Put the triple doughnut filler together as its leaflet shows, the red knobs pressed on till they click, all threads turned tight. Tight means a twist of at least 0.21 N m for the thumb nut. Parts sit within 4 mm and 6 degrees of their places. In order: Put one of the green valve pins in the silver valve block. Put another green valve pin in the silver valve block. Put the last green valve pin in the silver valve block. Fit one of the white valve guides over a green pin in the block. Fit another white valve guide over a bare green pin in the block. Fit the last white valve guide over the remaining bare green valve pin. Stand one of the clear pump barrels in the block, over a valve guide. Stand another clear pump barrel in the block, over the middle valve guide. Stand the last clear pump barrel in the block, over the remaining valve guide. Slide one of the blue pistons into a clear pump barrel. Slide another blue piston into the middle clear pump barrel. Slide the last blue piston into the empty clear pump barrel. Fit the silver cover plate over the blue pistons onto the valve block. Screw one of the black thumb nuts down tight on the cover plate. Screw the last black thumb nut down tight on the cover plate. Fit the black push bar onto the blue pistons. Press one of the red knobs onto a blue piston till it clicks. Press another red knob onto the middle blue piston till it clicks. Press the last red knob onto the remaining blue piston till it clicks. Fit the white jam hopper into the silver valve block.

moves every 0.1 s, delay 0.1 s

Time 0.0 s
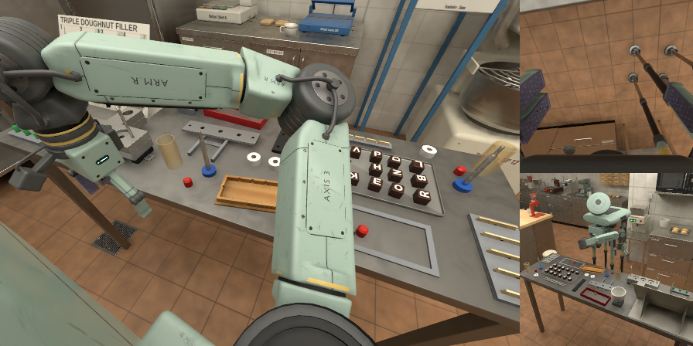C547 R433584308500600500588500452120e519545326 E529546

hold
R500498500
R500494500e500494500
R500492500e500491500
R500494500
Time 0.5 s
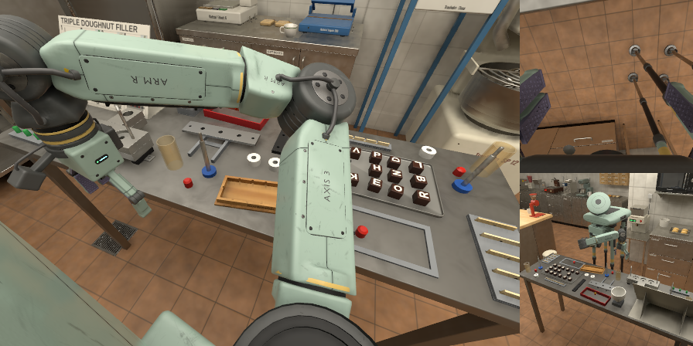C547 R433584308500600500588500452120e519545325 E529546

hold
hold
R500500500
hold
hold
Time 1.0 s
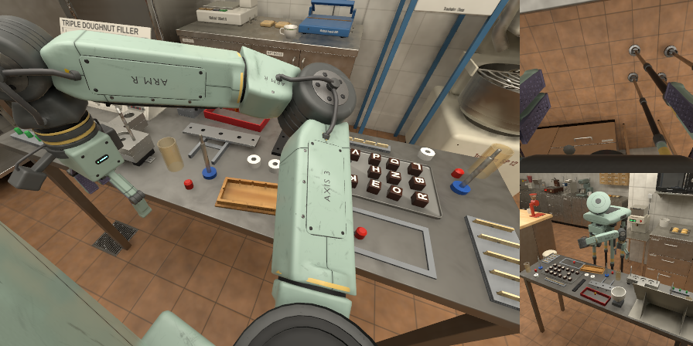C547 R433584308500600500588500452120e519545325 E529546

B500502500
B500505501
B500510502
B500515504
B500519504
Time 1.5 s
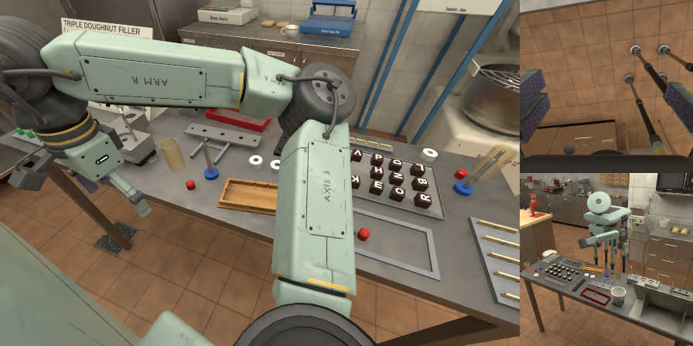C547 R433584308500600500588500452120e518545326 E529546

B500523505
B500527506
B499531507
B499534507
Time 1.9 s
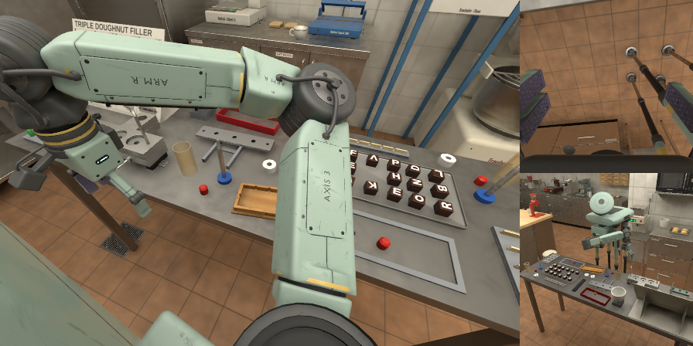C547 R433584308500600500588500452120e517545326 E529546

B499536508
B500539509
B500541509
B500543509
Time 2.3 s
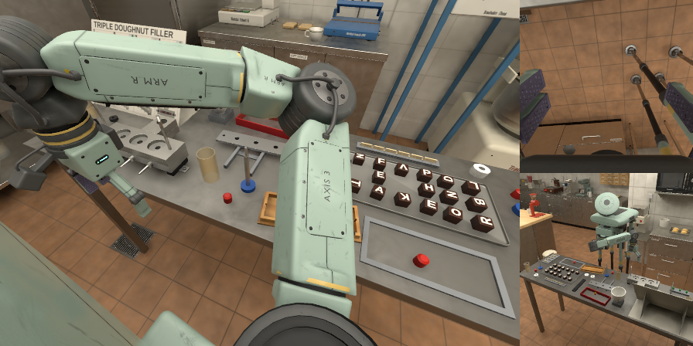C547 R433584308500600500588500452120e516545327 E529546

B499543509
B499544510
B499544510
B499545510
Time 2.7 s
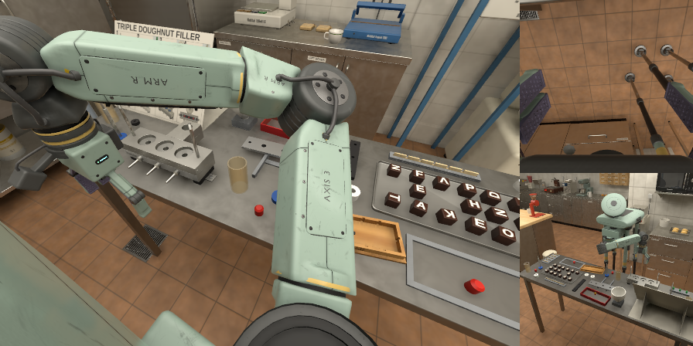C547 R433584308500600500588500452120e516545327 E529546

B500543509
B500541509
B500539509
B499537508
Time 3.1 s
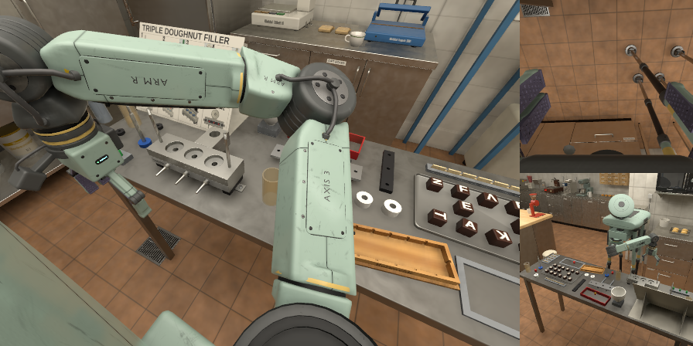C547 R433584308500600500588500452120e517545327 E529546

B499534507
B499532507
B500528507
B500525506
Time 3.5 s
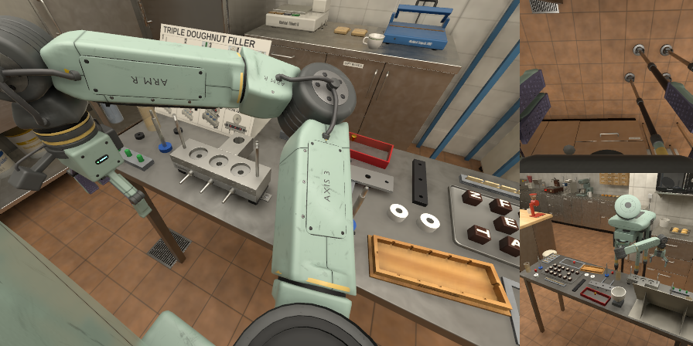C547 R433584308500600500588500452120e518545326 E529546

B500521504
B500516503
B500512503
B500507502
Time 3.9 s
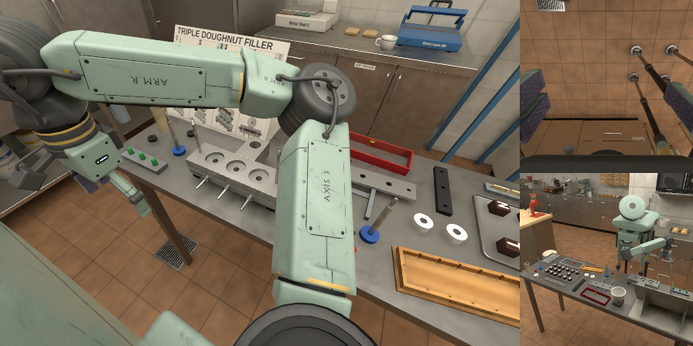C547 R433584308500600500588500452120e518545326 E529546

hold
hold
hold
hold
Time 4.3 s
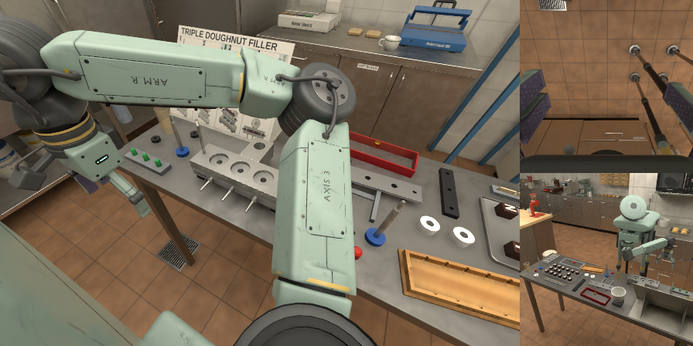C547 R433584308500600500588500452120e519545325 E529546

hold
R500500503500503500460
R499501508500506500460
R498503514500510500460
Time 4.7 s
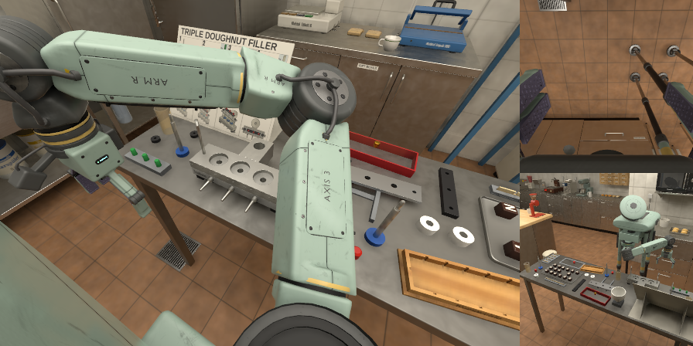C547 R433584309500600500586500450117e519545325 E529546

R497504520500515500460
R497504523500518500460
R497504524500519500460
R496504525500519500460
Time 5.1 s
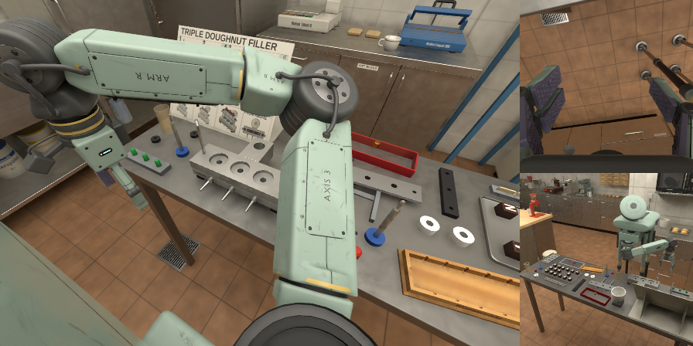C547 R432586318500600500573500431085e519544325 E529546

R496504524501519500460
R496504524501519500465
R497504524501519500500
R497504524500519500500
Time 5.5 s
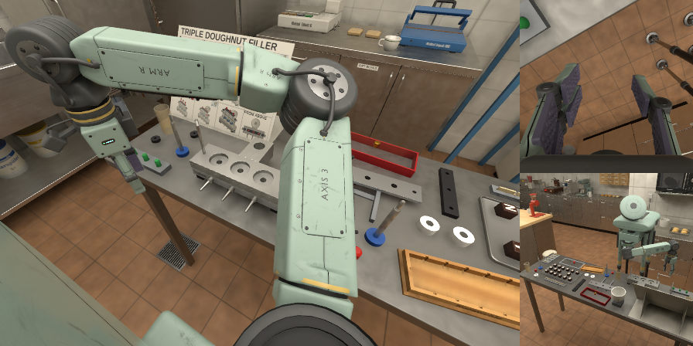C547 R430588328500600500551500414048e518543325 E529546

R497504524500519501500
R497504522501519501500
R497504521501519500500
R496503521500519500500
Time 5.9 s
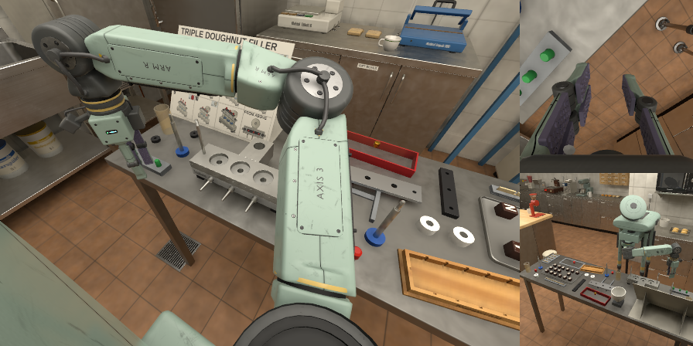C547 R429589338500600500524500403036e516543325 E529546

R497503522500519500500
R497504522501519500500
R497504522501519500500
R497504521500519500500
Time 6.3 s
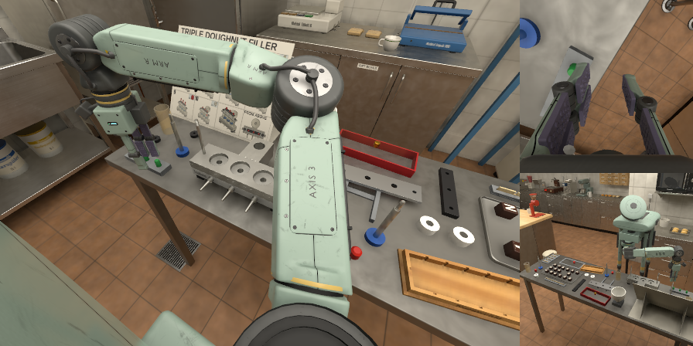C547 R427591348500600500495500400036e513543325 E529546

R497503520500518500500
R497503518501516500500
R498502514501513500500
R499501510501509500500
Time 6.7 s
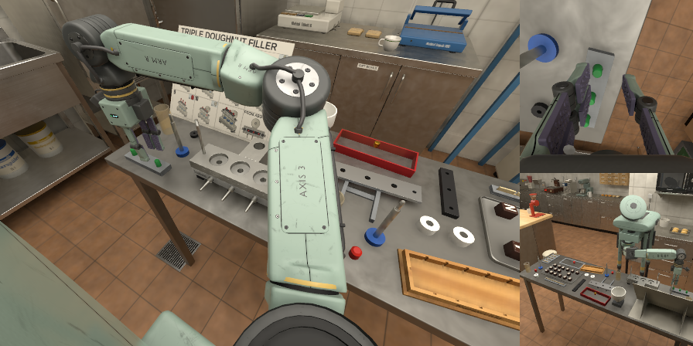C547 R426592356500600500470500405036e510543325 E529546

R499501506500505500500
R499501503
hold
hold
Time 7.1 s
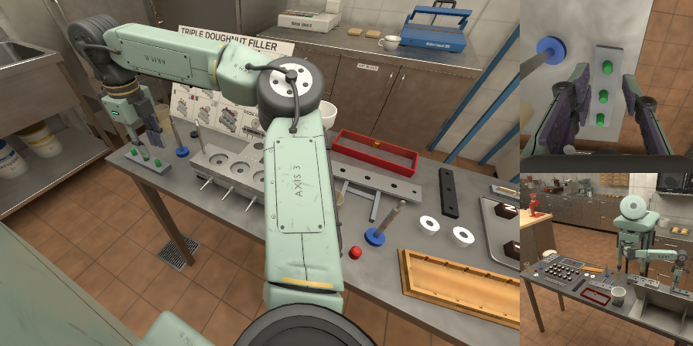C547 R425593358500600500464500407036e508543325 E529546

hold
R500505499
R500511499
R500519499
R499522498
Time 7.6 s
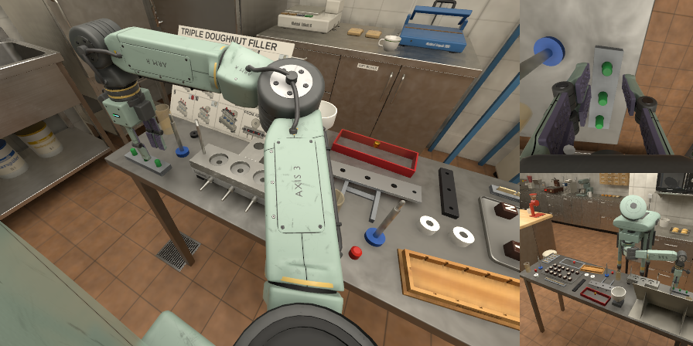C547 R425596358500600500464500407036e509545326 E529546

R499518499
R500511500
R500505500
hold
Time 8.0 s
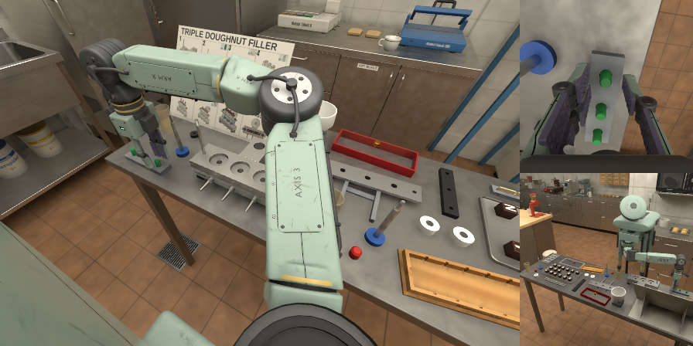C547 R425603357501600500464500407036e510547327 E529546

hold
R500500500500501501472
hold
R500500500500500500500
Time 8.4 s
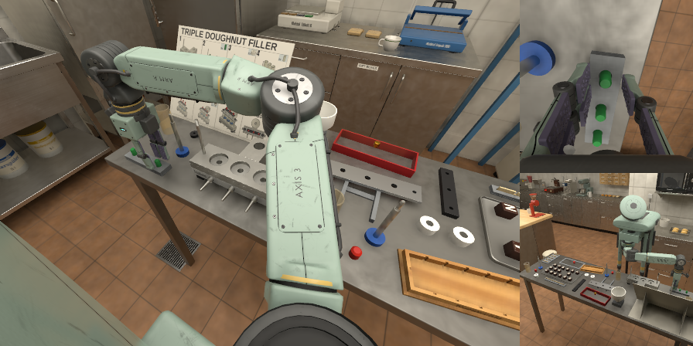C547 R425603357500600500463500407029e510547327 E529546

hold
hold
hold
hold
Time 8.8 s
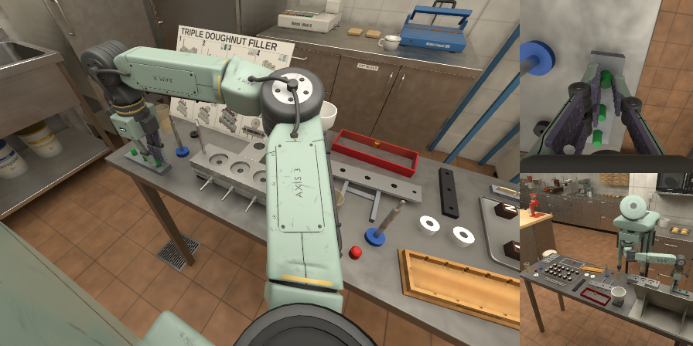C547 R425603357500600500464500407013e510547327 E529546

hold
hold
hold
R500493500
R501485499
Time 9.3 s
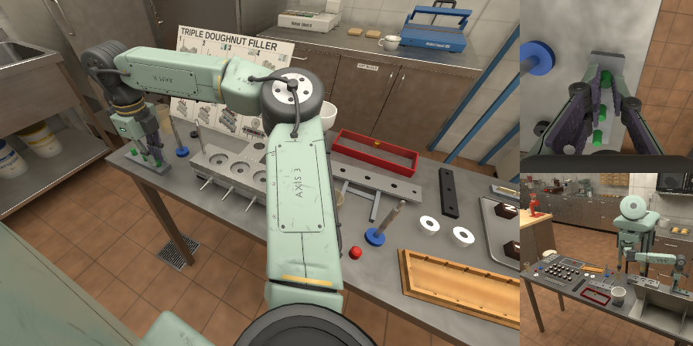C547 R425602357500600500464500407012e510547327 E529546

R505473497500499500500
R511466494500498500500
R522467488500496500500e520495496
R534472482500494500500e533500496
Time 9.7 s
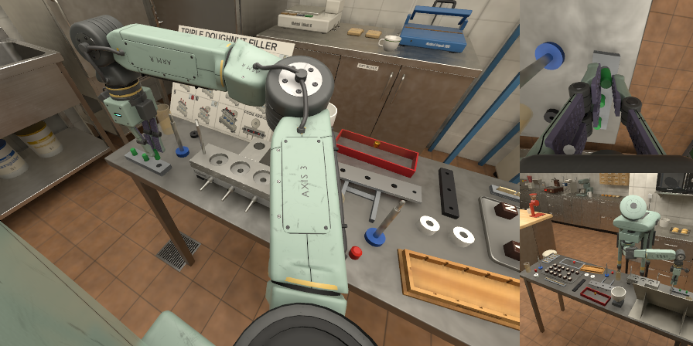C547 R430589355500600500467500406012e514543325 E529546

R544481480500492500500
R548489480499491499500
R551494481499491499500
R552496482499491499500
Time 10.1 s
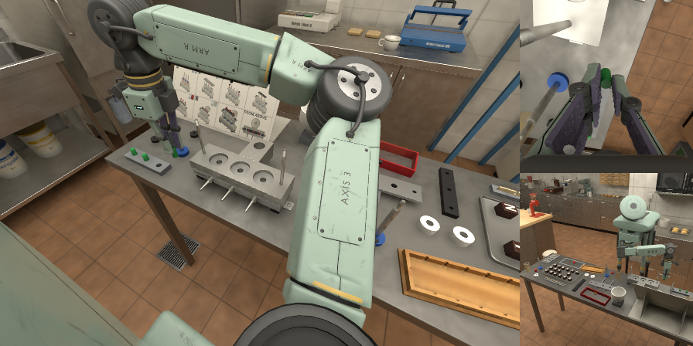C547 R450583347499600501478501402012e534542320 E529546

R553498484499491499500
R552500486499492499500
R553502487499492500500e546506474
R554504487499493500500
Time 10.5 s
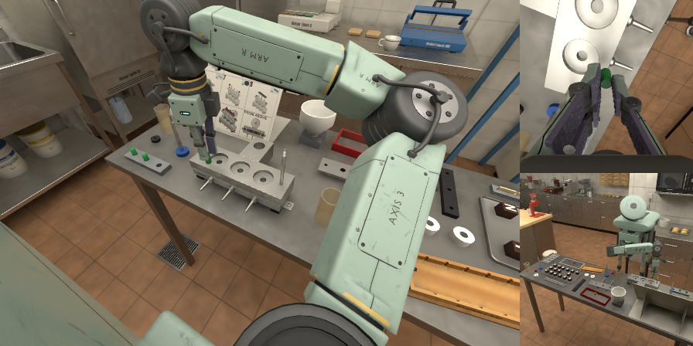C547 R472582340499600501491501400012e555544311 E529546

R552504488499493499500
R548504490499494499500
R541504492499495499500e530509474
R533503494500496499500e523504476
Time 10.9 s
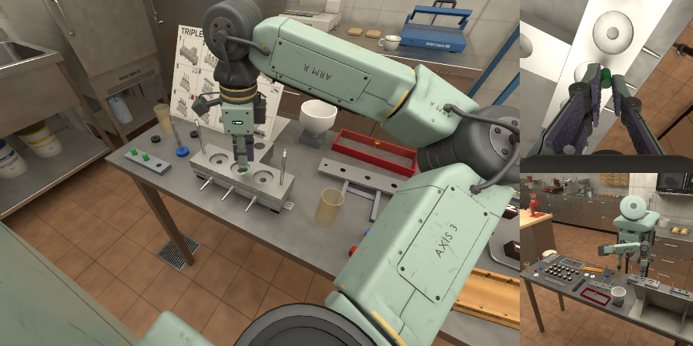C547 R493584336500600500499500400012e571549299 E529546

R523502496500497499500e515502483
R514502497499498500500e509503490
hold
hold
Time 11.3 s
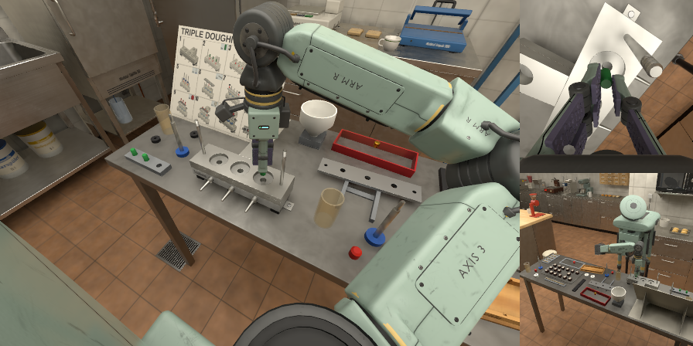C547 R499585335500600500503500400012e576550294 E529546

R500500500
hold
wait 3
R500501500498500500500
R500502500e499498500
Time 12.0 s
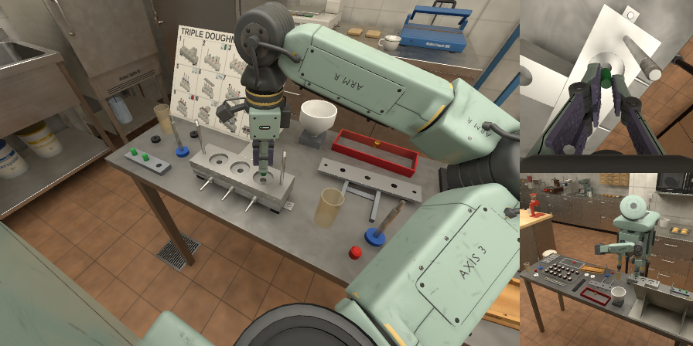C547 R499585335500600499503499400012e575551294 E529546

R499502500498500501500e500494497
R499504500e500492495
R500508500e501493494
R500512500
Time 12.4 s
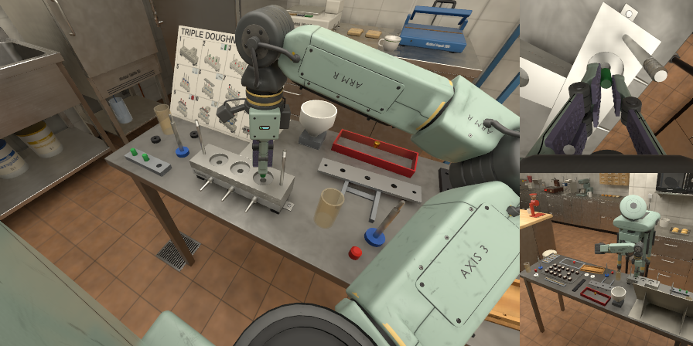C547 R499586335499600497503497400012e576548293 E529546

R500513500
R500511500
R500509500
R500505500
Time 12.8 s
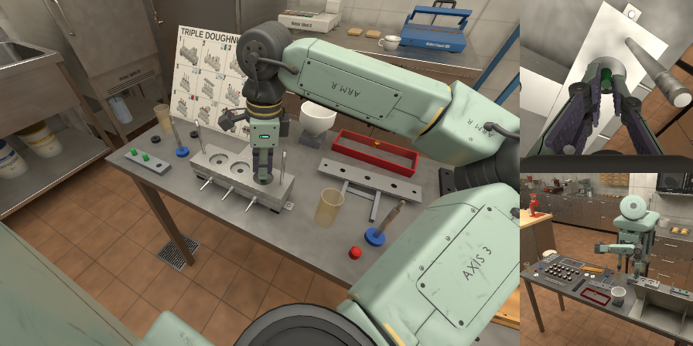C547 R499591335499600497503497400012e576550293 E529546

hold
R500500500
hold
R500500500500500500514
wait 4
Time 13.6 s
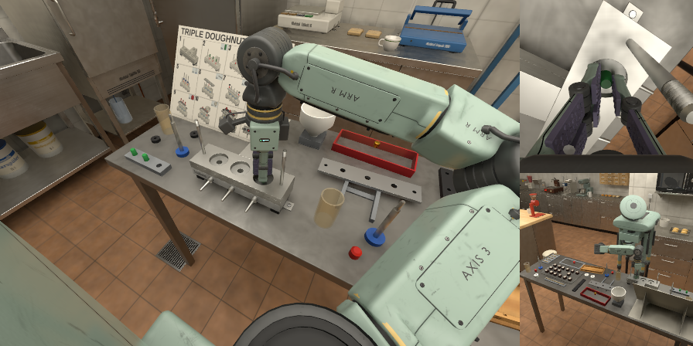C547 R499592335499600497503497400012e576550293 E529546

hold
hold
hold
R500499500
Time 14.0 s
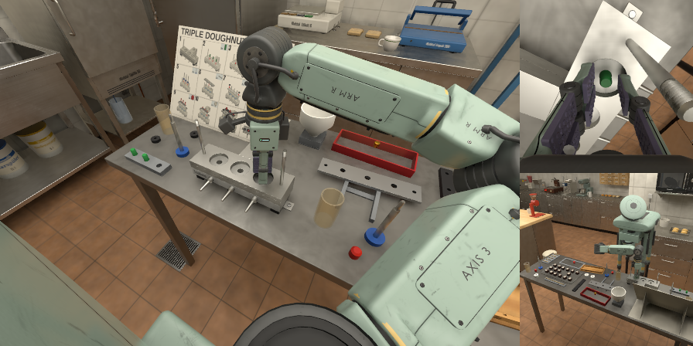C547 R499592335499600497503497400026e576550293 E529546

R500494500
R499486500500500500510
R492477500
R482473500
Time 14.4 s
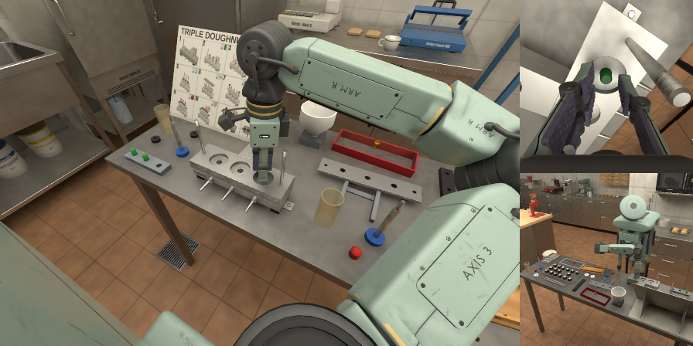C547 R499588335499600497503497400030e575547293 E529546

R467477502500501500500
R455485503500503500500
R448494505501503500500
R448501508501503500500e461500535
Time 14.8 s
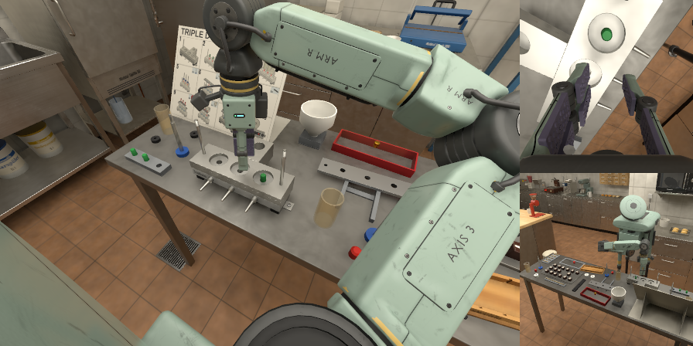C547 R483579335499600497500497400036e562539302 E529546

R448505510501504500500e458505536
R447508512501504500500e457501530
R448508514501504500500e456498525
R449508515501504500500e454510528
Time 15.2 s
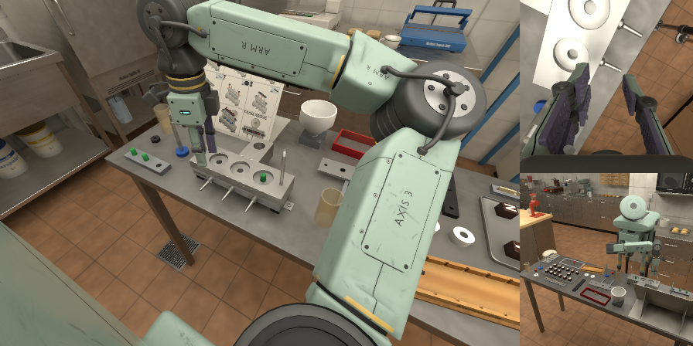C547 R461581340500600498495498400036e543539315 E529546

R451510518501504501500e455514525
R453511521501504501500e455509519
R454511524502504500500e454507515
R455512527502503500500e453507512
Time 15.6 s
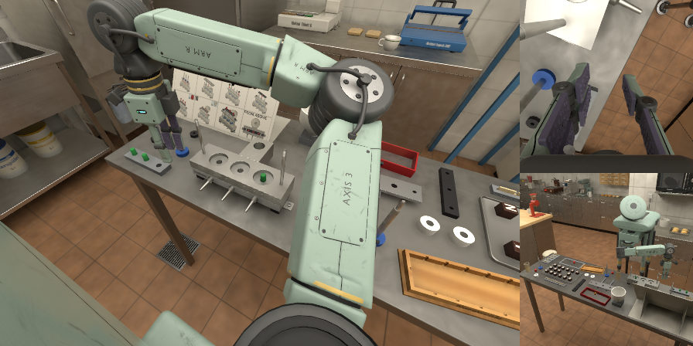C547 R440585347500600498489498401036e522544324 E529546

R456513528501503500500
R460512527
R465510523501502501500
R474508519502502501500
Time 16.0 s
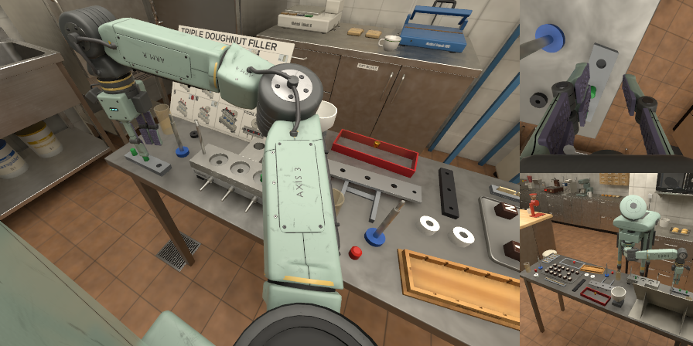C547 R422590358501600498485499401036e502547327 E529546

R482506514
R490504509
R495502504
hold
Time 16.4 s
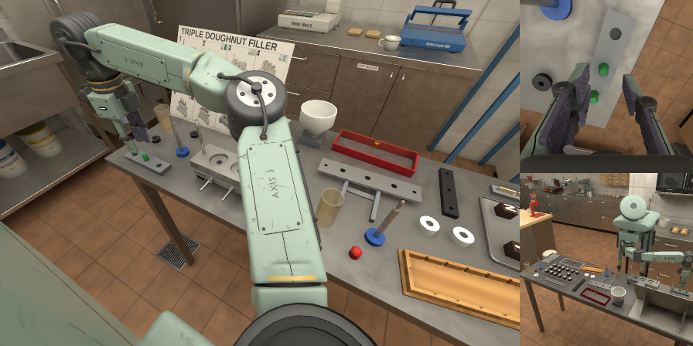C547 R414593363500600500484500401036e495549327 E529546

hold
hold
hold
R500505501
R501512501
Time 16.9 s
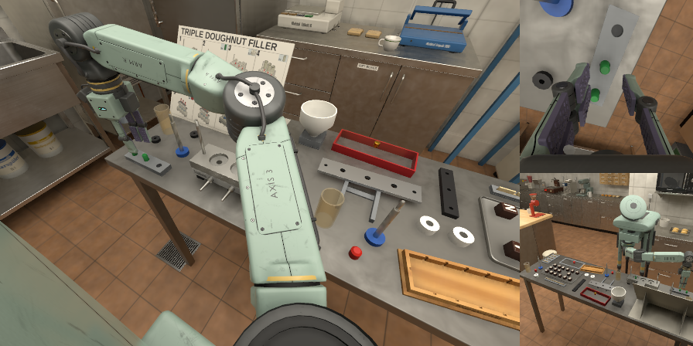C547 R414593363500600500484500401036e495549327 E529546

R501519501
R501522500
R500517500
R500512500
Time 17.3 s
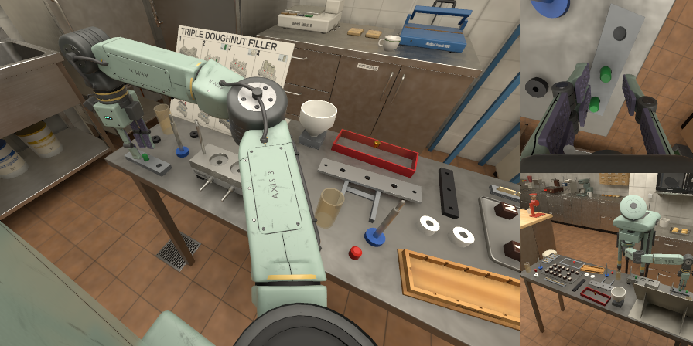C547 R414601363500600500484500401036e497553328 E529546

R500505500
hold
hold
R500500500500501500471
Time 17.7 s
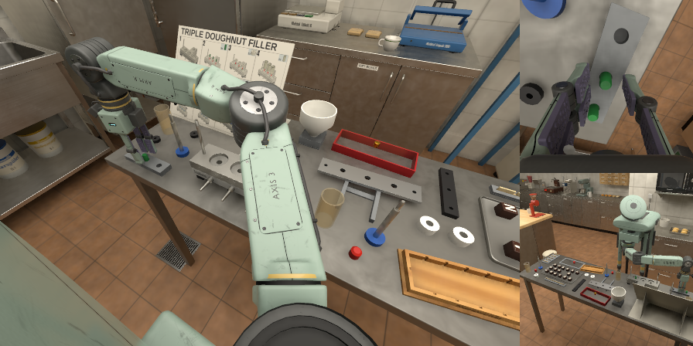C547 R414603363500600500484500401036e497553329 E529546

R500500500
R500500500500500500500
hold
hold
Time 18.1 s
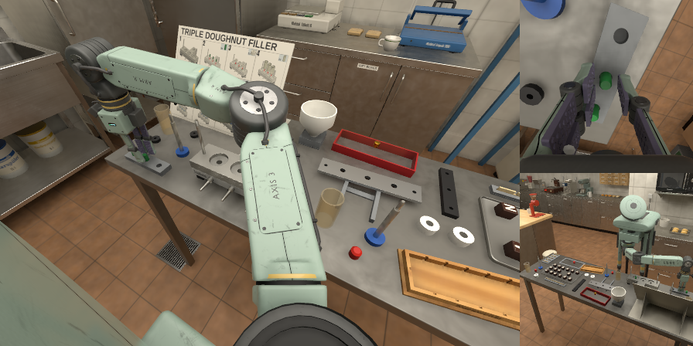C547 R414603363500600500483500401017e497553329 E529546

hold
hold
hold
hold
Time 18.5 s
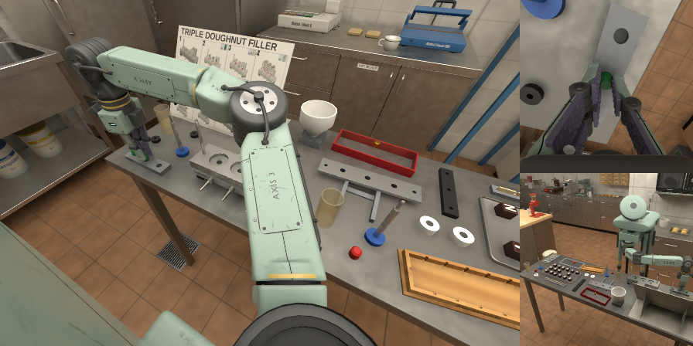C547 R414603363500600500483500401012e497553329 E529546

hold
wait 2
R500493500
R501485499
R504474497
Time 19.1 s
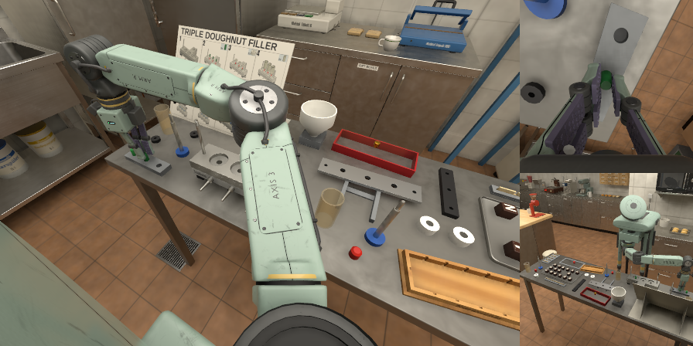C547 R415600363500600500483500401012e497552328 E529546

R509467494500499500500
R520466487500498500500
R531472479500497500500
R540480476500496500500
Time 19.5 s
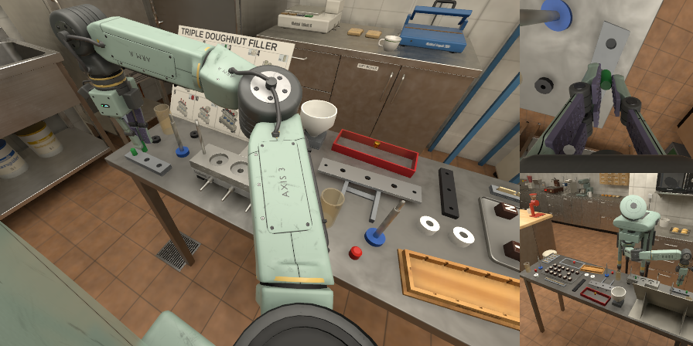C547 R423586358499600501486501401012e506545326 E529546

R545487475499496499500
R547492476498496499500
R548494478498496499500
R550496481499496499500
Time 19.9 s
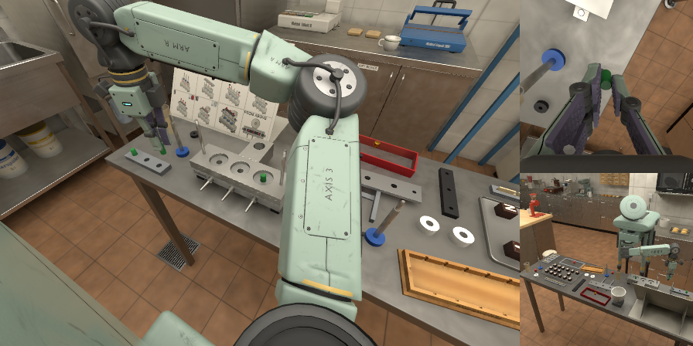C547 R442582348500600501492501400012e526541322 E529546

R551499484499496499500
R552502489499496500500
R552505494499496500500
R552506497499496500500
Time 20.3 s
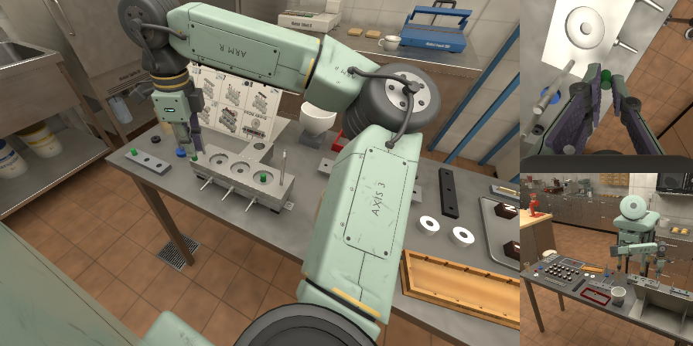C547 R464582343499600501497501400012e547544315 E529546

R549506498499496499500
R541505498499497499500
R532504498500498499500
R522503499
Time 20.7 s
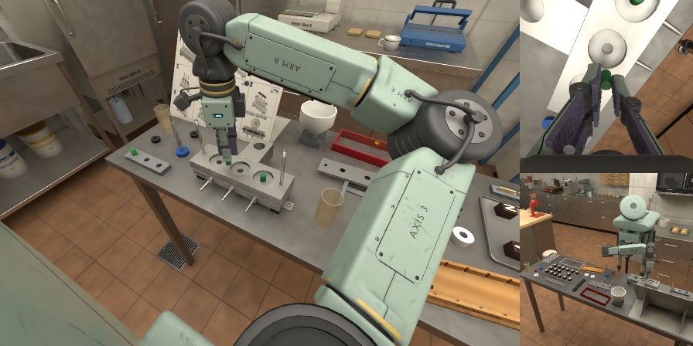C547 R482584342500600500502500400012e561548308 E529546

R514502499500499500500
R506501500
hold
hold
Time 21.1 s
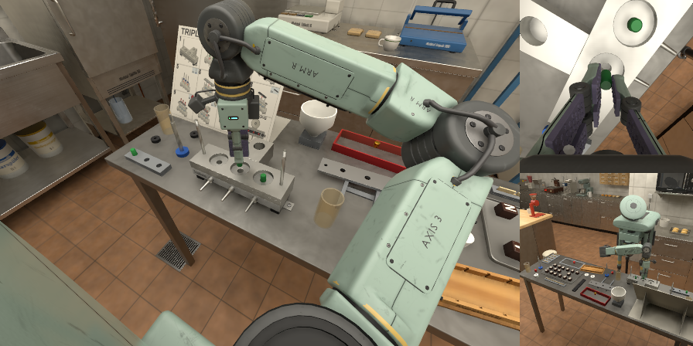C547 R485585342500600500503500400012e564549306 E529546

hold
R500501500499500500500
R500503500
R500506500
R500509500
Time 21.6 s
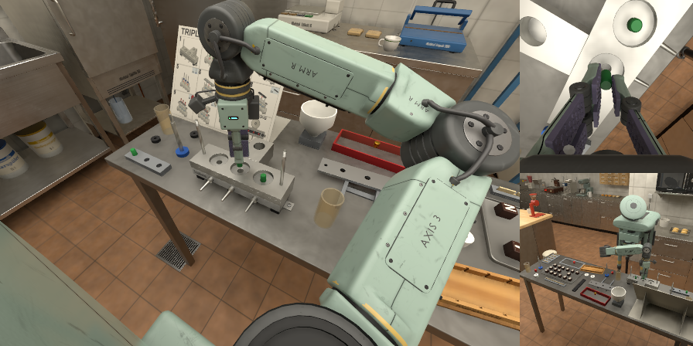C547 R485586342500600499503499400012e564550306 E529546

R500511500
R500513500
R500511500
R500509500
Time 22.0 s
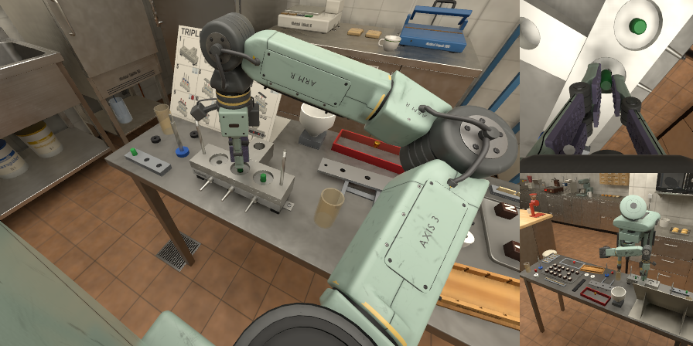C547 R485591342500600499503499400012e565552306 E529546

hold
hold
hold
R500500500500500500514
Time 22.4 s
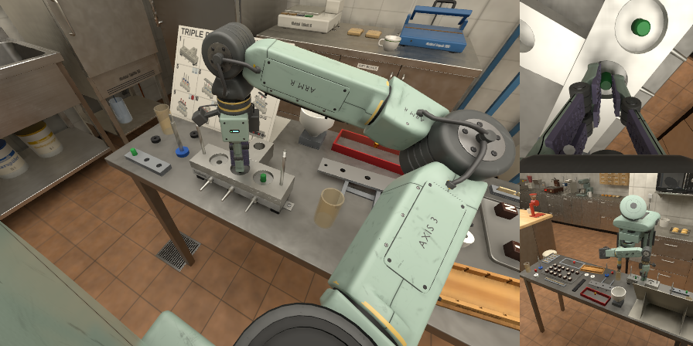C547 R485592342500600499503499400012e565553306 E529546

hold
hold
hold
hold
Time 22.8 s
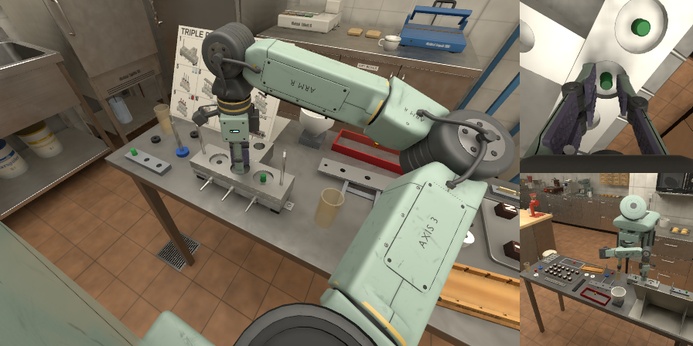C547 R485592342500600499503499400026e565553306 E529546

hold
R500496500
R500490500
R496482499500500500510
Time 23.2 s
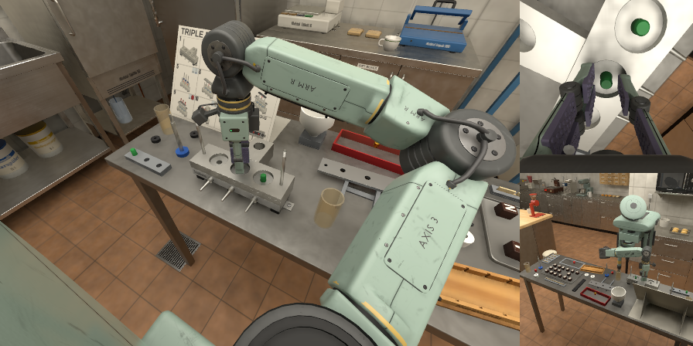C547 R485590342500600499503499400026e565552306 E529546

R488474497
R475473495
R462478494
R452486495
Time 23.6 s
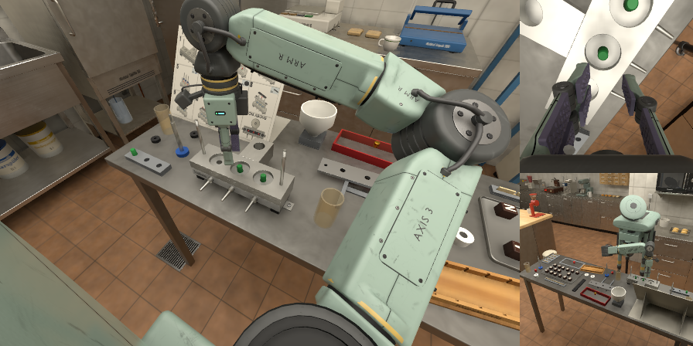C547 R476580340500600499503499400036e556545310 E529546

R448495498
R448502503
R450505510
R451507516
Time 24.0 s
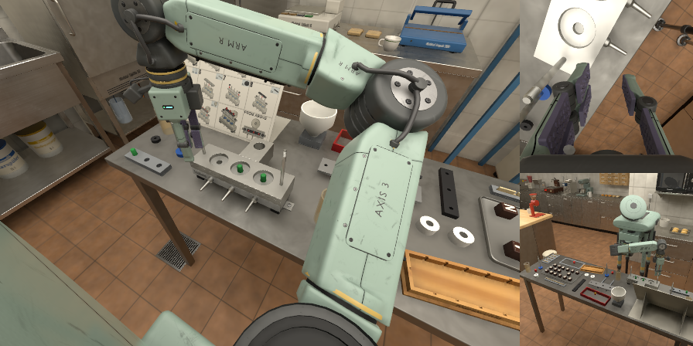C547 R453579341500600499503499400036e537540318 E529546

R453509521
R454511525
R456513526
R455514528
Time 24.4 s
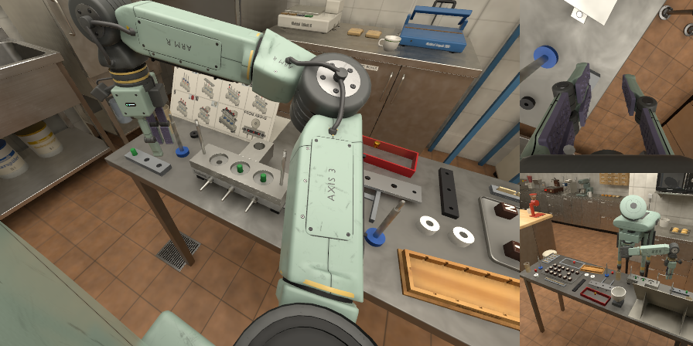C547 R434584351500600498503498400036e517542324 E529546

R456514528
R458514528
R458514528
R463512525502500500500
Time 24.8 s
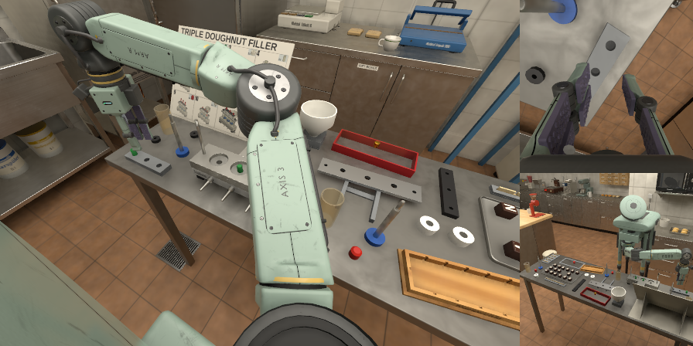C547 R415589362500600498503498400036e495547326 E529546

R468511521
R477508516
R486506511
R493503506
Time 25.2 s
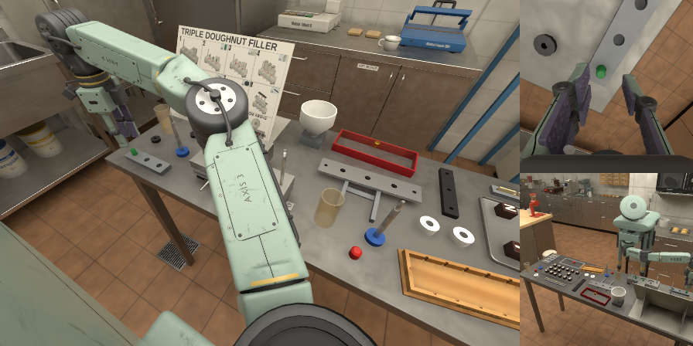C547 R404592369501600499503499400036e480551324 E529546

R497501503
hold
hold
hold
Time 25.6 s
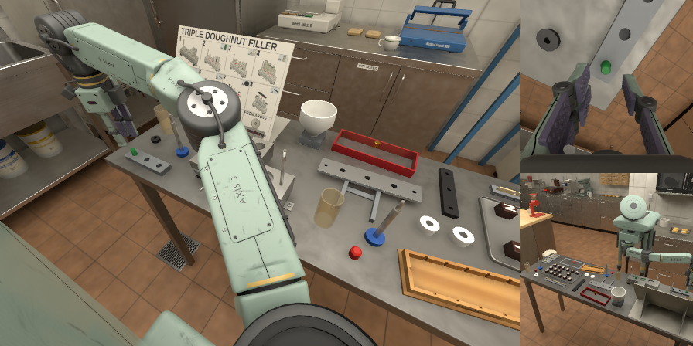C547 R403593369500600500503500400036e479551324 E529546

R500506500
R500512500
R501519500
R501522499
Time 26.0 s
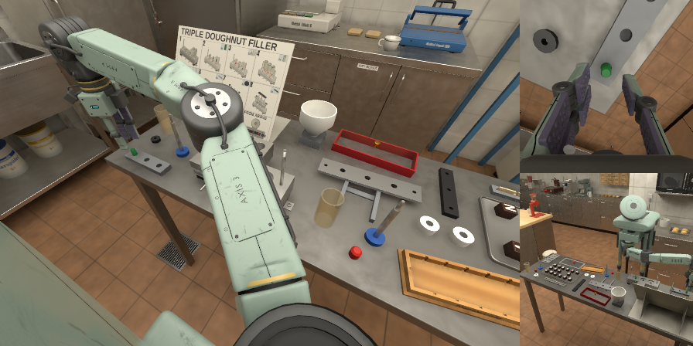C547 R403597369500600500503500400036e480553325 E529546

R500518500
R500511500
R500506500
R500502500
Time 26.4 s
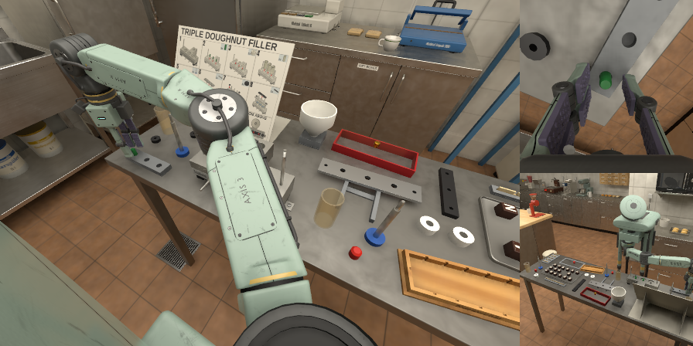C547 R403603369500600500503500400036e482555326 E529546

hold
R500499500500500500472
hold
hold
hold
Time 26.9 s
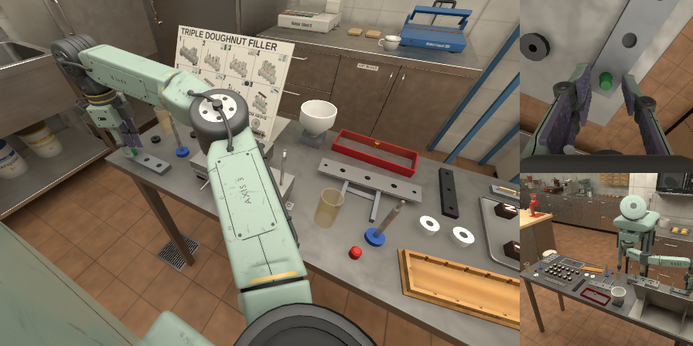C547 R404603369500600500503500400029e482555326 E529546

hold
hold
hold
hold
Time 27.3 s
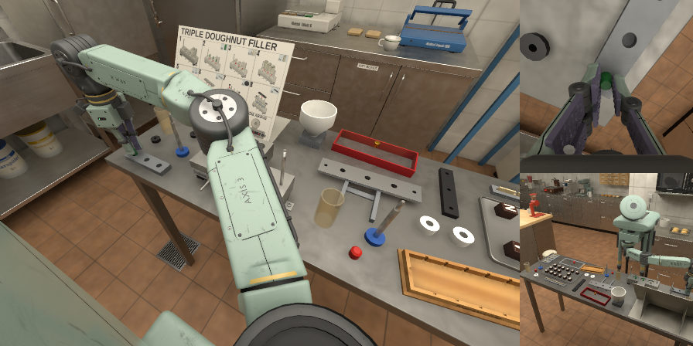C547 R403603369500600500503500400012e482555326 E529546

hold
hold
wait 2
R500493500
R501485499
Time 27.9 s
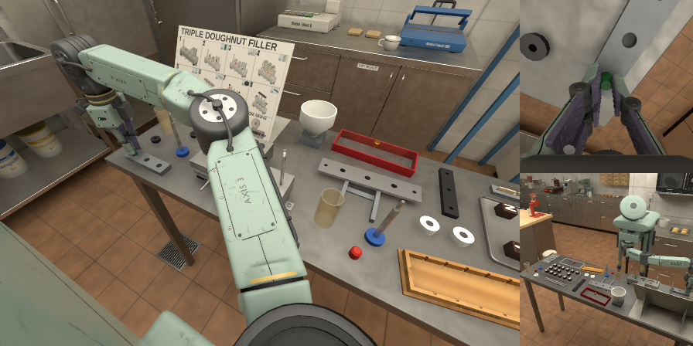C547 R404602369500600500503500400012e481555326 E529546

R504473496
R510465492
R522465484
R533472476
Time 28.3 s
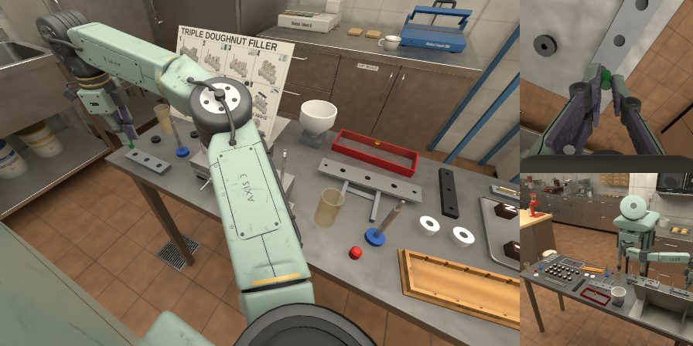C547 R408589365500600501503501400012e487548325 E529546

R541481473
R544489472
R546493472
R548495473
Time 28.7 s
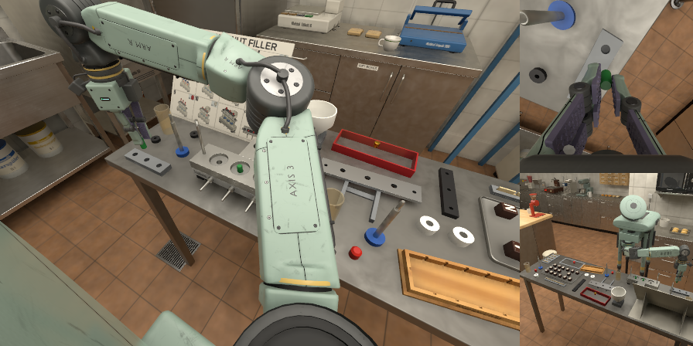C547 R427583354500600501503501400012e510542325 E529546

R549496475
R550498477e552501490
R550500479
R551502482
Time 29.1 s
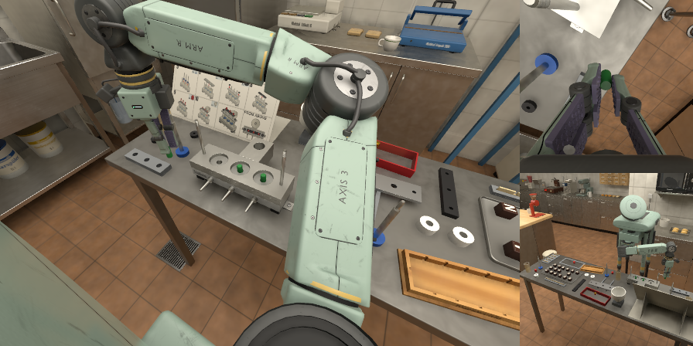C547 R448582344500600501503501400012e533541320 E529546

R550504491
R546505501
R537506513
R525506520
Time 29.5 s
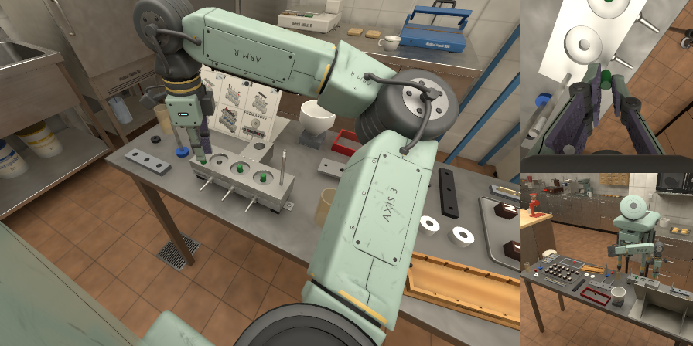C547 R467583344500600500503500400012e550545314 E529546

R514505518
R508503513
R503501507
hold
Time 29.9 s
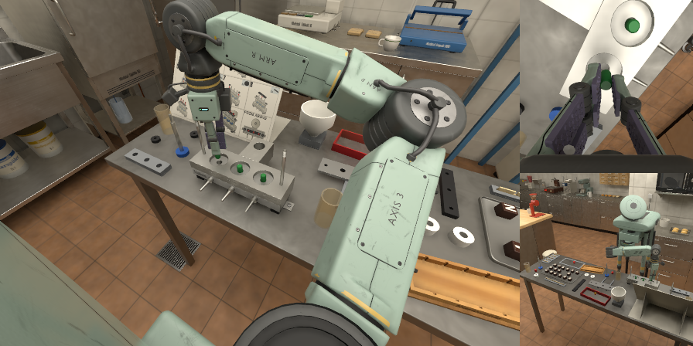C547 R471585350500600500503500400012e551546314 E529546

hold
hold
R499501500
R499503500499500500500
R499506500
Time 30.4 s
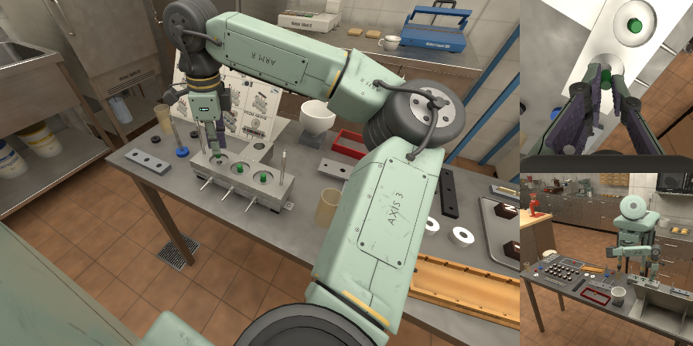C547 R471585350500600500503500400012e551547315 E529546

R500509500
R500512500
R500513500
R500511500
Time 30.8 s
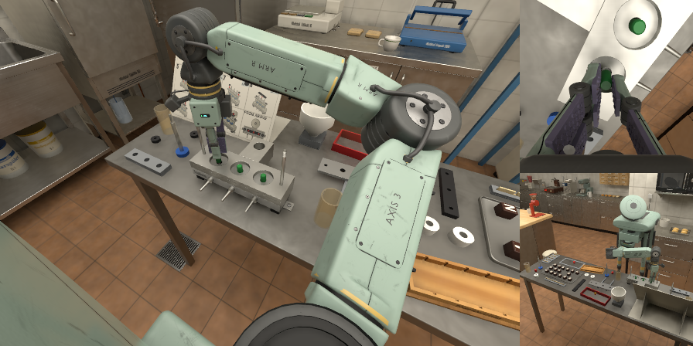C547 R471590350500600499503499400012e551549315 E529546

R500508500
hold
R500502500
hold
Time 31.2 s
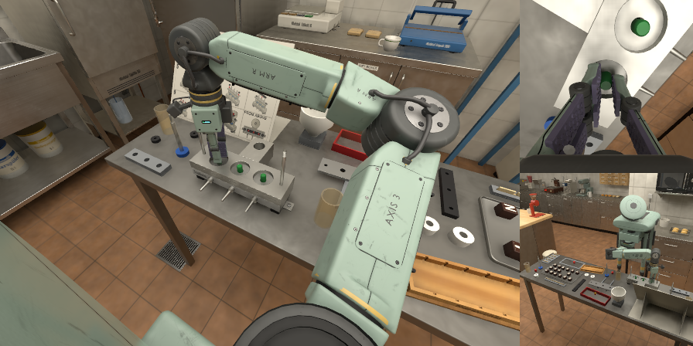C547 R471592350500600499503499400012e552550315 E529546

hold
R500500500500500500514
hold
hold
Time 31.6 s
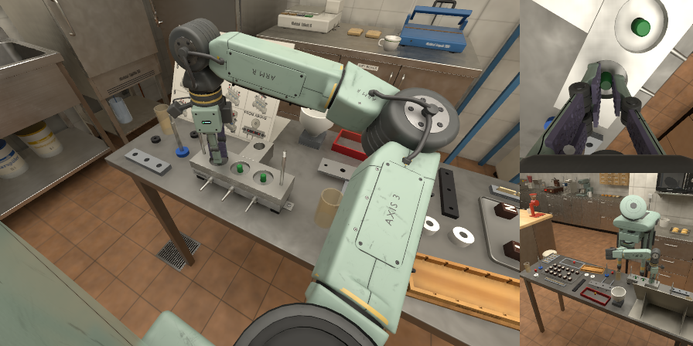C547 R471592350500600499503499400017e552550315 E529546

hold
hold
hold
R500499500
R501493500
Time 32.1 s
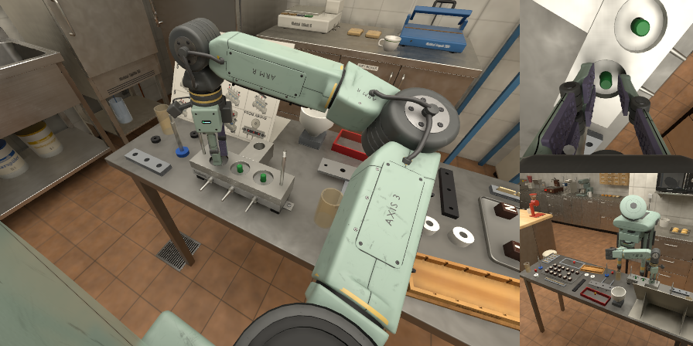C547 R471592350500600499503499400026e552550315 E529546

R502485500500500500534
R509475500
R519469500
R534474499
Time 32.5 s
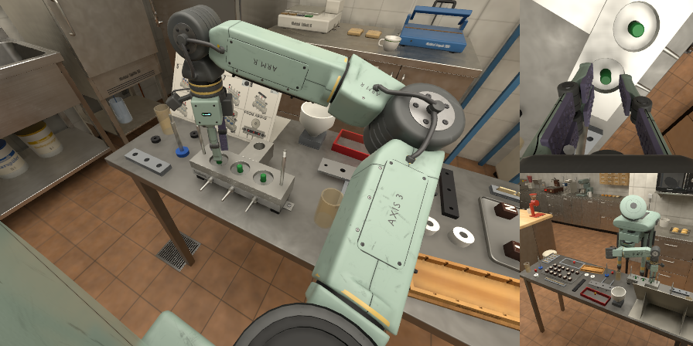C547 R474584350500600499503499400035e554546313 E529546

R546484498
R552493496
R555498495e535503468
R553502494e533498463
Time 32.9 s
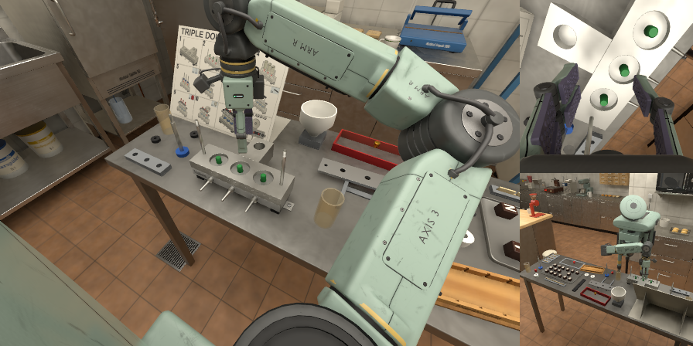C547 R493578349500600500503500400060e567547301 E529546

R553503492e531502464
R553504489e530507464
R552506487e526500458
R552507484e525500454
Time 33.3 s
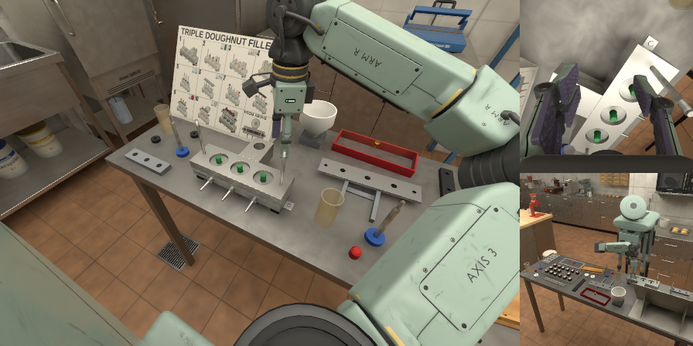C547 R516580345500600500503500400060e580547284 E529546

R550507481e523505456
R550509480e519501452
R550510478e516502452
R548509478500500500500e513507457
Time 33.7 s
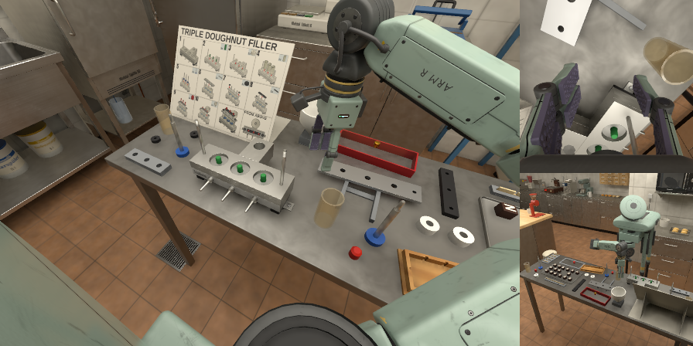C547 R538583337500600500503500400060e589548264 E529546

R548509478e509501453
R549510478e506501454
R548509478e505506460
R549510478e501501460
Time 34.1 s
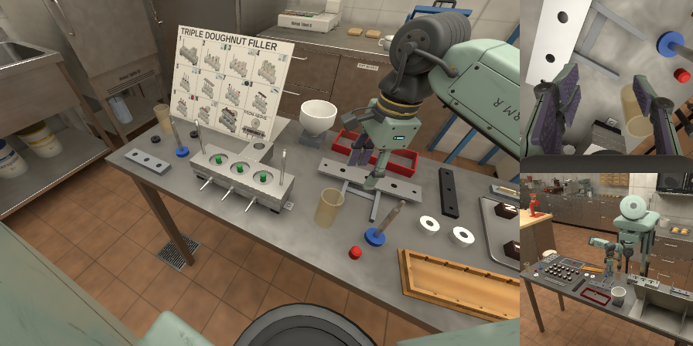C547 R559587328499600500503500400060e593551245 E529546

R549510478e499501462
R548509478e499506467
R545509479e497503471
R538508482e494494474
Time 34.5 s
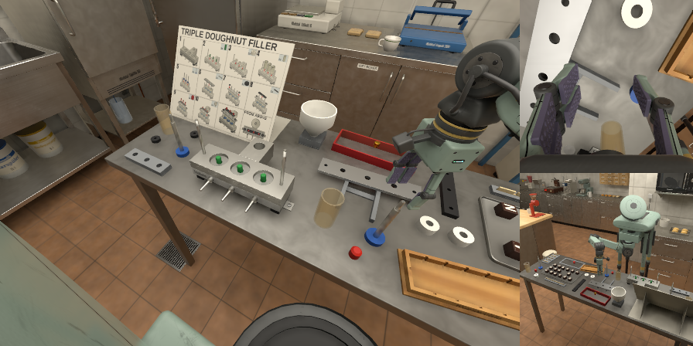C547 R580591319499600500503500400060e592552230 E529546

R531506485e496497483
R522504491e499502489
R514504494
hold
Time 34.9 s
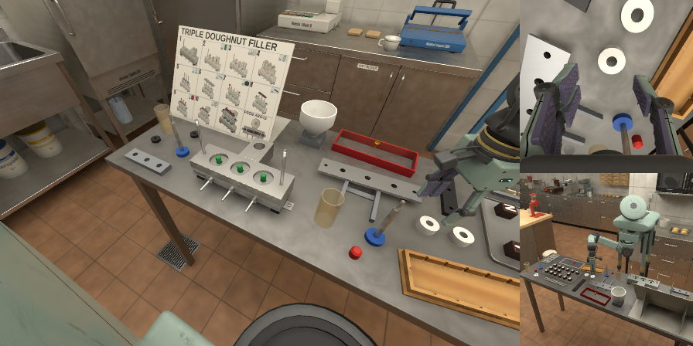C547 R592594313499600500503500400060e591552225 E529546

R501500499
hold
hold
R500507500
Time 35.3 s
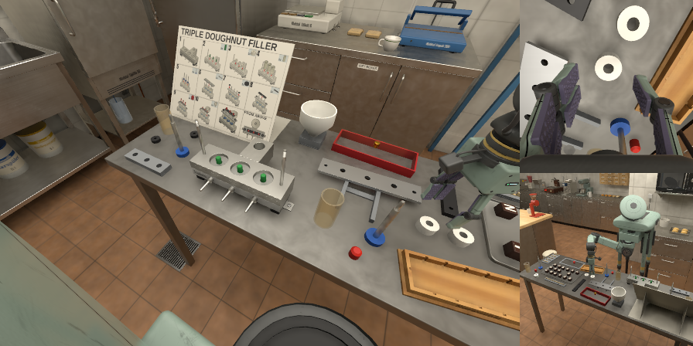C547 R593594313500600500503500400060e591552225 E529546

R500515499
R500523498
R499527498
R500523498
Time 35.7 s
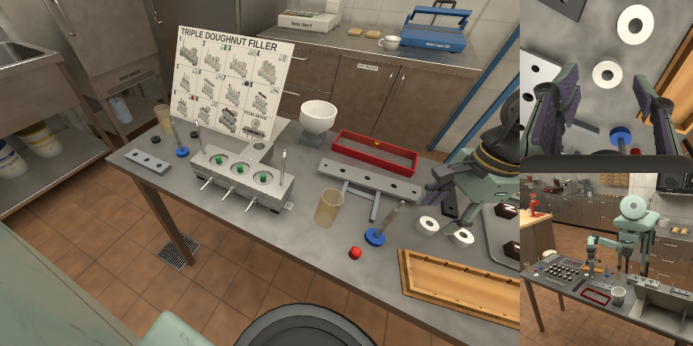C547 R593603312500600500503500400060e592557223 E529546

R500515499
R500506500
hold
hold
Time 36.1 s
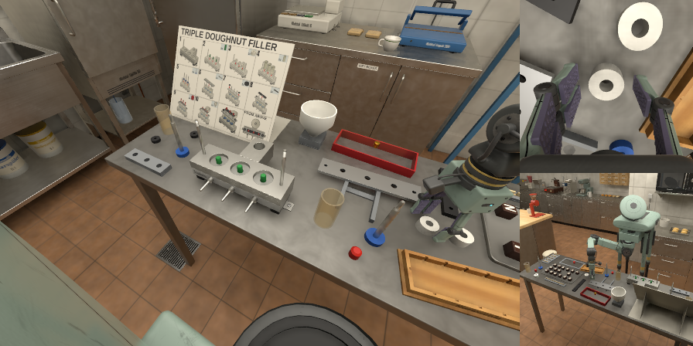C547 R593607312500600500503500400060e593559223 E529546

R500500500500500500470
hold
hold
hold
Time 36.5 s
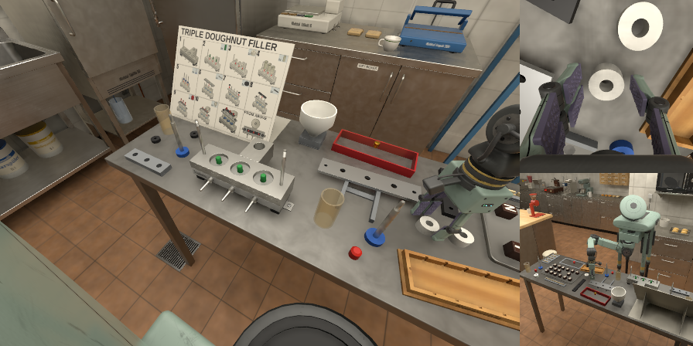C547 R593607312500600500503500400046e593559223 E529546

hold
hold
hold
hold
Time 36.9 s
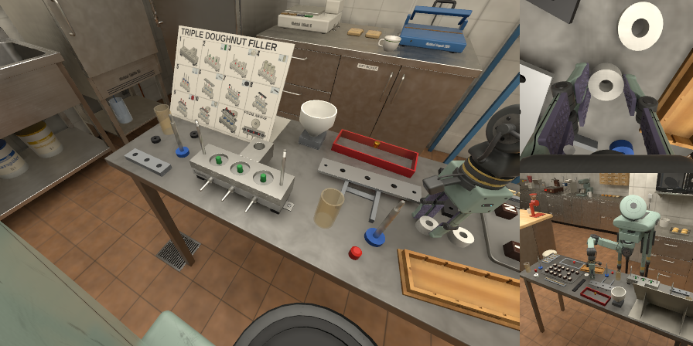C547 R593607312500600500503500400037e593559223 E529546

R500500500500500500490
hold
hold
hold
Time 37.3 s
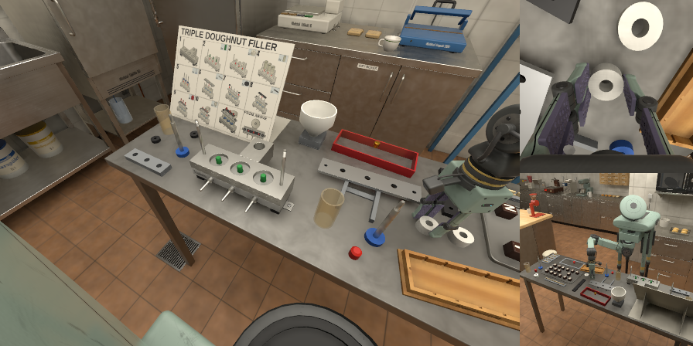C547 R593607312500600500503500400037e593559223 E529546

hold
R500493500
R499485500
R495474502
R488467506
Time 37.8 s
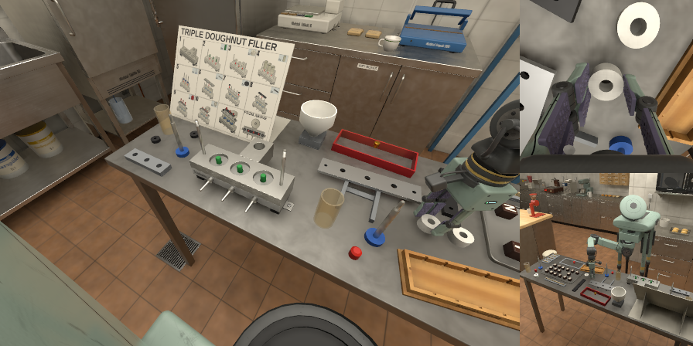C547 R593603312500600500503500400037e592556223 E529546

R476469513
R464476519
R457481522
R455484523
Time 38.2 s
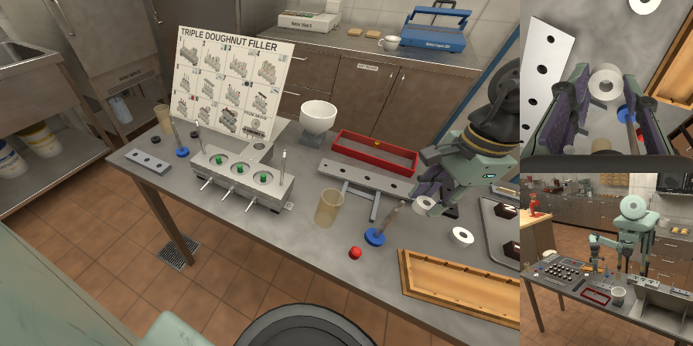C547 R581591318500600500503500400037e591548232 E529546

R455485523
R455486523e493481529
R455486523e492483532
R455486523e497496538
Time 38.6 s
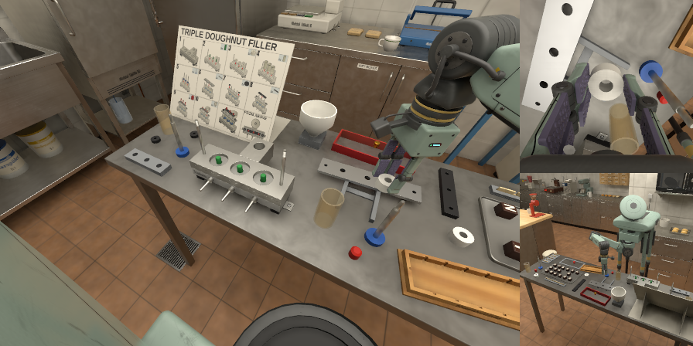C547 R561584328500600499503499400037e588540246 E529546

R455487523e496498540
R455488522e490491538
R453489521e489495540
R452492520e489501543
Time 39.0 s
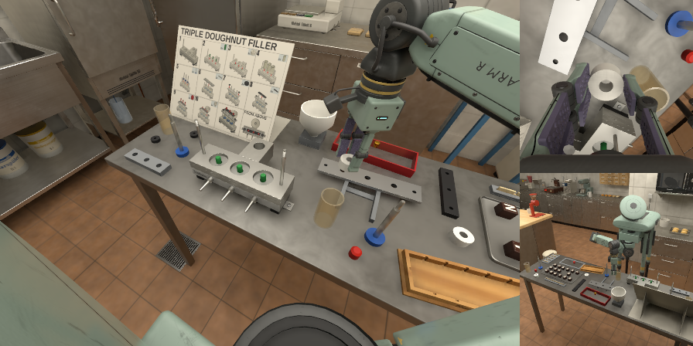C547 R542579337500600499503499400037e585538263 E529546

R451497519e486498541
R450500517e484500541
R449502513e484505541
R450505508e483503535
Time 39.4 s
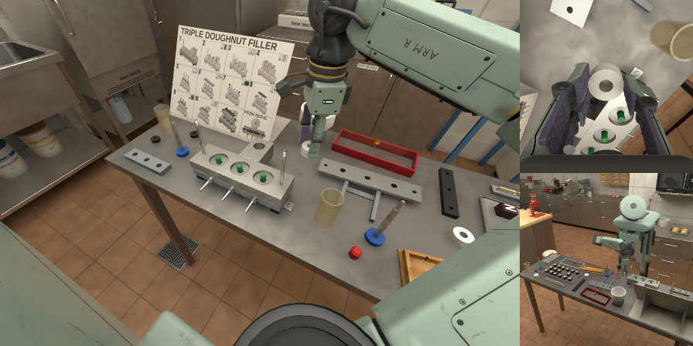C547 R520577344500600499503499400037e578538281 E529546

R457510497e487501523
R464514485e495512519
R475515478e502515510
R485514477e505509501
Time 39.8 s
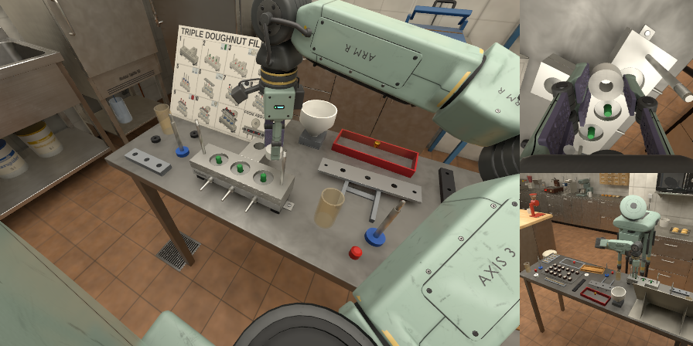C547 R503582341500600500503500400037e574541290 E529546

R493509482
R496505488
R499503494500500500500
hold
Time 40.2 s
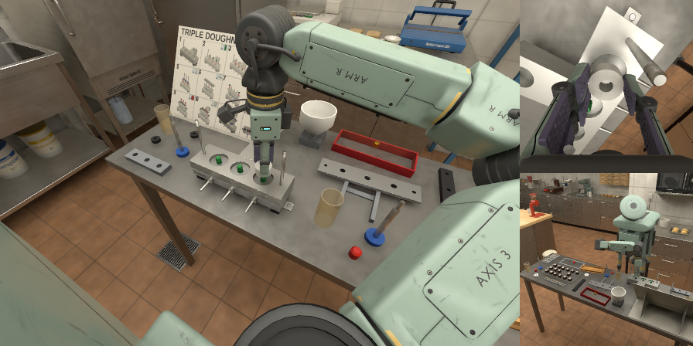C547 R500586334500600500503500400037e576542288 E529546

hold
hold
R500501501
R500503501
R500505501
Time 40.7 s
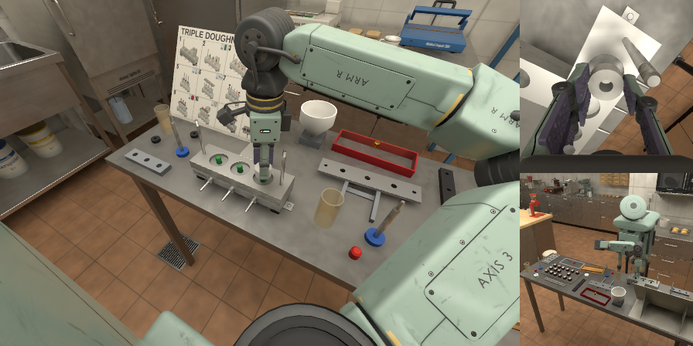C547 R500586335500600500503500400037e576543288 E529546

R500507500
R500510500
R500511500
R500509500
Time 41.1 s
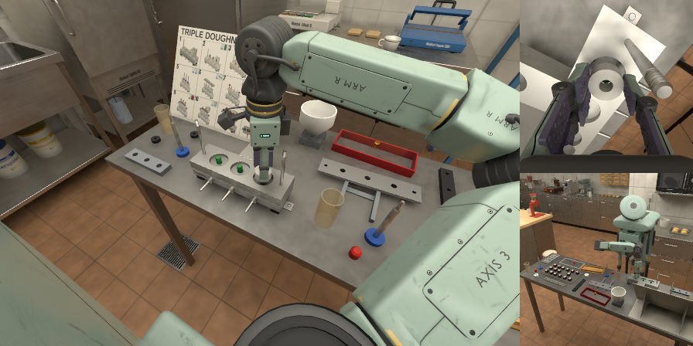C547 R500590335500600500503500400037e576544289 E529546

R500506500
R500503500
hold
hold
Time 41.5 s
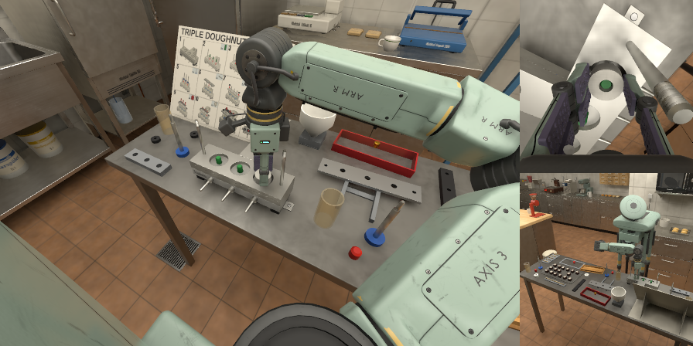C547 R500592335500600500503500400037e577545289 E529546

R500500500500500500514
hold
hold
hold
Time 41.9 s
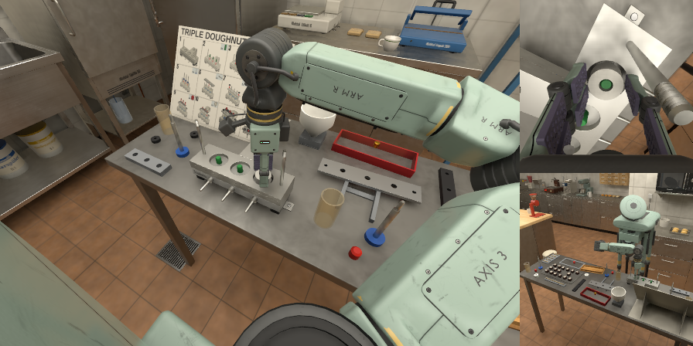C547 R500592335500600500503500400050e577545289 E529546

hold
hold
R500499500
R500492500
R500483500500500500509
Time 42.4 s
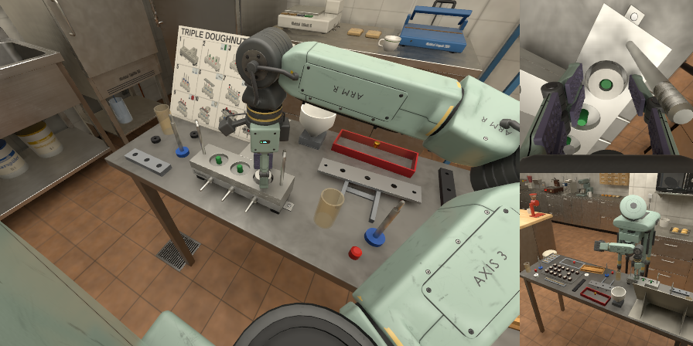C547 R500591335500600500503500400051e576544289 E529546

R502469498500498500500
R504457495500496500500
R508450492500494500500
R514450489500491500500
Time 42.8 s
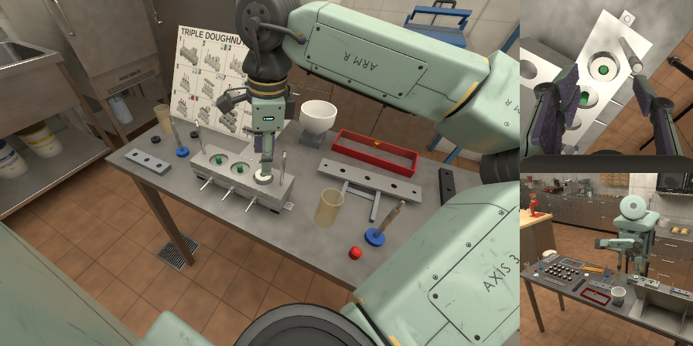C547 R502574333500600501508501400060e575539286 E529546

R525456487500489500500
R537465486499488499500
R547479486499487499500e518510476
R553491486499487500500e521508463
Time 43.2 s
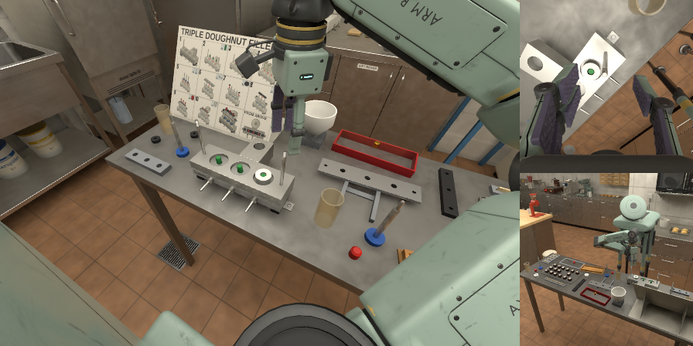C547 R516559327500600501525501403060e580539278 E529546

R555503486499488500500e521508455
R553511487500489499500e519510455
R552517487500490499500e517514457
R552521487500491499500e514513455
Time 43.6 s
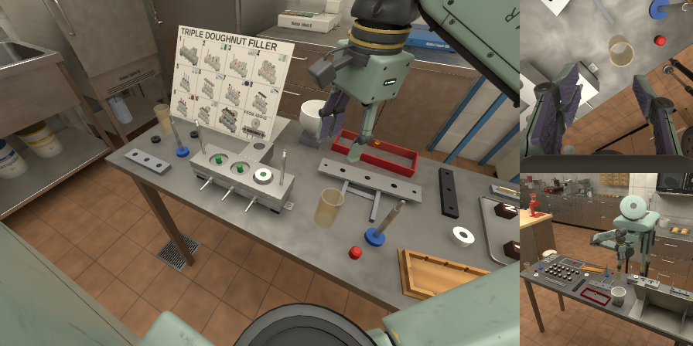C547 R539562322500600501541501409060e589544259 E529546

R551523487499491499500e508506451
R550523488500491499500e501497450
R549522488500492500500e497493450
R550522488500492500500e498500459
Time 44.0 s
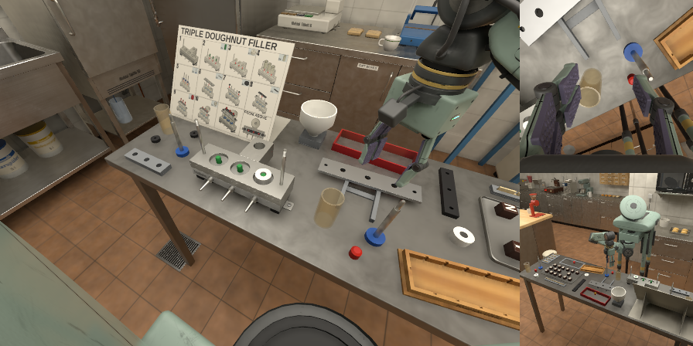C547 R560572317500600500552500415060e590545238 E529546

R550523487500491499500e498505466
R550524488500491499500e499509471
R549523488500491499500e500511477
R549522488500492500500e498506479
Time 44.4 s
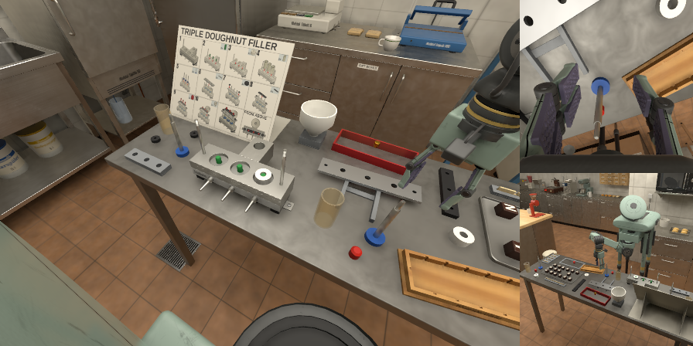C547 R582582312500600500563500422060e590549226 E529546

R548522488500492500500e498506483
R546521489500492499500
R540519491500493499500
R531514493500495499500
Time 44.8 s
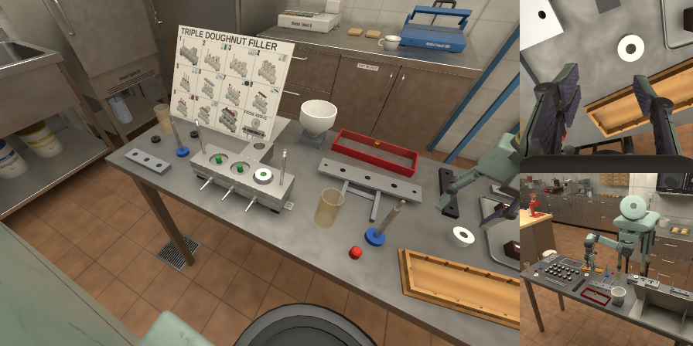C547 R601591307499600500571500430060e591553221 E529546

R520509495500496499500
R512506497
hold
R502500500
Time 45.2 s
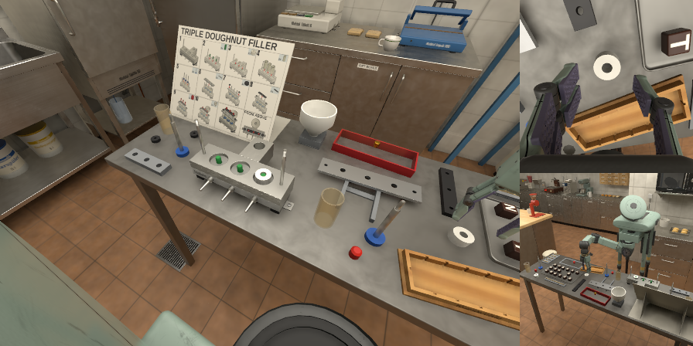C547 R608594305500600500574500432060e591556220 E529546

hold
hold
R499507501
R499515500
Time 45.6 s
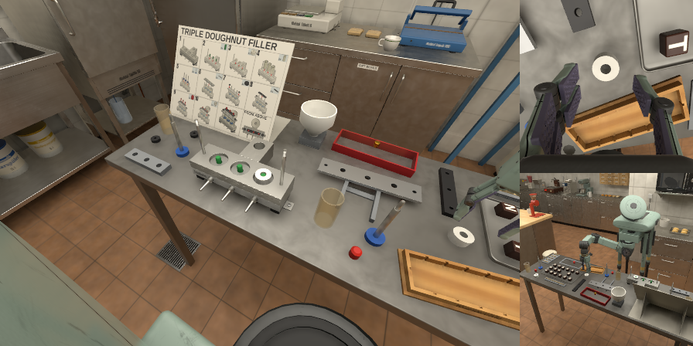C547 R608595306500600500574500432060e591556220 E529546

R500523500
R500527499
R500523500
R500514500501499500500
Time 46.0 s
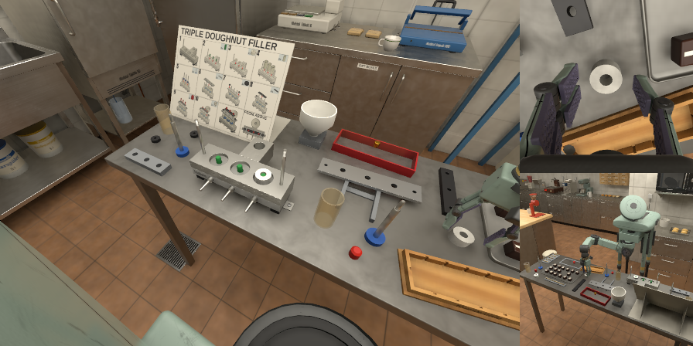C547 R608605305500600499573500432060e592561218 E529546

R500506500
R500502500500500500500
hold
R500500500500500500470
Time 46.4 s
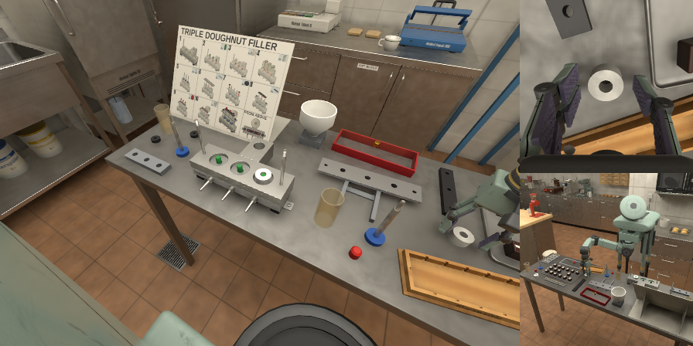C547 R608607305500600500574500433060e592563218 E529546

hold
hold
hold
hold
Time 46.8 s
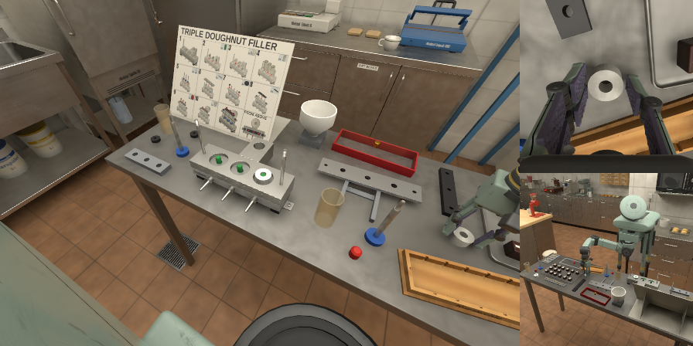C547 R608607305500600500574500433037e592563218 E529546

hold
hold
hold
R500500500500500500490
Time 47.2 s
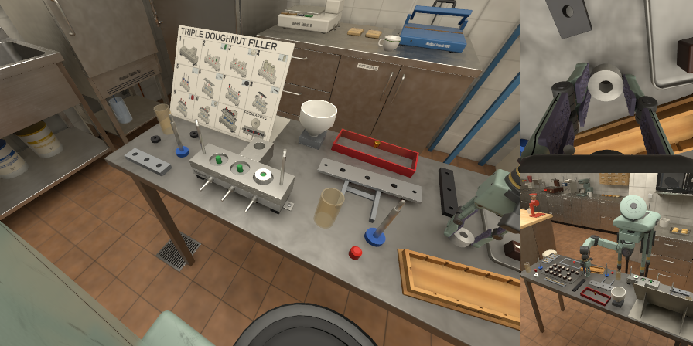C547 R608607305500600500574500433036e592563218 E529546

hold
hold
hold
hold
R500492500
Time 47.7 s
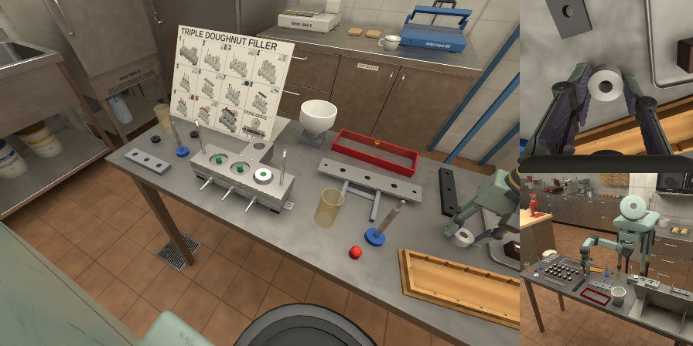C547 R608607305500600500574500433036e592563218 E529546

R498483501
R492473504500501500500
R484467508500503500500
R473466514500505500500
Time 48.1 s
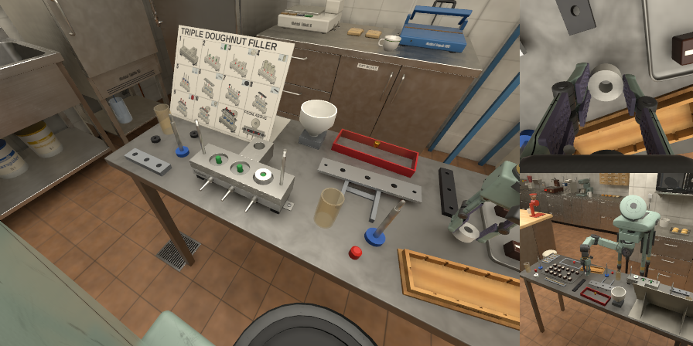C547 R606599306500600500573500432036e592557220 E529546

R463472519500506500500
R455478523500507500500
R453483523500509500500e496477522
R451489523500510501500e496478523
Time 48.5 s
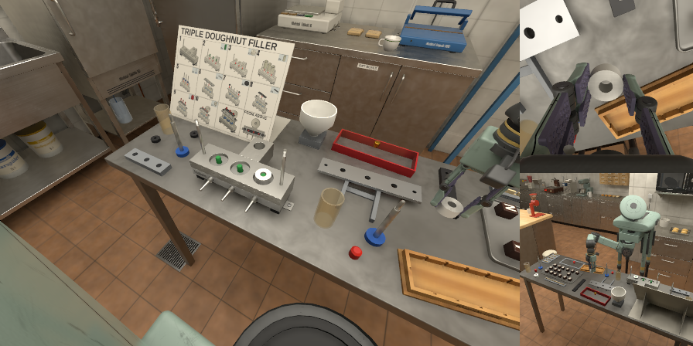C547 R589587315501600500566500425036e590548228 E529546

R449493523500510501500e496481525
R450496523500510501500e495483526
R449497523500511501500e498491532
R449497522501511501500e500498535
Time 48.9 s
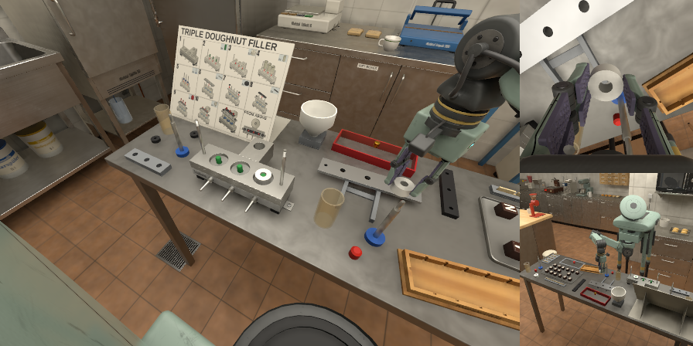C547 R567584324501600499554499416036e589540240 E529546

R449498522501511501500e498497537
R450498520500511500500e497499540
R448498520500511500500e494498543
R447499520500511500500e493502545
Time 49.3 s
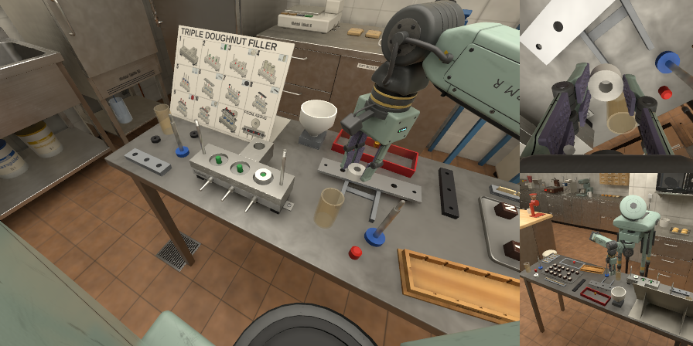C547 R545583333501600500539499408036e587540258 E529546

R448499518500511501500e489501544
R447500518501511501500e487504546
R447500518501511500500e483501546
R448501515500511500500e481504546
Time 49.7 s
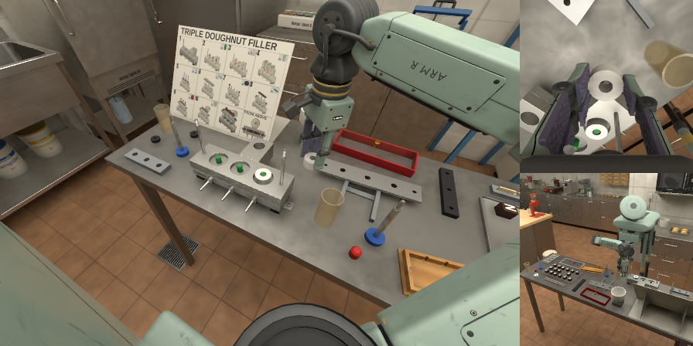C547 R523583341501600500524500403036e580540278 E529546

R446502511500511501500e477500541
R446503506501509501500e477503538
R450504501501508500500e478505534
R457505497500506501500
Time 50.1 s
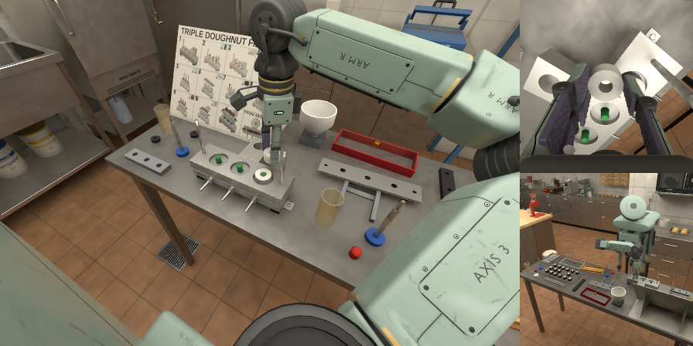C547 R500584344501600500510500400036e570541295 E529546

R466505495500505501500
R478503495e490500511
R486502497e494505510
R494501499500501500500e498505506
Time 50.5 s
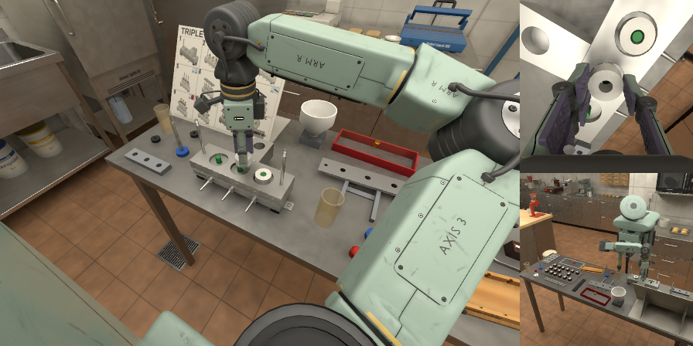C547 R486586342500600500504500400036e565541301 E529546

hold
hold
hold
hold
R500502500
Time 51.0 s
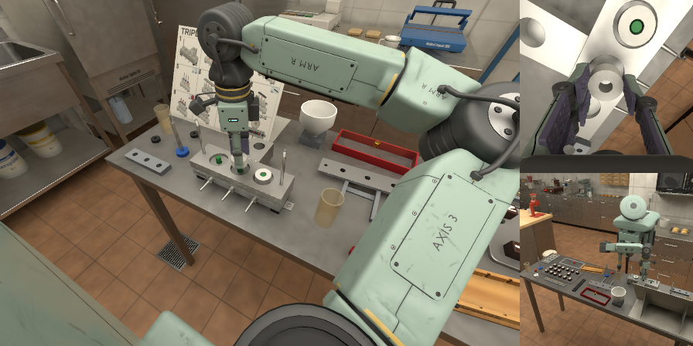C547 R486586342500600500503500400036e564541301 E529546

R500503500
R500505500500500501500
R500507500
R500510500
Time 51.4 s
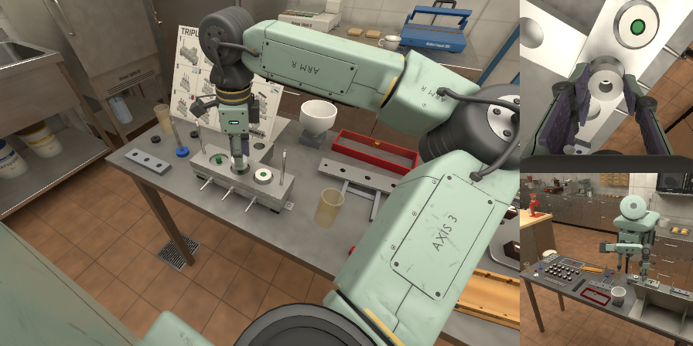C547 R486588342499600500503500400036e565543301 E529546

R500511500
R500509500
R500507500
hold
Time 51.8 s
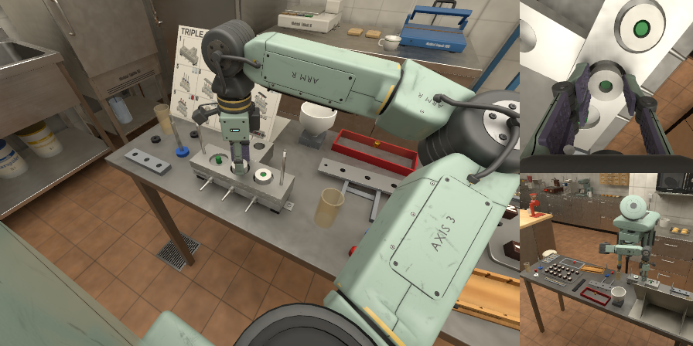C547 R486592342500600500503500400036e566544302 E529546

hold
hold
R500500500500500500515
hold
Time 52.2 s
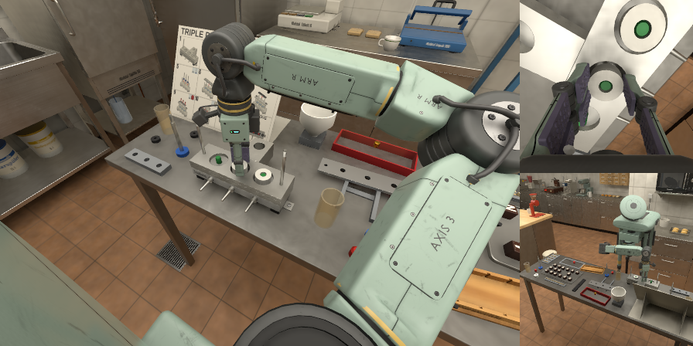C547 R486592342500600500503500400037e566544302 E529546

hold
hold
hold
hold
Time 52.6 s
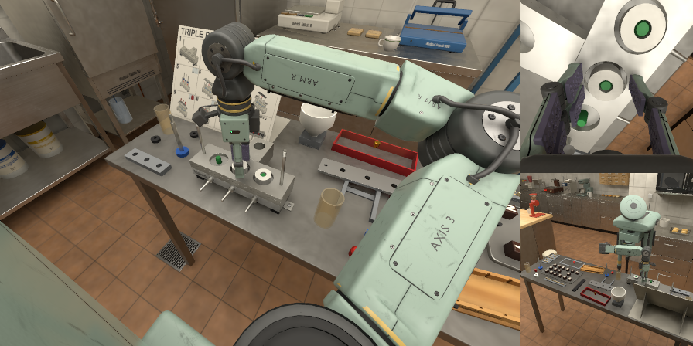C547 R486592342500600500503500400051e566544302 E529546

R500496500
R500490500
R504481501500499500509
R512473503
R525472506500499500500
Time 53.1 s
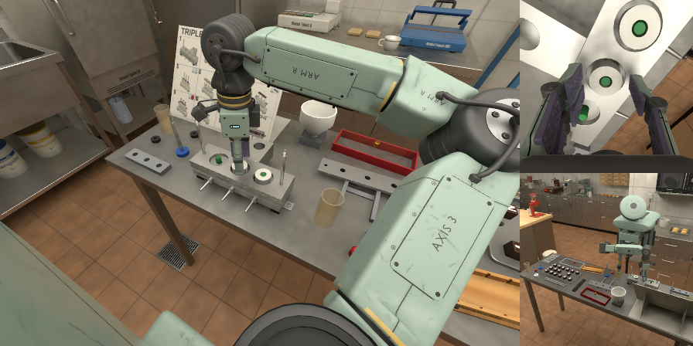C547 R487586343500600500504500400054e566542300 E529546

R539478507500497500500
R549487509500496500500
R553493509500496499500
R553498508500496499500
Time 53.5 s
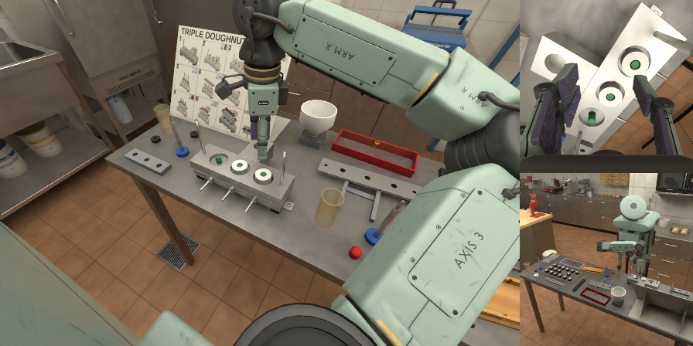C547 R504578346499600500508500400060e574544292 E529546

R552503508500496499500
R553506507500496499500e517506476
R553508508500496500500e514499473
R553507507500497500500e513502476
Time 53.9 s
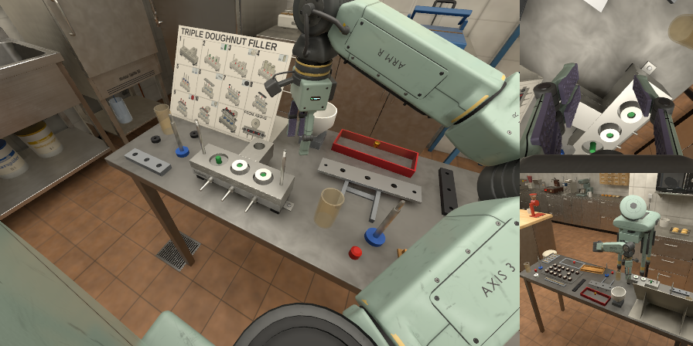C547 R527579349500600500514500401060e582547282 E529546

R552507507500497499500e511506482
R554508507500496499500e509500480
R552508507500496499500e507499482
R553508507500497499500e506503487
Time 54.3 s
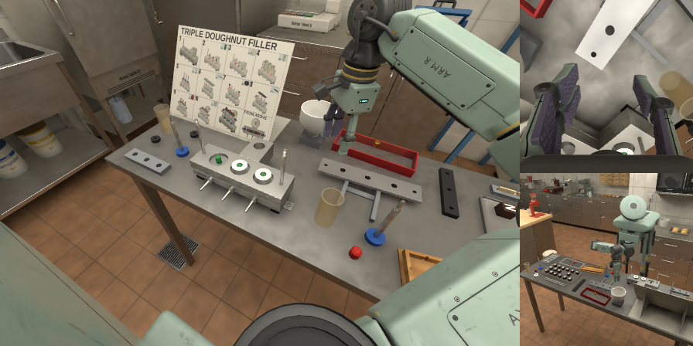C547 R549583353499600500519500402060e586549274 E529546

R553509507500497500500
R553509507500496500500
R553508507501496499500
R552508507501497499500
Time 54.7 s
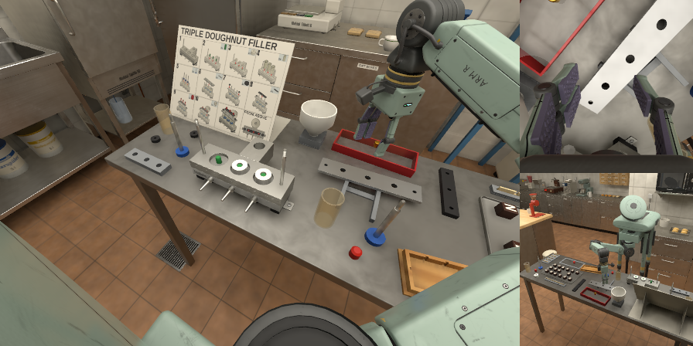C547 R572586356499600500525500403060e588552271 E529546

R552509506500497499500e499496499
R552509506500497499500e498495502
R552507507501497499500e498500507
R551508508501496499500
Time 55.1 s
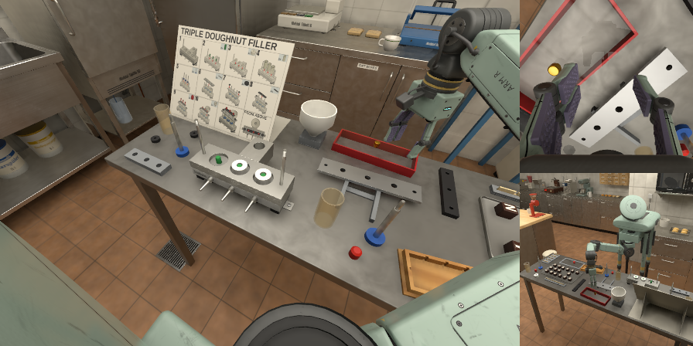C547 R595590359499600500529500404060e588553273 E529546

R550508507500496499500
R545508506500497499500
R537506506501498499500
R527505505501498499500
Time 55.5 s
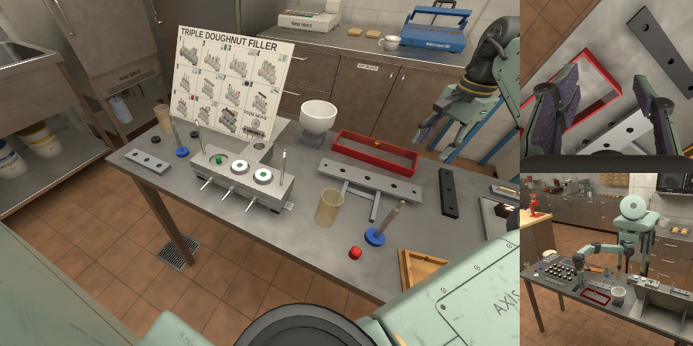C547 R616594361499600500534500406060e586555280 E529546

R517502504
R509501503
hold
hold
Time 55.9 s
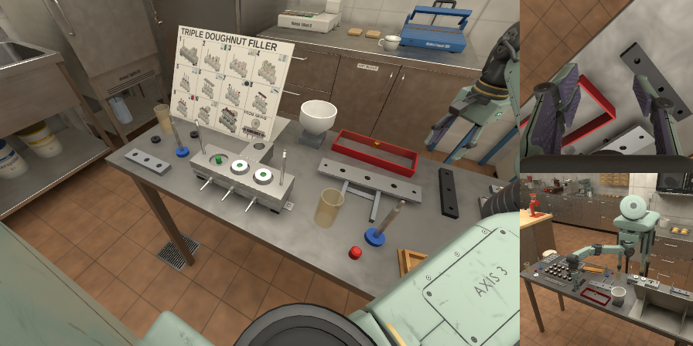C547 R623595363499600500535500406060e584556284 E529546

hold
hold
R500500500 B501498498
B504493493
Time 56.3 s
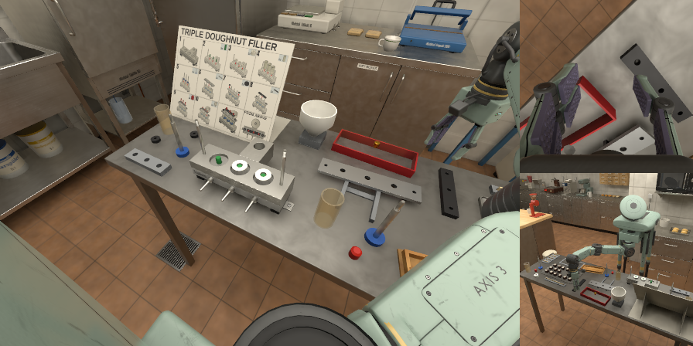C547 R622594363500600500535500406060e584556284 E529546

B509486486
B514479479
B518473473
B521467468
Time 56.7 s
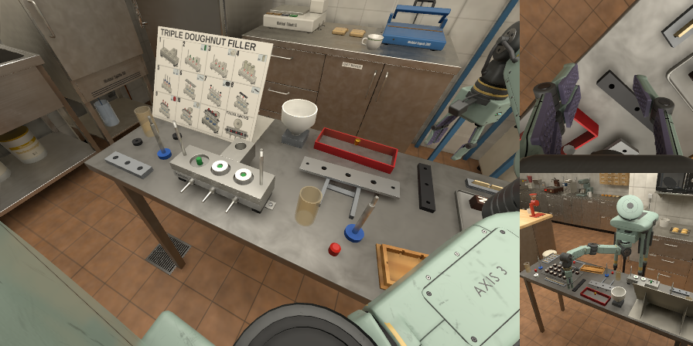C547 R623595363500600500535500406060e584556284 E529546

B523463464
B525460461
B526459459
B526459459
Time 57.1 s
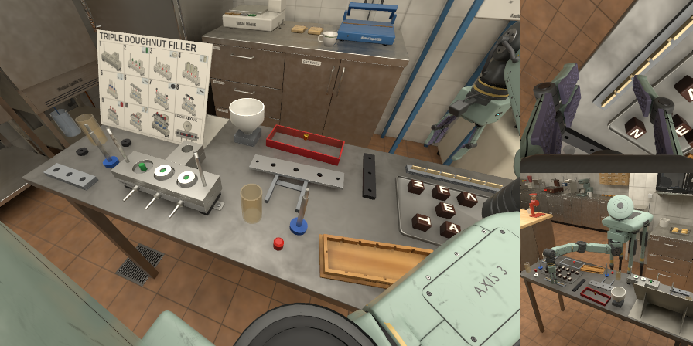C547 R623595363500600500535500406060e584556284 E529546

B524461461
B522464465
B520468468
B517475474
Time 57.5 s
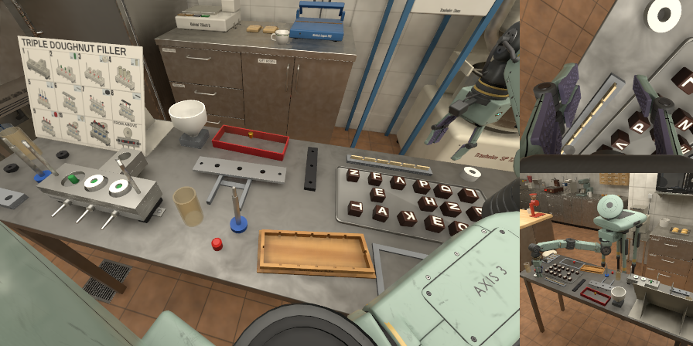C547 R622595363499600500535501406060e584556284 E529546

B513481480
B508487487
B503494495
hold
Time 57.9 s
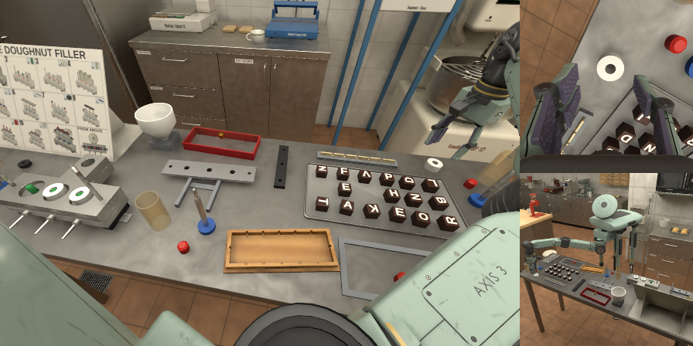C547 R622595363499600500535501406060e584556284 E529546

hold
hold
hold
hold
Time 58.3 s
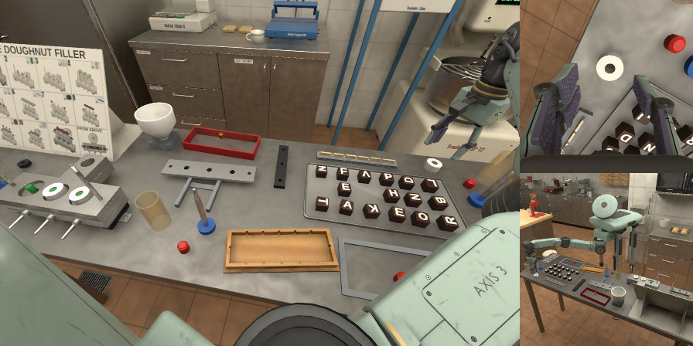C547 R622595363500600500535500406060e584556284 E529546

hold
R500507499
R500515498
R501523497
R501527497
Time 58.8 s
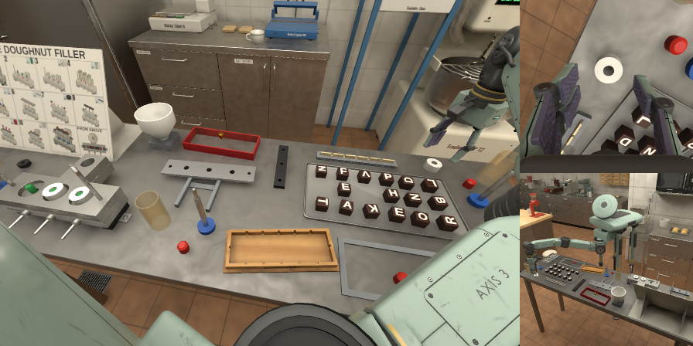C547 R623599362500600500535500406060e586558281 E529546

R501522498
R500514500
R500506500
hold
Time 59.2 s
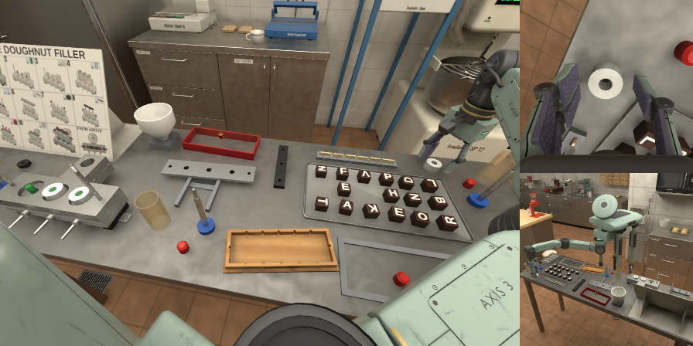C547 R623607362500600500535500406060e588562280 E529546

hold
R500500500500500500470
hold
hold
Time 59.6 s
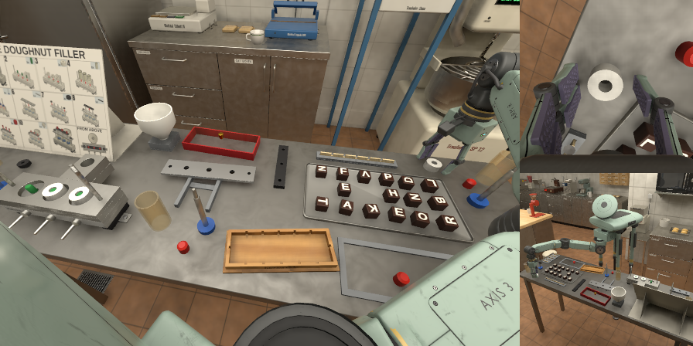C547 R623607361500600500535500406057e588562279 E529546

hold
hold
hold
hold
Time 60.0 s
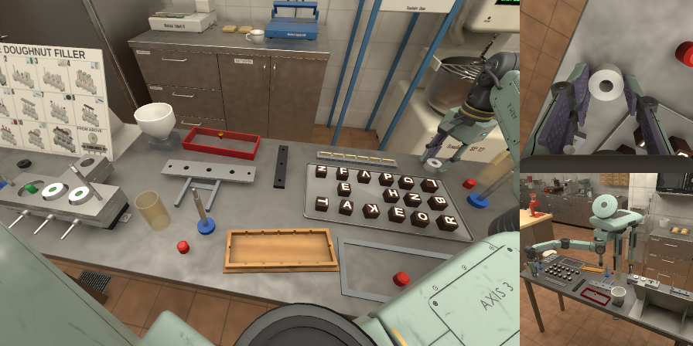C547 R623607361500600500535500406037e588562279 E529546

hold
hold
R500500500500500500490
hold
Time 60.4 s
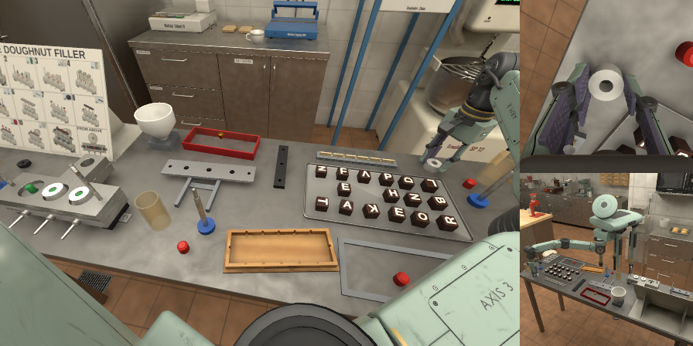C547 R623607361500600500535500406037e588562279 E529546

hold
hold
hold
R500493500
R498484500
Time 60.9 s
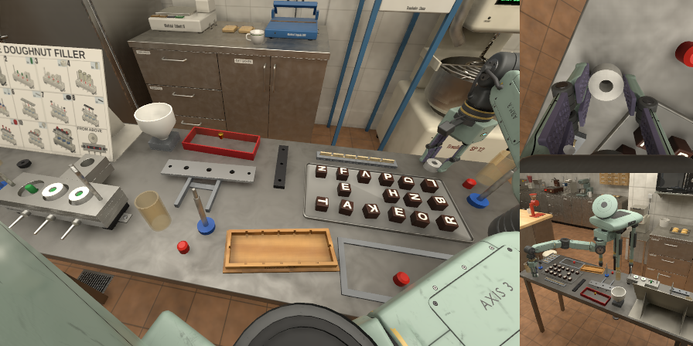C547 R623607361500600500535500406037e588561280 E529546

R493470500
R485462499
R472463498
R460470496
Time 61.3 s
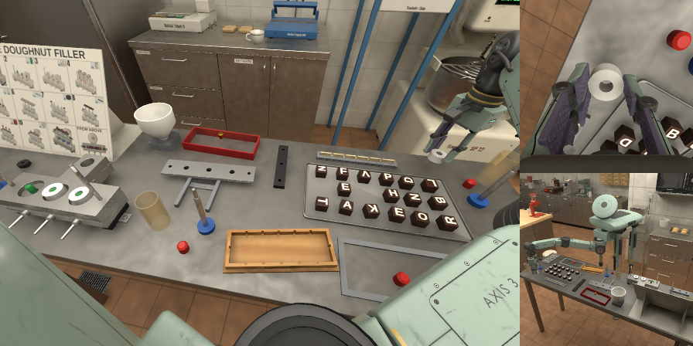C547 R618594361500600501535500406037e586554278 E529546

R452478495
R448484495
R446490495499500501500
R447495494
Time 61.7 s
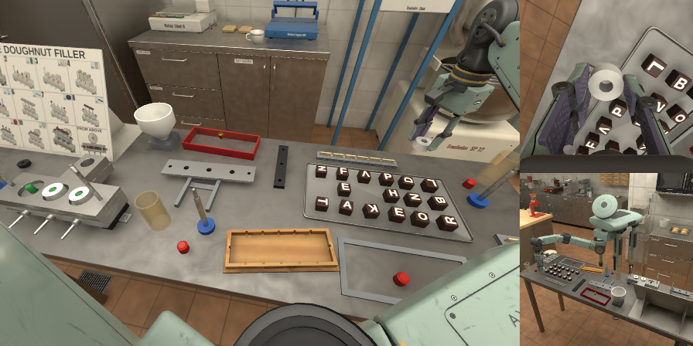C547 R598585359501600501535500406037e587549272 E529546

R445498494
R444498494
R445498494
R445498494
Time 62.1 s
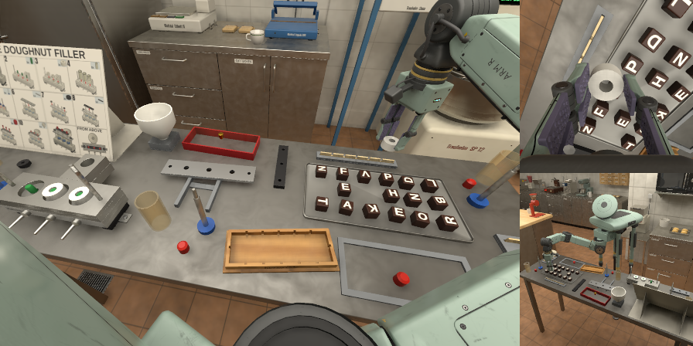C547 R574584356501600500535500406037e587547270 E529546

R445498494
R444498494
R445498494
R444498494
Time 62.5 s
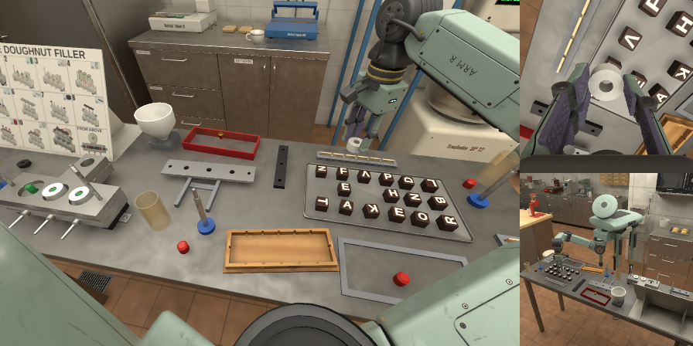C547 R551583353501600500535500406037e584544273 E529546

R444497494
R445497494
R445498494
R446499494e487500525
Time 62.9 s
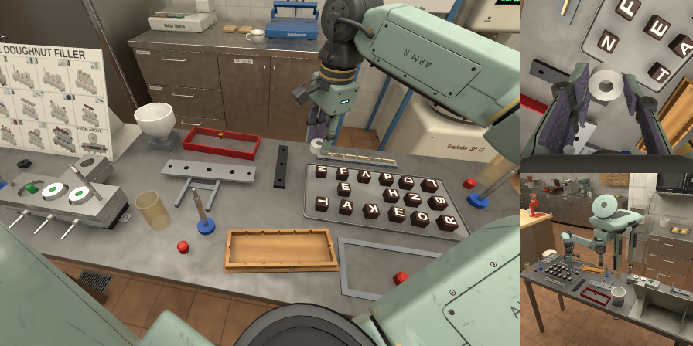C547 R527582350500600500535500406037e579539280 E529546

R446499494e485502528
R446499494e481496526
R446498493e479499529
R447498493e477505533
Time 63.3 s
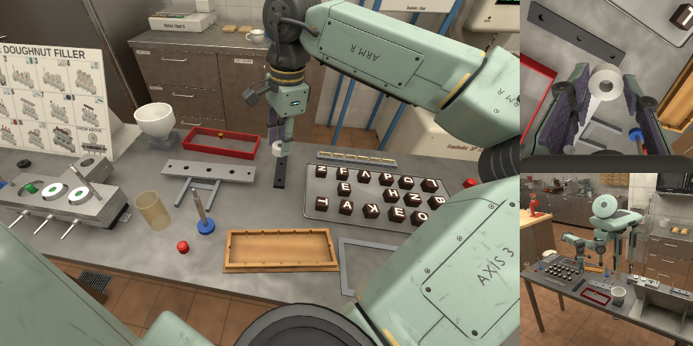C547 R504581347501600500535500406037e571539292 E529546

R446499493e473500531
R447499493e470495527
R446498493e467503532
R446499493e465504531
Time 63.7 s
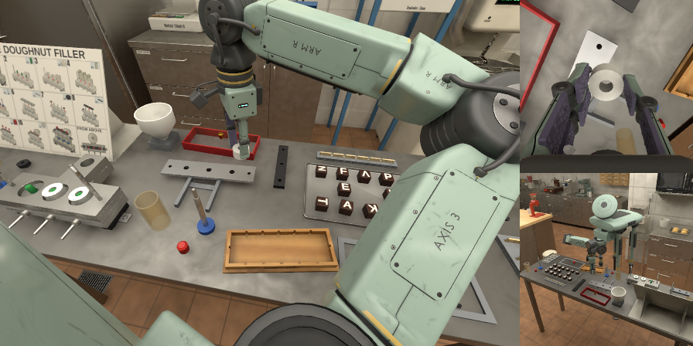C547 R481580344501600500535500406037e558539306 E529546

R446500493e461497525
R446500492e459500525
R446499492e457507526
R446500493e455503522
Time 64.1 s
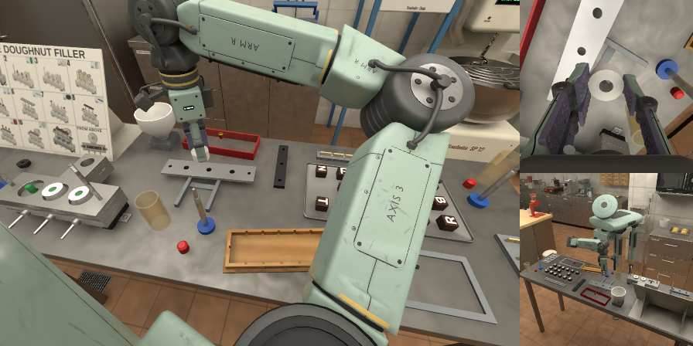C547 R458580340500600500535499406037e539540317 E529546

R446501492e453497515
R446500492e452495511
R446501492
R446501492
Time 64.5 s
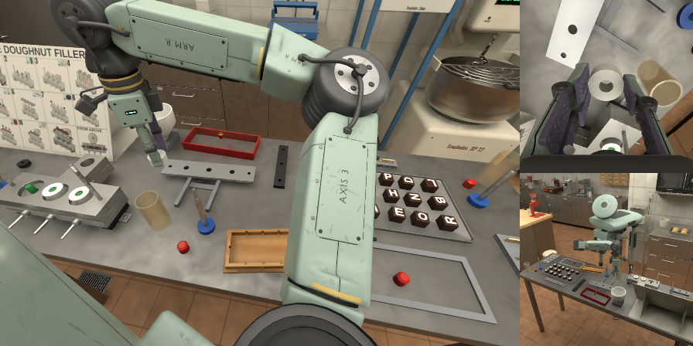C547 R434580337500600499535499406037e518538322 E529546

R447502492
R446502492
R447503493
R446504492
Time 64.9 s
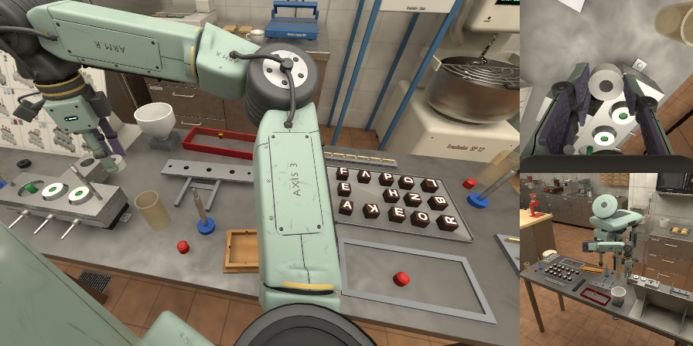C547 R411581333501600499535499406037e496539322 E529546

R447505492501501501500
R448505492
R448506492
R450506493
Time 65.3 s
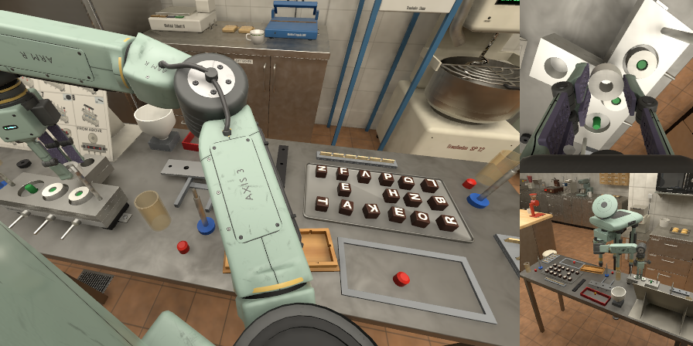C547 R388583329501600499534499406037e473542317 E529546

R456506493
R466505495
R478503498
R486502500
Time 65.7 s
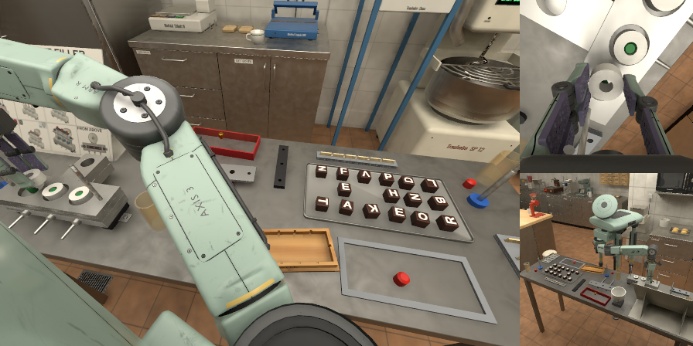C547 R371585326500600500534500406037e457545309 E529546

R493501500
hold
hold
hold
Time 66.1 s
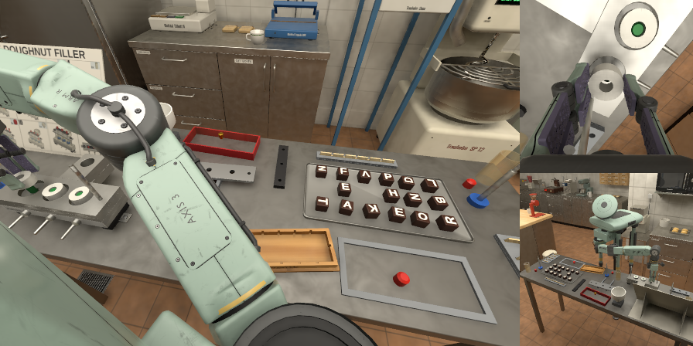C547 R369586325500600500534500406037e455546308 E529546

hold
R499501499
R498503498
R498505498
R499507499
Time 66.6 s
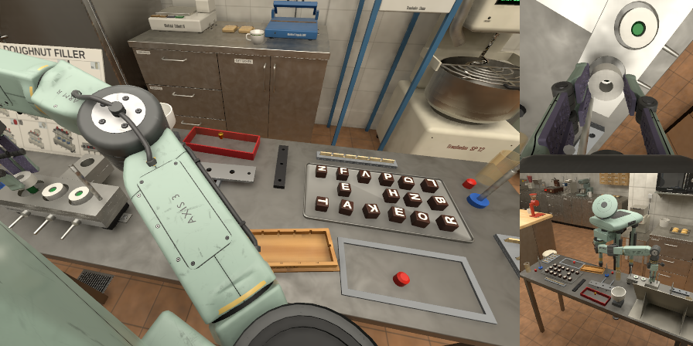C547 R368587325500600500534500406037e455546308 E529546

R500509500
R500511501
R500510501
R500507500
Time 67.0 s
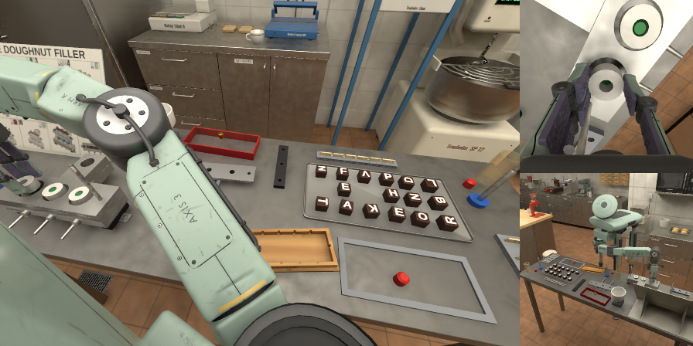C547 R368591325500600500534500406037e455548310 E529546

hold
R500501500
hold
hold
R500500500500500500514
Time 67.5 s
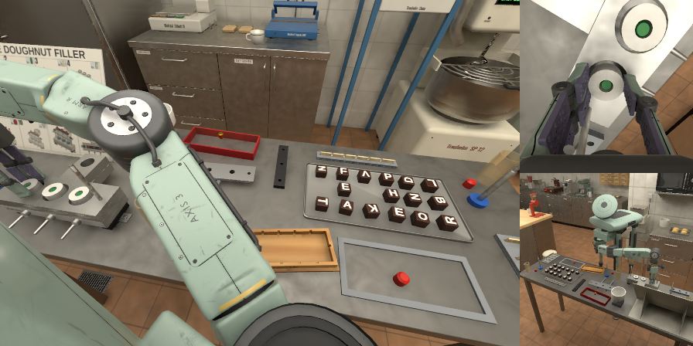C547 R368592325500600500534500406037e455548310 E529546

hold
hold
hold
hold
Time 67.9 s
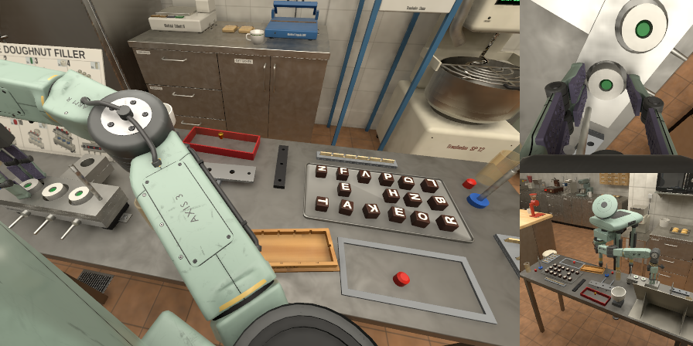C547 R368592325500600500534500406051e455549310 E529546

hold
R500496500
R500489500
R504478500500500500517
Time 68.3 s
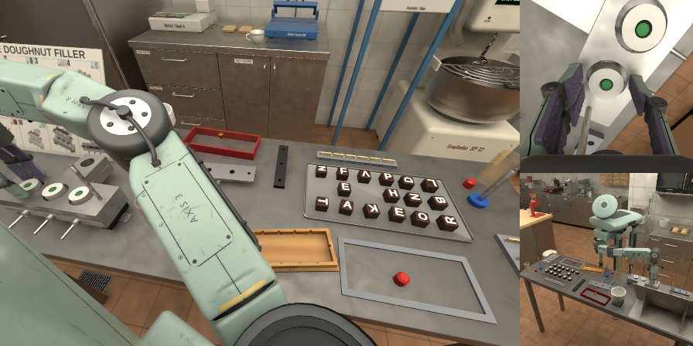C547 R368590325500600500534500406051e455548309 E529546

R512467499
R522461499
R533460498
R541465498
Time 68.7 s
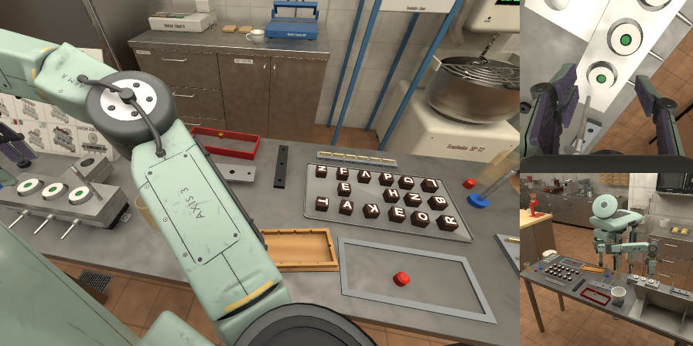C547 R376575325499600500534500406068e462540310 E529546

R546469497
R548474496
R549480495e546490512
R552487494e546499515
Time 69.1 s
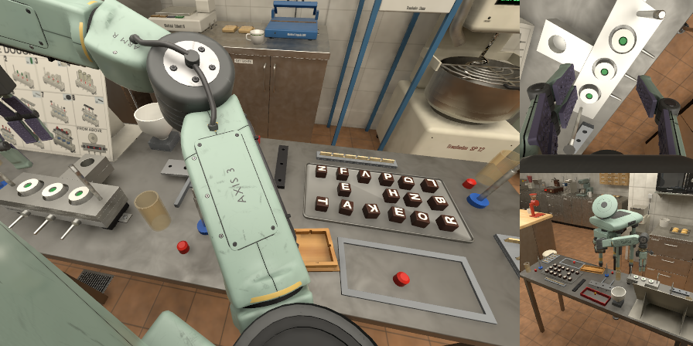C547 R397563323499600501534501406068e482532315 E529546

R554496492
R552507491
R551517489
R546524489
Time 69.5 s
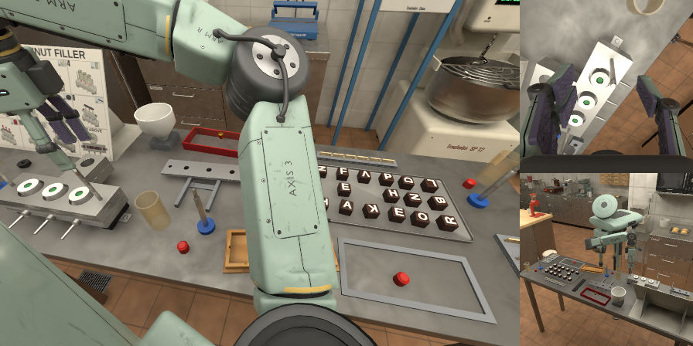C547 R419565320499600501534501406068e505534320 E529546

R545529488
R540529489
R532524491
R523518493
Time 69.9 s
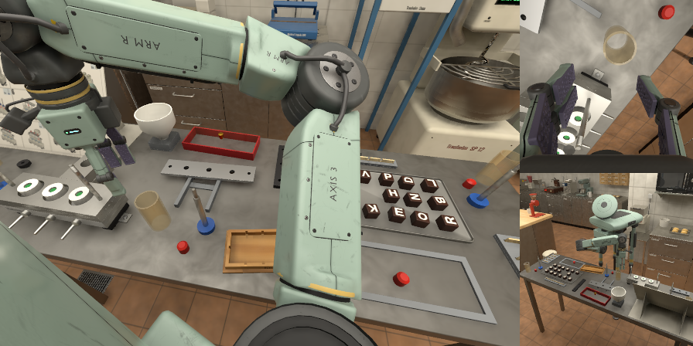C547 R436576315499600501534501406068e523539322 E529546

R515512495
R508506497
hold
hold
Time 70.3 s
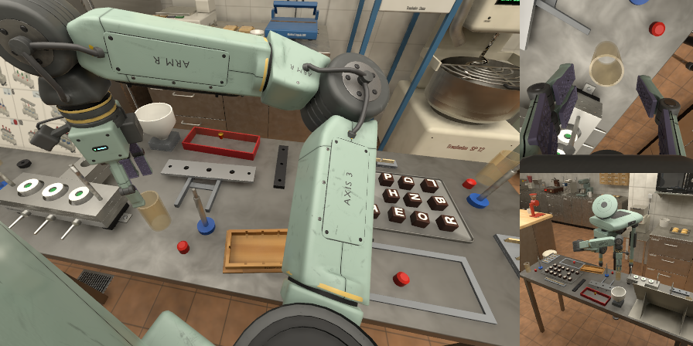C547 R440580314500600500534500406068e528541322 E529546

hold
hold
R500505500
R500511500
R500520500
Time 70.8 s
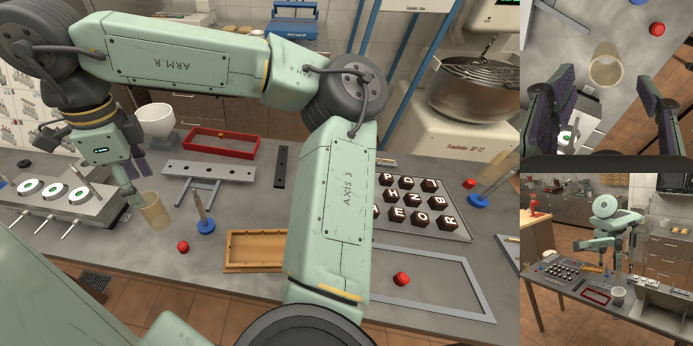C547 R440582314500600500534500406068e528542322 E529546

R499526500
R499527500
R500523500
R501516500
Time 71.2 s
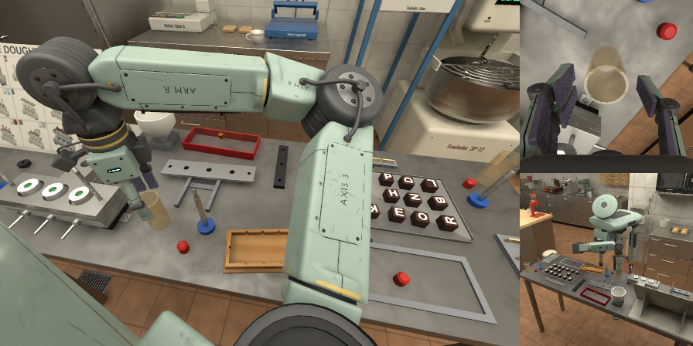C547 R440593314500600500534500406068e528546324 E529546

R501510500
hold
hold
hold
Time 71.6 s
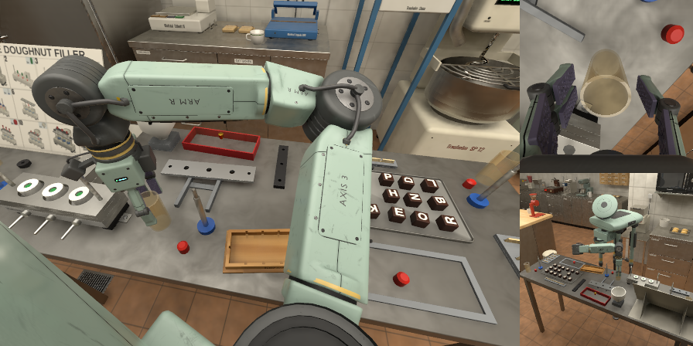C547 R440595314500600500534500406068e529547324 E529546

R500500500500500500470
hold
hold
hold
hold
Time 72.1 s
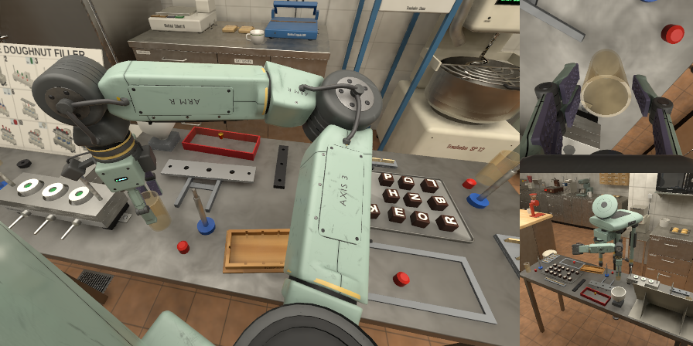C547 R440595314500600500534500406050e529547324 E529546

hold
hold
hold
hold
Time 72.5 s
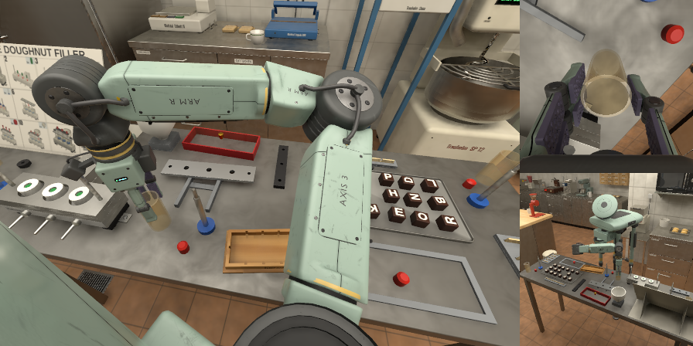C547 R440595314500600500534500406046e529547324 E529546

R500500500500500500490
hold
hold
hold
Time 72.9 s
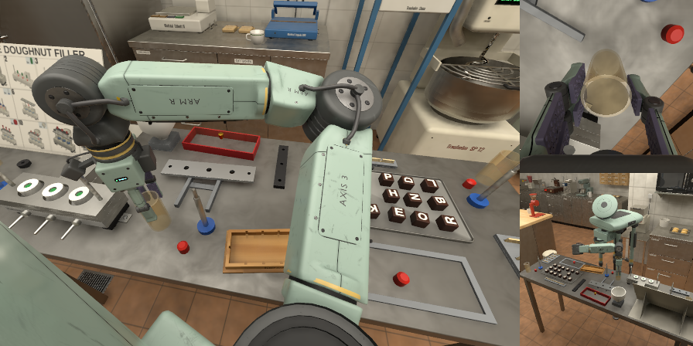C547 R440595314500600500534500406045e529547324 E529546

hold
R500493500
R499485500
R496473498
R491463495
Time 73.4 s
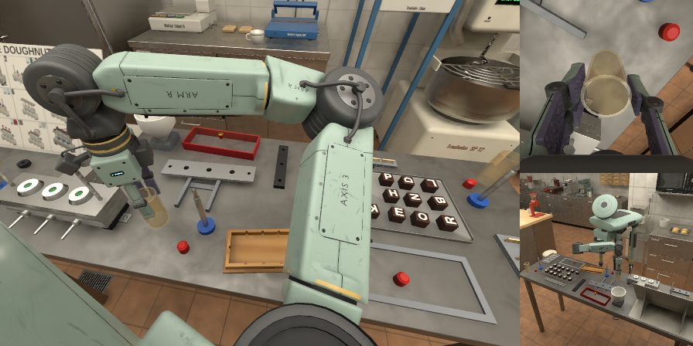C547 R439589313500600500534500406045e528544323 E529546

R482458490501499501500
R475458486502499501500
R471460484502500501500e466479494
R469462484502500501500e460491499
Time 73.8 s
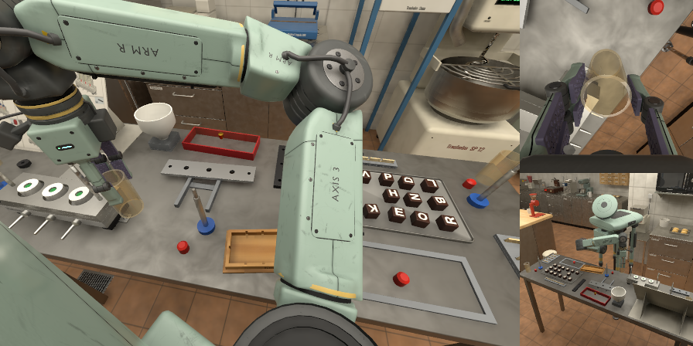C547 R430571308499600502535502406045e516535321 E529546

R465468488503500502500e457494499
R459474493
R456488501502500502500
R458503510502500502500
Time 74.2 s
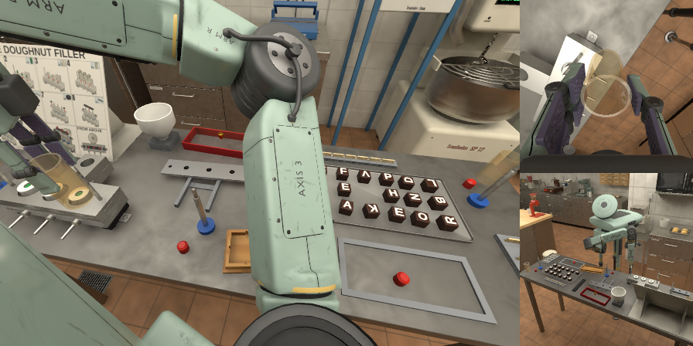C547 R413560305497600505535506406045e498531319 E529546

R467516518502500502500
R476525524502500502500
R487527524
R494525522501500501500
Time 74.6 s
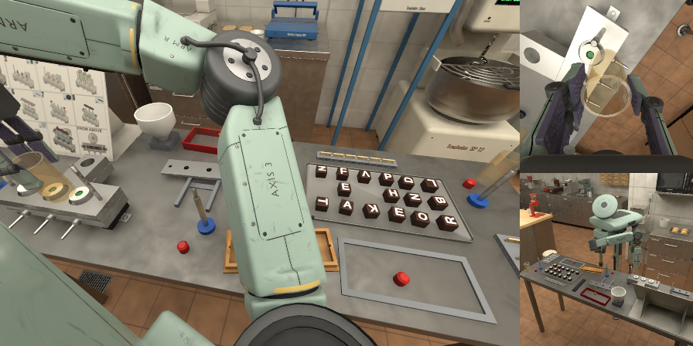C547 R402568313495600507535508406045e490535319 E529546

R497518516501500501500
R499511510
hold
R500501501
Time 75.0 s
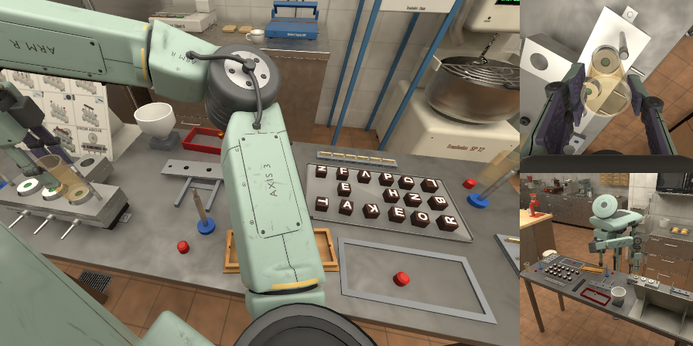C547 R401574318494600508534509407045e491538321 E529546

hold
hold
R500502500
R500503500
R500505501
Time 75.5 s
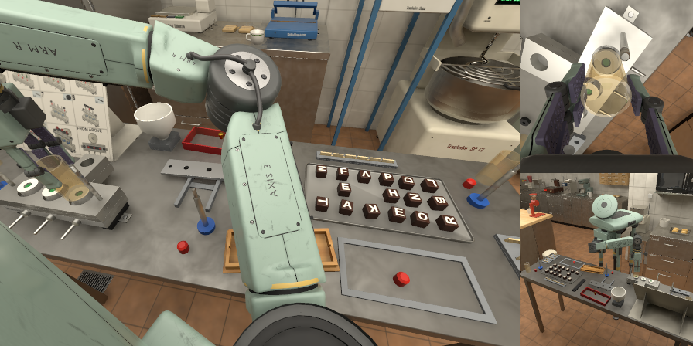C547 R401575318494600508534509407045e491538321 E529546

R500507500
R500507500
R500506501
R500505501
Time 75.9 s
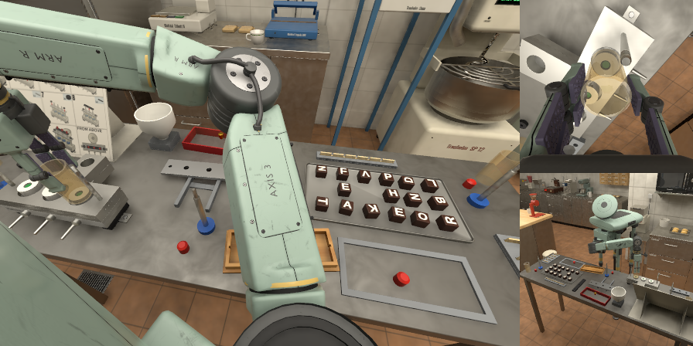C547 R401577318494600508534509407045e491539322 E529546

R500504500
R500502499
R501501499
R501501498
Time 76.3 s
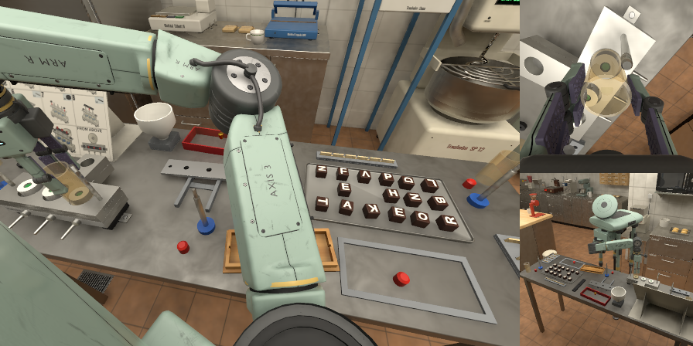C547 R401579318494600508534509407045e492540322 E529546

hold
R500502500498500499500
R499504502496500497500
R497505504494500496500
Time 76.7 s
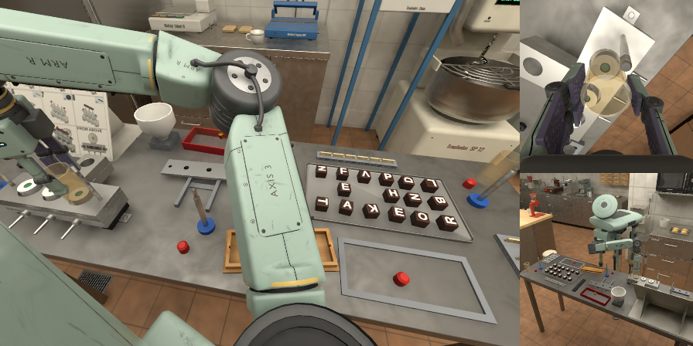C547 R401579318496600506534507406045e491541323 E529546

R497505504494500496500
R498503503496500497500
R499502501
hold
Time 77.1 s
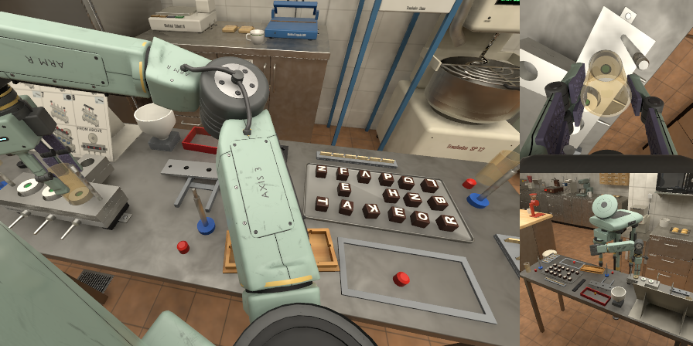C547 R400581319500600500535500406045e487542323 E529546

hold
R500501501500500500514
R500499501
R500492500
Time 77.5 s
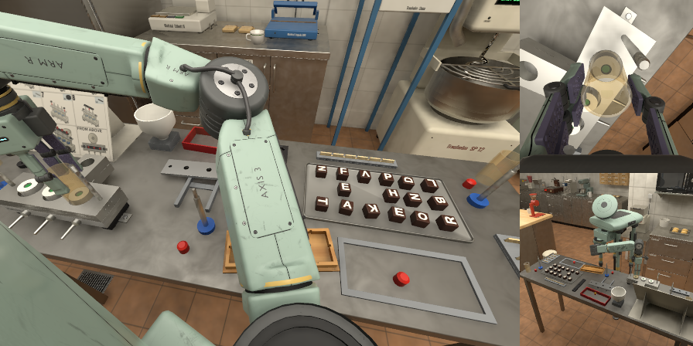C547 R400581319500600500535500406054e487542323 E529546

R500483500
R501472500
R505463501500500500509
R518465503
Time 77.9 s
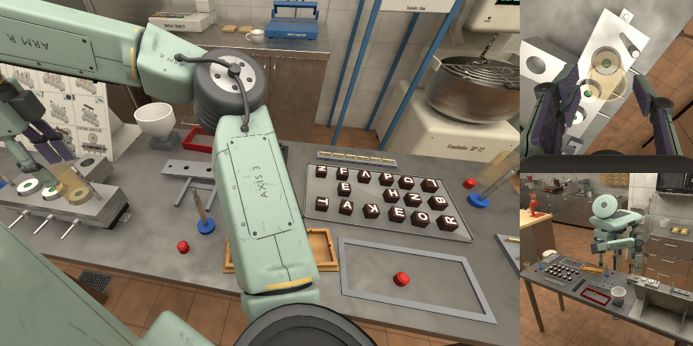C547 R401570320500600500535500406063e486538320 E529546

R533471505
R546485508
R552496509
R554502509
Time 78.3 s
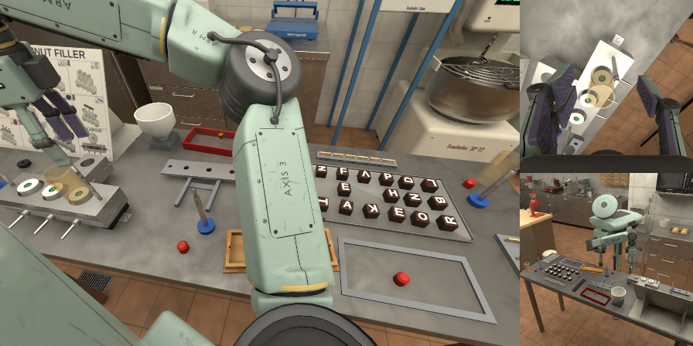C547 R418562323499600500535501406069e503535321 E529546

R555503509
R555503509
R555503509e549513498
R556503509e548515496
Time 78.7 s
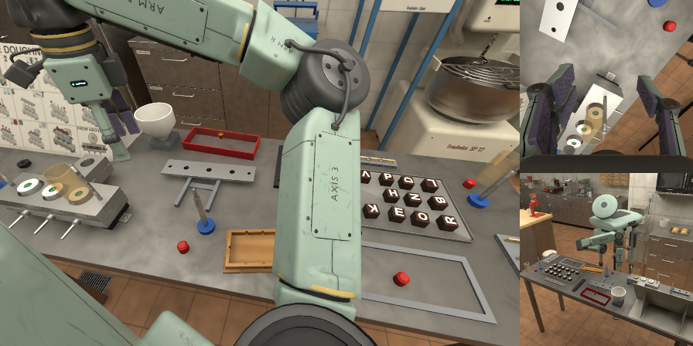C547 R442563327499600500535501406069e525538321 E529546

R556503509e548512491
R555504508e550501481
R556505508e550502478
R555504509e546502475
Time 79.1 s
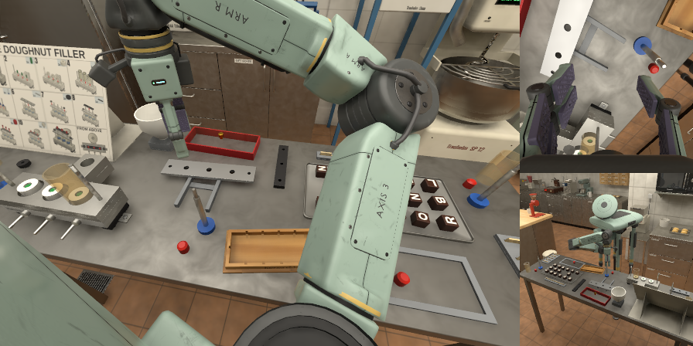C547 R466564331499600500535500406069e546541315 E529546

R555505509e544502471
R555505509e543499466
R554505508e538500466
R554505509e534500465
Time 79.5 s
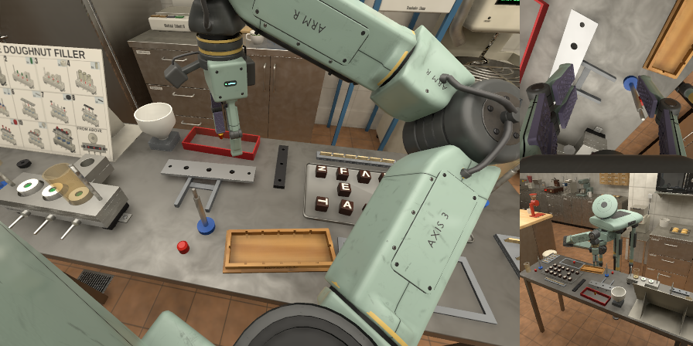C547 R489566335499600500535500406069e565542301 E529546

R556506509e532502464
R555505509e528505467
R553506509e523501466
R555506509e521503468
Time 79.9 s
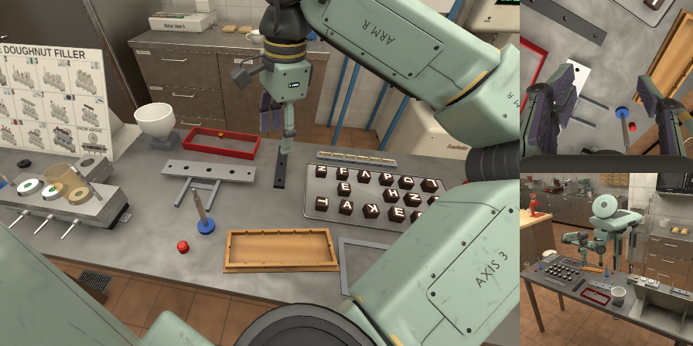C547 R513569339499600500535500406069e577543286 E529546

R555505509e517501469
R555506509e514499470
R553506509e512503476
R555506509e510502477
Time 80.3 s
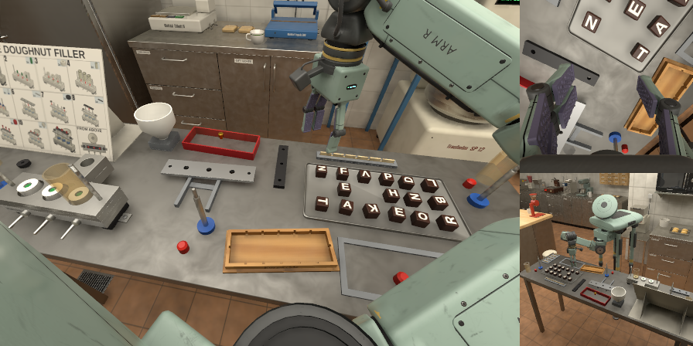C547 R536571343499600500535500406069e584544274 E529546

R555506508e507498478
R554505508e506501483
R553505509
R553506509
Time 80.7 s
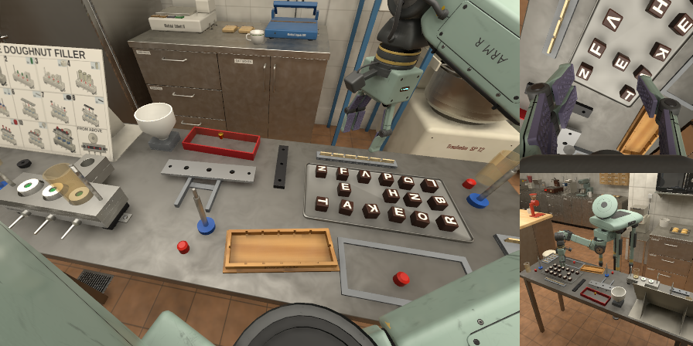C547 R559574347499600500535500406069e587546267 E529546

R555506509e501497491
R555506509e499493494
R555505509
R553506509
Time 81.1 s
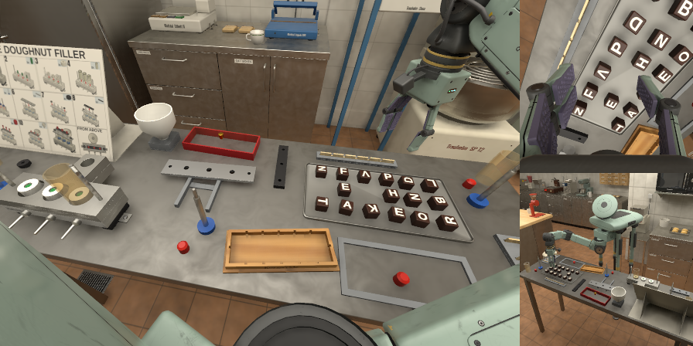C547 R583576350499600499535500406069e588546266 E529546

R553506509
R553506510
R551506510
R543505508
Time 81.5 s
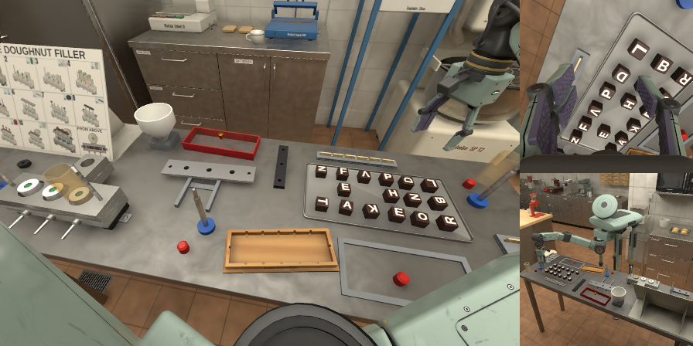C547 R606579354499600499535500406069e587548272 E529546

R535504507
R524502505
R514502504
R505500503
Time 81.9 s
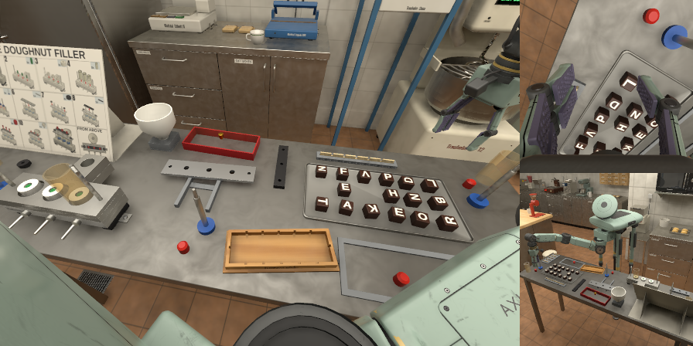C547 R618580356499600500535500406069e585549278 E529546

hold
hold
hold
hold
hold
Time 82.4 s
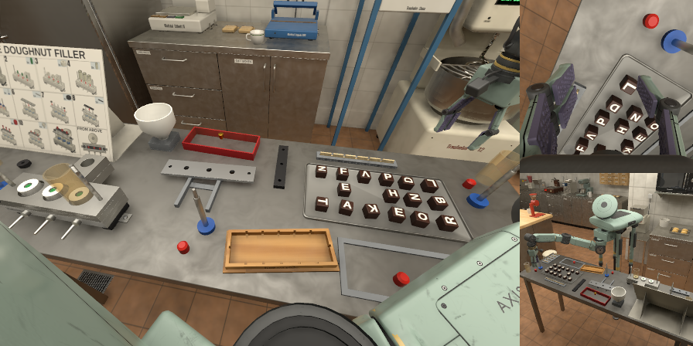C547 R618580356500600500535500406069e585549278 E529546

R500500501
hold
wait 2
B500498500
B502493500
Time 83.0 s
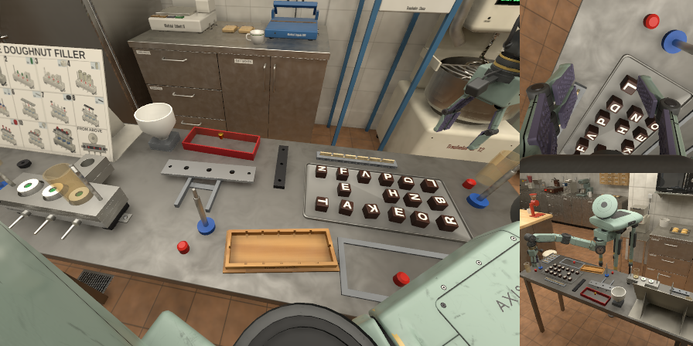C547 R618580357500600500535500406069e585549278 E529546

R500500500 B506484500
B509476500
B511469500
B512465500
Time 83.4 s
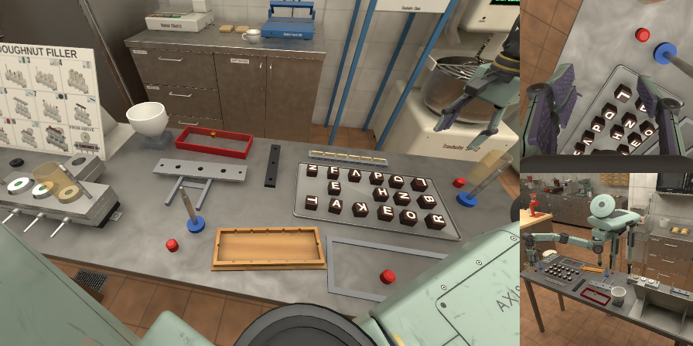C547 R618580357500600500535500406069e584549278 E529546

B513463500
B513463500
B513465500
B511468500
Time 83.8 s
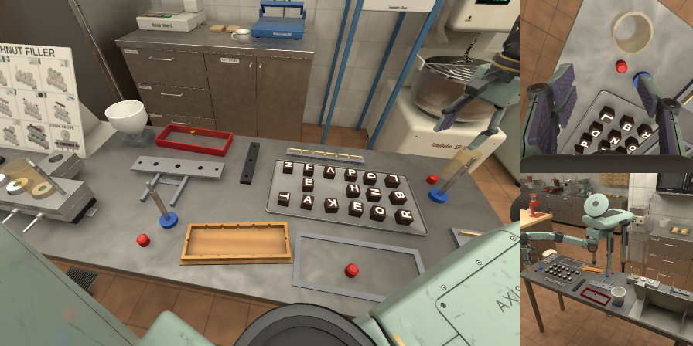C547 R618580357500600500535500406069e584549279 E529546

B509473500
B507481500
B504489500
hold
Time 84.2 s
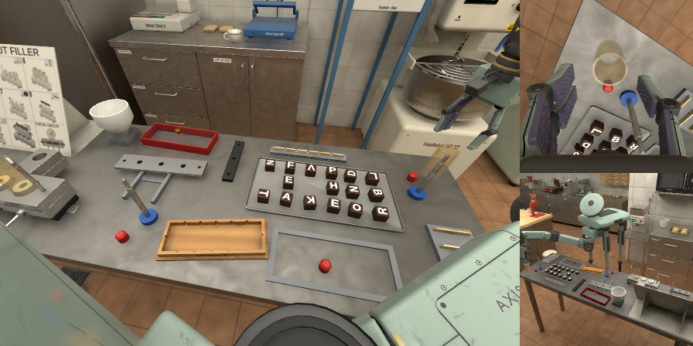C547 R618580357500600500535500406069e584549278 E529546

hold
hold
hold
hold
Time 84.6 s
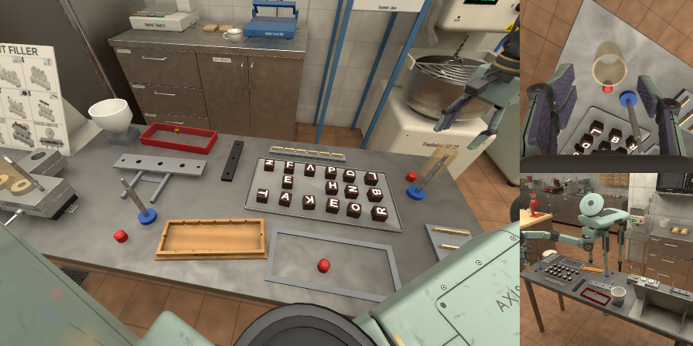C547 R618580357500600500535500406069e584549278 E529546

hold
hold
R500505499
R500511498
R501519497
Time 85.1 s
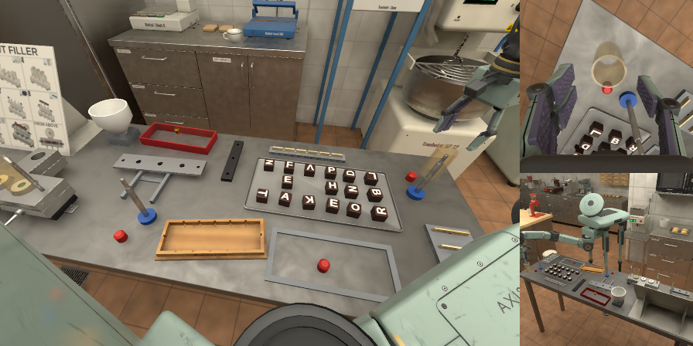C547 R618582356500600500535500406069e585550277 E529546

R501525498
R501527498
R500524499
R500517500
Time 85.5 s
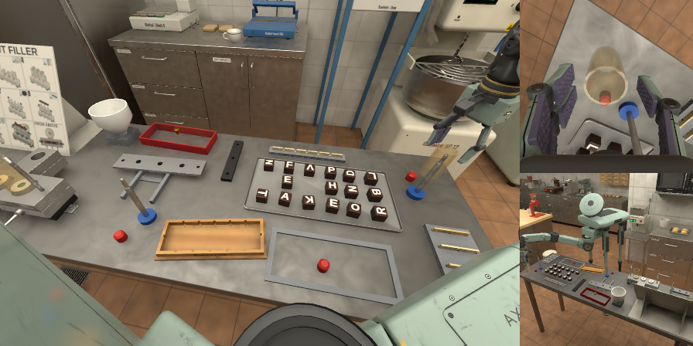C547 R618593355500600500535500406069e589555274 E529546

R500510500
R500504500
hold
R500500500
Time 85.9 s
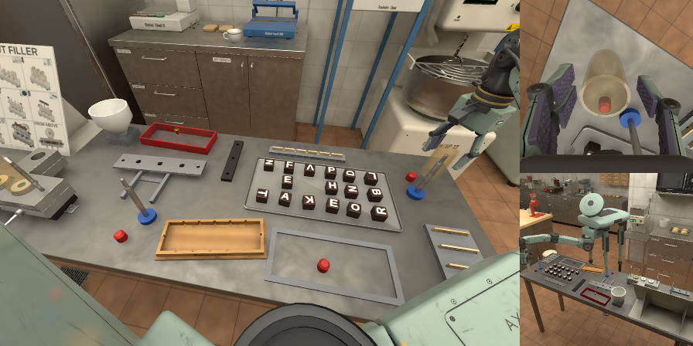C547 R618595355500600500535500406069e589557273 E529546

R500500500500500500470
hold
hold
hold
hold
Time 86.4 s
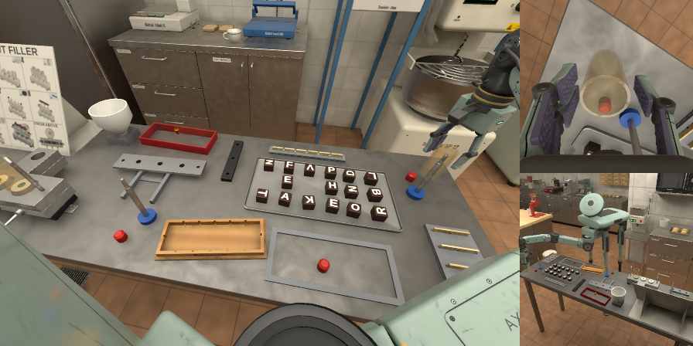C547 R618595355500600500535500406054e589557273 E529546

hold
hold
hold
hold
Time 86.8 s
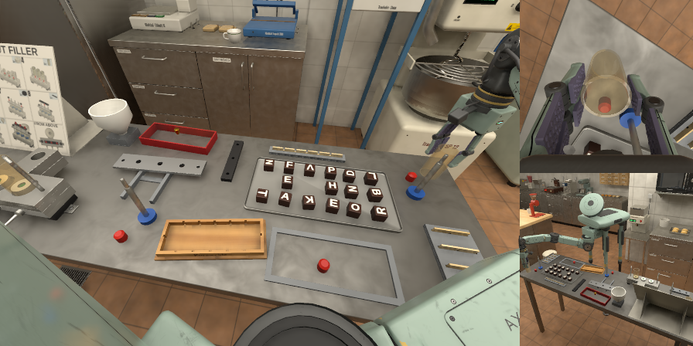C547 R618595355500600500535500406046e589557273 E529546

R500500500500500500490
hold
hold
hold
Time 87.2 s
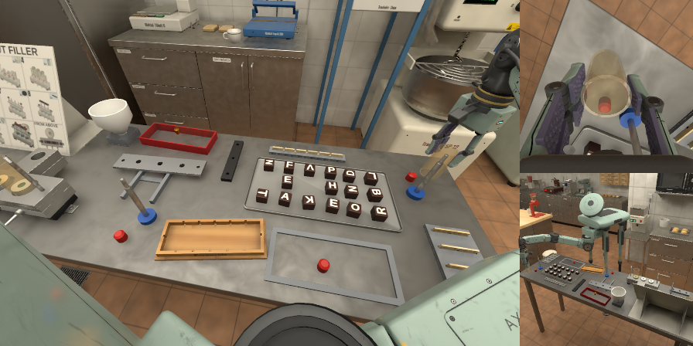C547 R618595355500600500535500406046e589557273 E529546

hold
R500492500
R498483500
R490471499
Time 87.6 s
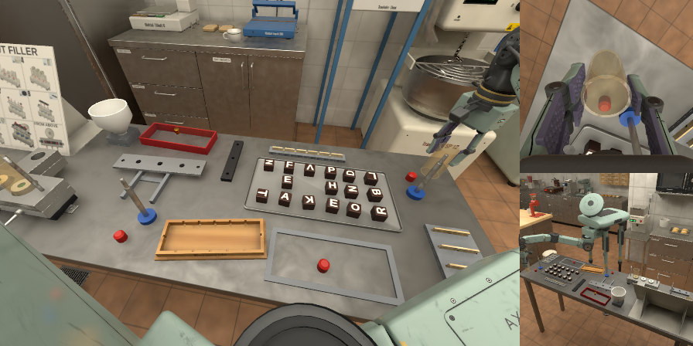C547 R618592355500600500535500406045e588555274 E529546

R480465497500501500500
R466467495501502500500
R454475493501503501500
R447486492500504501500
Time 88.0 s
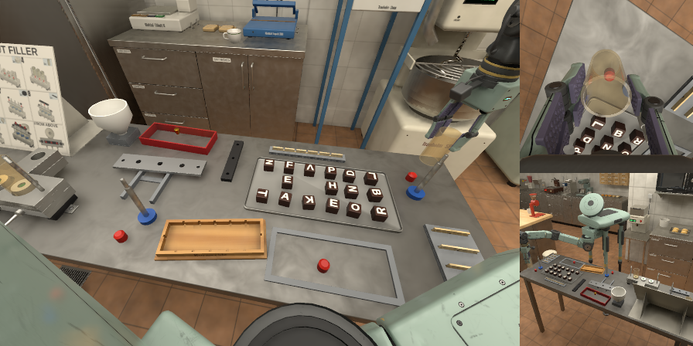C547 R605579353500600501532501405045e588548269 E529546

R445493491500504502500
R445497488501504502500
R445498485501504502500
R446500481501505502500
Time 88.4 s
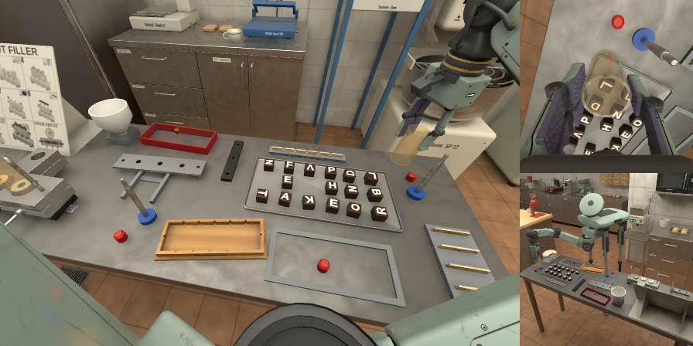C547 R582577348500600503527503404045e589546262 E529546

R447501479501505502500
R448502477501504502500
R447502477501504502500
R448503477500505502500
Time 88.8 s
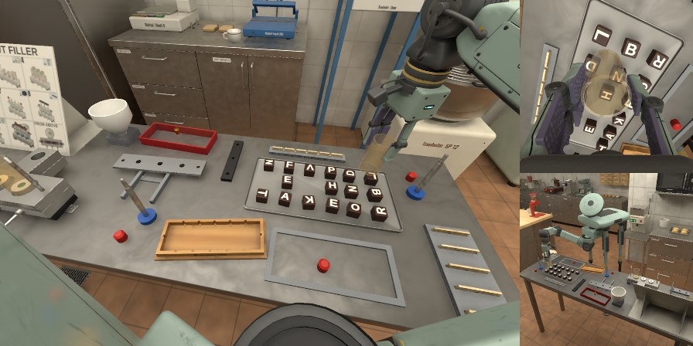C547 R559578339499600505520505402045e589544255 E529546

R449503477500505502500
R450502477501504502500
R451502477501504501500
R458502481500503501500
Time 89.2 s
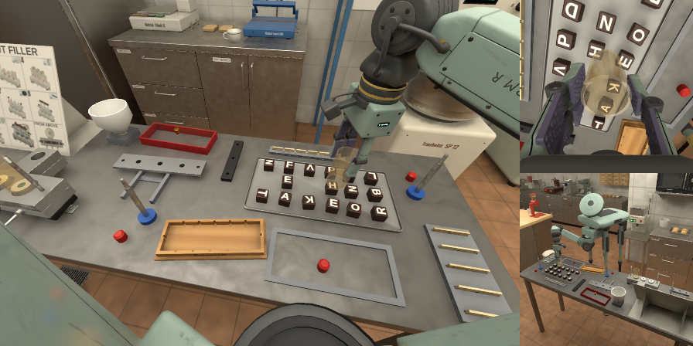C547 R538579328499600506514507401045e588540252 E529546

R466502485500502502500e501504509
R476502490500502502500e503509510
R486501494e501504506
R493500497
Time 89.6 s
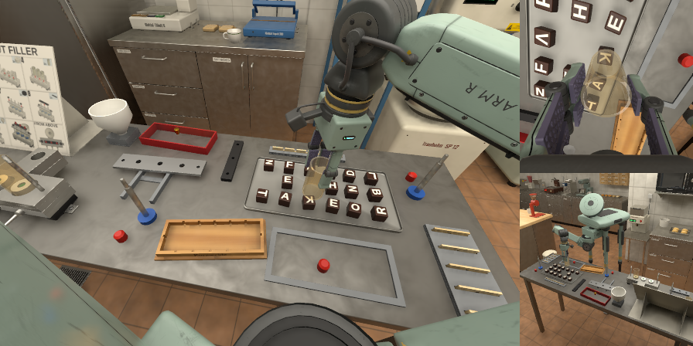C547 R527579323497600506511507401045e588541255 E529546

hold
hold
hold
B500501500
R500500500501500500500 B499504502
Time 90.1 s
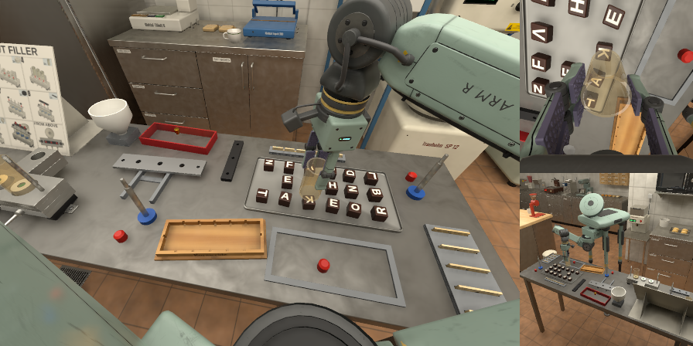C547 R527579323497600506511507401045e588541255 E529546

B498508503
B498512505
B497515507
B496519509
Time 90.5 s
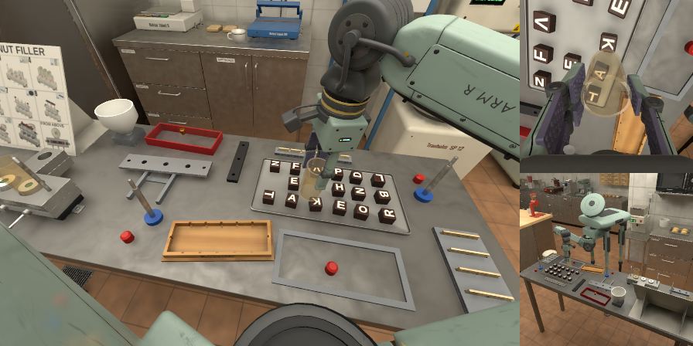C547 R527579323497600507511508401045e588541255 E529546

B496523510
B495526511
B494529513
B493532515
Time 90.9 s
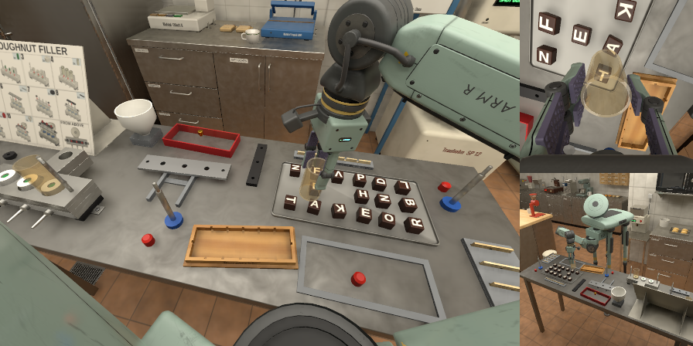C547 R526579323497600507511507401045e588541255 E529546

B493535516
B493537516
B492539517
B492541518
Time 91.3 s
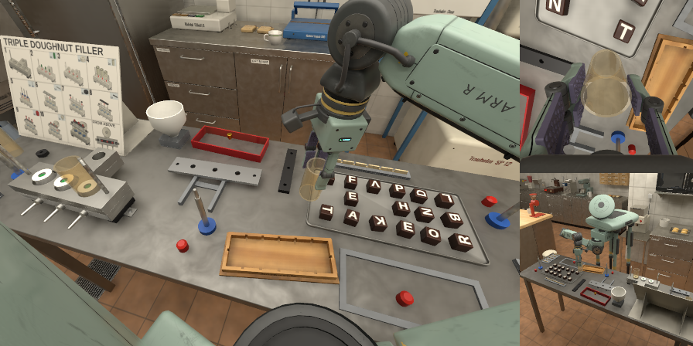C547 R527579323497600507511507401045e588541255 E529546

B491543519
B491543519
B491544520
B491544520
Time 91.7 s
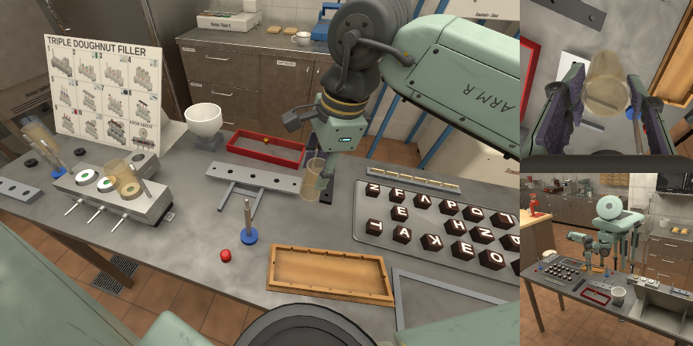C547 R527579323497600507511507401045e588541255 E529546

B491545520
B491545520
B491544519
B491542519
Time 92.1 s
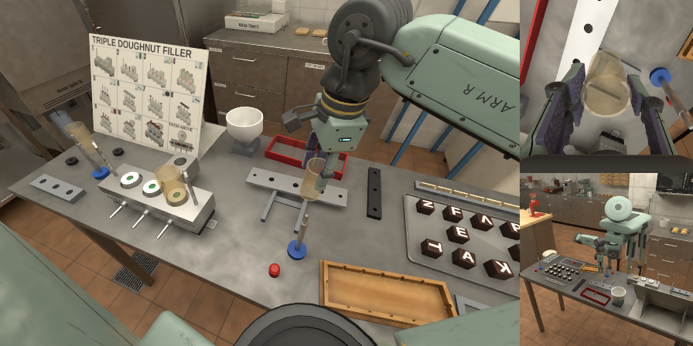C547 R527579323497600507511507401045e588541255 E529546

B491542519
B492540518
B493538517
B493535516
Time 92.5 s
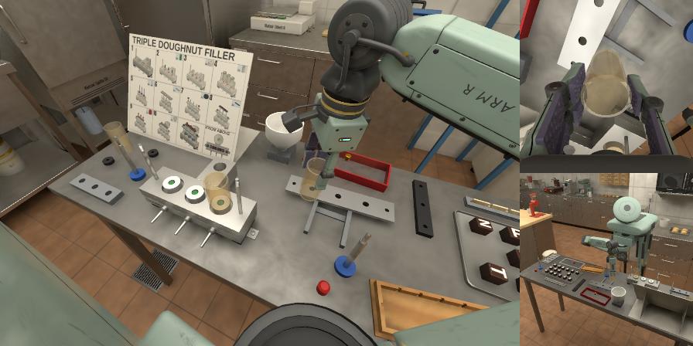C547 R527579323497600507511507401045e588541255 E529546

B493533515
B494530513
B495527511
B496523510
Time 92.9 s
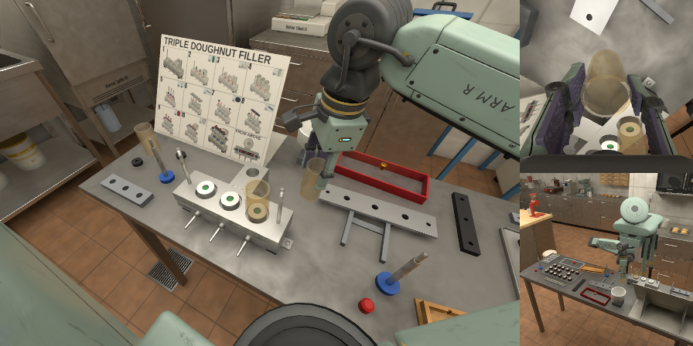C547 R527579323497600507511507401045e588541255 E529546

B496520509
B497516508
B497512506
B498508504
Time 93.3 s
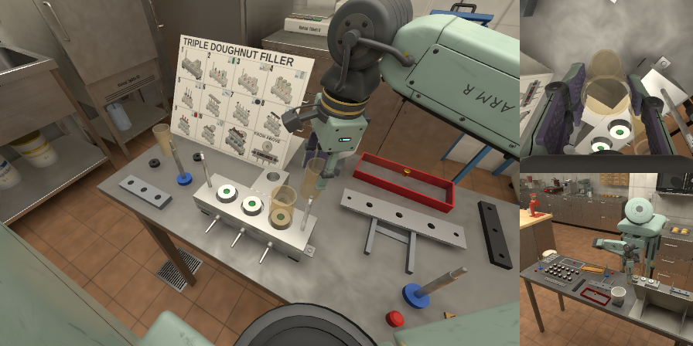C547 R527579323497600507511507401045e588541255 E529546

B499504502
hold
hold
hold
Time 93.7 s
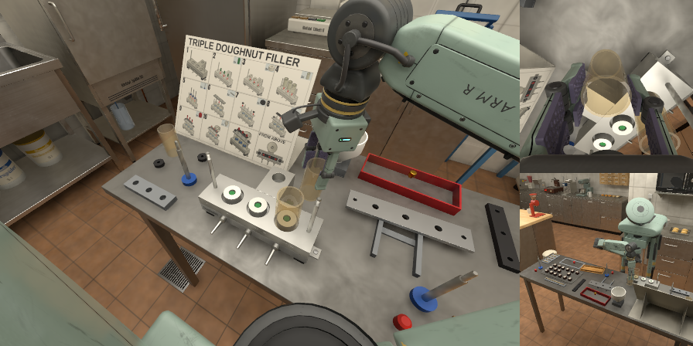C547 R527579323497600507511507401045e588541255 E529546

hold
R495497502
R488493504500501500500
R477487508e491489520
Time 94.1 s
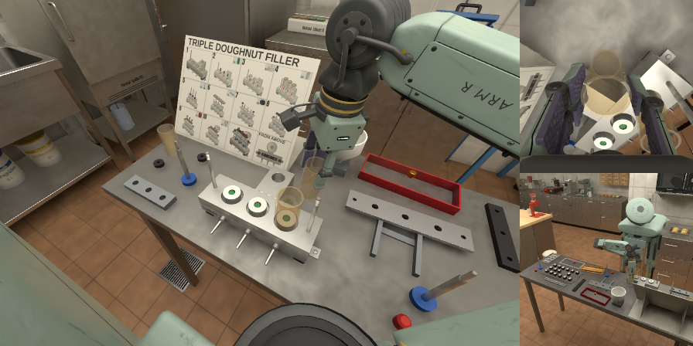C547 R524578324497600507510507401045e587539257 E529546

R468484510501502500500e489493533
R460486506501503500500e488498541
R457490498501504501500e487498537
R460496485501503501500e489495523
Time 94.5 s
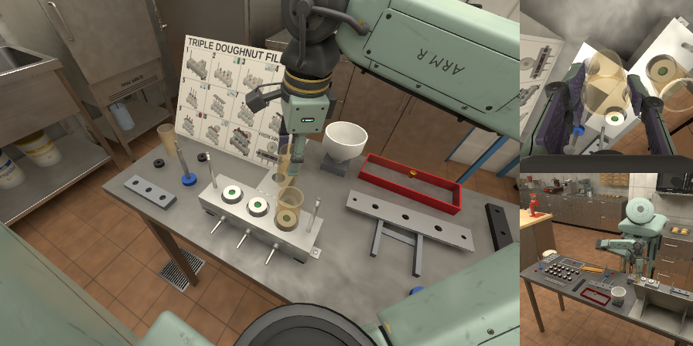C547 R508572326498600508506508401045e581537271 E529546

R466500474501503501500e494501517
R479503471e499505508
R489505473500502501500e502504499
R495504480
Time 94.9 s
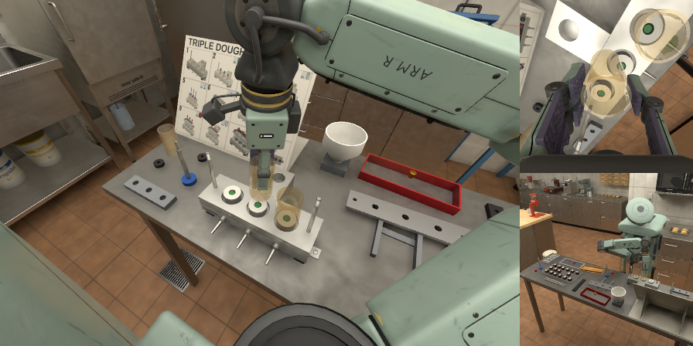C547 R498573314497599510503510401045e580537275 E529546

R497503487
hold
hold
hold
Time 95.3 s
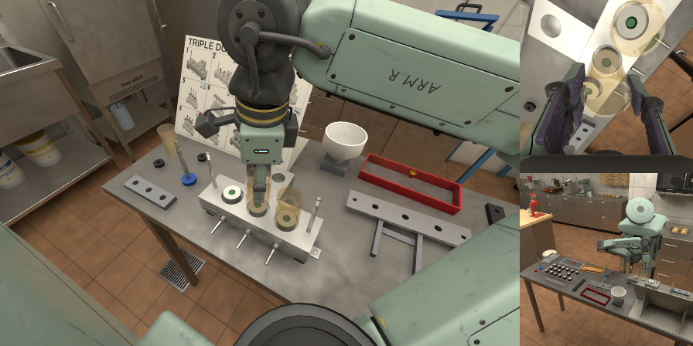C547 R497574311497599510502510400045e581537274 E529546

hold
hold
R501500499
hold
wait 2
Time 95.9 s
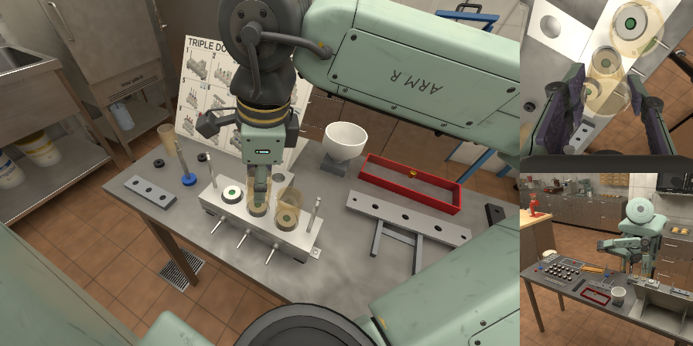C547 R498574311497599510502510400045e581538274 E529546

R500501501
R500503501
R499505500
R499506500
R500506501
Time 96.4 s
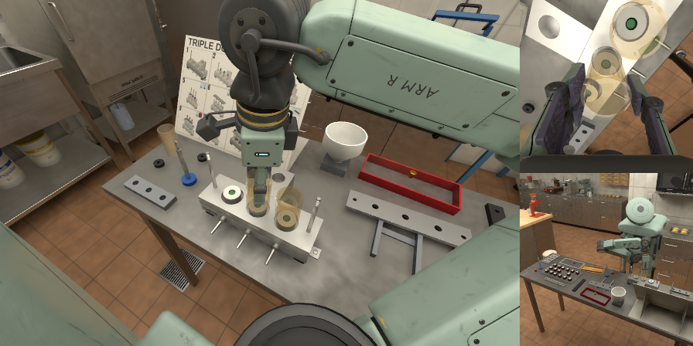C547 R498576311497599510502510400045e581538274 E529546

R501506501
R501506501
R500504500
R500502499
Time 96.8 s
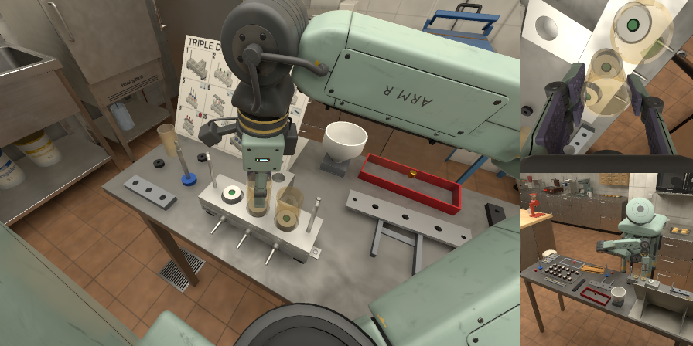C547 R498578312497599510502510400045e582539274 E529546

R500501498
R501501498499500499500
hold
R500502500497500499500
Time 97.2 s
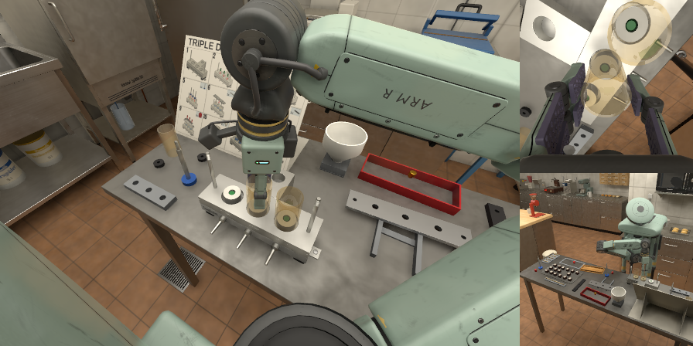C547 R498579311497600509502509400045e582539274 E529546

R500504502495500499500
R499505504493500498500
R499505505493500498500
R499503503496500498500
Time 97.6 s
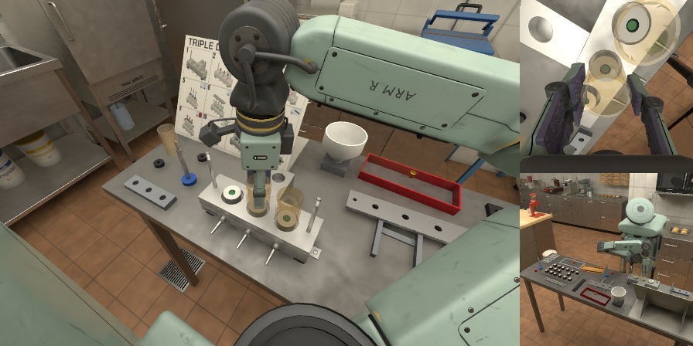C547 R497580313499600501502501400045e579538278 E529546

R500501501
hold
hold
R500501500500500500514
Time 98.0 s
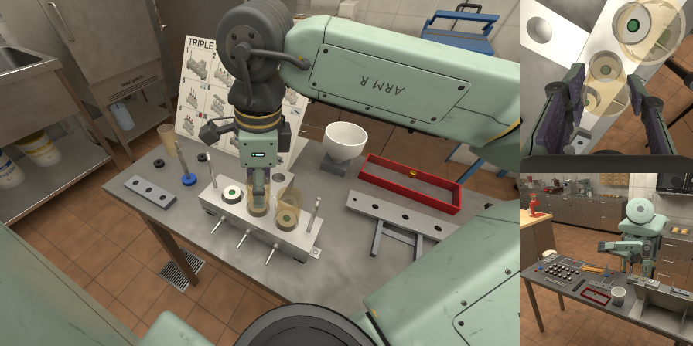C547 R497581313500600500502500400045e579538279 E529546

R500500500
hold
hold
hold
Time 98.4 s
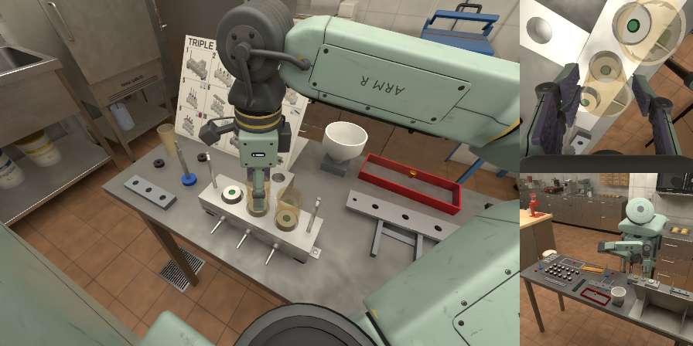C547 R497581313500600500502500400060e579538279 E529546

hold
R500496500
R500490500
R499480501
R498468501
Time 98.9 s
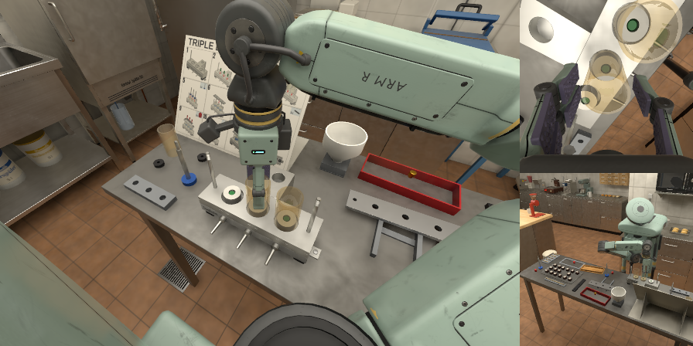C547 R497577313500600500502500400060e578536278 E529546

R492463506500500500509
R482466514e479490525
R472477523e472494538
R466490531e467501546
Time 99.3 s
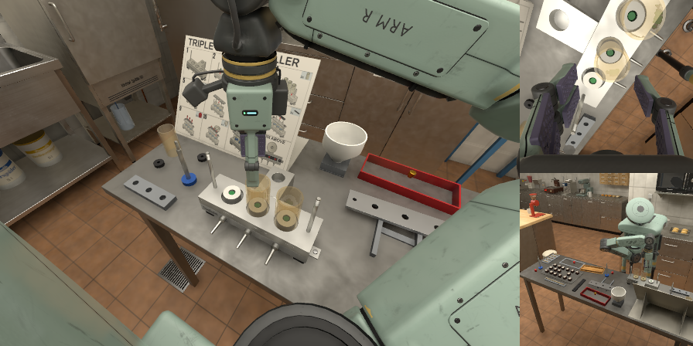C547 R492563317500600500502500400069e569531287 E529546

R462497535e463500543
R460501536e462498537
R460503536e461506538
R459504537e459509537
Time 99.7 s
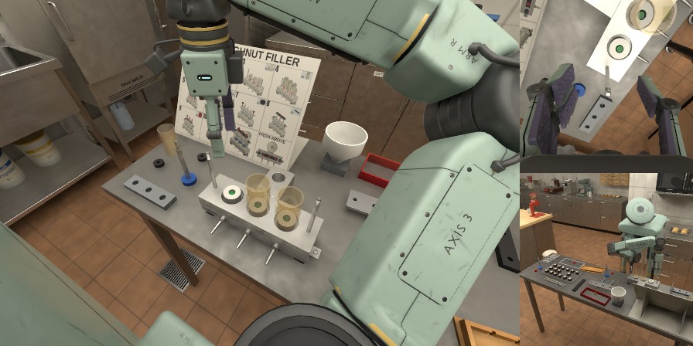C547 R476561332500600499502499400069e553532305 E529546

R461506537e460505529
R461506537
R461508537
R461510537
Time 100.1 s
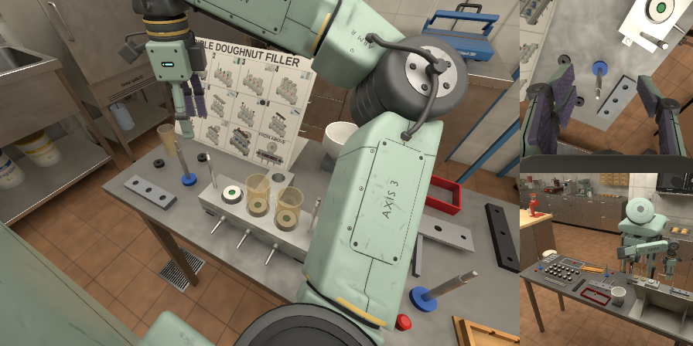C547 R459563347500600499502499400069e534534316 E529546

R463513537
R464516537
R466520536
R468523535
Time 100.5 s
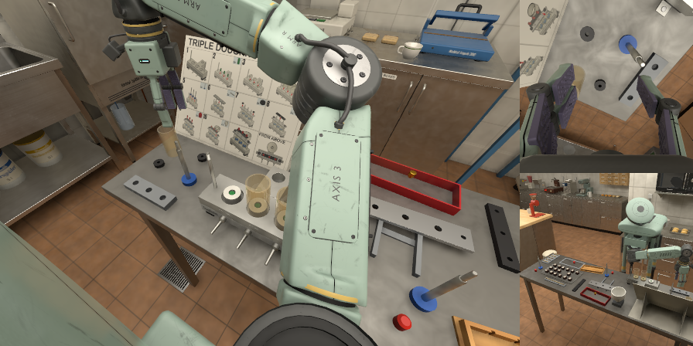C547 R443569362500600499502499400069e515538322 E529546

R473523532
R478521526
R484517519
R490512512501501500500
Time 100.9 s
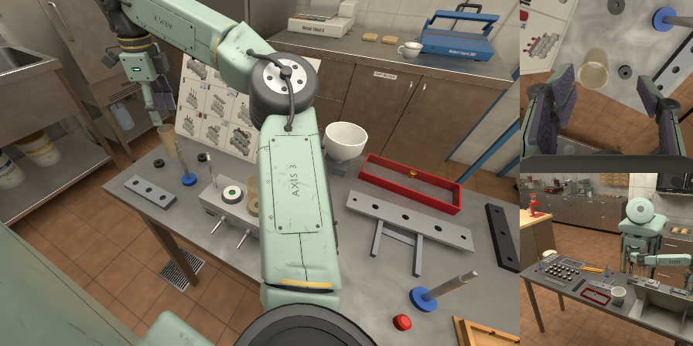C547 R432578374500600499502499400069e502543325 E529546

R495507507
R498503503
hold
hold
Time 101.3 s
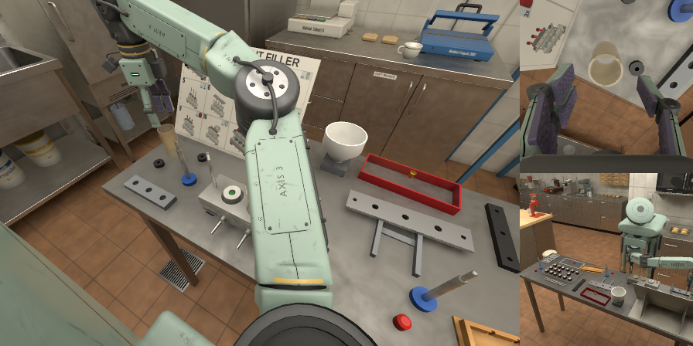C547 R430580376500600500501500400069e500544326 E529546

R500505500
R500511500
R501520500
R501526500
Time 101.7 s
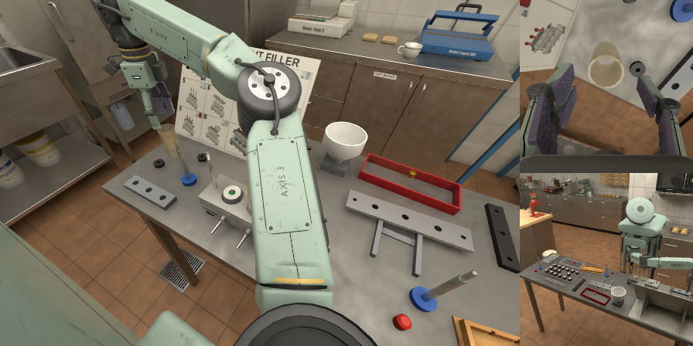C547 R430583376500600500501500400069e502546326 E529546

R500526499
R500523500
R500516500
R500510500
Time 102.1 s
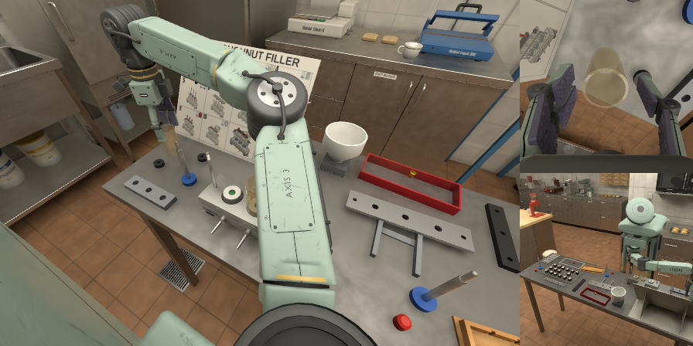C547 R430594376500600500501500400069e504550328 E529546

R500504500
hold
R500500500500500500470
hold
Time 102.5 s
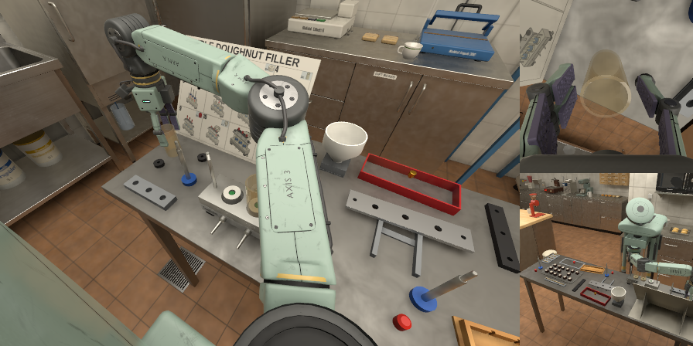C547 R430595376500600500501500400069e505551328 E529546

hold
hold
hold
hold
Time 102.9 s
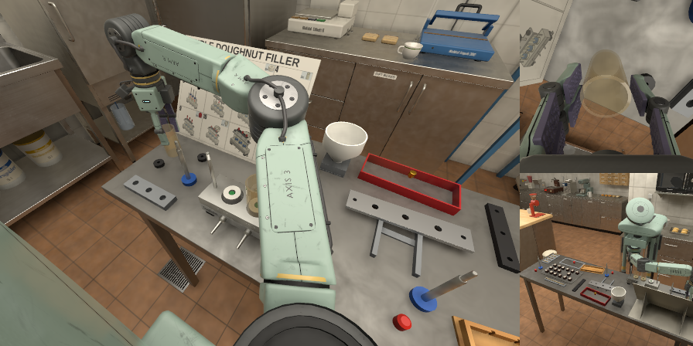C547 R430595376500600500501500400047e505551328 E529546

hold
hold
hold
R500500500500500500490
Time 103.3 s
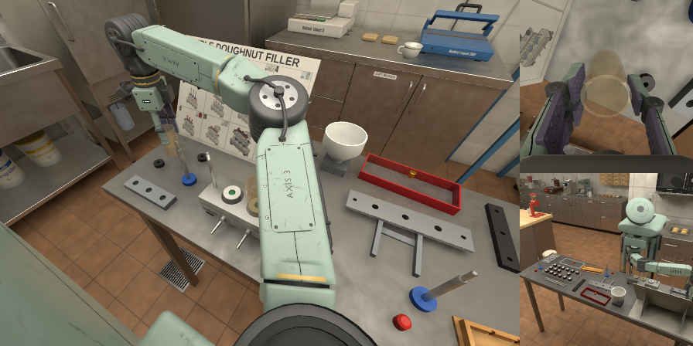C547 R430595376500600500501500400046e505551328 E529546

hold
hold
hold
hold
R500493500
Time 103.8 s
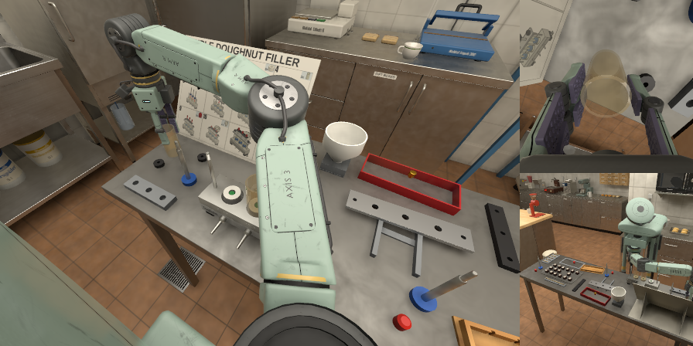C547 R430595376500600500501500400046e505551328 E529546

R501485499
R506473497
R512463494501500500500
R520458490
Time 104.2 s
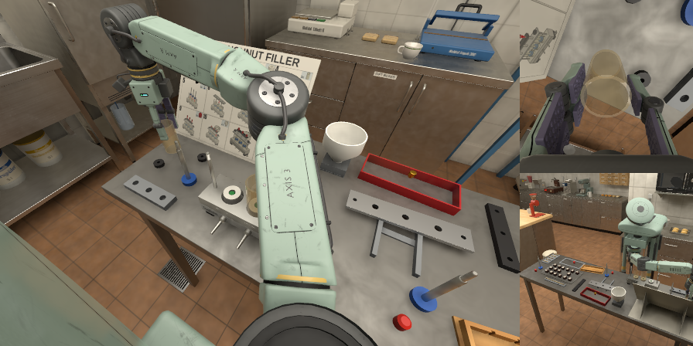C547 R432587375500600500501500400046e506546326 E529546

R527460485501500500500
R532466481501499500500
R536471478501499500500
R539479476501500501500
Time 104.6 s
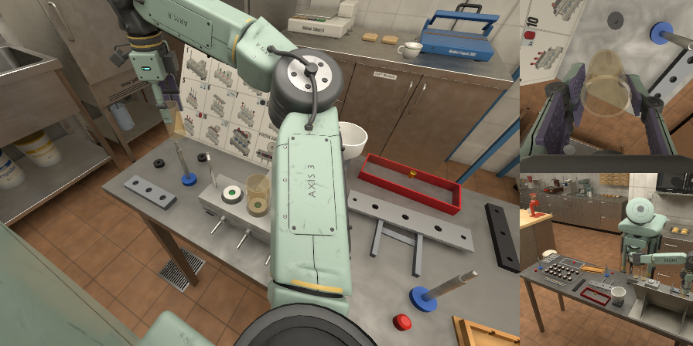C547 R444571369500600503502503400046e520537322 E529546

R541486473
R542492470501500500500
R540497468501500500500
R538503465501500500500
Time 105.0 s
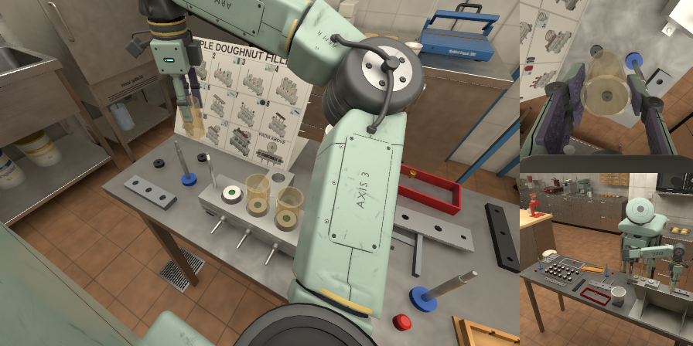C547 R461565357499600506502506400046e541534313 E529546

R536507463
R534510461500500500500
R531511460500500500500
R525512458501500500500
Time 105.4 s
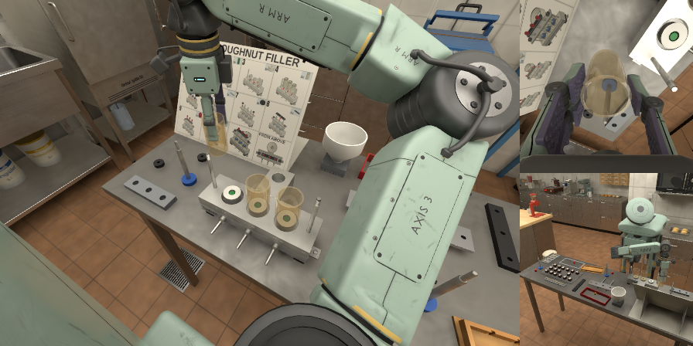C547 R477568341498600508502508400046e559537303 E529546

R518512456
R510510461
R504508468499500500500
R501505479
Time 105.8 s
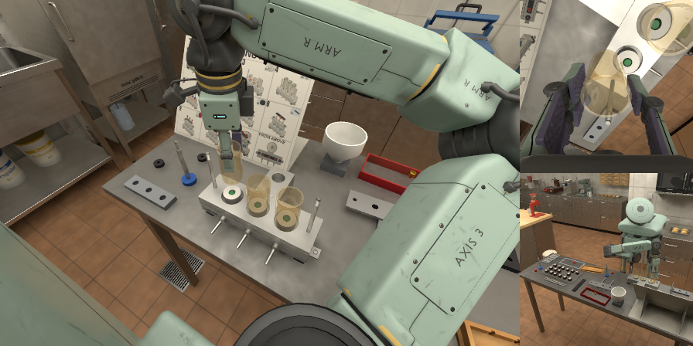C547 R484573324498600510502510401046e568538295 E529546

R499503486
R499502494
R499501498500500501500
R500500500
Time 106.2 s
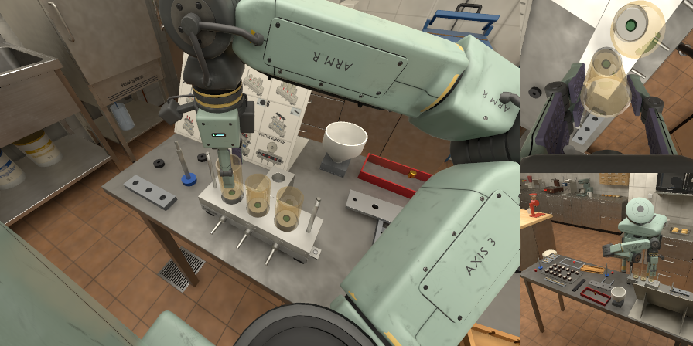C547 R484574319498600509502509400046e569539294 E529546

hold
hold
R500501501
R500503501
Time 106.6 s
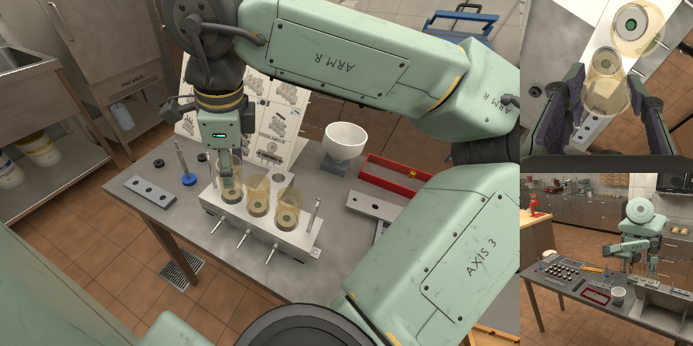C547 R484574319497600509502509400046e570539294 E529546

R499505500
R499506500
R500507501
R500506501
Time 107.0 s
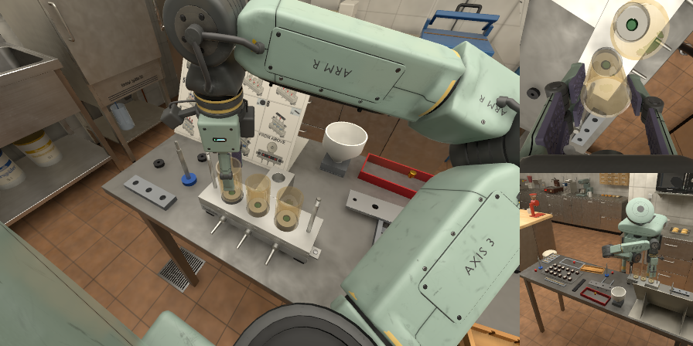C547 R483577319498600509502509400046e570540294 E529546

R500505501
R500504500
R500502499
R500501498
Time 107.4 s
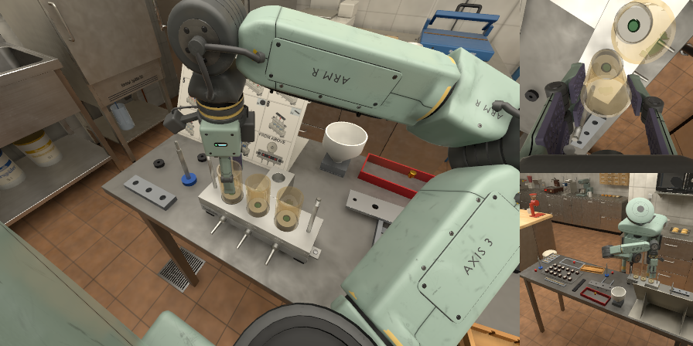C547 R483579319497600509502509400046e570541294 E529546

R501501497
R501501498499500499500
R500502501497500499500
R499503503495500498500
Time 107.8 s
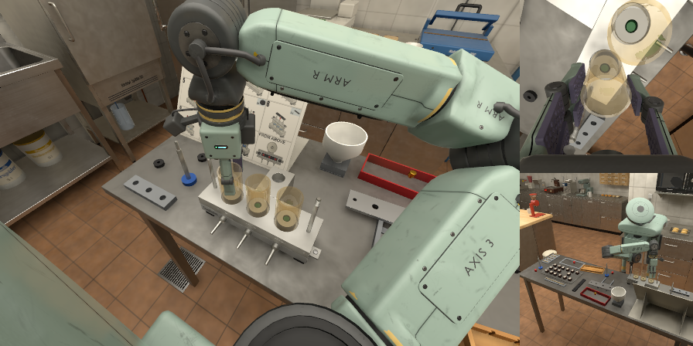C547 R484579319498600508502508400046e570541295 E529546

R499505504494500498500
R499505505494500498500
R499503504496500499500
hold
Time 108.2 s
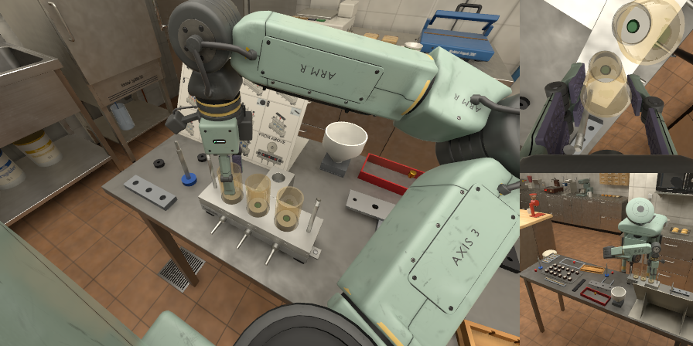C547 R483581321500600500502500400046e567541298 E529546

hold
hold
R500501500500500500514
R500500500
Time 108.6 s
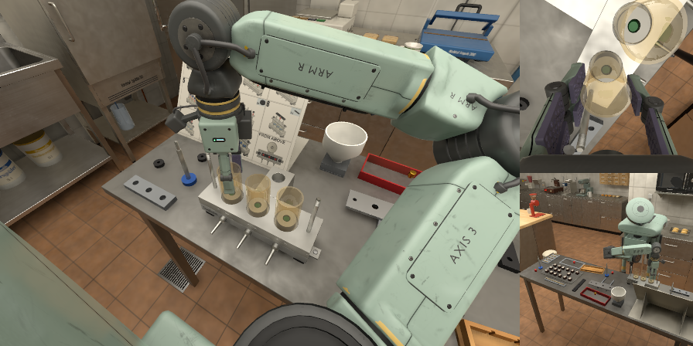C547 R483581321500600500502500400046e567541298 E529546

hold
hold
hold
hold
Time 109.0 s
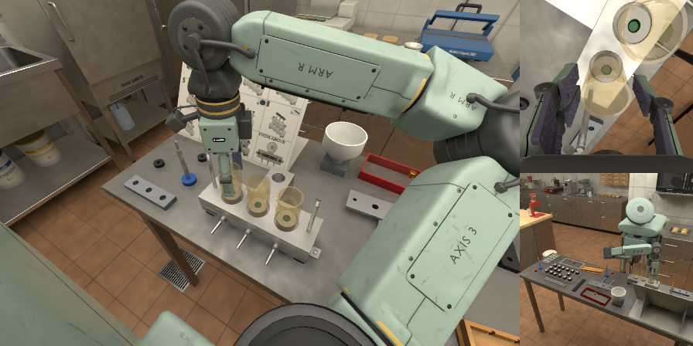C547 R483581321500600500502500400060e567541298 E529546

R500496500
R500489500
R501477500
R502464499
R509460494500500500477
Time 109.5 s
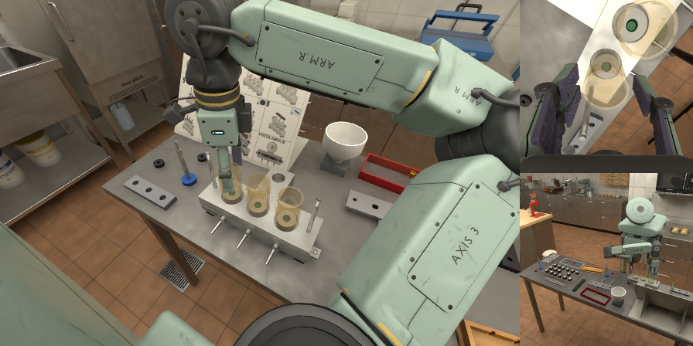C547 R483574321500600500502500400060e566537297 E529546

R520466488
R533477482
R542486477
R548493474e532513462
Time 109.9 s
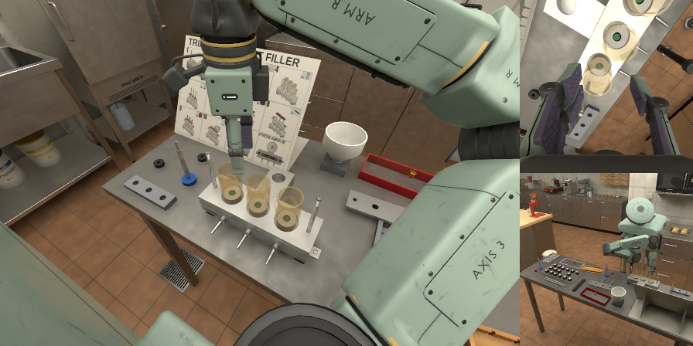C547 R494561315500600500502500400045e574538287 E529546

R550499474e532510450
R551503474e530506437
R551506474e525503428
R550508475e518503424
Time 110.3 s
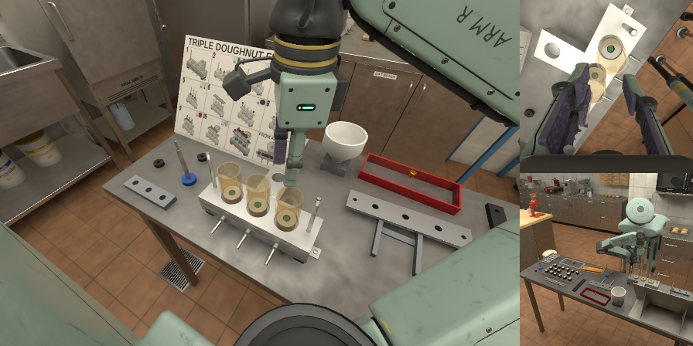C547 R515560304500600501502501400037e587541262 E529546

R548508475e510504424
R549509475e503506424
R549509474e496506426
R548509474e490506430
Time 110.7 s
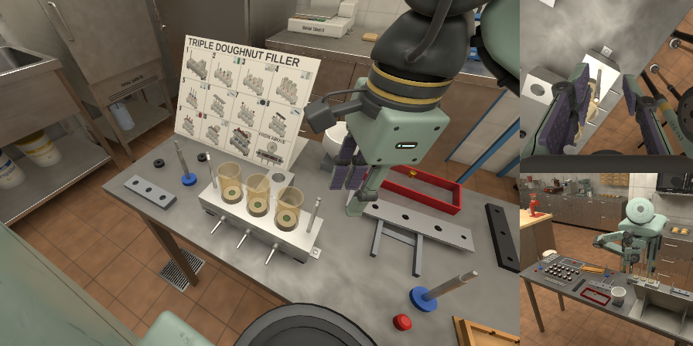C547 R536564294500600500502500400037e589544230 E529546

R549510474e483505432
R548510474e477502438
R546509475e474499446
R543508477e472495454
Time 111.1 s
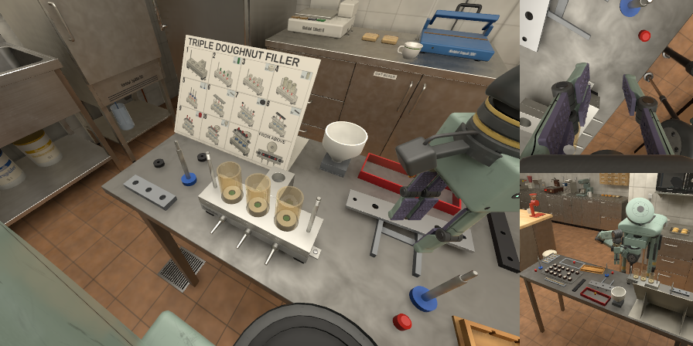C547 R557568283500600500502500400037e581546202 E529546

R536506481e473492465
R528505486500501499500e480494477
R518503491e490499488
R509502496e497501496
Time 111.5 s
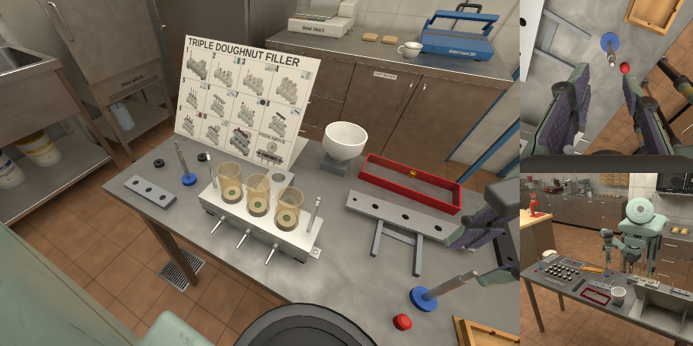C547 R571570275500600500501500400037e573544192 E529546

R504501499
R501500500
hold
hold
R500507500
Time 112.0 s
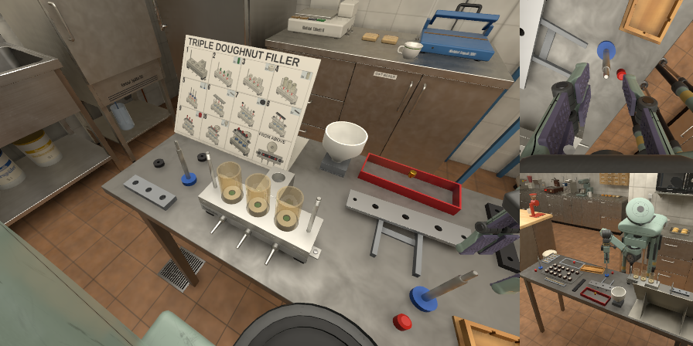C547 R572571275500600500501500400037e572544191 E529546

R500516500
R500525500e498507493
R499531500e491500489
R499533499e492502489
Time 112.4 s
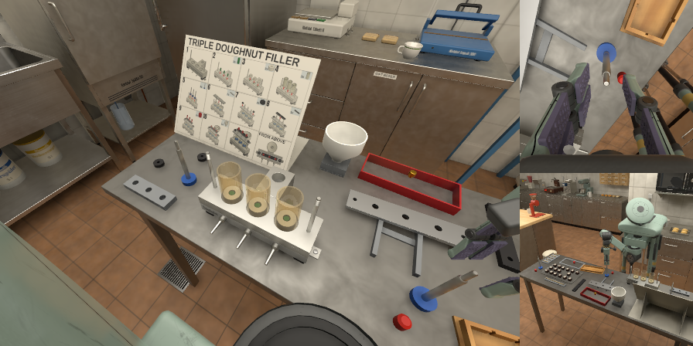C547 R572579275500600500501500400037e571546189 E529546

R500530499e498508493
R501523500e501509496
R500515500
R499507500
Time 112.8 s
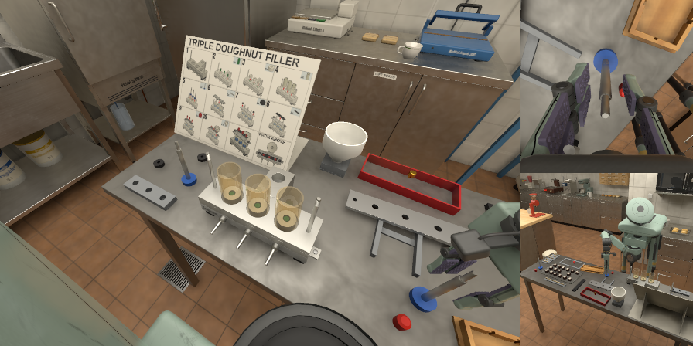C547 R572590275500600500501500400037e571550186 E529546

hold
hold
R500499500500500500470
hold
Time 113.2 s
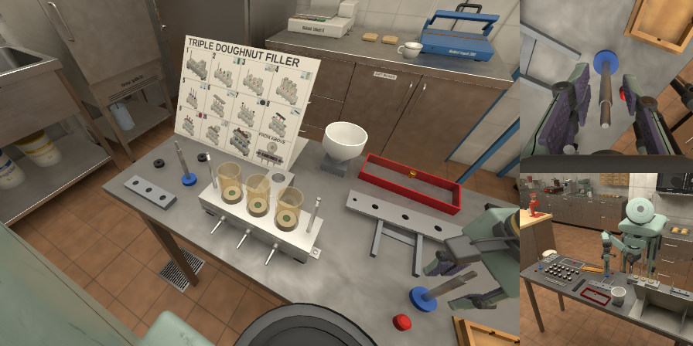C547 R572591275500600500501500400035e571550186 E529546

hold
hold
hold
hold
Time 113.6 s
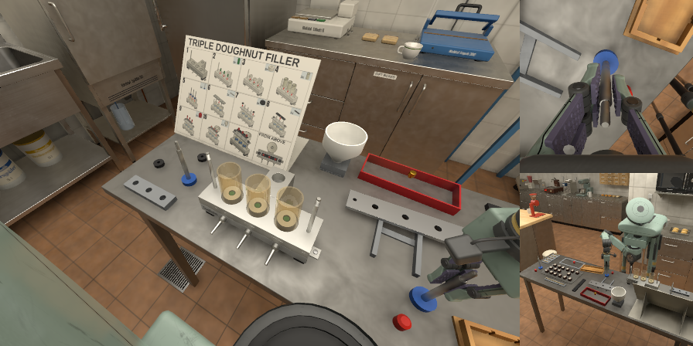C547 R572591275500600500501500400011e571550186 E529546

hold
hold
hold
hold
R500493500
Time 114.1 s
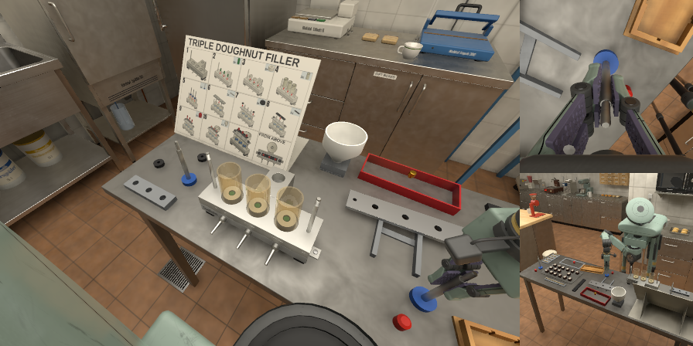C547 R572591275500600500501500400010e571550186 E529546

R500484501
R495473505
R489464511
R480463521e514484529
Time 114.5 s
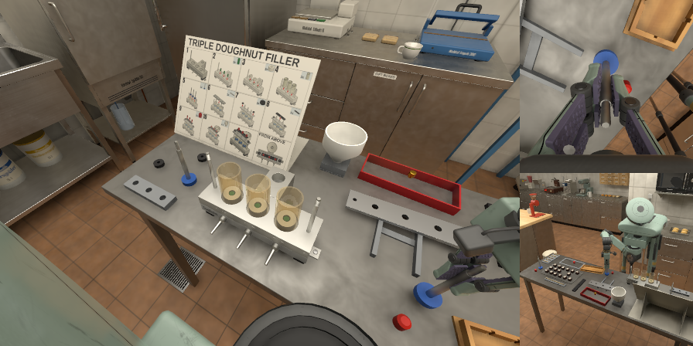C547 R571583276500600500501500400010e571544190 E529546

R473469529e526493542
R470473533e527493549
R467473535e527494556
R467474534e523495559
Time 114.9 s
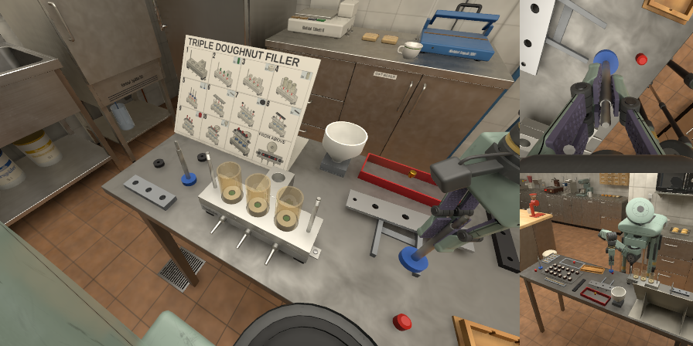C547 R559569288501600500501500400010e582540210 E529546

R466475534e515490558
R465477533e505484554
R462478532e499482553
R459480527e492479544
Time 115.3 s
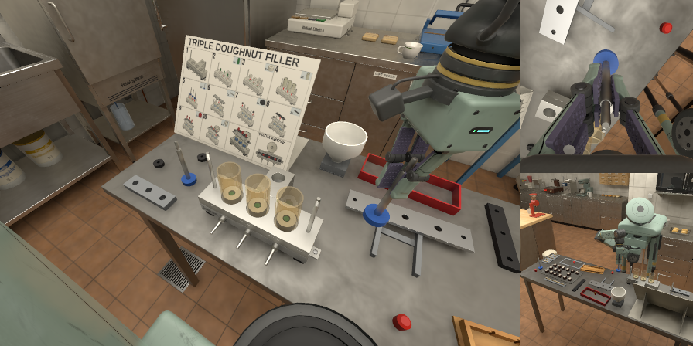C547 R544558303501600500501500400010e585534235 E529546

R456482520e485474533
R452486510e484476527
R452492502e490487528
R458498494e495496525
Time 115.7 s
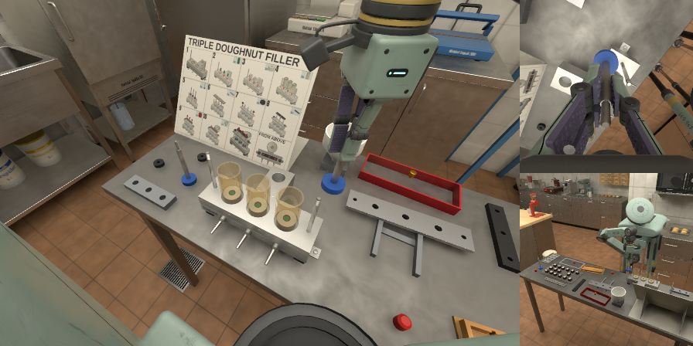C547 R524551309501600500501500400010e578524249 E529546

R469503490e498500517
R480504490e500501510
R488503492e501501505
R494501496
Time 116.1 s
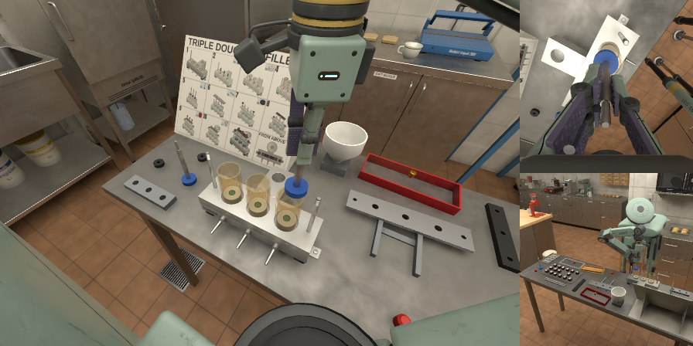C547 R512552306501600500501500400010e578524254 E529546

hold
hold
hold
R501502500e503505504
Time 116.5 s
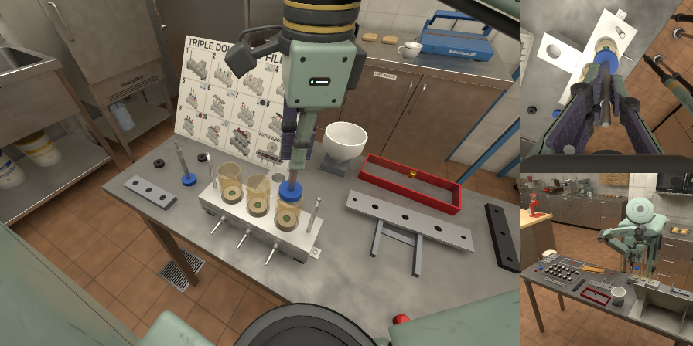C547 R511552305500600500501500400010e578524254 E529546

R501503500e505508508
R501504500e505509509
R500505500e505509509
R500510500
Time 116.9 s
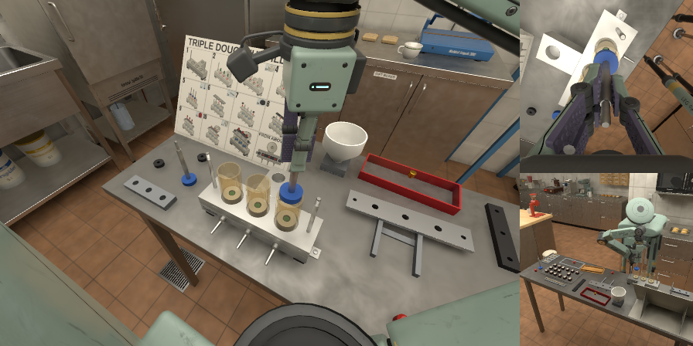C547 R511554305500600500501500400010e580528258 E529546

R500514500
R500520500
R500525500
R500528500
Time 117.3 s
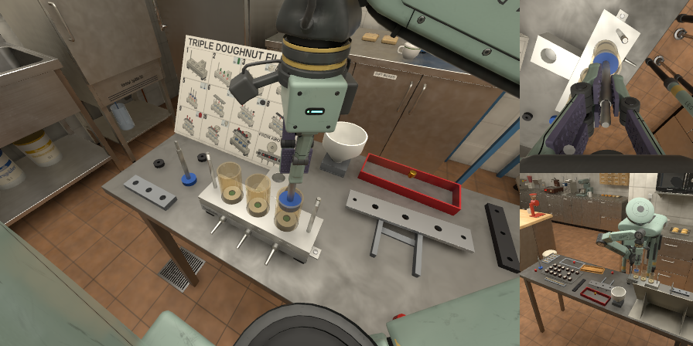C547 R511563305500600500501500400010e582532258 E529546

R500526499
R500519500
R500512500
hold
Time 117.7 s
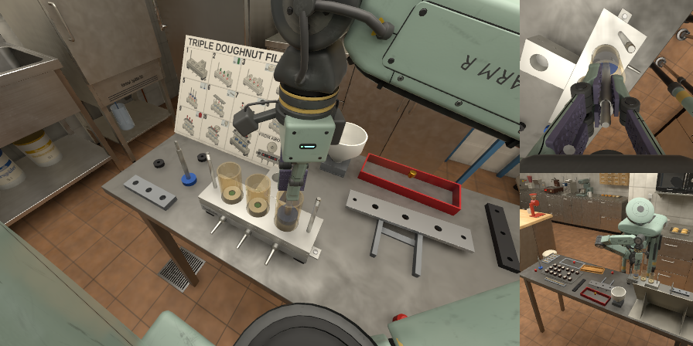C547 R511571305500600500501500400010e584535258 E529546

R500501500
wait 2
R500501500500499500514
hold
R500500500500500500500
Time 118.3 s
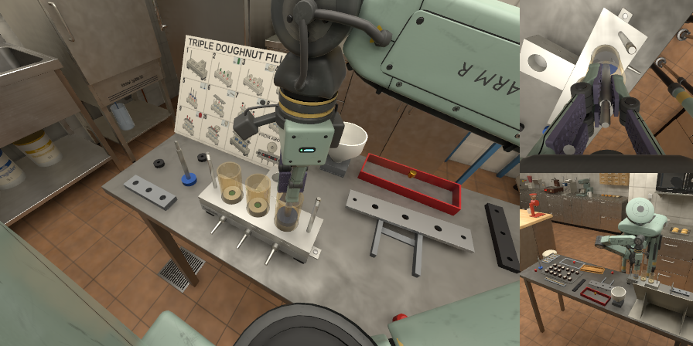C547 R511572305500600500502500400010e584535258 E529546

hold
hold
hold
hold
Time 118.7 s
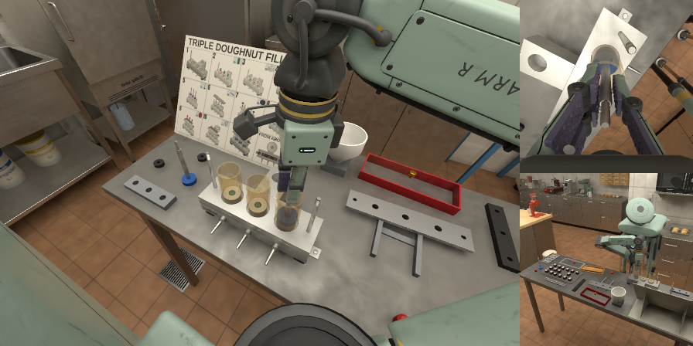C547 R511572305500600500502500400022e584535258 E529546

hold
R500496500
R500489500
R500477500
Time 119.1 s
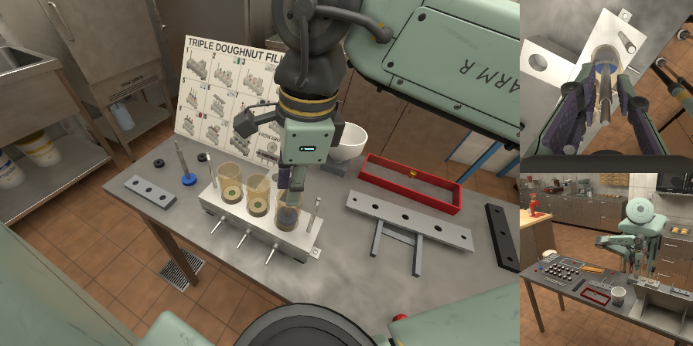C547 R511569305500600500502500400024e584535258 E529546

R500464500
R501458501e489483499
R504461501500499500500e490485499
R513472503500498500512
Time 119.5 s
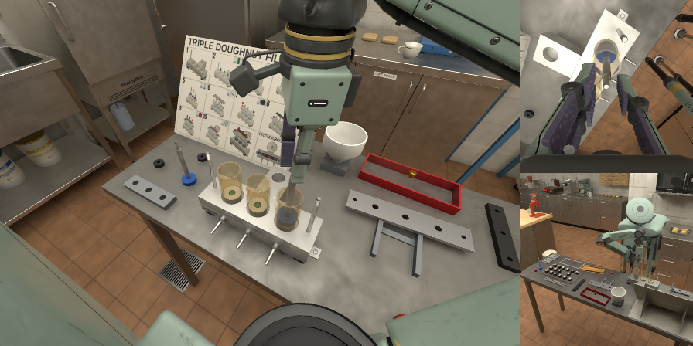C547 R512553305500600500502500400024e580529258 E529546

R526484506500495500500
R539495509500494500500e511514491
R549501511499493500500e509509477
R552505511500493499500e506504469
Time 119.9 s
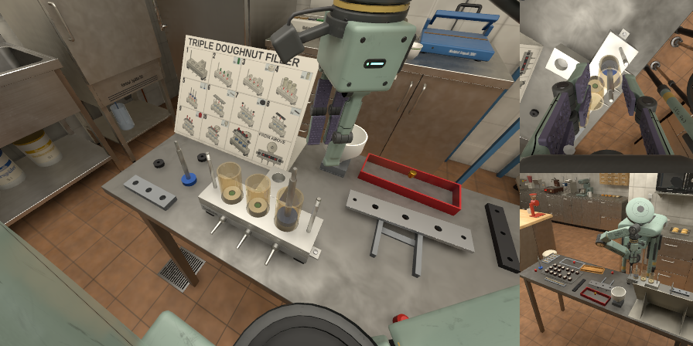C547 R527550309499600500510500401036e584533254 E529546

R554508511500493499500e506505471
R555510511500494499500e506508476
R555511511500495499500e505508480
R553511510501495499500e504508484
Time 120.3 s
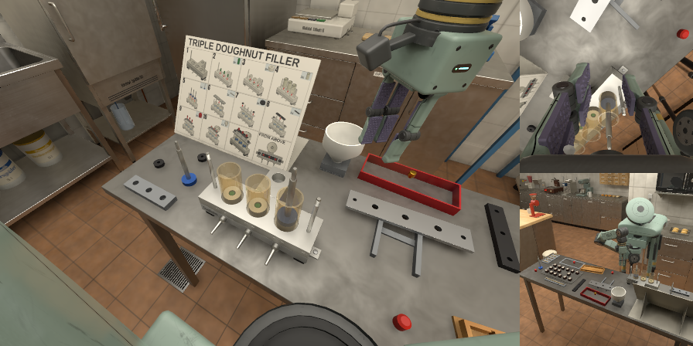C547 R550553314499600499519500402036e586536243 E529546

R554511511501496499500e504508489
R554512511500496499500e504508494
R554512511500497499500e504508497
R554512511500497499500e504508500
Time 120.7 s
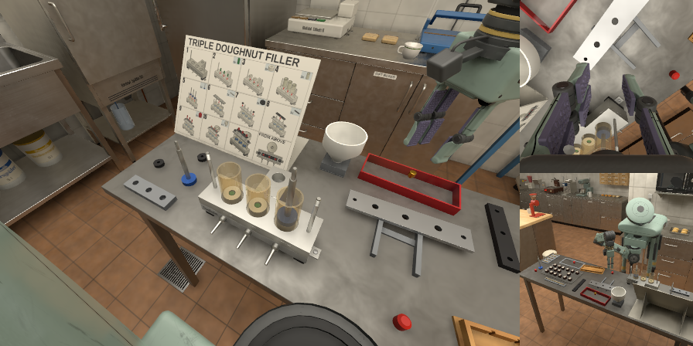C547 R573558318499600499525500403036e588539240 E529546

R554512512501497499500e504508504
R554512512501497499500e501502504
R555512512501497499500e499497505
R555511511500497499500e500499511
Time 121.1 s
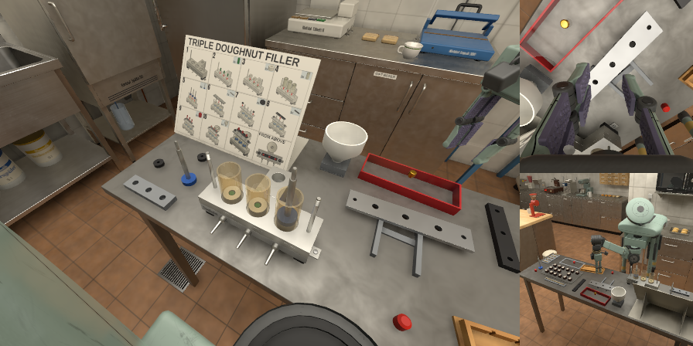C547 R596563323499600500529500404036e589541242 E529546

R555512511500497499500
R554513512
R553512512501498499500
R548510510501498498500
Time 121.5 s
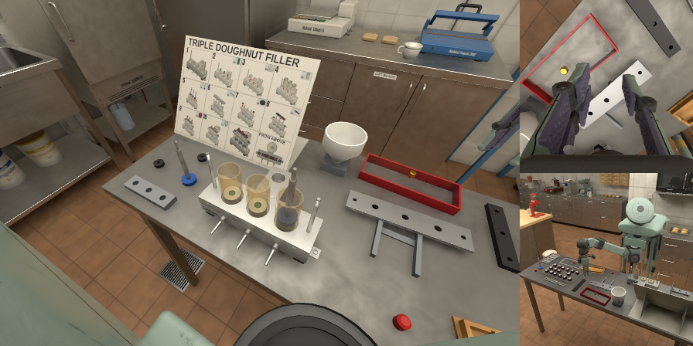C547 R619568328498600500533500405036e590544252 E529546

R539508508500498498500
R530506507
R520505505500499499500
R510503503
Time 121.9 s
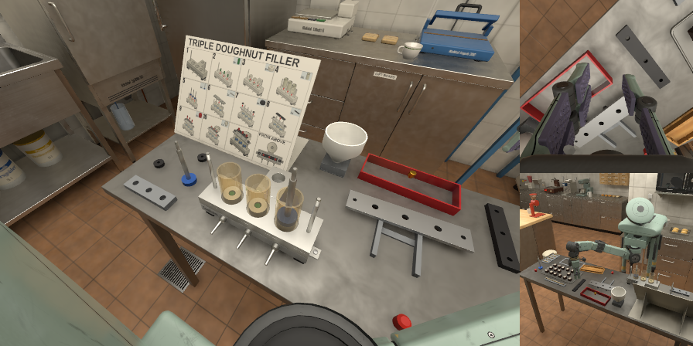C547 R632571331499600499535500406036e589545261 E529546

R504501501
hold
hold
B500499499
B501495497
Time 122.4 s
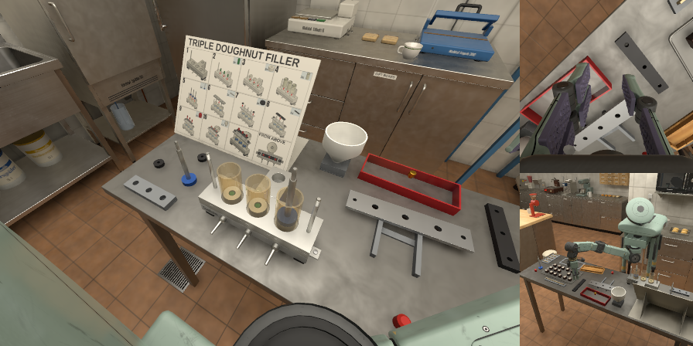C547 R633571331500600499535500406036e589545261 E529546

B502490493
B503484490
R501500500 B504479486
B505474483
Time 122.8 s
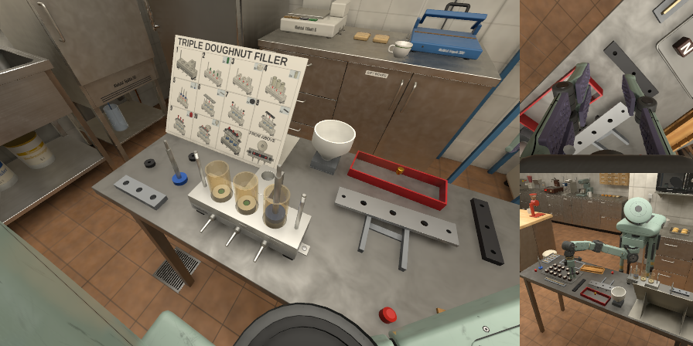C547 R633571331500600499535499406036e589545261 E529546

B506470480
B506467478
B506464476
B507461474
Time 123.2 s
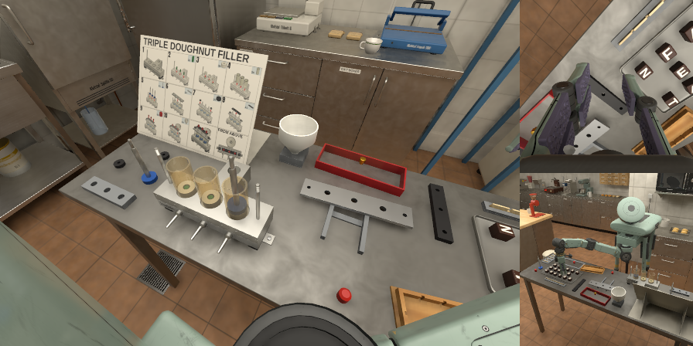C547 R633571331500600499535500406036e589545261 E529546

R500500500 B508458472
B508457472
B507457472
B507458472
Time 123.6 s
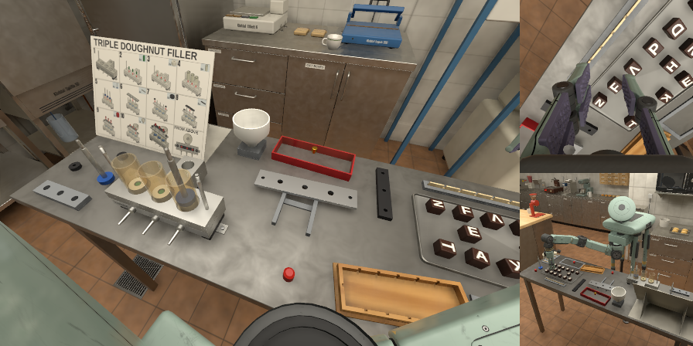C547 R633571331500600499535500406036e589545261 E529546

B507458472
B507460473
B507461475
B507465477
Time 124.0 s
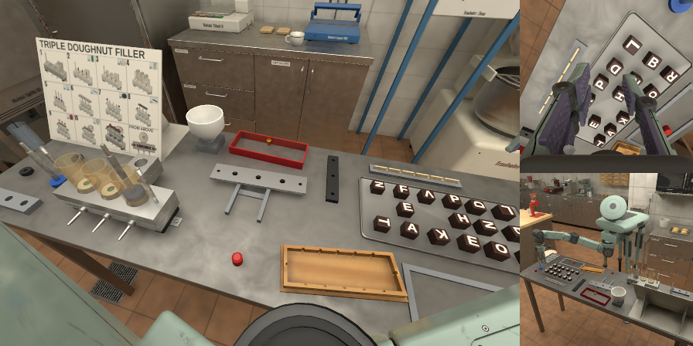C547 R633571331500600500535500406036e588545262 E529546

B506467478
B505471480
B504476484
B504481488
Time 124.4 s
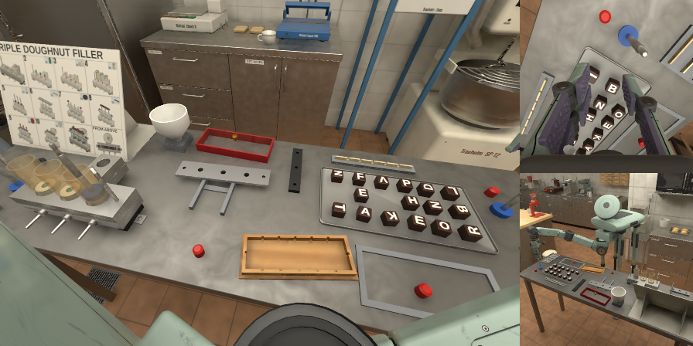C547 R633571331499600500535500406036e588545262 E529546

B503486491
B502492494
hold
hold
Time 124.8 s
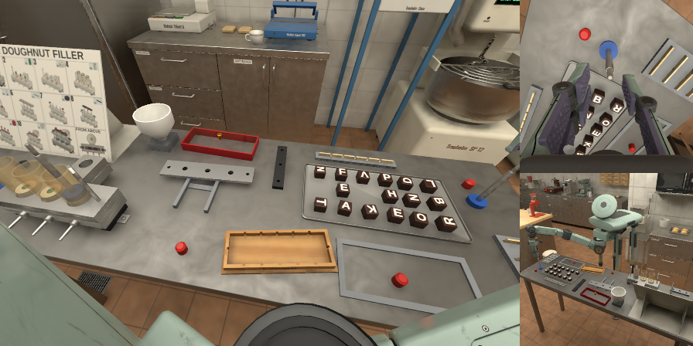C547 R633571331500600500535500406036e588545262 E529546

hold
hold
hold
R501506497
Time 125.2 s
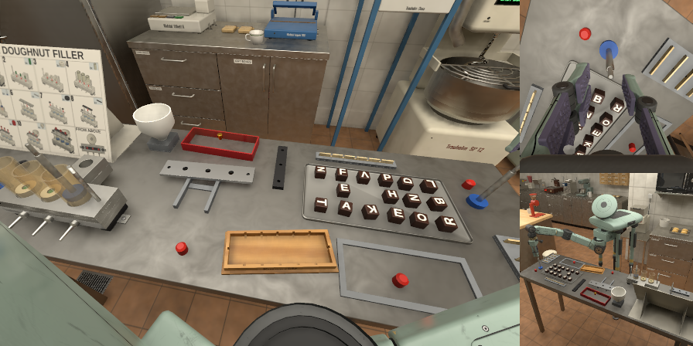C547 R633571331500600499535500406036e589545261 E529546

R501514494
R502524495
R501531498501500500500
R500535500
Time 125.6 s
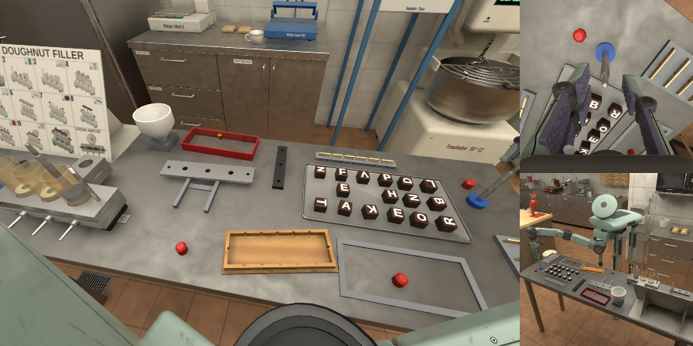C547 R634580330500600500535500406036e592550256 E529546

R500532500
R500523500
R500514500
R500507500
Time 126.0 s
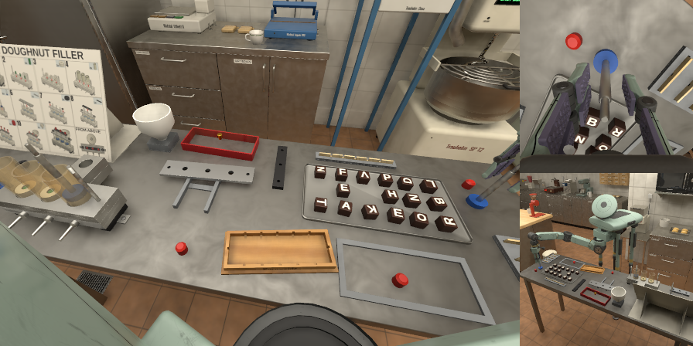C547 R634591330500600500535500406036e594555253 E529546

hold
hold
R500500500500500500471
hold
hold
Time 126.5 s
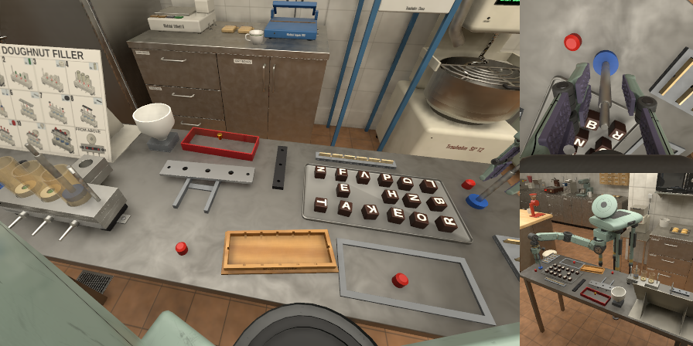C547 R634592330500600500535500406033e594556252 E529546

hold
hold
hold
hold
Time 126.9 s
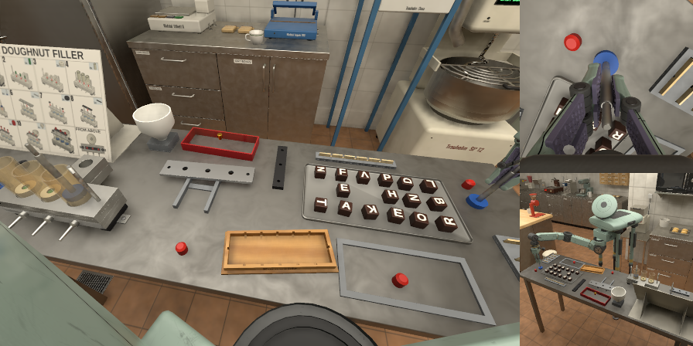C547 R634592330500600500535500406011e594556252 E529546

hold
hold
hold
R500492500
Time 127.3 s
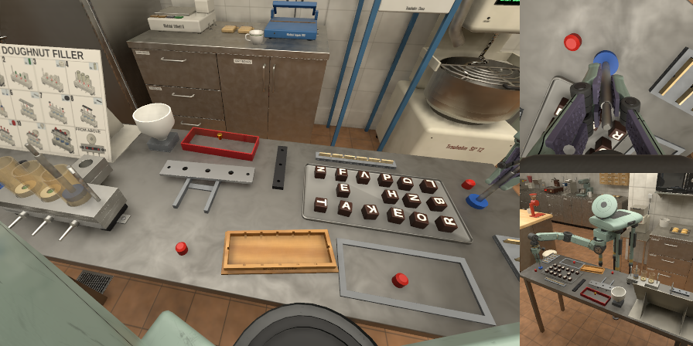C547 R634592330500600500535500406010e594556253 E529546

R498483500
R491471500
R481463499
R467466499
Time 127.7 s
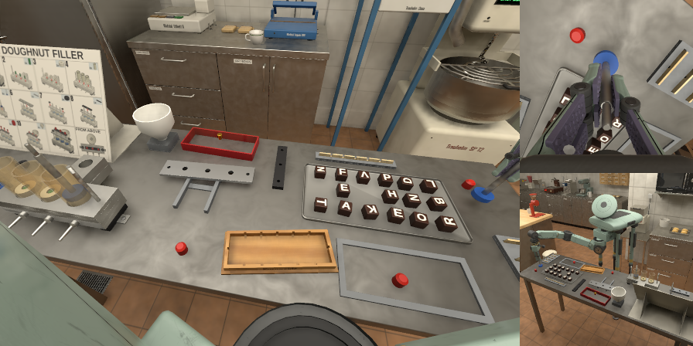C547 R630581329500600500535500406010e592550253 E529546

R456475500
R448482500
R445488500
R445492499
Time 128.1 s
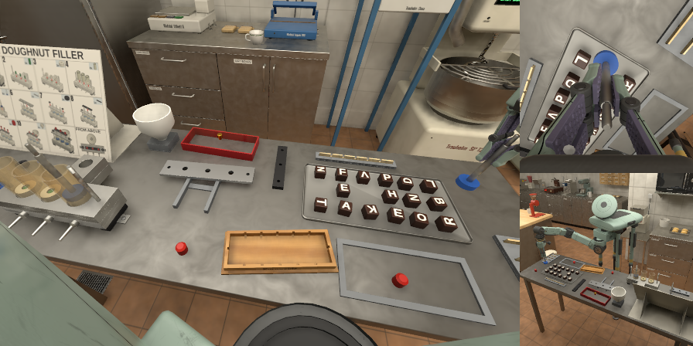C547 R609572329501600500535500406010e591545247 E529546

R447494498
R453495498
R462497499
R475498499
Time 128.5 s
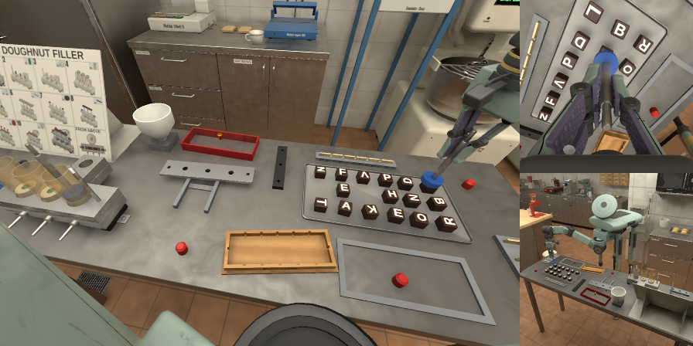C547 R589570328501600500535500406010e590543244 E529546

R484499499
hold
R498500500
hold
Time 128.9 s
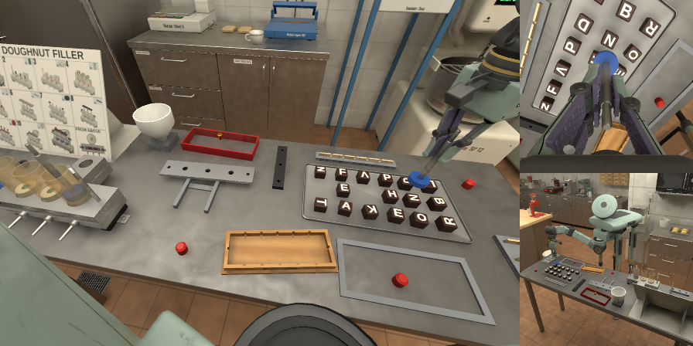C547 R585570328500600500535500406010e590543244 E529546

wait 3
B500501500
B498503500
B496506500
B494510500
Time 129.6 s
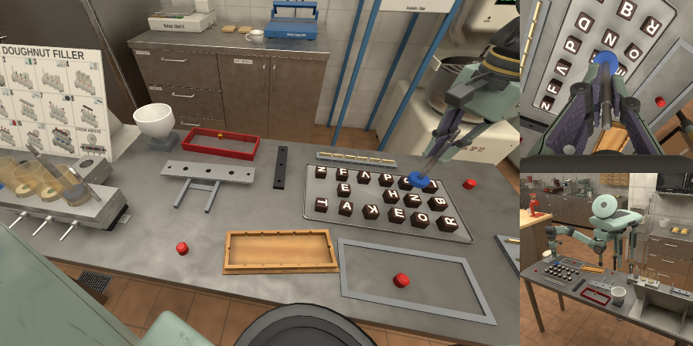C547 R585570328500600500535500406010e589543244 E529546

B492514500
B490517500
B488520500
B487522500
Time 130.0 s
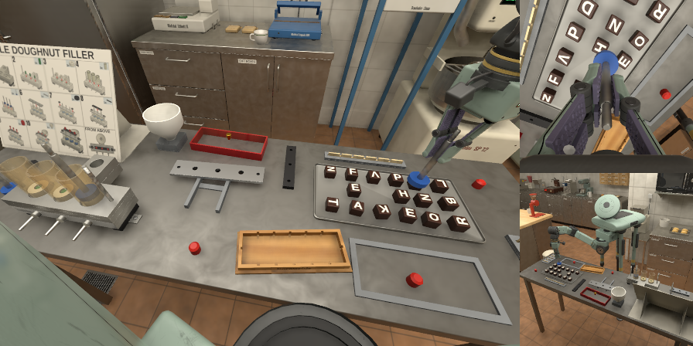C547 R585570328500600500535500406010e590543244 E529546

B485526500
B483528500
B481531500
B481533499
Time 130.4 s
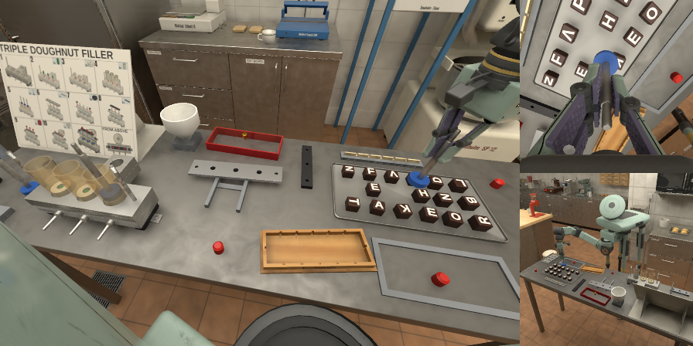C547 R585570328500600500535500406010e590543244 E529546

B479536499
B478538500
B477539500
B476541500
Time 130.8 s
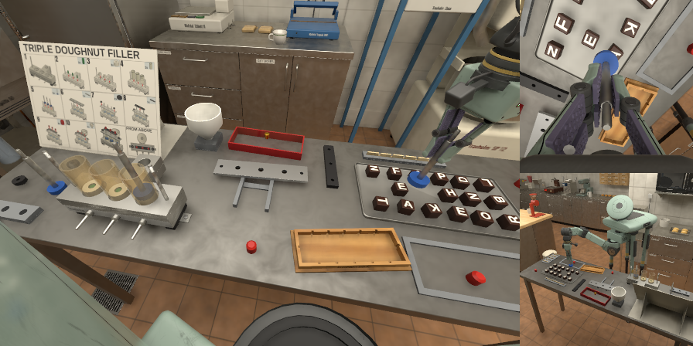C547 R585570328500600500535500406010e590543244 E529546

B474543500
B474544500
B474544499
B474545499
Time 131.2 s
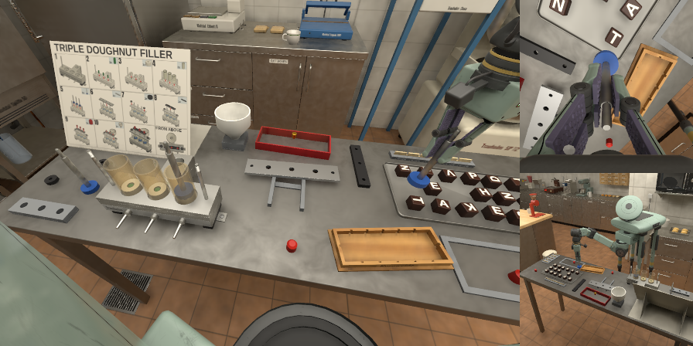C547 R585570328500600500535500406010e590543244 E529546

B473546500
B473545500
B473545500
B474544500
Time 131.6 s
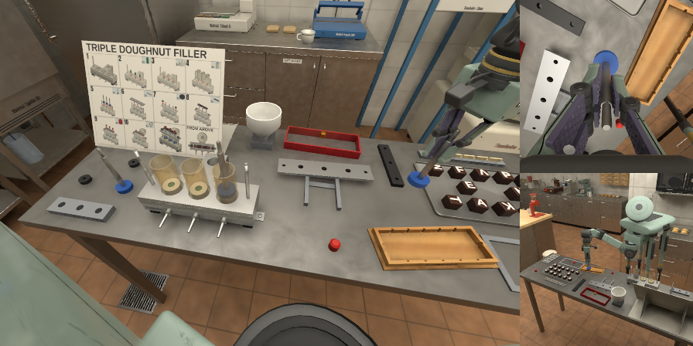C547 R585570328500600500535500406010e589543244 E529546

B474544500
B474544499
B474543499
B476541500
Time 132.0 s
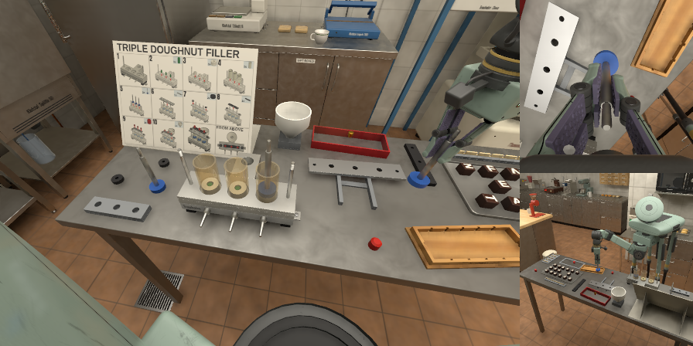C547 R585570328500600500535500406010e590543244 E529546

B477540500
B478538500
B478536500
B479534500
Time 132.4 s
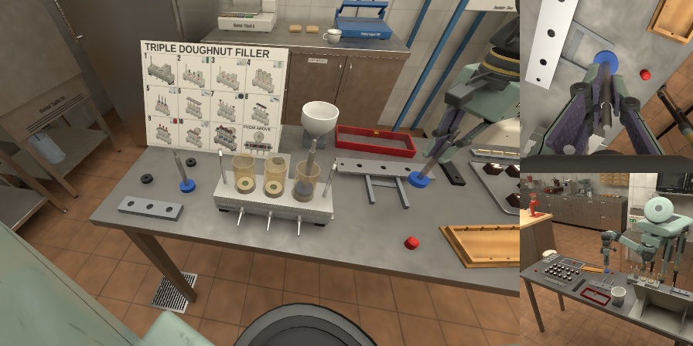C547 R585570328500600500535500406010e590543244 E529546

B481531499
B484528500
B486526500
B487523500
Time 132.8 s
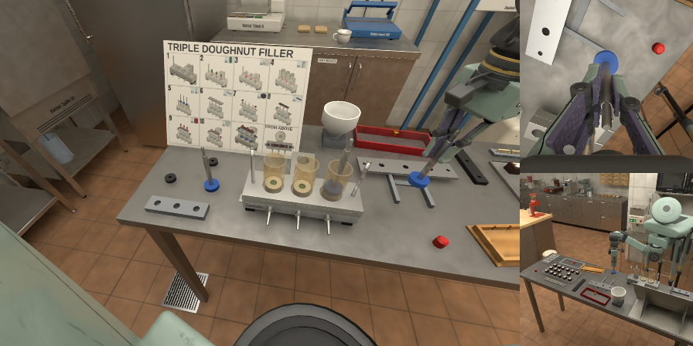C547 R585570328500600500535500406010e590543244 E529546

B488520500
B490516500
B492514500
B494510500
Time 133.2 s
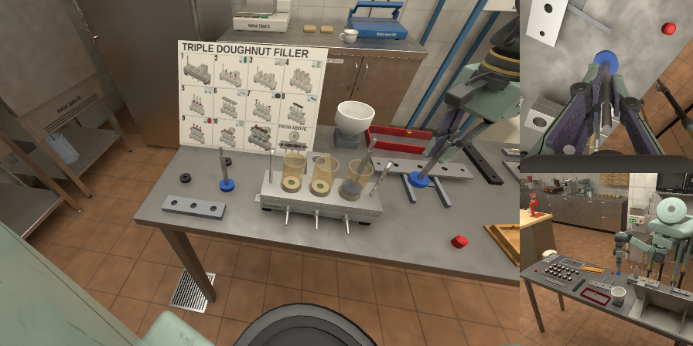C547 R585570328500600500535500406010e590543244 E529546

B496507500
hold
hold
hold
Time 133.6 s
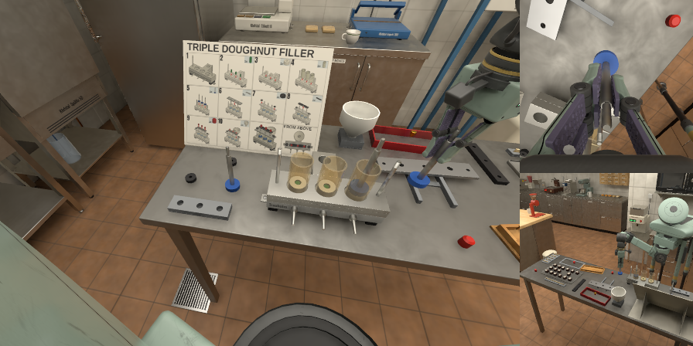C547 R585570328500600500535500406010e590543244 E529546

hold
hold
R494495502
R487490504
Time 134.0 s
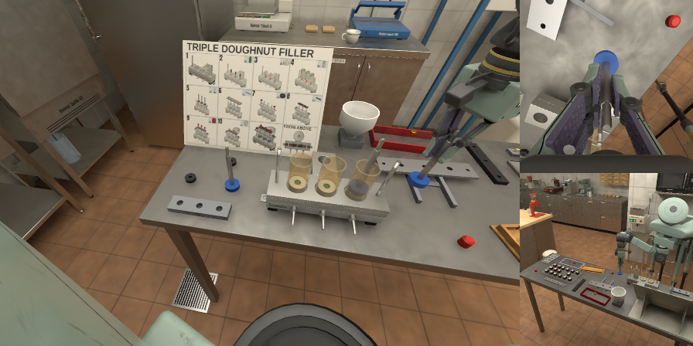C547 R584569328500600500535500406010e589542244 E529546

R476481508
R467473512
R460468514
R457468514
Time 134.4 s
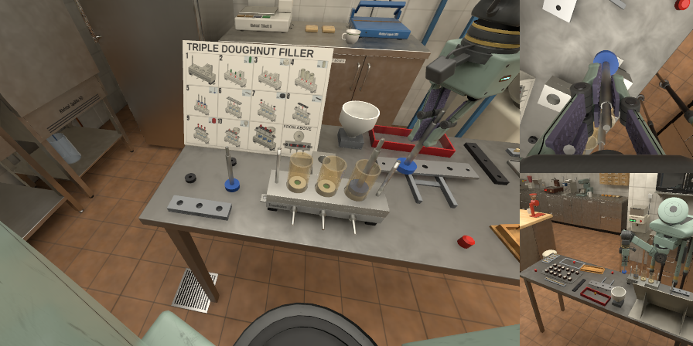C547 R571559332500600500535500406010e585535251 E529546

R454473512
R451481509
R449491498e488484506
R452499487e493489497
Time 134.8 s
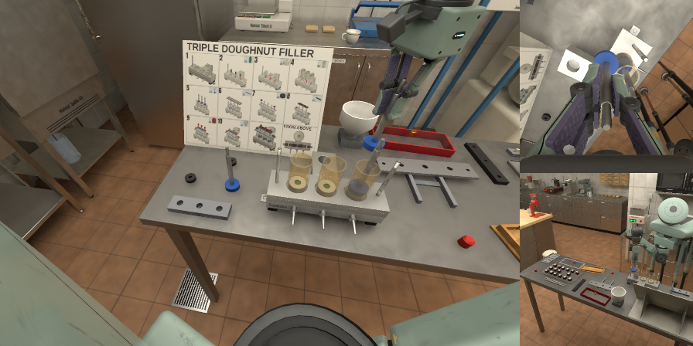C547 R550551335500600500535500406010e579527258 E529546

R461504482e500500497
R470506482500499501500e506510504
R479505486e507511505
R488503491
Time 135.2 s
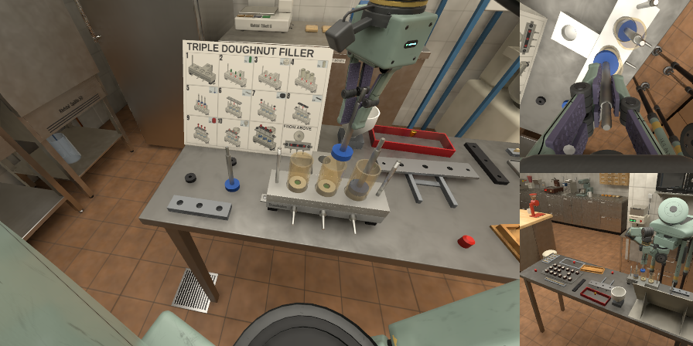C547 R537552328500600501536500407010e580529258 E529546

R495501496
hold
hold
hold
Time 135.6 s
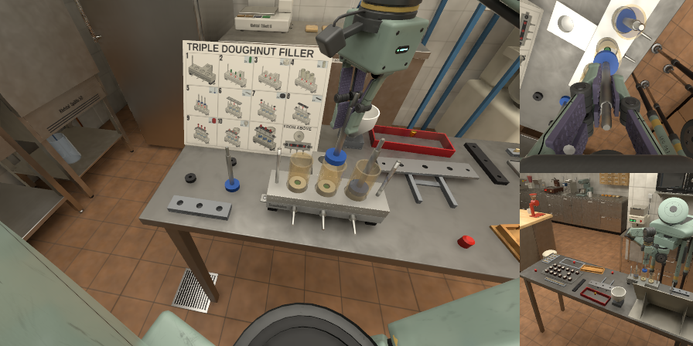C547 R535553327500600500535500407010e580529258 E529546

R501502499499500500500
R501503498
R500504499
R500505499
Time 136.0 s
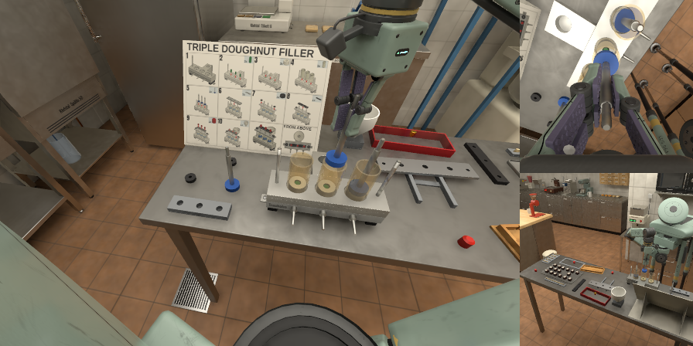C547 R535554327500600499535499407010e581529258 E529546

R500510500
R500514500
R500521500
R500526500
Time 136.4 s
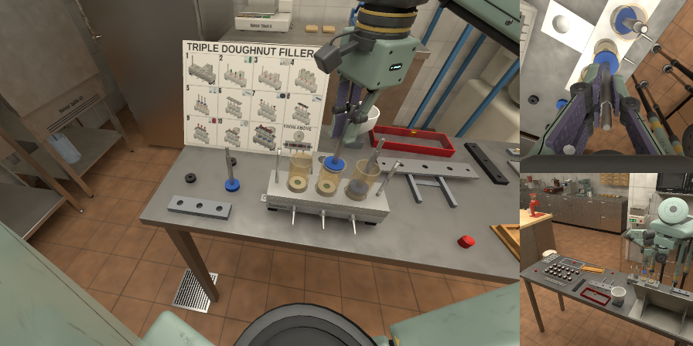C547 R535560326500600499535499406010e583532257 E529546

R500527500
R500525500
R500519500
R500512500e501501498
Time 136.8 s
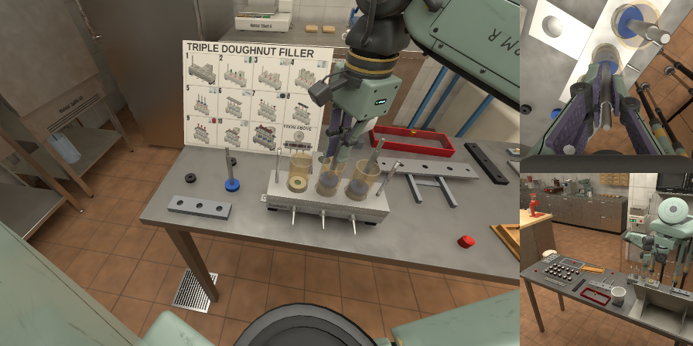C547 R535571326500600499535499407010e586537257 E529546

Re500499498
hold
hold
R500500500500500500514
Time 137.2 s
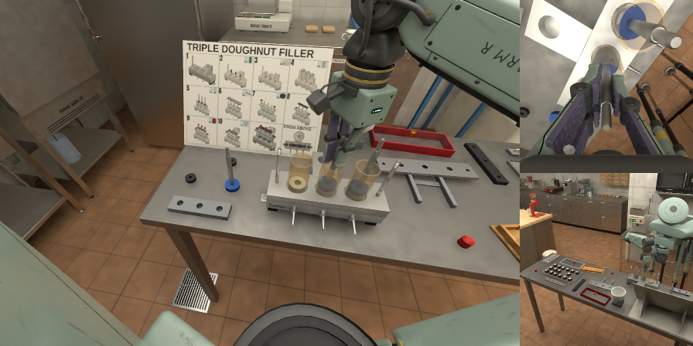C547 R535572326500600499536499407010e586537256 E529546

hold
hold
hold
hold
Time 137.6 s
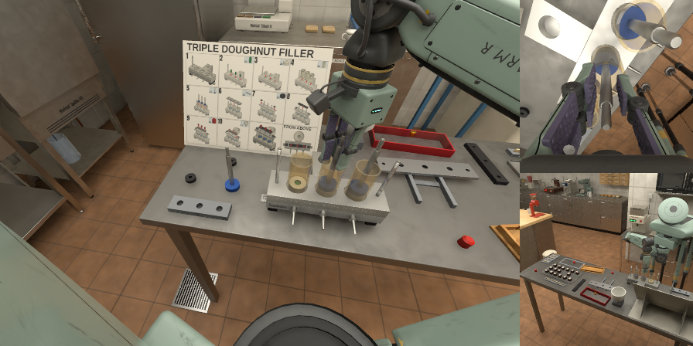C547 R535572326500600499536499407025e586537256 E529546

hold
R501499500
R501494500
R500485500
R499472500
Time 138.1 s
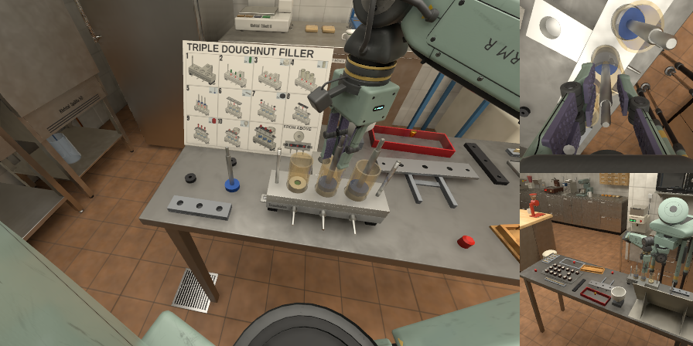C547 R536569326500600499535499407025e585536256 E529546

R499461500
R498461500
R495465501499500499512
R484477505
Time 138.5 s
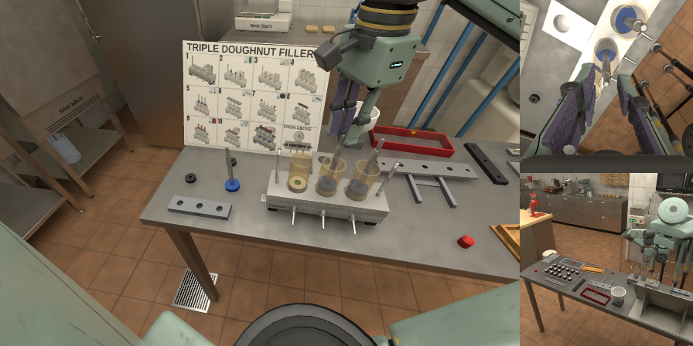C547 R535553327500600499535499406025e580529259 E529546

R471488509500500500500
R460500512e487494527
R453509513e488500535
R452517514e489508541
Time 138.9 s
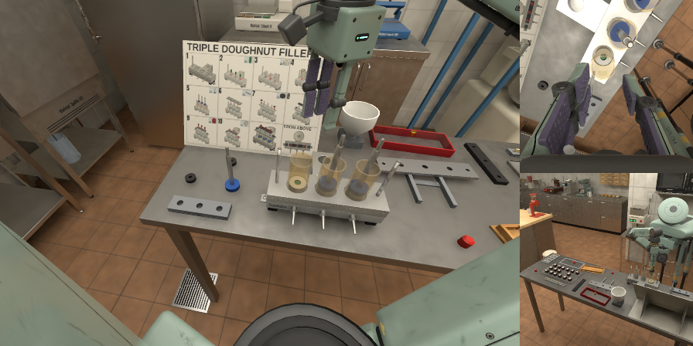C547 R519552331501600499535499406037e574526270 E529546

R452521514e489513544
R454523513e488518546
R455523513501500501500e484513540
R456523513e482512537
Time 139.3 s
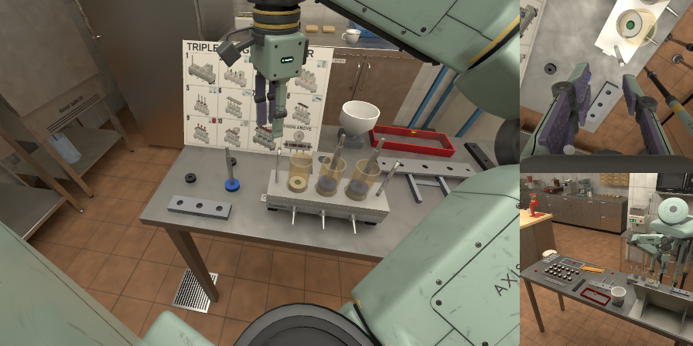C547 R499561337501600499535499406037e568531289 E529546

R458522512e480514537
R463520510e480510530
R471516508
R481510506
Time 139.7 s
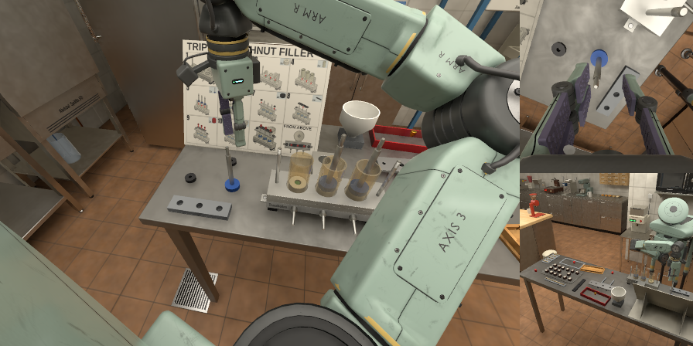C547 R483570341501600499535499406037e559535301 E529546

R488506504
hold
hold
R500500500
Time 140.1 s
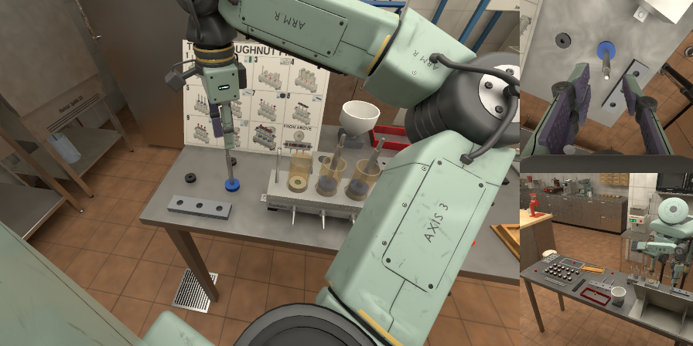C547 R480571342500600500535500406037e557535303 E529546

hold
R500501500
R500507499
R499515499
R499525499
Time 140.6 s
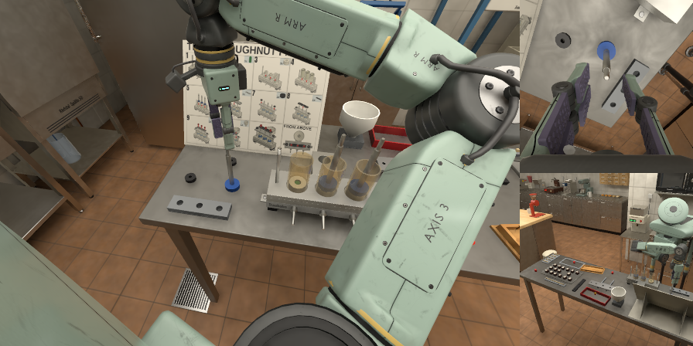C547 R479573342500600500535500406037e558536303 E529546

R500531499
R501532499
R500530500
R500523500
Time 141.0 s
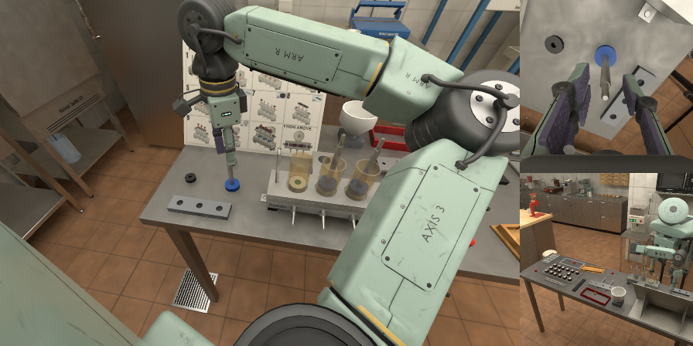C547 R479586341500600500535500406037e561541305 E529546

R500514500
R500506500
hold
hold
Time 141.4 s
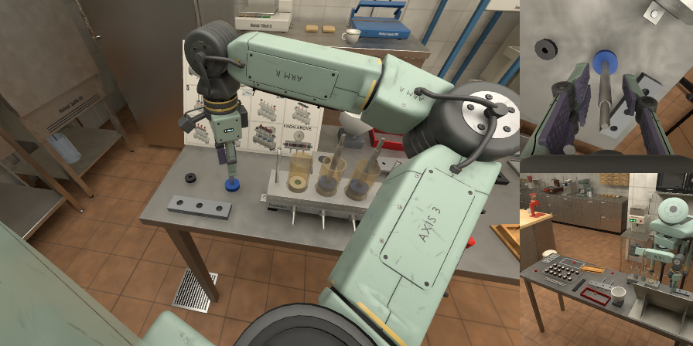C547 R479592341500600500535500406037e561543305 E529546

R500499500500500500470
hold
R500500500
hold
hold
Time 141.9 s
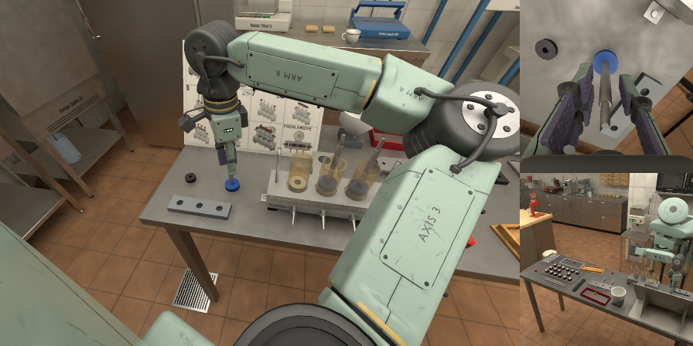C547 R479591341500600500535500406021e561543305 E529546

hold
hold
hold
hold
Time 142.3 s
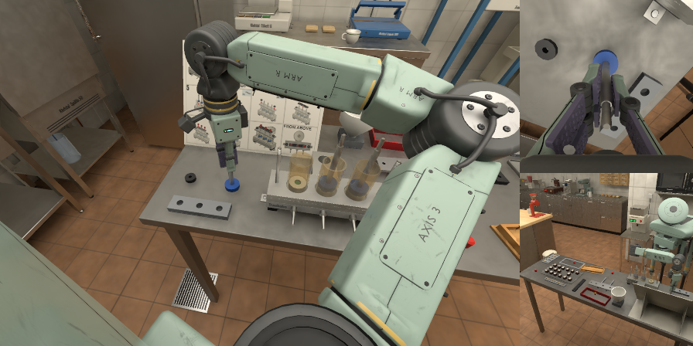C547 R479592341500600500535500406010e561543305 E529546

hold
hold
hold
R500493500
R501484500
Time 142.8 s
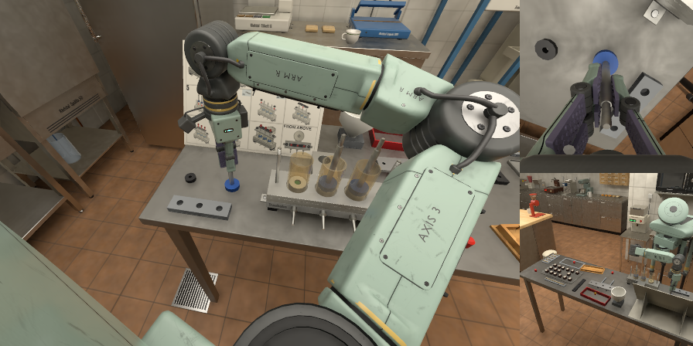C547 R479590341500600500535500406010e561543305 E529546

R507471502
R515461503
R524455505
R530456506
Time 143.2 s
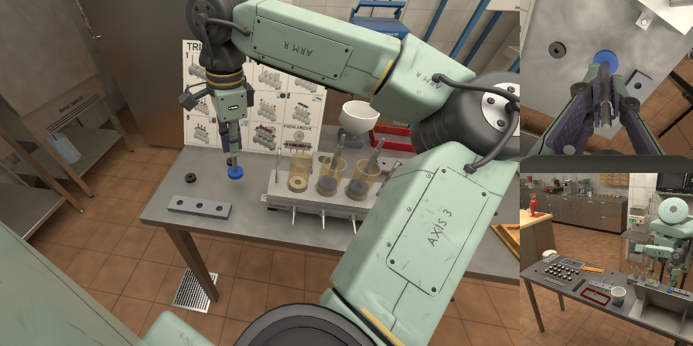C547 R485575343500600500535500406010e562538301 E529546

R533457507
R534459506
R537461502
R539466494
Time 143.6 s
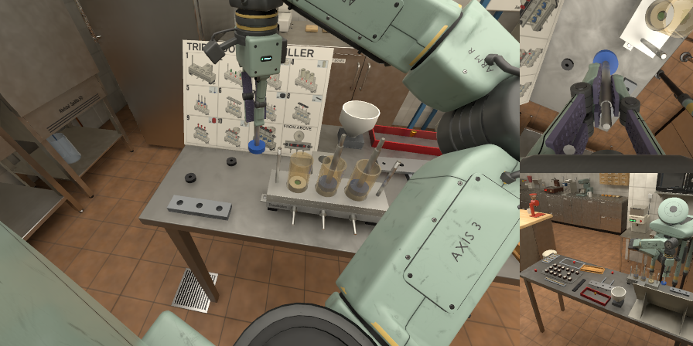C547 R500557345499600500535500406010e565534295 E529546

R541477483e519496472
R540488474e524497464
R530499471e522501466
R519504471e518504472
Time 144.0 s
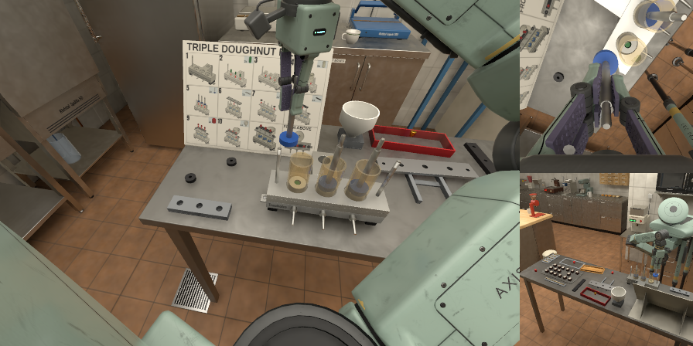C547 R516551336500600500535501406010e574533281 E529546

R510505479e512504482
R505503486
hold
hold
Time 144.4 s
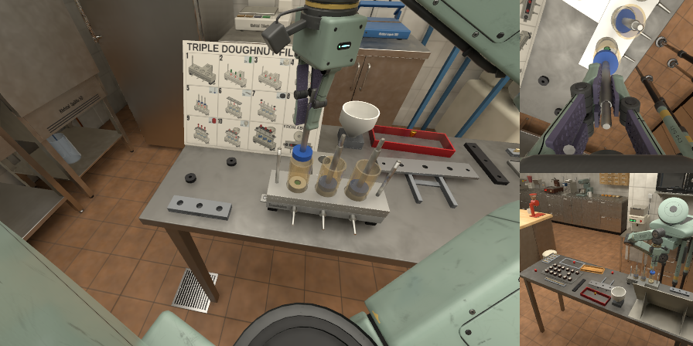C547 R519553329500600500535500406010e578535276 E529546

R500500500
hold
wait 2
R499501500
R499503500
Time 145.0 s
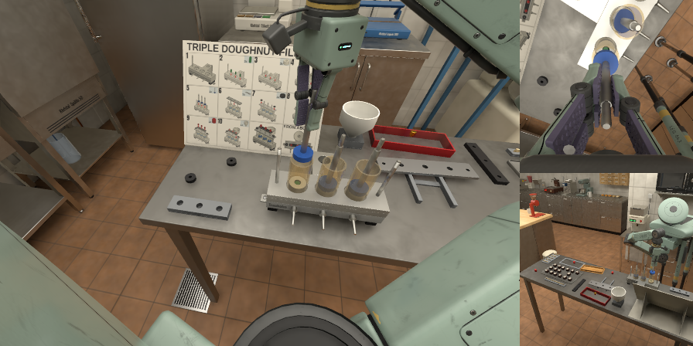C547 R519553329500600500535500406010e578535276 E529546

R500504500
R500505500
R500509500
R500514500
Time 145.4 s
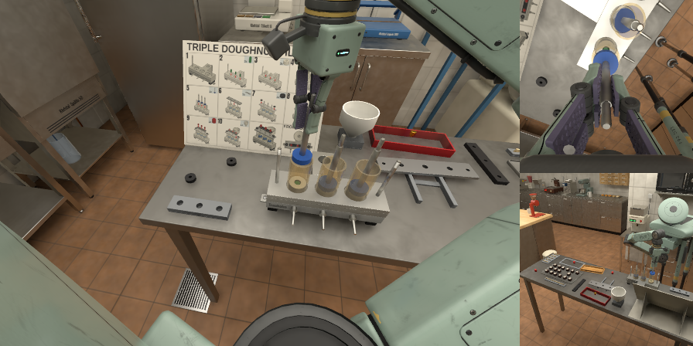C547 R519555329500600500535500406010e579536276 E529546

R500521500
R500527500
R500528500
R500526500
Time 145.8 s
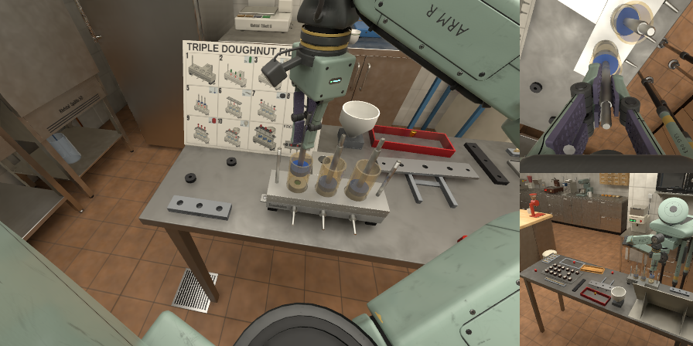C547 R519566329500600500535500406010e582541276 E529546

R500519500
R500511500
R501506500
hold
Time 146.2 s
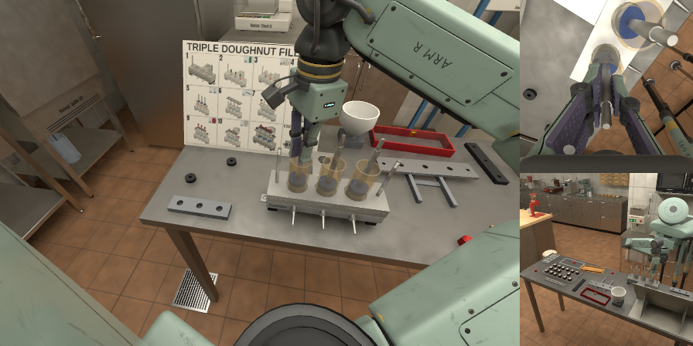C547 R519572329500600500535500406010e584544275 E529546

R500500500
hold
R500500500499500500514
hold
hold
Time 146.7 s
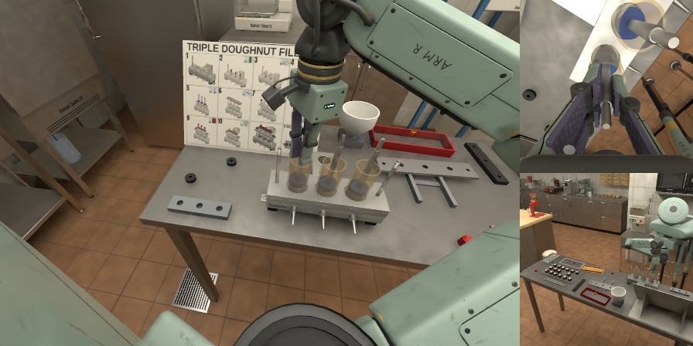C547 R519572329500600499535499406013e583544276 E529546

hold
R500499500
R500493500
R500485500
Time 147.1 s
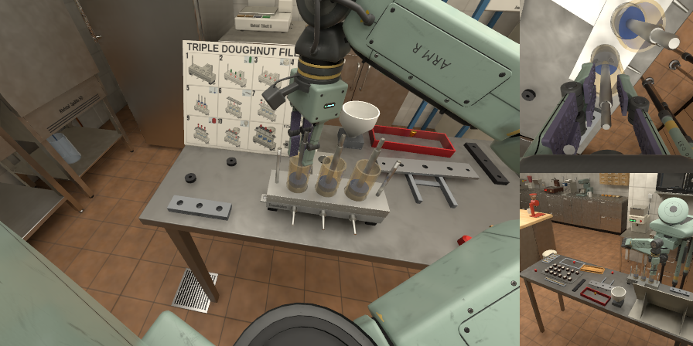C547 R519572329500600499535499406024e583544276 E529546

R500471500
R500460500
R502456500e487475498
R506459501500501499540e486470489
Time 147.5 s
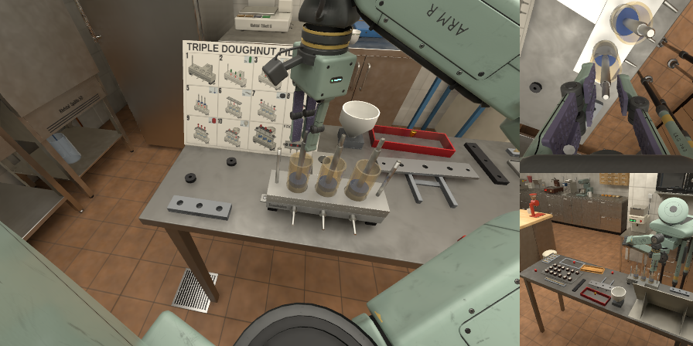C547 R519558329500600499535499406024e579536276 E529546

R518469504501502499540e490473481
R531480507500503500540e495481477
R543493511500505500540e502492479
R548502513500506500539e506501484
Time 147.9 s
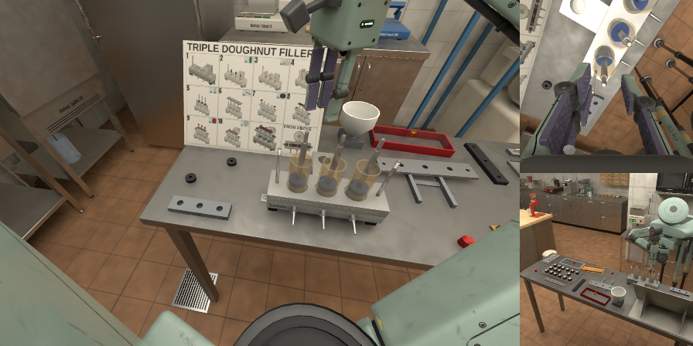C547 R529546331500600499532499405042e577528267 E529546

R549511513500506500500e510508488
R548518513501506500500
R548522514501506499500
R547523514500506499500
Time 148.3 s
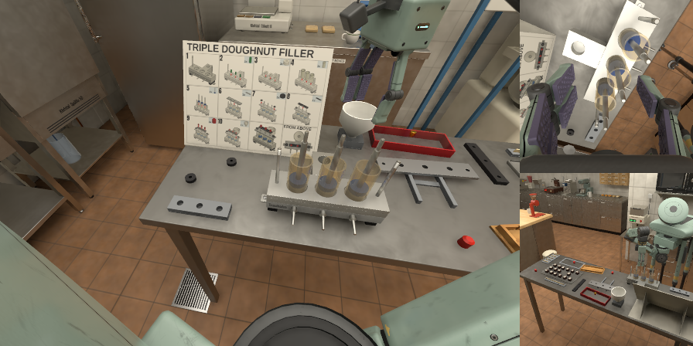C547 R550551337499600500523500403076e582533264 E529546

R545523514500506499500
R545524514501507499500
R545524514501507499500
R545525514501507500500
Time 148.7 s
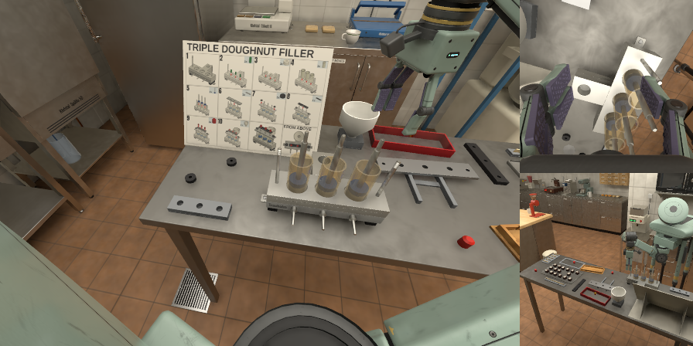C547 R569561343500600499514499401077e585540264 E529546

R544526514500507500500
R545526514500507499500
R544525514501506499500
R544526514501506499500
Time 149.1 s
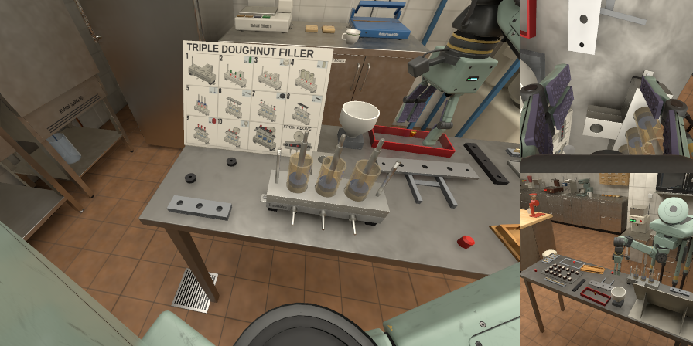C547 R589572349499600499503499400077e588546267 E529546

R542525514501507499500
R539523513501507499500
R534520511501505499500
R527516509501504499500
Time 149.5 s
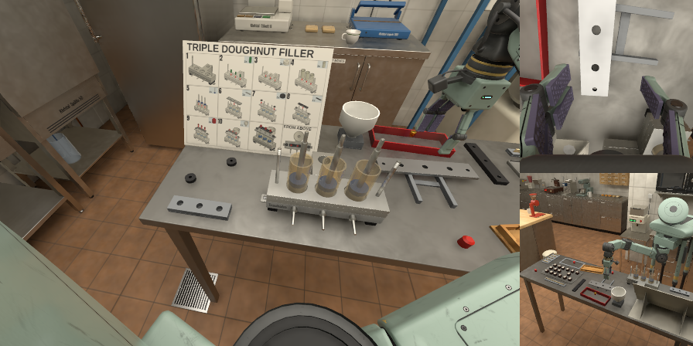C547 R606582355499600500494500400077e588551272 E529546

R518511507500503499500
R509506505
R504502502
hold
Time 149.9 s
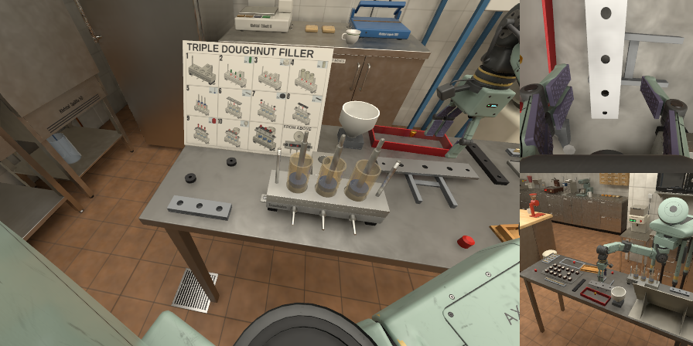C547 R613587357500600500490500400077e587553275 E529546

hold
R500500501
hold
R500501500
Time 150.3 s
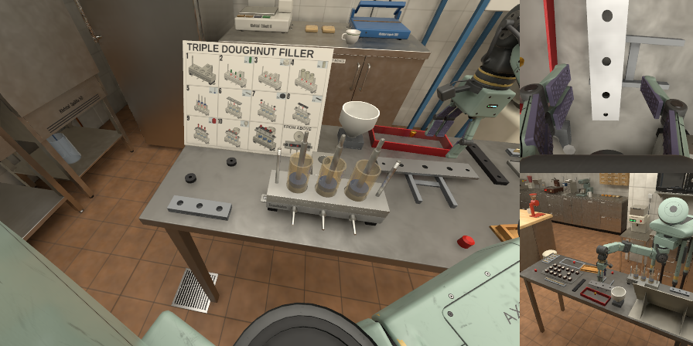C547 R614587357500600500491500400077e587553275 E529546

R500506500
R500514500
R500525500500501500500
R500532499
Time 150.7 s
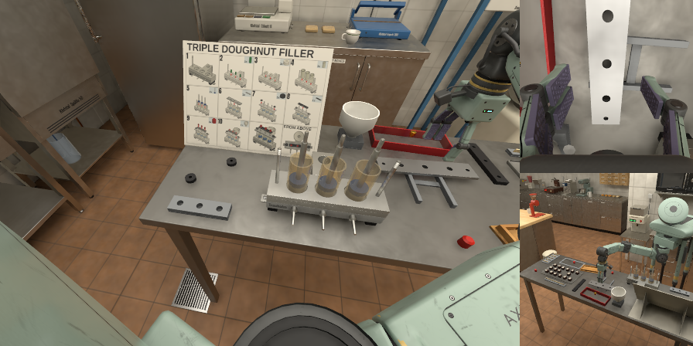C547 R614593357500600500490500400077e589556274 E529546

R500533499
R500529499
R500521500
R500513500
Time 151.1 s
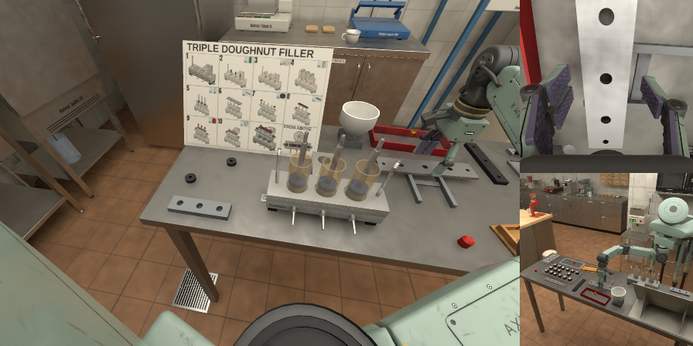C547 R614605357500600500490500401077e591562271 E529546

R500506500
hold
hold
R500500500500500500471
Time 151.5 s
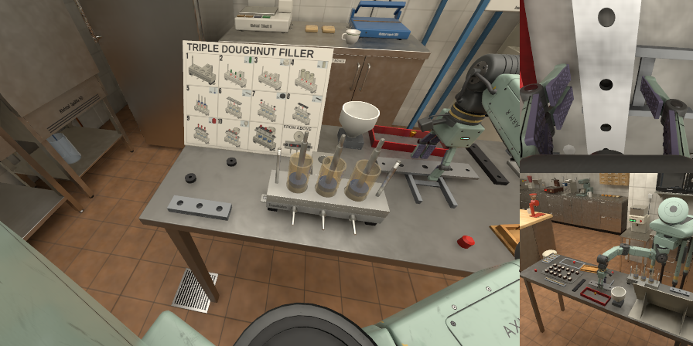C547 R614606357500600500490500401077e591562271 E529546

hold
hold
hold
hold
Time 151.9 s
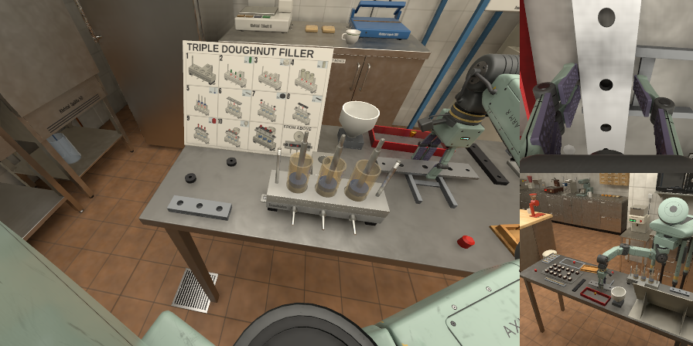C547 R614606357500600500490500401056e591562271 E529546

hold
hold
hold
hold
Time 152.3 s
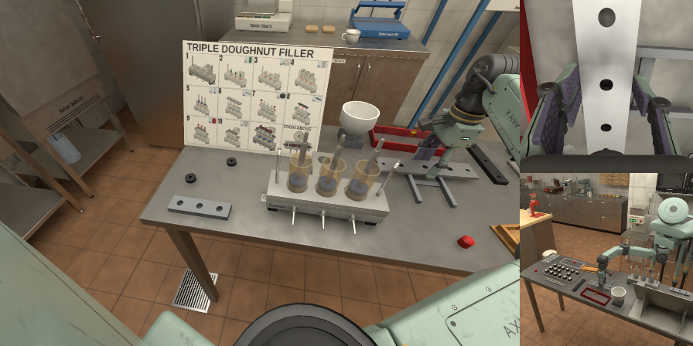C547 R614606357500600500490500401056e591562271 E529546

hold
R500492500
R498483499
R492468497
R485458495500501500500
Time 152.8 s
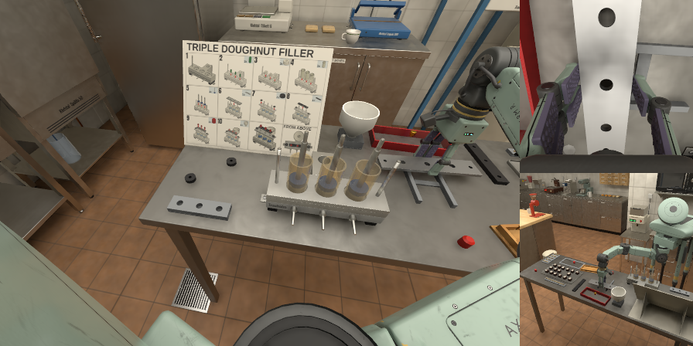C547 R612600356500600500490500401056e590559271 E529546

R474457491
R464462489500501500500
R459465487
R457464486500501501500
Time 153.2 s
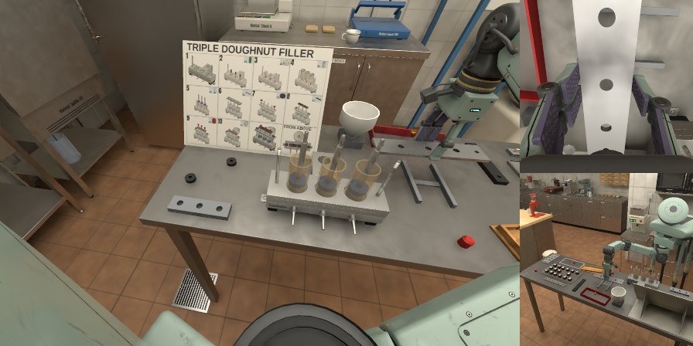C547 R599583352501600500488500401056e589550266 E529546

R457464486500502501500
R458465486
R458466486499501501500
R457467486499501501500
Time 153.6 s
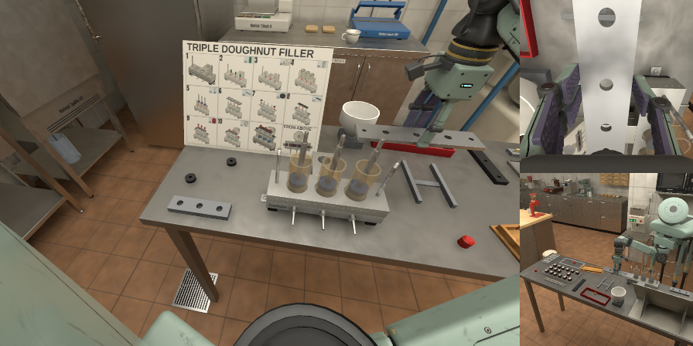C547 R580568346501600500486500401056e587542262 E529546

R457468485
R455470484500501500500
R453472483
R453476482
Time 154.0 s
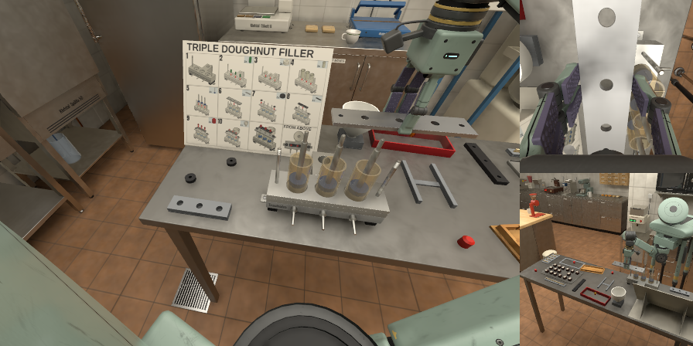C547 R561556339501600500485501401056e583534260 E529546

R452486480
R453495478
R460500480e495491491
R467502484
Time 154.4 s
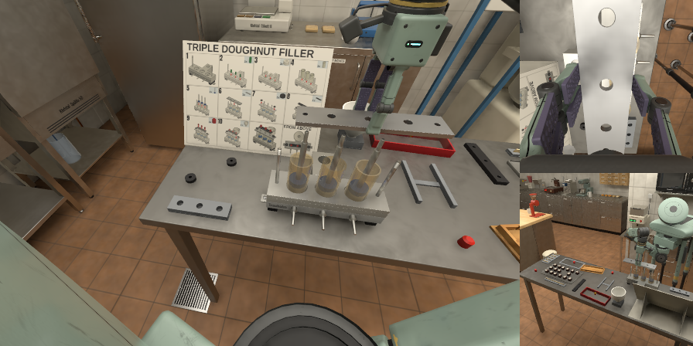C547 R542552330501600500485501401056e580529257 E529546

R476502489
R486501494500501501500
R494500497
hold
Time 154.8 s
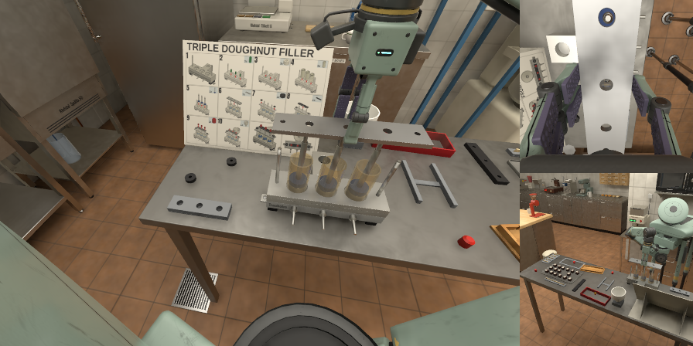C547 R535553326501600500484500401056e579527256 E529546

hold
hold
R500501501
R500503501
R500506500
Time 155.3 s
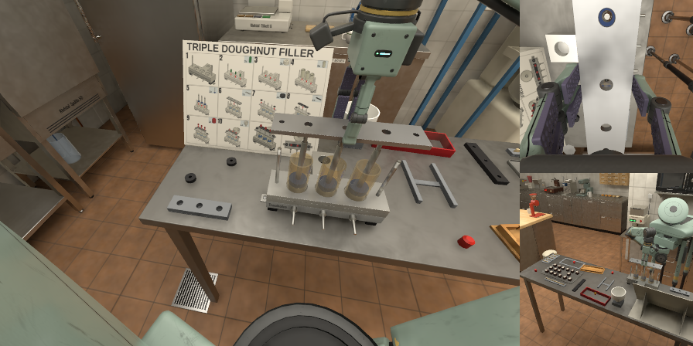C547 R535554327500600500484500401056e580527256 E529546

R500509500
R500513500
R500514500500500501500
R500512500
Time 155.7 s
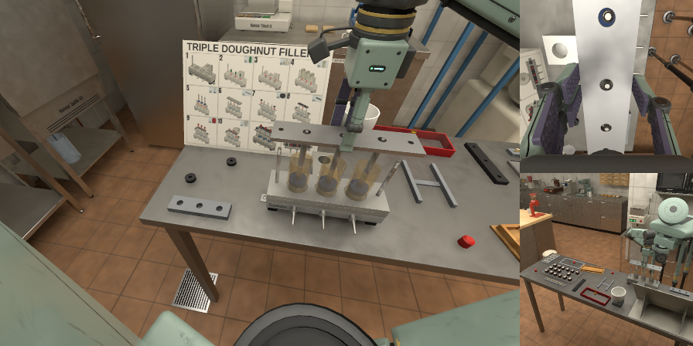C547 R535559326500600500484500401056e581530255 E529546

R500509500
R500505500
hold
hold
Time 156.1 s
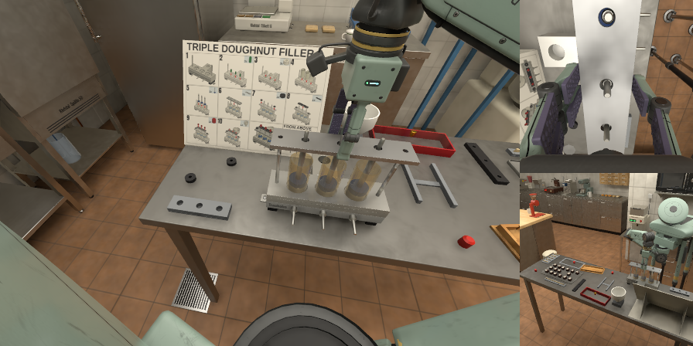C547 R535562327500600500484500401056e582531255 E529546

R500502499
R500506499
R500509500
R499510500
R499508500
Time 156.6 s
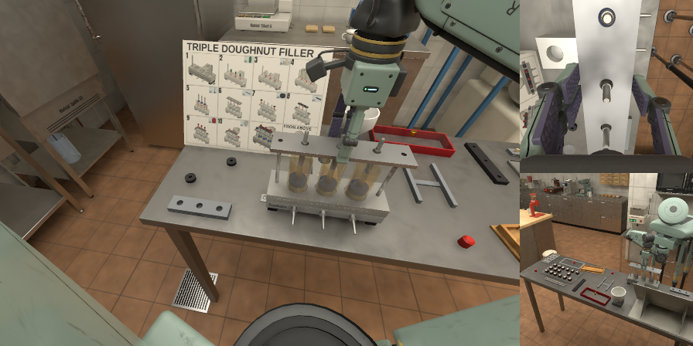C547 R535565326500600500484500401056e583533255 E529546

R500505500
hold
R500500500
hold
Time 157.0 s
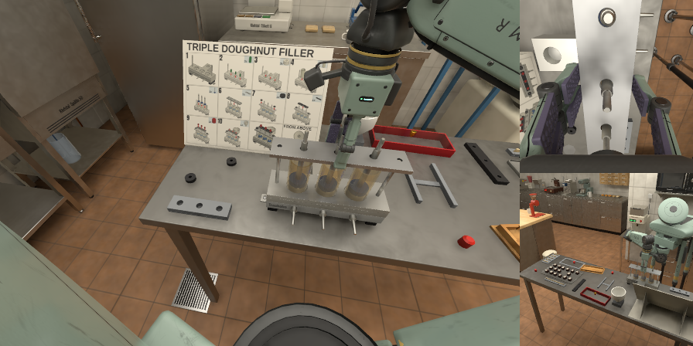C547 R535568327500600500484500401056e584533255 E529546

hold
R500503500
R500506500
R500507500
R500505500
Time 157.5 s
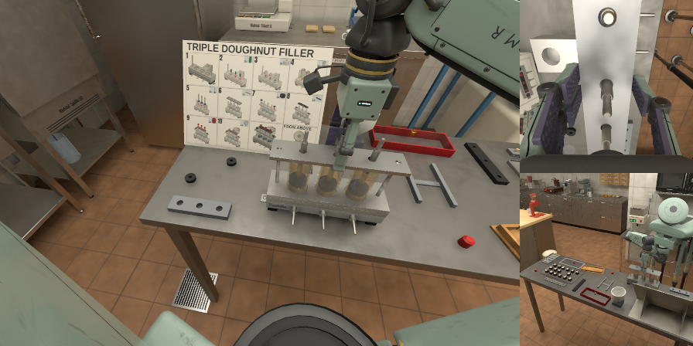C547 R535570327500600500484500401056e584534255 E529546

R500503500
R500501501
hold
R499499500
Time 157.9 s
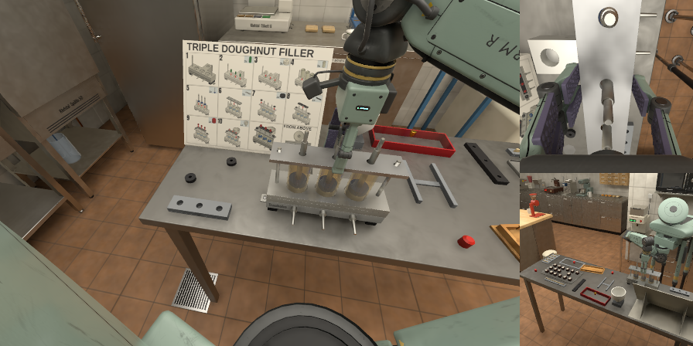C547 R535571327500600500484500401056e585535255 E529546

R499499499500500499500
R499500498
R500500498
R501500499
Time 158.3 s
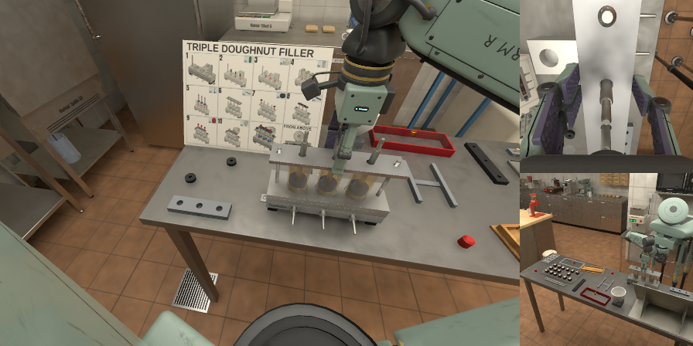C547 R535571326501600500484500401056e584535255 E529546

R502499500
R502500501
R500502501
R499504500
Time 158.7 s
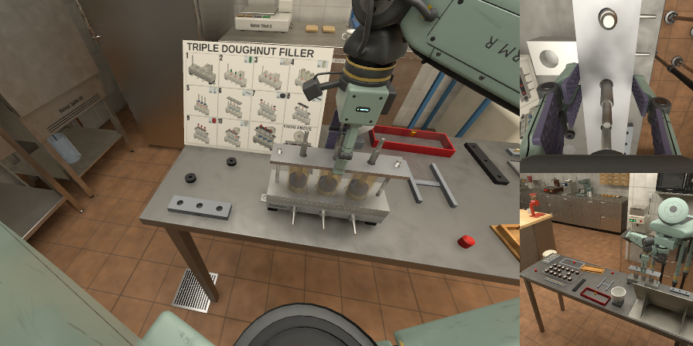C547 R536572327500600500484500401056e585535255 E529546

hold
hold
hold
R500500500500500500512
hold
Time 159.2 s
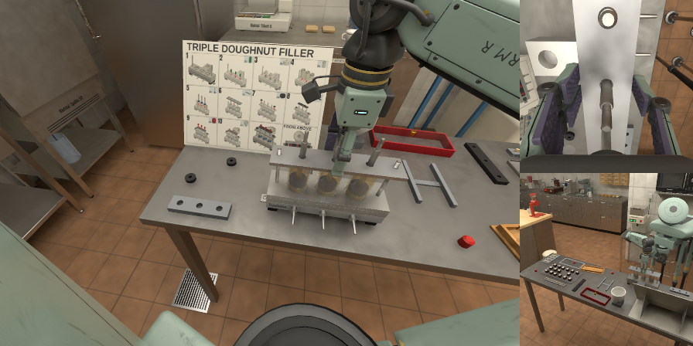C547 R535572326500600500484500401056e585535255 E529546

hold
hold
R500498500
R500492500
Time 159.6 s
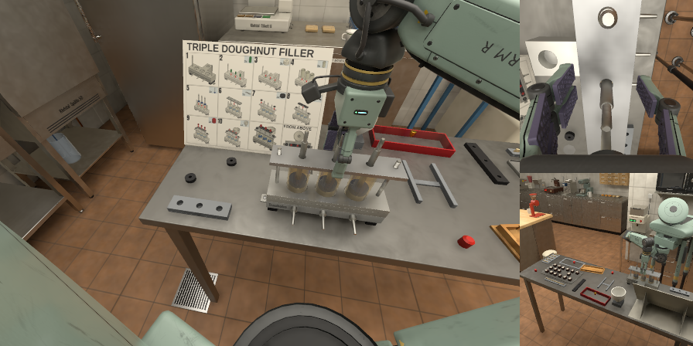C547 R535572326500600500484500401068e585535255 E529546

R501484501500499500482
R504472503500498500500e493489502
R510462507500495500500e491487506
R519460514500490500500e493492512
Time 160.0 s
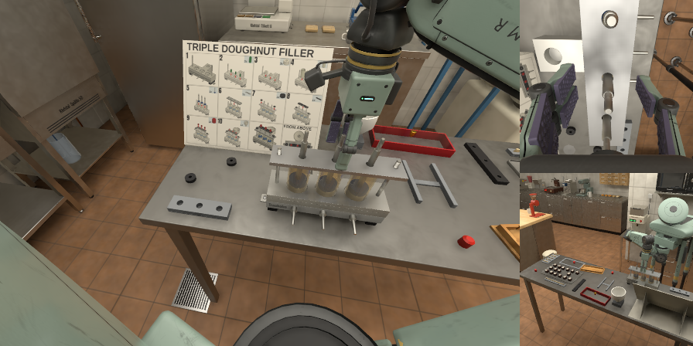C547 R537563327500600500486500401060e582531256 E529546

R529466521500486500500
R535482525500483500500
R537500526500482500500
R535519525500481499500e507519514
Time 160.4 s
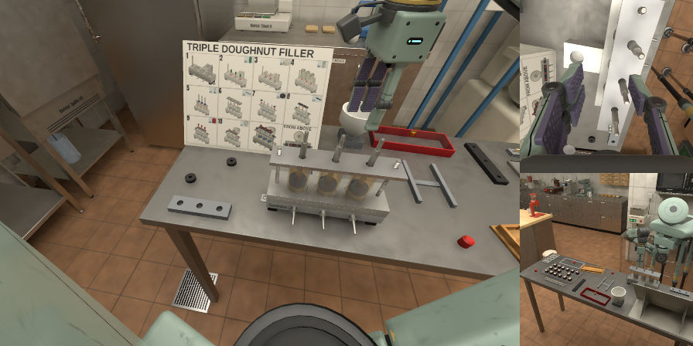C547 R549552336499600500508500400050e582534264 E529546

R532534522500481499500e511524510
R528544519500480499500e513527506
R524547517500481499500e510519499
R521545515501483500500e508516497
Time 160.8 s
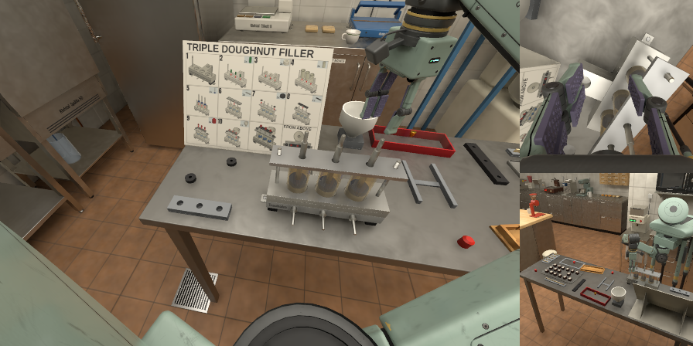C547 R562566345500600499536499407050e586543267 E529546

R518539512501485500500
R515532510501487500500
R511525509500490499500
R507516505500494499500e502506501
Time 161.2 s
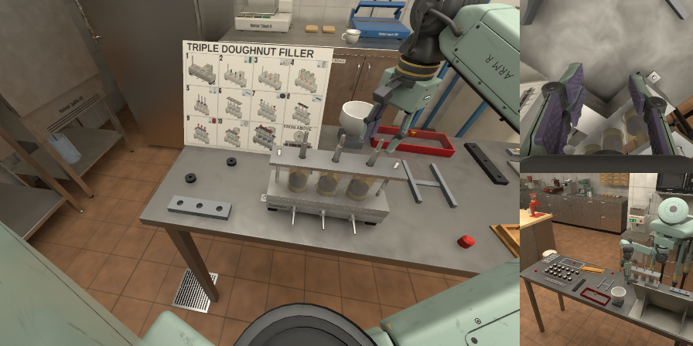C547 R569582351500600500554500416050e589551268 E529546

R504509503501496500500e500499498
R503504501e500497497
R501501500500500500500
hold
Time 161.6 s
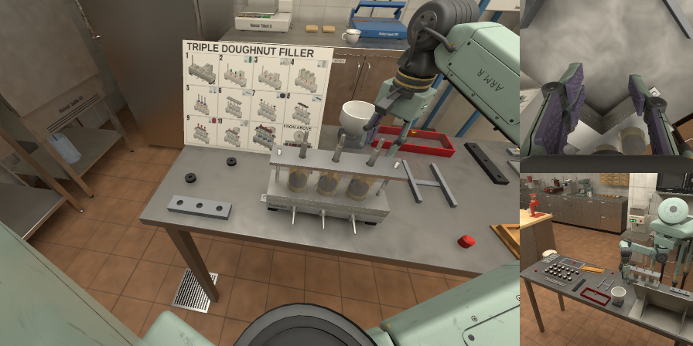C547 R571586352500600500559500419050e589550267 E529546

hold
B500500501
B497504507
B492512519
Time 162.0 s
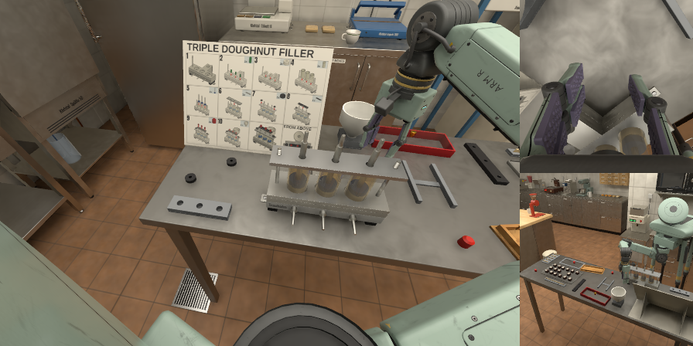C547 R570586352500600500558500419050e588550268 E529546

B486521532
B481528543
B476533552
B474536557
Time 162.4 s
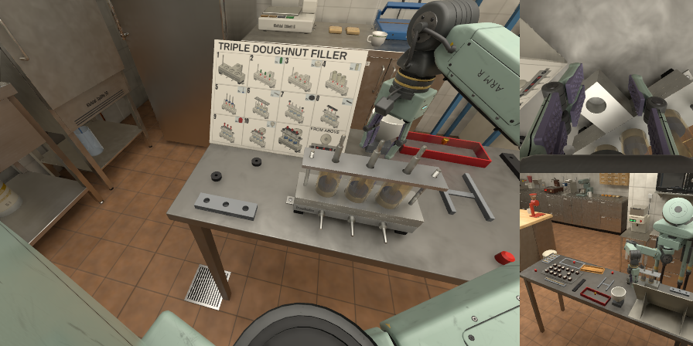C547 R570586352500600500558500419050e585550269 E529546

B474536558
B476534554
B478529548
B482524539
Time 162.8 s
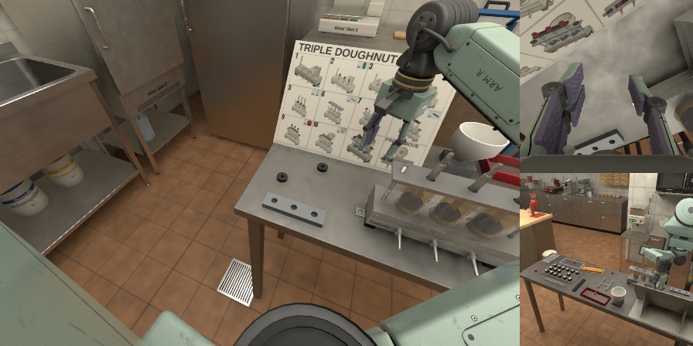C547 R570586352500600500558500419050e586550269 E529546

B488516527
B495508513
hold
R502501500
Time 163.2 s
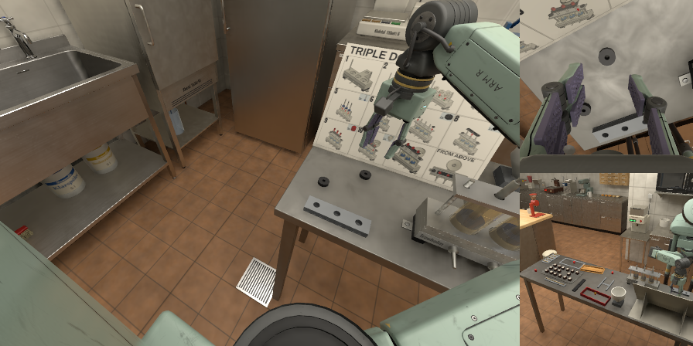C547 R570586352500600500558500419050e589550267 E529546

hold
hold
hold
E496500
E478498
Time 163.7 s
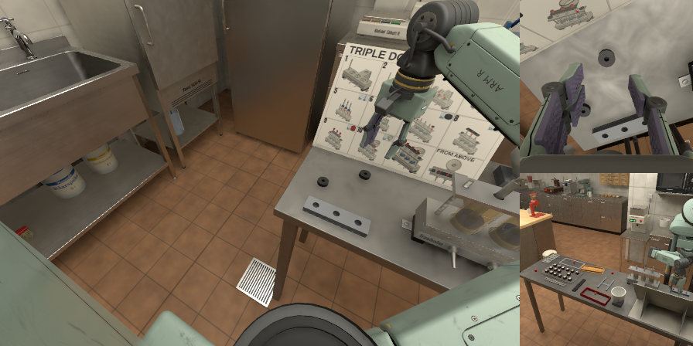C547 R570586352500600500558500419050e589550267 E529546

E448495
E414491
E385488
E370487
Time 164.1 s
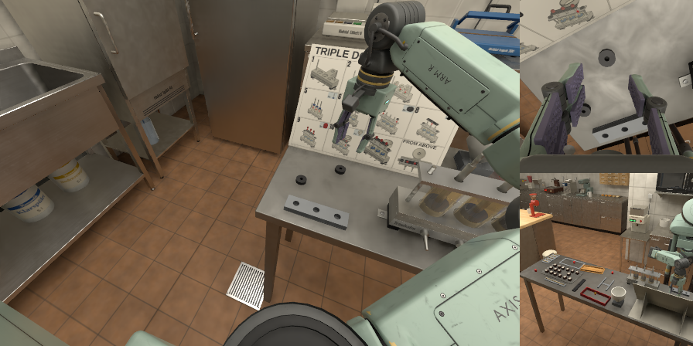C545 R540586365500600500575500434050e577551287 E516545

E372487
E390489
E420492
hold
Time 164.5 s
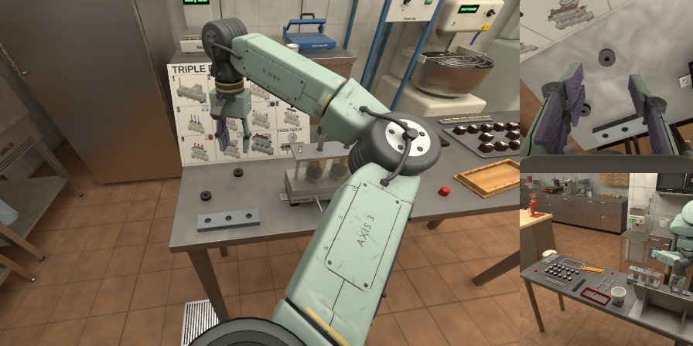C542 R465587366500600500598500481050e537552318 E486542

hold
hold
hold
hold
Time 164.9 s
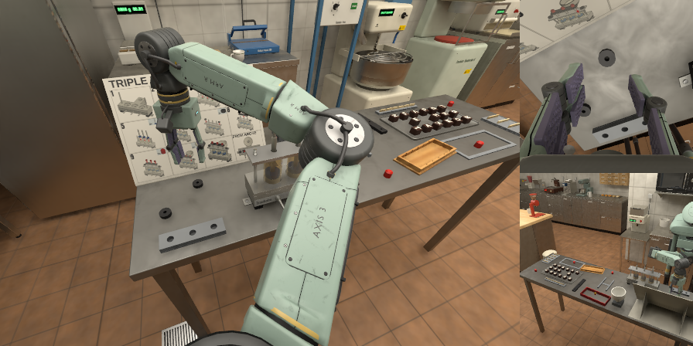C542 R451588362500600500600500492050e527552321 E480541

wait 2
R500505500
R499510500
R498516500
R497519499
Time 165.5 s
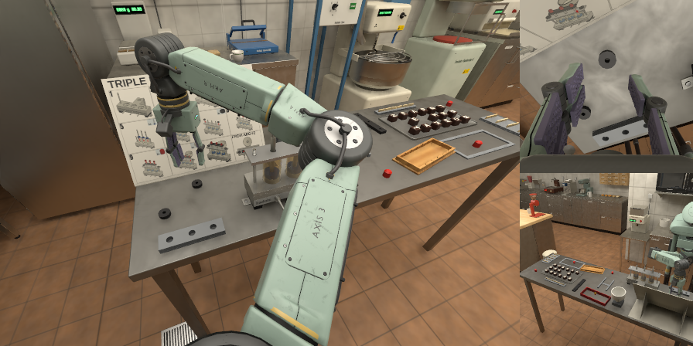C542 R450591362500600500600500492050e527554322 E480541

R498516499
R499510500
R500505500
hold
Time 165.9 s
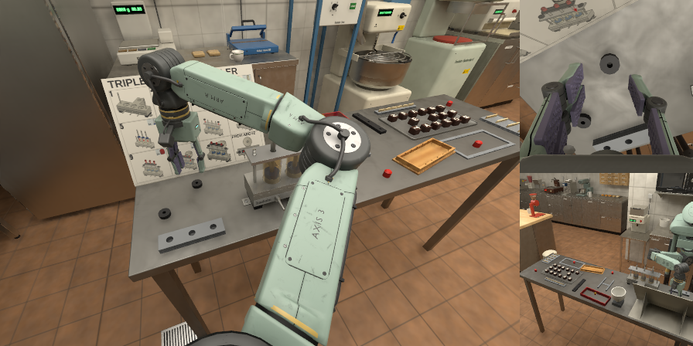C542 R450596362500600500600500492050e528557322 E480541

hold
R500499500500499500500
hold
hold
R501505500
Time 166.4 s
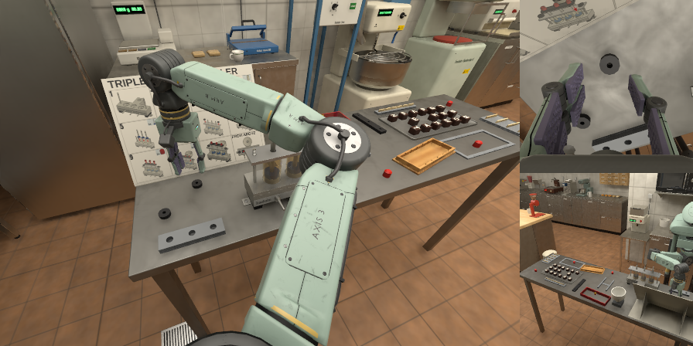C542 R450596362500600500600500492050e528557322 E480541

R502511501
R504519501
R504524501
R503525501
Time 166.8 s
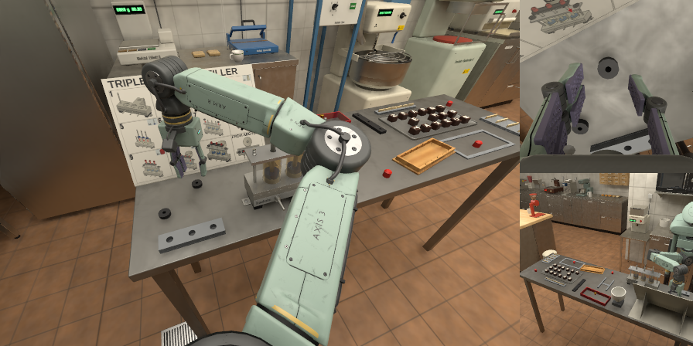C542 R451602362500600500600500492050e530560322 E480541

R501523500
R500517500
R500509500
R500504500
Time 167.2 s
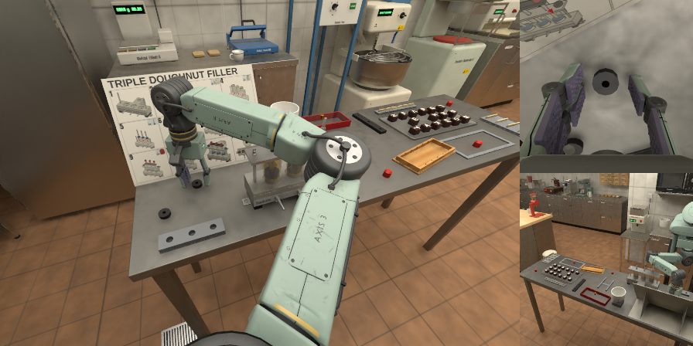C542 R451611362500600500600500492050e531564323 E480541

hold
hold
R500500500500500500471
hold
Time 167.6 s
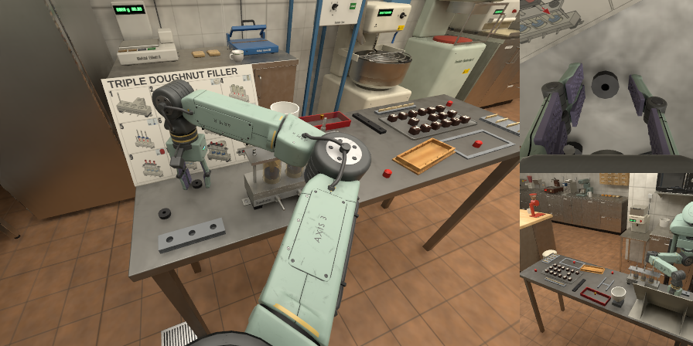C542 R451611362500600500600500492049e531564323 E480541

hold
hold
hold
hold
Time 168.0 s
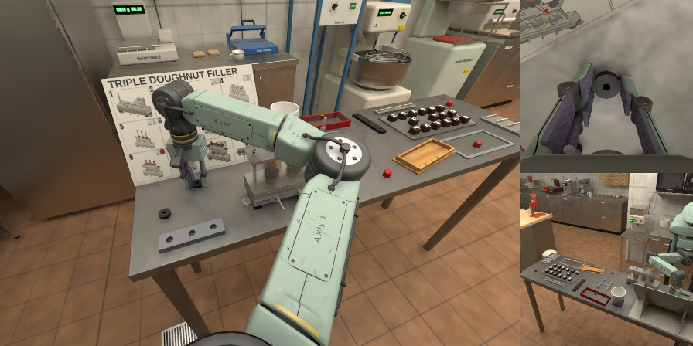C542 R451611362500600500600500492029e531564323 E480541

hold
hold
R500500500500500500490
hold
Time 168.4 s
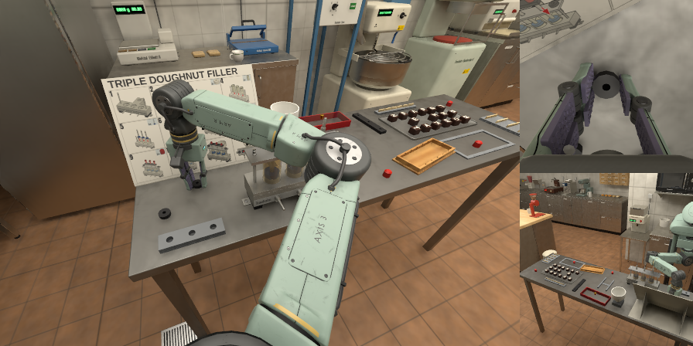C542 R451611362500600500600500492028e531564323 E480541

hold
hold
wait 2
R500493500
R501483500
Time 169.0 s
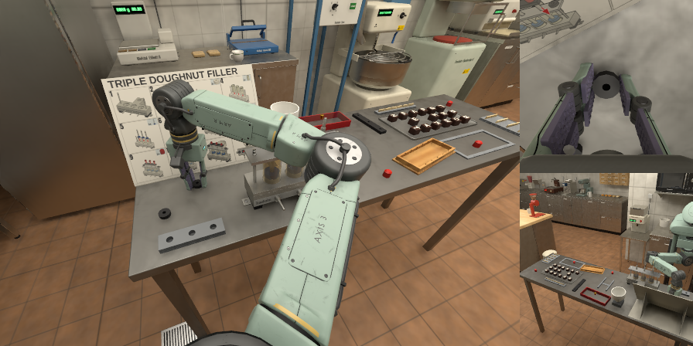C542 R451611362500600500600500492028e531564323 E480541

R506471501500501500500
R513463503500503500500
R525462507500505500500
R538466510500507500500
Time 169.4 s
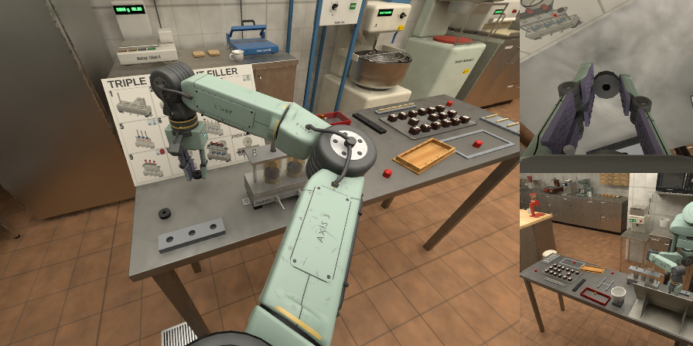C542 R455598363500600500599500490028e533557320 E480541

R544471512500508500500
R545473513500509500500
R547474513500509499500
R546475512500509499500
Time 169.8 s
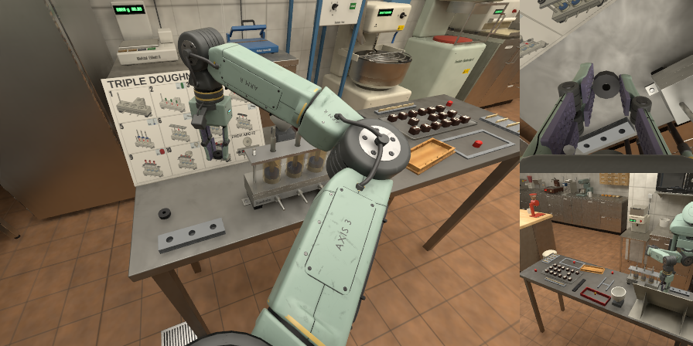C542 R474585369499600500597501477028e541552313 E480541

R548475513500509499500
R548478513500510500500
R549481513500510500500
R550482513500511499500
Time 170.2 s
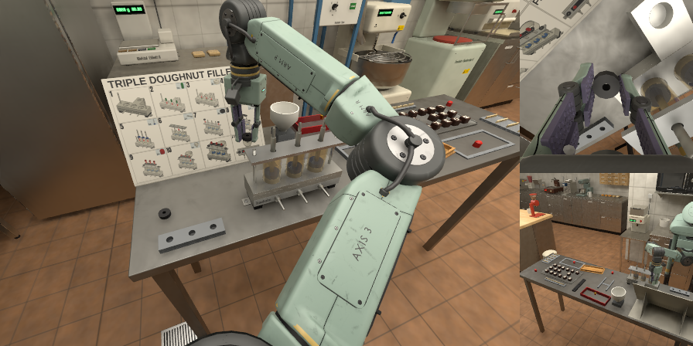C542 R494575374499600500593501464028e546549308 E480541

R550484510500511499500
R551486507500510499500
R552488502500510499500
R552490497501510500500
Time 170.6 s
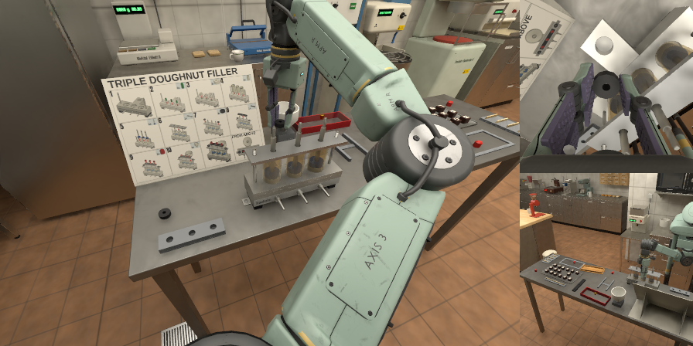C542 R516568378500600499586500450028e550546303 E480541

R552494490501509500500
R548497484500507499500
R540499482499505499500
R530500484500504500500e514498480
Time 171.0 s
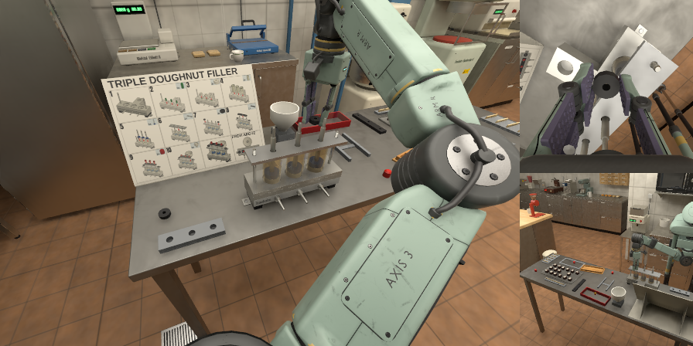C542 R537566374500600500580500440028e558546294 E480541

R520501489
R512501493500501500500
hold
R501500499
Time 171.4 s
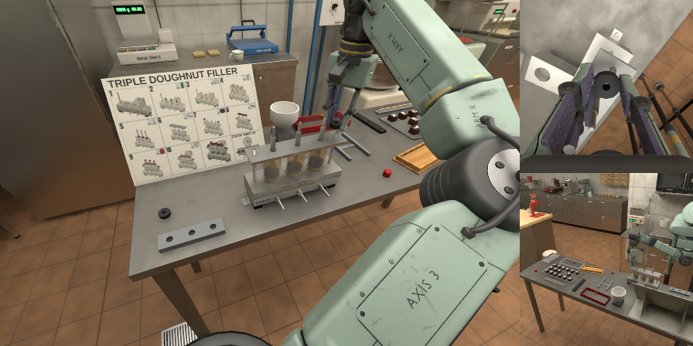C542 R545566369499600500578501437028e561545290 E480541

hold
hold
R503501500
R505503499499500500500
R504505499
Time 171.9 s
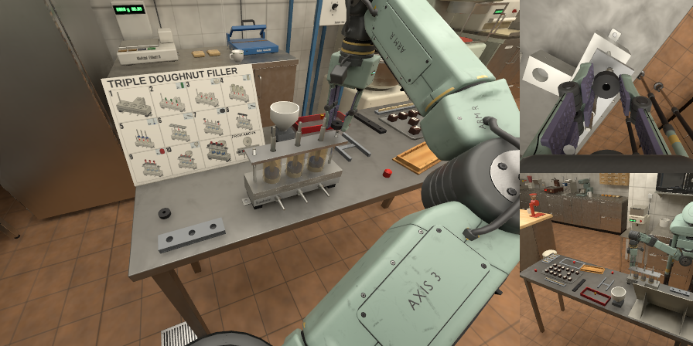C542 R546566369500600500578500437028e561546290 E480541

R501506500e501497496
R500507500e501494494
R499507500e502496494
R500508500e502500497
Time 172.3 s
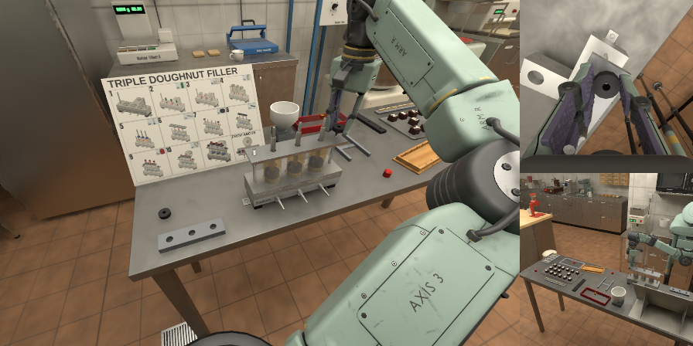C542 R547569369500600500578500437028e562545288 E480541

R500506500500500500500
R500503500
hold
hold
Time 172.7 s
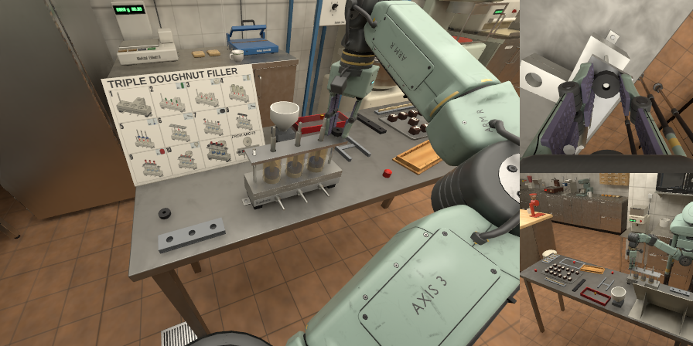C542 R547571369500600500578500437027e562545288 E480541

R500502500500507500500
R500501500500516500500
R500501500500532500500e500499501
R500501500500548500500e501501500
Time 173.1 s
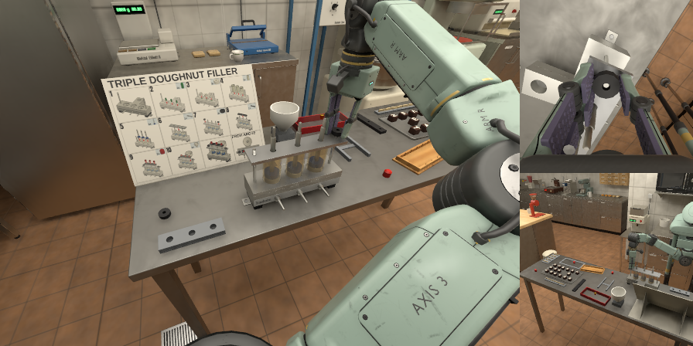C542 R547571369500600500560500420027e562544287 E480541

R500501500500555500500
R500501500500555500500e500501500
R500501500500555500500
R500501500500557500500e501502500
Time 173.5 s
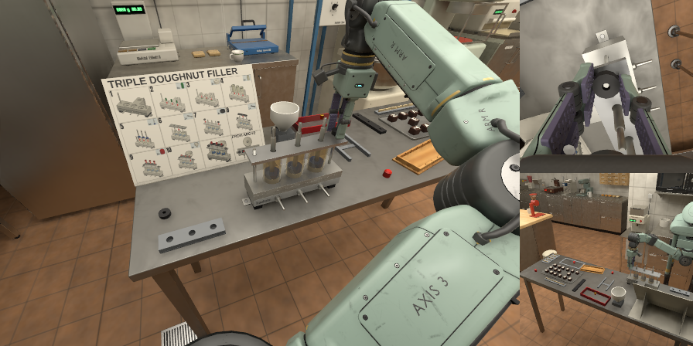C542 R547571369500600500482500402027e562544287 E480541

R500501500500556500500
R500501500500556500500e501502501
R500501500500556500500e501503502
R500501500500555500500e500501502
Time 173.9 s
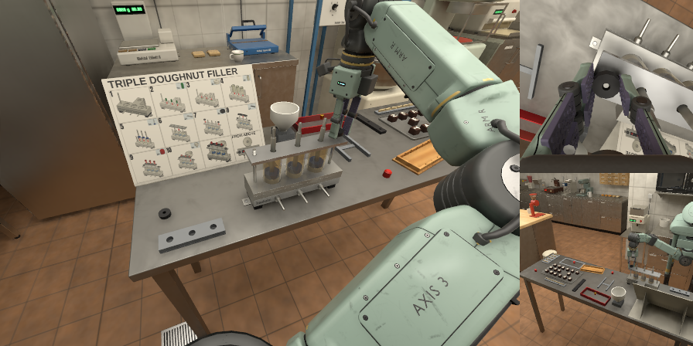C542 R547571369500600500416500445027e562545287 E480541

R500501500500557500500e500500500
R500501500500557500500e500501501
R500501500500557500500
R500501500500555500500e500500500
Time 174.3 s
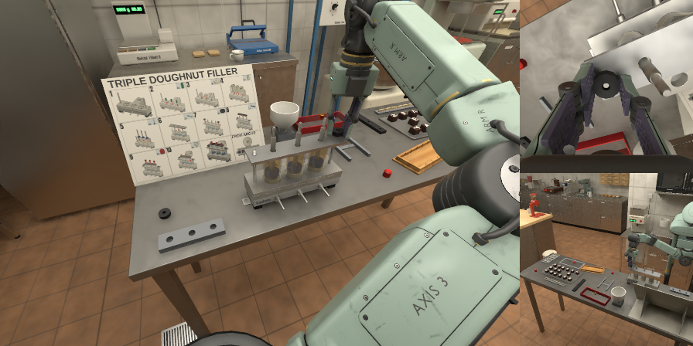C542 R547571369500600500403500525027e562544287 E480541

R500501500500556500500e501502501
R500501500500557500500
R500501500500555500500e500500500
R500500500500555500500e501503502
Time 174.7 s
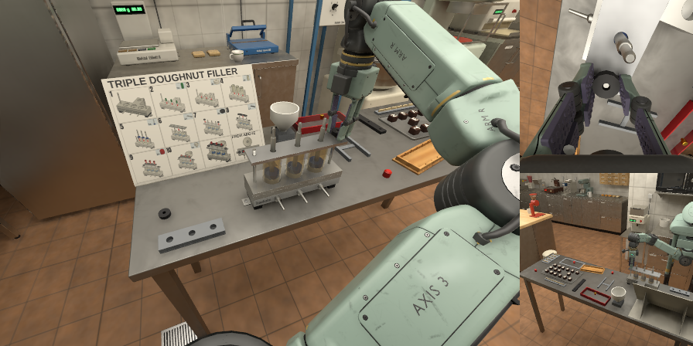C542 R547571369500600500453500588027e562544287 E480541

R500500500500556500500e501502501
R500500500500555500500e500501501
R500500500500556500500
R500500500500557500500e500500500
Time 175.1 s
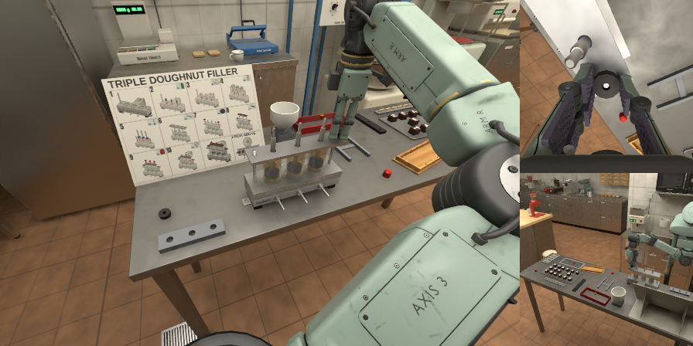C542 R547571369500600500533500594027e562544287 E480541

R500500500500555500500e501503500
R500500500500552500500
R500500500500534500500e500500499
hold
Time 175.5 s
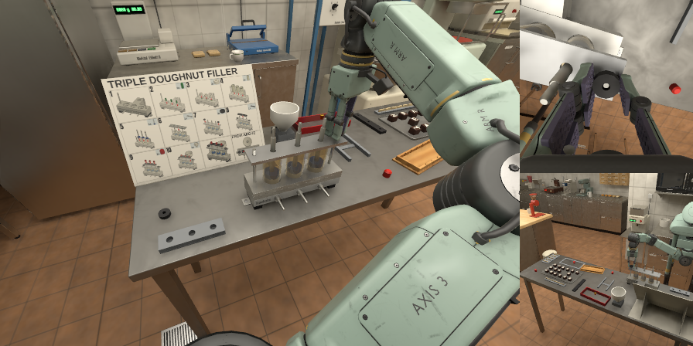C542 R547571369500600500586500552027e562544287 E480541

hold
hold
R500500500500500500510
R500500500500500500507
hold
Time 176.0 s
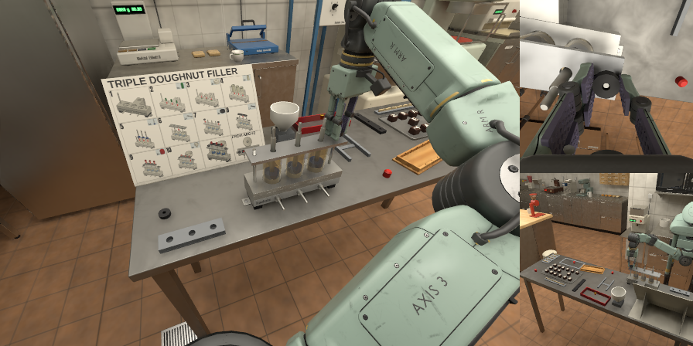C542 R547571369500600500586500550029e562545287 E480541

hold
R500500500500488500500
R500500500500466500500
R500500500500450500500
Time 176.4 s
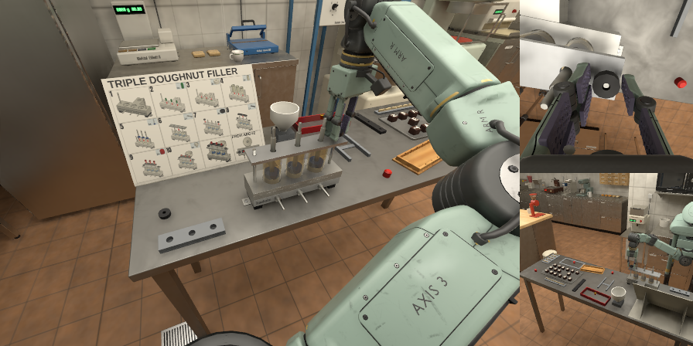C542 R547571369500600500579500561034e562546288 E480541

R500500500500445500500
R500501500500444500500e500498499
R500500500500443500500
R500499500500443500500
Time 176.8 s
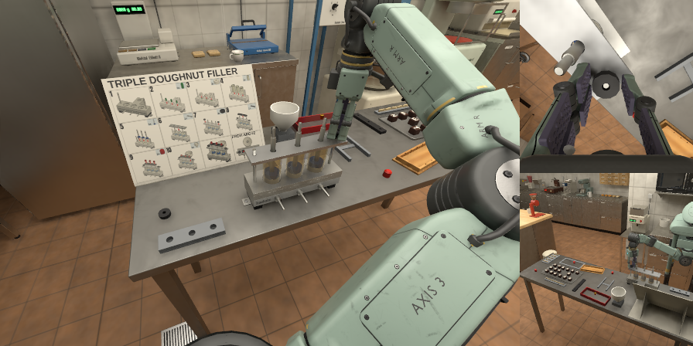C542 R547571369500600500510500599034e563546288 E480541

R500501500500444500500e499497500
R500501500500444500500
R500499499500445500500
R500500500500444500500e500501502
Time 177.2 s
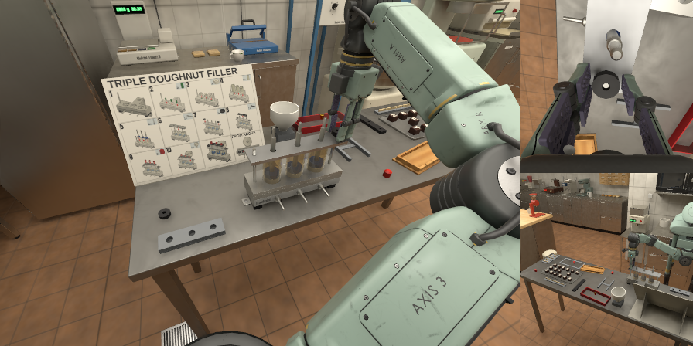C542 R547571369500600500434500575034e563547288 E480541

R500500501500444500500e499497498
R500499500500445500500
R500500500500445500500
R500501500500444500500e500497499
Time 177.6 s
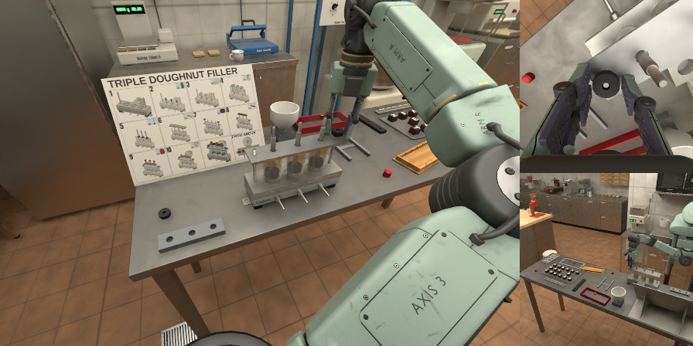C542 R547571369500600500400500502034e563547289 E480541

R500500500500444500500
R500499499500444500500
R500501500500444500500e500499499
R500501500500443500500e499495498
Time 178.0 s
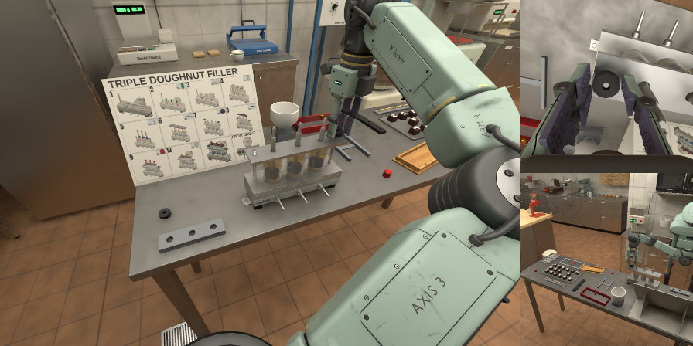C542 R547571369500600500430500428034e563547288 E480541

R500499500500444500500
R500500500500445500500
R500501501500444500500e500498499
R500500500500444500500
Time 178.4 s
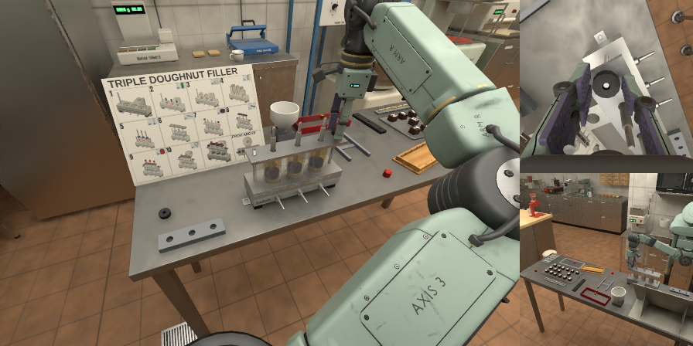C542 R547571369500600500506500400034e563547288 E480541

R500499499500444500500
R500501500500444500500e499497501
R500500500500445500500
R500499500500445500500e499499501
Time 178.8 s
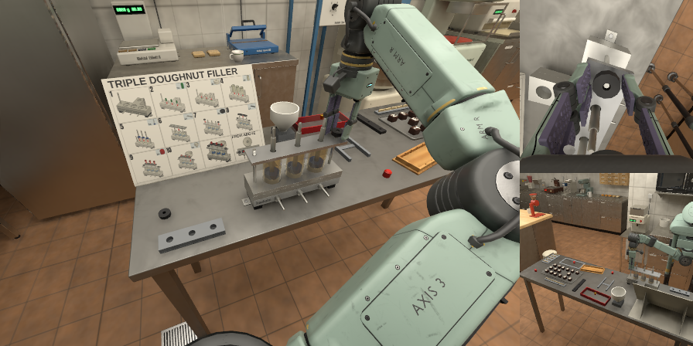C542 R547571369500600500578500437034e563546288 E480541

R500500500500444500500
R500500500500456500500
R500500500500478500500
hold
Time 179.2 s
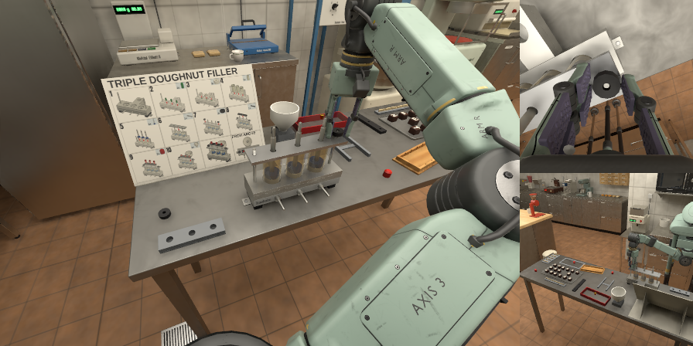C542 R547571369500600500600500501034e563548289 E480541

hold
R500500500500500500486
hold
hold
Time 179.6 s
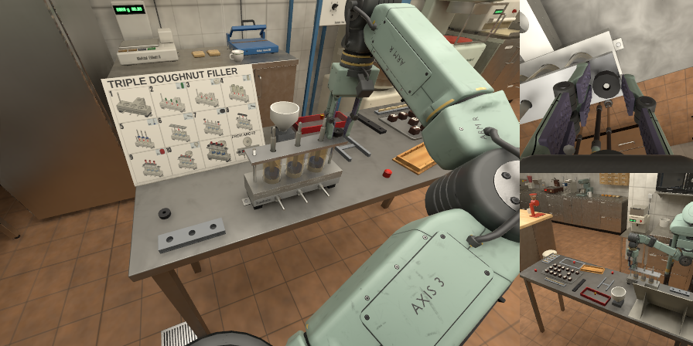C542 R547571369500600500600500503031e563548289 E480541

hold
hold
hold
R499500500500500500490
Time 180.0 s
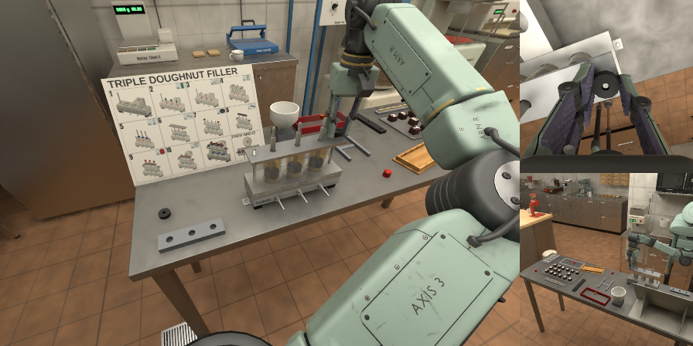C542 R547571369500600500600500503027e563548289 E480541

hold
R499500500500513500500
R499500500500535500500
R499500500500550500500
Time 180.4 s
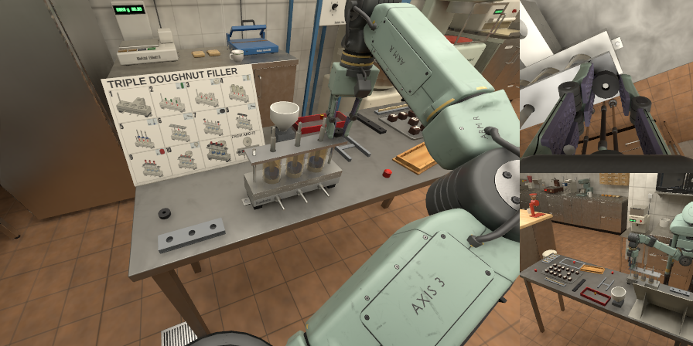C542 R547571369500600500598500479027e563547288 E480541

R499500500500555500500
R499500500500555500500
R499500500500556500500e499497499
R499500500500556500500
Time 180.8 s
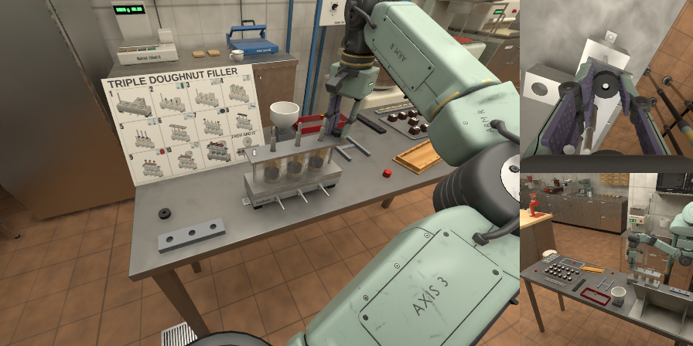C542 R547571369500600500551500414027e562544287 E480541

R499500501500555500500e499498500
R500500501500556500500e500502502
R500500501500556500500
R500500501500556500500e500500501
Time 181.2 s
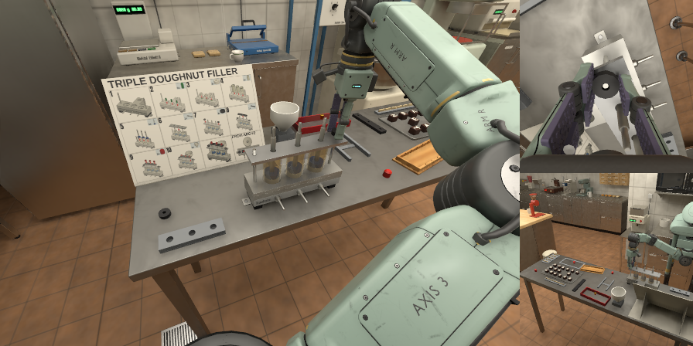C542 R547571369500600500473500404027e562544287 E480541

R500500501500556500500e501503502
R500500501500555500500
R500500501500556500500e499500500
R500500501500556500500e500502501
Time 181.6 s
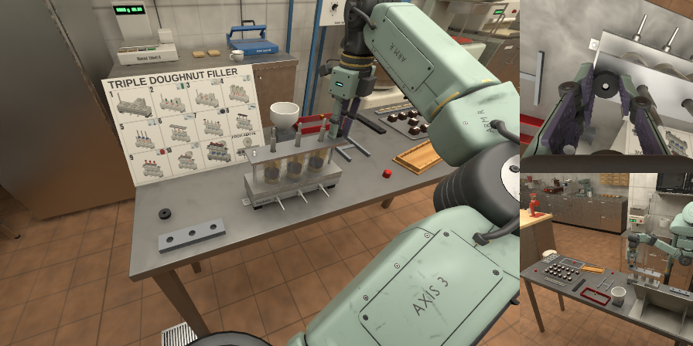C542 R547571369500600500410500455027e562544287 E480541

R501500501500555500500
R501499500500556500500e500500500
R501499500500557500500
R501499500500556500500e500500501
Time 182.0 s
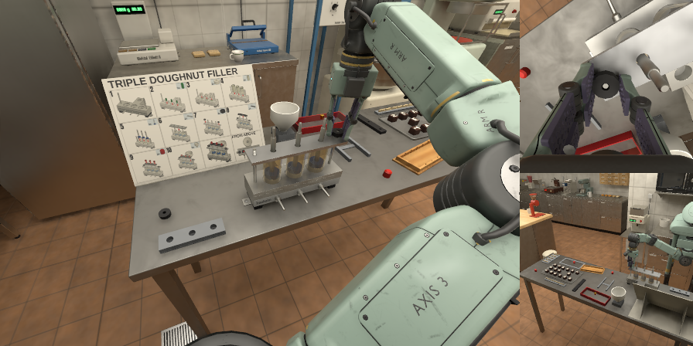C542 R546571369500600500406500535027e562544287 E480541

R501499500500556500500e500501502
R501499500500555500500e500501501
R501499500500556500500e500501500
R501499500500555500500e500501501
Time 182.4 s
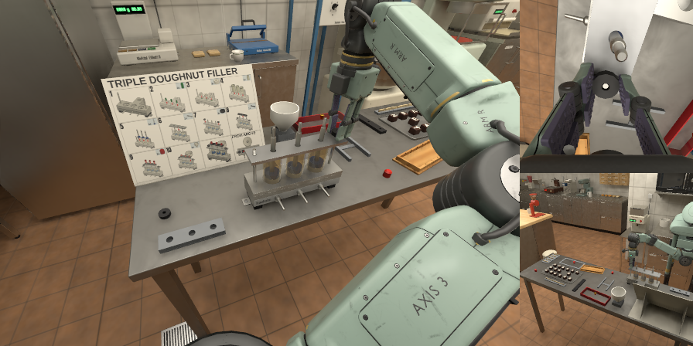C542 R547571369500600500463500593027e562545287 E480541

R500499499500556500500
R500499499500556500500e500499500
R500499499500556500500
R500499499500556500500e500500501
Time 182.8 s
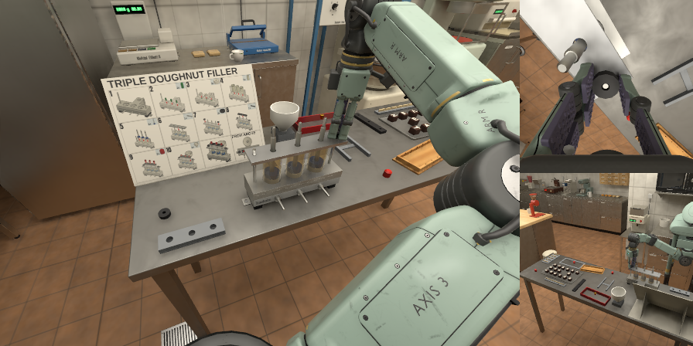C542 R547571369500600500543500590027e562544286 E480541

R500499499500555500500e500501503
R500499499500544500500
R500499499500521500500
hold
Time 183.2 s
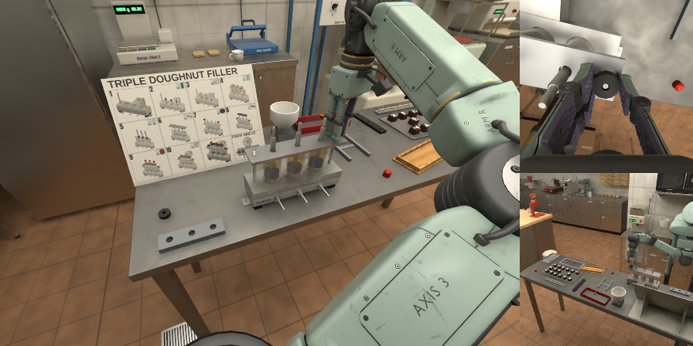C542 R547572369500600500586500551027e562544286 E480541

hold
R499499500500500500510
R499499500500500500508
hold
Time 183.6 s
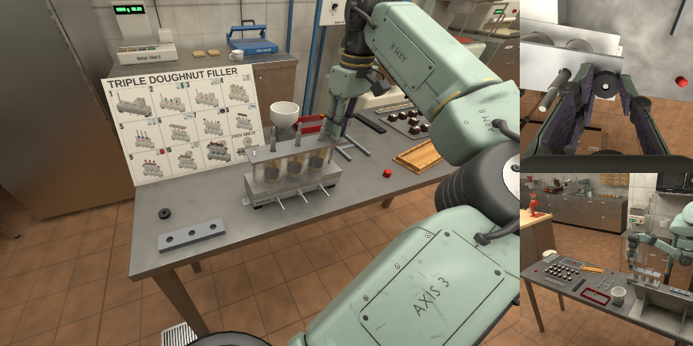C542 R547571369500600500587500550031e562544287 E480541

hold
R500500500499496500500
R500500500499477500500e501507504
R500500500500456500500
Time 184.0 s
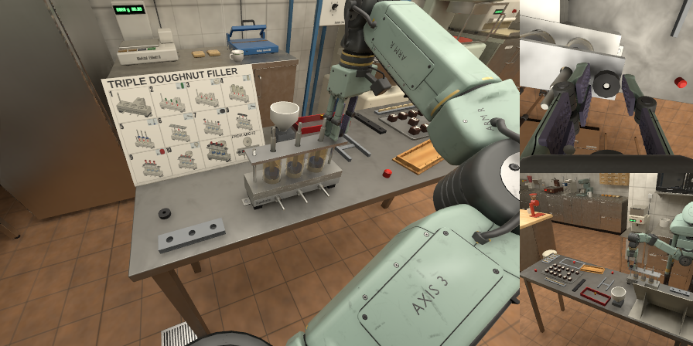C542 R546571369500600500579500561035e562545288 E480541

R501501500500446500500
R501500500500444500500e500499497
R500500500500443500500
R500499499500443500500
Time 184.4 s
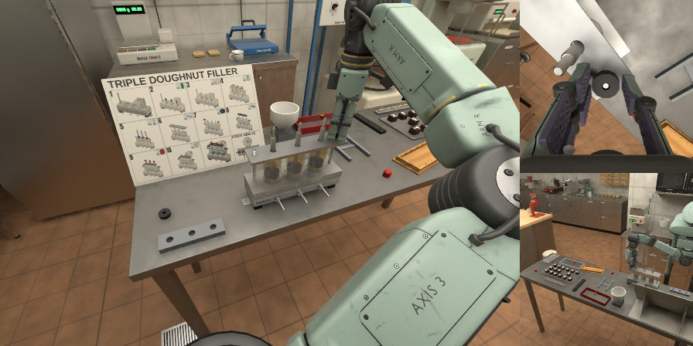C542 R547571369500600500510500599035e562546288 E480541

R500501500500444500500e500500501
R500501500500444500500e499495499
R500499500500445500500
R500500500500444500500
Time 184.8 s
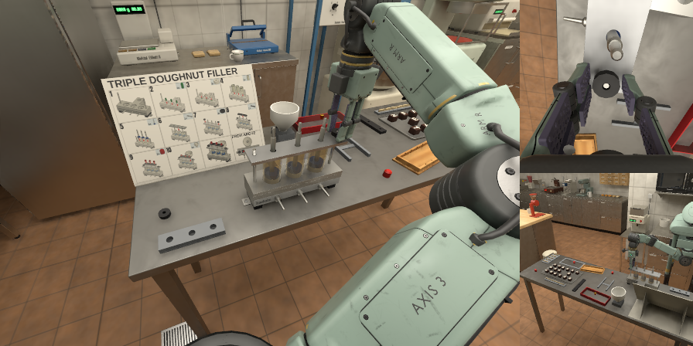C542 R547571369500600500433500574035e562546288 E480541

R500501500500445500500e500498499
R500500500500445500500
R500499500500444500500
R500500500500445500500e500498499
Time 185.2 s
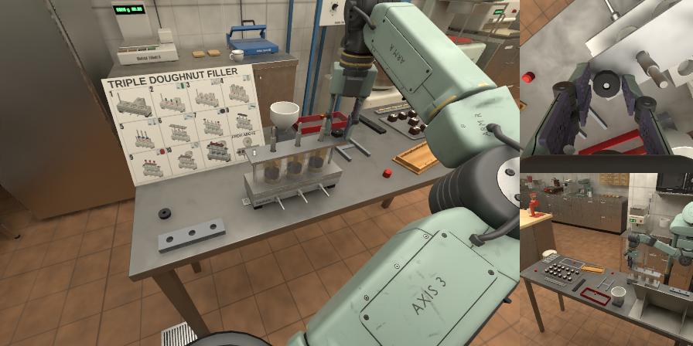C542 R547571369500600500400500501035e563547289 E480541

R500500500500445500500
R500499499500443500500
R500501500500443500500e500502503
R500500501500444500500e498494499
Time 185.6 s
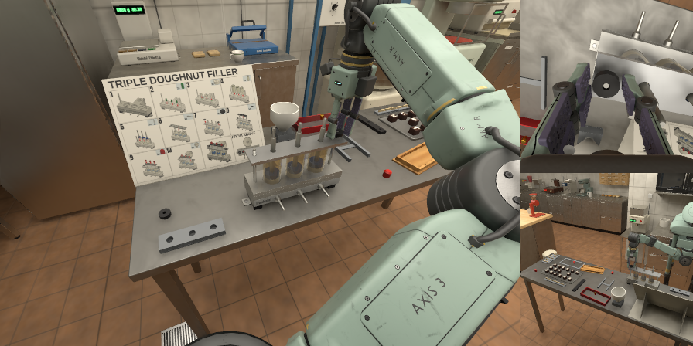C542 R547572369500600500431500428035e563547288 E480541

R500499500500444500500
R500500499500443500500
R500501500500443500500e500498499
R500500500499445500500
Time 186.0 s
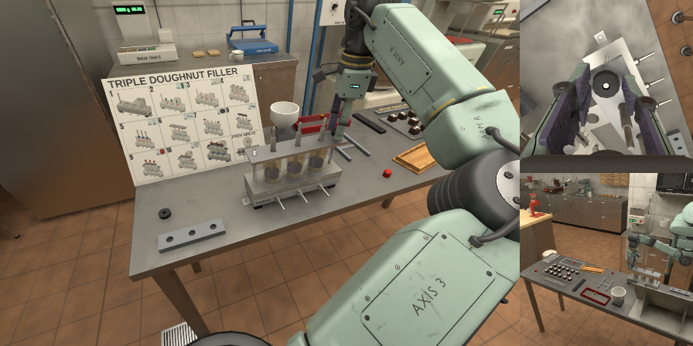C542 R547572369500600500506500400035e563547288 E480541

R500499500500445500500
R500501501500444500500e500499500
R500500500500445500500e499494497
R500499499500445500500
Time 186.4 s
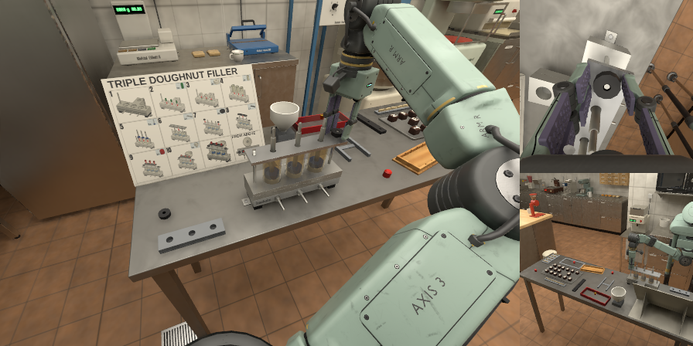C542 R547571369500600500577500436035e562546288 E480541

R500500500500444500500
R500501501500448500500
R500500500500466500500
hold
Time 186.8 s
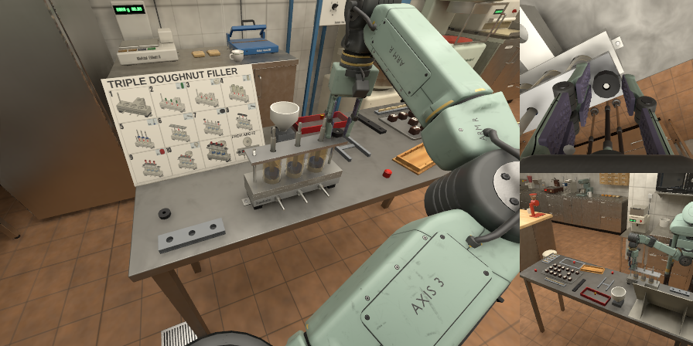C542 R547571369500600500600500501035e563549289 E480541

hold
R500500500500500500485
hold
hold
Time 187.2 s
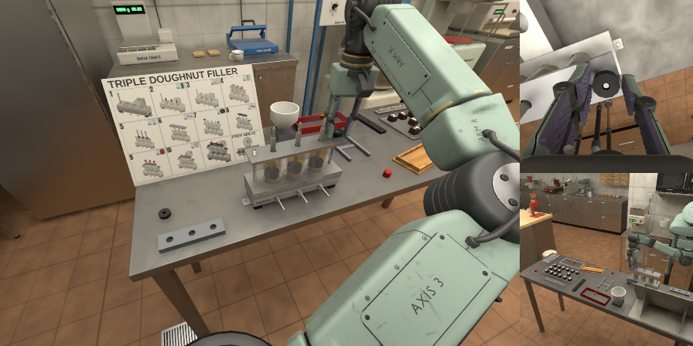C542 R547571369500600500600500502030e563549289 E480541

hold
hold
hold
hold
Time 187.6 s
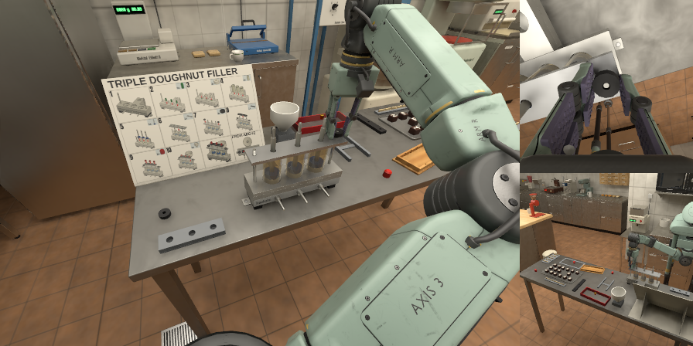C542 R547571369500600500600500502028e563549289 E480541

R500500500500500500490
R500500500500504500500
R500500500500523500500
R500500500500544500500
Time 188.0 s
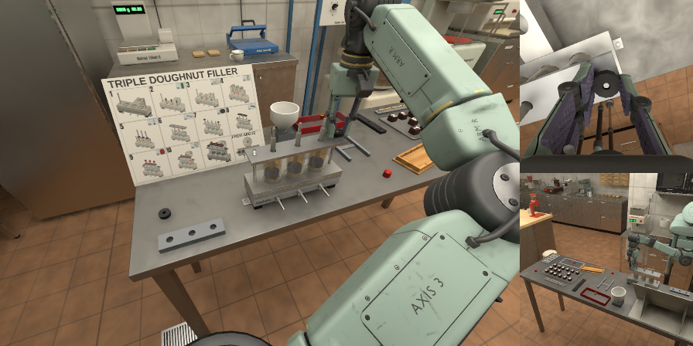C542 R547571369500600500599500488028e563548289 E480541

R500500500500553500500
R500500500500555500500
R500500500500556500500
R500500500500555500500
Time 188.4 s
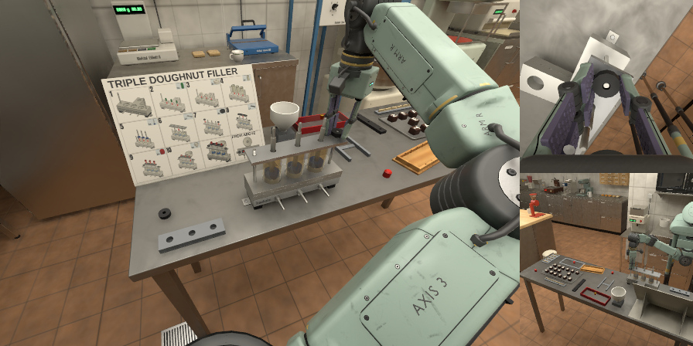C542 R547571369500600500561500421028e562545287 E480541

R500500500500557500500e499498499
R500500500500556500500e500502501
R500500500500556500500
R500500500500556500500e500500501
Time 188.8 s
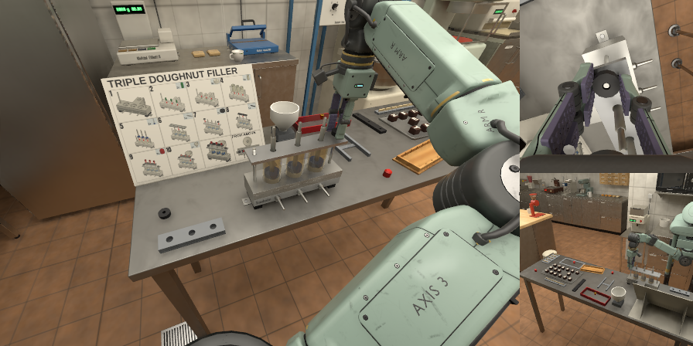C542 R547571369500600500482500402028e562544287 E480541

R500500500500556500500
R500500500500556500500e500501501
R500500500500555500500e501503501
R500500500500556500500
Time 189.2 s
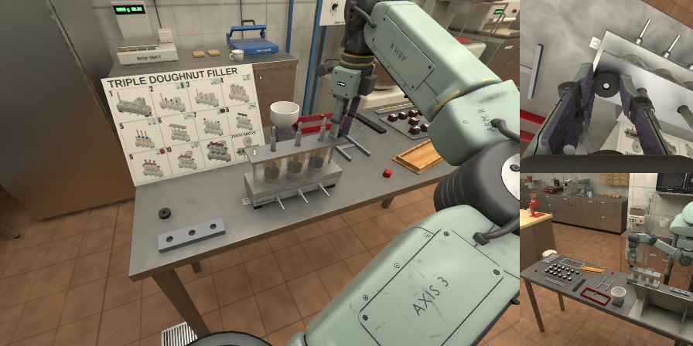C542 R547571369500600500416500446028e562545287 E480541

R500499500500556500500e500500500
R500499500500557500500
R500499500500557500500e500501500
R500499500500557500500e500502502
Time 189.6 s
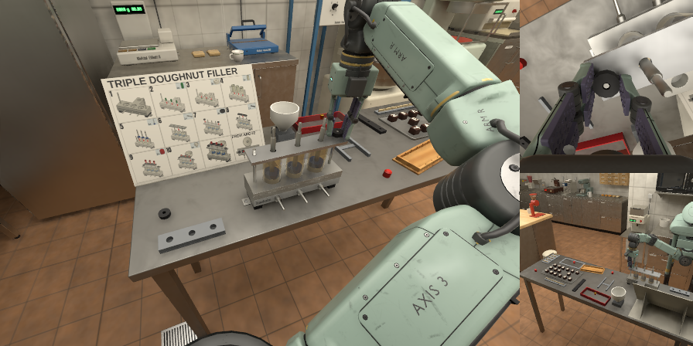C542 R547571369500600500403500525028e562544287 E480541

R500499500500556500500
R500499500500555500500e500500500
R500499500500555500500e501502500
R500499500500555500500e500500500
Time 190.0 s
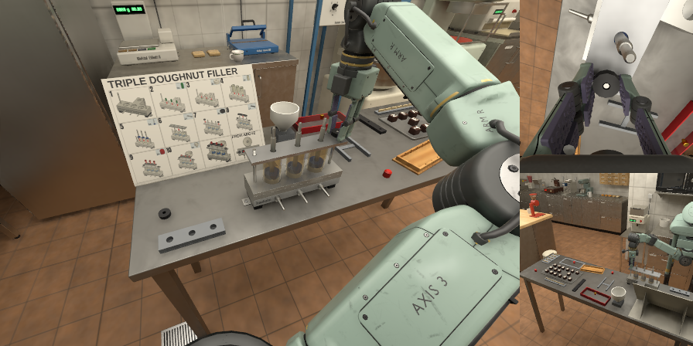C542 R547572369500600500453500588028e562545287 E480541

R500499500500556500500e500500500
R500499500500556500500
R500499500500557500500e499498500
R500499500500557499500e500502499
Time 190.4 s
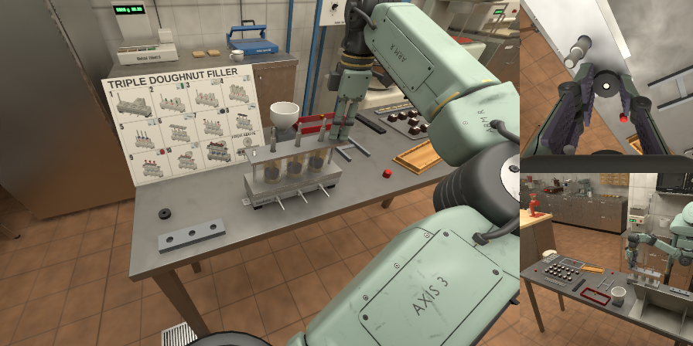C542 R547572369500600500533500594028e562544287 E480541

R500499500500556499500
R500499500500552500500e500501501
R500499500501533500500
hold
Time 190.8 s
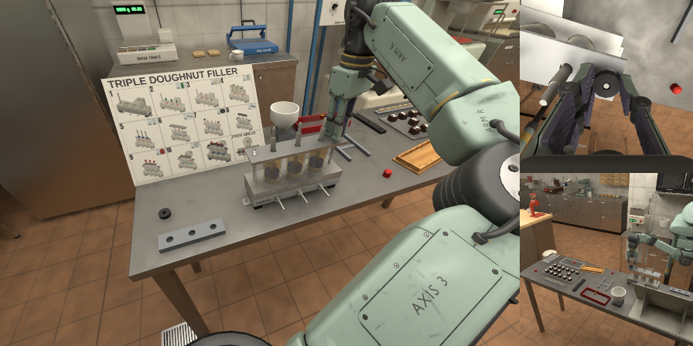C542 R547572369500600500586500552027e562545287 E480541

R500499500500502500500
hold
R500499500500500500510
R500499500500500500507
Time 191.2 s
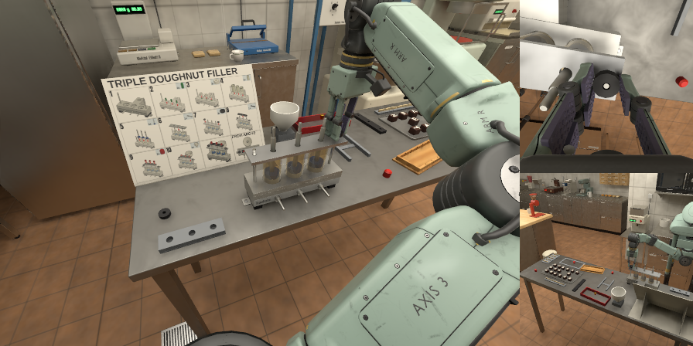C542 R547571369500600500587500550029e562545287 E480541

hold
hold
R500500500500496500500
R500500500500477500500
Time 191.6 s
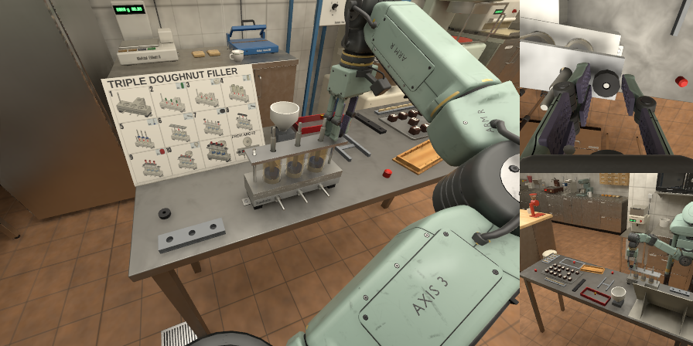C542 R547571369500600500585500552035e562545287 E480541

R500500500500457500500
R500500500500447500500
R500500500500444500500e500500500
R500501500500445500500
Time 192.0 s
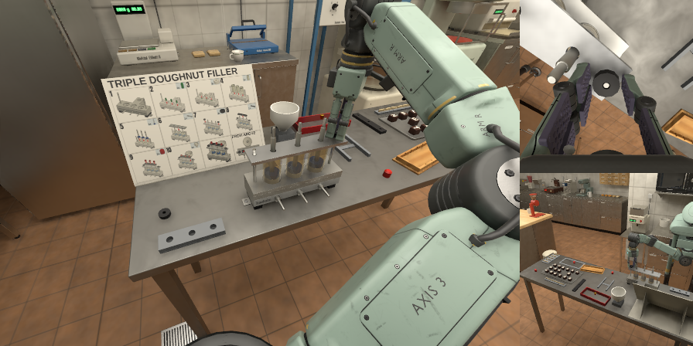C542 R547571369500600500531500595035e563546288 E480541

R500500500500443500500
R500500500500445500500e500498499
R500500500500444500500
R500499499500443500500
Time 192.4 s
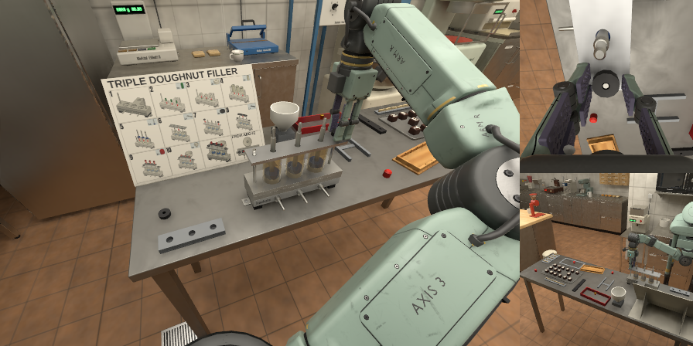C542 R547571369500600500451500587035e563547288 E480541

R500501500500443500500e500500500
R500500501500444500500e499496496
R500499500500445500500
R500500500500444500500e500502501
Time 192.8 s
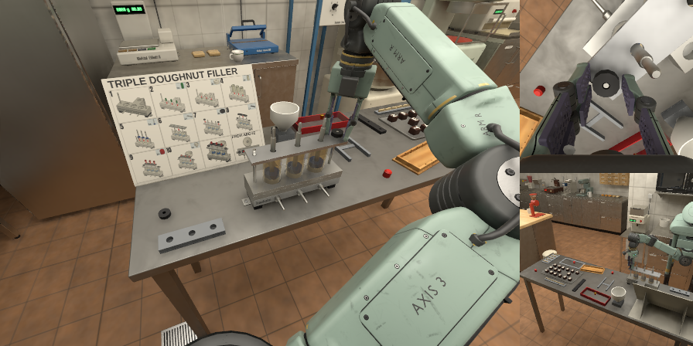C542 R547571369500600500403500522035e563547288 E480541

R500501500500444500500e500497498
R500500500500444500500
R500499500500444500500
R500500500500445500500e500500500
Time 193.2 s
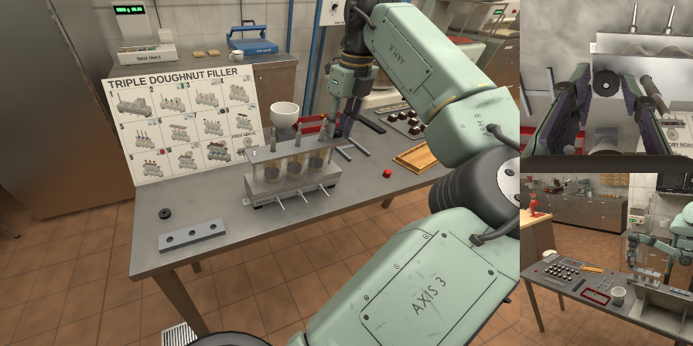C542 R547571369500600500418500443035e563547288 E480541

R500500500500445500500e499496497
R500500499500445500500
R500500500500444500500e501503501
R500500501500444500500e499496500
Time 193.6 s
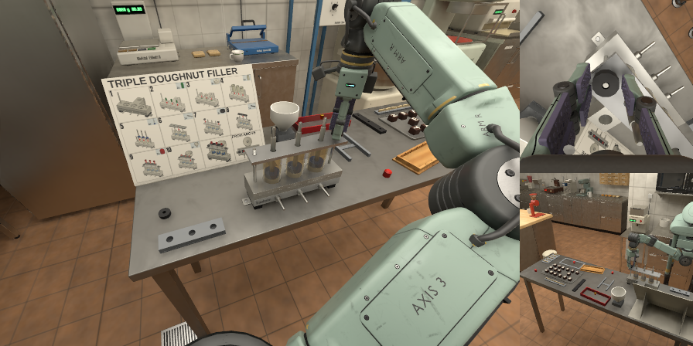C542 R547571369500600500485500401035e563547288 E480541

R500500500500444500500
R501500500500445500500
R500501500500445500500e500498498
R500500500500445500500
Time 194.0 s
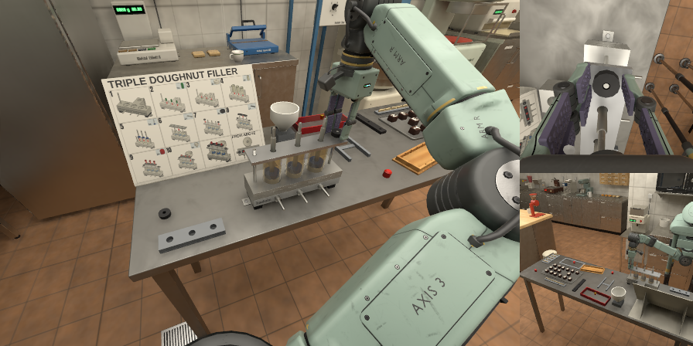C542 R547572369500600500563500422035e563547288 E480541

R500499499500444500500
R500500500500445500500
R500500501500448500500
R500500500500466499500
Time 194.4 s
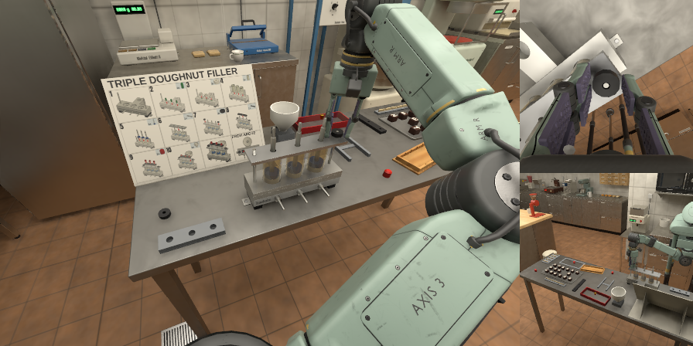C542 R547571369500600500600500491035e563549289 E480541

hold
hold
R500500500500500500486
hold
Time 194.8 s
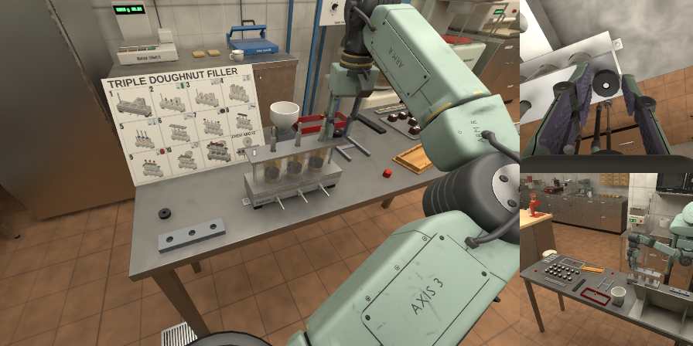C542 R547571369500600500600500502034e563549289 E480541

hold
hold
hold
hold
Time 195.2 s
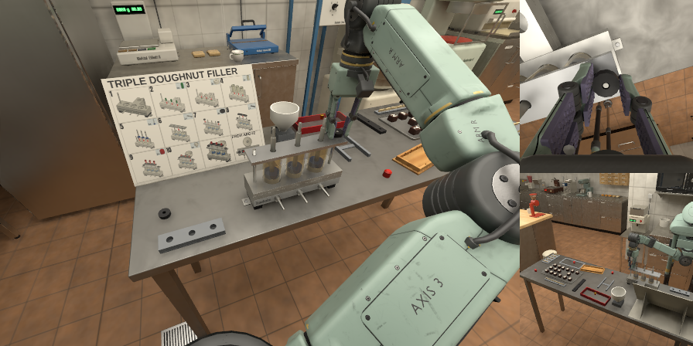C542 R547571369500600500600500502028e563549289 E480541

hold
R500500500500500500490
R500500500500504500500
R500500500500523500500e499494498
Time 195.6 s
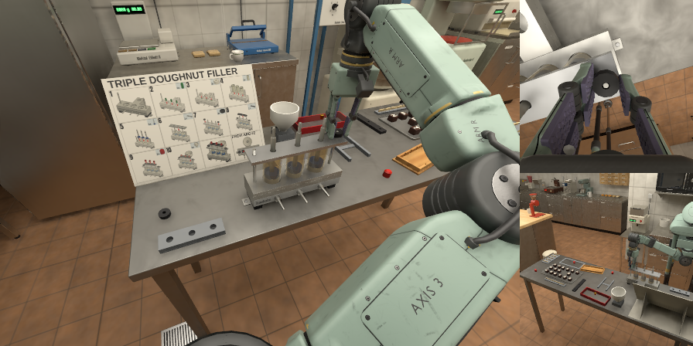C542 R547571369500600500600500500027e563549289 E480541

R500500500500543500500
R500500500500554500500
R500500500500556500500
R500500500500556500500
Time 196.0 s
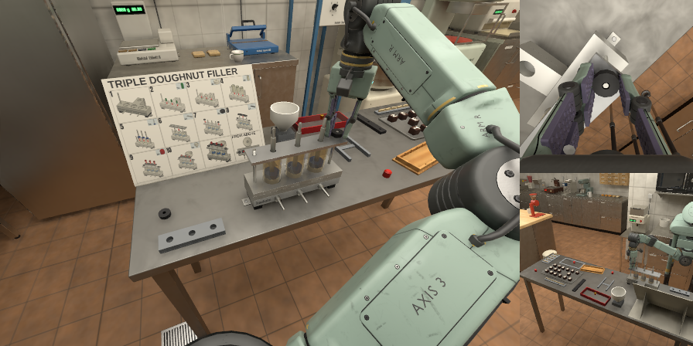C542 R547571369500600500575500434027e563546288 E480541

R500500500500556500500
R500500500500557500500e499498499
R500500501500556500500
R500500501500555500500e500502501
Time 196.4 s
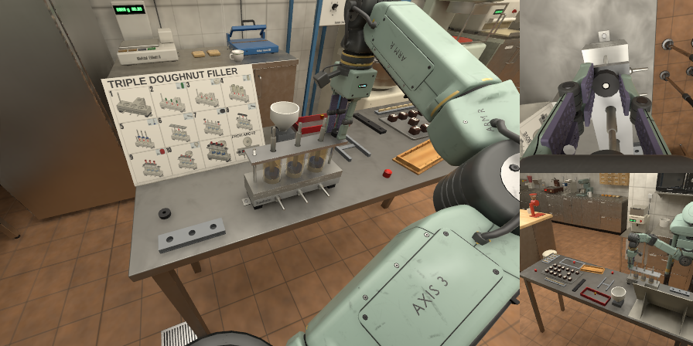C542 R547571369500600500503500400027e562544287 E480541

R500500501501556500500e501502502
R500500500500556500500
R500500500500556500500e500501500
R500500500500555500500
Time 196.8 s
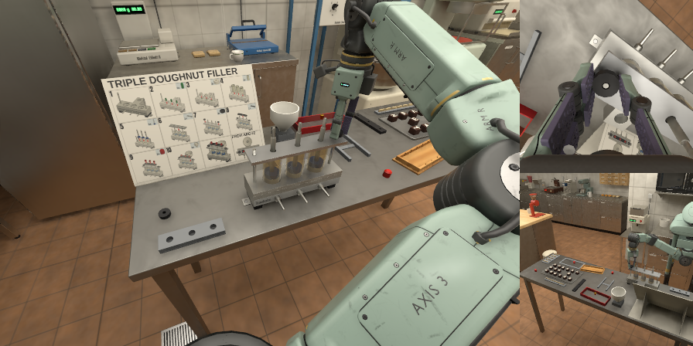C542 R547571369500600500428500430027e562544287 E480541

R500500500500555500500e501501500
R500499500500557499500e501501500
R500499500500556499500
R501499500500556499500e499500501
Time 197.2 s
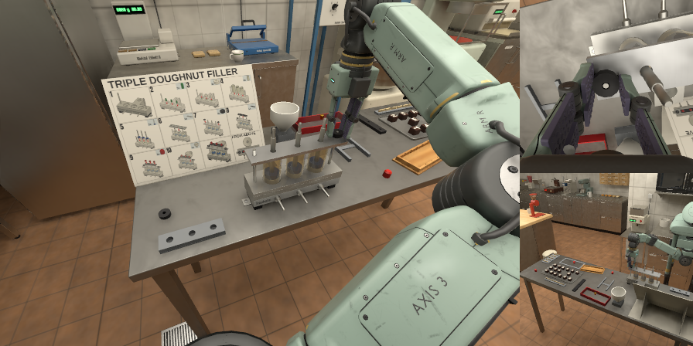C542 R546572369500600500400500506027e562544287 E480541

R501499500500555499500
R500499500500555499500e500501499
R500499500500557499500e500502502
R500499500500556499500
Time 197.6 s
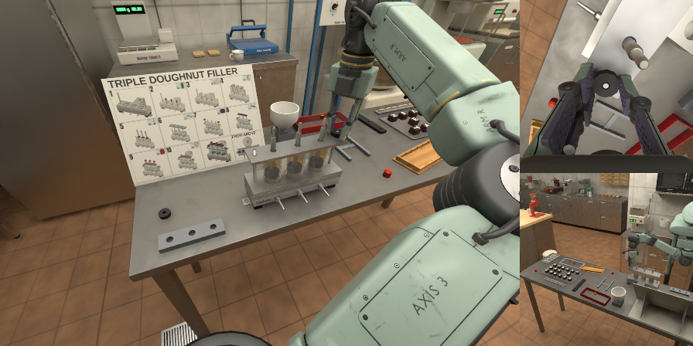C542 R547571369500600500435500576027e562545287 E480541

R500499500500557499500e499498499
R500499500500556500500e500500500
R500499500500555500500e500500500
R500499499500556500500e500500501
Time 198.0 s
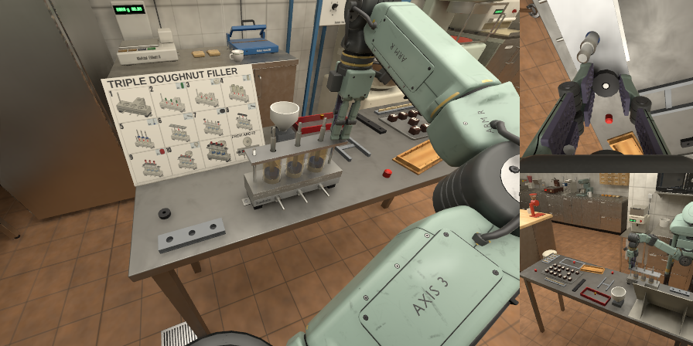C542 R547572369500600500514500599027e562545287 E480541

R500499500500555500500
R500499500500557500500e499499500
R500499500500552500500e500503502
R500499500500534500500
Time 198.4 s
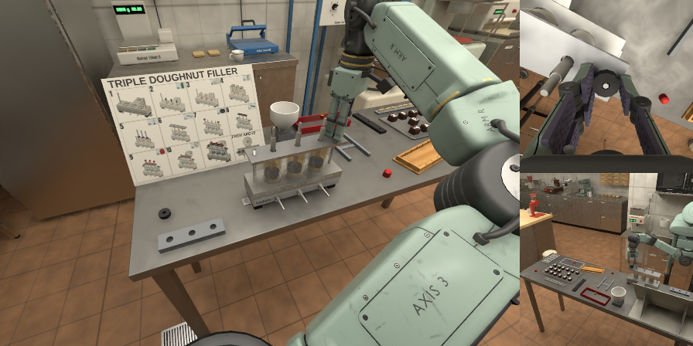C542 R547571369500600500580500560027e562545287 E480541

hold
R500499500500502500500
hold
R500499500500500500510
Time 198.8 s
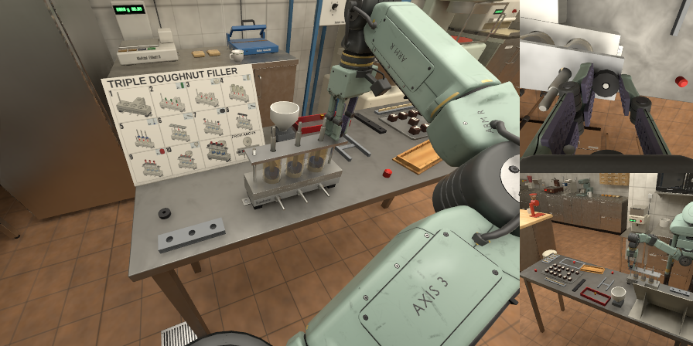C542 R547571369500600500587500550027e562545287 E480541

R500499500500500500507
hold
hold
R500500500500496500500
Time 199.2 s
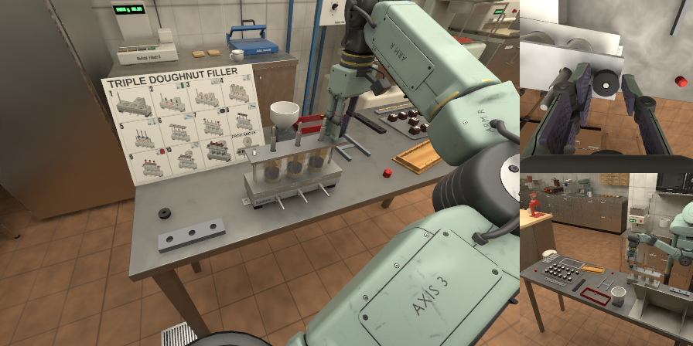C542 R547571369500600500587500550035e562545287 E480541

R500500500500477500500
R500500500500457500500
R500500500500447500500e501501501
R500500500500445500500
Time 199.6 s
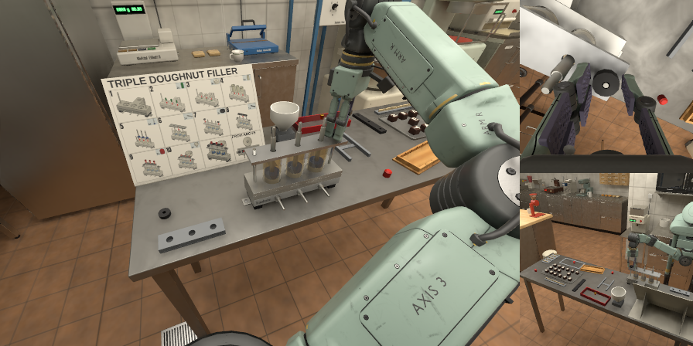C542 R547571369500600500550500587034e562546288 E480541

R500500499500444500500
R500501500500445500500e500503502
R500500500500446500500e498495498
R500499500500445500500
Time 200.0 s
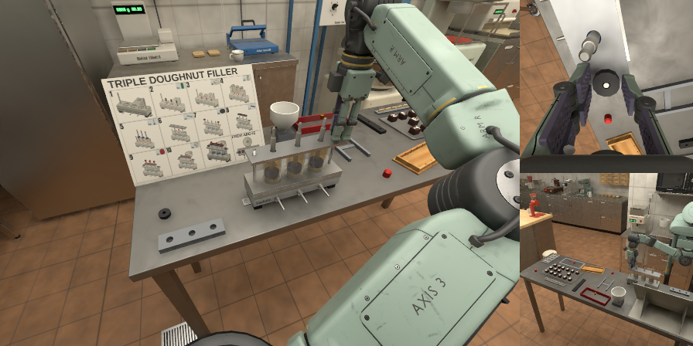C542 R547571369500600500470500595034e562546288 E480541

R500500500500446500500
R500501501500444500500e501502500
R500500500500445500500e500496498
R500499499500445500500
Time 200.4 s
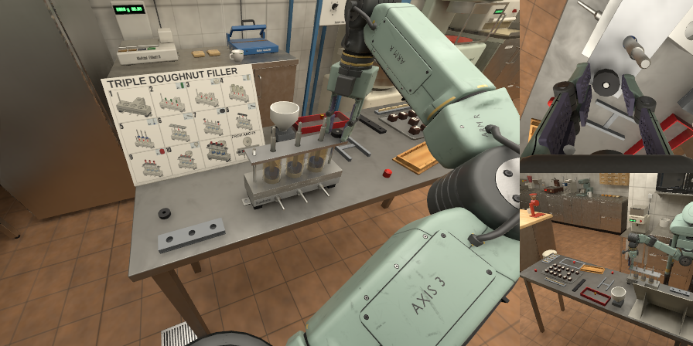C542 R547571369500600500410500544034e563546288 E480541

R500500500500444500500
R500501501500445500500e499497499
R500500500500445500500
R500499499500445500500
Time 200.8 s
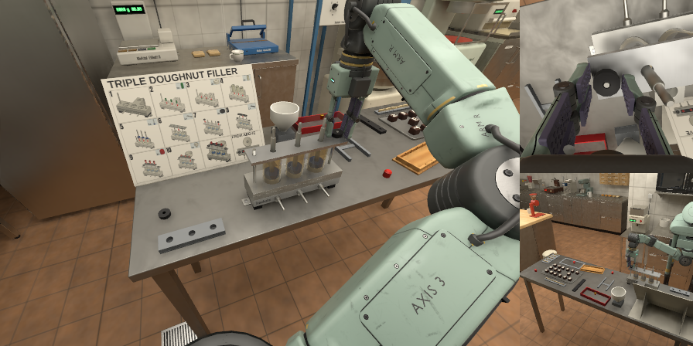C542 R547571369500600500407500464034e563546288 E480541

R500500500500445500500e500499498
R500500500500446500500
R500499500500445500500
R500501500500445500500e501503501
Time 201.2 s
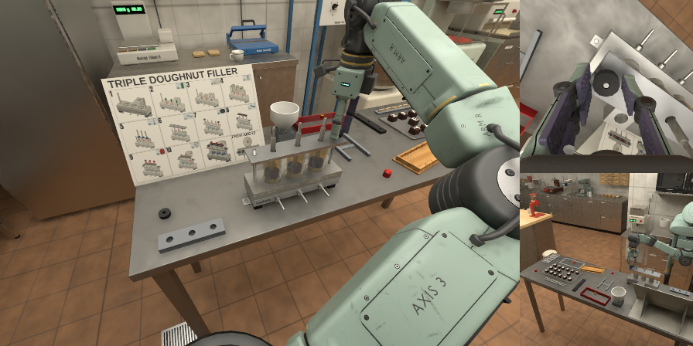C542 R547571369500600500461500408034e563547289 E480541

R500501500500444500500e499494497
R500499500500444500500
R500499500500446500500
R500501500500445500500e500498499
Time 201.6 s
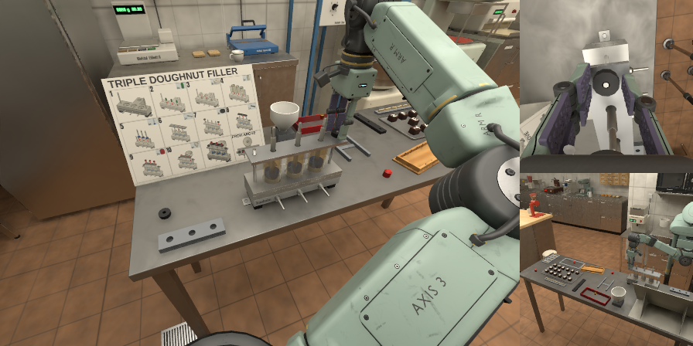C542 R547571369500600500541500409034e563547288 E480541

R500501500500445500500
R500499500500448500500
R500500501500466500500
R500500500
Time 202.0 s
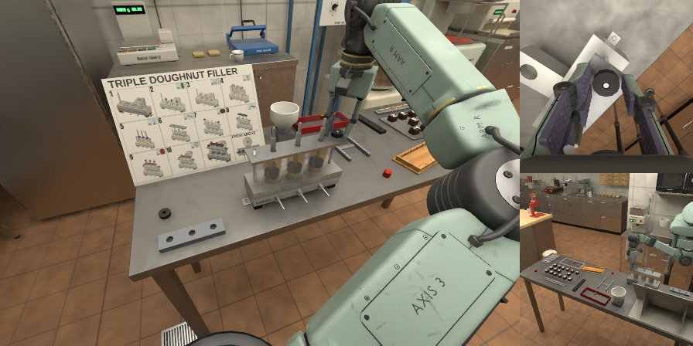C542 R547571369500600500590500456034e563548288 E480541

hold
R500500500500500500486
hold
hold
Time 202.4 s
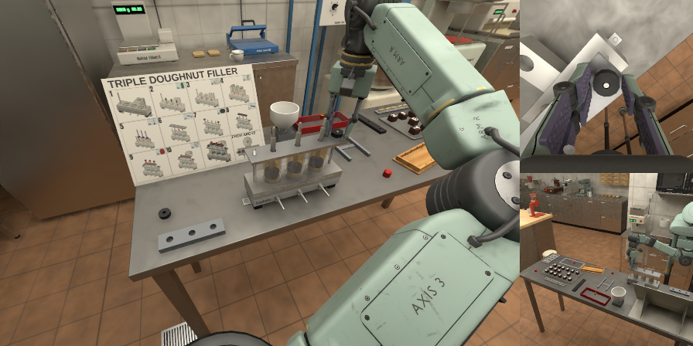C542 R547571369500600500591500458031e563548289 E480541

hold
hold
hold
hold
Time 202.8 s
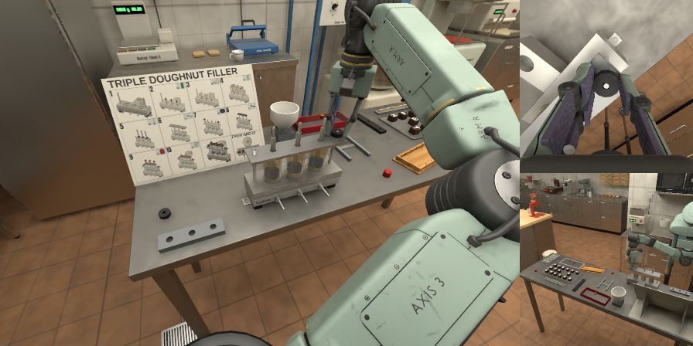C542 R547571369500600500590500457027e563548289 E480541

R500500500500500500490
R500500500500504500500
R500500500500523500500e499493497
R500500500500543500500
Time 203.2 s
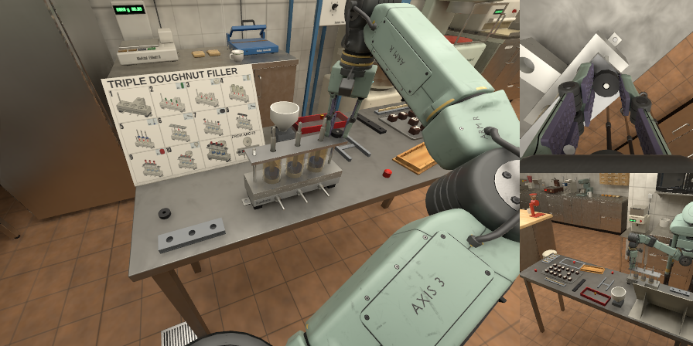C542 R547571369500600500584500446027e563547288 E480541

R500500500500552500500
R500500500500553500500e499496499
R500500500500555500500
R500500500500554500500e500501500
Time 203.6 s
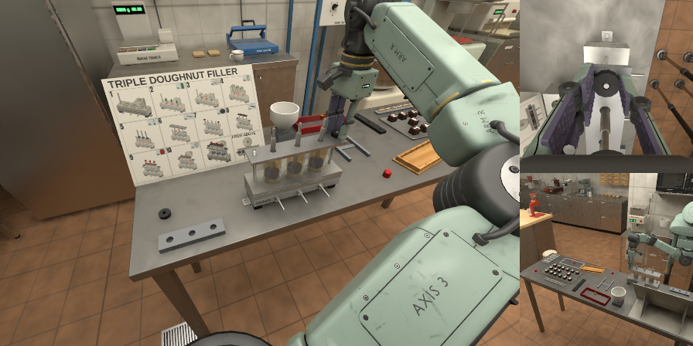C542 R547572369500600500521500402027e562544287 E480541

R500500500500555500500
R499500500500554500500e500501500
R499500500500555500500e500502501
R500500500500555500500
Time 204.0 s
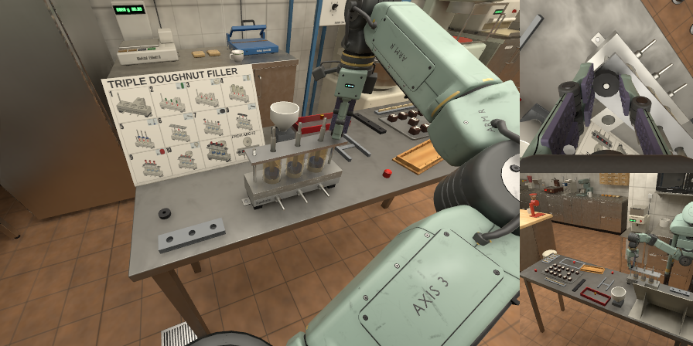C542 R547571369500600500443500418027e562545287 E480541

R500500500500554500500e500499500
R500500500500550500500e501503502
R500499501500531500500
R500499501500512500500
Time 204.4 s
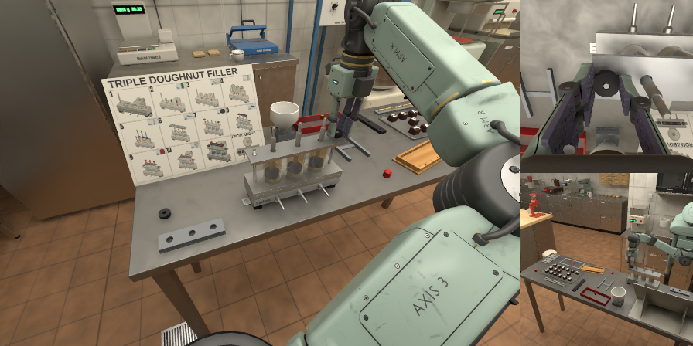C542 R547571369500600500404500470027e562545287 E480541

hold
hold
R500499500500500500510
R500499501500500500508
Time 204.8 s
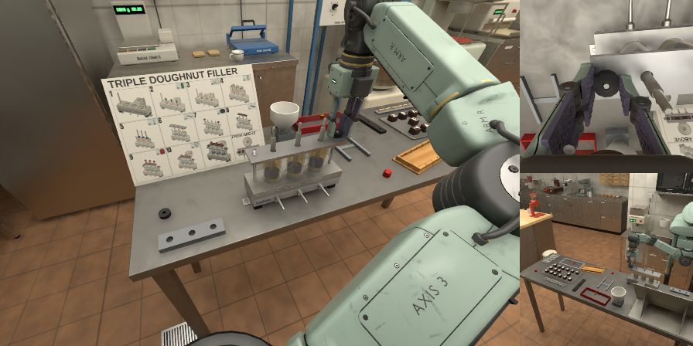C542 R547571369500600500404500472029e562545287 E480541

R500500500
hold
R500499500
R500492500
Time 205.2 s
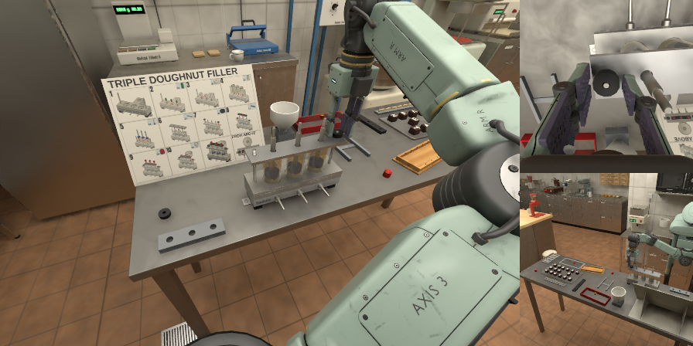C542 R547571369500600500404500472035e562545287 E480541

R500485501500499500500e496500506
R498482503500496500500
R496484507500493500500
R494489513500488500500
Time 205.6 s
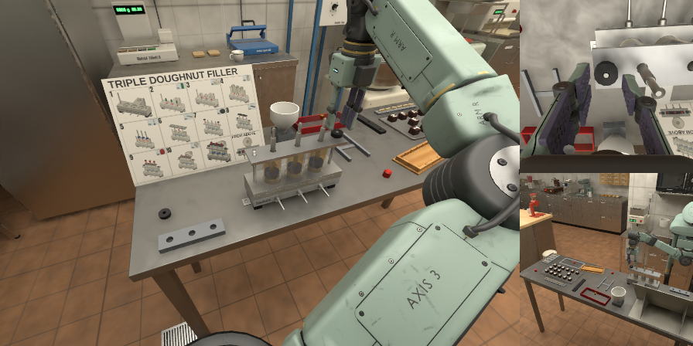C542 R546564371500600500406500467035e559543291 E480541

R491496516500484500500
R484499516500481500500
R478500513500480500500
R470500507500481499500
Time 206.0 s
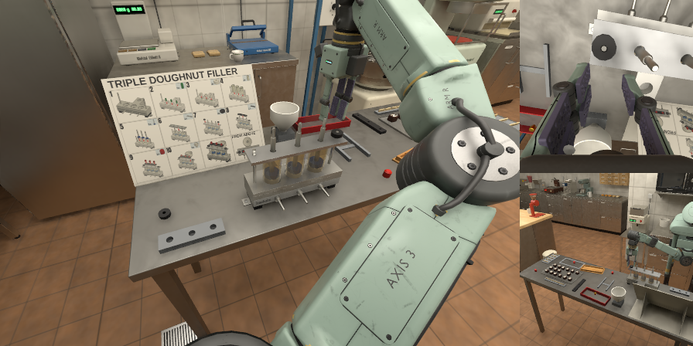C542 R539563377500600499418499443035e553543298 E480541

R463501502501481500515
R458501500501481500500
R457501498500481500500
R456501495500481500500
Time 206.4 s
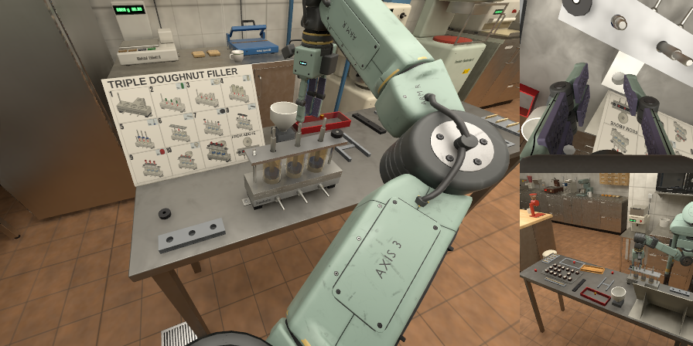C542 R522564377501600500437500422046e550543301 E480541

R457502493500481501500
R455503491500480501500
R455503489499480500500
R456505486499481500500
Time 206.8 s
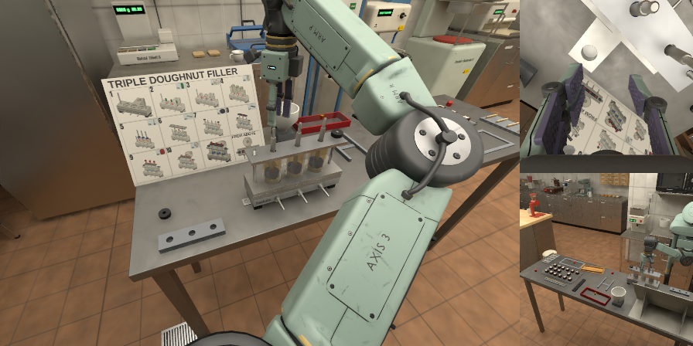C542 R503565373501600500462500407050e546544305 E480541

R459507485500482501500
R461511483500481501500
R462514482500480500500
R465516481500481500500e497505505
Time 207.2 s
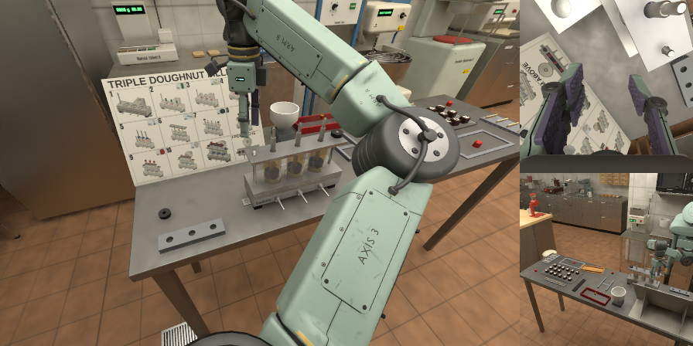C542 R486569366501600501490501401050e544546308 E480541

R466518479499481501500e497496500
R466519478499481501500e497496500
R466519479500480501500
R466519479500480500500
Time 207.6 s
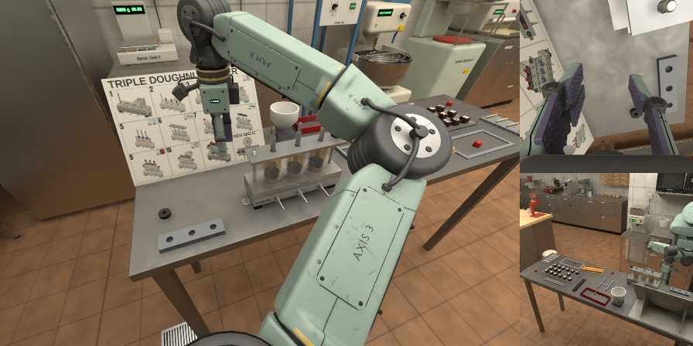C542 R471577356500600501519500402050e542546309 E480541

R467518480499481500500
R466519479499481501500
R466519479500481501500
R467519480500481500500
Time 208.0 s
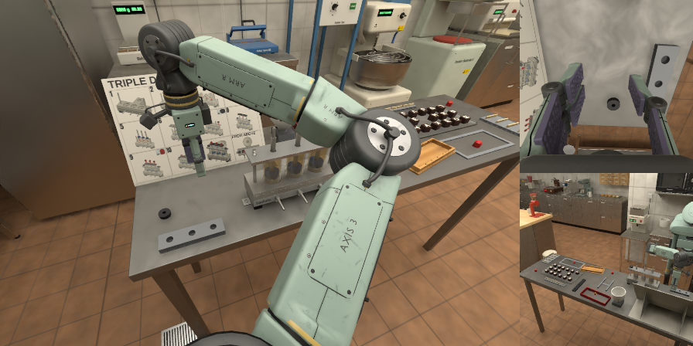C542 R457585347500600500546500411050e537550315 E480541

R466519479500481500500
R468518480499482500500
R470516481499483501500
R475513484500486501500
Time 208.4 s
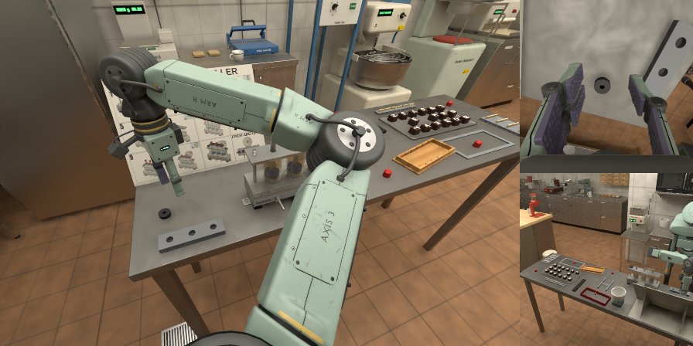C542 R443593338500600500568500427050e529554321 E480541

R481511488500489500500
R487507492500492500500
R492504495500495501500
R496502498
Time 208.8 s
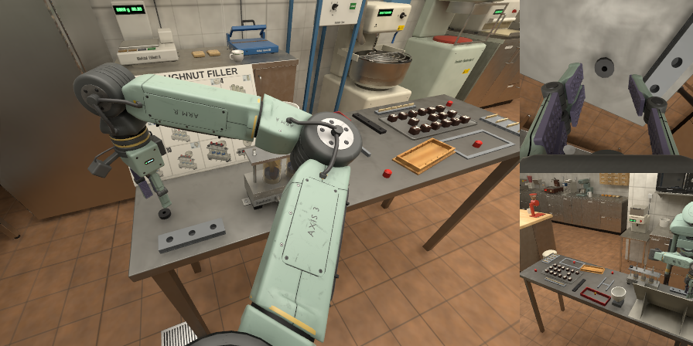C542 R437596334500600500577500436050e524555323 E480541

hold
R500500500
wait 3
R500504500
R500510500
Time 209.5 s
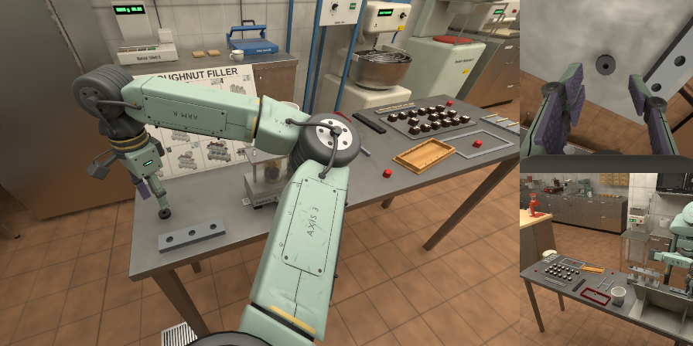C542 R437597334500600500577500437050e524556324 E480541

R500519501
R501525501
R500526500
R500522500
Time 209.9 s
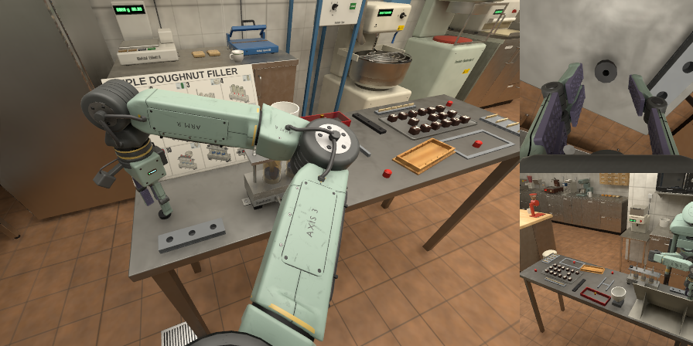C542 R437605334500600500577500436050e525560324 E480541

R500516500
R500509500
R500504500
hold
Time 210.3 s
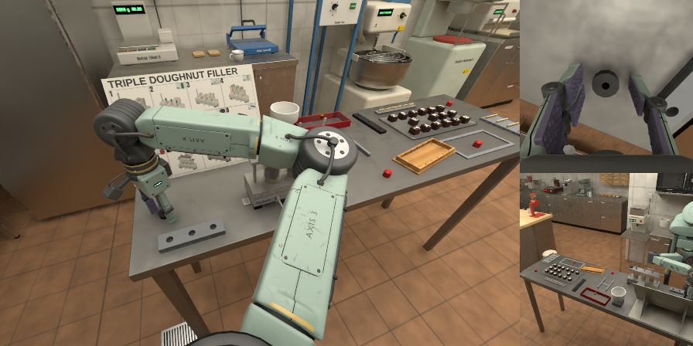C542 R437611334500600500577500437050e526563325 E480541

hold
R500499500500500500470
hold
R500500500
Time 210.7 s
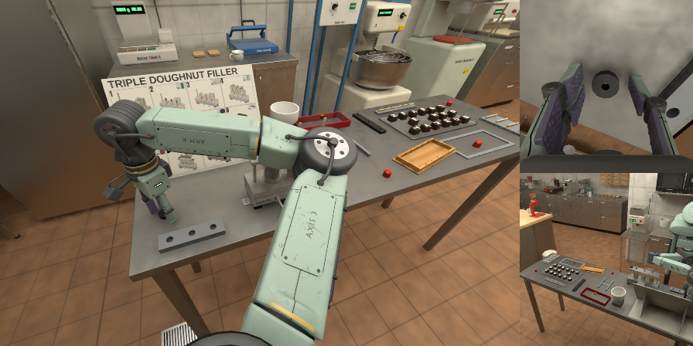C542 R437611334500600500577500437045e526562325 E480541

hold
hold
hold
hold
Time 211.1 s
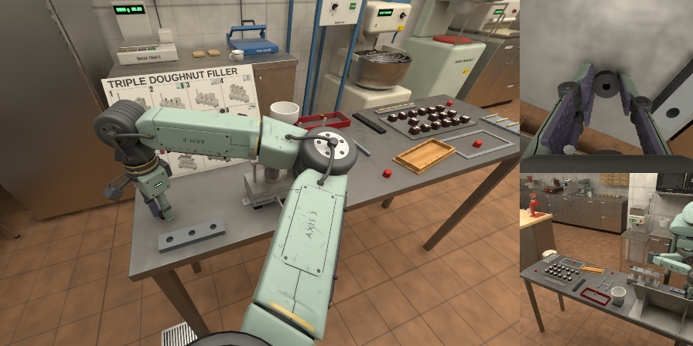C542 R437611334500600500577500436028e526563325 E480541

hold
hold
R500500500500500500490
hold
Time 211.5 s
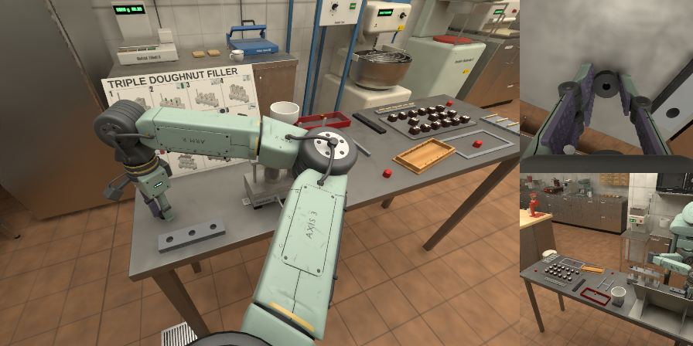C542 R437611334500600500577500437027e526563325 E480541

hold
hold
hold
R500494500
R499486500
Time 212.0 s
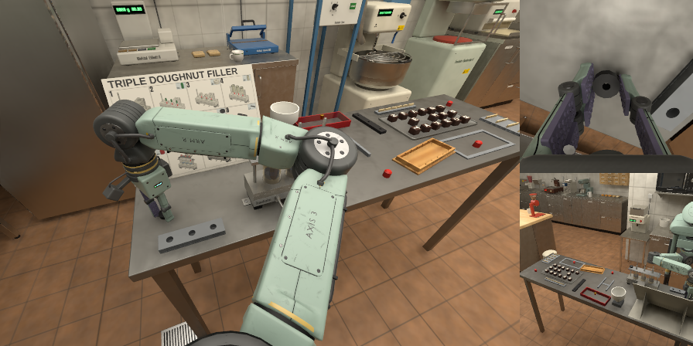C542 R437610334500600500577500436027e526562325 E480541

R496475495
R493466490
R486463481
R481463474
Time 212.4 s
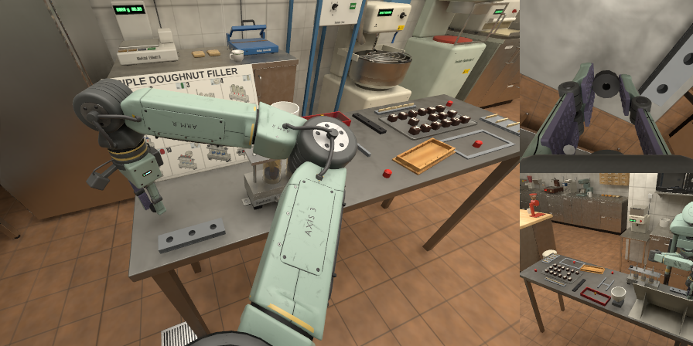C542 R433597330500600500577500436027e522555324 E480541

R478466471
R477466470
R477468469
R477468469
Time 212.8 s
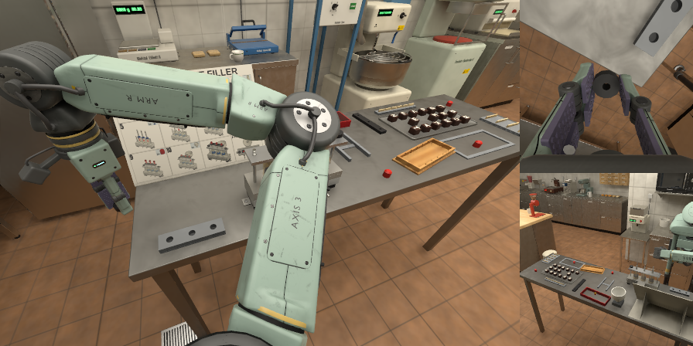C542 R424583317500600500577500436027e511545323 E480541

R478469470
R479470472
R482476477
R486480481e479492497
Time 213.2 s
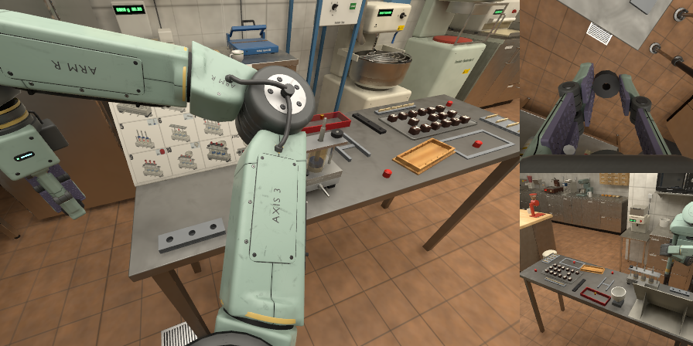C542 R415570305500600500577500436027e500536320 E480541

R491486488e483501502
R494492493e487505504
R497497497
R499499499
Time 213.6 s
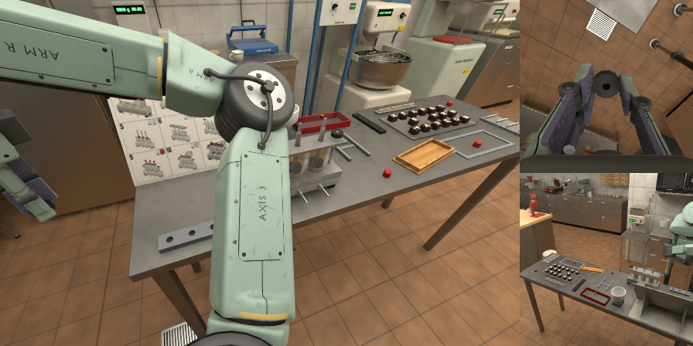C542 R412566301500600500577500436027e495536321 E480541

hold
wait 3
B500499500
B501496500
B503492500
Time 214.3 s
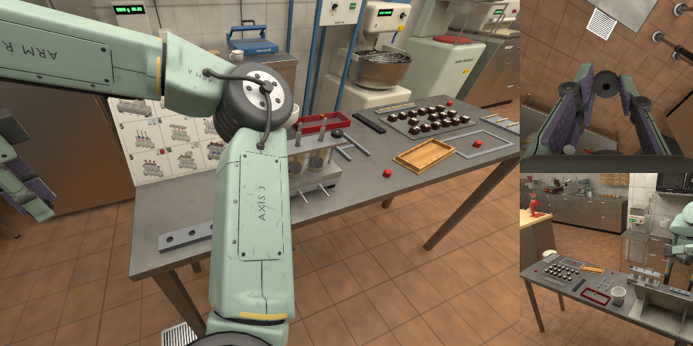C542 R412566301500600500577500436027e495536321 E480541

B504487500
B506483500
B507479500
B508475500
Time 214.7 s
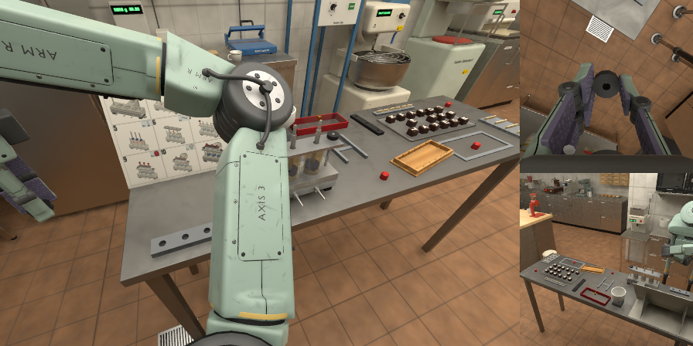C542 R412566301500600500577500437027e496536322 E480541

B509472500
B510469500
B511466501
B511464501
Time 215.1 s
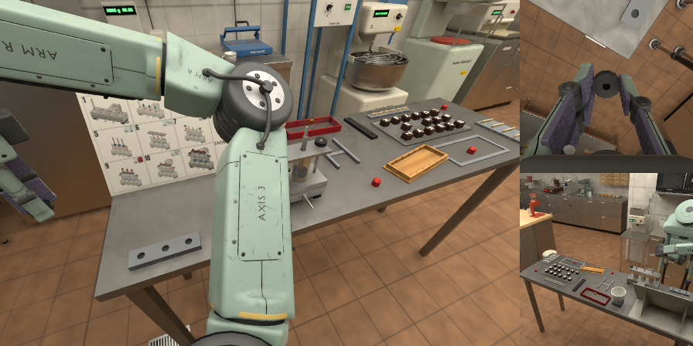C542 R412566301500600500577500436027e496536322 E480541

B512461500
B513459500
B514457500
B515455501
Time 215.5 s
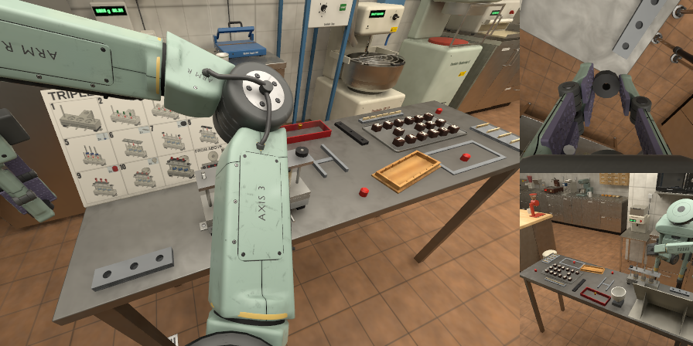C542 R412566301500600500577500436027e497536323 E480541

B515455501
B514456500
B514456500
B514456501
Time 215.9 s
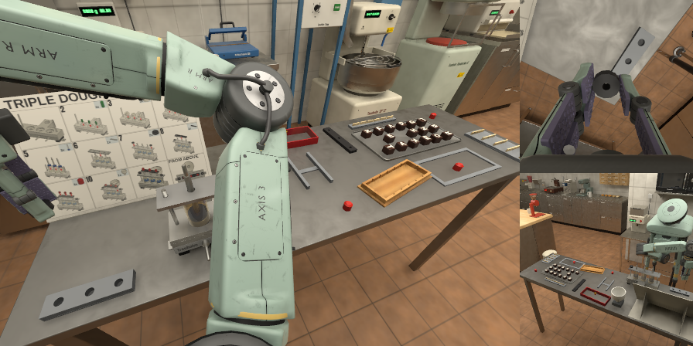C542 R412566301500600500577500436027e497536323 E480541

B514457501
B513459500
B512461500
B512463500
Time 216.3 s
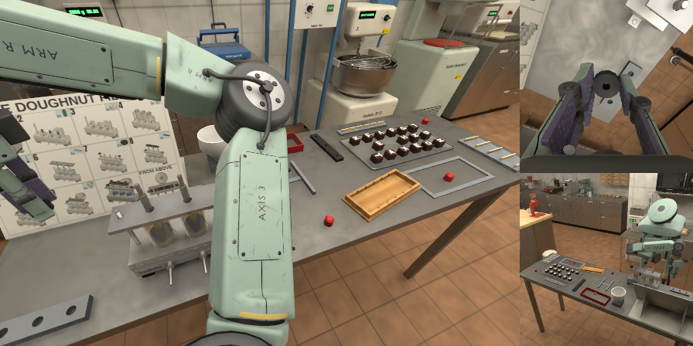C542 R412566301500600500577500436027e496536322 E480541

B511464500
B510467500
B509471501
B509474501
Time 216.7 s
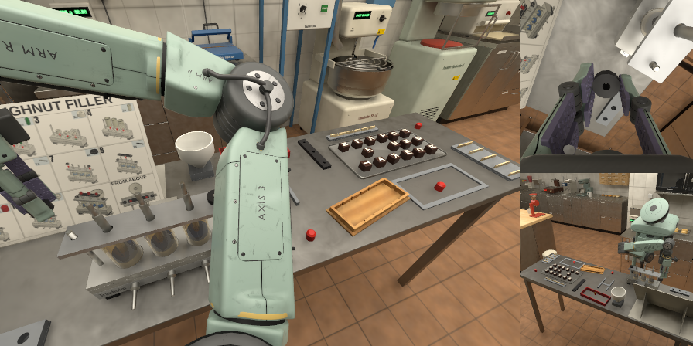C542 R412566301500600500577500436027e496536322 E480541

B508478500
B506482500
B504486500
B503490500
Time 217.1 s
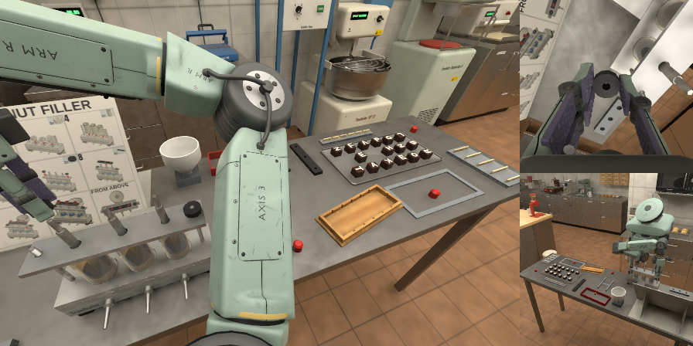C542 R412566301500600500577500436027e495536321 E480541

B502494500
hold
hold
hold
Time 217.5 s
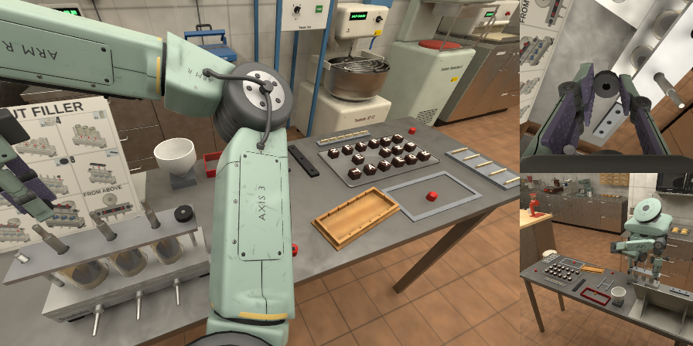C542 R412566301500600500577500436027e495536321 E480541

hold
hold
E506500
E527500
E559500
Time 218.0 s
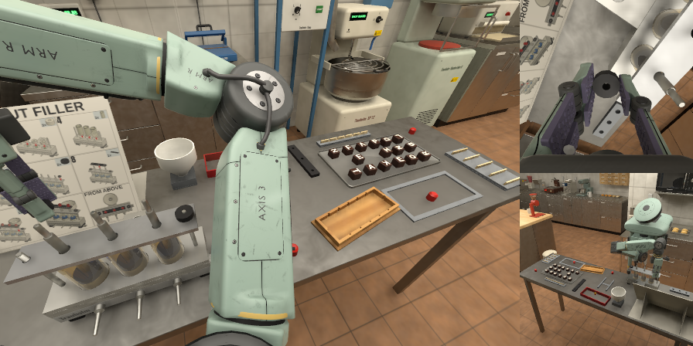C542 R413566302500600500576500436027e496536321 E480541

E591500
E609500
E609500
E586500
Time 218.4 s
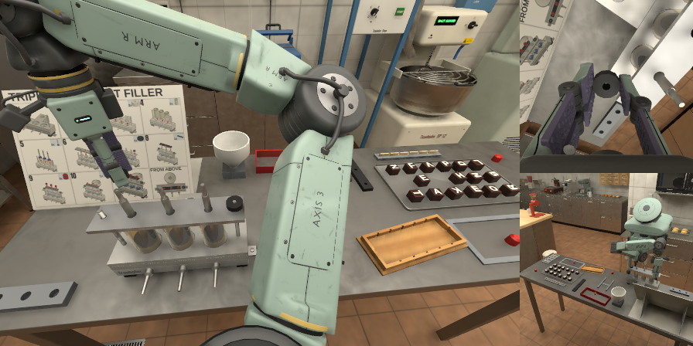C542 R446566328500600500548500412027e530536316 E501541

E552500
hold
hold
hold
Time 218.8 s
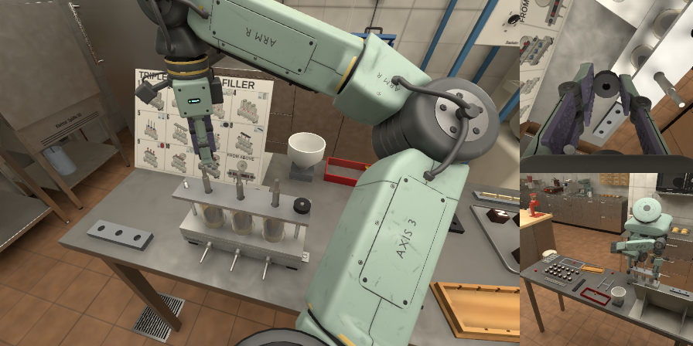C542 R471566338500600500526500404027e550536306 E515541

hold
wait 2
R497500496
R493500490
R487501482
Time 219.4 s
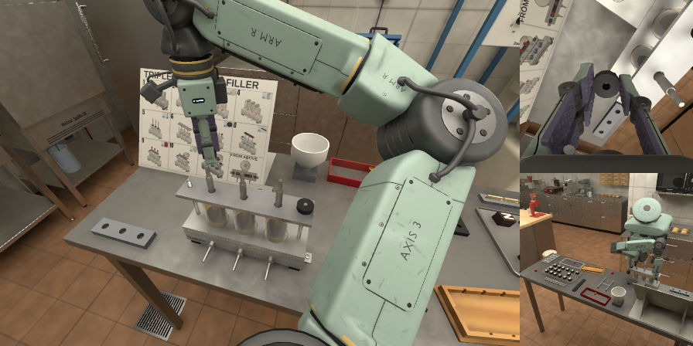C542 R471566336500600500526500403027e550536306 E515541

R484501477
R485501475
R489500477e496501504
R493500483e497507508
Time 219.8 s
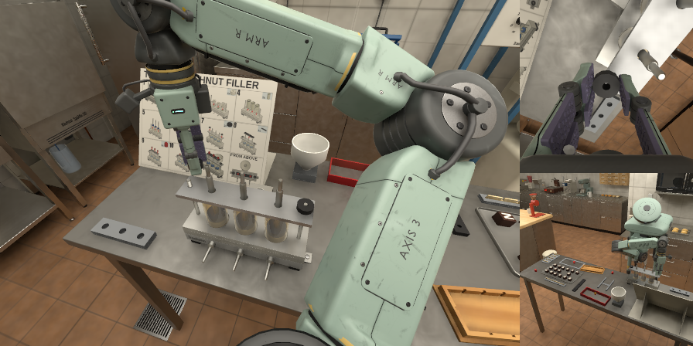C542 R465566327500600501526501403027e548534306 E515541

R496500490e497508508
Re498505505
R500500499
hold
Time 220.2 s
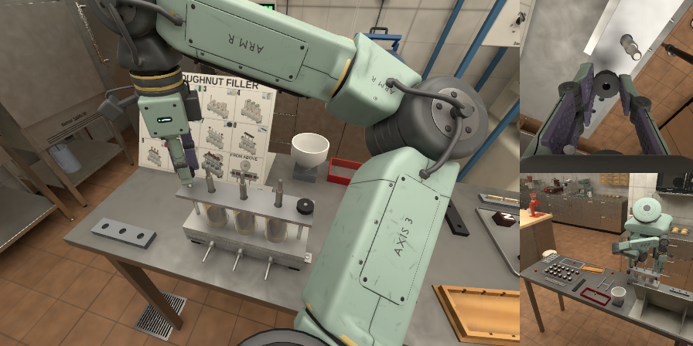C542 R464566323500600500526500403027e547536308 E515541

hold
R499501500
R499503500
R500505500
R500506501
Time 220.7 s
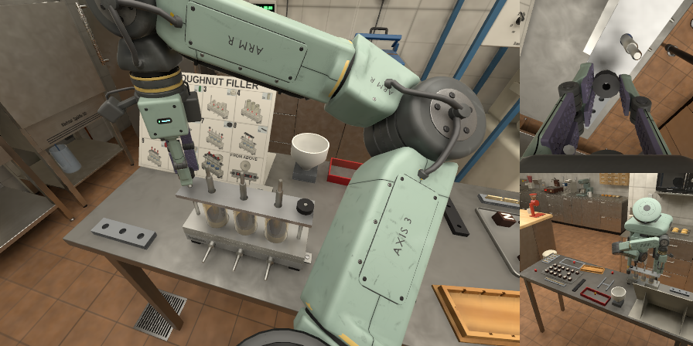C542 R463567323500600500526500403027e547537308 E515541

R500507501
R500508500
R500508499
R500506500
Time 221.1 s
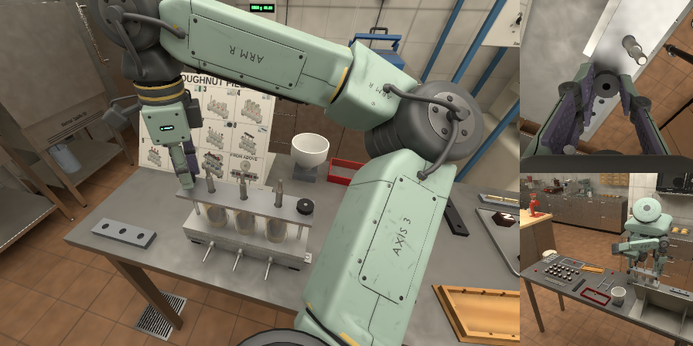C542 R463571323500600500526500403027e548538309 E515541

hold
R500503500
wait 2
R500502500499507500500
R500502500500516500500
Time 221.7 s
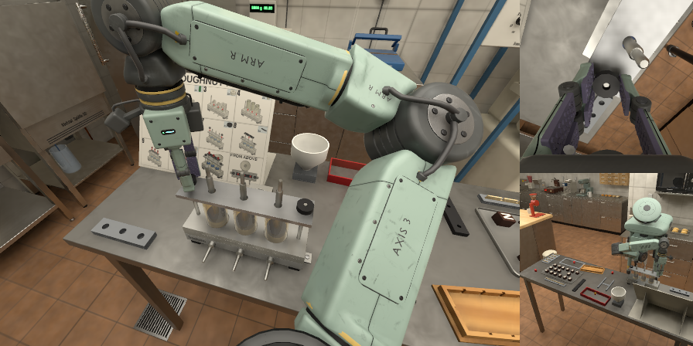C542 R463571323500600500525500403027e548538309 E515541

R500501500500531500500e501496496
R500501500500545500500e500500500
R500501500500551500500e501499498
R500501500500554500500e501498498
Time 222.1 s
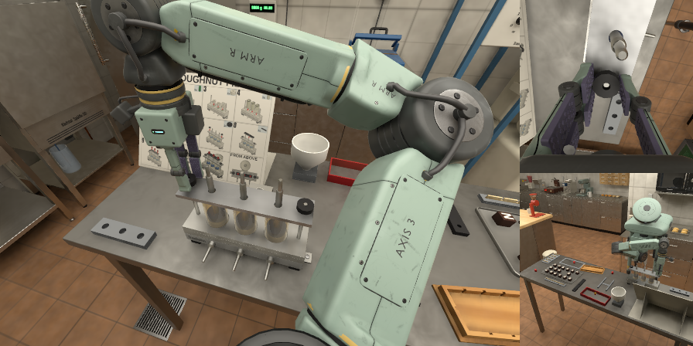C542 R463571323500600500474500403027e548536307 E515541

R500501500500554500500e501500500
R500501500500553500500e501501500
R500501500500553500500e500504502
R500501500500553500500e500502501
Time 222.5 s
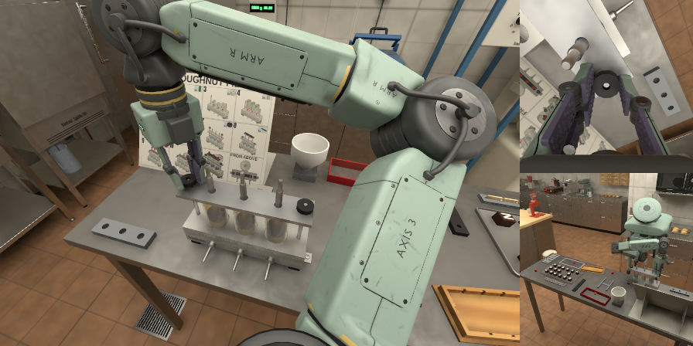C542 R463571323500600500413500450027e548536307 E515541

R500501500500553500500e501499500
R500501500500553500500e501500500
R500501500500552500500e500502501
R500501500500552500500e500500499
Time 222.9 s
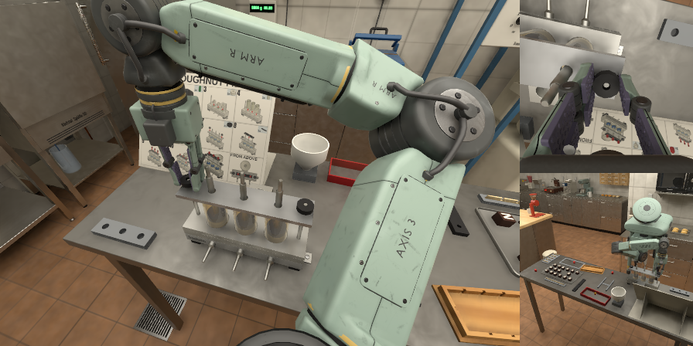C542 R463571323500600500403500526027e548537307 E515541

R500501500500553500500e501497498
R500501500500553500500e501496497
R501501500500553500500e502492493
R501501500500549500500
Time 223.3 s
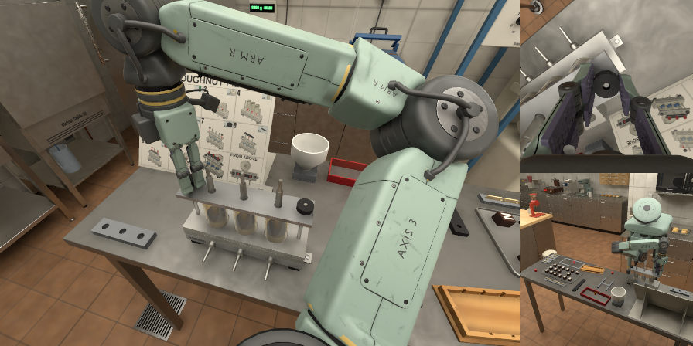C542 R463571323500600500449500586027e549534306 E515541

R500501500500532500500
hold
hold
R501501500500500500500
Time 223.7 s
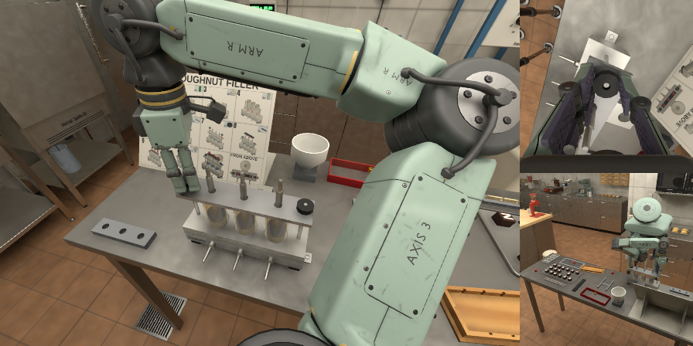C542 R463571323500600500485500599027e549530302 E515541

R501501500500500500510
R501501500500500500507
hold
hold
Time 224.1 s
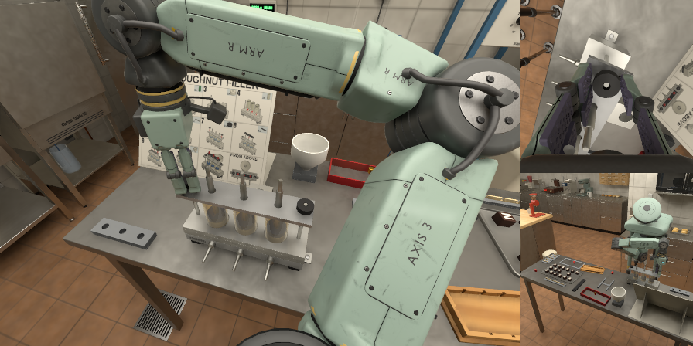C542 R464571323500600500485500599034e549530302 E515541

R499499500500496500500
R499500500500477500500e498515514
R500500500500456500500
R500500500500446500500
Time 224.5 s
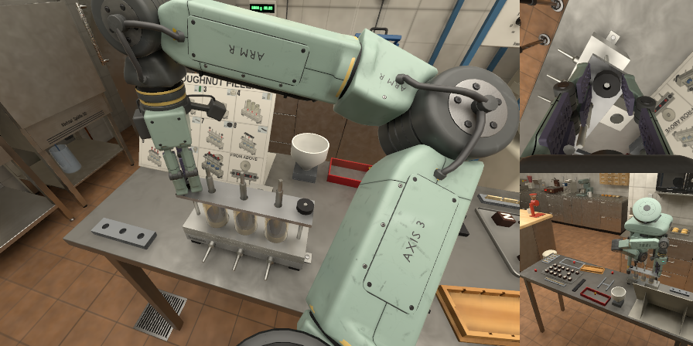C542 R464571323500600500453500588034e549536307 E515541

R500500500500445500500e492531525
R500500500500445500500e493524518
R500501500500445500500e497507505
R500500500500445500500e499499500
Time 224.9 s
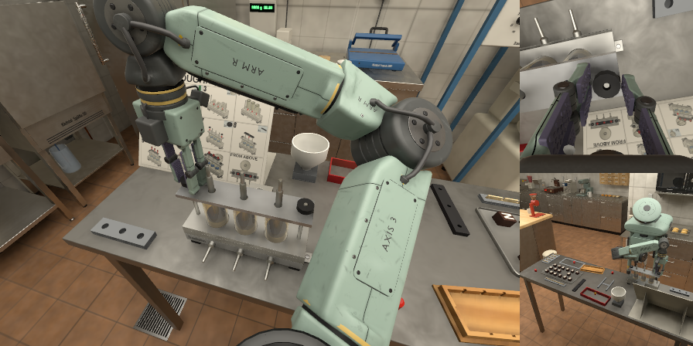C542 R464571323499600500403500525034e547545313 E515541

R500500500500445500500e499500501
R500500500500444500500e499500501
R500500500500444500500e500499500
R500500500501444500500e499501501
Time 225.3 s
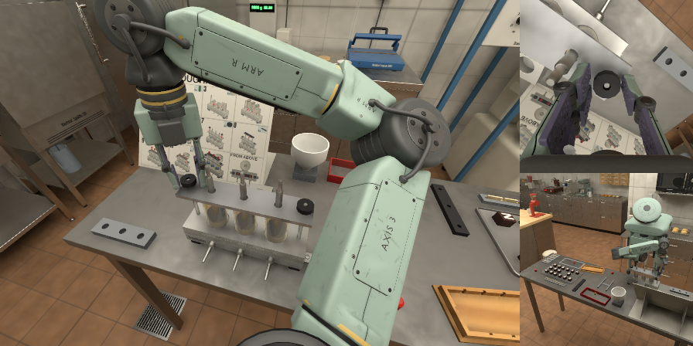C542 R464571323500600500416500447034e546545314 E515541

R500500500500445500500e499503502
R500500500500443500500e500500500
R500500500500444500500e501496497
R500500499500445500500e501496497
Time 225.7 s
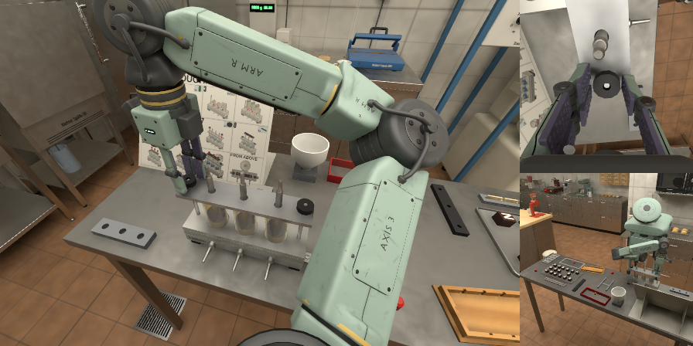C542 R464571323500600500482500402034e546545314 E515541

R500500500500445500500e500502501
R500500501500445500500e499503502
R500500500500444500500e500500500
R500500499500444500500e500499500
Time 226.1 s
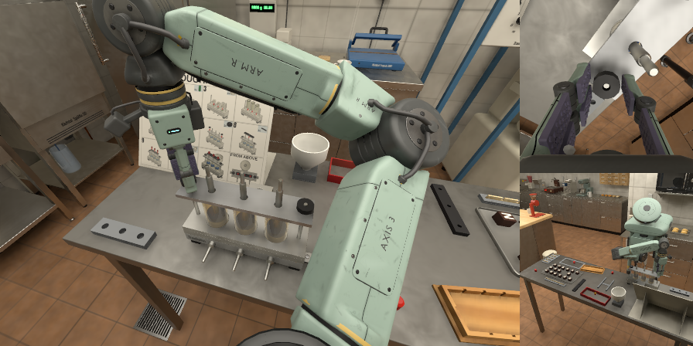C542 R464571323500600500560500420034e546545314 E515541

R500500500500444500500e500503502
R500501500500445500500e500500500
R500500500500444500500e501498498
R500500500500445500500e501497498
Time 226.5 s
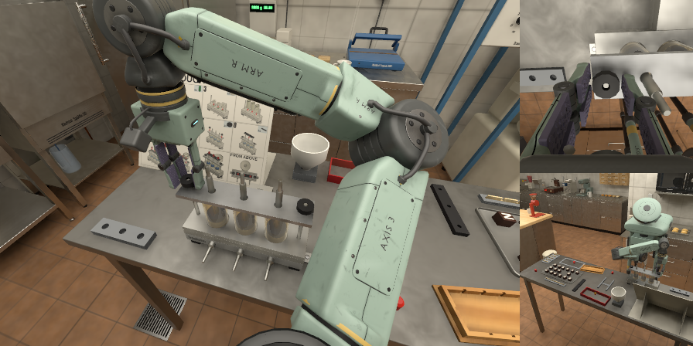C542 R464571323500600500599500490034e546545314 E515541

R500500500500444500500e500499499
R500500500500445500500e499502501
R500500500500445500500e497503503
R500500500500444500500e496509507
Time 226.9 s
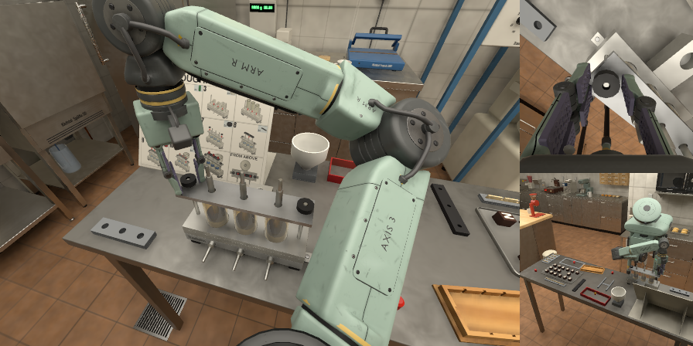C542 R464571323500600500575500566034e546546314 E515541

R500500500500448500500e497506505
R500500501500467500500
R500500500500488500500
R500500500
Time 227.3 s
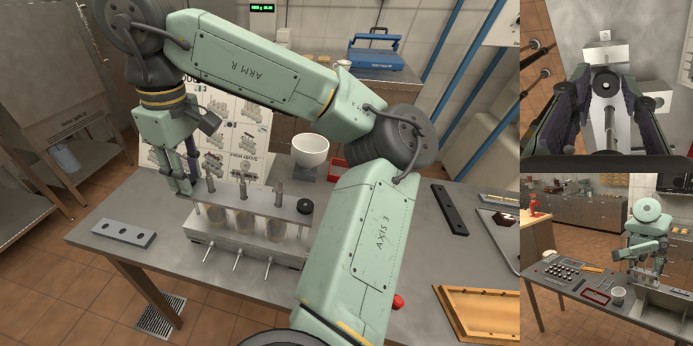C542 R464571323500600500534500594034e545548316 E515541

R500500500500500500486
hold
hold
hold
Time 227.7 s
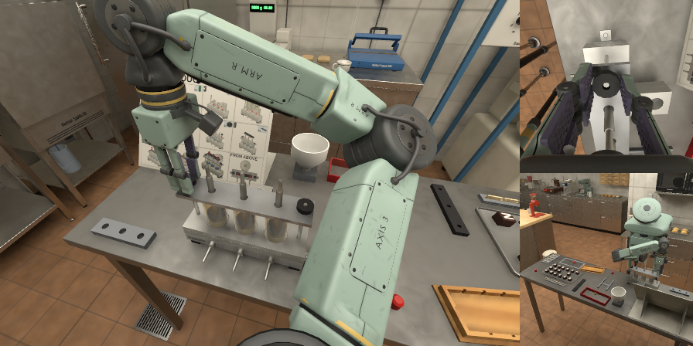C542 R464571323500600500534500594028e545548316 E515541

hold
hold
hold
R500500499500500500490
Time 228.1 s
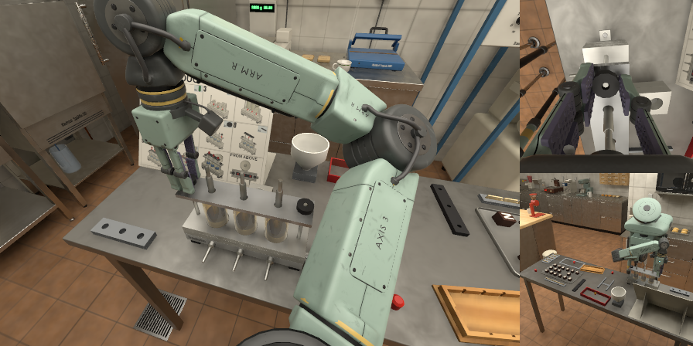C542 R464571323500600500534500594027e545548316 E515541

R500500499500504500500
R500500499500523500500e505485489
R500500499500544500500
R500500499500554500500
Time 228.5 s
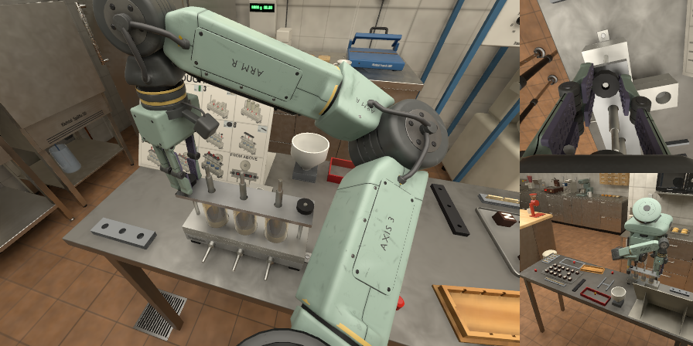C542 R464571323500600500562500578027e547543312 E515541

R499500500500556500500e505476482
R499500500500556500500e502485489
R499500500500555500500e500497498
R500500500500556500500e499501501
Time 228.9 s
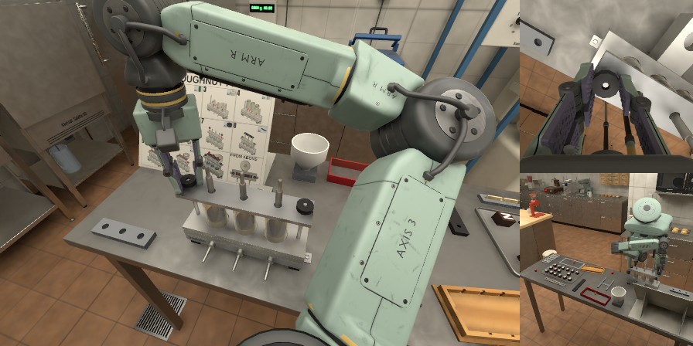C542 R464571323500600500600500507027e549536307 E515541

R500500500500556500500e499501501
R500500501500556500500e499500500
R500499501500556500500e500497498
R500499501500555500500e500499500
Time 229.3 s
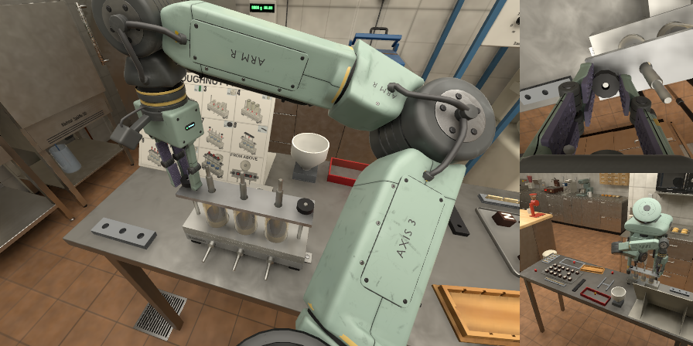C542 R464571323500600500573500432027e549536307 E515541

R500499501500556500500e499500500
R500499501500555500500e499500500
R501499501500557500500e500500500
R501499501500556500500e500502502
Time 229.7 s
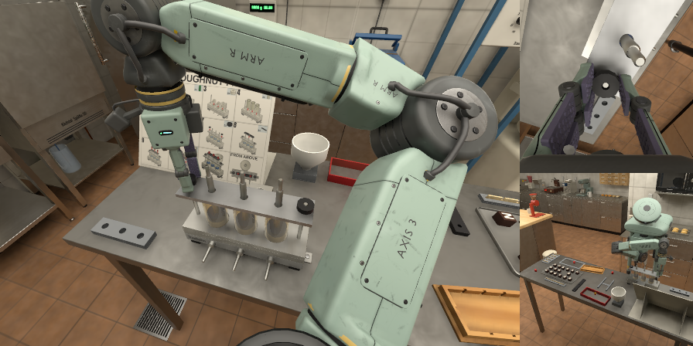C542 R463571323500600500499500400027e549536307 E515541

R501499501500556500500e500500500
R501499500500556500500e500497498
R501499500500556500500e500499499
R501499500500555500500e500502502
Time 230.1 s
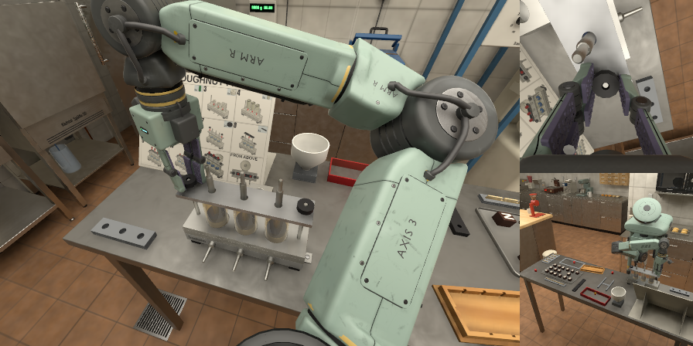C542 R463571323500600500426500433027e549536307 E515541

R501499500500555500500e500502501
R501499500500557500500e501498498
R501499500500555500500e501499499
R501499499500556500500e501500500
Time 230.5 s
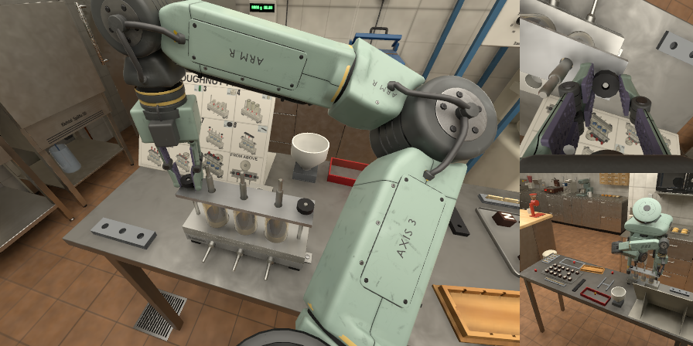C542 R463572323500600500400500509027e549536307 E515541

R501499499500556500500e500501500
R501499499500556500500e500500499
R501499499500555500500e501494494
R501499499500556500500e501493494
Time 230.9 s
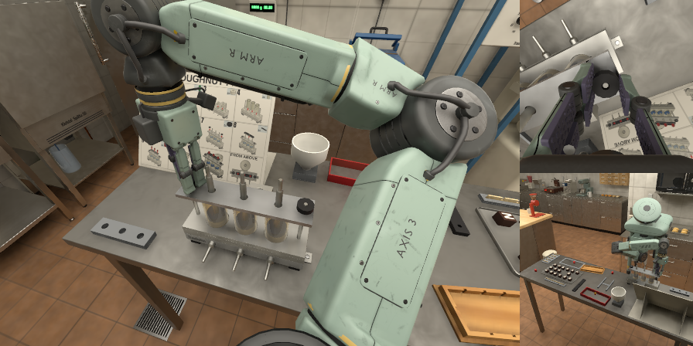C542 R463571323500600500438500579027e549535306 E515541

R500499499500553500500e501489491
R500499499500534500500
hold
R500499499500502500500
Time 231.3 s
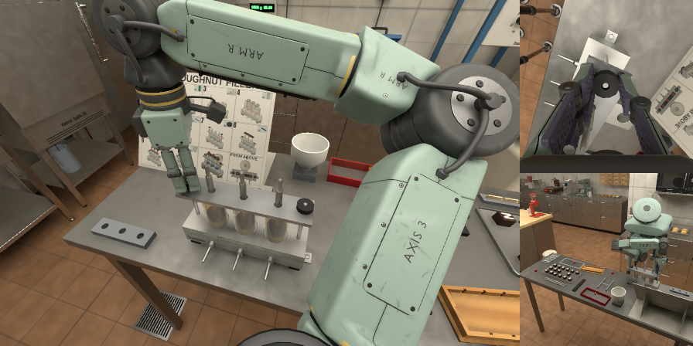C542 R464571323500600500485500599027e549532303 E515541

hold
hold
R500499499500499500510
R500499499500499500508
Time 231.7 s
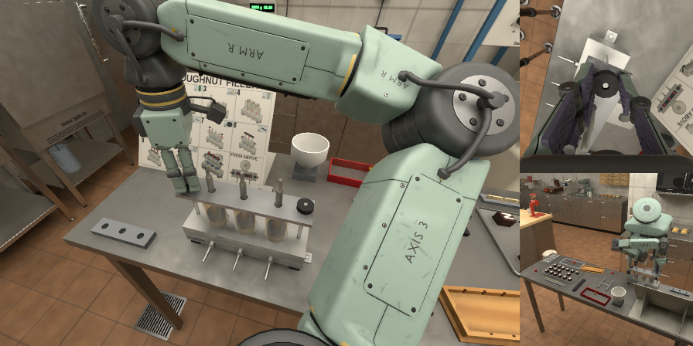C542 R464571323500600500485500599028e549531303 E515541

hold
hold
R500500500500496500500
R500500500500477500500
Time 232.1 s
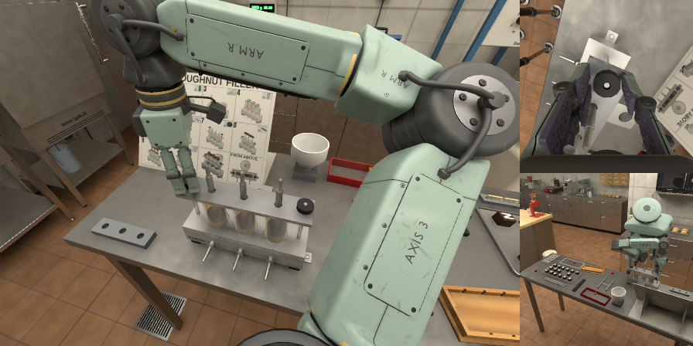C542 R464571323500600500483500599035e549532303 E515541

R500500500500456500500e497526522
R500500500500446500500
R500500501500445500500
R500500500500444500500e494519515
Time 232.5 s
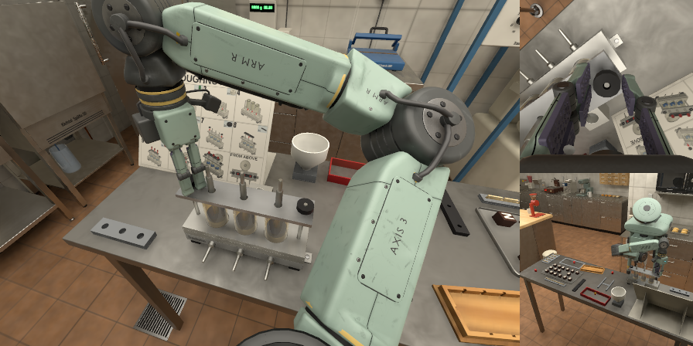C542 R464571323500600500422500563035e547543312 E515541

R500500500500444500500e497508506
R500500500500444499500e500498499
R500500500500444500500e500498499
R500500500500444500500e500501501
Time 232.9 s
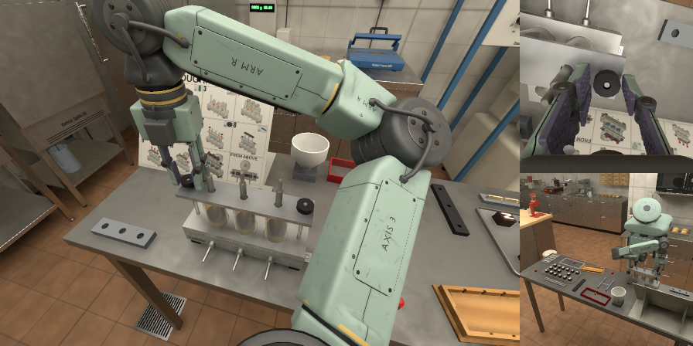C542 R464571323500600500401500486035e546545314 E515541

R500501500500444500500e500500500
R500500500500444500500e500499499
R500500499500445500500e499502501
R500500500500444500500e499503502
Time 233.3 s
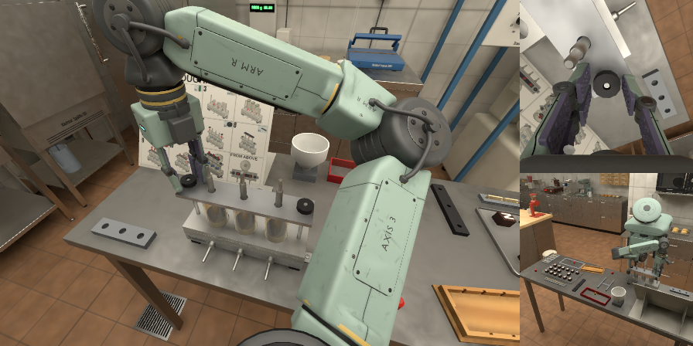C542 R464571323500600500443500418035e546545314 E515541

R500500500500444500500e500500500
R500500500500444500500e501495497
R500500500500445500500e501496498
R500500500500444500500e500501501
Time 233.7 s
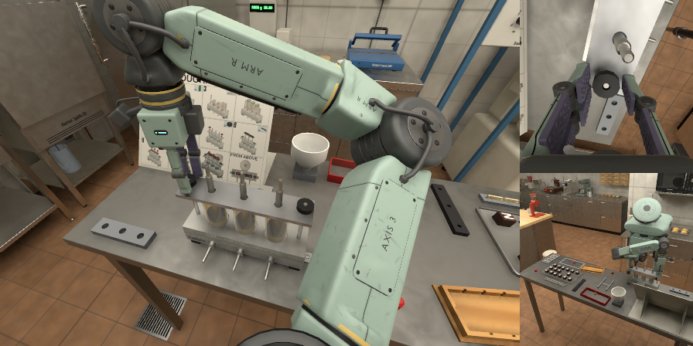C542 R464571323500600500522500403035e547545314 E515541

R500500500500444500500e499503502
R500500500500444500500e500501500
R500500500500444500500e500500500
R500500500500444500500e499502502
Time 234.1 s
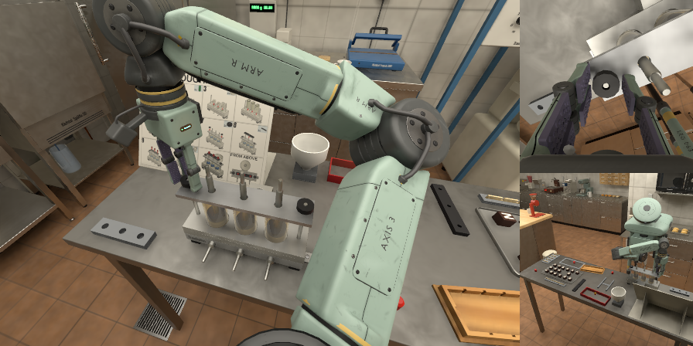C542 R464571323500600500587500450035e546545314 E515541

R500500500500444500500e500499500
R500500500500444500500e500497498
R500500500500444500500e501498498
R500500500500445500500e500499499
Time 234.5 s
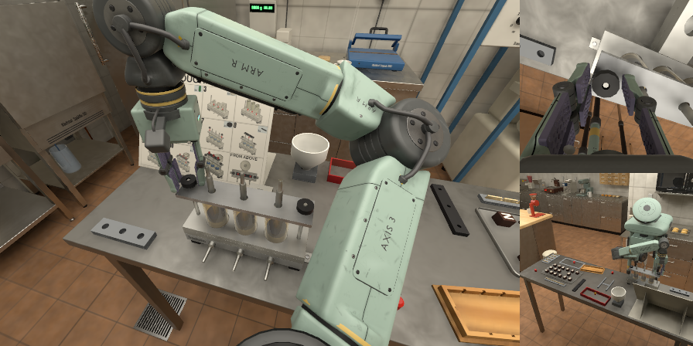C542 R464571323500600500596500530035e546545314 E515541

R500500500500443500500e498505504
R500500500500444500500e498505504
R500500500500448500500e496509507
R500500500500468500500
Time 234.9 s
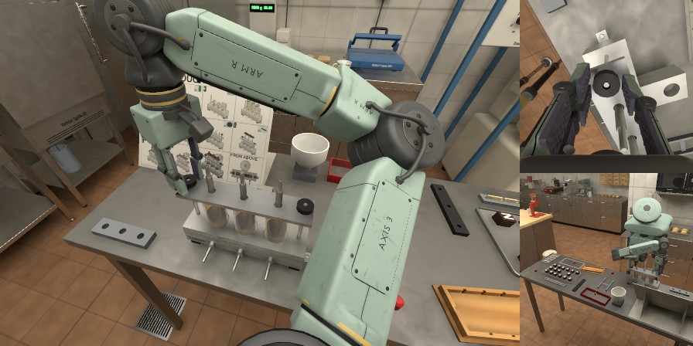C542 R464571323500600500544500590035e546548316 E515541

R500500500500488500500
hold
R500500500500500500485
hold
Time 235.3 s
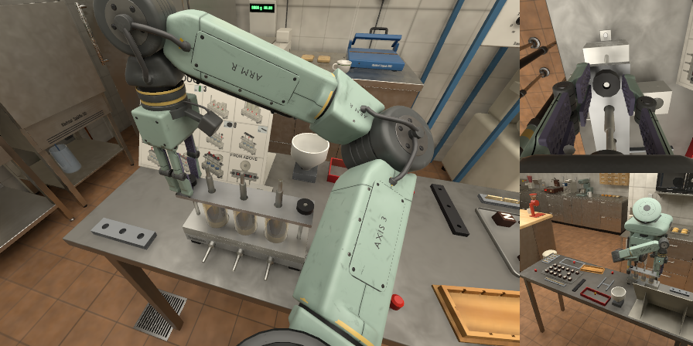C542 R464571323500600500534500594035e545549317 E515541

hold
hold
hold
hold
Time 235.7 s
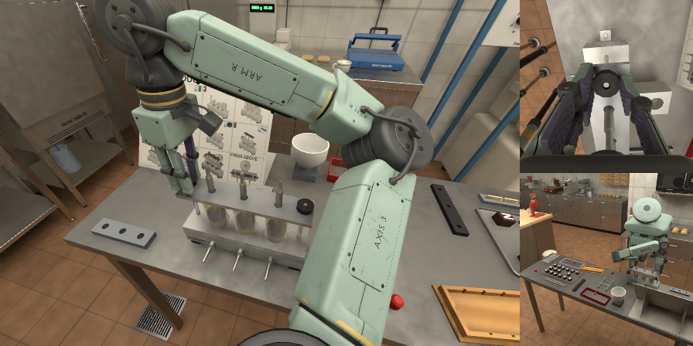C542 R464571323500600500534500594028e545549317 E515541

hold
hold
R500500500500504500490
R500500500500523500500
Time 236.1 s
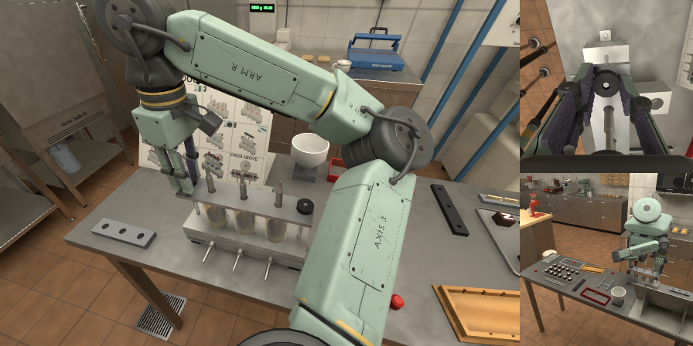C542 R464571323500600500536500593028e545549317 E515541

R500500500500543500500e508474481
R500500500500553500500
R500500500500556500500
R500500500500556500500e503483487
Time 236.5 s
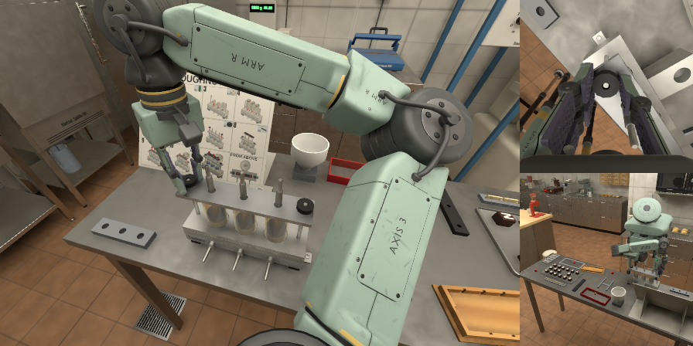C542 R464571323500600500588500547027e548537308 E515541

R500500500500556500500e500496497
R500500500500556500500e499503503
R500500500500556500500e499502502
R500500500500556500500e500498498
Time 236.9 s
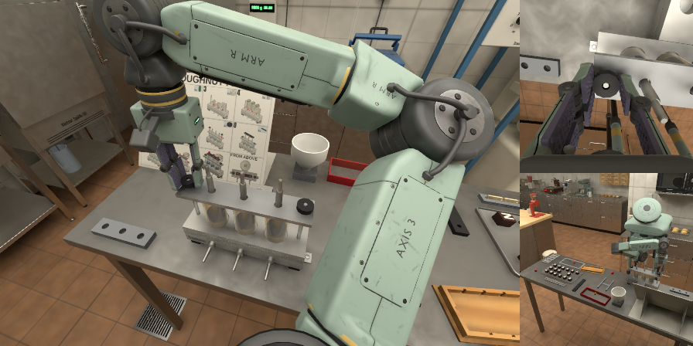C542 R464571323500600500594500466027e549537307 E515541

R500500500500556500500e500499499
R500499500500557500500e499500501
R500499500500556500500e499501501
R500499500500556500500e500500500
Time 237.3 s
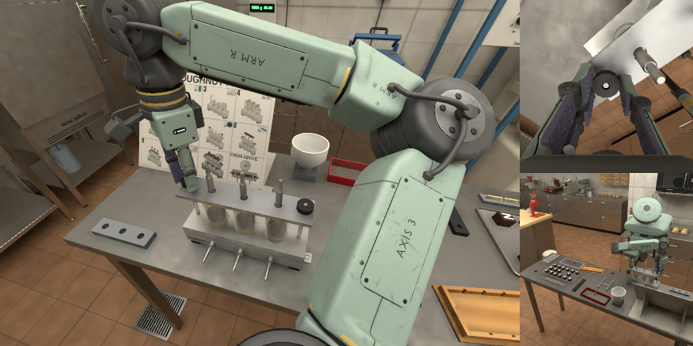C542 R463571323500600500539500408027e549537307 E515541

R500499500500555500500e499501502
R500499500500556500500e500499500
R500499500500557500500e500497498
R501499500500556500500e500498498
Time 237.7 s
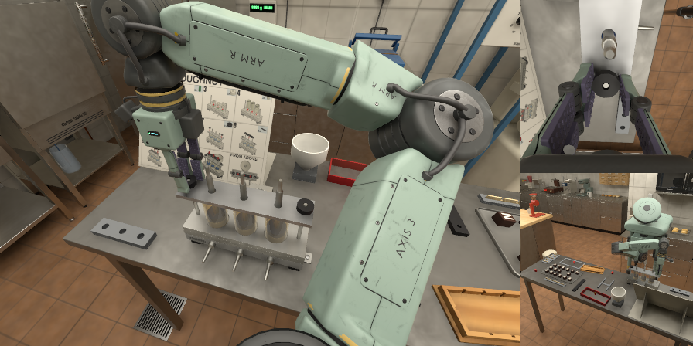C542 R463572323500600500459500409027e549536307 E515541

R501499500500556500500e500499499
R501499500500557500500e500502501
R501499500500556500500e500500500
R501499500500556500500e500498498
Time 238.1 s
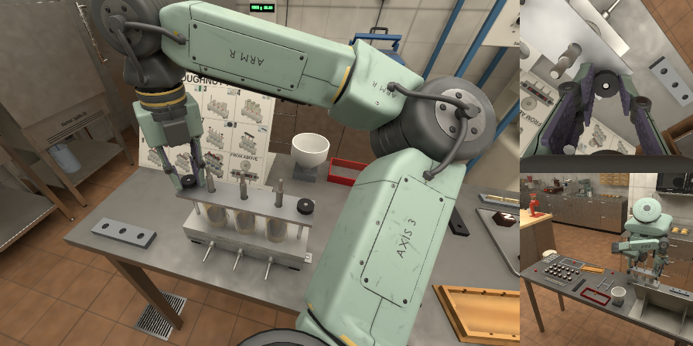C542 R463571323500600500405500468027e549536307 E515541

R501499500500557500500e501499499
R501499500500556500500e500502502
R501499500500555500500e500501501
R501499500500556500500e501498497
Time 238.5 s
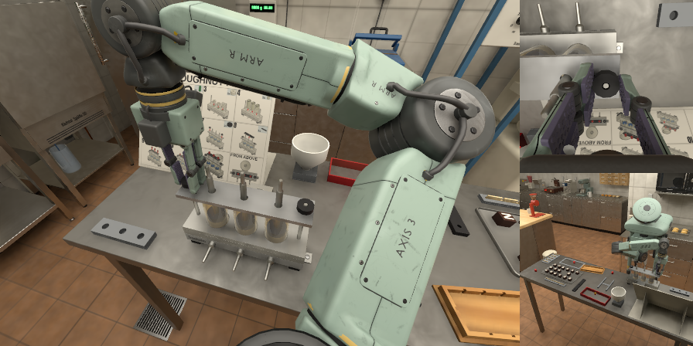C542 R463572323500600500413500549027e548536307 E515541

R501499500500555500500e501496496
R501499499500556500500e502489491
R501499499500552500500e502490492
R501499499500534500500
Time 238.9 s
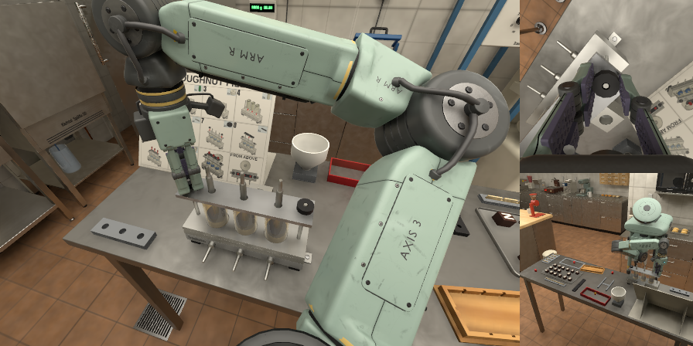C542 R464572323500600500474500596027e549533305 E515541

hold
hold
hold
R500499499500500500510
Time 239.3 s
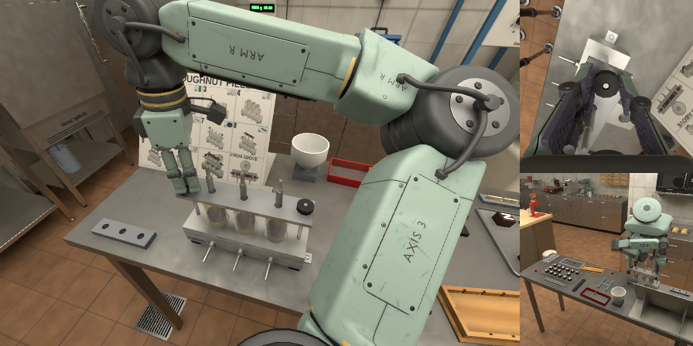C542 R464572323500600500485500599027e549532304 E515541

R500499499500500500507
hold
hold
R500500501500487500500e499510508
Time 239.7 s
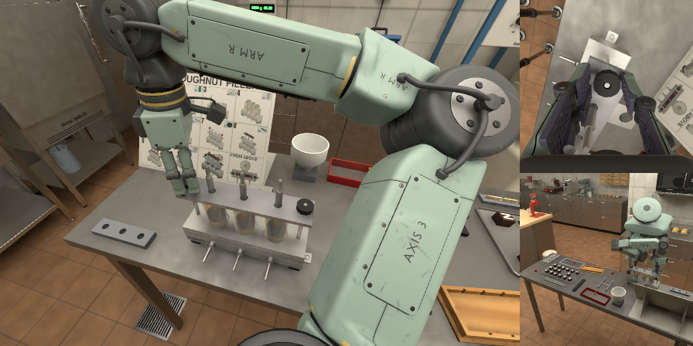C542 R463572323500600500485500599035e549532304 E515541

R500500500500465500500
R500500500500450500500e495529524
R500500500500445500500
R500500500500445500500e494520515
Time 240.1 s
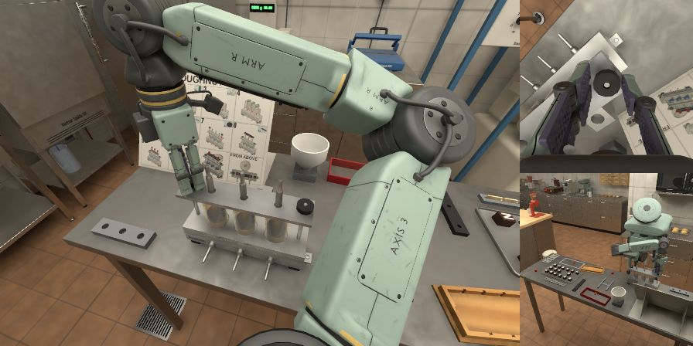C542 R464571323500600500429500570035e547543312 E515541

R500500500500444500500e497510507
R500500500500444500500e498504503
R500500500500445500500e500499500
R500500500500445500500e501497498
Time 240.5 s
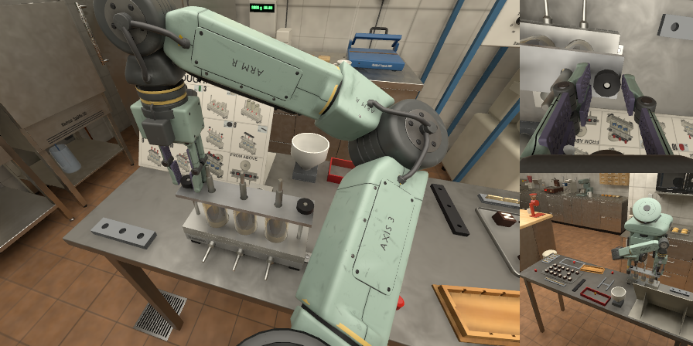C542 R464571323500600500400500496035e546546314 E515541

R500500500501444500500e501496497
R500500500500444500500e500499499
R500500500500444500500e499502502
R500500500500445500500e500503502
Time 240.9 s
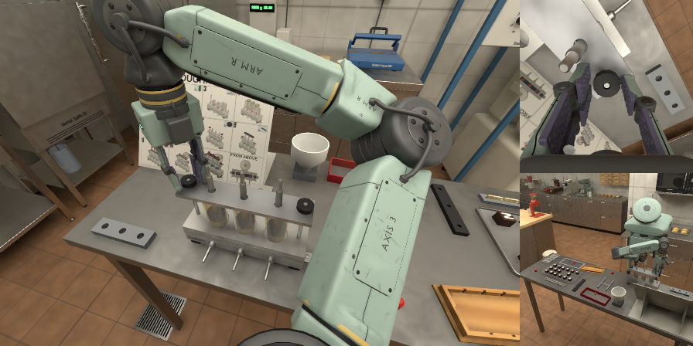C542 R464571323500600500436500423035e546545314 E515541

R500500500500445500500e500500500
R500500500500444500500e500500500
R500500500500445500500e501498498
R500500500500444500500e500499499
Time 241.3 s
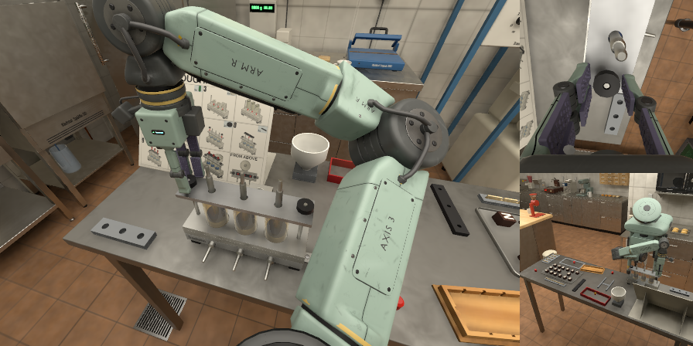C542 R464571323500600500513500401035e546545314 E515541

R500500500500445500500e500500500
R500500500500445500500e500499500
R500500500500444500500e500500500
R500500500500444500500e499502502
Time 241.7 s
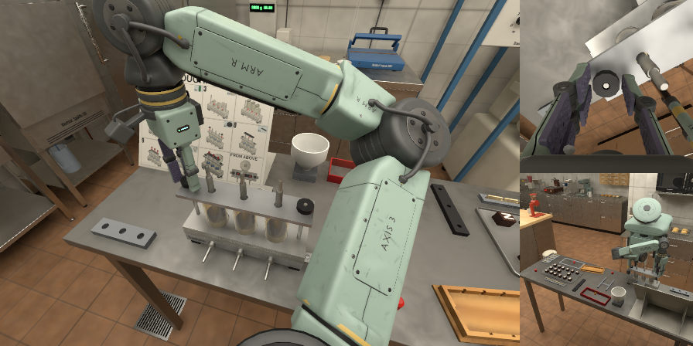C542 R464571323500600500581500442035e546545314 E515541

R500500500500444500500e499502502
R500500500500443500500e500500500
R500500500500443500500e501496497
R500500500500445500500e501497498
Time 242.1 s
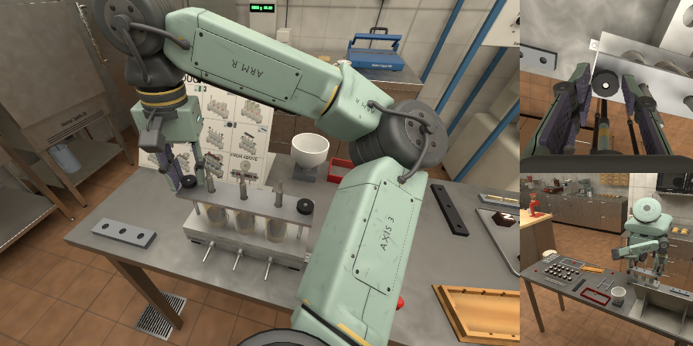C542 R464571323500600500598500521035e546545314 E515541

R500500500500445500500e499501501
R500500500500444500500e499502501
R500500500500444500500e496510507
R500500500500457500500
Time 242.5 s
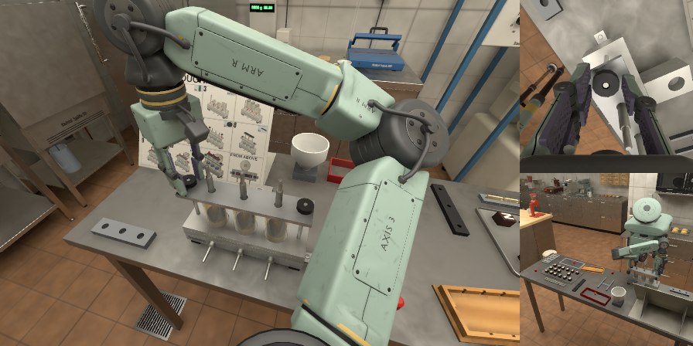C542 R464571323500600500551500586035e546547315 E515541

R500501500500478500500
hold
hold
R500500500500501500486
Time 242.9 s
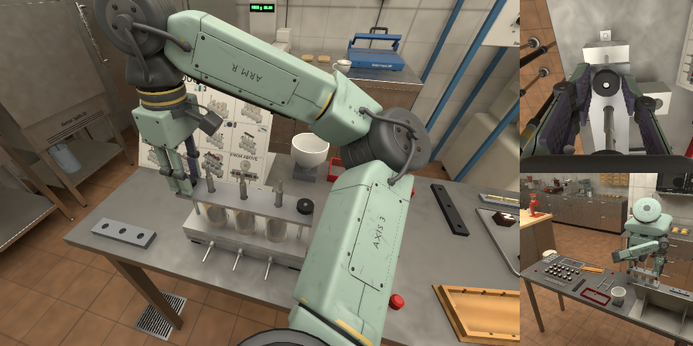C542 R464571323500600500534500594035e545550317 E515541

hold
hold
hold
hold
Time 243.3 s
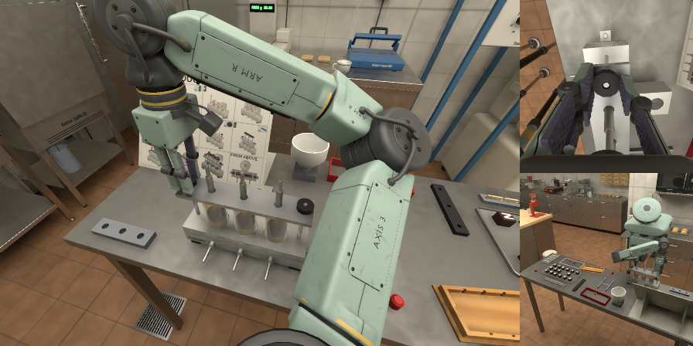C542 R464571323500600500534500594028e545550317 E515541

hold
R500500500500500500490
hold
R500499500500512500500
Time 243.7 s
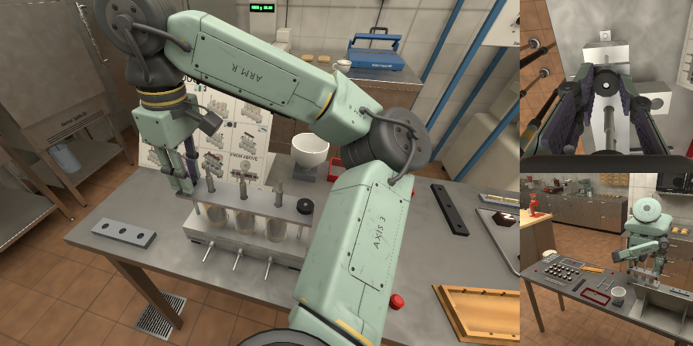C542 R464571323500600500535500594027e545550317 E515541

R500499500500534500500
R500499500500550500500e509471479
R500499500500555500500
R500499500500556500500e505474480
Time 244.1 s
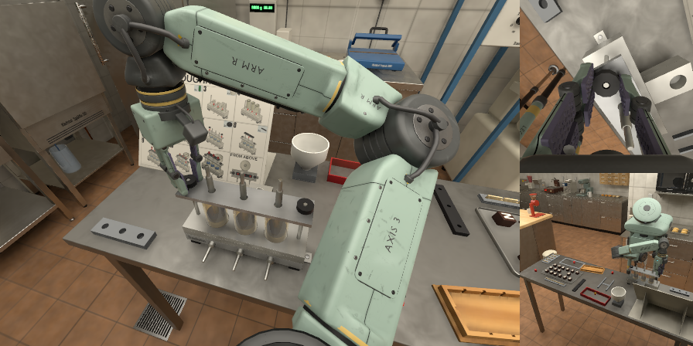C542 R464571323500600500583500555027e548540310 E515541

R500499500500555500500e502484488
R500499500500556500500e500495497
R500499500500556500500e499501501
R500499500500556500500e499502502
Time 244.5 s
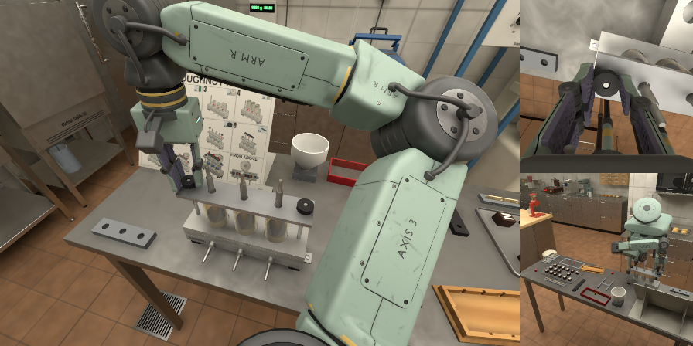C542 R464571323500600500597500476027e549536307 E515541

R500499500500555500500e500499499
R500499500500557500500e500501501
R501499500500557500500e500500500
R501499500500555500500e500498499
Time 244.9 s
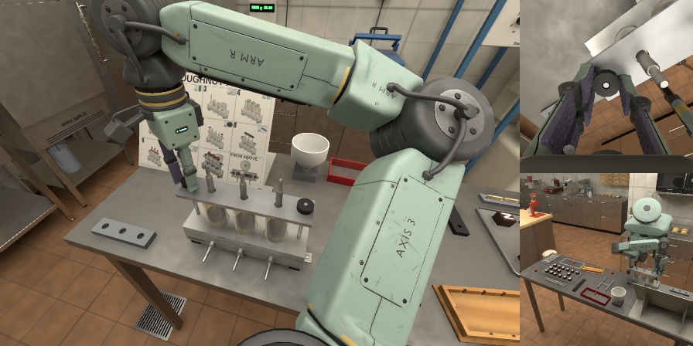C542 R463571323500600500549500413027e549537307 E515541

R501499500500556500500e500499499
R501499500500556500500e500503502
R501499500500556500500e500501500
R501499500500556500500e501497497
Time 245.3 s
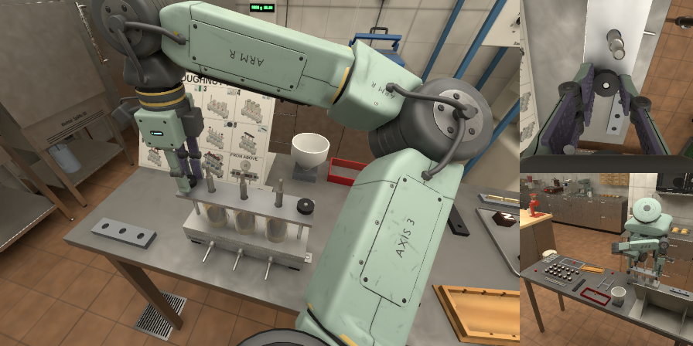C542 R463571323500600500469500405027e548537307 E515541

R501499500500557500500e501498498
R501499500500555500500e500501501
R501499500500557500500e500502501
R501499499500555500500e501499499
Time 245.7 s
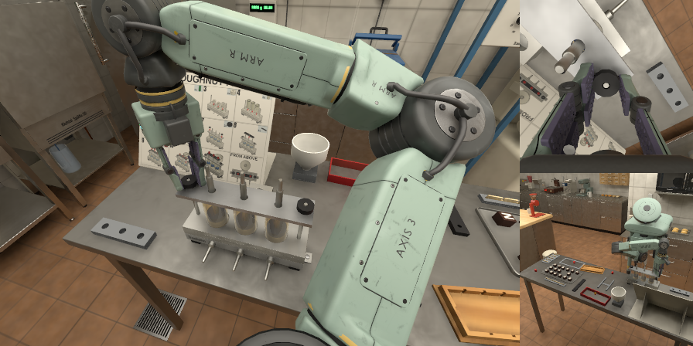C542 R463571323500600500409500458027e548536307 E515541

R501499499500557500500e500500500
R501499499500556500500e500499500
R501499499500555500500e500499499
R500499499500555500500e500499499
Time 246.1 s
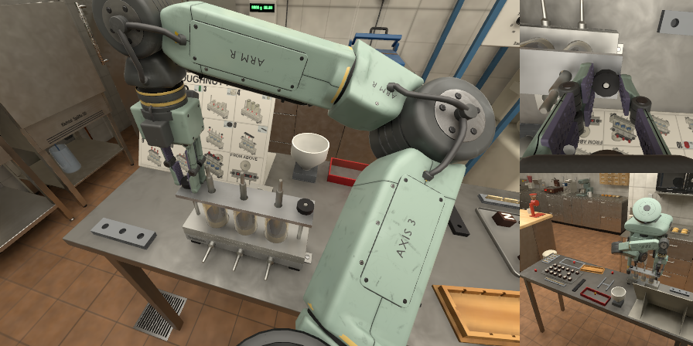C542 R464572323500600500408500538027e549536307 E515541

R500499499500556500500e500498498
R500498499500556500500e501493495
R500498499500557500500e501484487
R500498499500544500500e501487489
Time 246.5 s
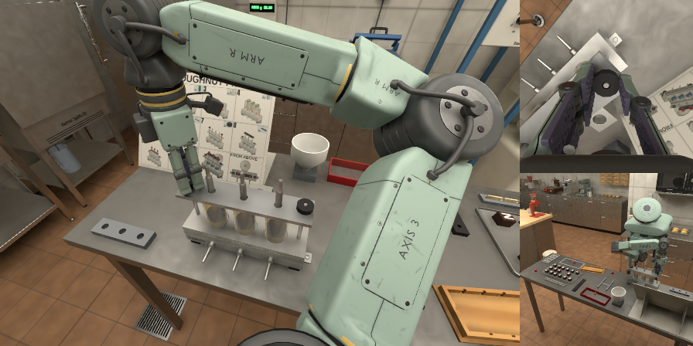C542 R464572323500600500467500594027e549533304 E515541

R500498500500521500500
hold
hold
hold
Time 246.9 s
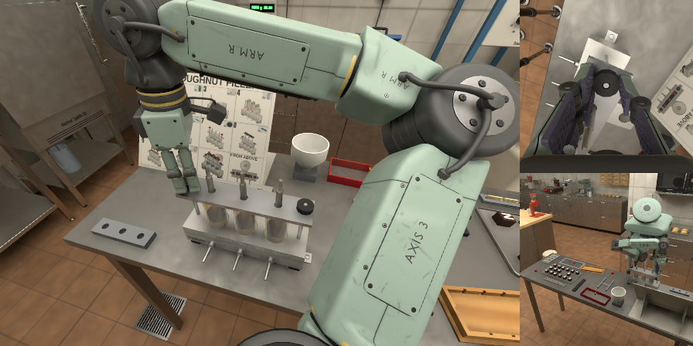C542 R464572323500600500485500599027e549532303 E515541

hold
hold
R499497499
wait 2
R499496500500500500510
R499496500500500500507
hold
R500500500
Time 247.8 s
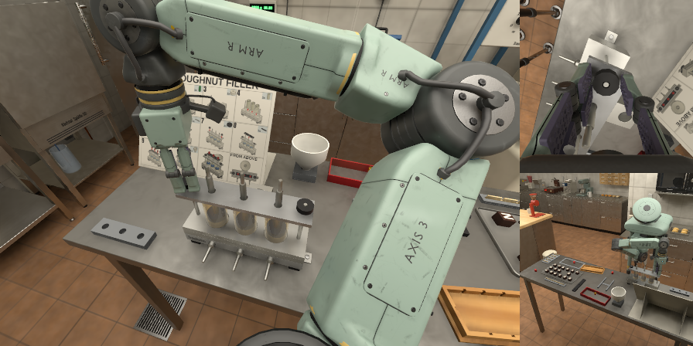C542 R463571323500600500485500599034e549531303 E515541

R501501500500487500500
R501501500500465500500e498521517
R500500500500451500500
R500500500500446500500e493532526
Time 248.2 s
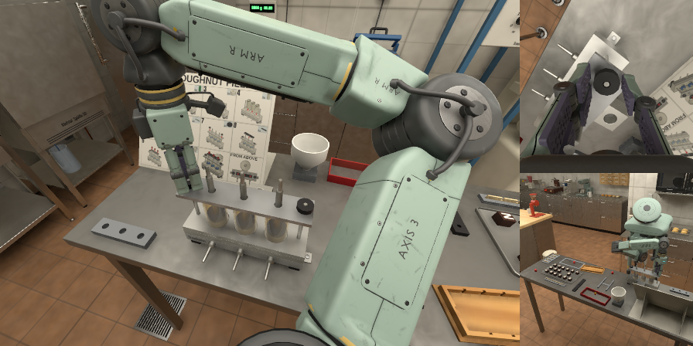C542 R463571323500600500445500584034e548538309 E515541

R500500499500444500500e493525520
R500501500500444500500e495514511
R500501500500444499500e498502502
R499500500500443499500e500496498
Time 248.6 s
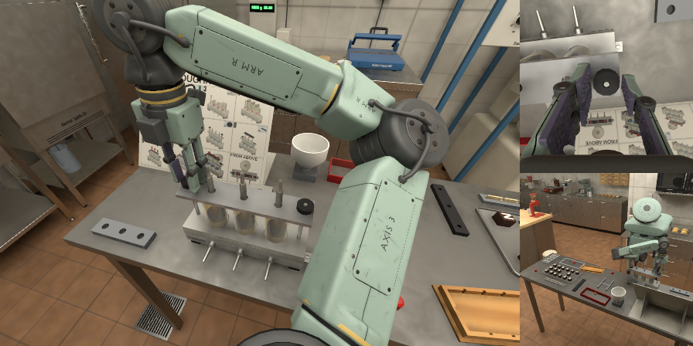C542 R463571323500600500401500516034e546545314 E515541

R499500500500445500500e501496497
R500500500500444500500e501500500
R501500500500444500500e500503502
R500500500500445500500e499502502
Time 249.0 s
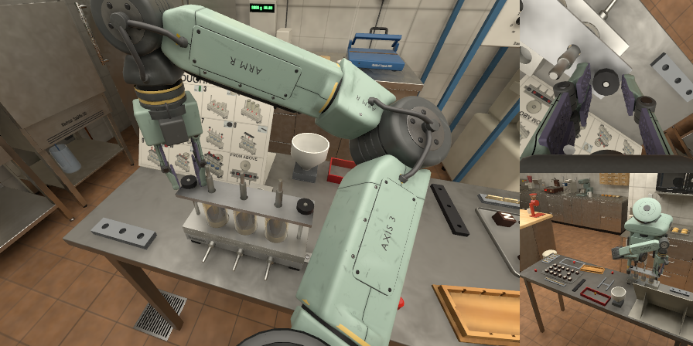C542 R463571323500600500422500438034e546545314 E515541

R500500500500445500500e500500500
R500500500500444500500e500500500
R500500500500444500500e501498498
R500500500500444500500e500499499
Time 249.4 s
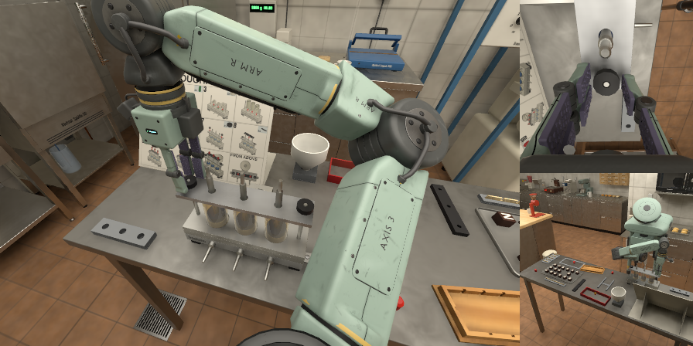C542 R463571323500600500492500400034e546545314 E515541

R500499500500445500500e500500500
R500500500500445500500e500500500
R500500500500444500500e500500500
R500500500500445500500e499503502
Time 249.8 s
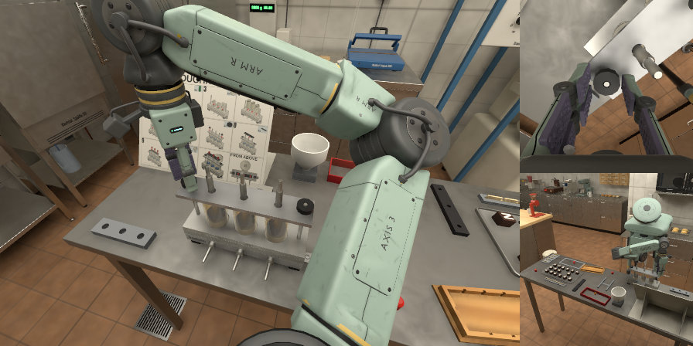C542 R463571323500600500568500427034e546545314 E515541

R500500500500445500500e499500500
R500500500500445500500e500497498
R500500500500445500500e501497498
R500500500500444500500e500499500
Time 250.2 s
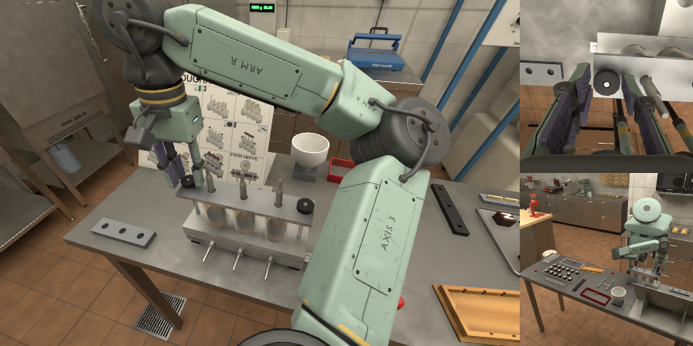C542 R463571323500600500600500499034e546545314 E515541

R500500500500443500500e499502502
R500500500500443500500e499503502
R500500500500445500500e498504503
R500500500500445500500e497507505
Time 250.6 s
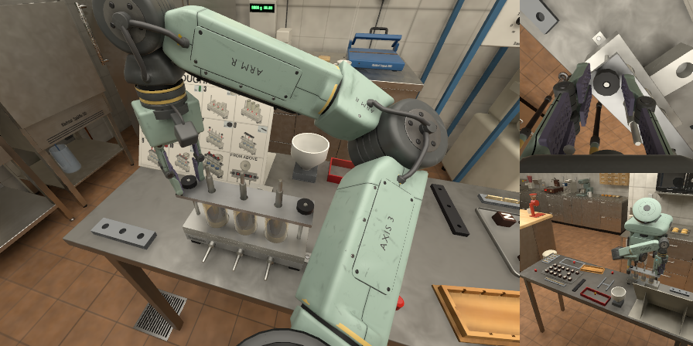C542 R463571323500600500568500574034e546546315 E515541

R500500500500457500500
R500500500500478500500
hold
hold
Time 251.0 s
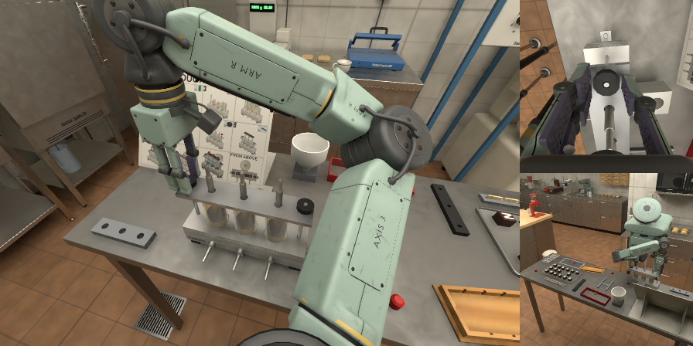C542 R463571323500600500534501594034e544549317 E515541

R500500500500500500486
hold
hold
hold
R500500499
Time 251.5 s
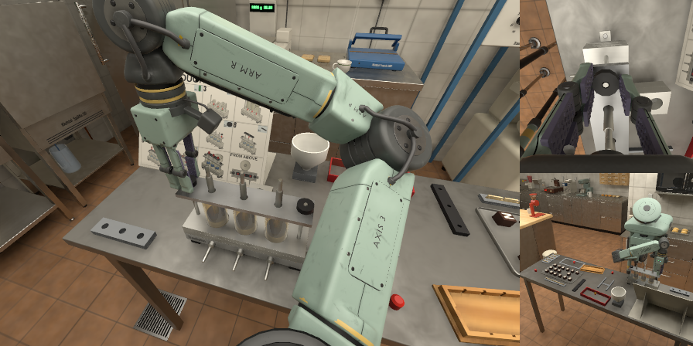C542 R463571323500600500534500594028e544549317 E515541

hold
hold
R500500499500500500490
R500500499500512500500
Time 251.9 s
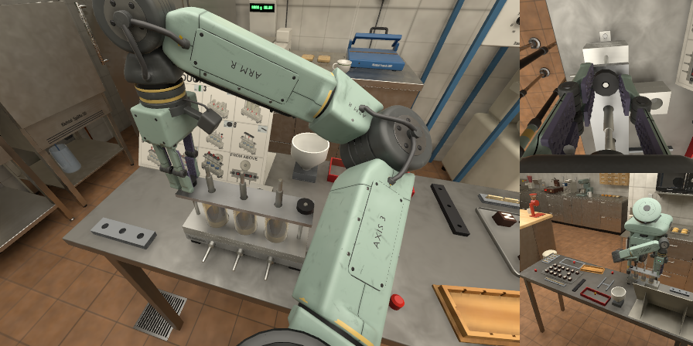C542 R463571323500600500534500594028e545549317 E515541

R500500499500533500500e507480486
R500500499500548499500
R500500499500554499500
R500500499500556500500e505479483
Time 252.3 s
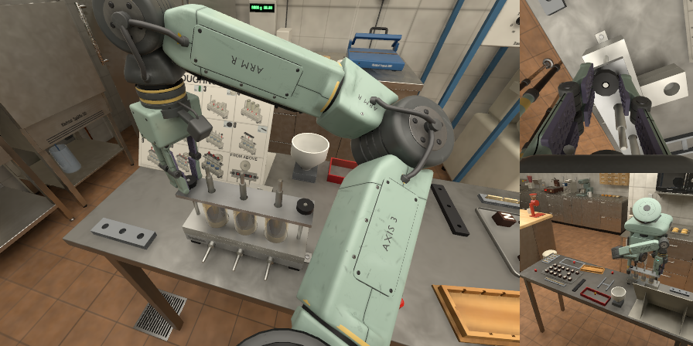C542 R463571323500600500576500565027e548540310 E515541

R500500499500556500500e502488490
R499500499500554500500e500493495
R499500499500554500500e500497498
R499500499500555500500e499499500
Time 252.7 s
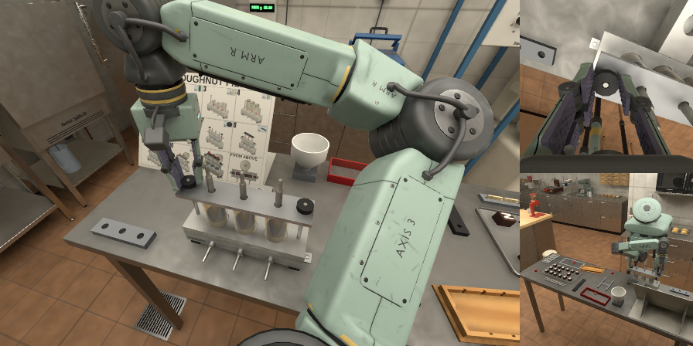C542 R464571323500600500599500489027e548536307 E515541

R499500499500555500500e498503503
R499500499500556500500e499502502
R499500500500556500500e499497499
R499500500500555500500e499497498
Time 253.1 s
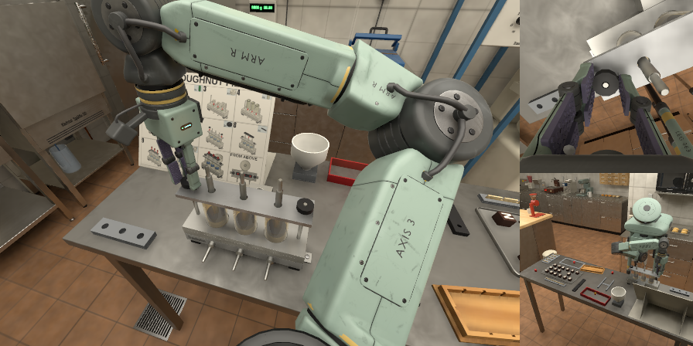C542 R464571323500600500561500421027e548536307 E515541

R499500500500556500500e499499500
R499500500500556500500e498503503
R499500500500556500500e499501502
R499499501500555500500e500498499
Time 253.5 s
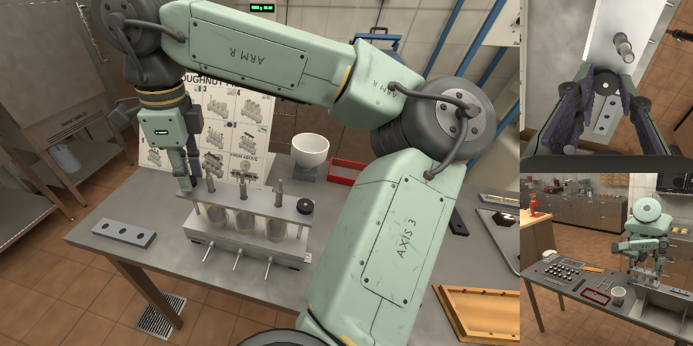C542 R464571323500600500485500401027e548536307 E515541

R499499501500555500500e500497498
R499499501500554500500e500500500
R500499501500555500500e500504503
R500499501500555500500e500502501
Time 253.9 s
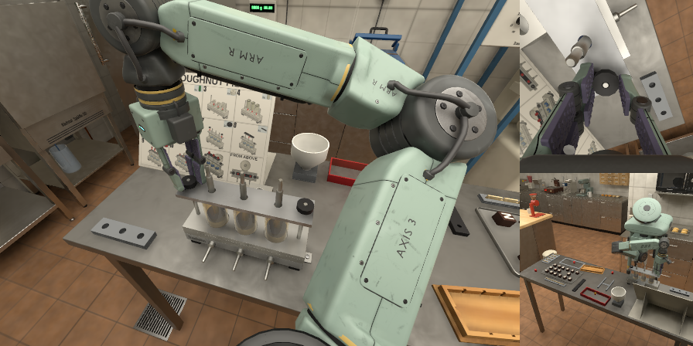C542 R463571323500600500418500443027e548536308 E515541

R500499501500555500500e501498498
R500499501500544500500e501498498
R500499501500521500500
hold
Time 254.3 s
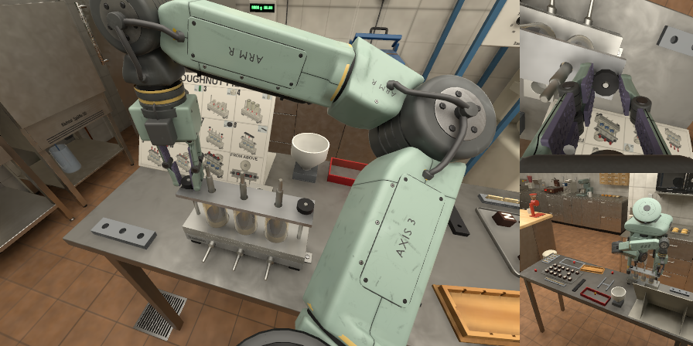C542 R463571323500600500400500507027e548536307 E515541

R500499500501501500500
hold
hold
R501499500500511500500e501499499
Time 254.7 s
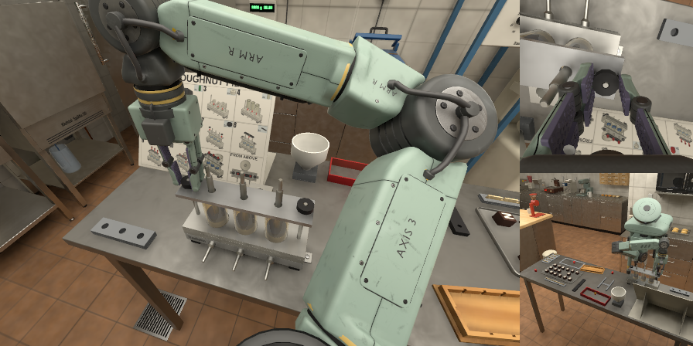C542 R463571323500600500400500508027e548536307 E515541

R501499501500521500500e500503503
R501499500500517500500
hold
hold
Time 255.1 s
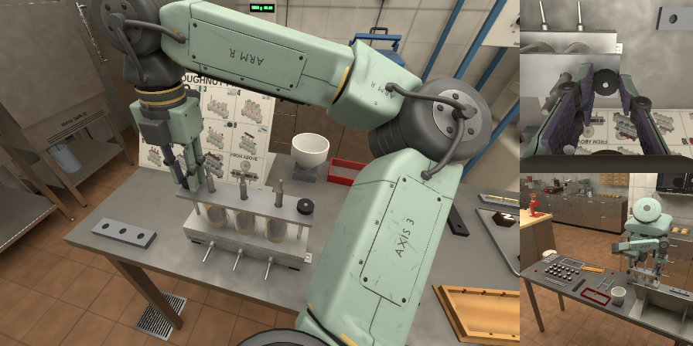C542 R463571323500600500404500527027e548537307 E515541

R500499500500501500510
R500499500500501500508
hold
hold
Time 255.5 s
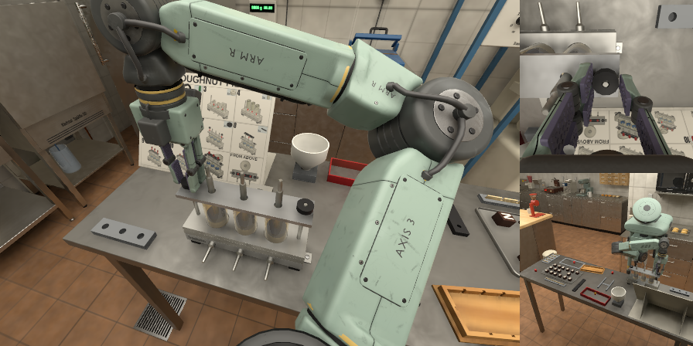C542 R463571323500600500404500528035e548536307 E515541

R500498500
R500492500
R501484500500499500509
R501473499500496500500e493494500
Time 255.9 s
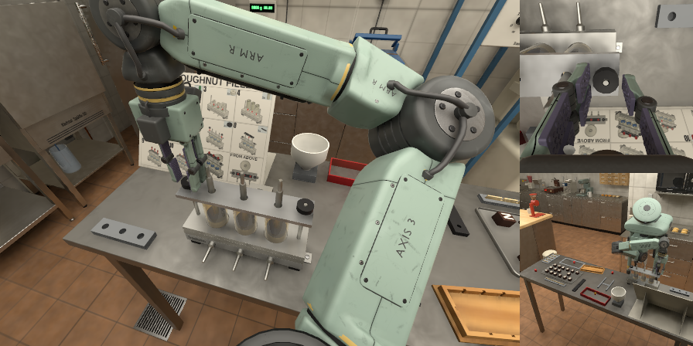C542 R463568323500600500404500528036e548535307 E515541

R502465499500491500500
R504462499500486500500
R507465499500483500500
R512474498500481499500e499495496
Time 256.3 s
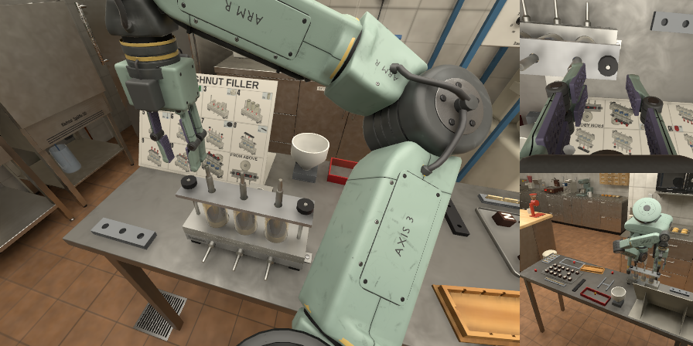C542 R465554323499600500401499513045e544532307 E515541

R515486496500481499500e508493489
R518493495500481500500e514494485
R520496494500480500500e517496484
R520498494500480500500e517498484
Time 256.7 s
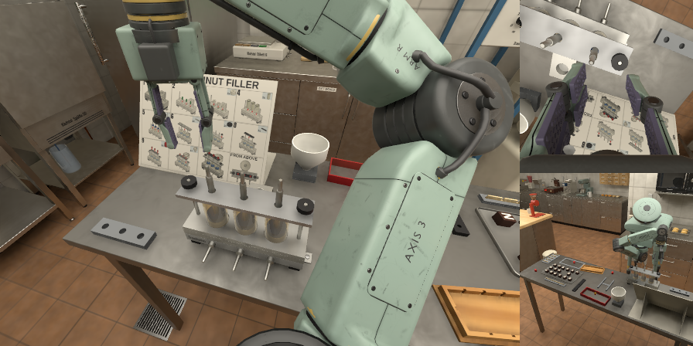C542 R472548321500600500401500484045e550530302 E515541

R520498494500481500500e516498484
R520498494500481499500e515498484
R519499494499481499500e515498483
R520499495499481500500e515499482
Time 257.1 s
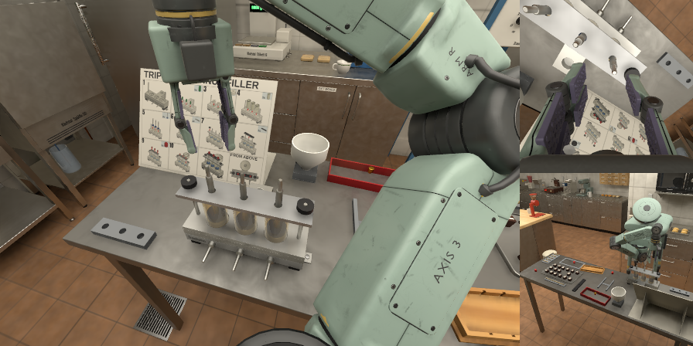C542 R480547319500600500410500456044e557529294 E515541

R520499495500481500500e515500482
R520500494500480500500e514500482
R519500494500480500500e514500482
R520501494500481500500e514500481
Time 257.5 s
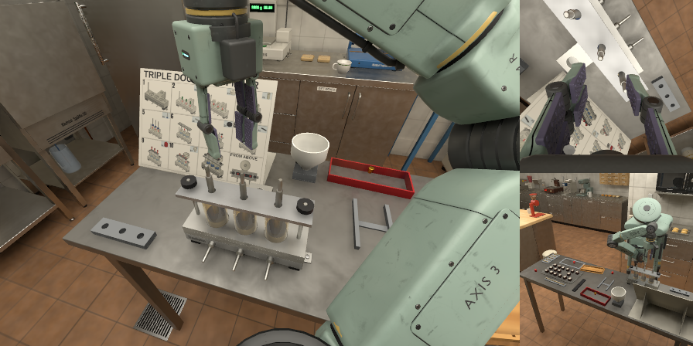C542 R489547316500600500427500432044e563530287 E515541

R520502494500481499500e513501481
R520502495500481499500e512501481
R520502495500481500500e512502480
R520502494499481500500e512502480
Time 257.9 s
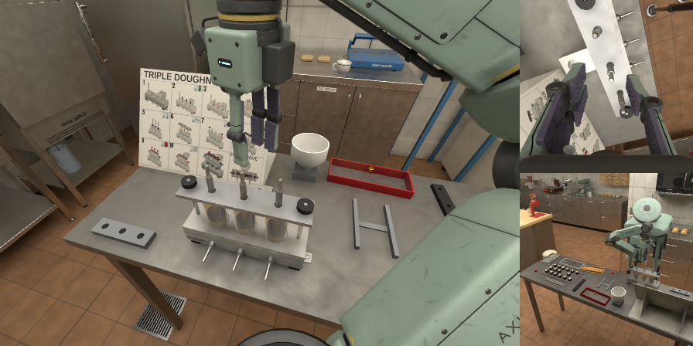C542 R498547314500600500448500414045e569530278 E515541

R520502494499480500500e511502479
R520501494500480500500e510501479
R520502494500480500500e510502478
R519504494500481499500e510504480
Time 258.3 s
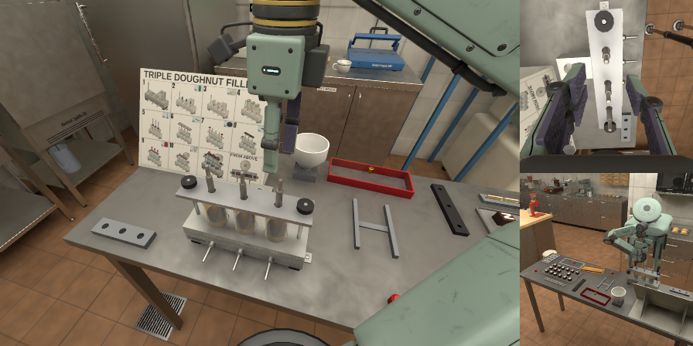C542 R506548312500600500476500403044e574532269 E515541

R518508495500481499500e510507483
R516514496500481500500e512513489
R514520496500481500500e513519494
R512525497500482500500e514524499
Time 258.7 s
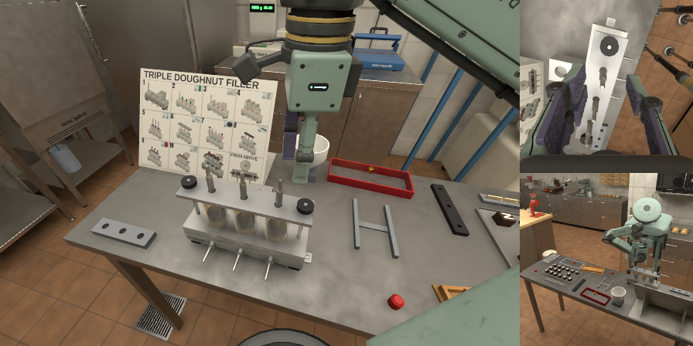C542 R513553310500600500504500400044e579537264 E515541

R510529497500483500500e513521494
R506531498500489500500e509512488
R503531499500494500500e507511490
R502524500
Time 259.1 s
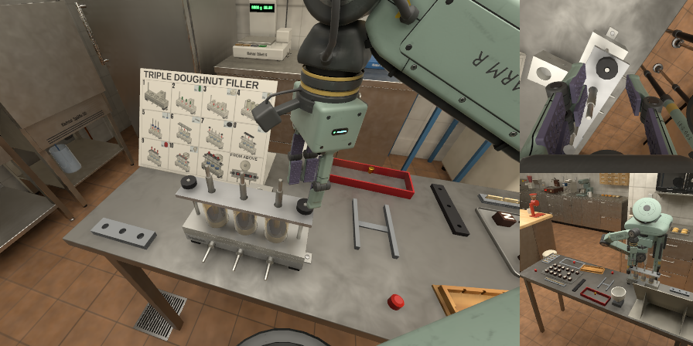C542 R517565308500600500524500403044e584544261 E515541

R501516500
R500507500
hold
hold
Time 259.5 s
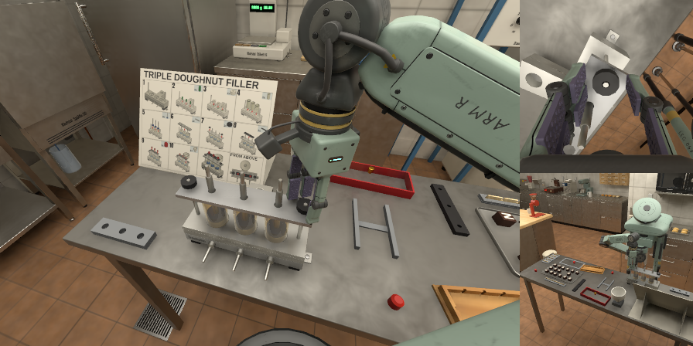C542 R517571309500600500525500403045e585547260 E515541

R500500500500500500476
hold
hold
hold
hold
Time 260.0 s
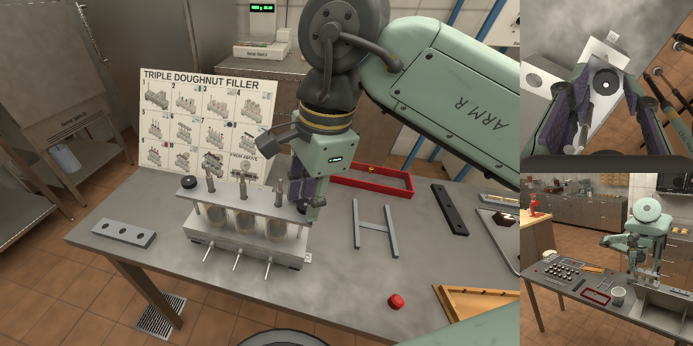C542 R517571309500600500525500403030e585547260 E515541

hold
hold
hold
R500500500500500500490
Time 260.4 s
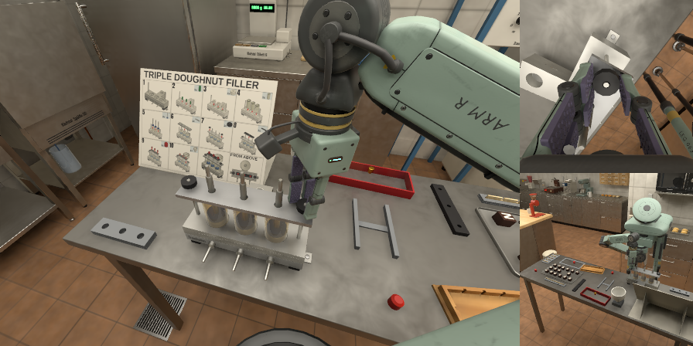C542 R517571309500600500525500403028e585547260 E515541

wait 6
R500501500
R500502500
hold
hold
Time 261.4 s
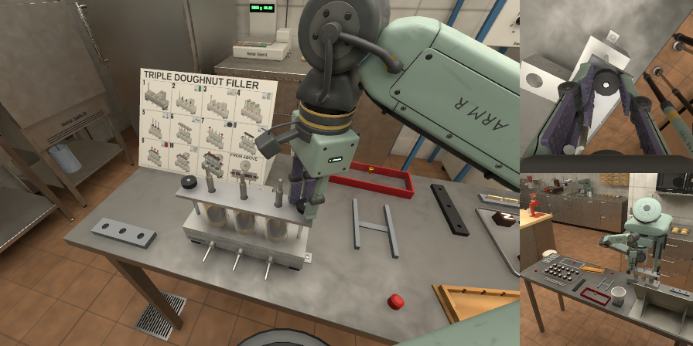C542 R517571309500600500525500403028e585547260 E515541

R500502500500522500500
R500502500500541500500
R500502500500532499500
hold
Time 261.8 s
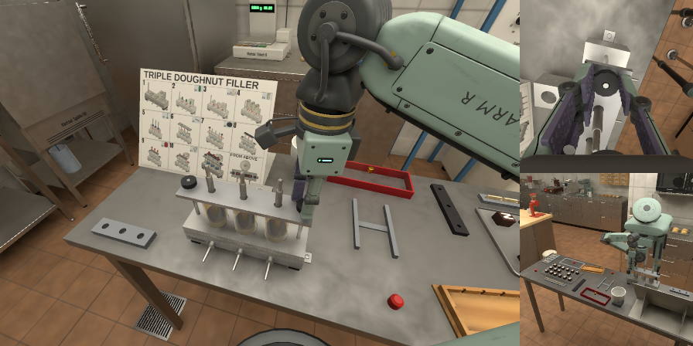C542 R518571309500600500488500401027e583540254 E515541

R499502500500503500500
hold
R499502501500502501510
R499501501500502501508
R500499500500501500500
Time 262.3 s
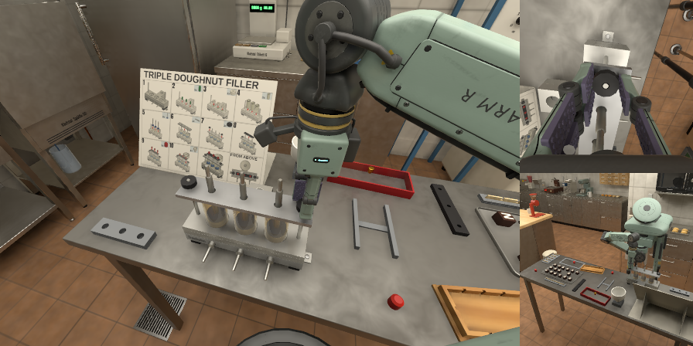C542 R517572309500600500486500401031e583540253 E515541

R500492499
R501484500500501500515
R504474503500503500500
R509468505500506500500
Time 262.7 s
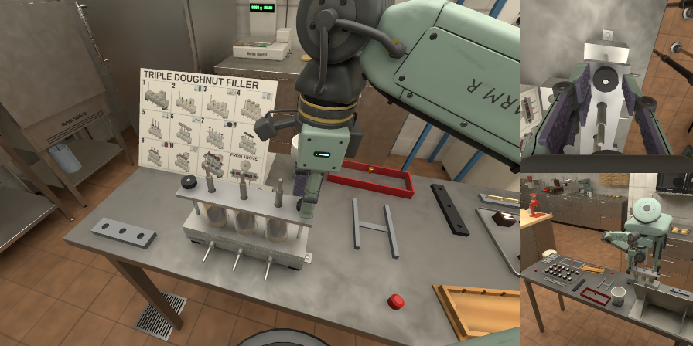C542 R518567309500600500485500401039e581537253 E515541

R517471509500512500500e495491499
R526479514500516500500e500500502
R535493518500518500500e503506499
R542504520500519500500
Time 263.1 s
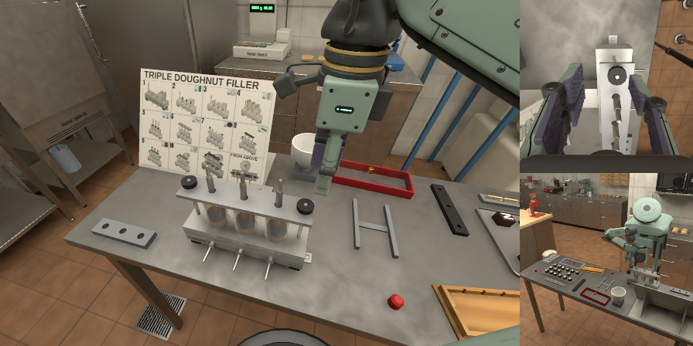C542 R526556314500600500467500406050e581536253 E515541

R544510519500519499500
R545512519500520499500
R545514517500519499500
R546516516500519500500
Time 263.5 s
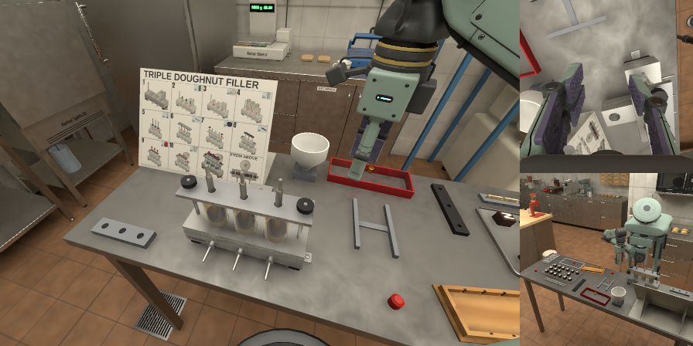C542 R545560322500600499441499419050e583539250 E515541

R547518515501520500500
R547520515501520499500e503504492
R545521513500519499500e500499492
R543521511500519499500
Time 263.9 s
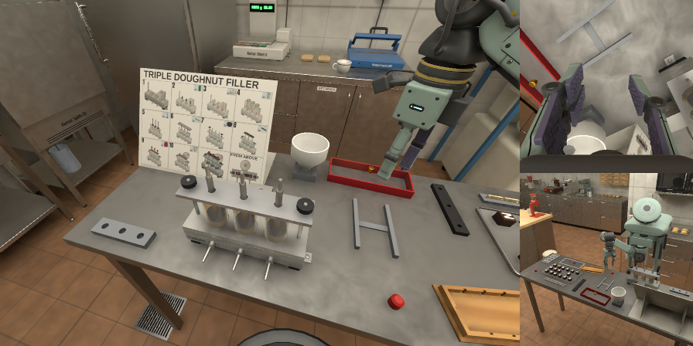C542 R565568328499600499420499439050e584541247 E515541

R542521511501519499500
R542520511501519499500
R541520510500519499500
R541521510500519499500
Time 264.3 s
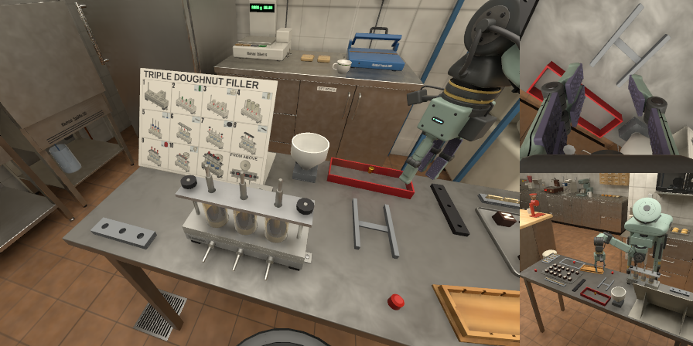C542 R583576333499600499407499464050e585544248 E515541

R540521510501519499500
R541521510501519499500
R540520510501519499500
R539520510500519499500
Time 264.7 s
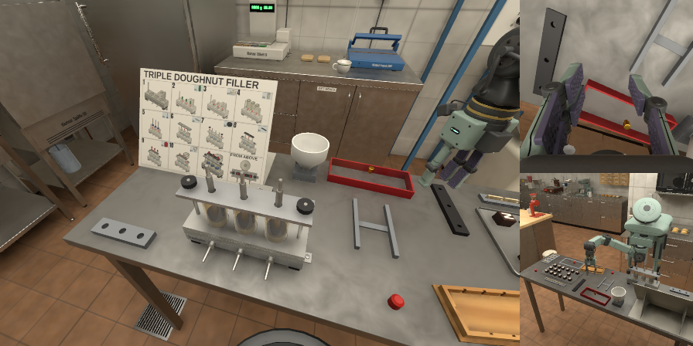C542 R600585337499600500400499492050e587548252 E515541

R538520510500518499500
R536518510501517499500
R529514508501513499500
R522512506500511499500
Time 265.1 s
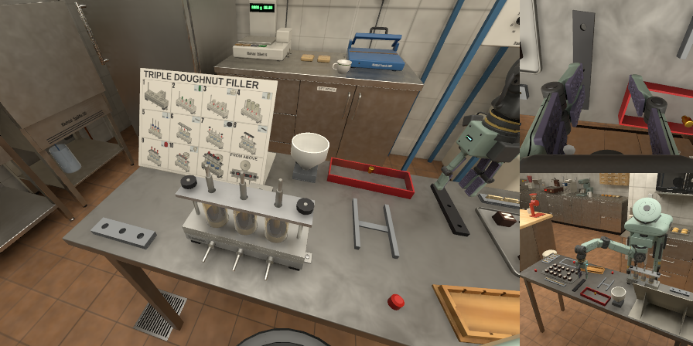C542 R616592341499600500402499518050e587552259 E515541

R515508504500507499500
R509505503501504499500
hold
hold
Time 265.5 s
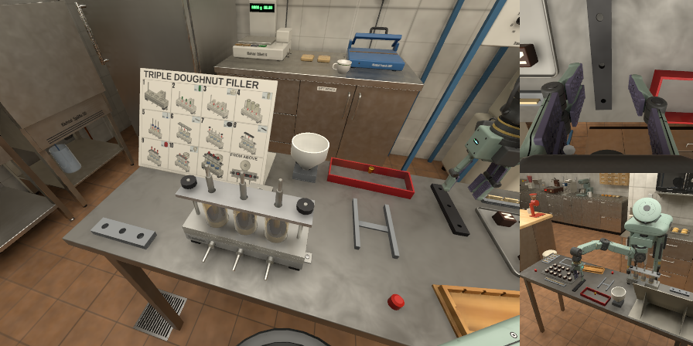C542 R622596343500600500404500527050e587553261 E515541

hold
R501504500
R501511500500499500500
R501520499500498500500
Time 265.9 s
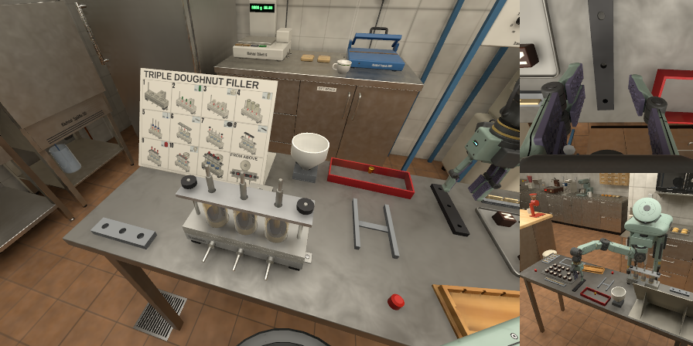C542 R622598343500600500404500527050e588554261 E515541

R501527498500498500500
R502527498500498500500
R501524499
R501516499500499500500
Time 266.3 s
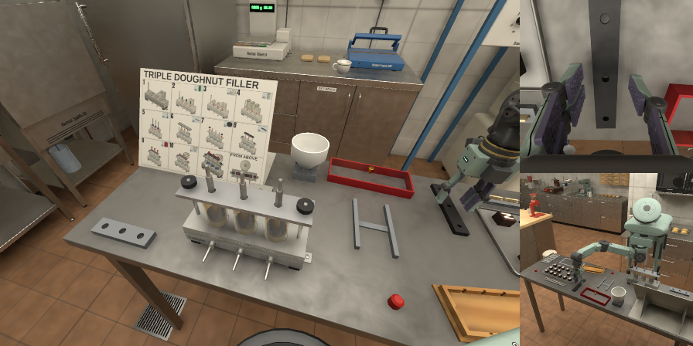C542 R623609342500600500403500524050e589559259 E515541

R500510500
R500504500
hold
R500500500
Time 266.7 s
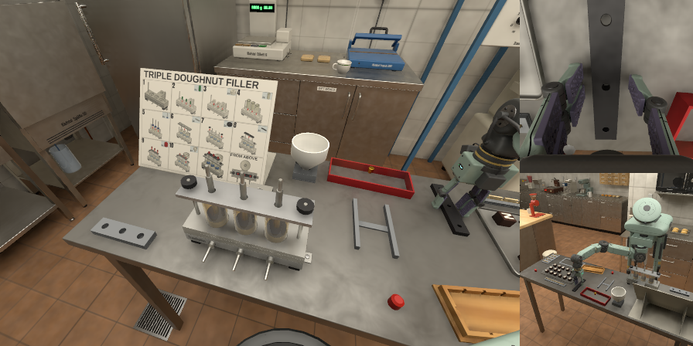C542 R623611342500600500403500523050e590560258 E515541

R500500500500500500471
hold
hold
hold
hold
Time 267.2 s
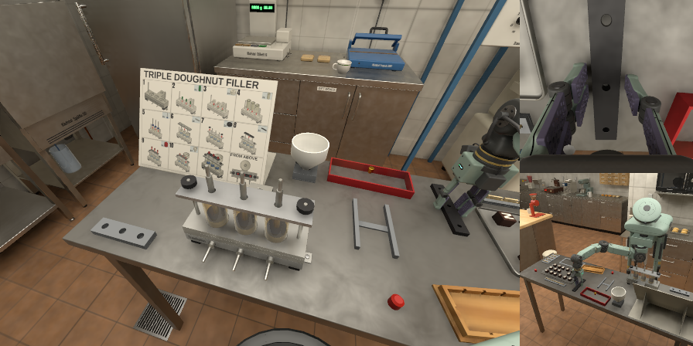C542 R623611342500600500403500523034e590560258 E515541

hold
hold
hold
hold
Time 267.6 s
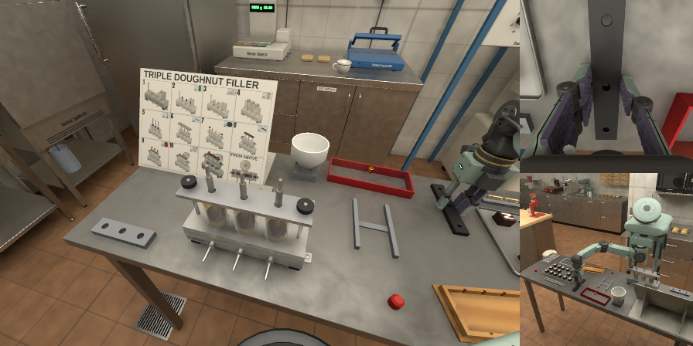C542 R623611342500600500403500523030e590560258 E515541

hold
R500492500
R499483500
R494469499500498500500
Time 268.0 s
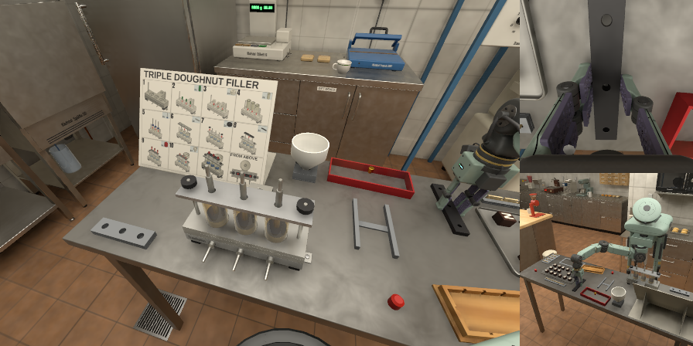C542 R623609342500600500403500523030e589559259 E515541

R487460498500495500500
R475460495500491500500
R463467492499487500500
R456472491499484500500
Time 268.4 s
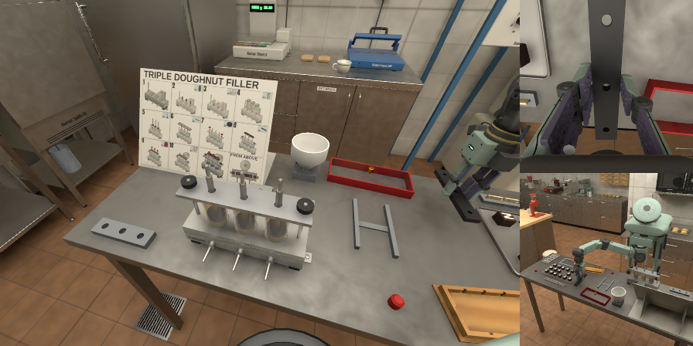C542 R615594340501600500401501514030e587551255 E515541

R452473490500483501500
R450474490500482501500
R449475490500482501500
R448476491499481501500
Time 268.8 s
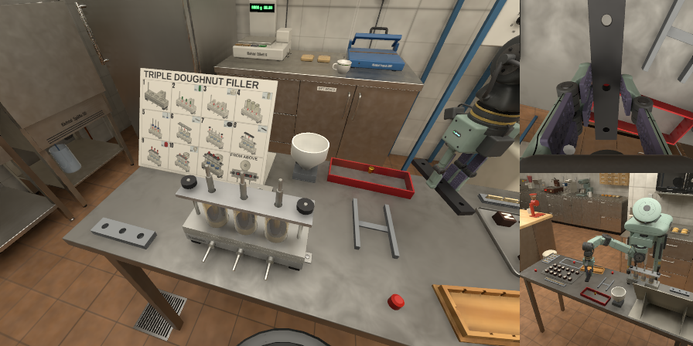C542 R594582336501600501401501488030e585544248 E515541

R449478491499481501500
R448479490499481501500
R447479490500480501500e499498502
R448480491500481501500e500500507
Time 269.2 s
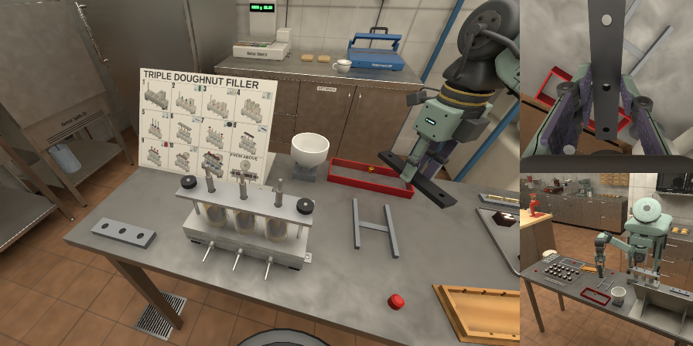C542 R573573332501600500408501462030e584541247 E515541

R446480491499480501500e497495509
R446480490499480501500e494490510
R446480491500480501500
R447481491500480501500
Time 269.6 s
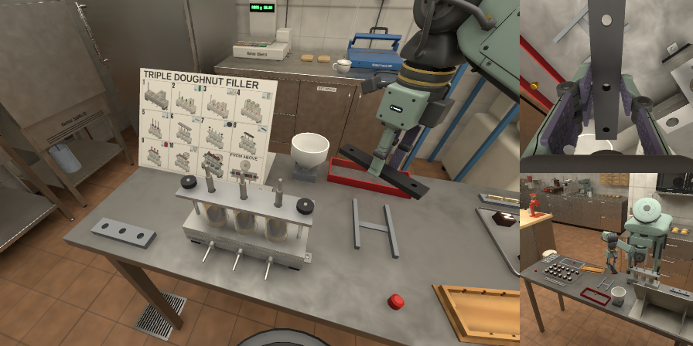C542 R550564327501600500423501437030e582537251 E515541

R447482491499481501500e494494523
R445483491499481501500e493494527
R446486491500482501500
R444490490500483501500
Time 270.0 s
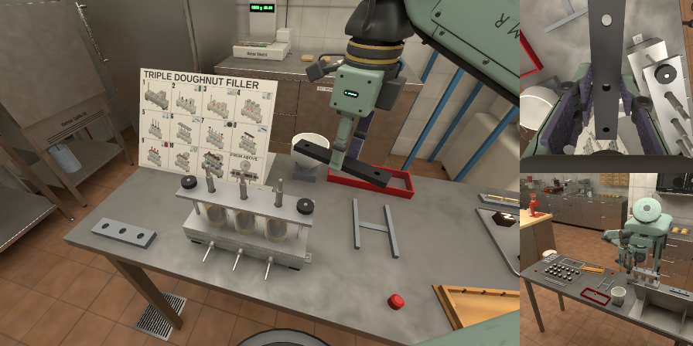C542 R528557323501600500443500418030e578534261 E515541

R444494490500484501500
R447497490500486501500
R451499491500488501500e486498534
R458500492499490501500e487501534
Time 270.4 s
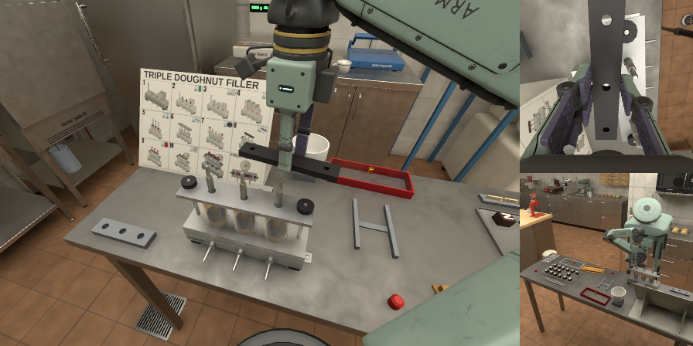C542 R504555318501600500463501407030e571529272 E515541

R468501494499492501500e487498523
R478501496500495501500e491499515
R486500497500497501500e495502513
R494500499e498503508
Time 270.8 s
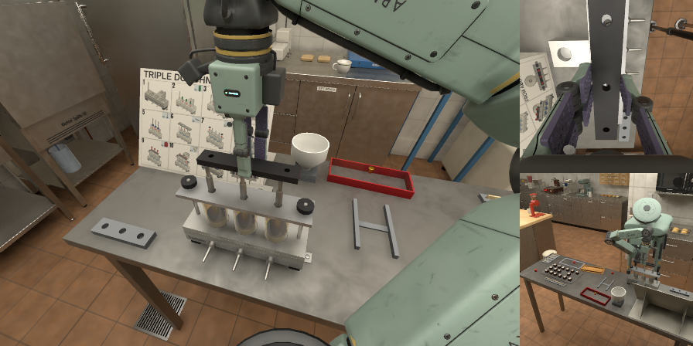C542 R492555316500600500473500404030e567529280 E515541

hold
R500500500
hold
hold
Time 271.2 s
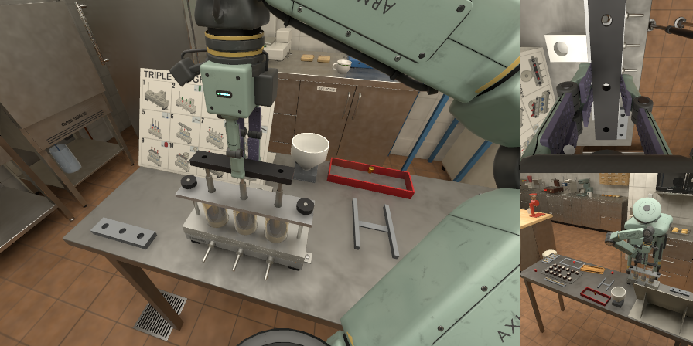C542 R491555315499600500474500404030e567530281 E515541

R500501501
R500503501
R500505500
R500505500
R500505500501500500500
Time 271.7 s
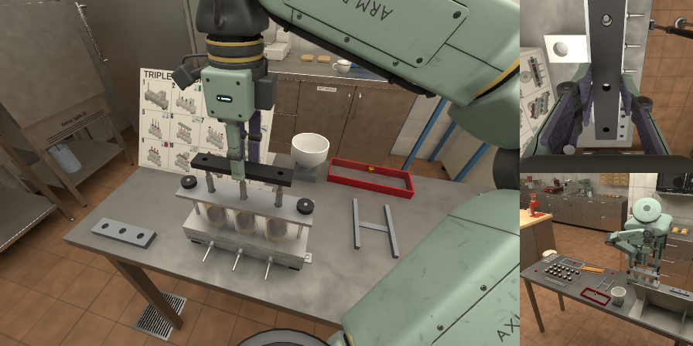C542 R491557316499600500474500404030e567530281 E515541

R500504500
hold
hold
hold
R500503500
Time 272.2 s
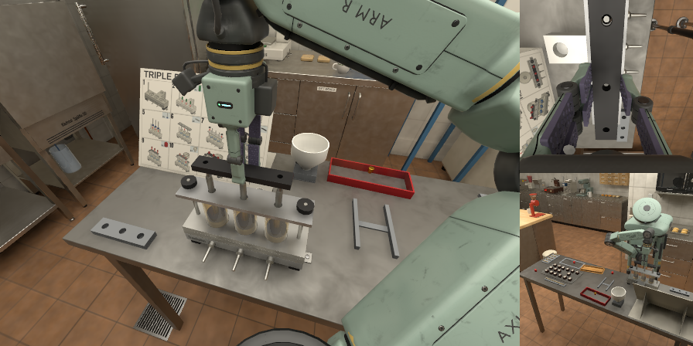C542 R491558316500600500474500404030e568531281 E515541

R500506500
R501509500
R500509500
R500508500
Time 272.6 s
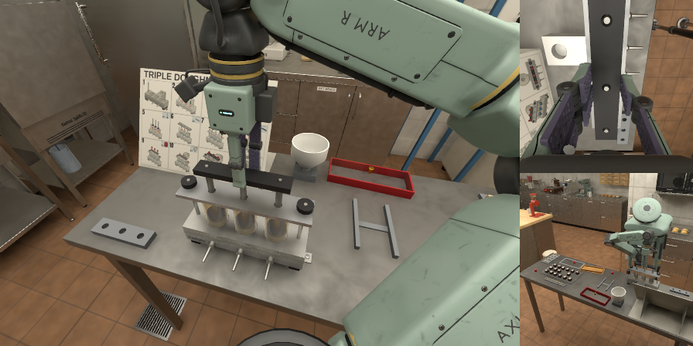C542 R491561316500600500474500404030e569532281 E515541

R500506500
R500503500
hold
R500500500500500500500
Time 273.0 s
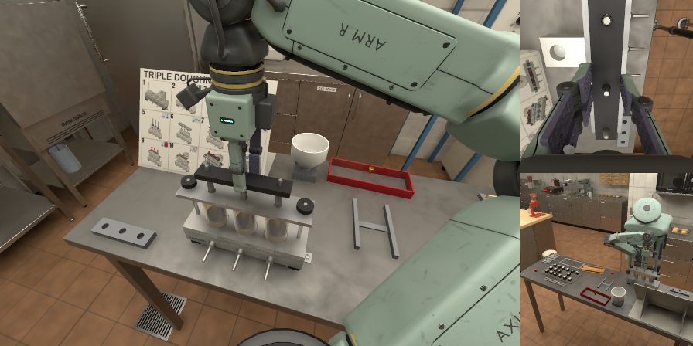C542 R491563316500600500474500404030e569533281 E515541

hold
R500501500500500500512
hold
R500500500
hold
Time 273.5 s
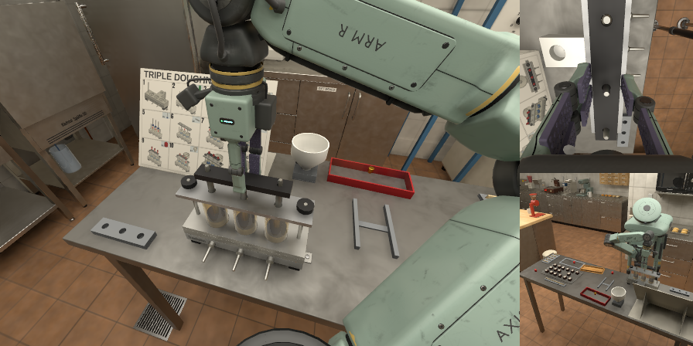C542 R491563316500600500474500404040e569533281 E515541

R500498500
R500493500
R499486499
R493480494500498500500
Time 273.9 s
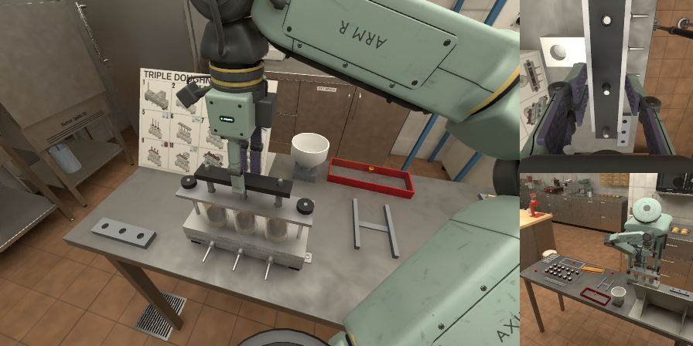C542 R491561316500600500474500404042e568531281 E515541

R486478489500495500500
R476485480500492500500e485493515
R468497473500488500500e483499525
R466514472500486500500e483504527
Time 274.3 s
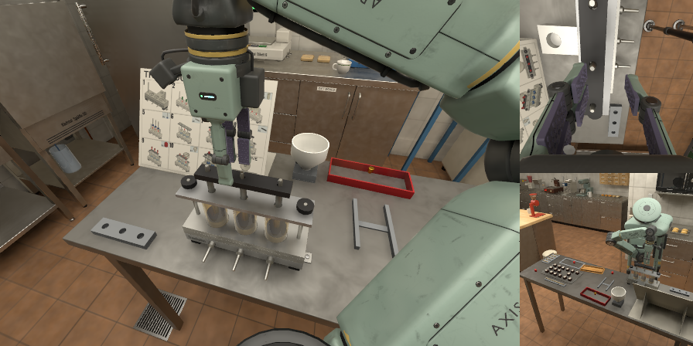C542 R483554309500600501482501402042e562529287 E515541

R468527474499486500500e483512533
R471535476499487500500e484515533
R477536481500489500500e487512525
R482531485500491500500e488512522
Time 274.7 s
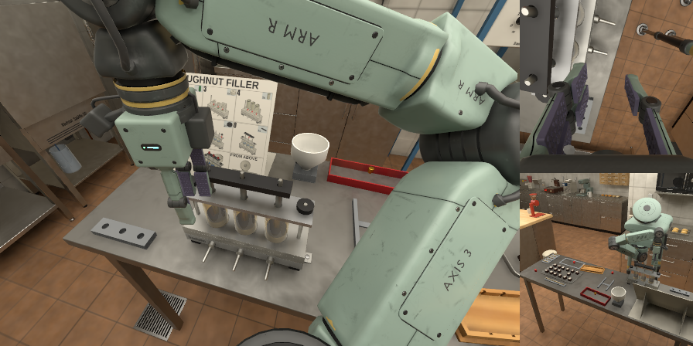C542 R470565298501600501502500400042e555533299 E515541

R486525488499493501500e488517524
R490517492499495501500e491514518
R494510496500497500500
R497504498
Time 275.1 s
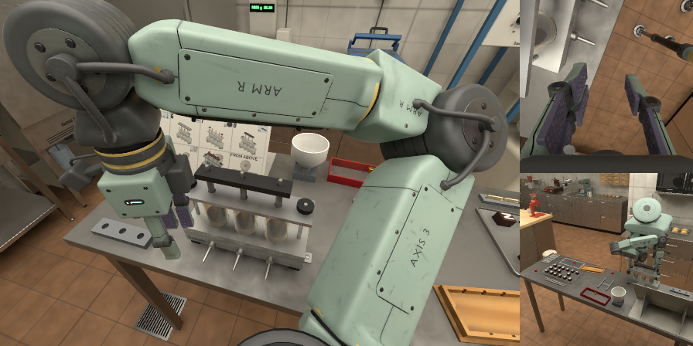C542 R465575293500600500512500401042e551537306 E515541

R499501499
hold
hold
hold
B500497500
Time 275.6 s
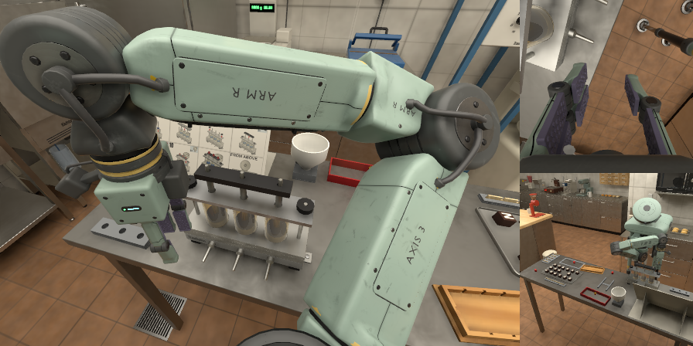C542 R465575293501600500513500401042e551537306 E515541

B501492500
B501487500
B501483500
B502480500
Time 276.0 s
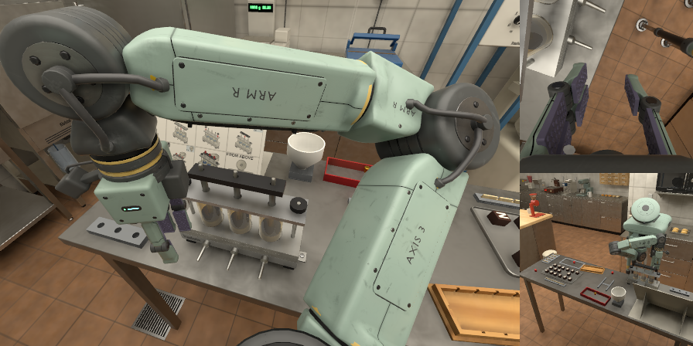C542 R465575293501600500512500401042e551537306 E515541

B502476500
B503472500
B503469500
B503467500
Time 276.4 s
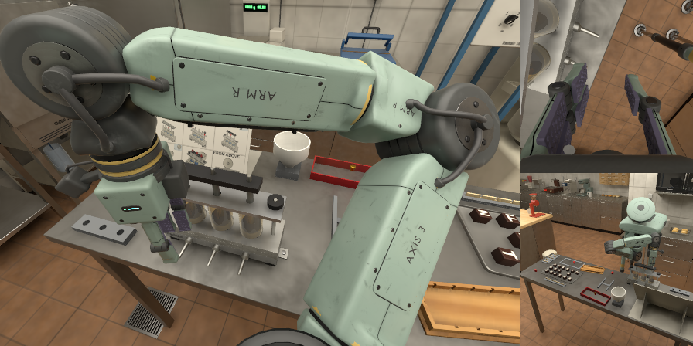C542 R465575293501600500512500401042e550537306 E515541

B503464500
B503462500
B504459500
B504458500
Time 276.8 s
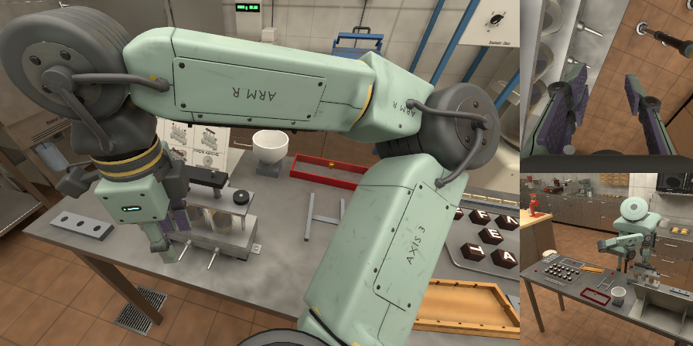C542 R465575293501600500512500401042e550537306 E515541

B504456500
B504455500
B504455500
B504455500
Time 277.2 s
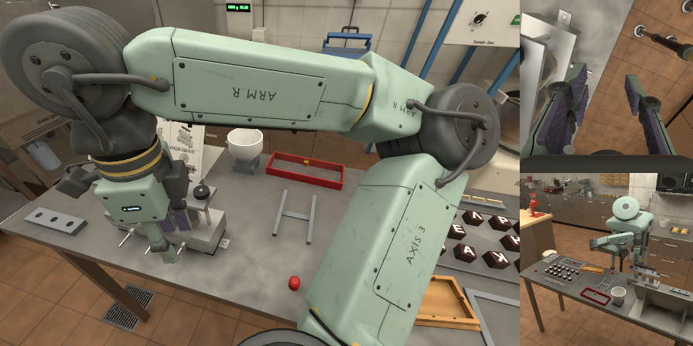C542 R465575293501600500512500401042e551537306 E515541

B504456500
B504456500
B503458500
B503459500
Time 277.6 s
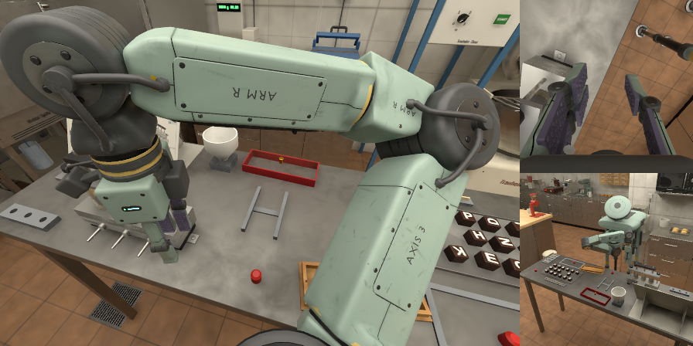C542 R465575293501600500512500401042e551537306 E515541

B503461500
B504463499
B503467500
B503469500
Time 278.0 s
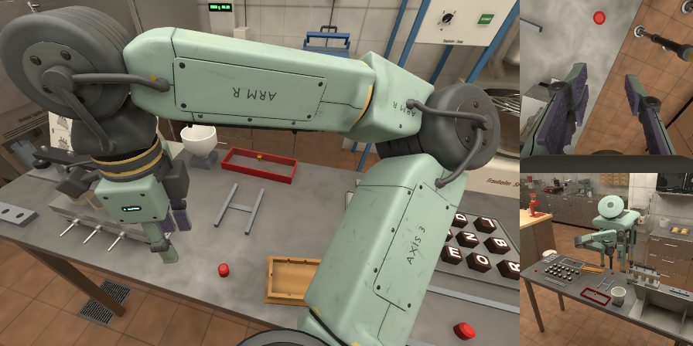C542 R465575293500600500512500401042e550537306 E515541

B502473500
B502476500
B502480500
B502483500
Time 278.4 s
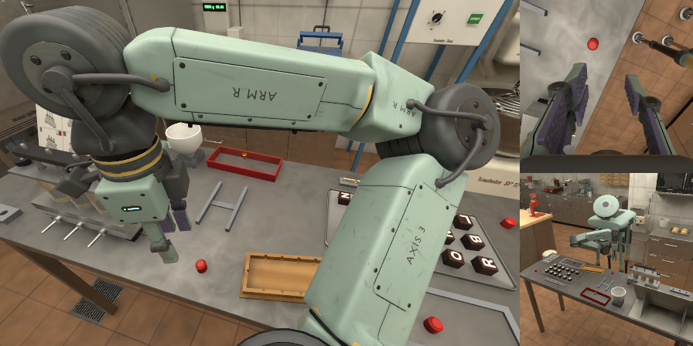C542 R465575293501600500512500401042e551537306 E515541

B501487500
B501491500
hold
hold
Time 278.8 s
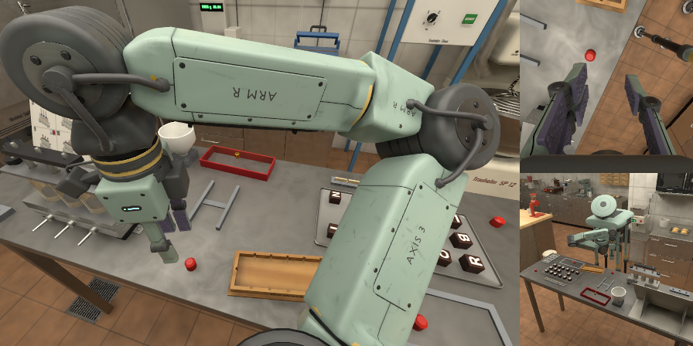C542 R465575293500600500512500401042e550537306 E515541

hold
hold
hold
hold
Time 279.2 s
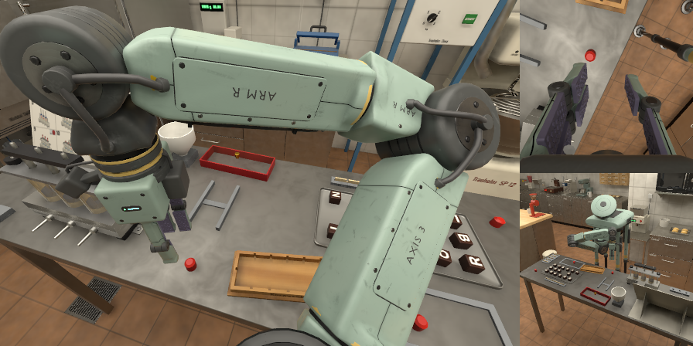C542 R465575293501600500512500401042e551537306 E515541

hold
E511500
E536500
E565500
E585500
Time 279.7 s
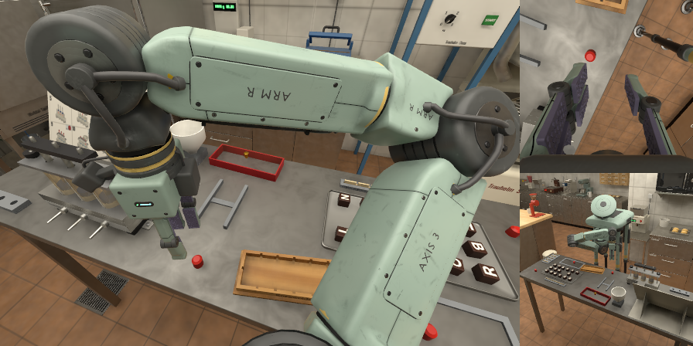C542 R473575297501600500501500400042e560537300 E522541

E584500
E561500
hold
hold
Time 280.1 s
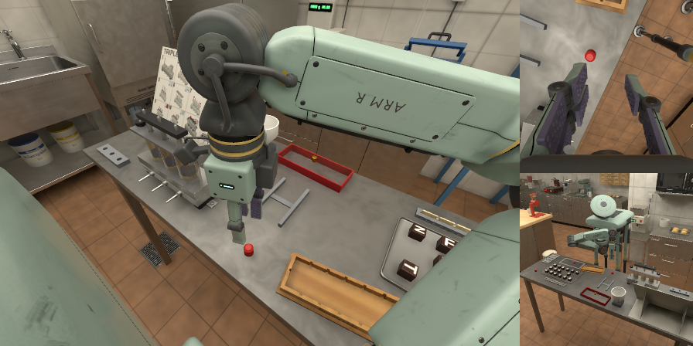C542 R494575301501600500472500404042e578537279 E539541

hold
hold
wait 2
R500506503500499500500
R501515506500497500500
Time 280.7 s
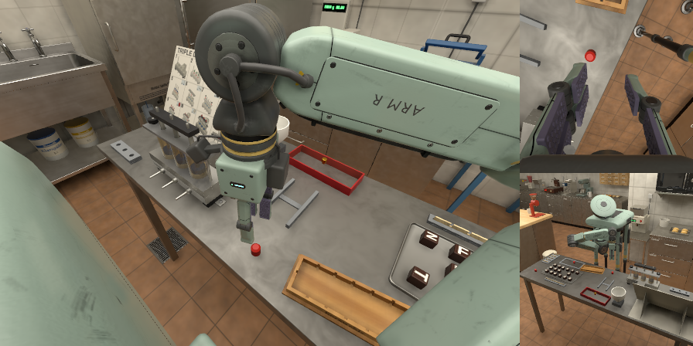C542 R495575302501600500470500404042e579538278 E540541

R502527511500495500500
R503536515500493500500
R503535515500493501500
R502531512500494501500
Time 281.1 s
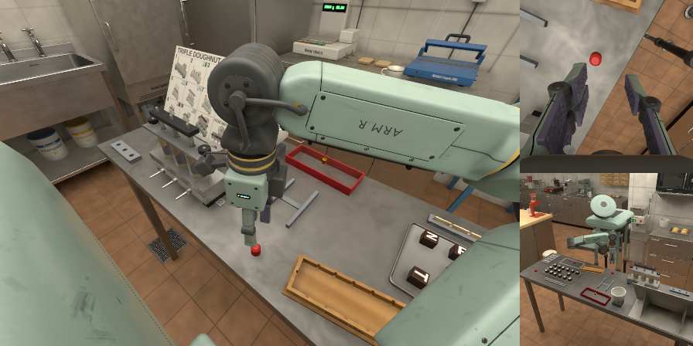C542 R496588307501600500478500402042e581545282 E540541

R501522508500496500500
R501513505501497500500
R501506503
hold
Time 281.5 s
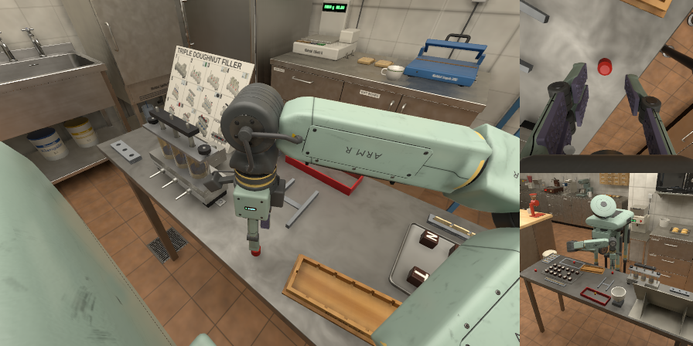C542 R497596310500600500484500401042e582549284 E540541

hold
hold
R499504500
R499510500
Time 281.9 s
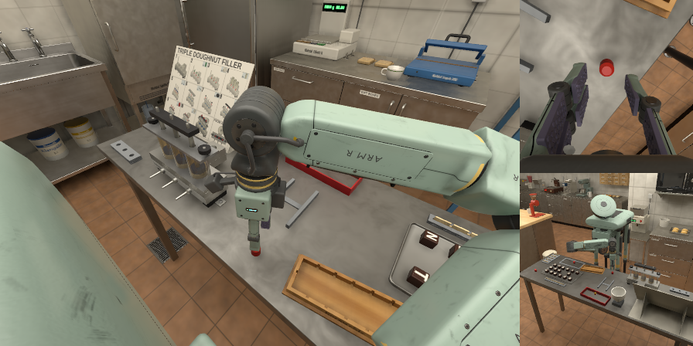C542 R496597310500600500484500401042e582549284 E540541

R498518500
R498524499
R498525499
R499522500
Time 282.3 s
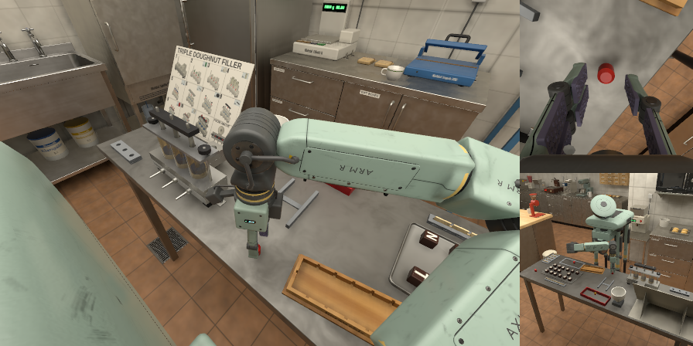C542 R496606310500600500484500401042e582553285 E540541

R500515500500500500500
R500509500
R500504500
hold
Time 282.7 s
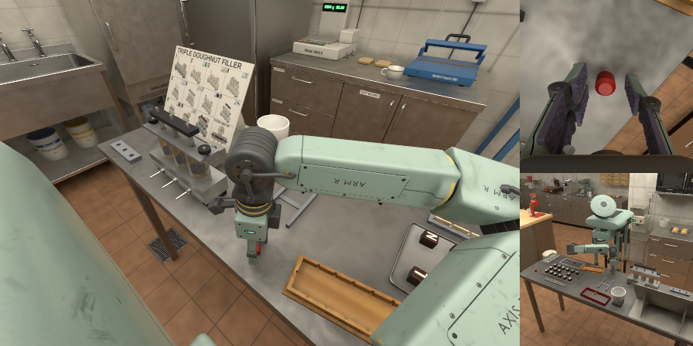C542 R496611310500600500484500401042e583554286 E540541

hold
R500499500500500500471
hold
R500500500
hold
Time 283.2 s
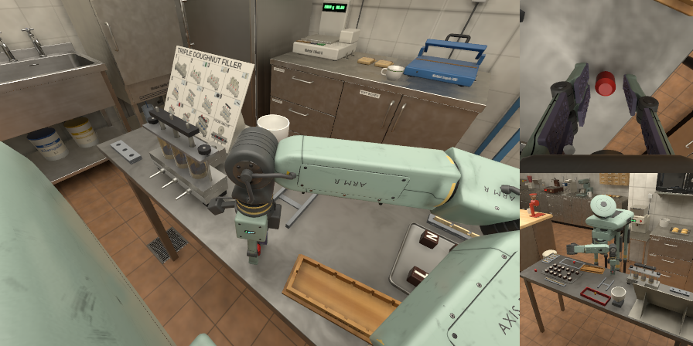C542 R496611310500600500484500401031e583554286 E540541

hold
hold
hold
hold
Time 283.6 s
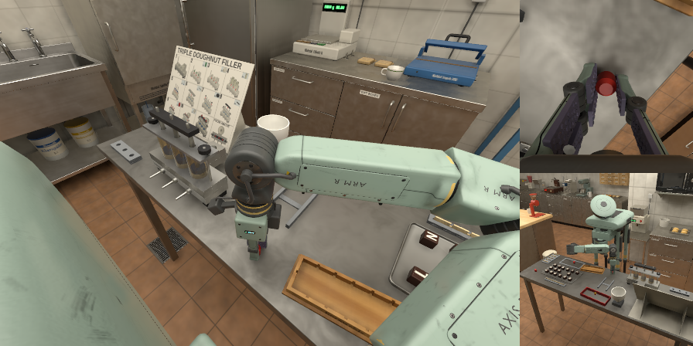C542 R496611310500600500484500401020e583554286 E540541

R500500500500500500490
hold
hold
hold
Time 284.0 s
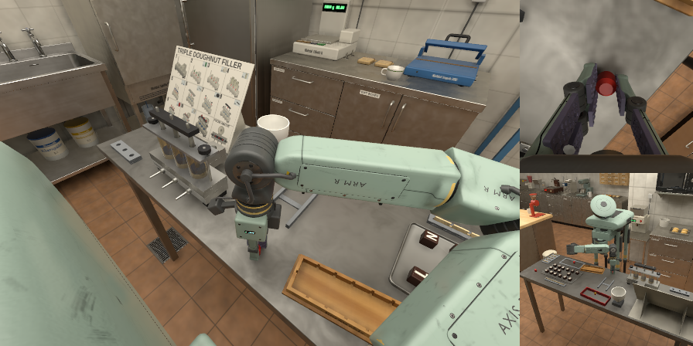C542 R496611310500600500484500401020e583554286 E540541

hold
R500493500
R499485501
R496473505
R492463511
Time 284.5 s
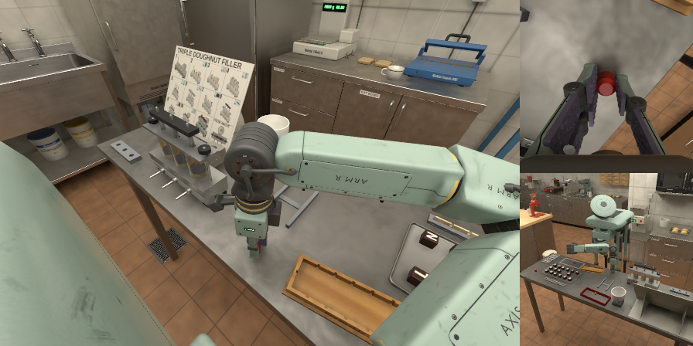C542 R495606310500600500484500401020e582551286 E540541

R485459518
R481460524
R478460527
R477461528
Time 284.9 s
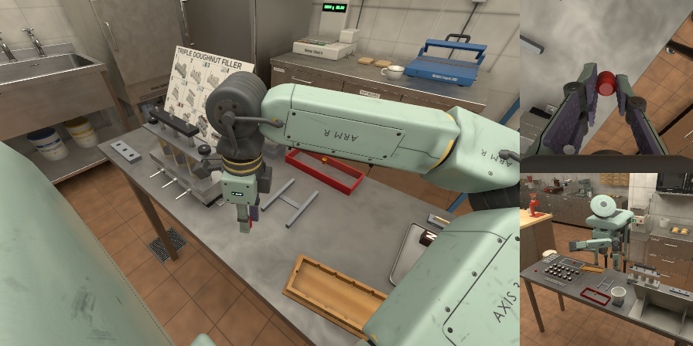C542 R489589319500600500484500401020e572542293 E540541

R478462528
R478462528e469491524
R477462529e466498528
R477465530e464493523
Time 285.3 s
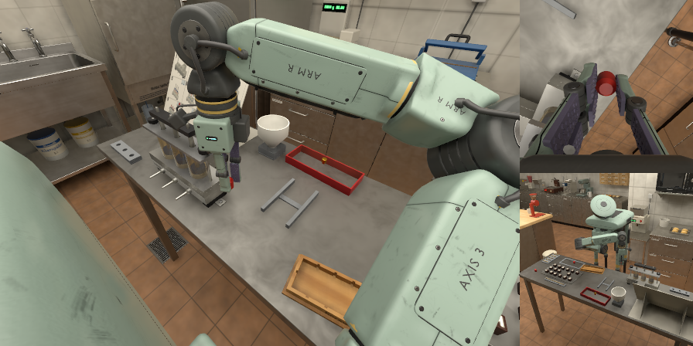C542 R479572330500600499484499401020e558538302 E540541

R475466532
R474469532
R473475534
R473481535
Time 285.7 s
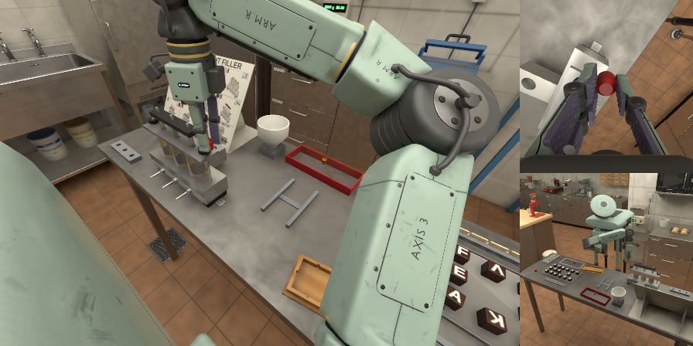C542 R468558344500600499484499401020e541532309 E540541

R475490532
R479497526
R486501519
R492502511
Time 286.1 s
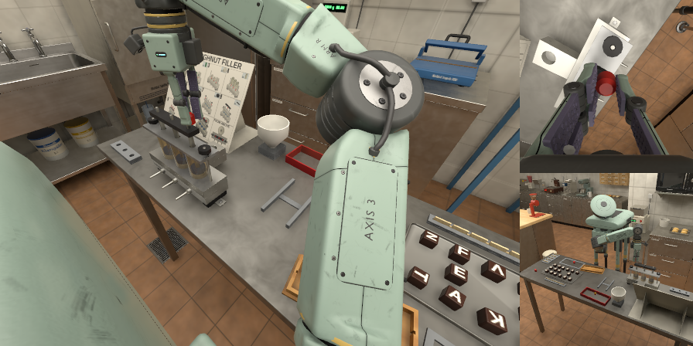C542 R458554356500600499484499401020e527531313 E540541

R497502505
hold
R500501501
hold
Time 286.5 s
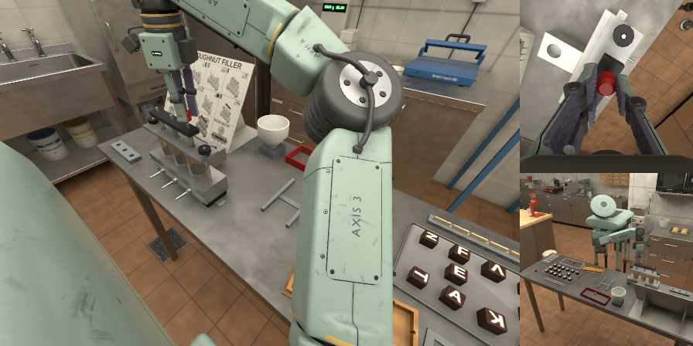C542 R457554358500600500484500401020e525532314 E540541

hold
hold
R500501499
R500503498
R500507499
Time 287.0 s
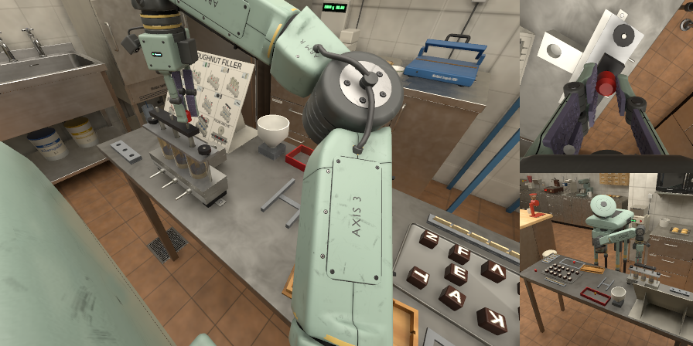C542 R456555357500600500484500401020e526532314 E540541

R500509500
R500510500
R500509500
R500506500
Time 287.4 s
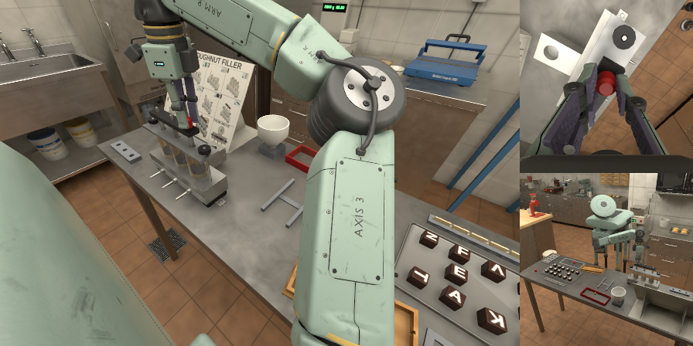C542 R456559357500600500484500401020e527533314 E540541

hold
hold
R500505500
R500508500
R500511501
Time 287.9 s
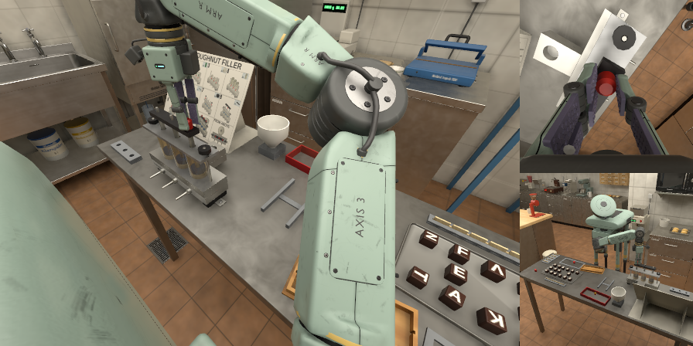C542 R456559357500600501484501401020e528533315 E540541

R500513501
hold
hold
R500508501
R500504501
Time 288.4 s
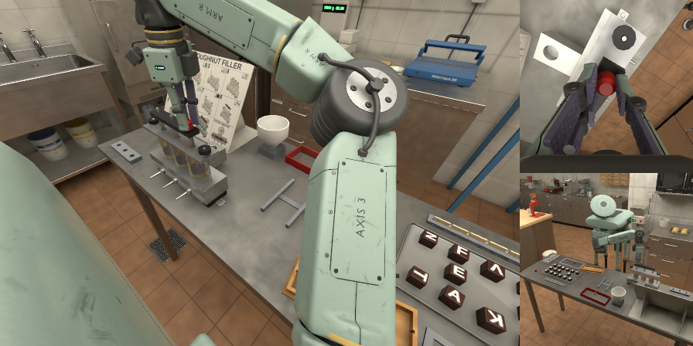C542 R456559358500600501484501401020e528534315 E540541

R500500501
R500496501
R500496500
R500497499
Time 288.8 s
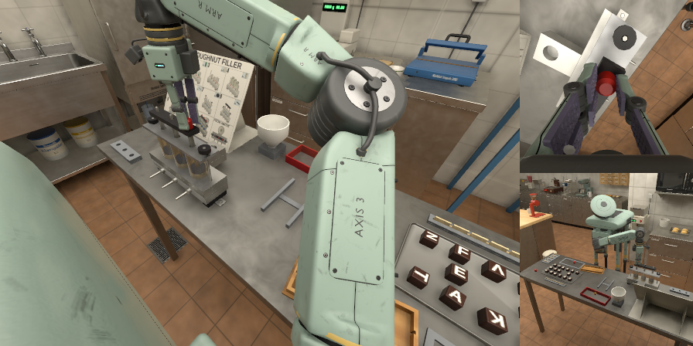C542 R456558358500600500484500401020e527533314 E540541

hold
hold
R500502500
R500504500500500500514
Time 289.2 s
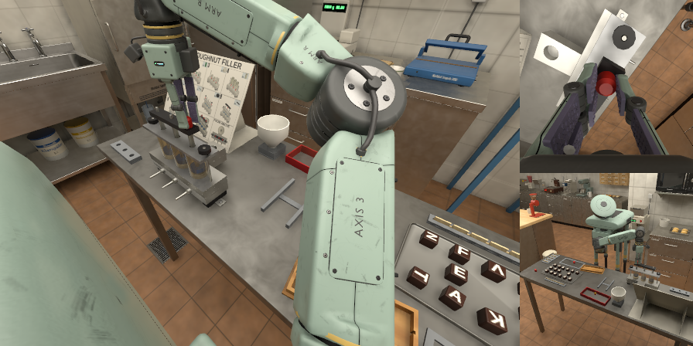C542 R456558357500600500484500401020e527533314 E540541

hold
hold
hold
hold
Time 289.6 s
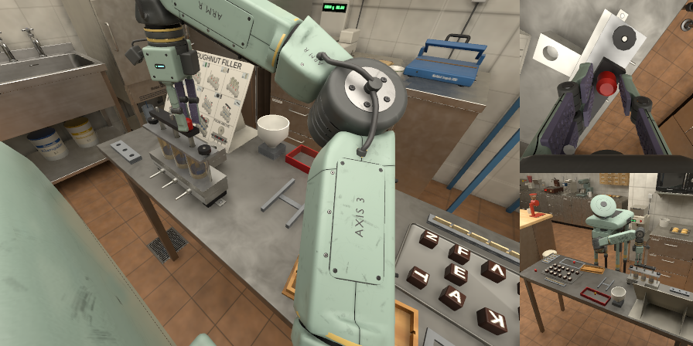C542 R457559357500600500484500401034e528533314 E540541

hold
R500499500
R500493500
R500486500
R502480499
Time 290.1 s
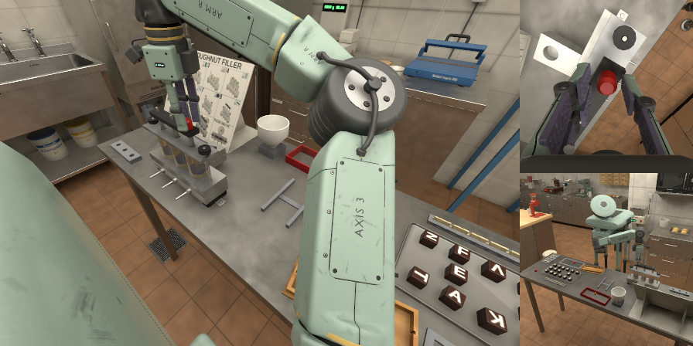C542 R457557357500600500484500401034e526532314 E540541

R507479497500500500508
R520486491
R532494486
R542499482
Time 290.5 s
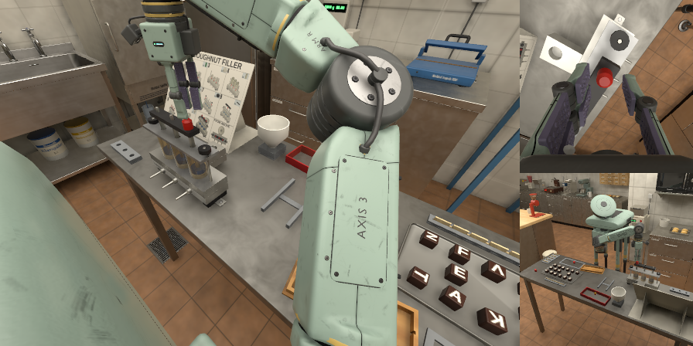C542 R462550355500600500484500401042e532530310 E540541

R548501479
R551503478
R551503477
R550504478
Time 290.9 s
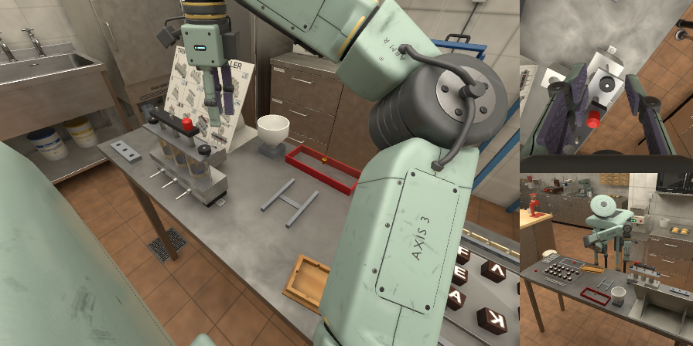C542 R483551346500600501484501401042e553531302 E540541

R550505478e541508471
R550506478e540507467
R550507478e537507464
R550509478e535509462
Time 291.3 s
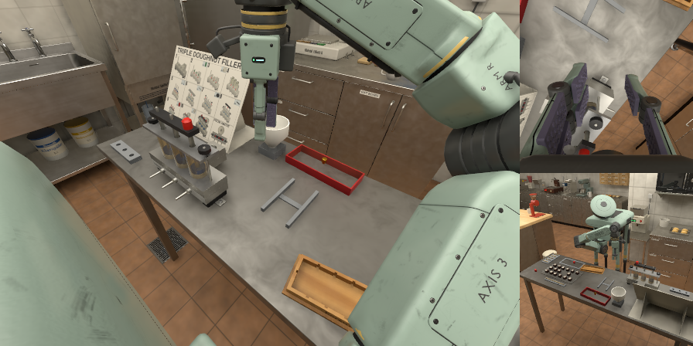C542 R504553337500600501484501401042e571535288 E540541

R549510478e532510461
R550511477e530510458
R549512477e527511456
R549513478e523512455
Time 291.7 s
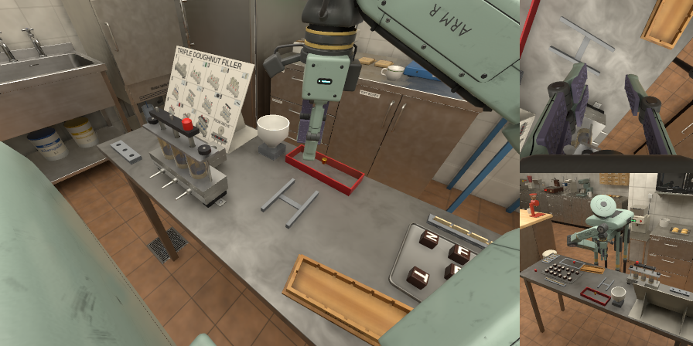C542 R525557328500600501484501401042e584540270 E540541

R549512478e519512455
R549512478e516511454
R549513478e512510455
R549513478e508509454
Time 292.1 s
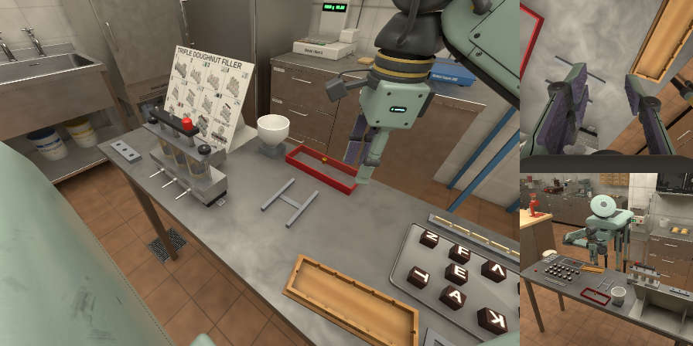C542 R547563318500600500484500401042e592545250 E540541

R549513478e502501449
R548512478e495493449
R548512478e492493452
R549512478e493499459
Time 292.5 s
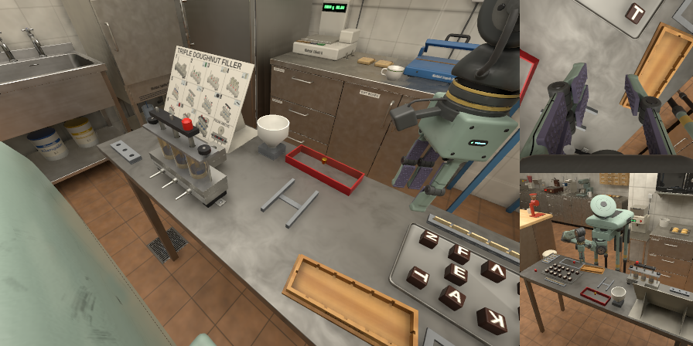C542 R568568309500600500484500401042e591545228 E540541

R548512478e493501466
R549513478e492501468
R548512479e496507476
R549513478e495505478
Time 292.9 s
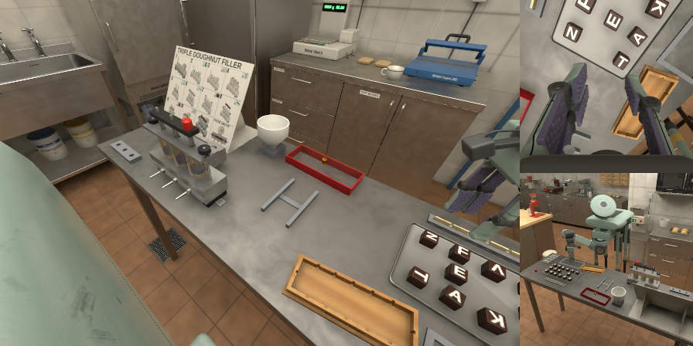C542 R589574300500600500484500401042e589547215 E540541

R548513478e493501481
R548512478e496504485
R549512478
R549513478
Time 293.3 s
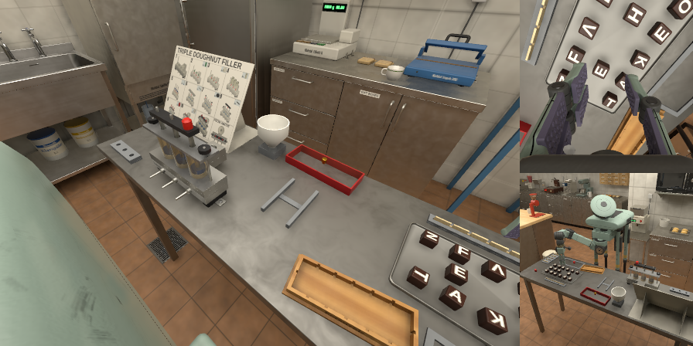C542 R610579290500600500484500401042e588549208 E540541

R548514479e499504495
R548513479e497496497
R548512479e500499501
R549512478500501499500
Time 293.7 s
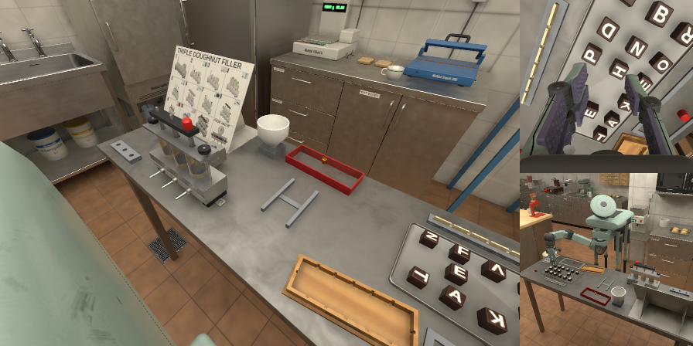C542 R631585281499600500484500401042e588550207 E540541

R548513479
R548513480
R549513479
R549513479
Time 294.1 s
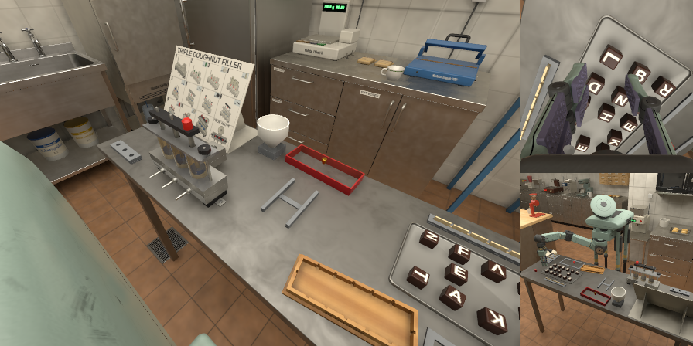C542 R652590271499600500483500401042e591554211 E540541

R546512481
R539510485
R532508488
R522506492
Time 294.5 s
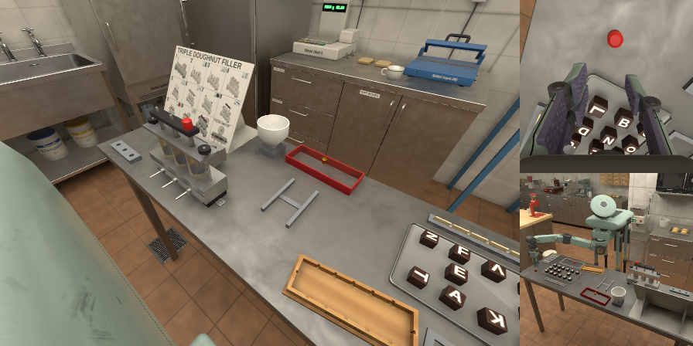C542 R670595263499600500483500401042e595557222 E540541

R513503496
R506501499
hold
hold
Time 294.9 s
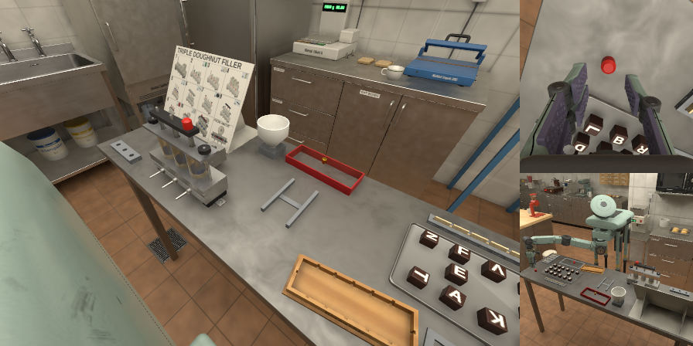C542 R675596261500600500483500401042e596558225 E540541

hold
R500500501
hold
R500500501
R501500501
hold
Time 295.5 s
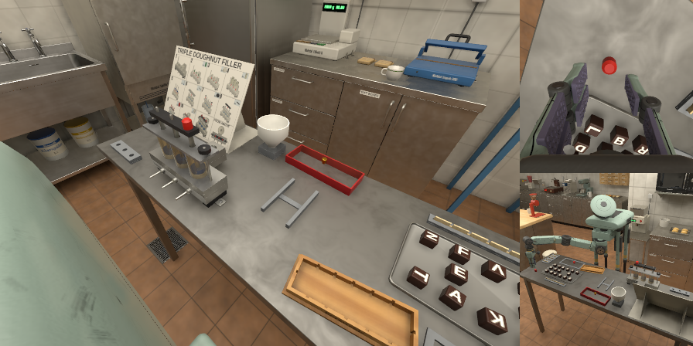C542 R675596261500600500483500401042e596558225 E540541

R500500501
hold
hold
R500504498
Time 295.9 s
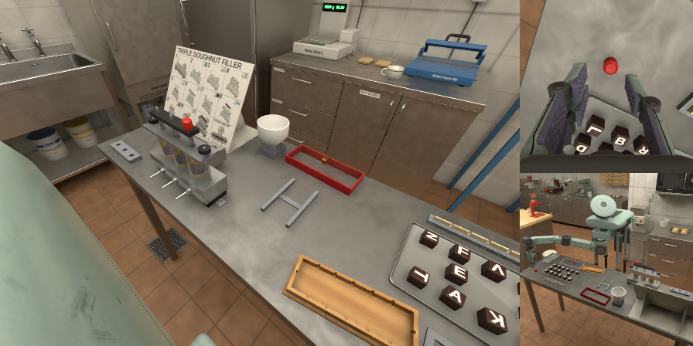C542 R675596262500600500483500401042e596558225 E540541

R499510497
R499519496
R499525497
R500526497
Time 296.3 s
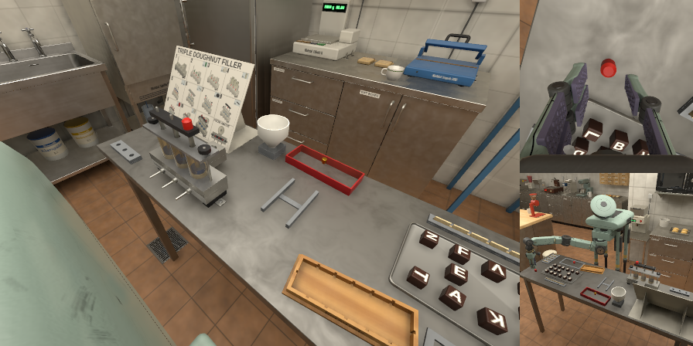C542 R675602261500600500483500401042e596561221 E540541

R500522499
R500515500
R500510500
R500505500
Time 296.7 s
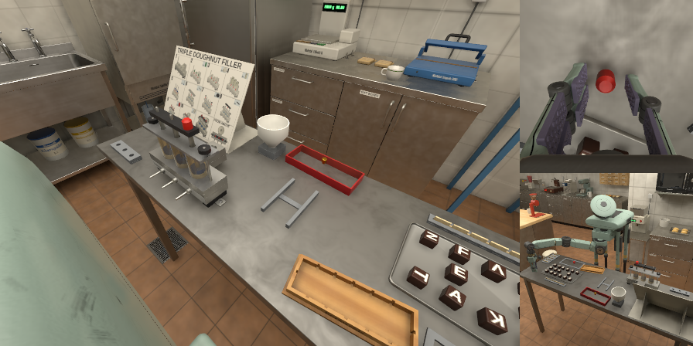C542 R675610260500600500483500401042e596565219 E540541

hold
hold
R500499500500500500471
hold
R500500500
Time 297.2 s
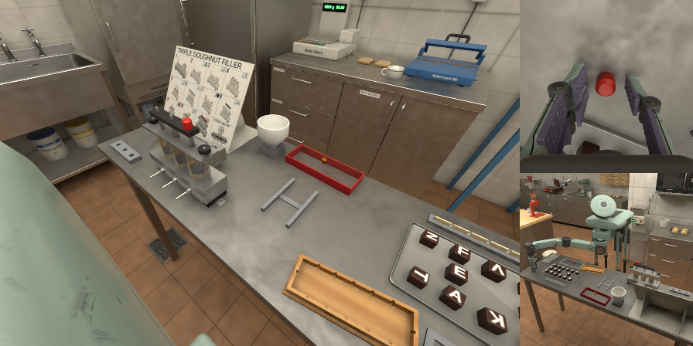C542 R675611260500600500483500401040e596565219 E540541

hold
hold
hold
hold
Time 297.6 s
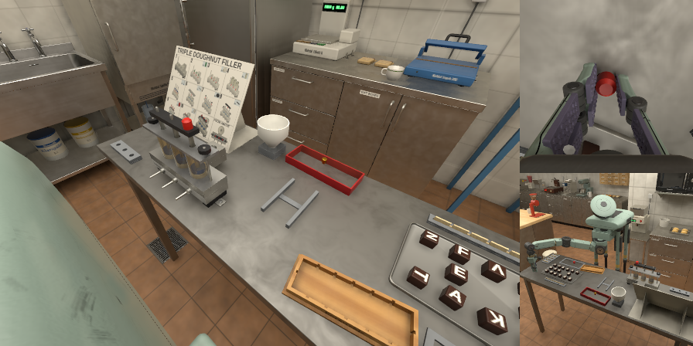C542 R675611260500600500483500401021e596565219 E540541

hold
R500500500500500500490
hold
hold
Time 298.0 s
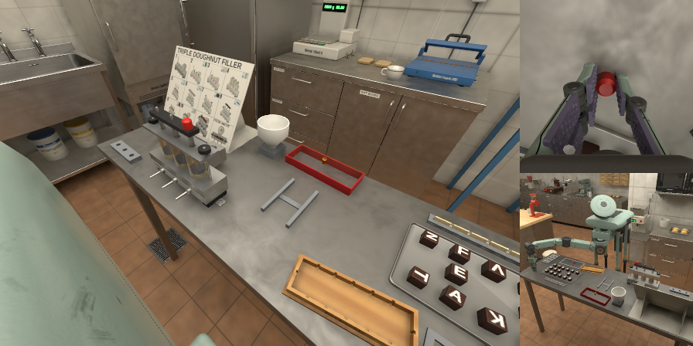C542 R675611260500600500483500401020e596565219 E540541

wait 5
R500500499
hold
hold
hold
R500493500
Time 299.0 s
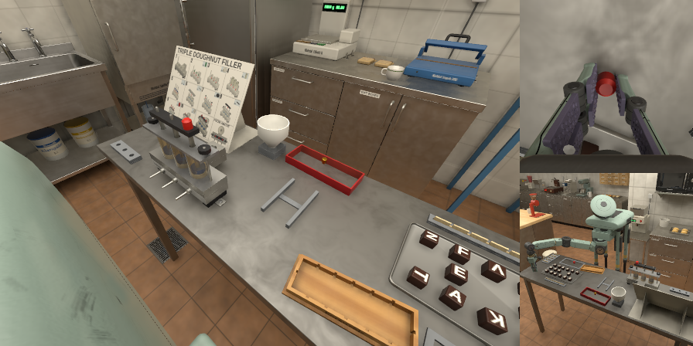C542 R675611260500600500483500401020e596565218 E540541

R498484501
R492472504
R483465508
R470468513
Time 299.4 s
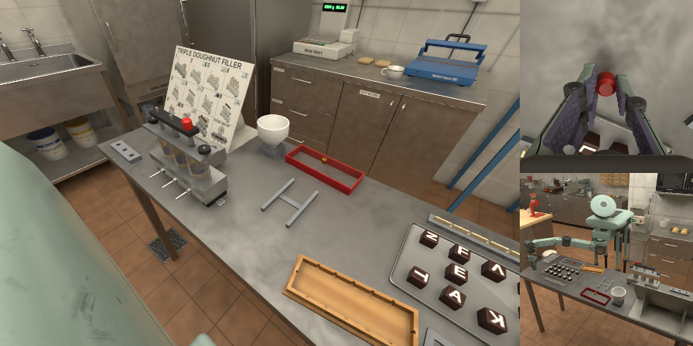C542 R673602261500600500483500401020e595560218 E540541

R459476517
R454484520
R451488521
R450491521
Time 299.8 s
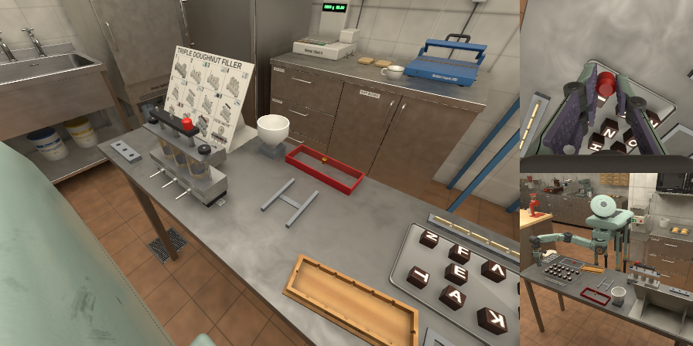C542 R655593268501600500483500401020e590555208 E540541

R449492522
R450491523
R451492522
R450492522
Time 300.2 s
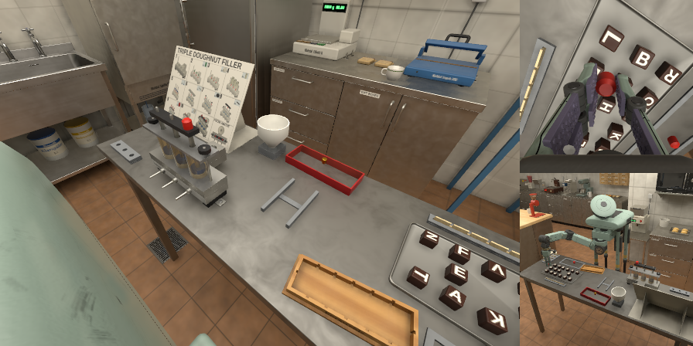C542 R633589278501600500483500401020e587551203 E540541

R450492522
R449492523
R449492523
R450492522
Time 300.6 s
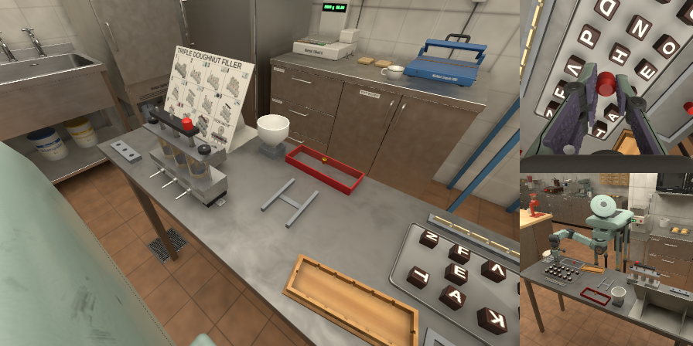C542 R612585287501600500483500401020e585547204 E540541

R453493521
R458494519e498487510
R467495516e498488510
R478496511
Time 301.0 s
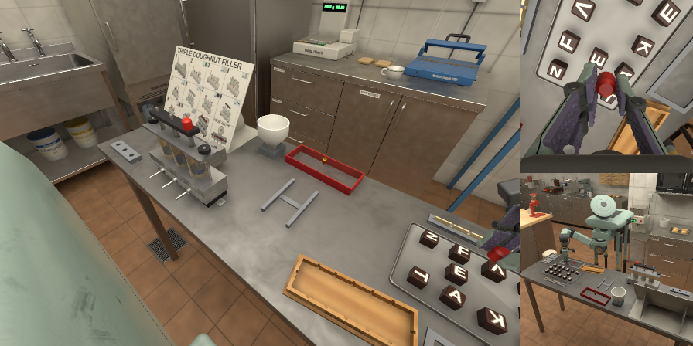C542 R593582295501600499483500401020e584542208 E540541

R486497507
R493499503
hold
hold
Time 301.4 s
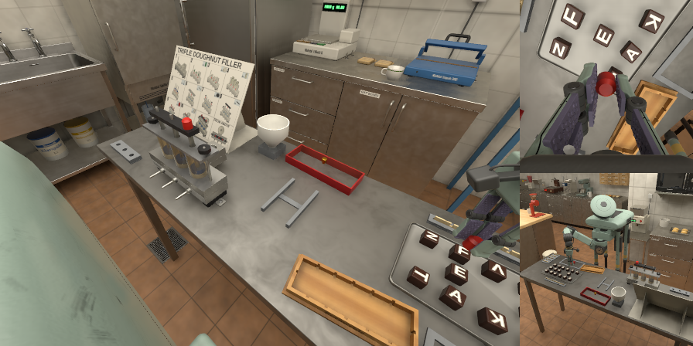C542 R587581297500600500483500401020e584541209 E540541

hold
Re504505501
Re509514504
Re513521506
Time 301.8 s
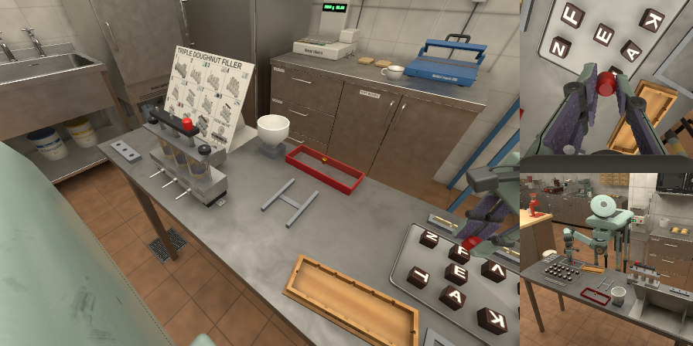C542 R587581297500600500483500401020e586544210 E540541

Re511519506
hold
hold
hold
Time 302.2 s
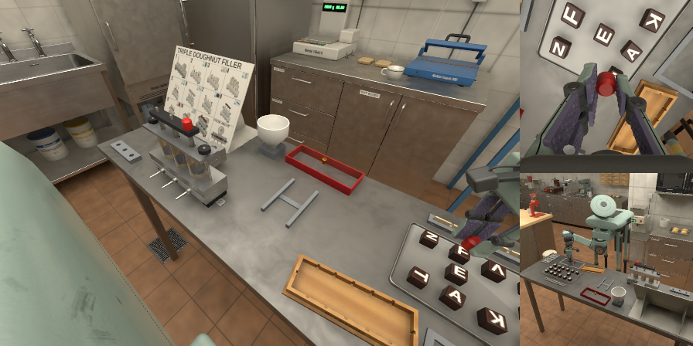C542 R588582297500600500483500401020e589549211 E540541

B500501500
B499505500
B498510500
B498516500
B497522500
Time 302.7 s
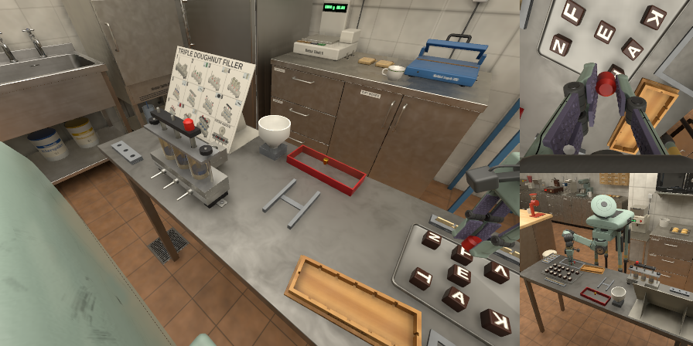C542 R588582297500600500483500401020e588549212 E540541

B496527500
B495531500
B495535500
B495538500
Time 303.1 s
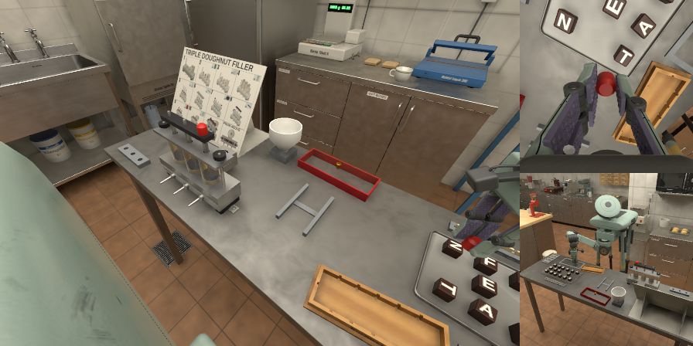C542 R588582297500600500483500401020e587549213 E540541

B494540500
B494542500
B494542500
B494542500
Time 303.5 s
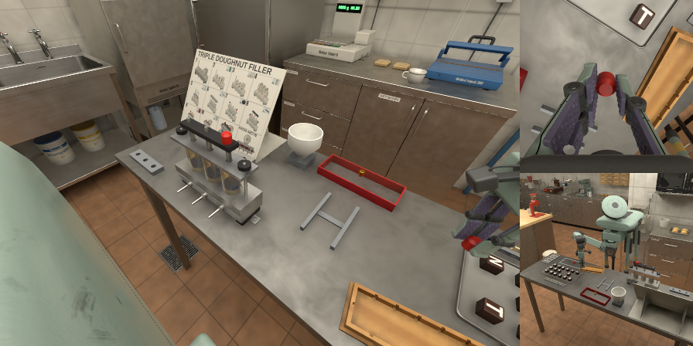C542 R588582297500600500483500401020e587549213 E540541

B494541500
B494540500
B494537500
B495533500
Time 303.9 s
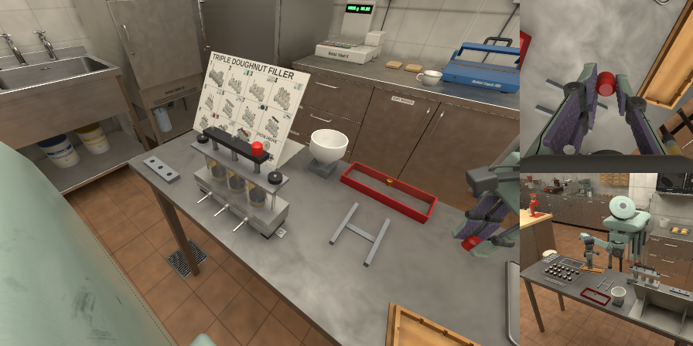C542 R588582297500600500483500401020e587548212 E540541

B496530500
B497525500
B497520500
B497515500
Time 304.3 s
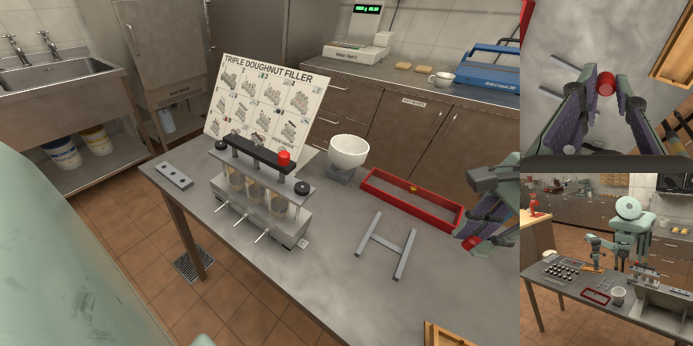C542 R588582297500600500483500401020e588548212 E540541

B498510500
hold
R501500500
hold
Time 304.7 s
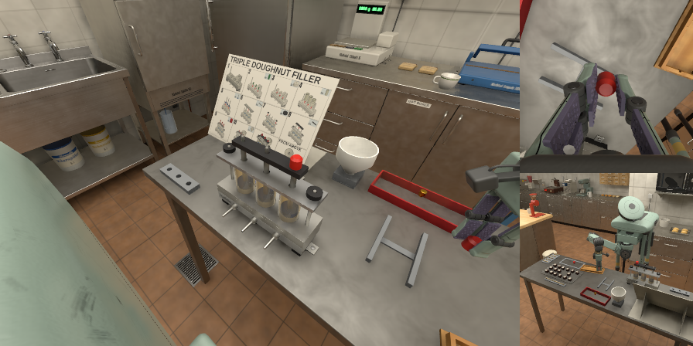C542 R588582297500600500483500401020e589548211 E540541

hold
hold
hold
hold
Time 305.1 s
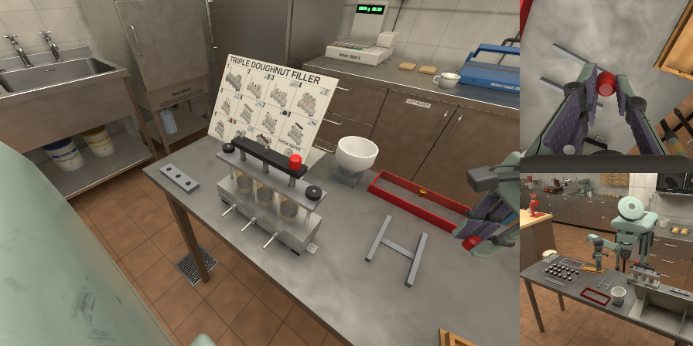C542 R588581297500600500483500401020e589549211 E540541

R494497503
R487494506
R476488511
R467484516
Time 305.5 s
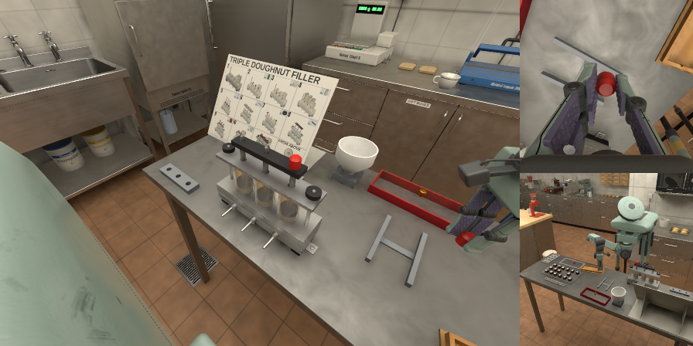C542 R582579300500600500483500401020e588546214 E540541

R460480519
R456479521
R456479521
R455479521e499486535
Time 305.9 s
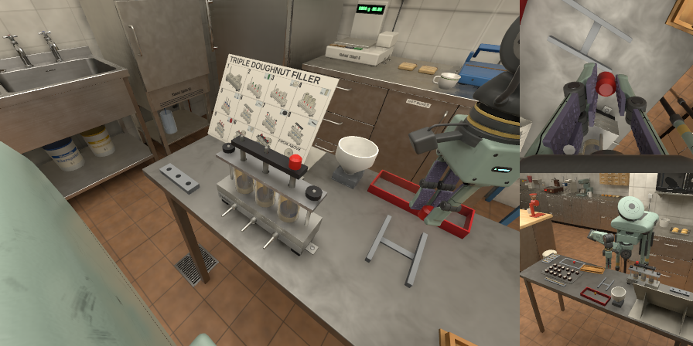C542 R564570308501600500483500401020e586536225 E540541

R457479520e500491537
R457479521e499493542
R457480521e495491543
R455479521e493493547
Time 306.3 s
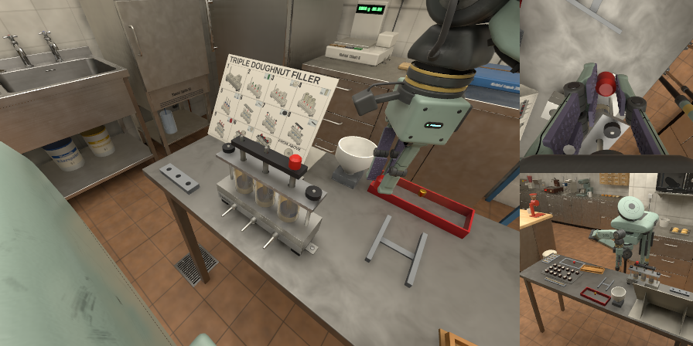C542 R545561317500600500483500401020e585532243 E540541

R456480521e492496549
R455480521e487494549
R455482521e481489544
R454485520e479492544
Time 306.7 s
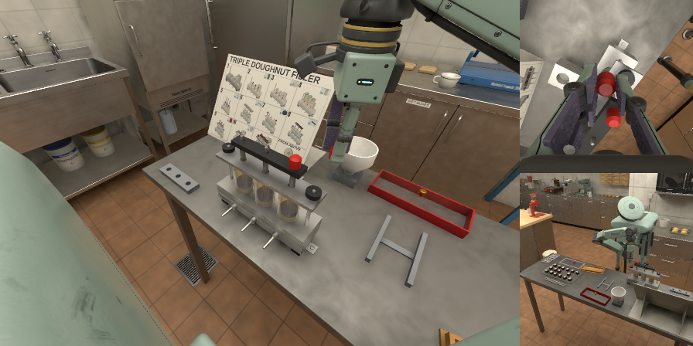C542 R526552325500600500483500401020e579528263 E540541

R453493519e480498545
R455502516e481501541
R462508512e484502530
R470510508e488502522
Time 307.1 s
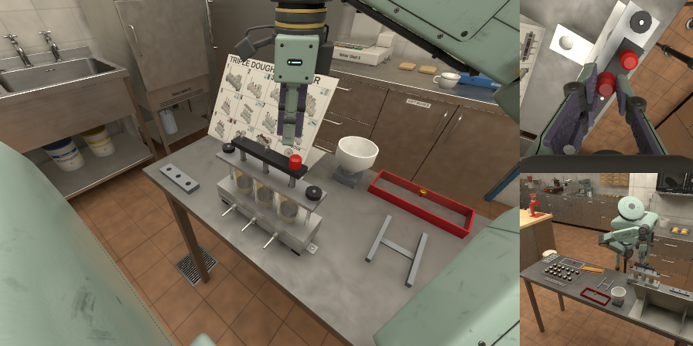C542 R507552332501600499483500401020e570528280 E540541

R480508505e492502514
R487506503
R494503501
hold
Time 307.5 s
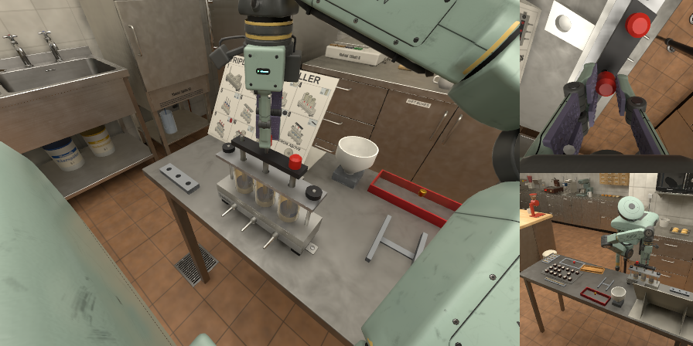C542 R500554334500600500483500401020e567528284 E540541

hold
R501500500500499500500
hold
hold
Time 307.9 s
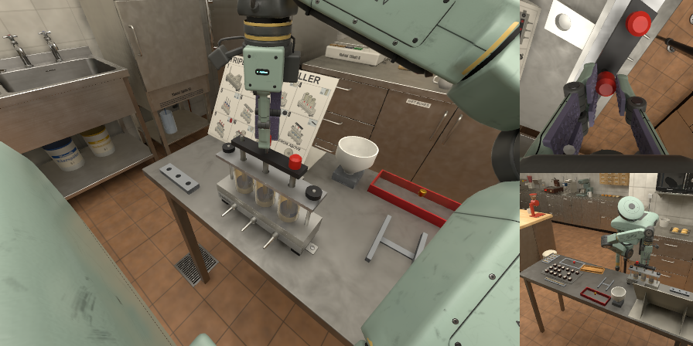C542 R500554334500600500484500401020e568528284 E540541

R501501501e501504504
R502503502e503509507
R501506502e504512508
R500509500e504512508
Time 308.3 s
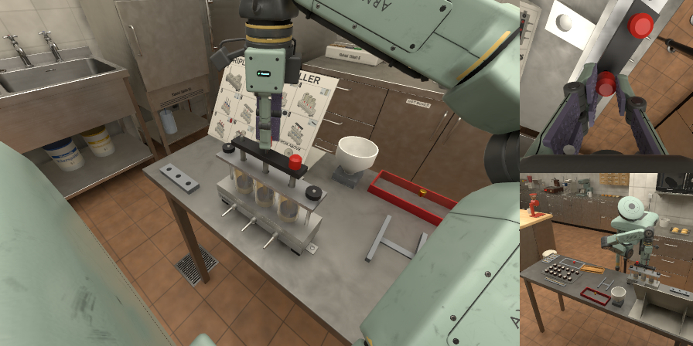C542 R501556334500600500484500401020e568531287 E540541

R500510500
R500510500
R500506500
hold
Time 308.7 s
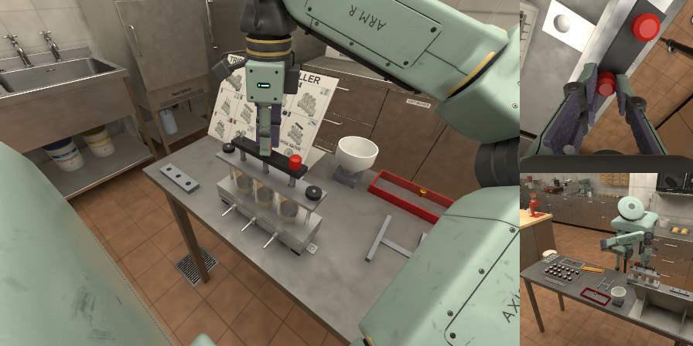C542 R501559334500600500484500401020e570534288 E540541

hold
R500505500
R500507500
R500510500
R500513501
hold
R500513501499500500500
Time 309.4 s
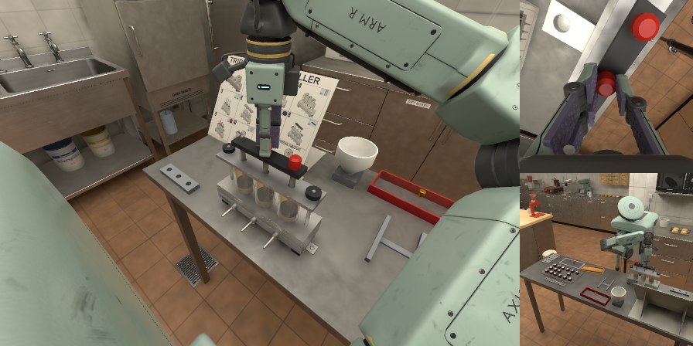C542 R501559334500600501484501401020e570534288 E540541

hold
hold
R500508500
R500504500
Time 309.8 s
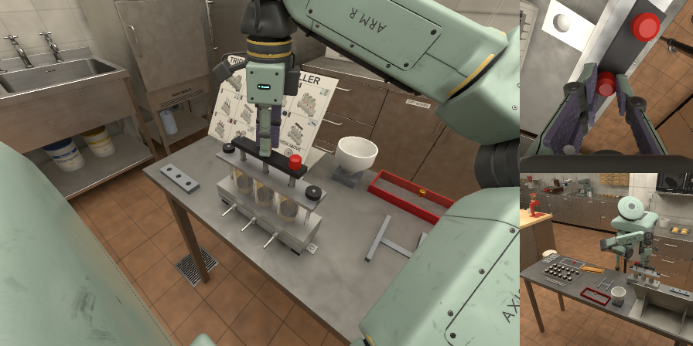C542 R501559334500600500484500401020e570534288 E540541

R500500500
R500496500
R500495500
hold
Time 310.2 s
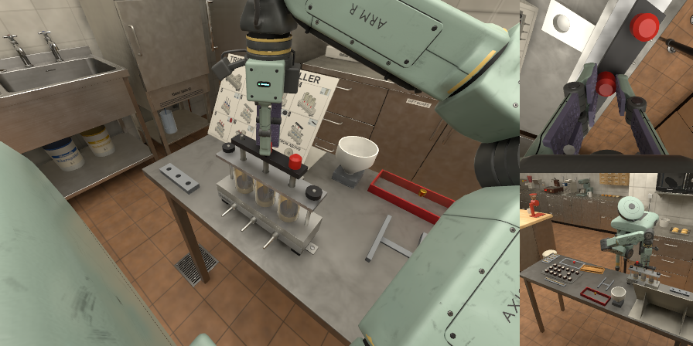C542 R501558334500600500484500401020e569533288 E540541

hold
hold
R500502500
R500504500500500500514
hold
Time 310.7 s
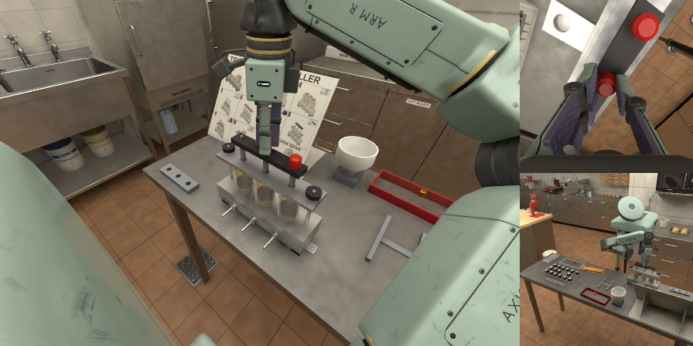C542 R501559334500600500484500401020e570534288 E540541

hold
hold
hold
hold
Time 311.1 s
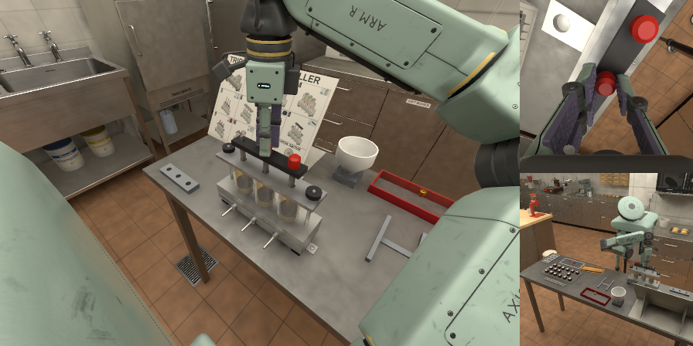C542 R501559334500600500484500401029e570534288 E540541

hold
hold
hold
R500496500
R500491500
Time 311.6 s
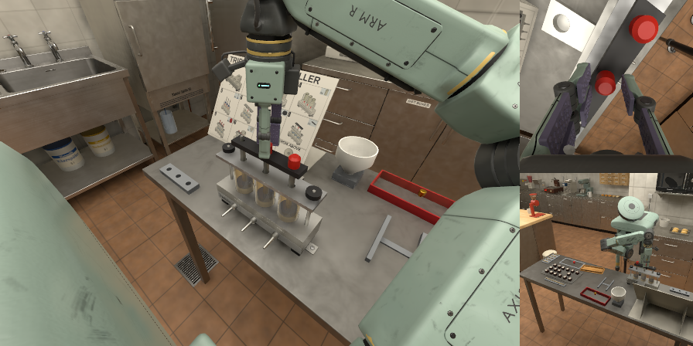C542 R501558334500600500484500401034e569534288 E540541

R500487500
R500488500
R501493501
R501499503
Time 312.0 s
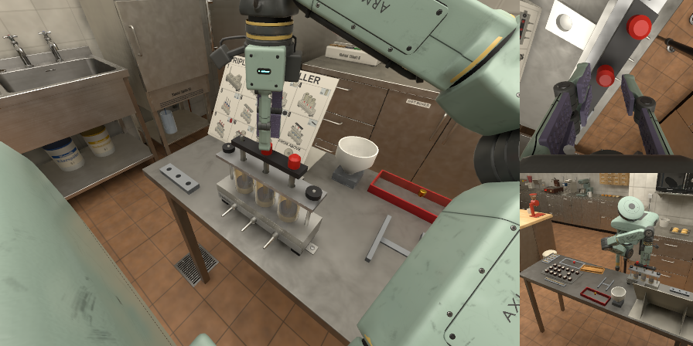C542 R501554334500600500484500401034e568532288 E540541

hold
hold
R500500500500500500466
hold
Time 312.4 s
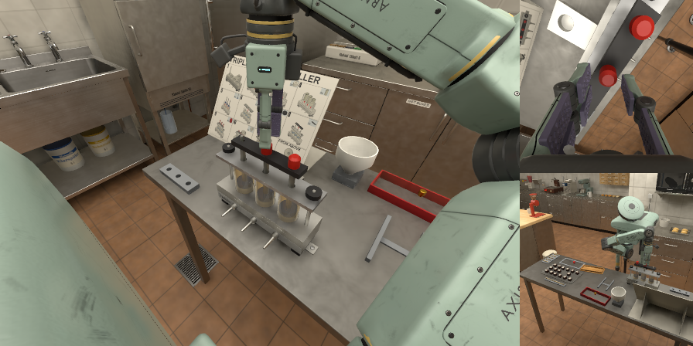C542 R501554335500600500484500401034e568532288 E540541

hold
hold
hold
hold
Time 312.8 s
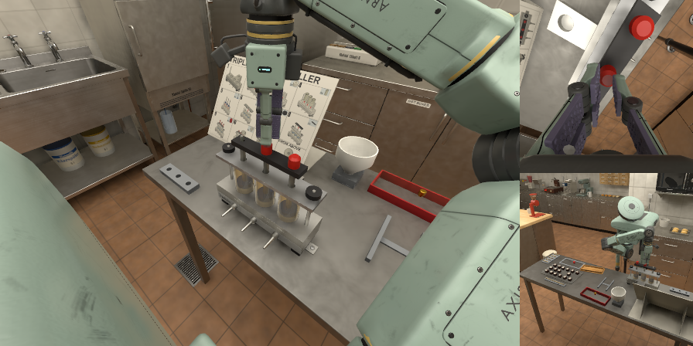C542 R501554335500600500484500401005e568532288 E540541

hold
hold
hold
R500501500
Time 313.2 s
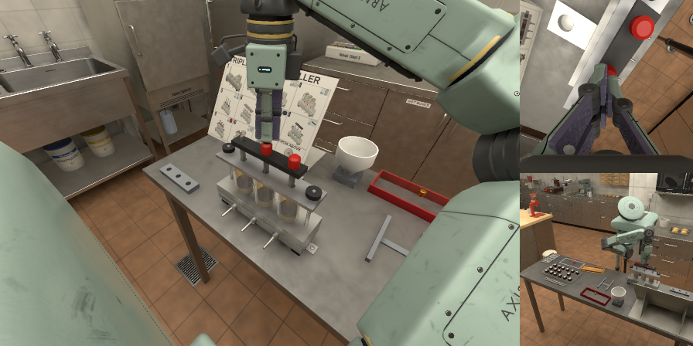C542 R501554335500600500484500401000e568532288 E540541

R500503500
R500504500
R500503500
hold
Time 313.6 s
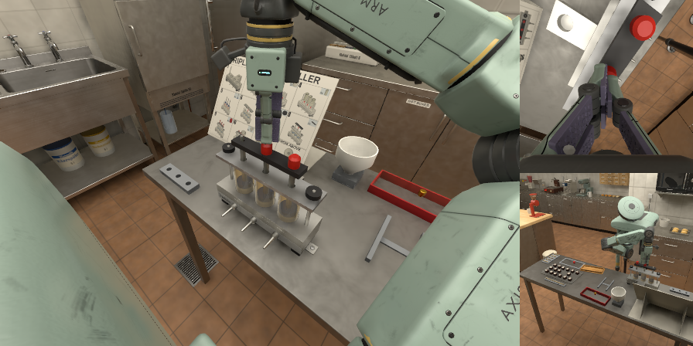C542 R501555335500600500484500401000e568532288 E540541

hold
R500504500
R500506500
R500509500
R500513501
R501515501
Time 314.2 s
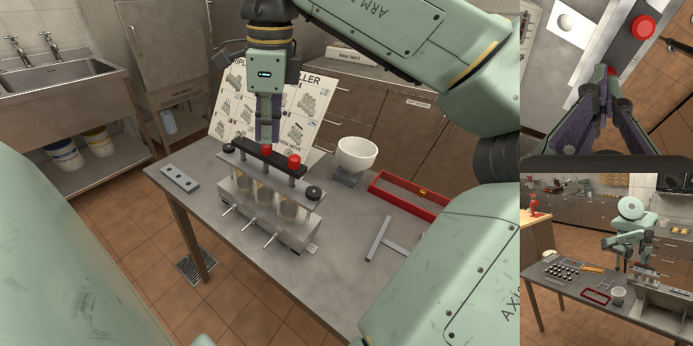C542 R501555335500600500484500401000e569533289 E540541

R501518501
hold
hold
R500511501
R500505501
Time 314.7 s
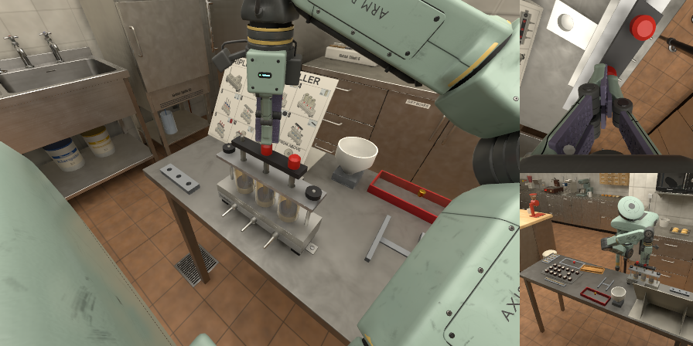C542 R501555335499600500484500401000e568533289 E540541

R500500500
R500495500500500500530
hold
R500497500
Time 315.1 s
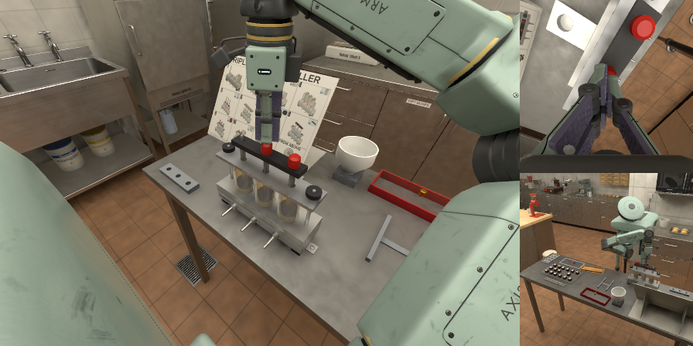C542 R501554335500600500484500401001e568532288 E540541

hold
hold
hold
hold
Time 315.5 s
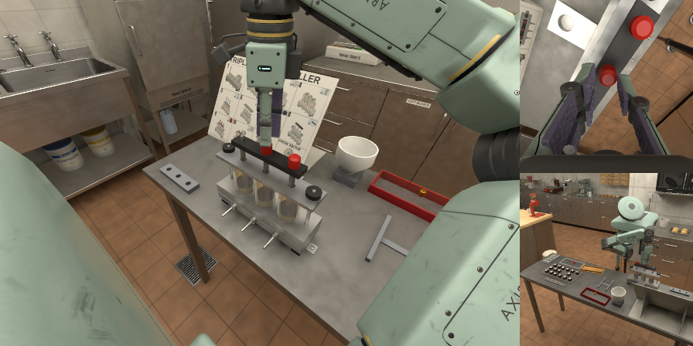C542 R501554335500600500484500401034e568532288 E540541

hold
R500501500
R500506499
R500512499
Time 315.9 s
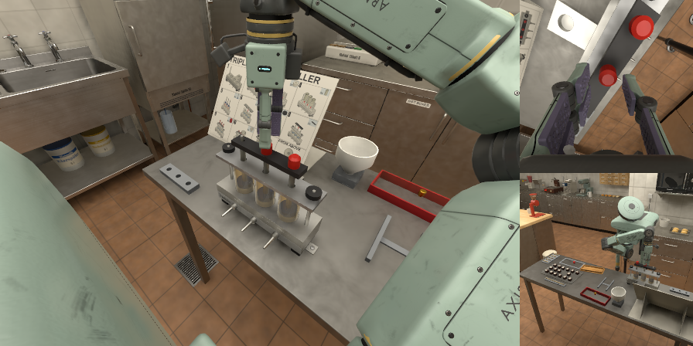C542 R501555335500600500484500401036e568532288 E540541

R500513498
R500510498
R500506499
hold
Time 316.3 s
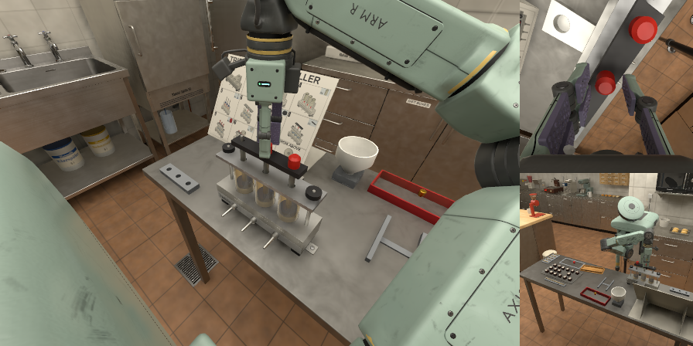C542 R501559334500600500484500401036e570534288 E540541

hold
R500500500500500500477
hold
hold
hold
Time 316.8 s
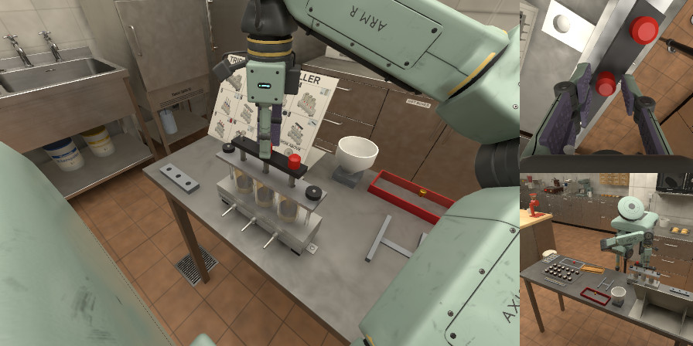C542 R501559334500600500484500401027e570534288 E540541

hold
hold
hold
hold
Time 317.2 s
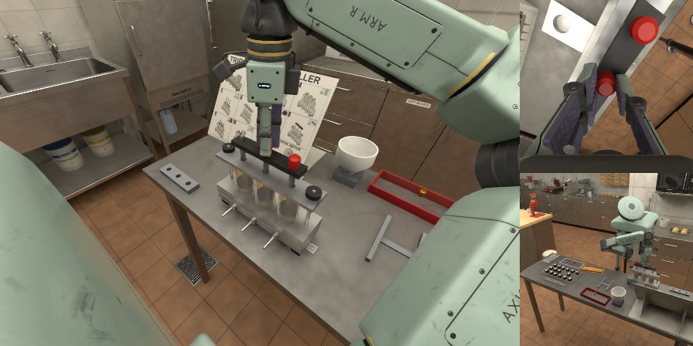C542 R501559334500600500484500401020e570534288 E540541

R499500500500500500490
hold
R500500500
hold
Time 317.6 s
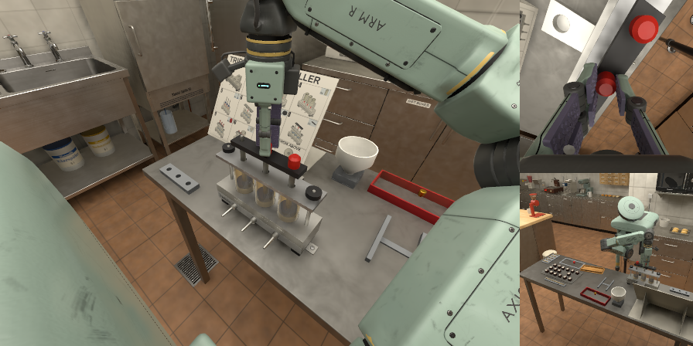C542 R501559334500600500484500401020e570534288 E540541

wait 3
R500498500
R500496500
hold
R500498500
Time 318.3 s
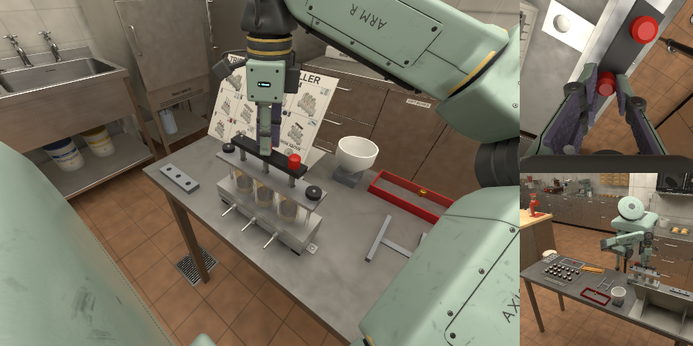C542 R501558334500600500484500401020e569533288 E540541

hold
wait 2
R500501500
R500503500500500500514
R500503500
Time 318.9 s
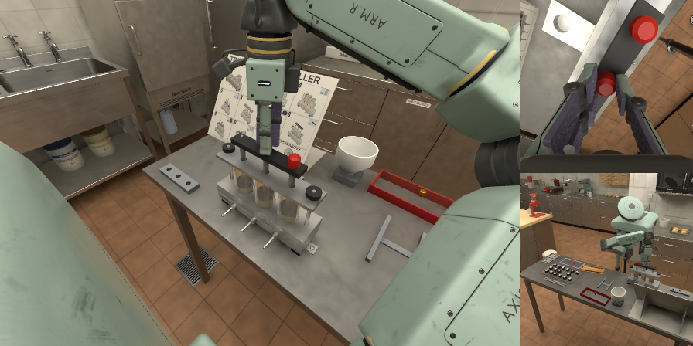C542 R501559334500600500484500401020e570534288 E540541

hold
hold
hold
hold
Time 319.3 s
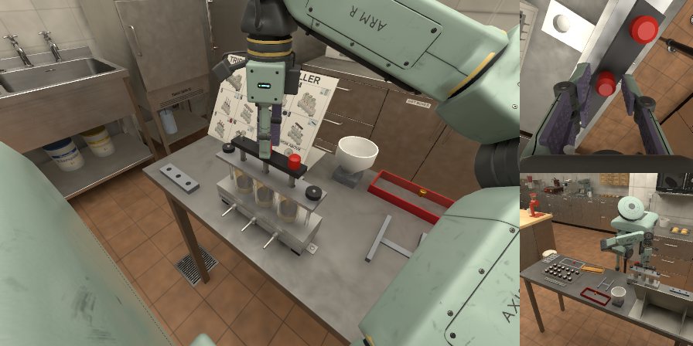C542 R501559334500600500484500401034e570534288 E540541

R500499500
R500493500
R500485500
R504477500
R510474499501500500508
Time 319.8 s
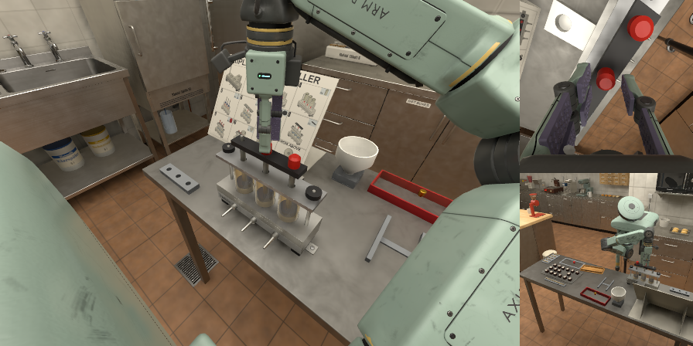C542 R502553334500600500484500401034e568532288 E540541

R524482498e506496487
R537493497e515499477
R546501492e522502469
R549506485e526505462
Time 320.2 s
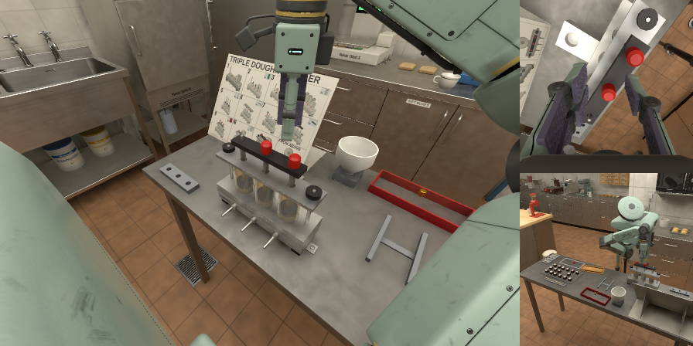C542 R516549332499600500484500401042e574531278 E540541

R545510475e526509459
R541513468499500499500e526512456
R537514464e523513454
R536515462e520514450
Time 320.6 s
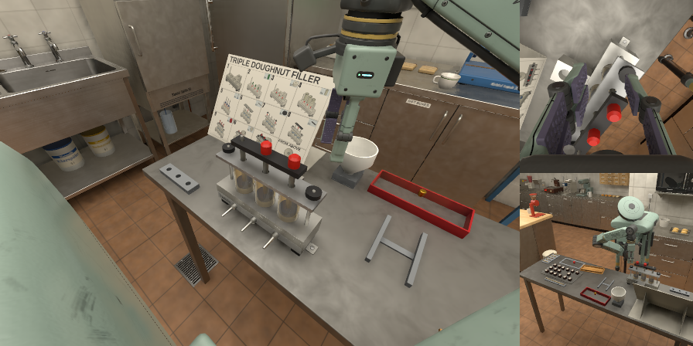C542 R534554320500600500484500401042e585536260 E540541

R537515461e517516447
R536514462e512515447
R536515461e508514444
R536515461e503514443
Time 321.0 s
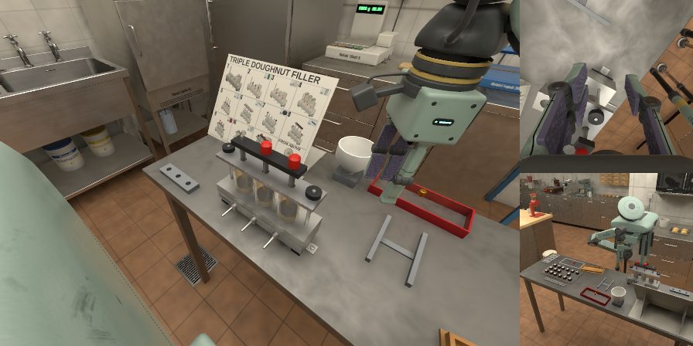C542 R550560304500600500484500401042e591543236 E540541

R535514462e498513443
R536515462e493513444
R536514462e489513445
R536514462e485512448
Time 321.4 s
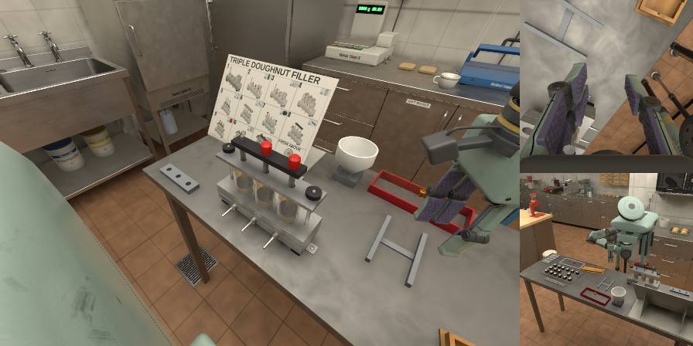C542 R565567287500600500484500401042e589549212 E540541

R535514463e479507449
R535514463e472501449
R535515462e465495451
R536514462e462491456
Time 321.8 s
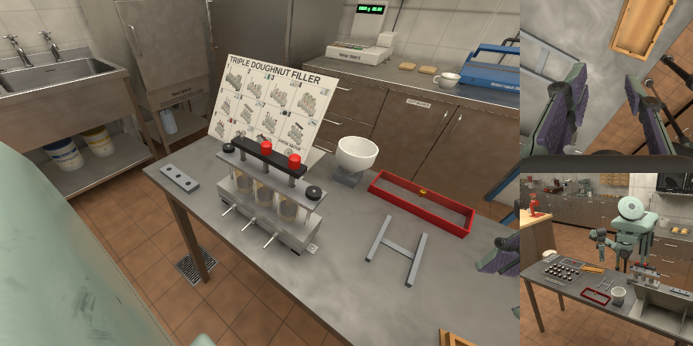C542 R581573271500600500484500401042e578551190 E540541

R536514462e461489462
R536514462e467494470
R536514462e473499476
R536514462e479501482
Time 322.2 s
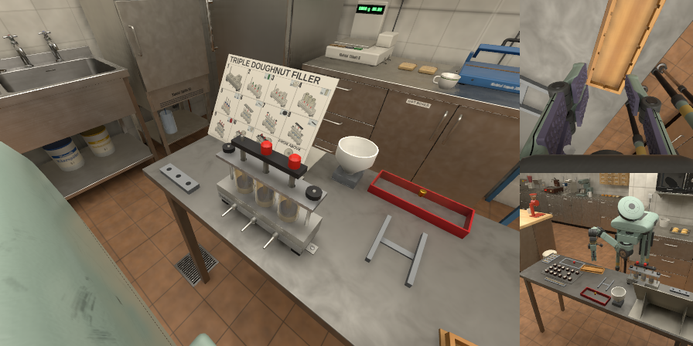C542 R596579255500600500484500401042e564548176 E540541

R535514462e486508485
R536515462e487506488
R536514463e488500492
R537514462e493504493
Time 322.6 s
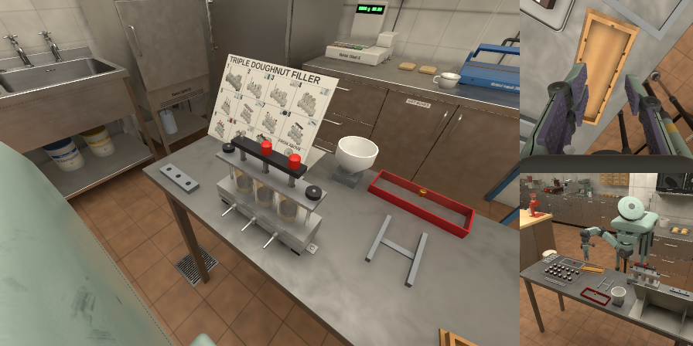C542 R612585239499600500484500401042e558550171 E540541

R536514462e499510495
R536515462
R535514464
R534513466e502497502
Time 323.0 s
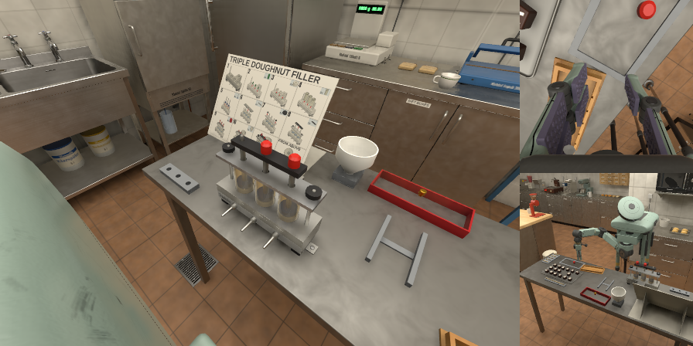C542 R627592222500600500484500401042e559555169 E540541

R530511471e502492504
R524508477
R516506485
R510504491
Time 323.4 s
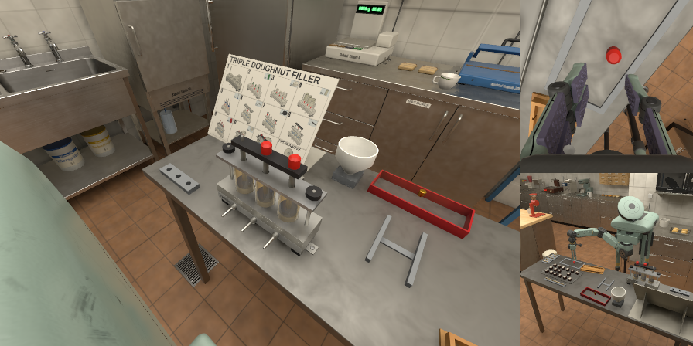C542 R638596211500600500484500401042e560555170 E540541

R505502496
hold
hold
hold
R500501501500498500500
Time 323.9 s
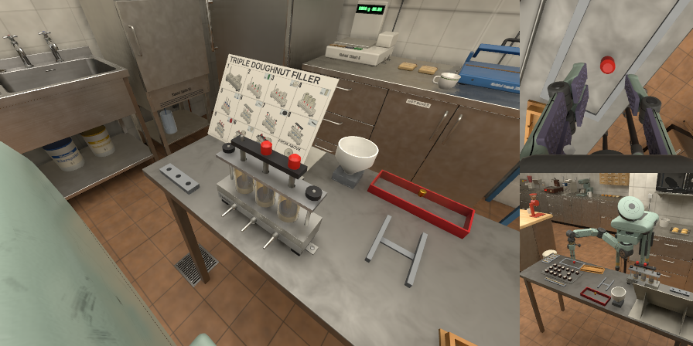C542 R639596210500600500484500401042e560555170 E540541

R500503500500495500500
R500506499500490500500
R500508499500486500500
R500510499500484500500
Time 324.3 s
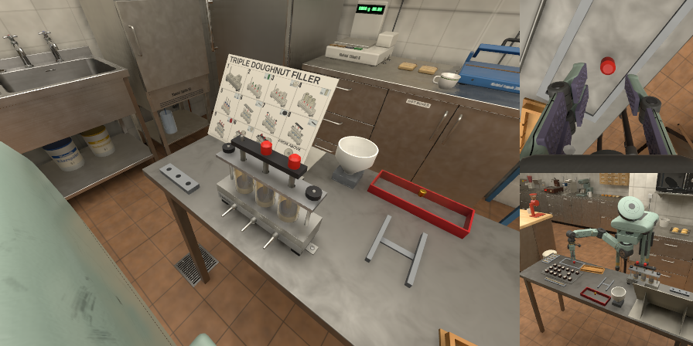C542 R639598210500600500494500400042e560557169 E540541

R500510498500483500500
R500510498500485500500
R500511499500487500500
R500516500500492500500
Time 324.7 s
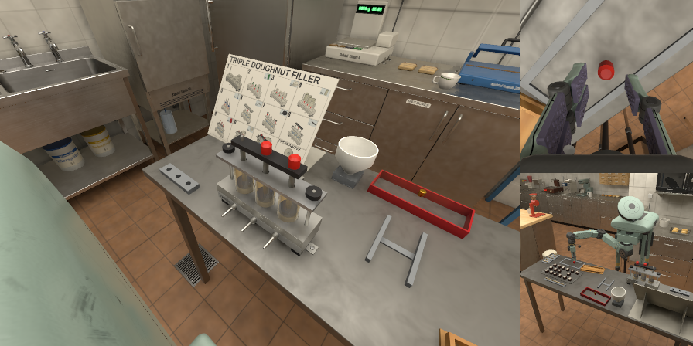C542 R639603209500600500518500402042e560560168 E540541

R500520500500496500500
R500518500
R500512500
R500506500
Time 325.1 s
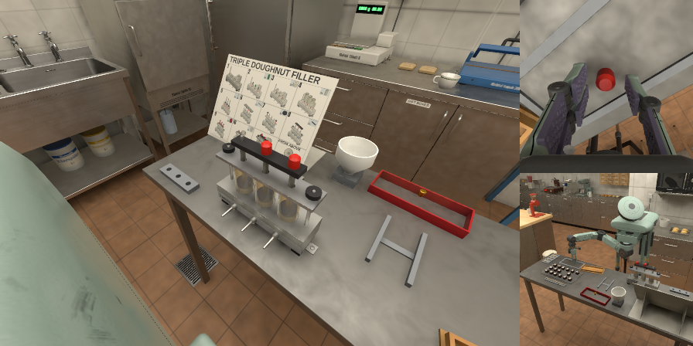C542 R639610209500600500524500403042e560564167 E540541

hold
hold
R500500500500500500471
hold
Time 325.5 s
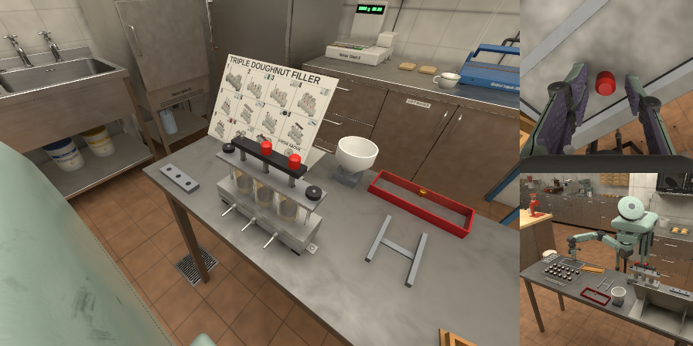C542 R639611209500600500523500403042e560564167 E540541

hold
hold
hold
hold
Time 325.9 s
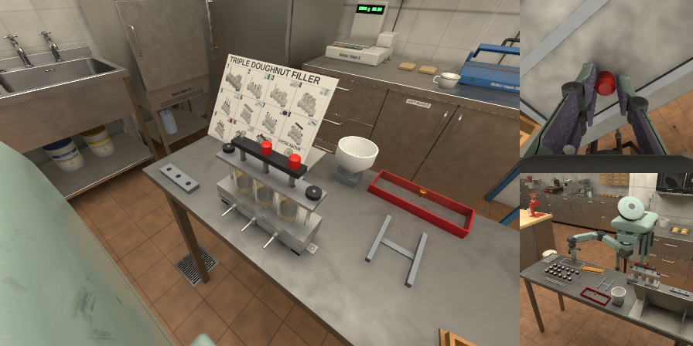C542 R639611209500600500524500403021e560565167 E540541

hold
hold
hold
R500500500500500500490
hold
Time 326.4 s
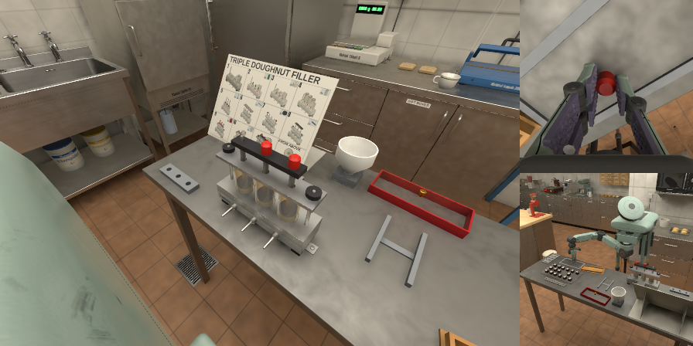C542 R639611209500600500524500403020e560565167 E540541

hold
hold
hold
R500492500
R499483501
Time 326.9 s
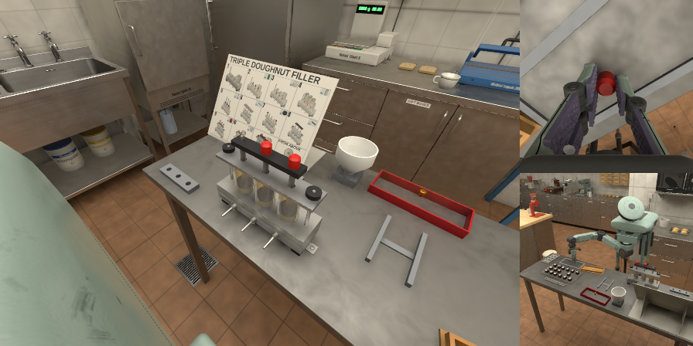C542 R639611209500600500523500403020e560564167 E540541

R494473506
R488466513500501500500
R479467524500502501500
R472473533500502501500
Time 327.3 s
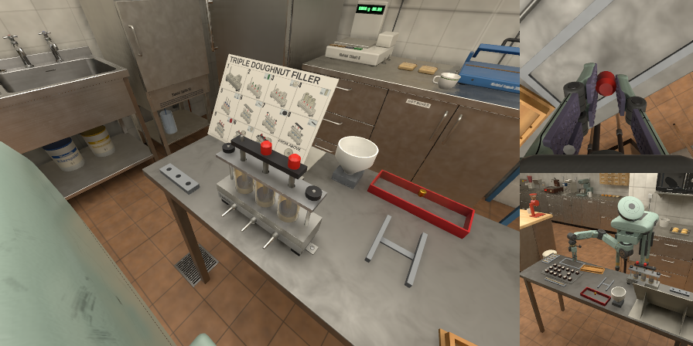C542 R635598213501600500522500403020e559557169 E540541

R468478537500502500500
R466479538500502500500e495482504
R466481539501502501500e496481506
R466483539501502501500e500485507
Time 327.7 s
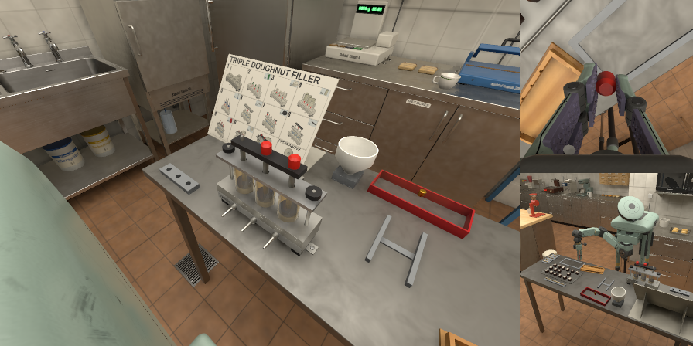C542 R621589229501600499520499402020e557550170 E540541

R464485541501503501500e505492507
R464487541501503501500e510497508
R465489542501503501500e513497511
R464490542500503501500e516496514
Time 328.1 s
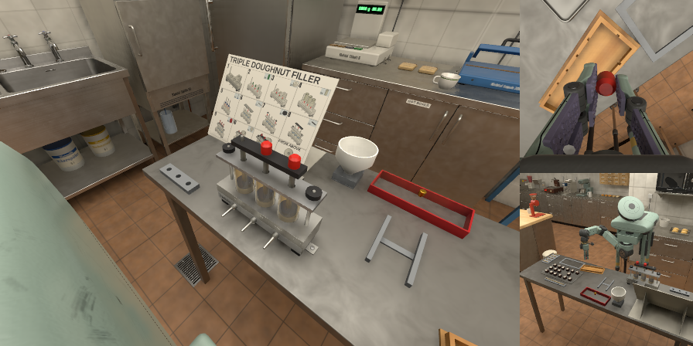C542 R606582246501600500516500401020e560547174 E540541

R463490542500503501500e518496516
R465490540500503501500e519495519
R464490541501503501500e524498524
R464491541501503500500e527500527
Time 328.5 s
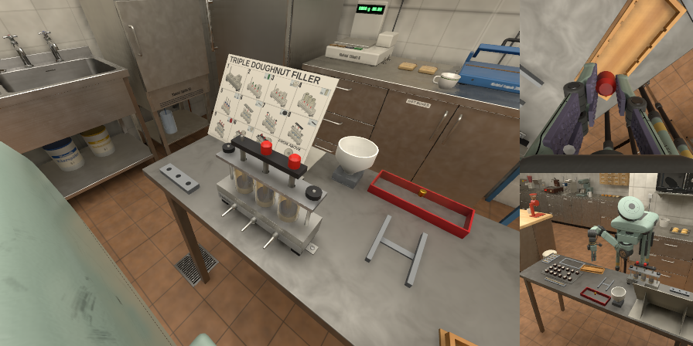C542 R591578263500600499511499401020e568544182 E540541

R463491542501503500500e529499533
R463491541500504501500e529498538
R463491541500504501500e527496542
R463490541501503501500e523493545
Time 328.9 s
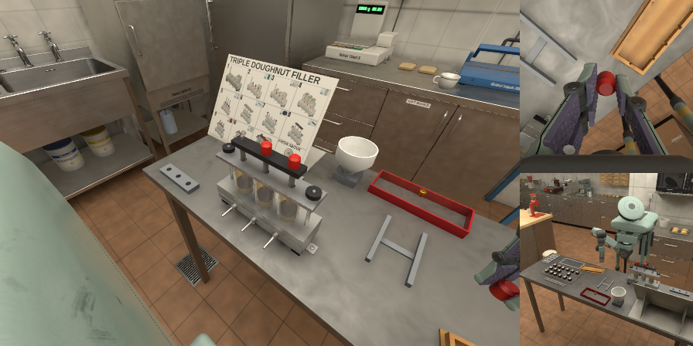C542 R574574281500600499506499400020e580543199 E540541

R463490540501503501500e518490546
R463490540501503500500e512485548
R464491540500503500500e505481547
R463490541501503500500e505485552
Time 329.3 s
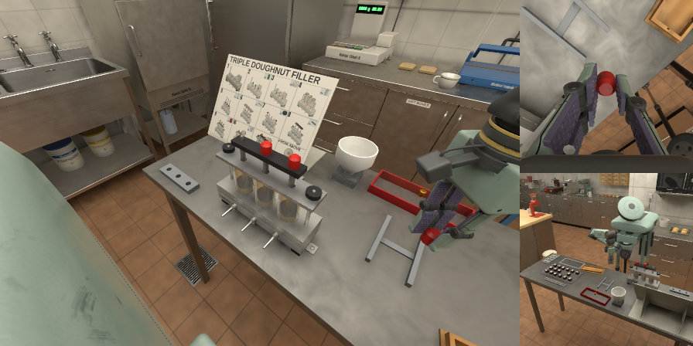C542 R558570298501600499502499400020e585536219 E540541

R462490540501503501500e507493557
R464491539501504501500e504495558
R463491541e500497562
R463491540501503500500e495500562
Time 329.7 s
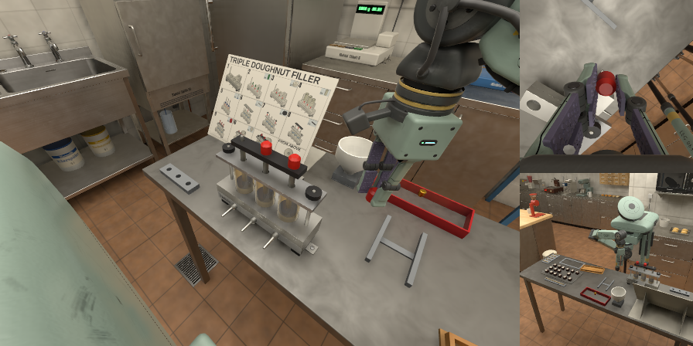C542 R542566315500600499496499400020e586533245 E540541

R463491540501503500500e490500561
R464491539501503500500e486502560
R464490540501503500500e481499556
R463491540500504500500e476501556
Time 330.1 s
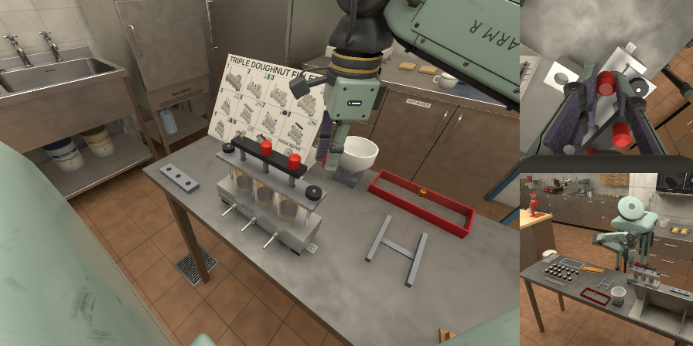C542 R526561332500600500492500400020e579533271 E540541

R460491536501504500500e472497548
R457491530501503500500e469493539
R453490521501503500500e468497538
R452491511501503500500e470498532
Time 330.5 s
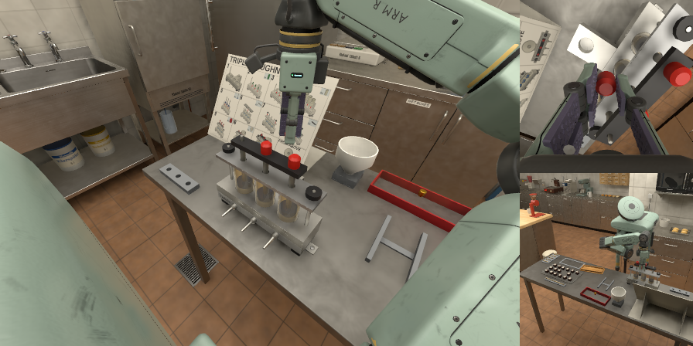C542 R508557346500600499487499401020e565531290 E540541

R458493501
R465494494501502501500
R477497493
R486498495e493500505
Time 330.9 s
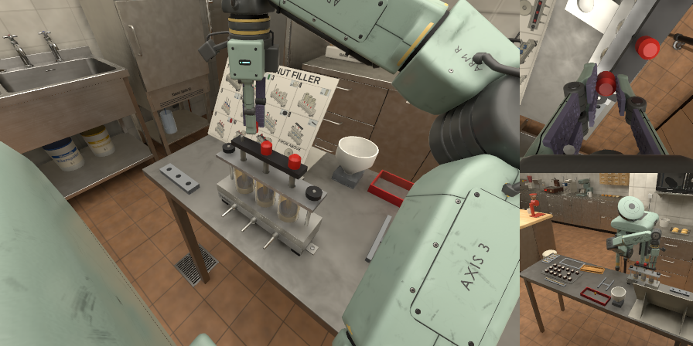C542 R491554346500600500483500401020e557528296 E540541

R495500498
hold
R500500500
hold
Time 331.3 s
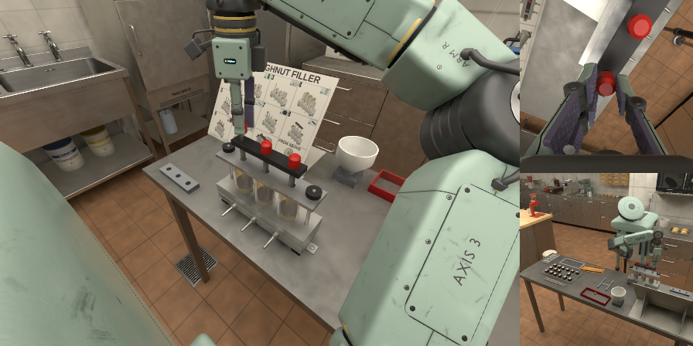C542 R488554345500600500483500401020e556529297 E540541

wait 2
R500501500e500503504
R500504500499500500500e501507507
R500507500e502511508
R500510499e503512508
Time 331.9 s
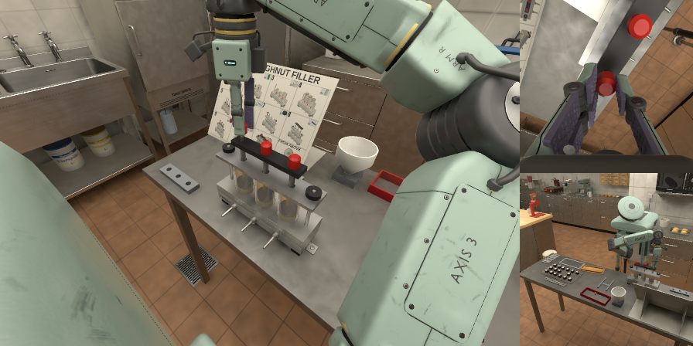C542 R488555345500600499483499401020e557532299 E540541

R500510499e503510506
R500509500
R500506500
hold
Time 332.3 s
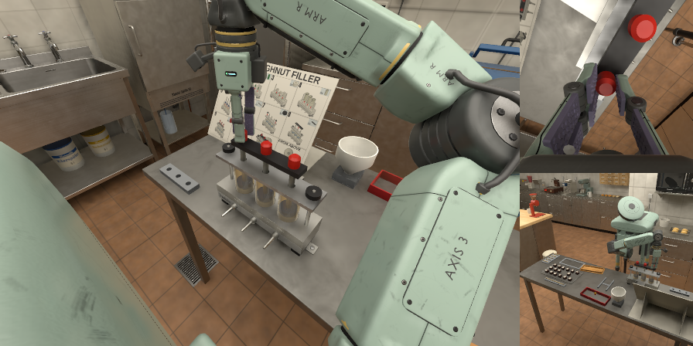C542 R488559345500600499483499401020e558535300 E540541

hold
R500505501
R500508500
R500510500
R500511501
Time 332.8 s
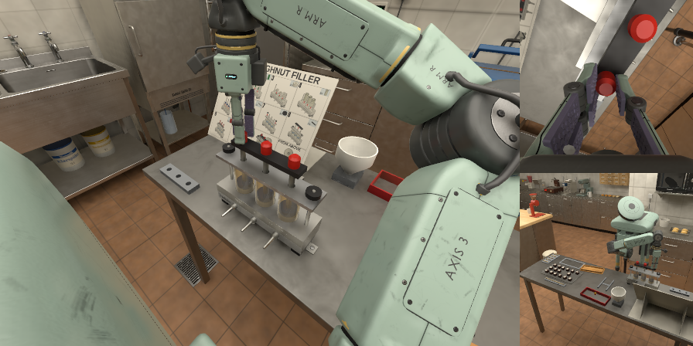C542 R488559345500600500483500401020e558535301 E540541

R501512501
hold
hold
hold
R500507502
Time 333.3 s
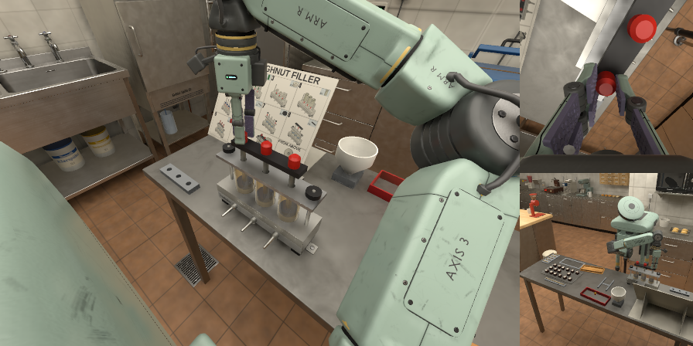C542 R488559345499600500483500401020e558535301 E540541

R500503502
R500499501
R501496500
R501495500
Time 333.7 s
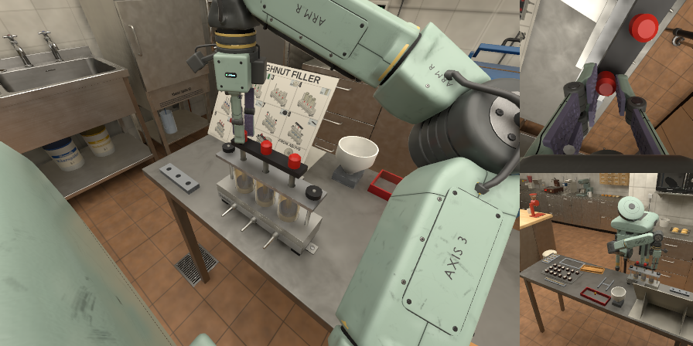C542 R488559344500600499483499401020e558534300 E540541

hold
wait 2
R499501500
R499503500500500499514
R500503500
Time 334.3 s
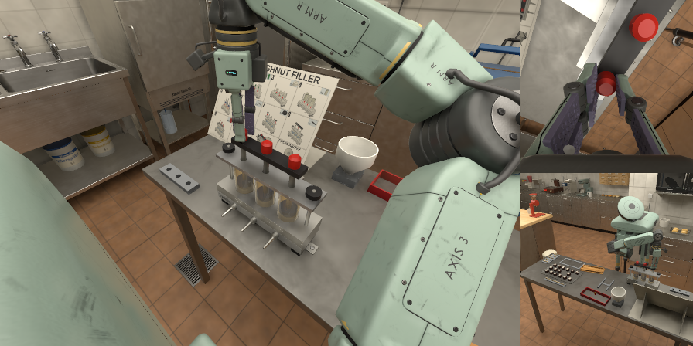C542 R488558345500600499483499401020e558534300 E540541

hold
hold
hold
hold
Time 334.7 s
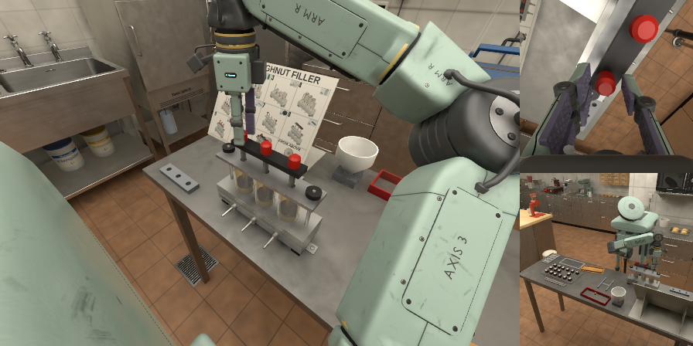C542 R488559345500600499483499401034e558534300 E540541

R500499500
R500493500
R500486500
R503479501
R508477503500499500540
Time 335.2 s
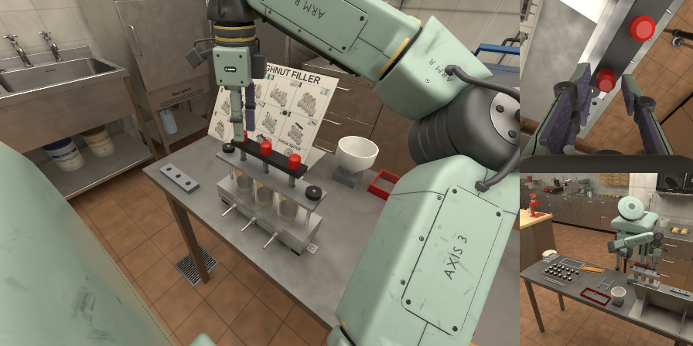C542 R489555345500600499484499401034e556532300 E540541

R520484507500497500540e504494492
R532495512500495500540e512498488
R543502516500494500540e518502486
R549505518500493500540e519504485
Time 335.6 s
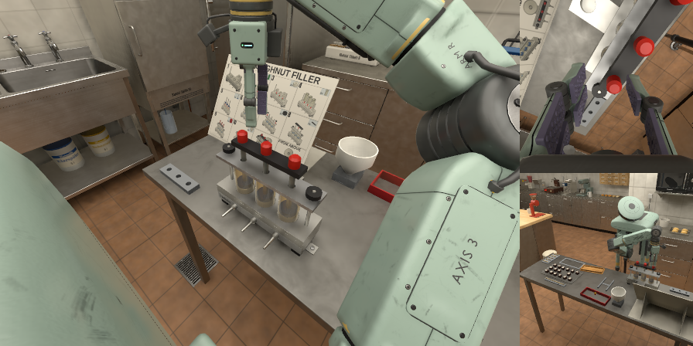C542 R499549349500600499489499401053e560531296 E540541

R551505519500492500540e517503486
R551506519501492500540e515504488
R549509518501493499540e514507492
R549514519500493499536e513512495
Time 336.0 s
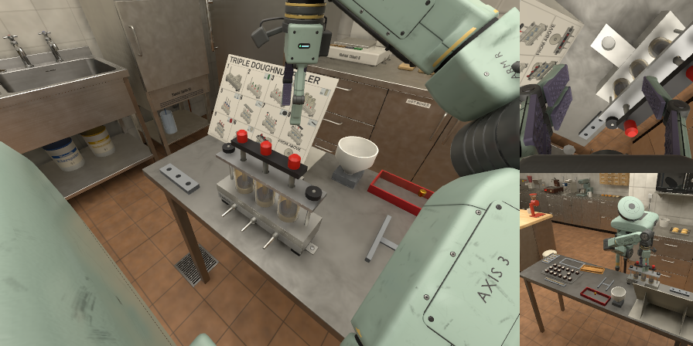C542 R520552357499600500500500400089e567533291 E540541

R546521518500493500500
R544527517500493500500
R544530516501493499500
R542529515501494499500
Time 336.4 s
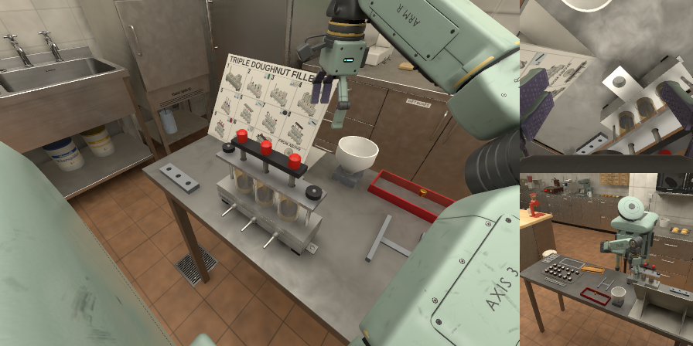C542 R540561365499600499511499401120e573541290 E540541

R541529515501494499500
R540528514500494499500
R533523512500495500500
R526518510501496500500
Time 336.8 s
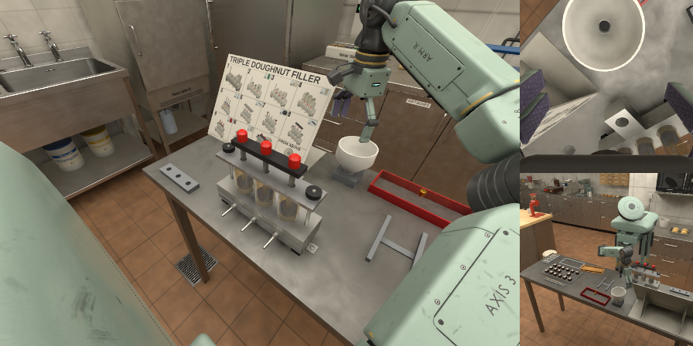C542 R557573371500600499520499402120e577548290 E540541

R518513507
R510508503500499499500
R504503502
hold
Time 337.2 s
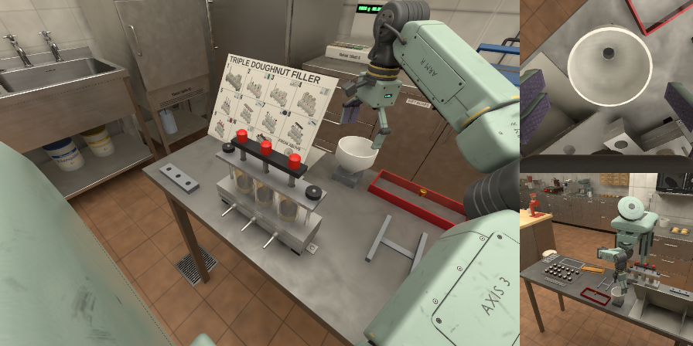C542 R564578373500600500523500403120e578550291 E540541

hold
hold
R501506498
R502513496
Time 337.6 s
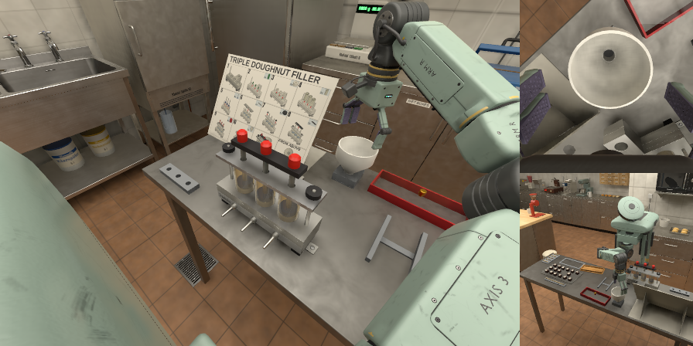C542 R564579373500600500523500403120e578551290 E540541

R502520496
R501524497e508506492
R500522499e506502491
R501513499e503498495
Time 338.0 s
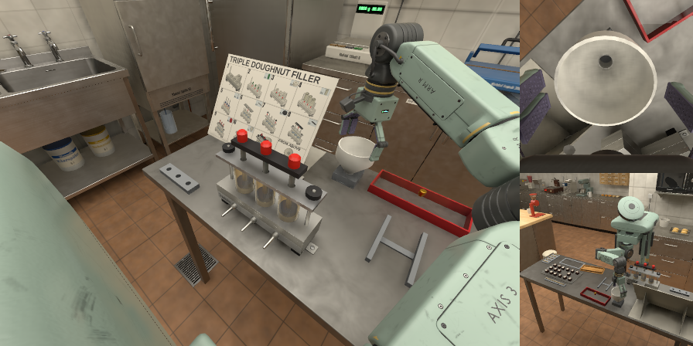C542 R565588372500600500523500403120e581553287 E540541

Re501498497
R499501500
hold
R500500500500500500475
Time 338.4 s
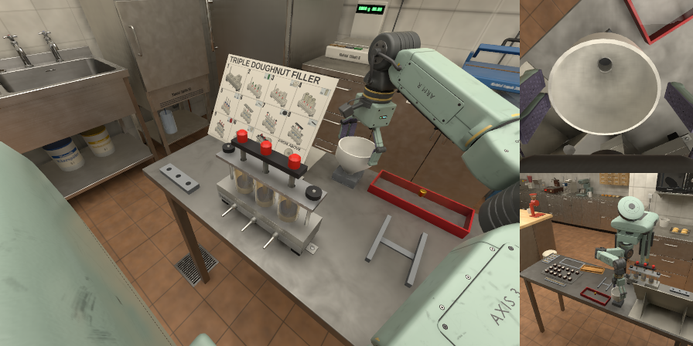C542 R565590372500600500523500403120e582553287 E540541

hold
hold
hold
hold
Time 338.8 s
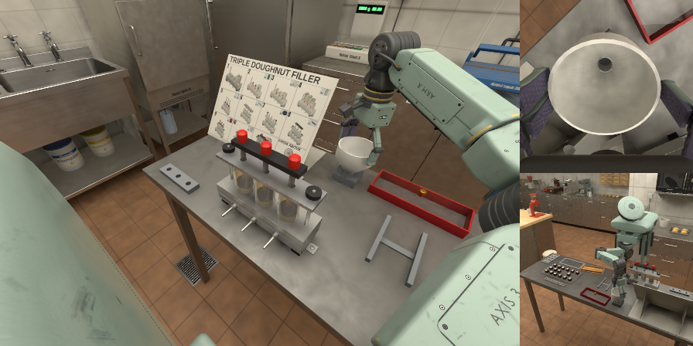C542 R565590372500600500523500403103e582553287 E540541

hold
hold
hold
R500501500500500500490
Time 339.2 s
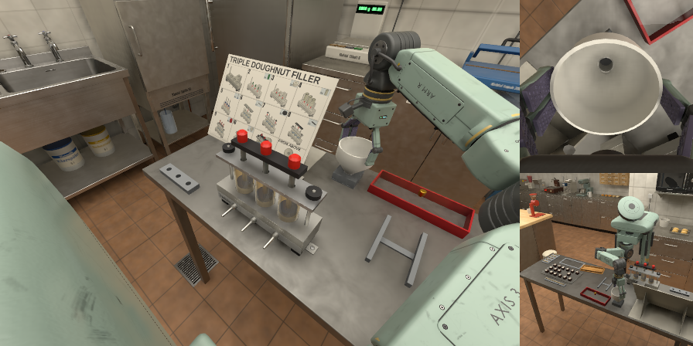C542 R565590372500600500523500403102e582553287 E540541

hold
hold
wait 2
R500494500
R500485500
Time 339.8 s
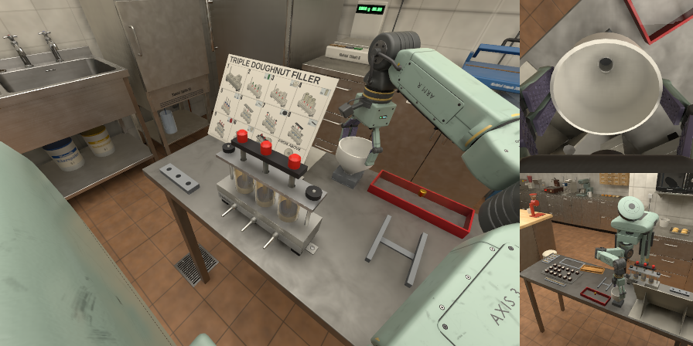C542 R565590372500600500523500403102e582552287 E540541

R499470500
R496460499
R485459496499499500500
R473468493498499500500
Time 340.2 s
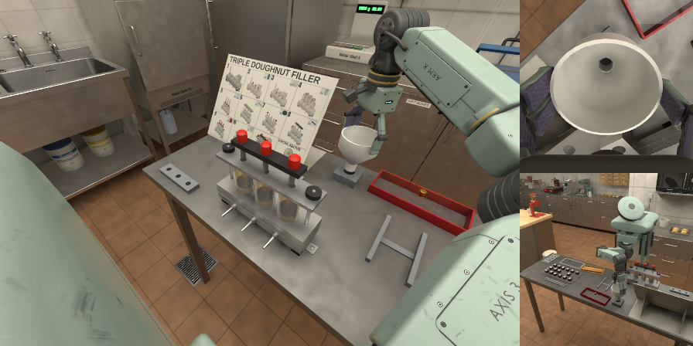C542 R564576372500600500523500403102e577545288 E540541

R460479489497500499500
R452489486496500499500
R448497484496500500500
R449502484496500501500
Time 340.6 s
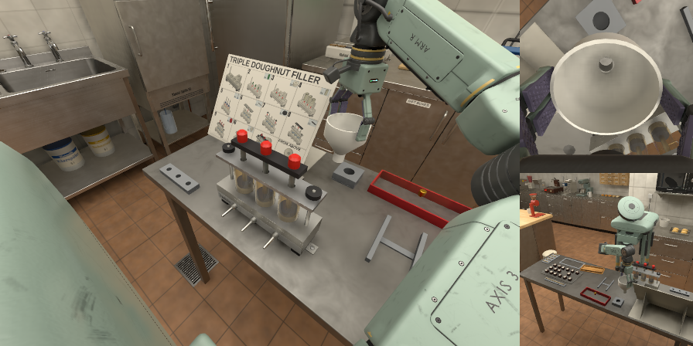C542 R546568366502600495523495403102e573541290 E540541

R450505484496500501500
R452506484496500500500
R459506487496500500500
R467505490
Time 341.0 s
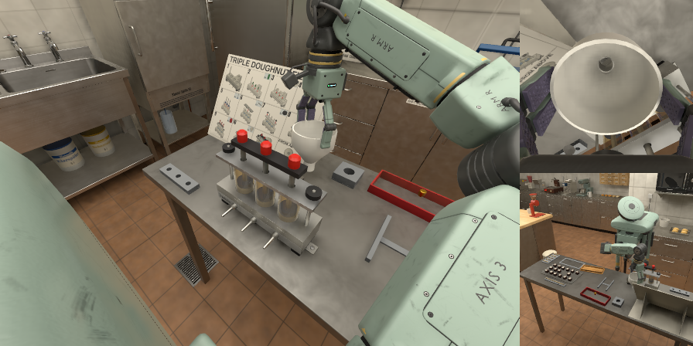C542 R525570359502599490523490403102e569539294 E540541

R477504493498500501500
R487502495
R494501498
hold
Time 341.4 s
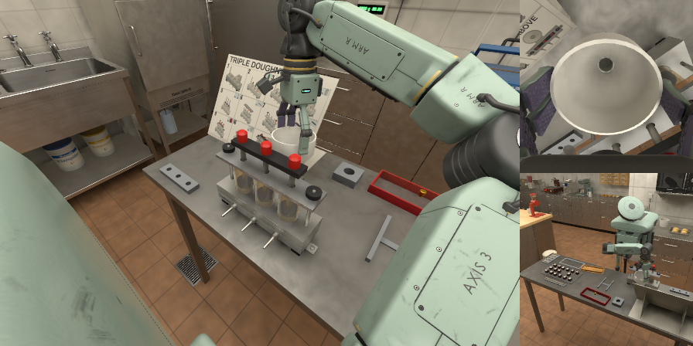C542 R517572356502599488524488404102e567539295 E540541

hold
hold
R500501499499500500500
R500502499
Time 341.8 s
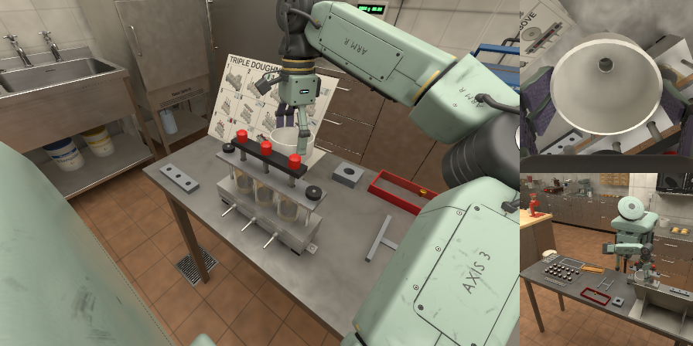C542 R516572356501599487523487404102e567539295 E540541

R500503500
R500504500
R500503500
R501502500
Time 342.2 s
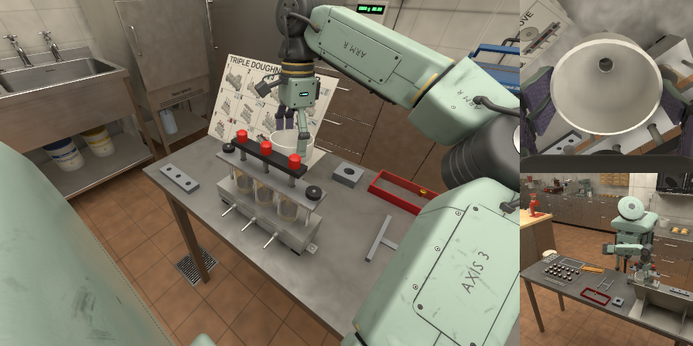C542 R516574356501599487524487404102e568540296 E540541

R500501501
R500500502
R500500503
hold
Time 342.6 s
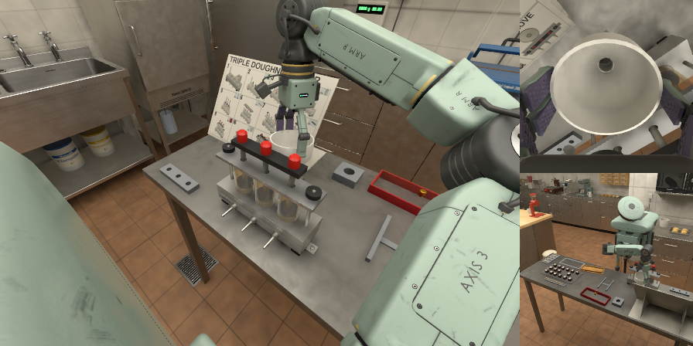C542 R517574357501599486523486404102e567540296 E540541

R500502499503500500500
R500504497505500500500
R500503497
R500501500502500500500
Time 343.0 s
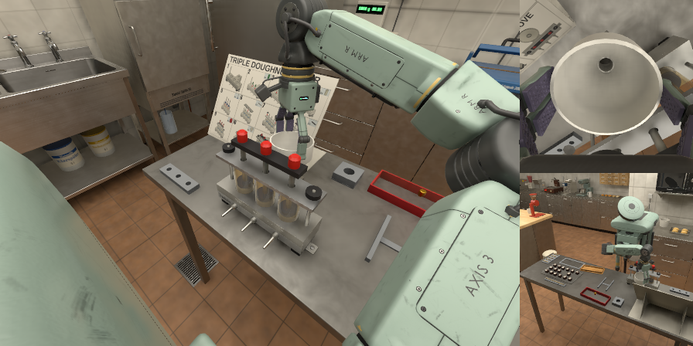C542 R516575356501599490523490403102e569540294 E540541

hold
hold
R500504497504500500500
R500509494507500501500
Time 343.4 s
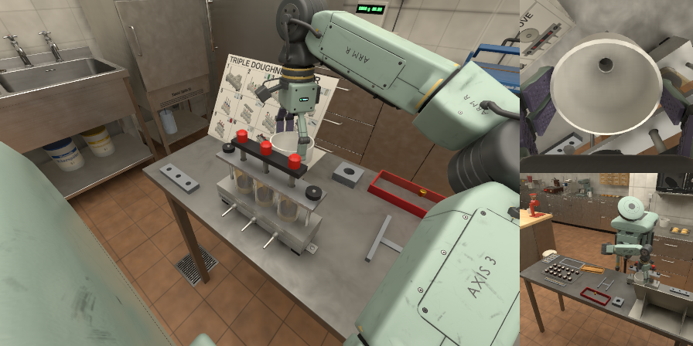C542 R517576355502600492523491403102e570541293 E540541

R501510494507500501500
R501510496504500501500
R500506498502500500500
hold
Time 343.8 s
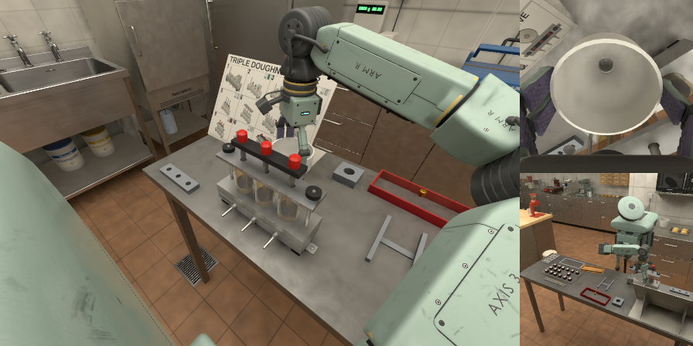C542 R517579353500600499524499403102e575542289 E540541

hold
hold
hold
R500500500500500500514
hold
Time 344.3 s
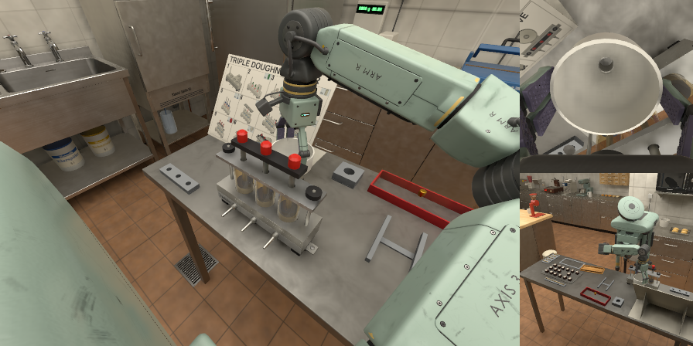C542 R517579353501600499523499403103e575542289 E540541

hold
hold
hold
hold
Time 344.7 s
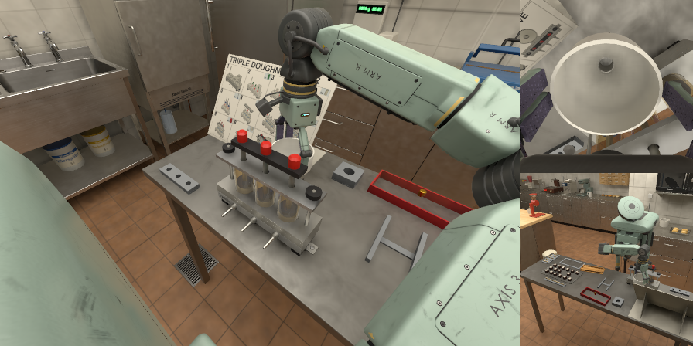C542 R517579353501600499523499403116e575542289 E540541

R500496500
R500490500
R501478498
R503466494
R508461484500500500504
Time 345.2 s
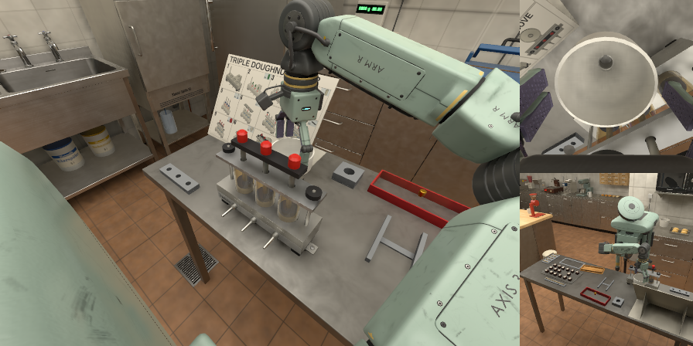C542 R517573353501600499523499403116e573538288 E540541

R515465472e506484474
R521475462
R524487456
R526497452
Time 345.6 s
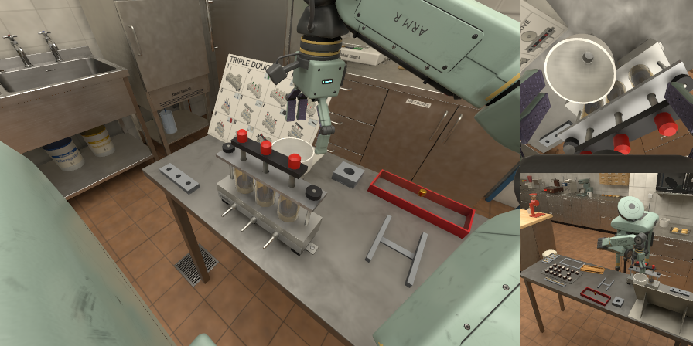C542 R524559340501600500523500403120e579534274 E540541

R526504452
R526507453
R527508452e521516453
R526509453e514508444
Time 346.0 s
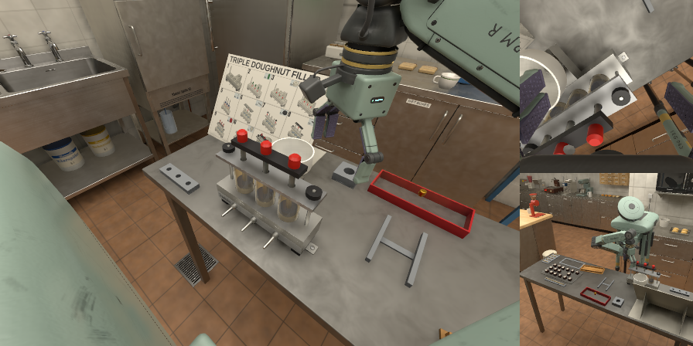C542 R535561320501600500524500403120e589540256 E540541

R525509453499500501500e509507440
R523508457e503505441
R519507465e498503450
R514506475e495500461
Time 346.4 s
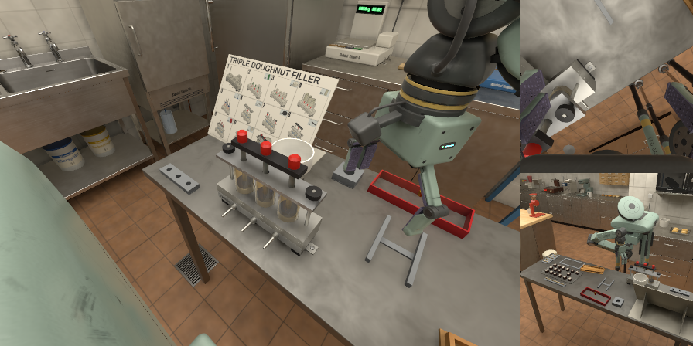C542 R546564301500600501523501403120e591543231 E540541

R509504484e494497473
R505502491e496497485
R502501496
hold
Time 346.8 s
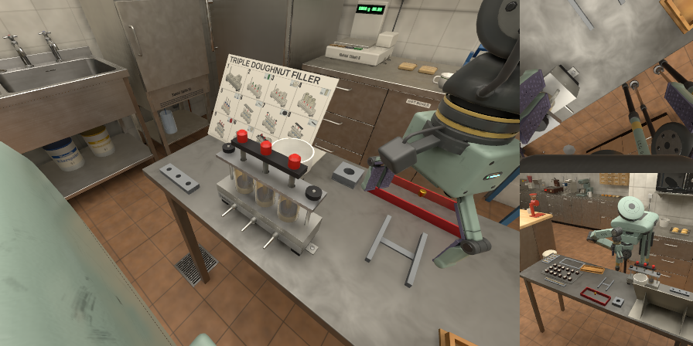C542 R549566295500600500524500403120e589542223 E540541

hold
hold
hold
hold
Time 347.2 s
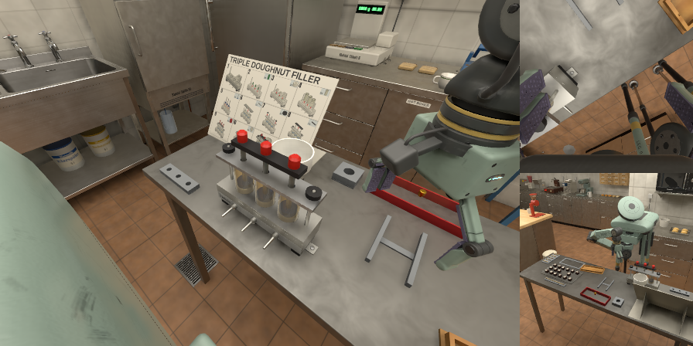C542 R549566295500600500523500403120e589542223 E540541

hold
hold
hold
hold
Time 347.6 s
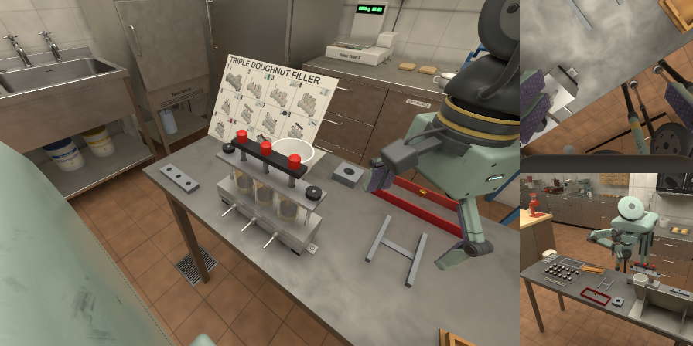C542 R549566295500600500523500403120e589542223 E540541

done
